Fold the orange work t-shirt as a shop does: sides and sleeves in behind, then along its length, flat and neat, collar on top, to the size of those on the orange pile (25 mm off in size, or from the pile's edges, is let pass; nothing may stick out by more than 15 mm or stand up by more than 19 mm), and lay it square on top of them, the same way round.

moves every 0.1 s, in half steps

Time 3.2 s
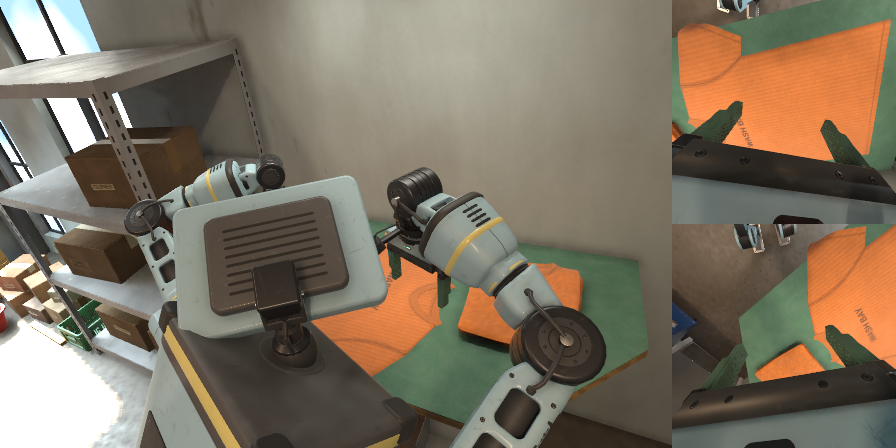C531 R518640401499600500439499579110e553616339 L444653474500600500438500578110e370613454

hold
R508500500502498500500e504494490
R522498501502492498500e505482482
R538498501504488496500e507478476
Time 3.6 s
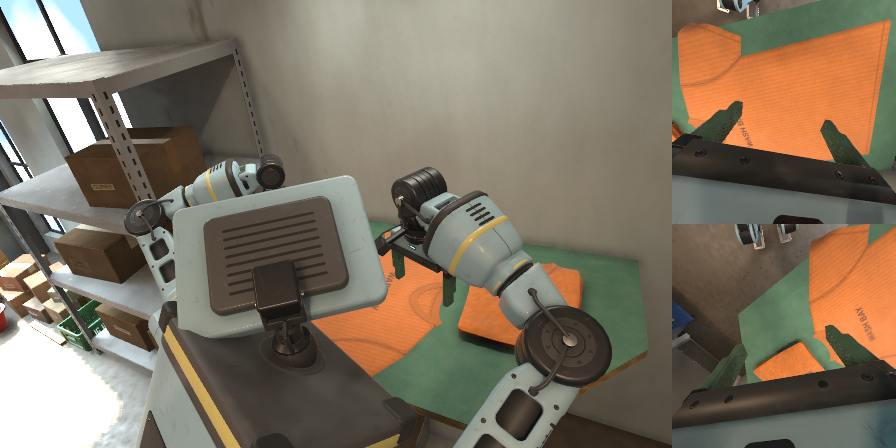C531 R521639401500600501436499577110e554614337 L444653474500600500438500579110e370613454

R550498502506484494500e511480468
R560496502506480494500e513482464
R568494502508478494500e513480462
R572496504508476494500e515492466
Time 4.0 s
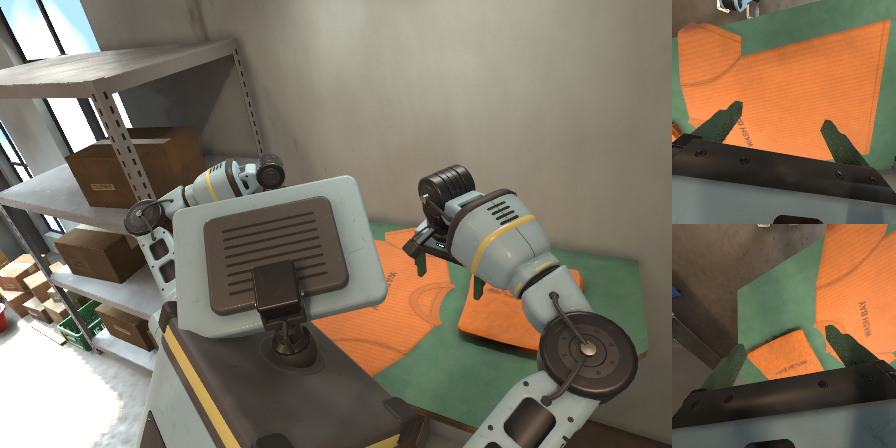C531 R535639402504600507425498566110e557610330 L444653474501600500438500579110e370613454

R576496505508476492500
R578496505508476492500
R574494503508476492500
R568496502508478492500
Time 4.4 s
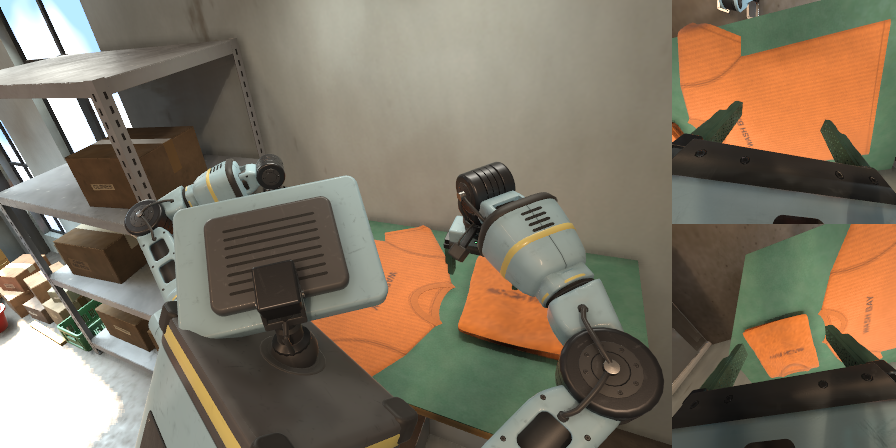C531 R552637403507599515414499551110e560612325 L444653474501600500438500579110e370613454

R560498504508480494500
R550498504506484494500
R540498501504486496500
R524498501504492498500
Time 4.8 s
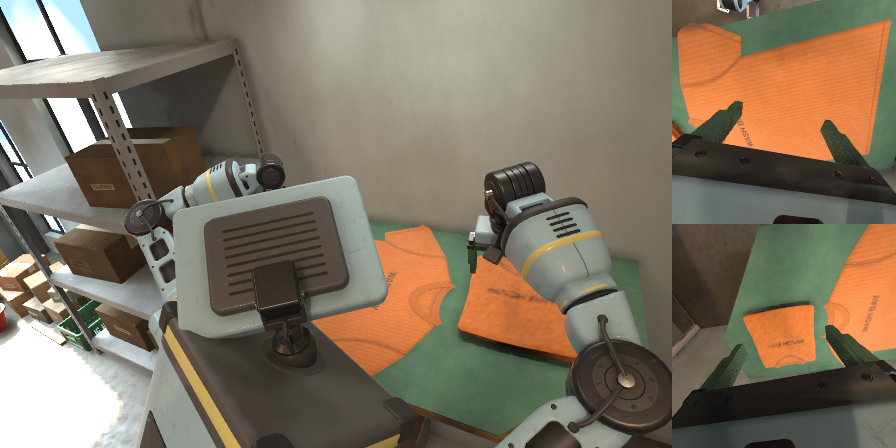C531 R562637404508598520408499540110e563614322 L444653474501600500438500579110e370613454

R510498500502498498500
hold
hold
R500502500500500500460 L500500500500500500460
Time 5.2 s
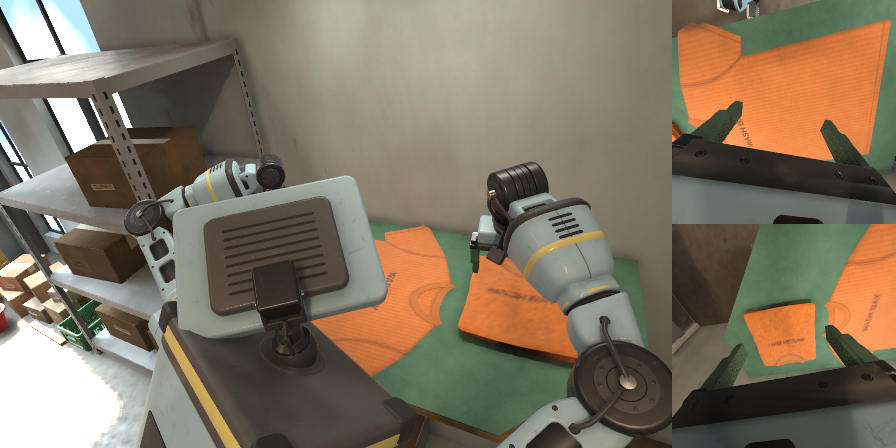C531 R562637404509597521408500540110e563614321 L444653474500600500438500579109e370613454

R500502496500504500460 L502500500500504500460
R502504492500508502460 L506502500500506500460
R502504490500512502460 L508502498500508500463
R502506488500514502468 L508500498500510500500
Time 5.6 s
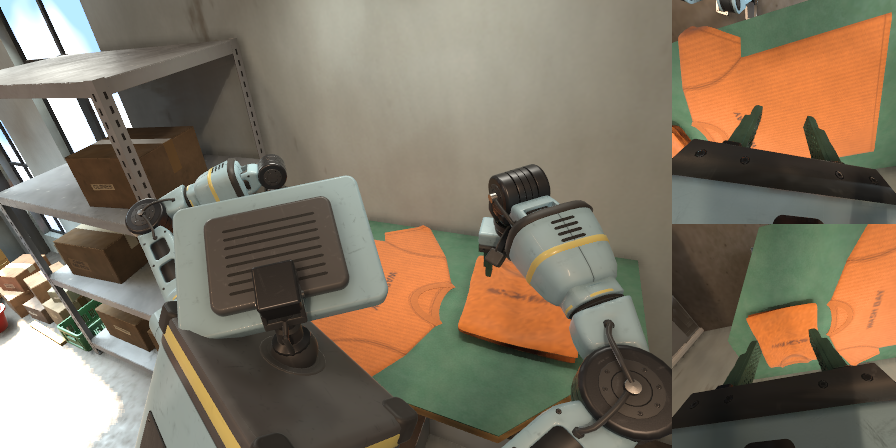C531 R563638402509598520411499546060e564615320 L445653474500600500442500582051e371613454

R505506484500516502500 L508502498500512500500
R505506484500516502500 L508502498500514500500
R505508482500518502500 L510502498500514500500
R505508480500520502500 L512502500500516500500
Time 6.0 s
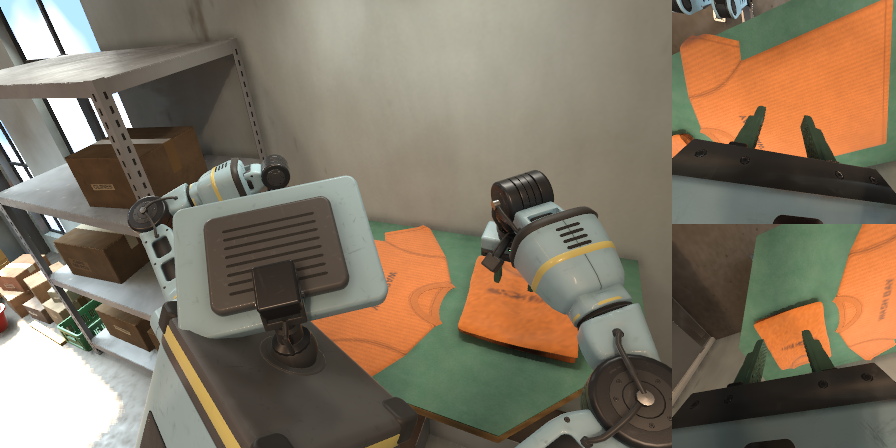C531 R564639398510598519418498557050e565615317 L447654474500600500451500587050e373612455

R505508480500522504500 L512502498500516500500
R505508478498524504500 L514502498500518500500
R505510476498524504500 L514502498500520500500
R507510476500526504500 L514504498500520500500
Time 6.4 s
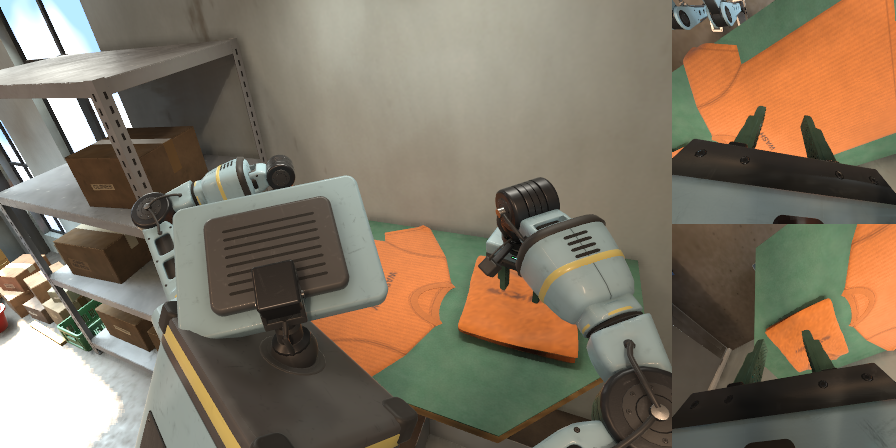C531 R565641393511598516430496571050e566616313 L450654474500600500464500593050e375610455

R507510474500526504500 L516504499500520500500
R505510472500528504500 L516502499500520500500
R505512472500530504500e505496474 L516502499500522500500
R507512472500530504500 L516504499500524500500
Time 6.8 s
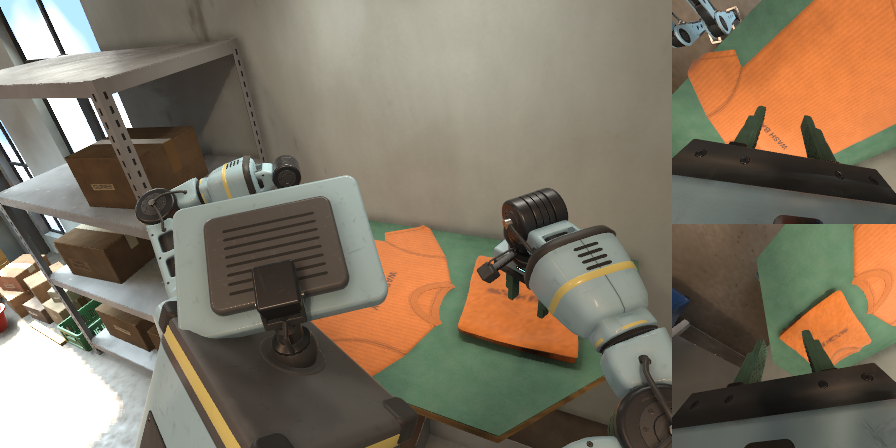C531 R566644387511598514447494585050e568616308 L453655473500600500480500598050e378608456

R507510472500530504500 L518504499500524500500
R507512470498532504500 L518504497500524500500
R507514468498532504500 L518504497500524500500
R507512468500532504500 L518504499500524500500
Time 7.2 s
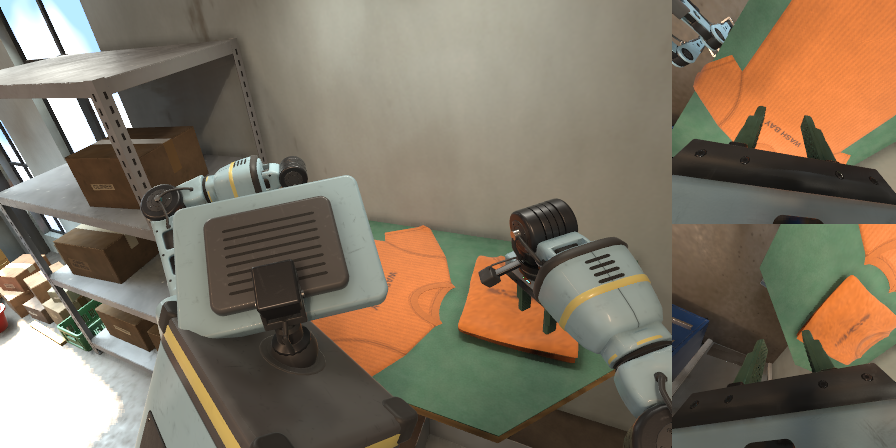C531 R568646381511599510470494595050e569617303 L457656473500600500498500600050e382606457

R507512468500532504500 L518502499500526500500
R507512468500532504500 L518504499500526500500
R505514470500534506500 L520504499500524498500
R505514470500534506500 L518504497500524500500
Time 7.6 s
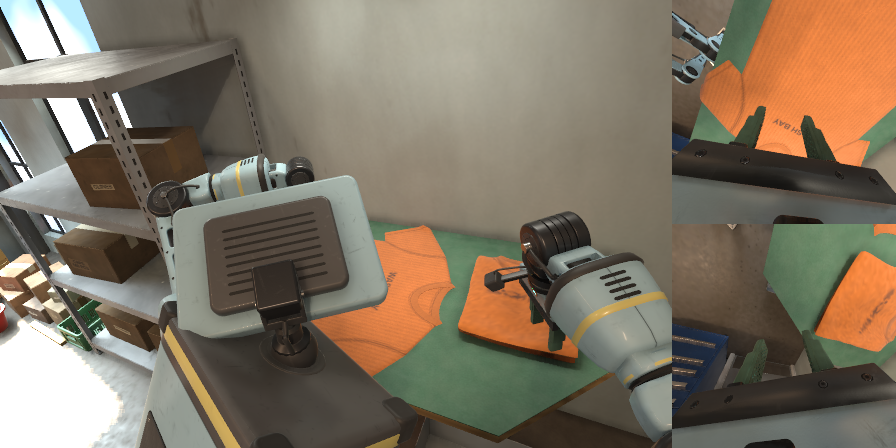C531 R569649374510599507495493600050e570619297 L462657473500600500517500598050e385605458

R507512468498534504500 L518504497500526500500
R507512468498532504500 L520504497500526500500
R507512470500532504500 L518504499500524500500
R507512470500532504500e499498472 L518502499500524500500
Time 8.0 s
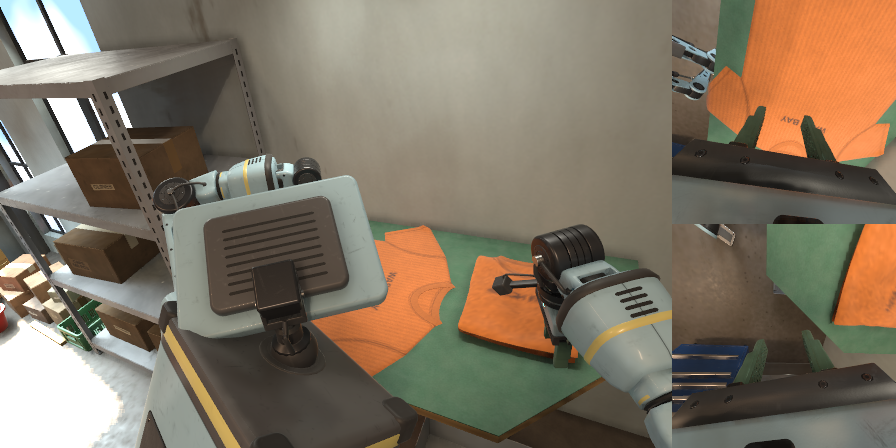C531 R571652367508600505520494598050e571620291 L466657472500600500536500593050e389604458

R505512470500532504500e499500472 L518502499500524500500
R505512472500530504500 L516504499500522500500
R505510472500528504500 L516504499500522500500
R505510472500528504500 L516504499500522500500
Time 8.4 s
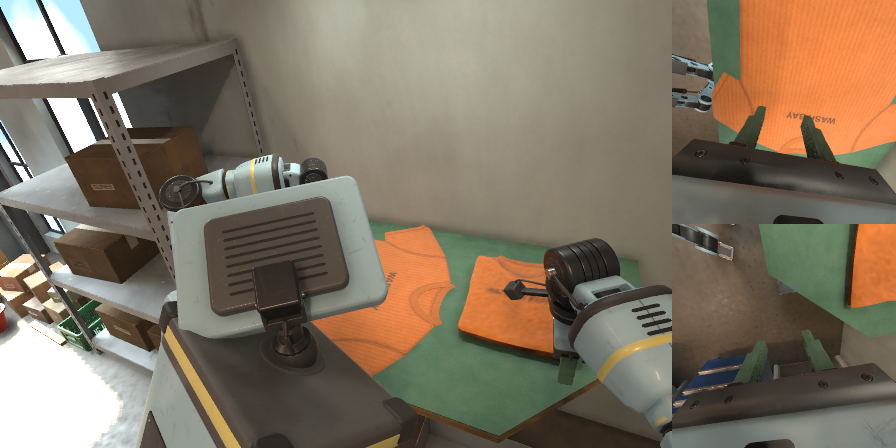C531 R572654361506600503542495591050e571621285 L469658472500600500552500585050e393603459

R505510474498528504500 L516504499500520500500
R505510476498526504500 L514502498500520498500
R505510478500524504500 L514502498500520500500
R505510478500524504500 L512504498500518500500
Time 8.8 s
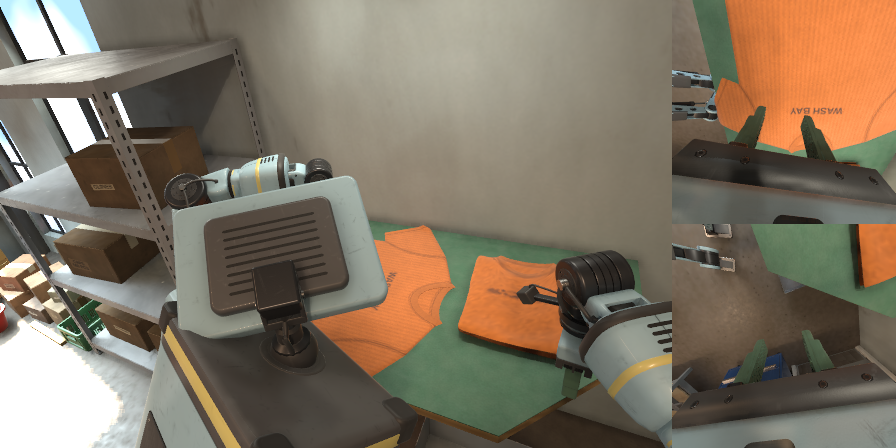C531 R573657355503600501559497580050e571623281 L473659471500600500565500576050e396603460

R505508480500522502500 L512502498500516500500
R503508480500520502500 L512502498500516500500
R503508482500520502500 L512502498500514500500
R503508484500518502500 L510502498500514500500
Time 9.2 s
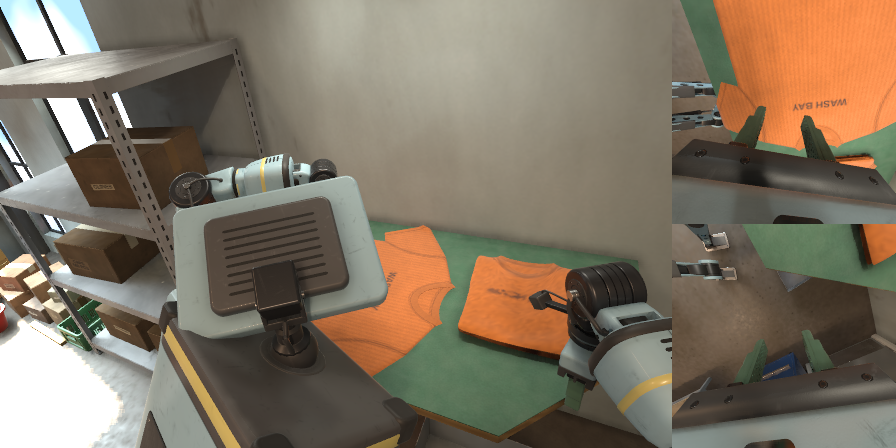C531 R574658351502600501571498570050e571624277 L475659471500600500573500568050e399602460

R504506486500514502500 L508502500500512500500
R502504488498514502500 L508502500500510500500
R502504488498512502500e496494490 L508502500500510500500
R502504490500510502500 L506500498500508500500
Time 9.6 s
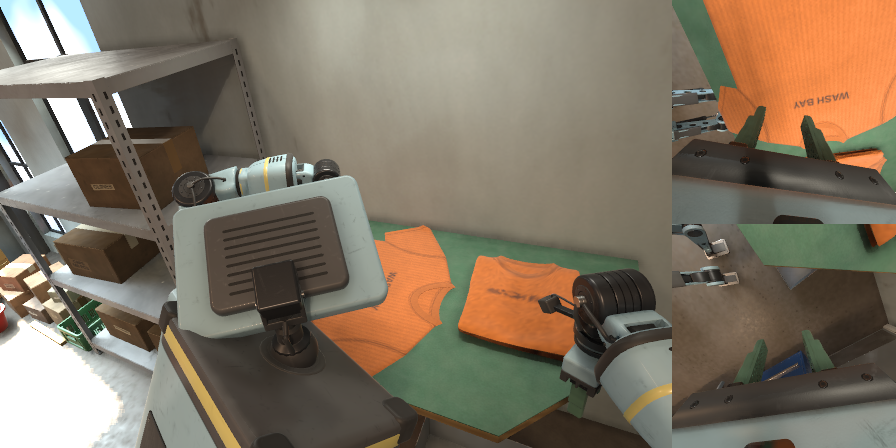C531 R575659349500600500578500563050e570624274 L477660471500600500578500562050e400602461

L502500498
hold
hold
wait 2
B500503504
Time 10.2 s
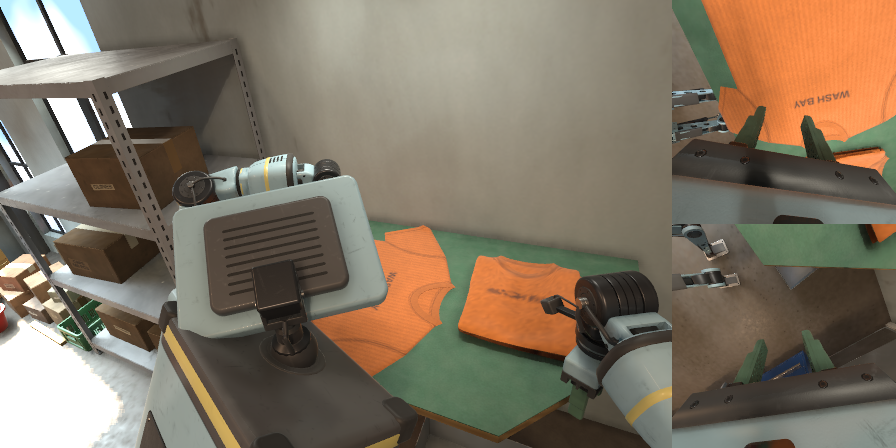C531 R575660348500600500579500562050e570624273 L477660471500600500579500562050e401602461

B501508510
B501514517
B502519524
B502524530
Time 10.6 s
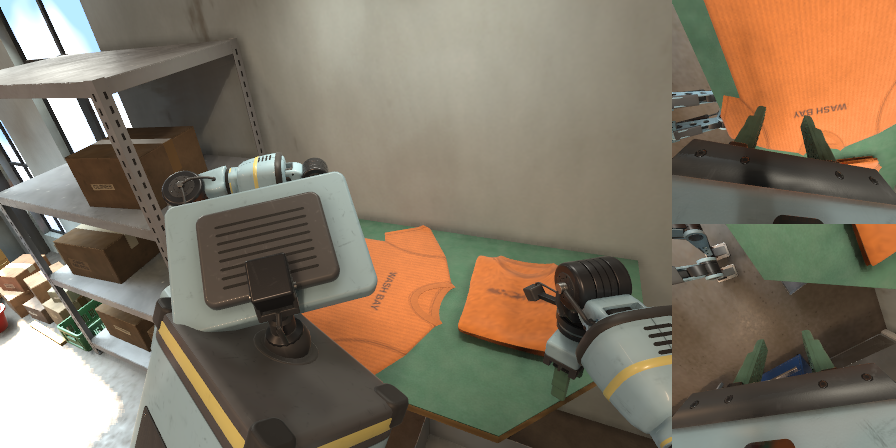C531 R571660359500600500576500565050e570624285 L467660477499600500576500565050e391602463

L500500502 B502528535
B502531539
B503533542
B503535544
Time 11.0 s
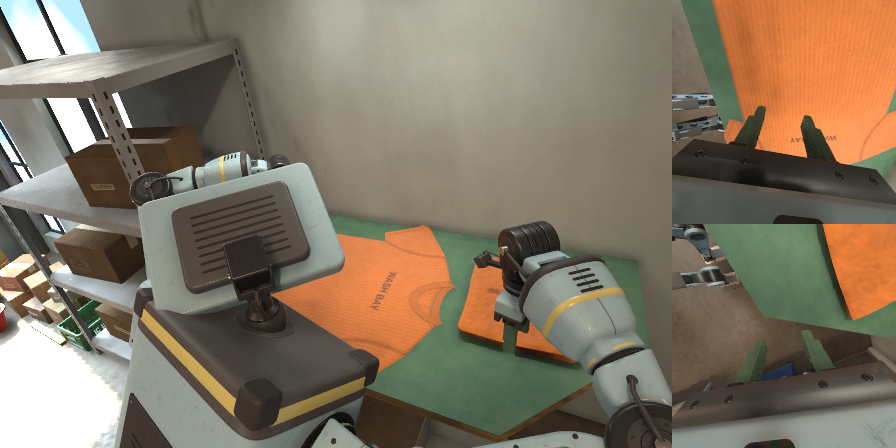C531 R558660386500600500567500574050e567624311 L442660491500600500567500574050e368602468

B502536545
B502535544
B502533542
B502531540
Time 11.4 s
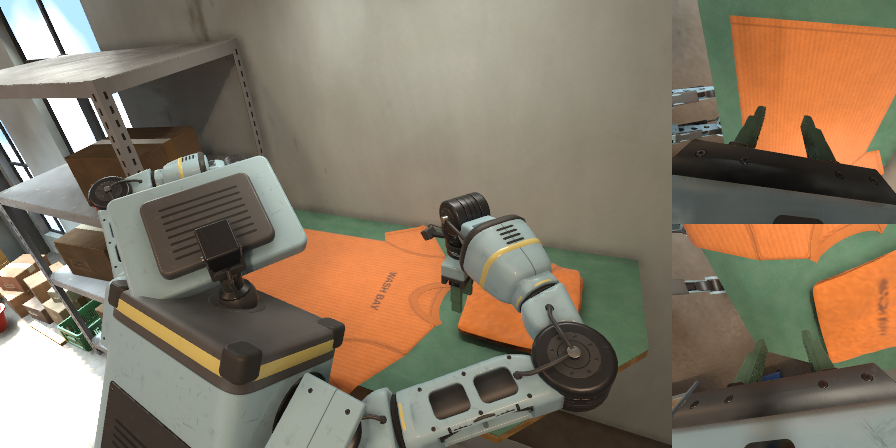C531 R541659414500600500557500582050e559624342 L411660502500600500557500582050e341602470

B502529536
B502525531
B502519525
L502498498500500500500 B501514519
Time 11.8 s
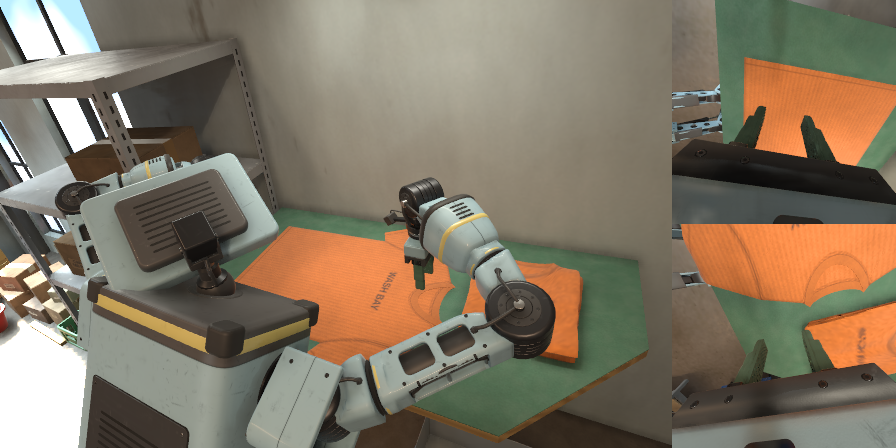C531 R525659433500600500549500587050e551624363 L388660508500600500549500587050e322602469

B501509511
L502500498
hold
hold
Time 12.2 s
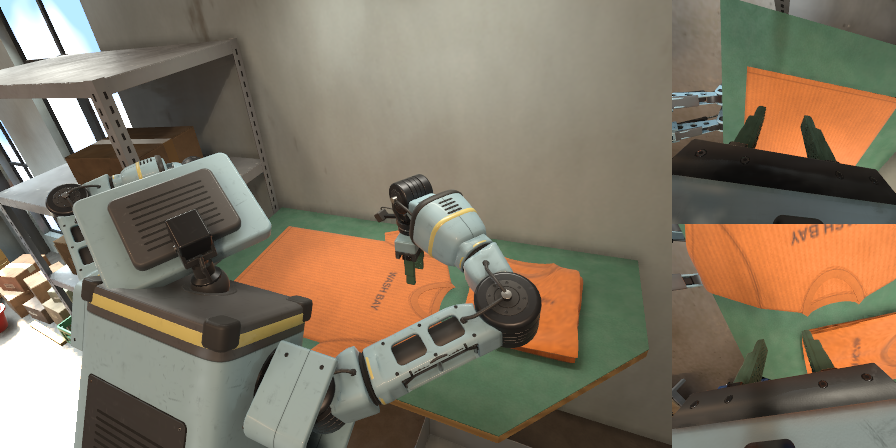C531 R522660437500600500547500588050e549624367 L383660509500600500547500588050e317602469

hold
hold
hold
hold
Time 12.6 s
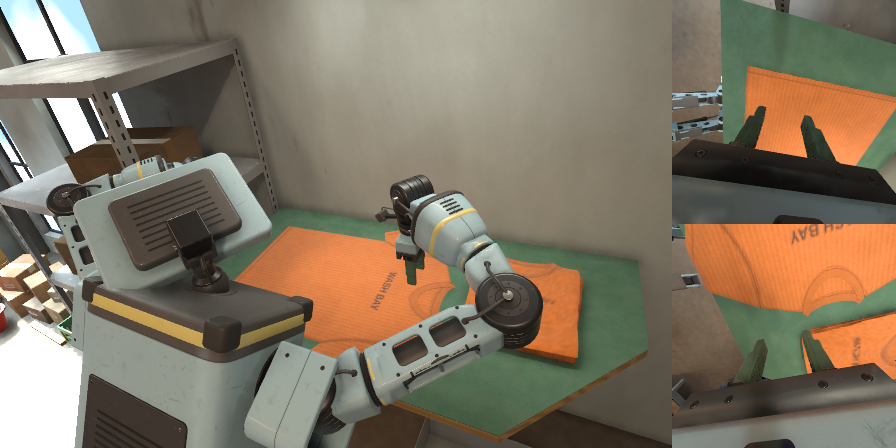C531 R522660437500600500547500588050e549624366 L383660509500600500547500588050e318602468

hold
R500512500 L500512500
R498528500 L498528500
R498540502 L496540500
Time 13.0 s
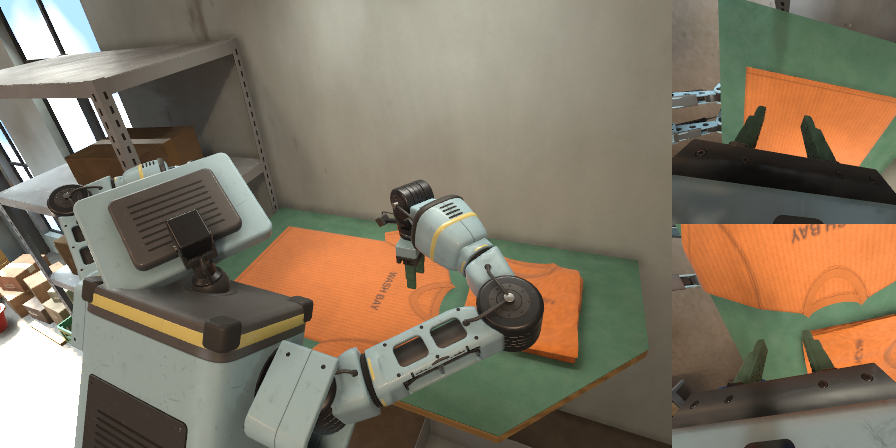C531 R522664437500600500547500588050e549626366 L383664509500600500547500588050e317603469

R498548502 L496548500
R496556502500498500500 L496556500
R496564500 L496564500500498500500
R496570500 L494570500
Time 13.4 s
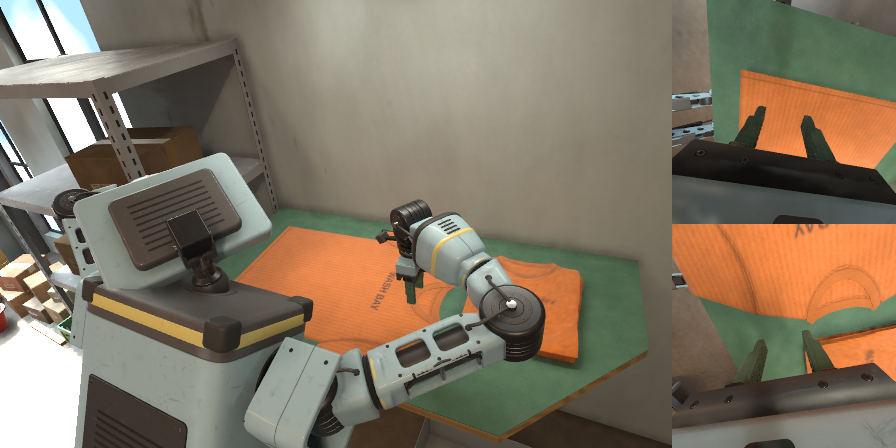C531 R521677437500600500546500589050e550631366 L382677509500600500546500589050e316607471

R496574502e504522498 L494572502
R496576502 L494574500
R496574502 L494572500
R496570502500498500500 L494570500500498500500
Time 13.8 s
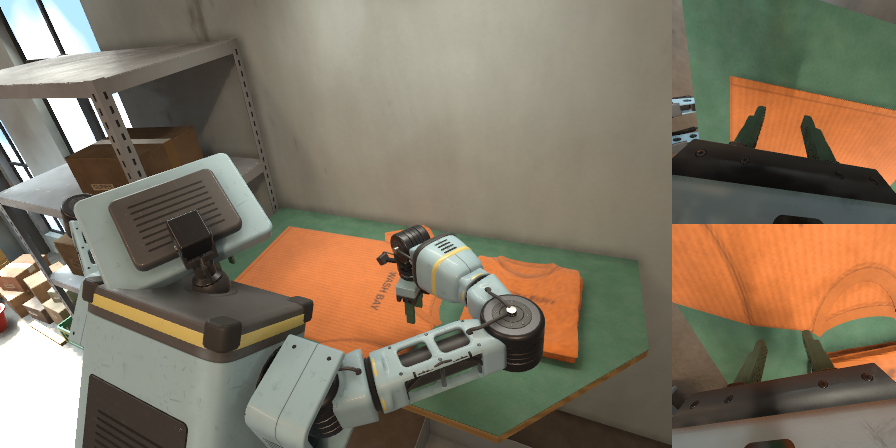C531 R520693437500600500546500589050e551637366 L381693509499600500546501589050e316612474

R496566502 L496566500
R496560502 L496560500
R496552502 L496552500
R498540500 L496540500
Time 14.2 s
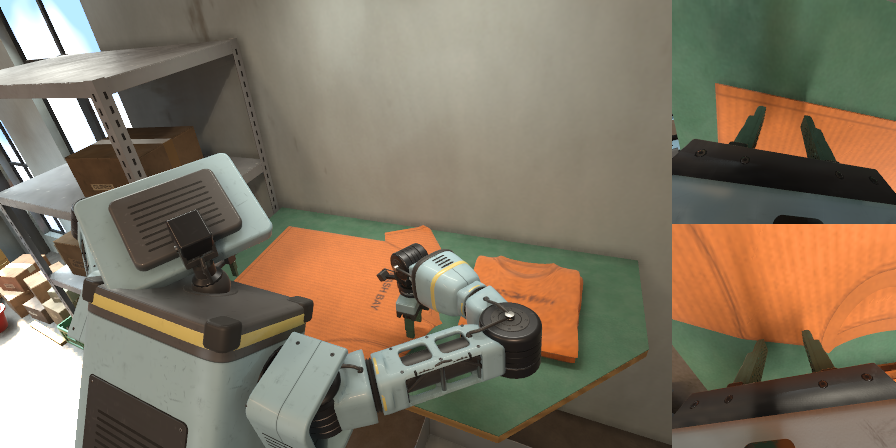C531 R520706438500600500545500589050e552642368 L380706509499600500545501589050e318617477

R498530500e500506502 L498530500
R500518500 L498518500
hold
L500500500
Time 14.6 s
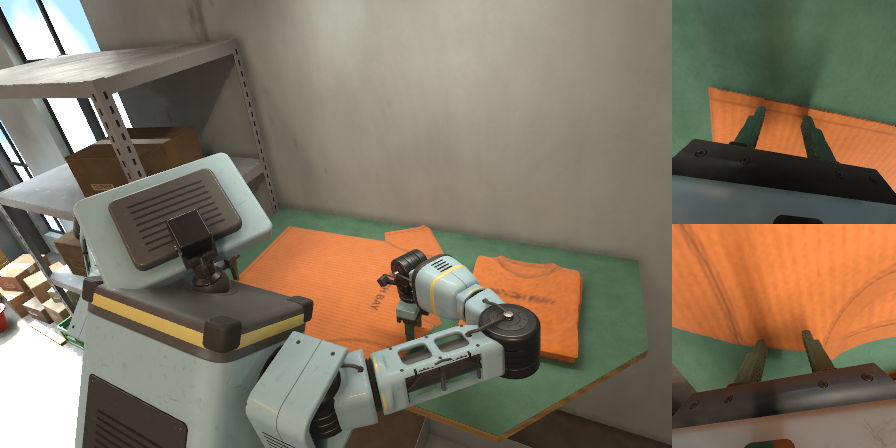C531 R520709438500600500545500589050e551643368 L379709509499600500546500589050e318618478

hold
hold
R500504500 L500504500
R500508500 L500508500
R500510500 L500512500
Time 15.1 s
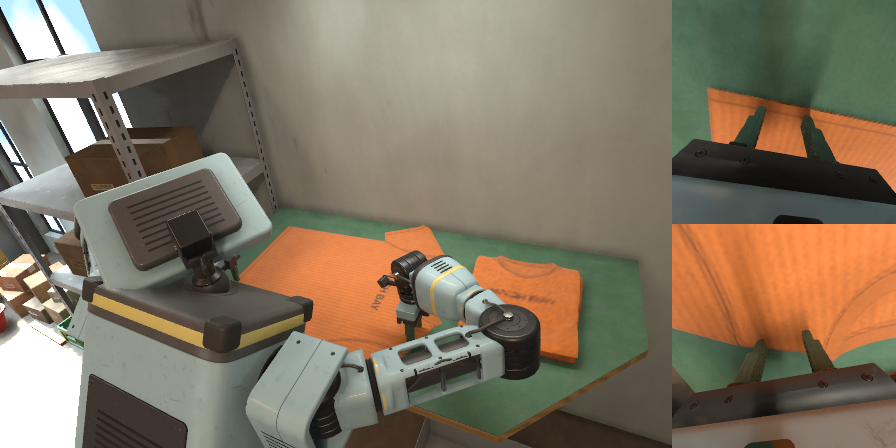C531 R520710438500600500545500589050e551644368 L379710509499600500546500589050e319618478

R500512500 L500512500
R500512500 L500510500
R500510500 L500508500
L500506500
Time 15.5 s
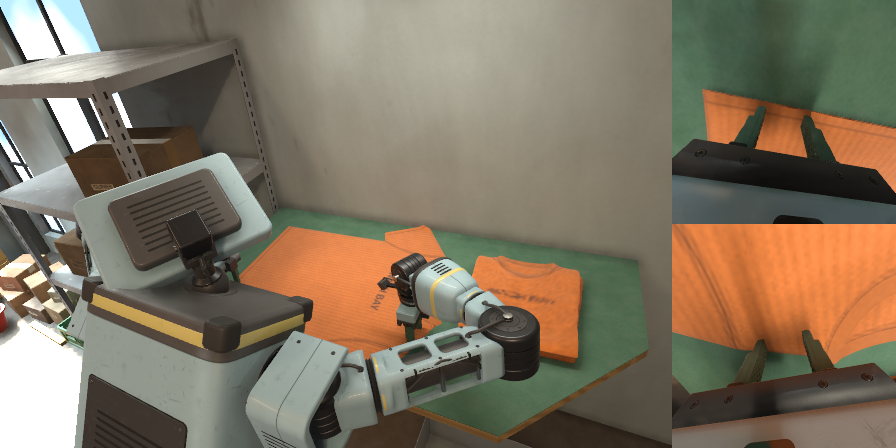C531 R520712438500600500545500589050e551645368 L379712508500600500546500589050e319619479

hold
hold
R500506500500498500490 L500502500500498500490
R500504500500498500490 L500504500500498500490
L500504500500500500494
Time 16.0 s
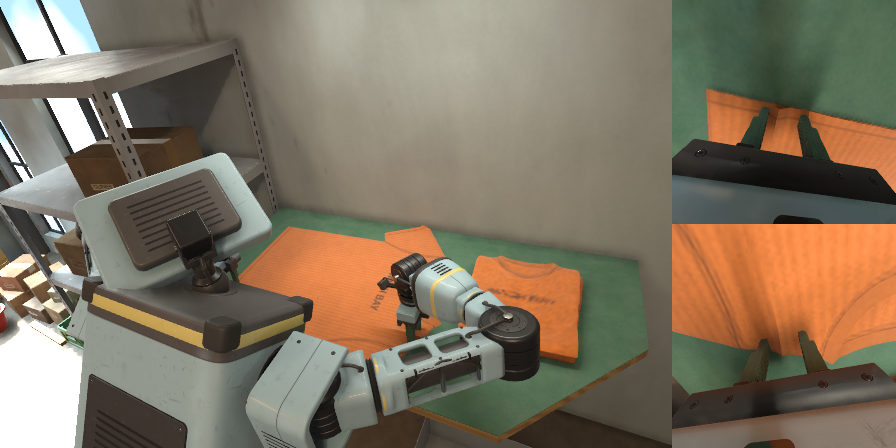C531 R520712438500600500545500589040e552645368 L379712509500600500545500589039e319619479

R500504498500500500497
hold
R500504500
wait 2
R500504500498500500490 L500502500498500500490
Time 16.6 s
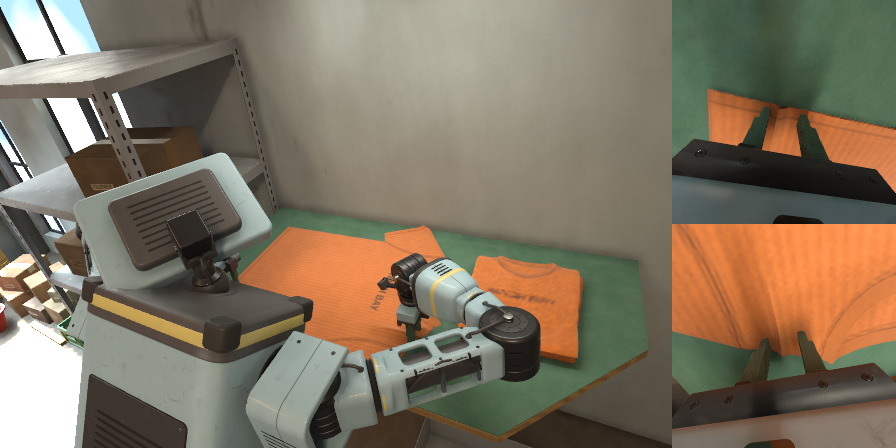C531 R520712438500600501545499589038e552645368 L379712509500600501545500589038e319619479

L500502500498500500490
R500504498500500500497 L500504500500500500494
hold
hold
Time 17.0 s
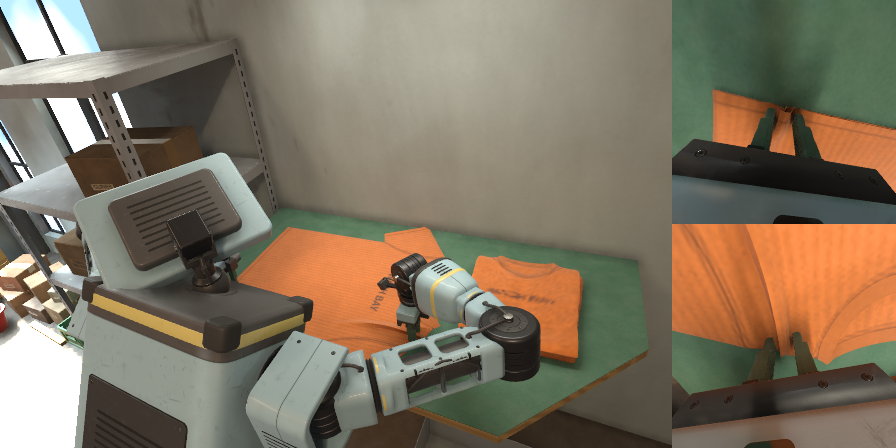C531 R520712438500600501545499589025e552645368 L380712509500600500545500589025e319619479

hold
R500504500498500500490 L498502500500500500490
L498502500500500500490
R500504498500500500497 L500504500498500500497
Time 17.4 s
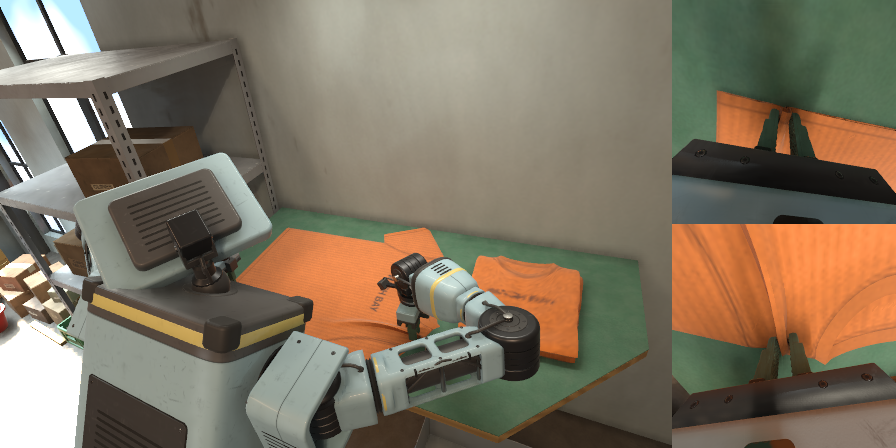C531 R520712438500600500545500589013e551645368 L379712509500600500545500589014e319619479

hold
hold
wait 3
R500504500498500500493 L500502500500500500493
R500504500498500500493 L500502500500500500493
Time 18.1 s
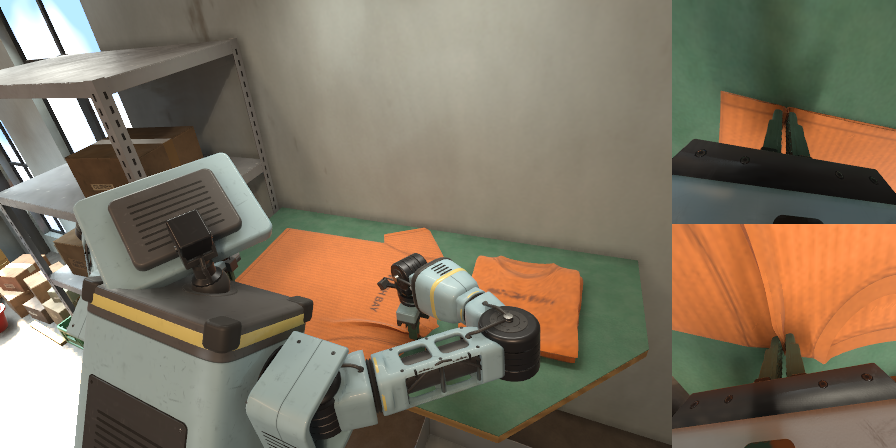C531 R520712438500600500545500589004e552645368 L380712509500600500545500589004e319619479

hold
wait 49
R502498502500500500500 L500496504502500500500
R504492504502500500500 L502488506
R506484506504500498500 L504482508502500498500
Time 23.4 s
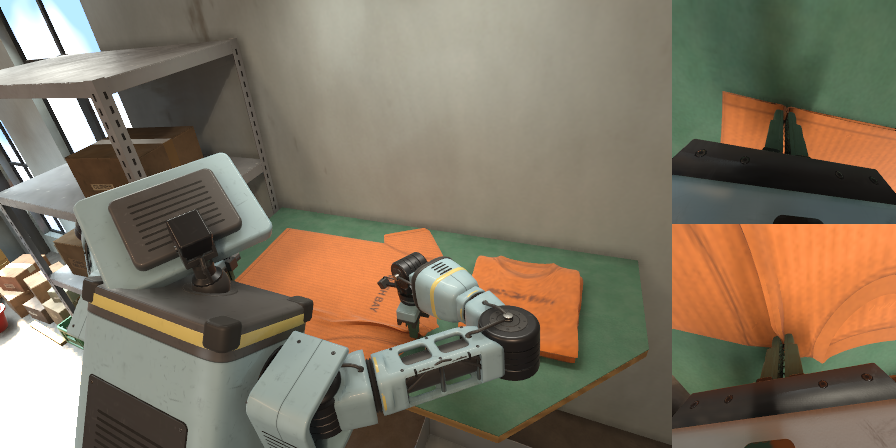C531 R520711438500600501545499589004e552644368 L380711509500600500545500589004e319619479

R506478508 L506478510504502498500
R508476512504500498500 L506476514504500498500
R510474514504500498500 L507474516504500498500
R511472516504500496500 L507472518504500496500
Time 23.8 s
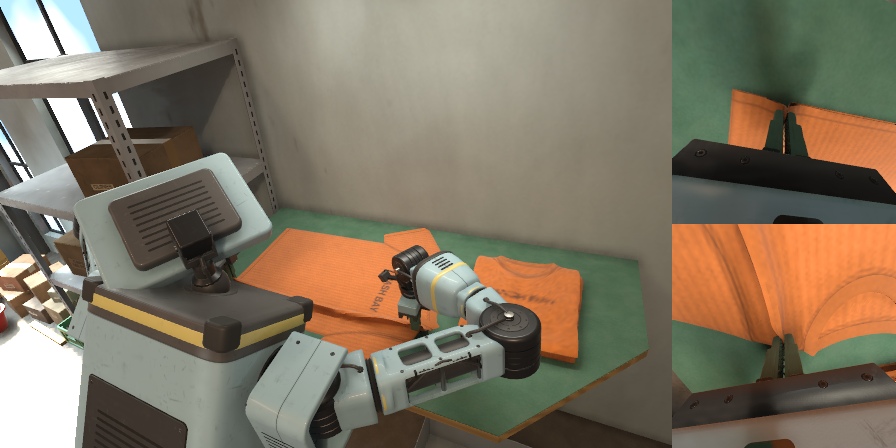C531 R522706441502600504545496589004e551643368 L381706512502600503545496589004e319617478

R511468518504500496500 L509468518506500496500
R511466518506500496500 L509466520506500498500
R513464520506502496500e498478504 L511464524506500498500
R515462523506502496500 L513462526506500496500
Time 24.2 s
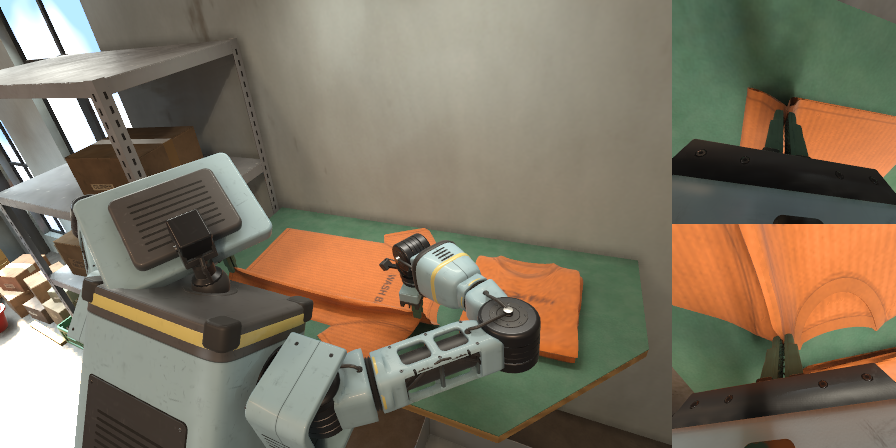C531 R524698445505600508545491589004e551639369 L383698517504600508545491589004e319615477

R515460525506500496500 L513460528506502496500
R515460527506500496500 L513460528506502496500
R517456529508500496500 L515458531508500496500
R517456529508500496500 L517456533508500496500
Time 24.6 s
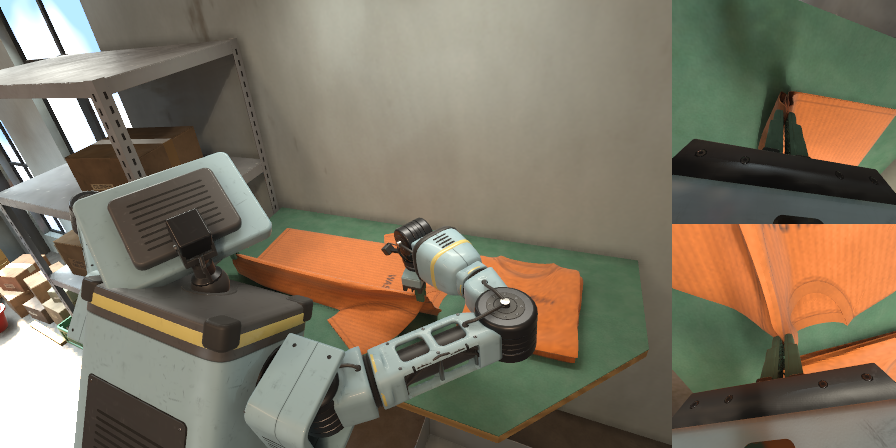C531 R528689451507599513545485588004e550636371 L386689523507599513545485588004e320612477

R517454531508500496500 L517454533508500496500
R519454533506500496500 L517454533508500496500
R519454533506500496500 L519454533508500496500
R519454533508500494500 L519454535508500496500
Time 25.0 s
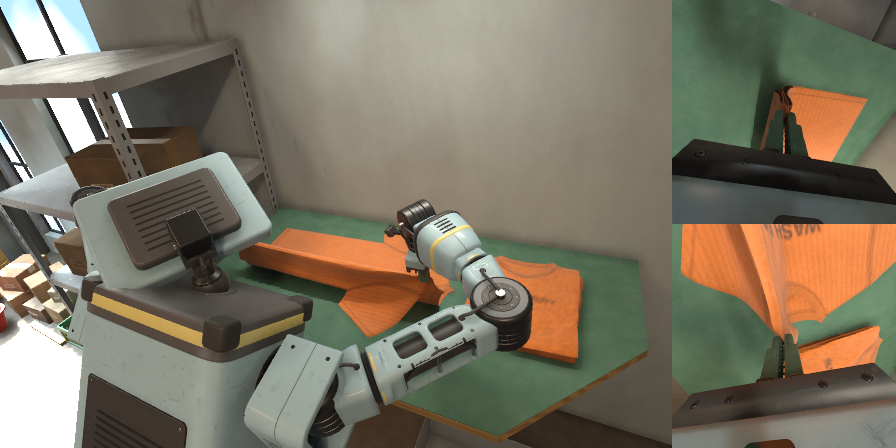C531 R532679458510598518545479587004e549632374 L390679531510598519545479587004e323609477

R517454533508500494500 L519454535508500496500
R517454533508500496500 L519452535508500496500
R519454533508502496500 L519454535508500496500
R519456533508502494500e490478514 L519456535508500496500
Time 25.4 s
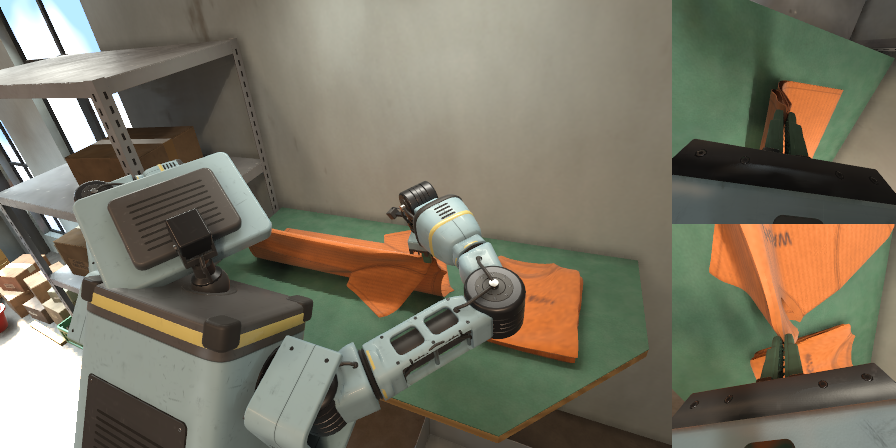C531 R535669465513596524544473585004e547629378 L394669538513596524544473585004e328606477

R519456533508500494500e487474518 L519458535506500496500
R517458531506500496500 L517458533506500496500
R517458531506500496500 L517458533508502496500
R517462529506500496500 L517462531508500496500
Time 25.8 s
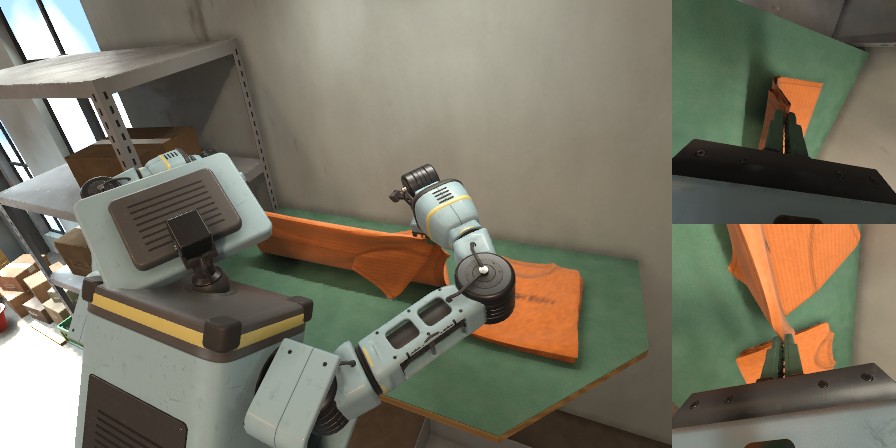C531 R539659472516594529543467584004e544625382 L398659546515594529544467584004e333604478

R515462529508500496500 L515462529506500496500
R515466527506500496500 L515464527506500496500
R513468524506500496500 L513468526506500496500
R513470522 L513470524506500498500
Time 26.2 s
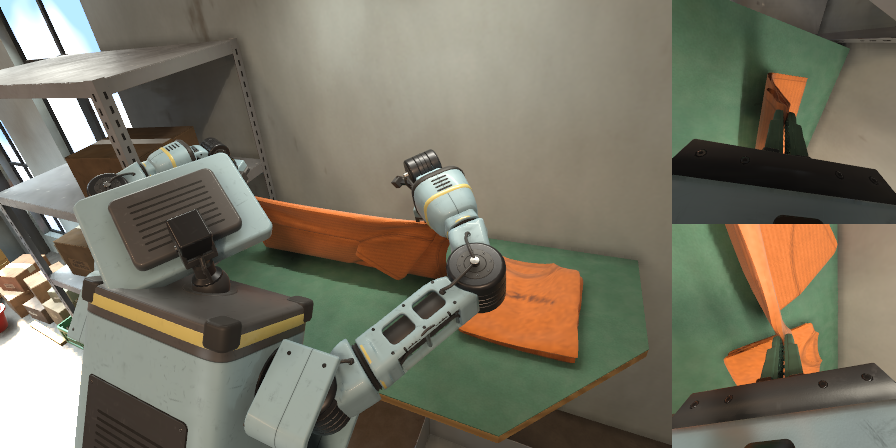C531 R542652478518593533543462582004e542622386 L402652552518593533543462582004e337603479

R511472520504500496500 L513474522506500498500
R511476518506502496500 L511476520
R509478516 L509478518504500498500
R508480514502500498500 L508480514504500498500
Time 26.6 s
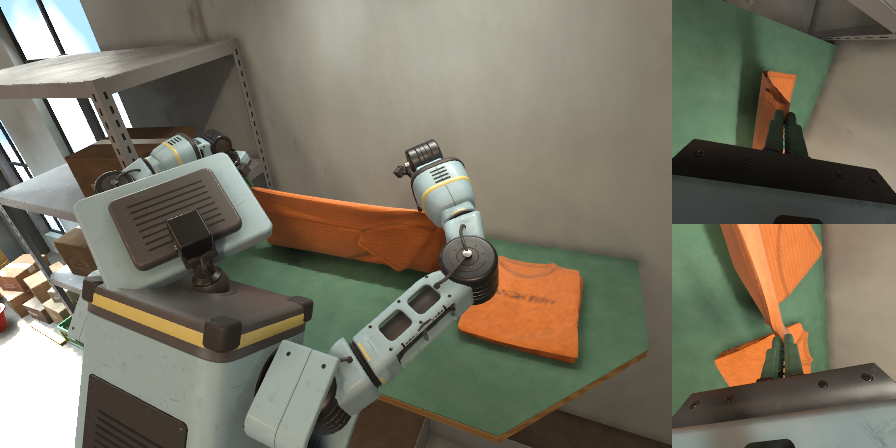C531 R545646483520591536543459581004e539620389 L404646556519591536542459581004e342602480

R506484512502500498500 L506486512e508506504
R504492506 L504492506
R502498502
L500498500
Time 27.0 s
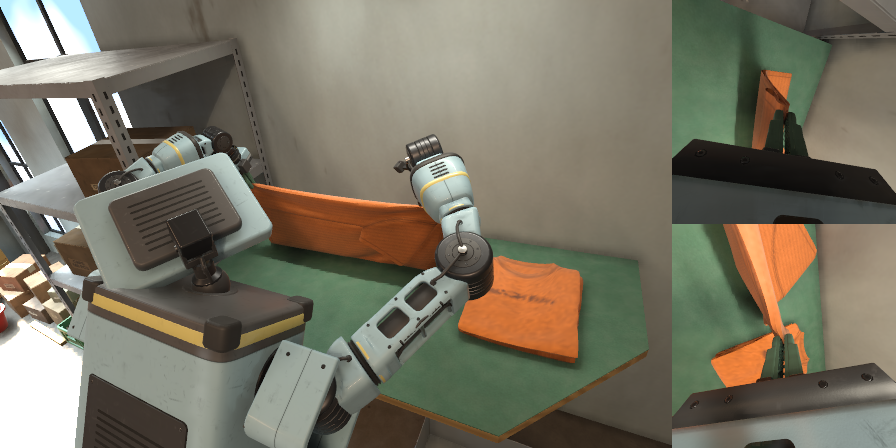C531 R546644484520591537542458580004e538619391 L405644558519591537542458580004e343603480

hold
hold
hold
hold
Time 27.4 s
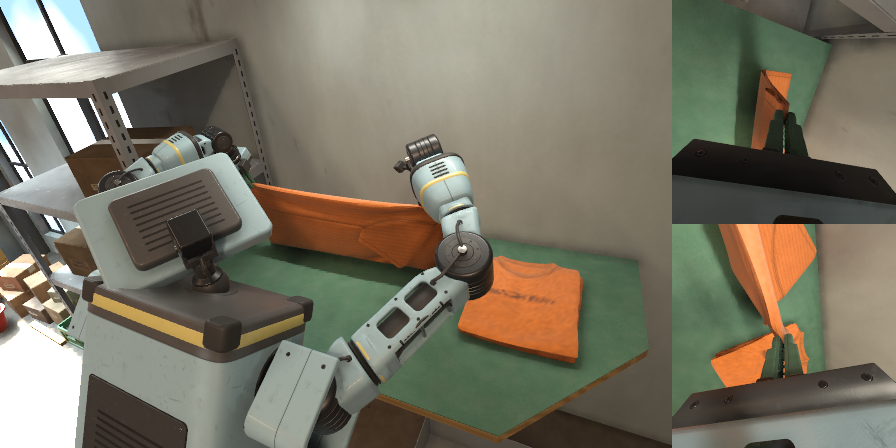C531 R545644484520591537542458580004e538619391 L405644558520591537542458580004e343603480

hold
hold
hold
hold
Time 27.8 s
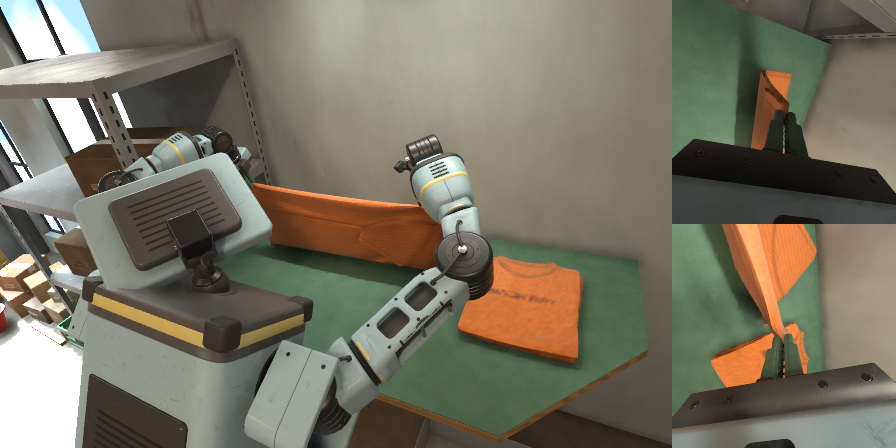C531 R546644484520591537542458580004e538619391 L405644558520591537542458580004e343603480

hold
hold
hold
hold
hold
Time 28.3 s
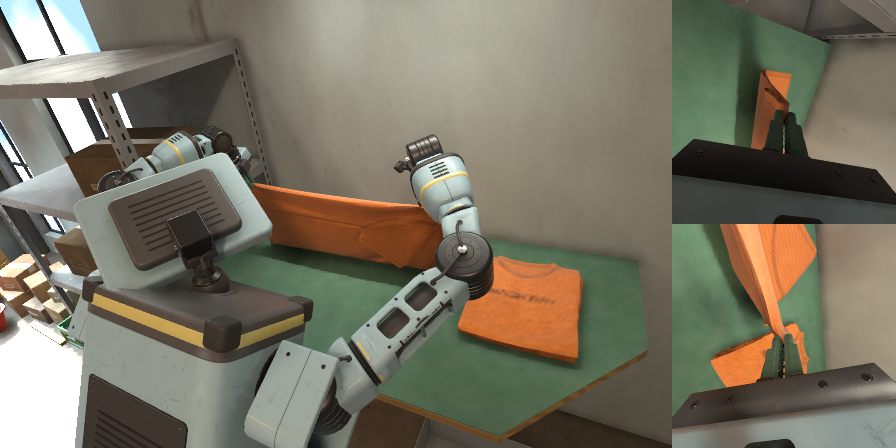C531 R546644484520591537542458580004e538619391 L405644558520591537542458580004e343603480

R498504494 L496504496
R494506490 L494508490
R492510488 L492508488
R492510486 L492510486
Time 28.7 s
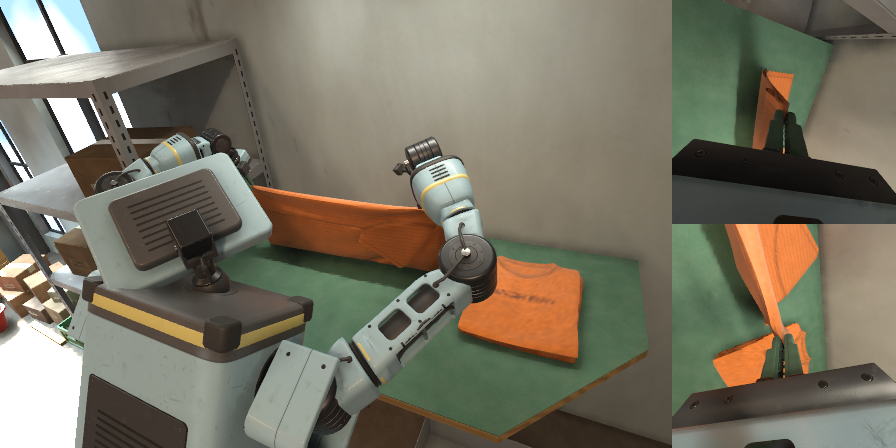C531 R544646483520591537542458580004e540620389 L404645556520591537542458580004e341603480

R493512484 L491512484
R491514482 L491514484
R489516480 L489516482
R491516480 L487518480
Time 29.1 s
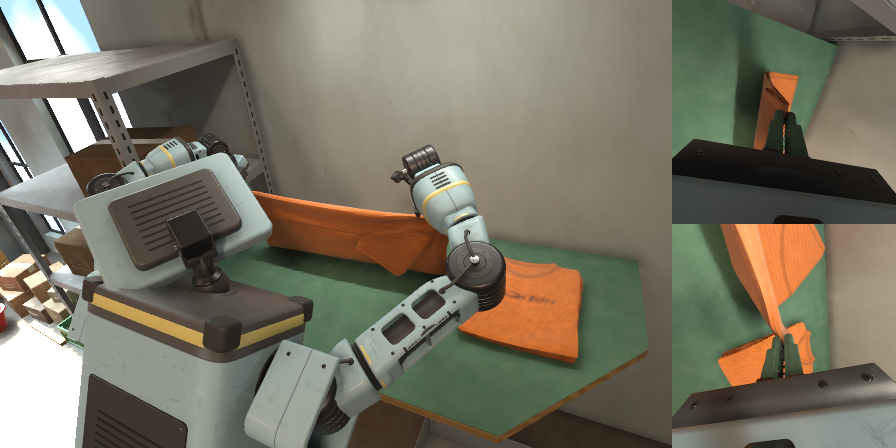C531 R543649479520591537542458580004e542621385 L402649553520591537542458580004e336603478

R489518478 L487518478
R487520476 L487520478
R485522473 L487522476
R485524471 L485524473
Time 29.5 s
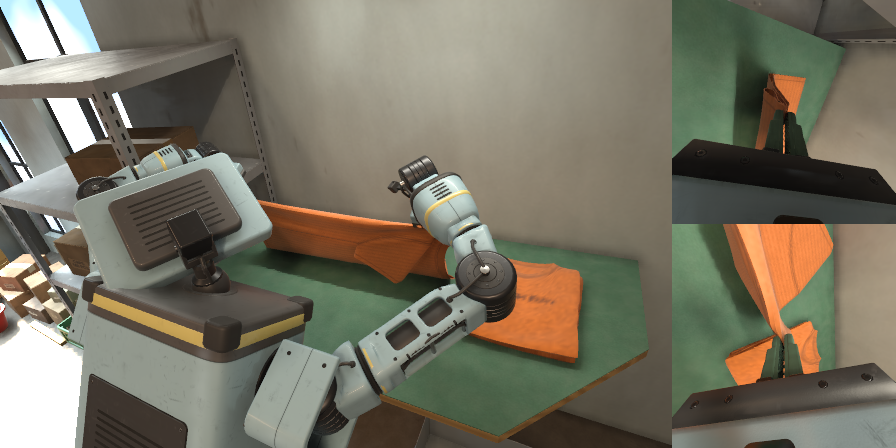C531 R540653473520591537542458580004e545623380 L399653547520591537542458580004e330604477

R485526471498500502500 L485524471498500502500
R485526471 L483524471
R485528469498500502500e509504476 L483528471
R483528467 L483530469498500500500
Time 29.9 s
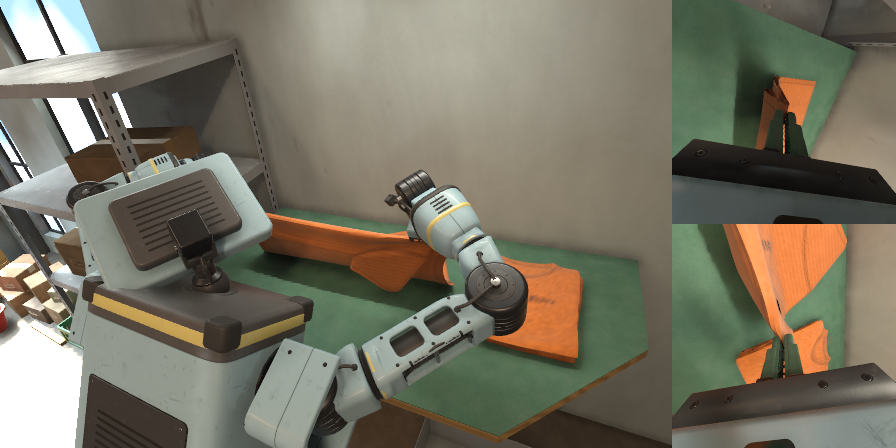C531 R536659467519591536543459581004e547626374 L396659541519591536543459581004e324605475

R481528467498500502500 L481530467
R481530465 L481530467498500502500
R481530465 L481530467
R483532465496500502500 L481532465496500502500
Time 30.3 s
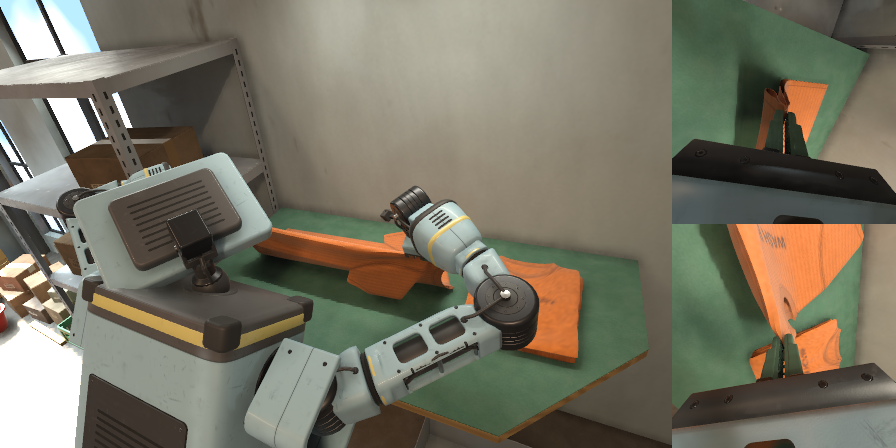C531 R532666459519592535543460581004e549628369 L392666534519592535543460581004e317608472

R481532465 L481534465
R479532465496500502500 L481532465498500502500
R481534463 L479534465496500504500
R481534463496500502500 L479534463
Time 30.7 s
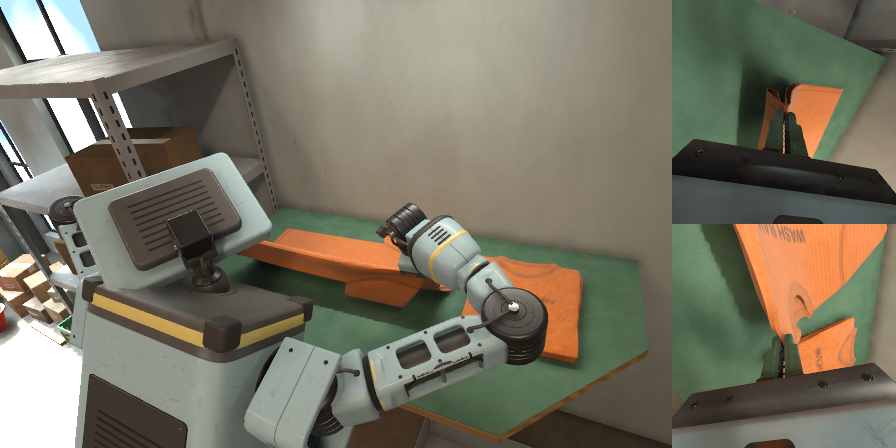C531 R528673451518593533543463582004e551632364 L388673526517593533543463582004e312612470

R481534463496500502500 L479534465496500502500
R479534463496500502500 L479534465496500502500
R481534463496500502500e503504478 L481534465496500504500
R481534463494500504500e503504480 L481532465496500504500
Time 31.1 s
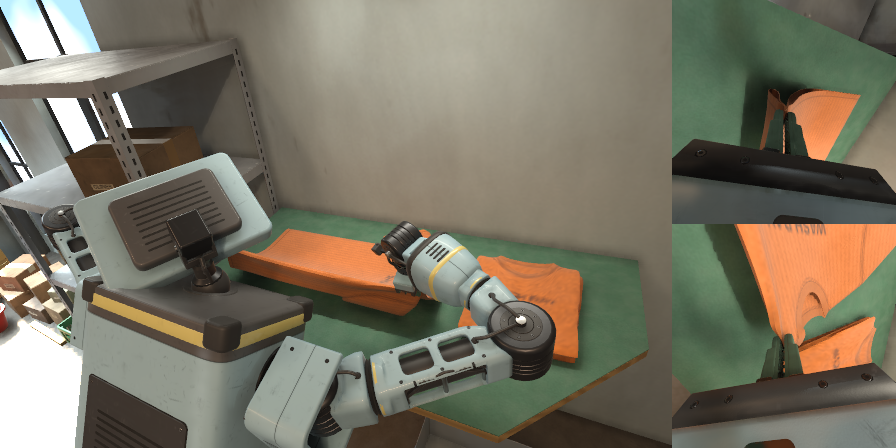C531 R524681444516594530544466583004e552634359 L383681518516594530544466583004e306616468

R481532463 L481534465496500502500
R481530467496500502500 L481532467496500502500
R489520480 L489520480
L496506494
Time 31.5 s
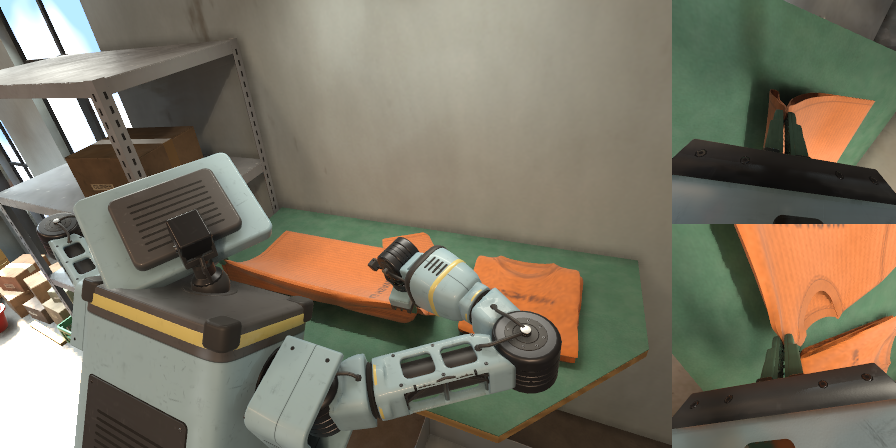C531 R520687437515595528544469584004e553636356 L380687512515595528544469584004e302621467

hold
hold
hold
hold
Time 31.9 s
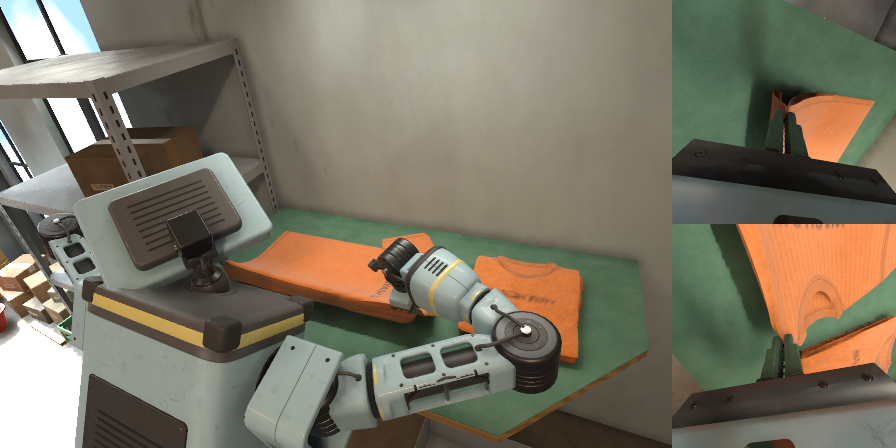C531 R520687437515595527545469584004e553636356 L380687511515595527544469584004e302621467

hold
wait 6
R493514484498500502500 L490514486498500502500
R485526469496500502500 L483528473496500504500
R483532465494500502500 L481532469496500504500
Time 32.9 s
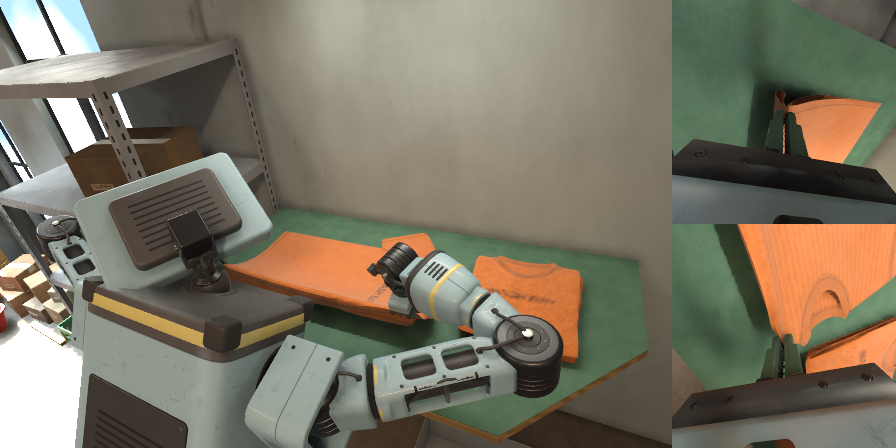C531 R519690434514595526545470584004e553637354 L378690509513596526545471584004e301623466

R485532465494500502500 L481530469494500502500
R485530467496500504500 L481530469494500502500
R485528469496500504500 L481528471496500504500e482534491
R485528469494500502500 L483528471496500504500
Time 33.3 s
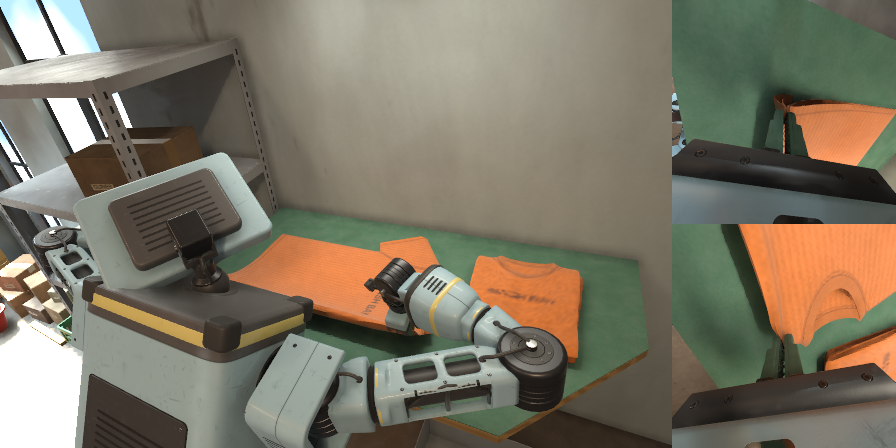C531 R515696427512597523545474585004e553640351 L374696502512597522546475585004e296629464

R485526471494502502500 L485528473496500502500
R487526474494502502500 L485524475496500502500
R489524474496500502500 L485524475494500504500
R489522476496500502500 L489522478
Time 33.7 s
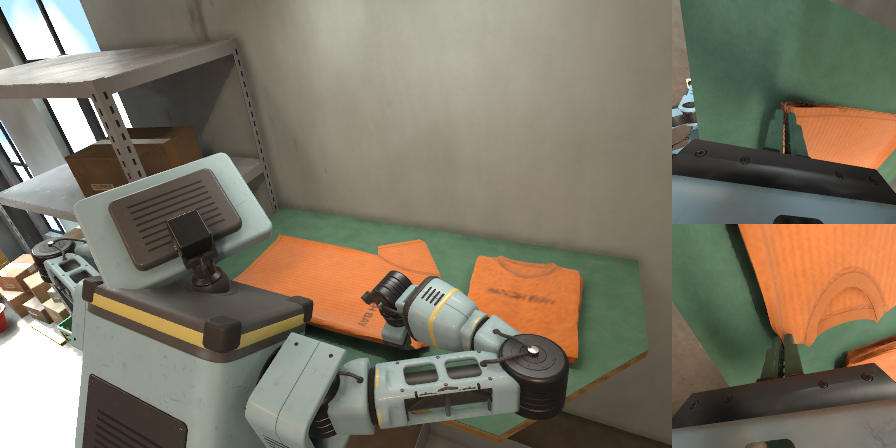C531 R512702421511598519546478586004e553643349 L371702496510598519546479586004e293635462

R489520478496500502500 L489522480496500502500
R489518480496500502500 L489520482496500502500
R489518482496500502500 L489518482496500504500
R491516484496500502500e500500498 L491516484
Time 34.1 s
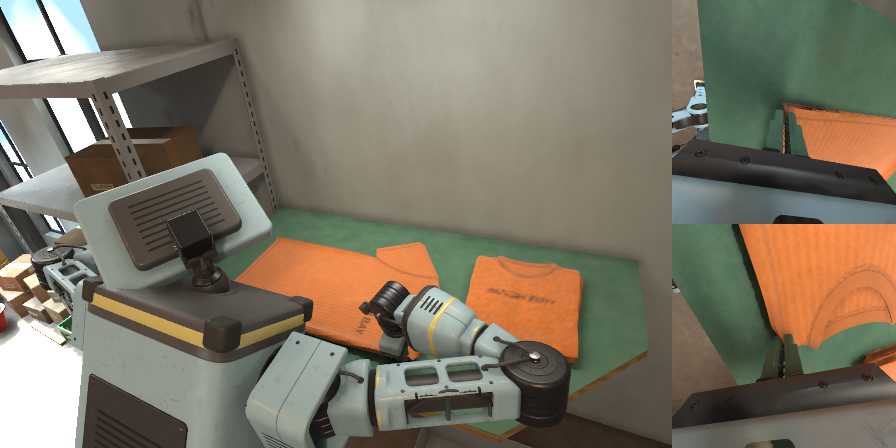C531 R510706416509598516547481587004e553644348 L369707492509598516546482587004e292639460

R493514484496500502500e500500496 L492514486498500502500
R494512486498500502500e500500492 L492512486498500502500
R494512488498500502500 L492510488498500502500
L496506494
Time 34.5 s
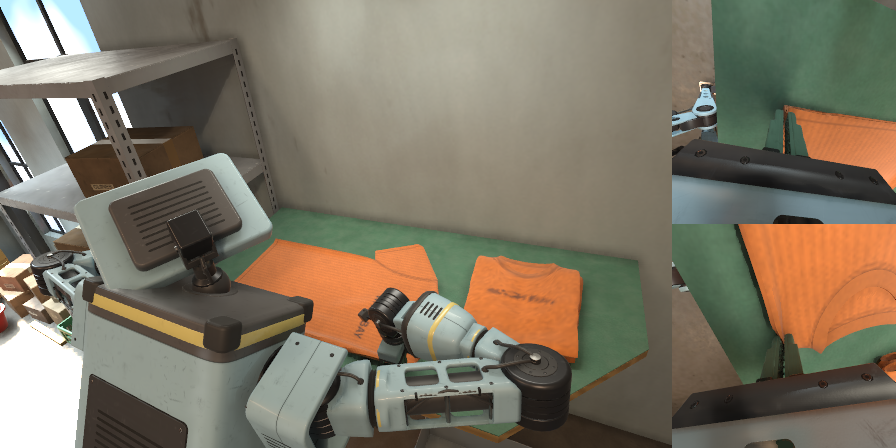C531 R508709413508599514547484587004e553644346 L367709489507599514547484587004e290643459

R498502498
hold
hold
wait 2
R500500498498500502516 L498500498498500502515
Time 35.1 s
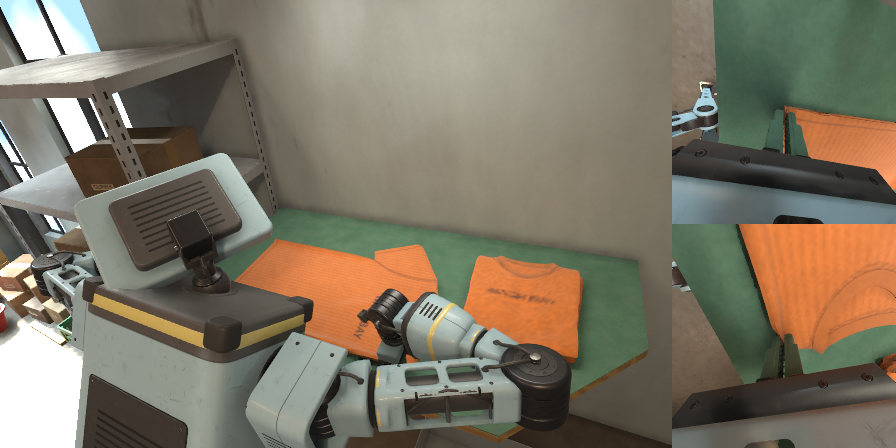C531 R508709413507599514547484587005e553645347 L367710489507599514547484587004e290643458

R498500496496500502500 L496498496496500502500
R496498494494500502500 L496498494494500502500
R492496492492500504500 L496496490492500504500
R492494490492500506500 L496494488492500506500
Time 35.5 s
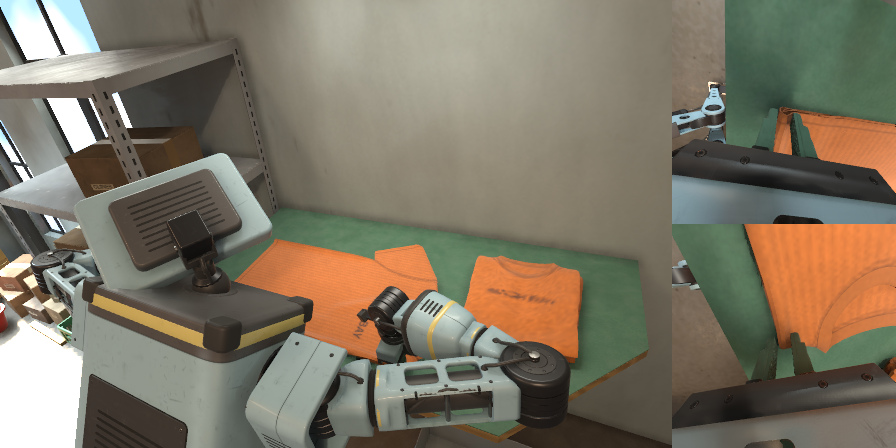C531 R507709411505599509547490588020e553644347 L366709487505599509547490588019e291642459

R492494490492500506500 L496494488492500506500
R492490490492500504500 L496490488492500504500
R492484492492500504500 L496484488492500504500
R494474494492500504500 L496476492492500504500
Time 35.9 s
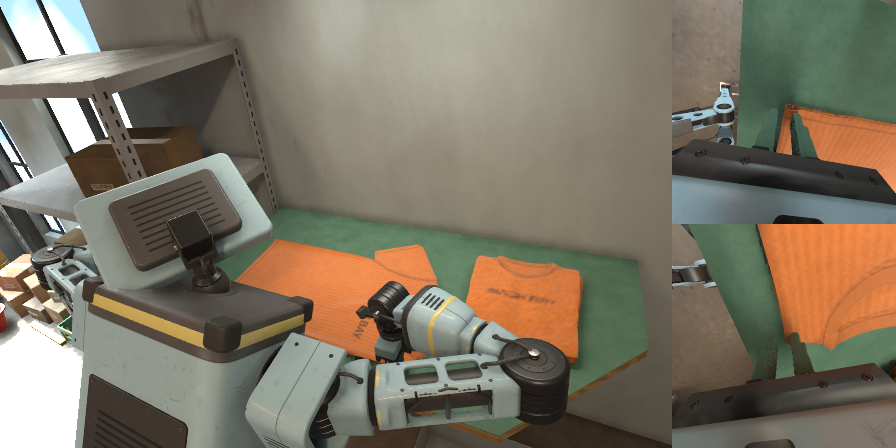C531 R505706409502600503547497588020e553643348 L365706484501600503547497588019e292639460

R498466496492500504500 L498466498492500504500
R502460502 L502458502
R504458506 L504458504
R502472504 L502472504
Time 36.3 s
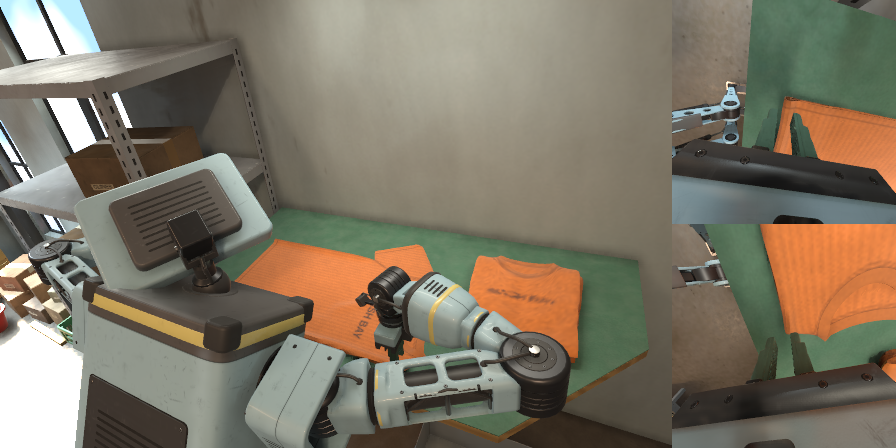C531 R505697410500600500547499588020e553640349 L366698485500600500547499588019e293635461

hold
hold
hold
hold
R504492512500500502530 L506492510500500500530
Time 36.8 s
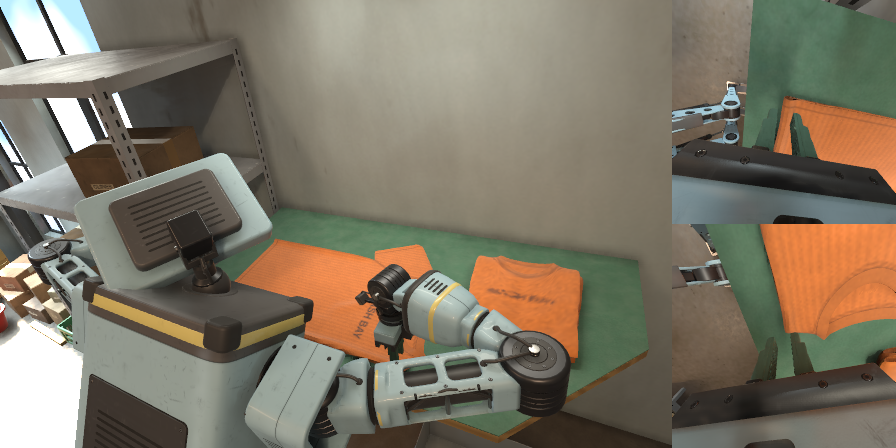C531 R505697410500600500547500588021e553640349 L366697485500600500547500588020e293635461

R509484524 L513484522
R515478535500500500500 L519478533
R517474543 L521474539
R518470551e497476534 L524468545
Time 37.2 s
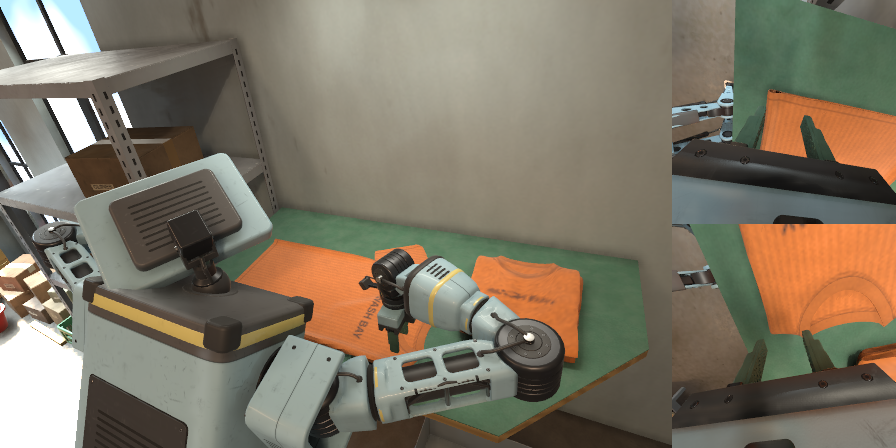C531 R509691418500600500547500588050e553638354 L370692493500600500547500588049e298625464

R520464555 L530464549
R522460561 L532460555
R524462563 L532460557
R526460565 L534458559500500500500
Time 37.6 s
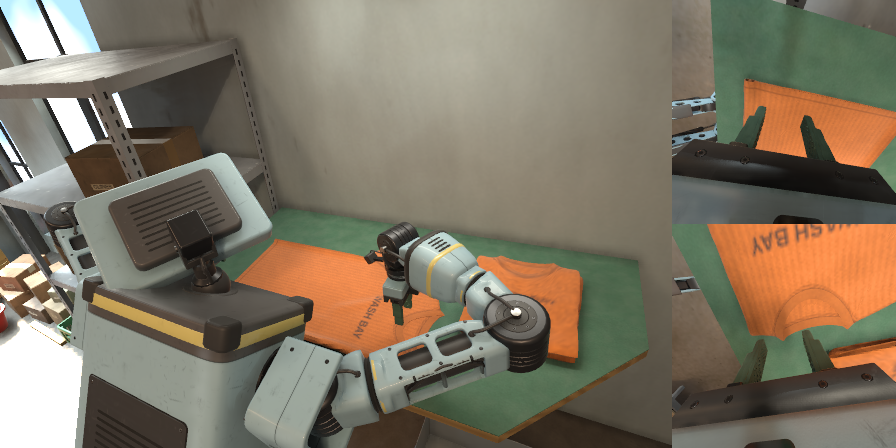C531 R514683432500600500547500588050e551633363 L377683505500600500547500588049e308614469

R524458563 L534458559
R524460561 L532460555
R522462559 L530462553
R518468551e485480539 L526466547
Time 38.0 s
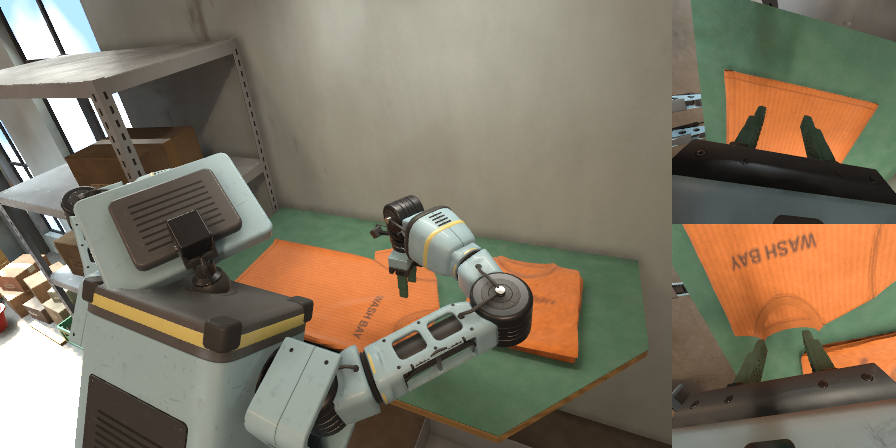C531 R518674445499600500547500588050e549630373 L384674517500600500547500588049e320608474

R516472545e485478534 L523470541
R515476537 L521474535
R511484526 L515482525
R506492514 L508492512
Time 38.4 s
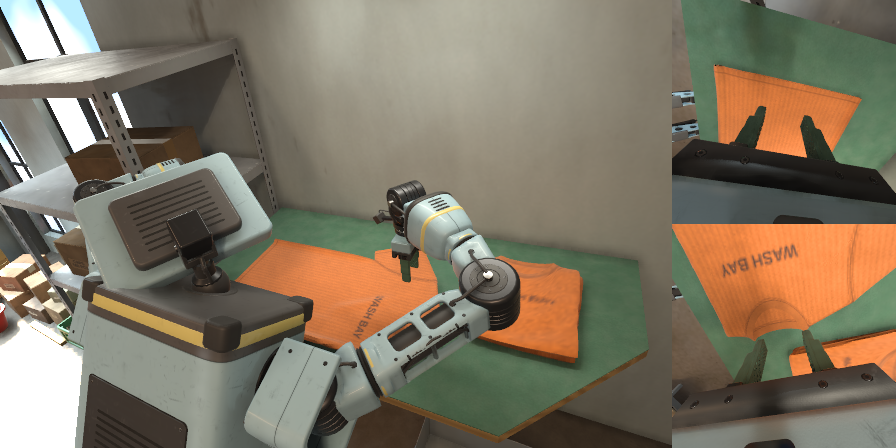C531 R521670452500600500547500588050e546626379 L388670524500600500547500588049e327605476

L502498504
hold
R500500500
R502502502 L500502502
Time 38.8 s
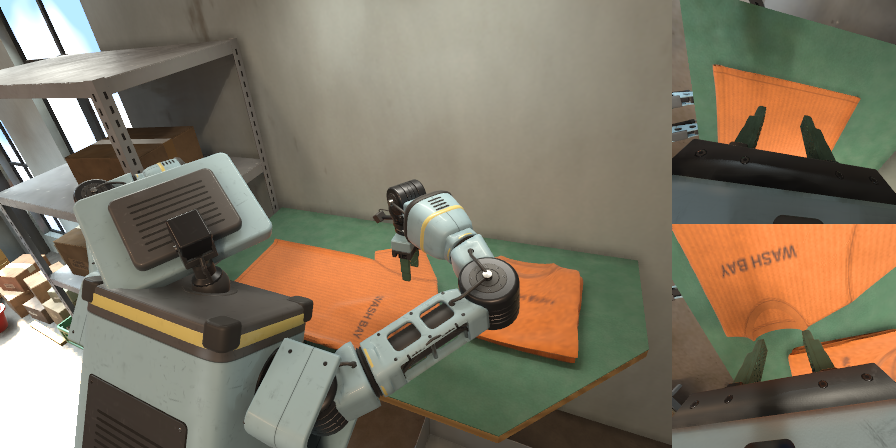C531 R521670452500600500547500588050e546626380 L388669524500600500547500588049e328605476

R508510508 L504510510
R514522514 L507522518
R519532521 L513532524
R523538527 L517540529
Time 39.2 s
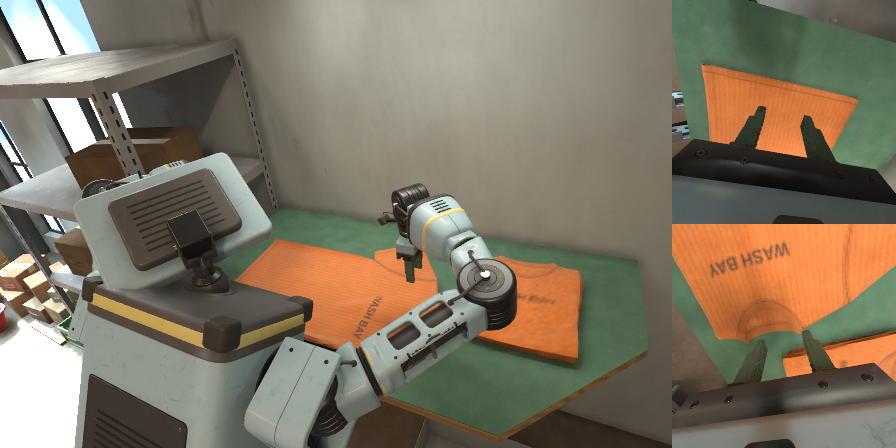C531 R525675456500600500547500588050e546628381 L390675528500600500547500588049e331607479

R527546529 L519546533
R529552531 L519552537
R527556531 L519556537
R527560531 L519560537
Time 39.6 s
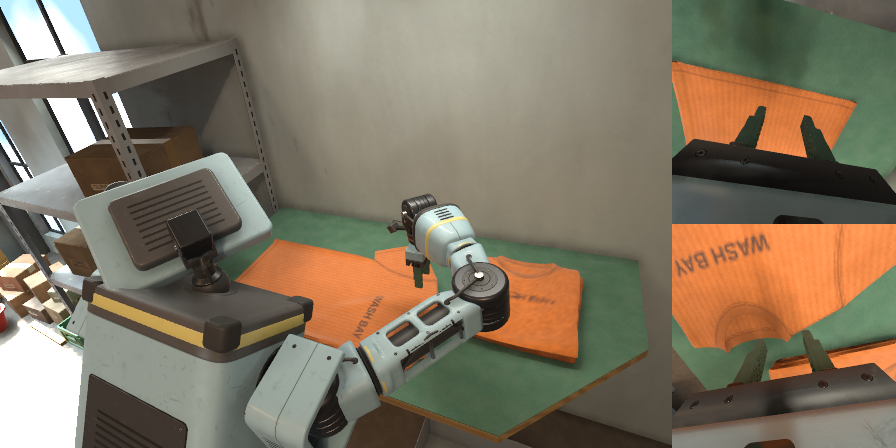C531 R531687463500600500547500588050e545634386 L394687536499600500547500588049e339612484

R527560529 L517560533e529542525
R523558525 L517558531500500498500e521552525
R519556521 L513556524e521546521
R515554519 L509554520e520536515
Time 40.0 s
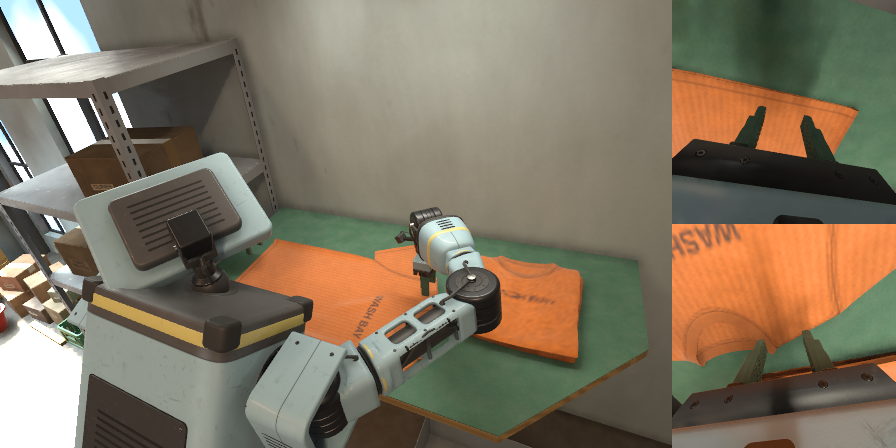C531 R535700468500600500547500588050e543640391 L397700542500600500547500588049e345622489

R514548512 L508548514e516532513
R510540510 L506542512e510538512
R504534506 L504534508
R502526502 L502528504500500500500
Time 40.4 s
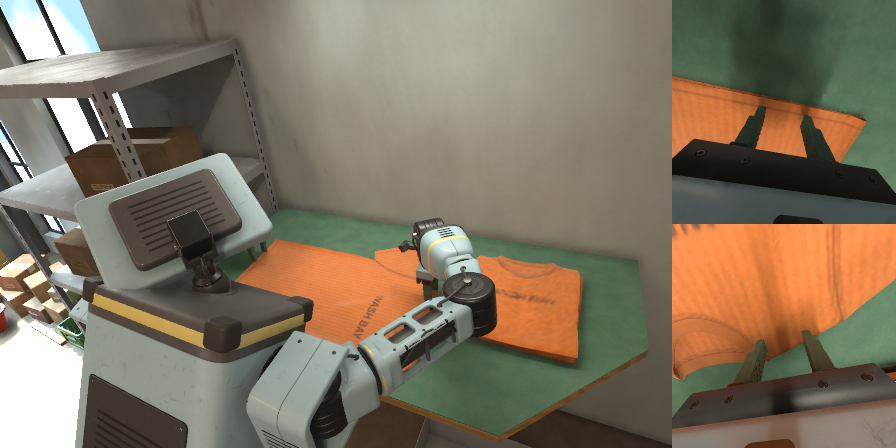C531 R537708470500600500547500588050e542644393 L398708545500600500547500588049e347629491

R502518500 L502518500
R502516500 L500514500
R500512502 L500510500
R500508500 L500510500
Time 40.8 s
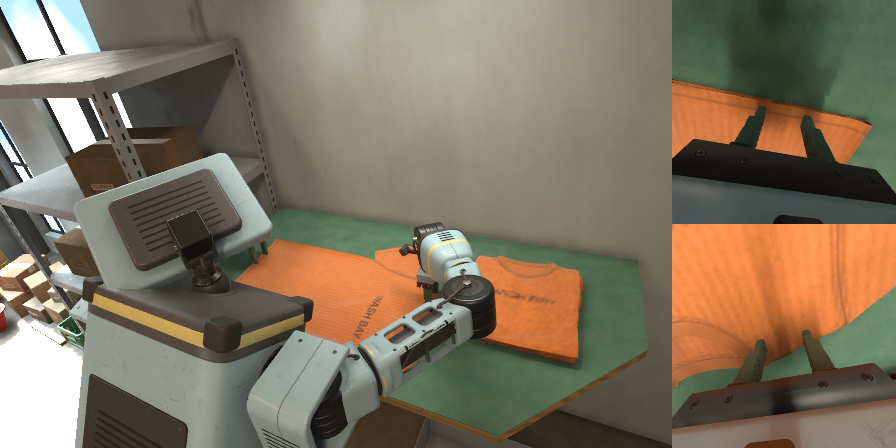C531 R537711470500600500547500588050e542646393 L398711544500600500547500588049e348631492

R500506500 L500508500
R500506500 L500506500
hold
hold
hold
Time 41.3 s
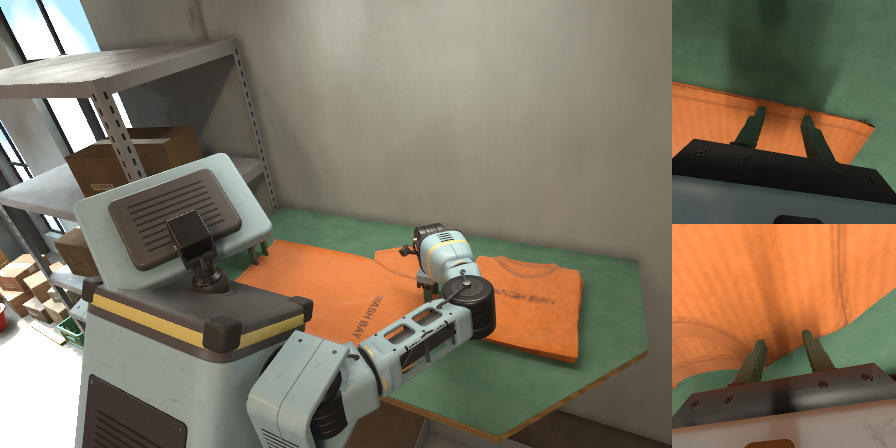C531 R537712470500600500547500588050e542646393 L398712544500600500547500588049e348631492

R500504500500500500490 L500502500500500500490
R500504500500500500490 L500502500500500500490
R500504500500500500497 L500502500500500500490
L500502500500500500497
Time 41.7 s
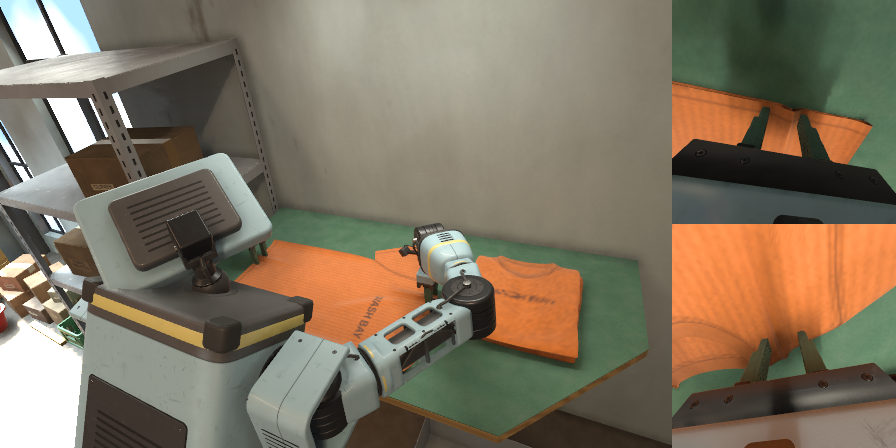C531 R537712470500600501547500588038e542646393 L398712544500600500547500588039e348631492

hold
hold
hold
hold
R500504500498500500490 L500502502500500500490
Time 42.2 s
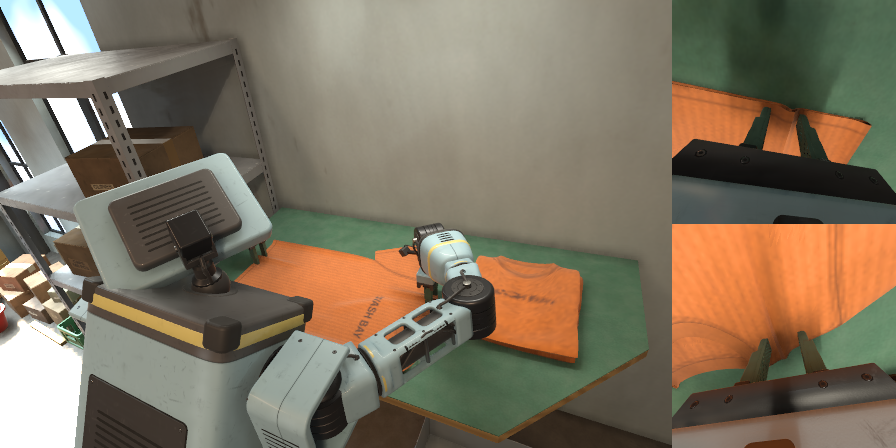C531 R537712470500600500547500588038e542646393 L398712544500600500547500588030e348631492

R500504500498500500490
R500504500500500500492 L500502500500500500497
hold
hold
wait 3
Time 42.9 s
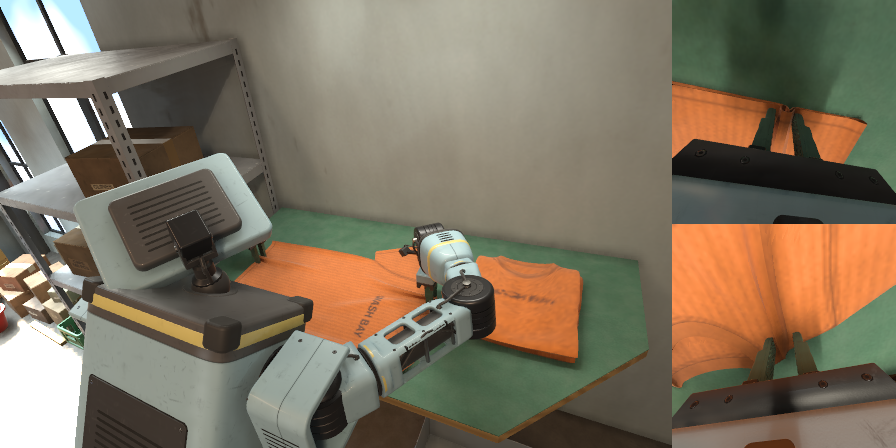C531 R537712470500600500547500588025e542646394 L398712544500600500547500588024e348631492

R500504498500500500490 L500502500500500500490
hold
R502504500
R502504500498500500497 L500502502500500500497
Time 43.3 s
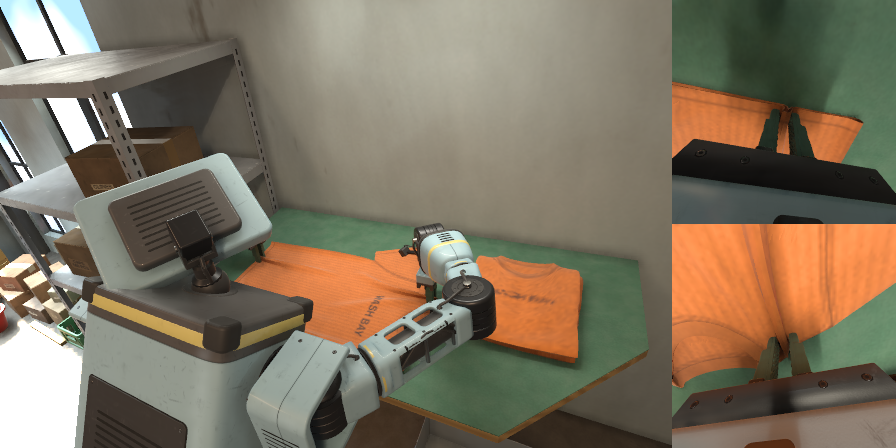C531 R537712470500600501547500588016e542646393 L398712544500600500547500588014e348631492

hold
hold
hold
hold
R500504500500500500493 L500502500500500500494
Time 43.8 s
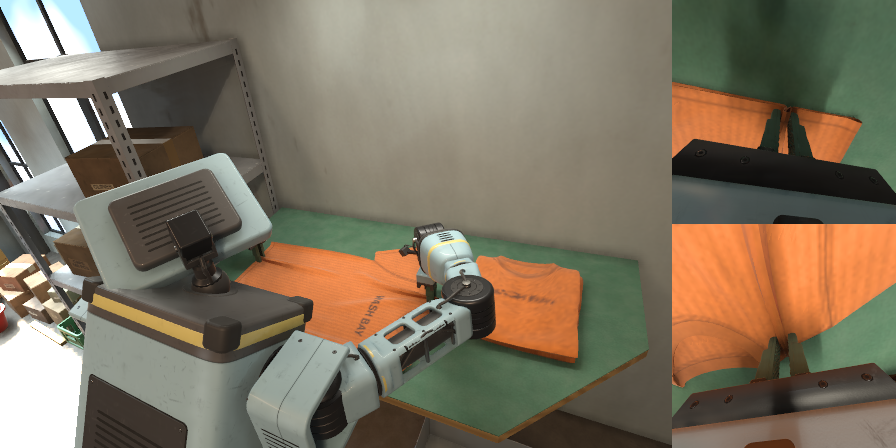C531 R537712470500600500547500588007e542646394 L398712544500600500547500588005e348631492

R500504500500500500493 L500502500500500500494
hold
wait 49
R498498496 L498494498
R496492492 L494488494
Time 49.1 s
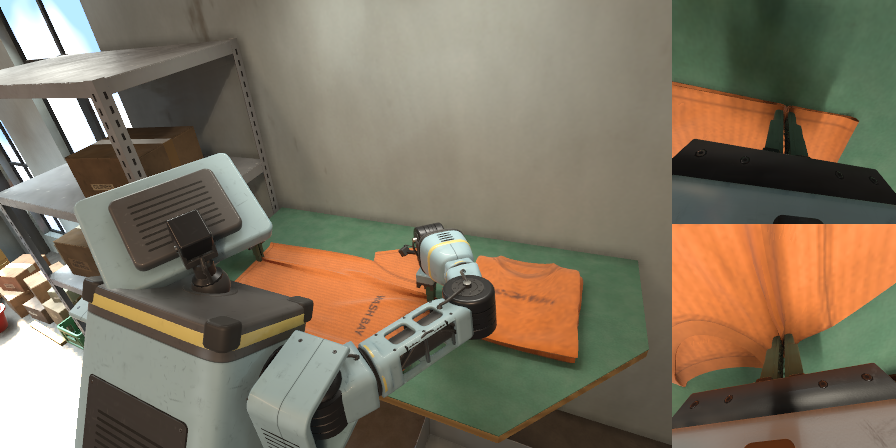C531 R537711470500600500547500588004e542646393 L398711544500600500547500588004e347631492

R496484488 L492482490
R494480486 L492478488
R494476486e506480488 L492476488
R492474486 L490474486
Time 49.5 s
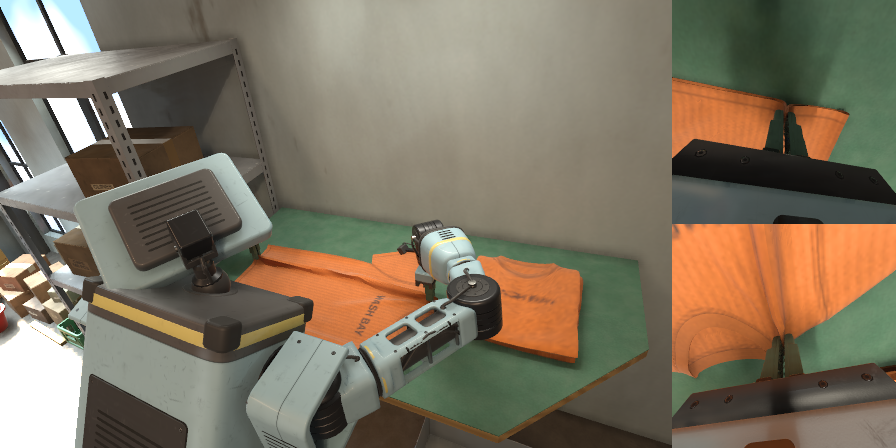C531 R536707467500600500547500588004e543644390 L396707541500600500547500588004e344628491

R493472484 L489472484
R491470480 L489470484
R491468478 L489468482
R491466478 L487466480
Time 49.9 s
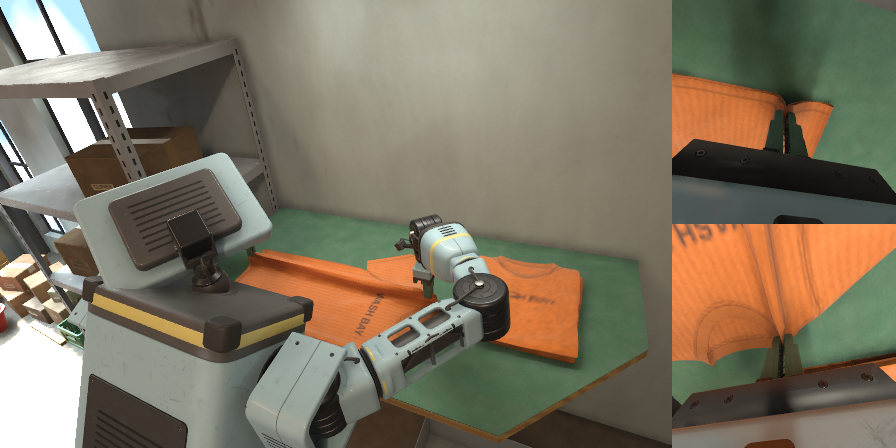C531 R534700462500600500547500588004e545640386 L394700537500600500547499588004e339624488

R489466478 L487464478
R489464476 L485462477
R487462474 L483462475
R487460472 L483462473
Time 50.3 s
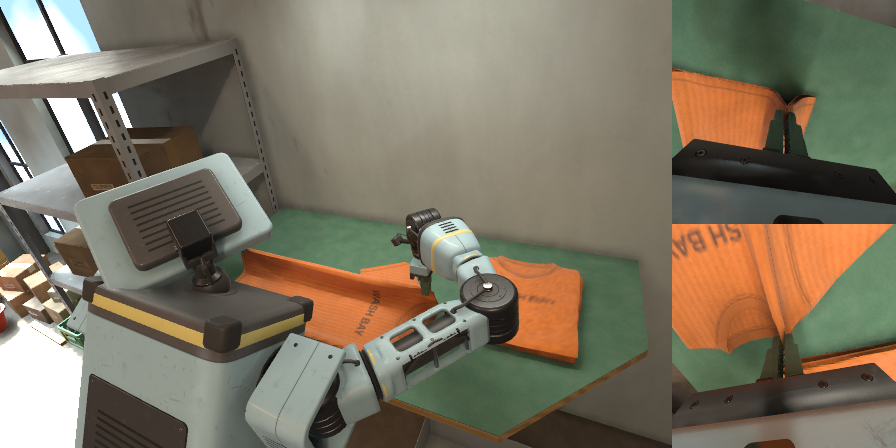C531 R531691457500600500547500588004e547637381 L390691532500600501547499588004e332620485

R487460472 L483460471
R487460470 L483460471
R483460469 L481460469
R483460467 L481460469
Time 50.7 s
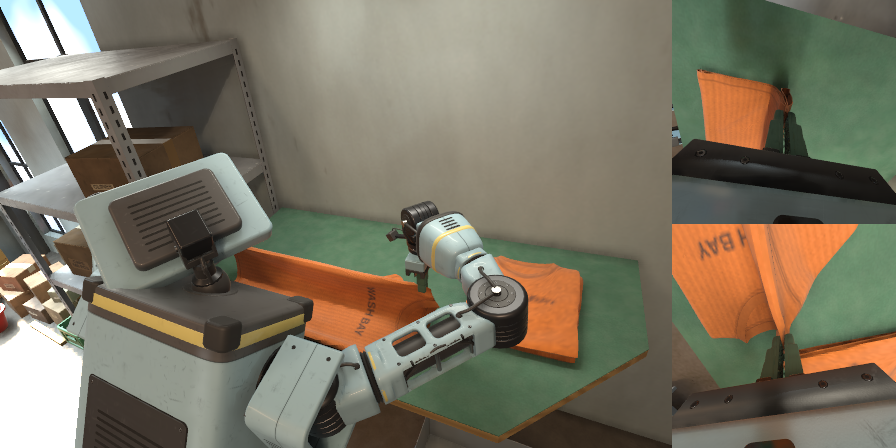C531 R528683450500600500547500588004e548634376 L387683525501600500547499588004e325616481

R481460465 L481460467
R481460465 L481460465
R481462465e503480474 L481462465500500502500
R481464463e503480472 L479462463
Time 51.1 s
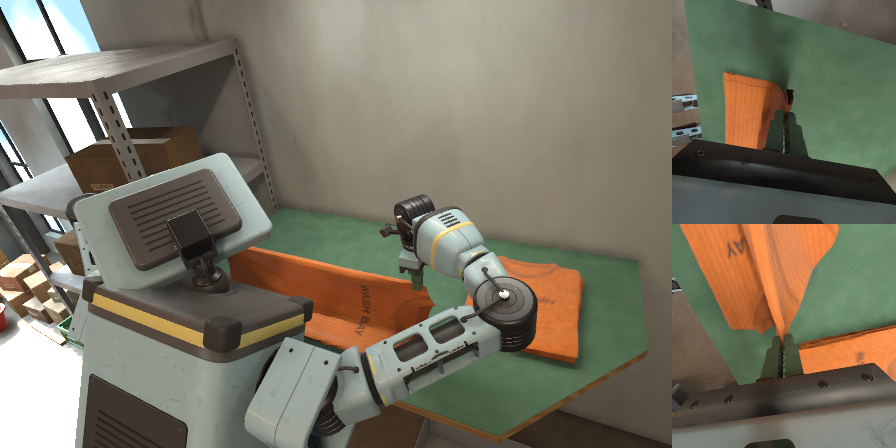C531 R524674442500600500547500588004e549630370 L383674518500600501547499588004e319614476

R481464463 L479464463
R479464463 L479464463
R479466463 L479466463
R481468461 L479468463
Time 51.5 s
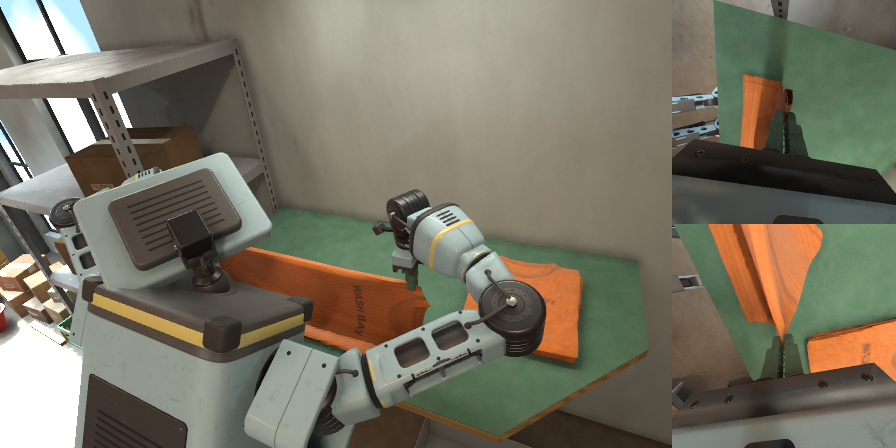C531 R519666434500600500547500588004e550627365 L378666510500600501547500588004e312613472

R481470461 L479470463
R481470463 L479472463
R481472465 L479474465e476512485
R481474465 L481474467
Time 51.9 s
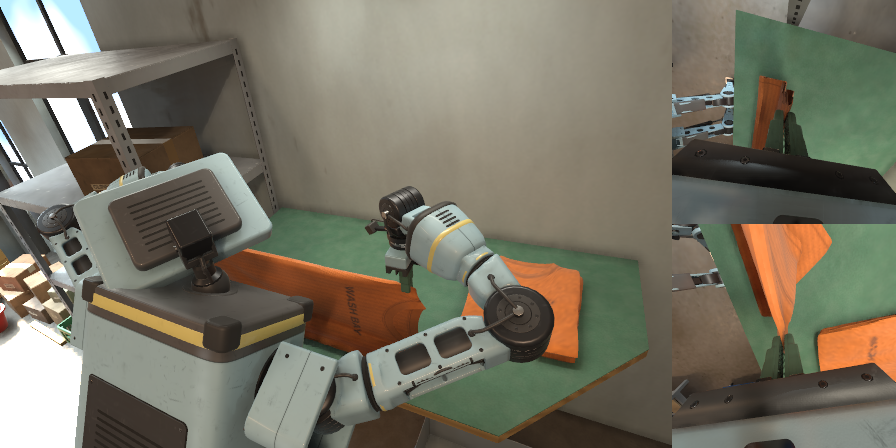C531 R515660426500600500547500588004e550625360 L374660502500600500547500588004e306615467

R481476467 L481476467
R483478469e499488482 L481478467
R485480471e499488482 L483478471
R485480471e499490484 L485480473
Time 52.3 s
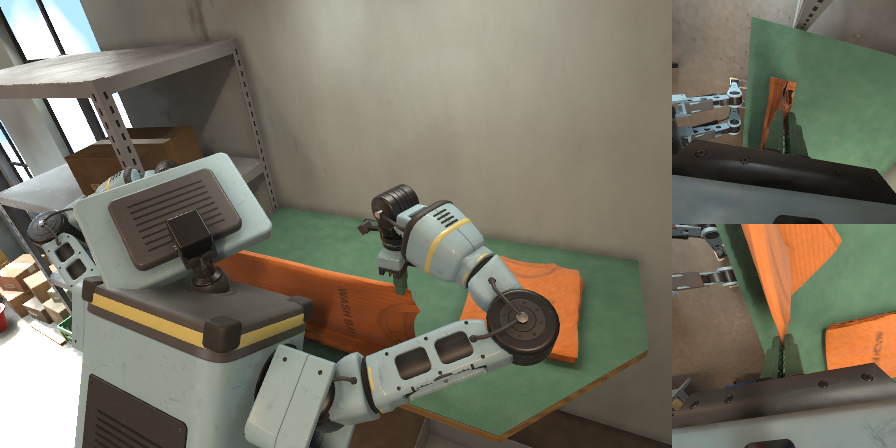C531 R511655419500600500547500588004e550623356 L370655495500600500547500588004e302617464

R485482473 L487482474
R487484476 L487484476
R489486480 L487486480
R491488482 L489488482
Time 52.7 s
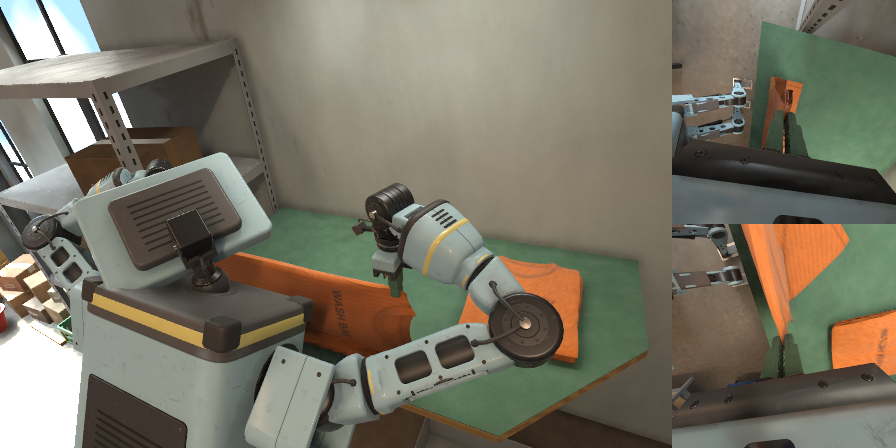C531 R508652414500600500547500588004e550622354 L367652490500600500547500588004e299618462

R493488484 L491488484
R492490486 L492490488
L496494492
R498498498
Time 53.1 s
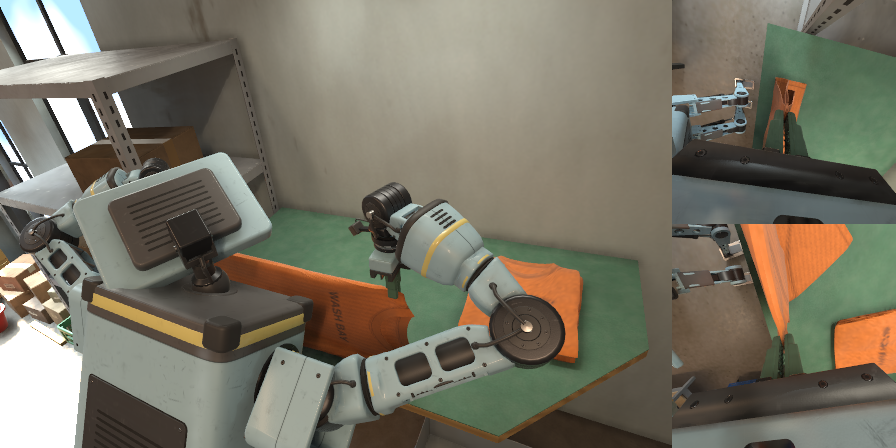C531 R507650412500600500547500588004e550621352 L366650487500600500547500588004e298619461

hold
hold
hold
hold
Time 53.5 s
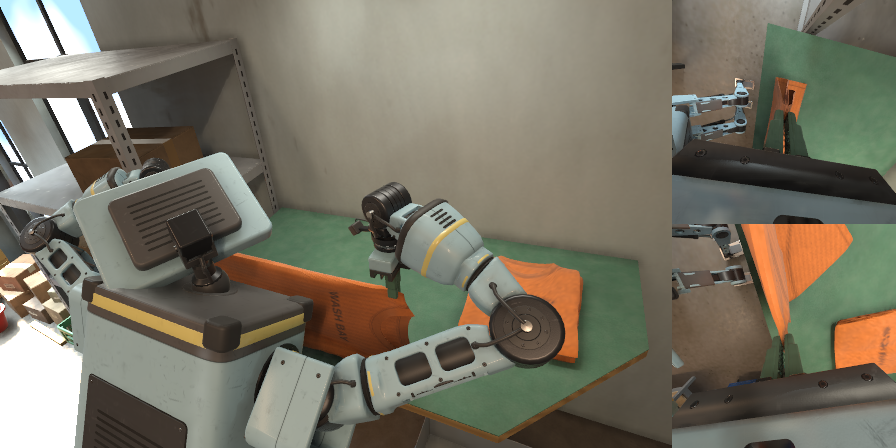C531 R507650412500600500547500588004e550621352 L366650487500600500547500588004e298619461

hold
hold
hold
hold
hold
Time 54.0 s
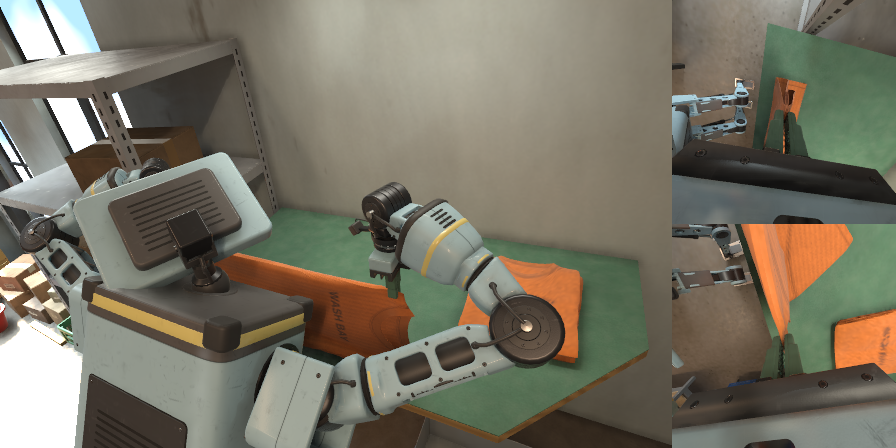C531 R507650412500600500547500588004e550621353 L366650487500600500547500588004e298619461

hold
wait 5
R504504504 L502504504
R506506508 L504506510
R506508510 L506508512498500502500
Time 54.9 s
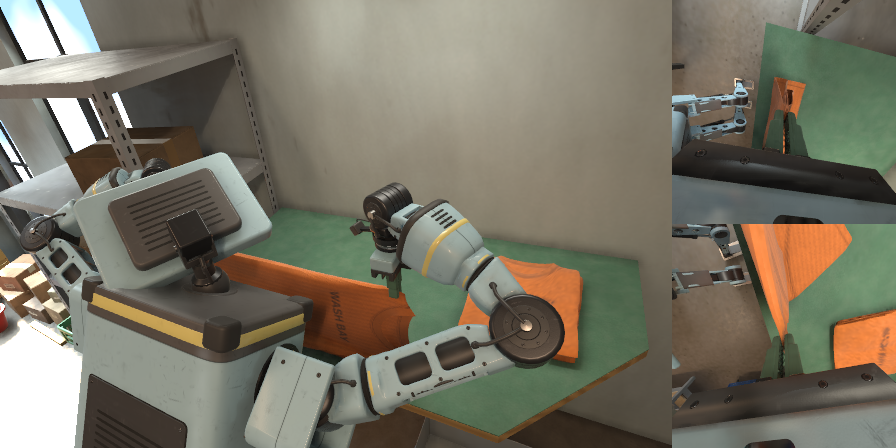C531 R508651413500600500547500588004e550622353 L367651489500600500547500588004e298618461

R508510512498500500500 L506510512
R508512514 L508512514
R509514516498500502500 L507514516498500500500
R509516516 L509516516498500502500
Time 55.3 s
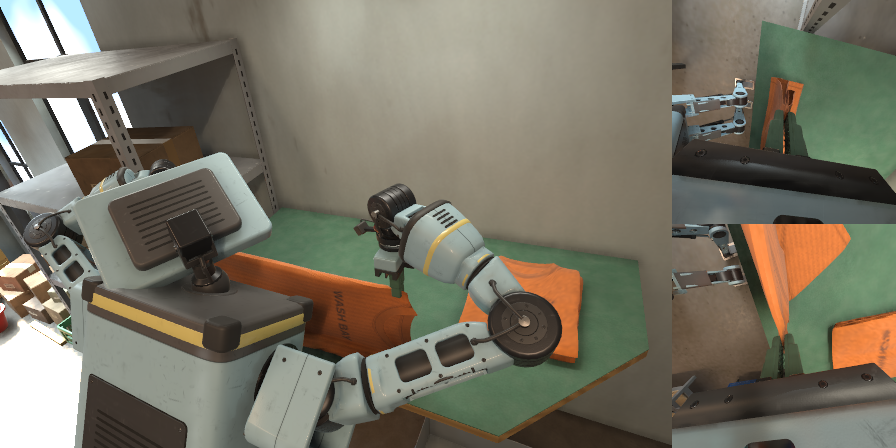C531 R510654416499600498547502588004e550623355 L368654492499600498547502588004e300617463

R511518518498500500500 L511518518498500502500
R511518520498500500500 L511518520
R511520520498500502500 L509520522498500502500
R513522520498500502500e500504510 L511522524
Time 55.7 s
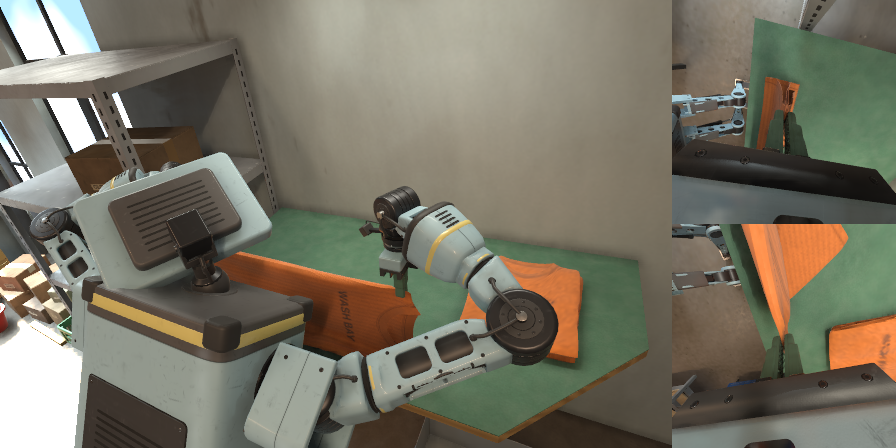C531 R512658421498600496547504588004e550625358 L371658496498600496547504588004e303616465

R515524523e498500512 L513524524498500500500
R513524524498500500500 L513524524498500500500
R513526526496500502500 L513526526498500502500
R515528529 L515528529498500502500
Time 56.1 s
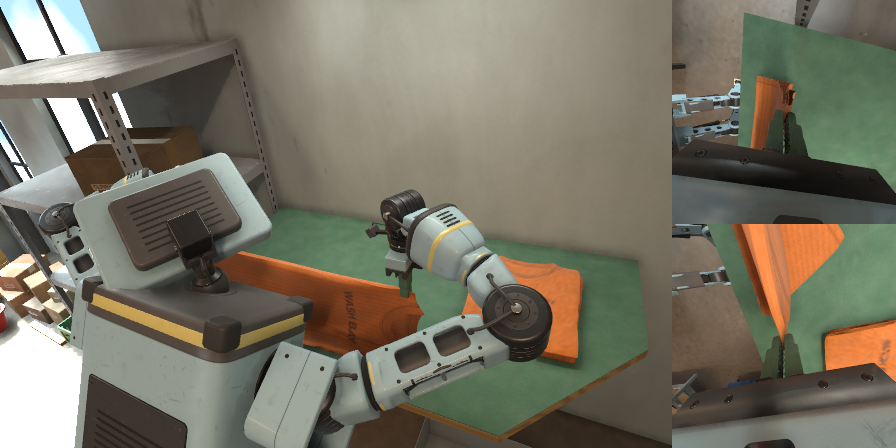C531 R515664426497600494547507588004e550626361 L374664502497600494547506588004e307614468

R517528529498500502500 L515528529498500502500
R517530527 L515530529498500502500
R517532527496500500500 L515532529496500502500
R517532531496500500500 L515532529
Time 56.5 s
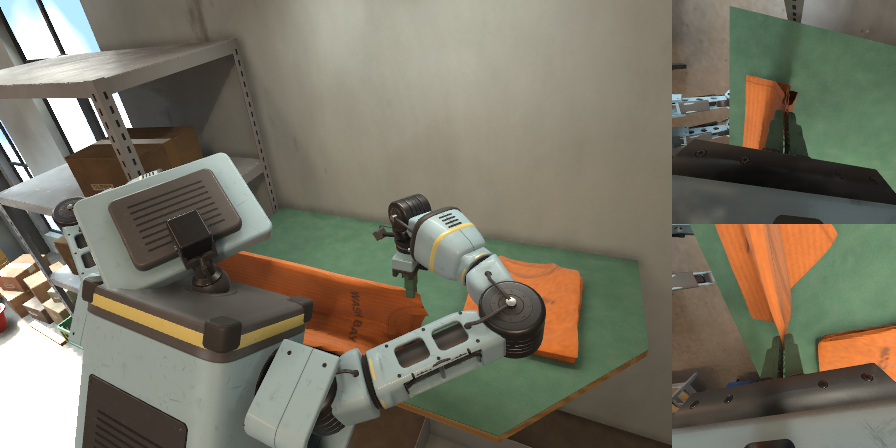C531 R519671433496600492547509588004e550628366 L377671508495600492547510588004e313613473

R515532531498500502500 L517532531498500500500
R517532529498500502500 L517532531498500502500
R517530527496500502500 L515530529498500502500
R511520518 L509520518
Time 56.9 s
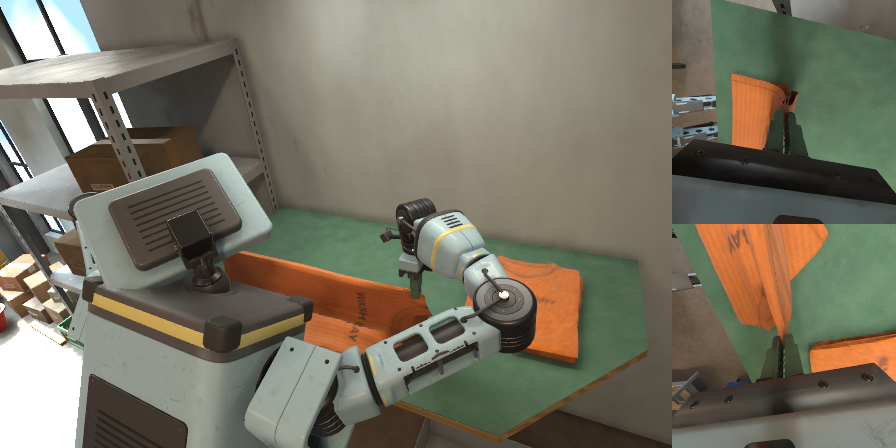C531 R522678439494599489547513587004e549631371 L381678515494599490547512587004e320614477

hold
L498500498500500500500
L498498498
hold
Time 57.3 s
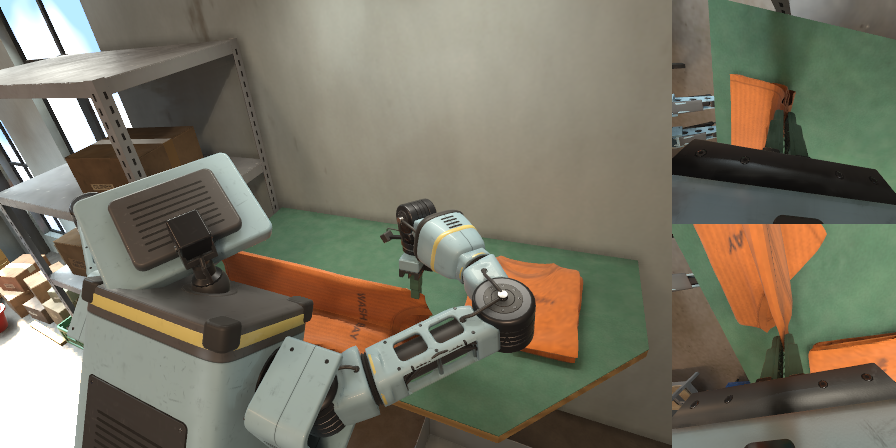C531 R522678439494599489547512588004e549631372 L381678515494599490547512587004e320614477

hold
hold
hold
hold
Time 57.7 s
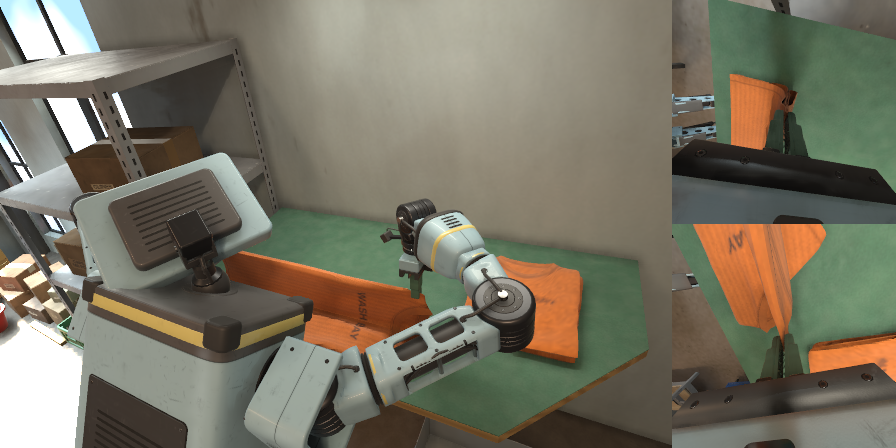C531 R522678439494599489547512588004e549631372 L381678515494599490547512587004e320614477

hold
hold
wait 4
R502502502 L502502502
R508514512 L508514514498500502500e514510512
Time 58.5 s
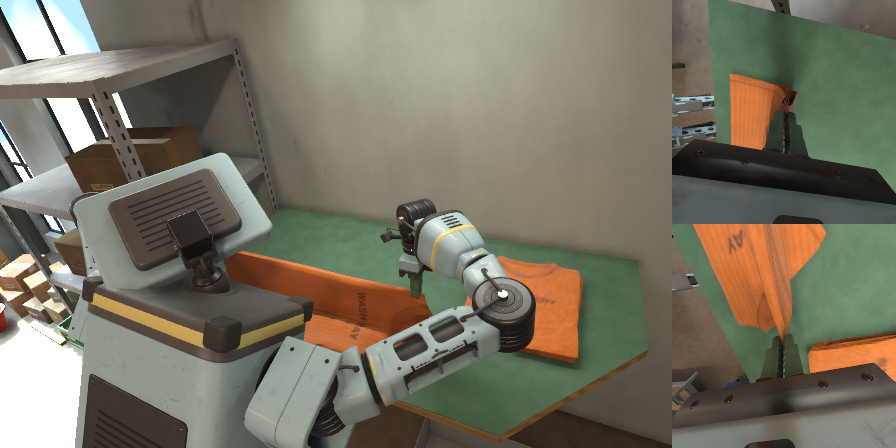C531 R522678439494599489547512588004e549632372 L381678515494599490547512587004e321614478

R513528524498500502500 L513528526e527514521
R517536531496500502500 L517536533496500502500
R519536531496500502500 L517536531
R517534531 L517532529498500500500
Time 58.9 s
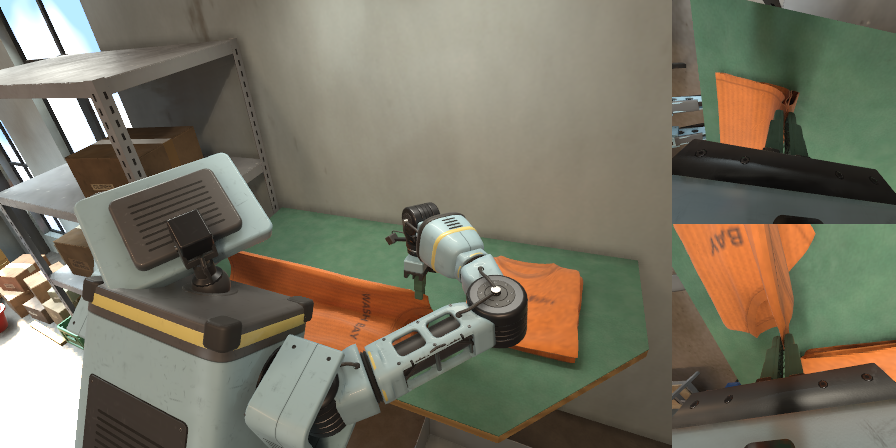C531 R526685445493599487547515587004e548634377 L384685521493599487547515587004e327617482

R515532529498500500500e491506528 L515532529498500502500
R517532529 L515534531
R517532529 L515534531
R515532527 L515530527
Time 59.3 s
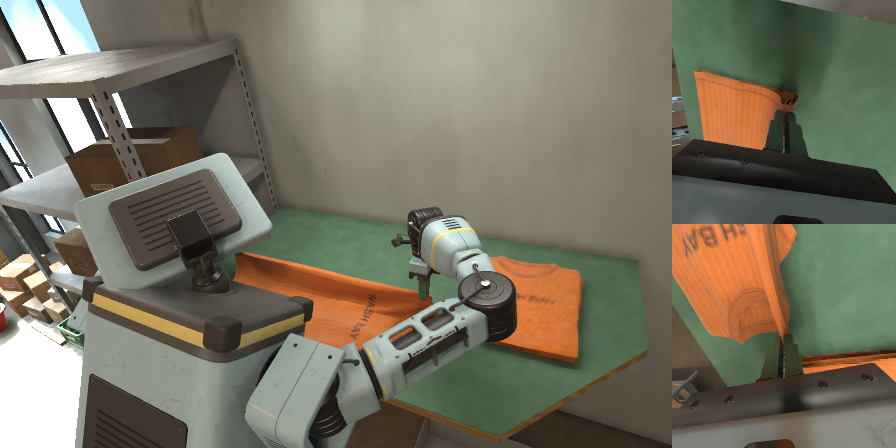C531 R529692452492599486547516587004e546637383 L387692528492599486547516587004e335620486

R515530525 L515528525
R513528524 L513530524
R513528524 L511530526
R513526524 L513526524
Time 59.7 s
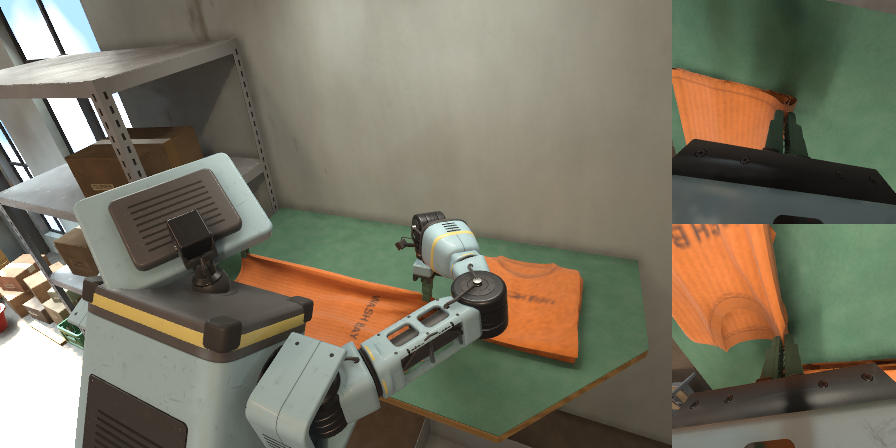C531 R532699457492599486547516587004e544640388 L390699533492599486547516587004e341624489

R513526522 L513524522
R511524520 L511524520
R511522518 L509524520
R509520516 L509520518
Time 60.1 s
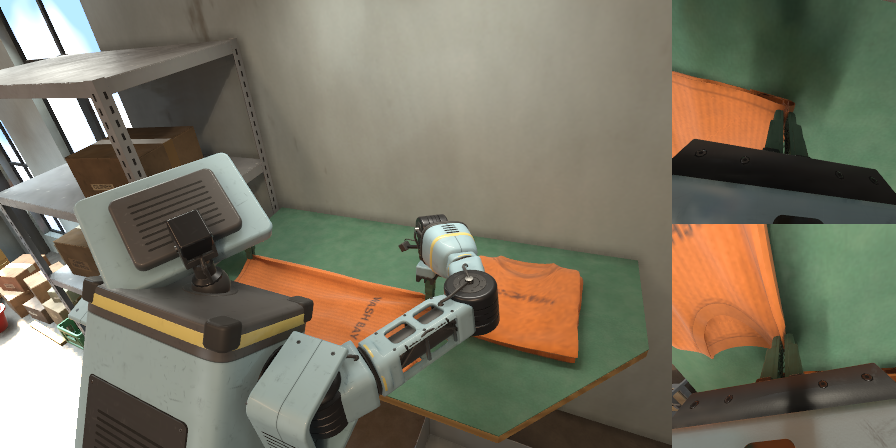C531 R535704462492599486547516587004e542643393 L393704538492599486547516587004e347627491

R510520514 L507518516
R510516514 L508516514
R508514514 L508516512
R506514512 L506514512
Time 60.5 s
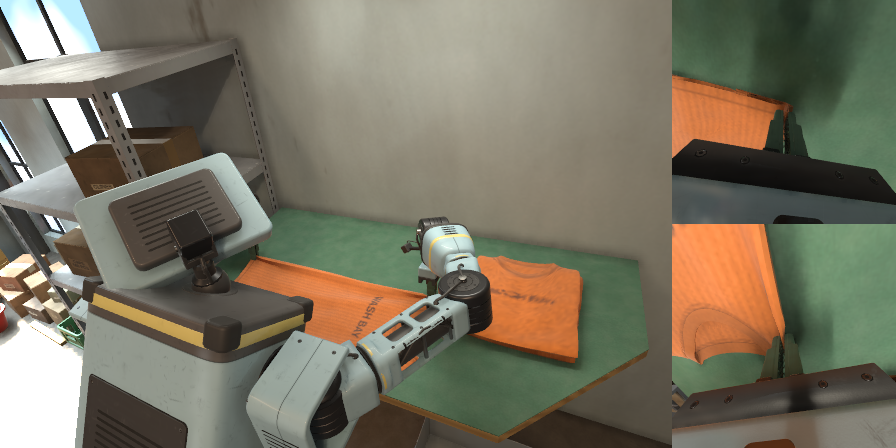C531 R536708465492599486547516587004e540645396 L395708541492599486547516587004e351631492

R506512508 L504512510
R504506504 L502506506
hold
R500500500 L500500500
hold
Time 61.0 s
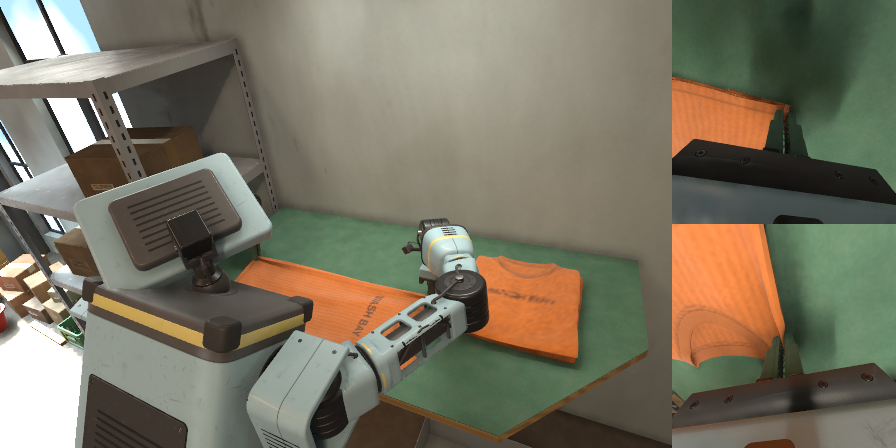C531 R537709466493599486547516587004e539646397 L395710542492599486547516587004e353632493

R502500500500500500516 L500500500500500498516
R502500502502500498500 L500500502502500498500
R502498504504500498500 L502498504504500498500
R502496508506500498500 L506498506506500498500
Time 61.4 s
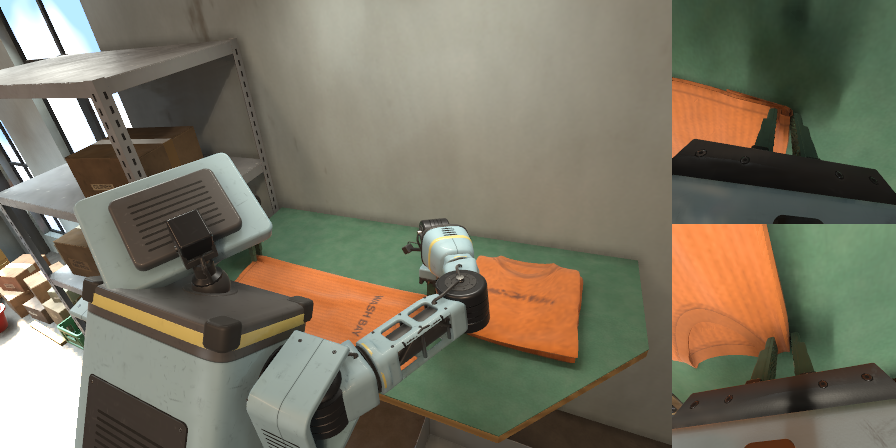C531 R537709467493599488547514587020e540646397 L395709543493599488547514587020e352632493

R504496512506500496500 L508496510506500496500
R504496514508500494500 L508496512508500494500
R504494514508500494500 L508494512508500494500
R504488510508500496500 L508488508508500496500
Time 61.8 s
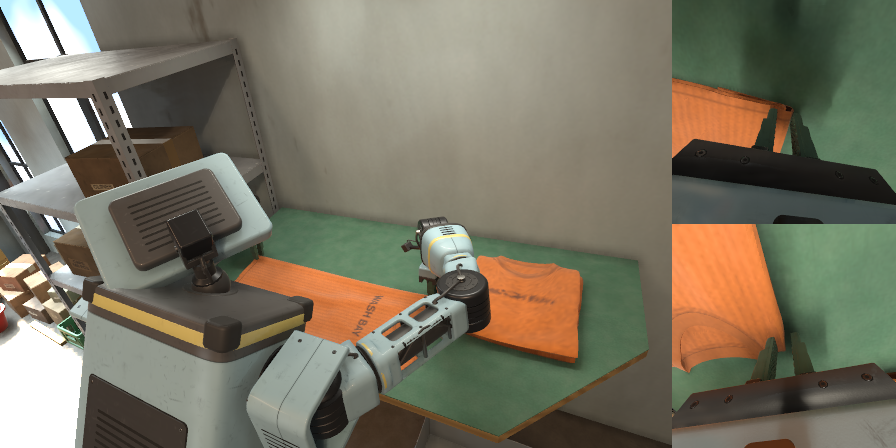C531 R538708470497600493547507588020e540645396 L397709545497600493547507588020e351631492

R504484510508500496500 L508482508508500496500
R504476508508500496500 L506476504508500496500
R500466502508500496500 L502468502508500496500
R498454496 L498454498
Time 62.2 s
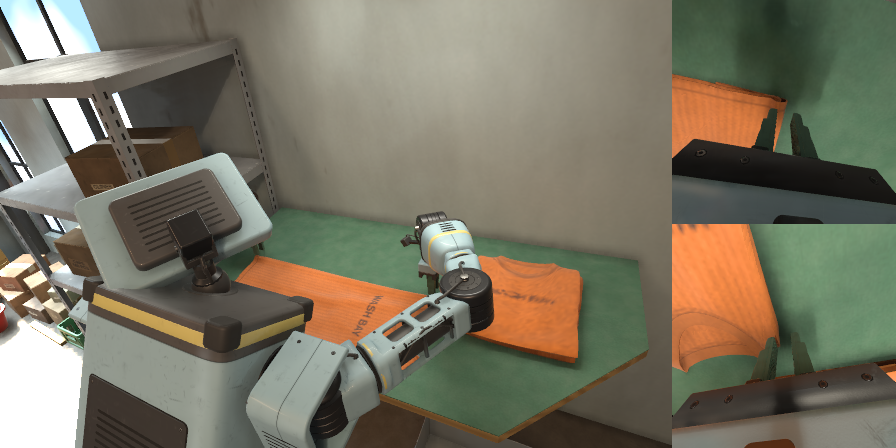C531 R539703471500600500547501588020e541642394 L398703546499600500548501588020e349627491

R496442492e504468488 L494442492
R492432486e505460484 L492432486
R491430482 L489430482
R494452490 L494452488
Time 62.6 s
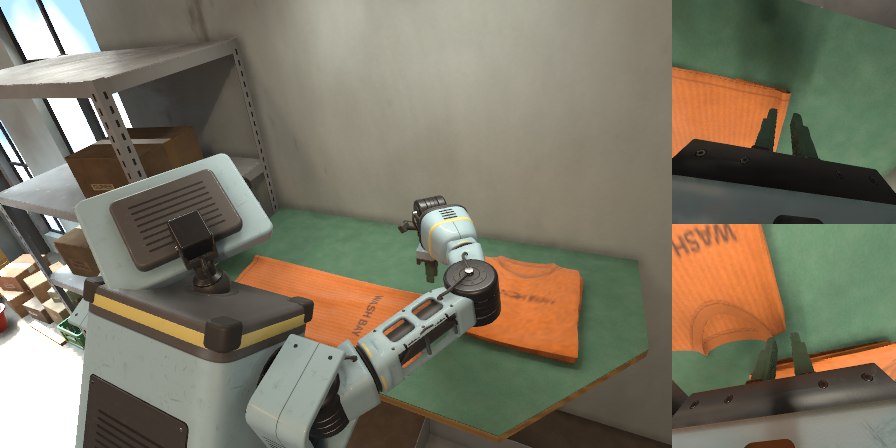C531 R537688469500600501547500588020e542635391 L397689544500600500547500588020e344620489

R498488496 L498488494
hold
hold
R490498498500504500540 L494502494502496498540
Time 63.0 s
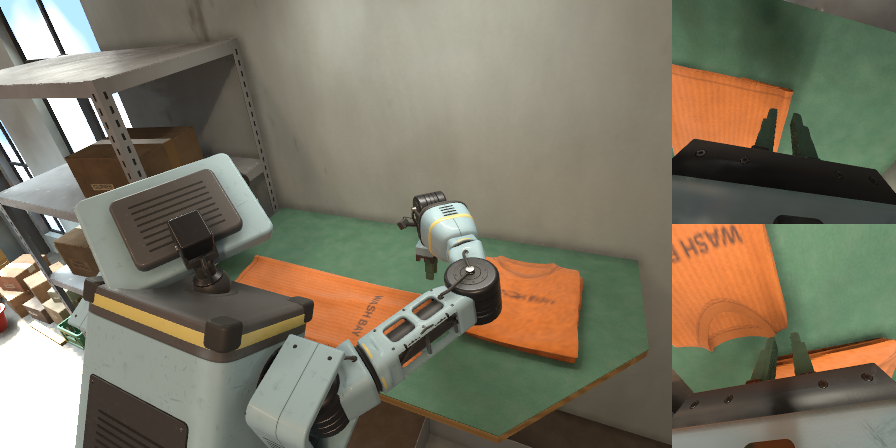C531 R537687468500600500547500588020e542634391 L397687543500600500548500588020e344620488

R480494493500510500540 L488504486502492496540
R472490491500514500538 L483506479502490496540
R468490491500516500500 L481506475504488494540
R462490489500518500500 L477508471506486494540
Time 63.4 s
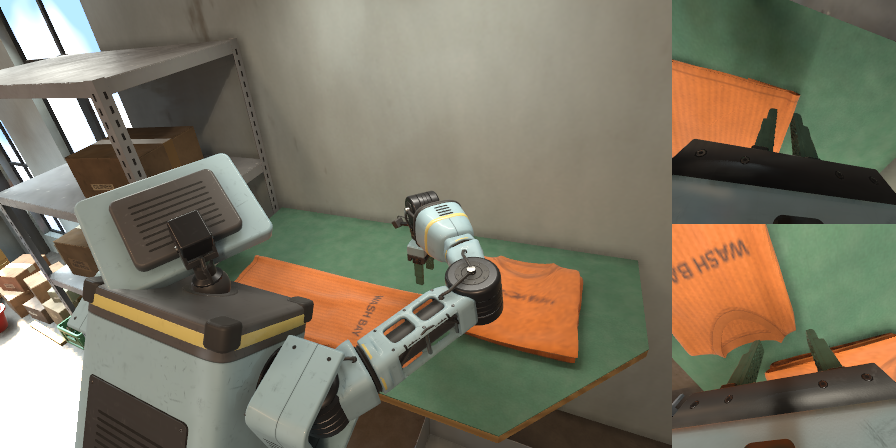C531 R532685466500600500556500583062e543633390 L393688539503600503541497591020e336619486

R458488487500522500500 L475508467506484494540
R454486486500524500500 L471510465506482492534
R448486486500526500500 L469512461506482492500
R445484484500528500500 L467512459506480492500
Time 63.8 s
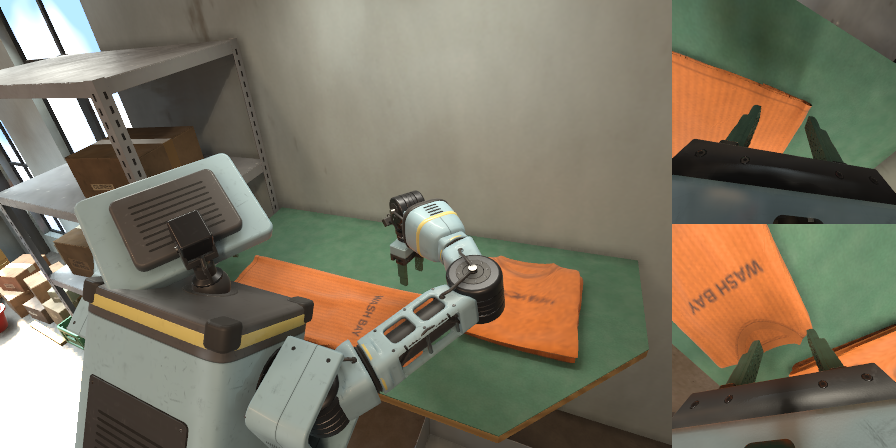C531 R521682463500600500570500572062e543631389 L387690531508599509528490595062e323619481

R443482484500528500500 L465512457506478490500
R441482484500530500500 L464512455506478490500
R439484484500530500500 L464512455508478490500
R441482482500530500500 L464514455508478490500
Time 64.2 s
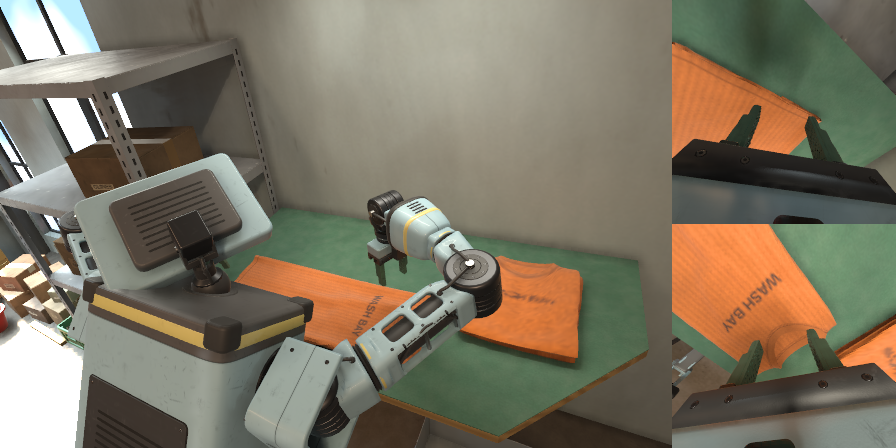C531 R508679460501600500584499554062e542628390 L380693521513598516511482598062e308624473

R441482482500530502500e490476508 L462514455506478490500
R439484484500530502500 L462512455506478490500
R441484484500530500500 L466512455506478492500
R445484484500528500500 L467514457506480492500
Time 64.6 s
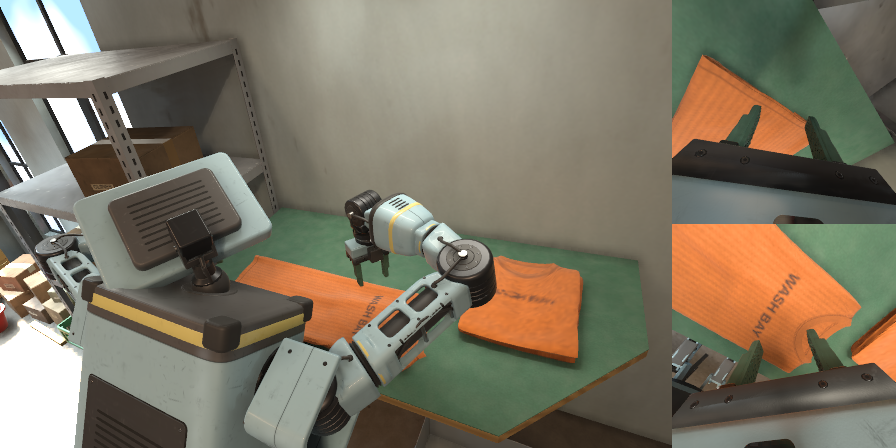C531 R495675456500600500594500533062e539623392 L372696511517596524492477597062e294636463

R449484484500526500500 L469510463506482492500
R452486486500524500500 L469510465506482492500
R456488489500522500500 L473510467506482494500
R462488489500520502500 L477508471504484494500
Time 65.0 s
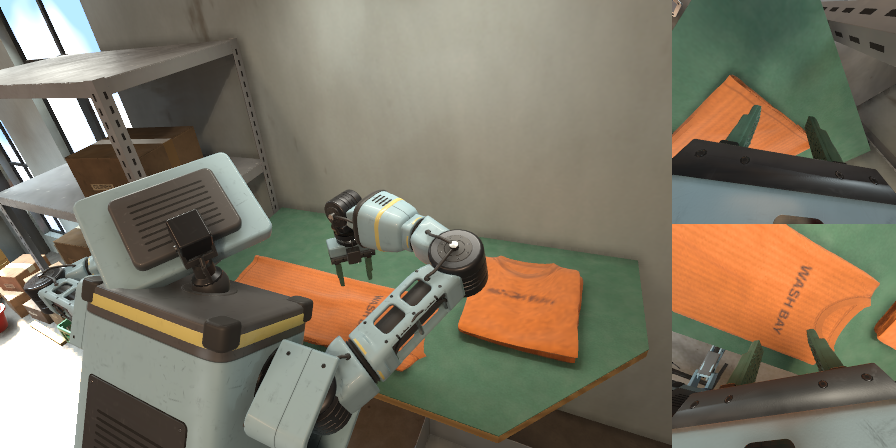C531 R484672452501600500599499515062e536620395 L365698503519593531478473594062e286654451

R466490489500518502500 L479506475504488494500
R472492491500514500500 L481506479504490496500e491542464
R478494495500510500500 L485506483502492498500
R488496498498506500500 L492504490
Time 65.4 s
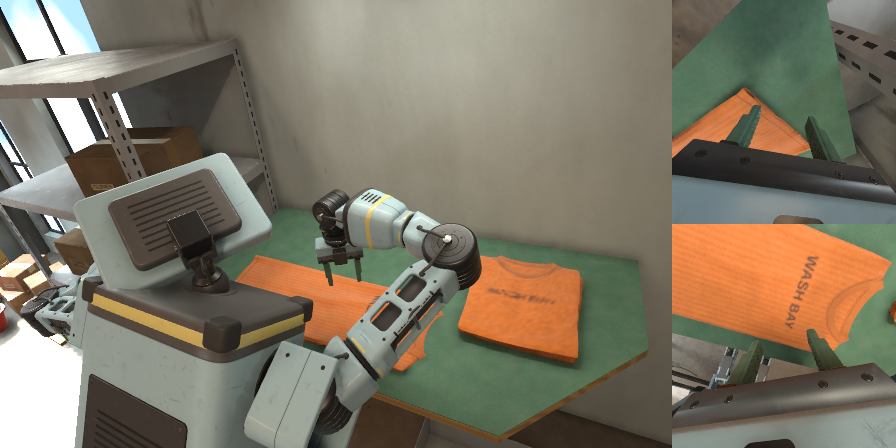C531 R478670450500600500600500504062e534617396 L361699498519591535469471591062e284664443

L498500496500498500500
R500500500500500500500
hold
hold
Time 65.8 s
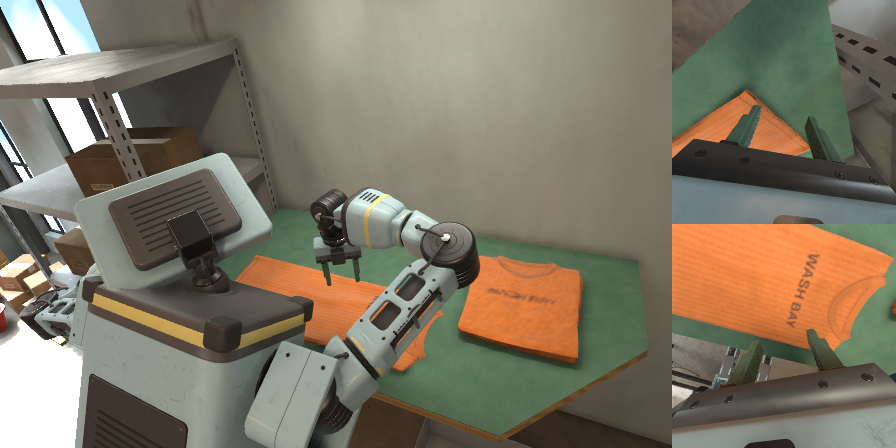C531 R478670450500600500600500503062e533617397 L361699497519591536468471590062e284665443

Le504514500
Le508528500
Le510534500
Le510538498
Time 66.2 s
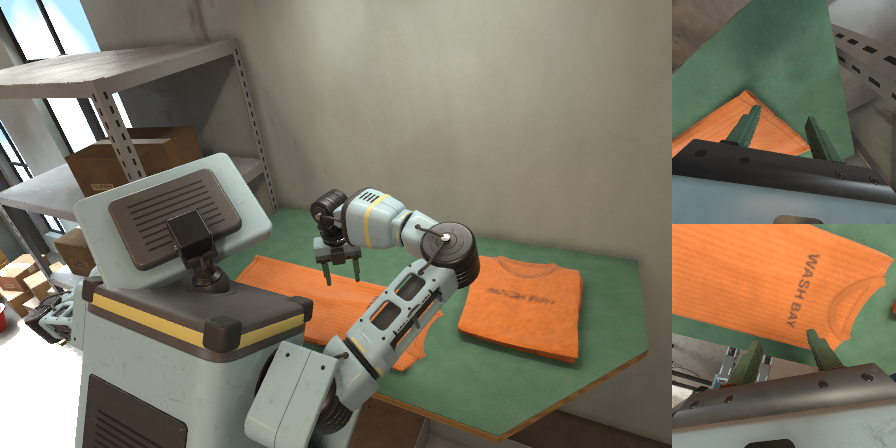C531 R478670450500600500600500503062e533617397 L361699498519591536468471590062e285670443

Le512540498
Le516542501
Le518544501
L502500500500502500500e518540501
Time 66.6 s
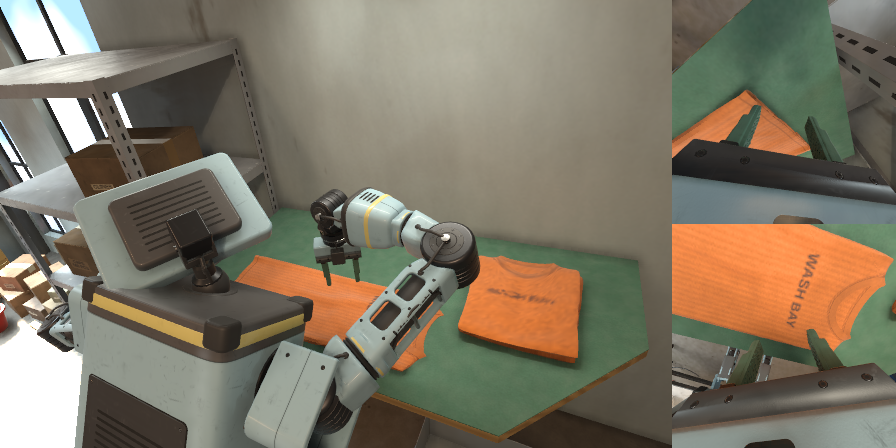C531 R478670450500600500600500503062e533617397 L361699498519591536468471590062e289679443

R498500500 L508498500500504500500e512518508
R494500500500502500500 L514494500500508502500e503492516
R492498500500504500500 L520490501500512504500
R492498502500504500500 L522490501502514504500
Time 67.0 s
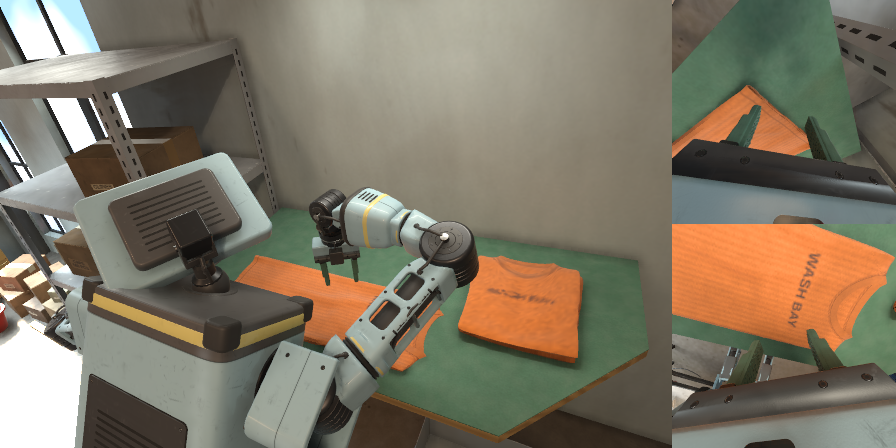C531 R477669450500600500600500502062e533617397 L364698498520592535474471592062e290678446

R492500502500504500500 L524490501502516504500
R490498500 L528486501500518502500
R490498500500504500500 L530484501500518504500
R488500500500504500500 L532486501500520504500
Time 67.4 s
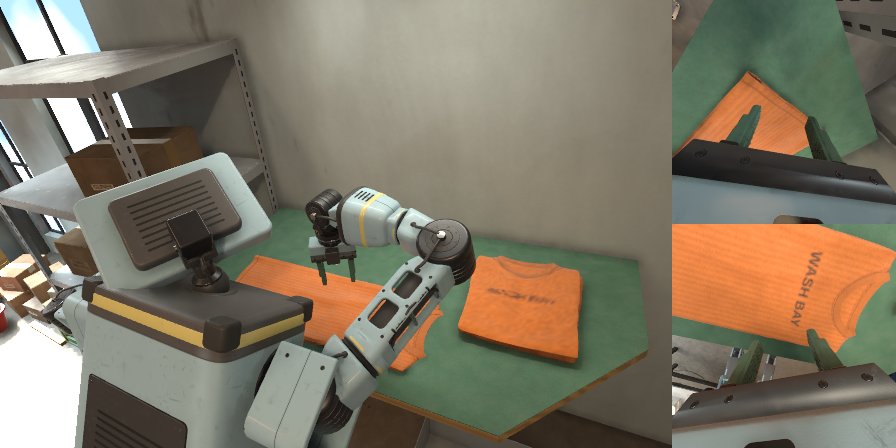C531 R475669450500600500600500499062e532616398 L370695498521592532487470594062e290668453

R490500500500504500500 L532486501500520504500e503438532
R490500500500504500500e494492502 L530486501500518502500e511468528
R488500500500504500500 L530486501500518502500e527512531
R486502502500506500500 L536486501500522504500e541542539
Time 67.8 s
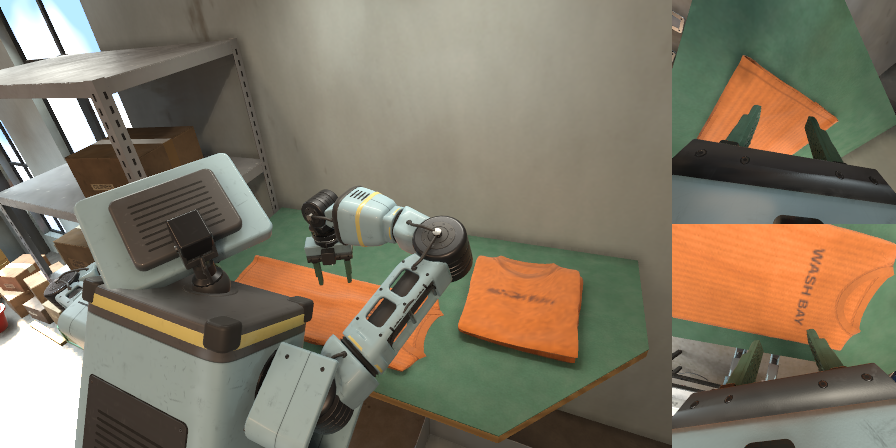C531 R472669450500600500600500496062e530615399 L376692498523593529502470595062e293662460

R486502502500506500500 L542484501502526506500e552548546
R486502502500506500500 L546484502502528506500
R484502499500506500500 L548484502500528506500
R484504499500508502500 L548484502500530508500e558518546
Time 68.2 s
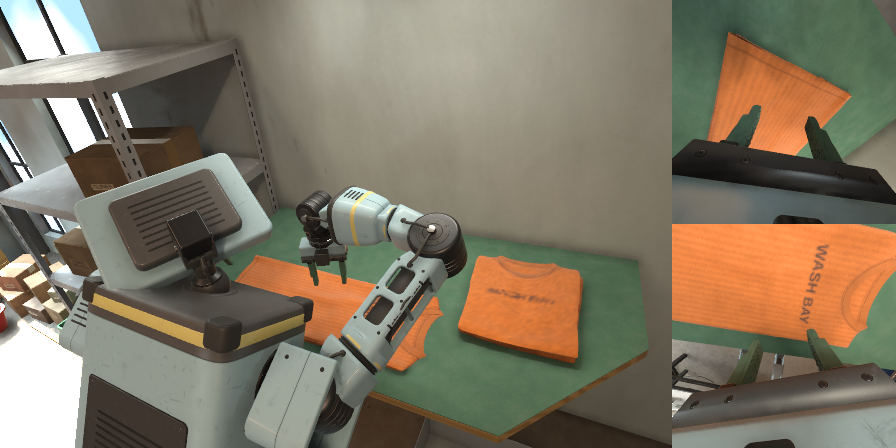C531 R469670450500600500600499491062e528614401 L386689498525594525523470592062e305672470

R484506501500508500500 L548484502502530508500
R482508501500506500500 L550484500502530506500
R480508501502506500500 L552486500500532506500
R482508499502508500500 L554488502500534508500
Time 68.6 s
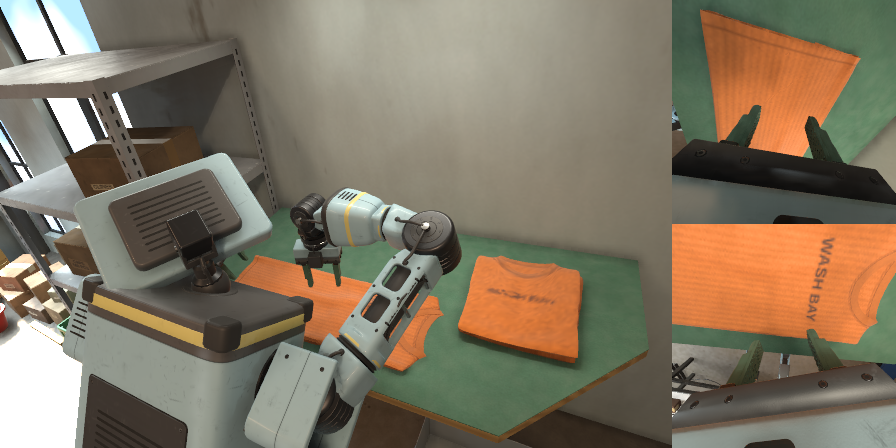C531 R465671451500600500599500485062e526614404 L397685498525595519546471584062e319674479

R482510499500508500500 L554490502502534508500
R482512499500508500500 L554492502502534508500
R480512501500508500500 L554494502502534508500
R480512501500508502500 L556496502502534506500
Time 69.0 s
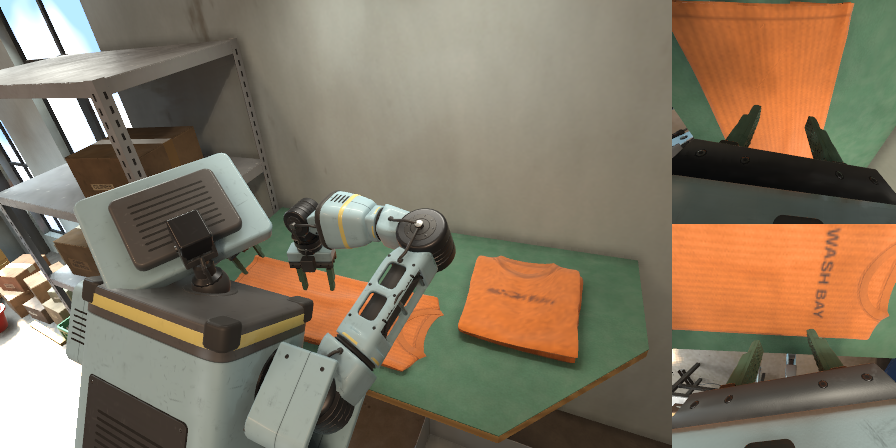C531 R461674451501600500598500479062e524614406 L410684499523596514568474568062e334674485

R480514501500508502500 L556498500500534506500
R480518499500508500500 L556500500500536508500
R480518499500508500500 L556504502502536508500
R480518501500506500500 L556506502502534508500
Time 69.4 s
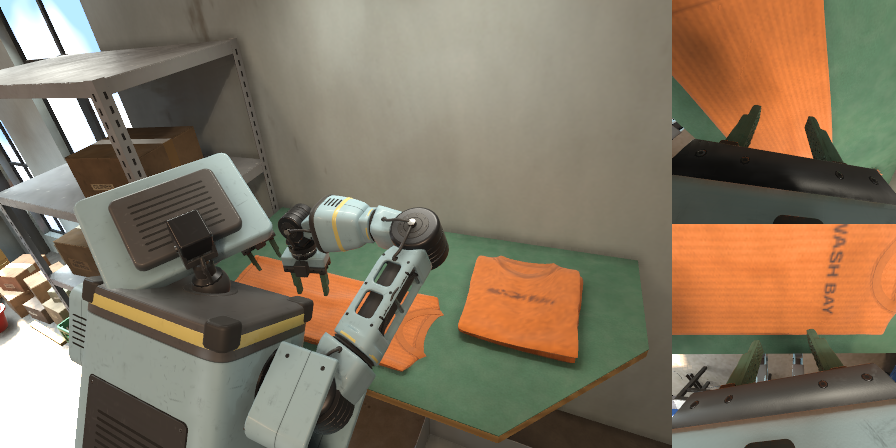C531 R456677451500600500596500473062e521615409 L422684499520598508586479547062e347672489

R480520501500506500500 L554508502502534508500
R480522501500508500500 L554510502500534506500
R480522499500508500500 L554512502500534506500
R480522499500508500500 L552514502502534506500
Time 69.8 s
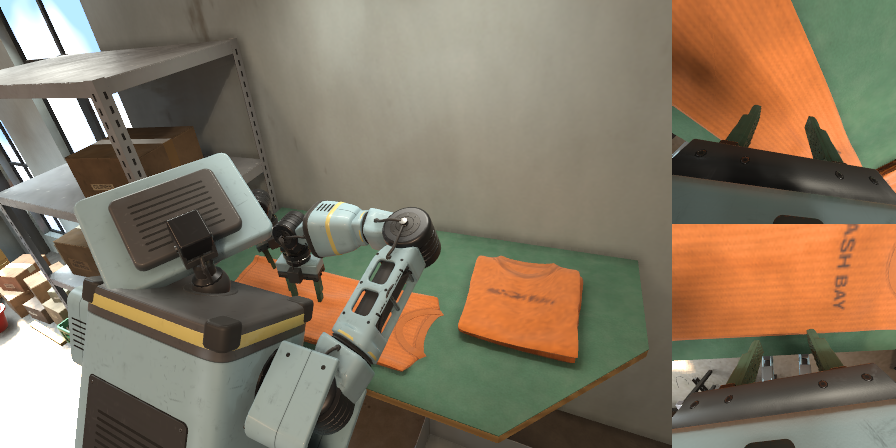C531 R452682451500600500595500468062e518616412 L434686499515599504596484523062e359670490

R482524499500508500500 L552514502502534506500
R482526501500508500500e486502512 L552516502502532508500e544474504
R482526501500508500500 L550518502502532508500e538464505
R482524501502506500500 L548518502500530506500e536466503
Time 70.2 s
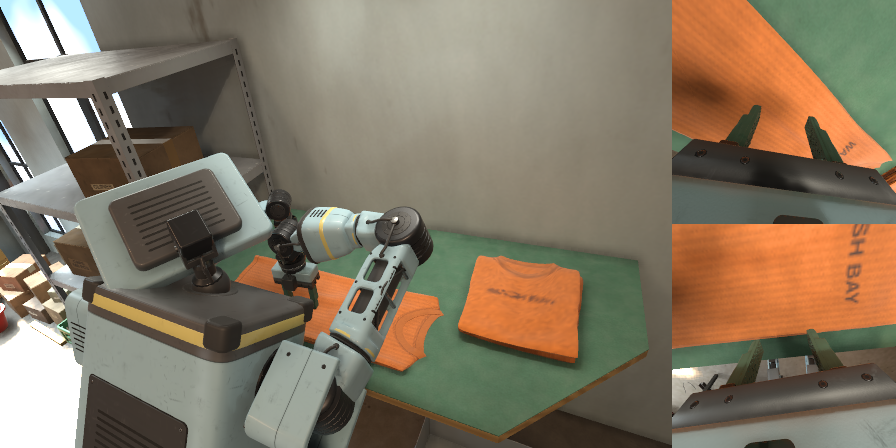C531 R448687451500600500593500462062e514617415 L445690500510599502599490498062e369665491

R484524499502506500500 L548520502500528506500e538470499
R484524499500506500500 L546520502502528506500e540470497
R484524501500506500500 L544520502502528504500e538470497
R484526501500506500500 L542522503500528504500e540474495
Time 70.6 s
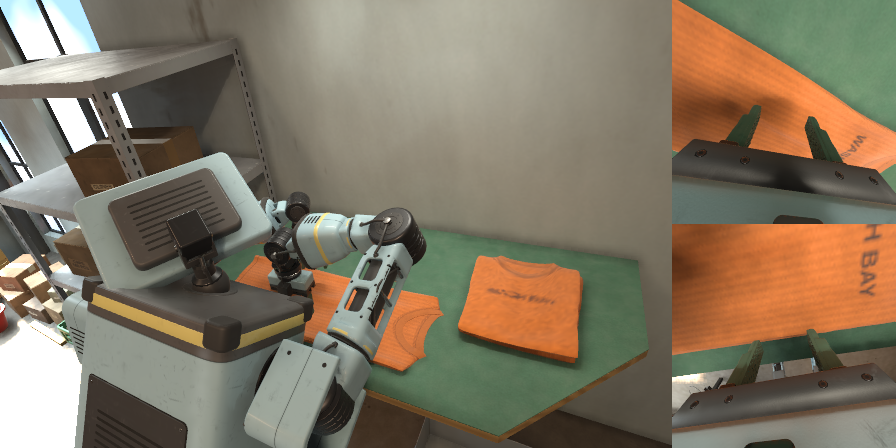C531 R444693451500600500591500458062e512619418 L455694500505600500597495476062e378658491

R486524500500506500500 L540520503500526506500
R488522500500506502500 L536518501502524506500
R488522500500504502500 L534518501502522504500
R488522500500504500500 L530518503500518502500
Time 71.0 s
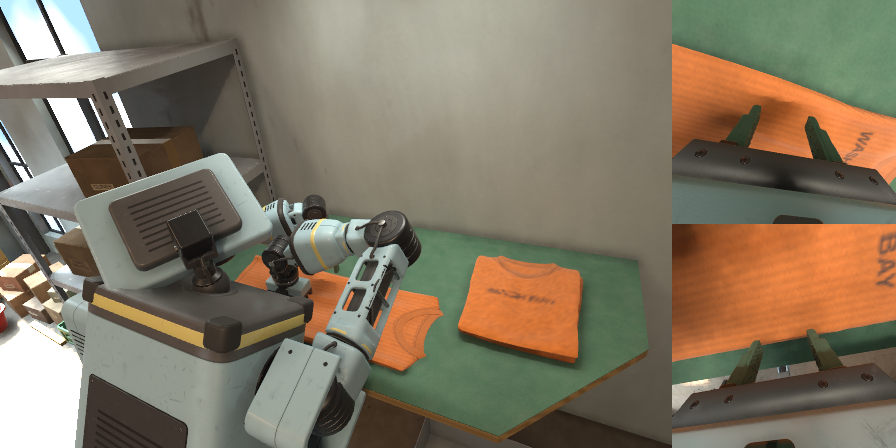C531 R441698451500600500589500454062e509622420 L463699501501600500591499458062e388656488

R490520502 L522518503500514502500
R496520502 L510518500
R500518500 L504516498
R500516500 L500512500
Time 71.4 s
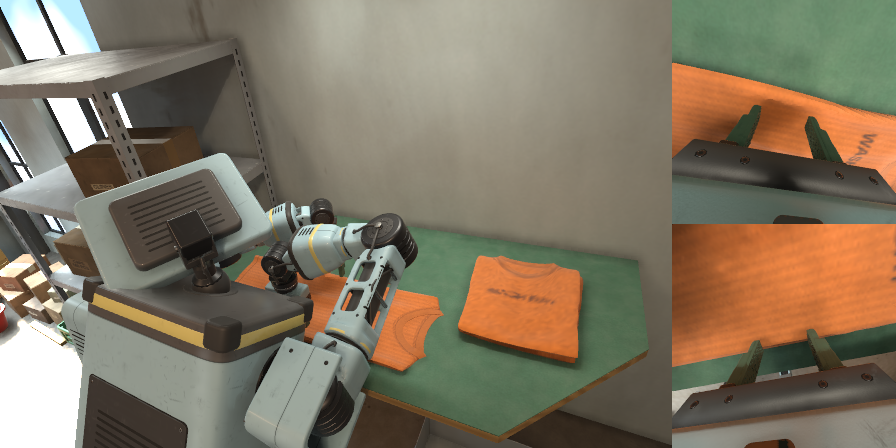C531 R440702451500600500588500453062e508624422 L466703501500600500588500453062e391657487

R500514500 L500512500
R500514500 L500510500
R500510500 L500508500
hold
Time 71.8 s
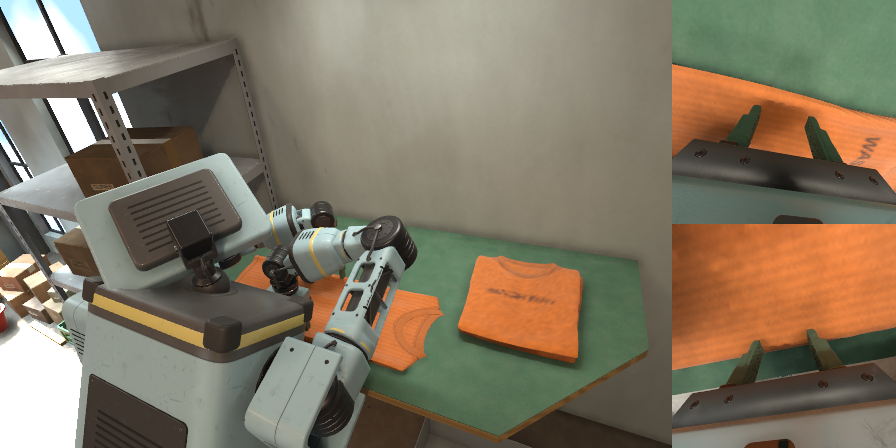C531 R440705451500600500588500453062e508626423 L467705501500600500588500453062e391659487

R500500500
hold
hold
R500508500 L500508500
R500518500 L500518500
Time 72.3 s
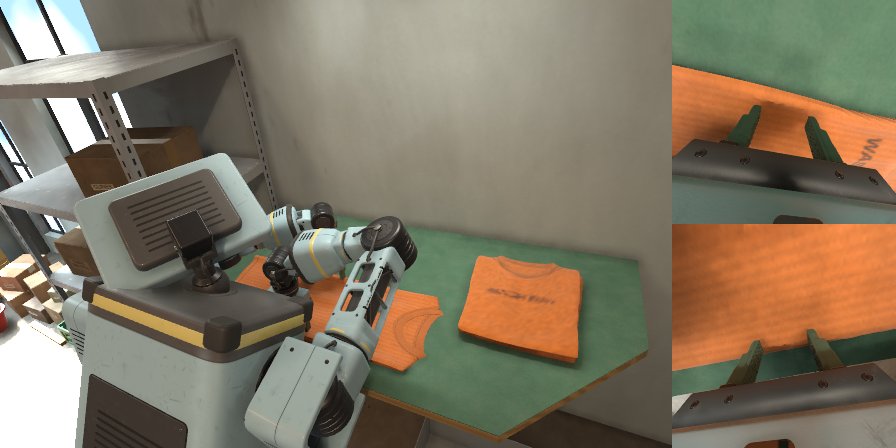C531 R440706451500600500588500453062e508626423 L466706501500600500588500453062e391659486

R500520500 L500522500
R500518500 L500520500
R500516500 L500516500
R500512500 L500512502
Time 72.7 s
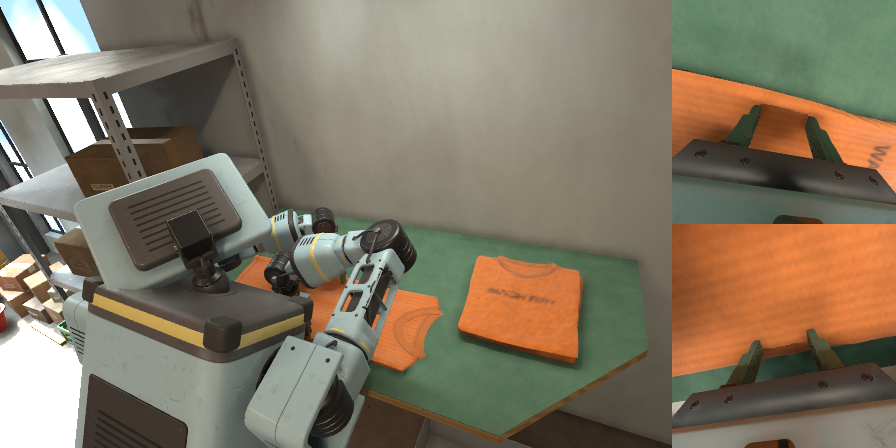C531 R440710451500600500588500453062e507628424 L466710501500600500588500453062e391661486

R500508500 L500510502
R500508500 L500508500
R500506500 L500506500
R500506500 L500504500
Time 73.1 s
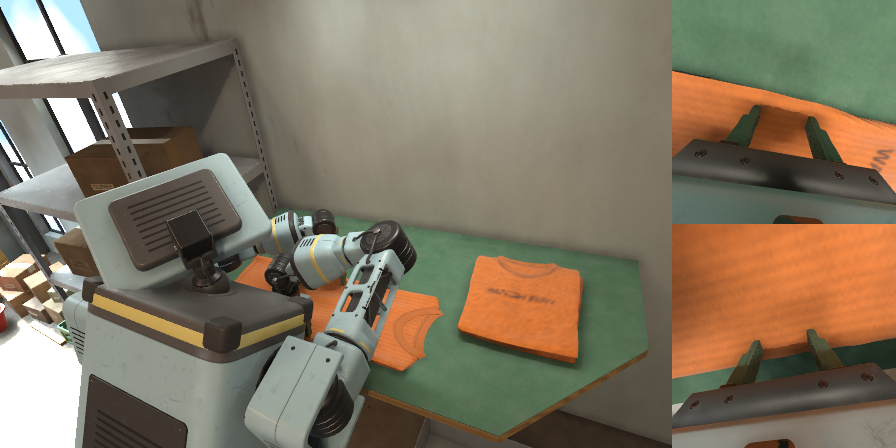C531 R440711451500600500588500453062e507629424 L466711501500600500588500453062e391662486

L500504500
hold
hold
R502506500500502500490 L500502500500500500490
R502506500500502500490 L500502500500500500490
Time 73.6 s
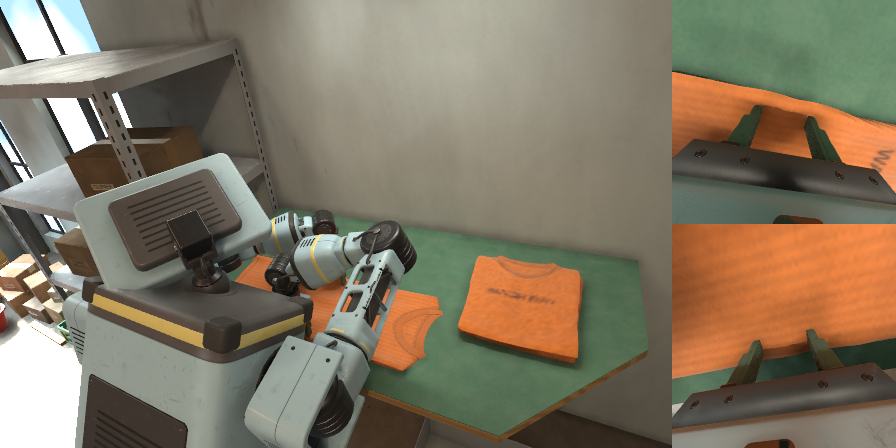C531 R440711451500600500588500453055e507629424 L467712501500600500588500453053e391662486

R500504500500500498495 L500502500500500500497
hold
hold
hold
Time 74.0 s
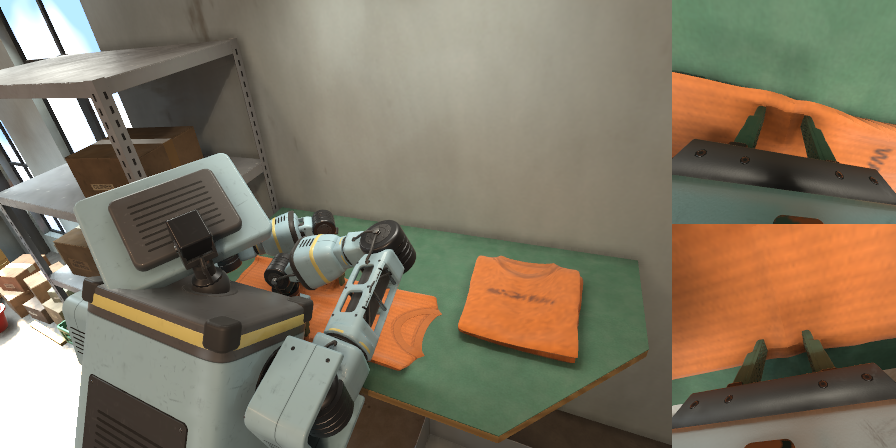C531 R440711451500600500588500453050e507629424 L467712501500600500588500453050e391662486

R502506498500500500490 L500502502500500500490
R502506498498500500490 L500502502500500500490
R500504500498500500497 L500502500500500500497
hold
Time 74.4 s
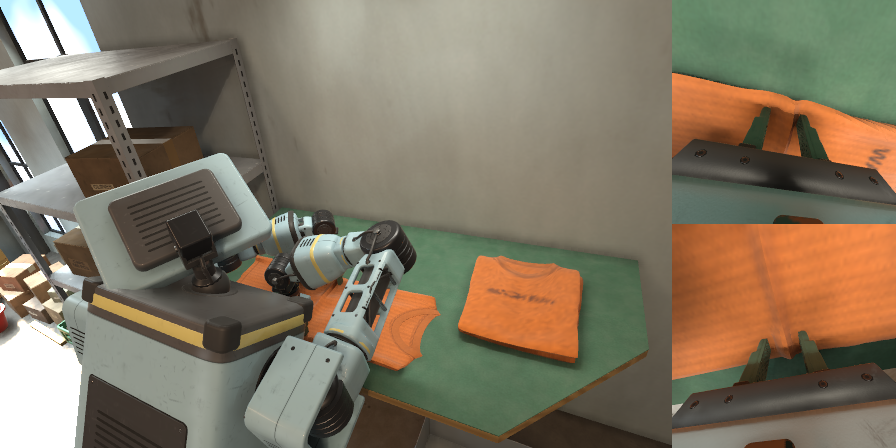C531 R440711451500600500588500453038e507629424 L466712501500600500588500453038e391662486

hold
R502506498
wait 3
R500506500500500500490 L500502500500500500490
R500506500500500500490 L500502500500500500490
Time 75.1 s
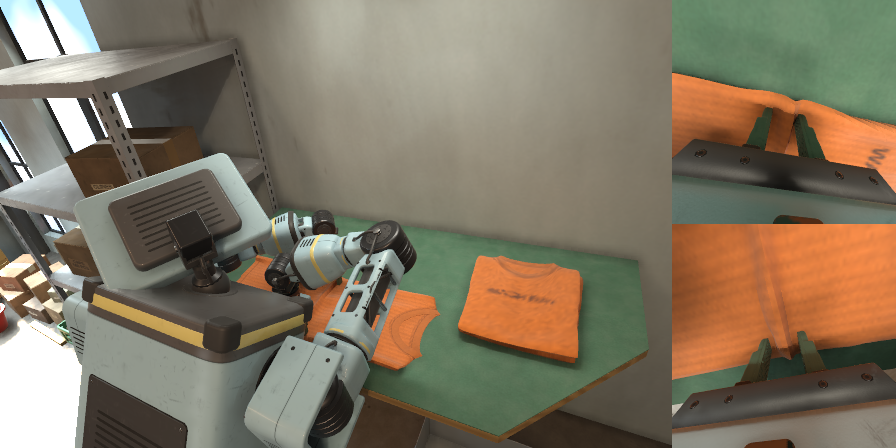C531 R440711451500600500588500453031e507629424 L466712501500600500588500453028e391662486

R502504498500500500490
R502506498498500500497 L500502502500500500497
hold
hold
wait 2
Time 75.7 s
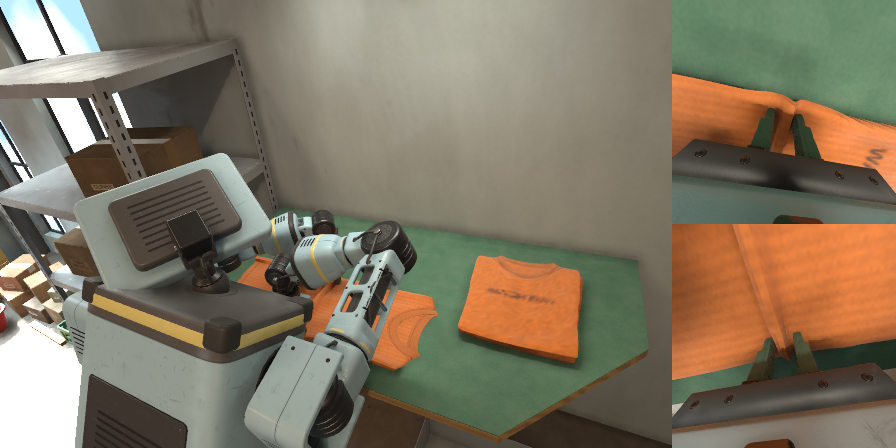C531 R440711451500600500588500453027e507629424 L466712501500600500588500452025e391662486

R500506500500500500490 L500502500500500502490
R500506500500500500490
R500506500500500500497 L502502500500500500497
hold
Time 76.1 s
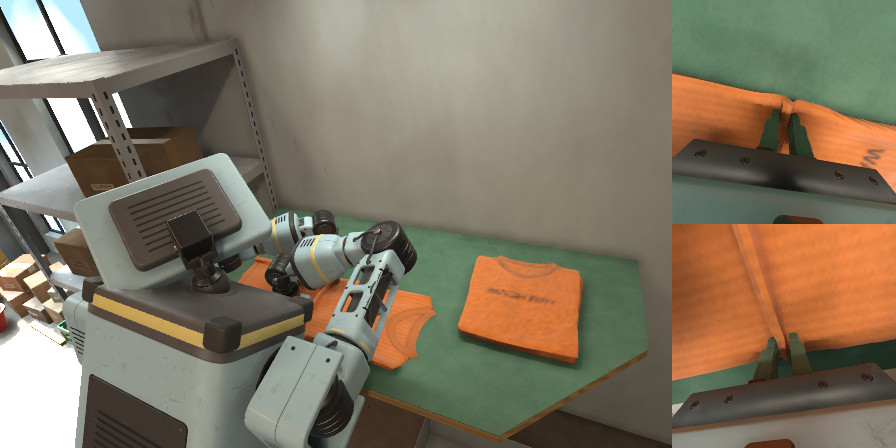C531 R440711451500600500588500453017e507629424 L466712501500600500588500452013e391662486

hold
hold
R500506500500500500492 L500502502500500500493
R500506500500500500492 L500502502500500500493
R500506500500500500494
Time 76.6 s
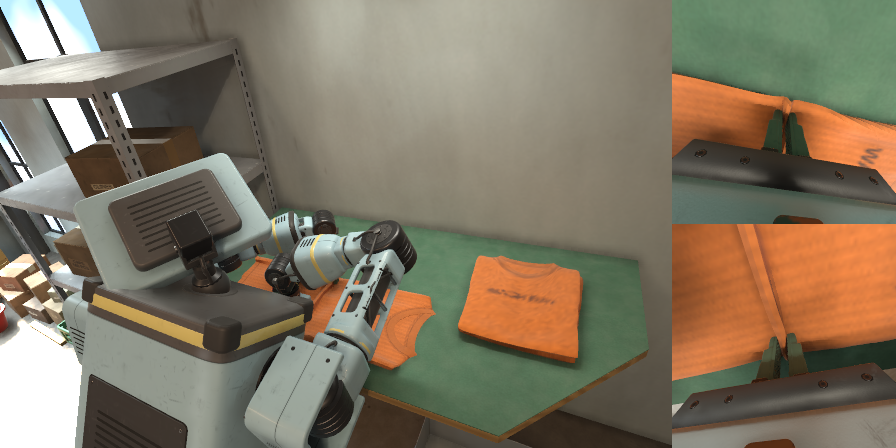C531 R440711451500600500588500453011e507629424 L467712501500600500588500452006e391662486

R500506500500500500494
hold
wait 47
R502502498498500498500 L502498500498500498500
R504498496496500496500 L504492498496500496500
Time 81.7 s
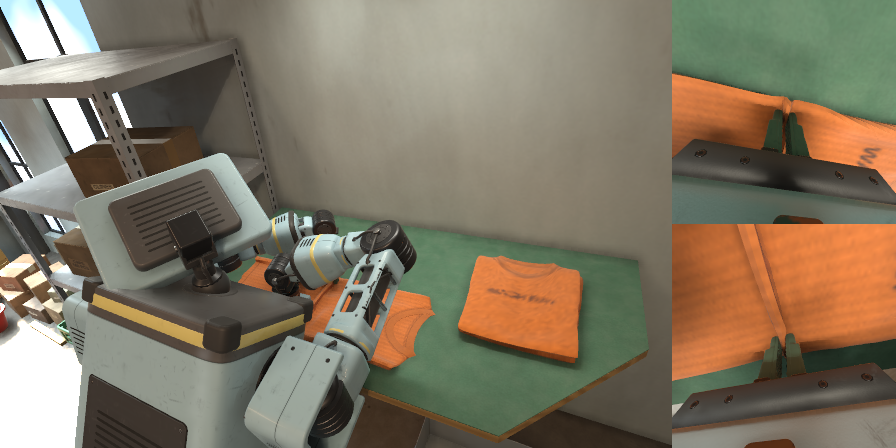C531 R440711451501600500588500453008e507629424 L467711501500600500588500452006e391662486

R506494494496500496500 L506488496496500496500
R508490494496500494500 L508484494498500494500
R510486492496500494500 L512482494498500492500
R510482492496500492500 L512482494496500492500
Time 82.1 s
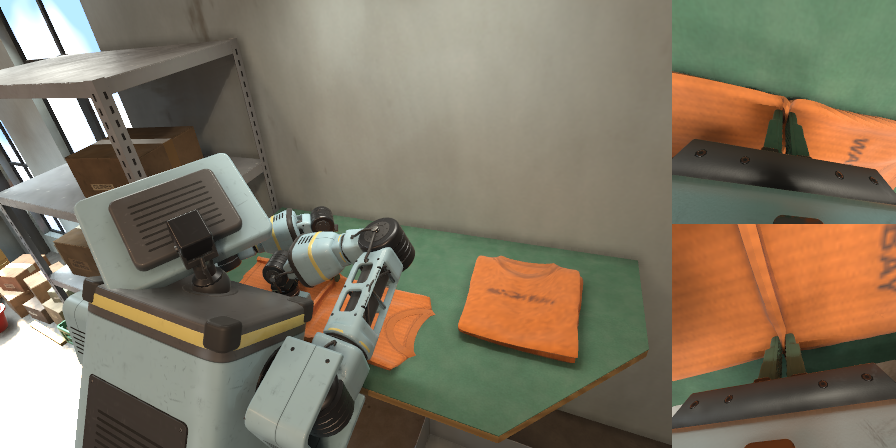C531 R442709450505600497588495453008e506627424 L468708500505600498588495453006e390662486

R512480492496500492500 L512482492494500492500
R512480490494500492500 L514480492494500492500
R514478488494500490500 L514478492494500490500
R516478491494500490500e492474496 L516478491494500490500
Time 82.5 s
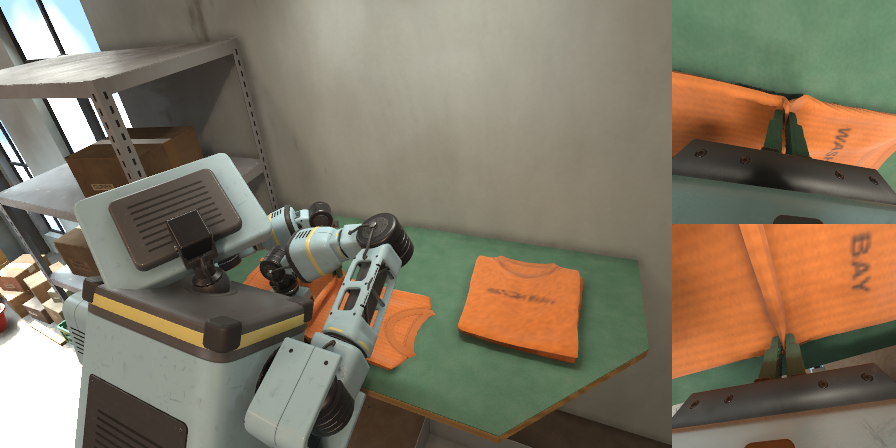C531 R445704448512599494587487453008e506623423 L471704498512599494587487453006e390661486

R516476489494500490500e492476496 L516476491494500490500
R518474489492500488500 L520474489494500490500
R518472489492500488500 L520472489494500488500
R518470487492500488500 L520472489494500488500
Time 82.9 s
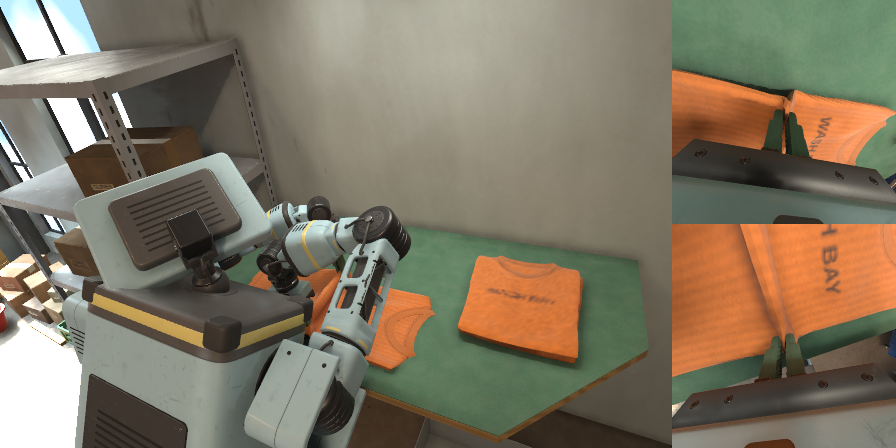C531 R449698445520597489586477454008e504618422 L476698496520597489586478454006e391660486

R520470487492500488500 L520472487492500488500
R522470487492500488500 L523470485492500486500
R525470485492500488500 L522470487492500486500
R522470487494500488500 L522470487492500488500
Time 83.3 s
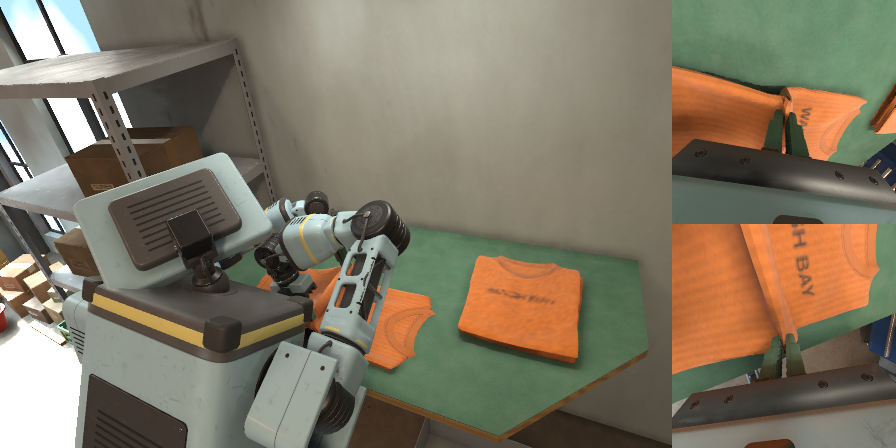C531 R453692442529594484583467456007e504614420 L480692493529594484583467455006e391660486

R512482490496500492500 L514482490496500492500
R504494496
L500500500
hold
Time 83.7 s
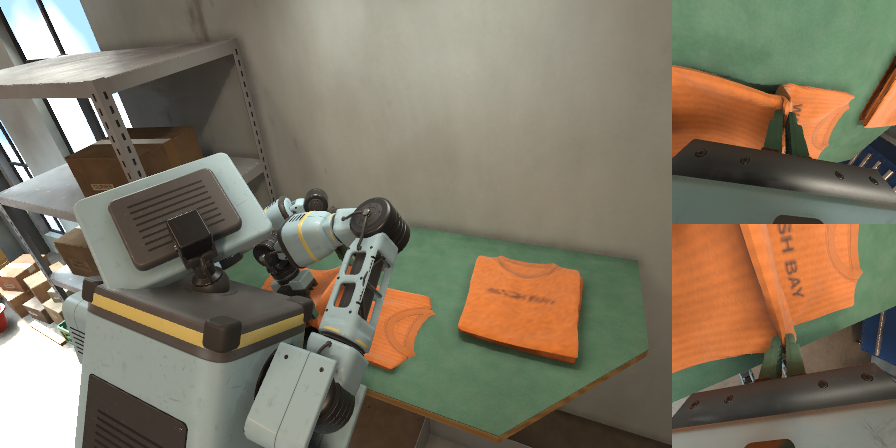C531 R455689441532593483582464456007e504612420 L482689492533593483582463456006e392660486

L500500500
hold
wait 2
R510486494496500494500 L510486494496500494500
R520472487492500488500 L520472487494500488500e504488502
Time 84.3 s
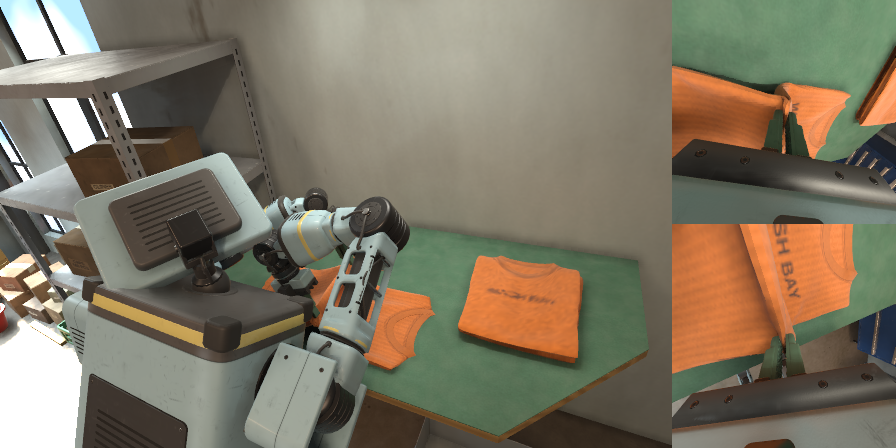C531 R457687440535592481581460457007e504612419 L484687491535592481581460457006e392659486

R525466485492500486500 L527466483492500486500e506490500
R525468485492502486500 L525468485492500486500
R525468485492502486500 L525468485492500486500
R525468485492500486500 L525468485492500486500
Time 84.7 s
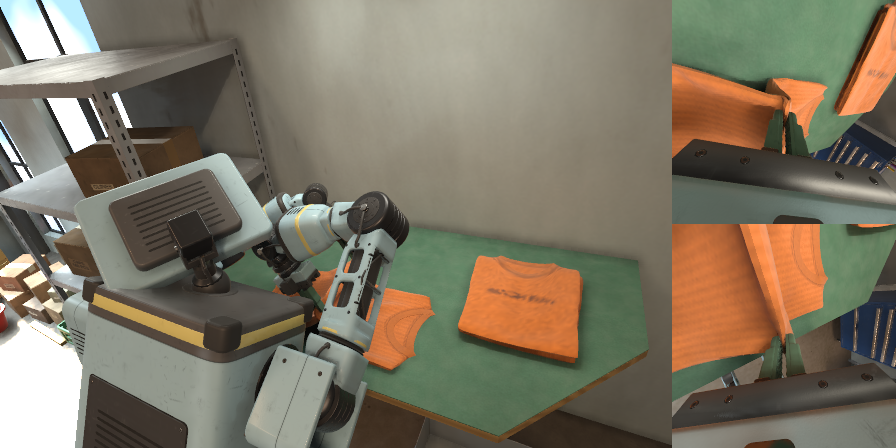C531 R462680437544586476576450459007e503608417 L489680487545586476576449459006e393658486

R525468485492500486500 L525468485492500486500
R525470485492500486500 L525470485492500488500
R525470485492500488500 L524470487492500488500
R523470485492500488500 L524470487494500486500
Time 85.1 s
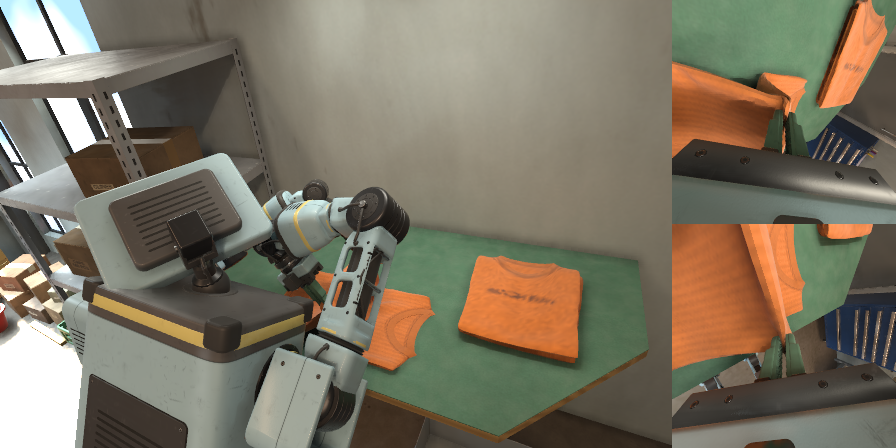C531 R468673434552580472571441462007e503604415 L494673484553580472571440462006e395658485

R522472487492500488500 L522472487494500488500
R520474487492500488500 L520474487494500488500
R520474487494500488500e496482490 L520474489494500488500
R518474487494500488500e496480488 L520476489494500490500
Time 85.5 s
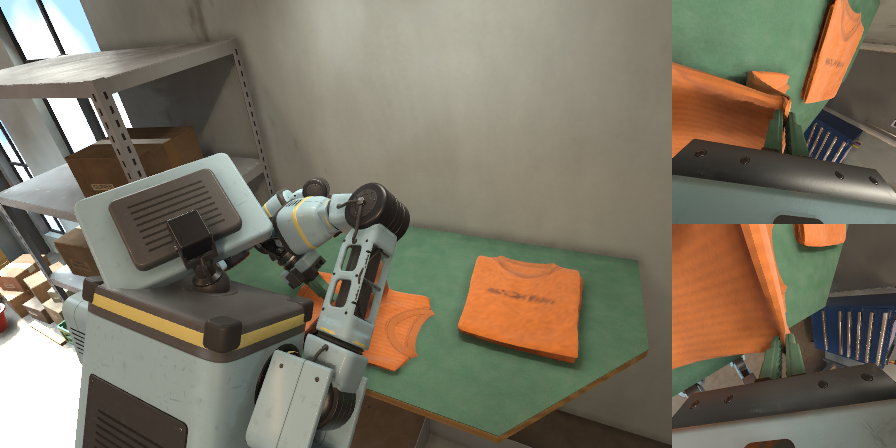C531 R472667431560574469565433465007e503600413 L499667482559574468565433465006e397658484

R516478489494500490500e498484490 L518476489494500490500
R516480491494500492500 L516480489494500490500
R516480491494500492500 L514482490494500492500
R514482490494500492500 L514482490496500492500
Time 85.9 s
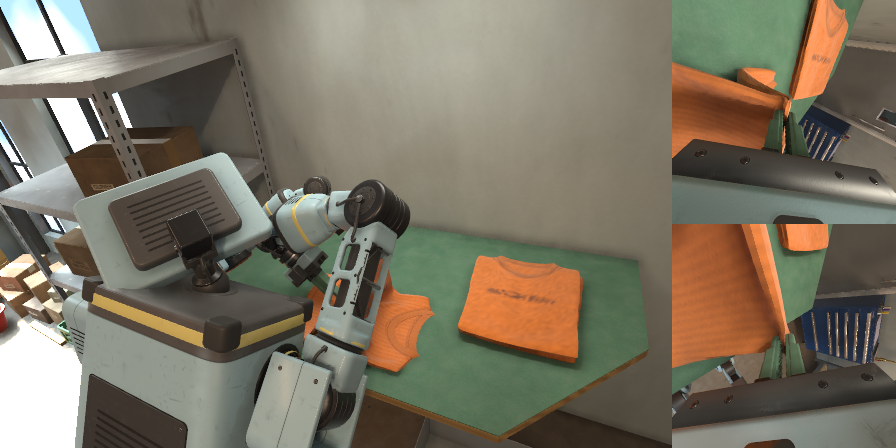C531 R476663429564569466561427468007e503598411 L503663479564568465560427468006e399658483

R512484492496500492500 L514482492496500494500
R512484492496500492500 L512486492496500494500
R510488494 L510488494498500494500
R508490494498502496500 L508490494498500496500
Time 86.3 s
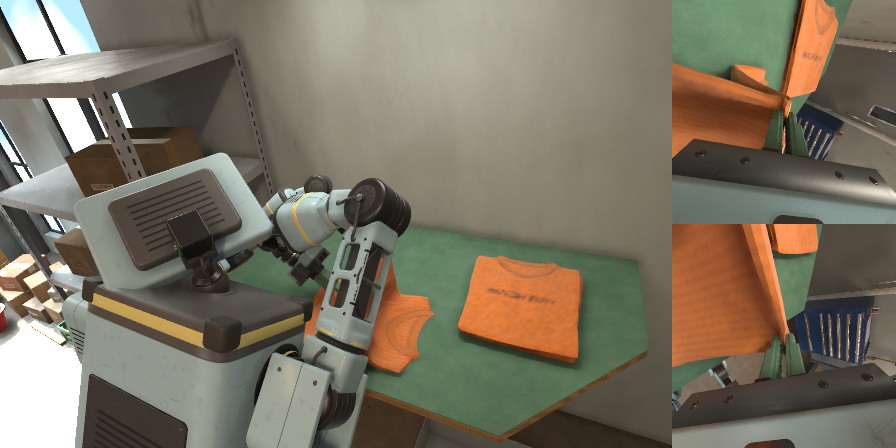C531 R478660427567565464557424469007e503596409 L505660478567565464557424469006e400658482

hold
L502498500500500498500
R500500500
hold
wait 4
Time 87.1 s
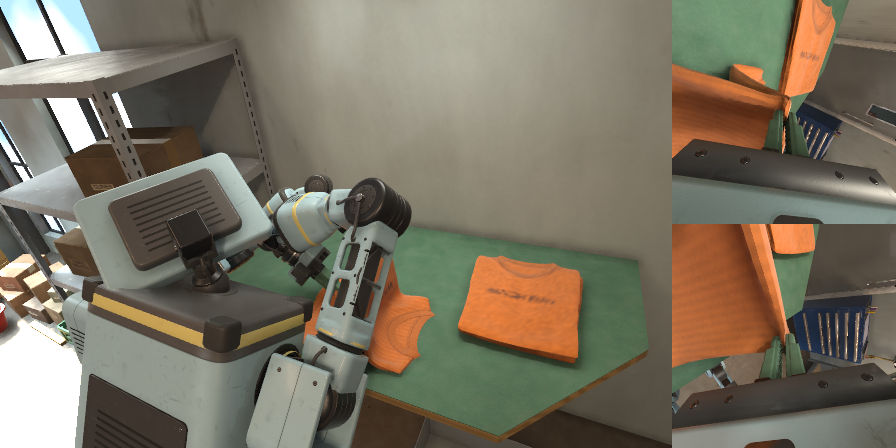C531 R479660427567564464556423469007e503596409 L506660478568564464556423469006e401658482

R500496500 L500496500
R500488500e496486496 L500486500e504494494
R500476500e494472496 L500472498e508486490
R498464498e494462494 L500462498e508474486
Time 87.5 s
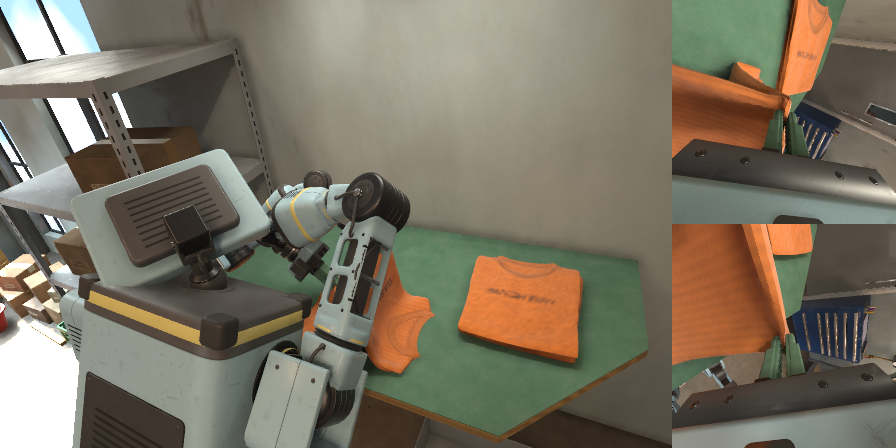C531 R479656427567564464556423469007e503593408 L506655477568564464556423469006e402656481

R498456498e496458492 L500456500e508466486
R500446500e496456490 L500446500502500500500e508458486
R500450500500500498500e496456490 L498450500e506458488
R500458500e496460492 L500456498e504460490
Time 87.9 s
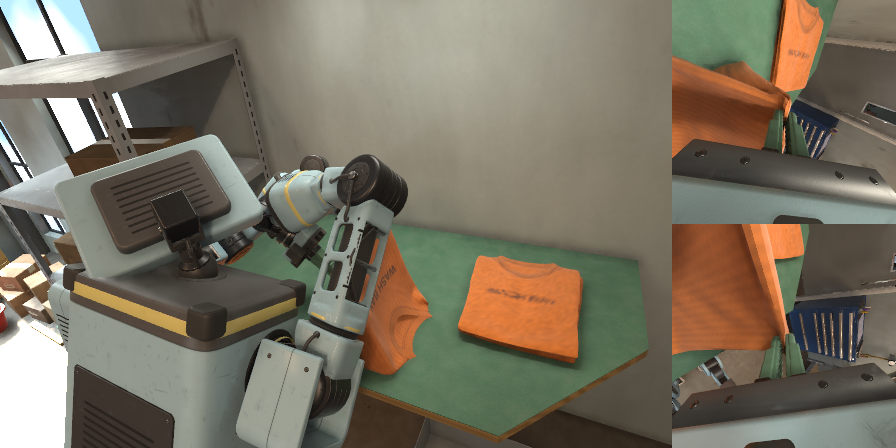C531 R479645427568564464556423469007e502583406 L505644477567565464557424469006e404647478

R500462500e496462494 L500462500e502462490
R500460500e498460492 L500458500500500498500e502460488
R500456498502500500500e496458492 L500456500e500456488
R498458498e496458492 L500456500e500454486
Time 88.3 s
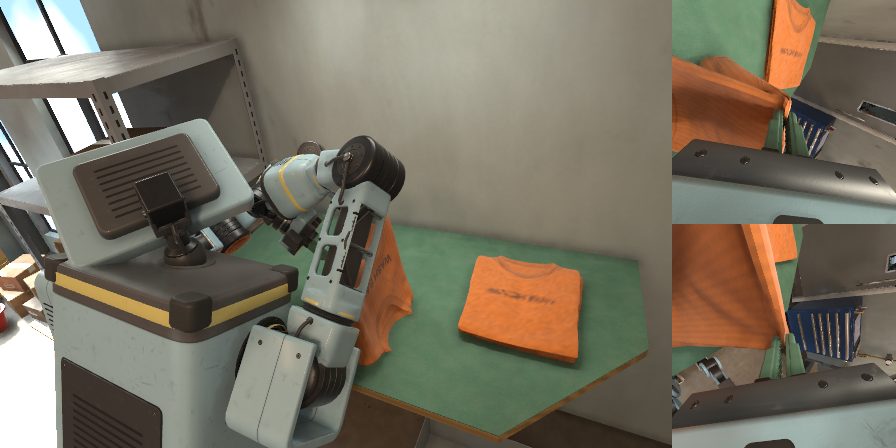C531 R479635427568564465556424468007e501574404 L505634477568564465556423469006e404638475

R498460498e494460494 L500458500e503454484
R500458500e492458492 L500454498e503450484
R500460500e494460492 L500460498502500500500e501452484
R500462500e492462492 L500460500e501452482
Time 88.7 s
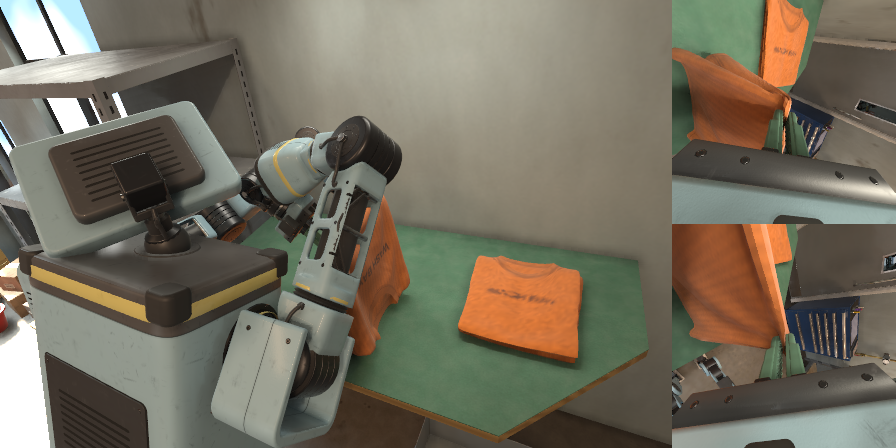C531 R478627427568564465556424468007e499565403 L505625477568564465556424468006e405627472

R500460498500500498500e492462490 L500460500e501450478
R500460498e490462488 L498460500e501448476
R500462500e490464488 L500464500e501446472
R500466500e490468488 L500466500e503444468
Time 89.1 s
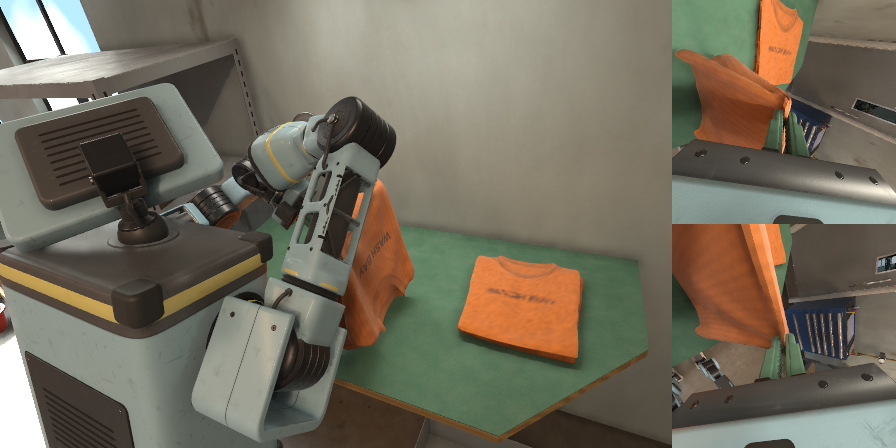C531 R478618426568564465555423468007e497557400 L505617477568565465556424468006e405615467

R500468500e488470486 L500470500498500500500e505442462
R500478502498498502500e484474485 L502482502e508438454
R502492502e486484490 L502498504498500502500e509450458
R502504504498500502500 L502510502e509478476
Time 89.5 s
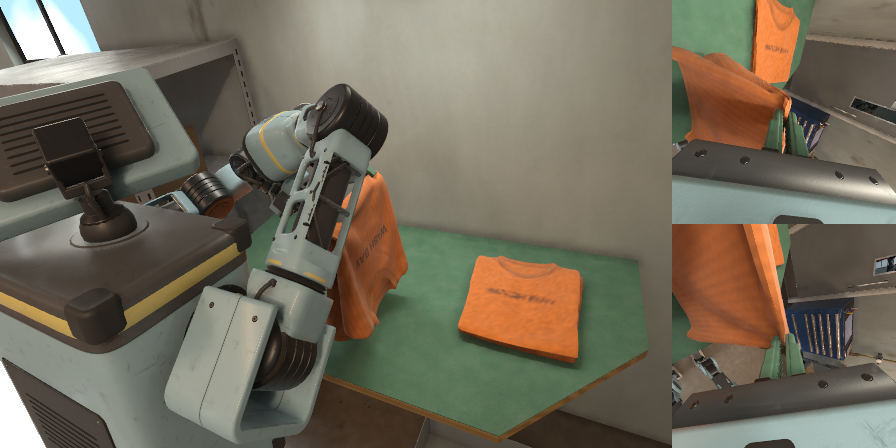C531 R479614427568564464556424469007e494551397 L505613477567564464556424469006e407602457

L502514502498498502500
L502498504
hold
hold
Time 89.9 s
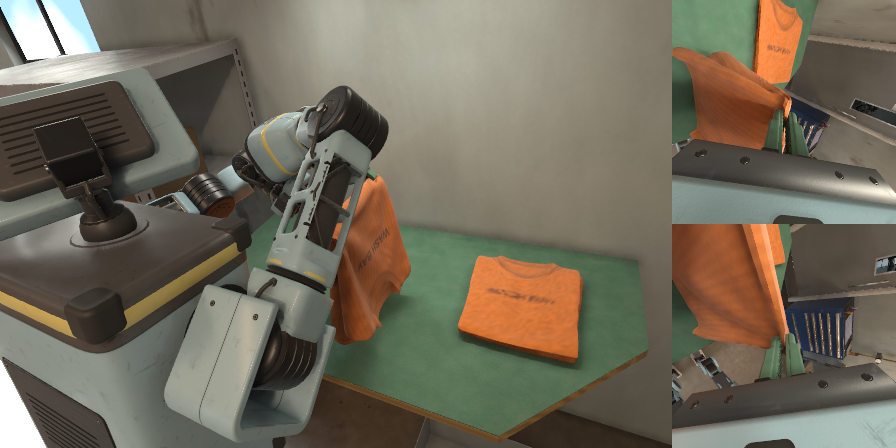C531 R479615427567565464557424469007e494552397 L506615478567565464557424470006e407603457

hold
hold
hold
hold
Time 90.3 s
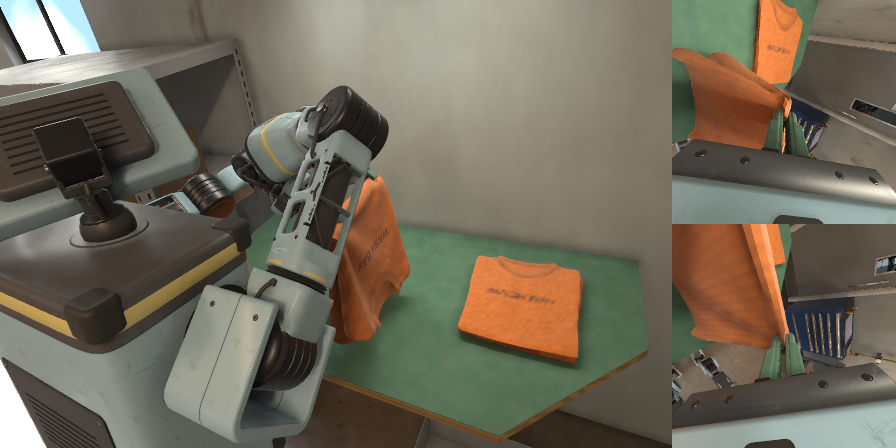C531 R479615427567565464557424469007e494552397 L506615478567565464557424470006e407603457

hold
hold
hold
hold
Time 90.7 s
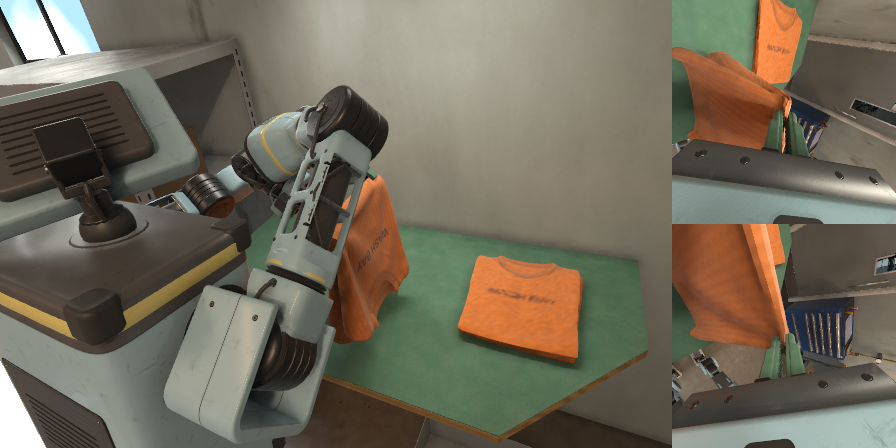C531 R479615427567565464557424469007e494552397 L506615478567565464557424470006e407603457

hold
hold
hold
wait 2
R500498498500496500500 L494498504500498500500
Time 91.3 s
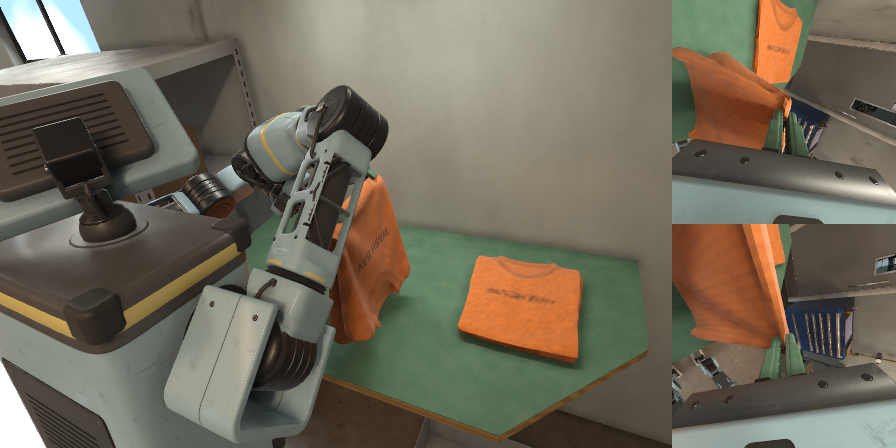C531 R479615427567565464557424469007e494552397 L506615478567565464557424469006e407602457

R500500498500494500500e494486492 L488498506500494500500
R500500498502492502500e490480490 L486500506502492502500
R498500498502490504500e492480488 L484500505502492504500
R500500496502490504500 L482502505502490504500
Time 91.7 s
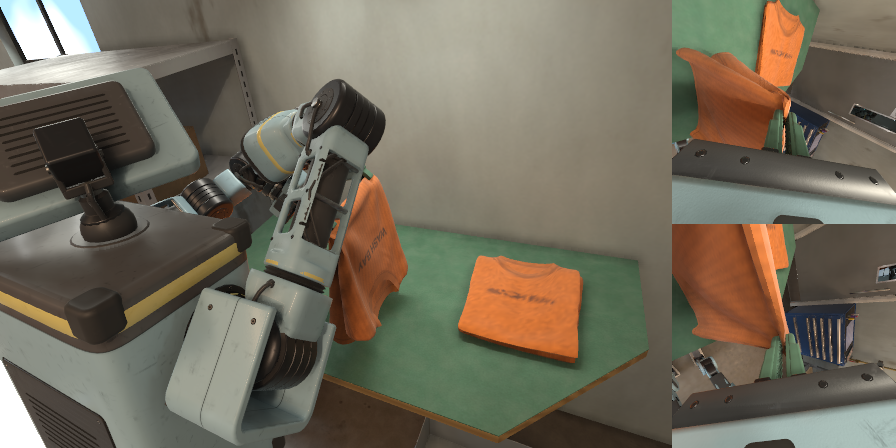C531 R479615427568566469560425472007e493548395 L503615479568566468560425472006e404607460

R502498496502490504500e497480484 L482498505502490504500
R502502498502488506500 L478504507502488506500
R500500496502486506500e501482482 L476500505502486506500
R500500496502486506500e497478480 L474500505502486506500
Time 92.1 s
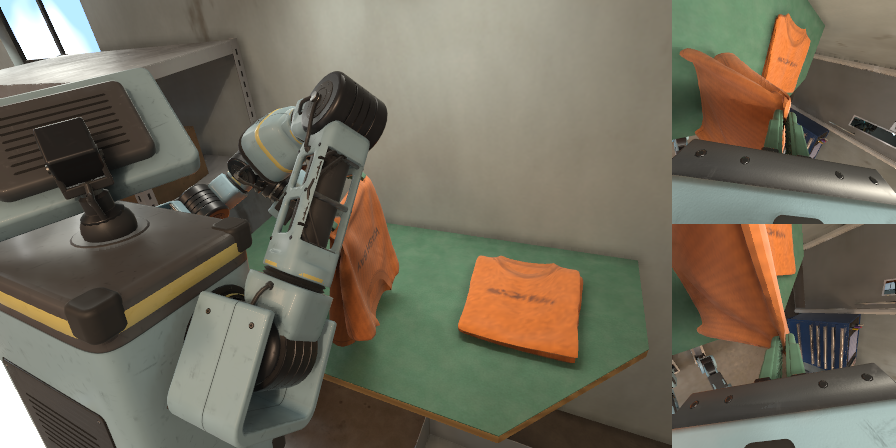C531 R479615426568569476565428477007e494545392 L498615480568569476565428477006e399612462

R500500496502486506500e497476478 L472500503504486506500
R500502494502484508500e505480476 L470506505502484508500
R500500494502482508500 L468500505502482508500
R500500494502482508500 L466496503502482508500
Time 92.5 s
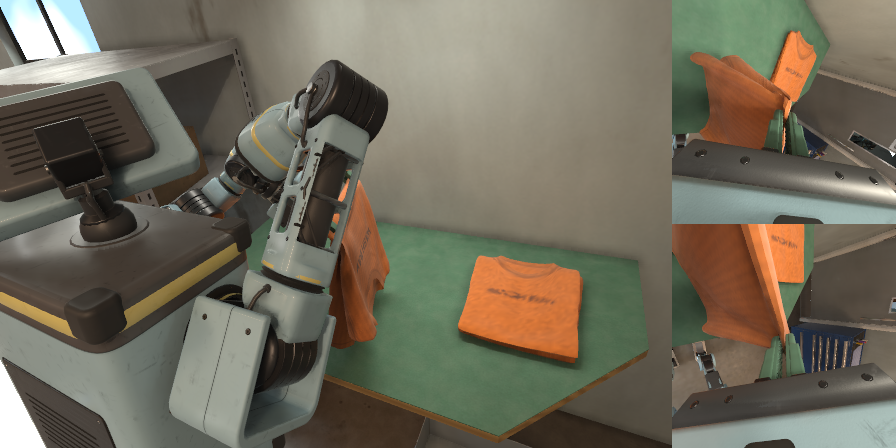C531 R479615425567573485571432484007e494540387 L492615481567573486571432484006e394615465

R502504494502482510500 L464506501502480510500
R502502496502480510500 L464502501502480510500
R500500496502478508500e521496479 L462500501502480510500
R500502494500478508500 L458502499500480510490
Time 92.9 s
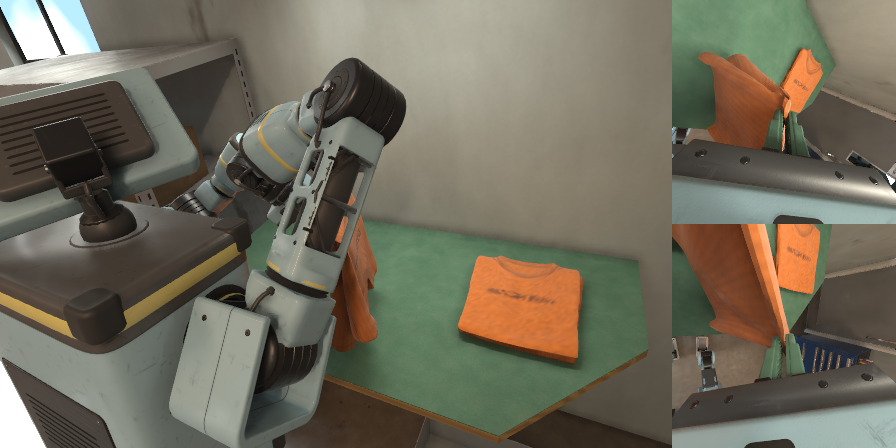C531 R480616424563578496578437495007e500540382 L483616481562578496578437494006e389618467

R500502496500480510500 L456502496500478510500
R500502496500480512500e535514483 L456502495500478510500
R500502496500478512500 L456504495500478510500
R500502496498476510500 L456504493498478512500
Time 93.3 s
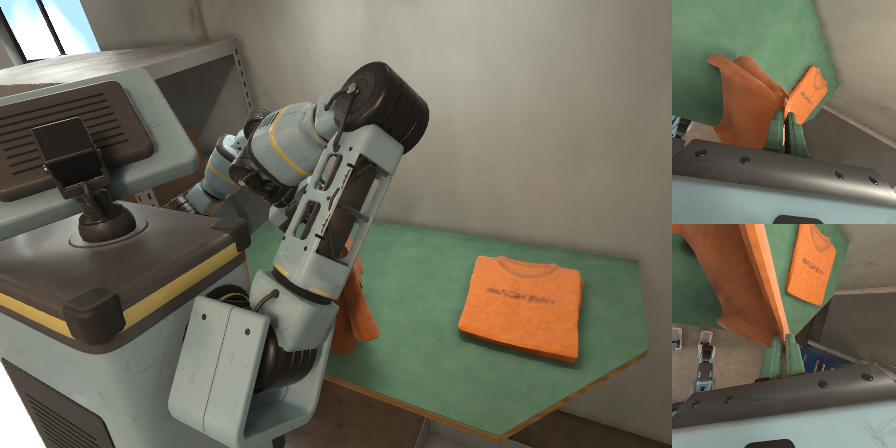C531 R480617423556583506582444508007e507542378 L474616480557582506582443508005e384620469

R498502496498476510500 L454502490498478512500e478494513
R498502498498478510500 L452500490498476512500e469484519
R498502498498478510500 L452502488498476512500e467478519
R498502498496476512500 L452500486498478510500e467474517
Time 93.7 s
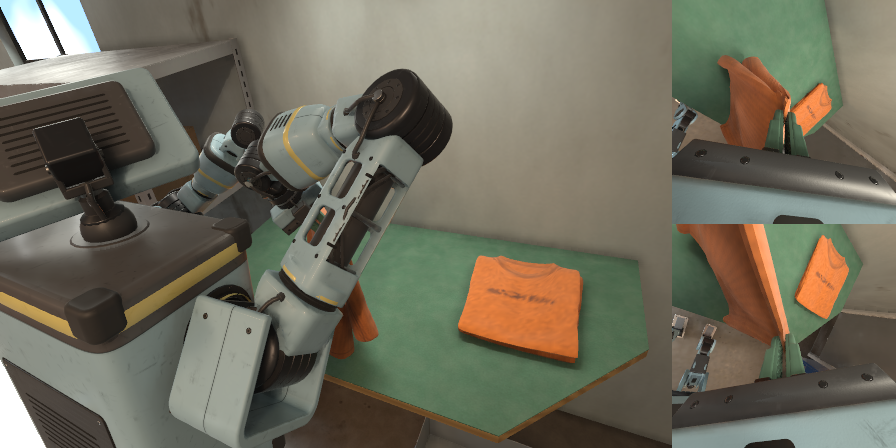C531 R479617423548587514584450524007e513544373 L463617478548587514583450524005e377618473

R498502500496476510500 L453502484496478510500e467474515
R496504500496478510500 L455502484496476512500e472472513
R496504500496478510500 L455504482496476512500e474472513
R496502500496478510500 L455502480494478510500e472472513
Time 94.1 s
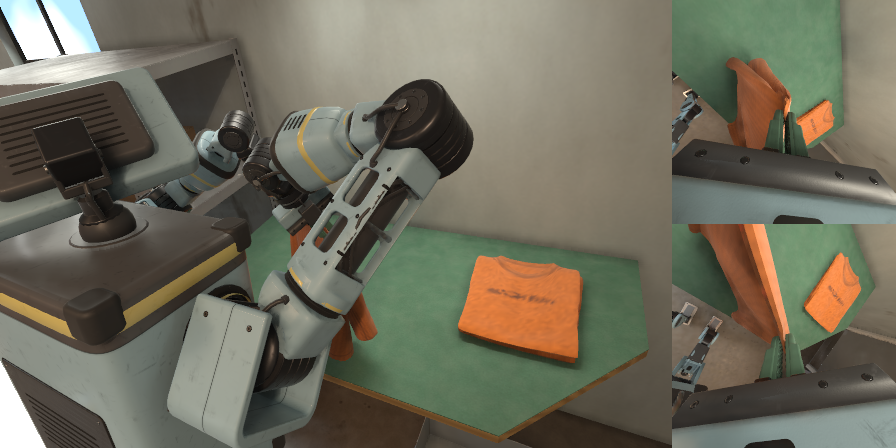C531 R479618423538591519582458540007e519547369 L453617474538590519581457539005e371612476

R494502500494478510500 L455502480494478510500e472470511
R494502502494478508500 L457500481494478510500e474468509
R494502502494478508500 L457502479494478510500e476468507
R494502502494478508500 L459504479494478508500e476470507
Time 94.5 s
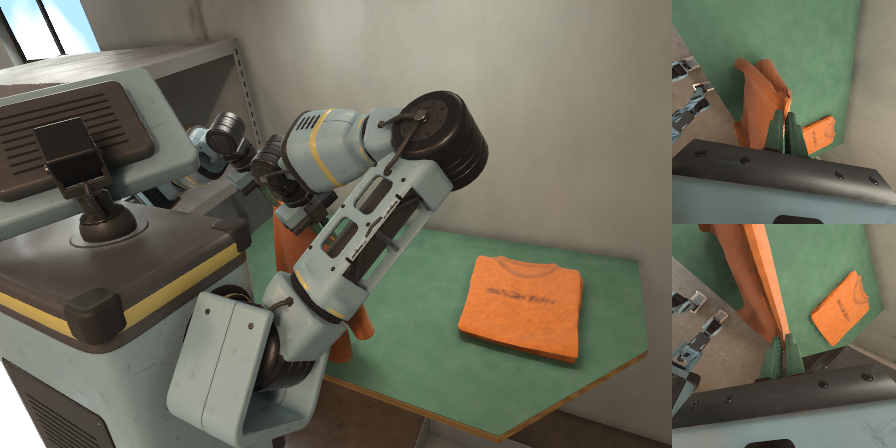C531 R477618423528594520576465555007e523551367 L444618469528594520576465554004e365606478

R492502502494480508500 L461500477494480508500e476468505
R492502502494480508500 L461502477494480508500e478466503
R492500504494480508500 L463500479494480508500e476464503
R492502504494482506500 L465502479494482506500e478468503
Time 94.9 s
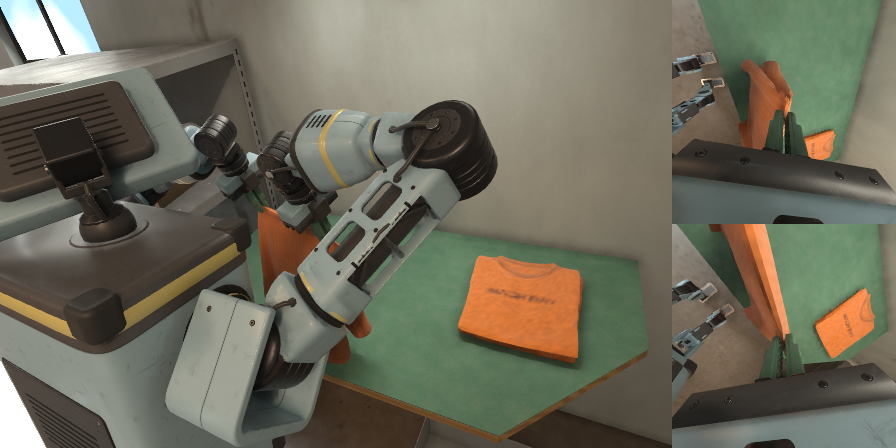C531 R475619424520596519568472568006e526554366 L435618464520596520569472567004e359598479

R492502504494484506500 L467500479494482506500e478466501
R492502502494484506500 L469502479494484506500e480466499
R492500502496484504500 L473500479494484506500e478464497
R492502504494484504500 L473502479494484506500e480466497
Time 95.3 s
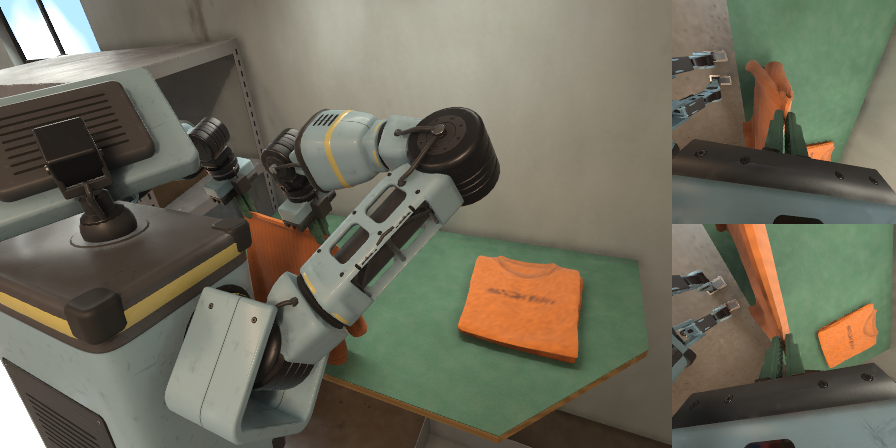C531 R474619424513598517560478577006e527556367 L428619460514597518560477577004e354591479

R492500504494486504500 L475500481494486504500e480466497
R492504502494488504500 L477502481494488504500e482476497
R492502502496488502500 L479500483494488504500e486480498
R494500502496490502500 L483500483496490502500e488480496
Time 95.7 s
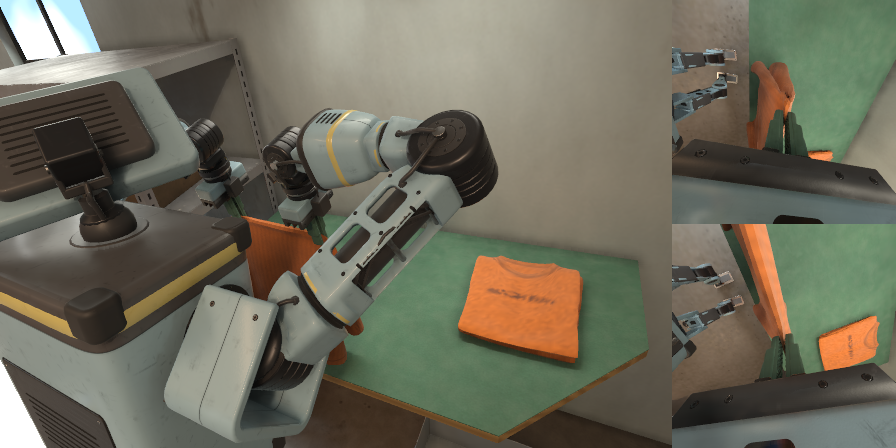C531 R472619425509598515553482583006e527557368 L423619456510598515553482583004e350585478

R494502502496490502500 L482502485496490502500e488484498
R494498504498490502500 L484498489496490502500e488482496
R496502502496494502500 L488502490496492502500e492484496
R498500500498496502500 L494500494
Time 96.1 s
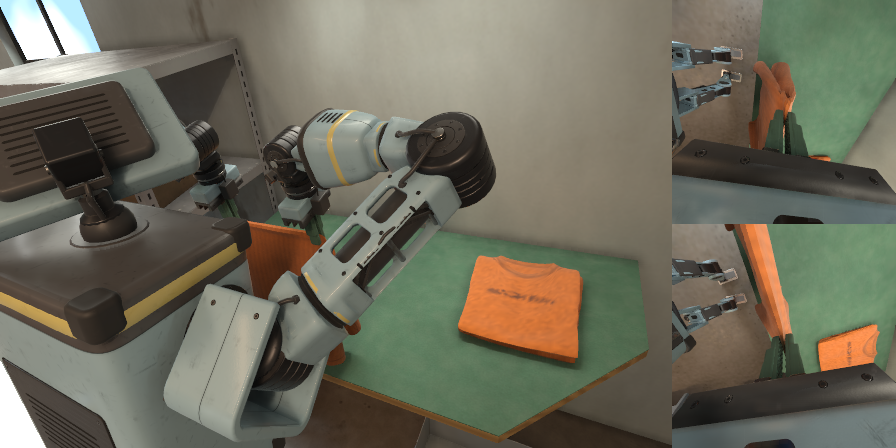C531 R470620425507599513548486587006e527558370 L420619453507599513547485587004e348582477

hold
hold
hold
hold
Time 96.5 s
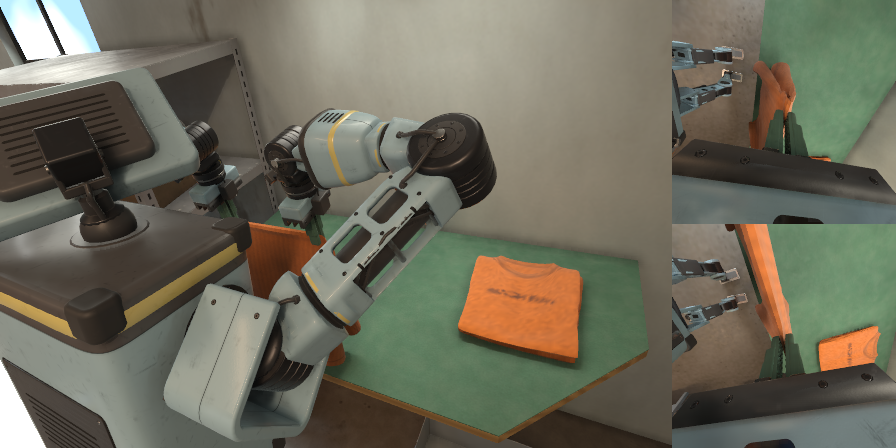C531 R470620425506599513547486587006e527558370 L420619453507599512547486587004e347581477

hold
hold
hold
hold
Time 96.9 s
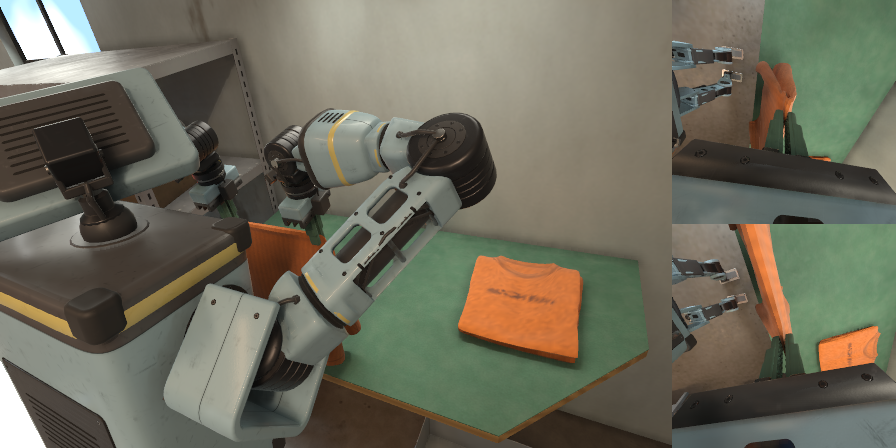C531 R470620425506599513547486587006e527558370 L420619453507599513547485587004e347581477

hold
hold
hold
hold
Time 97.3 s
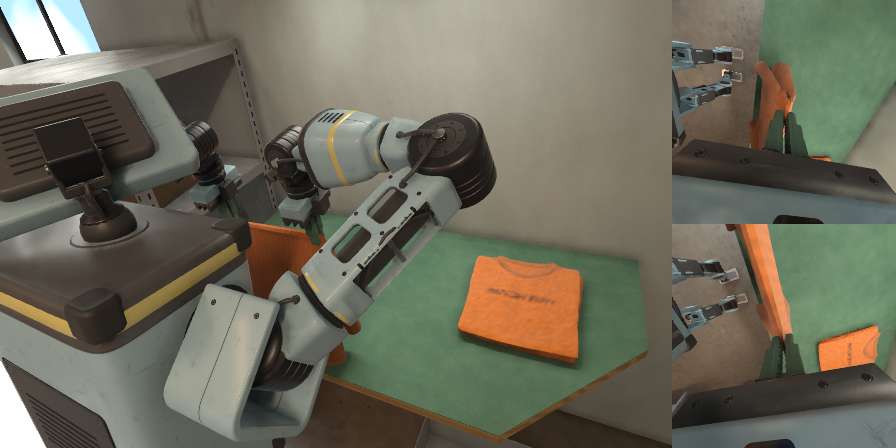C531 R470620425506599513547486587006e527558370 L420619453507599513547485587004e347581477

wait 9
R500500506 L500500506
R500500510 L502500510498500502500
R499500516498500500500 L497500516
R495500520 L493500520
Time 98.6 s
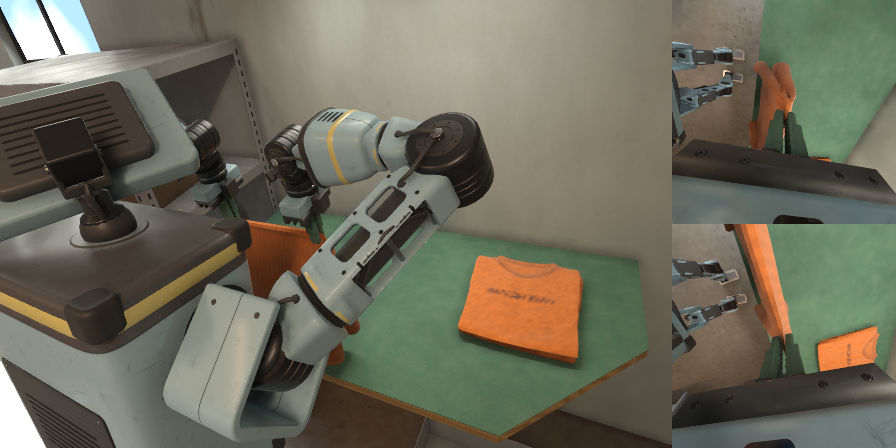C531 R470620428506599512547486587006e526559371 L420619455507599512548487587004e347582477

R489500526498500500500 L489500526
R485500530498500500500 L485502530498500502500
R481510533498500502500 L479510533
R479520539498500502500 L477518537498498502500
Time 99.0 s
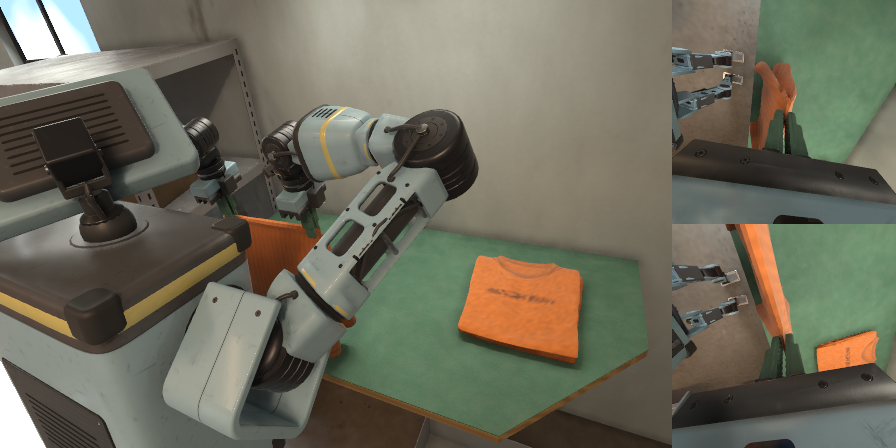C531 R467621434505599510547488587006e523559378 L417620461506599511548488587004e342584477

R479524541 L479524541498498502500
R483524539498500500500 L481526541498500502500
R493528534496500502500 L491528536496500502500
R505530530 L503528530
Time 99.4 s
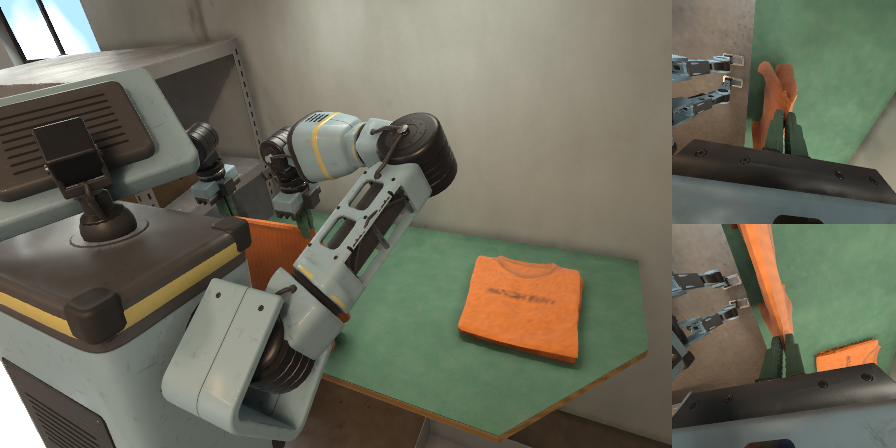C531 R463626442504600508548491587006e518563386 L413626470505600508548491587004e336589477

R513530528498500502500e495516516 L513530528498500502500
R515530529e496514514 L517528529498500502500
R515532529498500502500 L515530529496500502500
R517534529496498502500 L515532531
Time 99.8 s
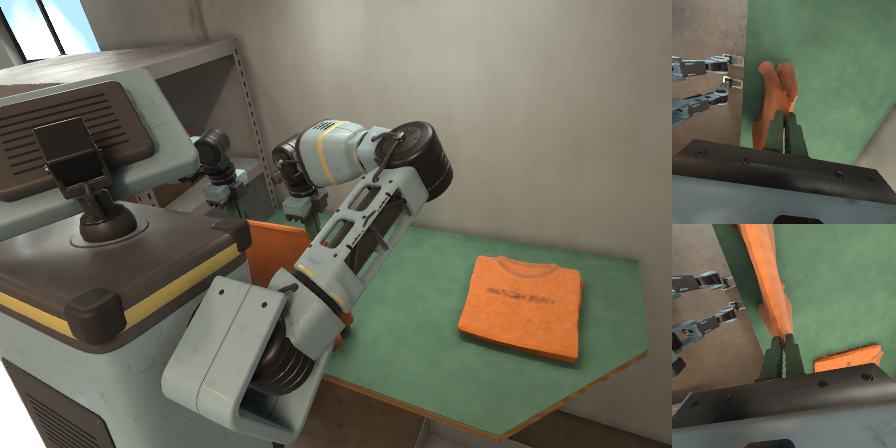C531 R466633449503600506548493587006e517567390 L416633476503600506548493588004e338592478

R517532529 L515534529498500502500
R517532531498500500500 L517534531498498502500
R517534531496502502500 L517532531496498502500e516508503
R517534529496500502500 L515532531496500502500
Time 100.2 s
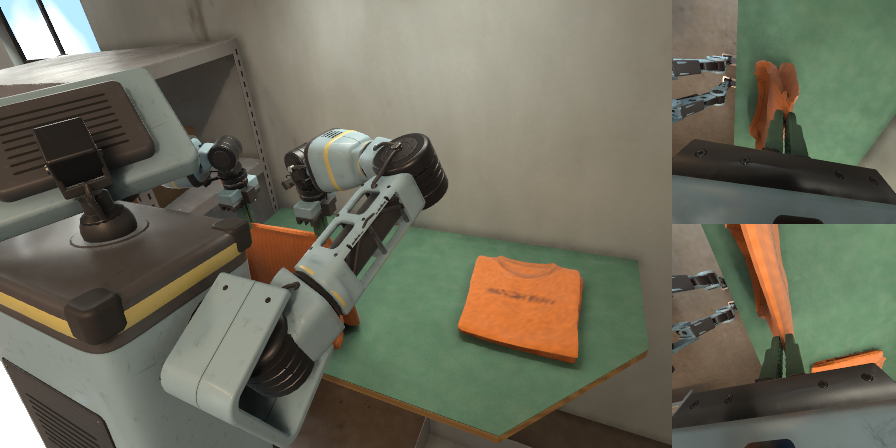C531 R470641456502600504548496588006e516573394 L420641483502600503548496588004e342596479

R517534529496500502500 L515532531
R515532529 L515534529498500502500
R515532529498500502500 L517532529496500502500
R517532529498498502500 L515530529
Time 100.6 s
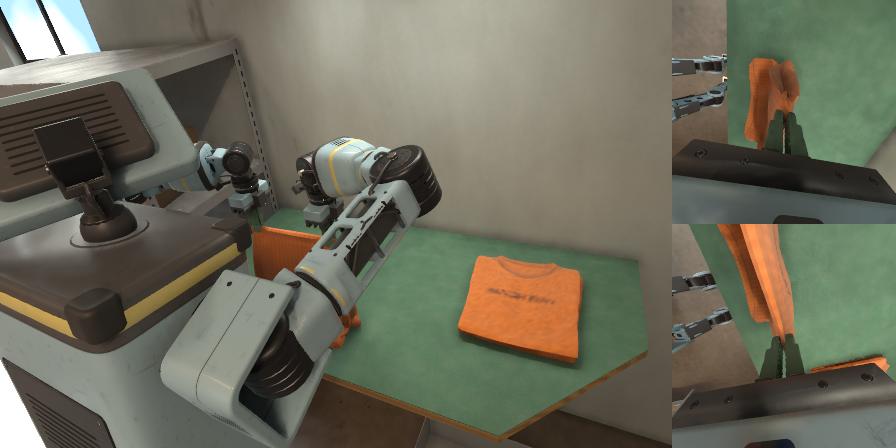C531 R473648462500600501548499588006e515578398 L423648489501600501548499588004e346599479

R517530527496500502500 L515530527498500502500
R515528525 L513530526498500502500
R513528524498500500500 L513528524498498502500
R513528524498500500500 L513526524498498500500
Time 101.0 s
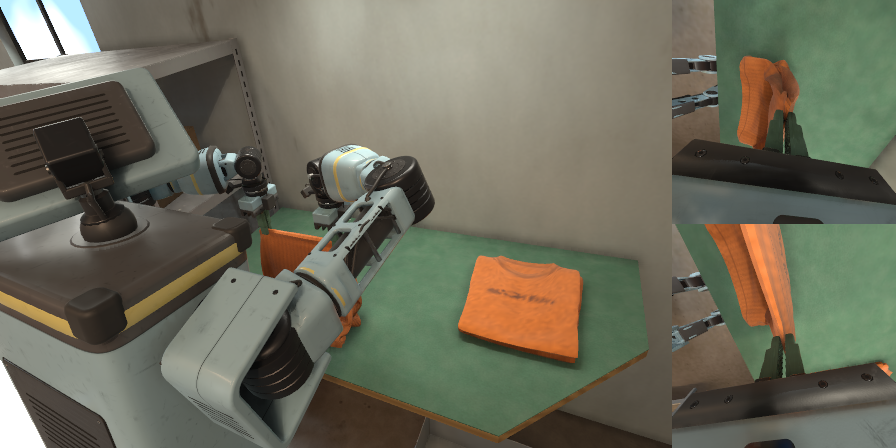C531 R477655468499600499548501588006e512584401 L426654495499600499548501588004e351602479

R511524522498500502500 L511524522498500500500
R511522520 L511522520498500502500
R511520518498500500500 L511520518498500502500
R509520516 L509520516
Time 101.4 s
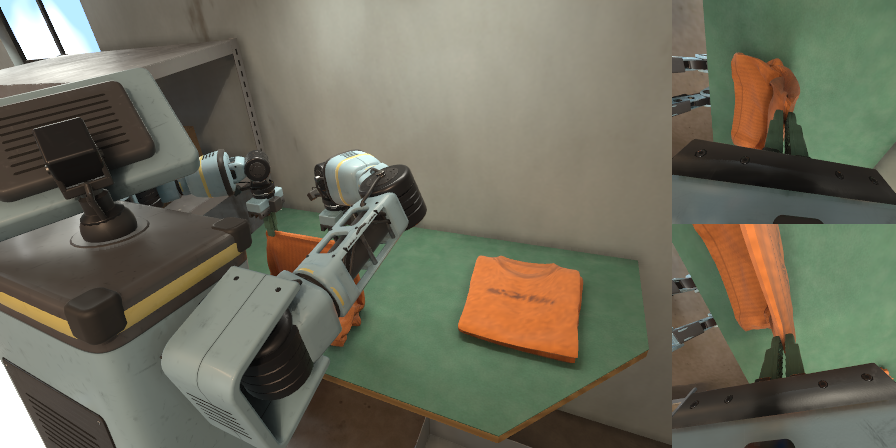C531 R479660473498600497548503588006e509589404 L429659500499600497548503588004e356604479

R507518516498498500500 L507518516498500500500
R508516514 L508516514
R508514512500500502500 L506512512498500502500
R508510510 L504510510
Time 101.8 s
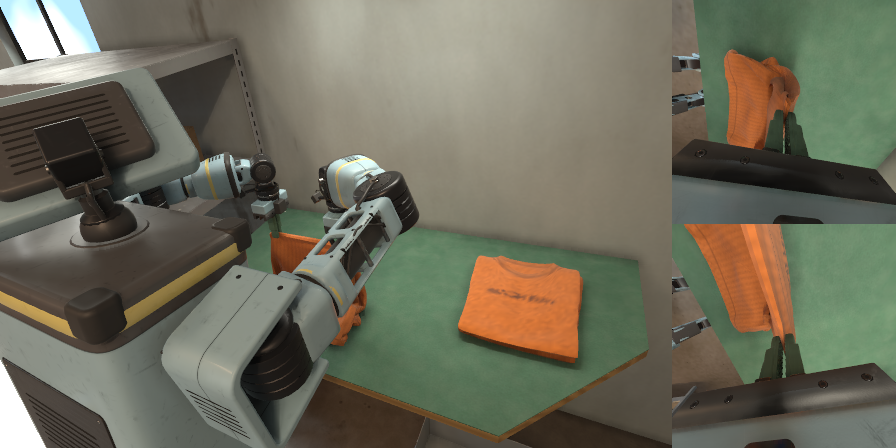C531 R481664476498600496547505588006e507592406 L430663503498600496548505588004e359606479

hold
R500502500498500500500
L500500500
hold
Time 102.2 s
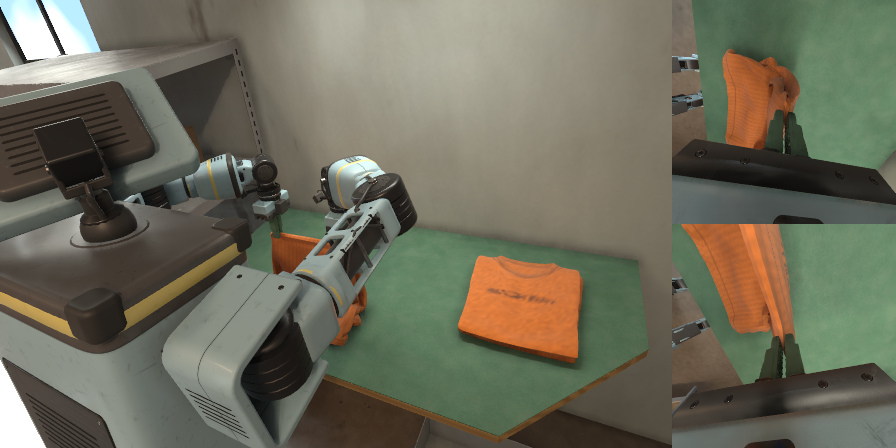C531 R481664476497600496548505588006e506593407 L431664503498600496548505588004e360606478

L500500500
hold
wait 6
R500498500 L500498500
R500496500 L500496500
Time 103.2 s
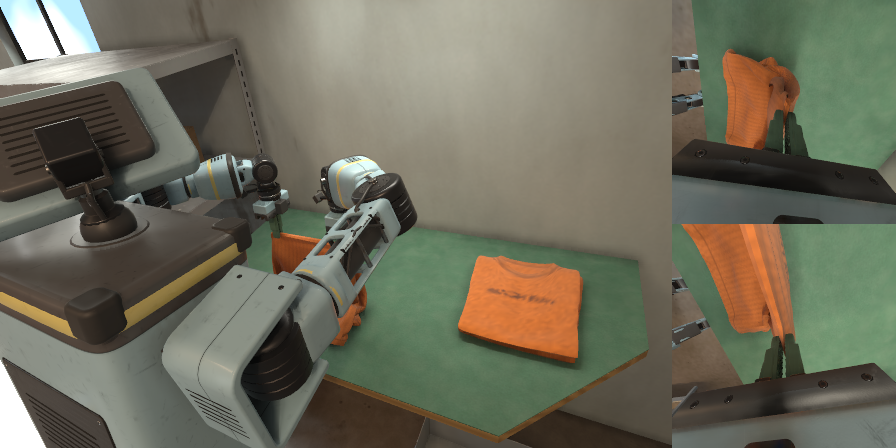C531 R481664476497600496548505588006e506593407 L431664503498600496548505588004e360606478

Re506494502 Le498498506
R500498500e514496502 L500498500e496502512
R500500500500500498500e520504505 Le493512516
R502494502502500498500e522504505 Le493512518
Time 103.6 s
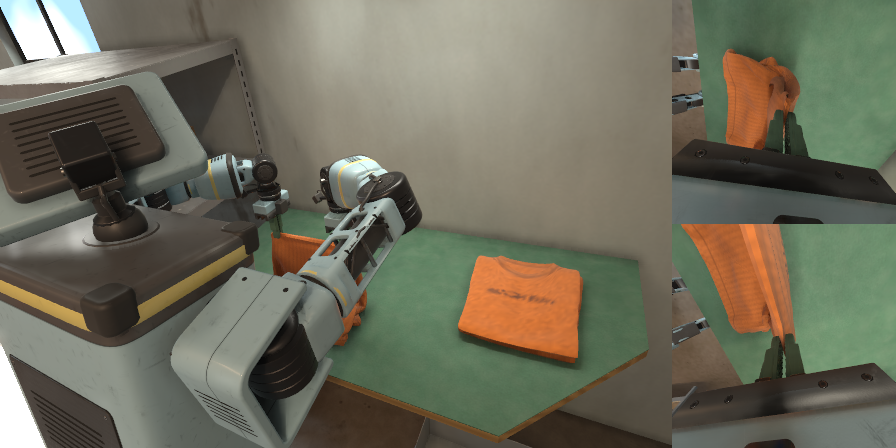C531 R481664476498600496547505588006e508593408 L431664503498600496548505588004e359607481

Re524506505 L500494502e493516518
R500494500e524510505 Le493522520
Re522514507 Le493524520
Re522516505 L498496500e495526520
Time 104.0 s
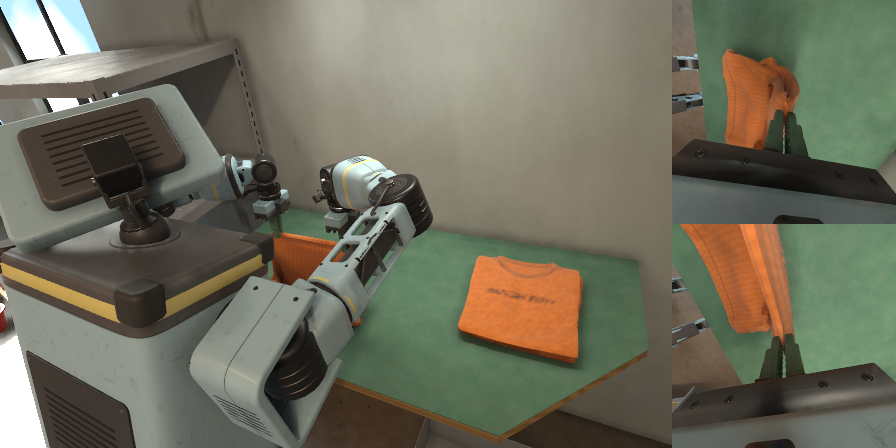C531 R481664477498600496547504588006e514596409 L431664504498600496548505588004e358612485

Re520520505 Le497528518
Re518522505 Le499528516
R500498500e514522504 Le499528516
Re512524504 Le502530514
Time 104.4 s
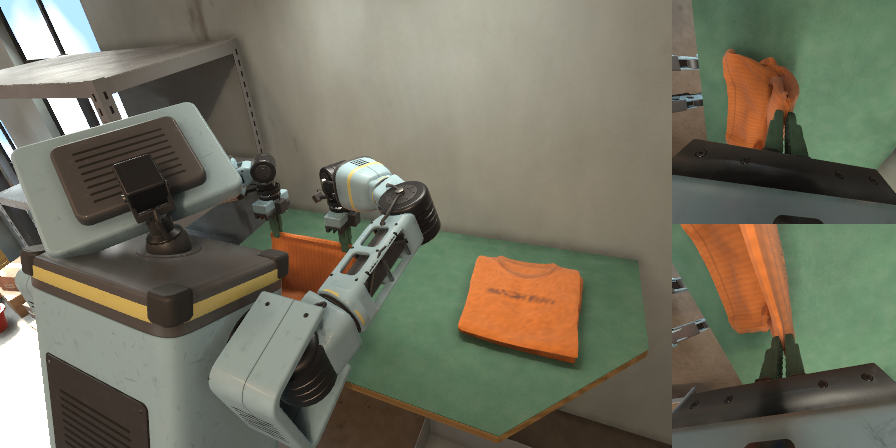C531 R481664476498600496547504588006e518600410 L431664504498600496548505588004e357619489

Re510526504 Le504530512
Re508522502 L500498500e504528510
Re506524502 Le504528510
R500500500e504526502 Le506526508
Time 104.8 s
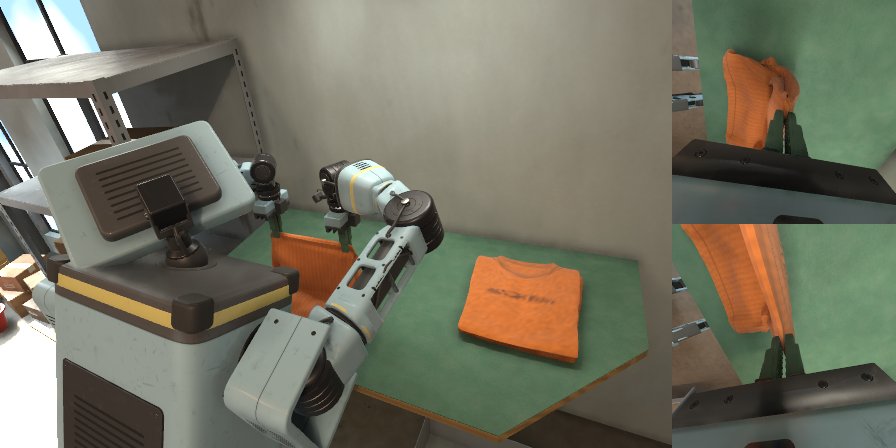C531 R481664476498600496547504588006e519606410 L431664504498600495548505588004e358625491

Re504526502 L500500500e506526508
R500500500e502526502 Le506526506
Re500526502 Le508526506
R500502500e500522502 Le508524504
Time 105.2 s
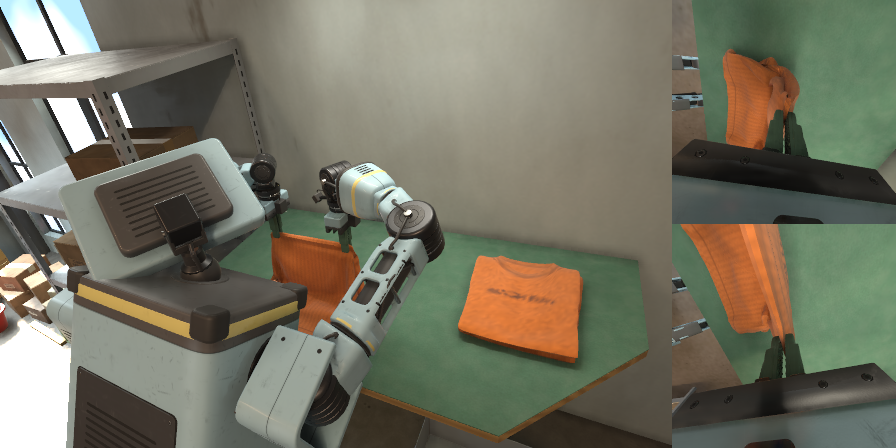C531 R481664476498600496547504588006e520612411 L431664504498600495548505588004e359631493

Re500518502 L498502500e506520504
Re498516502 Le504514502
R500502500498500500500e498516502 Le504514502
R500502500e498512502 Le504510502
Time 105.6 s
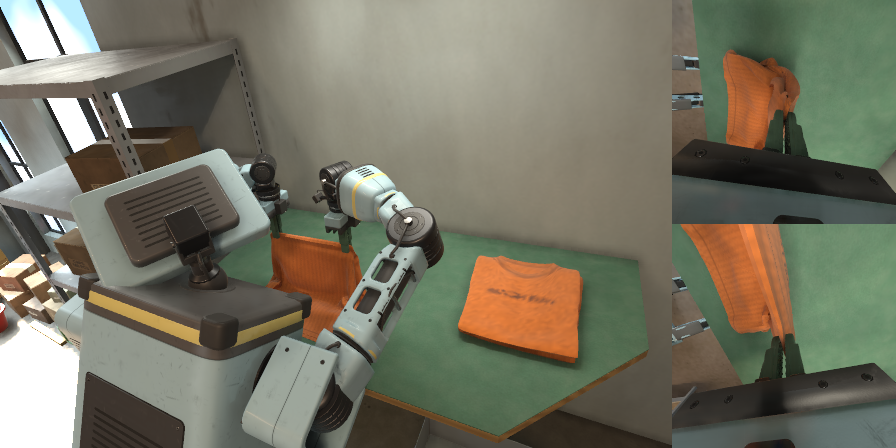C531 R481664477498600496548505588006e520616411 L431663503498600495548505588004e360635493

Re500508500 Le504508500
Re500508500 L500504500e504508500
hold
hold
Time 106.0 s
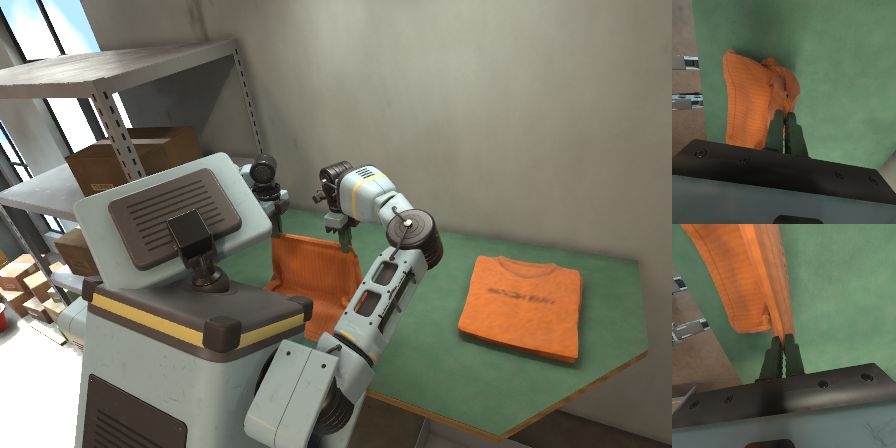C531 R481664477498600496547505588006e520617411 L431664504498600495548505588004e361636493

hold
hold
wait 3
R500502500 L500502500
R504508504 L504508504
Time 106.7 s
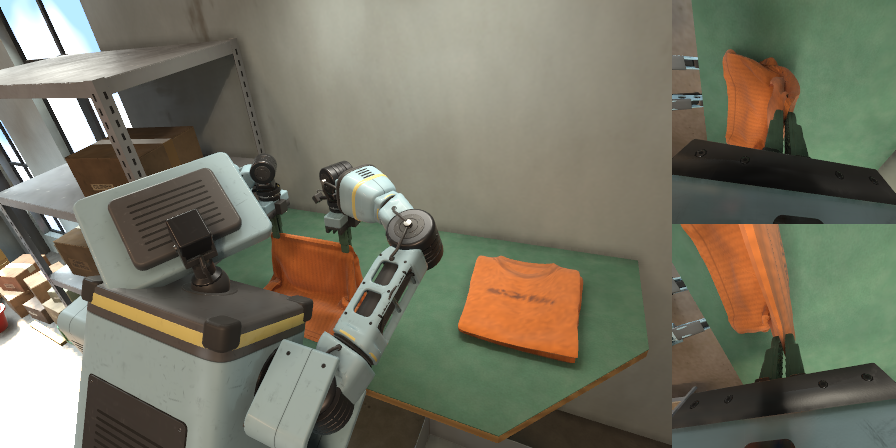C531 R481664477498600496547505588006e520617411 L431664504498600495548505588004e361636493

R508514510 L506516510502500500500e502496500
R510518514502500500500 L507520516e500488500
R507518516504500498500 L509518518504498498500e500488500
R509520518504500498500 L511518518504498498500e500492498
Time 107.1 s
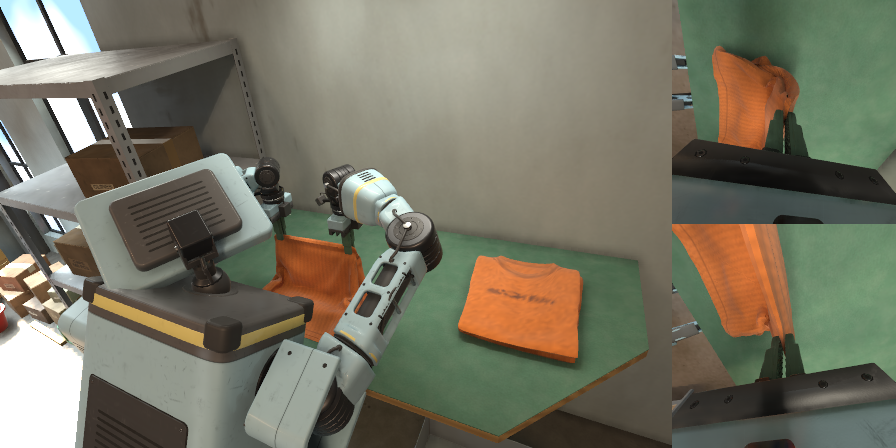C531 R483668480499600498548503588006e519619412 L433668507498600498547503588004e361635493

R511522520504500498500 L511520520504500498500e502492498
R515528523504500498500 L511528522504500498500e502500500
R515530527504498496500 L513530524506500498500e504506502
R515532529506500496500 L515532529506500496500
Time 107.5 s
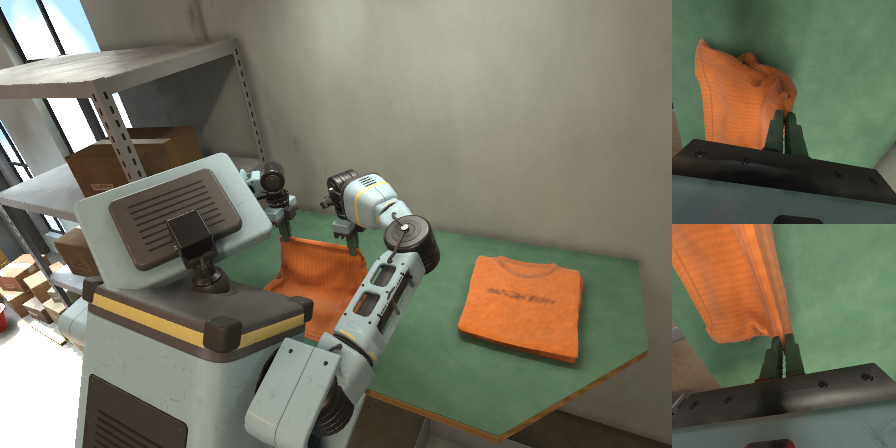C531 R486674485500600501547499588006e519622414 L436674512500600501547499588004e362634493

R515536527506500496500 L517534529506500496500
R517536529506500496500 L517538531506500496500
R517538531506500496500 L517538531506500496500
R517538533506500496500 L517540533506500496500
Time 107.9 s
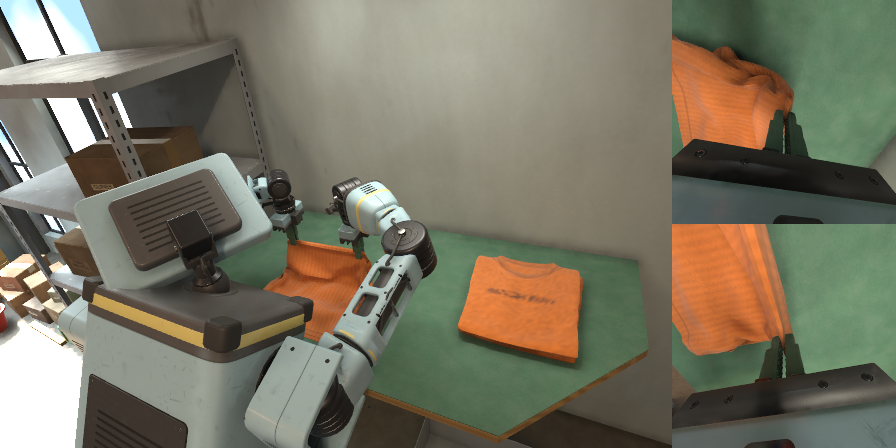C531 R490682492503600505547494588006e517626417 L439682519503600506548494588004e364638494

R517540533506498496500 L517540533506500496500
R517540531508500496500 L517540531506500496500
R519542531508500496500 L517540531508498496500
R517538531506500496500 L515538531508498496500
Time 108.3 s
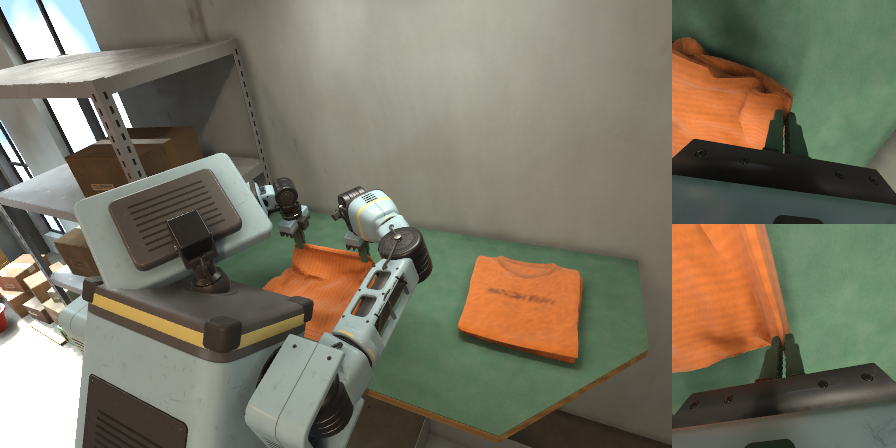C531 R493691499505599510547488587006e516632419 L443691526505599511547488588004e367643494

R515538529506500496500 L515538531506500498500
R515536527506500496500 L515536529506500498500
R515534525506500498500 L515534527506500496500
R513532524506500498500 L513530524506500496500
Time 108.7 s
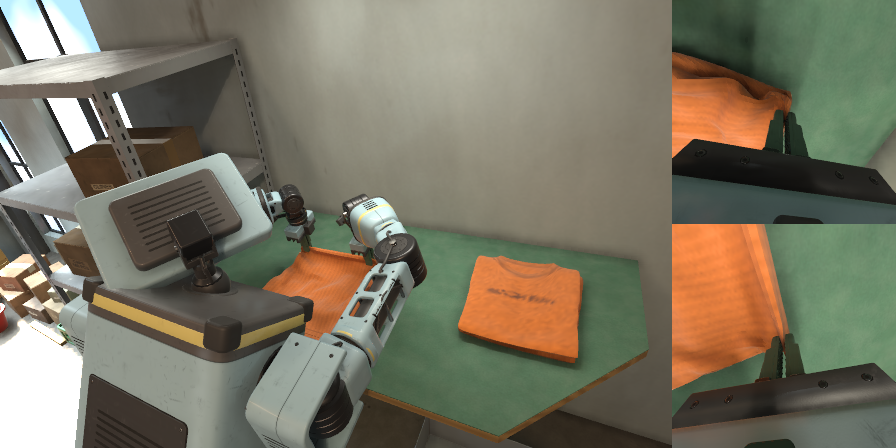C531 R497699505507599515547484587006e513637422 L446699532507599515547484587004e371647493

R513530522504500496500 L511530522504500498500
R511526520504500496500 L509526518504500498500
R509522518 L509522516504500498500
R508518512504500498500 L508518514504500498500
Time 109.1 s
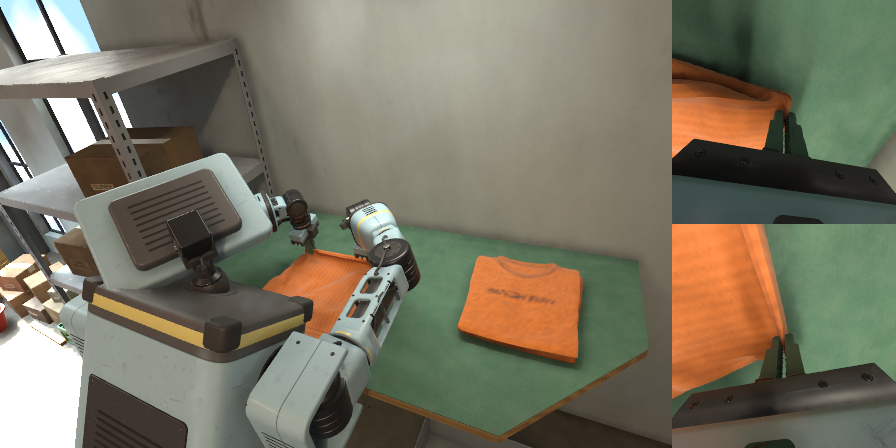C531 R499704509509598517547481586006e510641424 L449704536509598517547481586004e374650493

R506514510 L506516512
R504510506 L504508506502500498500
R502504502
hold
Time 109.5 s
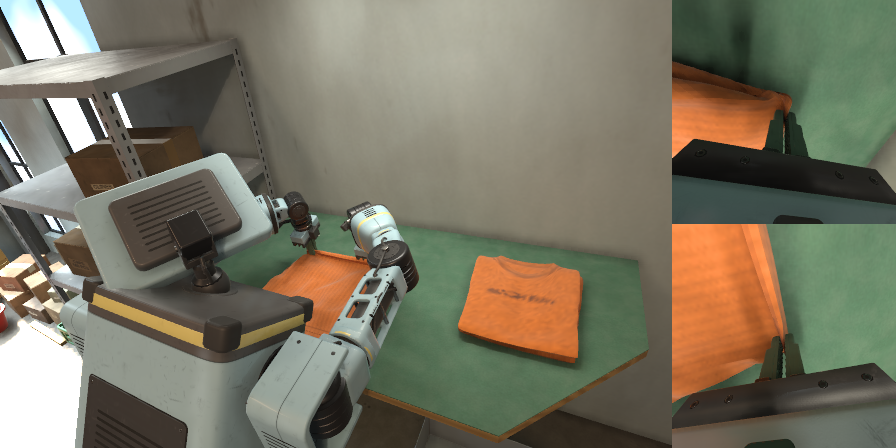C531 R499706510509598518547480586006e509643425 L449706537509598518547480586004e375651492

hold
R502498502500500500539 L500500502500498500540
L500498504
R502494504 L502494504
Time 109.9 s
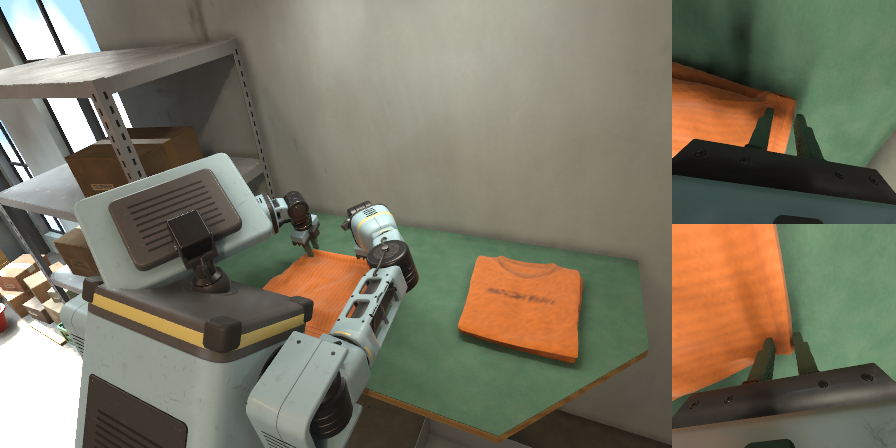C531 R500706510509598518547480586034e509642425 L449706538509598518546480586036e375651492

R502490506 L504488504
R502480506 L504480504
R500472502 L502472502
R498458496498500502500 L498460496498502502500
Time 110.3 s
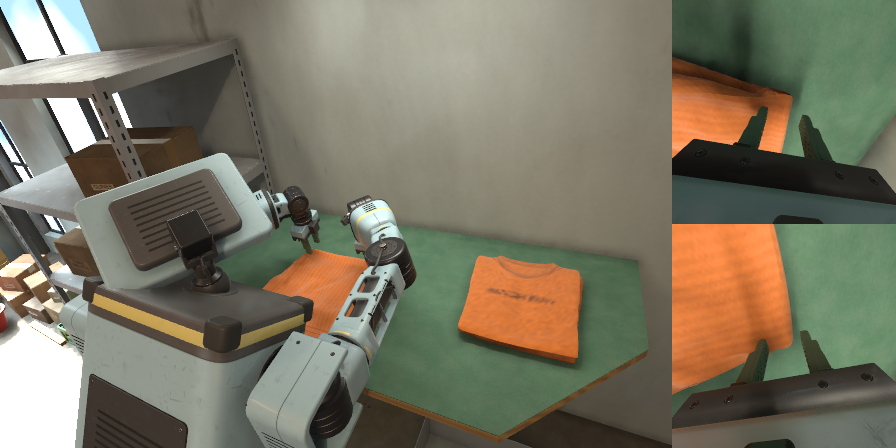C531 R500701511509598518547480586045e508641425 L450701538509598518546480586044e376649492

R494448490494500504500 L494448490494502504500
R489438480490500504500 L489438480490500506500
R481436467488500506500 L483436467488500506500
R478438455488500508500 L476436455488500506500
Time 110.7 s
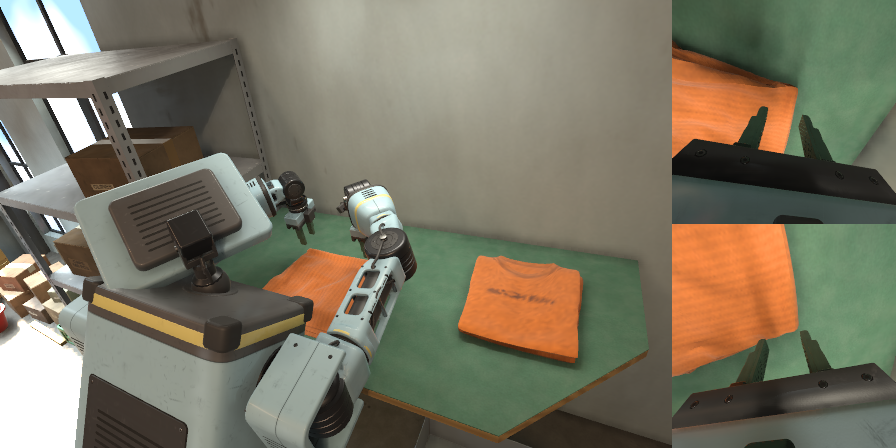C531 R497687506505599510547488587045e508634424 L447687533506599511547488587044e376643492

R472442445488500508500e527456477 L468442445488500508500e470468505
R464452437490500506500 L466454437490500506500e460474505
R462464433492500504500 L462464433492500506500
R464474433490500506500 L462474433490500506500
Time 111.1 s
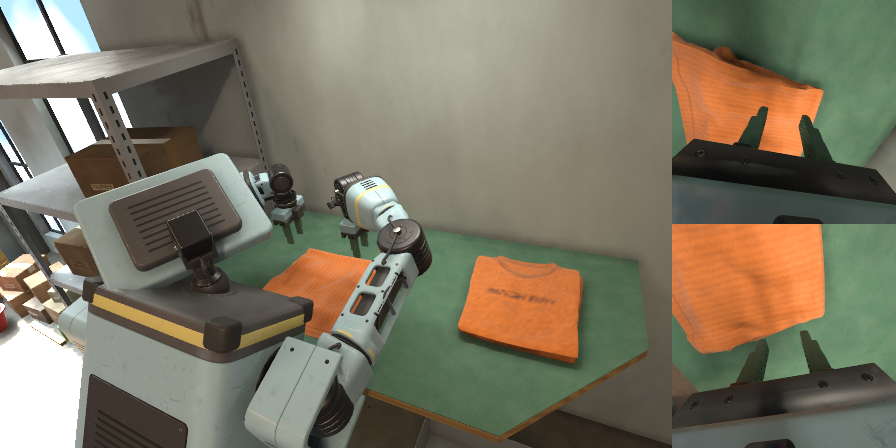C531 R489677492502600504547496588045e515626418 L439677519501600504548496588044e367638493

R468480439492500506500 L468480441492500506500
R476488453494500504500 L476490453494500504500
R481494467 L483494465
R489500484 L489500482
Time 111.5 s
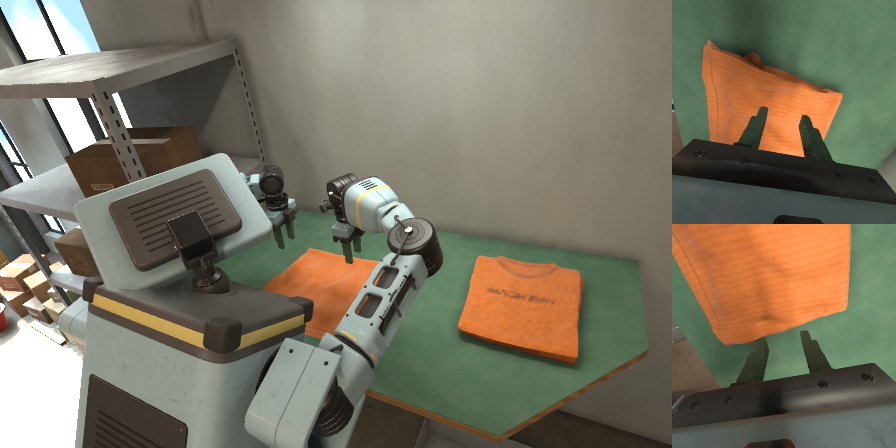C531 R484675482499600500547500588045e520623414 L434675509500600500548500588044e361638494

R496500494
L500500500
hold
R502500500500500500513 L502500500500498500513
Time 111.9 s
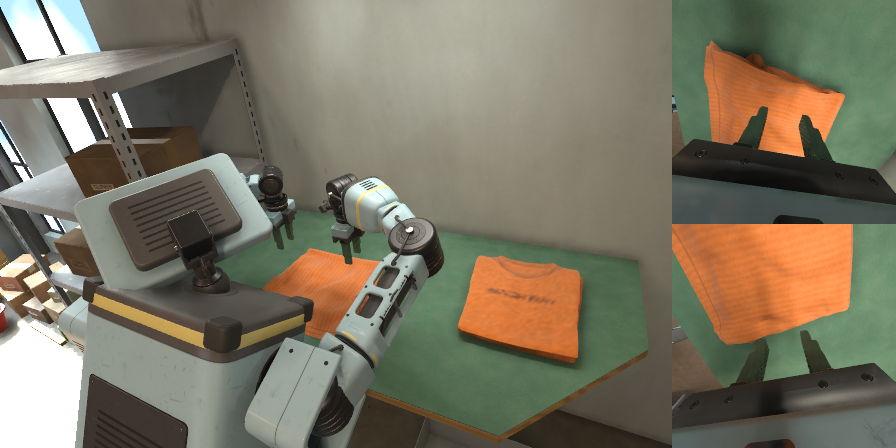C531 R484675482499600500547500588045e521623413 L434675509500600500547500588045e361638494

R504502496500504500500 L504498494500494500500
R510502492500510500500 L508496486500492500500
R514500488500512500500 L511494480500488500500e504484498
R517498485500514500500 L513496478500486500500e504476498
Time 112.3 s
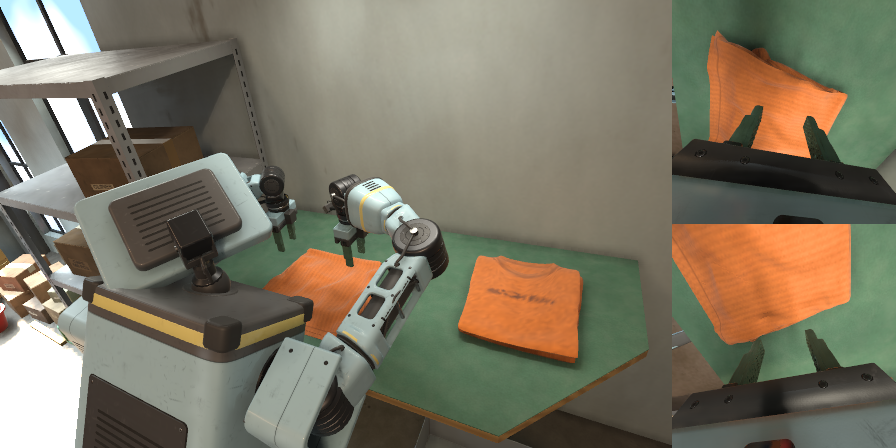C531 R487675480499600500554500584058e522623412 L436674506500600500540500592057e362637493

R519500483500516500500 L513496476500484500500e506478496
R519502483500516500500 L515496472500482500500e512488498
R523498481500518500500 L517494469500480500500e514492498
R525500479500520500500e514496488 L517496467500478500500e514492498
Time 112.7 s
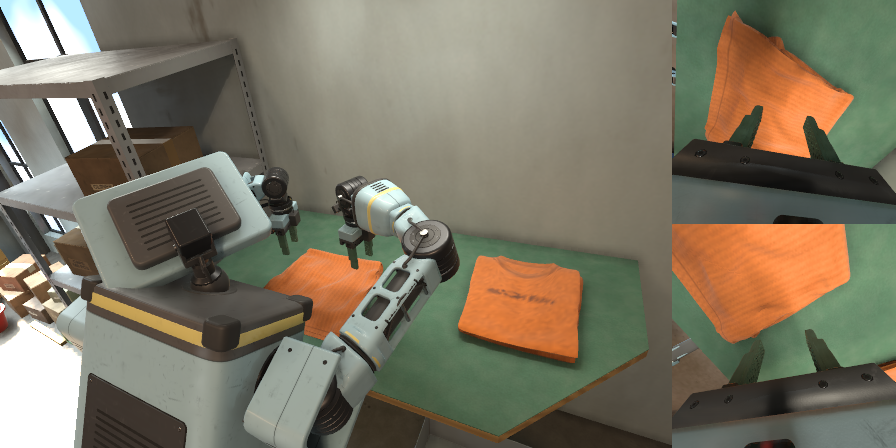C531 R491675476499600500565500576058e527622407 L439673500500600500527500596057e364633493

R527502477500522500500e523498473 L519496465500476500500
R529502473500524500500 L521496463500474500500
R529498471500526500500 L523496459500472500500
R529498473500526500500 L523500457500472500500
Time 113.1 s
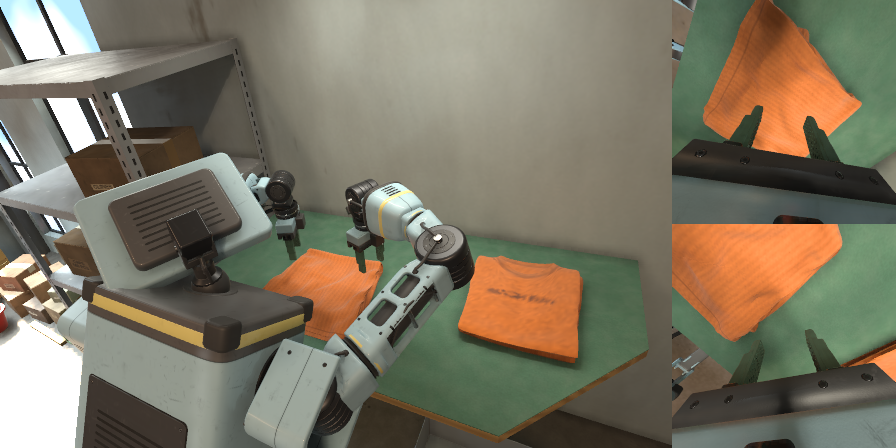C531 R498675470499600500578500563058e532621401 L444672491499600500507500600057e368632492

R533500473500528500500 L523504457500472500500
R535500469500528500500 L526506455500470500500
R535500467500528500500 L528508453500468500500
R535500469500530500500 L528510453500468500500
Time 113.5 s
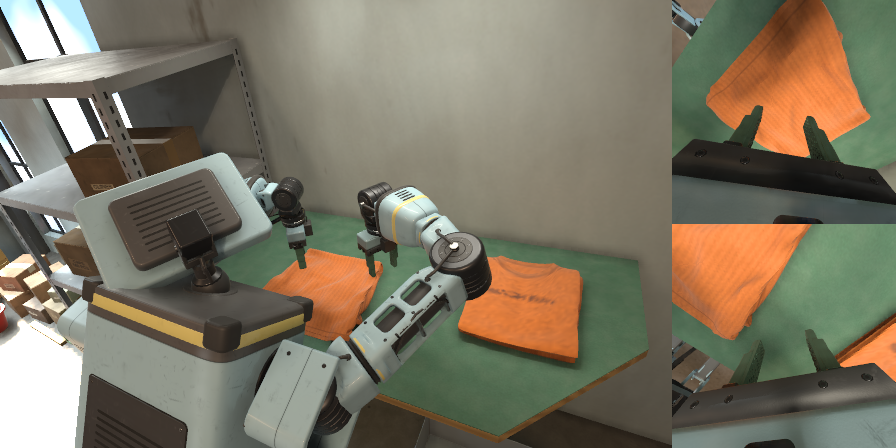C531 R505675463499600501590500544058e537621394 L450674481499600500483500599057e374631491

R535500469498532500500 L526514453500466500500e526492493
R535500469498530500500 L526516451500466498500
R535500467500530500500 L528518451500466498500
R535502467500530500500 L528524451500468500500
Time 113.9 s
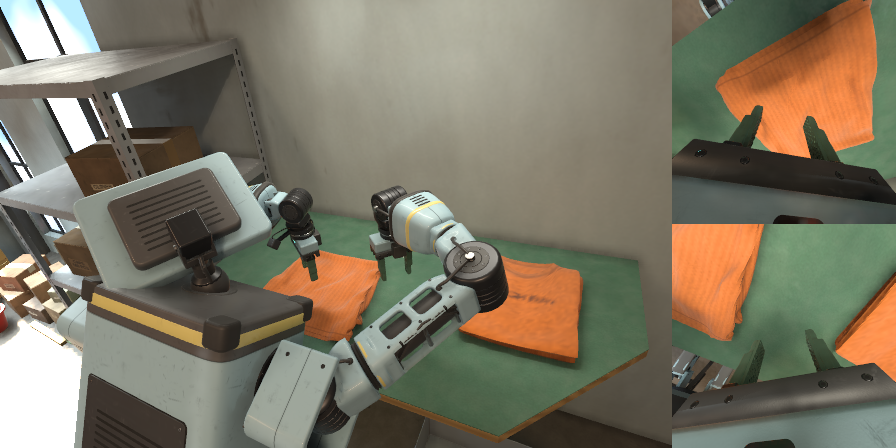C531 R513675456499600501598500522058e542621385 L456678470500600500458500591057e380631490

R537500467500532500500 L528526451500468500500
R537500467500530500500 L528528453500468500500
R535500469500530500500e511494462 L526530453498468500500
R533500469500528500500e509494464 L524532455500468500500
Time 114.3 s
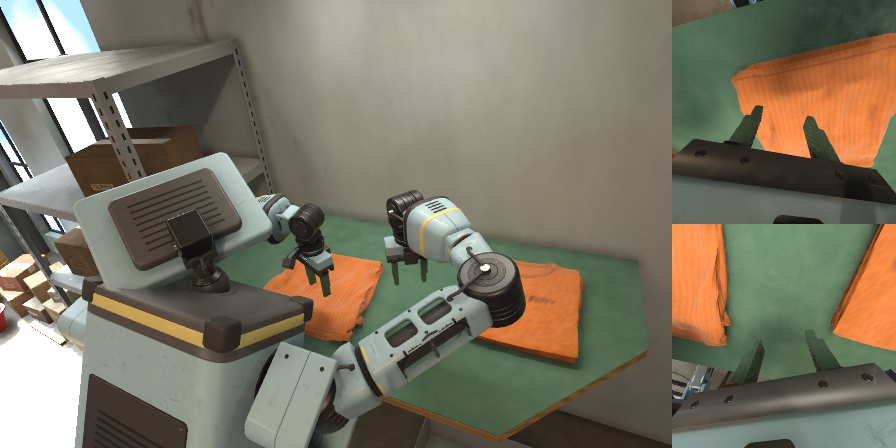C531 R521675450500600501600500499058e545621377 L462684459499600500437500578057e389633487

R531498471500528500500e511502464 L523532457500470498500
R531500473498526500500 L525534457500472498500
R531500473498526500500 L523536459500472500500
R529500473500524500500 L521536463500474500500
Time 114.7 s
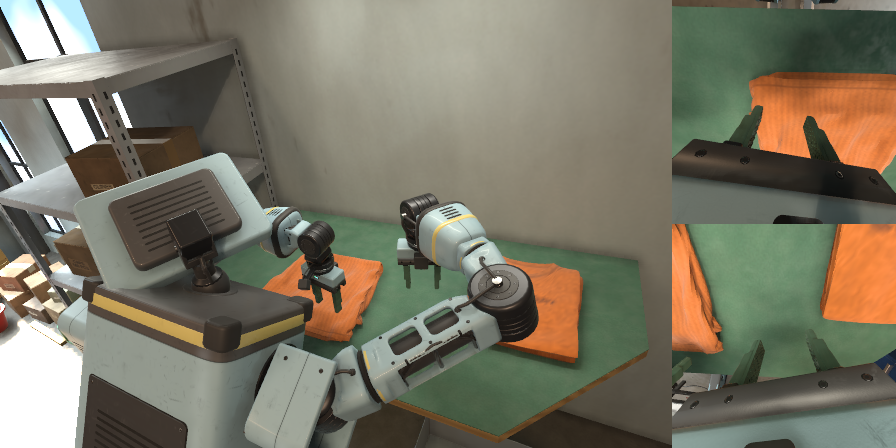C531 R528675443499600500598501479058e548622369 L467692450499600500422500562057e397636484

R527500475500522498500 L521532465500476500500
R525500479500522498500 L519532467500478500500
R523500481500520500500 L515530472500482498500
R521502481500518500500 L511530478500486498500
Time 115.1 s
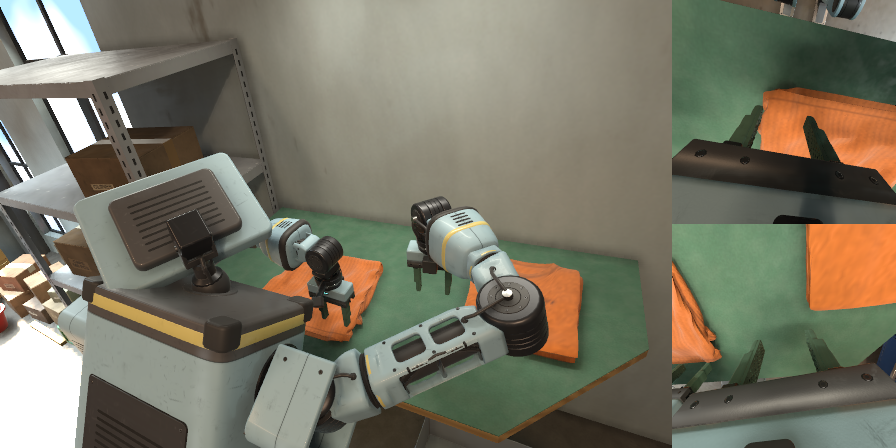C531 R533675439500600501593500463058e549624363 L471699443500600500413500550057e403639481

R519500483500516500500 L506526488500492500500
R517500485500514500500 L502524496
R514500488500512500500 L500520500
R510500490500510500500 L500518500
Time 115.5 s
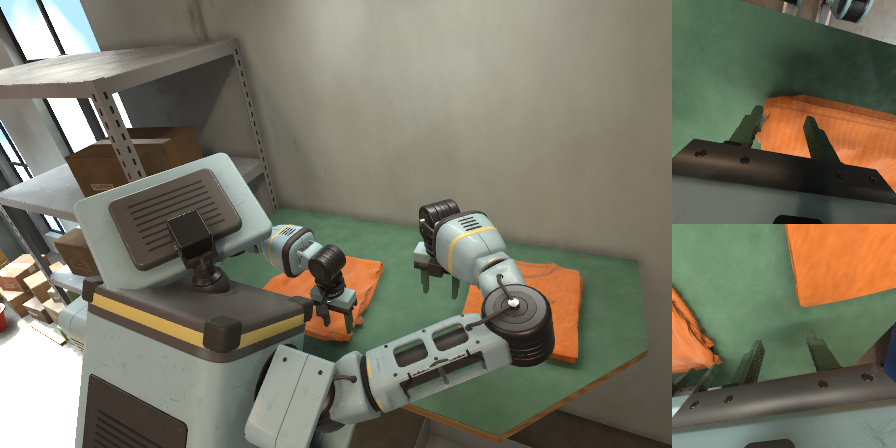C531 R537675436500600501589500454058e550625359 L471704442500600500412500548057e404642480

R506500494 L500522500
L500526500
L500524500
R500500500 L500520500
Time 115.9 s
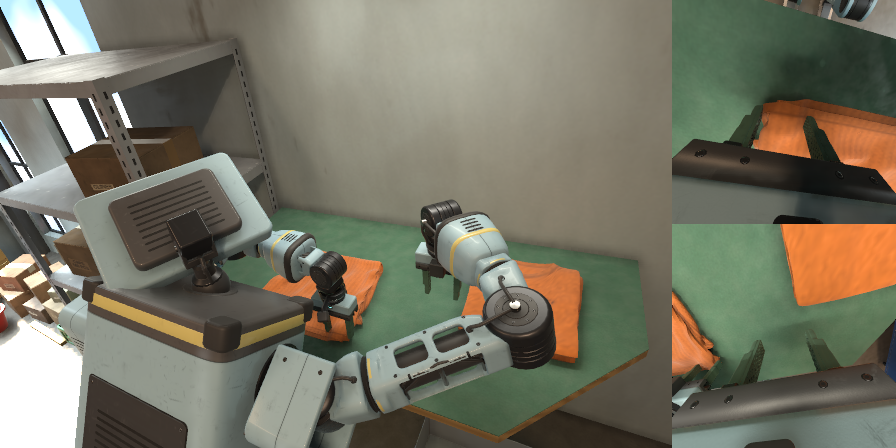C531 R537675435500600501588500453058e550625358 L471709442500600500412500548057e404645480

L500518500
L500514500
L500512500
L500510500
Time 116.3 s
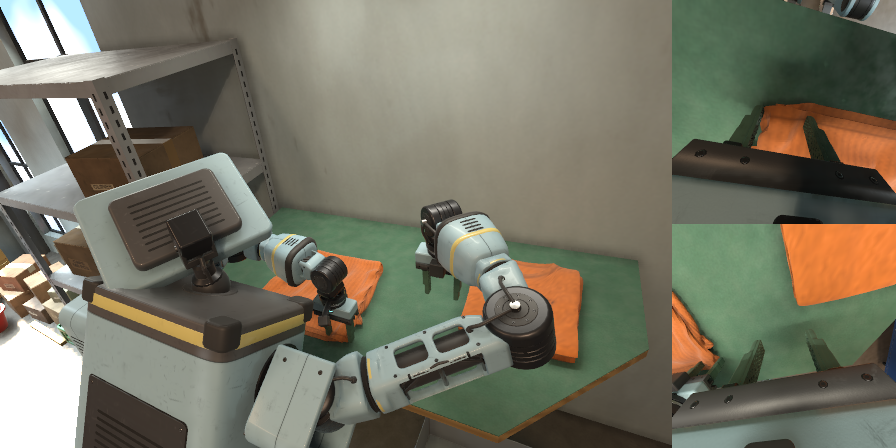C531 R537675435500600501588500453058e550625358 L471712442500600500412500548057e405647480

L500506500
L500504500
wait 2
L500504500500500500490
L500504500500500500490
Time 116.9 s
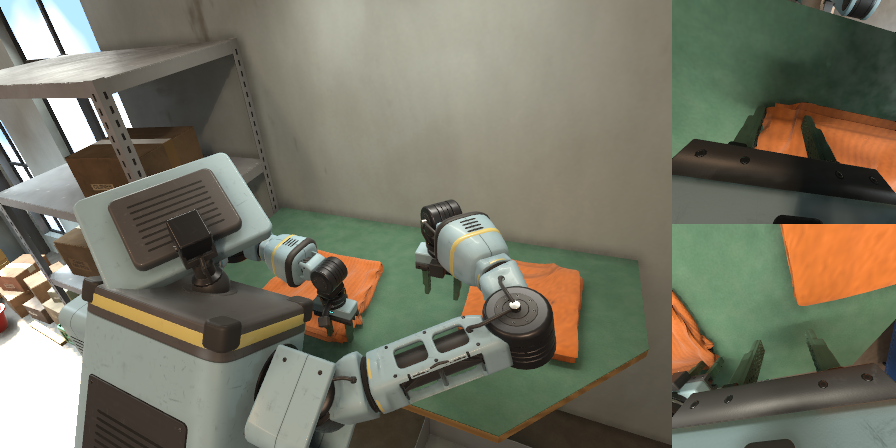C531 R537675435500600501588500453058e550625358 L471712442500600500412500548048e405648480

L500504500498500500490
hold
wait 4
L500504502500500500490
L500504502500500500490
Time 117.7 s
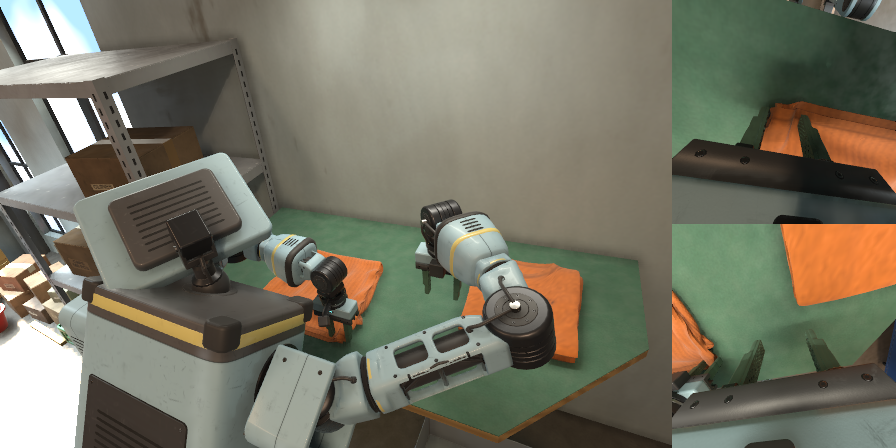C531 R537675435500600501588500453058e550625358 L471712442500600499412501548040e404648480

L498504500500500502490
L498504500500500502495
hold
hold
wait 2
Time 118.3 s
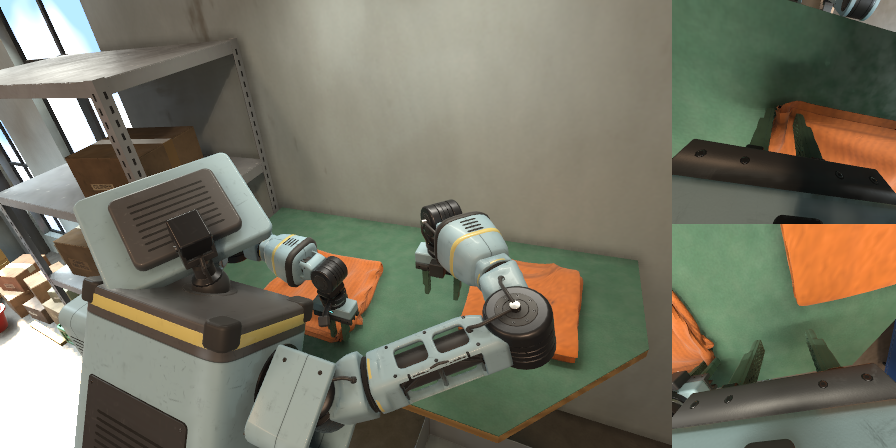C531 R537675435500600501588500453058e550625358 L471712442500600500412500548027e404648480

L500504500500500500490
L500504500500500500490
L500504500500500500496
hold
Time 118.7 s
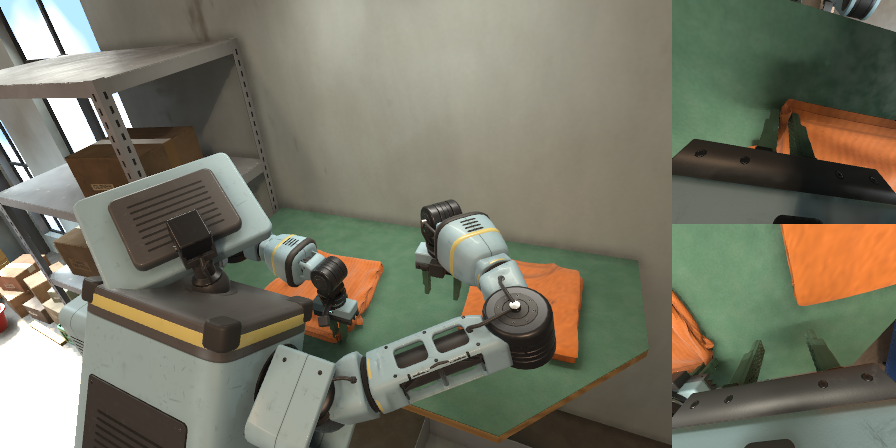C531 R537675435500600501588500453058e550625358 L471712442500600500412500548015e404648480

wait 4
L500504500500500500493
L500504500500500500493
L500504500498500500493
hold
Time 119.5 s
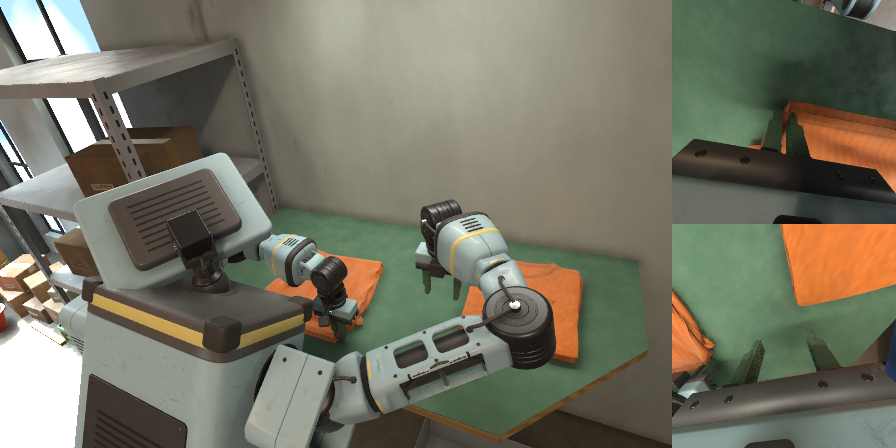C531 R537675435500600501588500453058e550625358 L471712442500600500412500548007e404648480

hold
hold
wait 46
L498492500502502500500
L498478502502504500500
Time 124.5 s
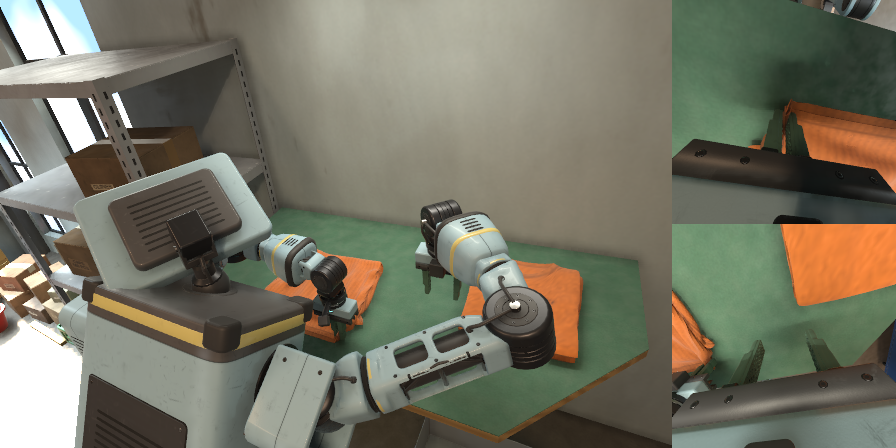C531 R537675435500600501588500453058e550625358 L471711442500600500412500548006e404647481

L496466506502506500500
L494460508502510500500
L492456510502510498500
L492452514502510498500
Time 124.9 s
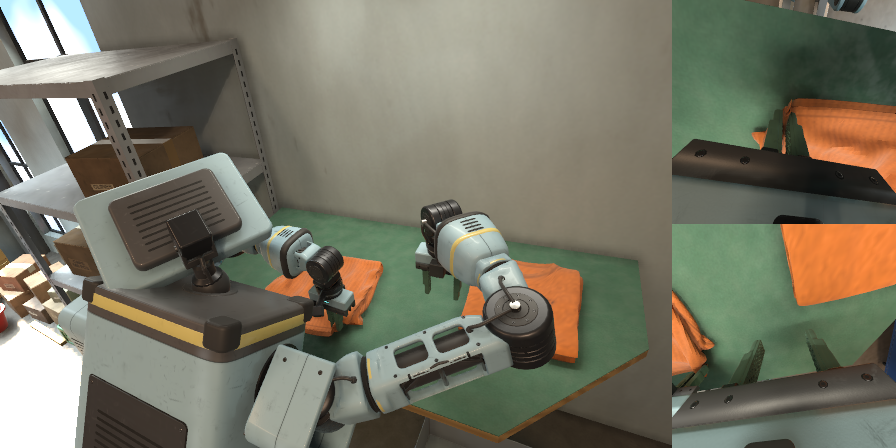C531 R537675435500600501588500453058e550625358 L470703444501600502416500554006e402643482

L487448520502512500500
L485446522502514500500e478462509
R492502504 L481446527504516498500
R484502505 L477446531504516498500
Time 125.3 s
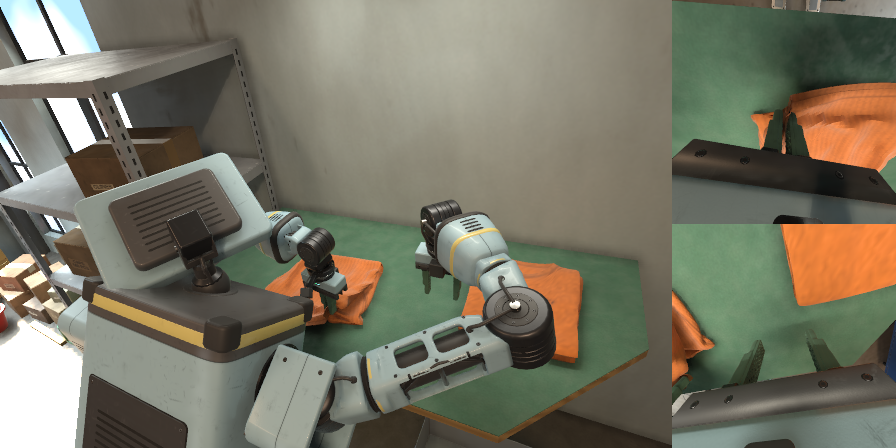C531 R537675435500600501588500453058e550625359 L467691449502600504422500562006e397636484

R476504509 L473448537504516500500
R472506511 L473448541504516500500
R468506513e495490518 L468452547504516500500
R464506513e493486522 L466456549504518500500
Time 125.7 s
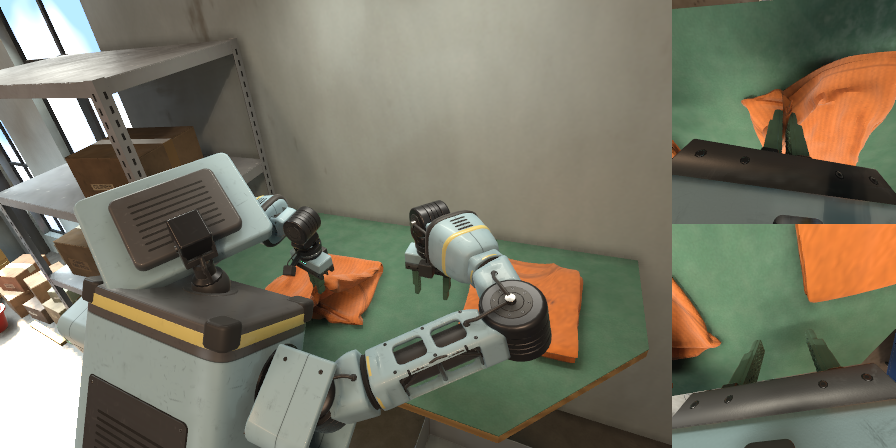C531 R531676438500600501588500453058e550624362 L460680458504600506430498571006e388630487

R457508515 L464460553504518500500
R453508516 L462462557504518500500
R453508518 L462468561506518500500
R451510518 L464474561506516500500
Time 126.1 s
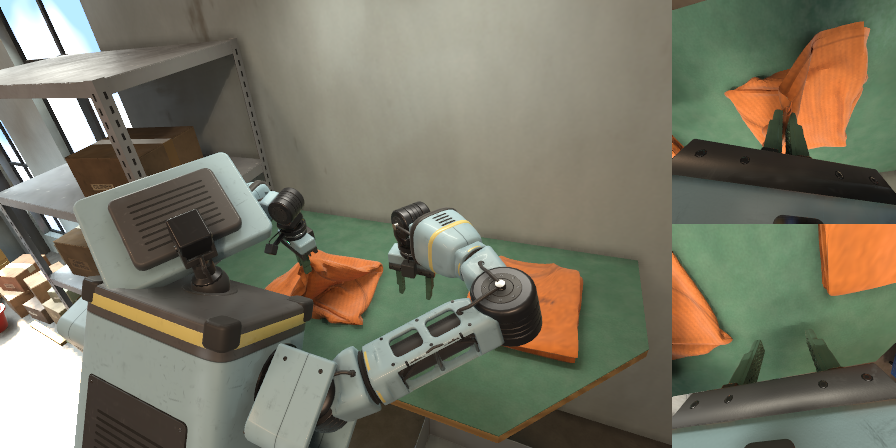C531 R521678441500600501588500453058e548622368 L452672471505599509441496580006e377628490

R449510518 L464476561504516500500
R451508518 L464480561504516500500e450494506
R453508518 L466486559504514500500e454494504
R453510516 L470490555504512500500
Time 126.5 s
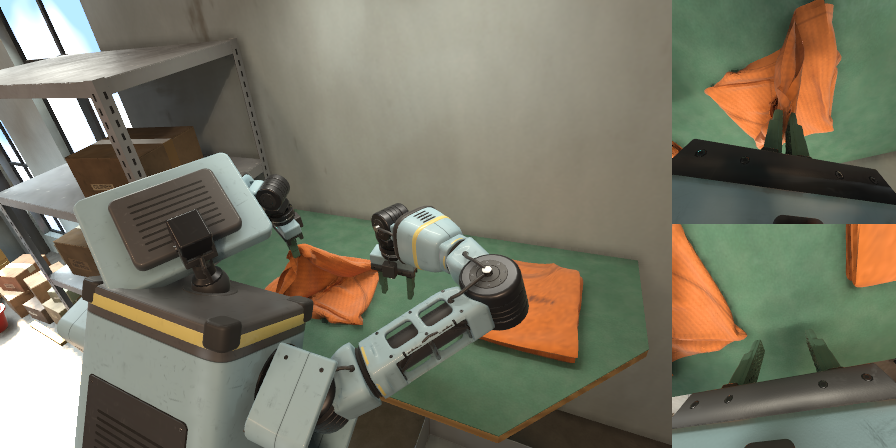C531 R510680445500600501588500453058e546621376 L444667484507599512450493587006e366627491

R455508514 L474494553506512500500
R461508515e485490530 L476496549504512500500
R468506513 L478496545504510502500
R470504511 L481498539504508502500
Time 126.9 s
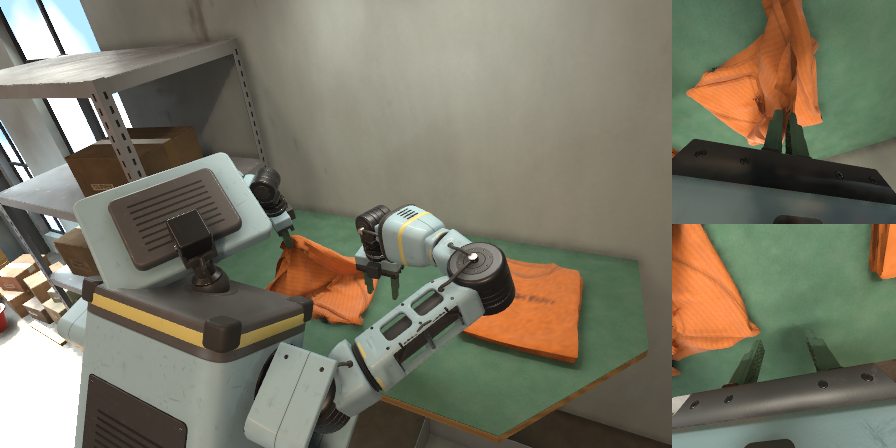C531 R501682448500600501588500453058e542619383 L439666495507599514458490590006e360628492

R476504509 L485500532502508500500
R482504507 L489500528502506500500
R490502504 L493500516
hold
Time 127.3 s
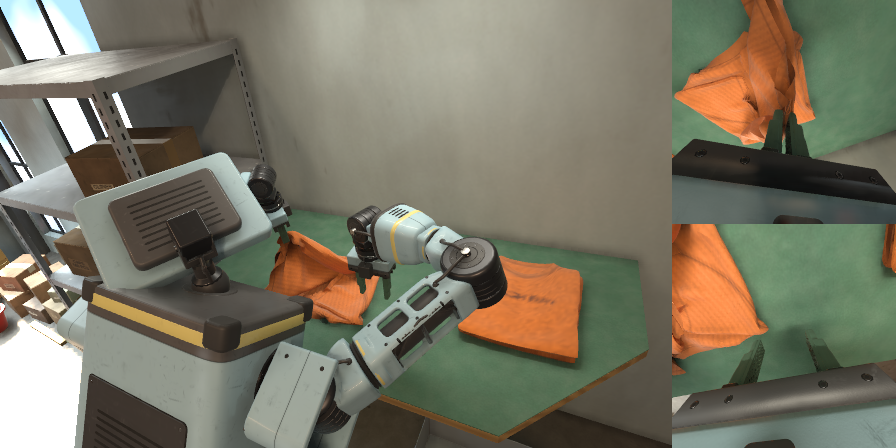C531 R497683450500600500588500453058e541619386 L436666501507599515462489592006e357629492

R500500500
hold
hold
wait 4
R496498502
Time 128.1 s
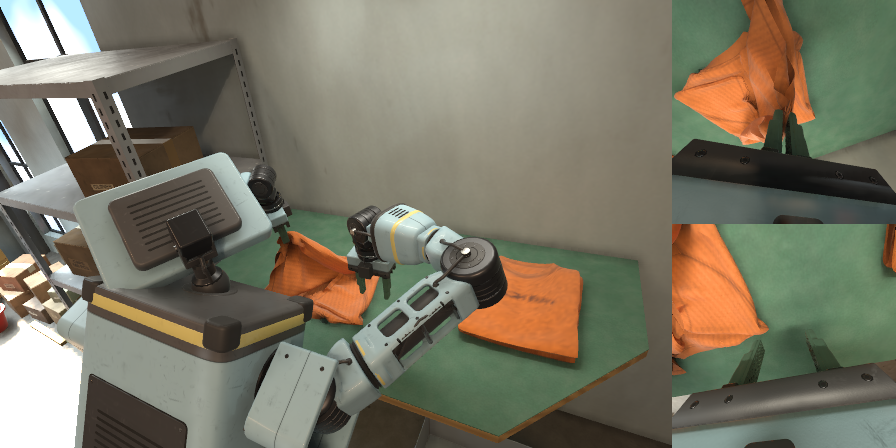C531 R497683450500600501588500453058e541619386 L436666501507599515462488592006e357629492

R490498506
R482500509
R478506509
R476512511
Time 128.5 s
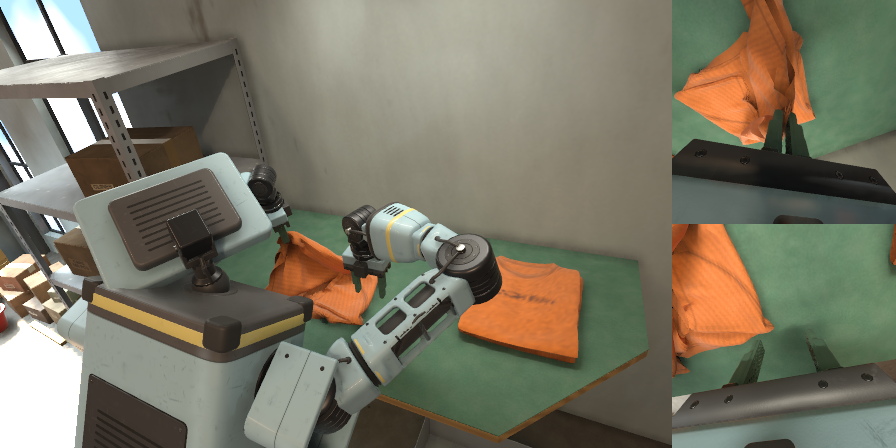C531 R493683451500600501588500453058e539619389 L436666501507599515462488592006e357629492

R474518511
R472528513
R470538513 L500500502500502498500
R472546513e483512531
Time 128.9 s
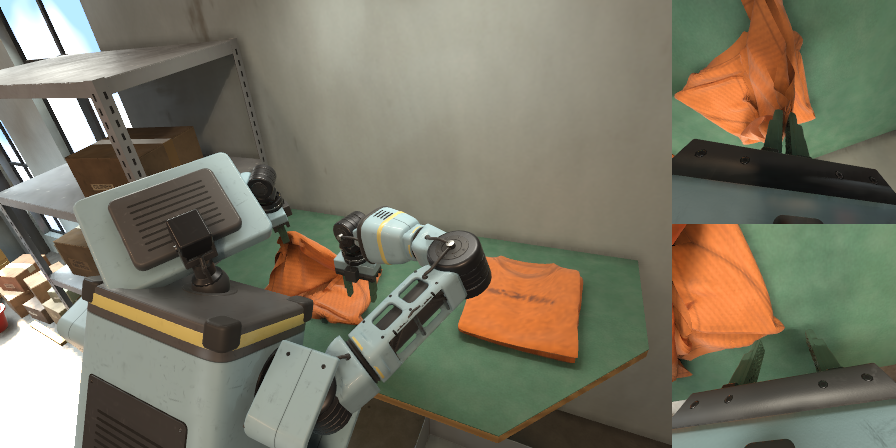C531 R487689454500600500588500453058e536621395 L436666501508598515463489592006e357629492

R474550513 L500500500500500500500
R476552513
R478552511
R486544506
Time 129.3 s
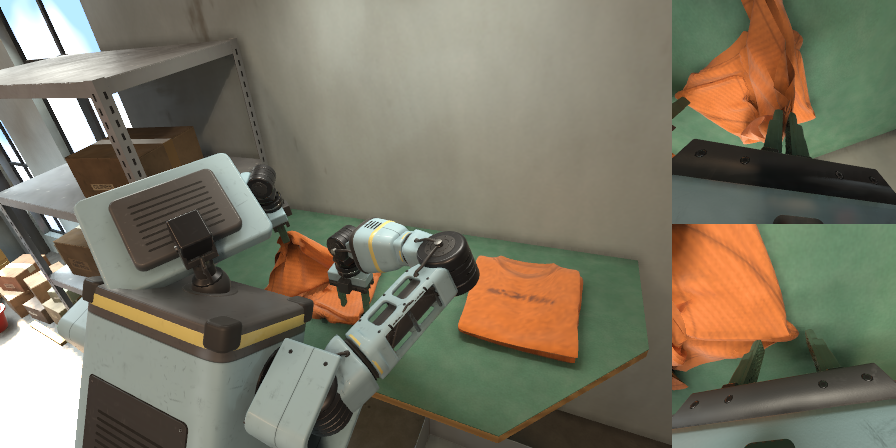C531 R482700457500600500588500453058e533625402 L436666501508598515462489592006e357629492

R494538502
R500532500
R500528500
R500522500
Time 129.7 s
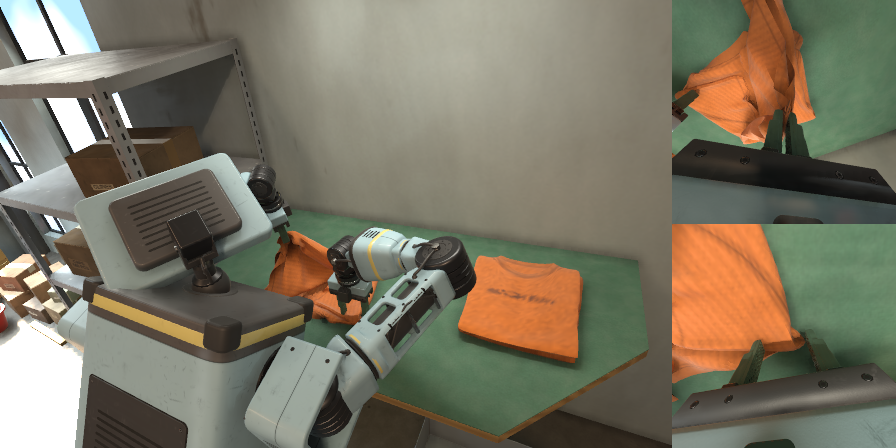C531 R481707457500600500588501453058e533629403 L436666501508598515462489592006e357629492

R500520500
R500516500
R500512500
R500508500
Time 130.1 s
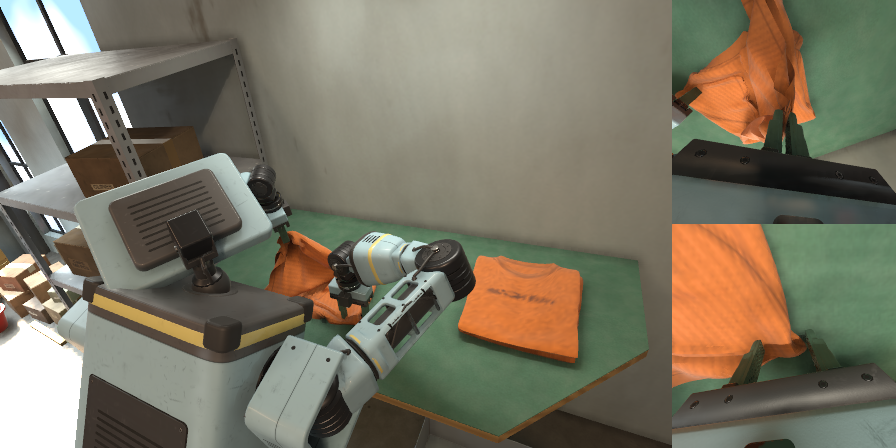C531 R481711457500600500588501453058e533631404 L436666501508598515462489592006e357629492

R500508500
hold
R500508498
hold
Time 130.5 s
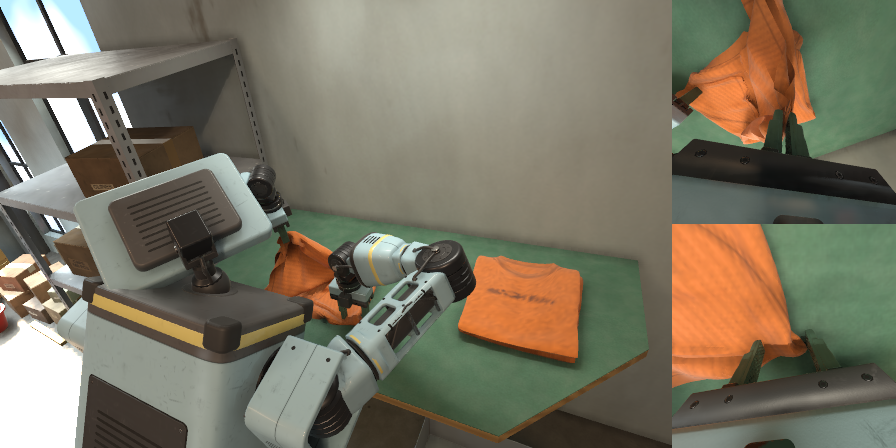C531 R481711457499600501588501453058e533632404 L436666501508598515462489592006e357629492

hold
R500508500498500498484
hold
hold
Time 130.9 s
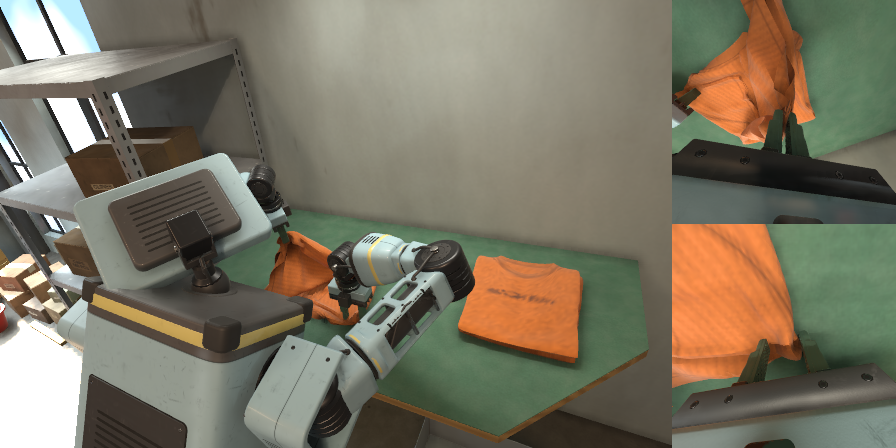C531 R480711457499600501588501453043e533632404 L436666501508598515462489592006e357629492

hold
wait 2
R506508496498500498490
R506508496498500498490
R504508496498500498490
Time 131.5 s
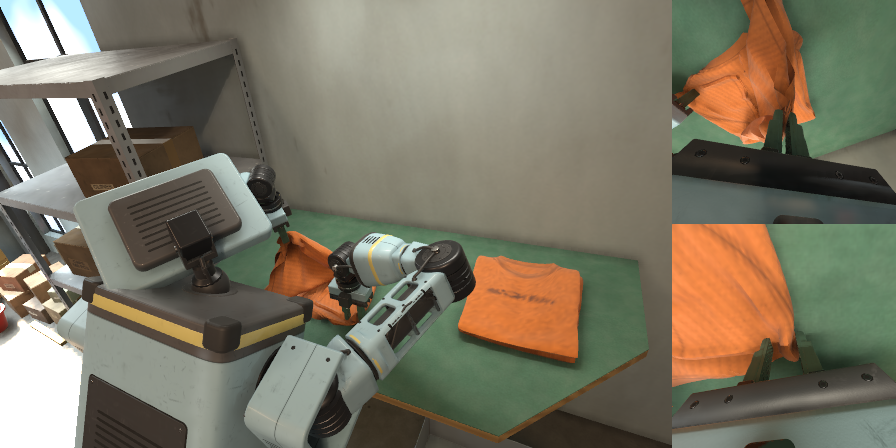C531 R480711457499600502588502453028e533632404 L436666501508598515462489592006e357629492

hold
hold
R504508496498500498497
hold
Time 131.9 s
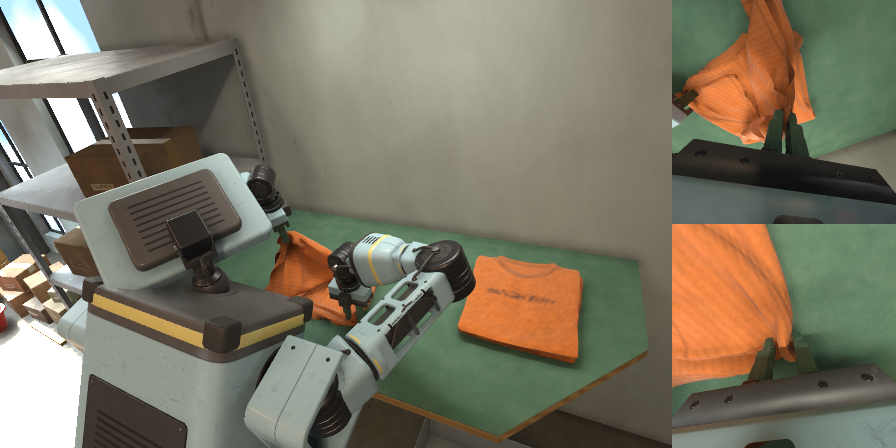C531 R480711457499600502588502453026e533632404 L436666501508598515462489592006e357629492

hold
R504508496496502498490
R504508496496502498490
R504508496498500498497
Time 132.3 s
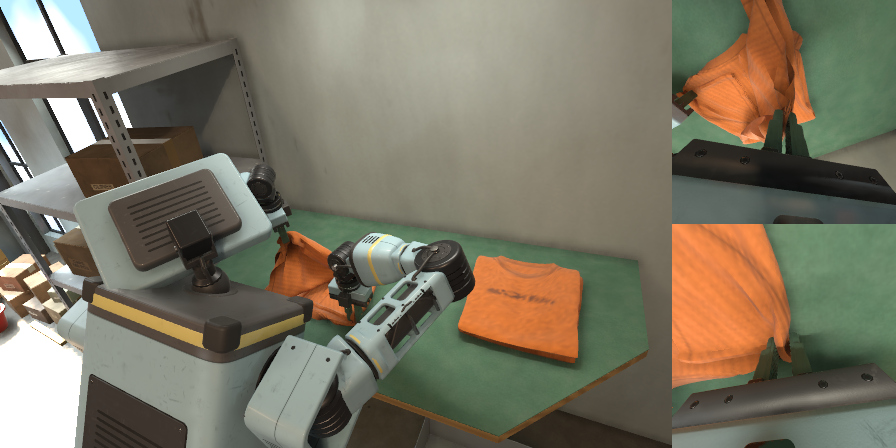C531 R480711457499600501588501453017e533632404 L436666501508598515462489592006e357629492

hold
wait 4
R504508498498500500492
R504508498498500500492
R504508496498500498492
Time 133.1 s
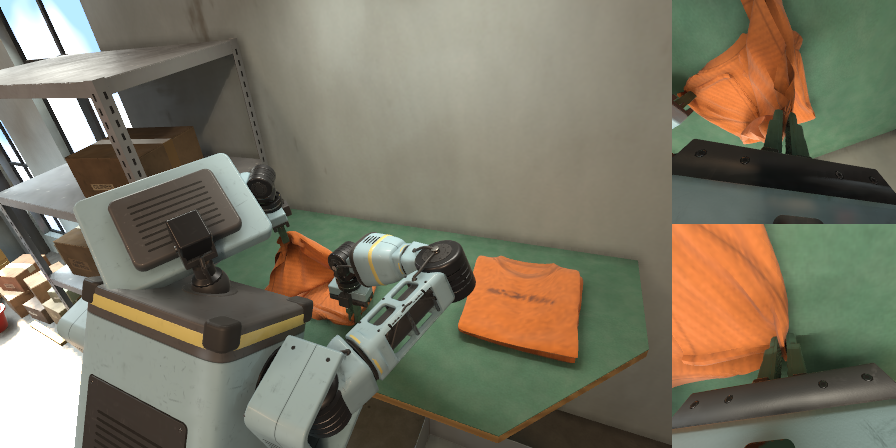C531 R481711457499600501588501453007e533632404 L436666501508598515462489592006e357629492

hold
R502508498
hold
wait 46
R502498498 L500494502
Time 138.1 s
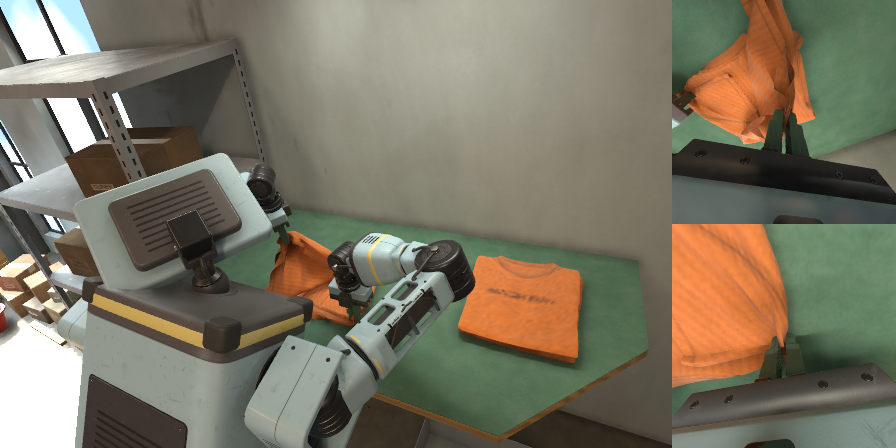C531 R481711457500600501588501453007e533632404 L436666501508598515462489592006e357629492

R502486500e498484498 L500488504
R502474502 L500484504
R502468504 L498482506502500498500
R504464504502498498500 L498480506
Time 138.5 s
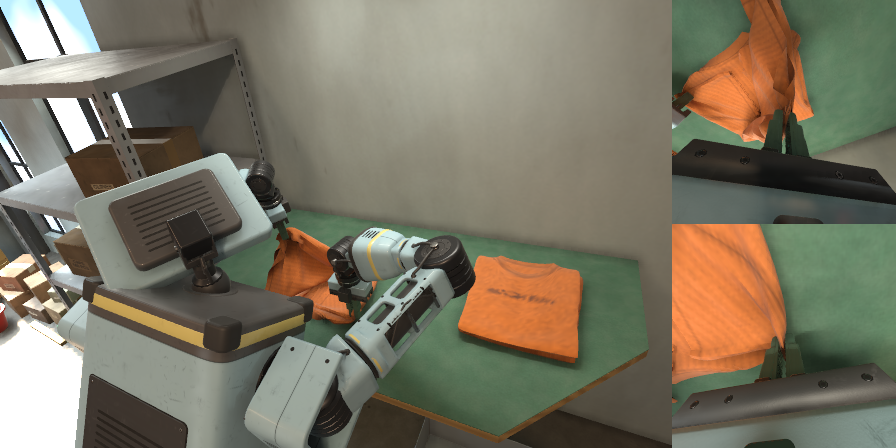C531 R481706457500600501588500453006e532628404 L436663502508598516463488592006e357628492

R506462504 L498478508504502498500
R506458504502498500500 L498476508
R506456506502496500500 L496474508504502500500e494484496
R506452506502494498500 L498474508504504500500e496478494
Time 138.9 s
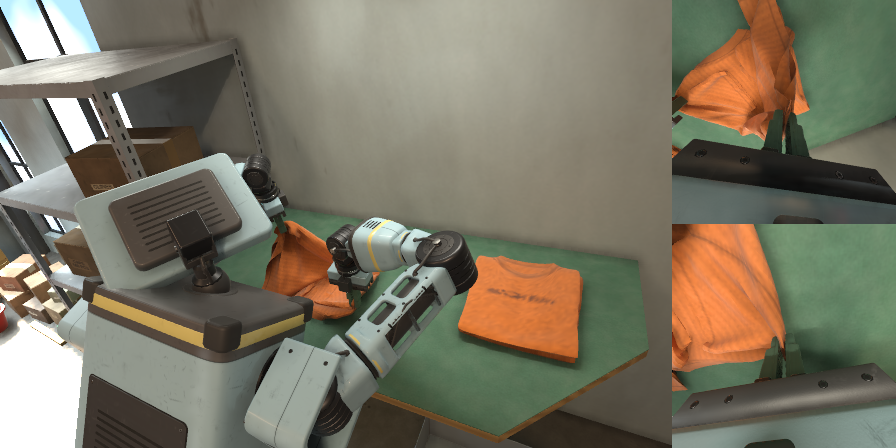C531 R483697459501600502589500455007e533624401 L436658503509598518464486592006e356625491

R506450506504494496500 L498472510504504498500e496484496
R510448506504492496500 L496470512506504498500
R512444508504490498500 L496468512506504498500
R512444508504490498500 L496468514506506498500
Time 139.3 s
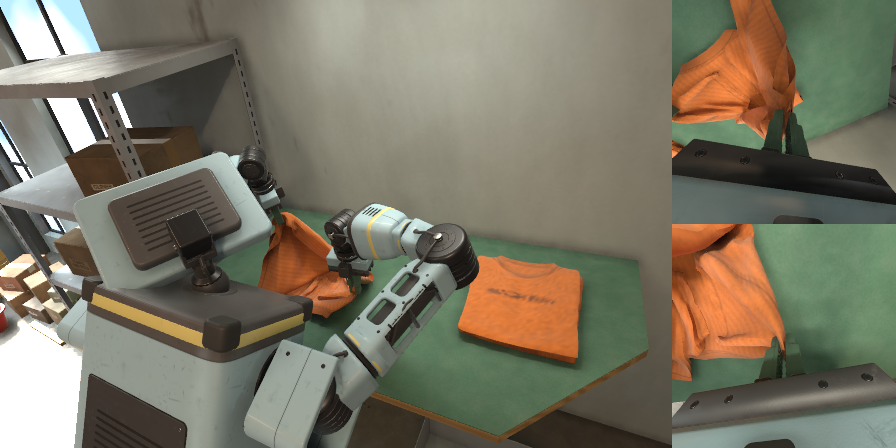C531 R484686460503600506592500461007e533619399 L435651506511597522466483593006e355622491

R512442510504488496500 L496464514508506498500
R514440510506486494500 L495464516508506498500
R518436511506486494500 L495462516508508498500
R518436511506484494500e497470482 L495462516508510498500
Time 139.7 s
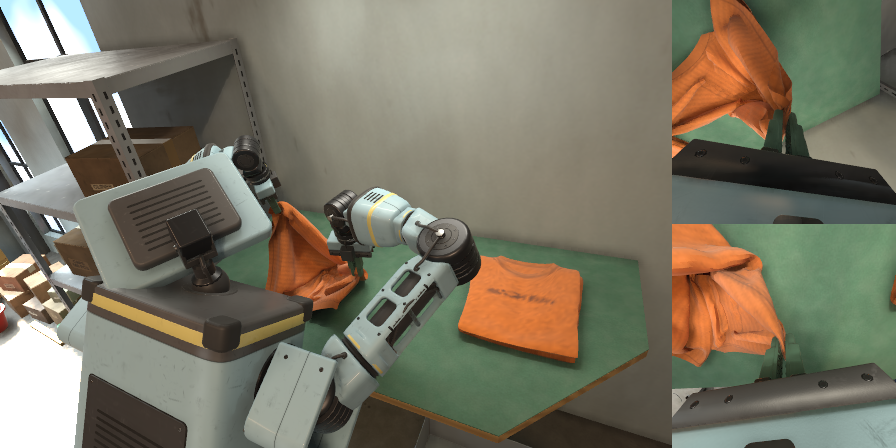C531 R488672463505599510595498470006e533614396 L434643509514595526471478593006e354619490

R520436513506482492500 L493462518510510498500
R522436513506480492500 L493462520510510498500
R524434515506478492500 L493460522512512498500
R526434515508478490500 L495460524512512500500e492480492
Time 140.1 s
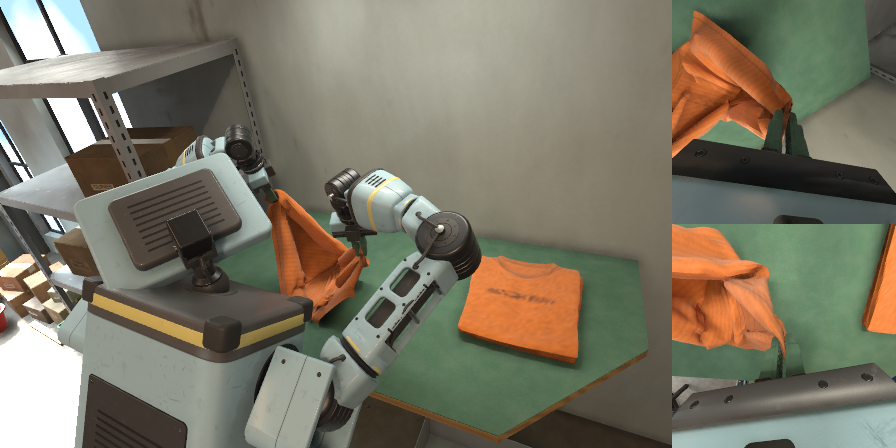C531 R492658465509598516599494485006e532609393 L432635514517593532479471593006e353617488

R526434515508476488500 L493460524512512500500
R526436515508474488500e500496496 L493460524512514500500
R527438517508474488500e502502498 L493462526514514500500
R531438519508474486500 L493460528514514500500
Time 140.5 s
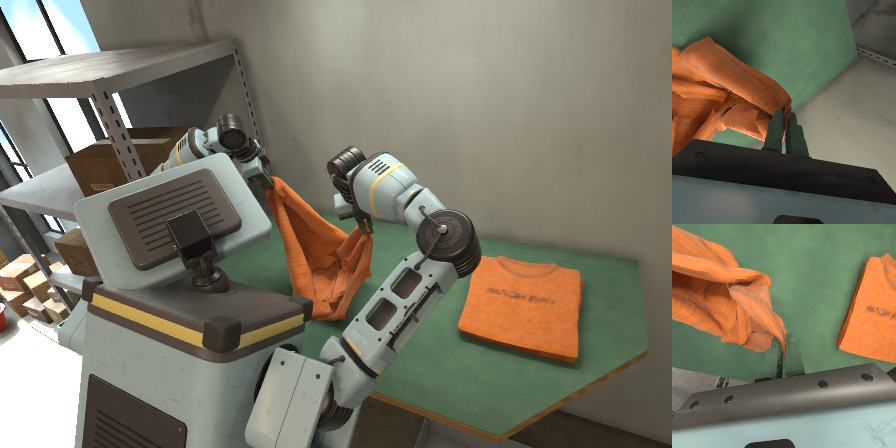C531 R498644469513596525599486503006e532607391 L431626519520590539488462592006e352613487

R531438519509472484500 L493462526514514500500
R531440519507472484500 L493462526516514501500
R533442519507474484500 L493464528516514501500
R533442519509474482500 L493466532516514501500
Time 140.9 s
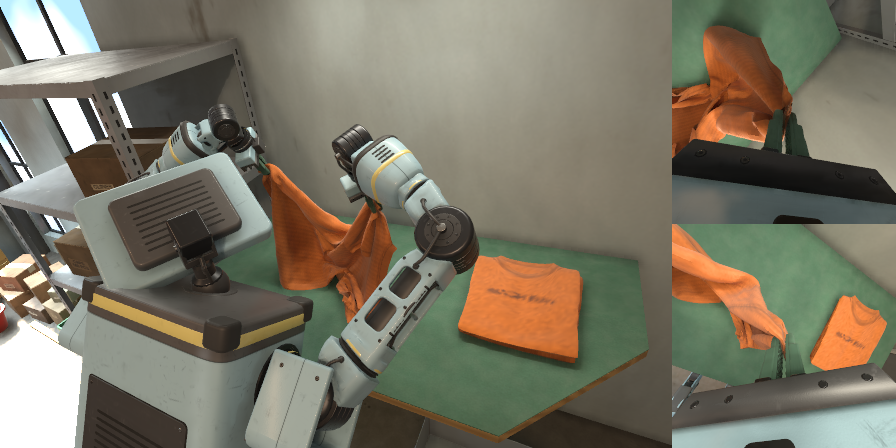C531 R505630473518593533594474522006e530604390 L429618525525585547498452588006e351611486

R533446521509472482500 L493466532516512501500
R533448521509472480500 L493466530516512503500
R535450521509474480500 L493468530518514503500
R535452521509476480500e498500502 L495470532518512501500
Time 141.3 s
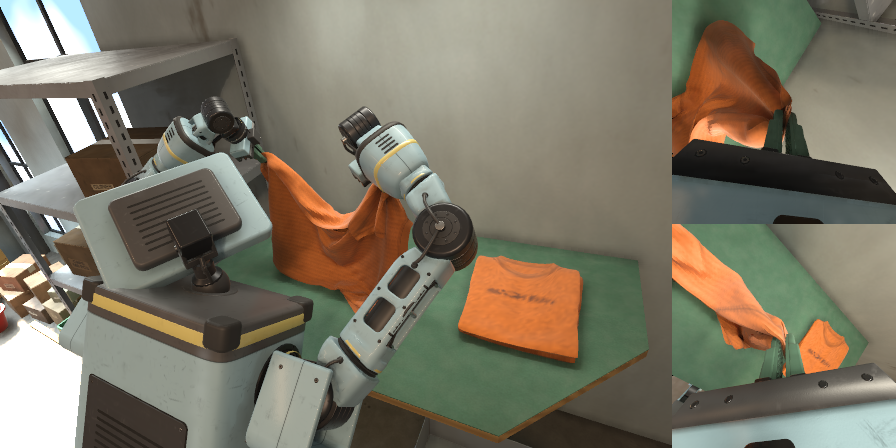C531 R513619478523587543583459539006e529601389 L428610532528579554508442581006e350610485

R535456521509478478500e500504504 L495472532516512501500
R535460521507478478500 L495474532516512503500
R535462521507480480500 L495474532518510503500
R533464521509482480500 L495476532516508501500e492494496
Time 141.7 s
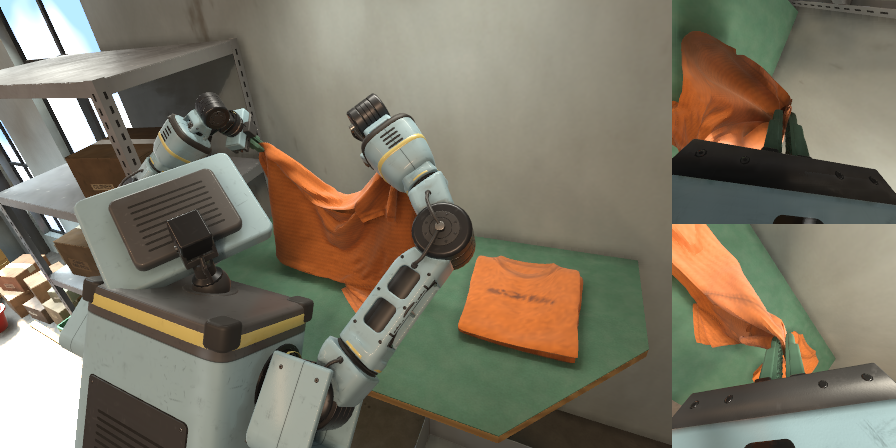C531 R521610483528581552568445549006e529601390 L427604539532572561516432572006e349609485

R533466521509482478500e504506500 L495478532516508501500
R533470521509484478500e506512506 L495480532516508501500
R533474523509486480500e504510504 L497484532516508501500
R531476521509488482500 L497486532514506500500
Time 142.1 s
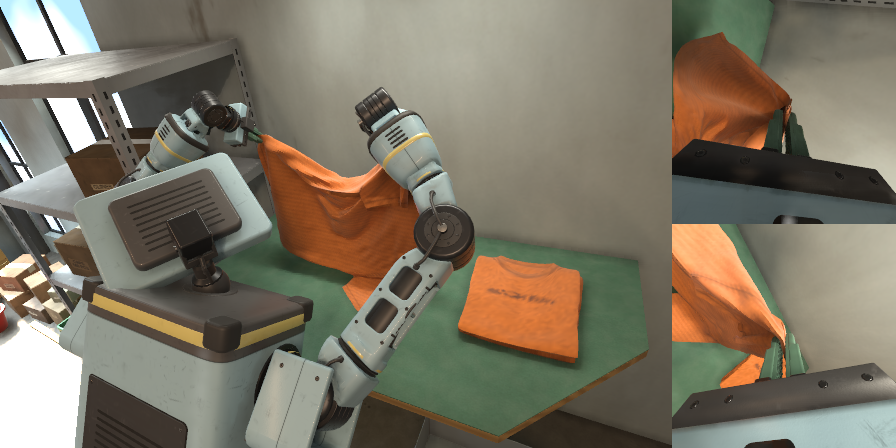C531 R528603488533572561552432552006e529603390 L426600546536565567520425563006e348609485

R529476519509488482500 L497486530514506500500
R529480519509490482500 L497486528514504500500
R527484519509492484500 L497488528514504498500
R525486519510494486500 L499490528512504498500
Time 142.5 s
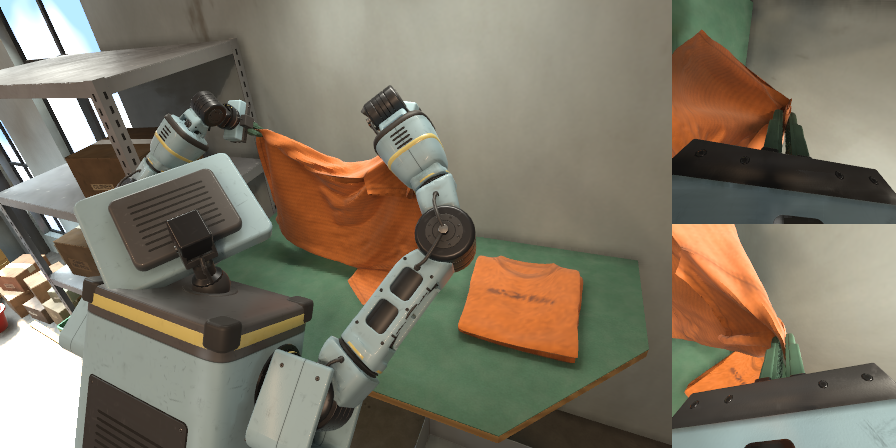C531 R534598492536564568538423551006e530604390 L425597553538558572523419554006e348610485

R525488519510494486500 L499492528512502498500
R523490517508496486500 L499492524512502498500
R522492515508496488500 L499494524510502498500
R520494515508496490500 L499496522510502496500
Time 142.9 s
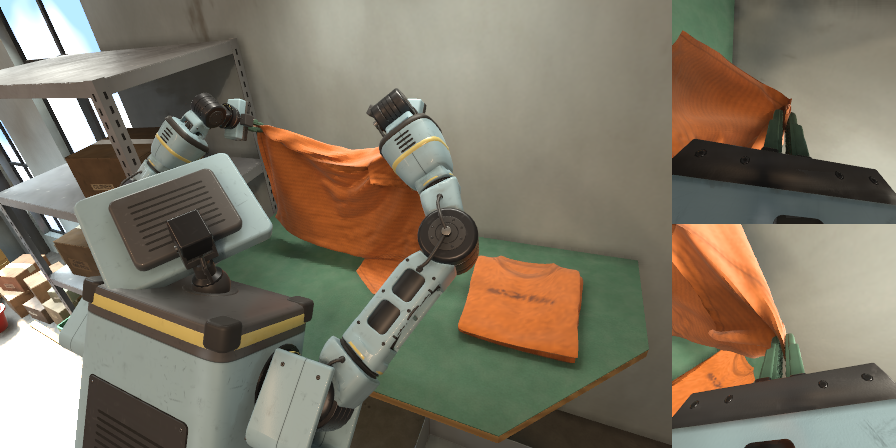C531 R539596496539555574529417547006e531605390 L425596559540552576523415547006e348611486

R520494515508498492500 L499496522510502496500
R518496515508498492500 L499496520508500498500
R516496513510498492500 L499498518506500498500
R514498510508500494500 L501498516506500498500
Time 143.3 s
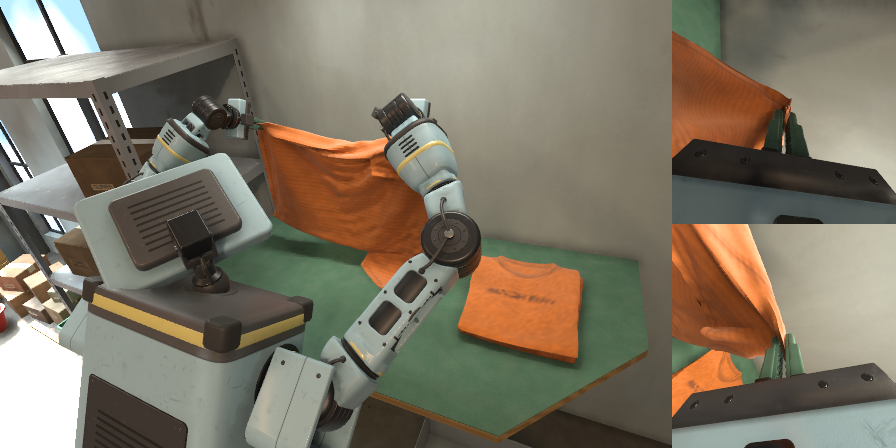C531 R543595499541548578523412542006e533607390 L425595563542546578522411541006e348613486

R514498510508500496500 L499498516506500496500
R510498510506500496500 L502498514506500496500
R510498506506500496500 L500500512504500498500
R506498504 L500500506
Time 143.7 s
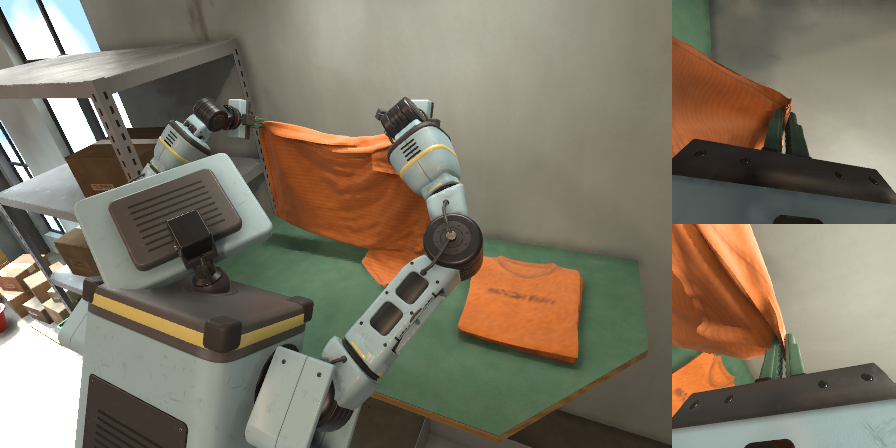C531 R546595501542543580520410538006e533608390 L425595566543543580520410538006e348614487

L500500502502500500500
hold
hold
hold
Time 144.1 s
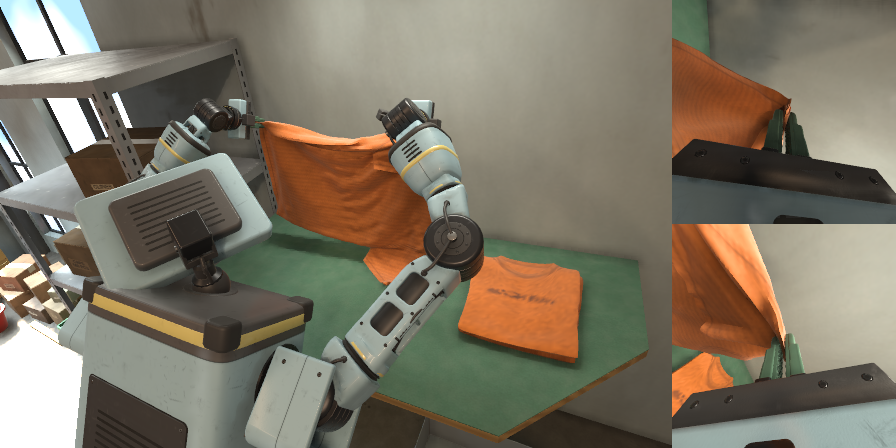C531 R546595501542542580520409537006e533608390 L425595567543542580520409537006e348614487

hold
hold
hold
hold
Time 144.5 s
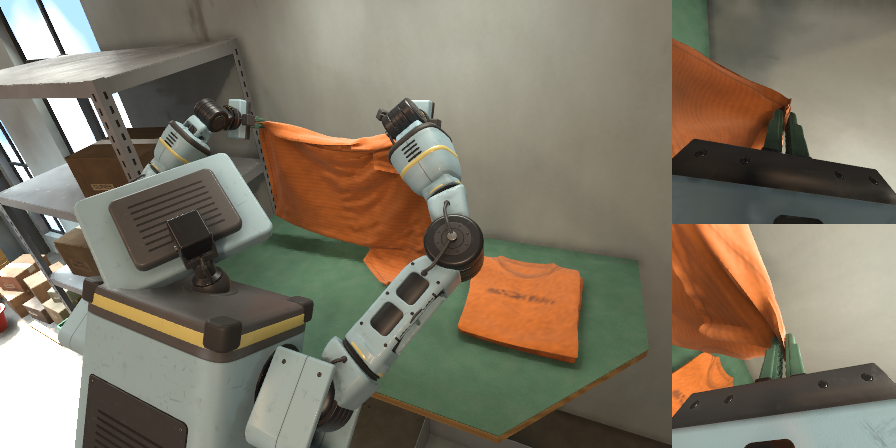C531 R546595501542542580520409537006e533608390 L425595567543542580520409537006e348614487

hold
hold
hold
hold
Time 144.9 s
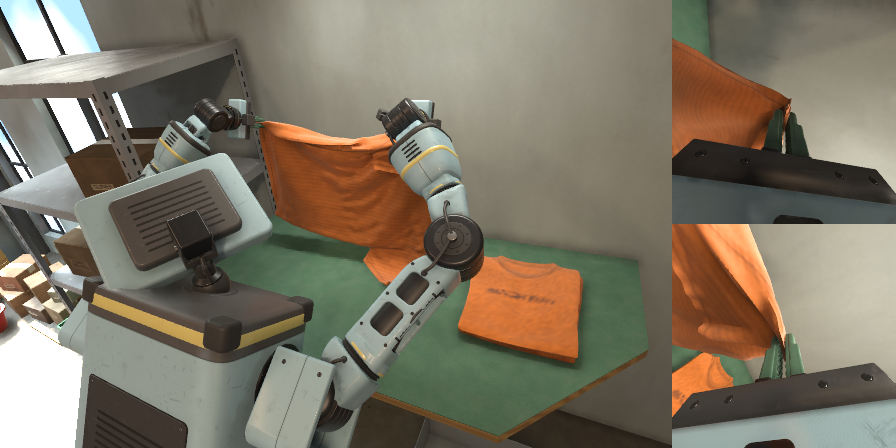C531 R546595501542542580520409537006e533608390 L425595567543542580520409537006e348614487

hold
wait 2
R506498510 L504498512
R513496522 L509496524
R515496527 L511496530
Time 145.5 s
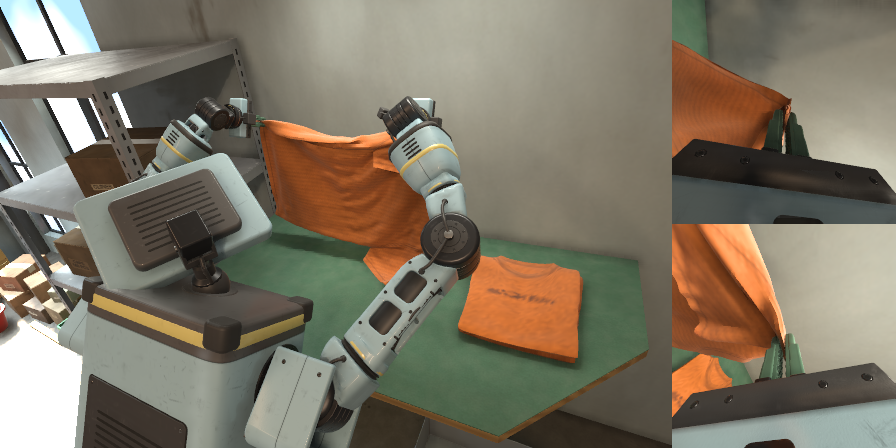C531 R547594504542542580520409537006e532608392 L426595569543542580520409537006e350614487

R515498525502500498500 L505496530502500498500
R513498520 L501496528
R511498518502500498500 L499498526502500498500
R511500518504500498500 L497500526504500498500
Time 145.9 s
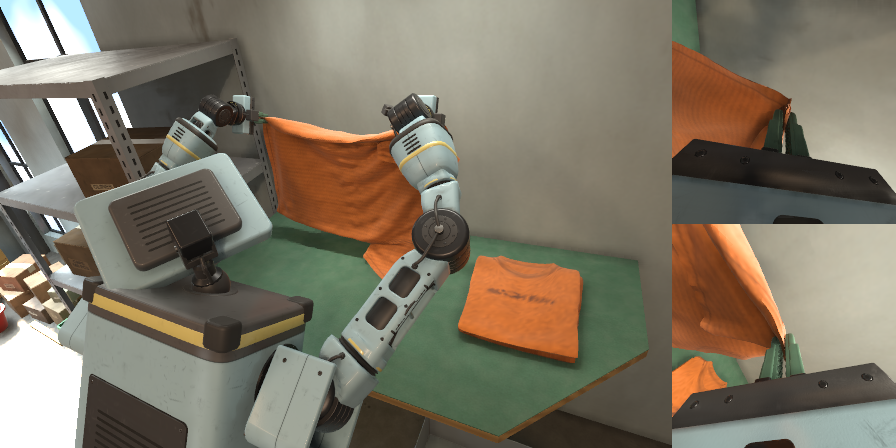C531 R550594509543541580519409536006e529609396 L427594575543541580519409536006e355614487

R513504516 L493502526
R512504514504500498500 L491504524504500498500
R510506510 L491506520
R508510506502500498500 L489510516502498498500e494500502
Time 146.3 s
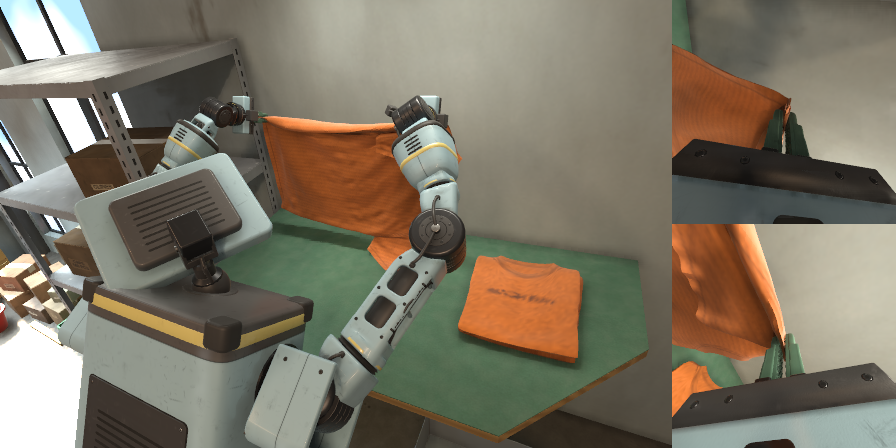C531 R553595512543539582519408534006e528610399 L425595581544539581518408534006e357615488

R506510504502500498500 L492510514
R504512502 L492512508502500500500
R500516498 L494518502
R498520494 L494520496
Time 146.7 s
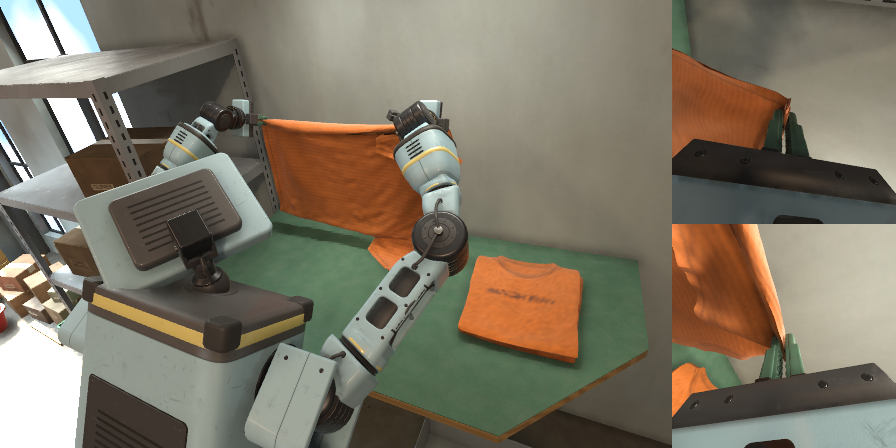C531 R553598513543538582518407533006e530612398 L424598582544538582518407533006e354616488

R496522492498502500500 L494522492498500502500
R494526488494502502500 L492524488494500502500
R493528484492500504500 L490528486492500504500
R491532480492500506500 L489530482492500506500
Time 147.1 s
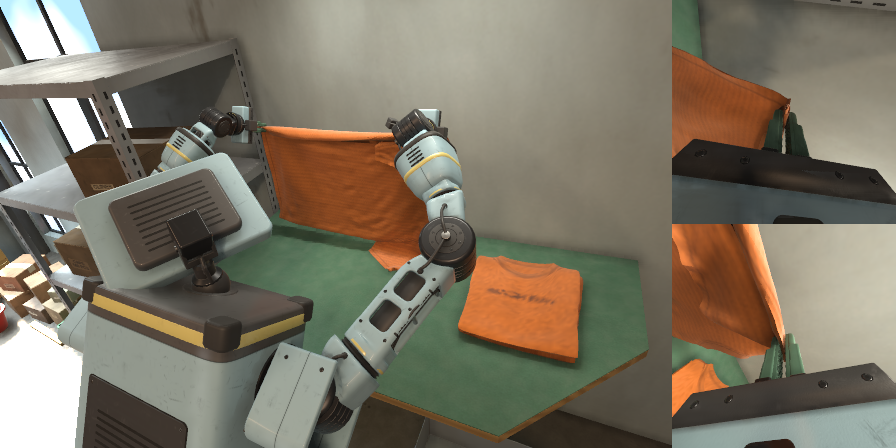C531 R552604510543541580519409537006e532613395 L422604580543541580520409536006e350619489

R489532478490500506500 L487532478490498506500
R487536474488500506500 L485536473488500506500
R485538469486500508500 L483538471488500508500
R483540465484500509500 L481540467486500508500
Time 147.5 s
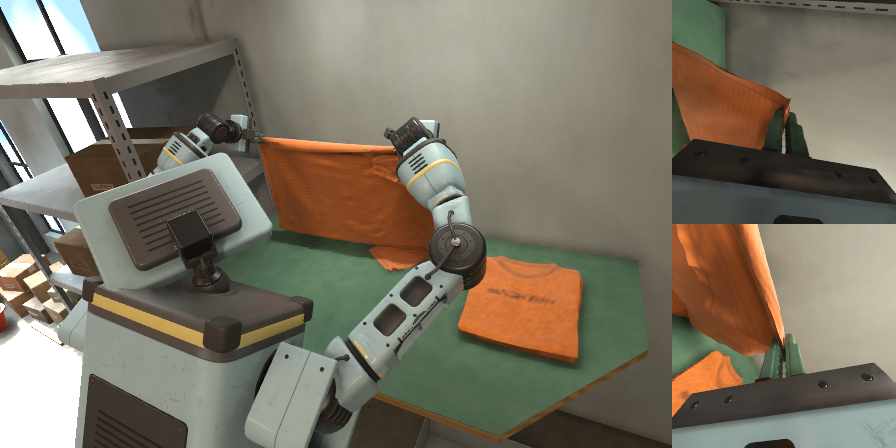C531 R549612504541550576524414544006e536615392 L419612574541550577524413544006e344621489

R481540463484500509500 L481542463484500509500
R479544461482500509500 L479546461482500509500
R477548457482500509500 L477548459480500511500e476502495
R476550455480500511500 L473550457480500511500e474502495
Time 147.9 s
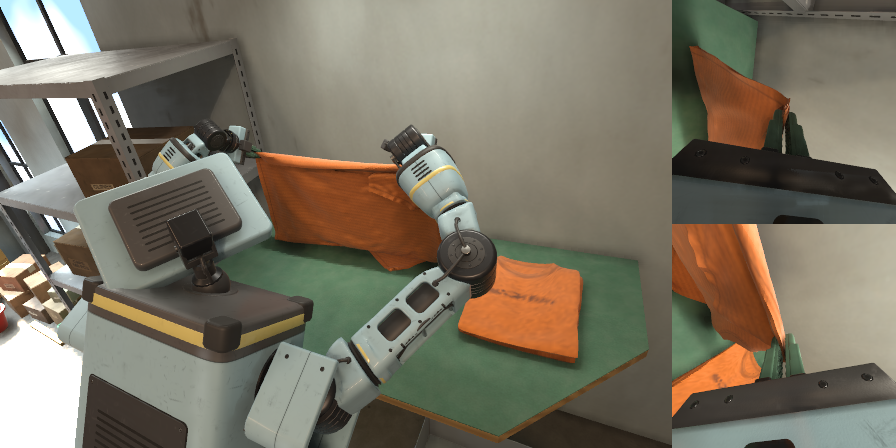C531 R544621496537562569529422555006e539616387 L415622566537562569530422555006e338623488

R474552453478500511500 L474550453480500511500e474506495
R474552451478500511500e511502480 L474554451478500511500e474508495
R474556447478500511500e513506478 L472556449476500513500
R472552447478502511500e511506480 L472556447478500513500
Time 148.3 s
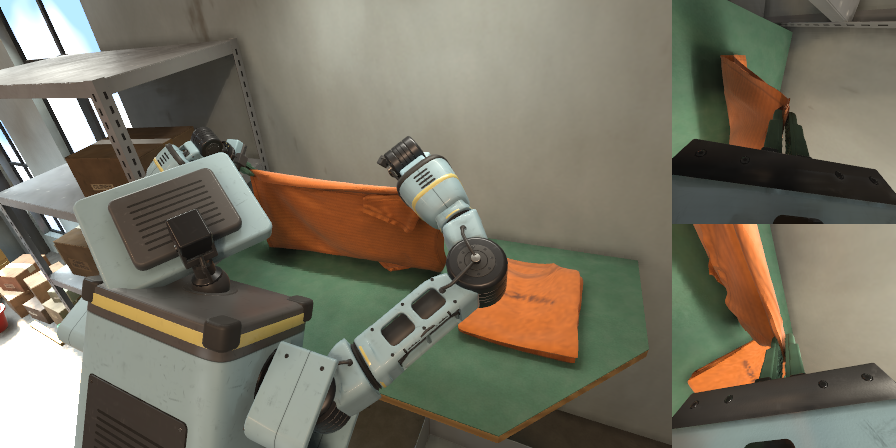C531 R538633485531575558535434567006e542618383 L409633555531575558536434566006e332625487

R470556445478502513500 L470558447478500513500
R470556445478500513500 L470556447478500511500
R470558443478500513500 L470558445478500511500
R470560443478500511500 L470558443478500511500
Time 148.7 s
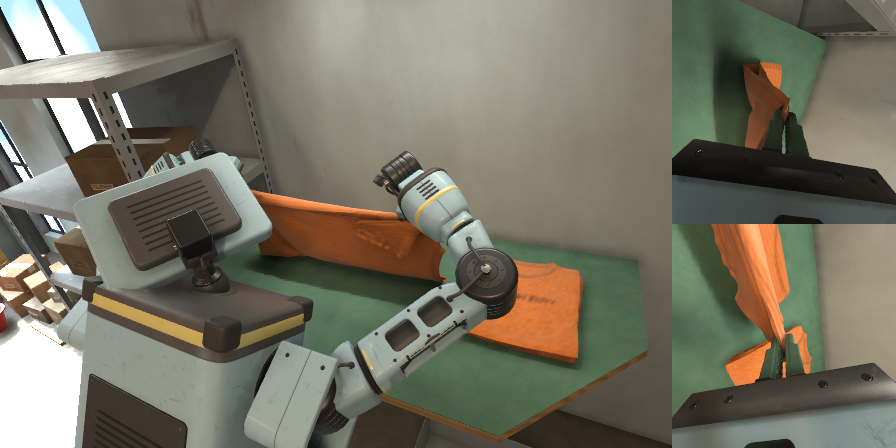C531 R532646473523587544541450576006e544621379 L402646543524586545541449576006e326628485

R470558443480500511500 L470560445478500511500
R468558443480500511500 L470558445480500511500
R470558443480500511500 L470560445480500511500e474510489
R470558445480500509500 L470558445480500511500
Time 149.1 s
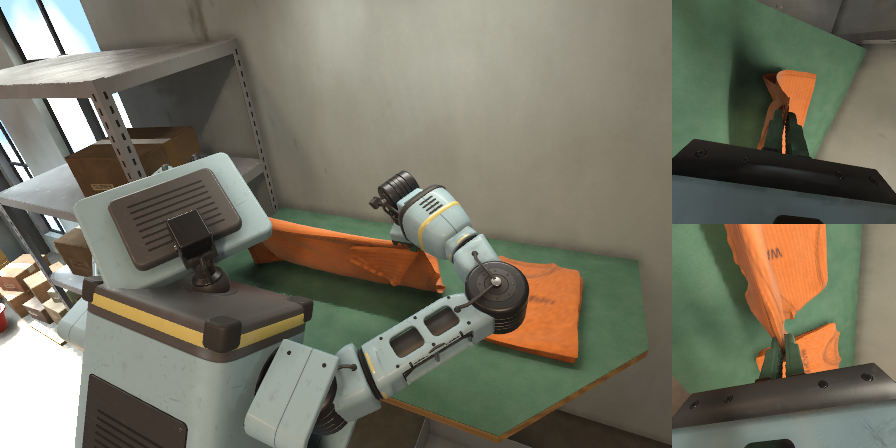C531 R525658460516594531544465583006e547625374 L396659531516594531544465583006e320632483

R470558445482500509500e509512480 L470556445482500511500
R470556445484500509500 L472558447482500509500
R470554445486500510500 L472558447484500507500
R472554447486500508500 L472554449486500508500
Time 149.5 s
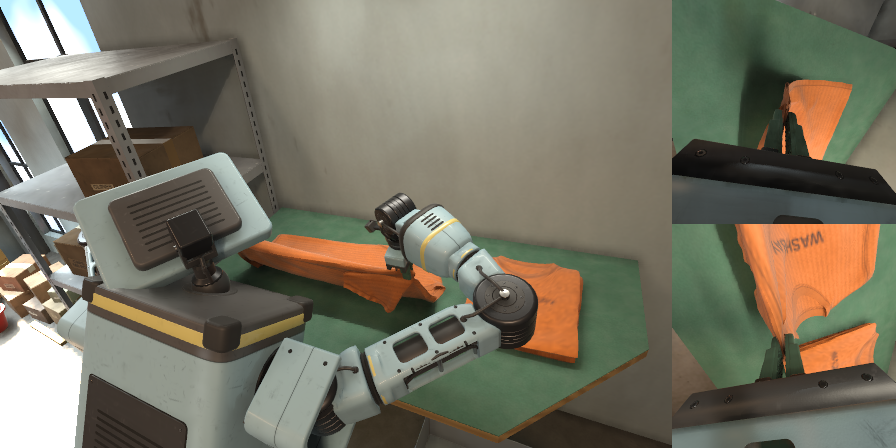C531 R518671448510598519546479586006e549629370 L390671519510598519546478586006e314636481

R474554449486500508500 L474554451486500508500
R474552451488500508500 L474552453488500508500
R474550451490500506500 L476550455490500506500
R474548451490500504500 L475548457490500506500
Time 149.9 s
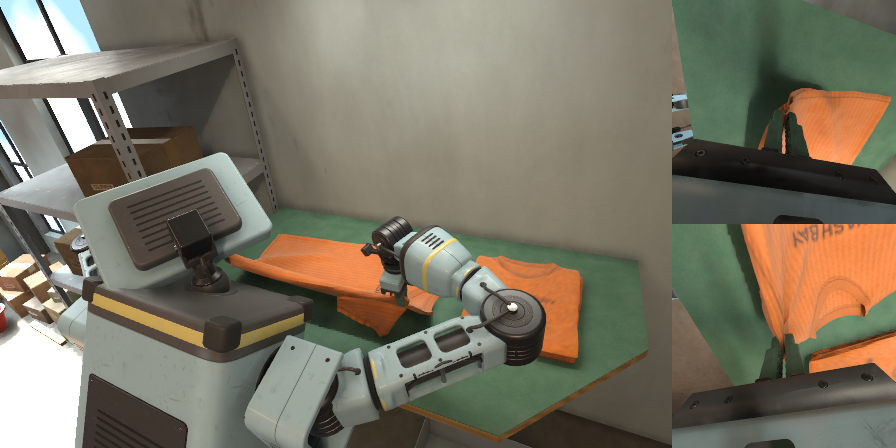C531 R513683437505599510547489587006e551634366 L384683509505599510547488588006e309640477

R476546455490500504500e504514486 L475548457490500506500
R477544457492500506500e505514482 L477546459492500504500
R477542459494500504500e507514480 L479544463494500502500
R479540459494500502500 L481542463494500504500
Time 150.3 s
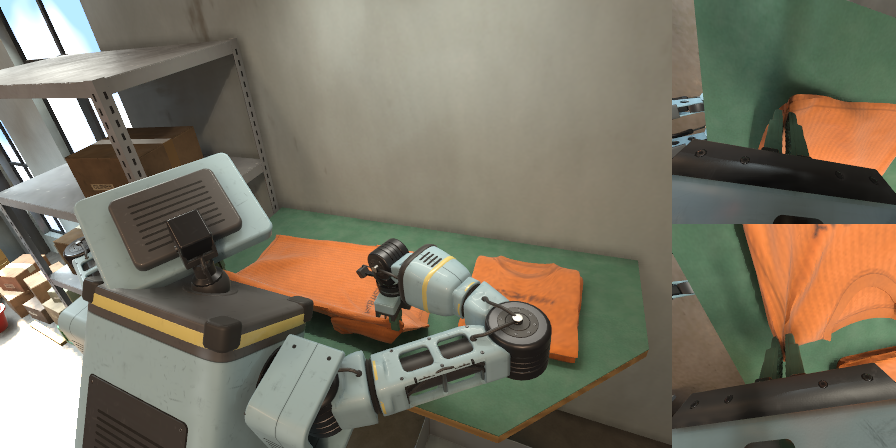C531 R507692427502600504547495588006e552637362 L379693500502600505547495588006e304643474

R481540461494500502500 L481538465
R481536465 L483536469496500502500
R481534467498500502500 L483534469
R483532469498500502500 L483532471498500502500
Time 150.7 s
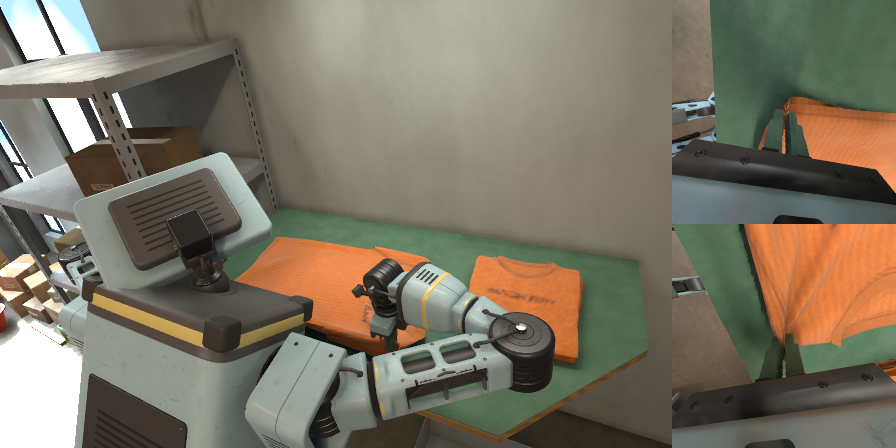C531 R503701419501600502548498588006e553641359 L375701492501600502547498588006e300646470

R485530471498500502500 L485530473
R487526476 L487528478
R489524476 L489526480498500500500
R491522478498500500500 L491522482
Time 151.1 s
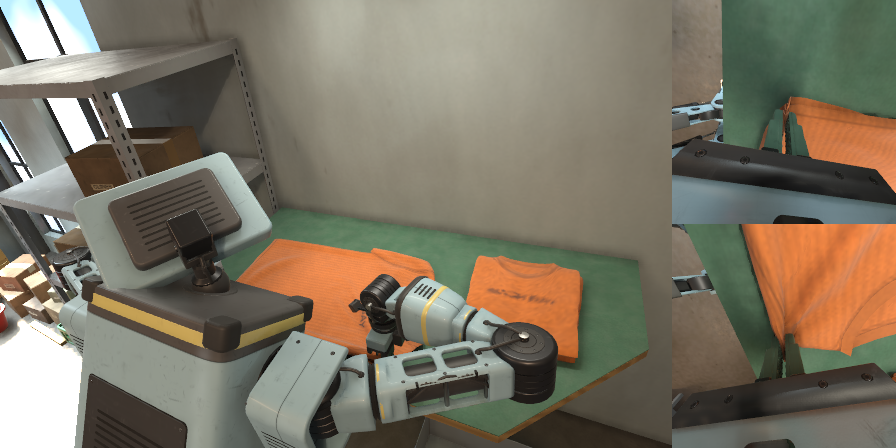C531 R500707413500600501548499588006e553644357 L372707487500600501547499588006e297647467

R491520482 L491518484
R494512490 L494510490
hold
hold
hold
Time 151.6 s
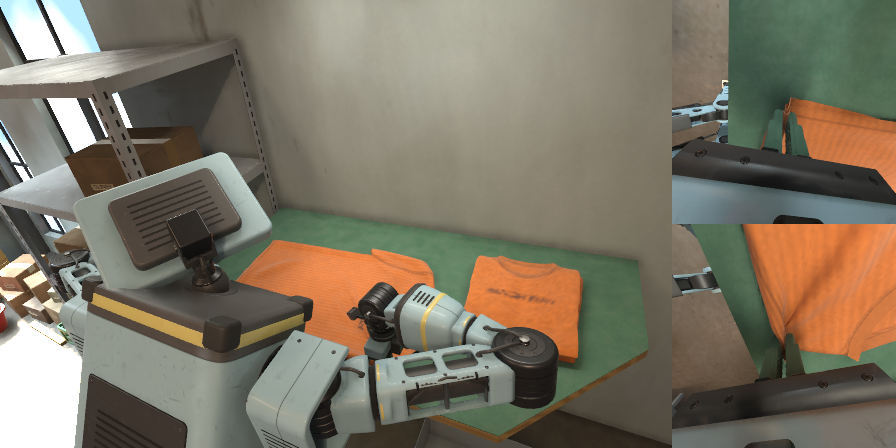C531 R499709411500600500548500588006e553645356 L371710485500600500547499588006e296648466

R500500500500500500518 L500500500500500500518
R500498500
R500494500 L498496498
R500490500 L498490496
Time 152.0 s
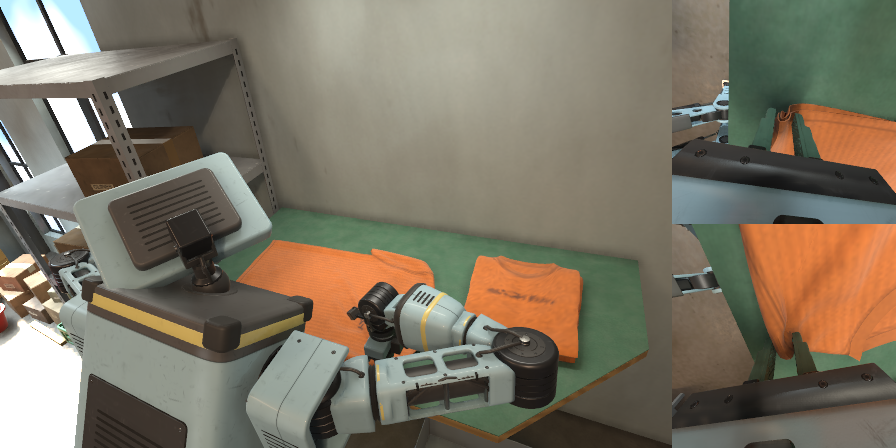C531 R499709411500600500548500588024e553645356 L371710485500600500547500588024e296648466

R500486498 L498484496
R500478498e498484500 L498478496
R500468500 L500468500
R498462502 L500464502
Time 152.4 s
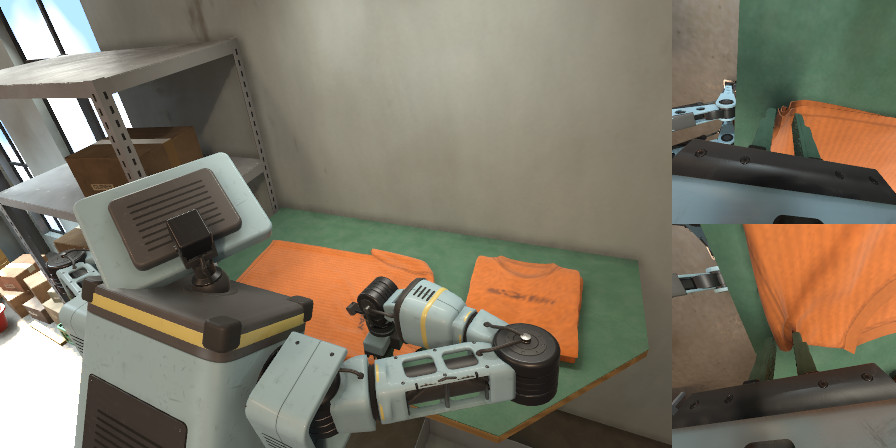C531 R499704411500600500548500588024e553642356 L371704484500600501547499588024e295647465

R500474502 L502474502
hold
hold
hold
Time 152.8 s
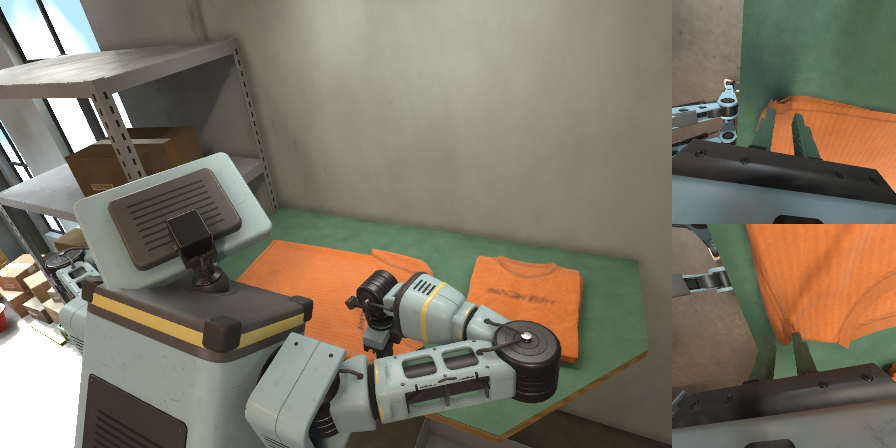C531 R499701411500600500548500588024e553641356 L371701484500600501547499588024e296646465

R506492512500500500528 L506492510500500502528
R511482524 L511482522
R519474537 L515474533
R522468545 L517468539e519486523
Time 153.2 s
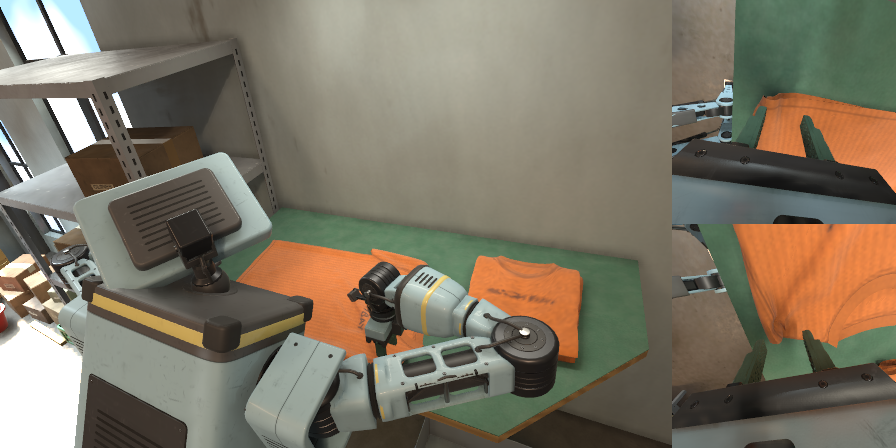C531 R501697416500600500548500588052e553640358 L373698489499600500547500588052e298645468

R524462553 L520462545e523484525
R528458559 L524458549e529484529
R532454565 L528454555e535482533
R534452569 L528450559
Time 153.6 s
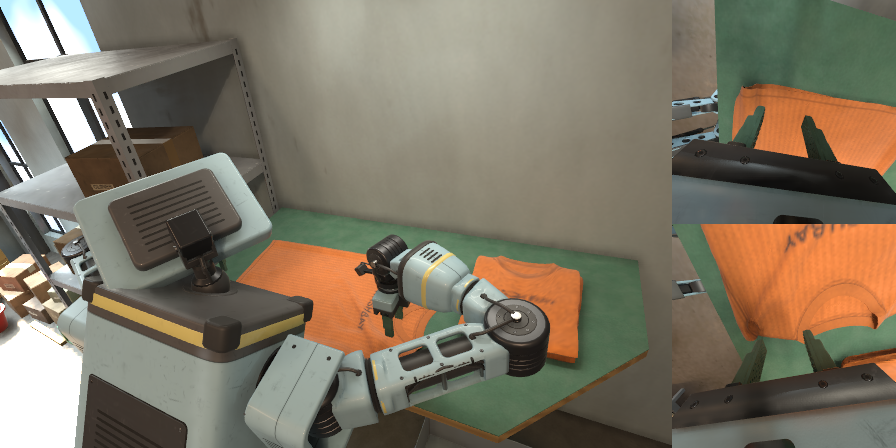C531 R507688429500600500548500588052e552636365 L378689499499600500547500588052e305641475

R536450571e487470544 L528448559
R536448573500500500500 L530446561500500498500
R536448571 L530448561
R534452569 L528450561
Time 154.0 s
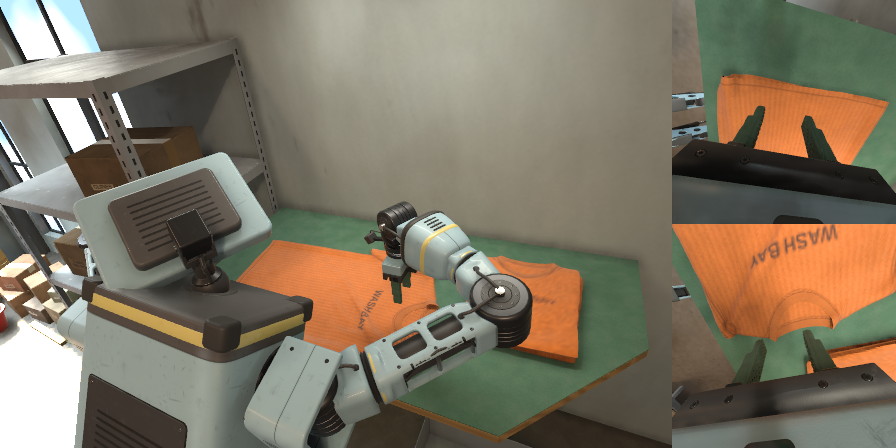C531 R515677445499600500548500588052e548630375 L384677513500600500547500588052e315637481

R532454565 L526452557
R530456561 L524456551
R526460553 L522462545
R522466547 L521466541e542474513
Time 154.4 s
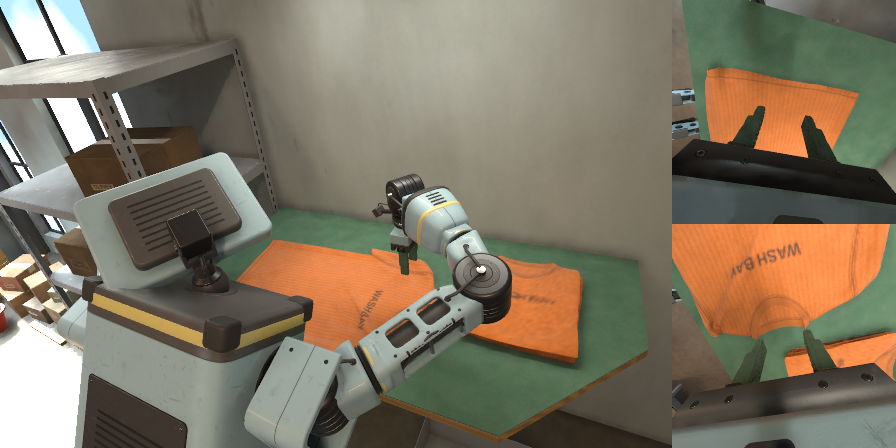C531 R522667458499600500548500588052e544627385 L390667524500600500547500588052e326633486

R519474539e481484529 L515472533
R515480529e483482523 L511478524
R507488516e492492510 L506488514
hold
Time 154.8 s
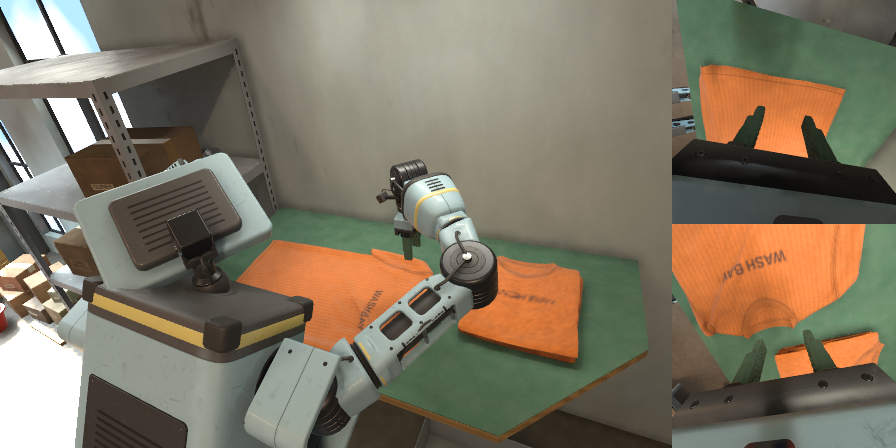C531 R525663464500600500547500588052e540624390 L392663530500600500547500588052e332630488

hold
hold
R506514506 L504516508
R512532514500498500500 L507534516
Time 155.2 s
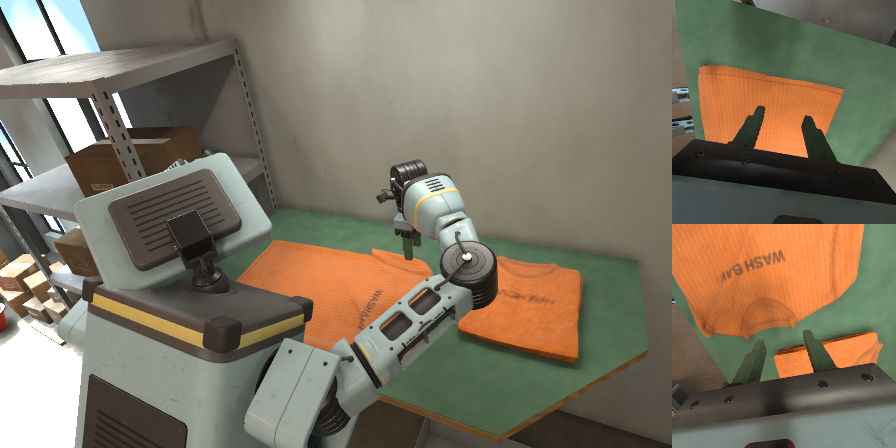C531 R525664465500600500548500588052e540625390 L393664531500600501547500588052e332630488

R517548521 L511548522
R521556523500498500500 L513558526500498500500
R521566525500498500500 L513566530500498500500
R521574527500498500500 L513574532500498500500
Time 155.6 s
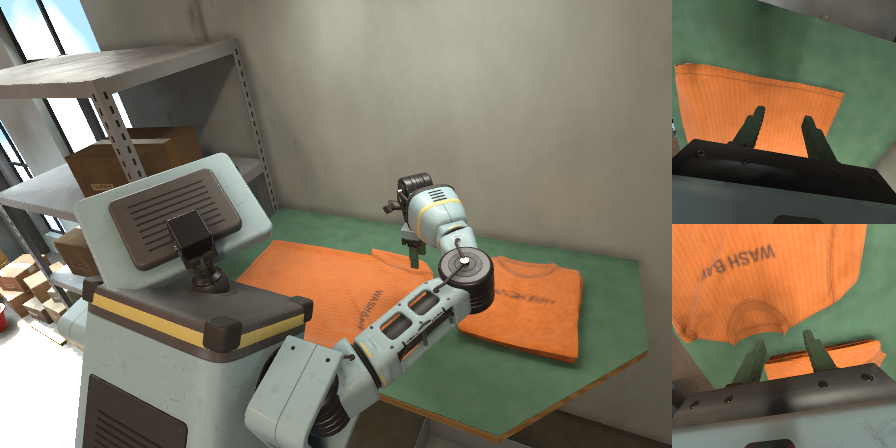C531 R529676470500600500546500589052e540630394 L395676536500600500546500589052e335635490

R521580527500498500500 L513580532500498500500
R521582525 L513582528500498500500
R517580521 L511580524e520524507
R515576517 L509576520
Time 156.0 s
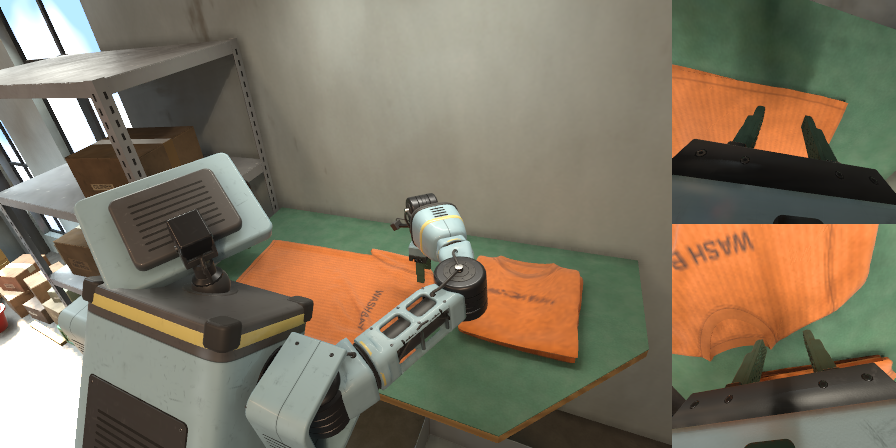C531 R534694475499600500545501589052e539639398 L398694543499600500545501589052e340642492

R512568512502498500500 L505568516
R508560510 L504562512
R506548506 L504550508
R504538502 L502538504500498500500
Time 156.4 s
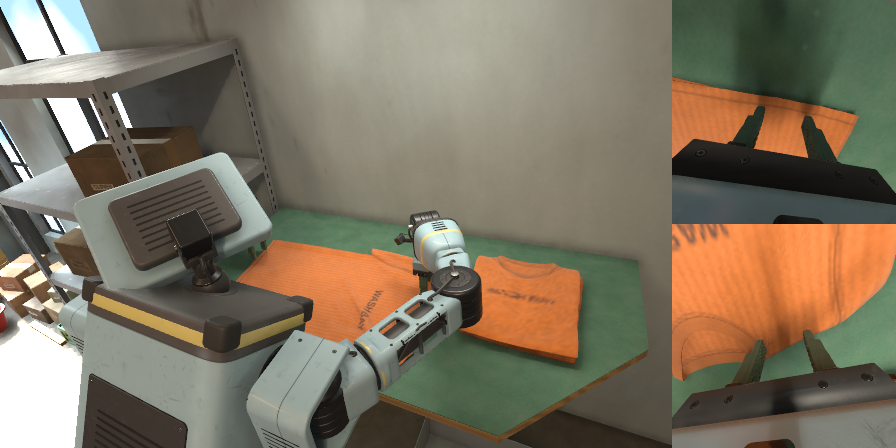C531 R536707477499600500544500590052e537646400 L399707545499600500545500589052e343648493

R502526500 L500524502
R500516500 L500516500
R498510500 L500512500
R498508500 L500510500
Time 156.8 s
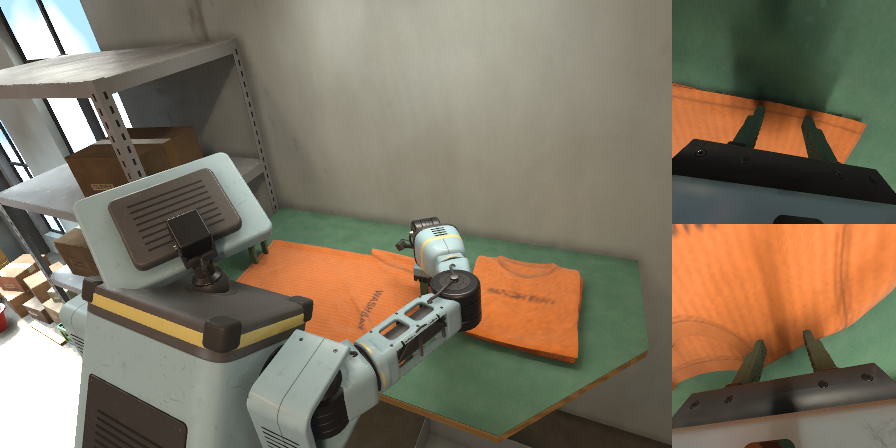C531 R536711478499600500544500590052e537648400 L399712546499600500544500590052e343650493

R500508500 L500506500
L500504500
hold
R500508500498500500500 L500504500500500500500
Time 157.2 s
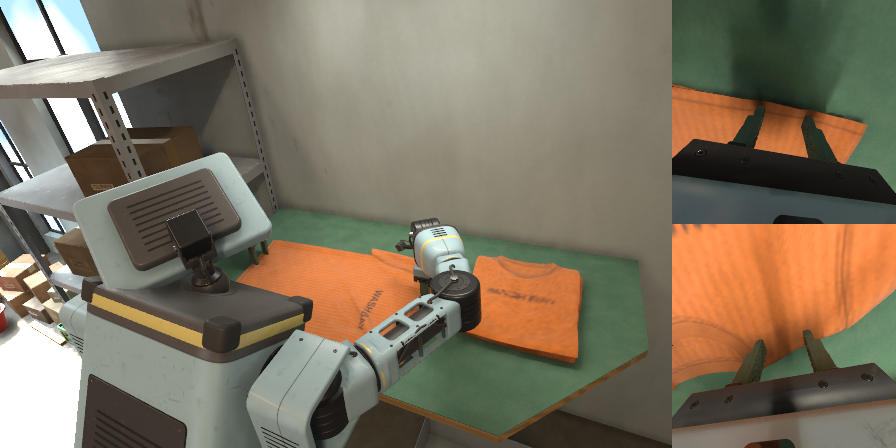C531 R536712478499600501544500590052e537648400 L399712546500600500544500590052e343650493

hold
hold
R500506500500500500490 L500504500500500500490
R500506500500500500490 L500506500500500500490
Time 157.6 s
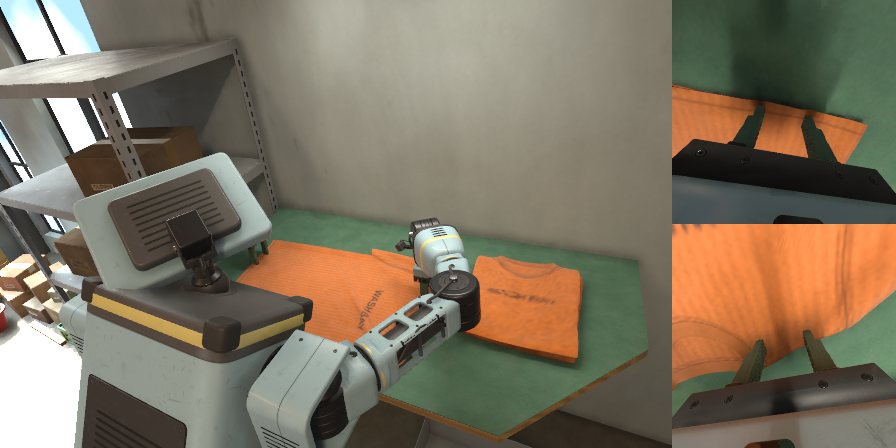C531 R536712478500600500544500590052e537648401 L399712546500600501544500590050e343650492

R500508500500500500490 L500506500500500500490
R500508500500500500495 L500506500498500500495
hold
hold
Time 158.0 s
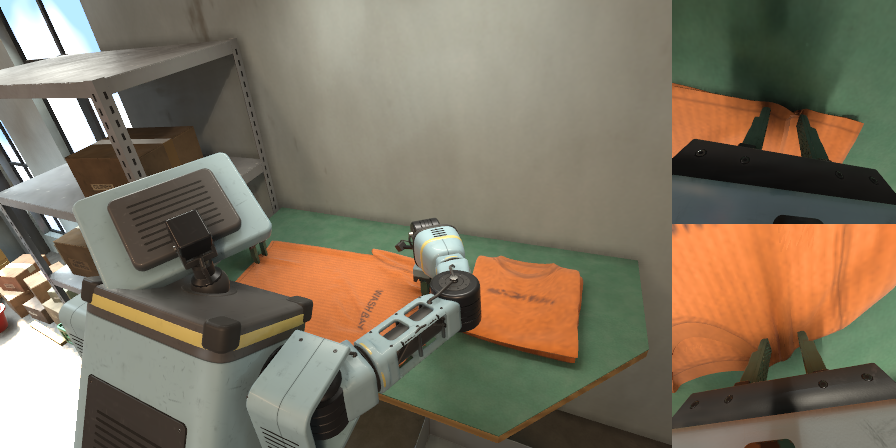C531 R536712477500600501544500590038e537648400 L399712545500600500544500590038e343650493

hold
hold
R500506500498500500490 L500506502500500500490
R500506500498500500490 L500506502500500500490
R500508502500500500497 L500506500500500500497
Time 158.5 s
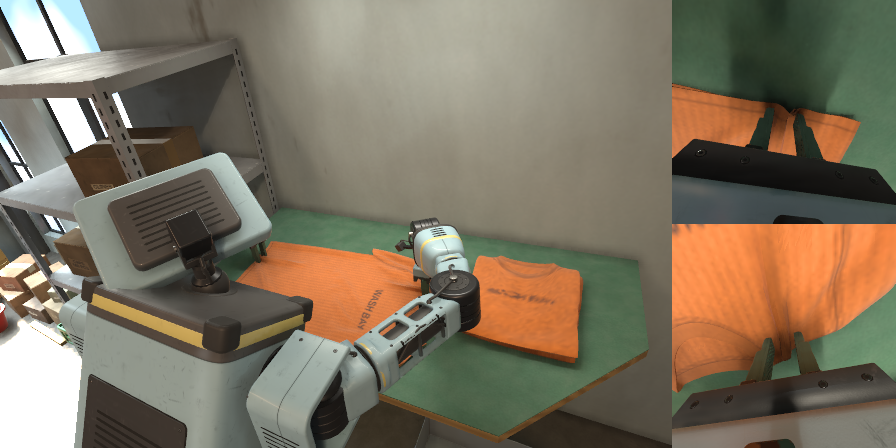C531 R536712477500600500544500590029e537648401 L399712546500600500544500590027e343650493

hold
hold
hold
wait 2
R500506500500500500490 L500506500500500500490
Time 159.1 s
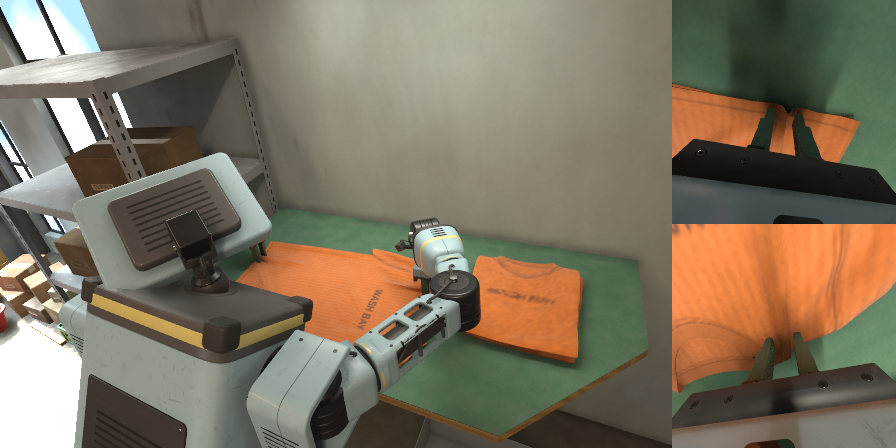C531 R536712478500600500544500590020e537648401 L399712545500600501544499590026e343650492

R500506500500500500490 L500506500500500500490
R500508500500500500497 L500506500498500502490
L498506502498500502497
L500506502500500500500
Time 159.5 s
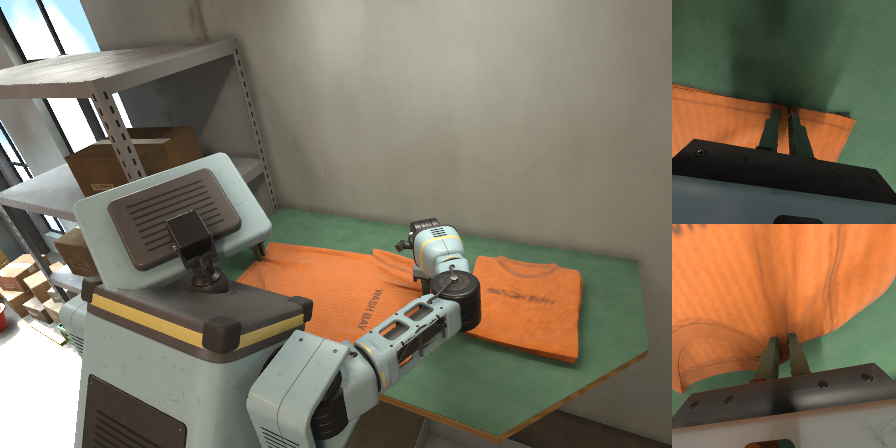C531 R536712478500600501545499590014e537648400 L399712545500600500544500590014e344650493

hold
hold
hold
R500506500498500500493 L498506500500500500493
R500506500498500500493 L498506500500500500493
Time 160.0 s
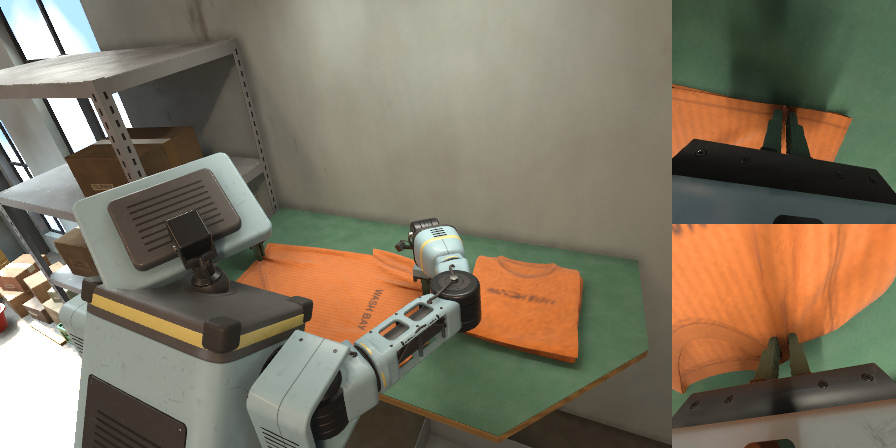C531 R536712477500600500545500590014e537648401 L399712545500600501545499590005e343650492

R500508500500500500493
hold
hold
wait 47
R502500500 L498496502
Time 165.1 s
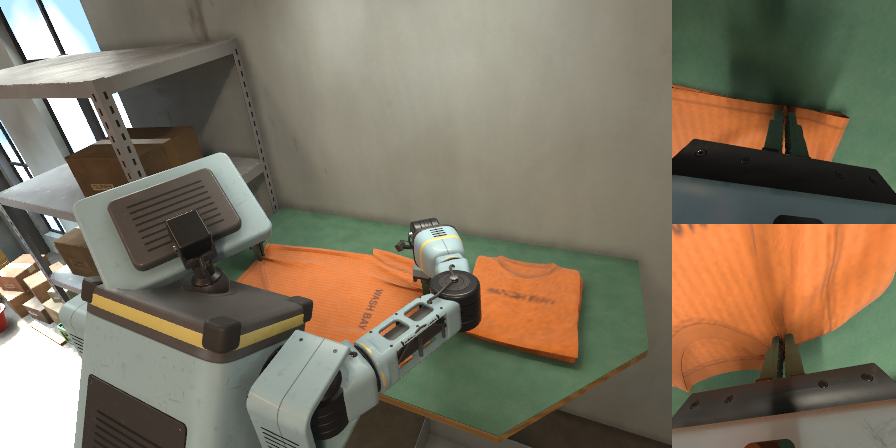C531 R536712478500600501545499589006e537648400 L399712545500600501545499590005e343650492

R502492498e502488498 L496486502
R500482492 L492478496
R497474484 L490474488
R493470478502500500500 L487470484e474480493
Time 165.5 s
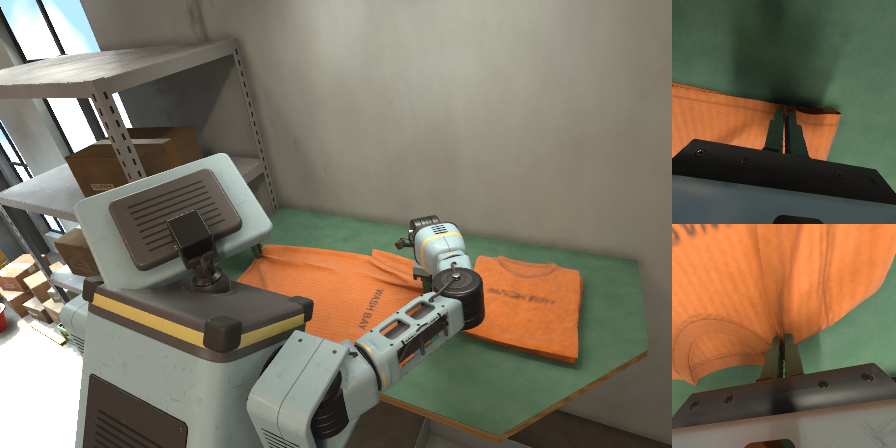C531 R535708476500600500545500590005e539645398 L398708544500600501544499590005e341649492

R491468476 L485468479502500498500
R489466472502500498500 L483464477
R485464469502500498500 L483464473502500500500
R485458467504502498500 L483458471504502498500
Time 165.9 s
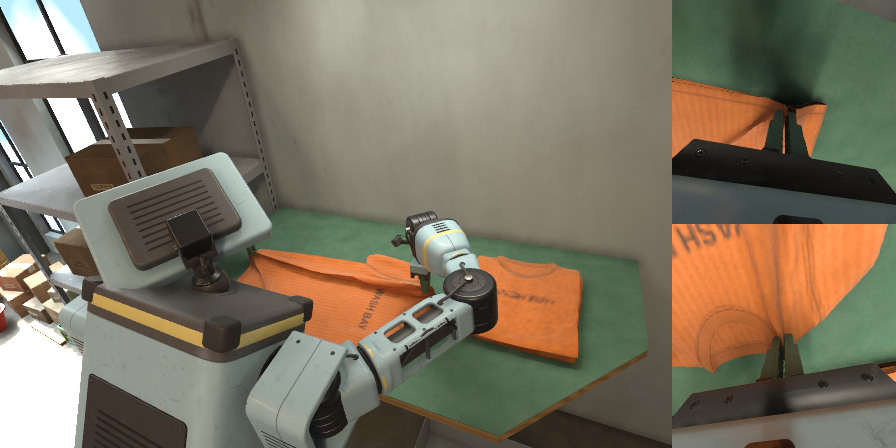C531 R533701470501600503544497590005e543641392 L394701539501600503544497590005e333645490

R483456465 L483456469504502498500
R481452465504500498500 L481454467504500498500
R479452463504500498500 L481454465504500498500
R479450461504500498500 L479450463504500498500
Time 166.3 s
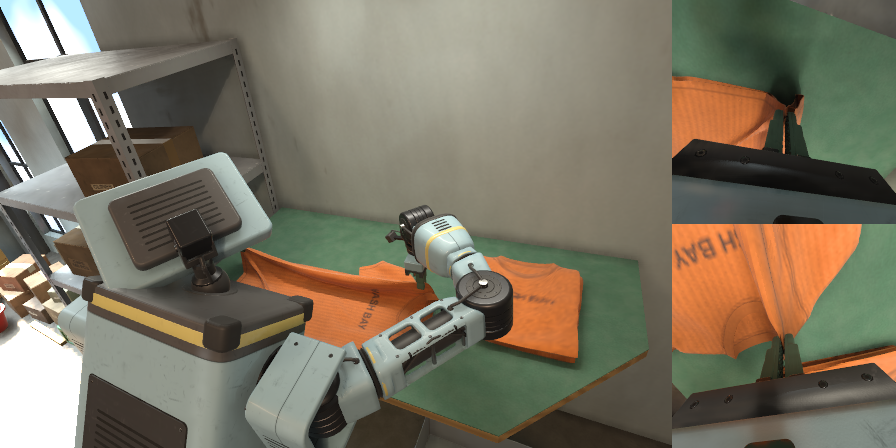C531 R529690462503600506545493589005e546637383 L390690532503600506545493589005e324642487

R477448459504500496500 L479448463504500496500
R477446459506500496500 L479446463506500496500e461480479
R477446459506502496500 L479446461506502496500
R477446457508502496500 L477446459506502496500
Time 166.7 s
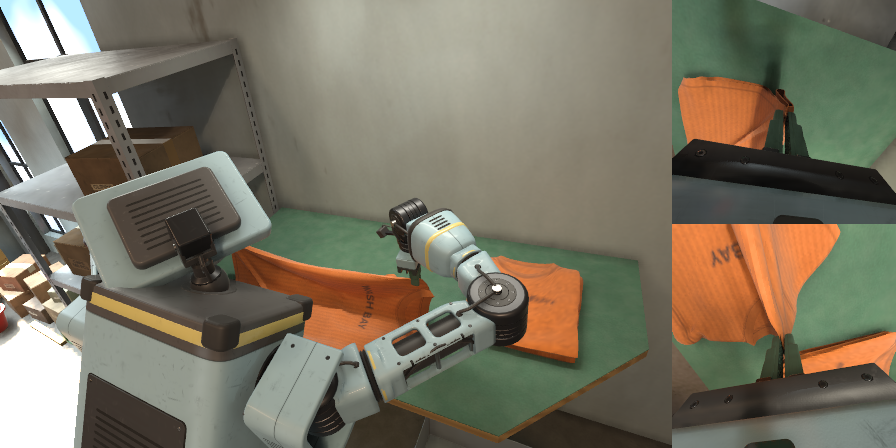C531 R524678453506599511545488588005e549632375 L386678524506599511545487588005e316638482

R477446457508500496500 L477446459508500496500
R477442457508500496500 L477442459508500496500
R475442457506500496500 L479444461508500496500
R477446457506500496500 L479446461508500496500
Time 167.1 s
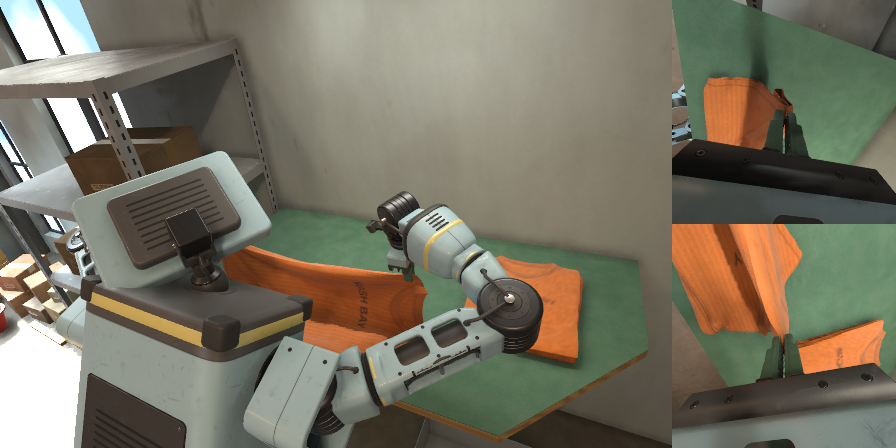C531 R519666443509598517545481587005e550628367 L381666515509598518545480587005e308636477

R477446459508500496500e499476466 L477446461508502496500
R477446459508502496500e497474468 L477446463508502496500e477488477
R477446461508502496500 L479448463508500496500
R479448461508500494500 L481448463508500496500
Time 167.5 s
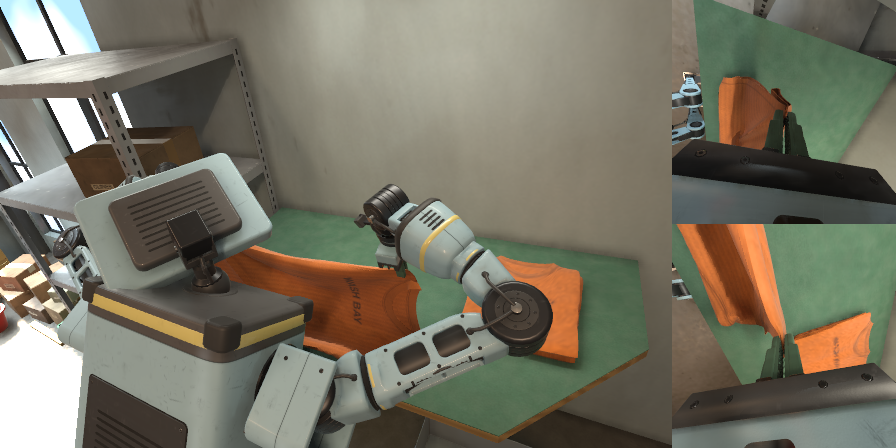C531 R514654434512596524545473585005e549623360 L376654507512596524545473585005e303634472

R481452463508500494500 L481452465508500496500
R481454463508500496500 L481454467508500494500
R481456465508500496500 L483456469508502496500
R483458469508500496500 L485458469508502496500
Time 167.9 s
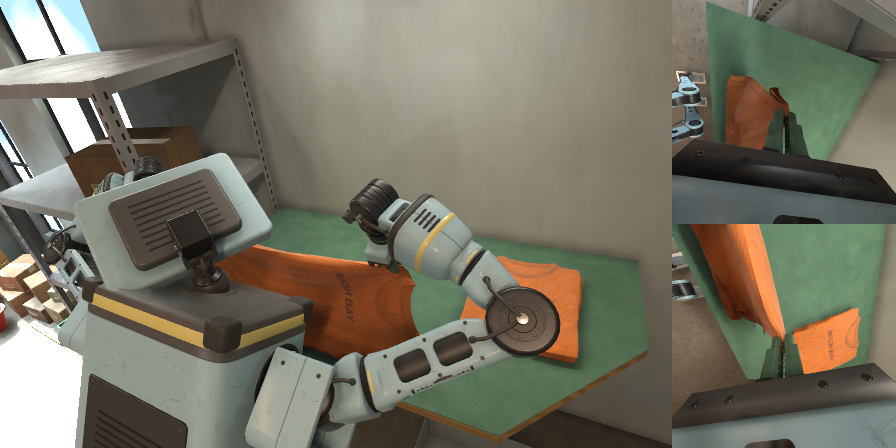C531 R510644426516594530544466583005e549619355 L372643499516594531544466583005e300633468

R485462471506500496500 L485462471506500496500
R485464473506502496500 L485466475506500496500
R487466476506502496500 L487468478506500498500
R489470478506500496500e498494496 L489470480506500498500
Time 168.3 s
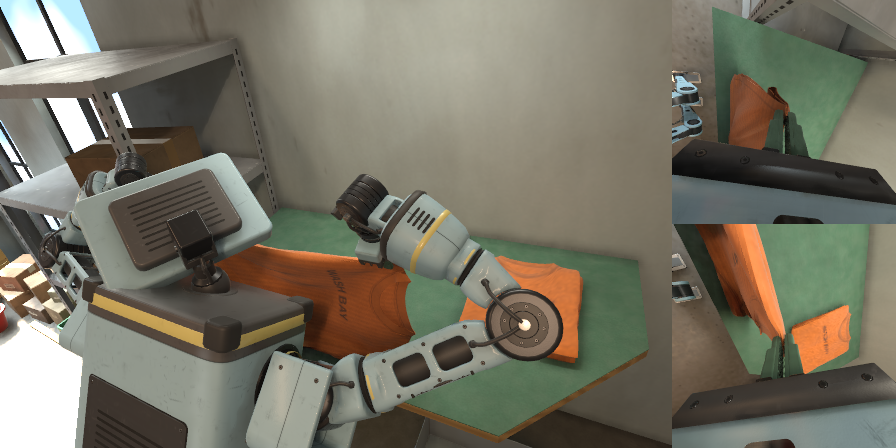C531 R506635420519592535543460581005e548616352 L369635493519592535543460581005e298632466

R491474480504500498500 L491474482506500498500
R491478484504500498500 L492478486504500498500
R492482486504500498500 L492482488504500498500
R496490492
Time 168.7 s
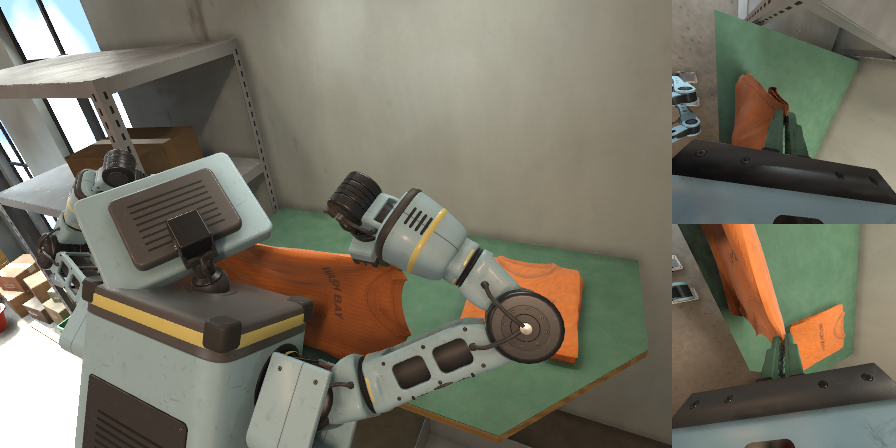C531 R504630416520590539543456579005e547615351 L368630490520590539543456579005e297631465

hold
L500500500
hold
hold
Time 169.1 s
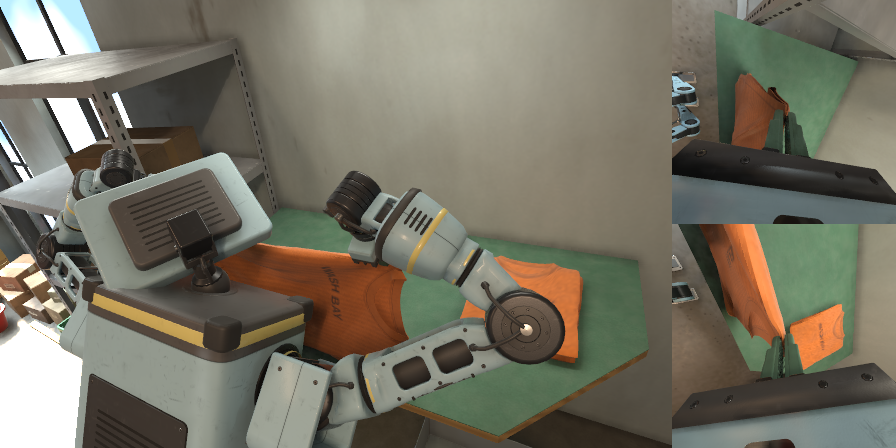C531 R504630416520590539543456579005e547615351 L367630490520590539543456579005e297631465

hold
hold
hold
hold
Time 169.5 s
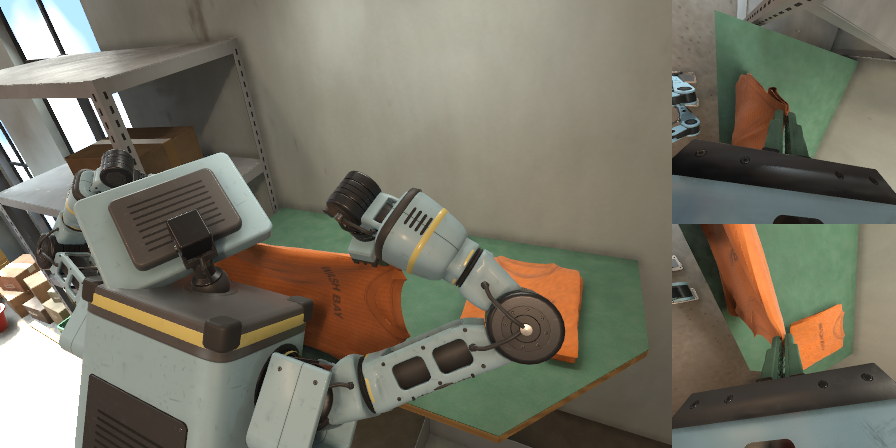C531 R504630416520590539543456579005e547615351 L367630490520590539542456579005e297631465

hold
hold
hold
hold
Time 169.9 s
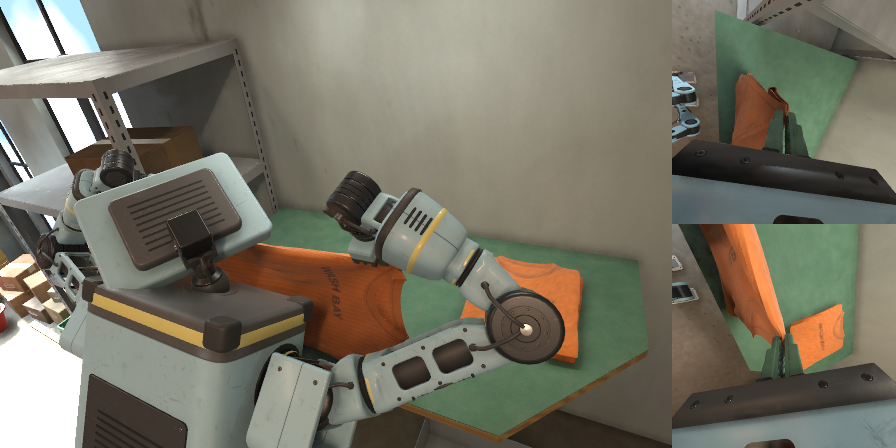C531 R504630416520590539543456579005e547615351 L367630490520590539543456579005e297631465

hold
hold
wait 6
R504508508498500500500 L506508508498500500500
R509518516496500502500 L509518516496500502500
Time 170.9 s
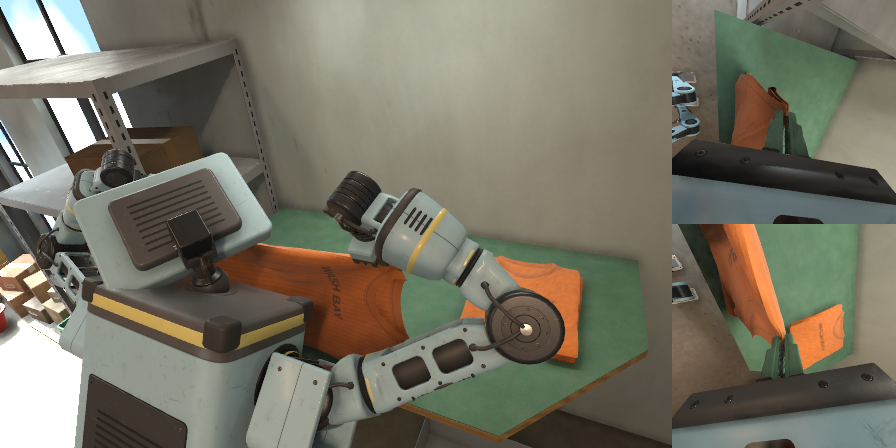C531 R504631416520590538543457580005e547615351 L368631490520590539542456579005e297631465

R513526524494500504500 L513526524494500504500
R515530529494500504500 L515530531494500504500
R519536535492500504500 L519534535492500504500
R521542539490500504500 L521540537490500506500
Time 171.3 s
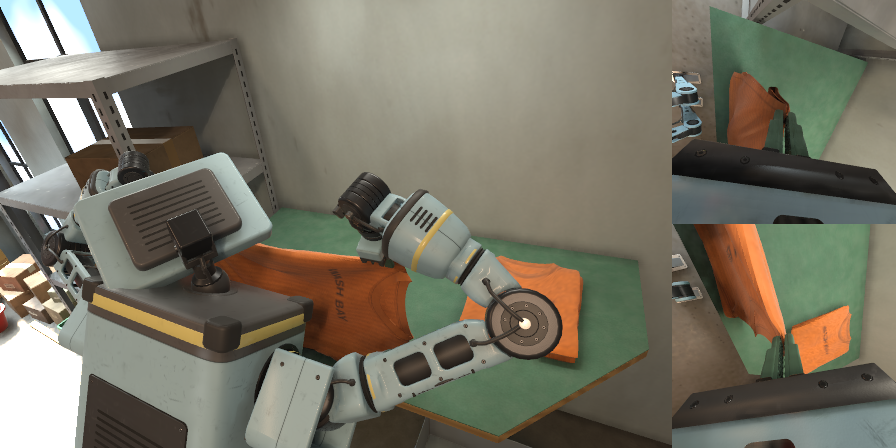C531 R508637423517593533544462582005e549618355 L371637496518593534544462582005e299632468

R523546543490500506500 L523546543490500506500e516498515
R524548545490500506500 L524548547490500506500
R526550547490500506500 L524548547490500506500
R526552549490500506500e501516528 L526552549490500506500
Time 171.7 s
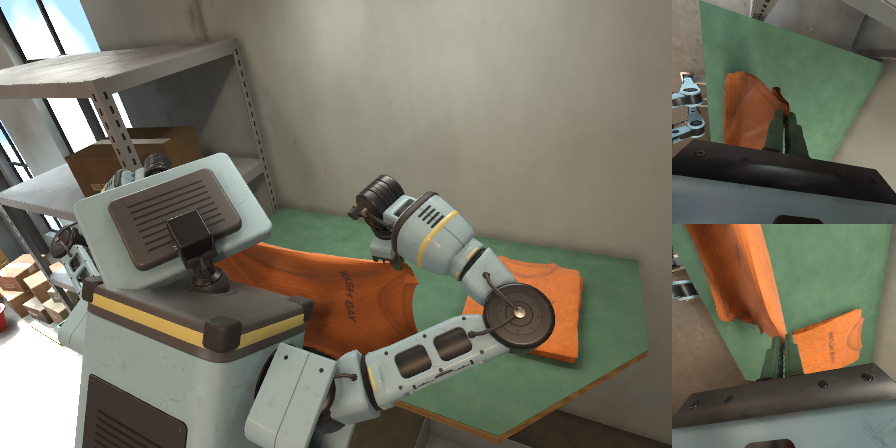C531 R513648433513596525545471585005e549623361 L376648506513596525545471584005e304632472

R528554549490500506500 L526554551490500506500
R526554549490500506500 L526552549490500506500
R526552547490500504500 L526550547492500506500
R526550545492500504500 L526550547492500506500
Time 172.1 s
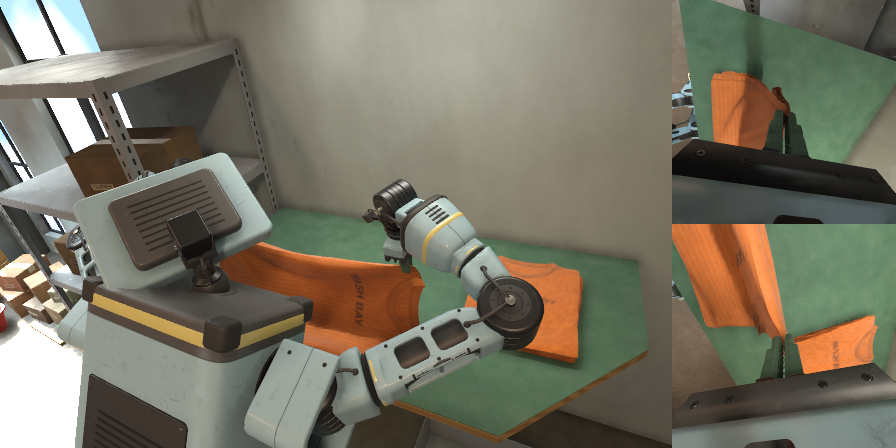C531 R519660444509598517546481587005e549627368 L382660517509598518547480586005e311634478

R523546543492500504500 L525546543492500504500
R521542539492500504500 L521542539492500504500
R519536535494500504500 L517538535494500504500
R517532531494500504500 L517532531494500504500
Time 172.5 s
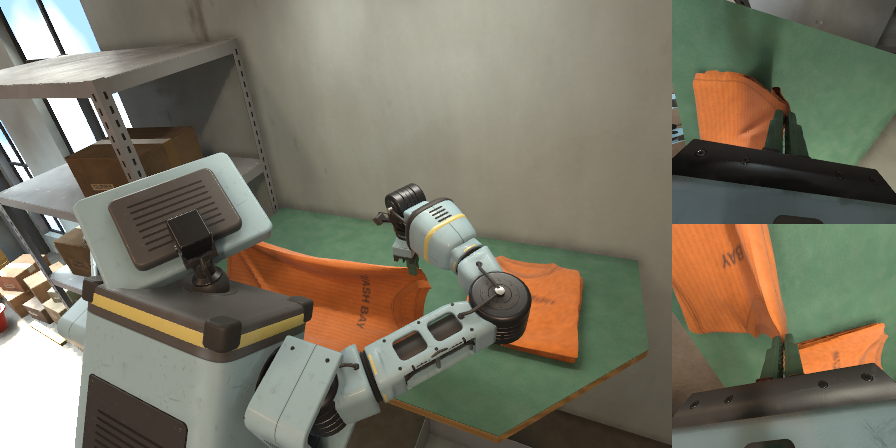C531 R524670452506599511547488588005e548631376 L387670526505599511547488587005e319636483

R515526525 L513524524
R511520518498500502500 L509520520498500502500
R506510508 L506510510
R500504502e498492502 L502504502
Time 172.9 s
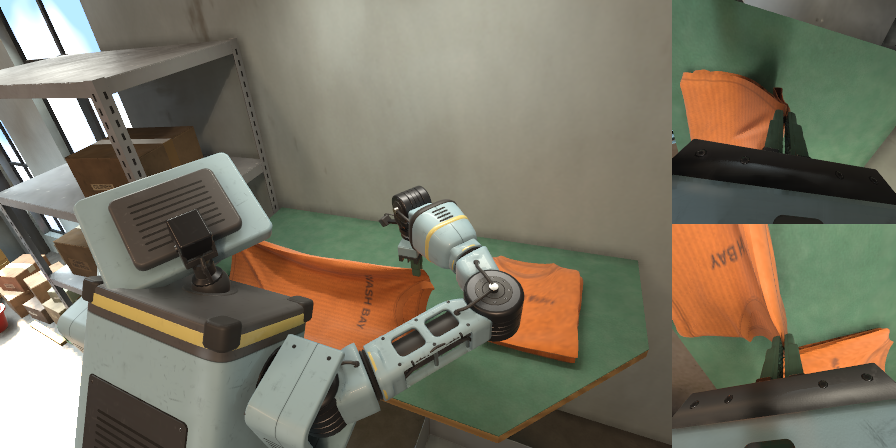C531 R526674457504600508547491588005e547633379 L389674530504600509547491588005e323637486

Re498492500 Le496490498
R500498500
hold
hold
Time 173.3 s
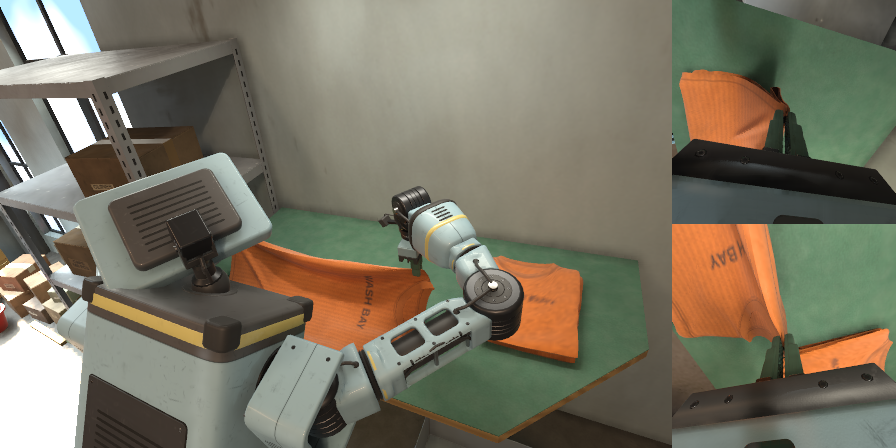C531 R526674457504600509547490588005e547632379 L389674530504600509547490588005e323636485

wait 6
R498500498 L498498498 B501500500
R496500494 L496500494 B503500500
R494500492 L496500492 B505500500
R494500490 L494500490 B507500500
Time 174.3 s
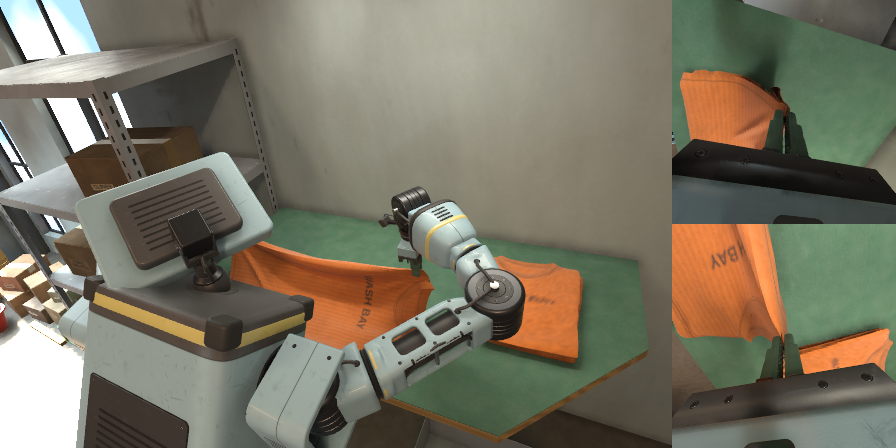C531 R526674456504600509547490588005e548632379 L389674530504600509547490588005e322636486

R494500486 L492500488 B508500500
R493500484 L490500486 B509500500
R491498484 L491500482 B509500500
R491498484498500500500 L491500482 B510500500
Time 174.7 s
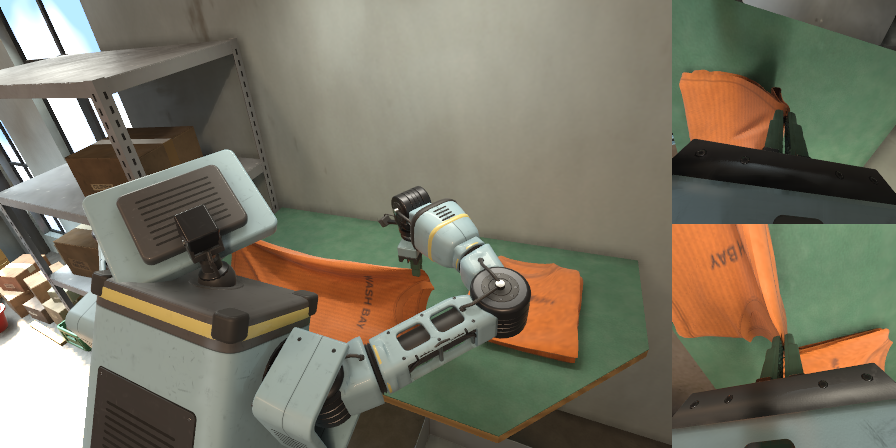C531 R526674456504600509547490588005e551632380 L389674530504600509547490588005e321636488

R493500484 L493500484498500500500 B509500500
R492502486 L492500488 B508500500
R492500488 L492500488 B507500500
R494500490 L494500490 B506500500
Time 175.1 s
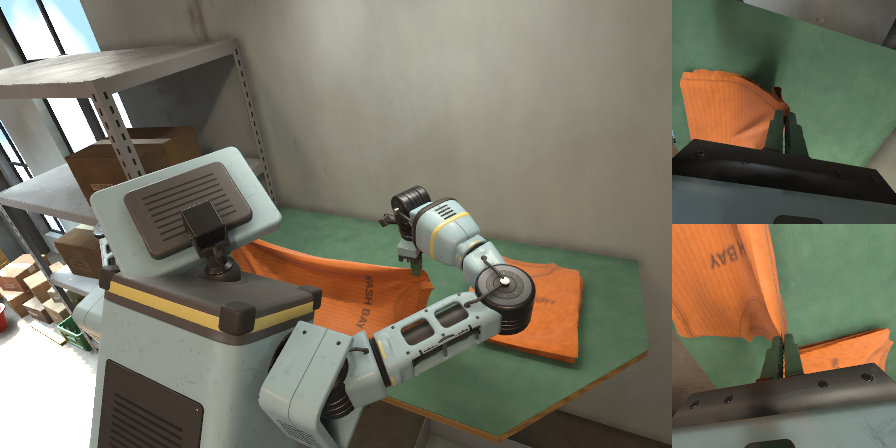C531 R526674457504600508547491588005e553632382 L389674530504600508547491588005e321637490

R496500494 L496500494 B504500500
hold
hold
R500498498
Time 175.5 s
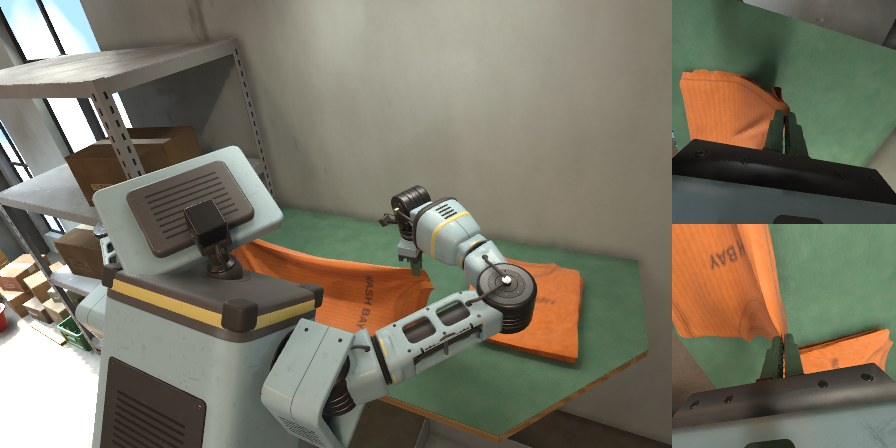C531 R526674457504600508547491588005e554633382 L389674530504600508547491588005e320637490

hold
hold
hold
hold
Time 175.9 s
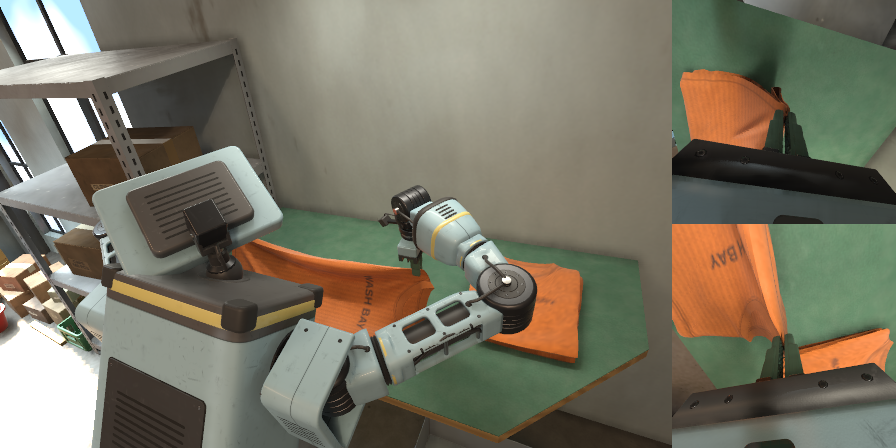C531 R526674457504600508547491588005e554632382 L389674530504600508547491588005e320637490

hold
hold
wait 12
R496500500 L496500500 B501499500
R492500500 L492500500 B502497500
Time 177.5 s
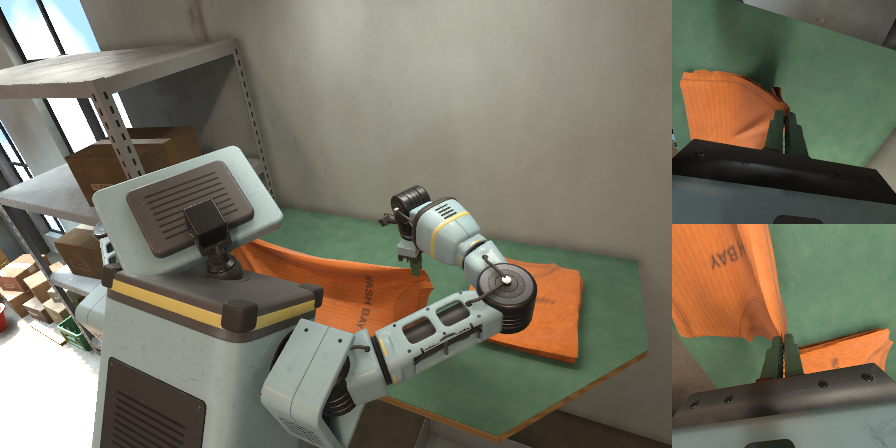C531 R526674457504600508547491588005e554632382 L389674530504600508547491588005e320637490

R488500500 L488500500 B503494500
R484500499 L484500499 B504492500
R478500499 L478500499 B505490500
R474500501 L474500501 B506489500
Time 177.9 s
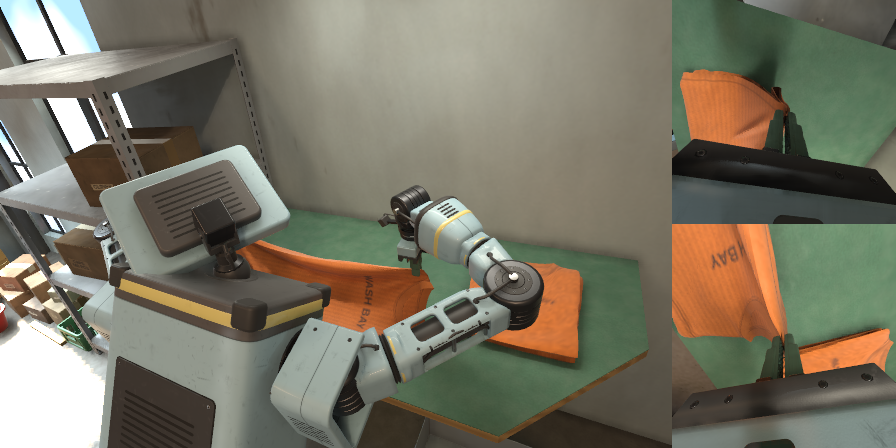C531 R526674456504600508547491588005e557632383 L389674530504600508547491588005e321637489

R474500501 L472500501 B507488500
R472500499 L472500499 B507488500
R472500499 L472500499 B507487500
R472500501 L472498499 B507488500
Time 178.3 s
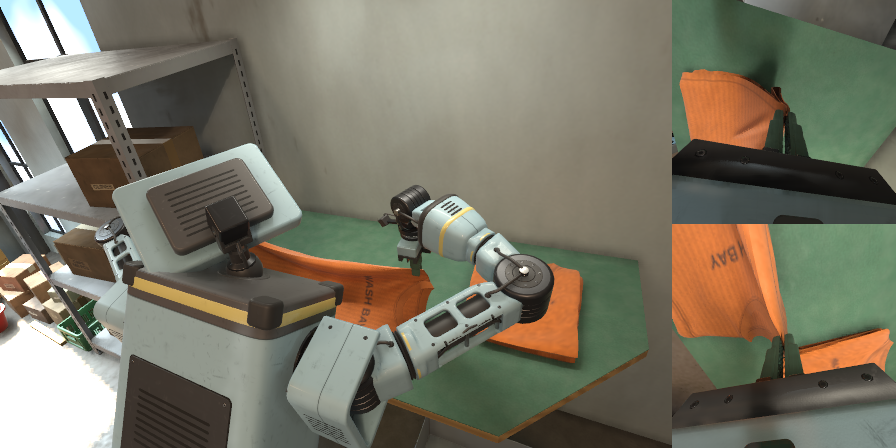C531 R526674457504600508547491588005e562632386 L389674530504600508547491588005e323638486

R476500501 L476500499 B506489500
R480500501 L480500501 B505491500
R484498499 L482500499 B504493500
R488498500 L486500500 B503495500
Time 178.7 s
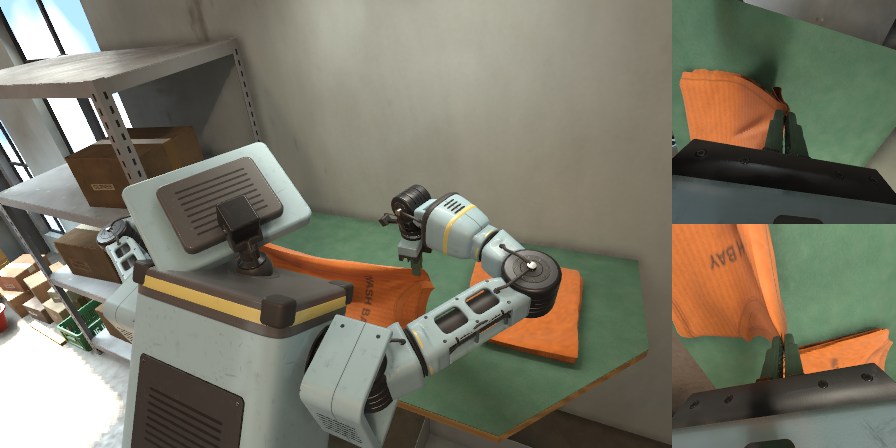C531 R526674457504600508547491588005e566631389 L389674530504600508547491588005e325639484

hold
R498500500
hold
hold
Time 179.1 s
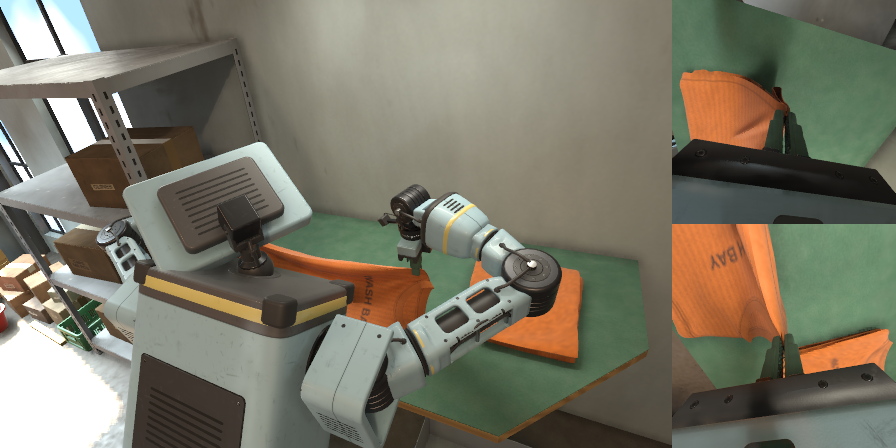C531 R526674457504600508547491588005e567631389 L389674530504600508547491588005e325639483

hold
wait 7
R504506506 L504504506
R510512512498502500500 L508510514498500502500
R511520518496502502500 L511518520496500502500
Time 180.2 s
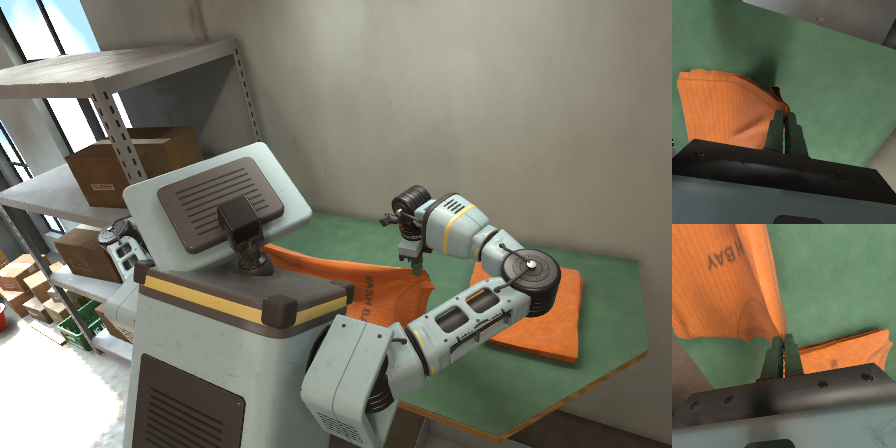C531 R527675458504600507547492588005e567632390 L390675532504600508547492588005e327639484

R513524522496500502500 L513526524496500502500
R515530527496500502500 L515532529494500502500
R517534531494500504500 L517532531494500504500
R519538535494500504500 L519536535494500504500
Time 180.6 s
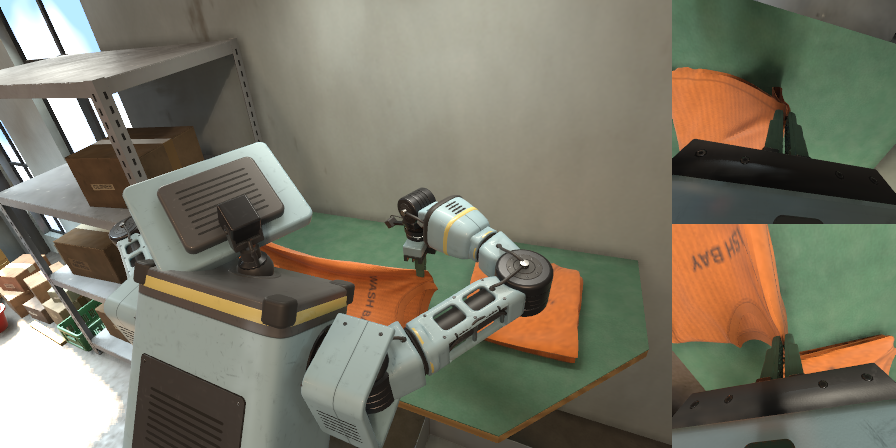C531 R530682464502600503548496588005e565635394 L393682538502600503547497588005e333640489

R521540537494500504500 L521540537494500504500
R521540539494500504500 L521542539494500504500
R523544539494500504500 L521542541494500504500
R523544541494500502500 L523544541496500504500
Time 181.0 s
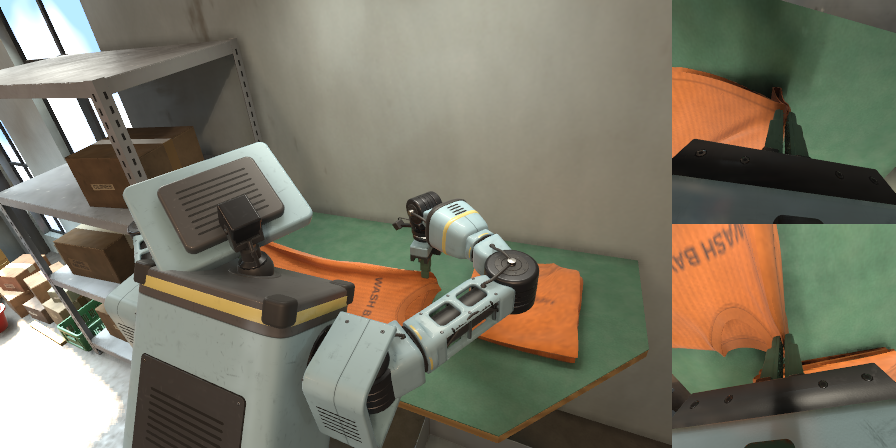C531 R535691472498600498548502588005e562640401 L398691546499600498547503588005e343643495

R523544541494500502500 L523544541496500502500
R521542539496500502500 L521542541496500502500e551506520
R521540537496500502500 L521538539496500504500
R521538535496500502500 L521536535496500504500
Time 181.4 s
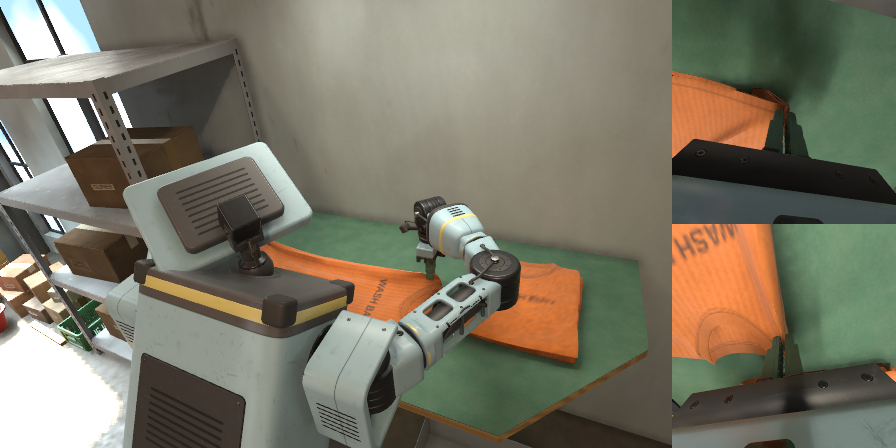C531 R539700481496600494548507588005e558645409 L403700555496600494547507588005e355645499

R519534533496500502500 L517536531496500502500
R515530529 L515532529
R513526524498500500500 L515526527500500500500
R511522520 L511522522500500502500
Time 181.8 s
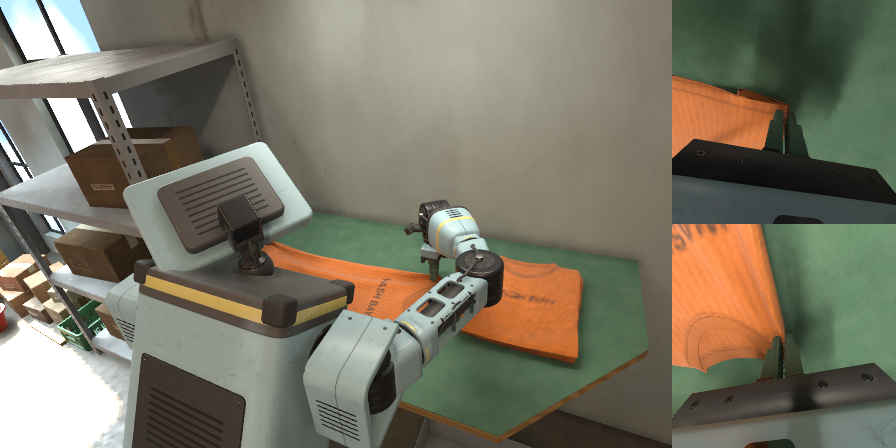C531 R543707488495599491548510587005e552648415 L406707561496600491547510588005e366648502

R507518516500500500500 L509516518
R504510508 L506508510500500500500
R502502502 L502502502
hold
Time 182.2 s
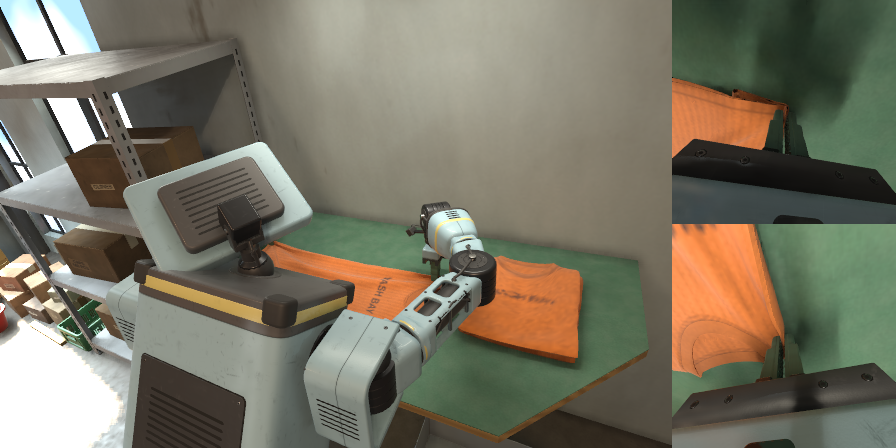C531 R544710490495599491548510587005e550649418 L407709564495599491547510587005e371650502

hold
hold
R500500500500500500515 L500500500500500500515
hold
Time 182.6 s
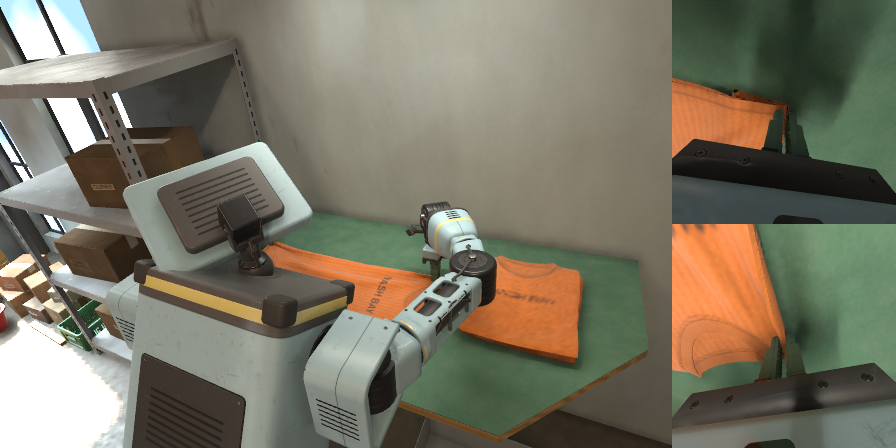C531 R544710490495599491548510587014e550649417 L407709564495599491547510588013e370650502

hold
hold
R502500502 L500500502
R502500504 L502500504
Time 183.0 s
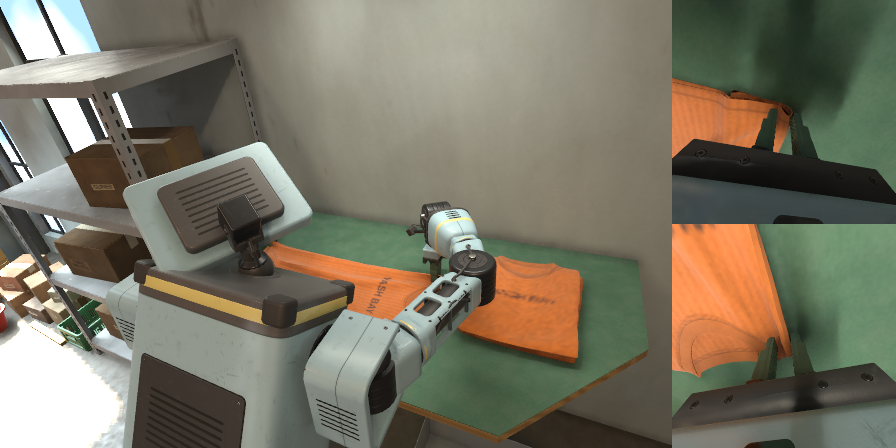C531 R544710490495599491548510587020e550649418 L407709564495599491547510588020e371650502

R504500508 L504500506
R506498510 L506500510
R506496512 L508498512
R508494512 L508494512
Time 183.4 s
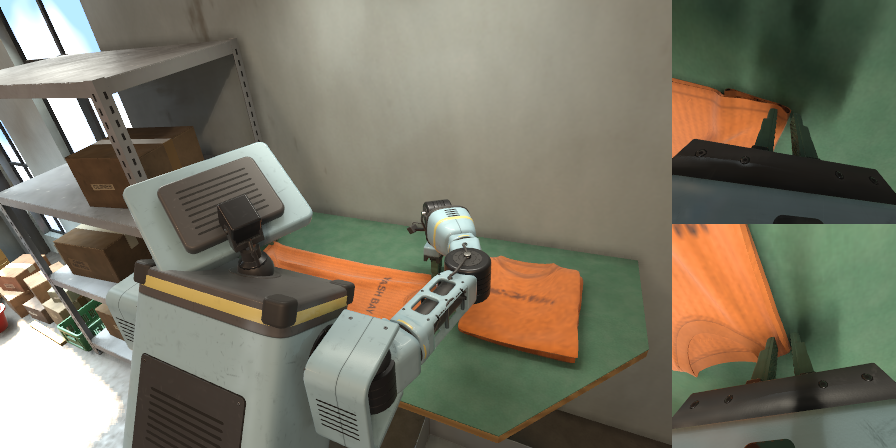C531 R545709492495599491548510587020e548649420 L409709566495599491547510588020e375650503

R506492512 L508490512
R506486510 L506486510
R504478508 L504478508
R502470504 L502470504
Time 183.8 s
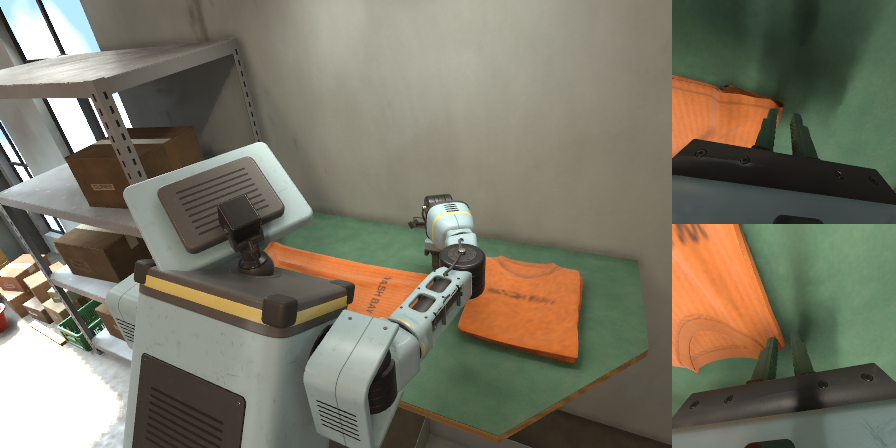C531 R546705494495599491548510587020e546648422 L409705568495599491547510588020e380648503

R500462500502500500500 L502460500502500500500
R498452496504500498500 L498452496504500498500
R498458494506500496500 L496458494506500496500
R498480496 L496480496
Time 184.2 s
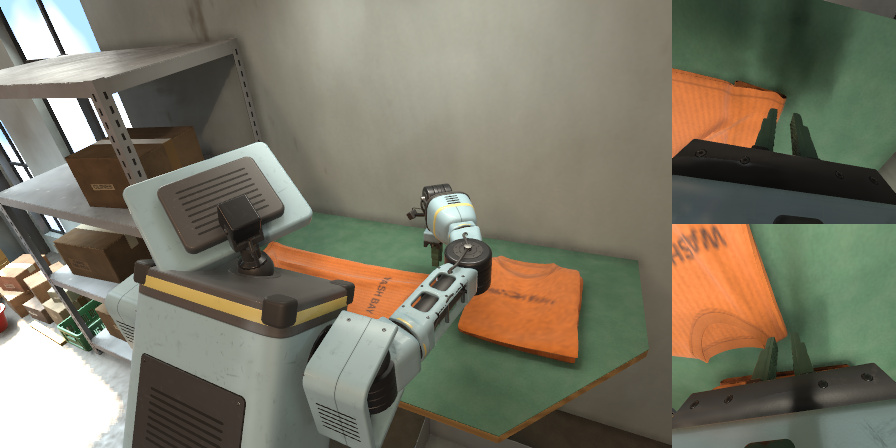C531 R546697493497600494548507588020e548643420 L409696567497600494547507588020e375644503

hold
hold
hold
hold
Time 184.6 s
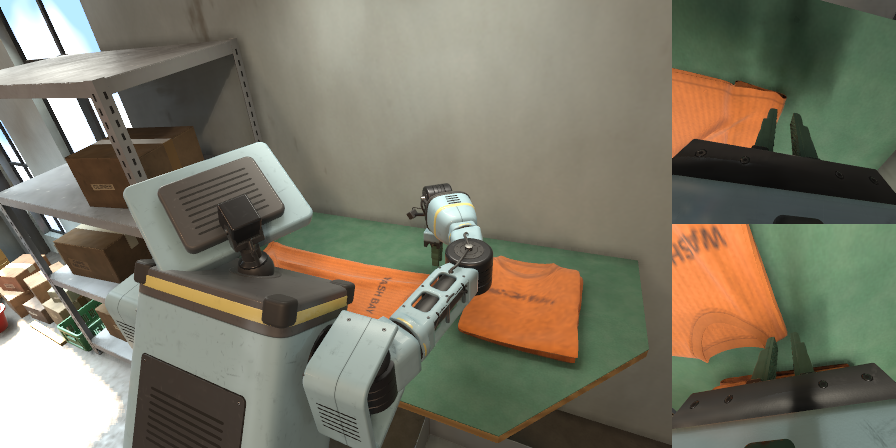C531 R546697493497600494548507588020e549643419 L409697567497600494547507588020e374644503

R492466490500500500530 L494466488500500500530
R485434481502500500500 L489434476502500500500e454464494
R479422471504500498500e523454469 L483422465504500498500
R477432465 L481432457502500498500
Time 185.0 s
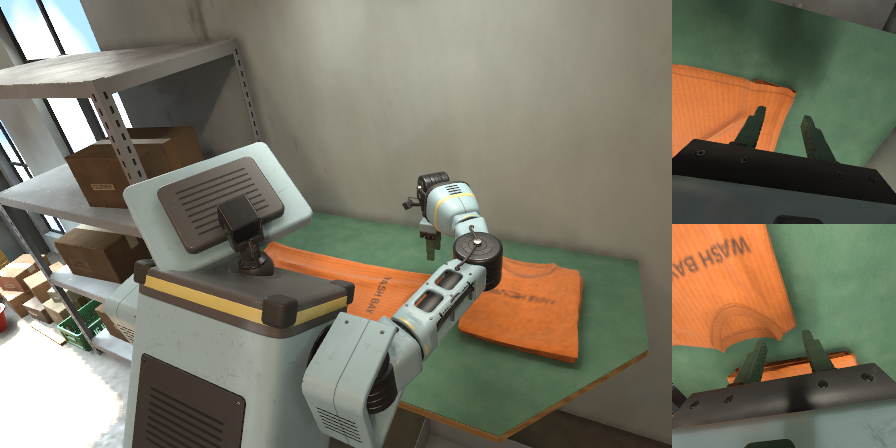C531 R543684489498600496548505588050e552637415 L407683562497600496547505588050e366638502

R473440461502500498500 L480440453502500498500
R469448459 L478448451502500498500
R468454455502500498500 L476454445502500498500
R466460455 L474460443
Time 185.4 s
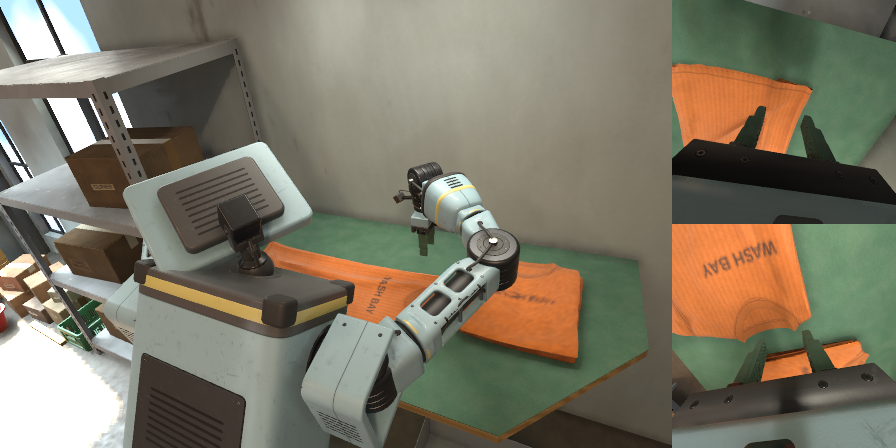C531 R536672479499600498548502588050e557631408 L402672550499600498547502588050e352635498

R466466455502500500500 L474466443502500498500
R468472455502500500500 L476474447
R469478457 L478478449e455492476
R473484463500500500500 L482482455500500500500
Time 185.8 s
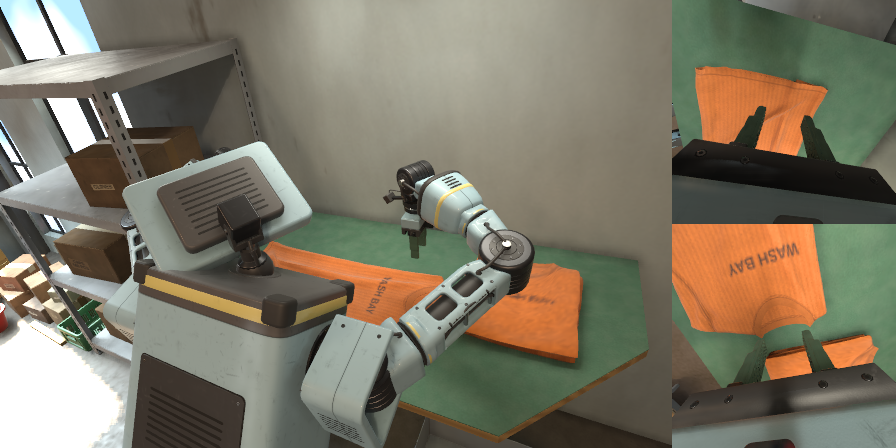C531 R529667470500600499548501588050e560628402 L397666539500600500547500588050e341634493

R477488469 L483488461
R481490475500500500500 L487492470
R487492484 L491494480
R492496490 L494496488
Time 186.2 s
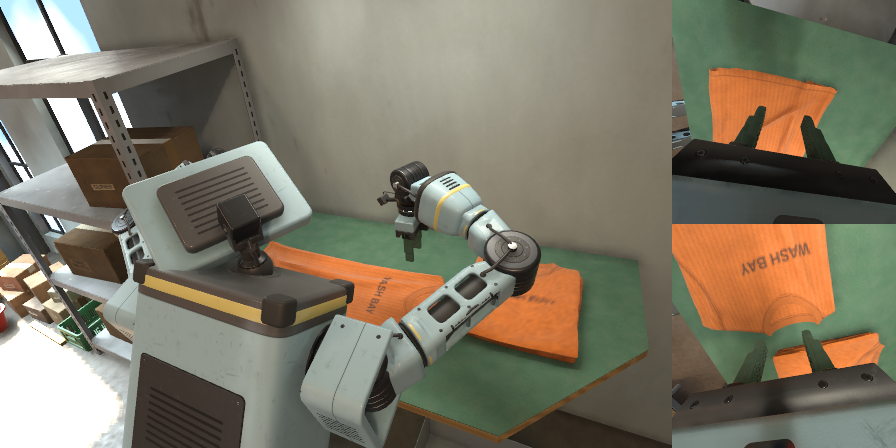C531 R525665465500600500548500588050e561627399 L394665533500600500547500588050e335634490

L498498494500500500500
hold
hold
hold
R495514484 L494514490
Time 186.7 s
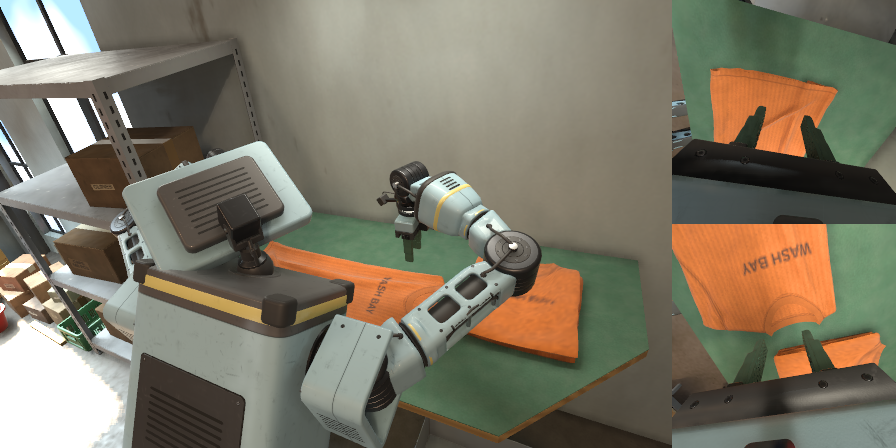C531 R525665465500600500548500588050e561627399 L394665532500600500547500588050e335634489

R491530470 L487530476
R487544458 L481544465
R484554449 L477554459
R484562443e521524461 L476564455
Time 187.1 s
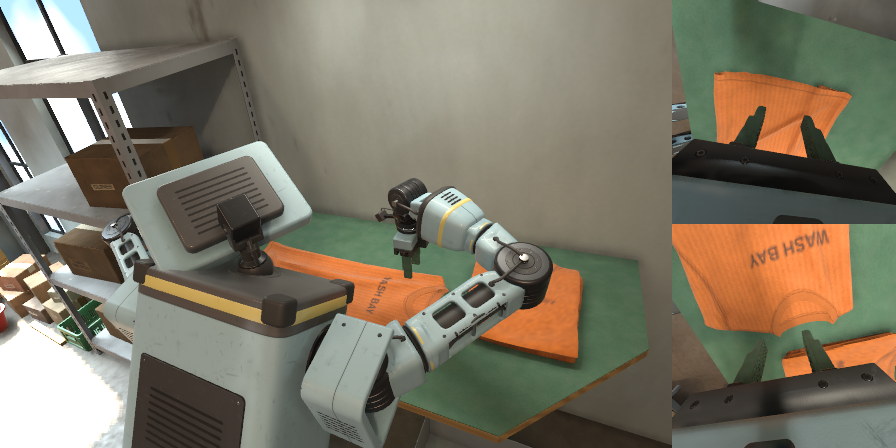C531 R522674456500600500548500588050e565631393 L390674525500600500547500588050e328638485

R482570439e521526459 L476572451
R482574441e519530463 L476576453
R484576445 L477576457
R486576453500500500500 L481576461
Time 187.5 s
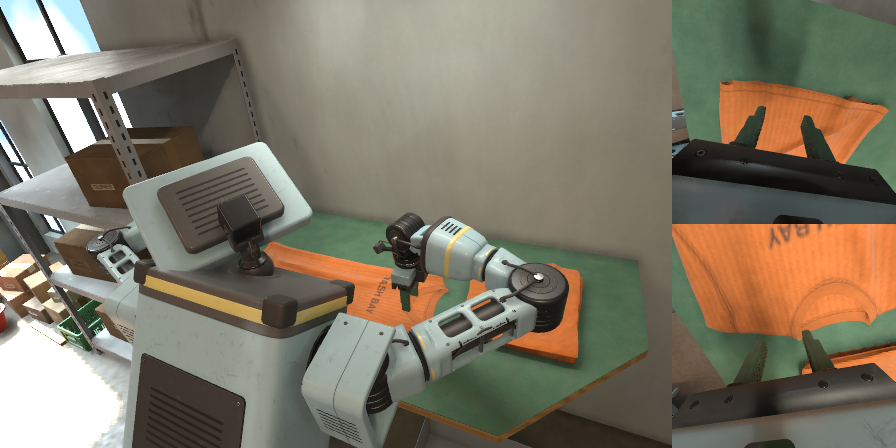C531 R519690443500600500548500588050e569638385 L385690515500600500547500588050e318644477

R487570462 L485572467
R491566470 L487566476
R495558478 L491558484
R496546488 L494546490
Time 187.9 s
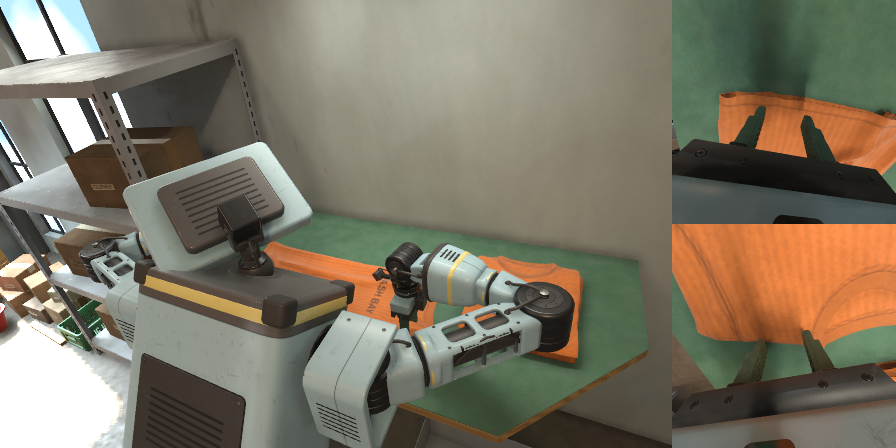C531 R516704436500600500548500588050e571645381 L382705509500600500547500588050e314647473

R498534494 L496536494
R500518498 L498520498
R500506498
hold
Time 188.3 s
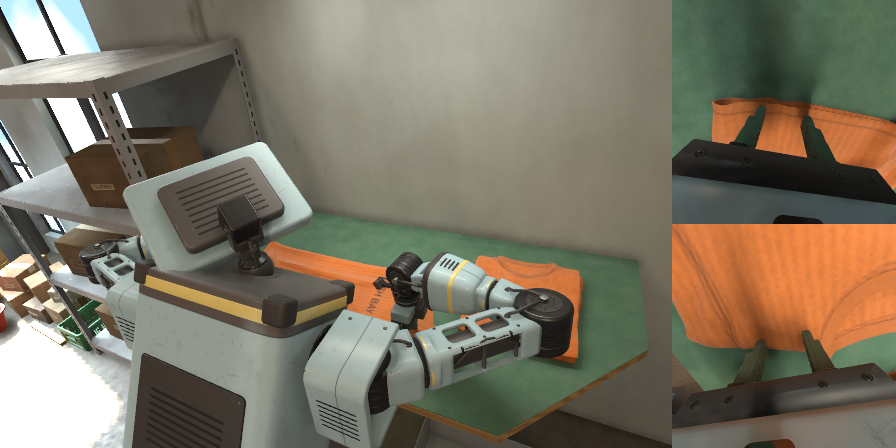C531 R516709435500600500548500588050e571648380 L382710509500600500548500588050e314647472

R500500500
L500500500
R500506500 L500504498
R500512500 L498510498
R500512500 L498512498
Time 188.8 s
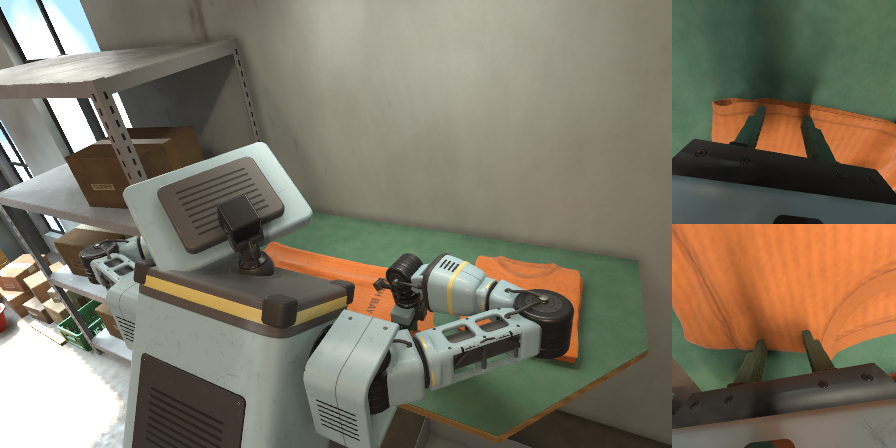C531 R516710435500600500548500588050e571649381 L382711508500600500548500588050e314648472

R500508500 L498510498
R500506500e502496498 L500508498
R500506500 L500506500
R500506500
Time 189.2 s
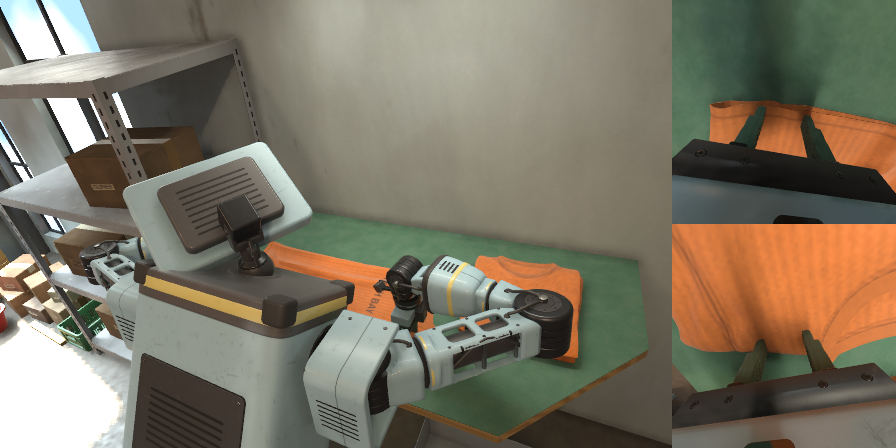C531 R516712435500600500548500588050e571648381 L381712508500600500547500588050e314648472

hold
hold
R500506500500500500490 L500504498500500500490
R500506500500500500490 L500504500500500500490
R500506500500500500490 L500504500
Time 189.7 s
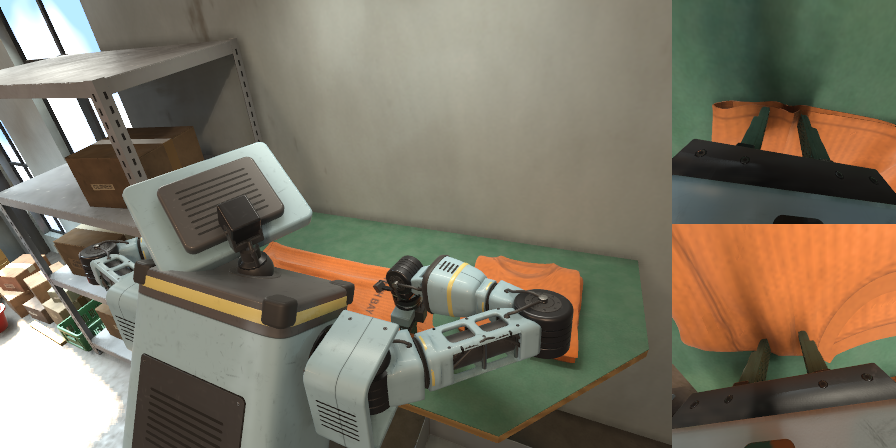C531 R516712435500600500548500588040e571648381 L381712508500600500548500588040e314648472

R500506500500500500497 L500504500500500500497
hold
hold
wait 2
R500506500500500500490 L500504502500500500490
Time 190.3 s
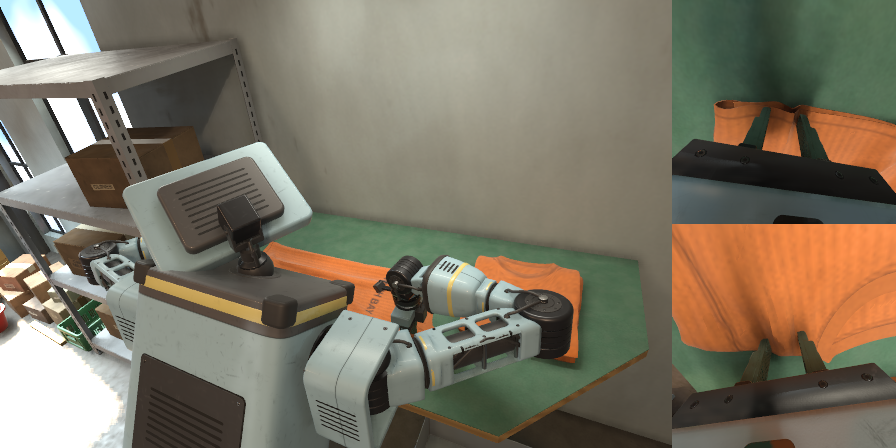C531 R516712435500600500548500588031e571648381 L381712508500600500548500588031e314648472

R500506500500500500490 L500504502500500500490
R502506500498500500497 L500504500500500500497
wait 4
R500506500500500500500
hold
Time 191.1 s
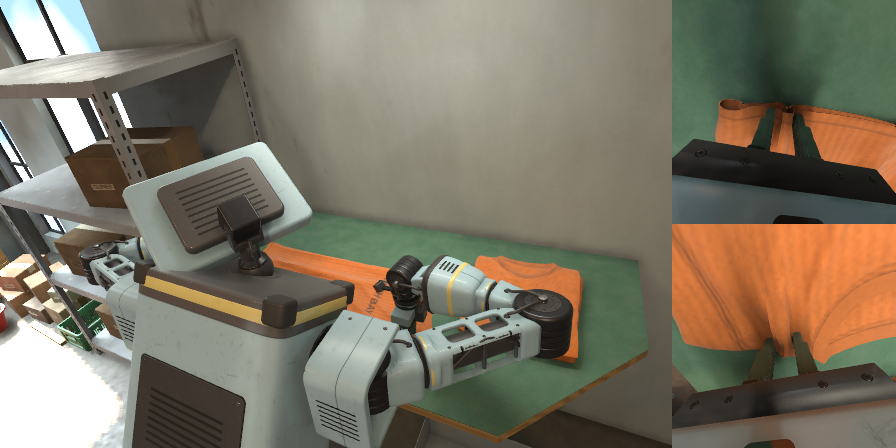C531 R516712435500600500547500588026e571648381 L381712508500600501548499588025e314648472

hold
R500506500500500500490 L500504500498500500490
R500506500500500500490
R500506500500500500490 L500504502500500500497
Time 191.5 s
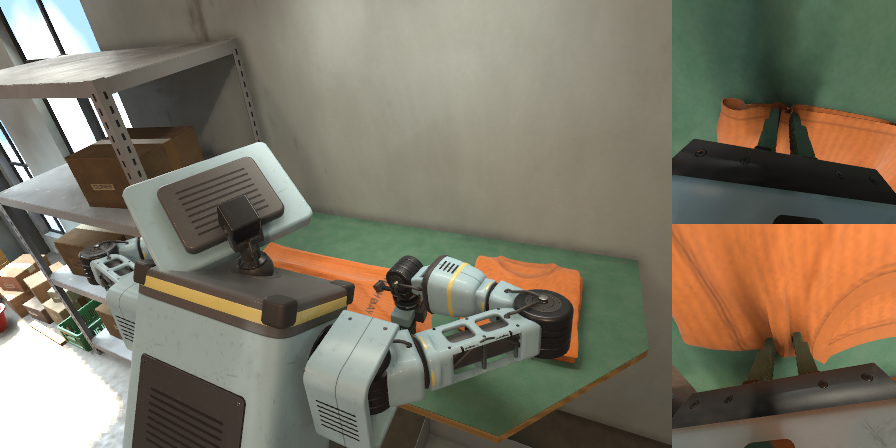C531 R516712435500600500547500588026e571648381 L381712508500600500548500588013e314648472

hold
hold
hold
R502506500498500500497
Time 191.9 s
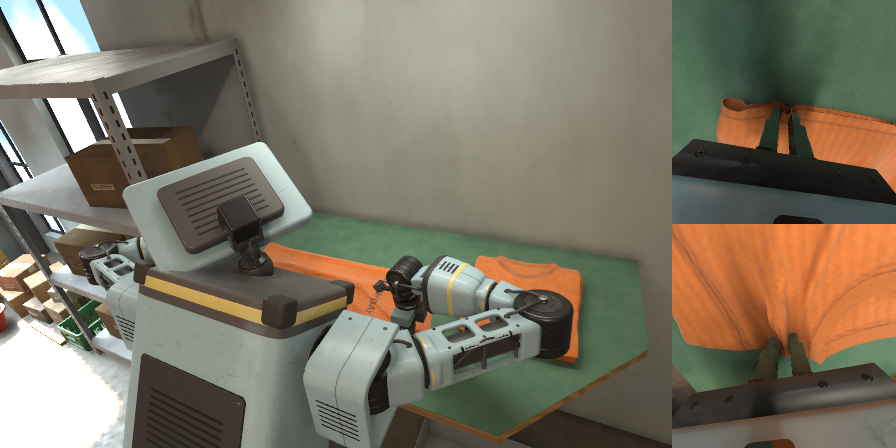C531 R516712435500600500547500588014e571648381 L381712508500600500548500588013e314648472

hold
hold
hold
R500506500500500500493 L500504502500500500493
R500506500500500500493 L500504500500500500493
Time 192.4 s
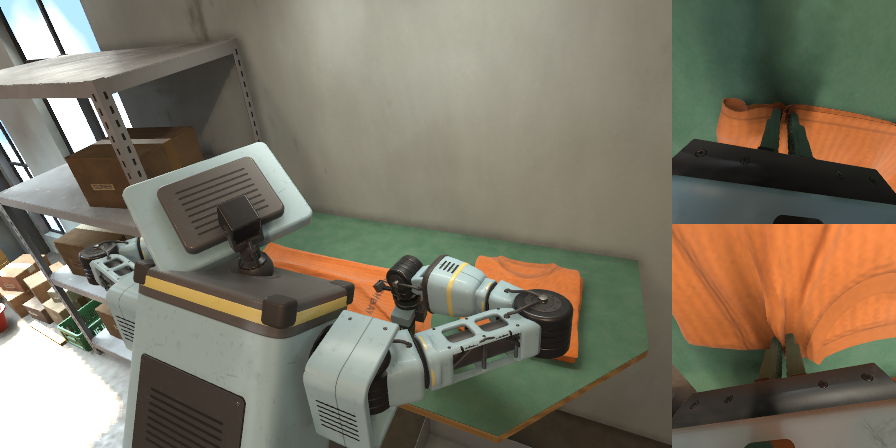C531 R516712435500600500547500588005e571648381 L381712508500600500548500588005e314648472

hold
hold
hold
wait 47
R504498504 L502496506
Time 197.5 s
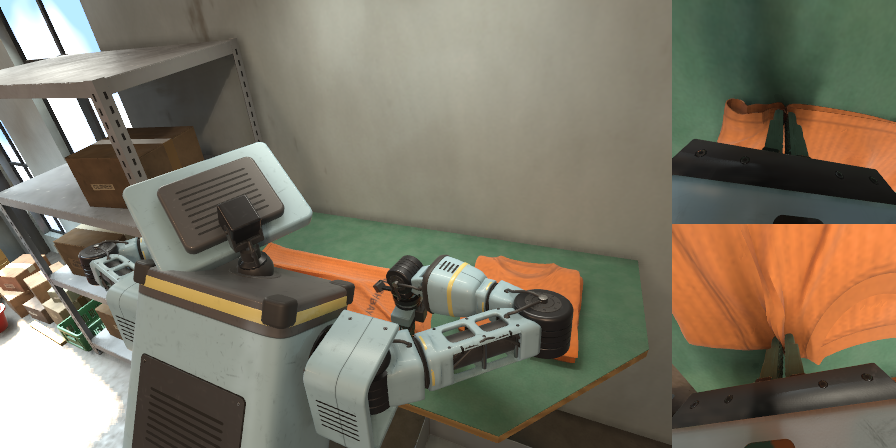C531 R516711435500600500547500588005e571648381 L381712508500600500548500588005e314648472

R510490510 L506486514
R513482516502500498495 L507478520
R513476518 L507474522502500498500
R515472521 L507472524
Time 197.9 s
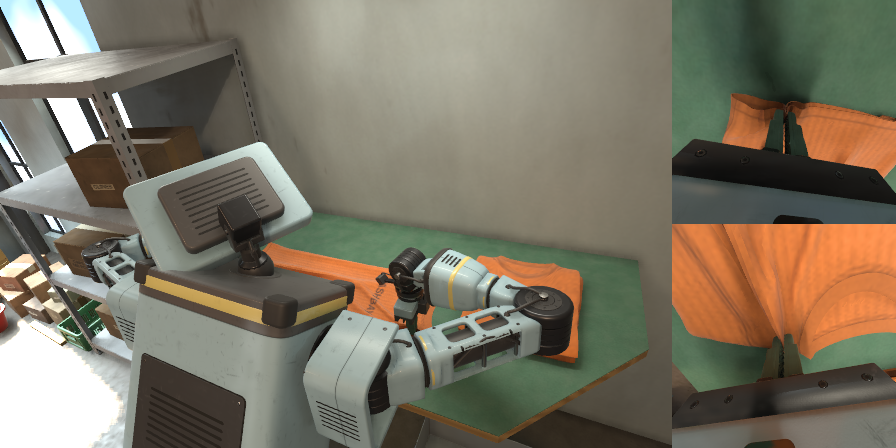C531 R519707439500600501547499588003e571647381 L383707512501600501548499588004e315647473

R519470523 L509470526502500500500e512488514
R519466527502500498500 L513466530502500500500
R519464529 L515464533502500498500
R519462531502500498500 L517462533502500498500
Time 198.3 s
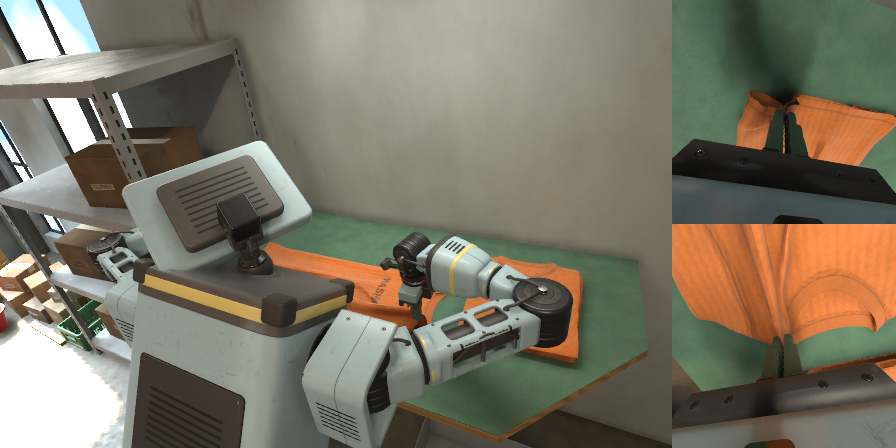C531 R523700445501600502547498588003e570643382 L386700519502600502548497588004e318645477

R519458535504500498500 L519458535504500500500
R521454537 L521454537504500498500
R521454539502500498500 L521454539
R521454539504500498500 L521454541502500498500e527482525
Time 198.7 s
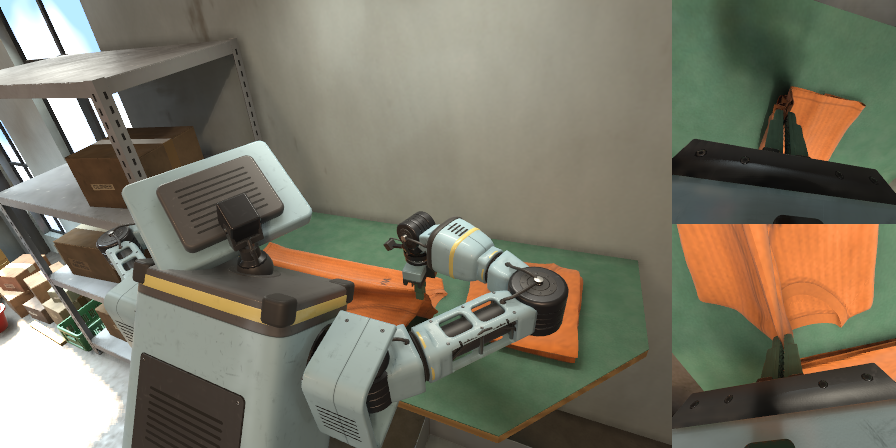C531 R527690453502600504547495588003e569639386 L390690527503600504548495588004e324644482

R523452541 L521452541504500498500e529478525
R523450541502500498500 L521450539
R523450541504500496500e487472522 L523450541504500500500
R523452541e487472522 L523452541504500498500
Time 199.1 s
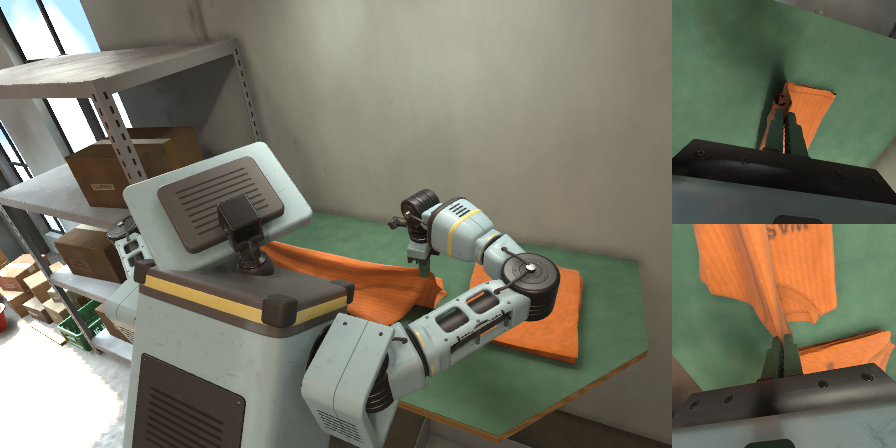C531 R533679462504600507547492588003e567635390 L395679536503600507548493588004e331639487

R523450541504500498500e487478522 L523450541504500498500
R523452539e487478520 L521452539
R523454539502502498500 L521454539504500498500
R521454537504502498500 L521456537
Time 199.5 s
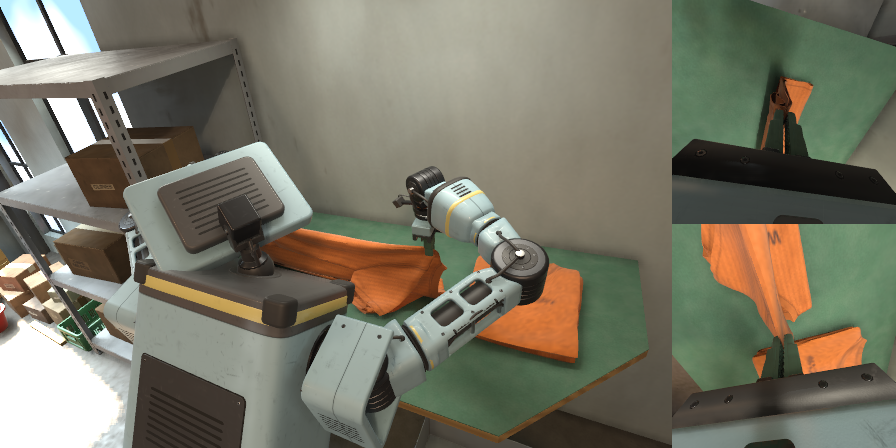C531 R537668471504600508548490587003e564629395 L400668545505599509547490587004e339635492

R519458535504500498500 L519456537
R519458535 L519458535504500500500
R517462533502500498500 L517462531504500498500
R515466529 L515466529e532474507
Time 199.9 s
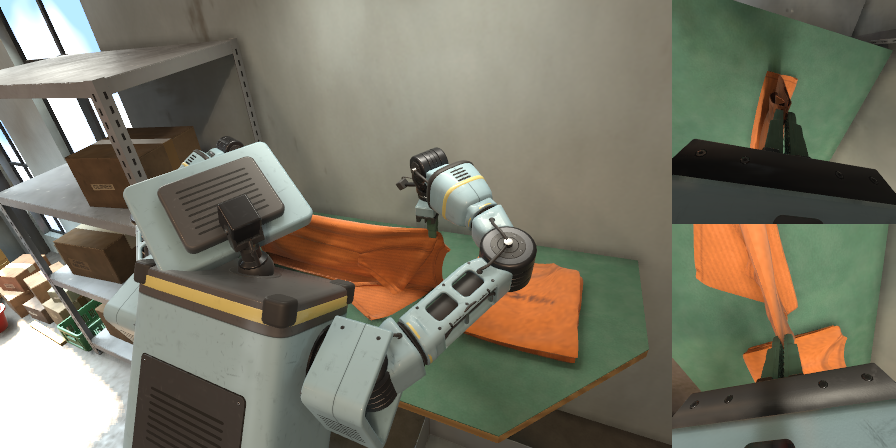C531 R541659478505599510547488587003e560626400 L404659552506599510547488587004e348631495

R515468525502500498500 L513468526502500500500e534474507
R513472522502500498500 L513470524504500500500
R511474520 L511474520
R509478518502500498500 L507480516
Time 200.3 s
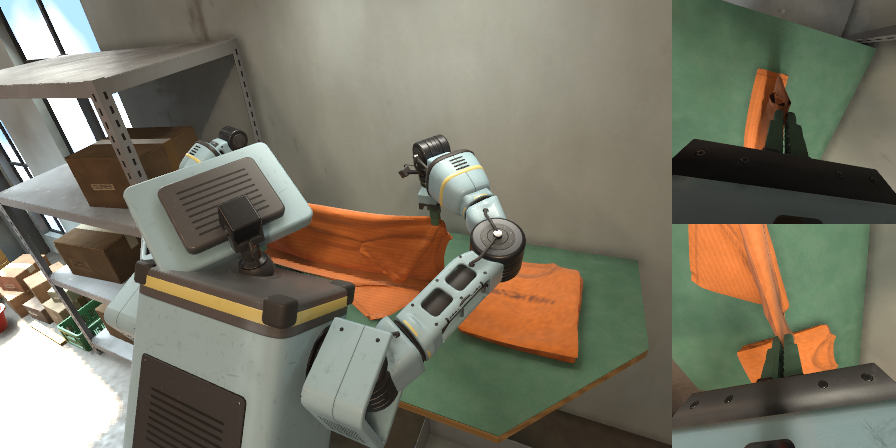C531 R544653483506599511547487587003e557623404 L406653557506599512547487587004e354627497

R508482514 L508484514
R506492506502500498500 L506492508502500498500
R502498502
hold
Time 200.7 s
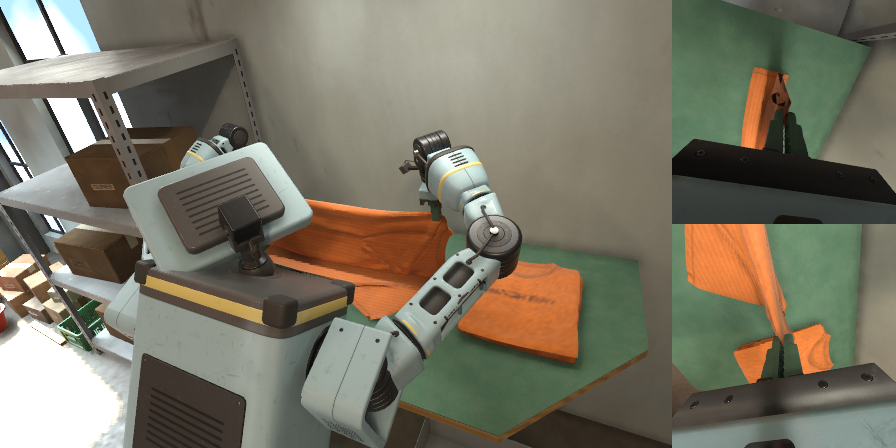C531 R545652485507599512547486587003e555622406 L407652559507599512547486587004e357626497

hold
hold
hold
hold
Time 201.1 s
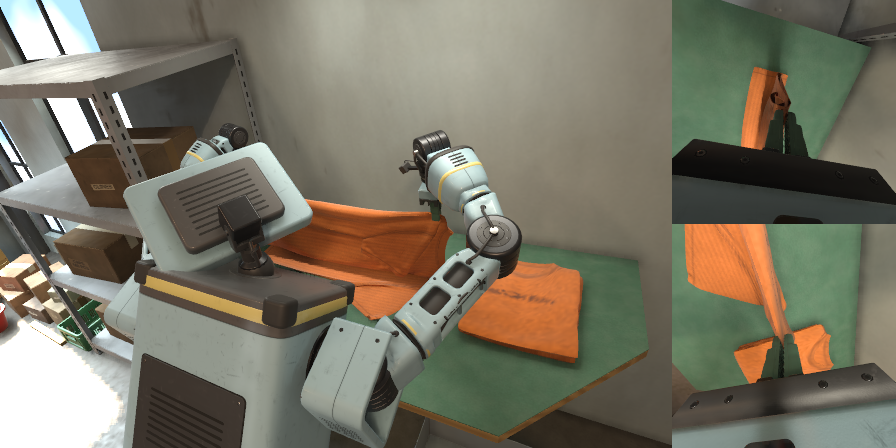C531 R545652485507599512547486587003e555622406 L407652559507599513547486587004e357626497

hold
hold
hold
hold
hold
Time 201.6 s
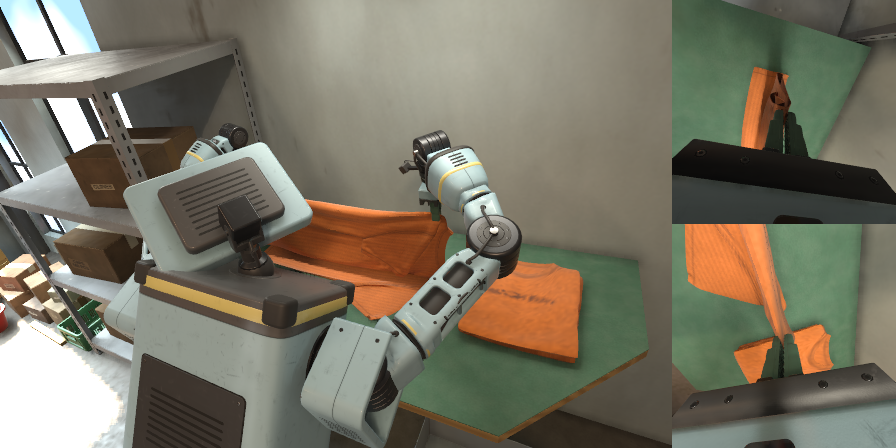C531 R545652485507599512547486587003e555622406 L407652559507599513547486587004e357626497

L500498500
hold
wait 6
R496508492 L494508494
R493518484 L490518486
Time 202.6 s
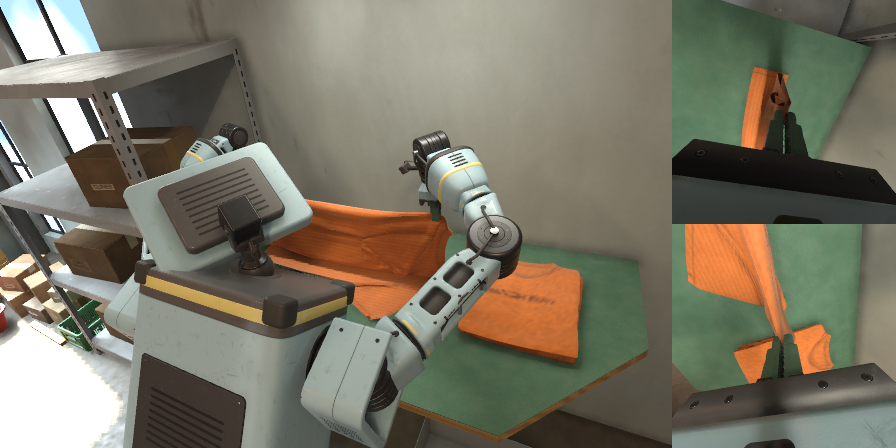C531 R544652484507599512547486587003e556622405 L407652558507599513547486587004e356626497

R489526478 L487526478
R485530473 L485532471
R483536469 L483536469
R481542465 L481540465
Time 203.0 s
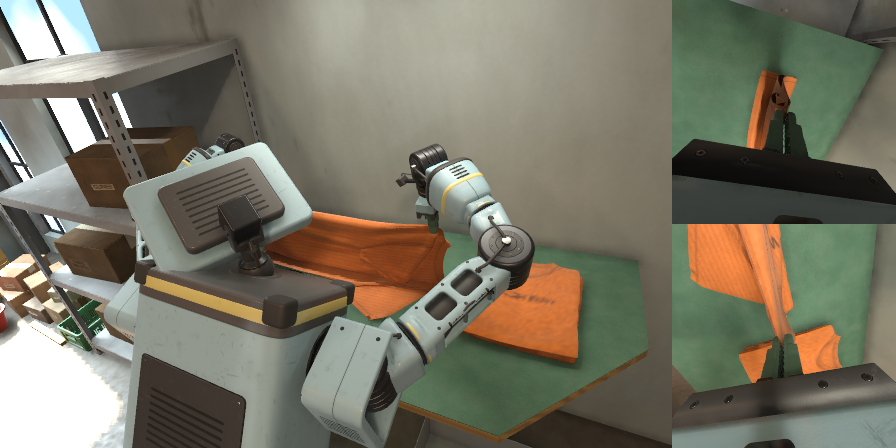C531 R541659478507599513547485587003e560625400 L404659553507599513547486587004e347630495

R479546461e521514469 L479546461
R479546457 L477548459
R477548457 L475548459
R477550459 L475548459
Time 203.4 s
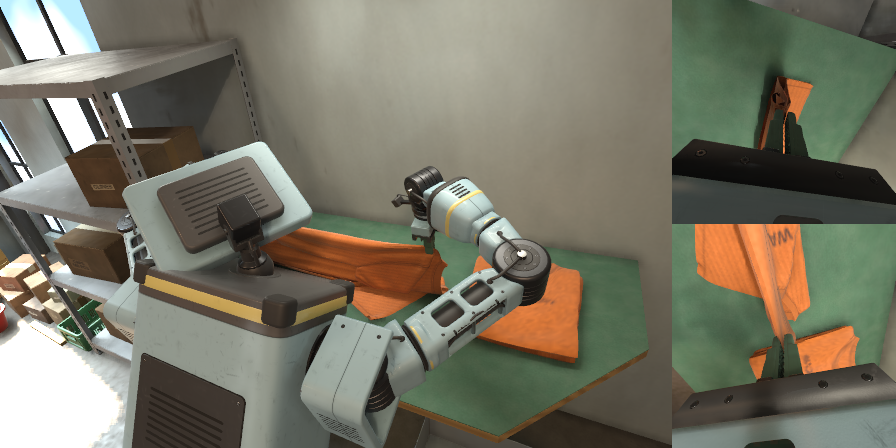C531 R536670469507599513547486587003e565630393 L399669544507599513547485587004e337636491

R479544461 L479546461500500500500
R481542463500500500500 L479544463
R483538467 L481538467
R485534471 L485534471
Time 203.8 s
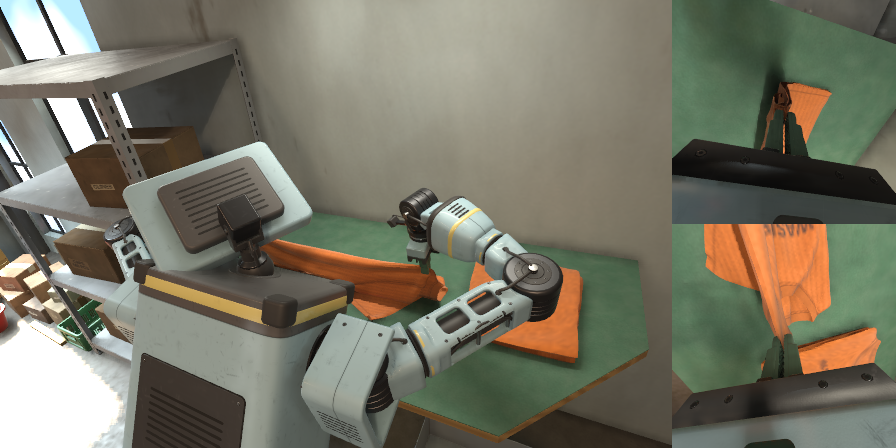C531 R532679461507599513547485587003e568634388 L395679536507599513547485587004e328640486

R487528476 L487528478
R489520482 L491520482
R494512490 L494510490
hold
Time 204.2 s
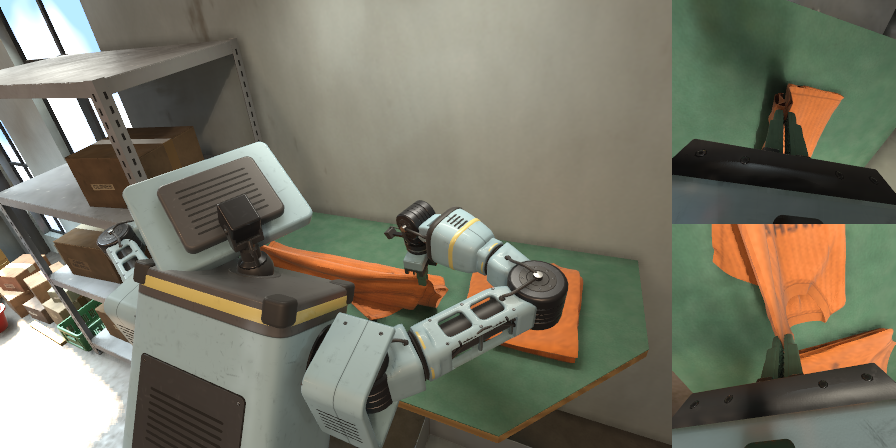C531 R530684457507599513547486587003e569636386 L393683532507599513547485587004e325642483

L500500500
hold
hold
hold
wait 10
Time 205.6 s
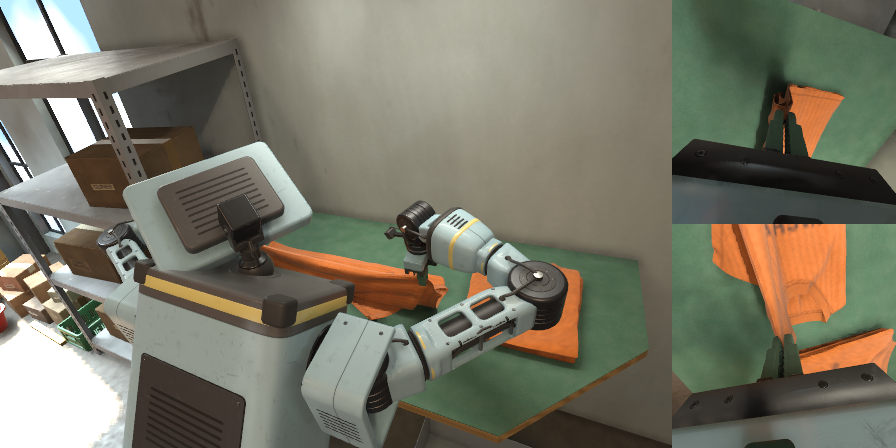C531 R530684457507599513547486587003e569636386 L393683532507599513547485587004e325642483

R498506496 L496506496
R494512490 L494512490
R493518484 L492518486
R491520482502500500500 L491522482
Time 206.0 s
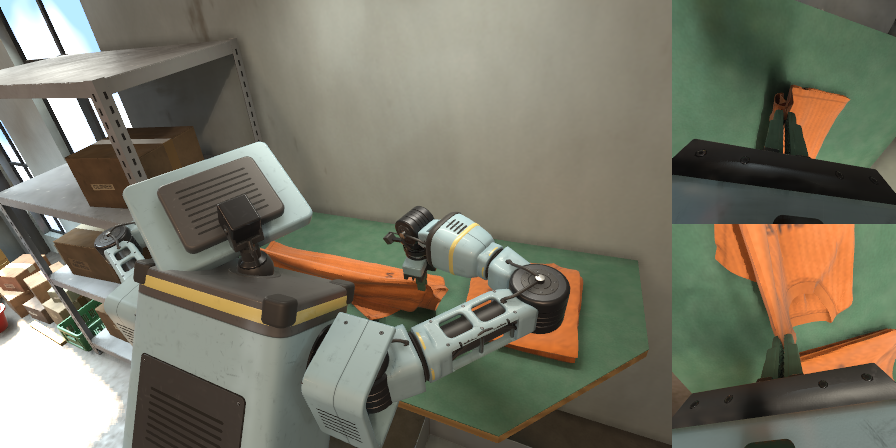C531 R529687455507599513547485587003e569637385 L391687529507599513547486587004e323643482

R489524478 L487526478
R487528476 L487528476502500500500
R485532473 L485530473
R485534471e504508486 L485534471
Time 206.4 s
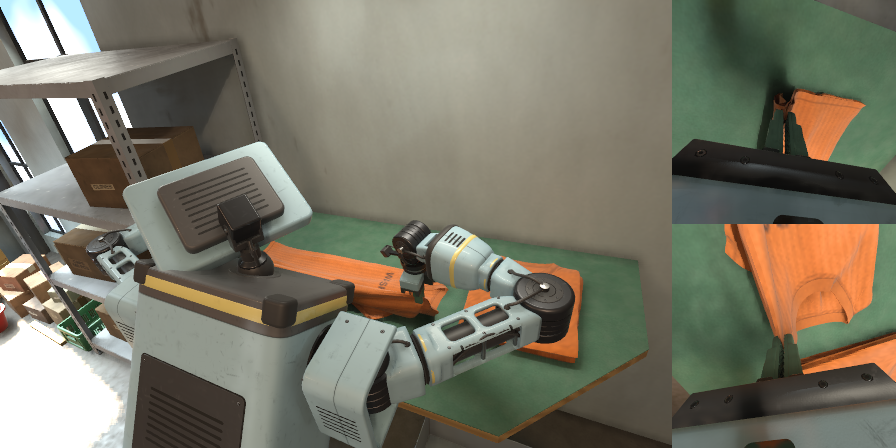C531 R526693449507599513547485587003e570640382 L388693523507599514547485587004e319644477

R485536469 L483536471
R483534469 L483534469
R483534469 L485534469
R485532471 L485534471
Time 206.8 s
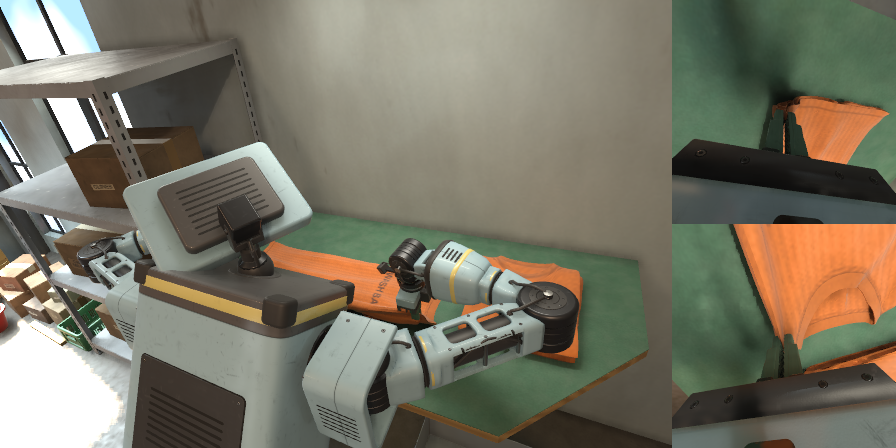C531 R522701443507599513547485587003e571643379 L385701517507599514547485587004e314646472

R485532473 L485532473
R487530476 L485530475
R489526478 L487526478
R489524480 L489524480
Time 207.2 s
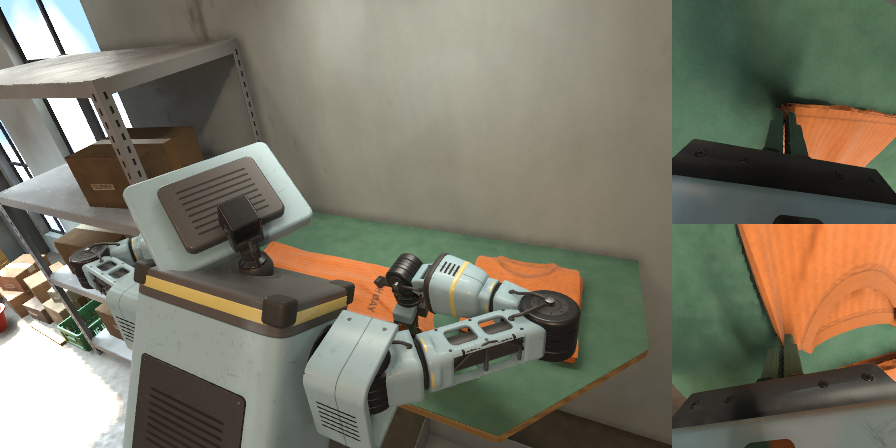C531 R519707437507599513547485587003e572646377 L382707512507599514547485587004e310647467

R491520484 L493518484
R494514488500500498500 L494514488
R498508494 L496508494
R498502496
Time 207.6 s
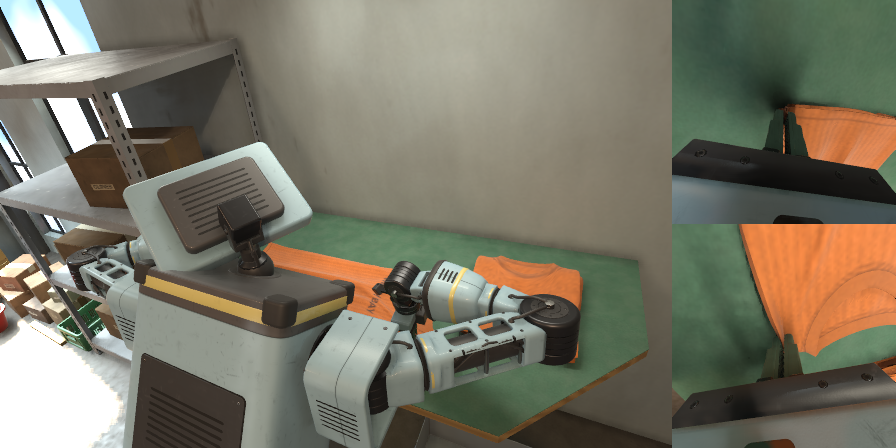C531 R518710435507599514547485587003e572648377 L381710509507599514547485587004e309647465

hold
R500500500
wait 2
R500500500500500500517 L500500500500500500515
hold
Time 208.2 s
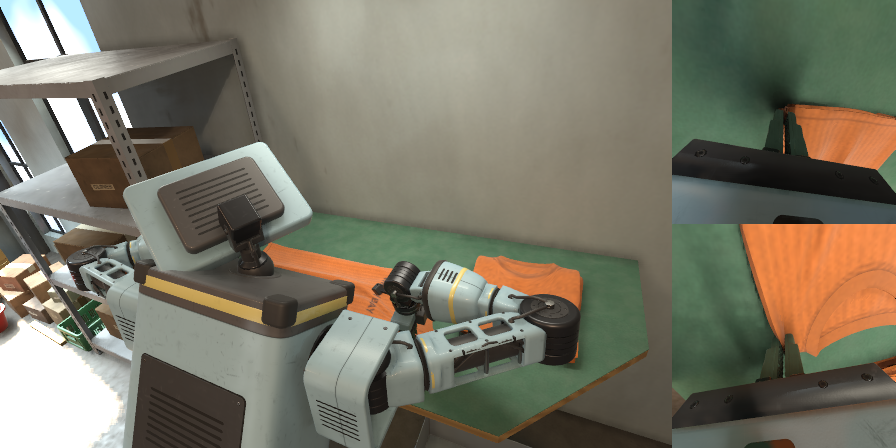C531 R518710435507599513547485587012e572648377 L381710509507599513547485587008e309647465

hold
hold
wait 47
R500500498 L498500498
R498500496 L496500496
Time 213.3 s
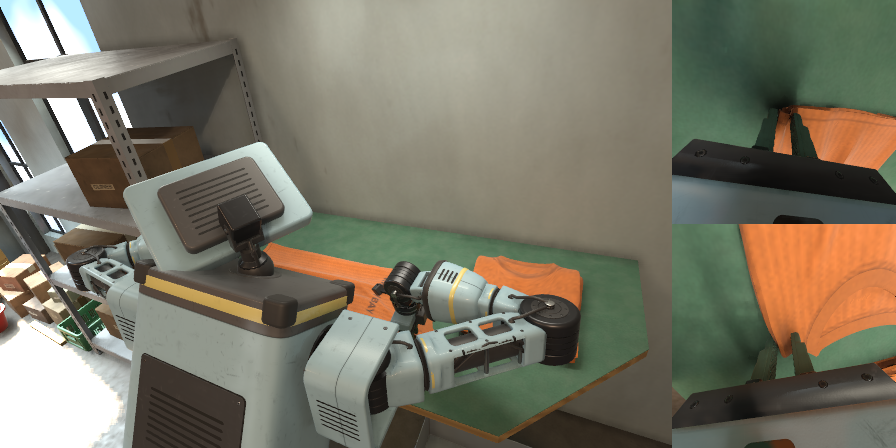C531 R518710435507599513547485587020e572648376 L380710509507599513547485587019e309647465

R496500492 L496500492
R494498490 L494498490
R492496488 L492496488
R492494488498500502500e500490498 L492494488498500502500
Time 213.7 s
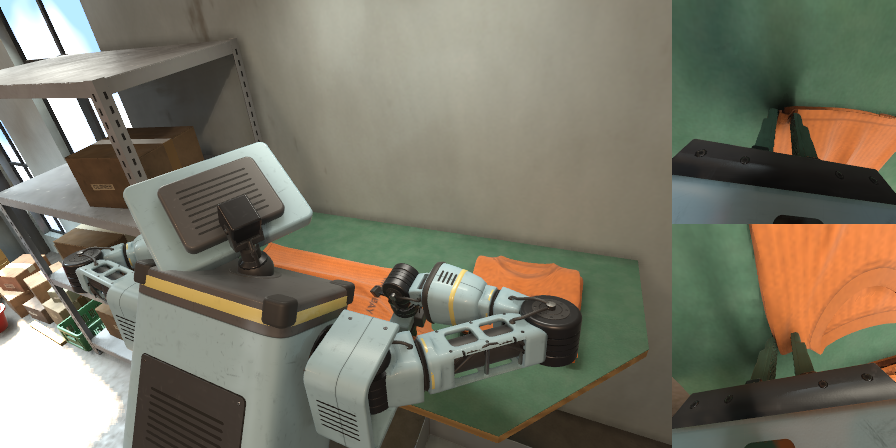C531 R516709432507599513547485587021e572648376 L379709507507599513547485587019e308647463

R494490490496500504500 L494490490496500502500
R496484492496500504500 L496484492496500502500
R496476494496500502500 L496476494496500502500
R498468496496500502500 L498468496496500502500
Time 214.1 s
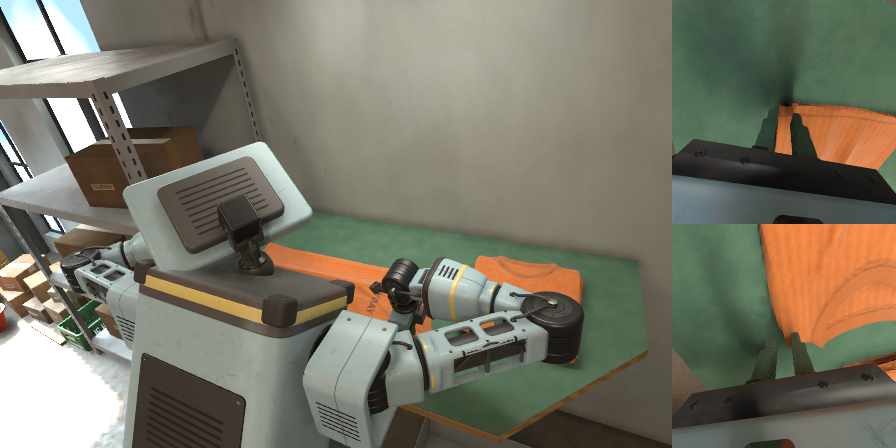C531 R516705431505599510547488587020e572646375 L378705505506599511548488587019e307646462

R500458500496500502500 L500458500496500502500
R502452504496500502500 L502452504496500502500
R502466504496500502500 L502466504496500502500
R500486502 L502488502
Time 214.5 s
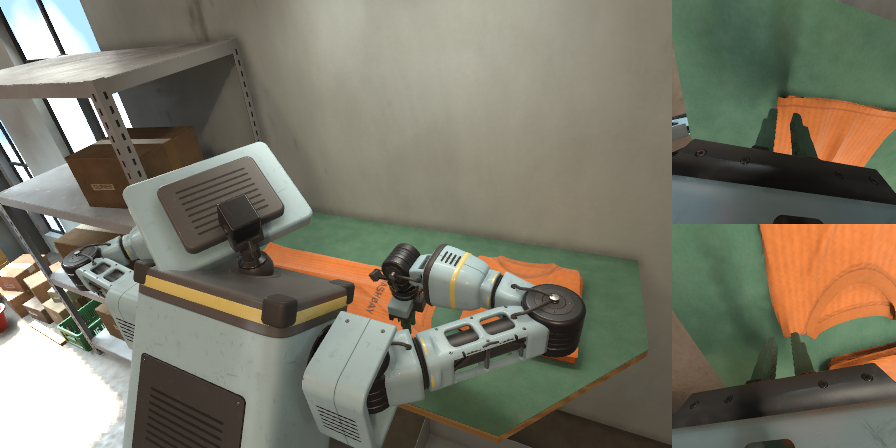C531 R516697431504600508547492588020e572642376 L378697506504600508548491587019e308645464

hold
R500500500 L500500500
R500498500500500500540 L500498500500500500540
R500472510498500500540 L508470506500500502540
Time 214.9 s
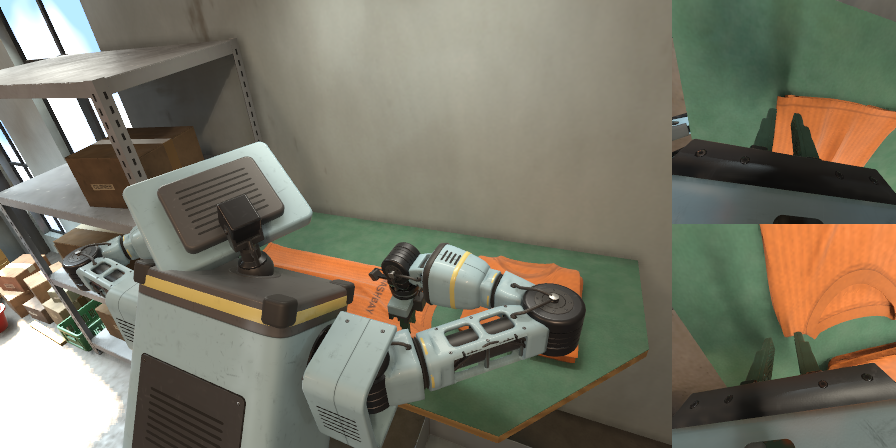C531 R516696431504600507547492588036e572641376 L379696506504600507548492588029e308645464

R495436524498500502540e493464524 L520436513498500502540
R493424534496500502540e489456532 L529424519496500502540e515494523
R491426540496500502528e491476520 L537426525496500502534e542480553
R488434548496500502500e480466545 L545434530494500504500e550476562
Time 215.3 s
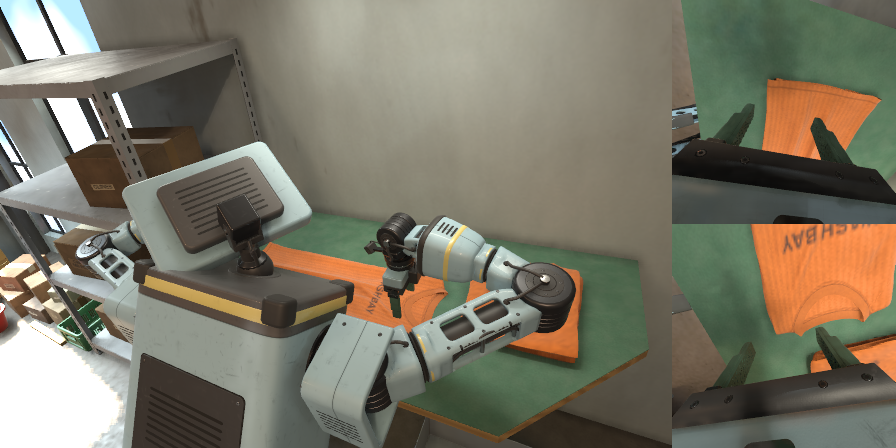C531 R514680439502600505548495588085e570634382 L386680511503600505548494588085e315643473

R488440554496500502500 L549438534496500504500e554474556
R486448558 L551450536
R486458560498500502500 L553458536498500502500
R486464560496500502500 L553464536496500502500
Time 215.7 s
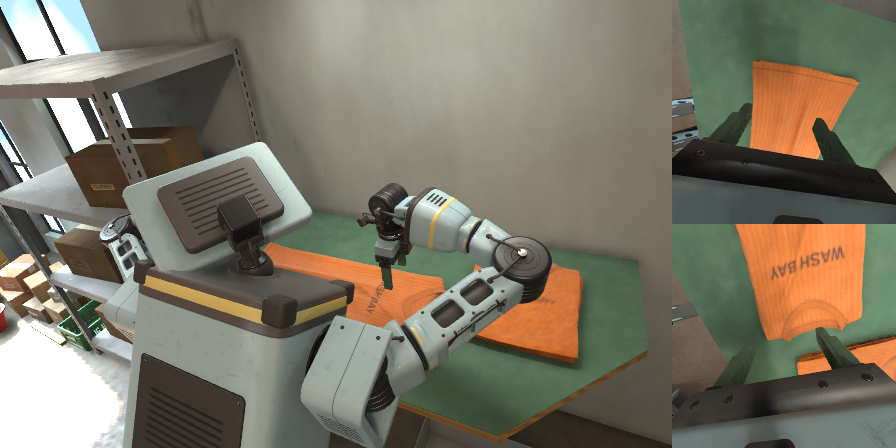C531 R511669452501600502548498588085e564627394 L397669518501600502548498588085e328637485

R488470558 L553470536
R488476554498500500500 L549474534
R488480550 L543480529500500500500
R491486542 L537486525498500500500e543480519
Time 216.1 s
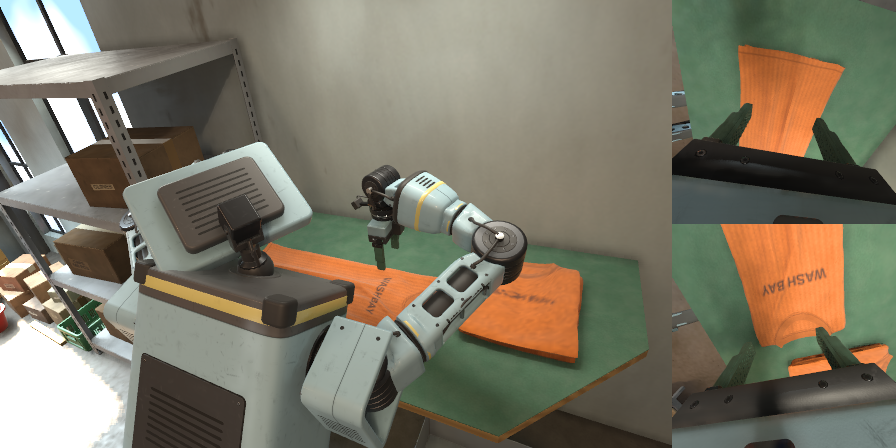C531 R508663464500600500548500588085e557624404 L407664525500600500548499588085e340634492

R493490534500500500500 L531490523e537482515
R495492524 L522492515
R495496516 L514496508
R498498508 L506496504500500500500
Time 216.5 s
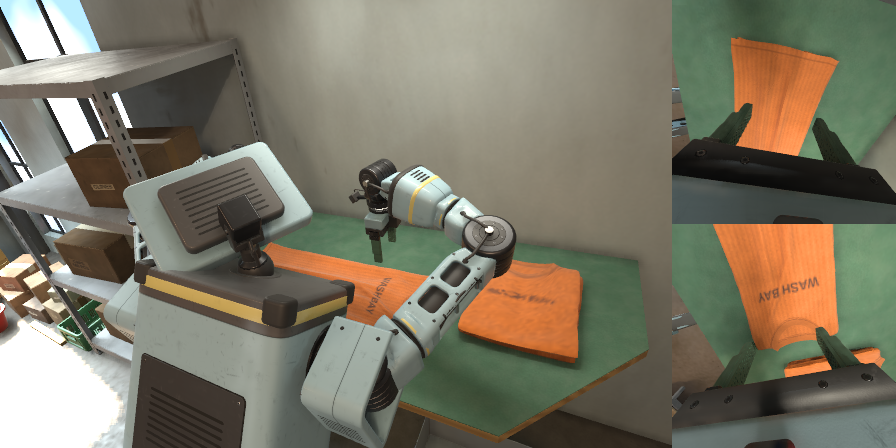C531 R507662468500600500548500588085e554623408 L412662528500600500548500588085e346631495

hold
L502500500
hold
hold
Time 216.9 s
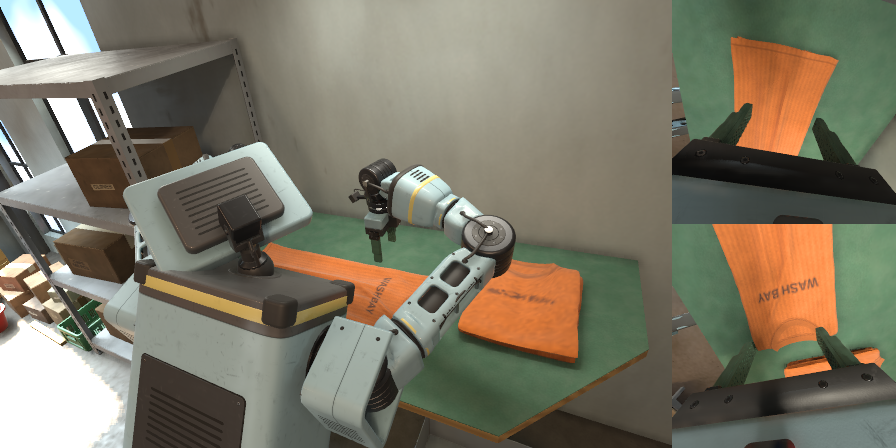C531 R507662468500600500548500588085e554623409 L412662528500600500548500588085e347631495

R496502500500504502500 L504502500500504500500
R488504500500510502500 L512504500500510500500
R482506501502514500500 L520506501500514500500
R480508501502516500500 L524508499500516500500
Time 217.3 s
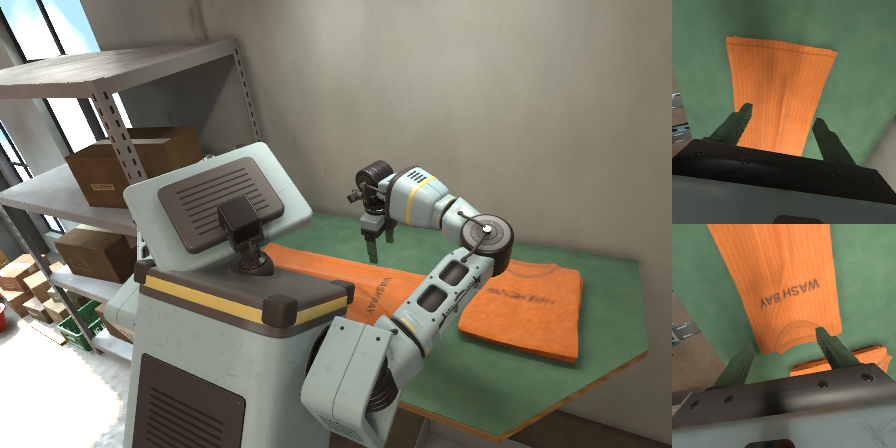C531 R504663469500600501554499584085e553623409 L415663528500600500554500584085e348631496

R478510503502518500500 L526510499498518500500
R474514503502520500500 L528512499498520500500
R470516503502522500500 L532516497498524500500
R468518503502526502500 L534520495500526500500
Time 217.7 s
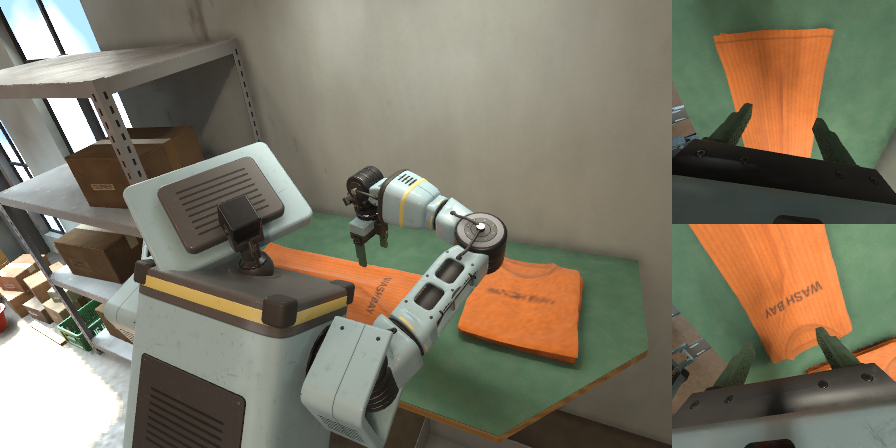C531 R498666469500600502567499574085e551623412 L422666528500600498568501573085e353632498

R468520505504528502500e488494512 L538520495500526500500
R466524507504528500500 L540522495498528498500
R462524507504530500500 L542526493498532498500
R462528507504534502500 L542528493498532500500
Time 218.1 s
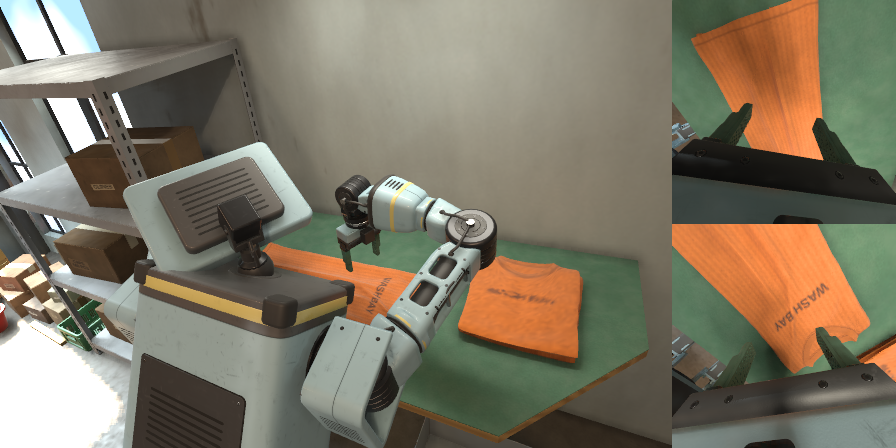C531 R490671471500600505583497556085e548623415 L431671527500600497583501556085e360634500

R462530507504534502500 L544528494498534500500
R462530509504534502500 L546532492498534500500e536506507
R460532511504534500500 L546532490498536498500
R458534511504536500500 L544534490498536498500
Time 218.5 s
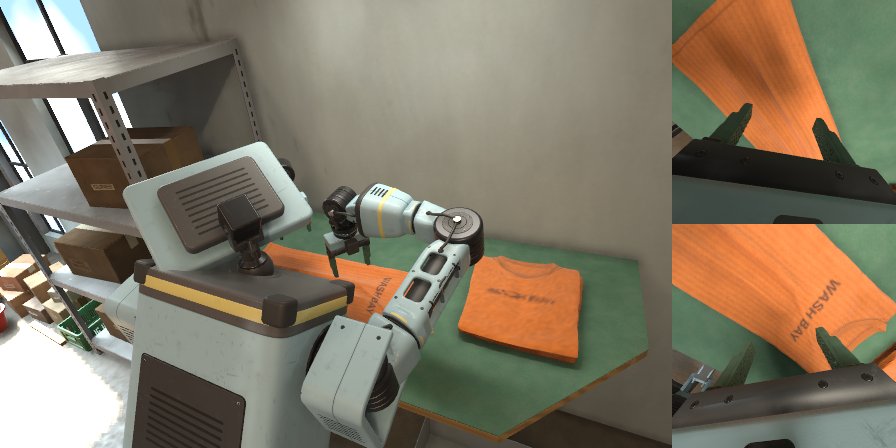C531 R482679472501600507595497533085e543624420 L441678525500600496595502532085e368636502

R460534513504536502500 L544536490498536500500
R462536513504536502500 L546534488498536500500
R462536513504536502500 L544534488498534498500
R460536513504536502500 L542536487498534498500
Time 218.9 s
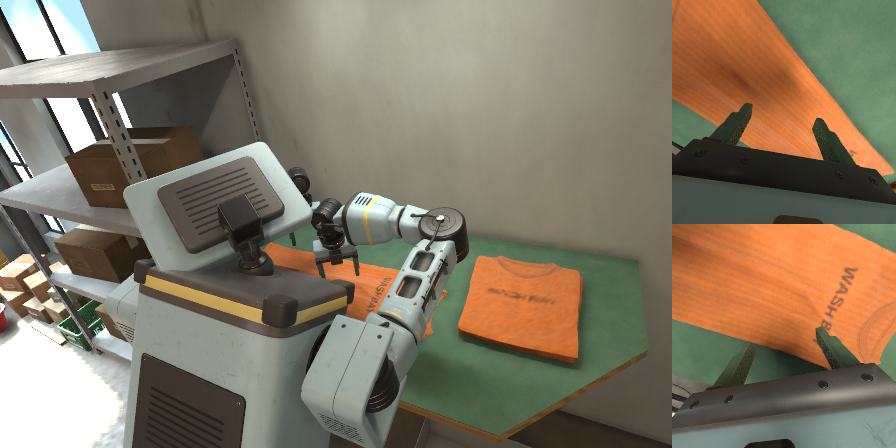C531 R473686475502600510600498505085e537627426 L450686522499600494600502505085e377640503

R463534515504534500500 L541536485498534500500
R465534515504532500500 L541536485498534500500
R468534513504532502500 L539534485498532498500e536510499
R470534513504530502500e469508519 L537532485498530498500
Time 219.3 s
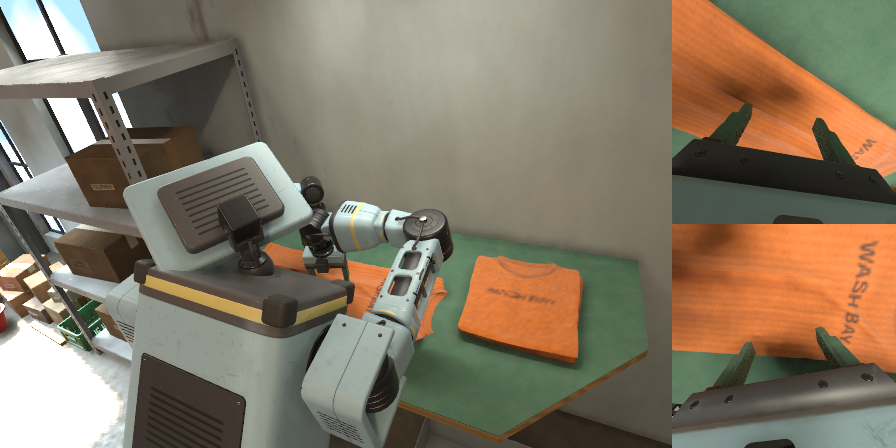C531 R465694478504599511598499480085e530630431 L459694519497600493598501480085e385644503

R470532513504528500500 L535530485498530498500
R472530513502528500500 L530532487500528500500
R476528513502526500500 L526528487500524500500
R478524511504522500500 L526524489498522498500
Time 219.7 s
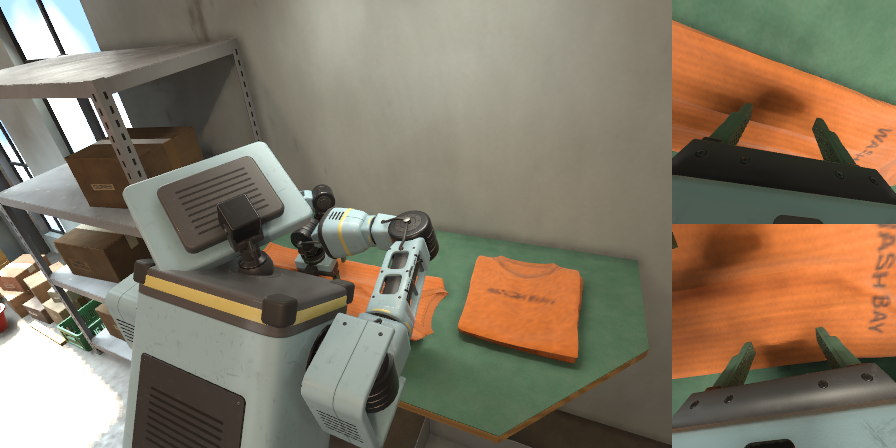C531 R459701481506599512592499460085e522632436 L466700516496600493592501460085e392647502

R480522509502518502500 L522522489498518498500
R482520509502514502500 L520522489500514500500
R486518508502508500500 L518518493500508500500
R488516508 L516514493
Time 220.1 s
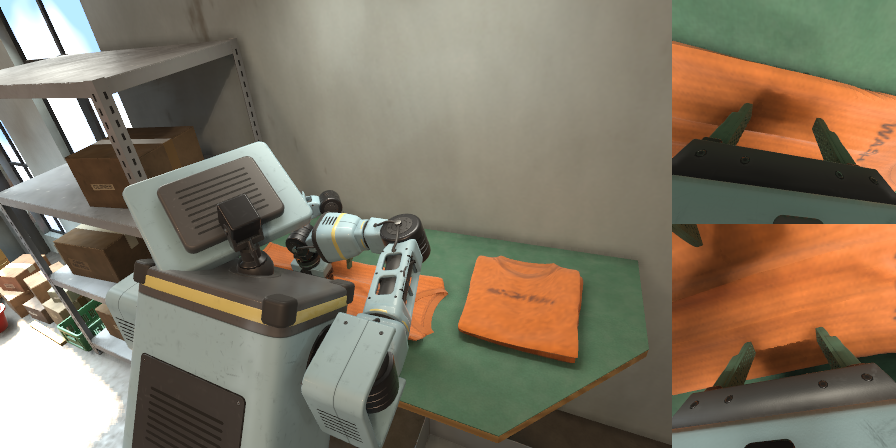C531 R456705483507599512588500452085e518635438 L470705514496600492588500452085e397649501

R492508506 L508508496
R496502502 L502504498
hold
hold
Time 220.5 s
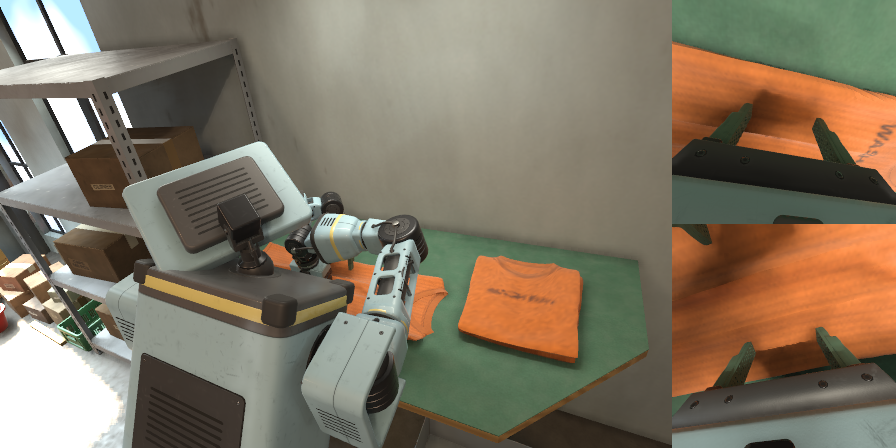C531 R455706483507599513588500452085e517635438 L471706513496600492588500452085e398650501

R498508498 L502508502
R496516494 L502518502
R498518496 L502520500
R500516498 L502516500
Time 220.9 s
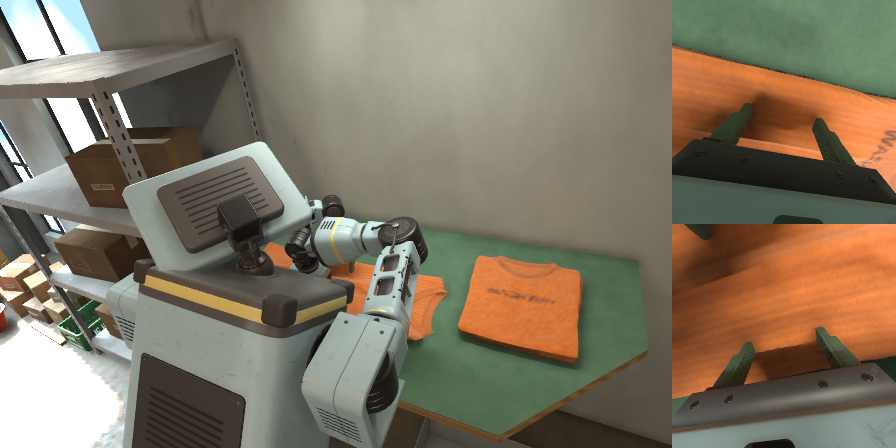C531 R454709483507599513588500452085e517637438 L471709513496600492588500452085e398651500

R500514498 L500514502
R500512498 L500514500
R500508500 L500510500
R500506500 L500508500
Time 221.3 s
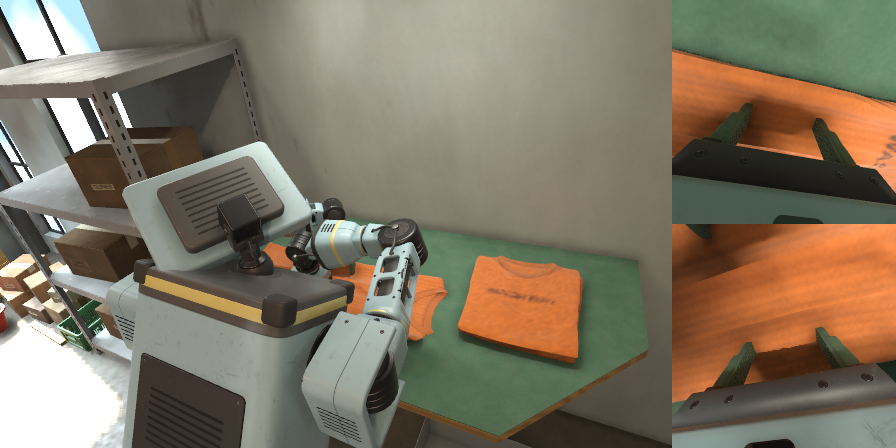C531 R454711482507599513588500452085e517638439 L471711513496600492588500452085e398653500

R500506500
hold
hold
R500506500498500500490 L500502500500500500490
R500506500498500500490 L500504500500500500490
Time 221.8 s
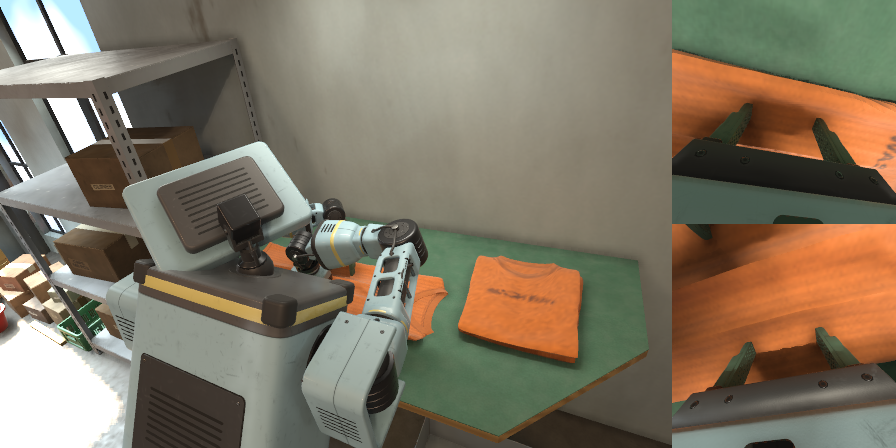C531 R454711482506599513588500452078e517638439 L471712513496600493588500452081e398653500

R500506500500500500494 L500504500500500500490
hold
hold
hold
hold
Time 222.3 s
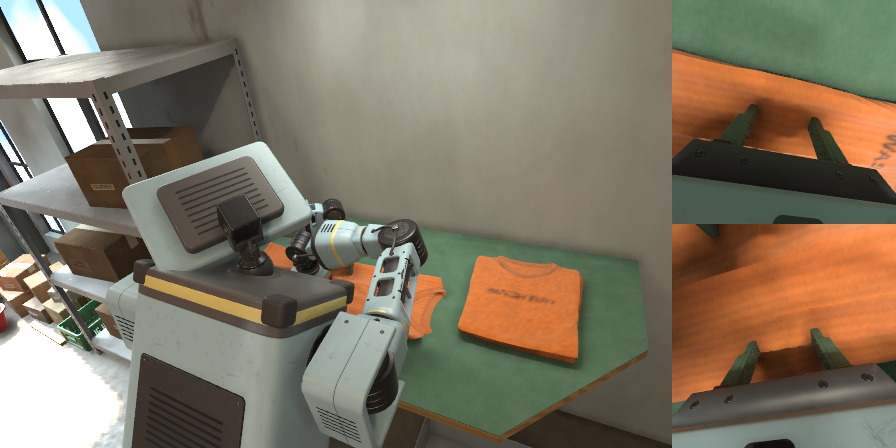C531 R454711482506599513588501452072e517638439 L471712513496600493588500452071e398653500

R502506500500500498490 L500504500500500500490
R502506500500500498490 L500504500500500500490
R502506500498500500494 L500504502500500500495
hold
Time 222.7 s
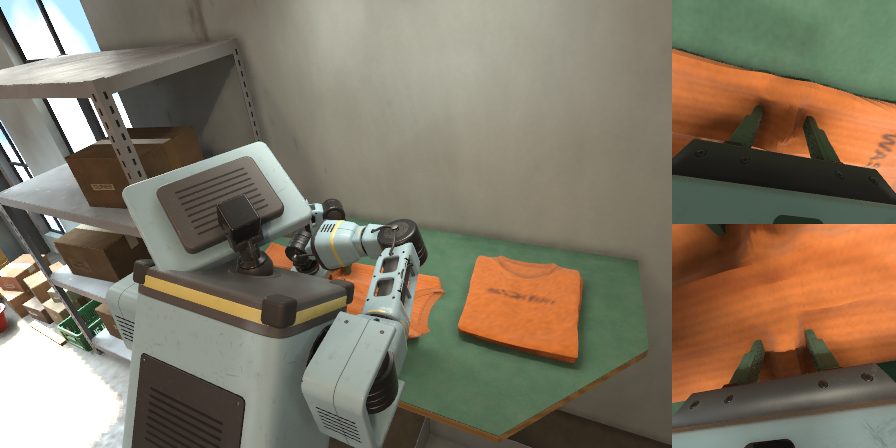C531 R454711482506599512588501452057e516638439 L471712513496600493588500452057e398653500

hold
hold
R502506500500500500490 L500504500498500502490
R502506500500500500490 L500504500498500502490
R502506500500500498494 L500504500500500500494
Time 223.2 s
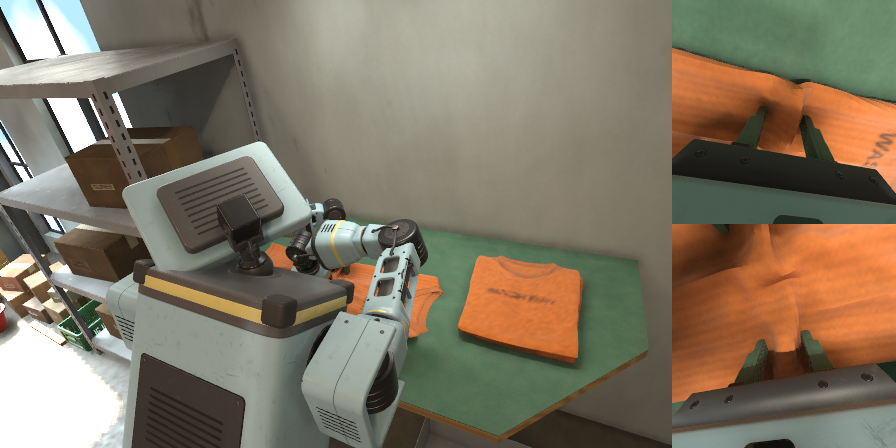C531 R454711482506599513588501452048e517638439 L471712513496600492588500452047e399653500

hold
hold
hold
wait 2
R502506500500500500490 L500504502500500500490
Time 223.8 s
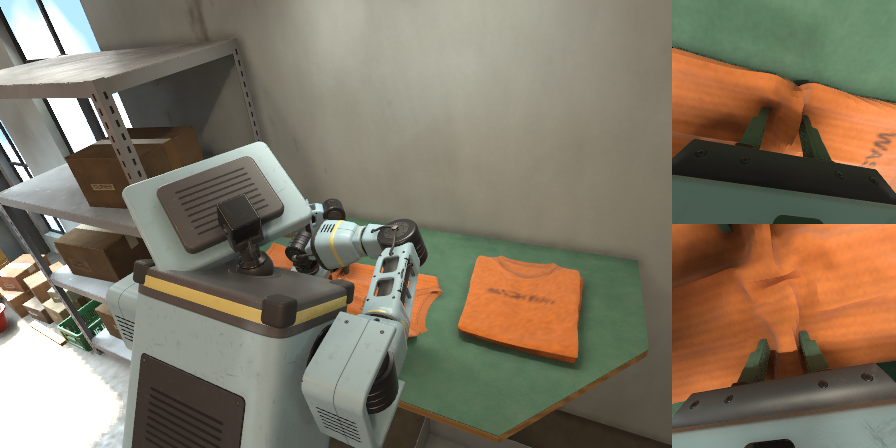C531 R454711482507599513588500452042e516638439 L471712513496600493588500452042e398653500

R502506500500500500490 L500504502500500500490
R502506500498500500493 L500504500500500500490
L500504500500500500495
hold
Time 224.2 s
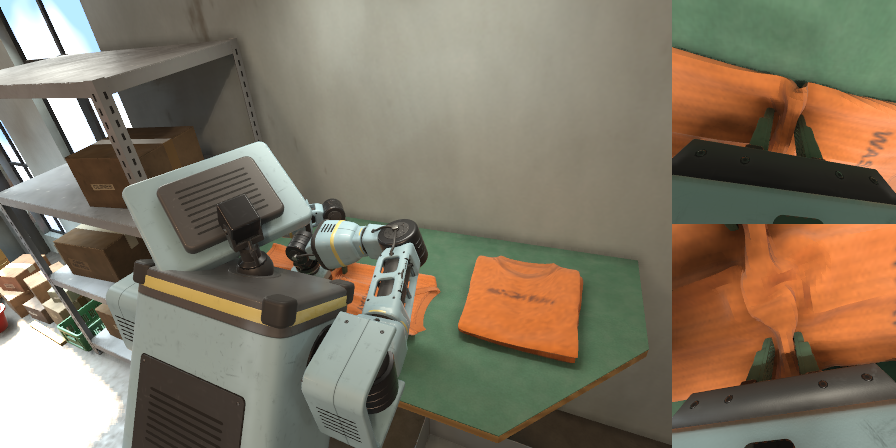C531 R454711482506599512588500452028e517638439 L471712513496600493588500452028e398653500

hold
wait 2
R500506500500500500490 L498504500498500502490
R500506500500500500490 L498504500498500502490
R502506500500500500490 L500504502500500500497
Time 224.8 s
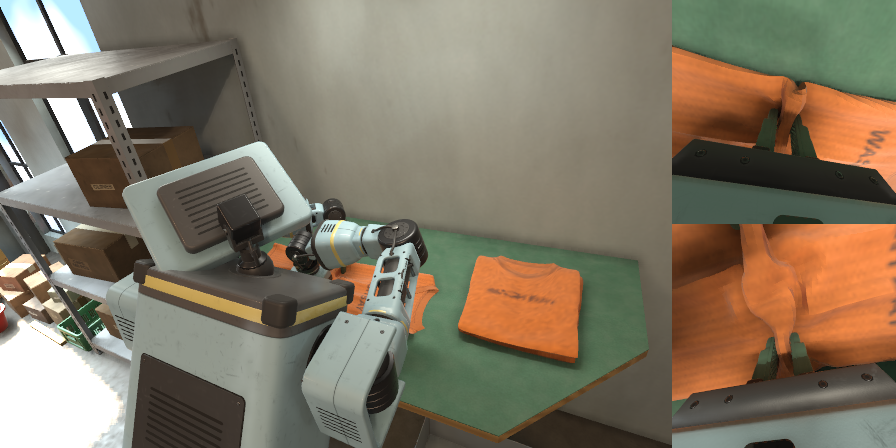C531 R454711482506599513588501453019e517638439 L471712513496600492588500452016e398653500

R502506500500500498497
hold
hold
hold
hold
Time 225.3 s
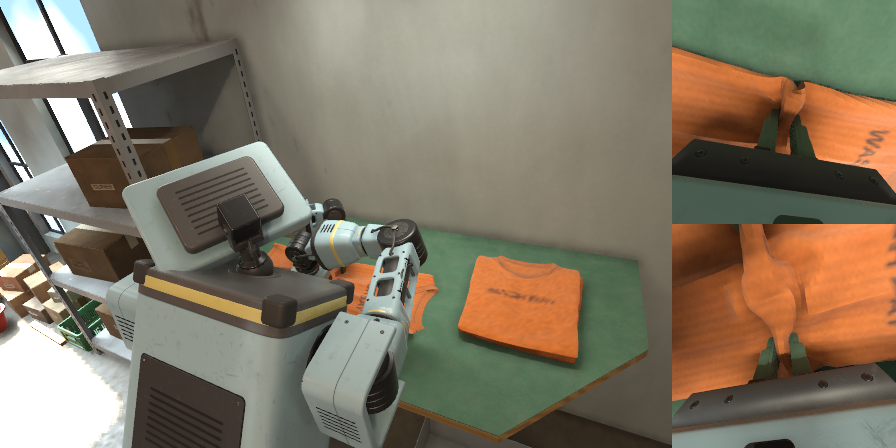C531 R454711482507599513588500453017e516638439 L471712513496600493588500452016e398653500

R502506500500500500492 L500504500500500500492
R502506500500500500492 L500504500500500500492
R502506500498500500495 L500504502500500500494
R502506500498500500495 L500504502500500500495
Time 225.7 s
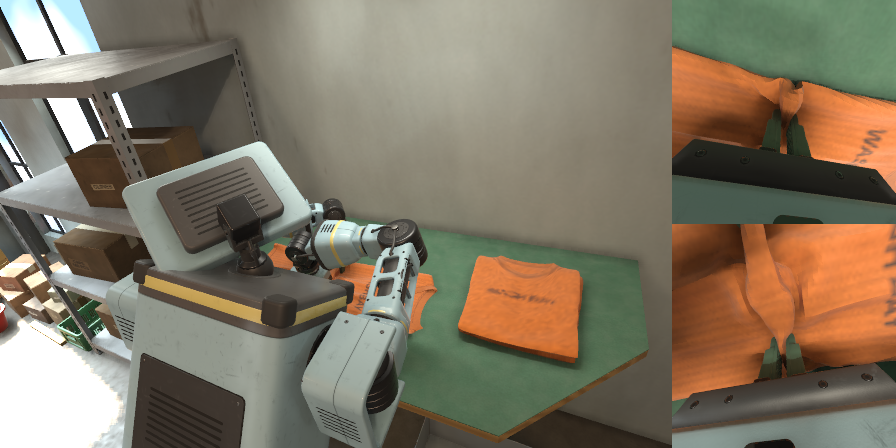C531 R454711482506599513588500453008e516638439 L471712513496600493588500452008e398653500

L500504500500500500495
hold
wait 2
R504500498 L500496500
R504492496 L502488500
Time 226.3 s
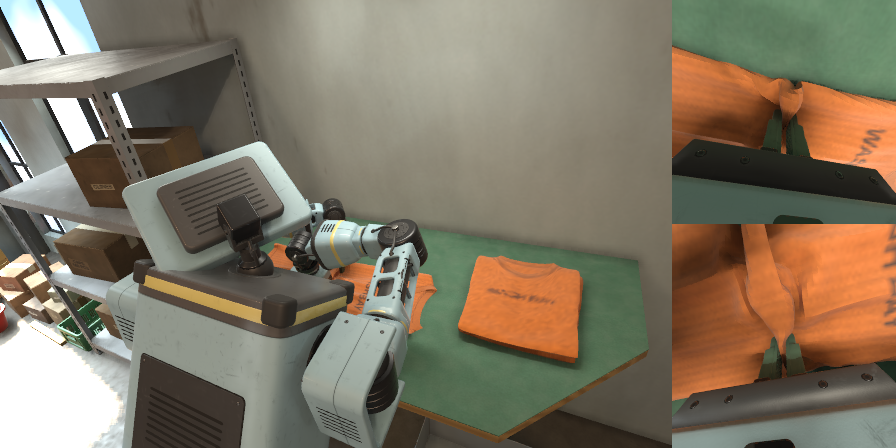C531 R454711482506599512588500453008e517638439 L471711513496600493588500452007e398653500

R504484494 L504480500e502484500
R504476494 L506474498e504482500
R504472492 L506470496e506482500
R504468492 L506468496
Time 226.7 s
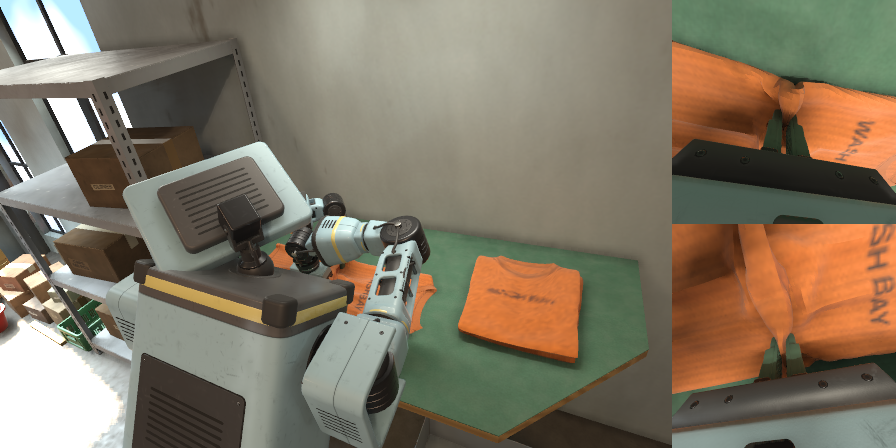C531 R455706481506599512588500453008e518636438 L472706513496600493588500452007e399650500

R506464492 L508464496
R506460490 L508460496
R506458490 L508458494
R506456490 L508458492
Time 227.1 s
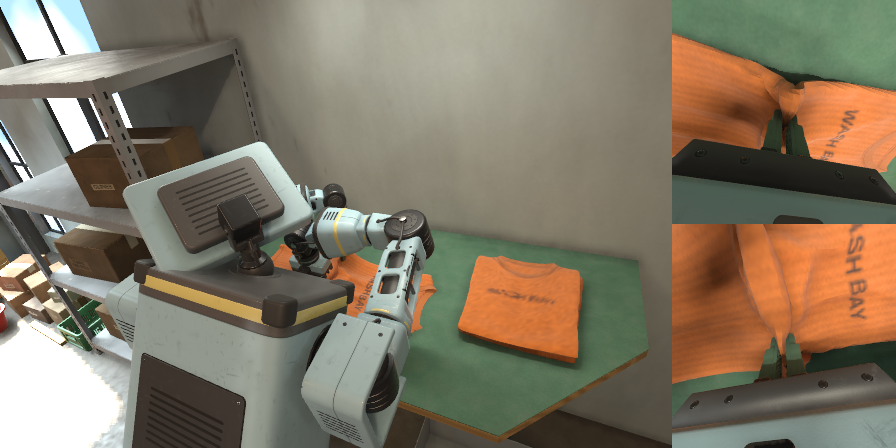C531 R456697479506599512588500453008e520631436 L474697512496600493588500452007e401646500

R508456490 L510456492
R508454492e508468488 L510452492
R508452490 L508452492
R508450490 L508452490e508468494
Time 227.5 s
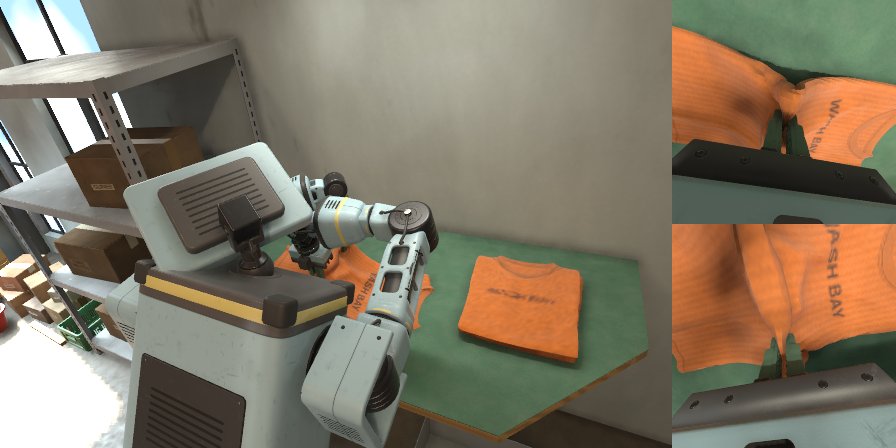C531 R458687477507599512588500453008e523624434 L476687510496600493588500453007e403641499

R508452492 L508452490
R508454492 L508452492
R508456492 L508456492
R508456492 L508456492
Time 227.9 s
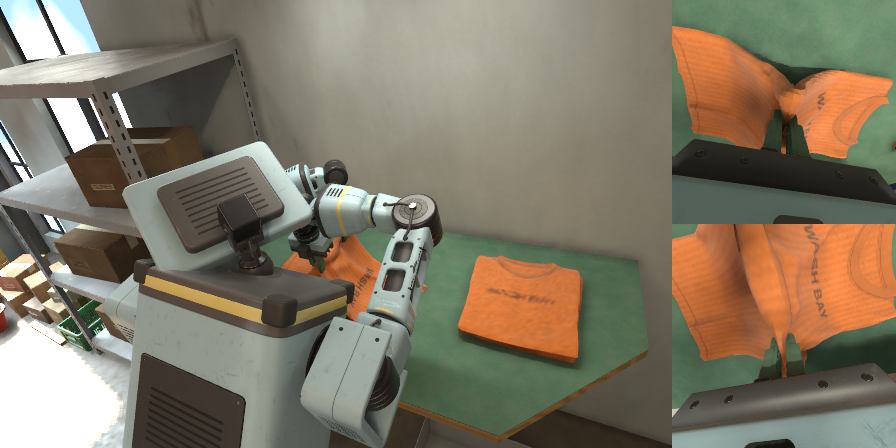C531 R460677475506599512588500453008e524619431 L478677508496600493588500453007e405635498

R508458492 L508458492
R506460492 L506460492
R506462494 L506464492e506466490
R506466494 L506466494e506458488
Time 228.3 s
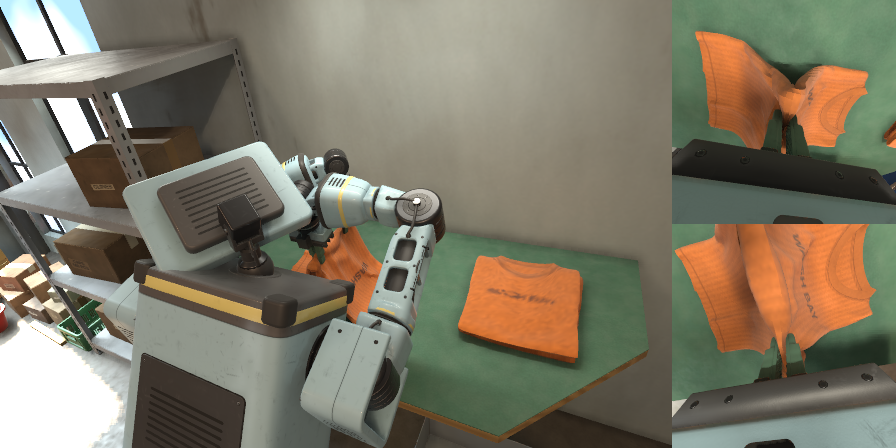C531 R462668473506599512588500453008e526615429 L480668507496600493588500453007e408629496

R506470494 L506468494
R504474494 L504472494
R504478496 L504478498
R502484498 L502484498
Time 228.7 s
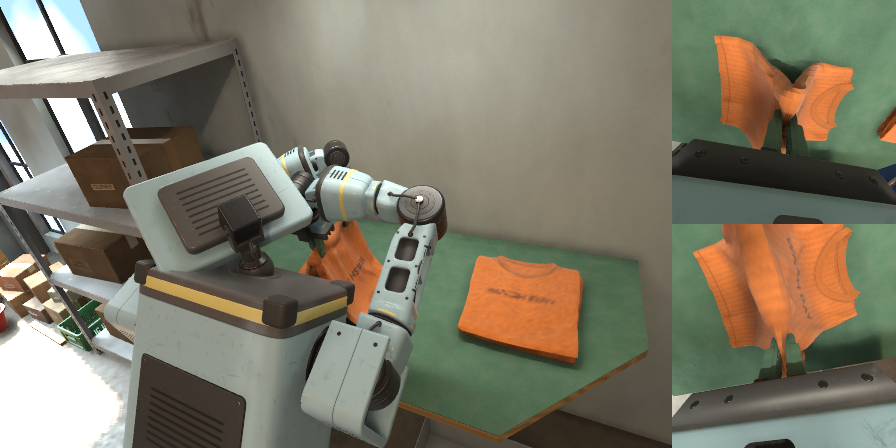C531 R463662472507599512588500453008e526612427 L481662506496600493588500453007e409625494

R500490498 L502492498
R500496500
L500500500
hold
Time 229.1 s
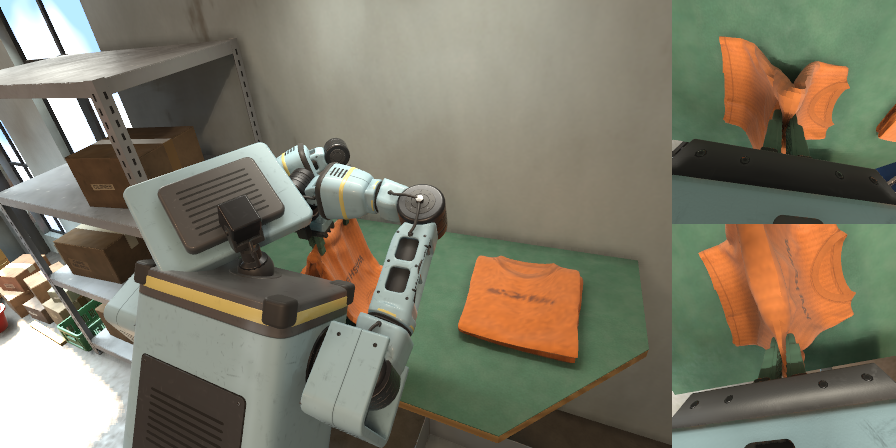C531 R463661472507599512588500453008e526612427 L481661506496600493588500453007e410624494

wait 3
L500498500
R500494500e500494500 L500492500e504504500
R500482498e500488500 L500480500e508508500
R500470498502500500500e500478498 L500470500e510502498
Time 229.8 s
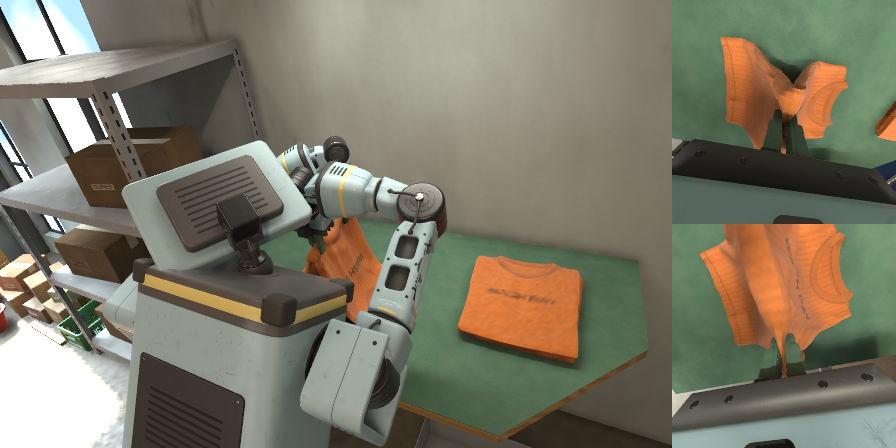C531 R463659472507599512588500453008e526610427 L481658506496600493588500453007e410625494

R500460500e498470498 L500460498e510490496
R500448500e496462496 L500448498502500500500e512478492
R500444500e494460496 L500442500e512472488
R500450500e494460496 L500450500e510470490
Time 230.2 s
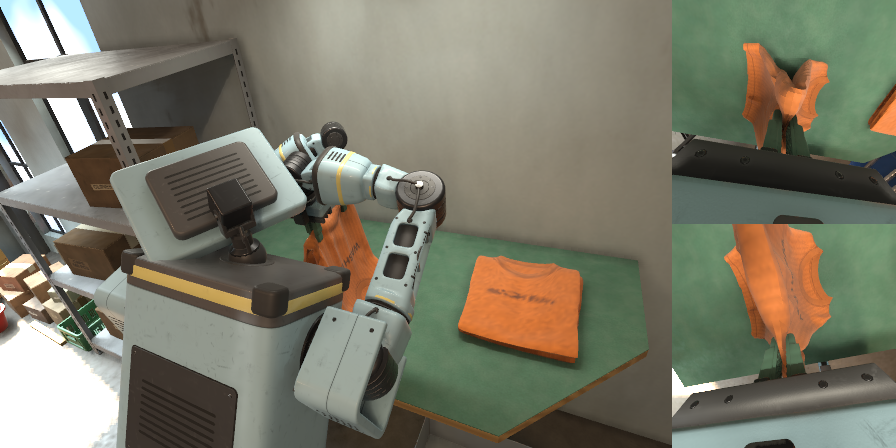C531 R463648472507599513588500453008e526603426 L481647505496600493588500453007e413621492

R500456500e494460494 L500456500e504464490
R500464500502500498500e496464494 L500464500e502468492
R500466498e496468496 L500466498e502470492
R498466498e496468494 L500466500e500466490
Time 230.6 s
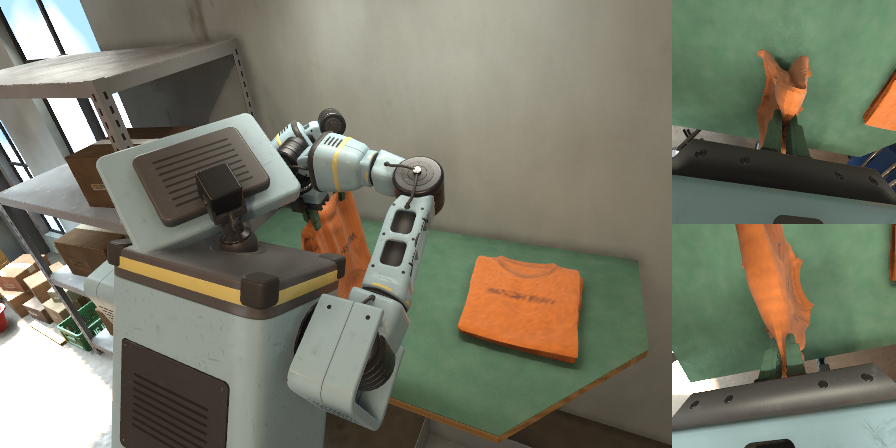C531 R463639472508599514588500453008e525595424 L481639505496600493588500453007e414613490

R498470500e496468494 L500468500502500500500e500468492
R500470500e496470494 L500470500e500470490
R500466500e496466492 L500466498e500466488
R500464498e496464490 L500462498500500498500e500462486
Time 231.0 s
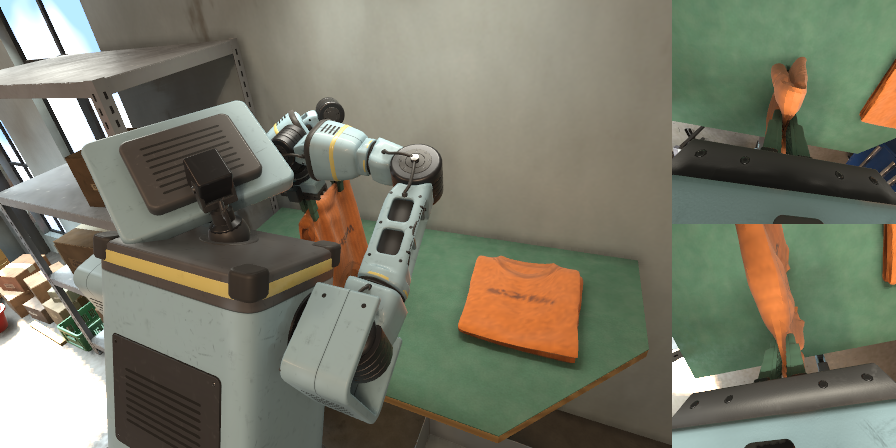C531 R463632472507599514588500453008e524587423 L481631505496600494588500453007e414606488

R500460498e494458488 L500458498e503460482
R500456500e492454486 L500454500e505454478
R500462500e490460486 L500462500e507458476
R500466498502500500500e490462486 L500466500e507462474
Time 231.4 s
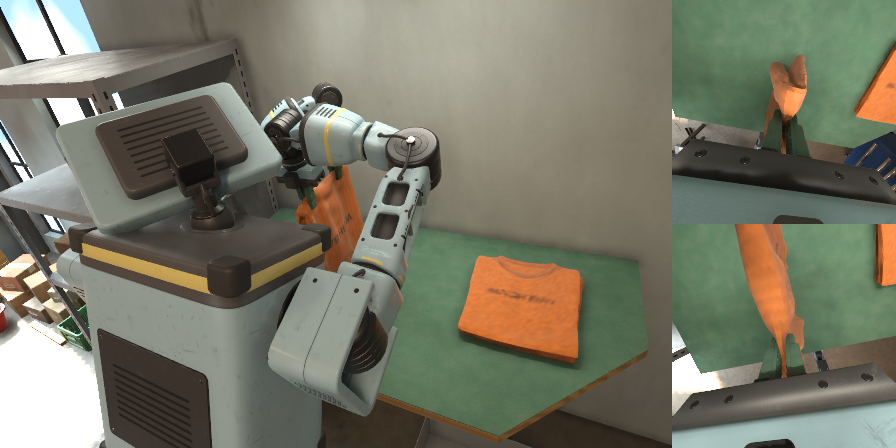C531 R463623472507599514588500453008e522578420 L481622505497600494588500453007e415596483

R500466500e489462484 L500466500e509460470
R500466500e487464482 L500468500e513462462
R500470500498500500500e483466479 L502472500e520458453
R502482502498500502500e481472479 L502484502498500500500e526458443
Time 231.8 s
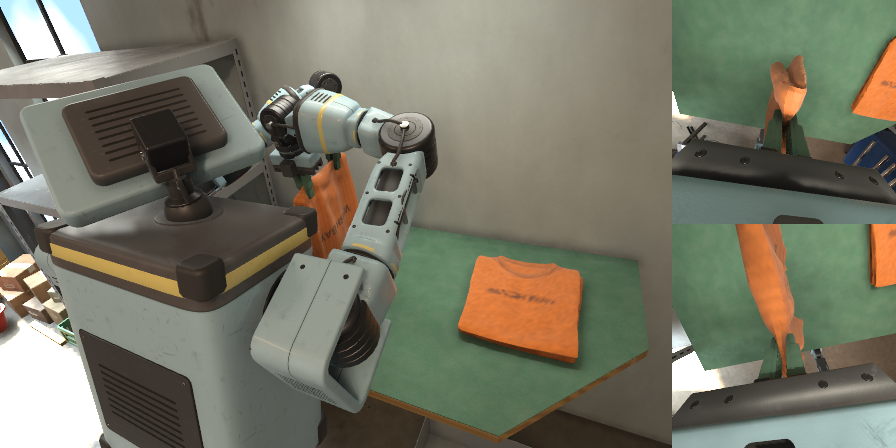C531 R463616472508599514588500453008e519570416 L481615505497600494588500453007e419587475

R502498504498500502500e488490488 L502502502498500502500e526476455
R502508502498500502500 L502512502498500502500e517498481
R502508502 L502512504
hold
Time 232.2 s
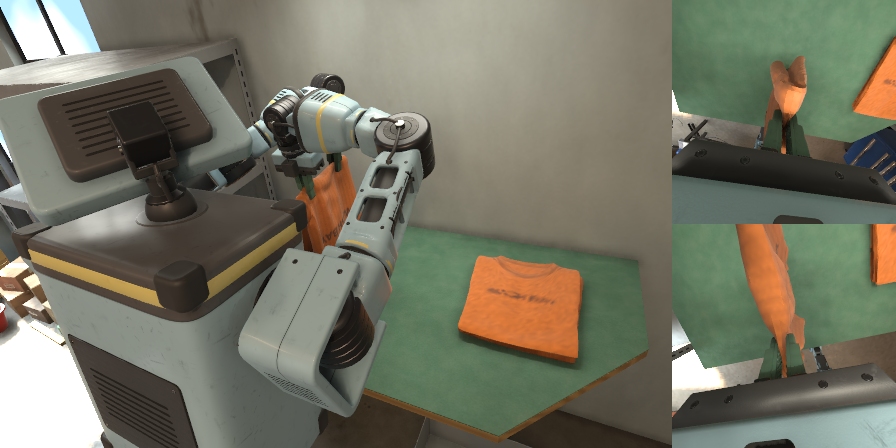C531 R463617472506599512588500453008e518570415 L481617506496600492588500453007e423585469

hold
hold
hold
hold
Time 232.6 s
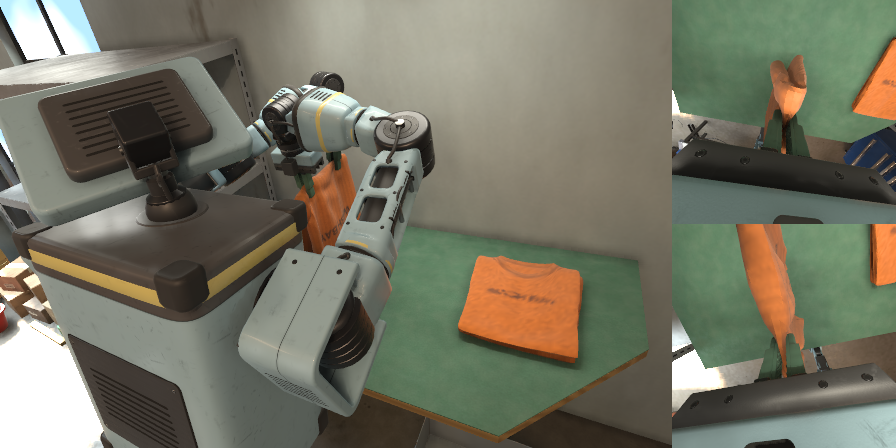C531 R463616472506599513588500453008e518569414 L481616505496600492588500453007e422585469

hold
hold
hold
hold
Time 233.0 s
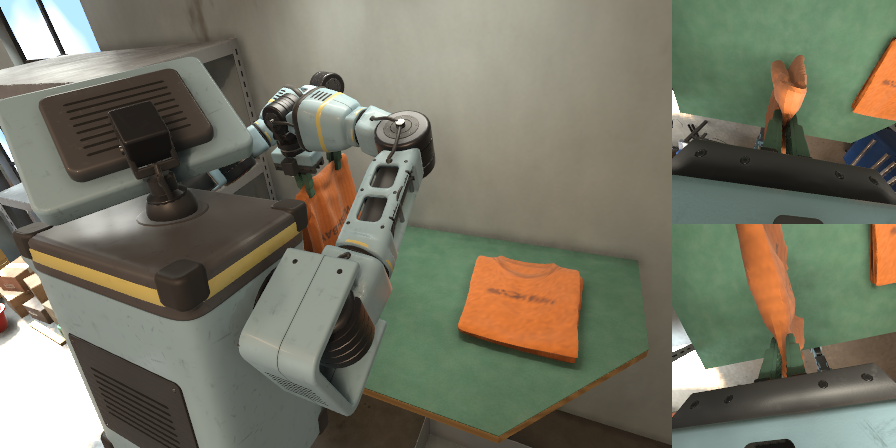C531 R463616472506599513588500453008e518569415 L481616506496600492588500453007e422585469

hold
hold
hold
hold
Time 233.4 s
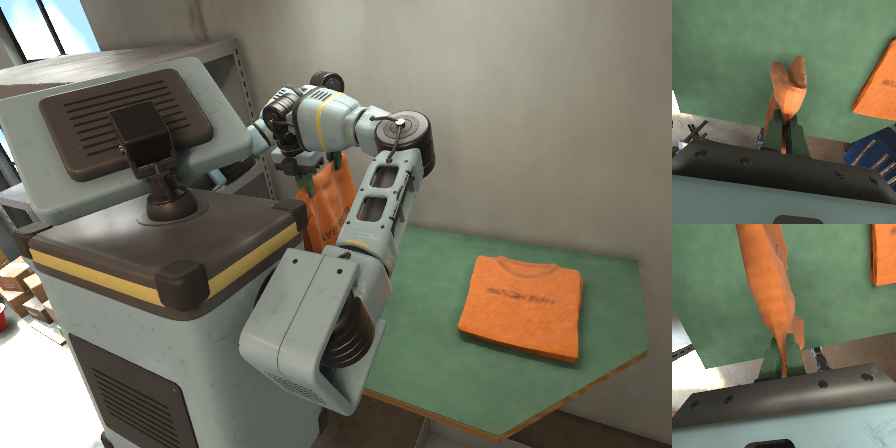C531 R463616472506599513588500453008e518569415 L481616506496600492588500453007e422585469

hold
hold
hold
hold
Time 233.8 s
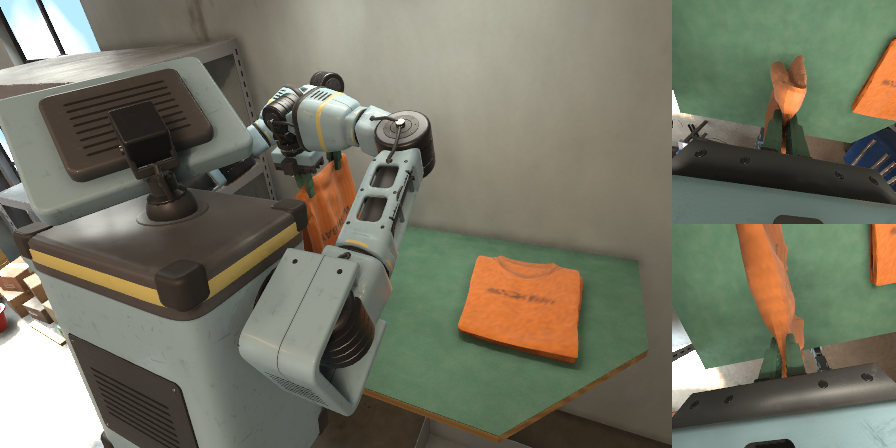C531 R463616472506599513588500453008e518569414 L481616506496600492588500453007e422585469

hold
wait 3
R502498498498498500500 L498498500500498500500
R502498496498494498500 L496498500500494500500
R504500496498490498500 L494498502500490498500
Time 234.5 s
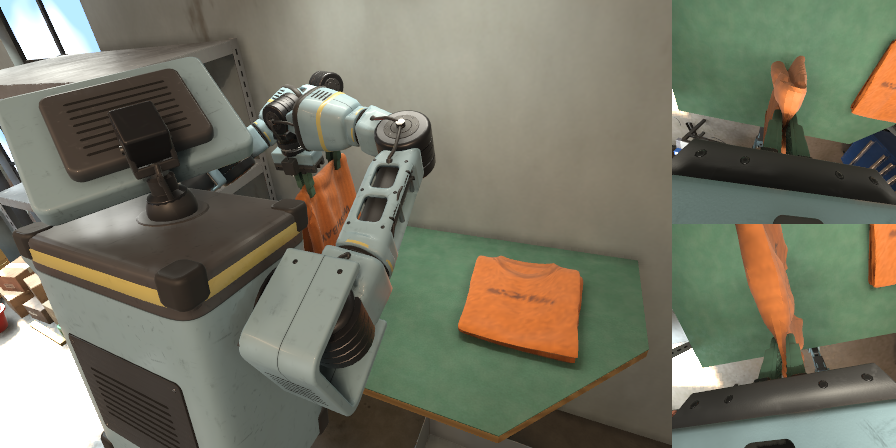C531 R463616472507599512589499455008e518569414 L481616506496600492589500455007e422585469

R506500496498488498500 L494500502500488498500
R510500496500488498500 L492500504498488498500
R510498494500486498500 L492500504498486498500
R512498494498484498500 L494498502498484498500
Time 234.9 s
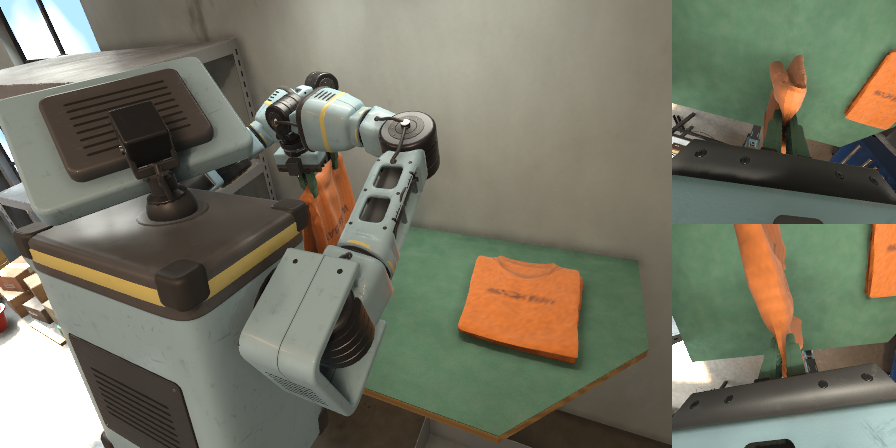C531 R466616471507599512594498465008e520569414 L479616506499600491594498465007e419587472

R512500494498484496500 L492498502498484498500
R514500496498482496500 L490498504500482496500e475506517
R514498496498480496500 L492500502500480496500e469504521
R516498495500480496500 L492500502498480494500e469502519
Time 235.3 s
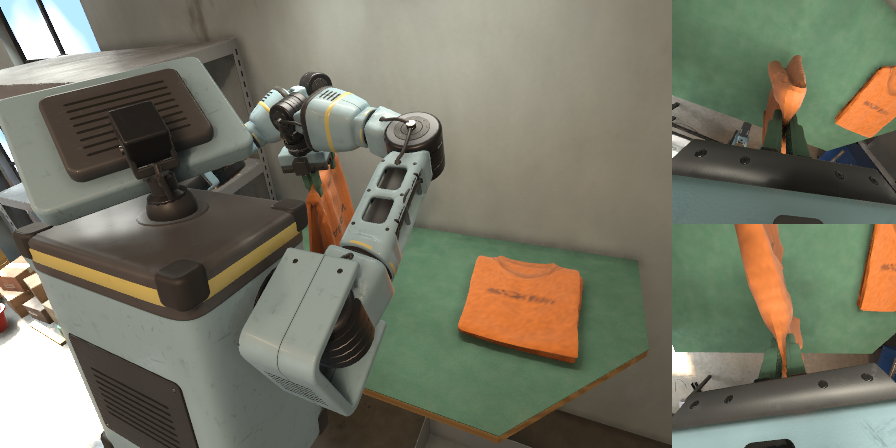C531 R469616470508599512597495478008e522570413 L477616507503600491597495478007e414588475

R518500495500480496500 L490500502498480494500e469502519
R518496497498478494500 L490494502498478494500e465498517
R520500497498476494500 L490500500498476494500e465500517
R522498499498476492500 L490498500500476494500e463498519
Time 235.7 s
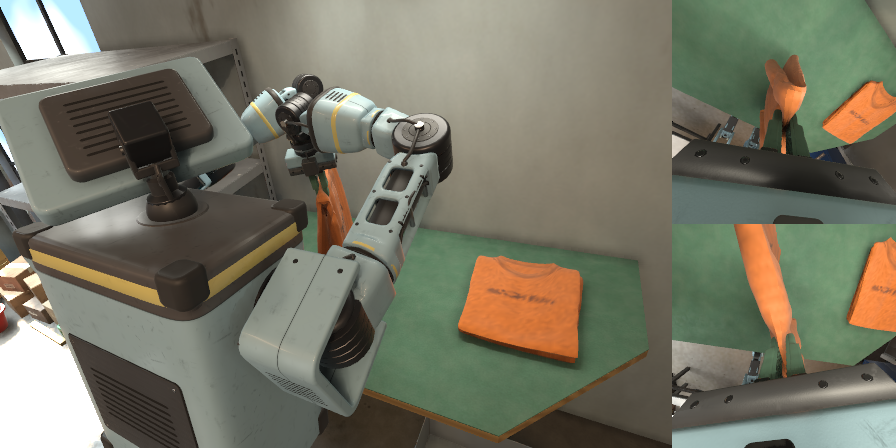C531 R473616469510599513599490495008e525570411 L475616507509599491599490495007e407589479

R522496499500476492500 L490496498500476494500e461496517
R524500497500474492500 L490500498498474492500e463504515
R524496499500474492500 L490496498500474490500
R526496501500474492500 L490496496500474492500
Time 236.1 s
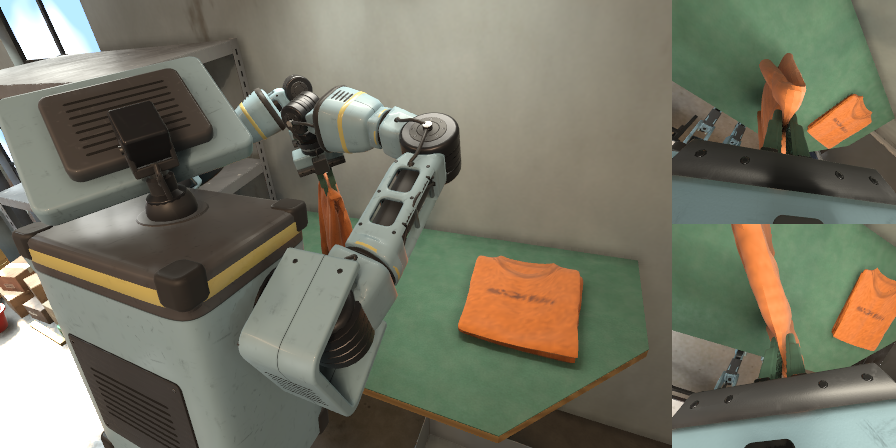C531 R478615469514598516598484514008e528570409 L473615506517598494598484514007e398589483

R526500501500474492500 L490500496500472492500
R526498503502472492500 L492498496502472492500
R526496503502474492500 L494496496502474492500
R526496503502474492500 L494498494502474492500
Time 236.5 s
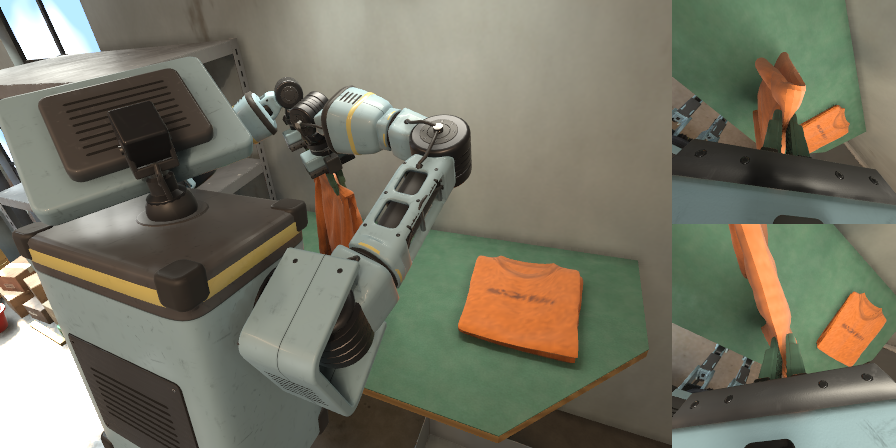C531 R484615470516597520592478533008e531570406 L471615505523597499592478533007e392592485

R526496505502474492500 L494498492502474492500
R526498507504474490500 L494496492504474492500
R526498507504474490500 L494496492504474492500
R526496507504474492500 L494496492504474492500
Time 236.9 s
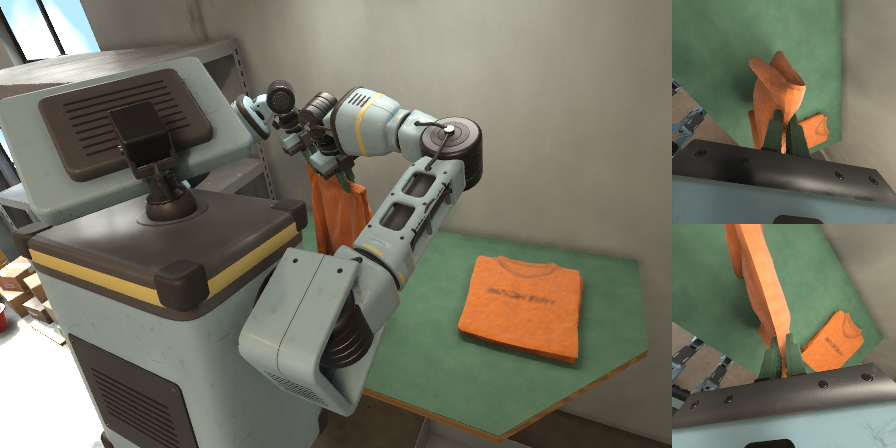C531 R490614471517595527582471550008e535571403 L470614504528596508582472550007e386594486

R524496507504474494500 L496498490504474492500
R522496509504476494500 L498498490504476492500
R522496509506476492500 L498496490506476492500
R522496509506478492500 L498496490506478494500
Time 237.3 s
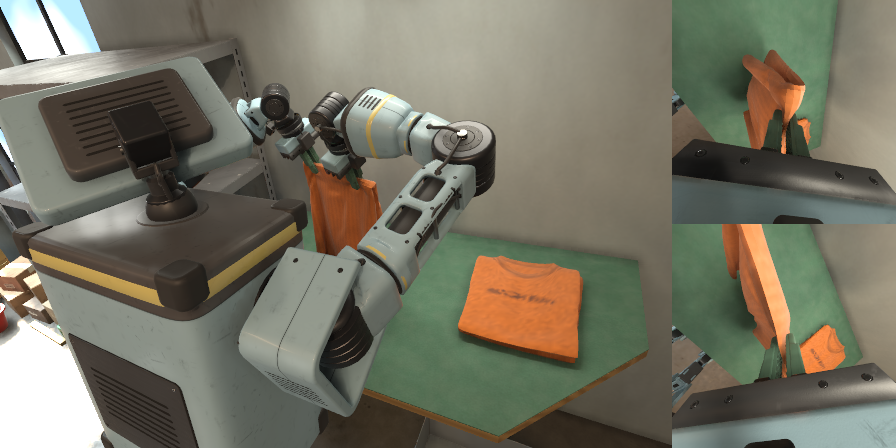C531 R495614473517593534570465563008e539572400 L470613501532593517570465563007e383595487

R522496509506478494500 L500496490506478494500
R520496509504480494500 L500496490506480494500
R518496509504480494500 L500496490506480496500
R518498509506482496500 L500498492504482496500e498492500
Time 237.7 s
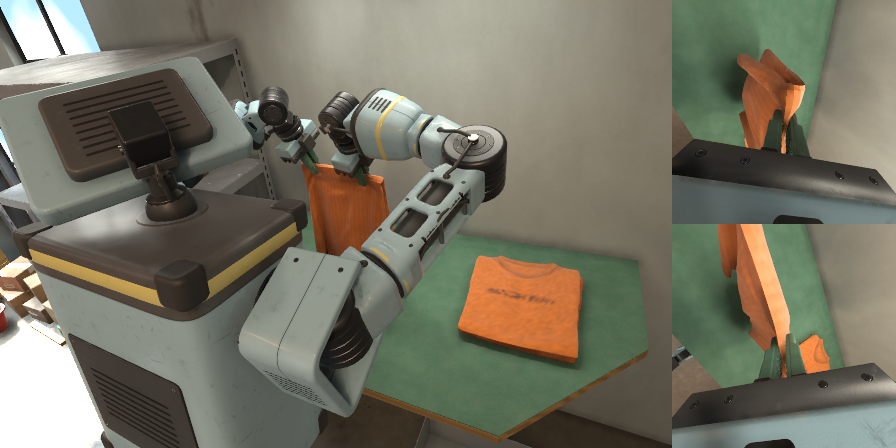C531 R499613475515591540558459571007e542573397 L470613499532591526558460571007e382595487

R516498509506482496500 L502498492504482494500
R514498506504484496500 L502498492506484496500
R512496506504486496500 L502498490504486498500
R512498506504488496500 L502496492504486498500
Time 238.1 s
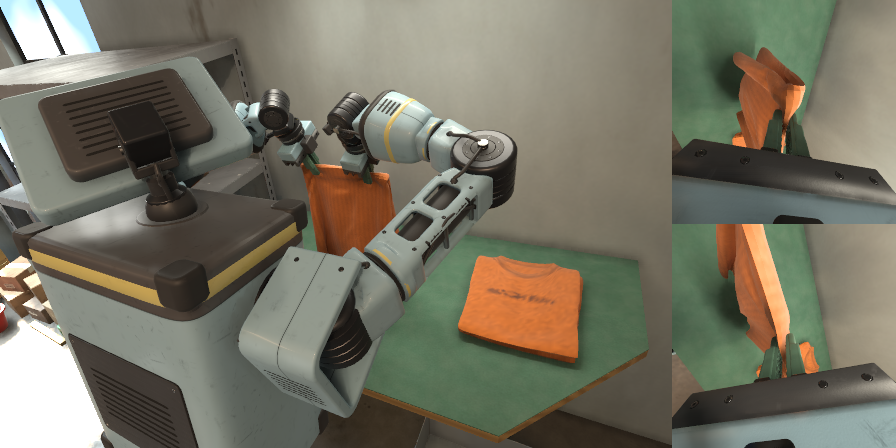C531 R502612477512589545548455575007e545575394 L470612497531590532548456576007e383594487

R512498506504488498500 L502496494504488496500
R508498506504488498500 L502498494504490496500
R506498504504492498500 L500500496502492498500
R504498502502496498500 L500500498502494500500
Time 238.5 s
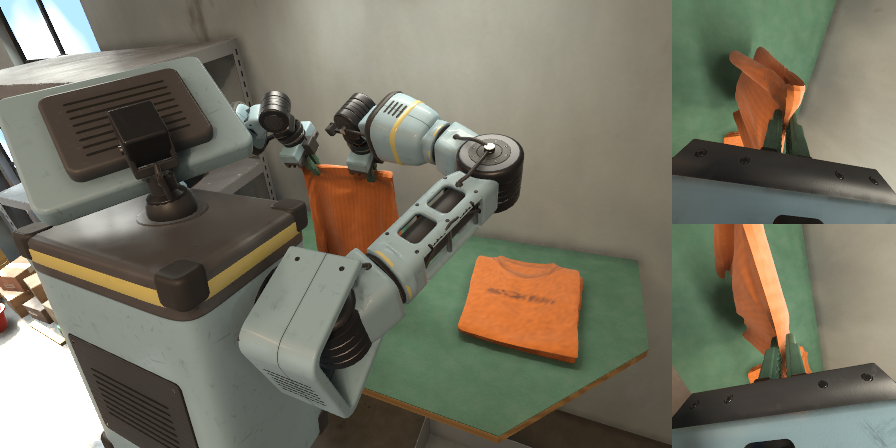C531 R504612478510587548542453577007e547576392 L471612496530588537542453578007e384594487

hold
hold
hold
hold
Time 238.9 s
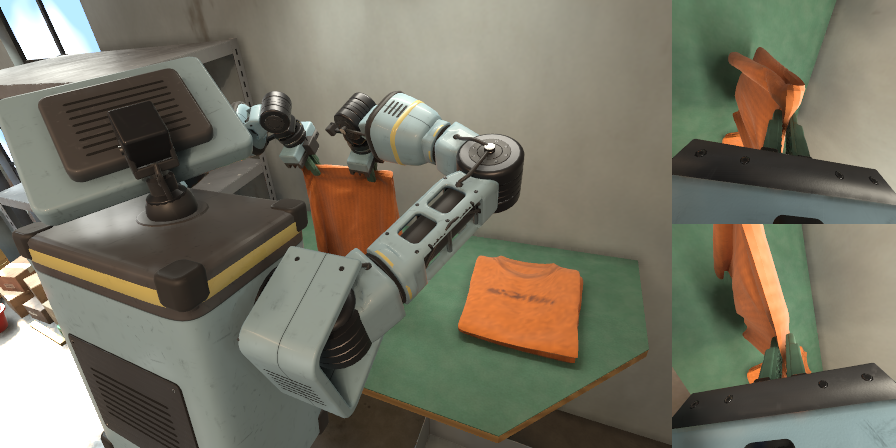C531 R504612478510587548542452577007e547576392 L471612496529588537542453578007e384593487

L500498500
hold
hold
hold
R500500500
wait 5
B500499500
B500498500
B500497500
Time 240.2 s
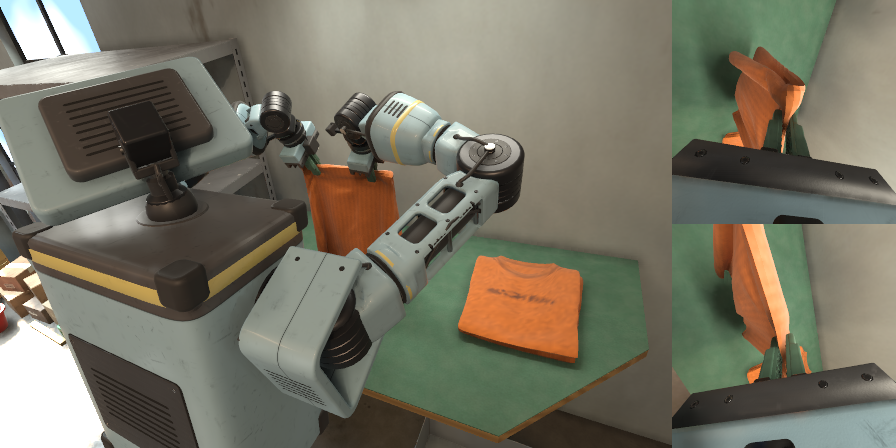C531 R504612478510587548542452577007e547576392 L471612496529588537542453578007e385593486

hold
B501498500
B501497500
B501496500
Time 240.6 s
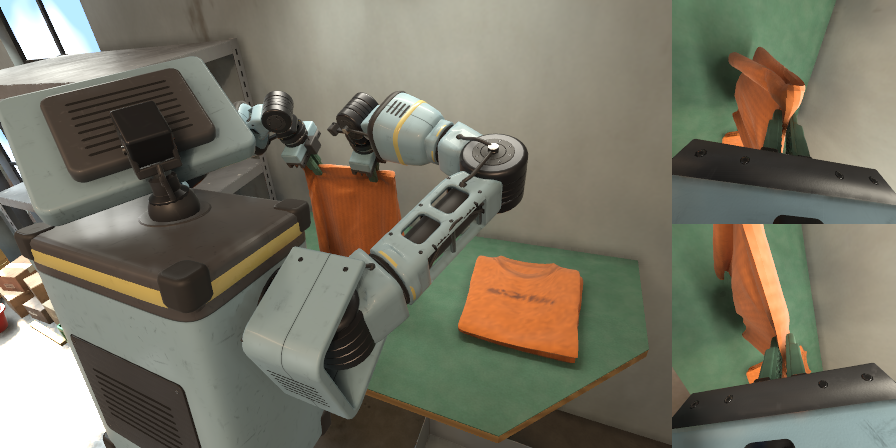C531 R505612478510587548542452577007e548576392 L472612496529588537542453578007e386593486

B501496500
B500496500
B500496500
B501496500
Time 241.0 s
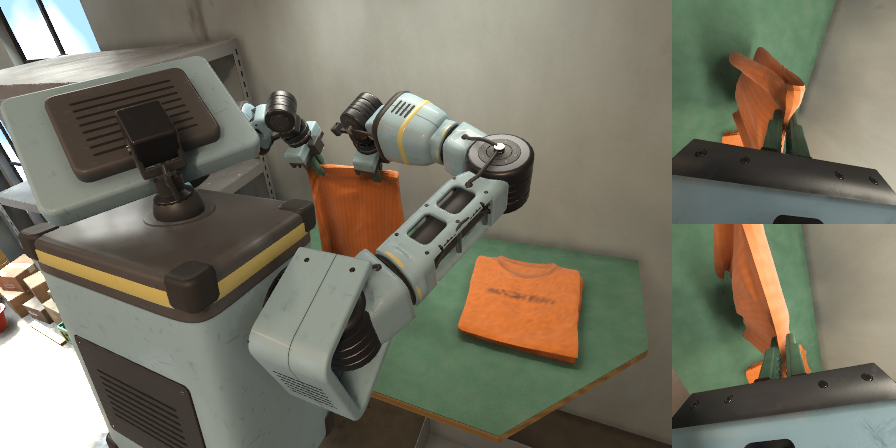C531 R507612477510587548542452577007e550576391 L474612495529588537542453578007e387593485

B501496500
B501495500
B500500500
hold
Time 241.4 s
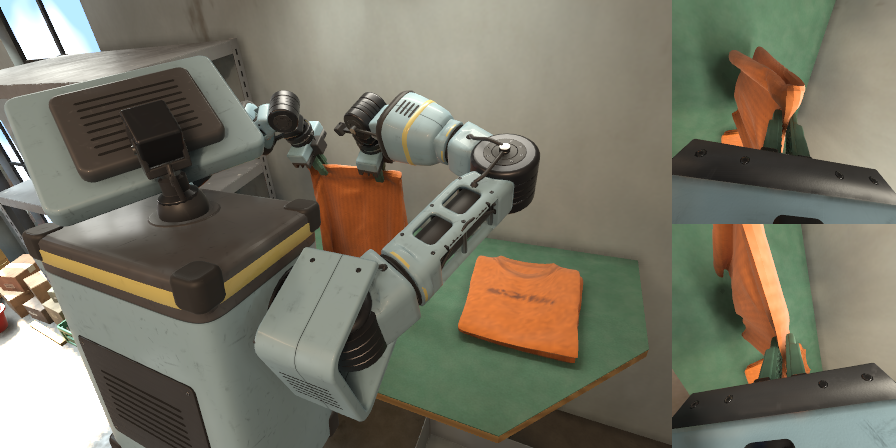C531 R509612476510587548542453577007e551576391 L476612495529588537542453578007e389593485

hold
hold
hold
hold
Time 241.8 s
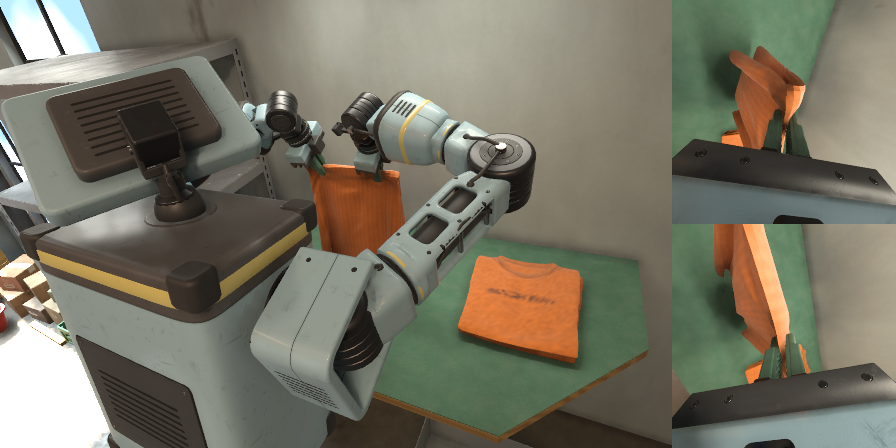C531 R508612477510587548542452577007e551576391 L475612495529588537542453578007e388593485

hold
hold
hold
hold
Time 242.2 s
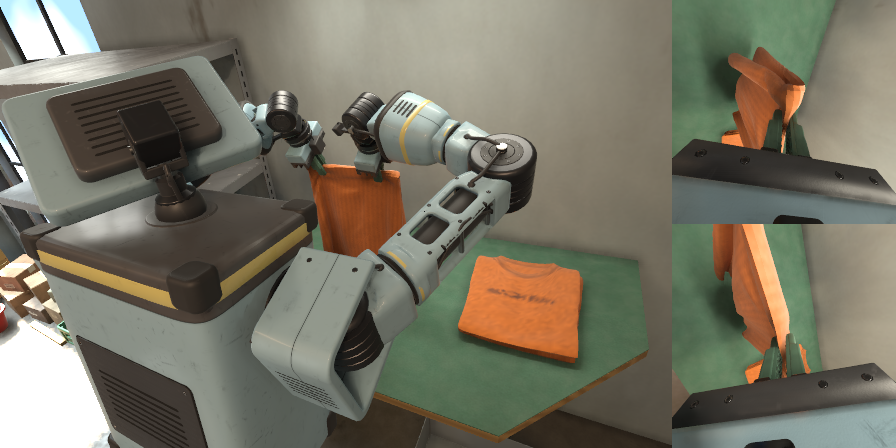C531 R508612477510587548542452577007e551576391 L475612495529588537542453578007e388593485

hold
hold
hold
hold
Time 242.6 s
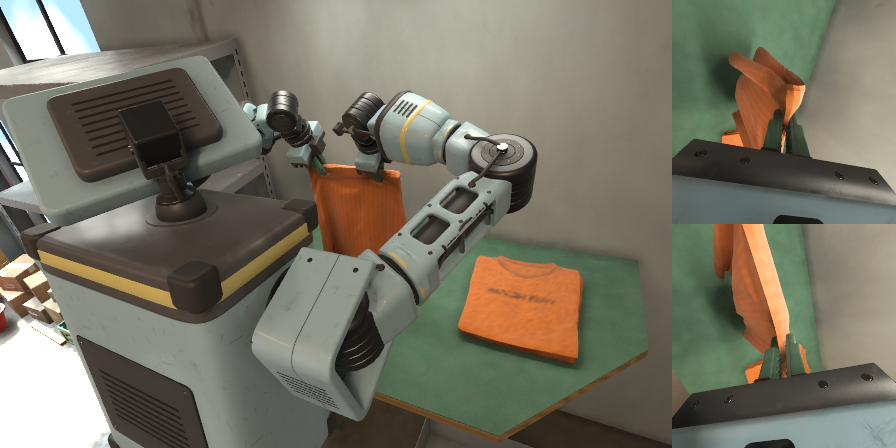C531 R508612477510587548542452577007e551576391 L475612495529588537542453578007e388593485

hold
hold
B500501500
B499503500
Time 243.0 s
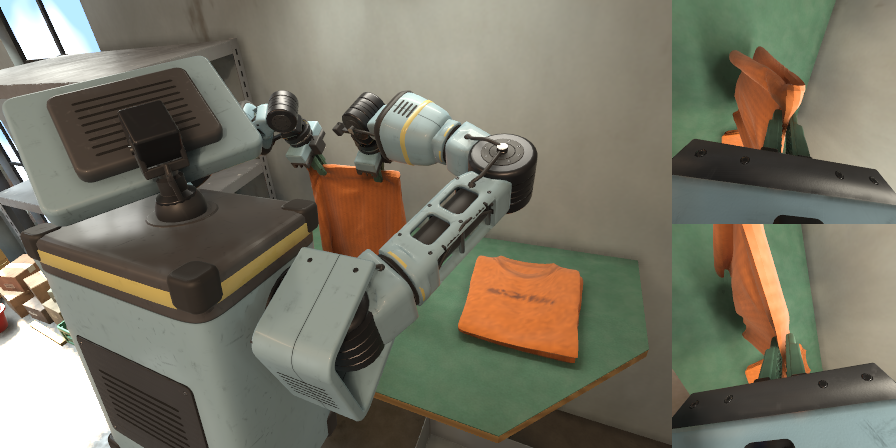C531 R508612477510587548542452577007e551576391 L475612495529588537542453578007e388593485

B499505500
B499505500
B500500500
hold
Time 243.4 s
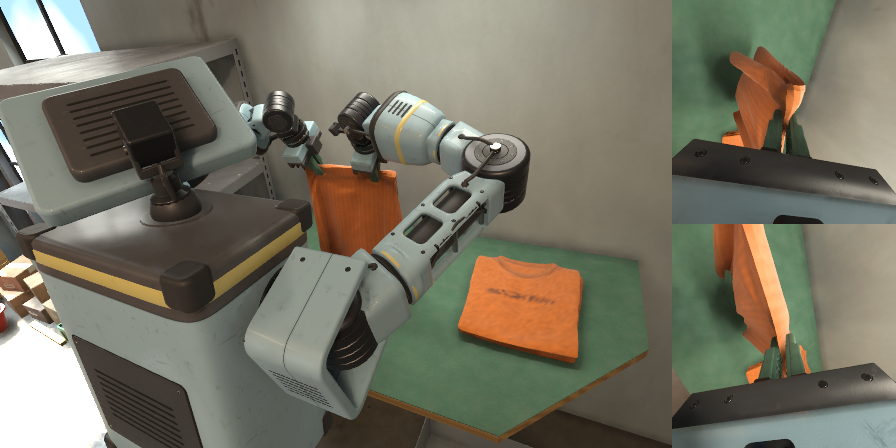C531 R506612477511587548542452577007e549576391 L472612496530588537542453578007e387593486

hold
hold
hold
hold
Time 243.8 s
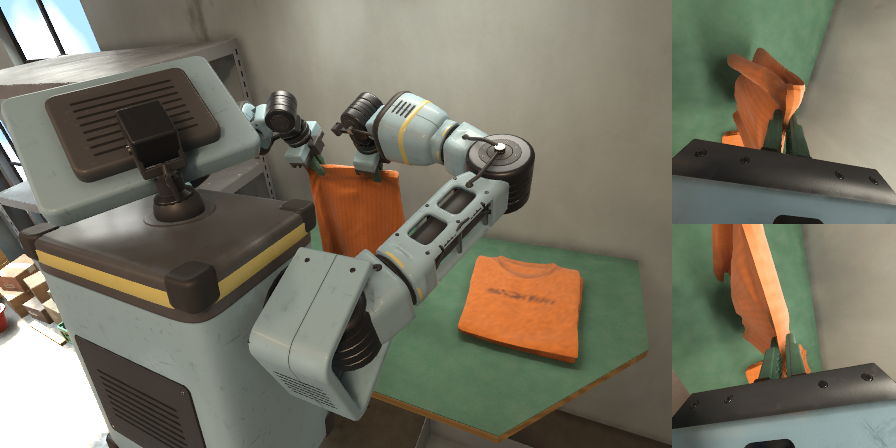C531 R507612477510587548542452577007e550576391 L474612495529588537542453578007e387593486

L500500500
hold
hold
hold
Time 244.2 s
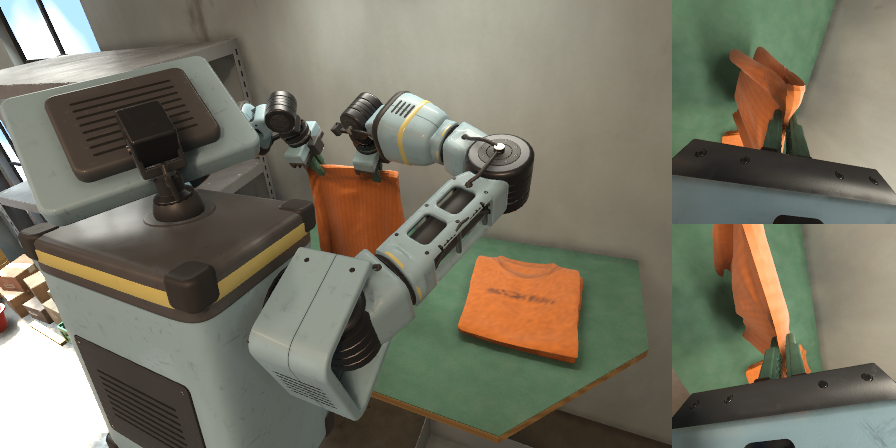C531 R507612477510587548542452577007e550576391 L474612495529588537542453578007e387593486

hold
R500500500
hold
hold
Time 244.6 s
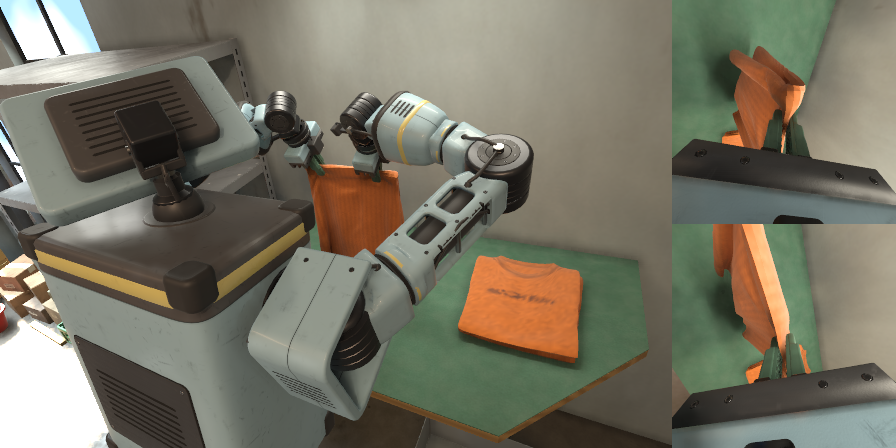C531 R507612477510587548542452577007e550576391 L474612495529588537542453578007e387593486

hold
hold
hold
hold
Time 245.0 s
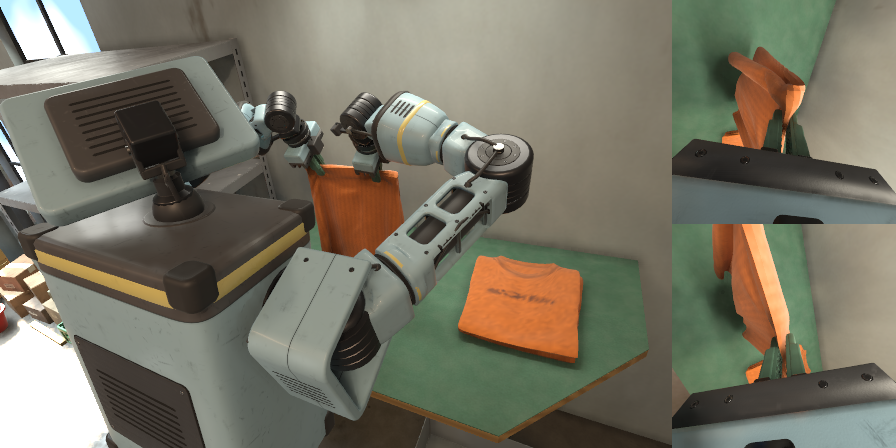C531 R507612477510587548542452577007e550576391 L474612495529588537542453578007e387593486

hold
hold
hold
hold
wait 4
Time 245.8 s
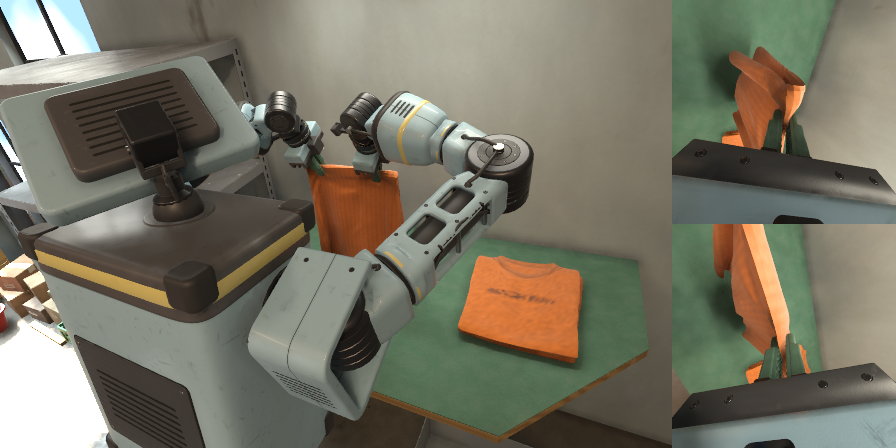C531 R507612477510587548542452577007e550576391 L474612495529588537542453578007e387593486

R502500504 L502500504502500498500
R506500508502498498500 L506502510504500496500
R508502512506498496500 L508504514506500496500
R509504516508500496500 L507502516506500496500
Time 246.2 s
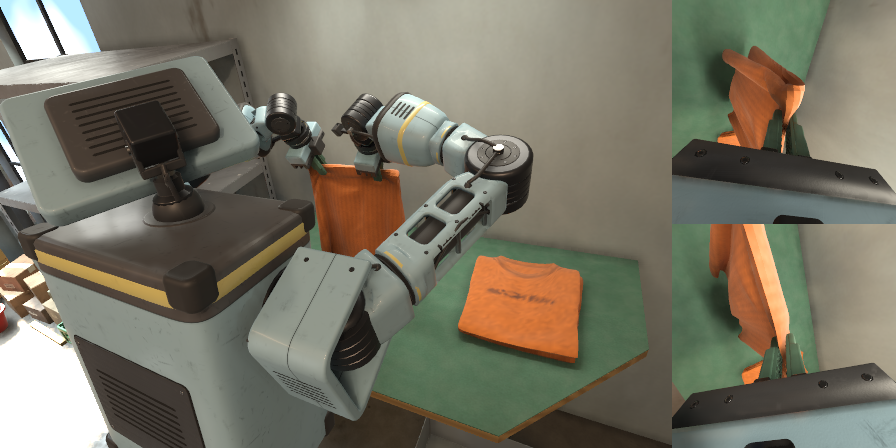C531 R508612479511586551541450576007e550576391 L475612497531586540541450576007e387594486

R509504518508500496500 L509502518508500494500
R511502520508500494500 L511504520510500494500
R513502522510500492500 L513504522510500494500
R513504524512498494500 L513504524510498494500
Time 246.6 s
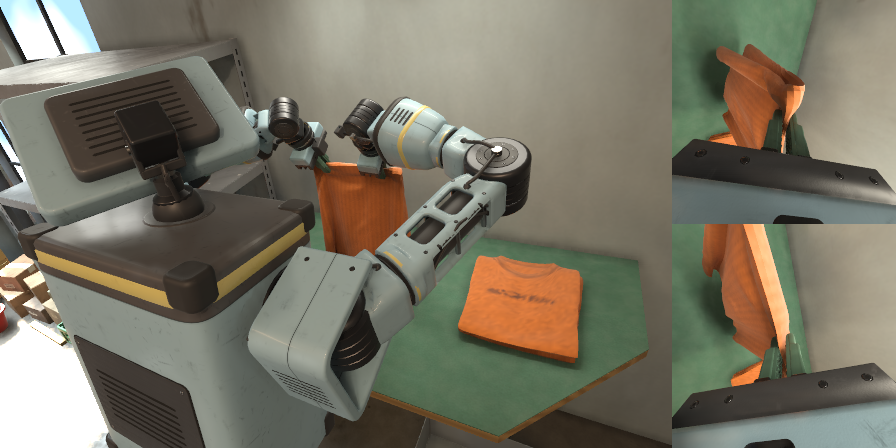C531 R511613484515581556539443572007e550578392 L477613502535582546539443572007e387595486

R513504524512498494500 L513504524510498494500
R515504525510500494500 L513504524512500492500
R513504524510500494500 L513504524512500492500
R511506522510500494500 L511504522510500494500
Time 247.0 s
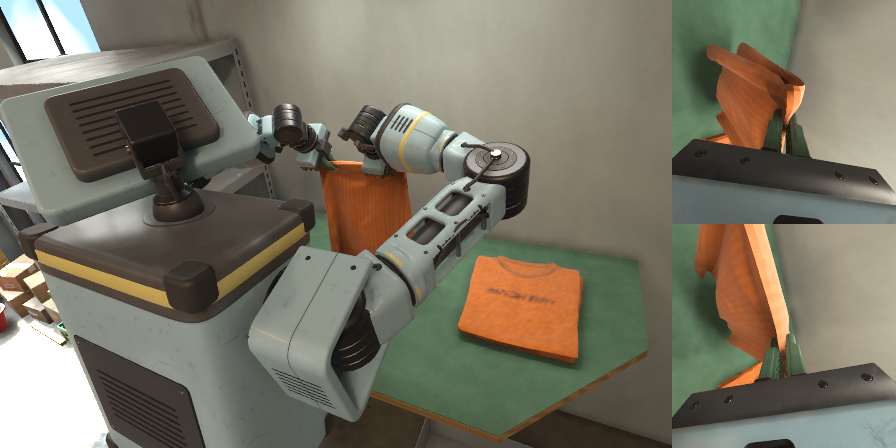C531 R514614490518576563536436568007e550580393 L480614508538576552536436567007e386597486

R511504518510500494500 L511504520508500496500
R509502516508500494500 L509504516508500496500
R508500514506500496500 L508502512506500496500
R506502510504500498500 L504500510506500496500
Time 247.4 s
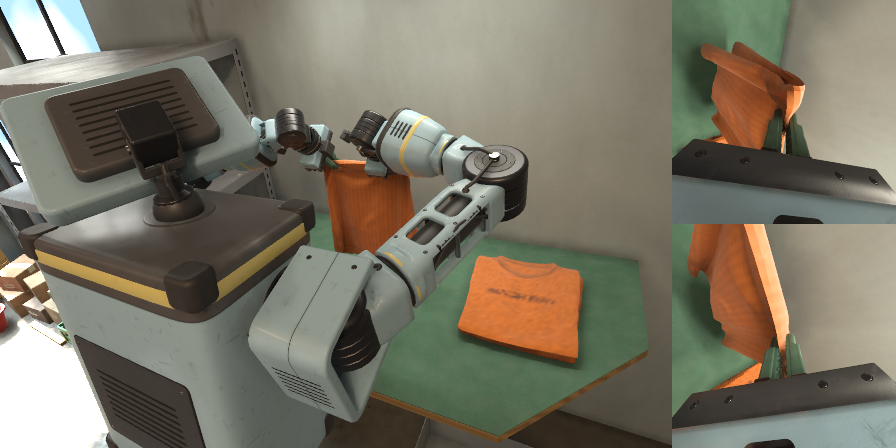C531 R516615493520572566534431564007e550581393 L482615511540573556535431564007e387598486

R504500506504500498500 L502500506
R500500502
hold
hold
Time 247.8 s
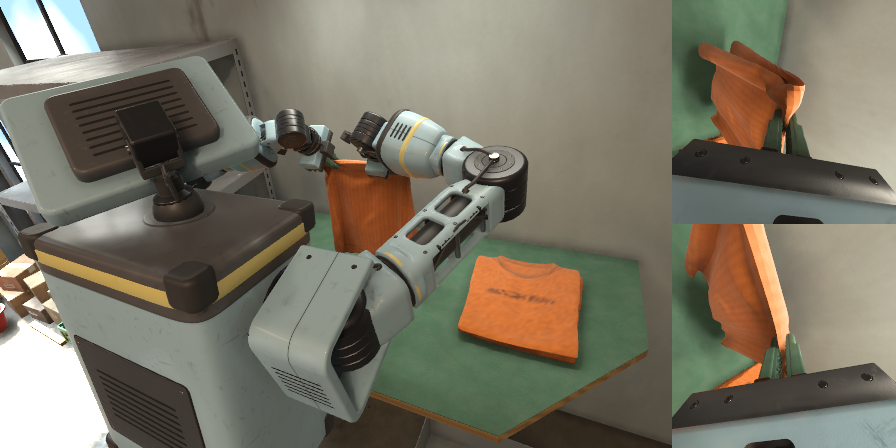C531 R516615493520571567534430563007e550581394 L482615511540572557534431563007e387598486

L500498500
R500496498 L500496500
Re504498502 Le500500506
R500496500e508504506 L500496500e502506512
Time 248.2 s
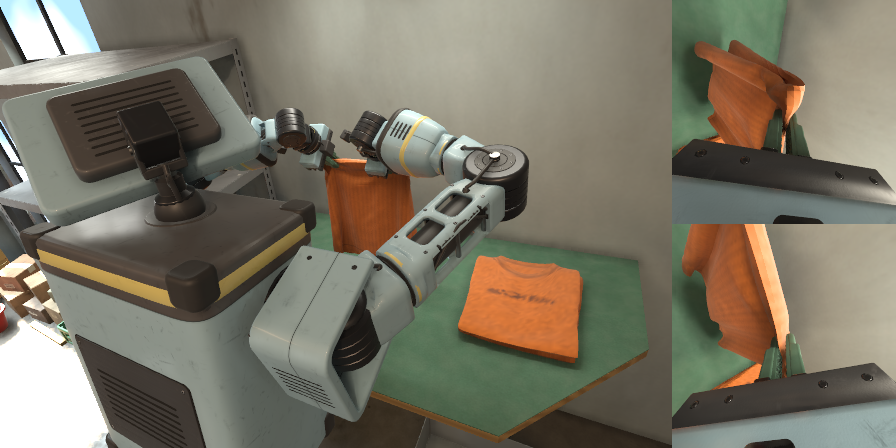C531 R516615493520571567534431563007e550581394 L483615511541572557535431563007e387598486

R500500500e510512510 Le505514516
Re512512508 L498492500502500498500e505514516
Re512516510 Le507516516
R500494498e512520512 Le511520518
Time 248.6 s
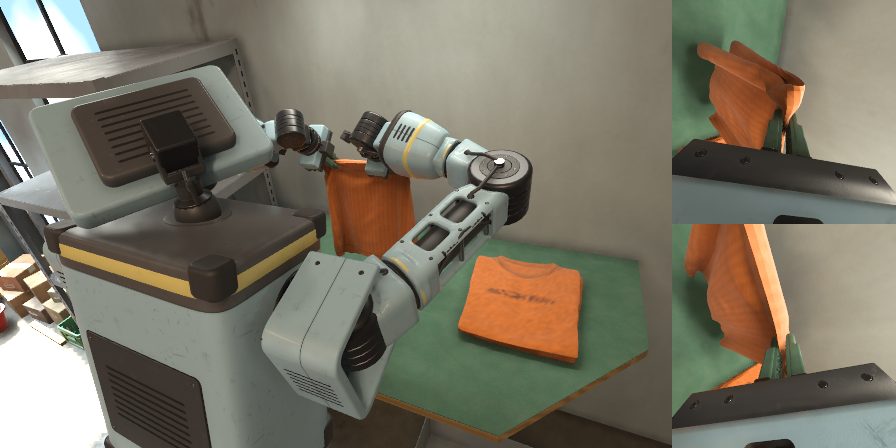C531 R516615493520571567534431563007e552585396 L482615511541572557534430563007e388602490

Re510522512 Le515522519
Re510524514 Le515524517
Re508526514 Le518522515
Re506528514 Le518524515
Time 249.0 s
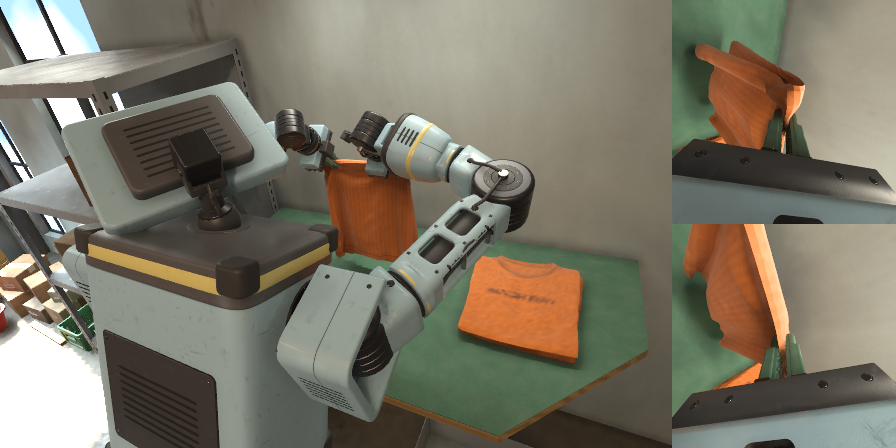C531 R516615493520571567534431563007e555590399 L482615511541572557534430563007e391607494

Re504528512 Le518524513
R500498500e502530512 Le518524511
Re500530512 L500498500e518524509
R500498500e498528512 Le516524507
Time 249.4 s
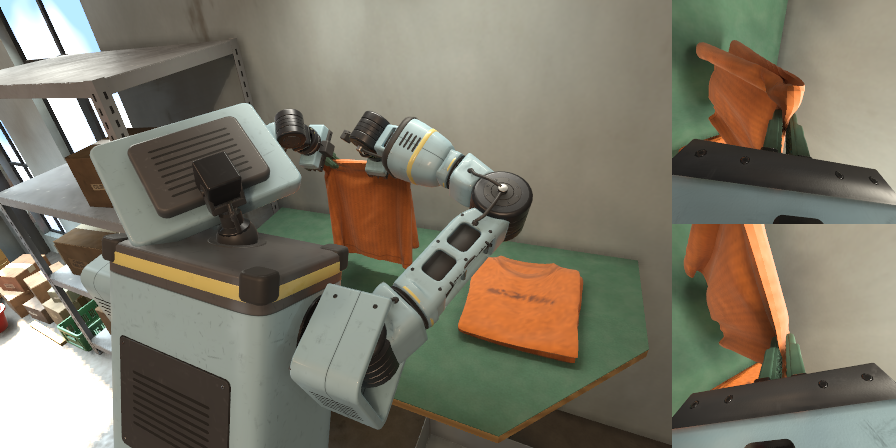C531 R516615493520571567534431563007e555597401 L482615511541571557534430563007e395613496

Re496526510 Le516520505
R500500500e496524510 Le514518502
Re496522508 L500500500e512518500
Re494520508 L500500500e512516500
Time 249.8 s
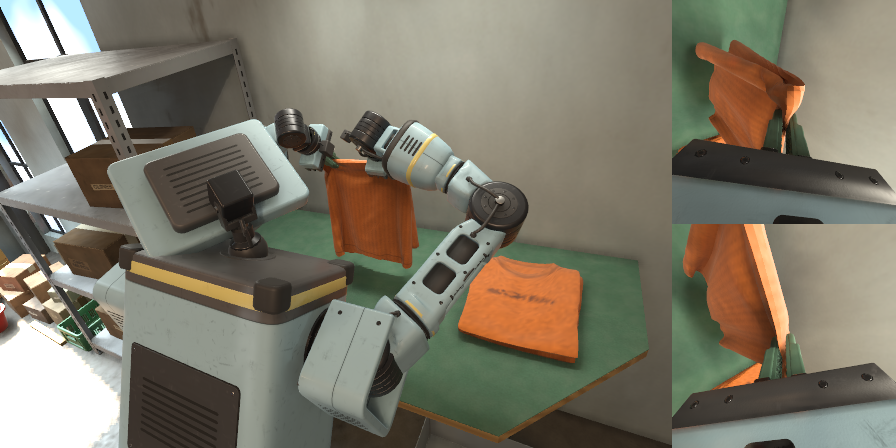C531 R516615493520571567534430563007e554603403 L482615512541571557534430563007e398617497

Re494522508 Le512516500
R500500500e494520506 L500500500e510514498
Re496516504 Le508512498
Re496512504 L500502500e506510498
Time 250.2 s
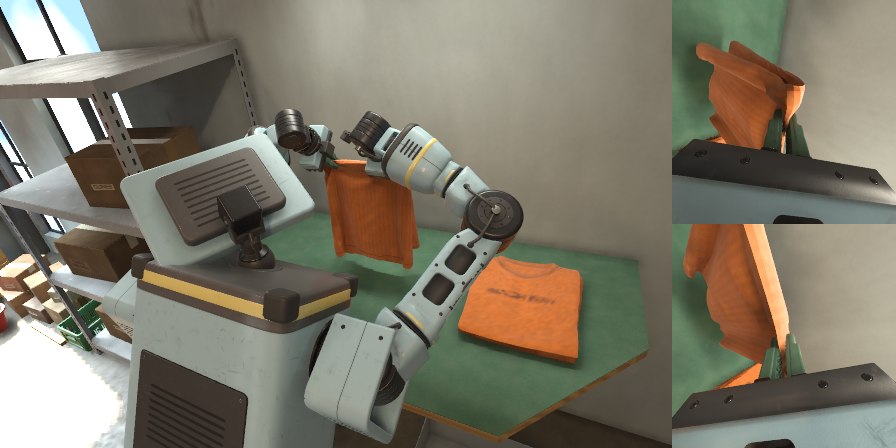C531 R516615493520571567534430563007e553607405 L483615511541571557534430563007e400621497

R500500500 Le502506500
R500504500e498510504 Le504506500
L500502500
hold
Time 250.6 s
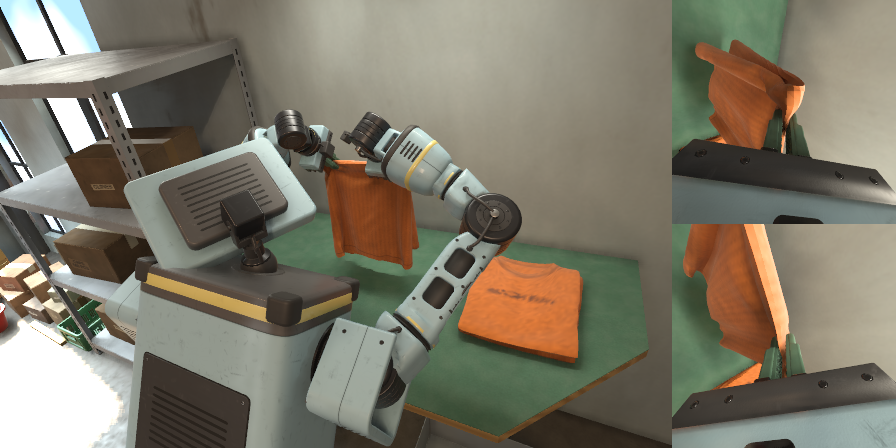C531 R516615493520571567534430563007e553609405 L483615511541571557534430563007e400622496

hold
hold
hold
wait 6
B497500500
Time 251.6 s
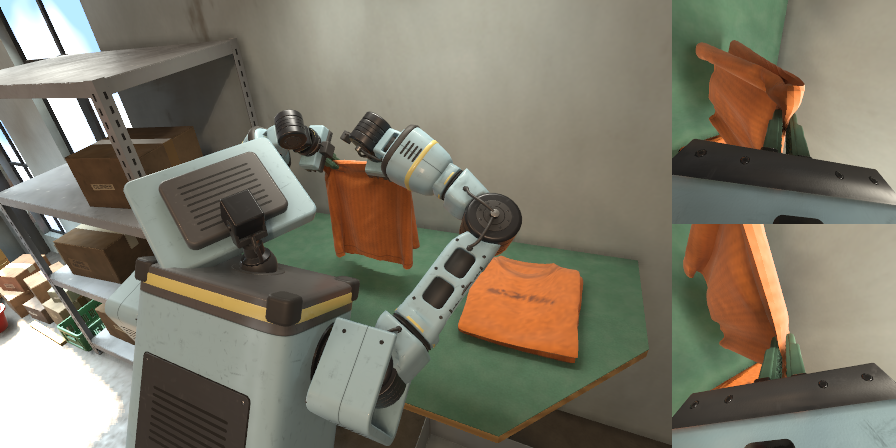C531 R516615493520571567534430563007e553609405 L483615511541571557534430563007e400622496

B486500500
L498498498 B472500500
B464500500
B466500500
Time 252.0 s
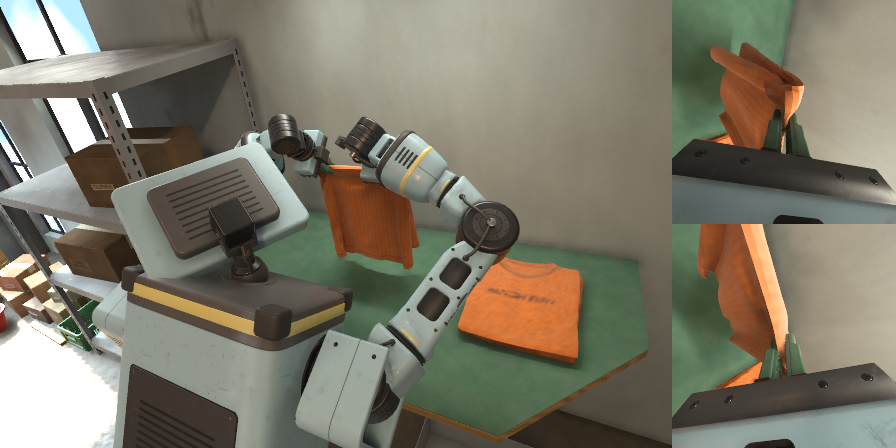C531 R511615485520571567534430563007e548609396 L478615503541571557534430563007e396622488

B480500500
B495499500
B502497500
B502494500
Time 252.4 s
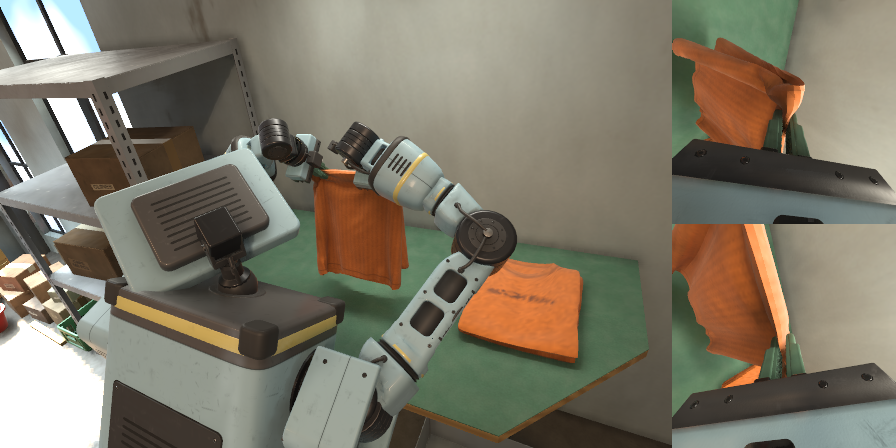C531 R509616480520571567534431563007e546609391 L476616498541571557534430563007e394622483

B501490500
B500487500
B499484500
B499481500
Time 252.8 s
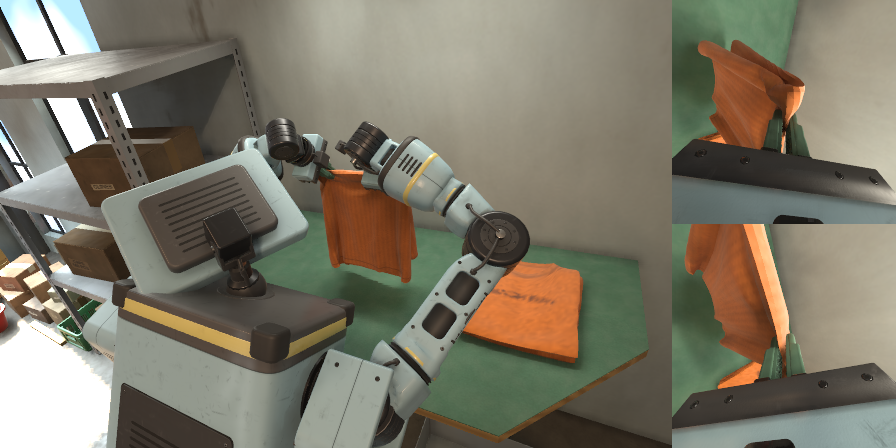C531 R514615477520571567534430563007e551609389 L480615495541571557534430563007e398622480

B500479500
B500477500
B500474500
B500472500
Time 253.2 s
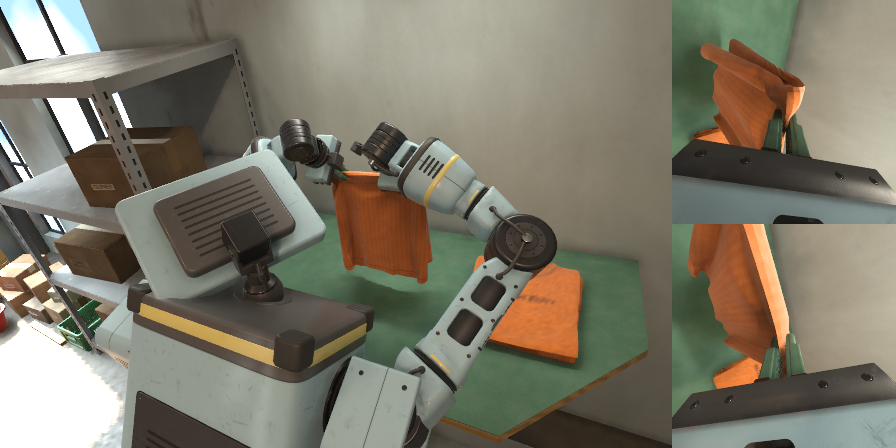C531 R523615473520571567534430563007e560609384 L489615491541571557534430563007e407622475

B500470500
B500468500
B500466500
B500464500
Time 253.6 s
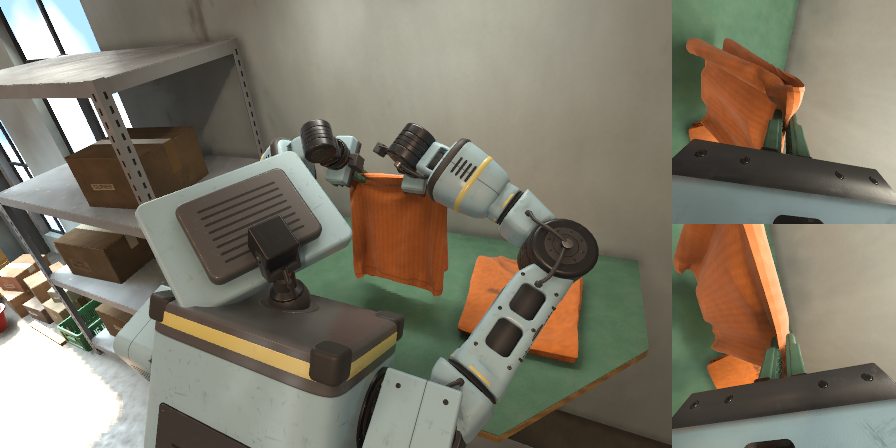C531 R535615466520571567534430563007e572609378 L502615484541571557534430563007e420622469

B500463500
B500463500
B500462500
B500461500
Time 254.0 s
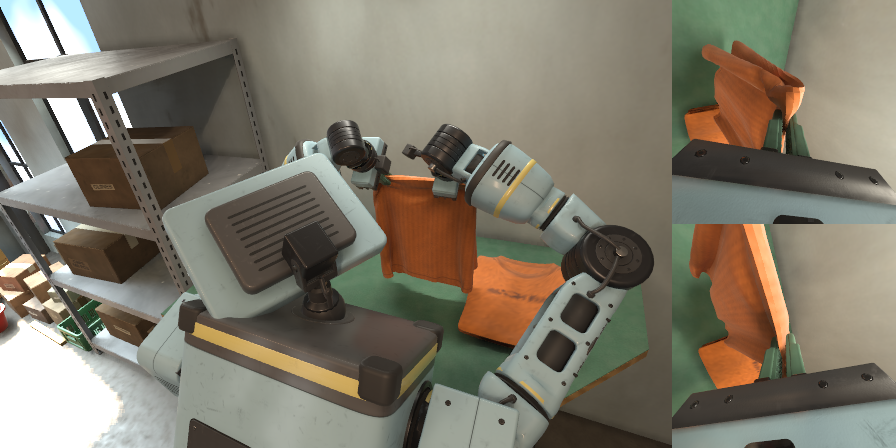C531 R550615458520571567534430563007e587609370 L516615476541571557534430563007e434622461

B500461501
B500462500
B500461500
B500462500
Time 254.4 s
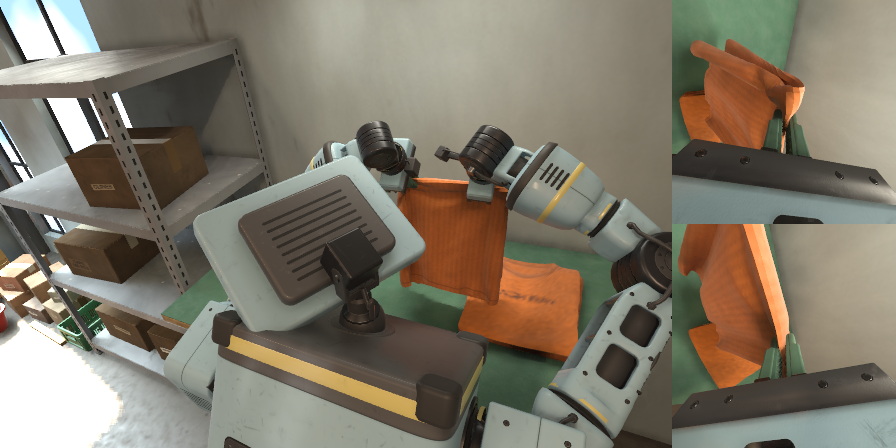C531 R565615450520571567534430563007e602609362 L532615468541571557534430563007e450622453

B500463500
B500464500
B500465500
B500466500
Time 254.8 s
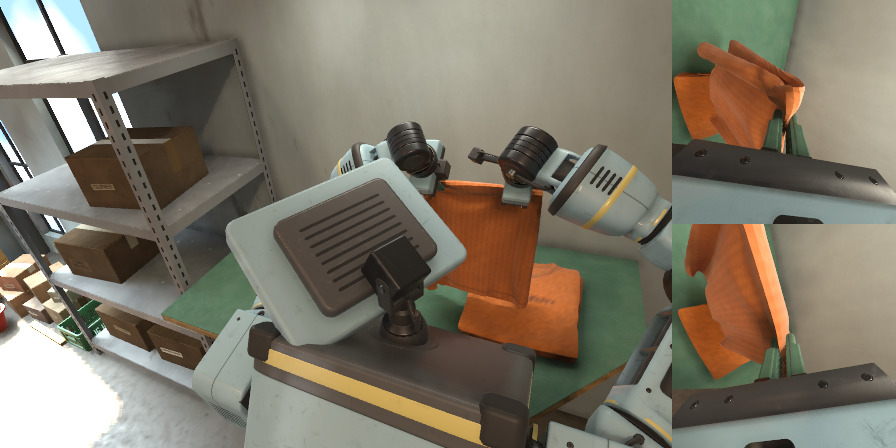C531 R579615442520571567534430563007e616609354 L546615461541571557534430563007e464622445

B500468500
B500471500
B500473500
B500475500
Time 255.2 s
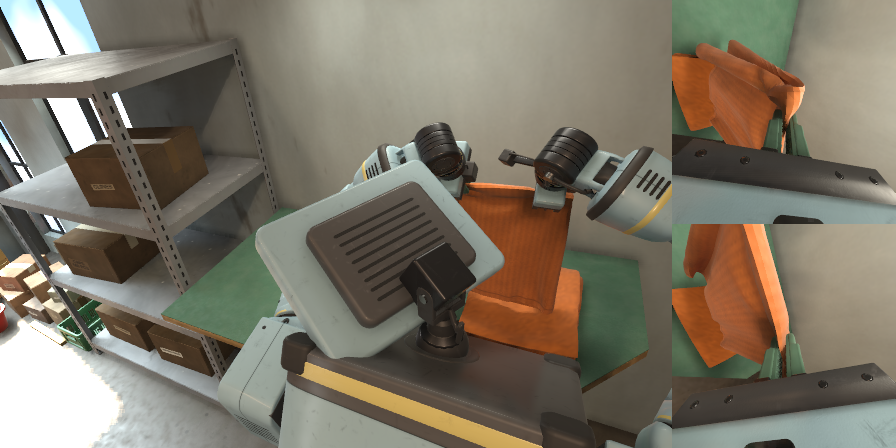C531 R591615436520571567534430563007e628609348 L558615454541571557534430563007e475622439

B500477500
B500480500
B500483500
B500486500
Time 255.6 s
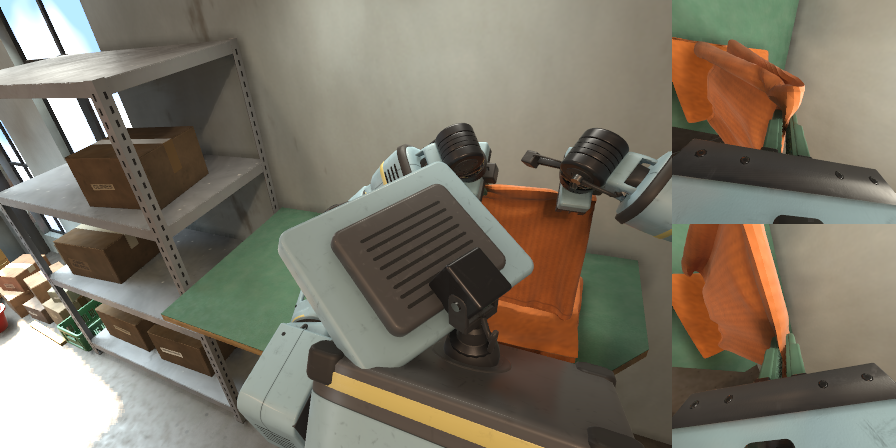C531 R599615432520571567534430563007e636609344 L566615450541571557534430563007e483622435

B500489500
B500491500
B500494500
hold
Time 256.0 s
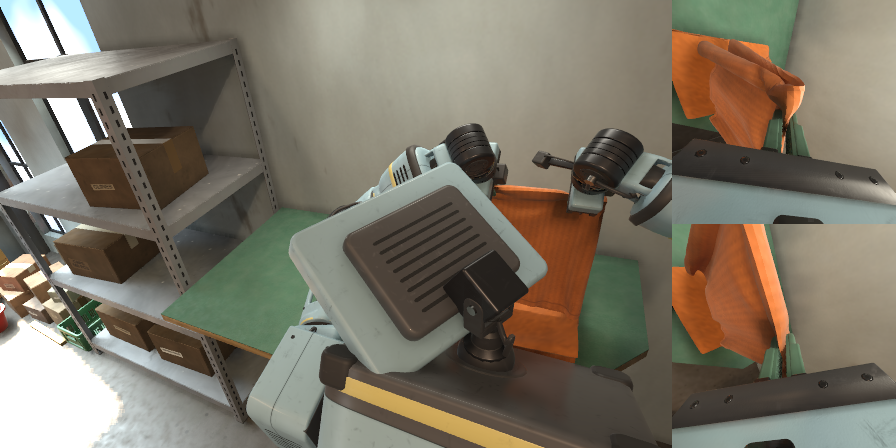C531 R603615430520571567534430563007e639609342 L569615448541571557534430563007e487622433

hold
hold
hold
hold
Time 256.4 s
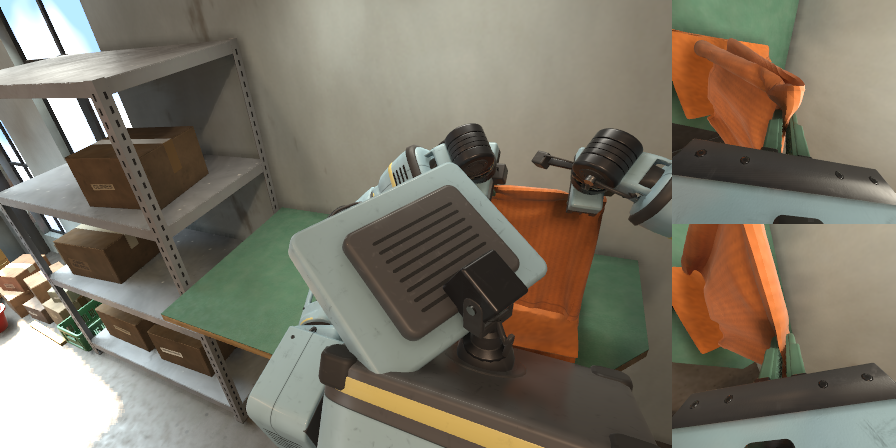C531 R602615430520571567534430563007e639609342 L569615448541571557534430563007e487622433

hold
hold
hold
hold
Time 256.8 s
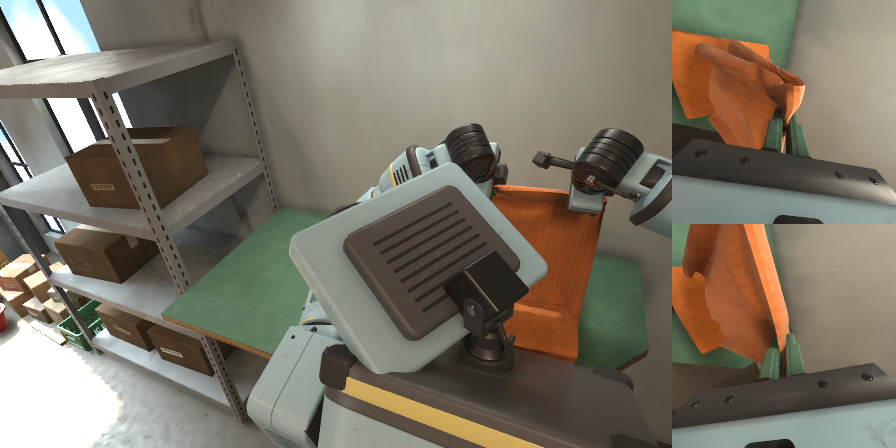C531 R602615430520571567534430563007e639609342 L569615448541571557534430563007e487622433

hold
hold
hold
hold
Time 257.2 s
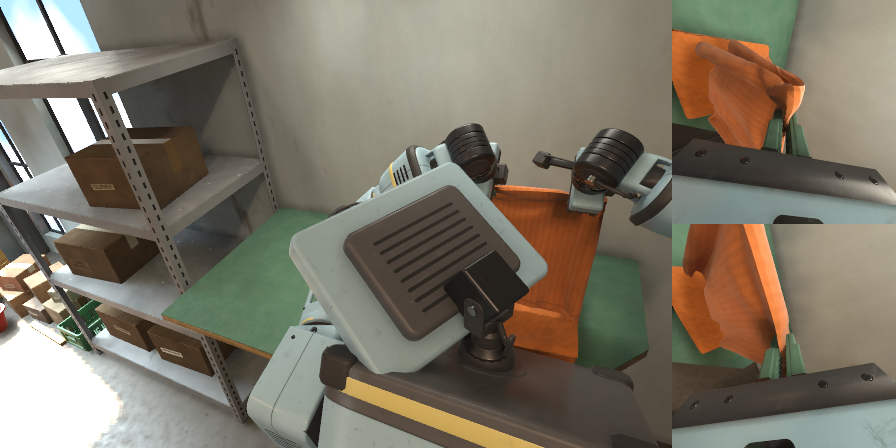C531 R602615430520571567534430563007e639609342 L569615448541571557534430563007e487622433

hold
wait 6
R504500506 L504500506
R508498514502502498500 L508500514502500498500e494494500
R511500522504502498500 L511500522504500498500e488490500
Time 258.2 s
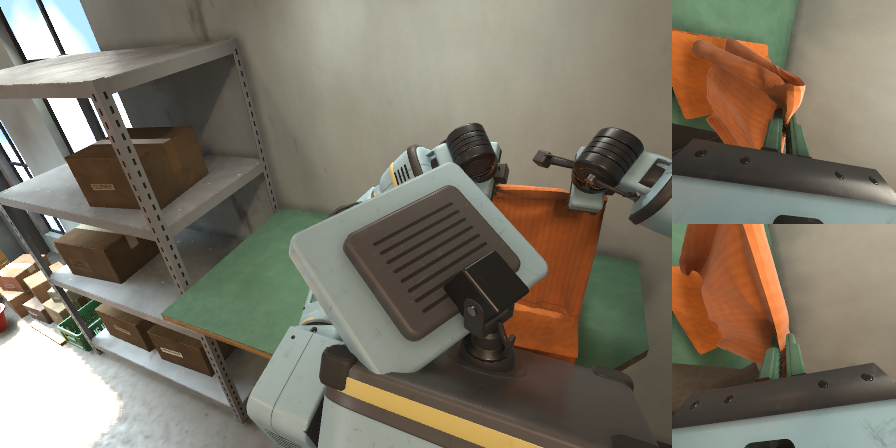C531 R603615431521571567534430563007e639609342 L570615449541571557534430563007e487622433

R513500524506500498500 L511498526506500498500e494486498
R517500529506500496500 L515498529506500496500e498498500
R517498531506500496500 L517500531506500496500e502502500
R519500535506500496500 L519502537506500496500
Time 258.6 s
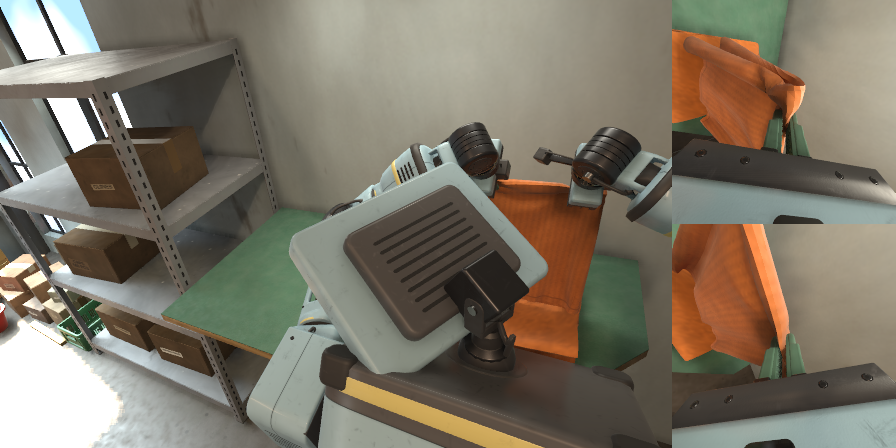C531 R607615438523568570533427560007e638610344 L573615456542568560533427560007e486620433

R521502539508500496500 L521500541508500496500
R523500543508500494500 L523500541508500494500
R524502545508498494500 L523502543508500494500
R524502547508498494500 L524502547508500494500
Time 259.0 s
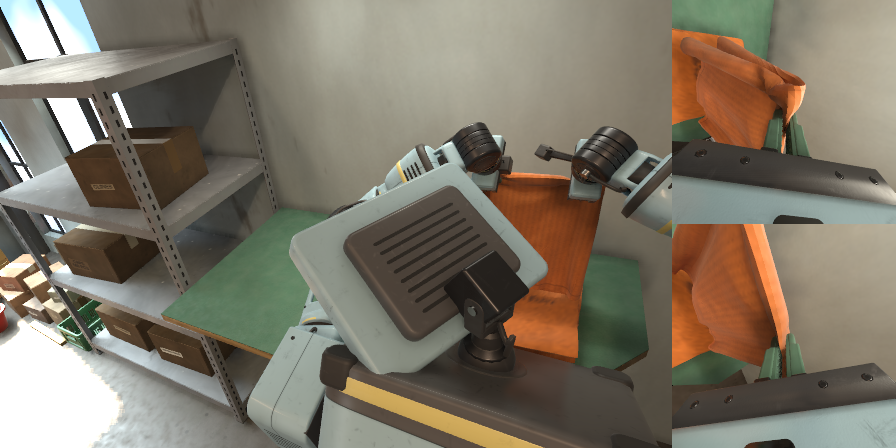C531 R612616447524563574530423556007e637612347 L578616465544563563530423556007e488622433

R524504547510500494500 L526502547508500494500
R526504549510500496500 L526504549510500494500
R528504551510500496500 L526506551510500494500
R526504553510500494500 L526506551510500494500
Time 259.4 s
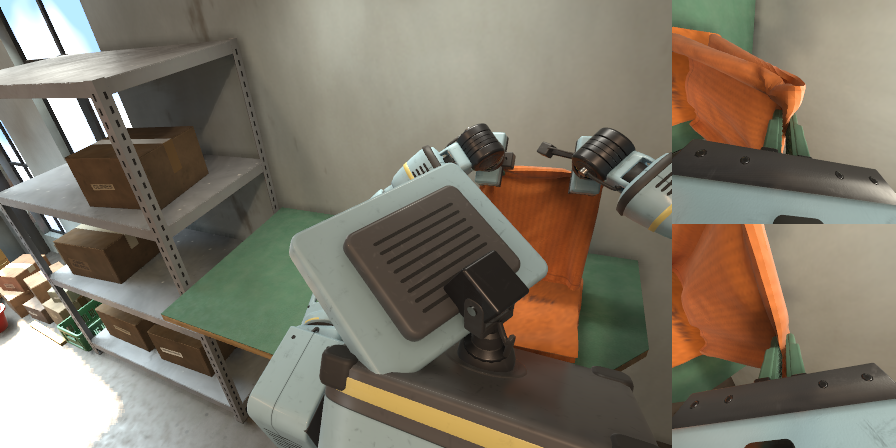C531 R617617458526557578528418551007e634615351 L584617476547558567528418551007e492624432

R526506551510500494500 L526506553510498494500
R526508551510500494500 L526506551510498494500
R528510551510500494500 L528508551510500494500
R526510549510500494500 L526510549510500494500
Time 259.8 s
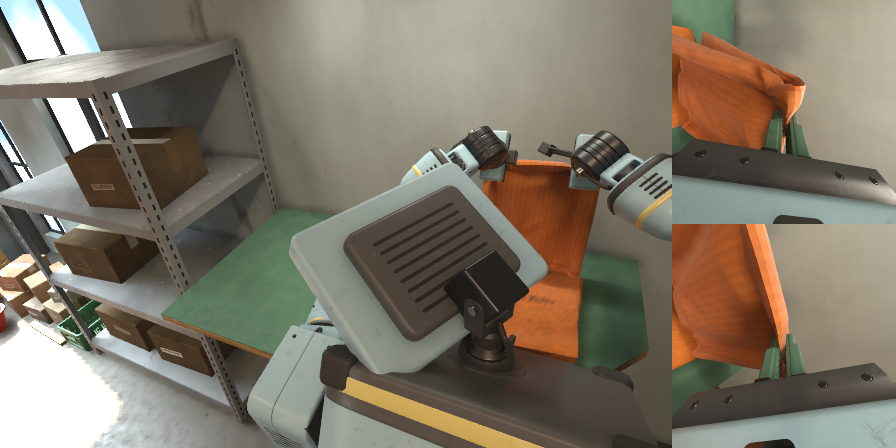C531 R623618470528551581524414545007e630618356 L590618487548551571524414545007e497626431

R526512547510500494500 L524512549510500494500
R524510547510500494500 L524512547510500494500
R524510545510500494500 L524510545510500494500
R523512543508500496500 L523512541508500494500
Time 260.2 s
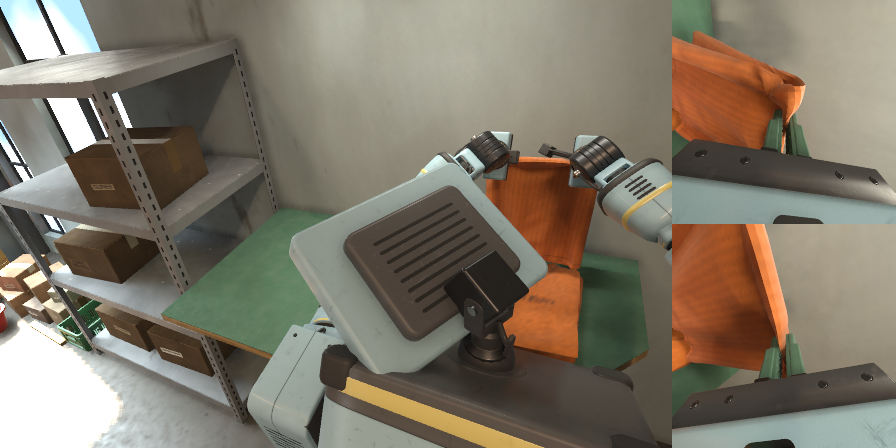C531 R629621480530544585521410539007e625621361 L595621498550545574521411539007e503628429

R521512539508500496500 L521512539508500494500
R519512535508500496500 L519510537508500496500
R517512533506500496500 L519510533506500496500
R515508529506500496500 L517510529506500496500
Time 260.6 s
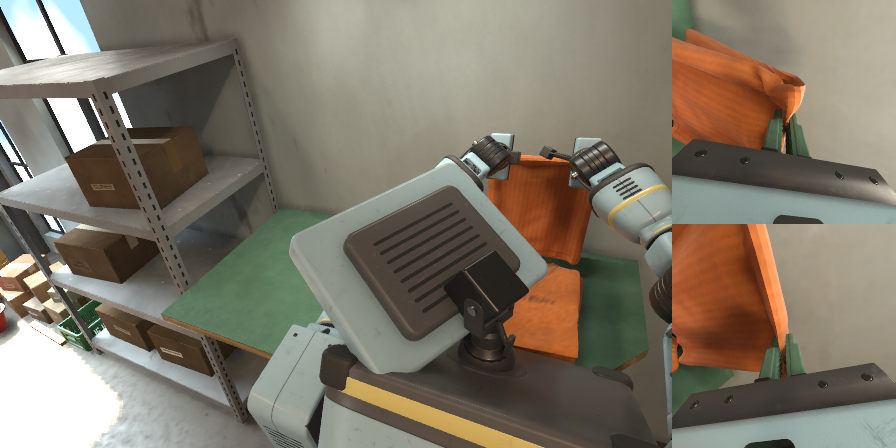C531 R633624488531539587519408535007e618624366 L600624506551540576519408535007e510628425

R513508526506500496500 L513508526506500496500
R511508522 L511506522
R507506518504500498500 L509506516504498498500
R506502510 L506504508
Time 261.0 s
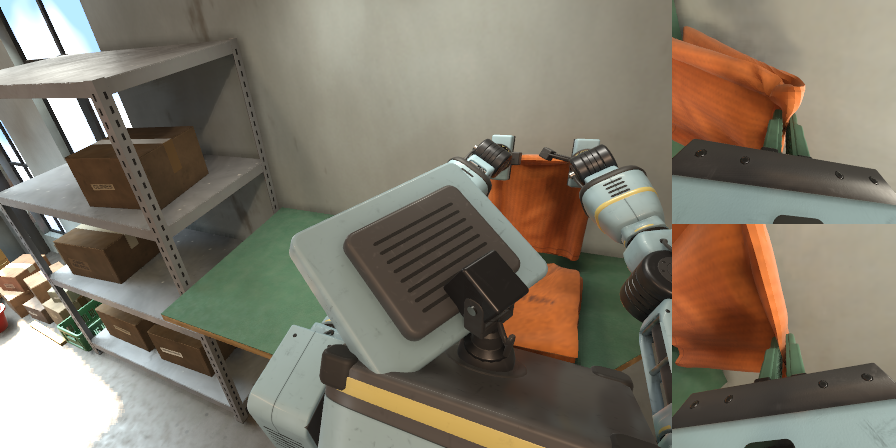C531 R636626493531536588517407532007e610625370 L602626511551536578517407532007e518627419

L502500504
hold
hold
hold
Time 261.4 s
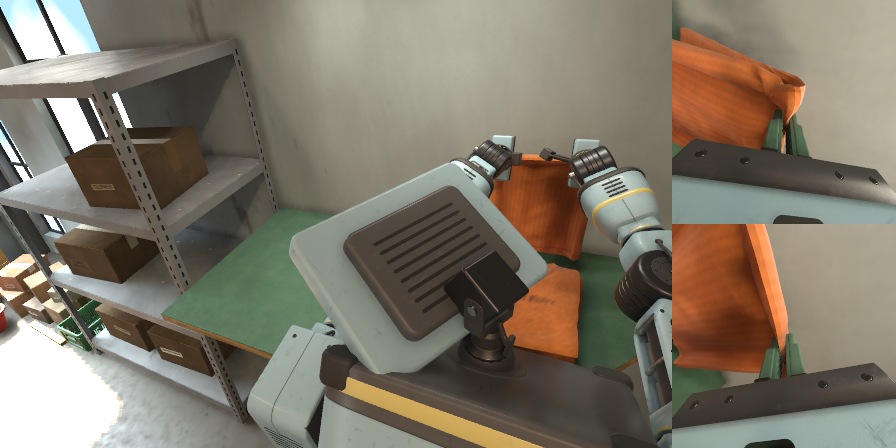C531 R636626494531536588517407532007e609625371 L602626511551536578517407532007e519626418

hold
hold
R502498498
hold
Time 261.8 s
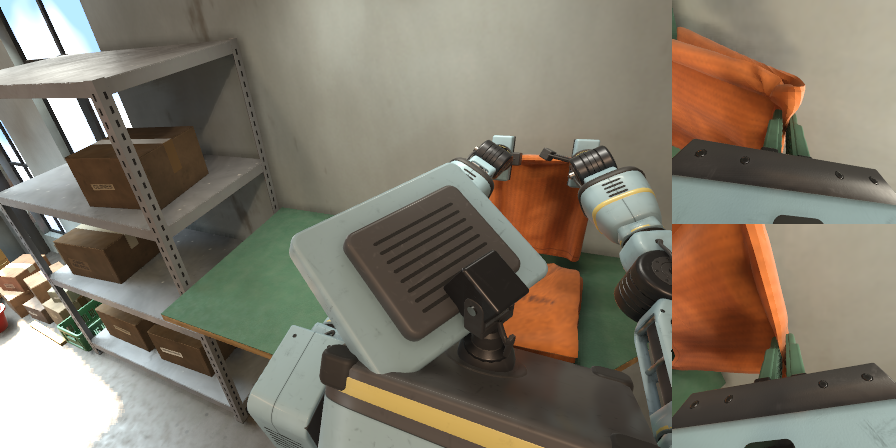C531 R636626494532536588517407532007e610625371 L602626511551536578517407532007e519626418

hold
hold
hold
hold
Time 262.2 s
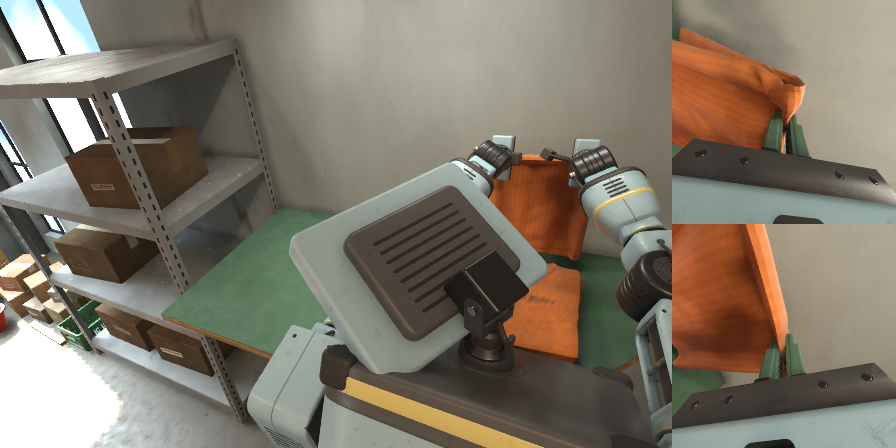C531 R636626494532536588517407532007e610625371 L602626511551536578517407532007e519626418

hold
hold
hold
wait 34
R500506500 L500506500
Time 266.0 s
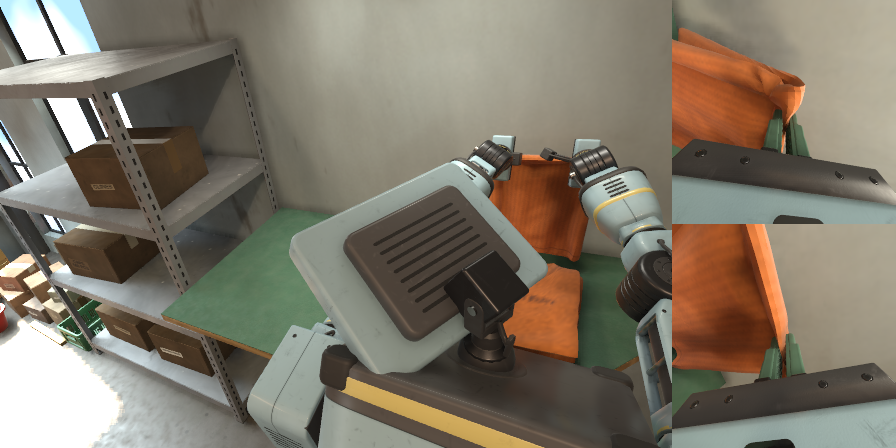C531 R636626494532536588517407532007e610625371 L602626511551536578517407532007e519626418

R500514500 L500512500
R500520502 L500518502
R500520500 L500522500
R498524496 L496526498
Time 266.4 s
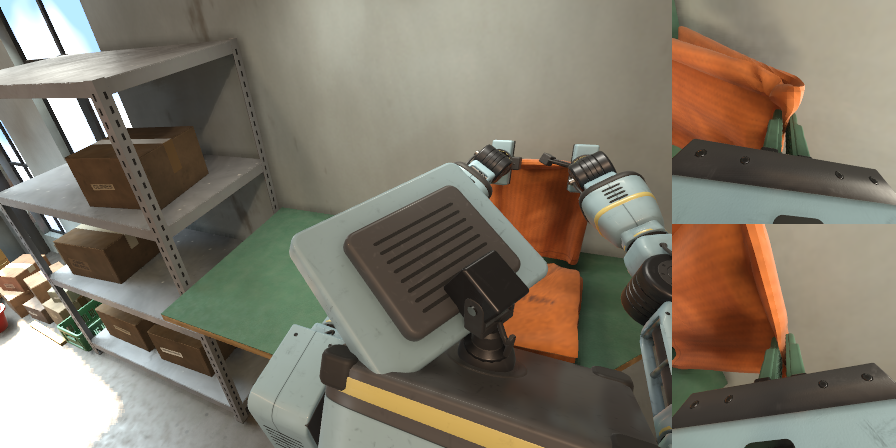C531 R636630494532535588517407532007e612627370 L603630511551536578517407532007e517629421

R496526492498500500500 L494526492
R491520484498500502500 L491520484498500500500
R487514476498500502500 L487514476496500502500
R485510467496500502500 L485510469496502504500
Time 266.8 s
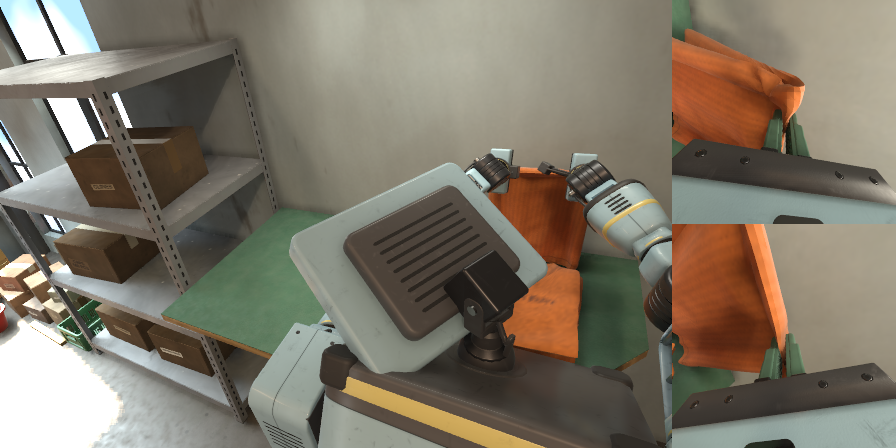C531 R634634490531537587518407533007e621630366 L601635508551538577518407533007e509635427

R483508465494500504500 L481508465496502502500
R481506463 L479506463494500502500
R479506463496500502500 L479506463e465504517
R481510463494500502500 L481508463496500504500e467500515
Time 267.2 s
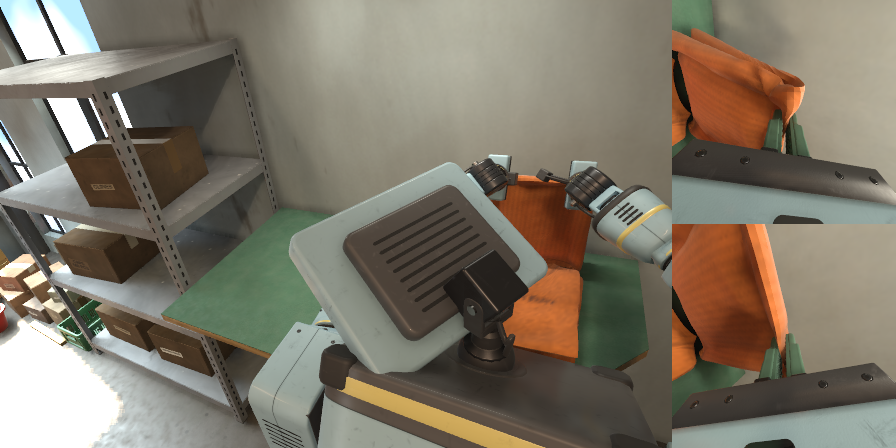C531 R630636482531541586520409536007e629629361 L596636500551541576519409537007e500638431

R481512465494498504500 L481514465494500504500
R483520465 L481520467
R483510467498500502500 L483512467496500502500
R483522467494500502500 L483522467
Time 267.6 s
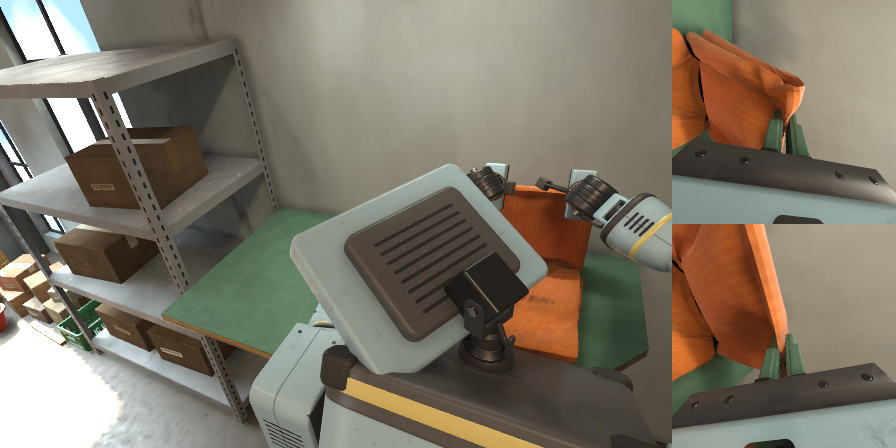C531 R626639474529544585521411540007e635631356 L592640492549545574522411540007e494640434

R485522471496500502500e517496485 L485520471496500502500
R485522473496500502500e517500485 L487522474
R487522474 L489522474498500502500
R489524478498500502500 L487524478498500502500
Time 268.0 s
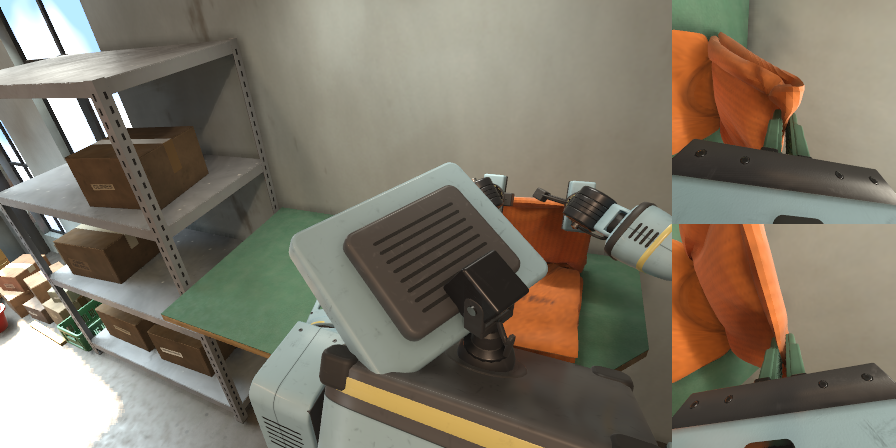C531 R623644468529547583522412542007e639631353 L589645486549548573523412542007e490643435

R491518480498500502500 L489516482498500500500
R491516482 L491516484496500502500
R492514486498500502500 L492516486
R494512488 L494512488
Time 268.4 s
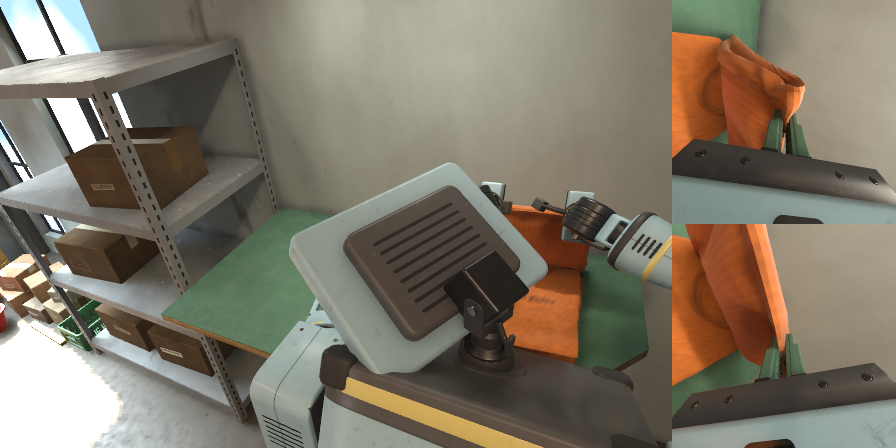C531 R621648464528549583523413543007e641633351 L587648482549549572523413544007e487645436

R494510490498500500500 L494510490
R496506494 L496504494
L500502498498500500500
hold
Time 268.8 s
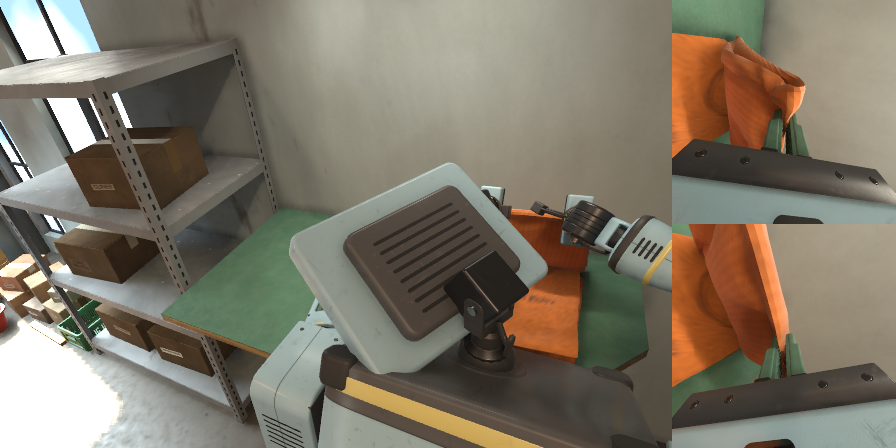C531 R620649463528549582523413544007e641633350 L586650481548550572524414544007e486646436

hold
R500500500
hold
L498500498
R496506494498500502500 L496506494
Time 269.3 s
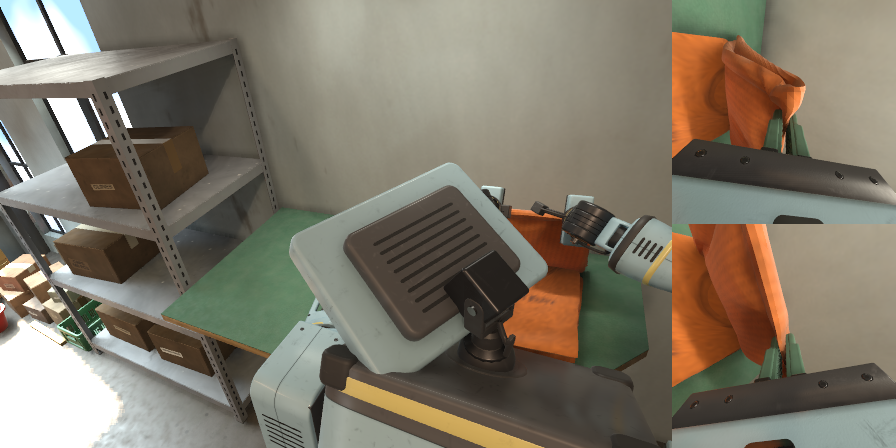C531 R620650463528550582523413544007e641633350 L586650480549550572524414545007e486646436

R492514488 L492514488500500502500
R491518484 L491520484498500502500
R491522480498500500500 L489522482
R491526476496502502500 L489526478496500502500
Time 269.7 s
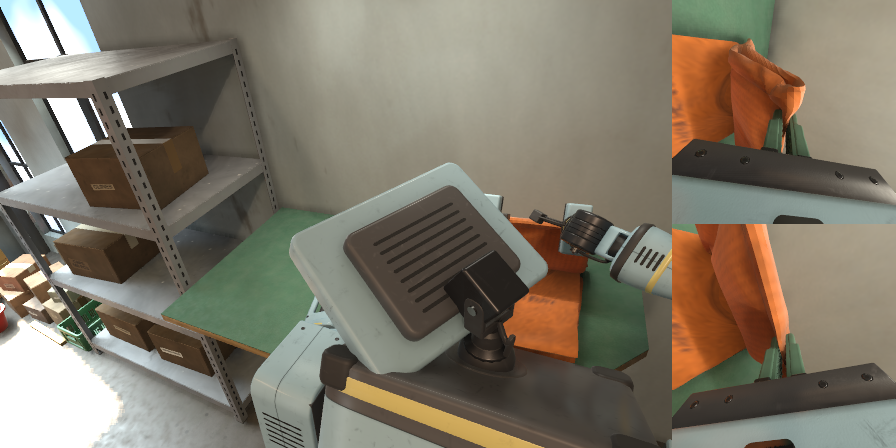C531 R618654459528551581524414546007e643635349 L584654477548551571524414546007e484648436

R487528474496500502500 L487528474
R485532471496500502500 L485532471496500502500
R485536469494500502500 L483536469496498504500
R483536467494500504500 L483538467496500504500
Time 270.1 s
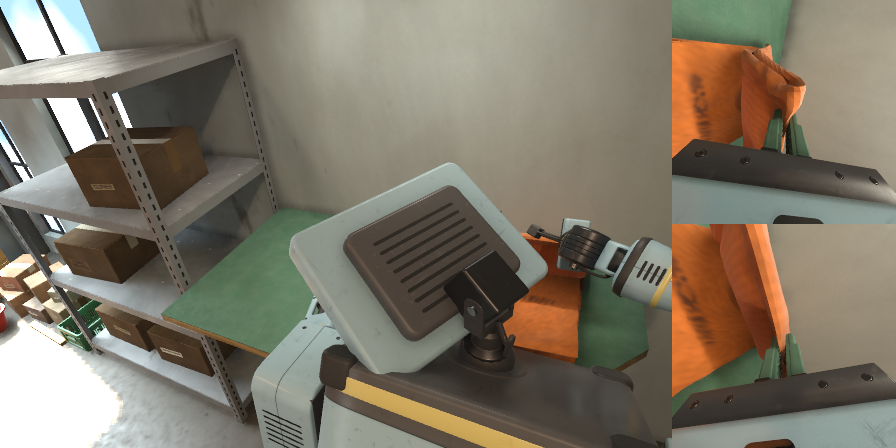C531 R615661452527555579526417549007e645638346 L581662470547555569526416548007e481652436

R481538465 L483540465494500502500
R481540463496500502500e510508486 L481540465494500504500
R479542461494500504500 L479542463494500504500
R479540461492500504500 L479542461494500504500
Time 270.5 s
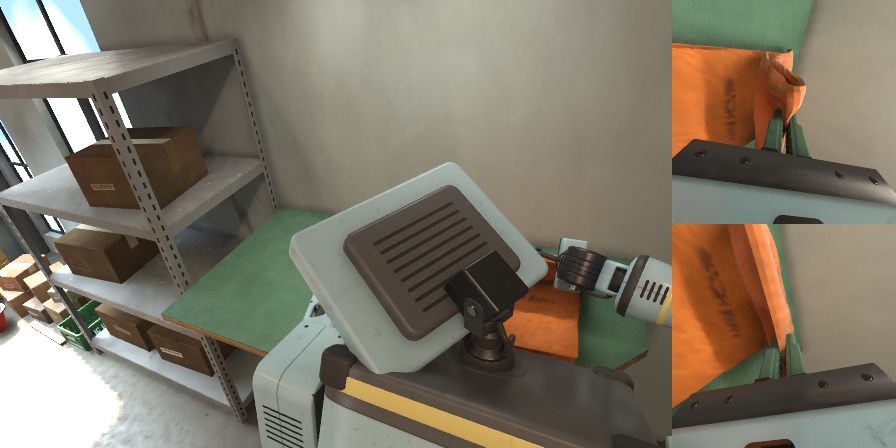C531 R610670444525558577528419552007e647640343 L577671462546559567528419552007e478656436

R479544461492500504500 L479542459494500504500
R481544461494500504500 L479542461494500504500
R479542461494500504500 L481542463494500504500
R479540461494500504500 L481540463494500504500e488514498
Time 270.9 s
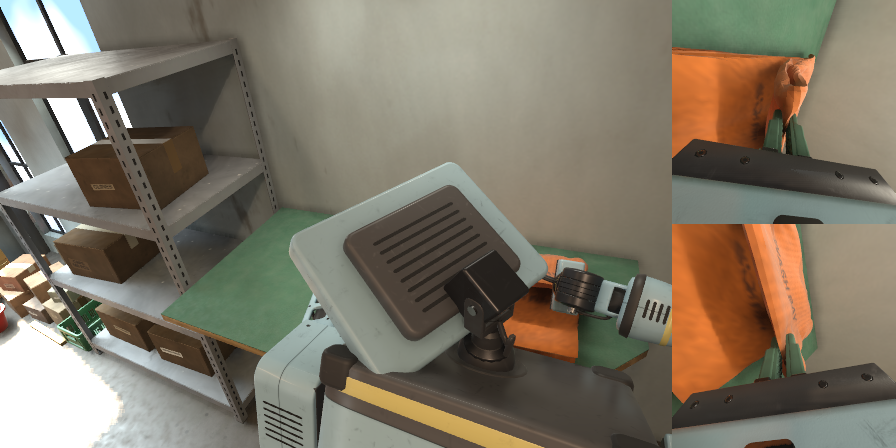C531 R606680435524562575530422556007e649645341 L572680453544563564530422555007e475661436

R481538463494500502500 L481538463494500504500
R483536467494500502500 L481536465494498502500
R483536467494500504500 L483536467494500502500
R483532469 L485532471496500504500
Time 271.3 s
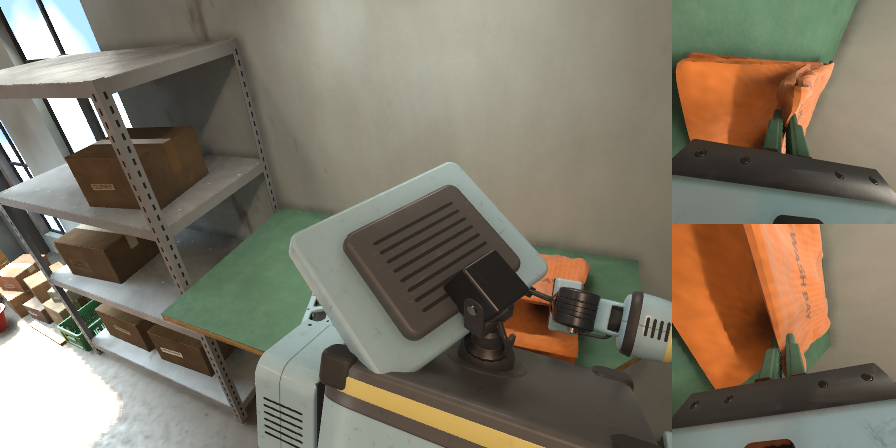C531 R602687428522565572531425558007e650648340 L568688446543566562531425558007e472665435

R485528471496500502500 L485528473
R489524476 L489524474496500502500
R489522480 L489522478
R491518482496500502500 L491520482
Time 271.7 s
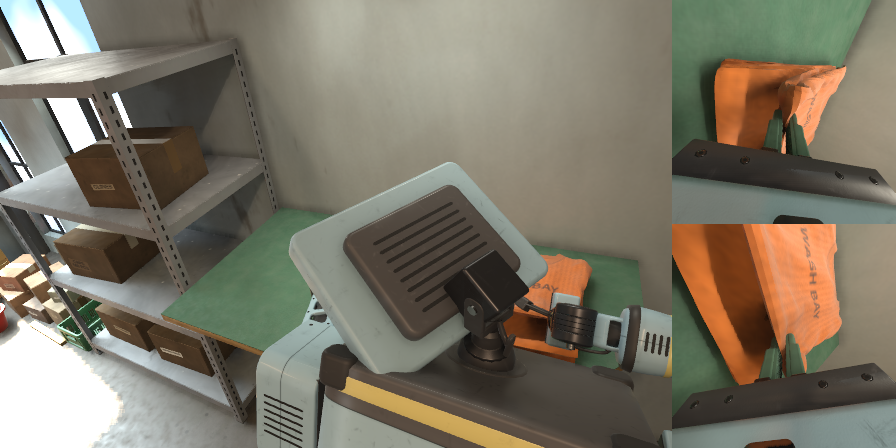C531 R599693423522567571532426560007e650652338 L566693441542567561532426560007e471668434

R492514486 L492514488498500502500
R496506492 L496506494
hold
R500500500
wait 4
R498502500
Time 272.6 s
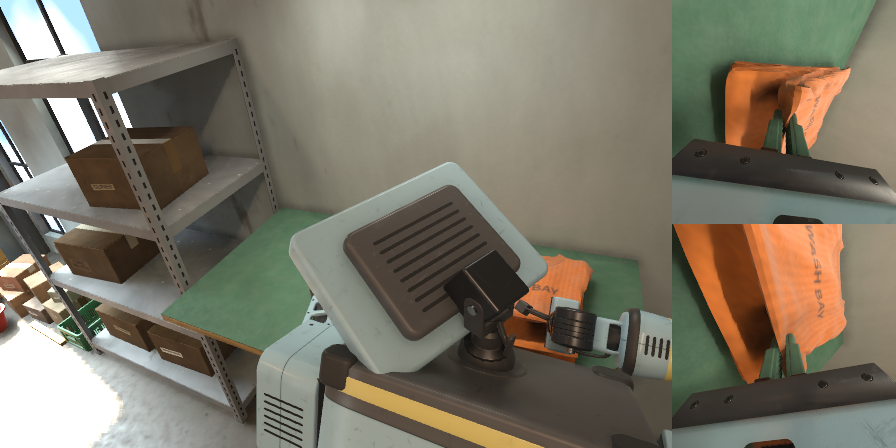C531 R599694422522568570532427560007e650653338 L565694440542568560532427560007e471670433

hold
hold
hold
R498502496 L498502496
R496504492e500498500 L496506492
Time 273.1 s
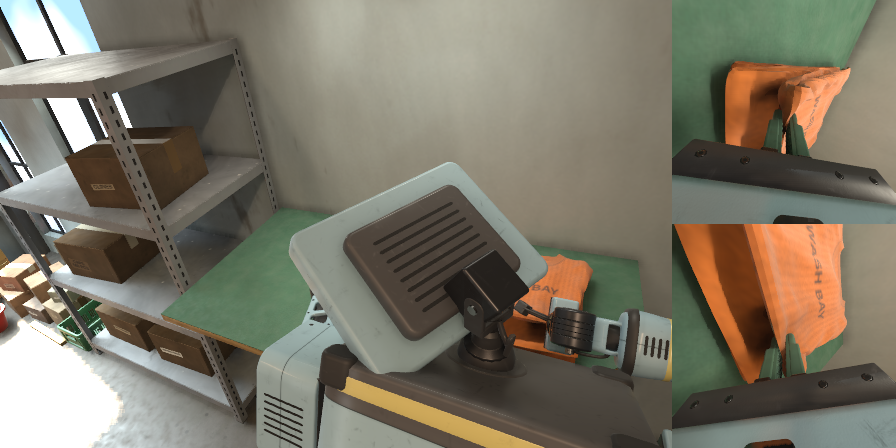C531 R598694421522568570532427560007e650653338 L565694439542568560532427560007e471670433

R494508488e500498500 L494508488498500500500
R494510486498500502500 L492510486
R493510484 L490512486498500502500
R491512484496500502500 L490512486496500502500
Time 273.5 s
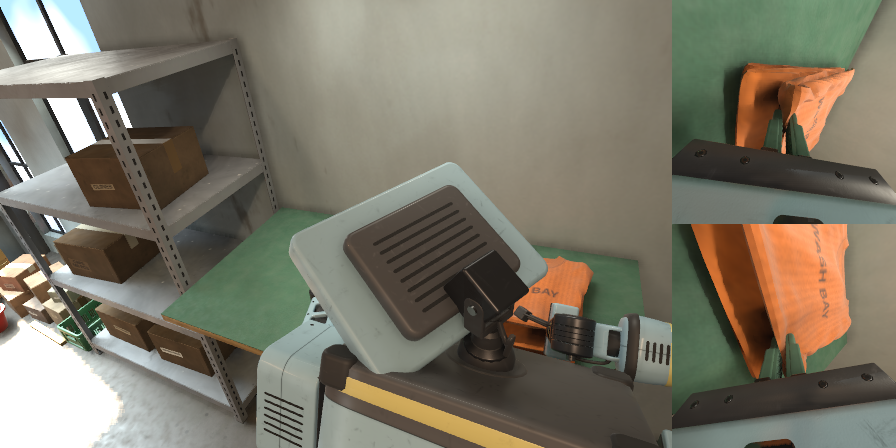C531 R597696418521568570533428561007e650653338 L564696436542569559533428561007e470671433

R493512484 L491512484496500502500
R492510486 L492510486
R494508488 L494508488498500502500
R494508492498500500500 L496508490
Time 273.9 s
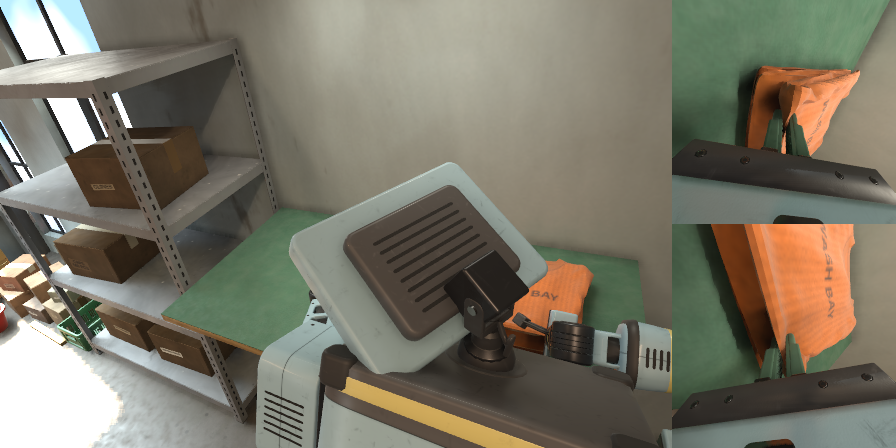C531 R596698415521569569533429562007e650655337 L562698433541570558533429562007e470673433

hold
R498502498
hold
hold
R500500498500500502513 L498500500500500500513
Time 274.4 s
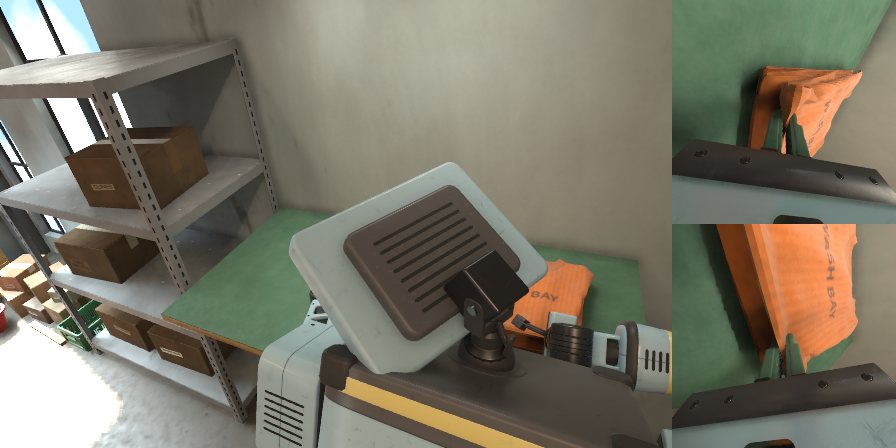C531 R595699415521570569533429562007e650655338 L562699433541570558533429562008e470673432

R500498498 L498498500
R498496498 L498496498
R498496496498500500500 L500494498
L500496498
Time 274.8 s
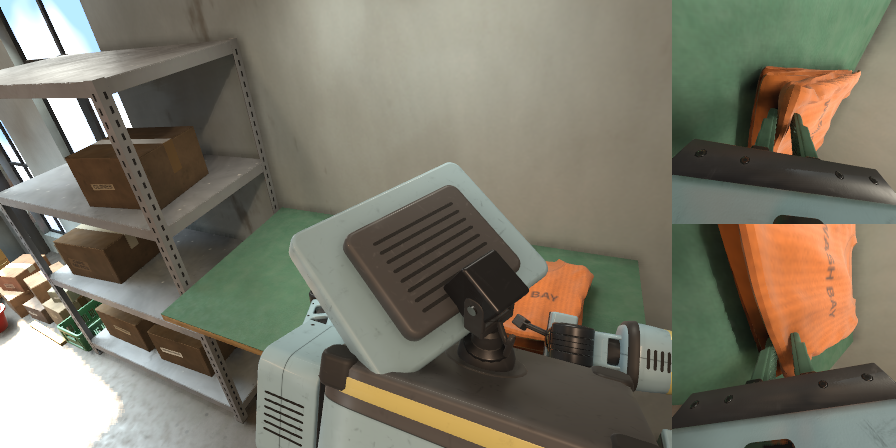C531 R595698414521570568533429562020e650655337 L561698432541570558533429562020e470673432

hold
hold
hold
R498494498500500500520 L498496496500500500520e502490504
R496492494 L496492492e502490504
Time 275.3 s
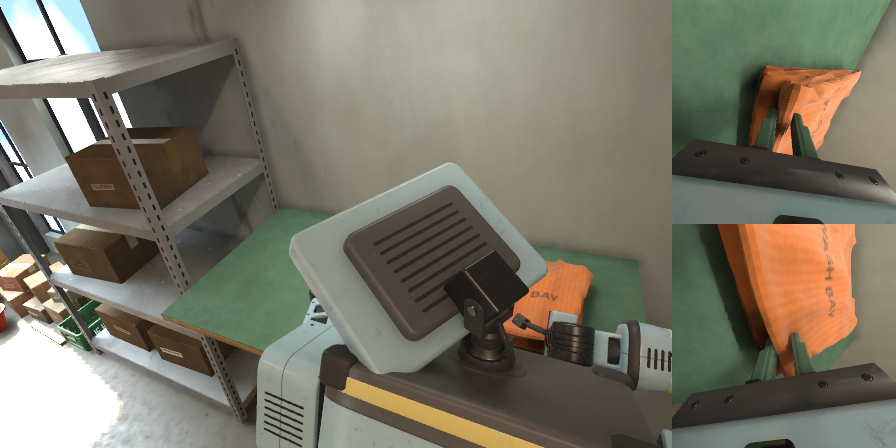C531 R595697414521570568533429563028e650654337 L561698432541570558533429562028e470672433

R492492488 L494492488
R493494484 L492494486
R491496482 L489496482
R489498478 L489496478
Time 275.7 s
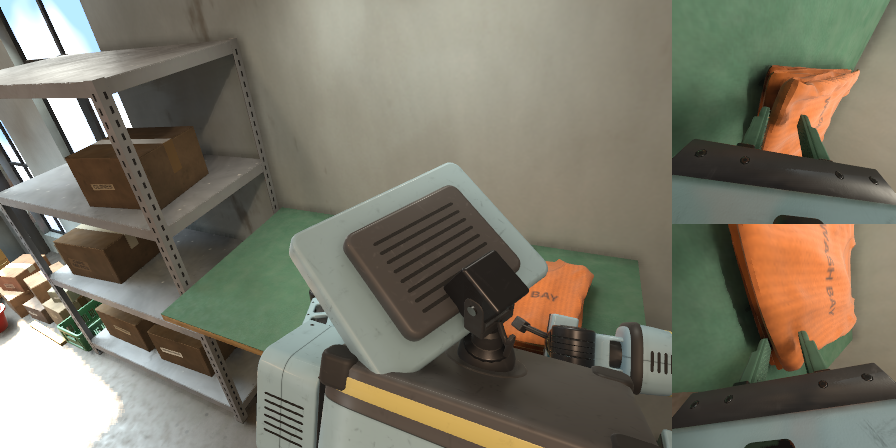C531 R593696410521570568533429563040e651654337 L559696428541570558533429562040e470672433

R485498475 L487498476
R487498476 L487498474
R487496476 L487496476
R489492478e498492504 L489492480
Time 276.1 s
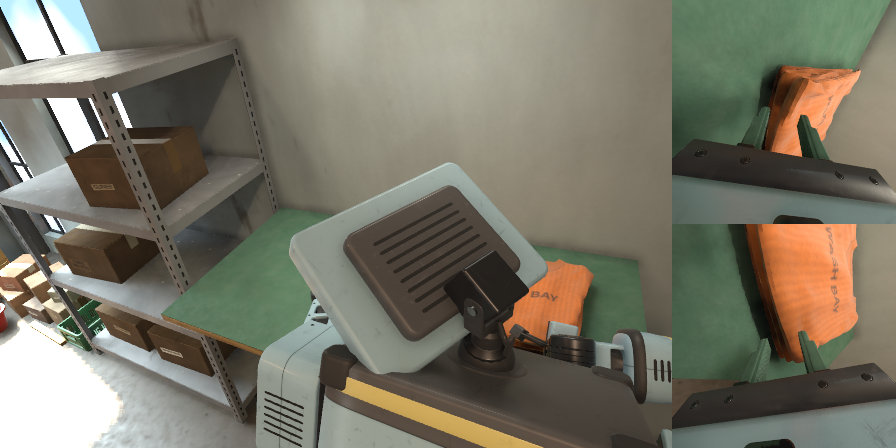C531 R590696405520570568533430563040e650655337 L556696423541570558533429562040e470673433

R491484484 L491484482498500502500
R492474488496500502500 L494476486496500502500
R496466492494500504500 L496466492494500504500
R500456498492500504500 L500456500492500506500e514454514
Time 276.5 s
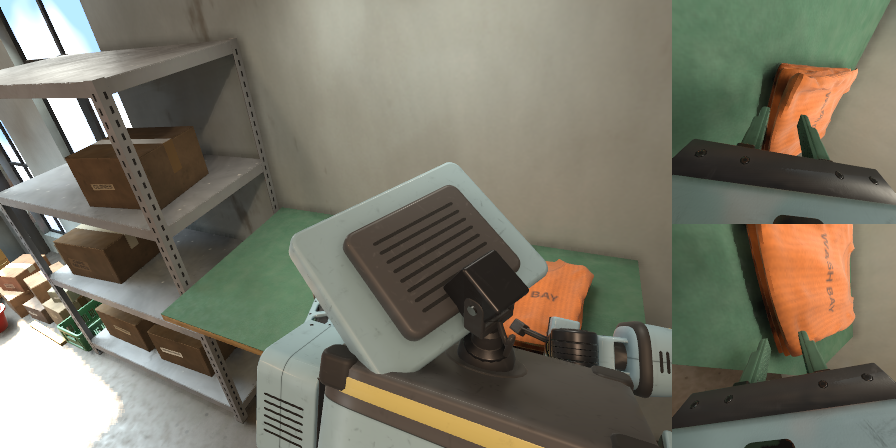C531 R589689402519572566534432565040e650651338 L555689420540573555535432565040e473670433

R510442504486502506500 L504440508488500508500e511414522
R520428509478504505500 L505428516484498511500e509388522
R530428511476504505500 L505428522481498515500e503388516
R534434513478502507500 L507432526479498515500e504404506
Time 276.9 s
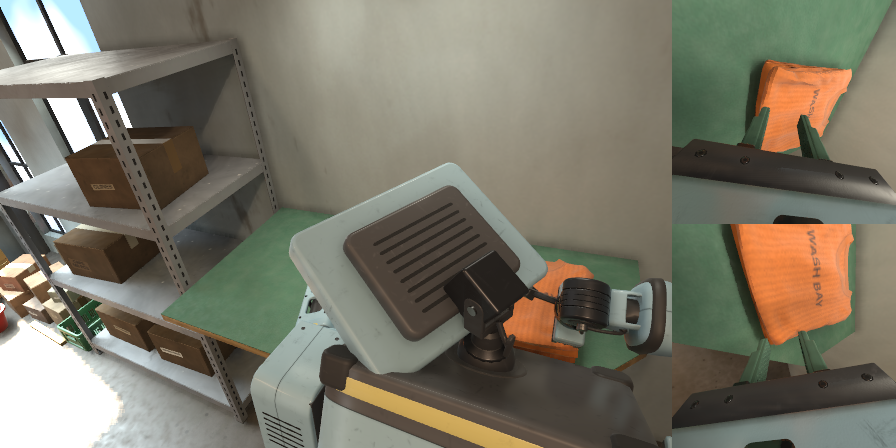C531 R594674404517583554539444573040e651640338 L556674424532583546540444573040e474649437

R539438515478502507500 L511438530480498513500e504424500
R543442517478504505500 L513444532482500511500e504430496
R545452520480504505500 L513452536484500511500e510446494
R547458522482502505500 L515456541484500511500
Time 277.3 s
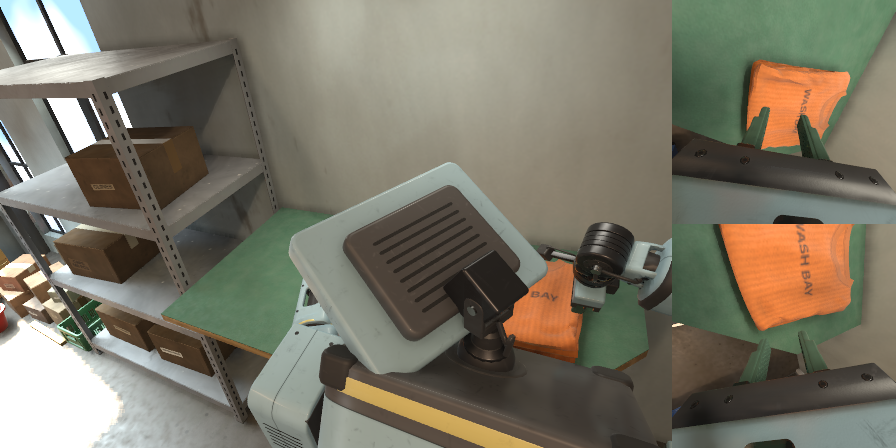C531 R603662408514591539543459580040e651633337 L559662432523591534544459580040e476634437

R551462524482502505500 L517462543486500512500
R551470524482504503500e496490502 L517470543488498512500e522470493
R547474522486504504500e492484510 L515472541488498510500e514462490
R545478522486502504500 L513476538490500508500e518466491
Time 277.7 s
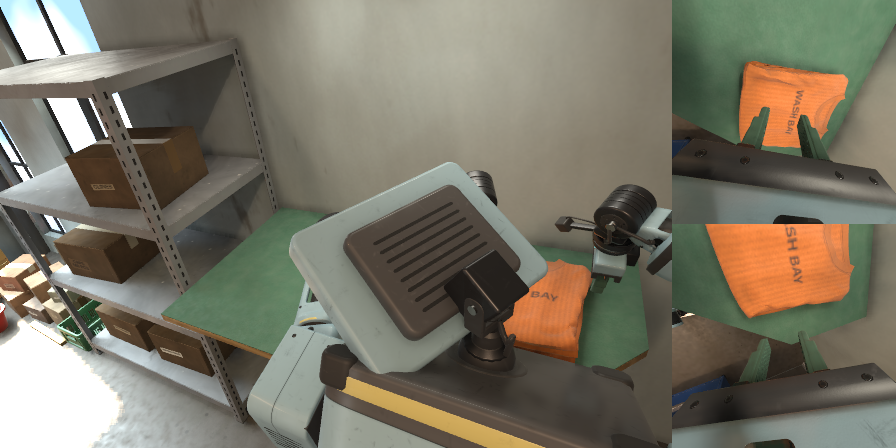C531 R614656413511596527546471584040e650629338 L562656441515596525546471584040e480627435

R541480519488502502500 L513482534492500506500
R537484517490502502500 L513484532492498506500
R532490515492500502500 L509490528494498506500
R526492511494500500500e494488504 L507492520496500504500
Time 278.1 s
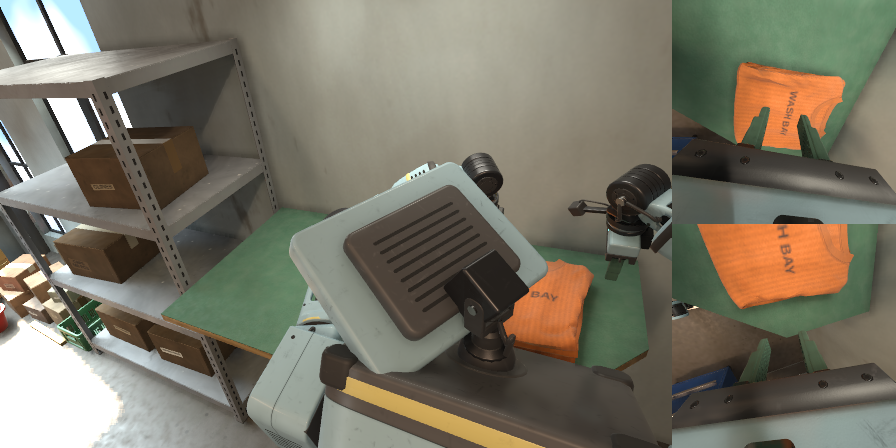C531 R622653417510598519546478586040e647626340 L565653448511598519547478586040e485624434

R518494507e496484500 L506494514
R510496504498502500500e496484500 L504496508498500500500
R504498502e498490498 L502498504
hold
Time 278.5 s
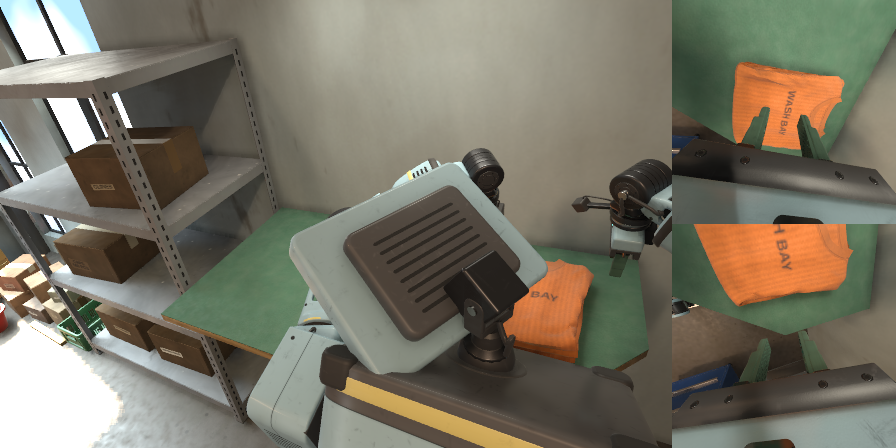C531 R624652418510598518547480586040e646623340 L566652450510598518547479586040e487624433

hold
hold
R512508514502500500460
R525516531504498500500
R531524541506498498500
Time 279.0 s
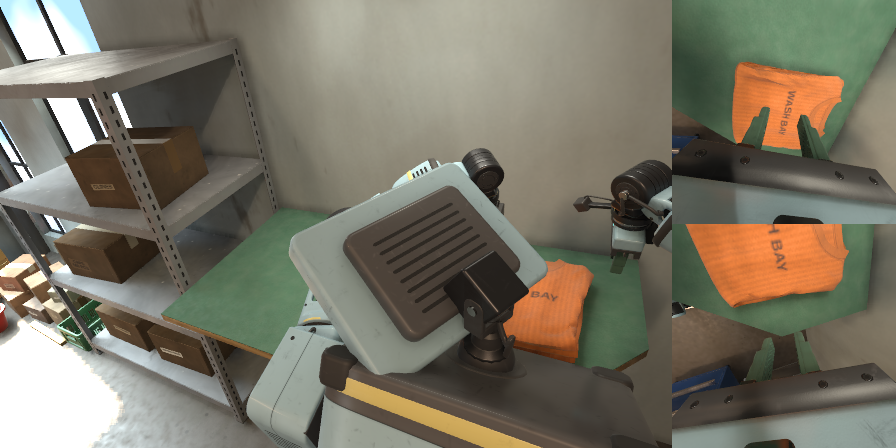C531 R626654421510598519546478586022e646624341 L566652450510598518547479586040e487624433

R534528547508500498500
R538534553510500498500
R542540557510498498500
R542546559510498496500
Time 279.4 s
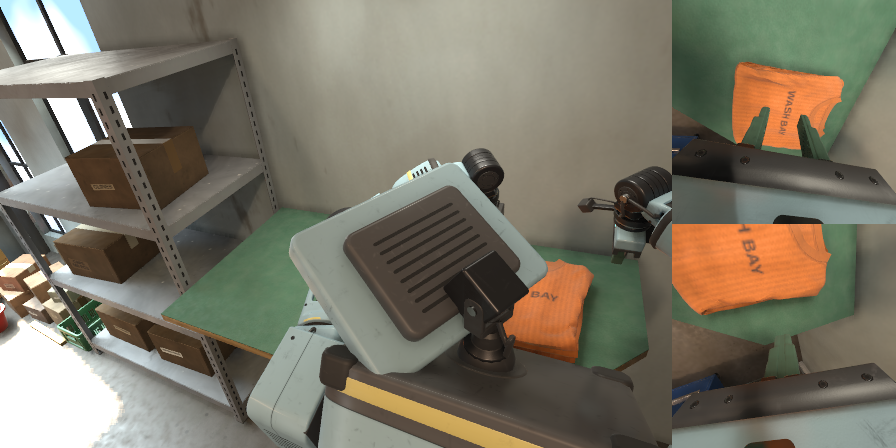C531 R635661433511596526546472585000e644629346 L566652450510598518547479586040e487624433

R540548559512500496500
R538550557514498496500
R534554553514498496500
R530558551514498496500
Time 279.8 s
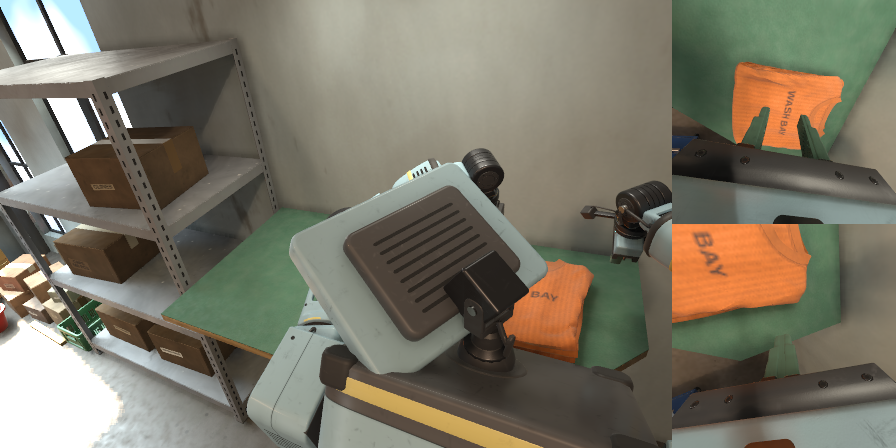C531 R643672445513593534544464582000e641635350 L566652450510598518547479586040e487624433

R526560547514498498500
R521558541514498498500
R517558535514498496500
R513554526514500496500
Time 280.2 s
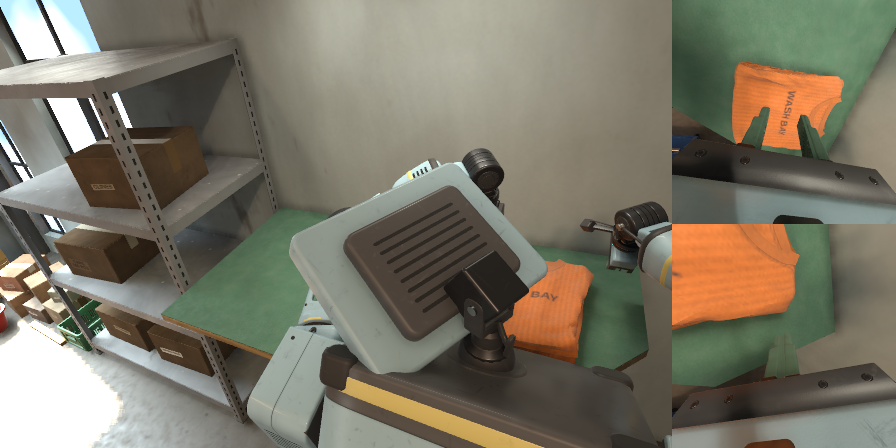C531 R648685454514589543542455579000e639643353 L566652450510598518547479586040e487624433

R509554522512500496500
R507548516
R504546510504498500500
R502540506
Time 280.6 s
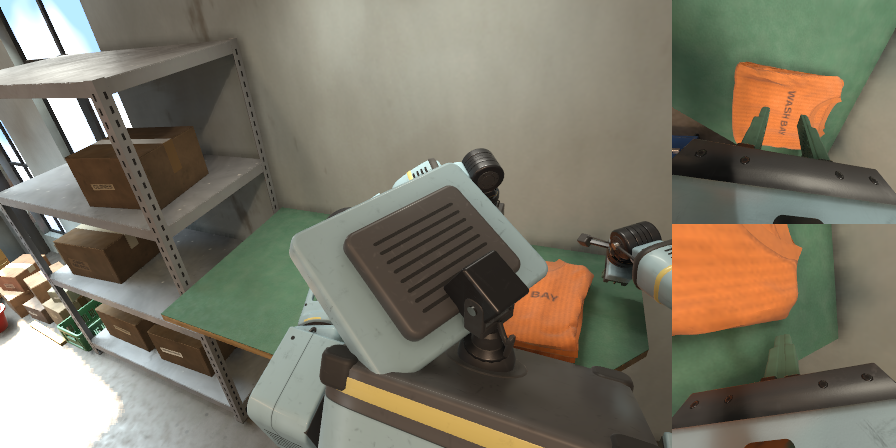C531 R649696458515586549541450576000e638649354 L566652450510598518547479586040e487624433

R502536504500500500500
R500528502
R498522500
R500512500
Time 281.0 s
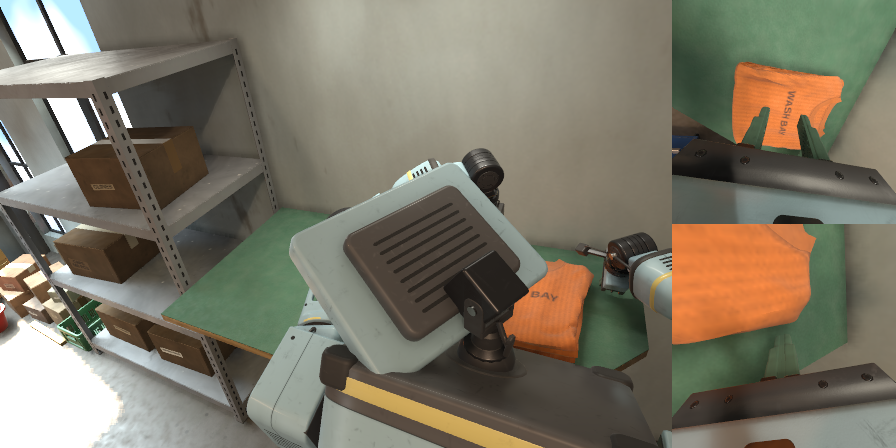C531 R649703458515586549541450576000e637652354 L566652450510598518547479586040e487624433

hold
hold
hold
R494500504
R486500508
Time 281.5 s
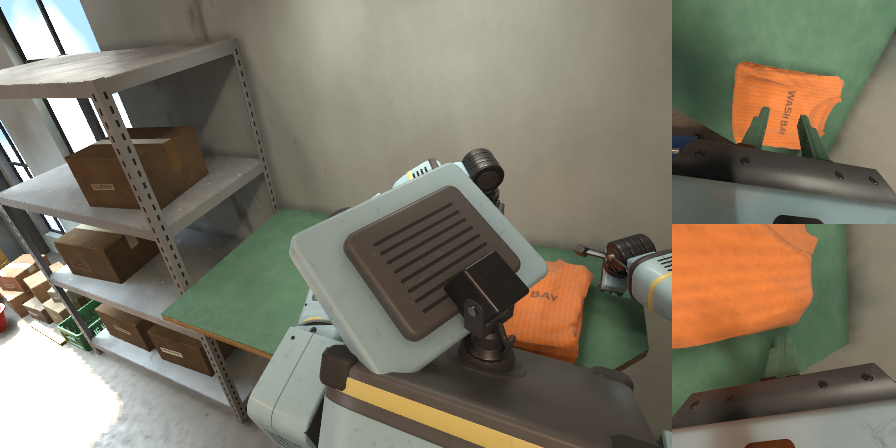C531 R648703459514586549541450576000e637652355 L566652450510598518547479586040e487624433

R482500509
R484498509
R484500509
R482500509
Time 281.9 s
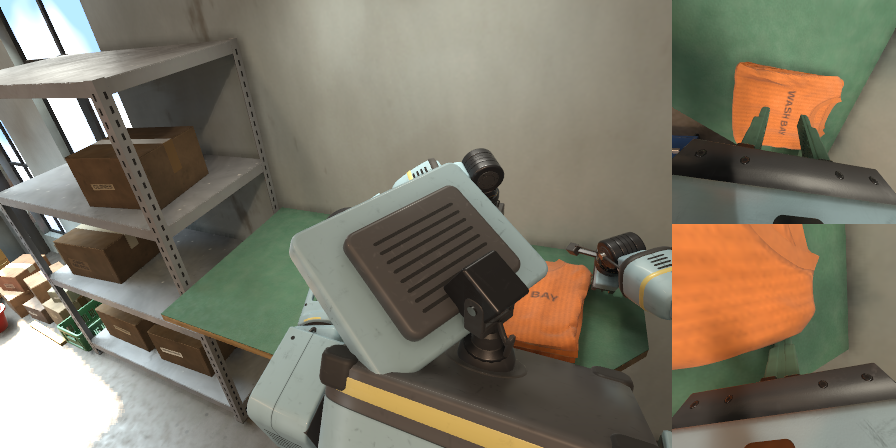C531 R645703461514586549541450576000e635652357 L566652450510598518547479586040e487624433

R482500509
R482498511
R484496509
R486492508
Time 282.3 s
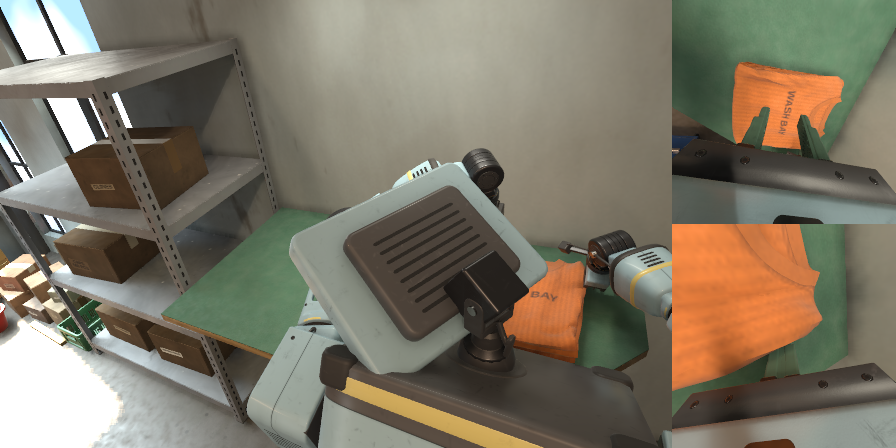C531 R641702463515586549541450576000e632652359 L566652450510598518547479586040e487624433

R488492508
R488492508
R488492506
R486492508
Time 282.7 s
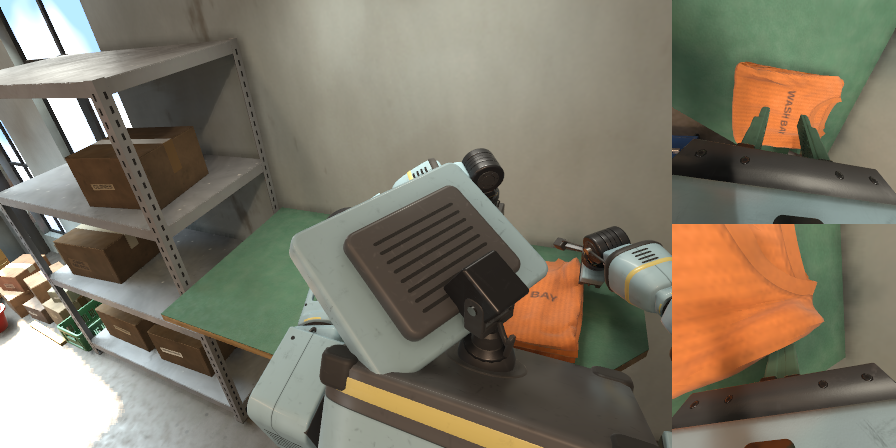C531 R638700465515586549541450576000e631651360 L566652450510598518547479586040e487624433

R490496506
R492496504
hold
R498498502
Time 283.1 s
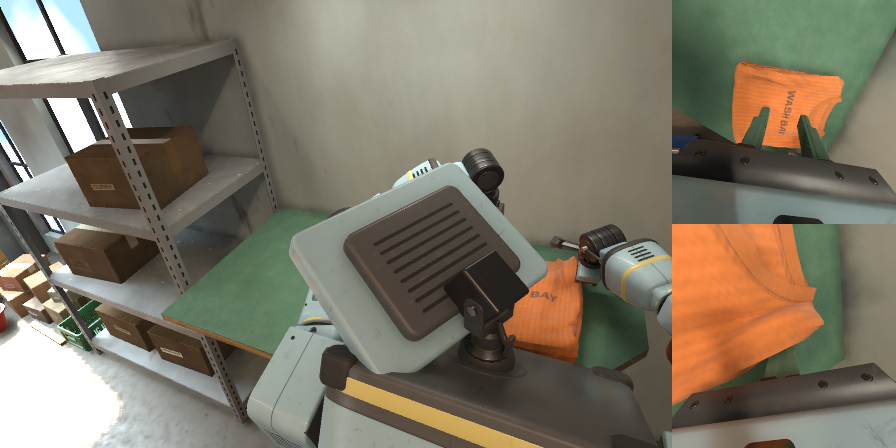C531 R637700465515586549541450576000e630650361 L566652450510598518547479586040e487624433

hold
hold
hold
R504500498
R508500494
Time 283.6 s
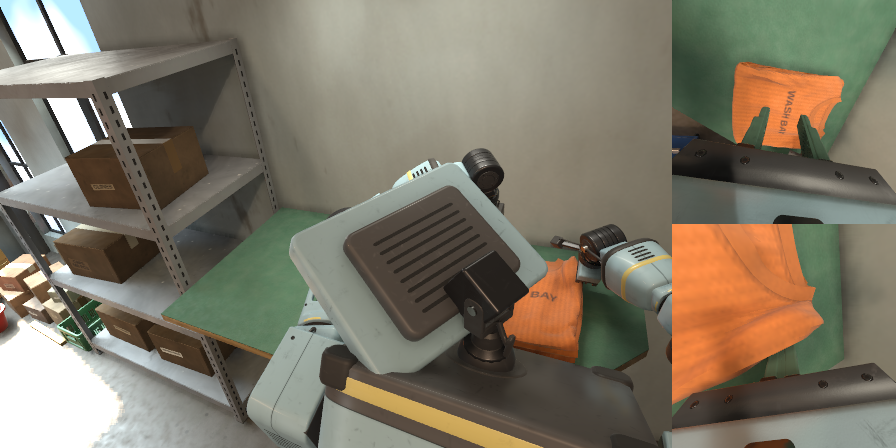C531 R637699465515586549541450576000e630650361 L566652450510598518547479586040e487624433

R514500492
R518502491
R520502489
R522500487
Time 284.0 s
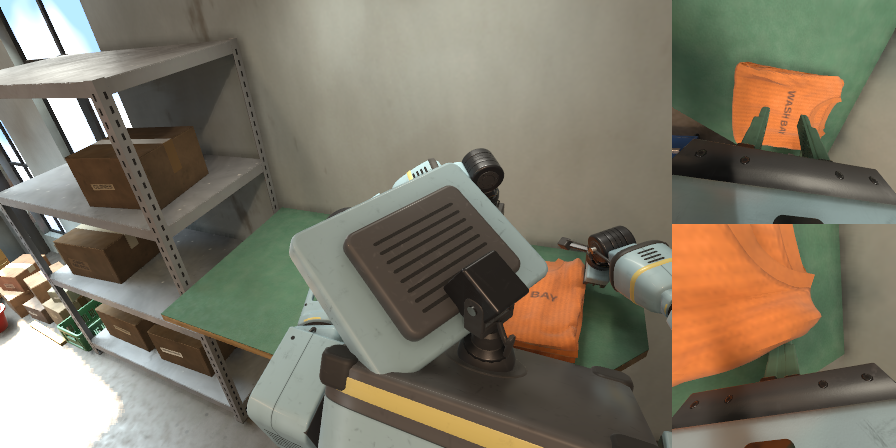C531 R641700463514586549541450576000e632651359 L566652450510598518547479586040e487624433

R524500487
R527500485
R522500487
R520500489
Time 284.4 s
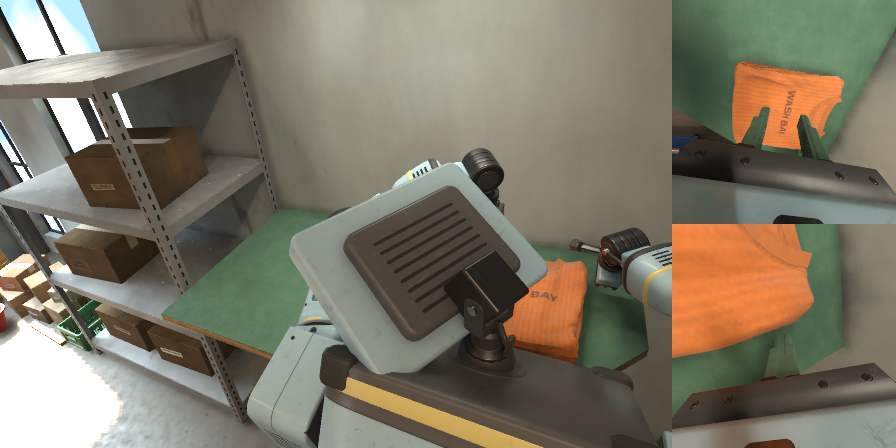C531 R647700460515586549541450576000e636651356 L566652450510598518547479586040e487624433

R514500492
R510500494
hold
hold
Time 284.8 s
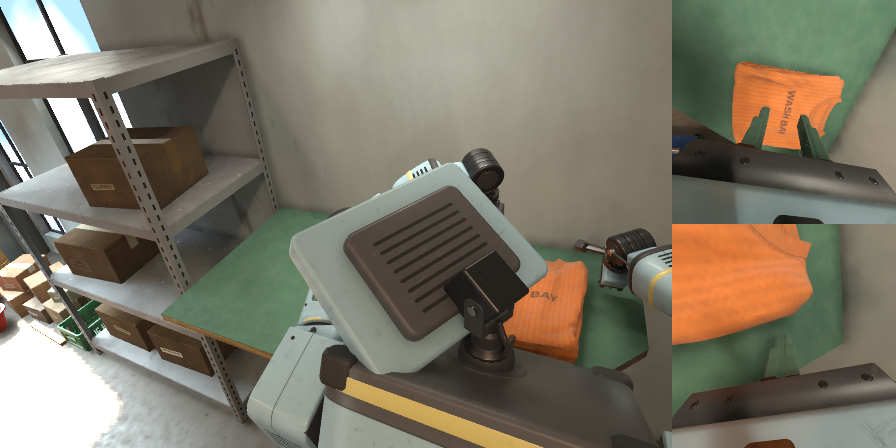C531 R648700459515586549541450576000e637651355 L566652450510598518547479586040e487624433

hold
L497502518502500500460
L495504538504500498500
L492510554504500494500
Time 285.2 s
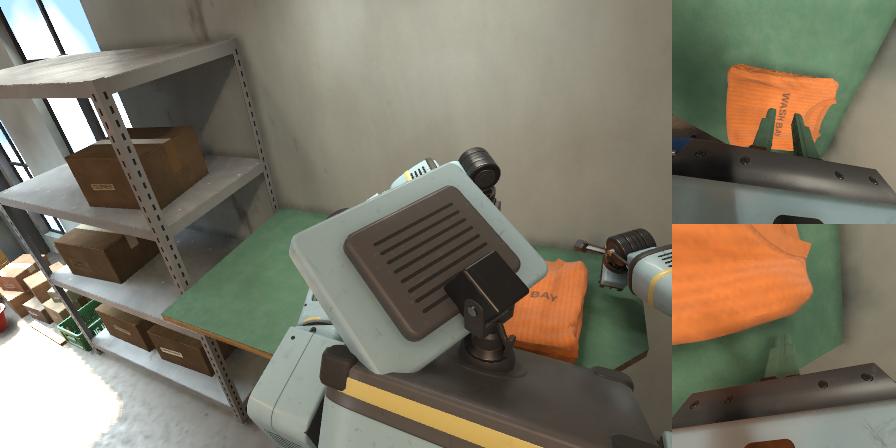C531 R648700459515586549541450576000e637651355 L565653455511597520547477586016e487624434

L492514564506502492500
L492520570506502492500
L494524572506502494500
L498528566508500494500
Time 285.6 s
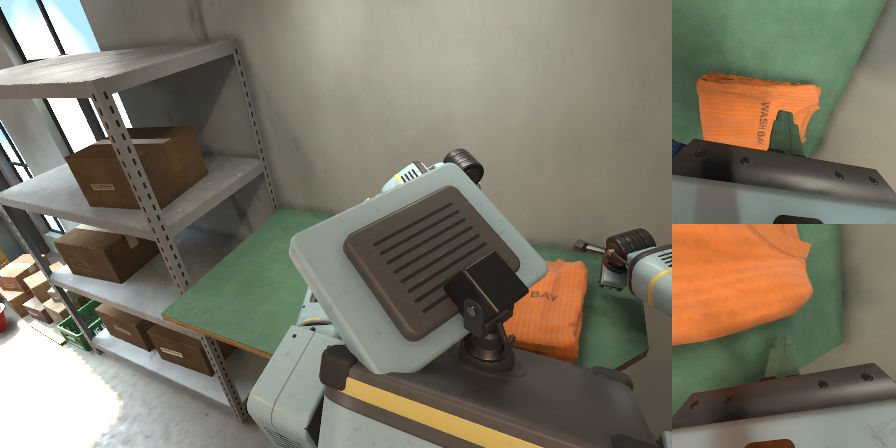C531 R648700459515586549541450576000e637651355 L563657470517596524546471584000e484628435

L502528556508500492500
L500524544506502494500e494508502
L501520532504500496500
L501510518
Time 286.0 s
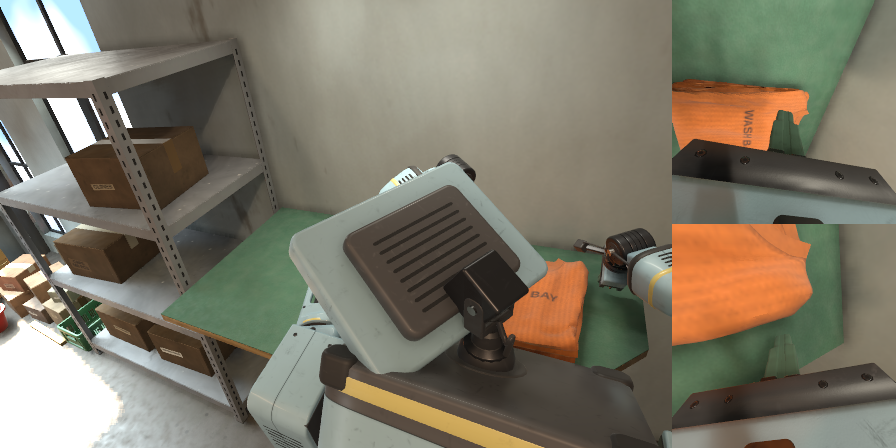C531 R648700459515586549541450576000e637651355 L563662479520594528545466583000e483630435

hold
hold
hold
L500508510502500498500
R498500498 L503520522
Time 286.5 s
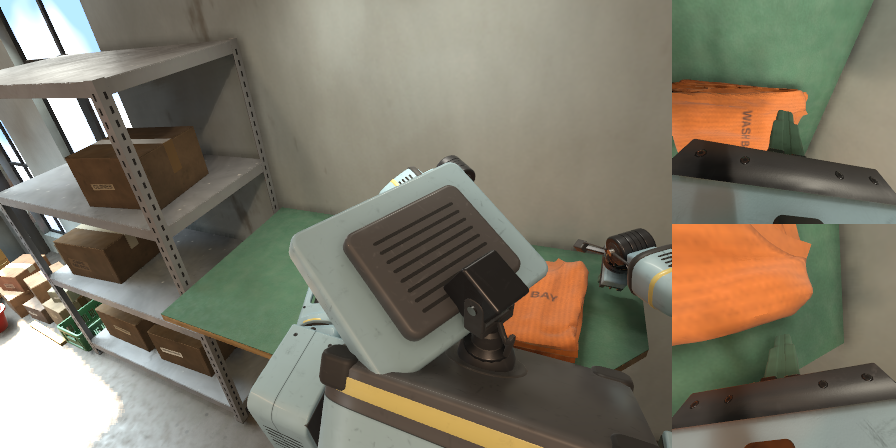C531 R648700459515586549541450576000e637651355 L564663480521594528545465582000e483631436

R496500496498502498500 L505530530504500500500
R494500494 L507536536506500498500
R492498494498502498500 L507542540506500498500
R494500494496502498500 L507546542506498498500
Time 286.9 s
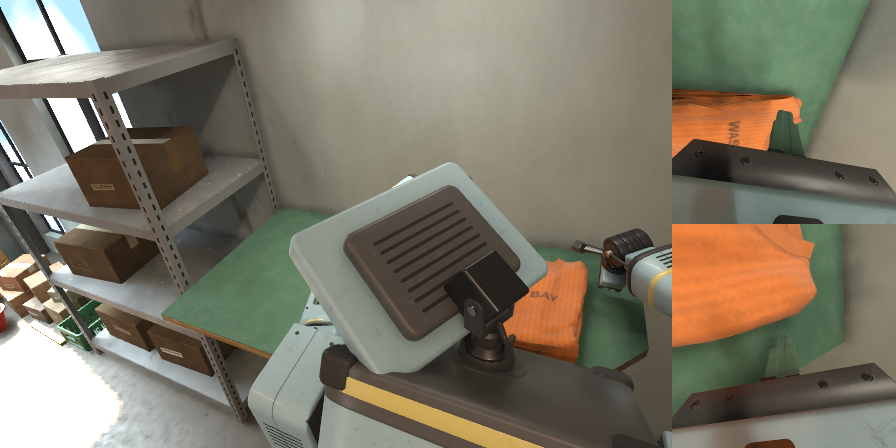C531 R647699458516587547542450576000e638650354 L565671488521592531545462581000e486635436

R492500494496502498500 L509552540508498498500
R492500492496502496500 L509556540508500498500
R492498492496502496500 L509558536508500496500
R492498494496502498500 L509556532508498496500
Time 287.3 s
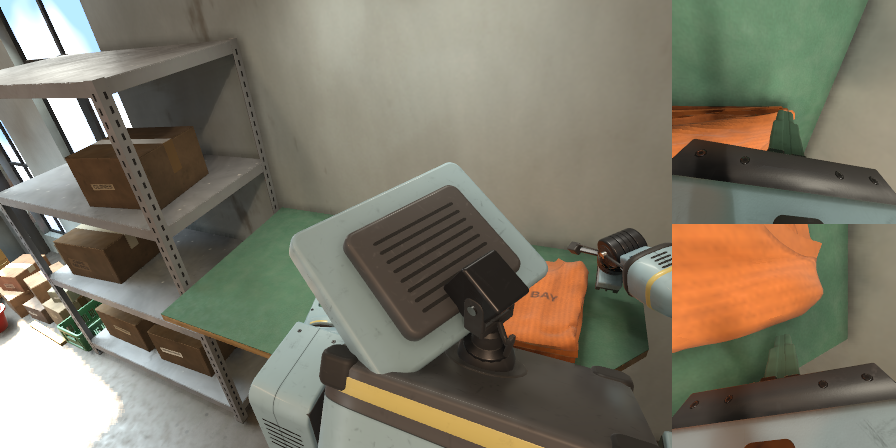C531 R646699456519587545542452577000e638650354 L566683497523590537544457579000e489642435

R492498494498502498500 L509554526508498498500
R492500494498502498500 L509552522508498498500
R494500492496502498500 L507546518506500498500
R494500494 L506542512504500498500
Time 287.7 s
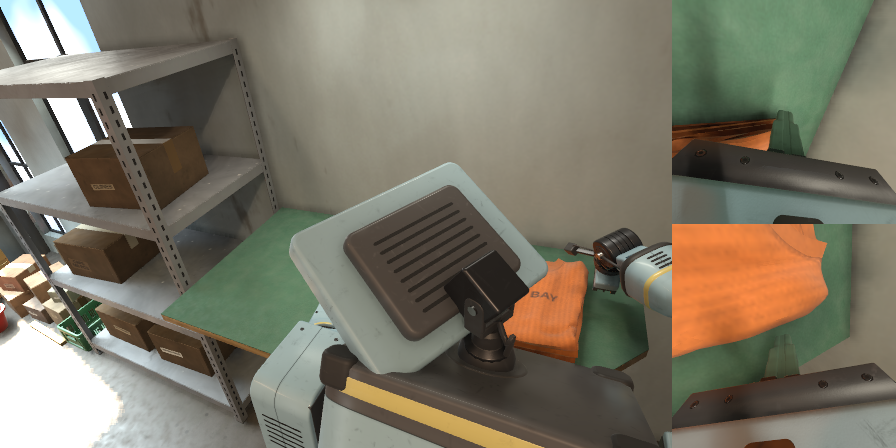C531 R644699455521588542542453577000e638649354 L568694502523588541542453577000e492648434

R496500496498502498500 L506534508504500498500e504510498
R498500496 L506524506504498498500
L502510502
L500504500
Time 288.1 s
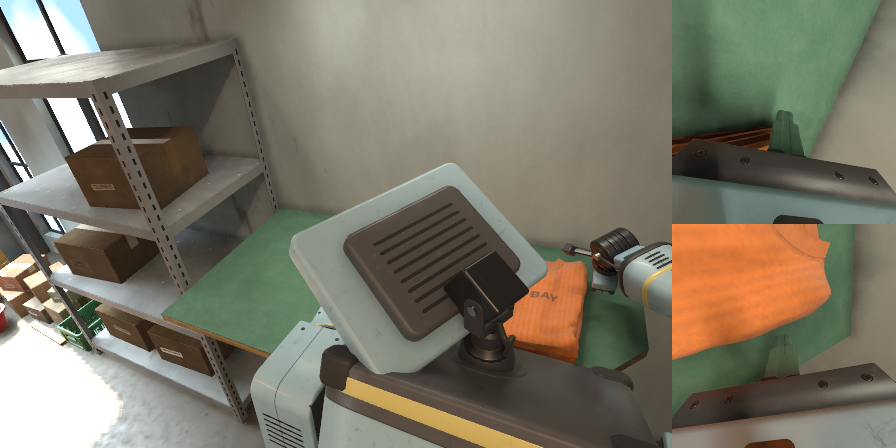C531 R643699454522588541542453577000e638649354 L569700503524587544541450576000e493650434

hold
hold
R496500502 L504498498
R494500504 L506498496
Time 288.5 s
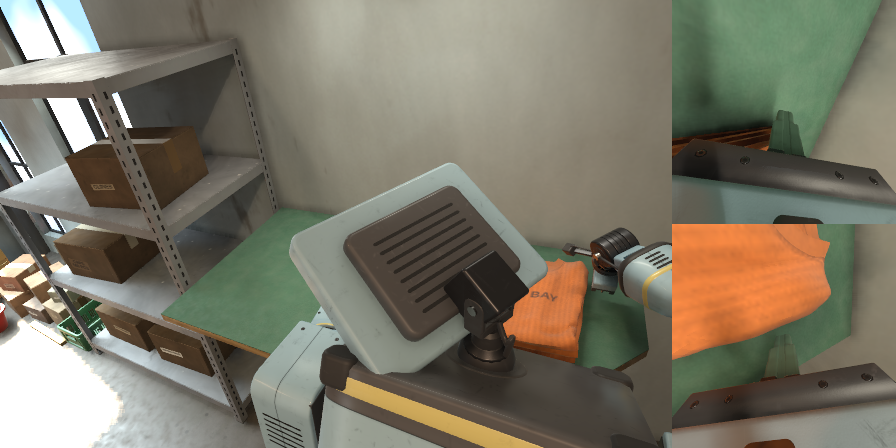C531 R643699454522588541542453577000e638649354 L569700503524587544541450576000e493650434

R490500506 L508496494
R488500506 L510496494
R486500508 L514496492
R488500508 L516498493
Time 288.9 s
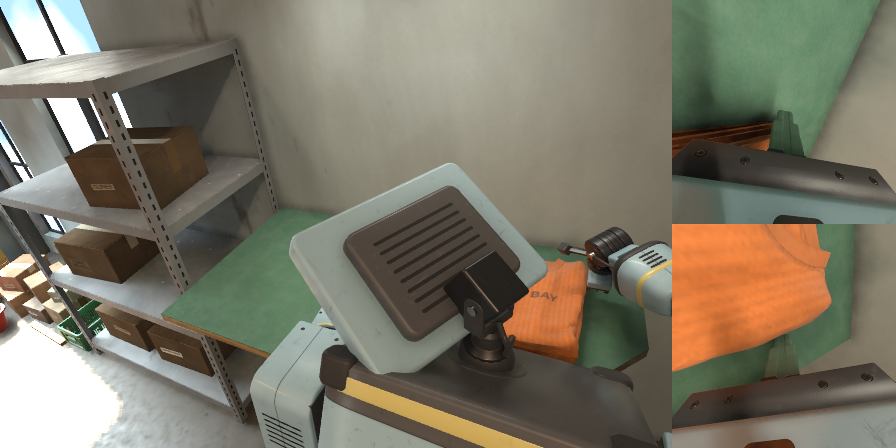C531 R641699455522588541542453577000e637649356 L572699501524587544541450576000e495649433

R486500508 L516498491
R484500509 L514500490
R484500509 L514500492
R486500508 L514500492
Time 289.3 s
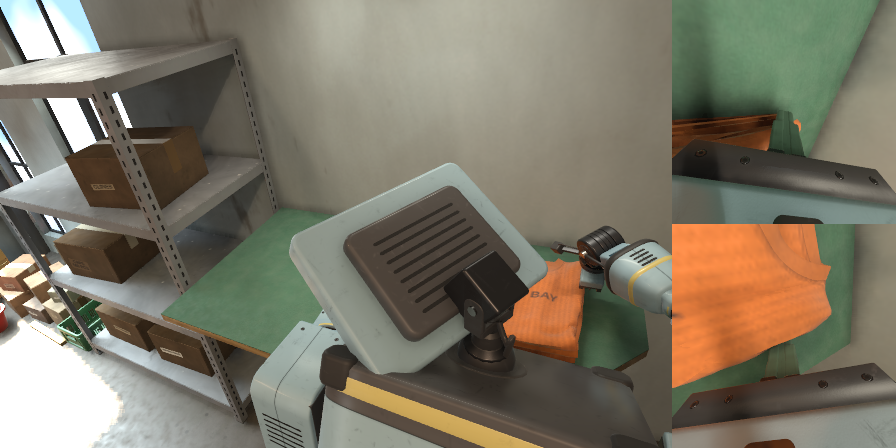C531 R637699457522588541542453578000e634649358 L575699500524587544541450576000e498649432

R488500508 L514500492
R488500508 L512500492
R488500506 L510500494
R492500504 L508500496
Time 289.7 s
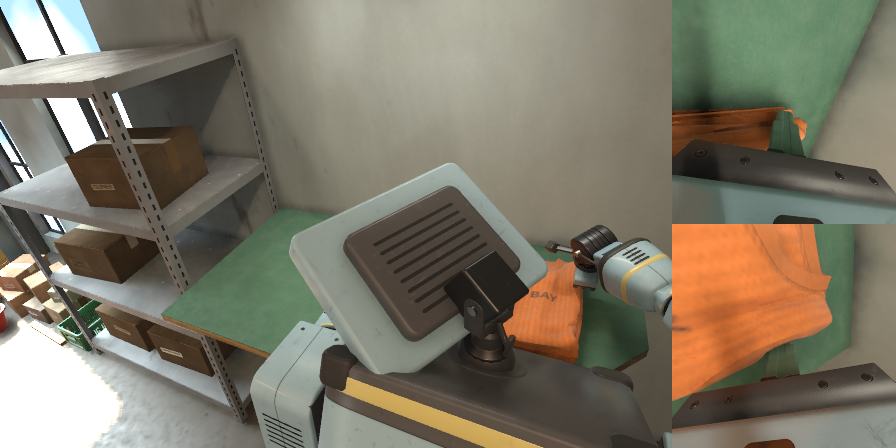C531 R635699459522588541542453577000e633649359 L578699498524587544541450576000e500649431

L504500498
hold
hold
hold
R502500500 L498500502
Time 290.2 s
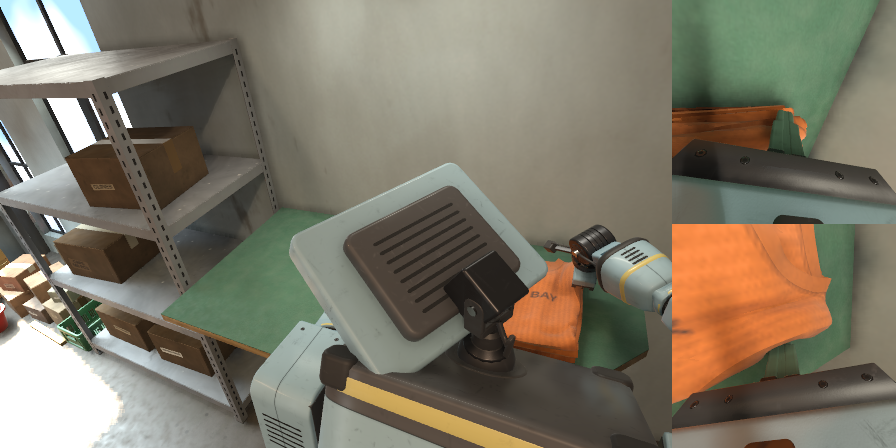C531 R634699459522588541542453577000e632649359 L578699498524587544541450576000e501649431

R506500496 L494500504
R510500494 L492500506
R510500494 L490500506
R512500492 L488500506
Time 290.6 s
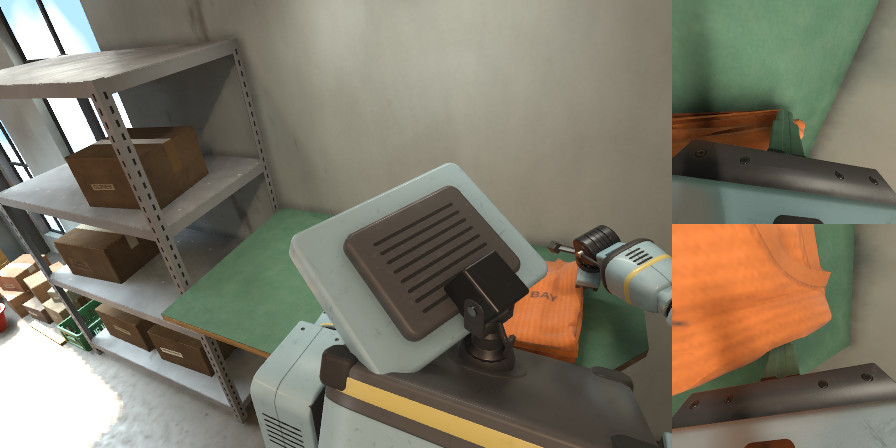C531 R636699458522588541542453577000e633649358 L576699499524587544541450576000e499649432

R514500492 L486500508
R516500493 L486500508
R516500491 L486500508
R516500491 L484500507
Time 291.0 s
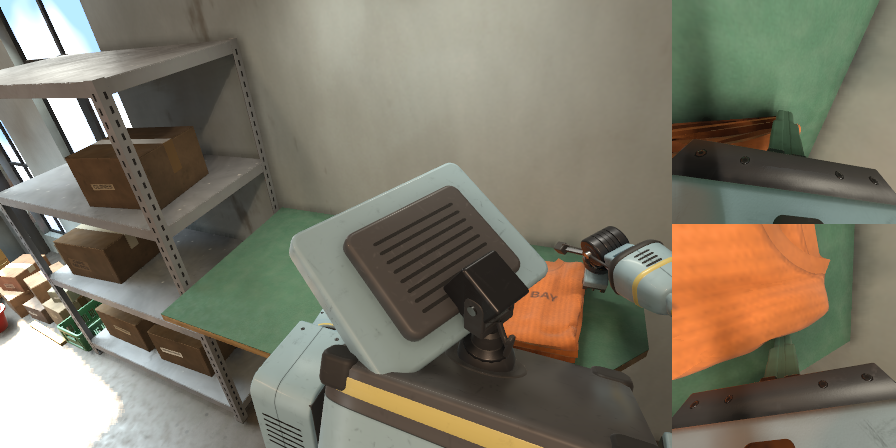C531 R640699456522588541542453577000e636649356 L573699501524587544541450576000e497650433

R514502490 L486500508
R512502492 L486500508
R512500494 L490500508
R510500494 L492500506
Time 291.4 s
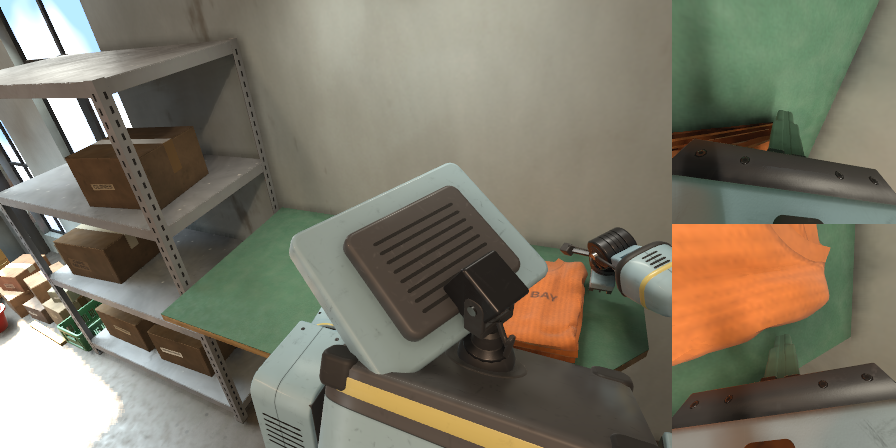C531 R642699454522588541542453577000e638649355 L570699502524587544541450576000e494650433

R508498494 L494498504
R504490496e504488496 L496488500
R500480498498500500500 L498476496498500502500
R498472498 L496464492
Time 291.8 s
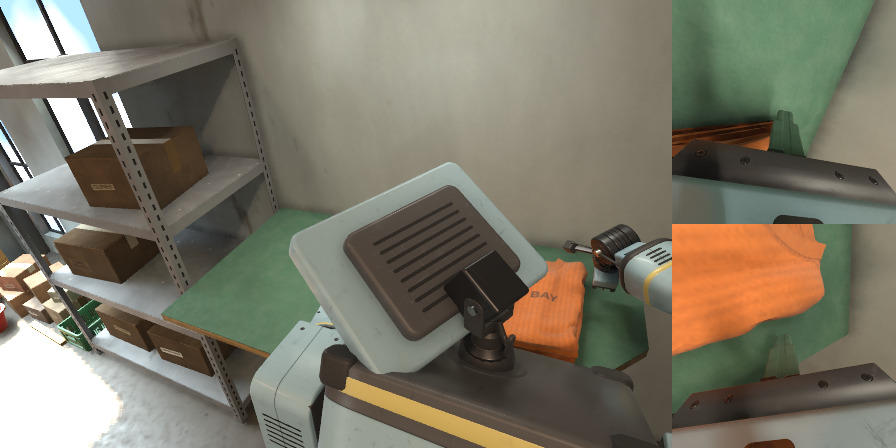C531 R643696454522589541542454578000e638647354 L570695502523587543541451577000e494648434

R496468498498500502500 L498458490496500502500
R494462496498500502500 L496450486496500504500
R494458494 L497444480496502504500
R492452490498500502500 L495440476494500504500e490462500
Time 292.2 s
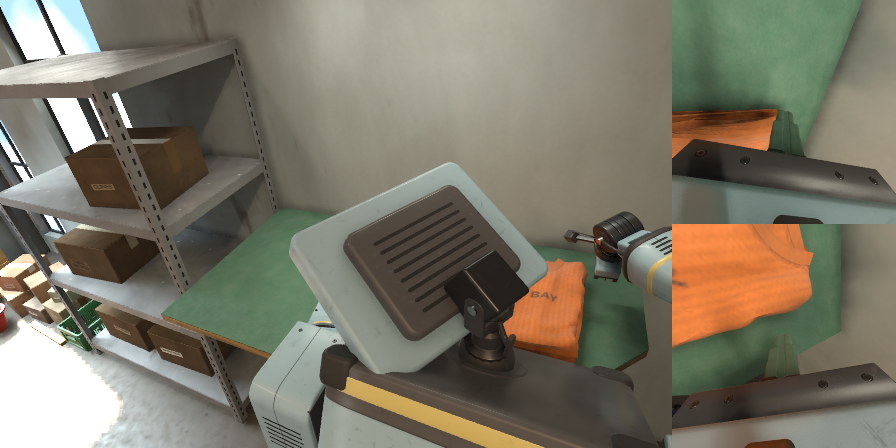C531 R642688452521589540543455578000e639643354 L569684498522589540543454578000e493643434

R488452488496500502500 L495438470492500504500
R488450488496500502500 L495436462494500504500
R486452486496500502500 L491436458494500504500
R485450483496500502500 L492436454492500504500
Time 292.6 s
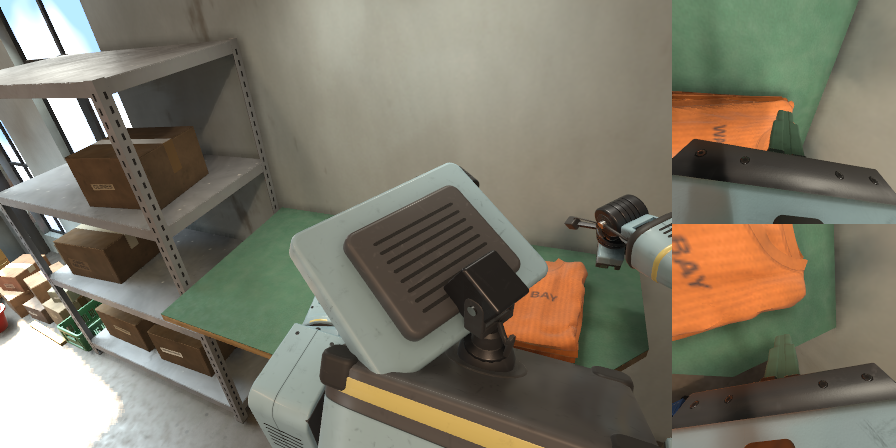C531 R639677449520591537543458580000e639637353 L567670490519591536544459580000e490635434

R483452483 L490436450492500504500
R481454481498500502500 L490442444494500504500
R481458479496500502500 L490446442494500504500
R481462479496500502500 L490452444494500504500e490468498
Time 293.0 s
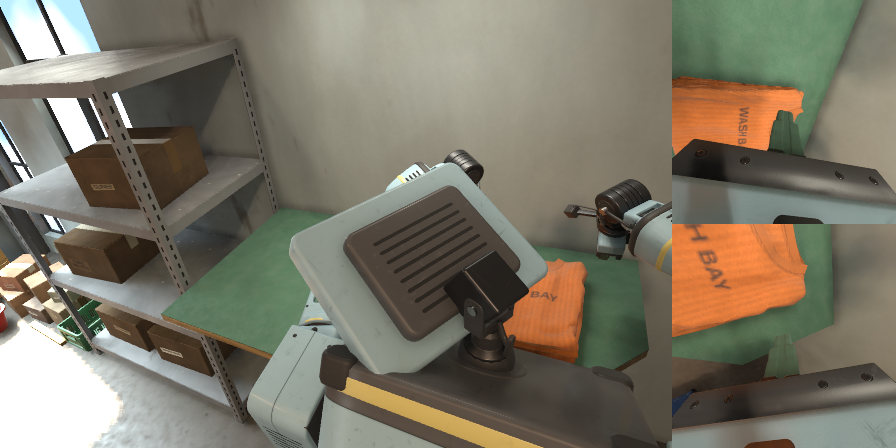C531 R635667445519592535544460581000e640632352 L565657478517593531545464582000e487629434

R481466481 L492456446494500504500
R483470483498500502500 L492462448
R485476483 L492468452496500502500
R486480486498500502500 L493474460496500502500
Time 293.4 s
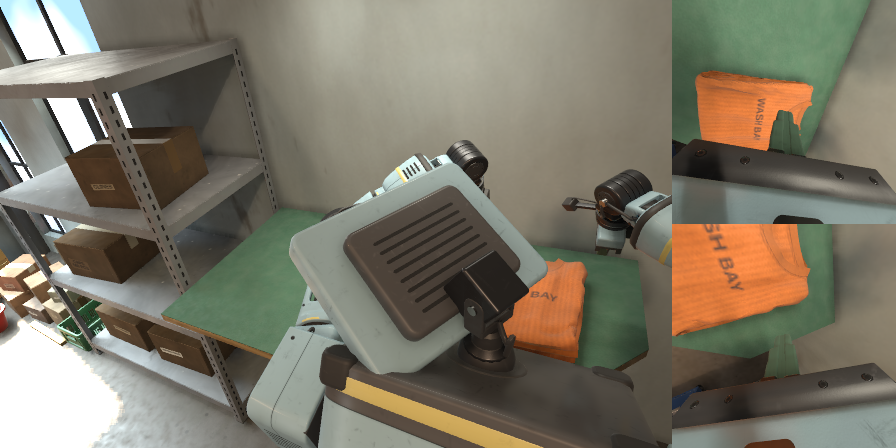C531 R631661441518592534544462581000e640629350 L564649467516595529545467583000e485624434

R490484490 L495480470496500502500
R494492496498500500500 L497488482
R496498498
hold
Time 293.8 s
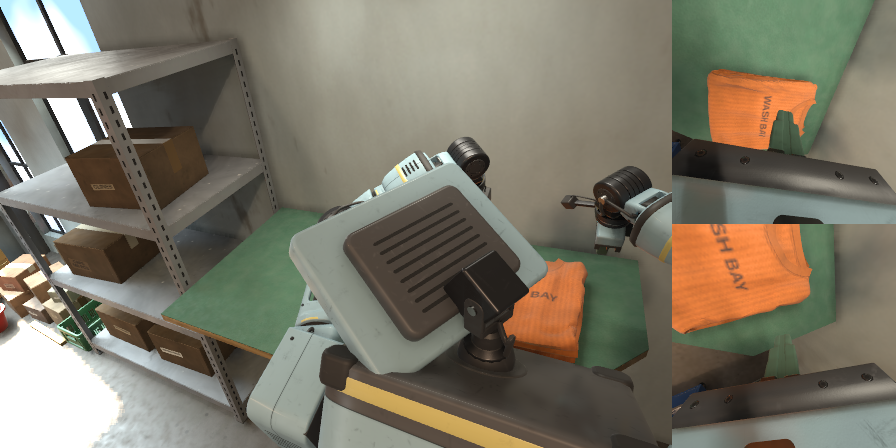C531 R630659440518593533544463582000e640628350 L563647463515595527545469583000e484622434

hold
hold
hold
R492496496500500500540 L500500492498500500540
R482490489498500502540 L501496484498500502540
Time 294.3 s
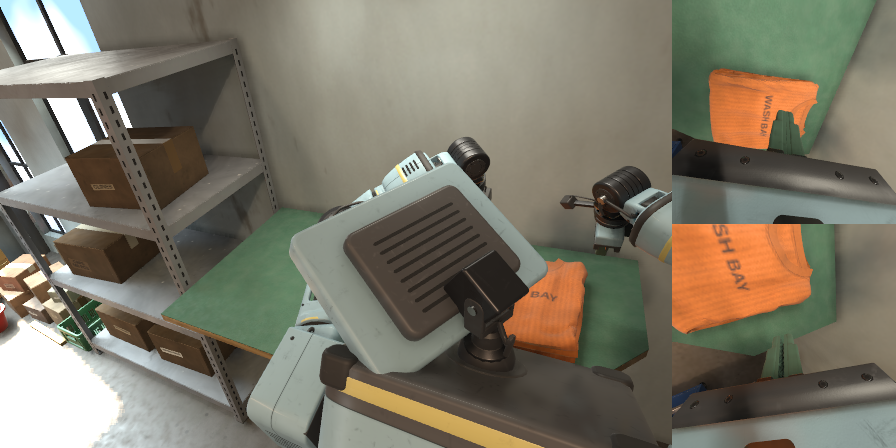C531 R629659439518593533544463582010e641627350 L563647462515595526546470584006e484622434

R472486485496500502540 L501494474498500502540
R465484481496500502540 L501492468498500502540
R459480479496500502540 L499492464498500502540
R457478477496500504540 L501490460496500502540e500486496
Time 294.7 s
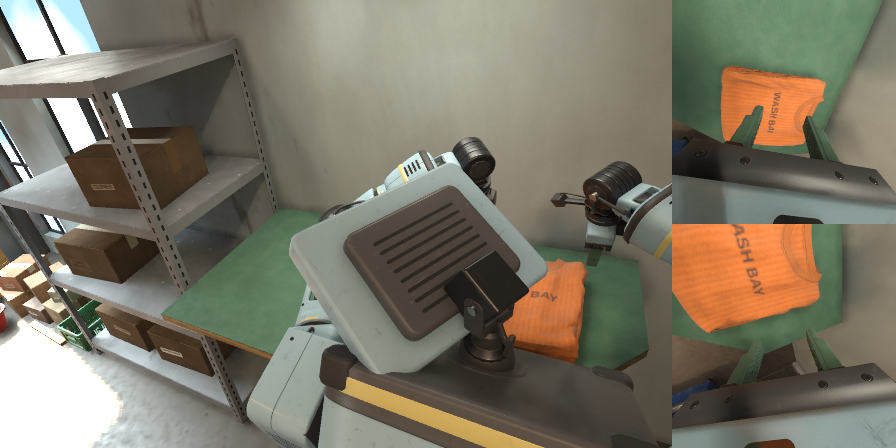C531 R621654435516594530545466583068e640625350 L563645455514596525546472584063e485621433

R455480474494500504540 L501490458496500502540e498478494
R457478475494500504535 L501490460496500502539e496472492
R459480479494500502500 L501492462e498480494
R463482481496500502500 L501492466498500502500e498482494
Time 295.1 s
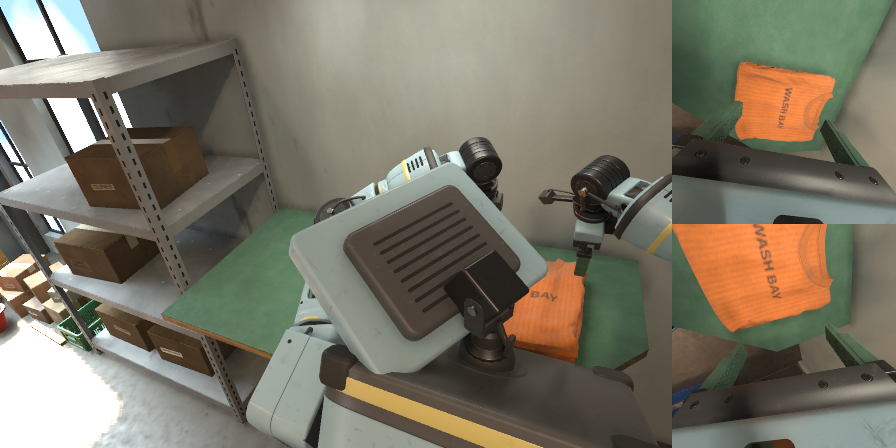C531 R611650430514596526545470584110e638622350 L564643446512597523546474585109e484617432

R469486483496500502500 L501494472496500502500e498478492
R478490487 L501496480e498478492
R488494494 L500498488e498490496
hold
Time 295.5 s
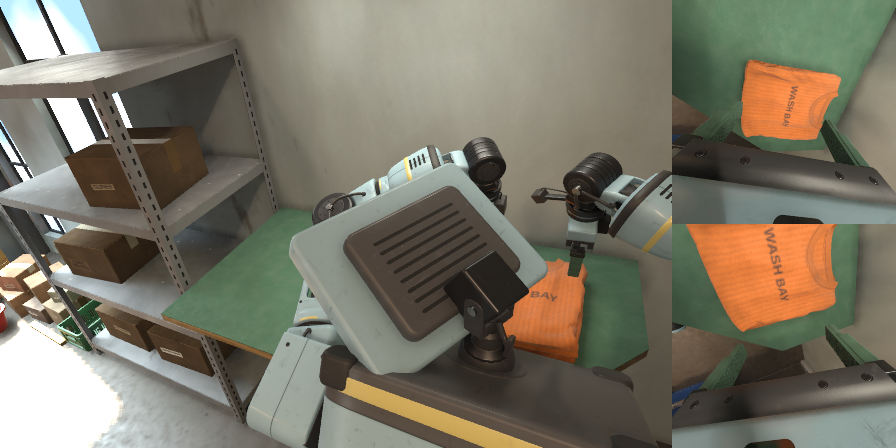C531 R607648427514596525546472584110e637621351 L564642442512597521546476585109e484613431

hold
hold
hold
R500512494498500502460 L496514502498500502460
R500526488494500504460 L492530504496500502460
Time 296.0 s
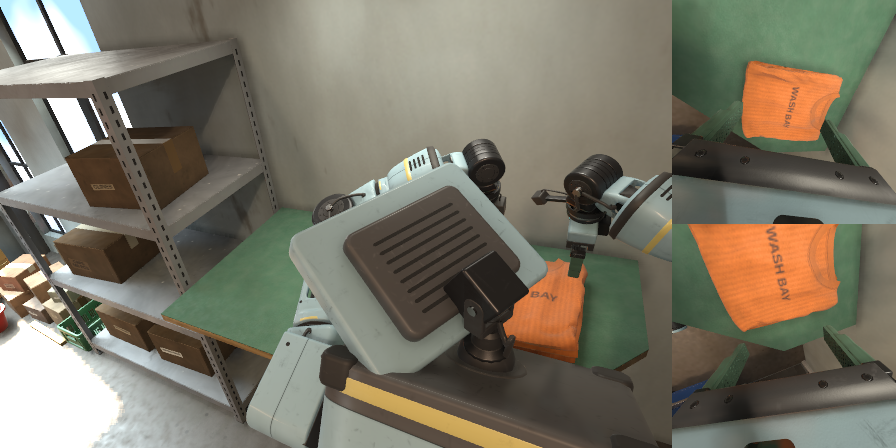C531 R607650426513596523546473585098e638621351 L563644442511597520547477585101e484613431

R501536484492500506460 L488546506494500504460
R501544480490500506462 L486556506492500504460
R501552478490500506500 L486564504490500506472
R501556478488500506500 L484568505490500506500
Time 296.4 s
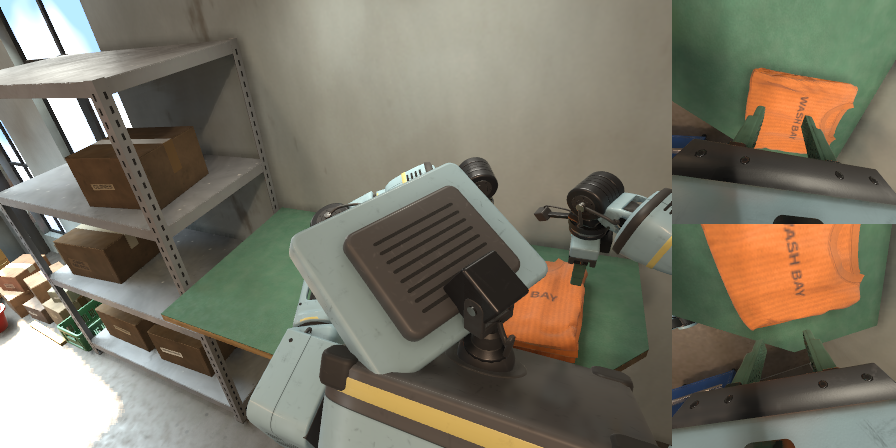C531 R608660422509598516547482586052e641626349 L560657444508599514547484587052e481620434

R501560478488500508500 L484572503490500506500e488536512
R499560482488500508500 L486572504488500506500e490534510
R501562482486500508500 L488570502488500506500e496532508
R501562484486500506500 L490568502490500508500
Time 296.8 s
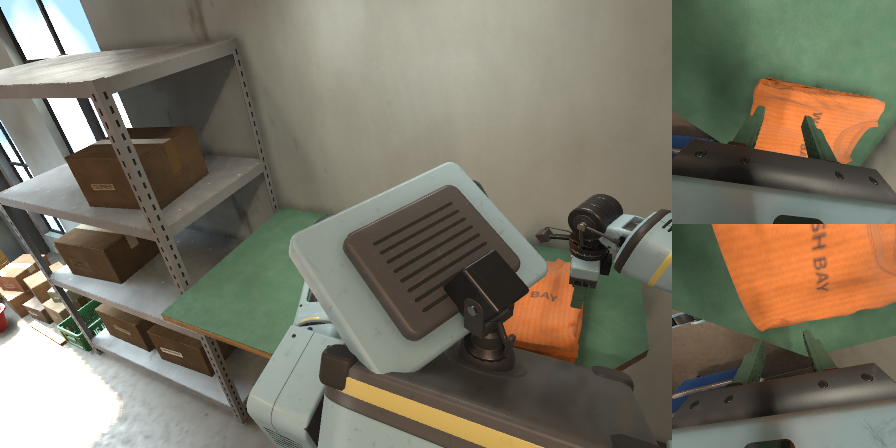C531 R608673418503600506548493588052e643633348 L557673444503600505548494588052e479628436

R500560488488500506500 L492564502490500506500
R498556490490500506500 L494560500490500504500
R498550494 L496554500
R500546496e504516496 L498548500
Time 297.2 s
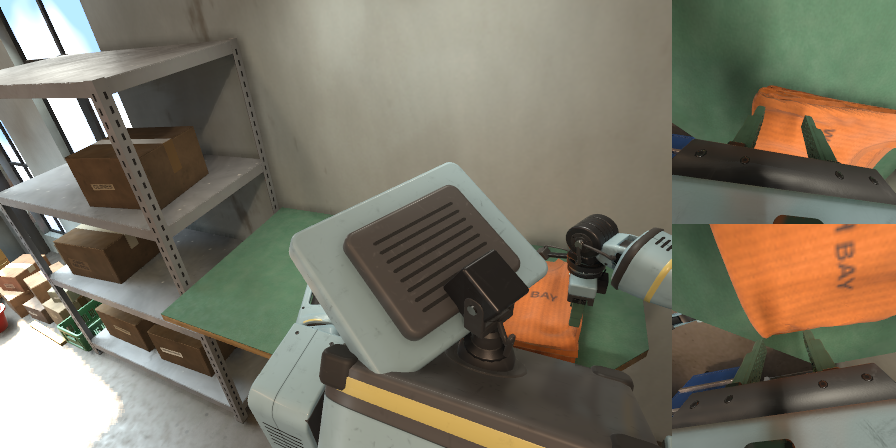C531 R607685416500600500548500588052e643640348 L556685444501600500548500588052e479636437

R500540498 L498540502
R500534500 L498536502500500502500
R500532500 L500534500
R502530500 L502532500500500500500
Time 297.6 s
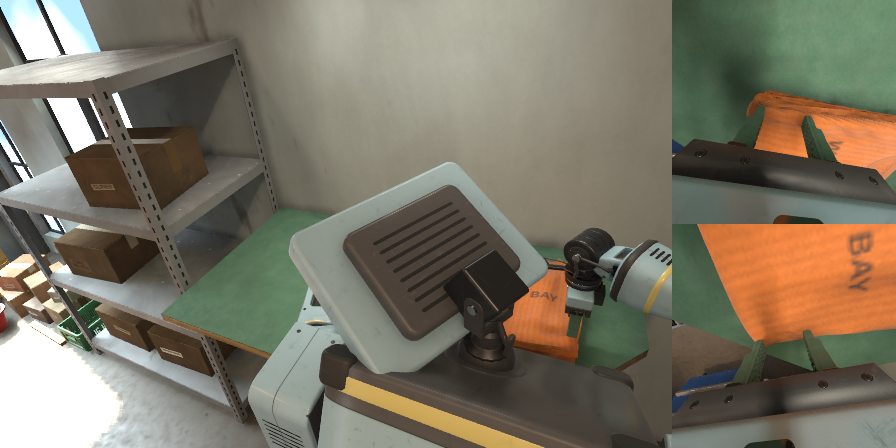C531 R607693416500600500548500588052e644643348 L556694444500600500548500588052e479640437

R502528500 L500526500
R500524500 L500524500
R500520500 L500522500e500504500
R500516500 L500518500
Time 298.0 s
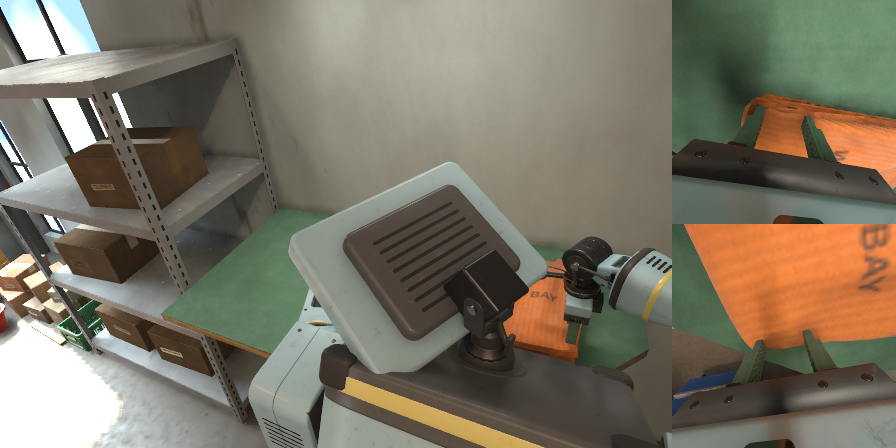C531 R608698416500600500548500588052e644646348 L556699444500600500548500588052e479642437

R500512500 L500512500
R500508500 L500510500
hold
hold
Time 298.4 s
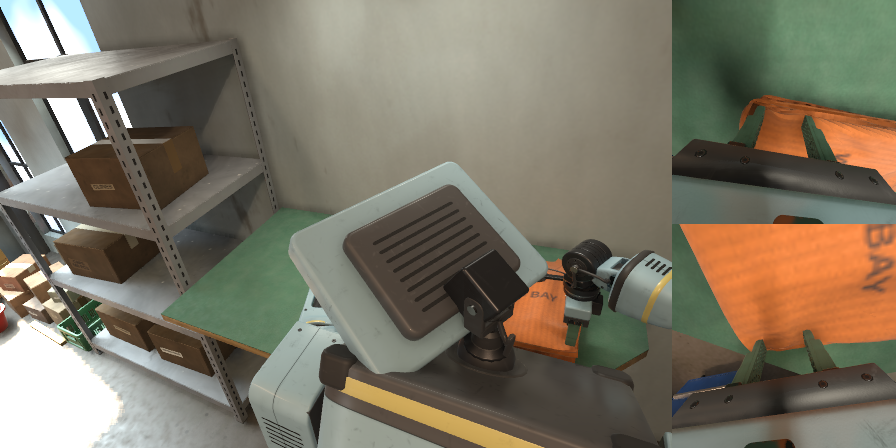C531 R608699416500600500548500588052e644647348 L556700444500600500548500588052e479643437

R500496500 L500496500
R500490500 L500490500
R500484500 L500482500
R500478500 L500474500
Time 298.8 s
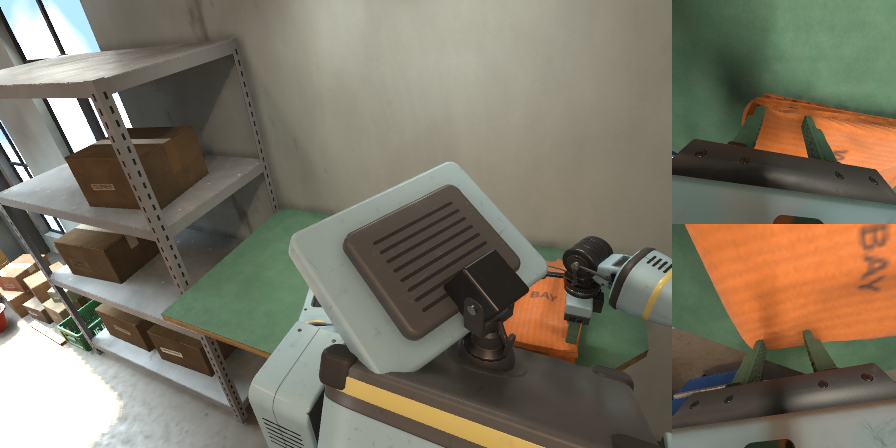C531 R608697416500600500548500588052e644646348 L556697444500600500548500588052e479642437

R500470500 L500466500
R500468500 L500466500
R498478500 L500478500
hold
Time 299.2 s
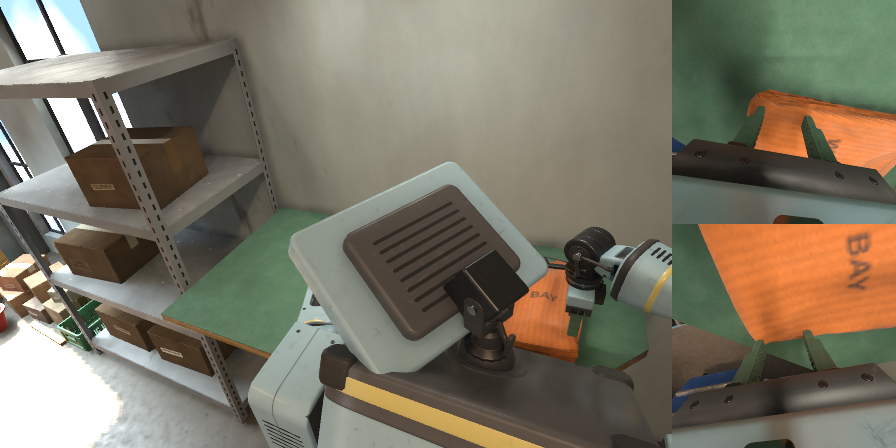C531 R607691416500600500548500588052e644643348 L556692444500600500548500588052e479639437

hold
hold
R506486508504500498460 L500490500502500500500
R511472518510500494460 L500480502504500498500
R517470529514500492460 L502472504504500496500
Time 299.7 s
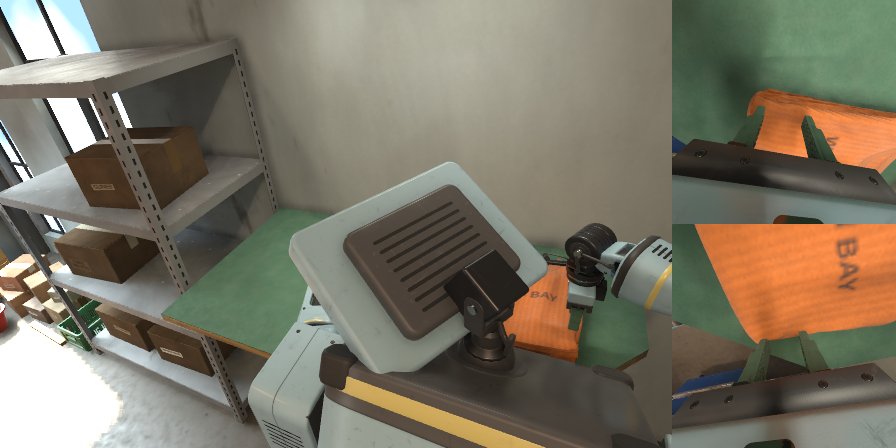C531 R609689418502600504548496588034e644641348 L556689444501600501548499588052e478638437

R521474537514500492466 L502468506504500496500
R526480549512500492500 L502462508506500496500
R530484557512500492500 L502458510508500496500e496468498
R534488561514500492500 L504452514508500496500e496466496
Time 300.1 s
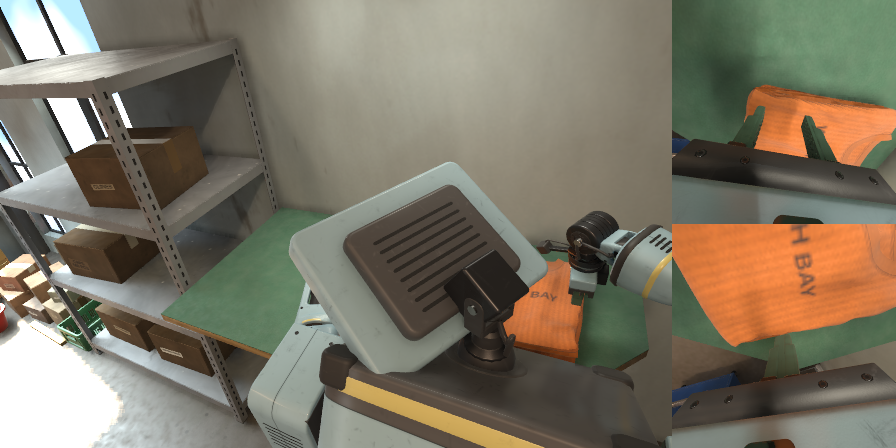C531 R614684428508599513547484587000e642639350 L556681446504600506548493588052e477634437

R538494563514500492500 L503450516508500496500
R538498565514500492500 L505448520510500494500
R538504565514500492500 L505450522510500494500
R536510563514500492500 L503450526510500494500
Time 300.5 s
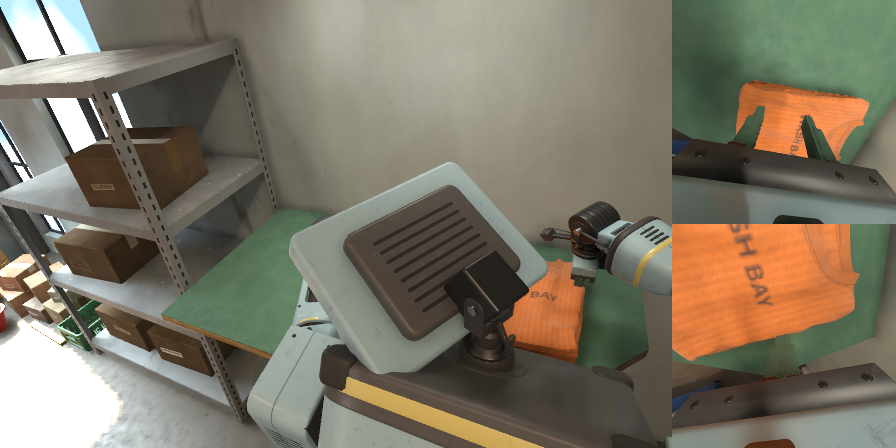C531 R622683442513596524546473584000e637639355 L557670451507599513547485587052e477628436

R532514557512500492500 L505452526510500494500
R528518551514500492500 L507454528510500494500
R525522543514500492500 L507456530508500496500
R519528531514498492500 L505460530508500496500
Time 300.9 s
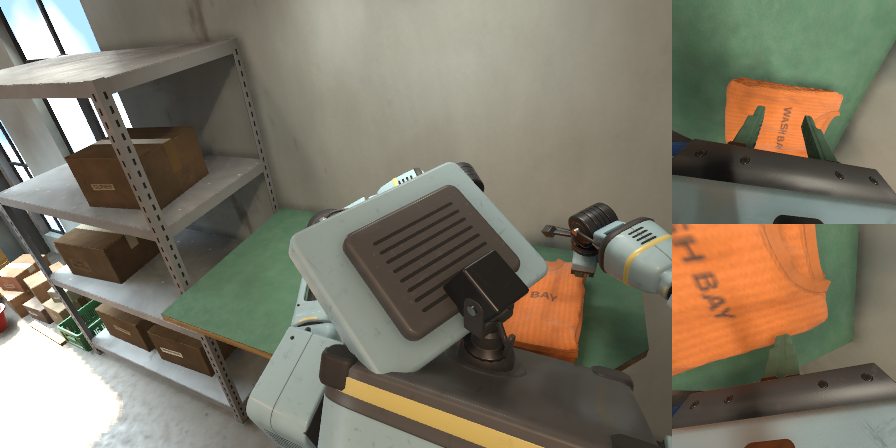C531 R629687453518593533545463581000e632641359 L558660457511597520547477585052e478624435

R511532522512498492500 L505464528508500496500
R506530510508500496500 L505470526508500496500
R502528502 L505474524506500496500
R500524500 L505478520504500496500
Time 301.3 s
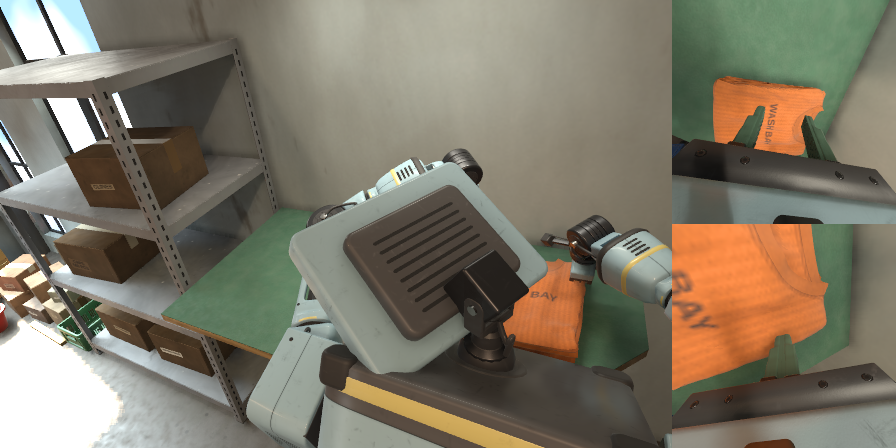C531 R630694456521590538543456579000e633645359 L559653463514596525546471584052e479621434

R500518500 L503484516504500498500e502488496
R500514500 L502492510e500490496
R500512500
R500508500
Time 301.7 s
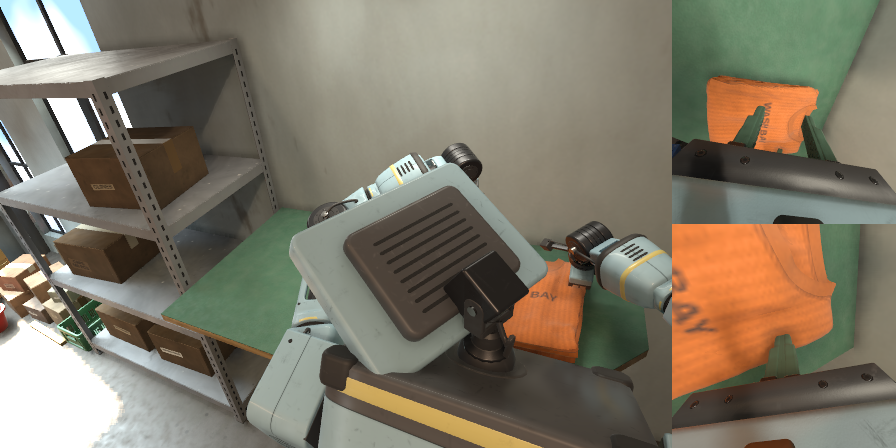C531 R630697456521590538543456579000e633647359 L560651465514595527546470584052e479619434

hold
R500494500
R500486500
R500474500
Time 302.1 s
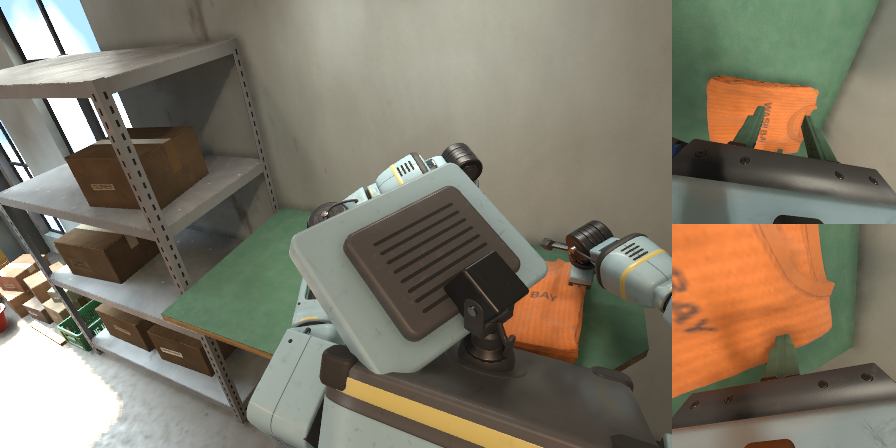C531 R630696456521590538543456579000e633646359 L560651465514595527546470584052e479619434

R500468500
R500468498
R500472496
R500470496498500500500
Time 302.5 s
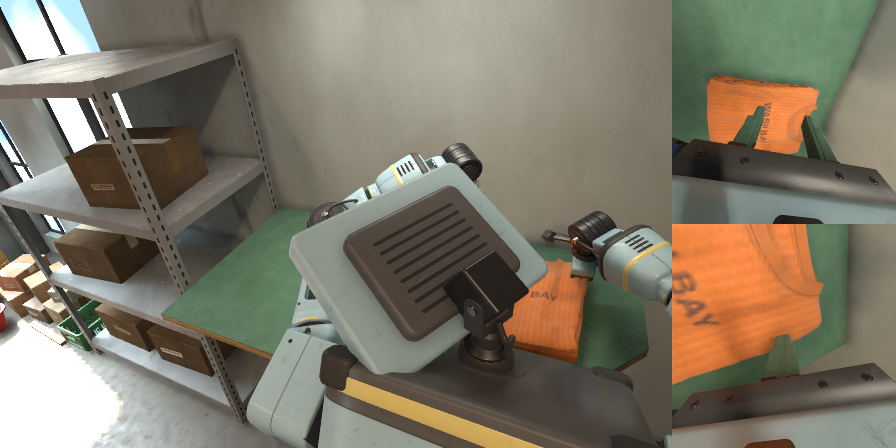C531 R630689456521590538543456579000e633643359 L560651465514595527546470584052e479619434

R498464494
R498458490498500502500
R500454486498500502500
R501450484498500502500
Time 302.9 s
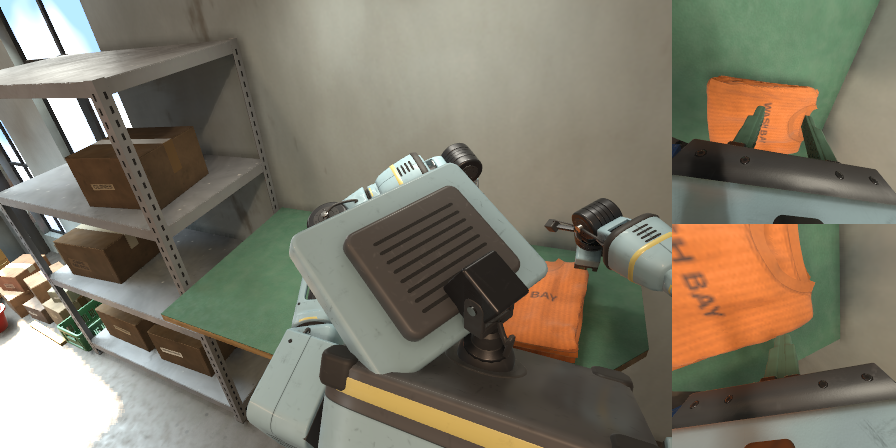C531 R630680454520591537543458580000e634639358 L560651465514595527546470584052e479619434

R499450480496500502500
R499450476
R499452474498500502500e513468484
R501456470496500502500
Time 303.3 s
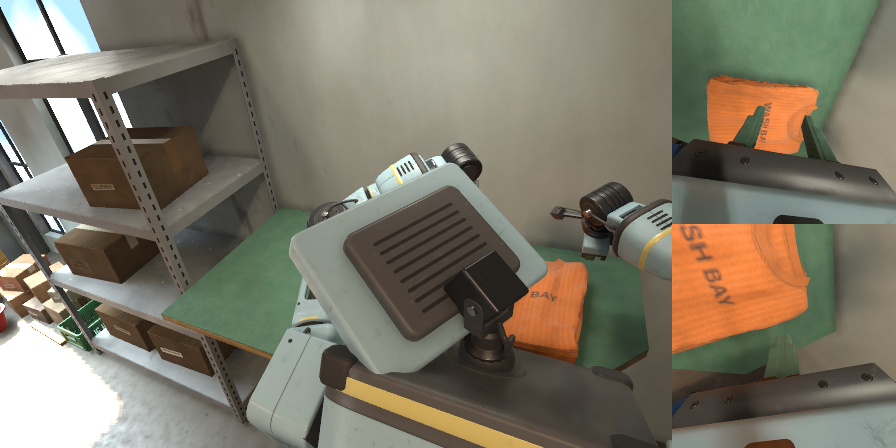C531 R630669449519592535544460580000e636632355 L560651465514595527546470584052e479619434

R501460470
R499466472
R499470474498500502500
R499476478
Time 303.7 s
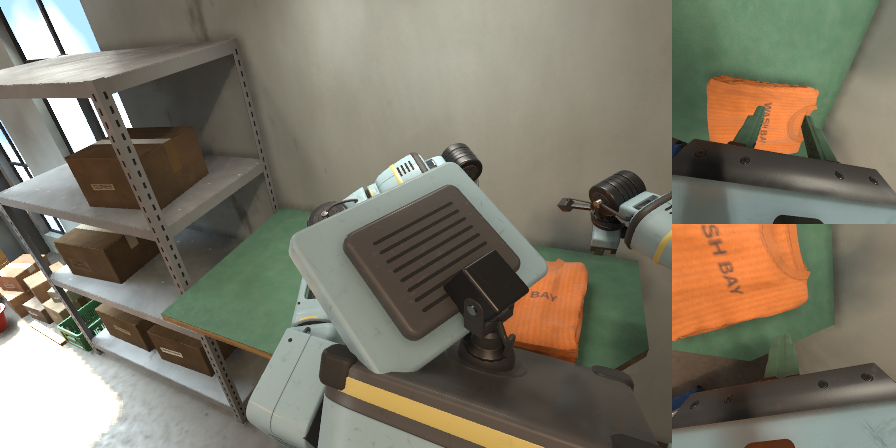C531 R630661443518592534544462581000e640628351 L560651465514595527546470584052e479619434

R499484482
R500492490
hold
hold
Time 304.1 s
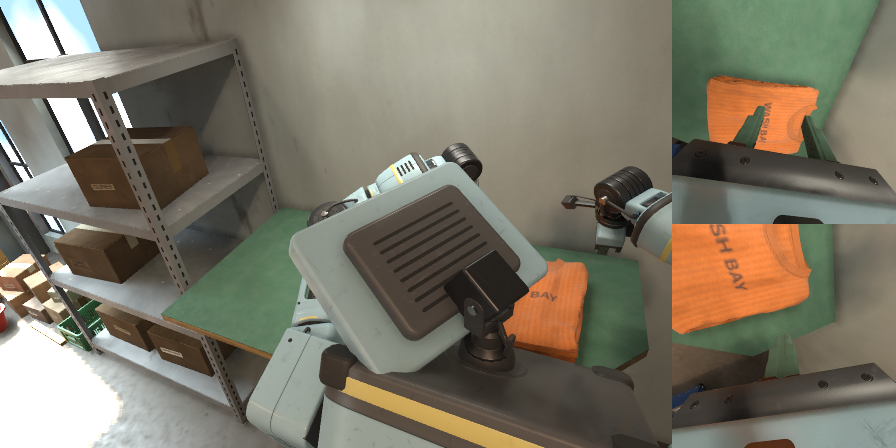C531 R630659440518592534544462581000e641627349 L560651465514595527546470584052e479619434

hold
hold
R490496492498500500540 L500496490500500500540
R478490485496500502540 L501492478500500500540
R471484477498502502540 L501488468498500500540
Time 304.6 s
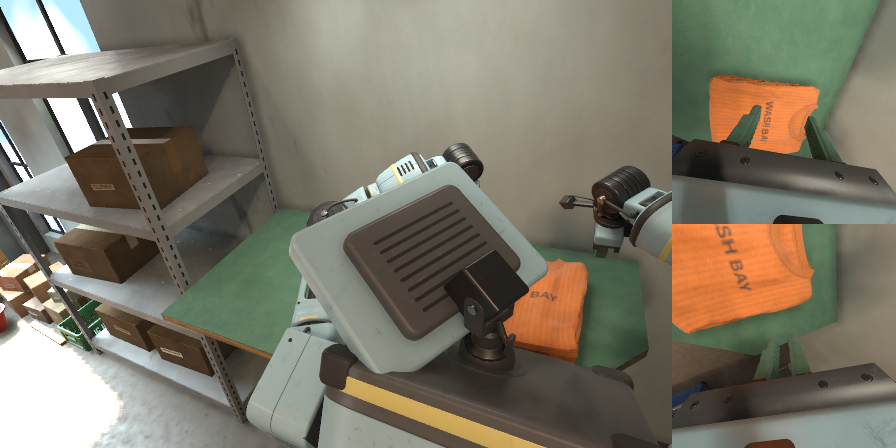C531 R628658438517593532544464582022e641626349 L560650463514595527546470584068e479619434

R463480473498500502540 L501488462498500500540
R457478467496500502540 L504486456498500502527
R451478464494500502540 L504484450
R449476464494500502540 L504482448496500502500
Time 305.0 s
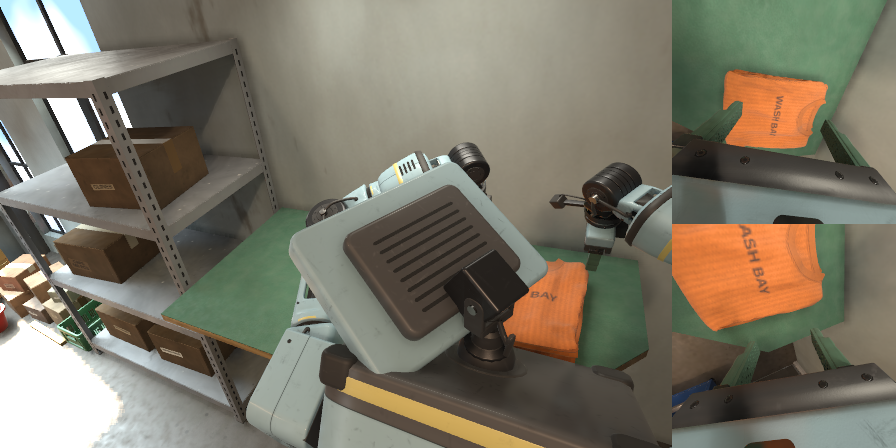C531 R619653431517594530545466583080e641624348 L561647453514596525546471584110e479617433

R451476464496500504531 L502484450
R455478466496500504500 L504484454
R461480471496500502500 L503486458498500502500
R467484477496500502500 L503490466
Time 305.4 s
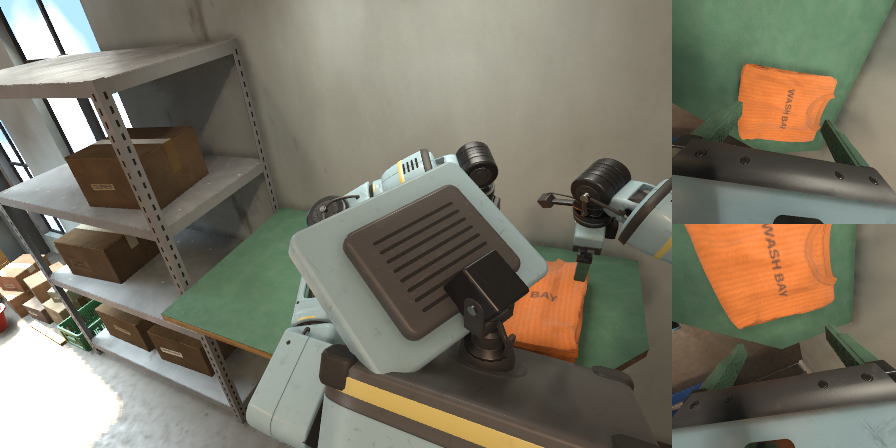C531 R609648424515595527545469584110e640621347 L561643443513596524546473585110e481614432

R475488483 L503492476498500502500
R486494492 L500496488e500492496
L500498496e496490496
Le498500500
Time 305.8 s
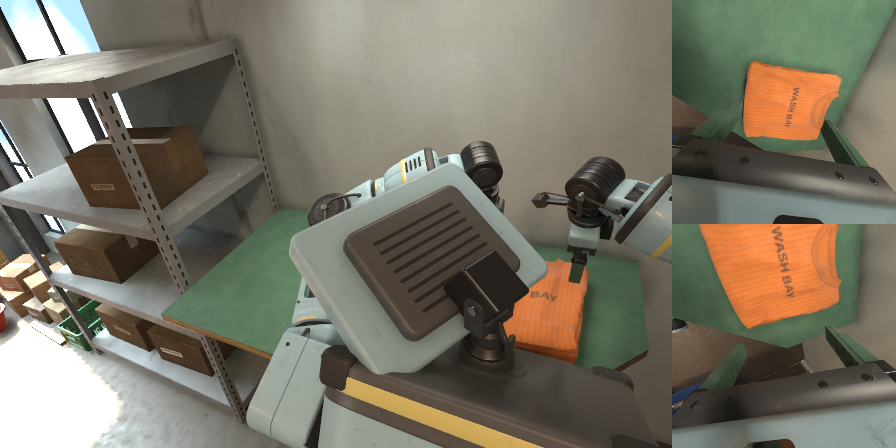C531 R605647422514596526546471584110e640620348 L561642440512597523546474585110e481613431

R500500500
hold
hold
hold
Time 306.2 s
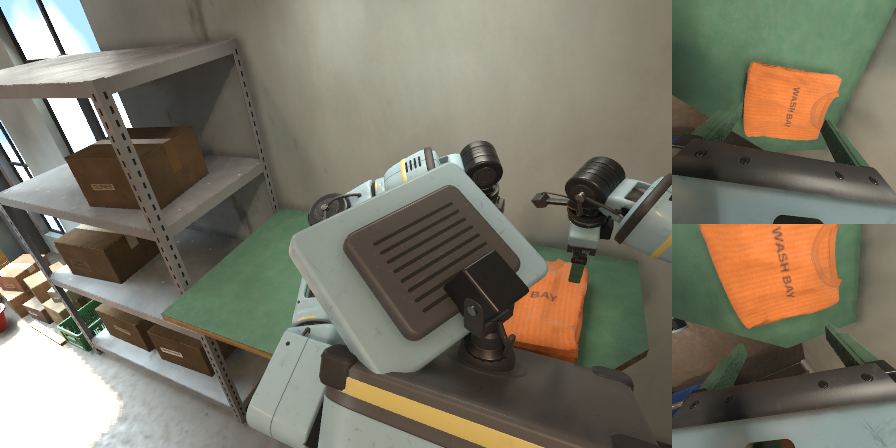C531 R605647422514596526546471584110e640620348 L562642440512597523546474585110e482613431

hold
hold
hold
hold
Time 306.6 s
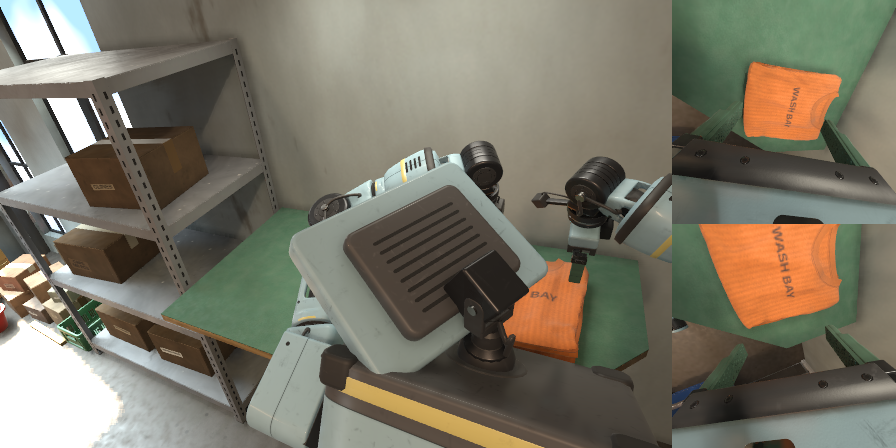C531 R605647422514596526546471584110e640620348 L562642440512597523546474585110e482613431

hold
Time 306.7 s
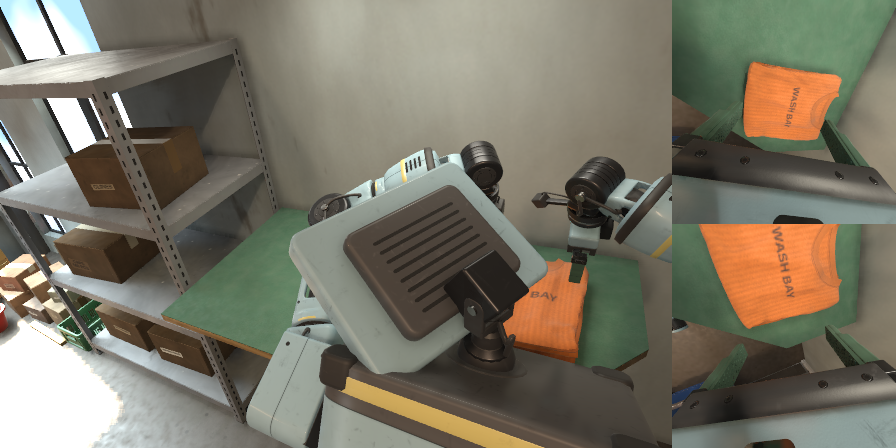C531 R605647422514596526546471584110e640620348 L562642440512597523546474585110e482613431

hold
hold
hold
hold
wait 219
done
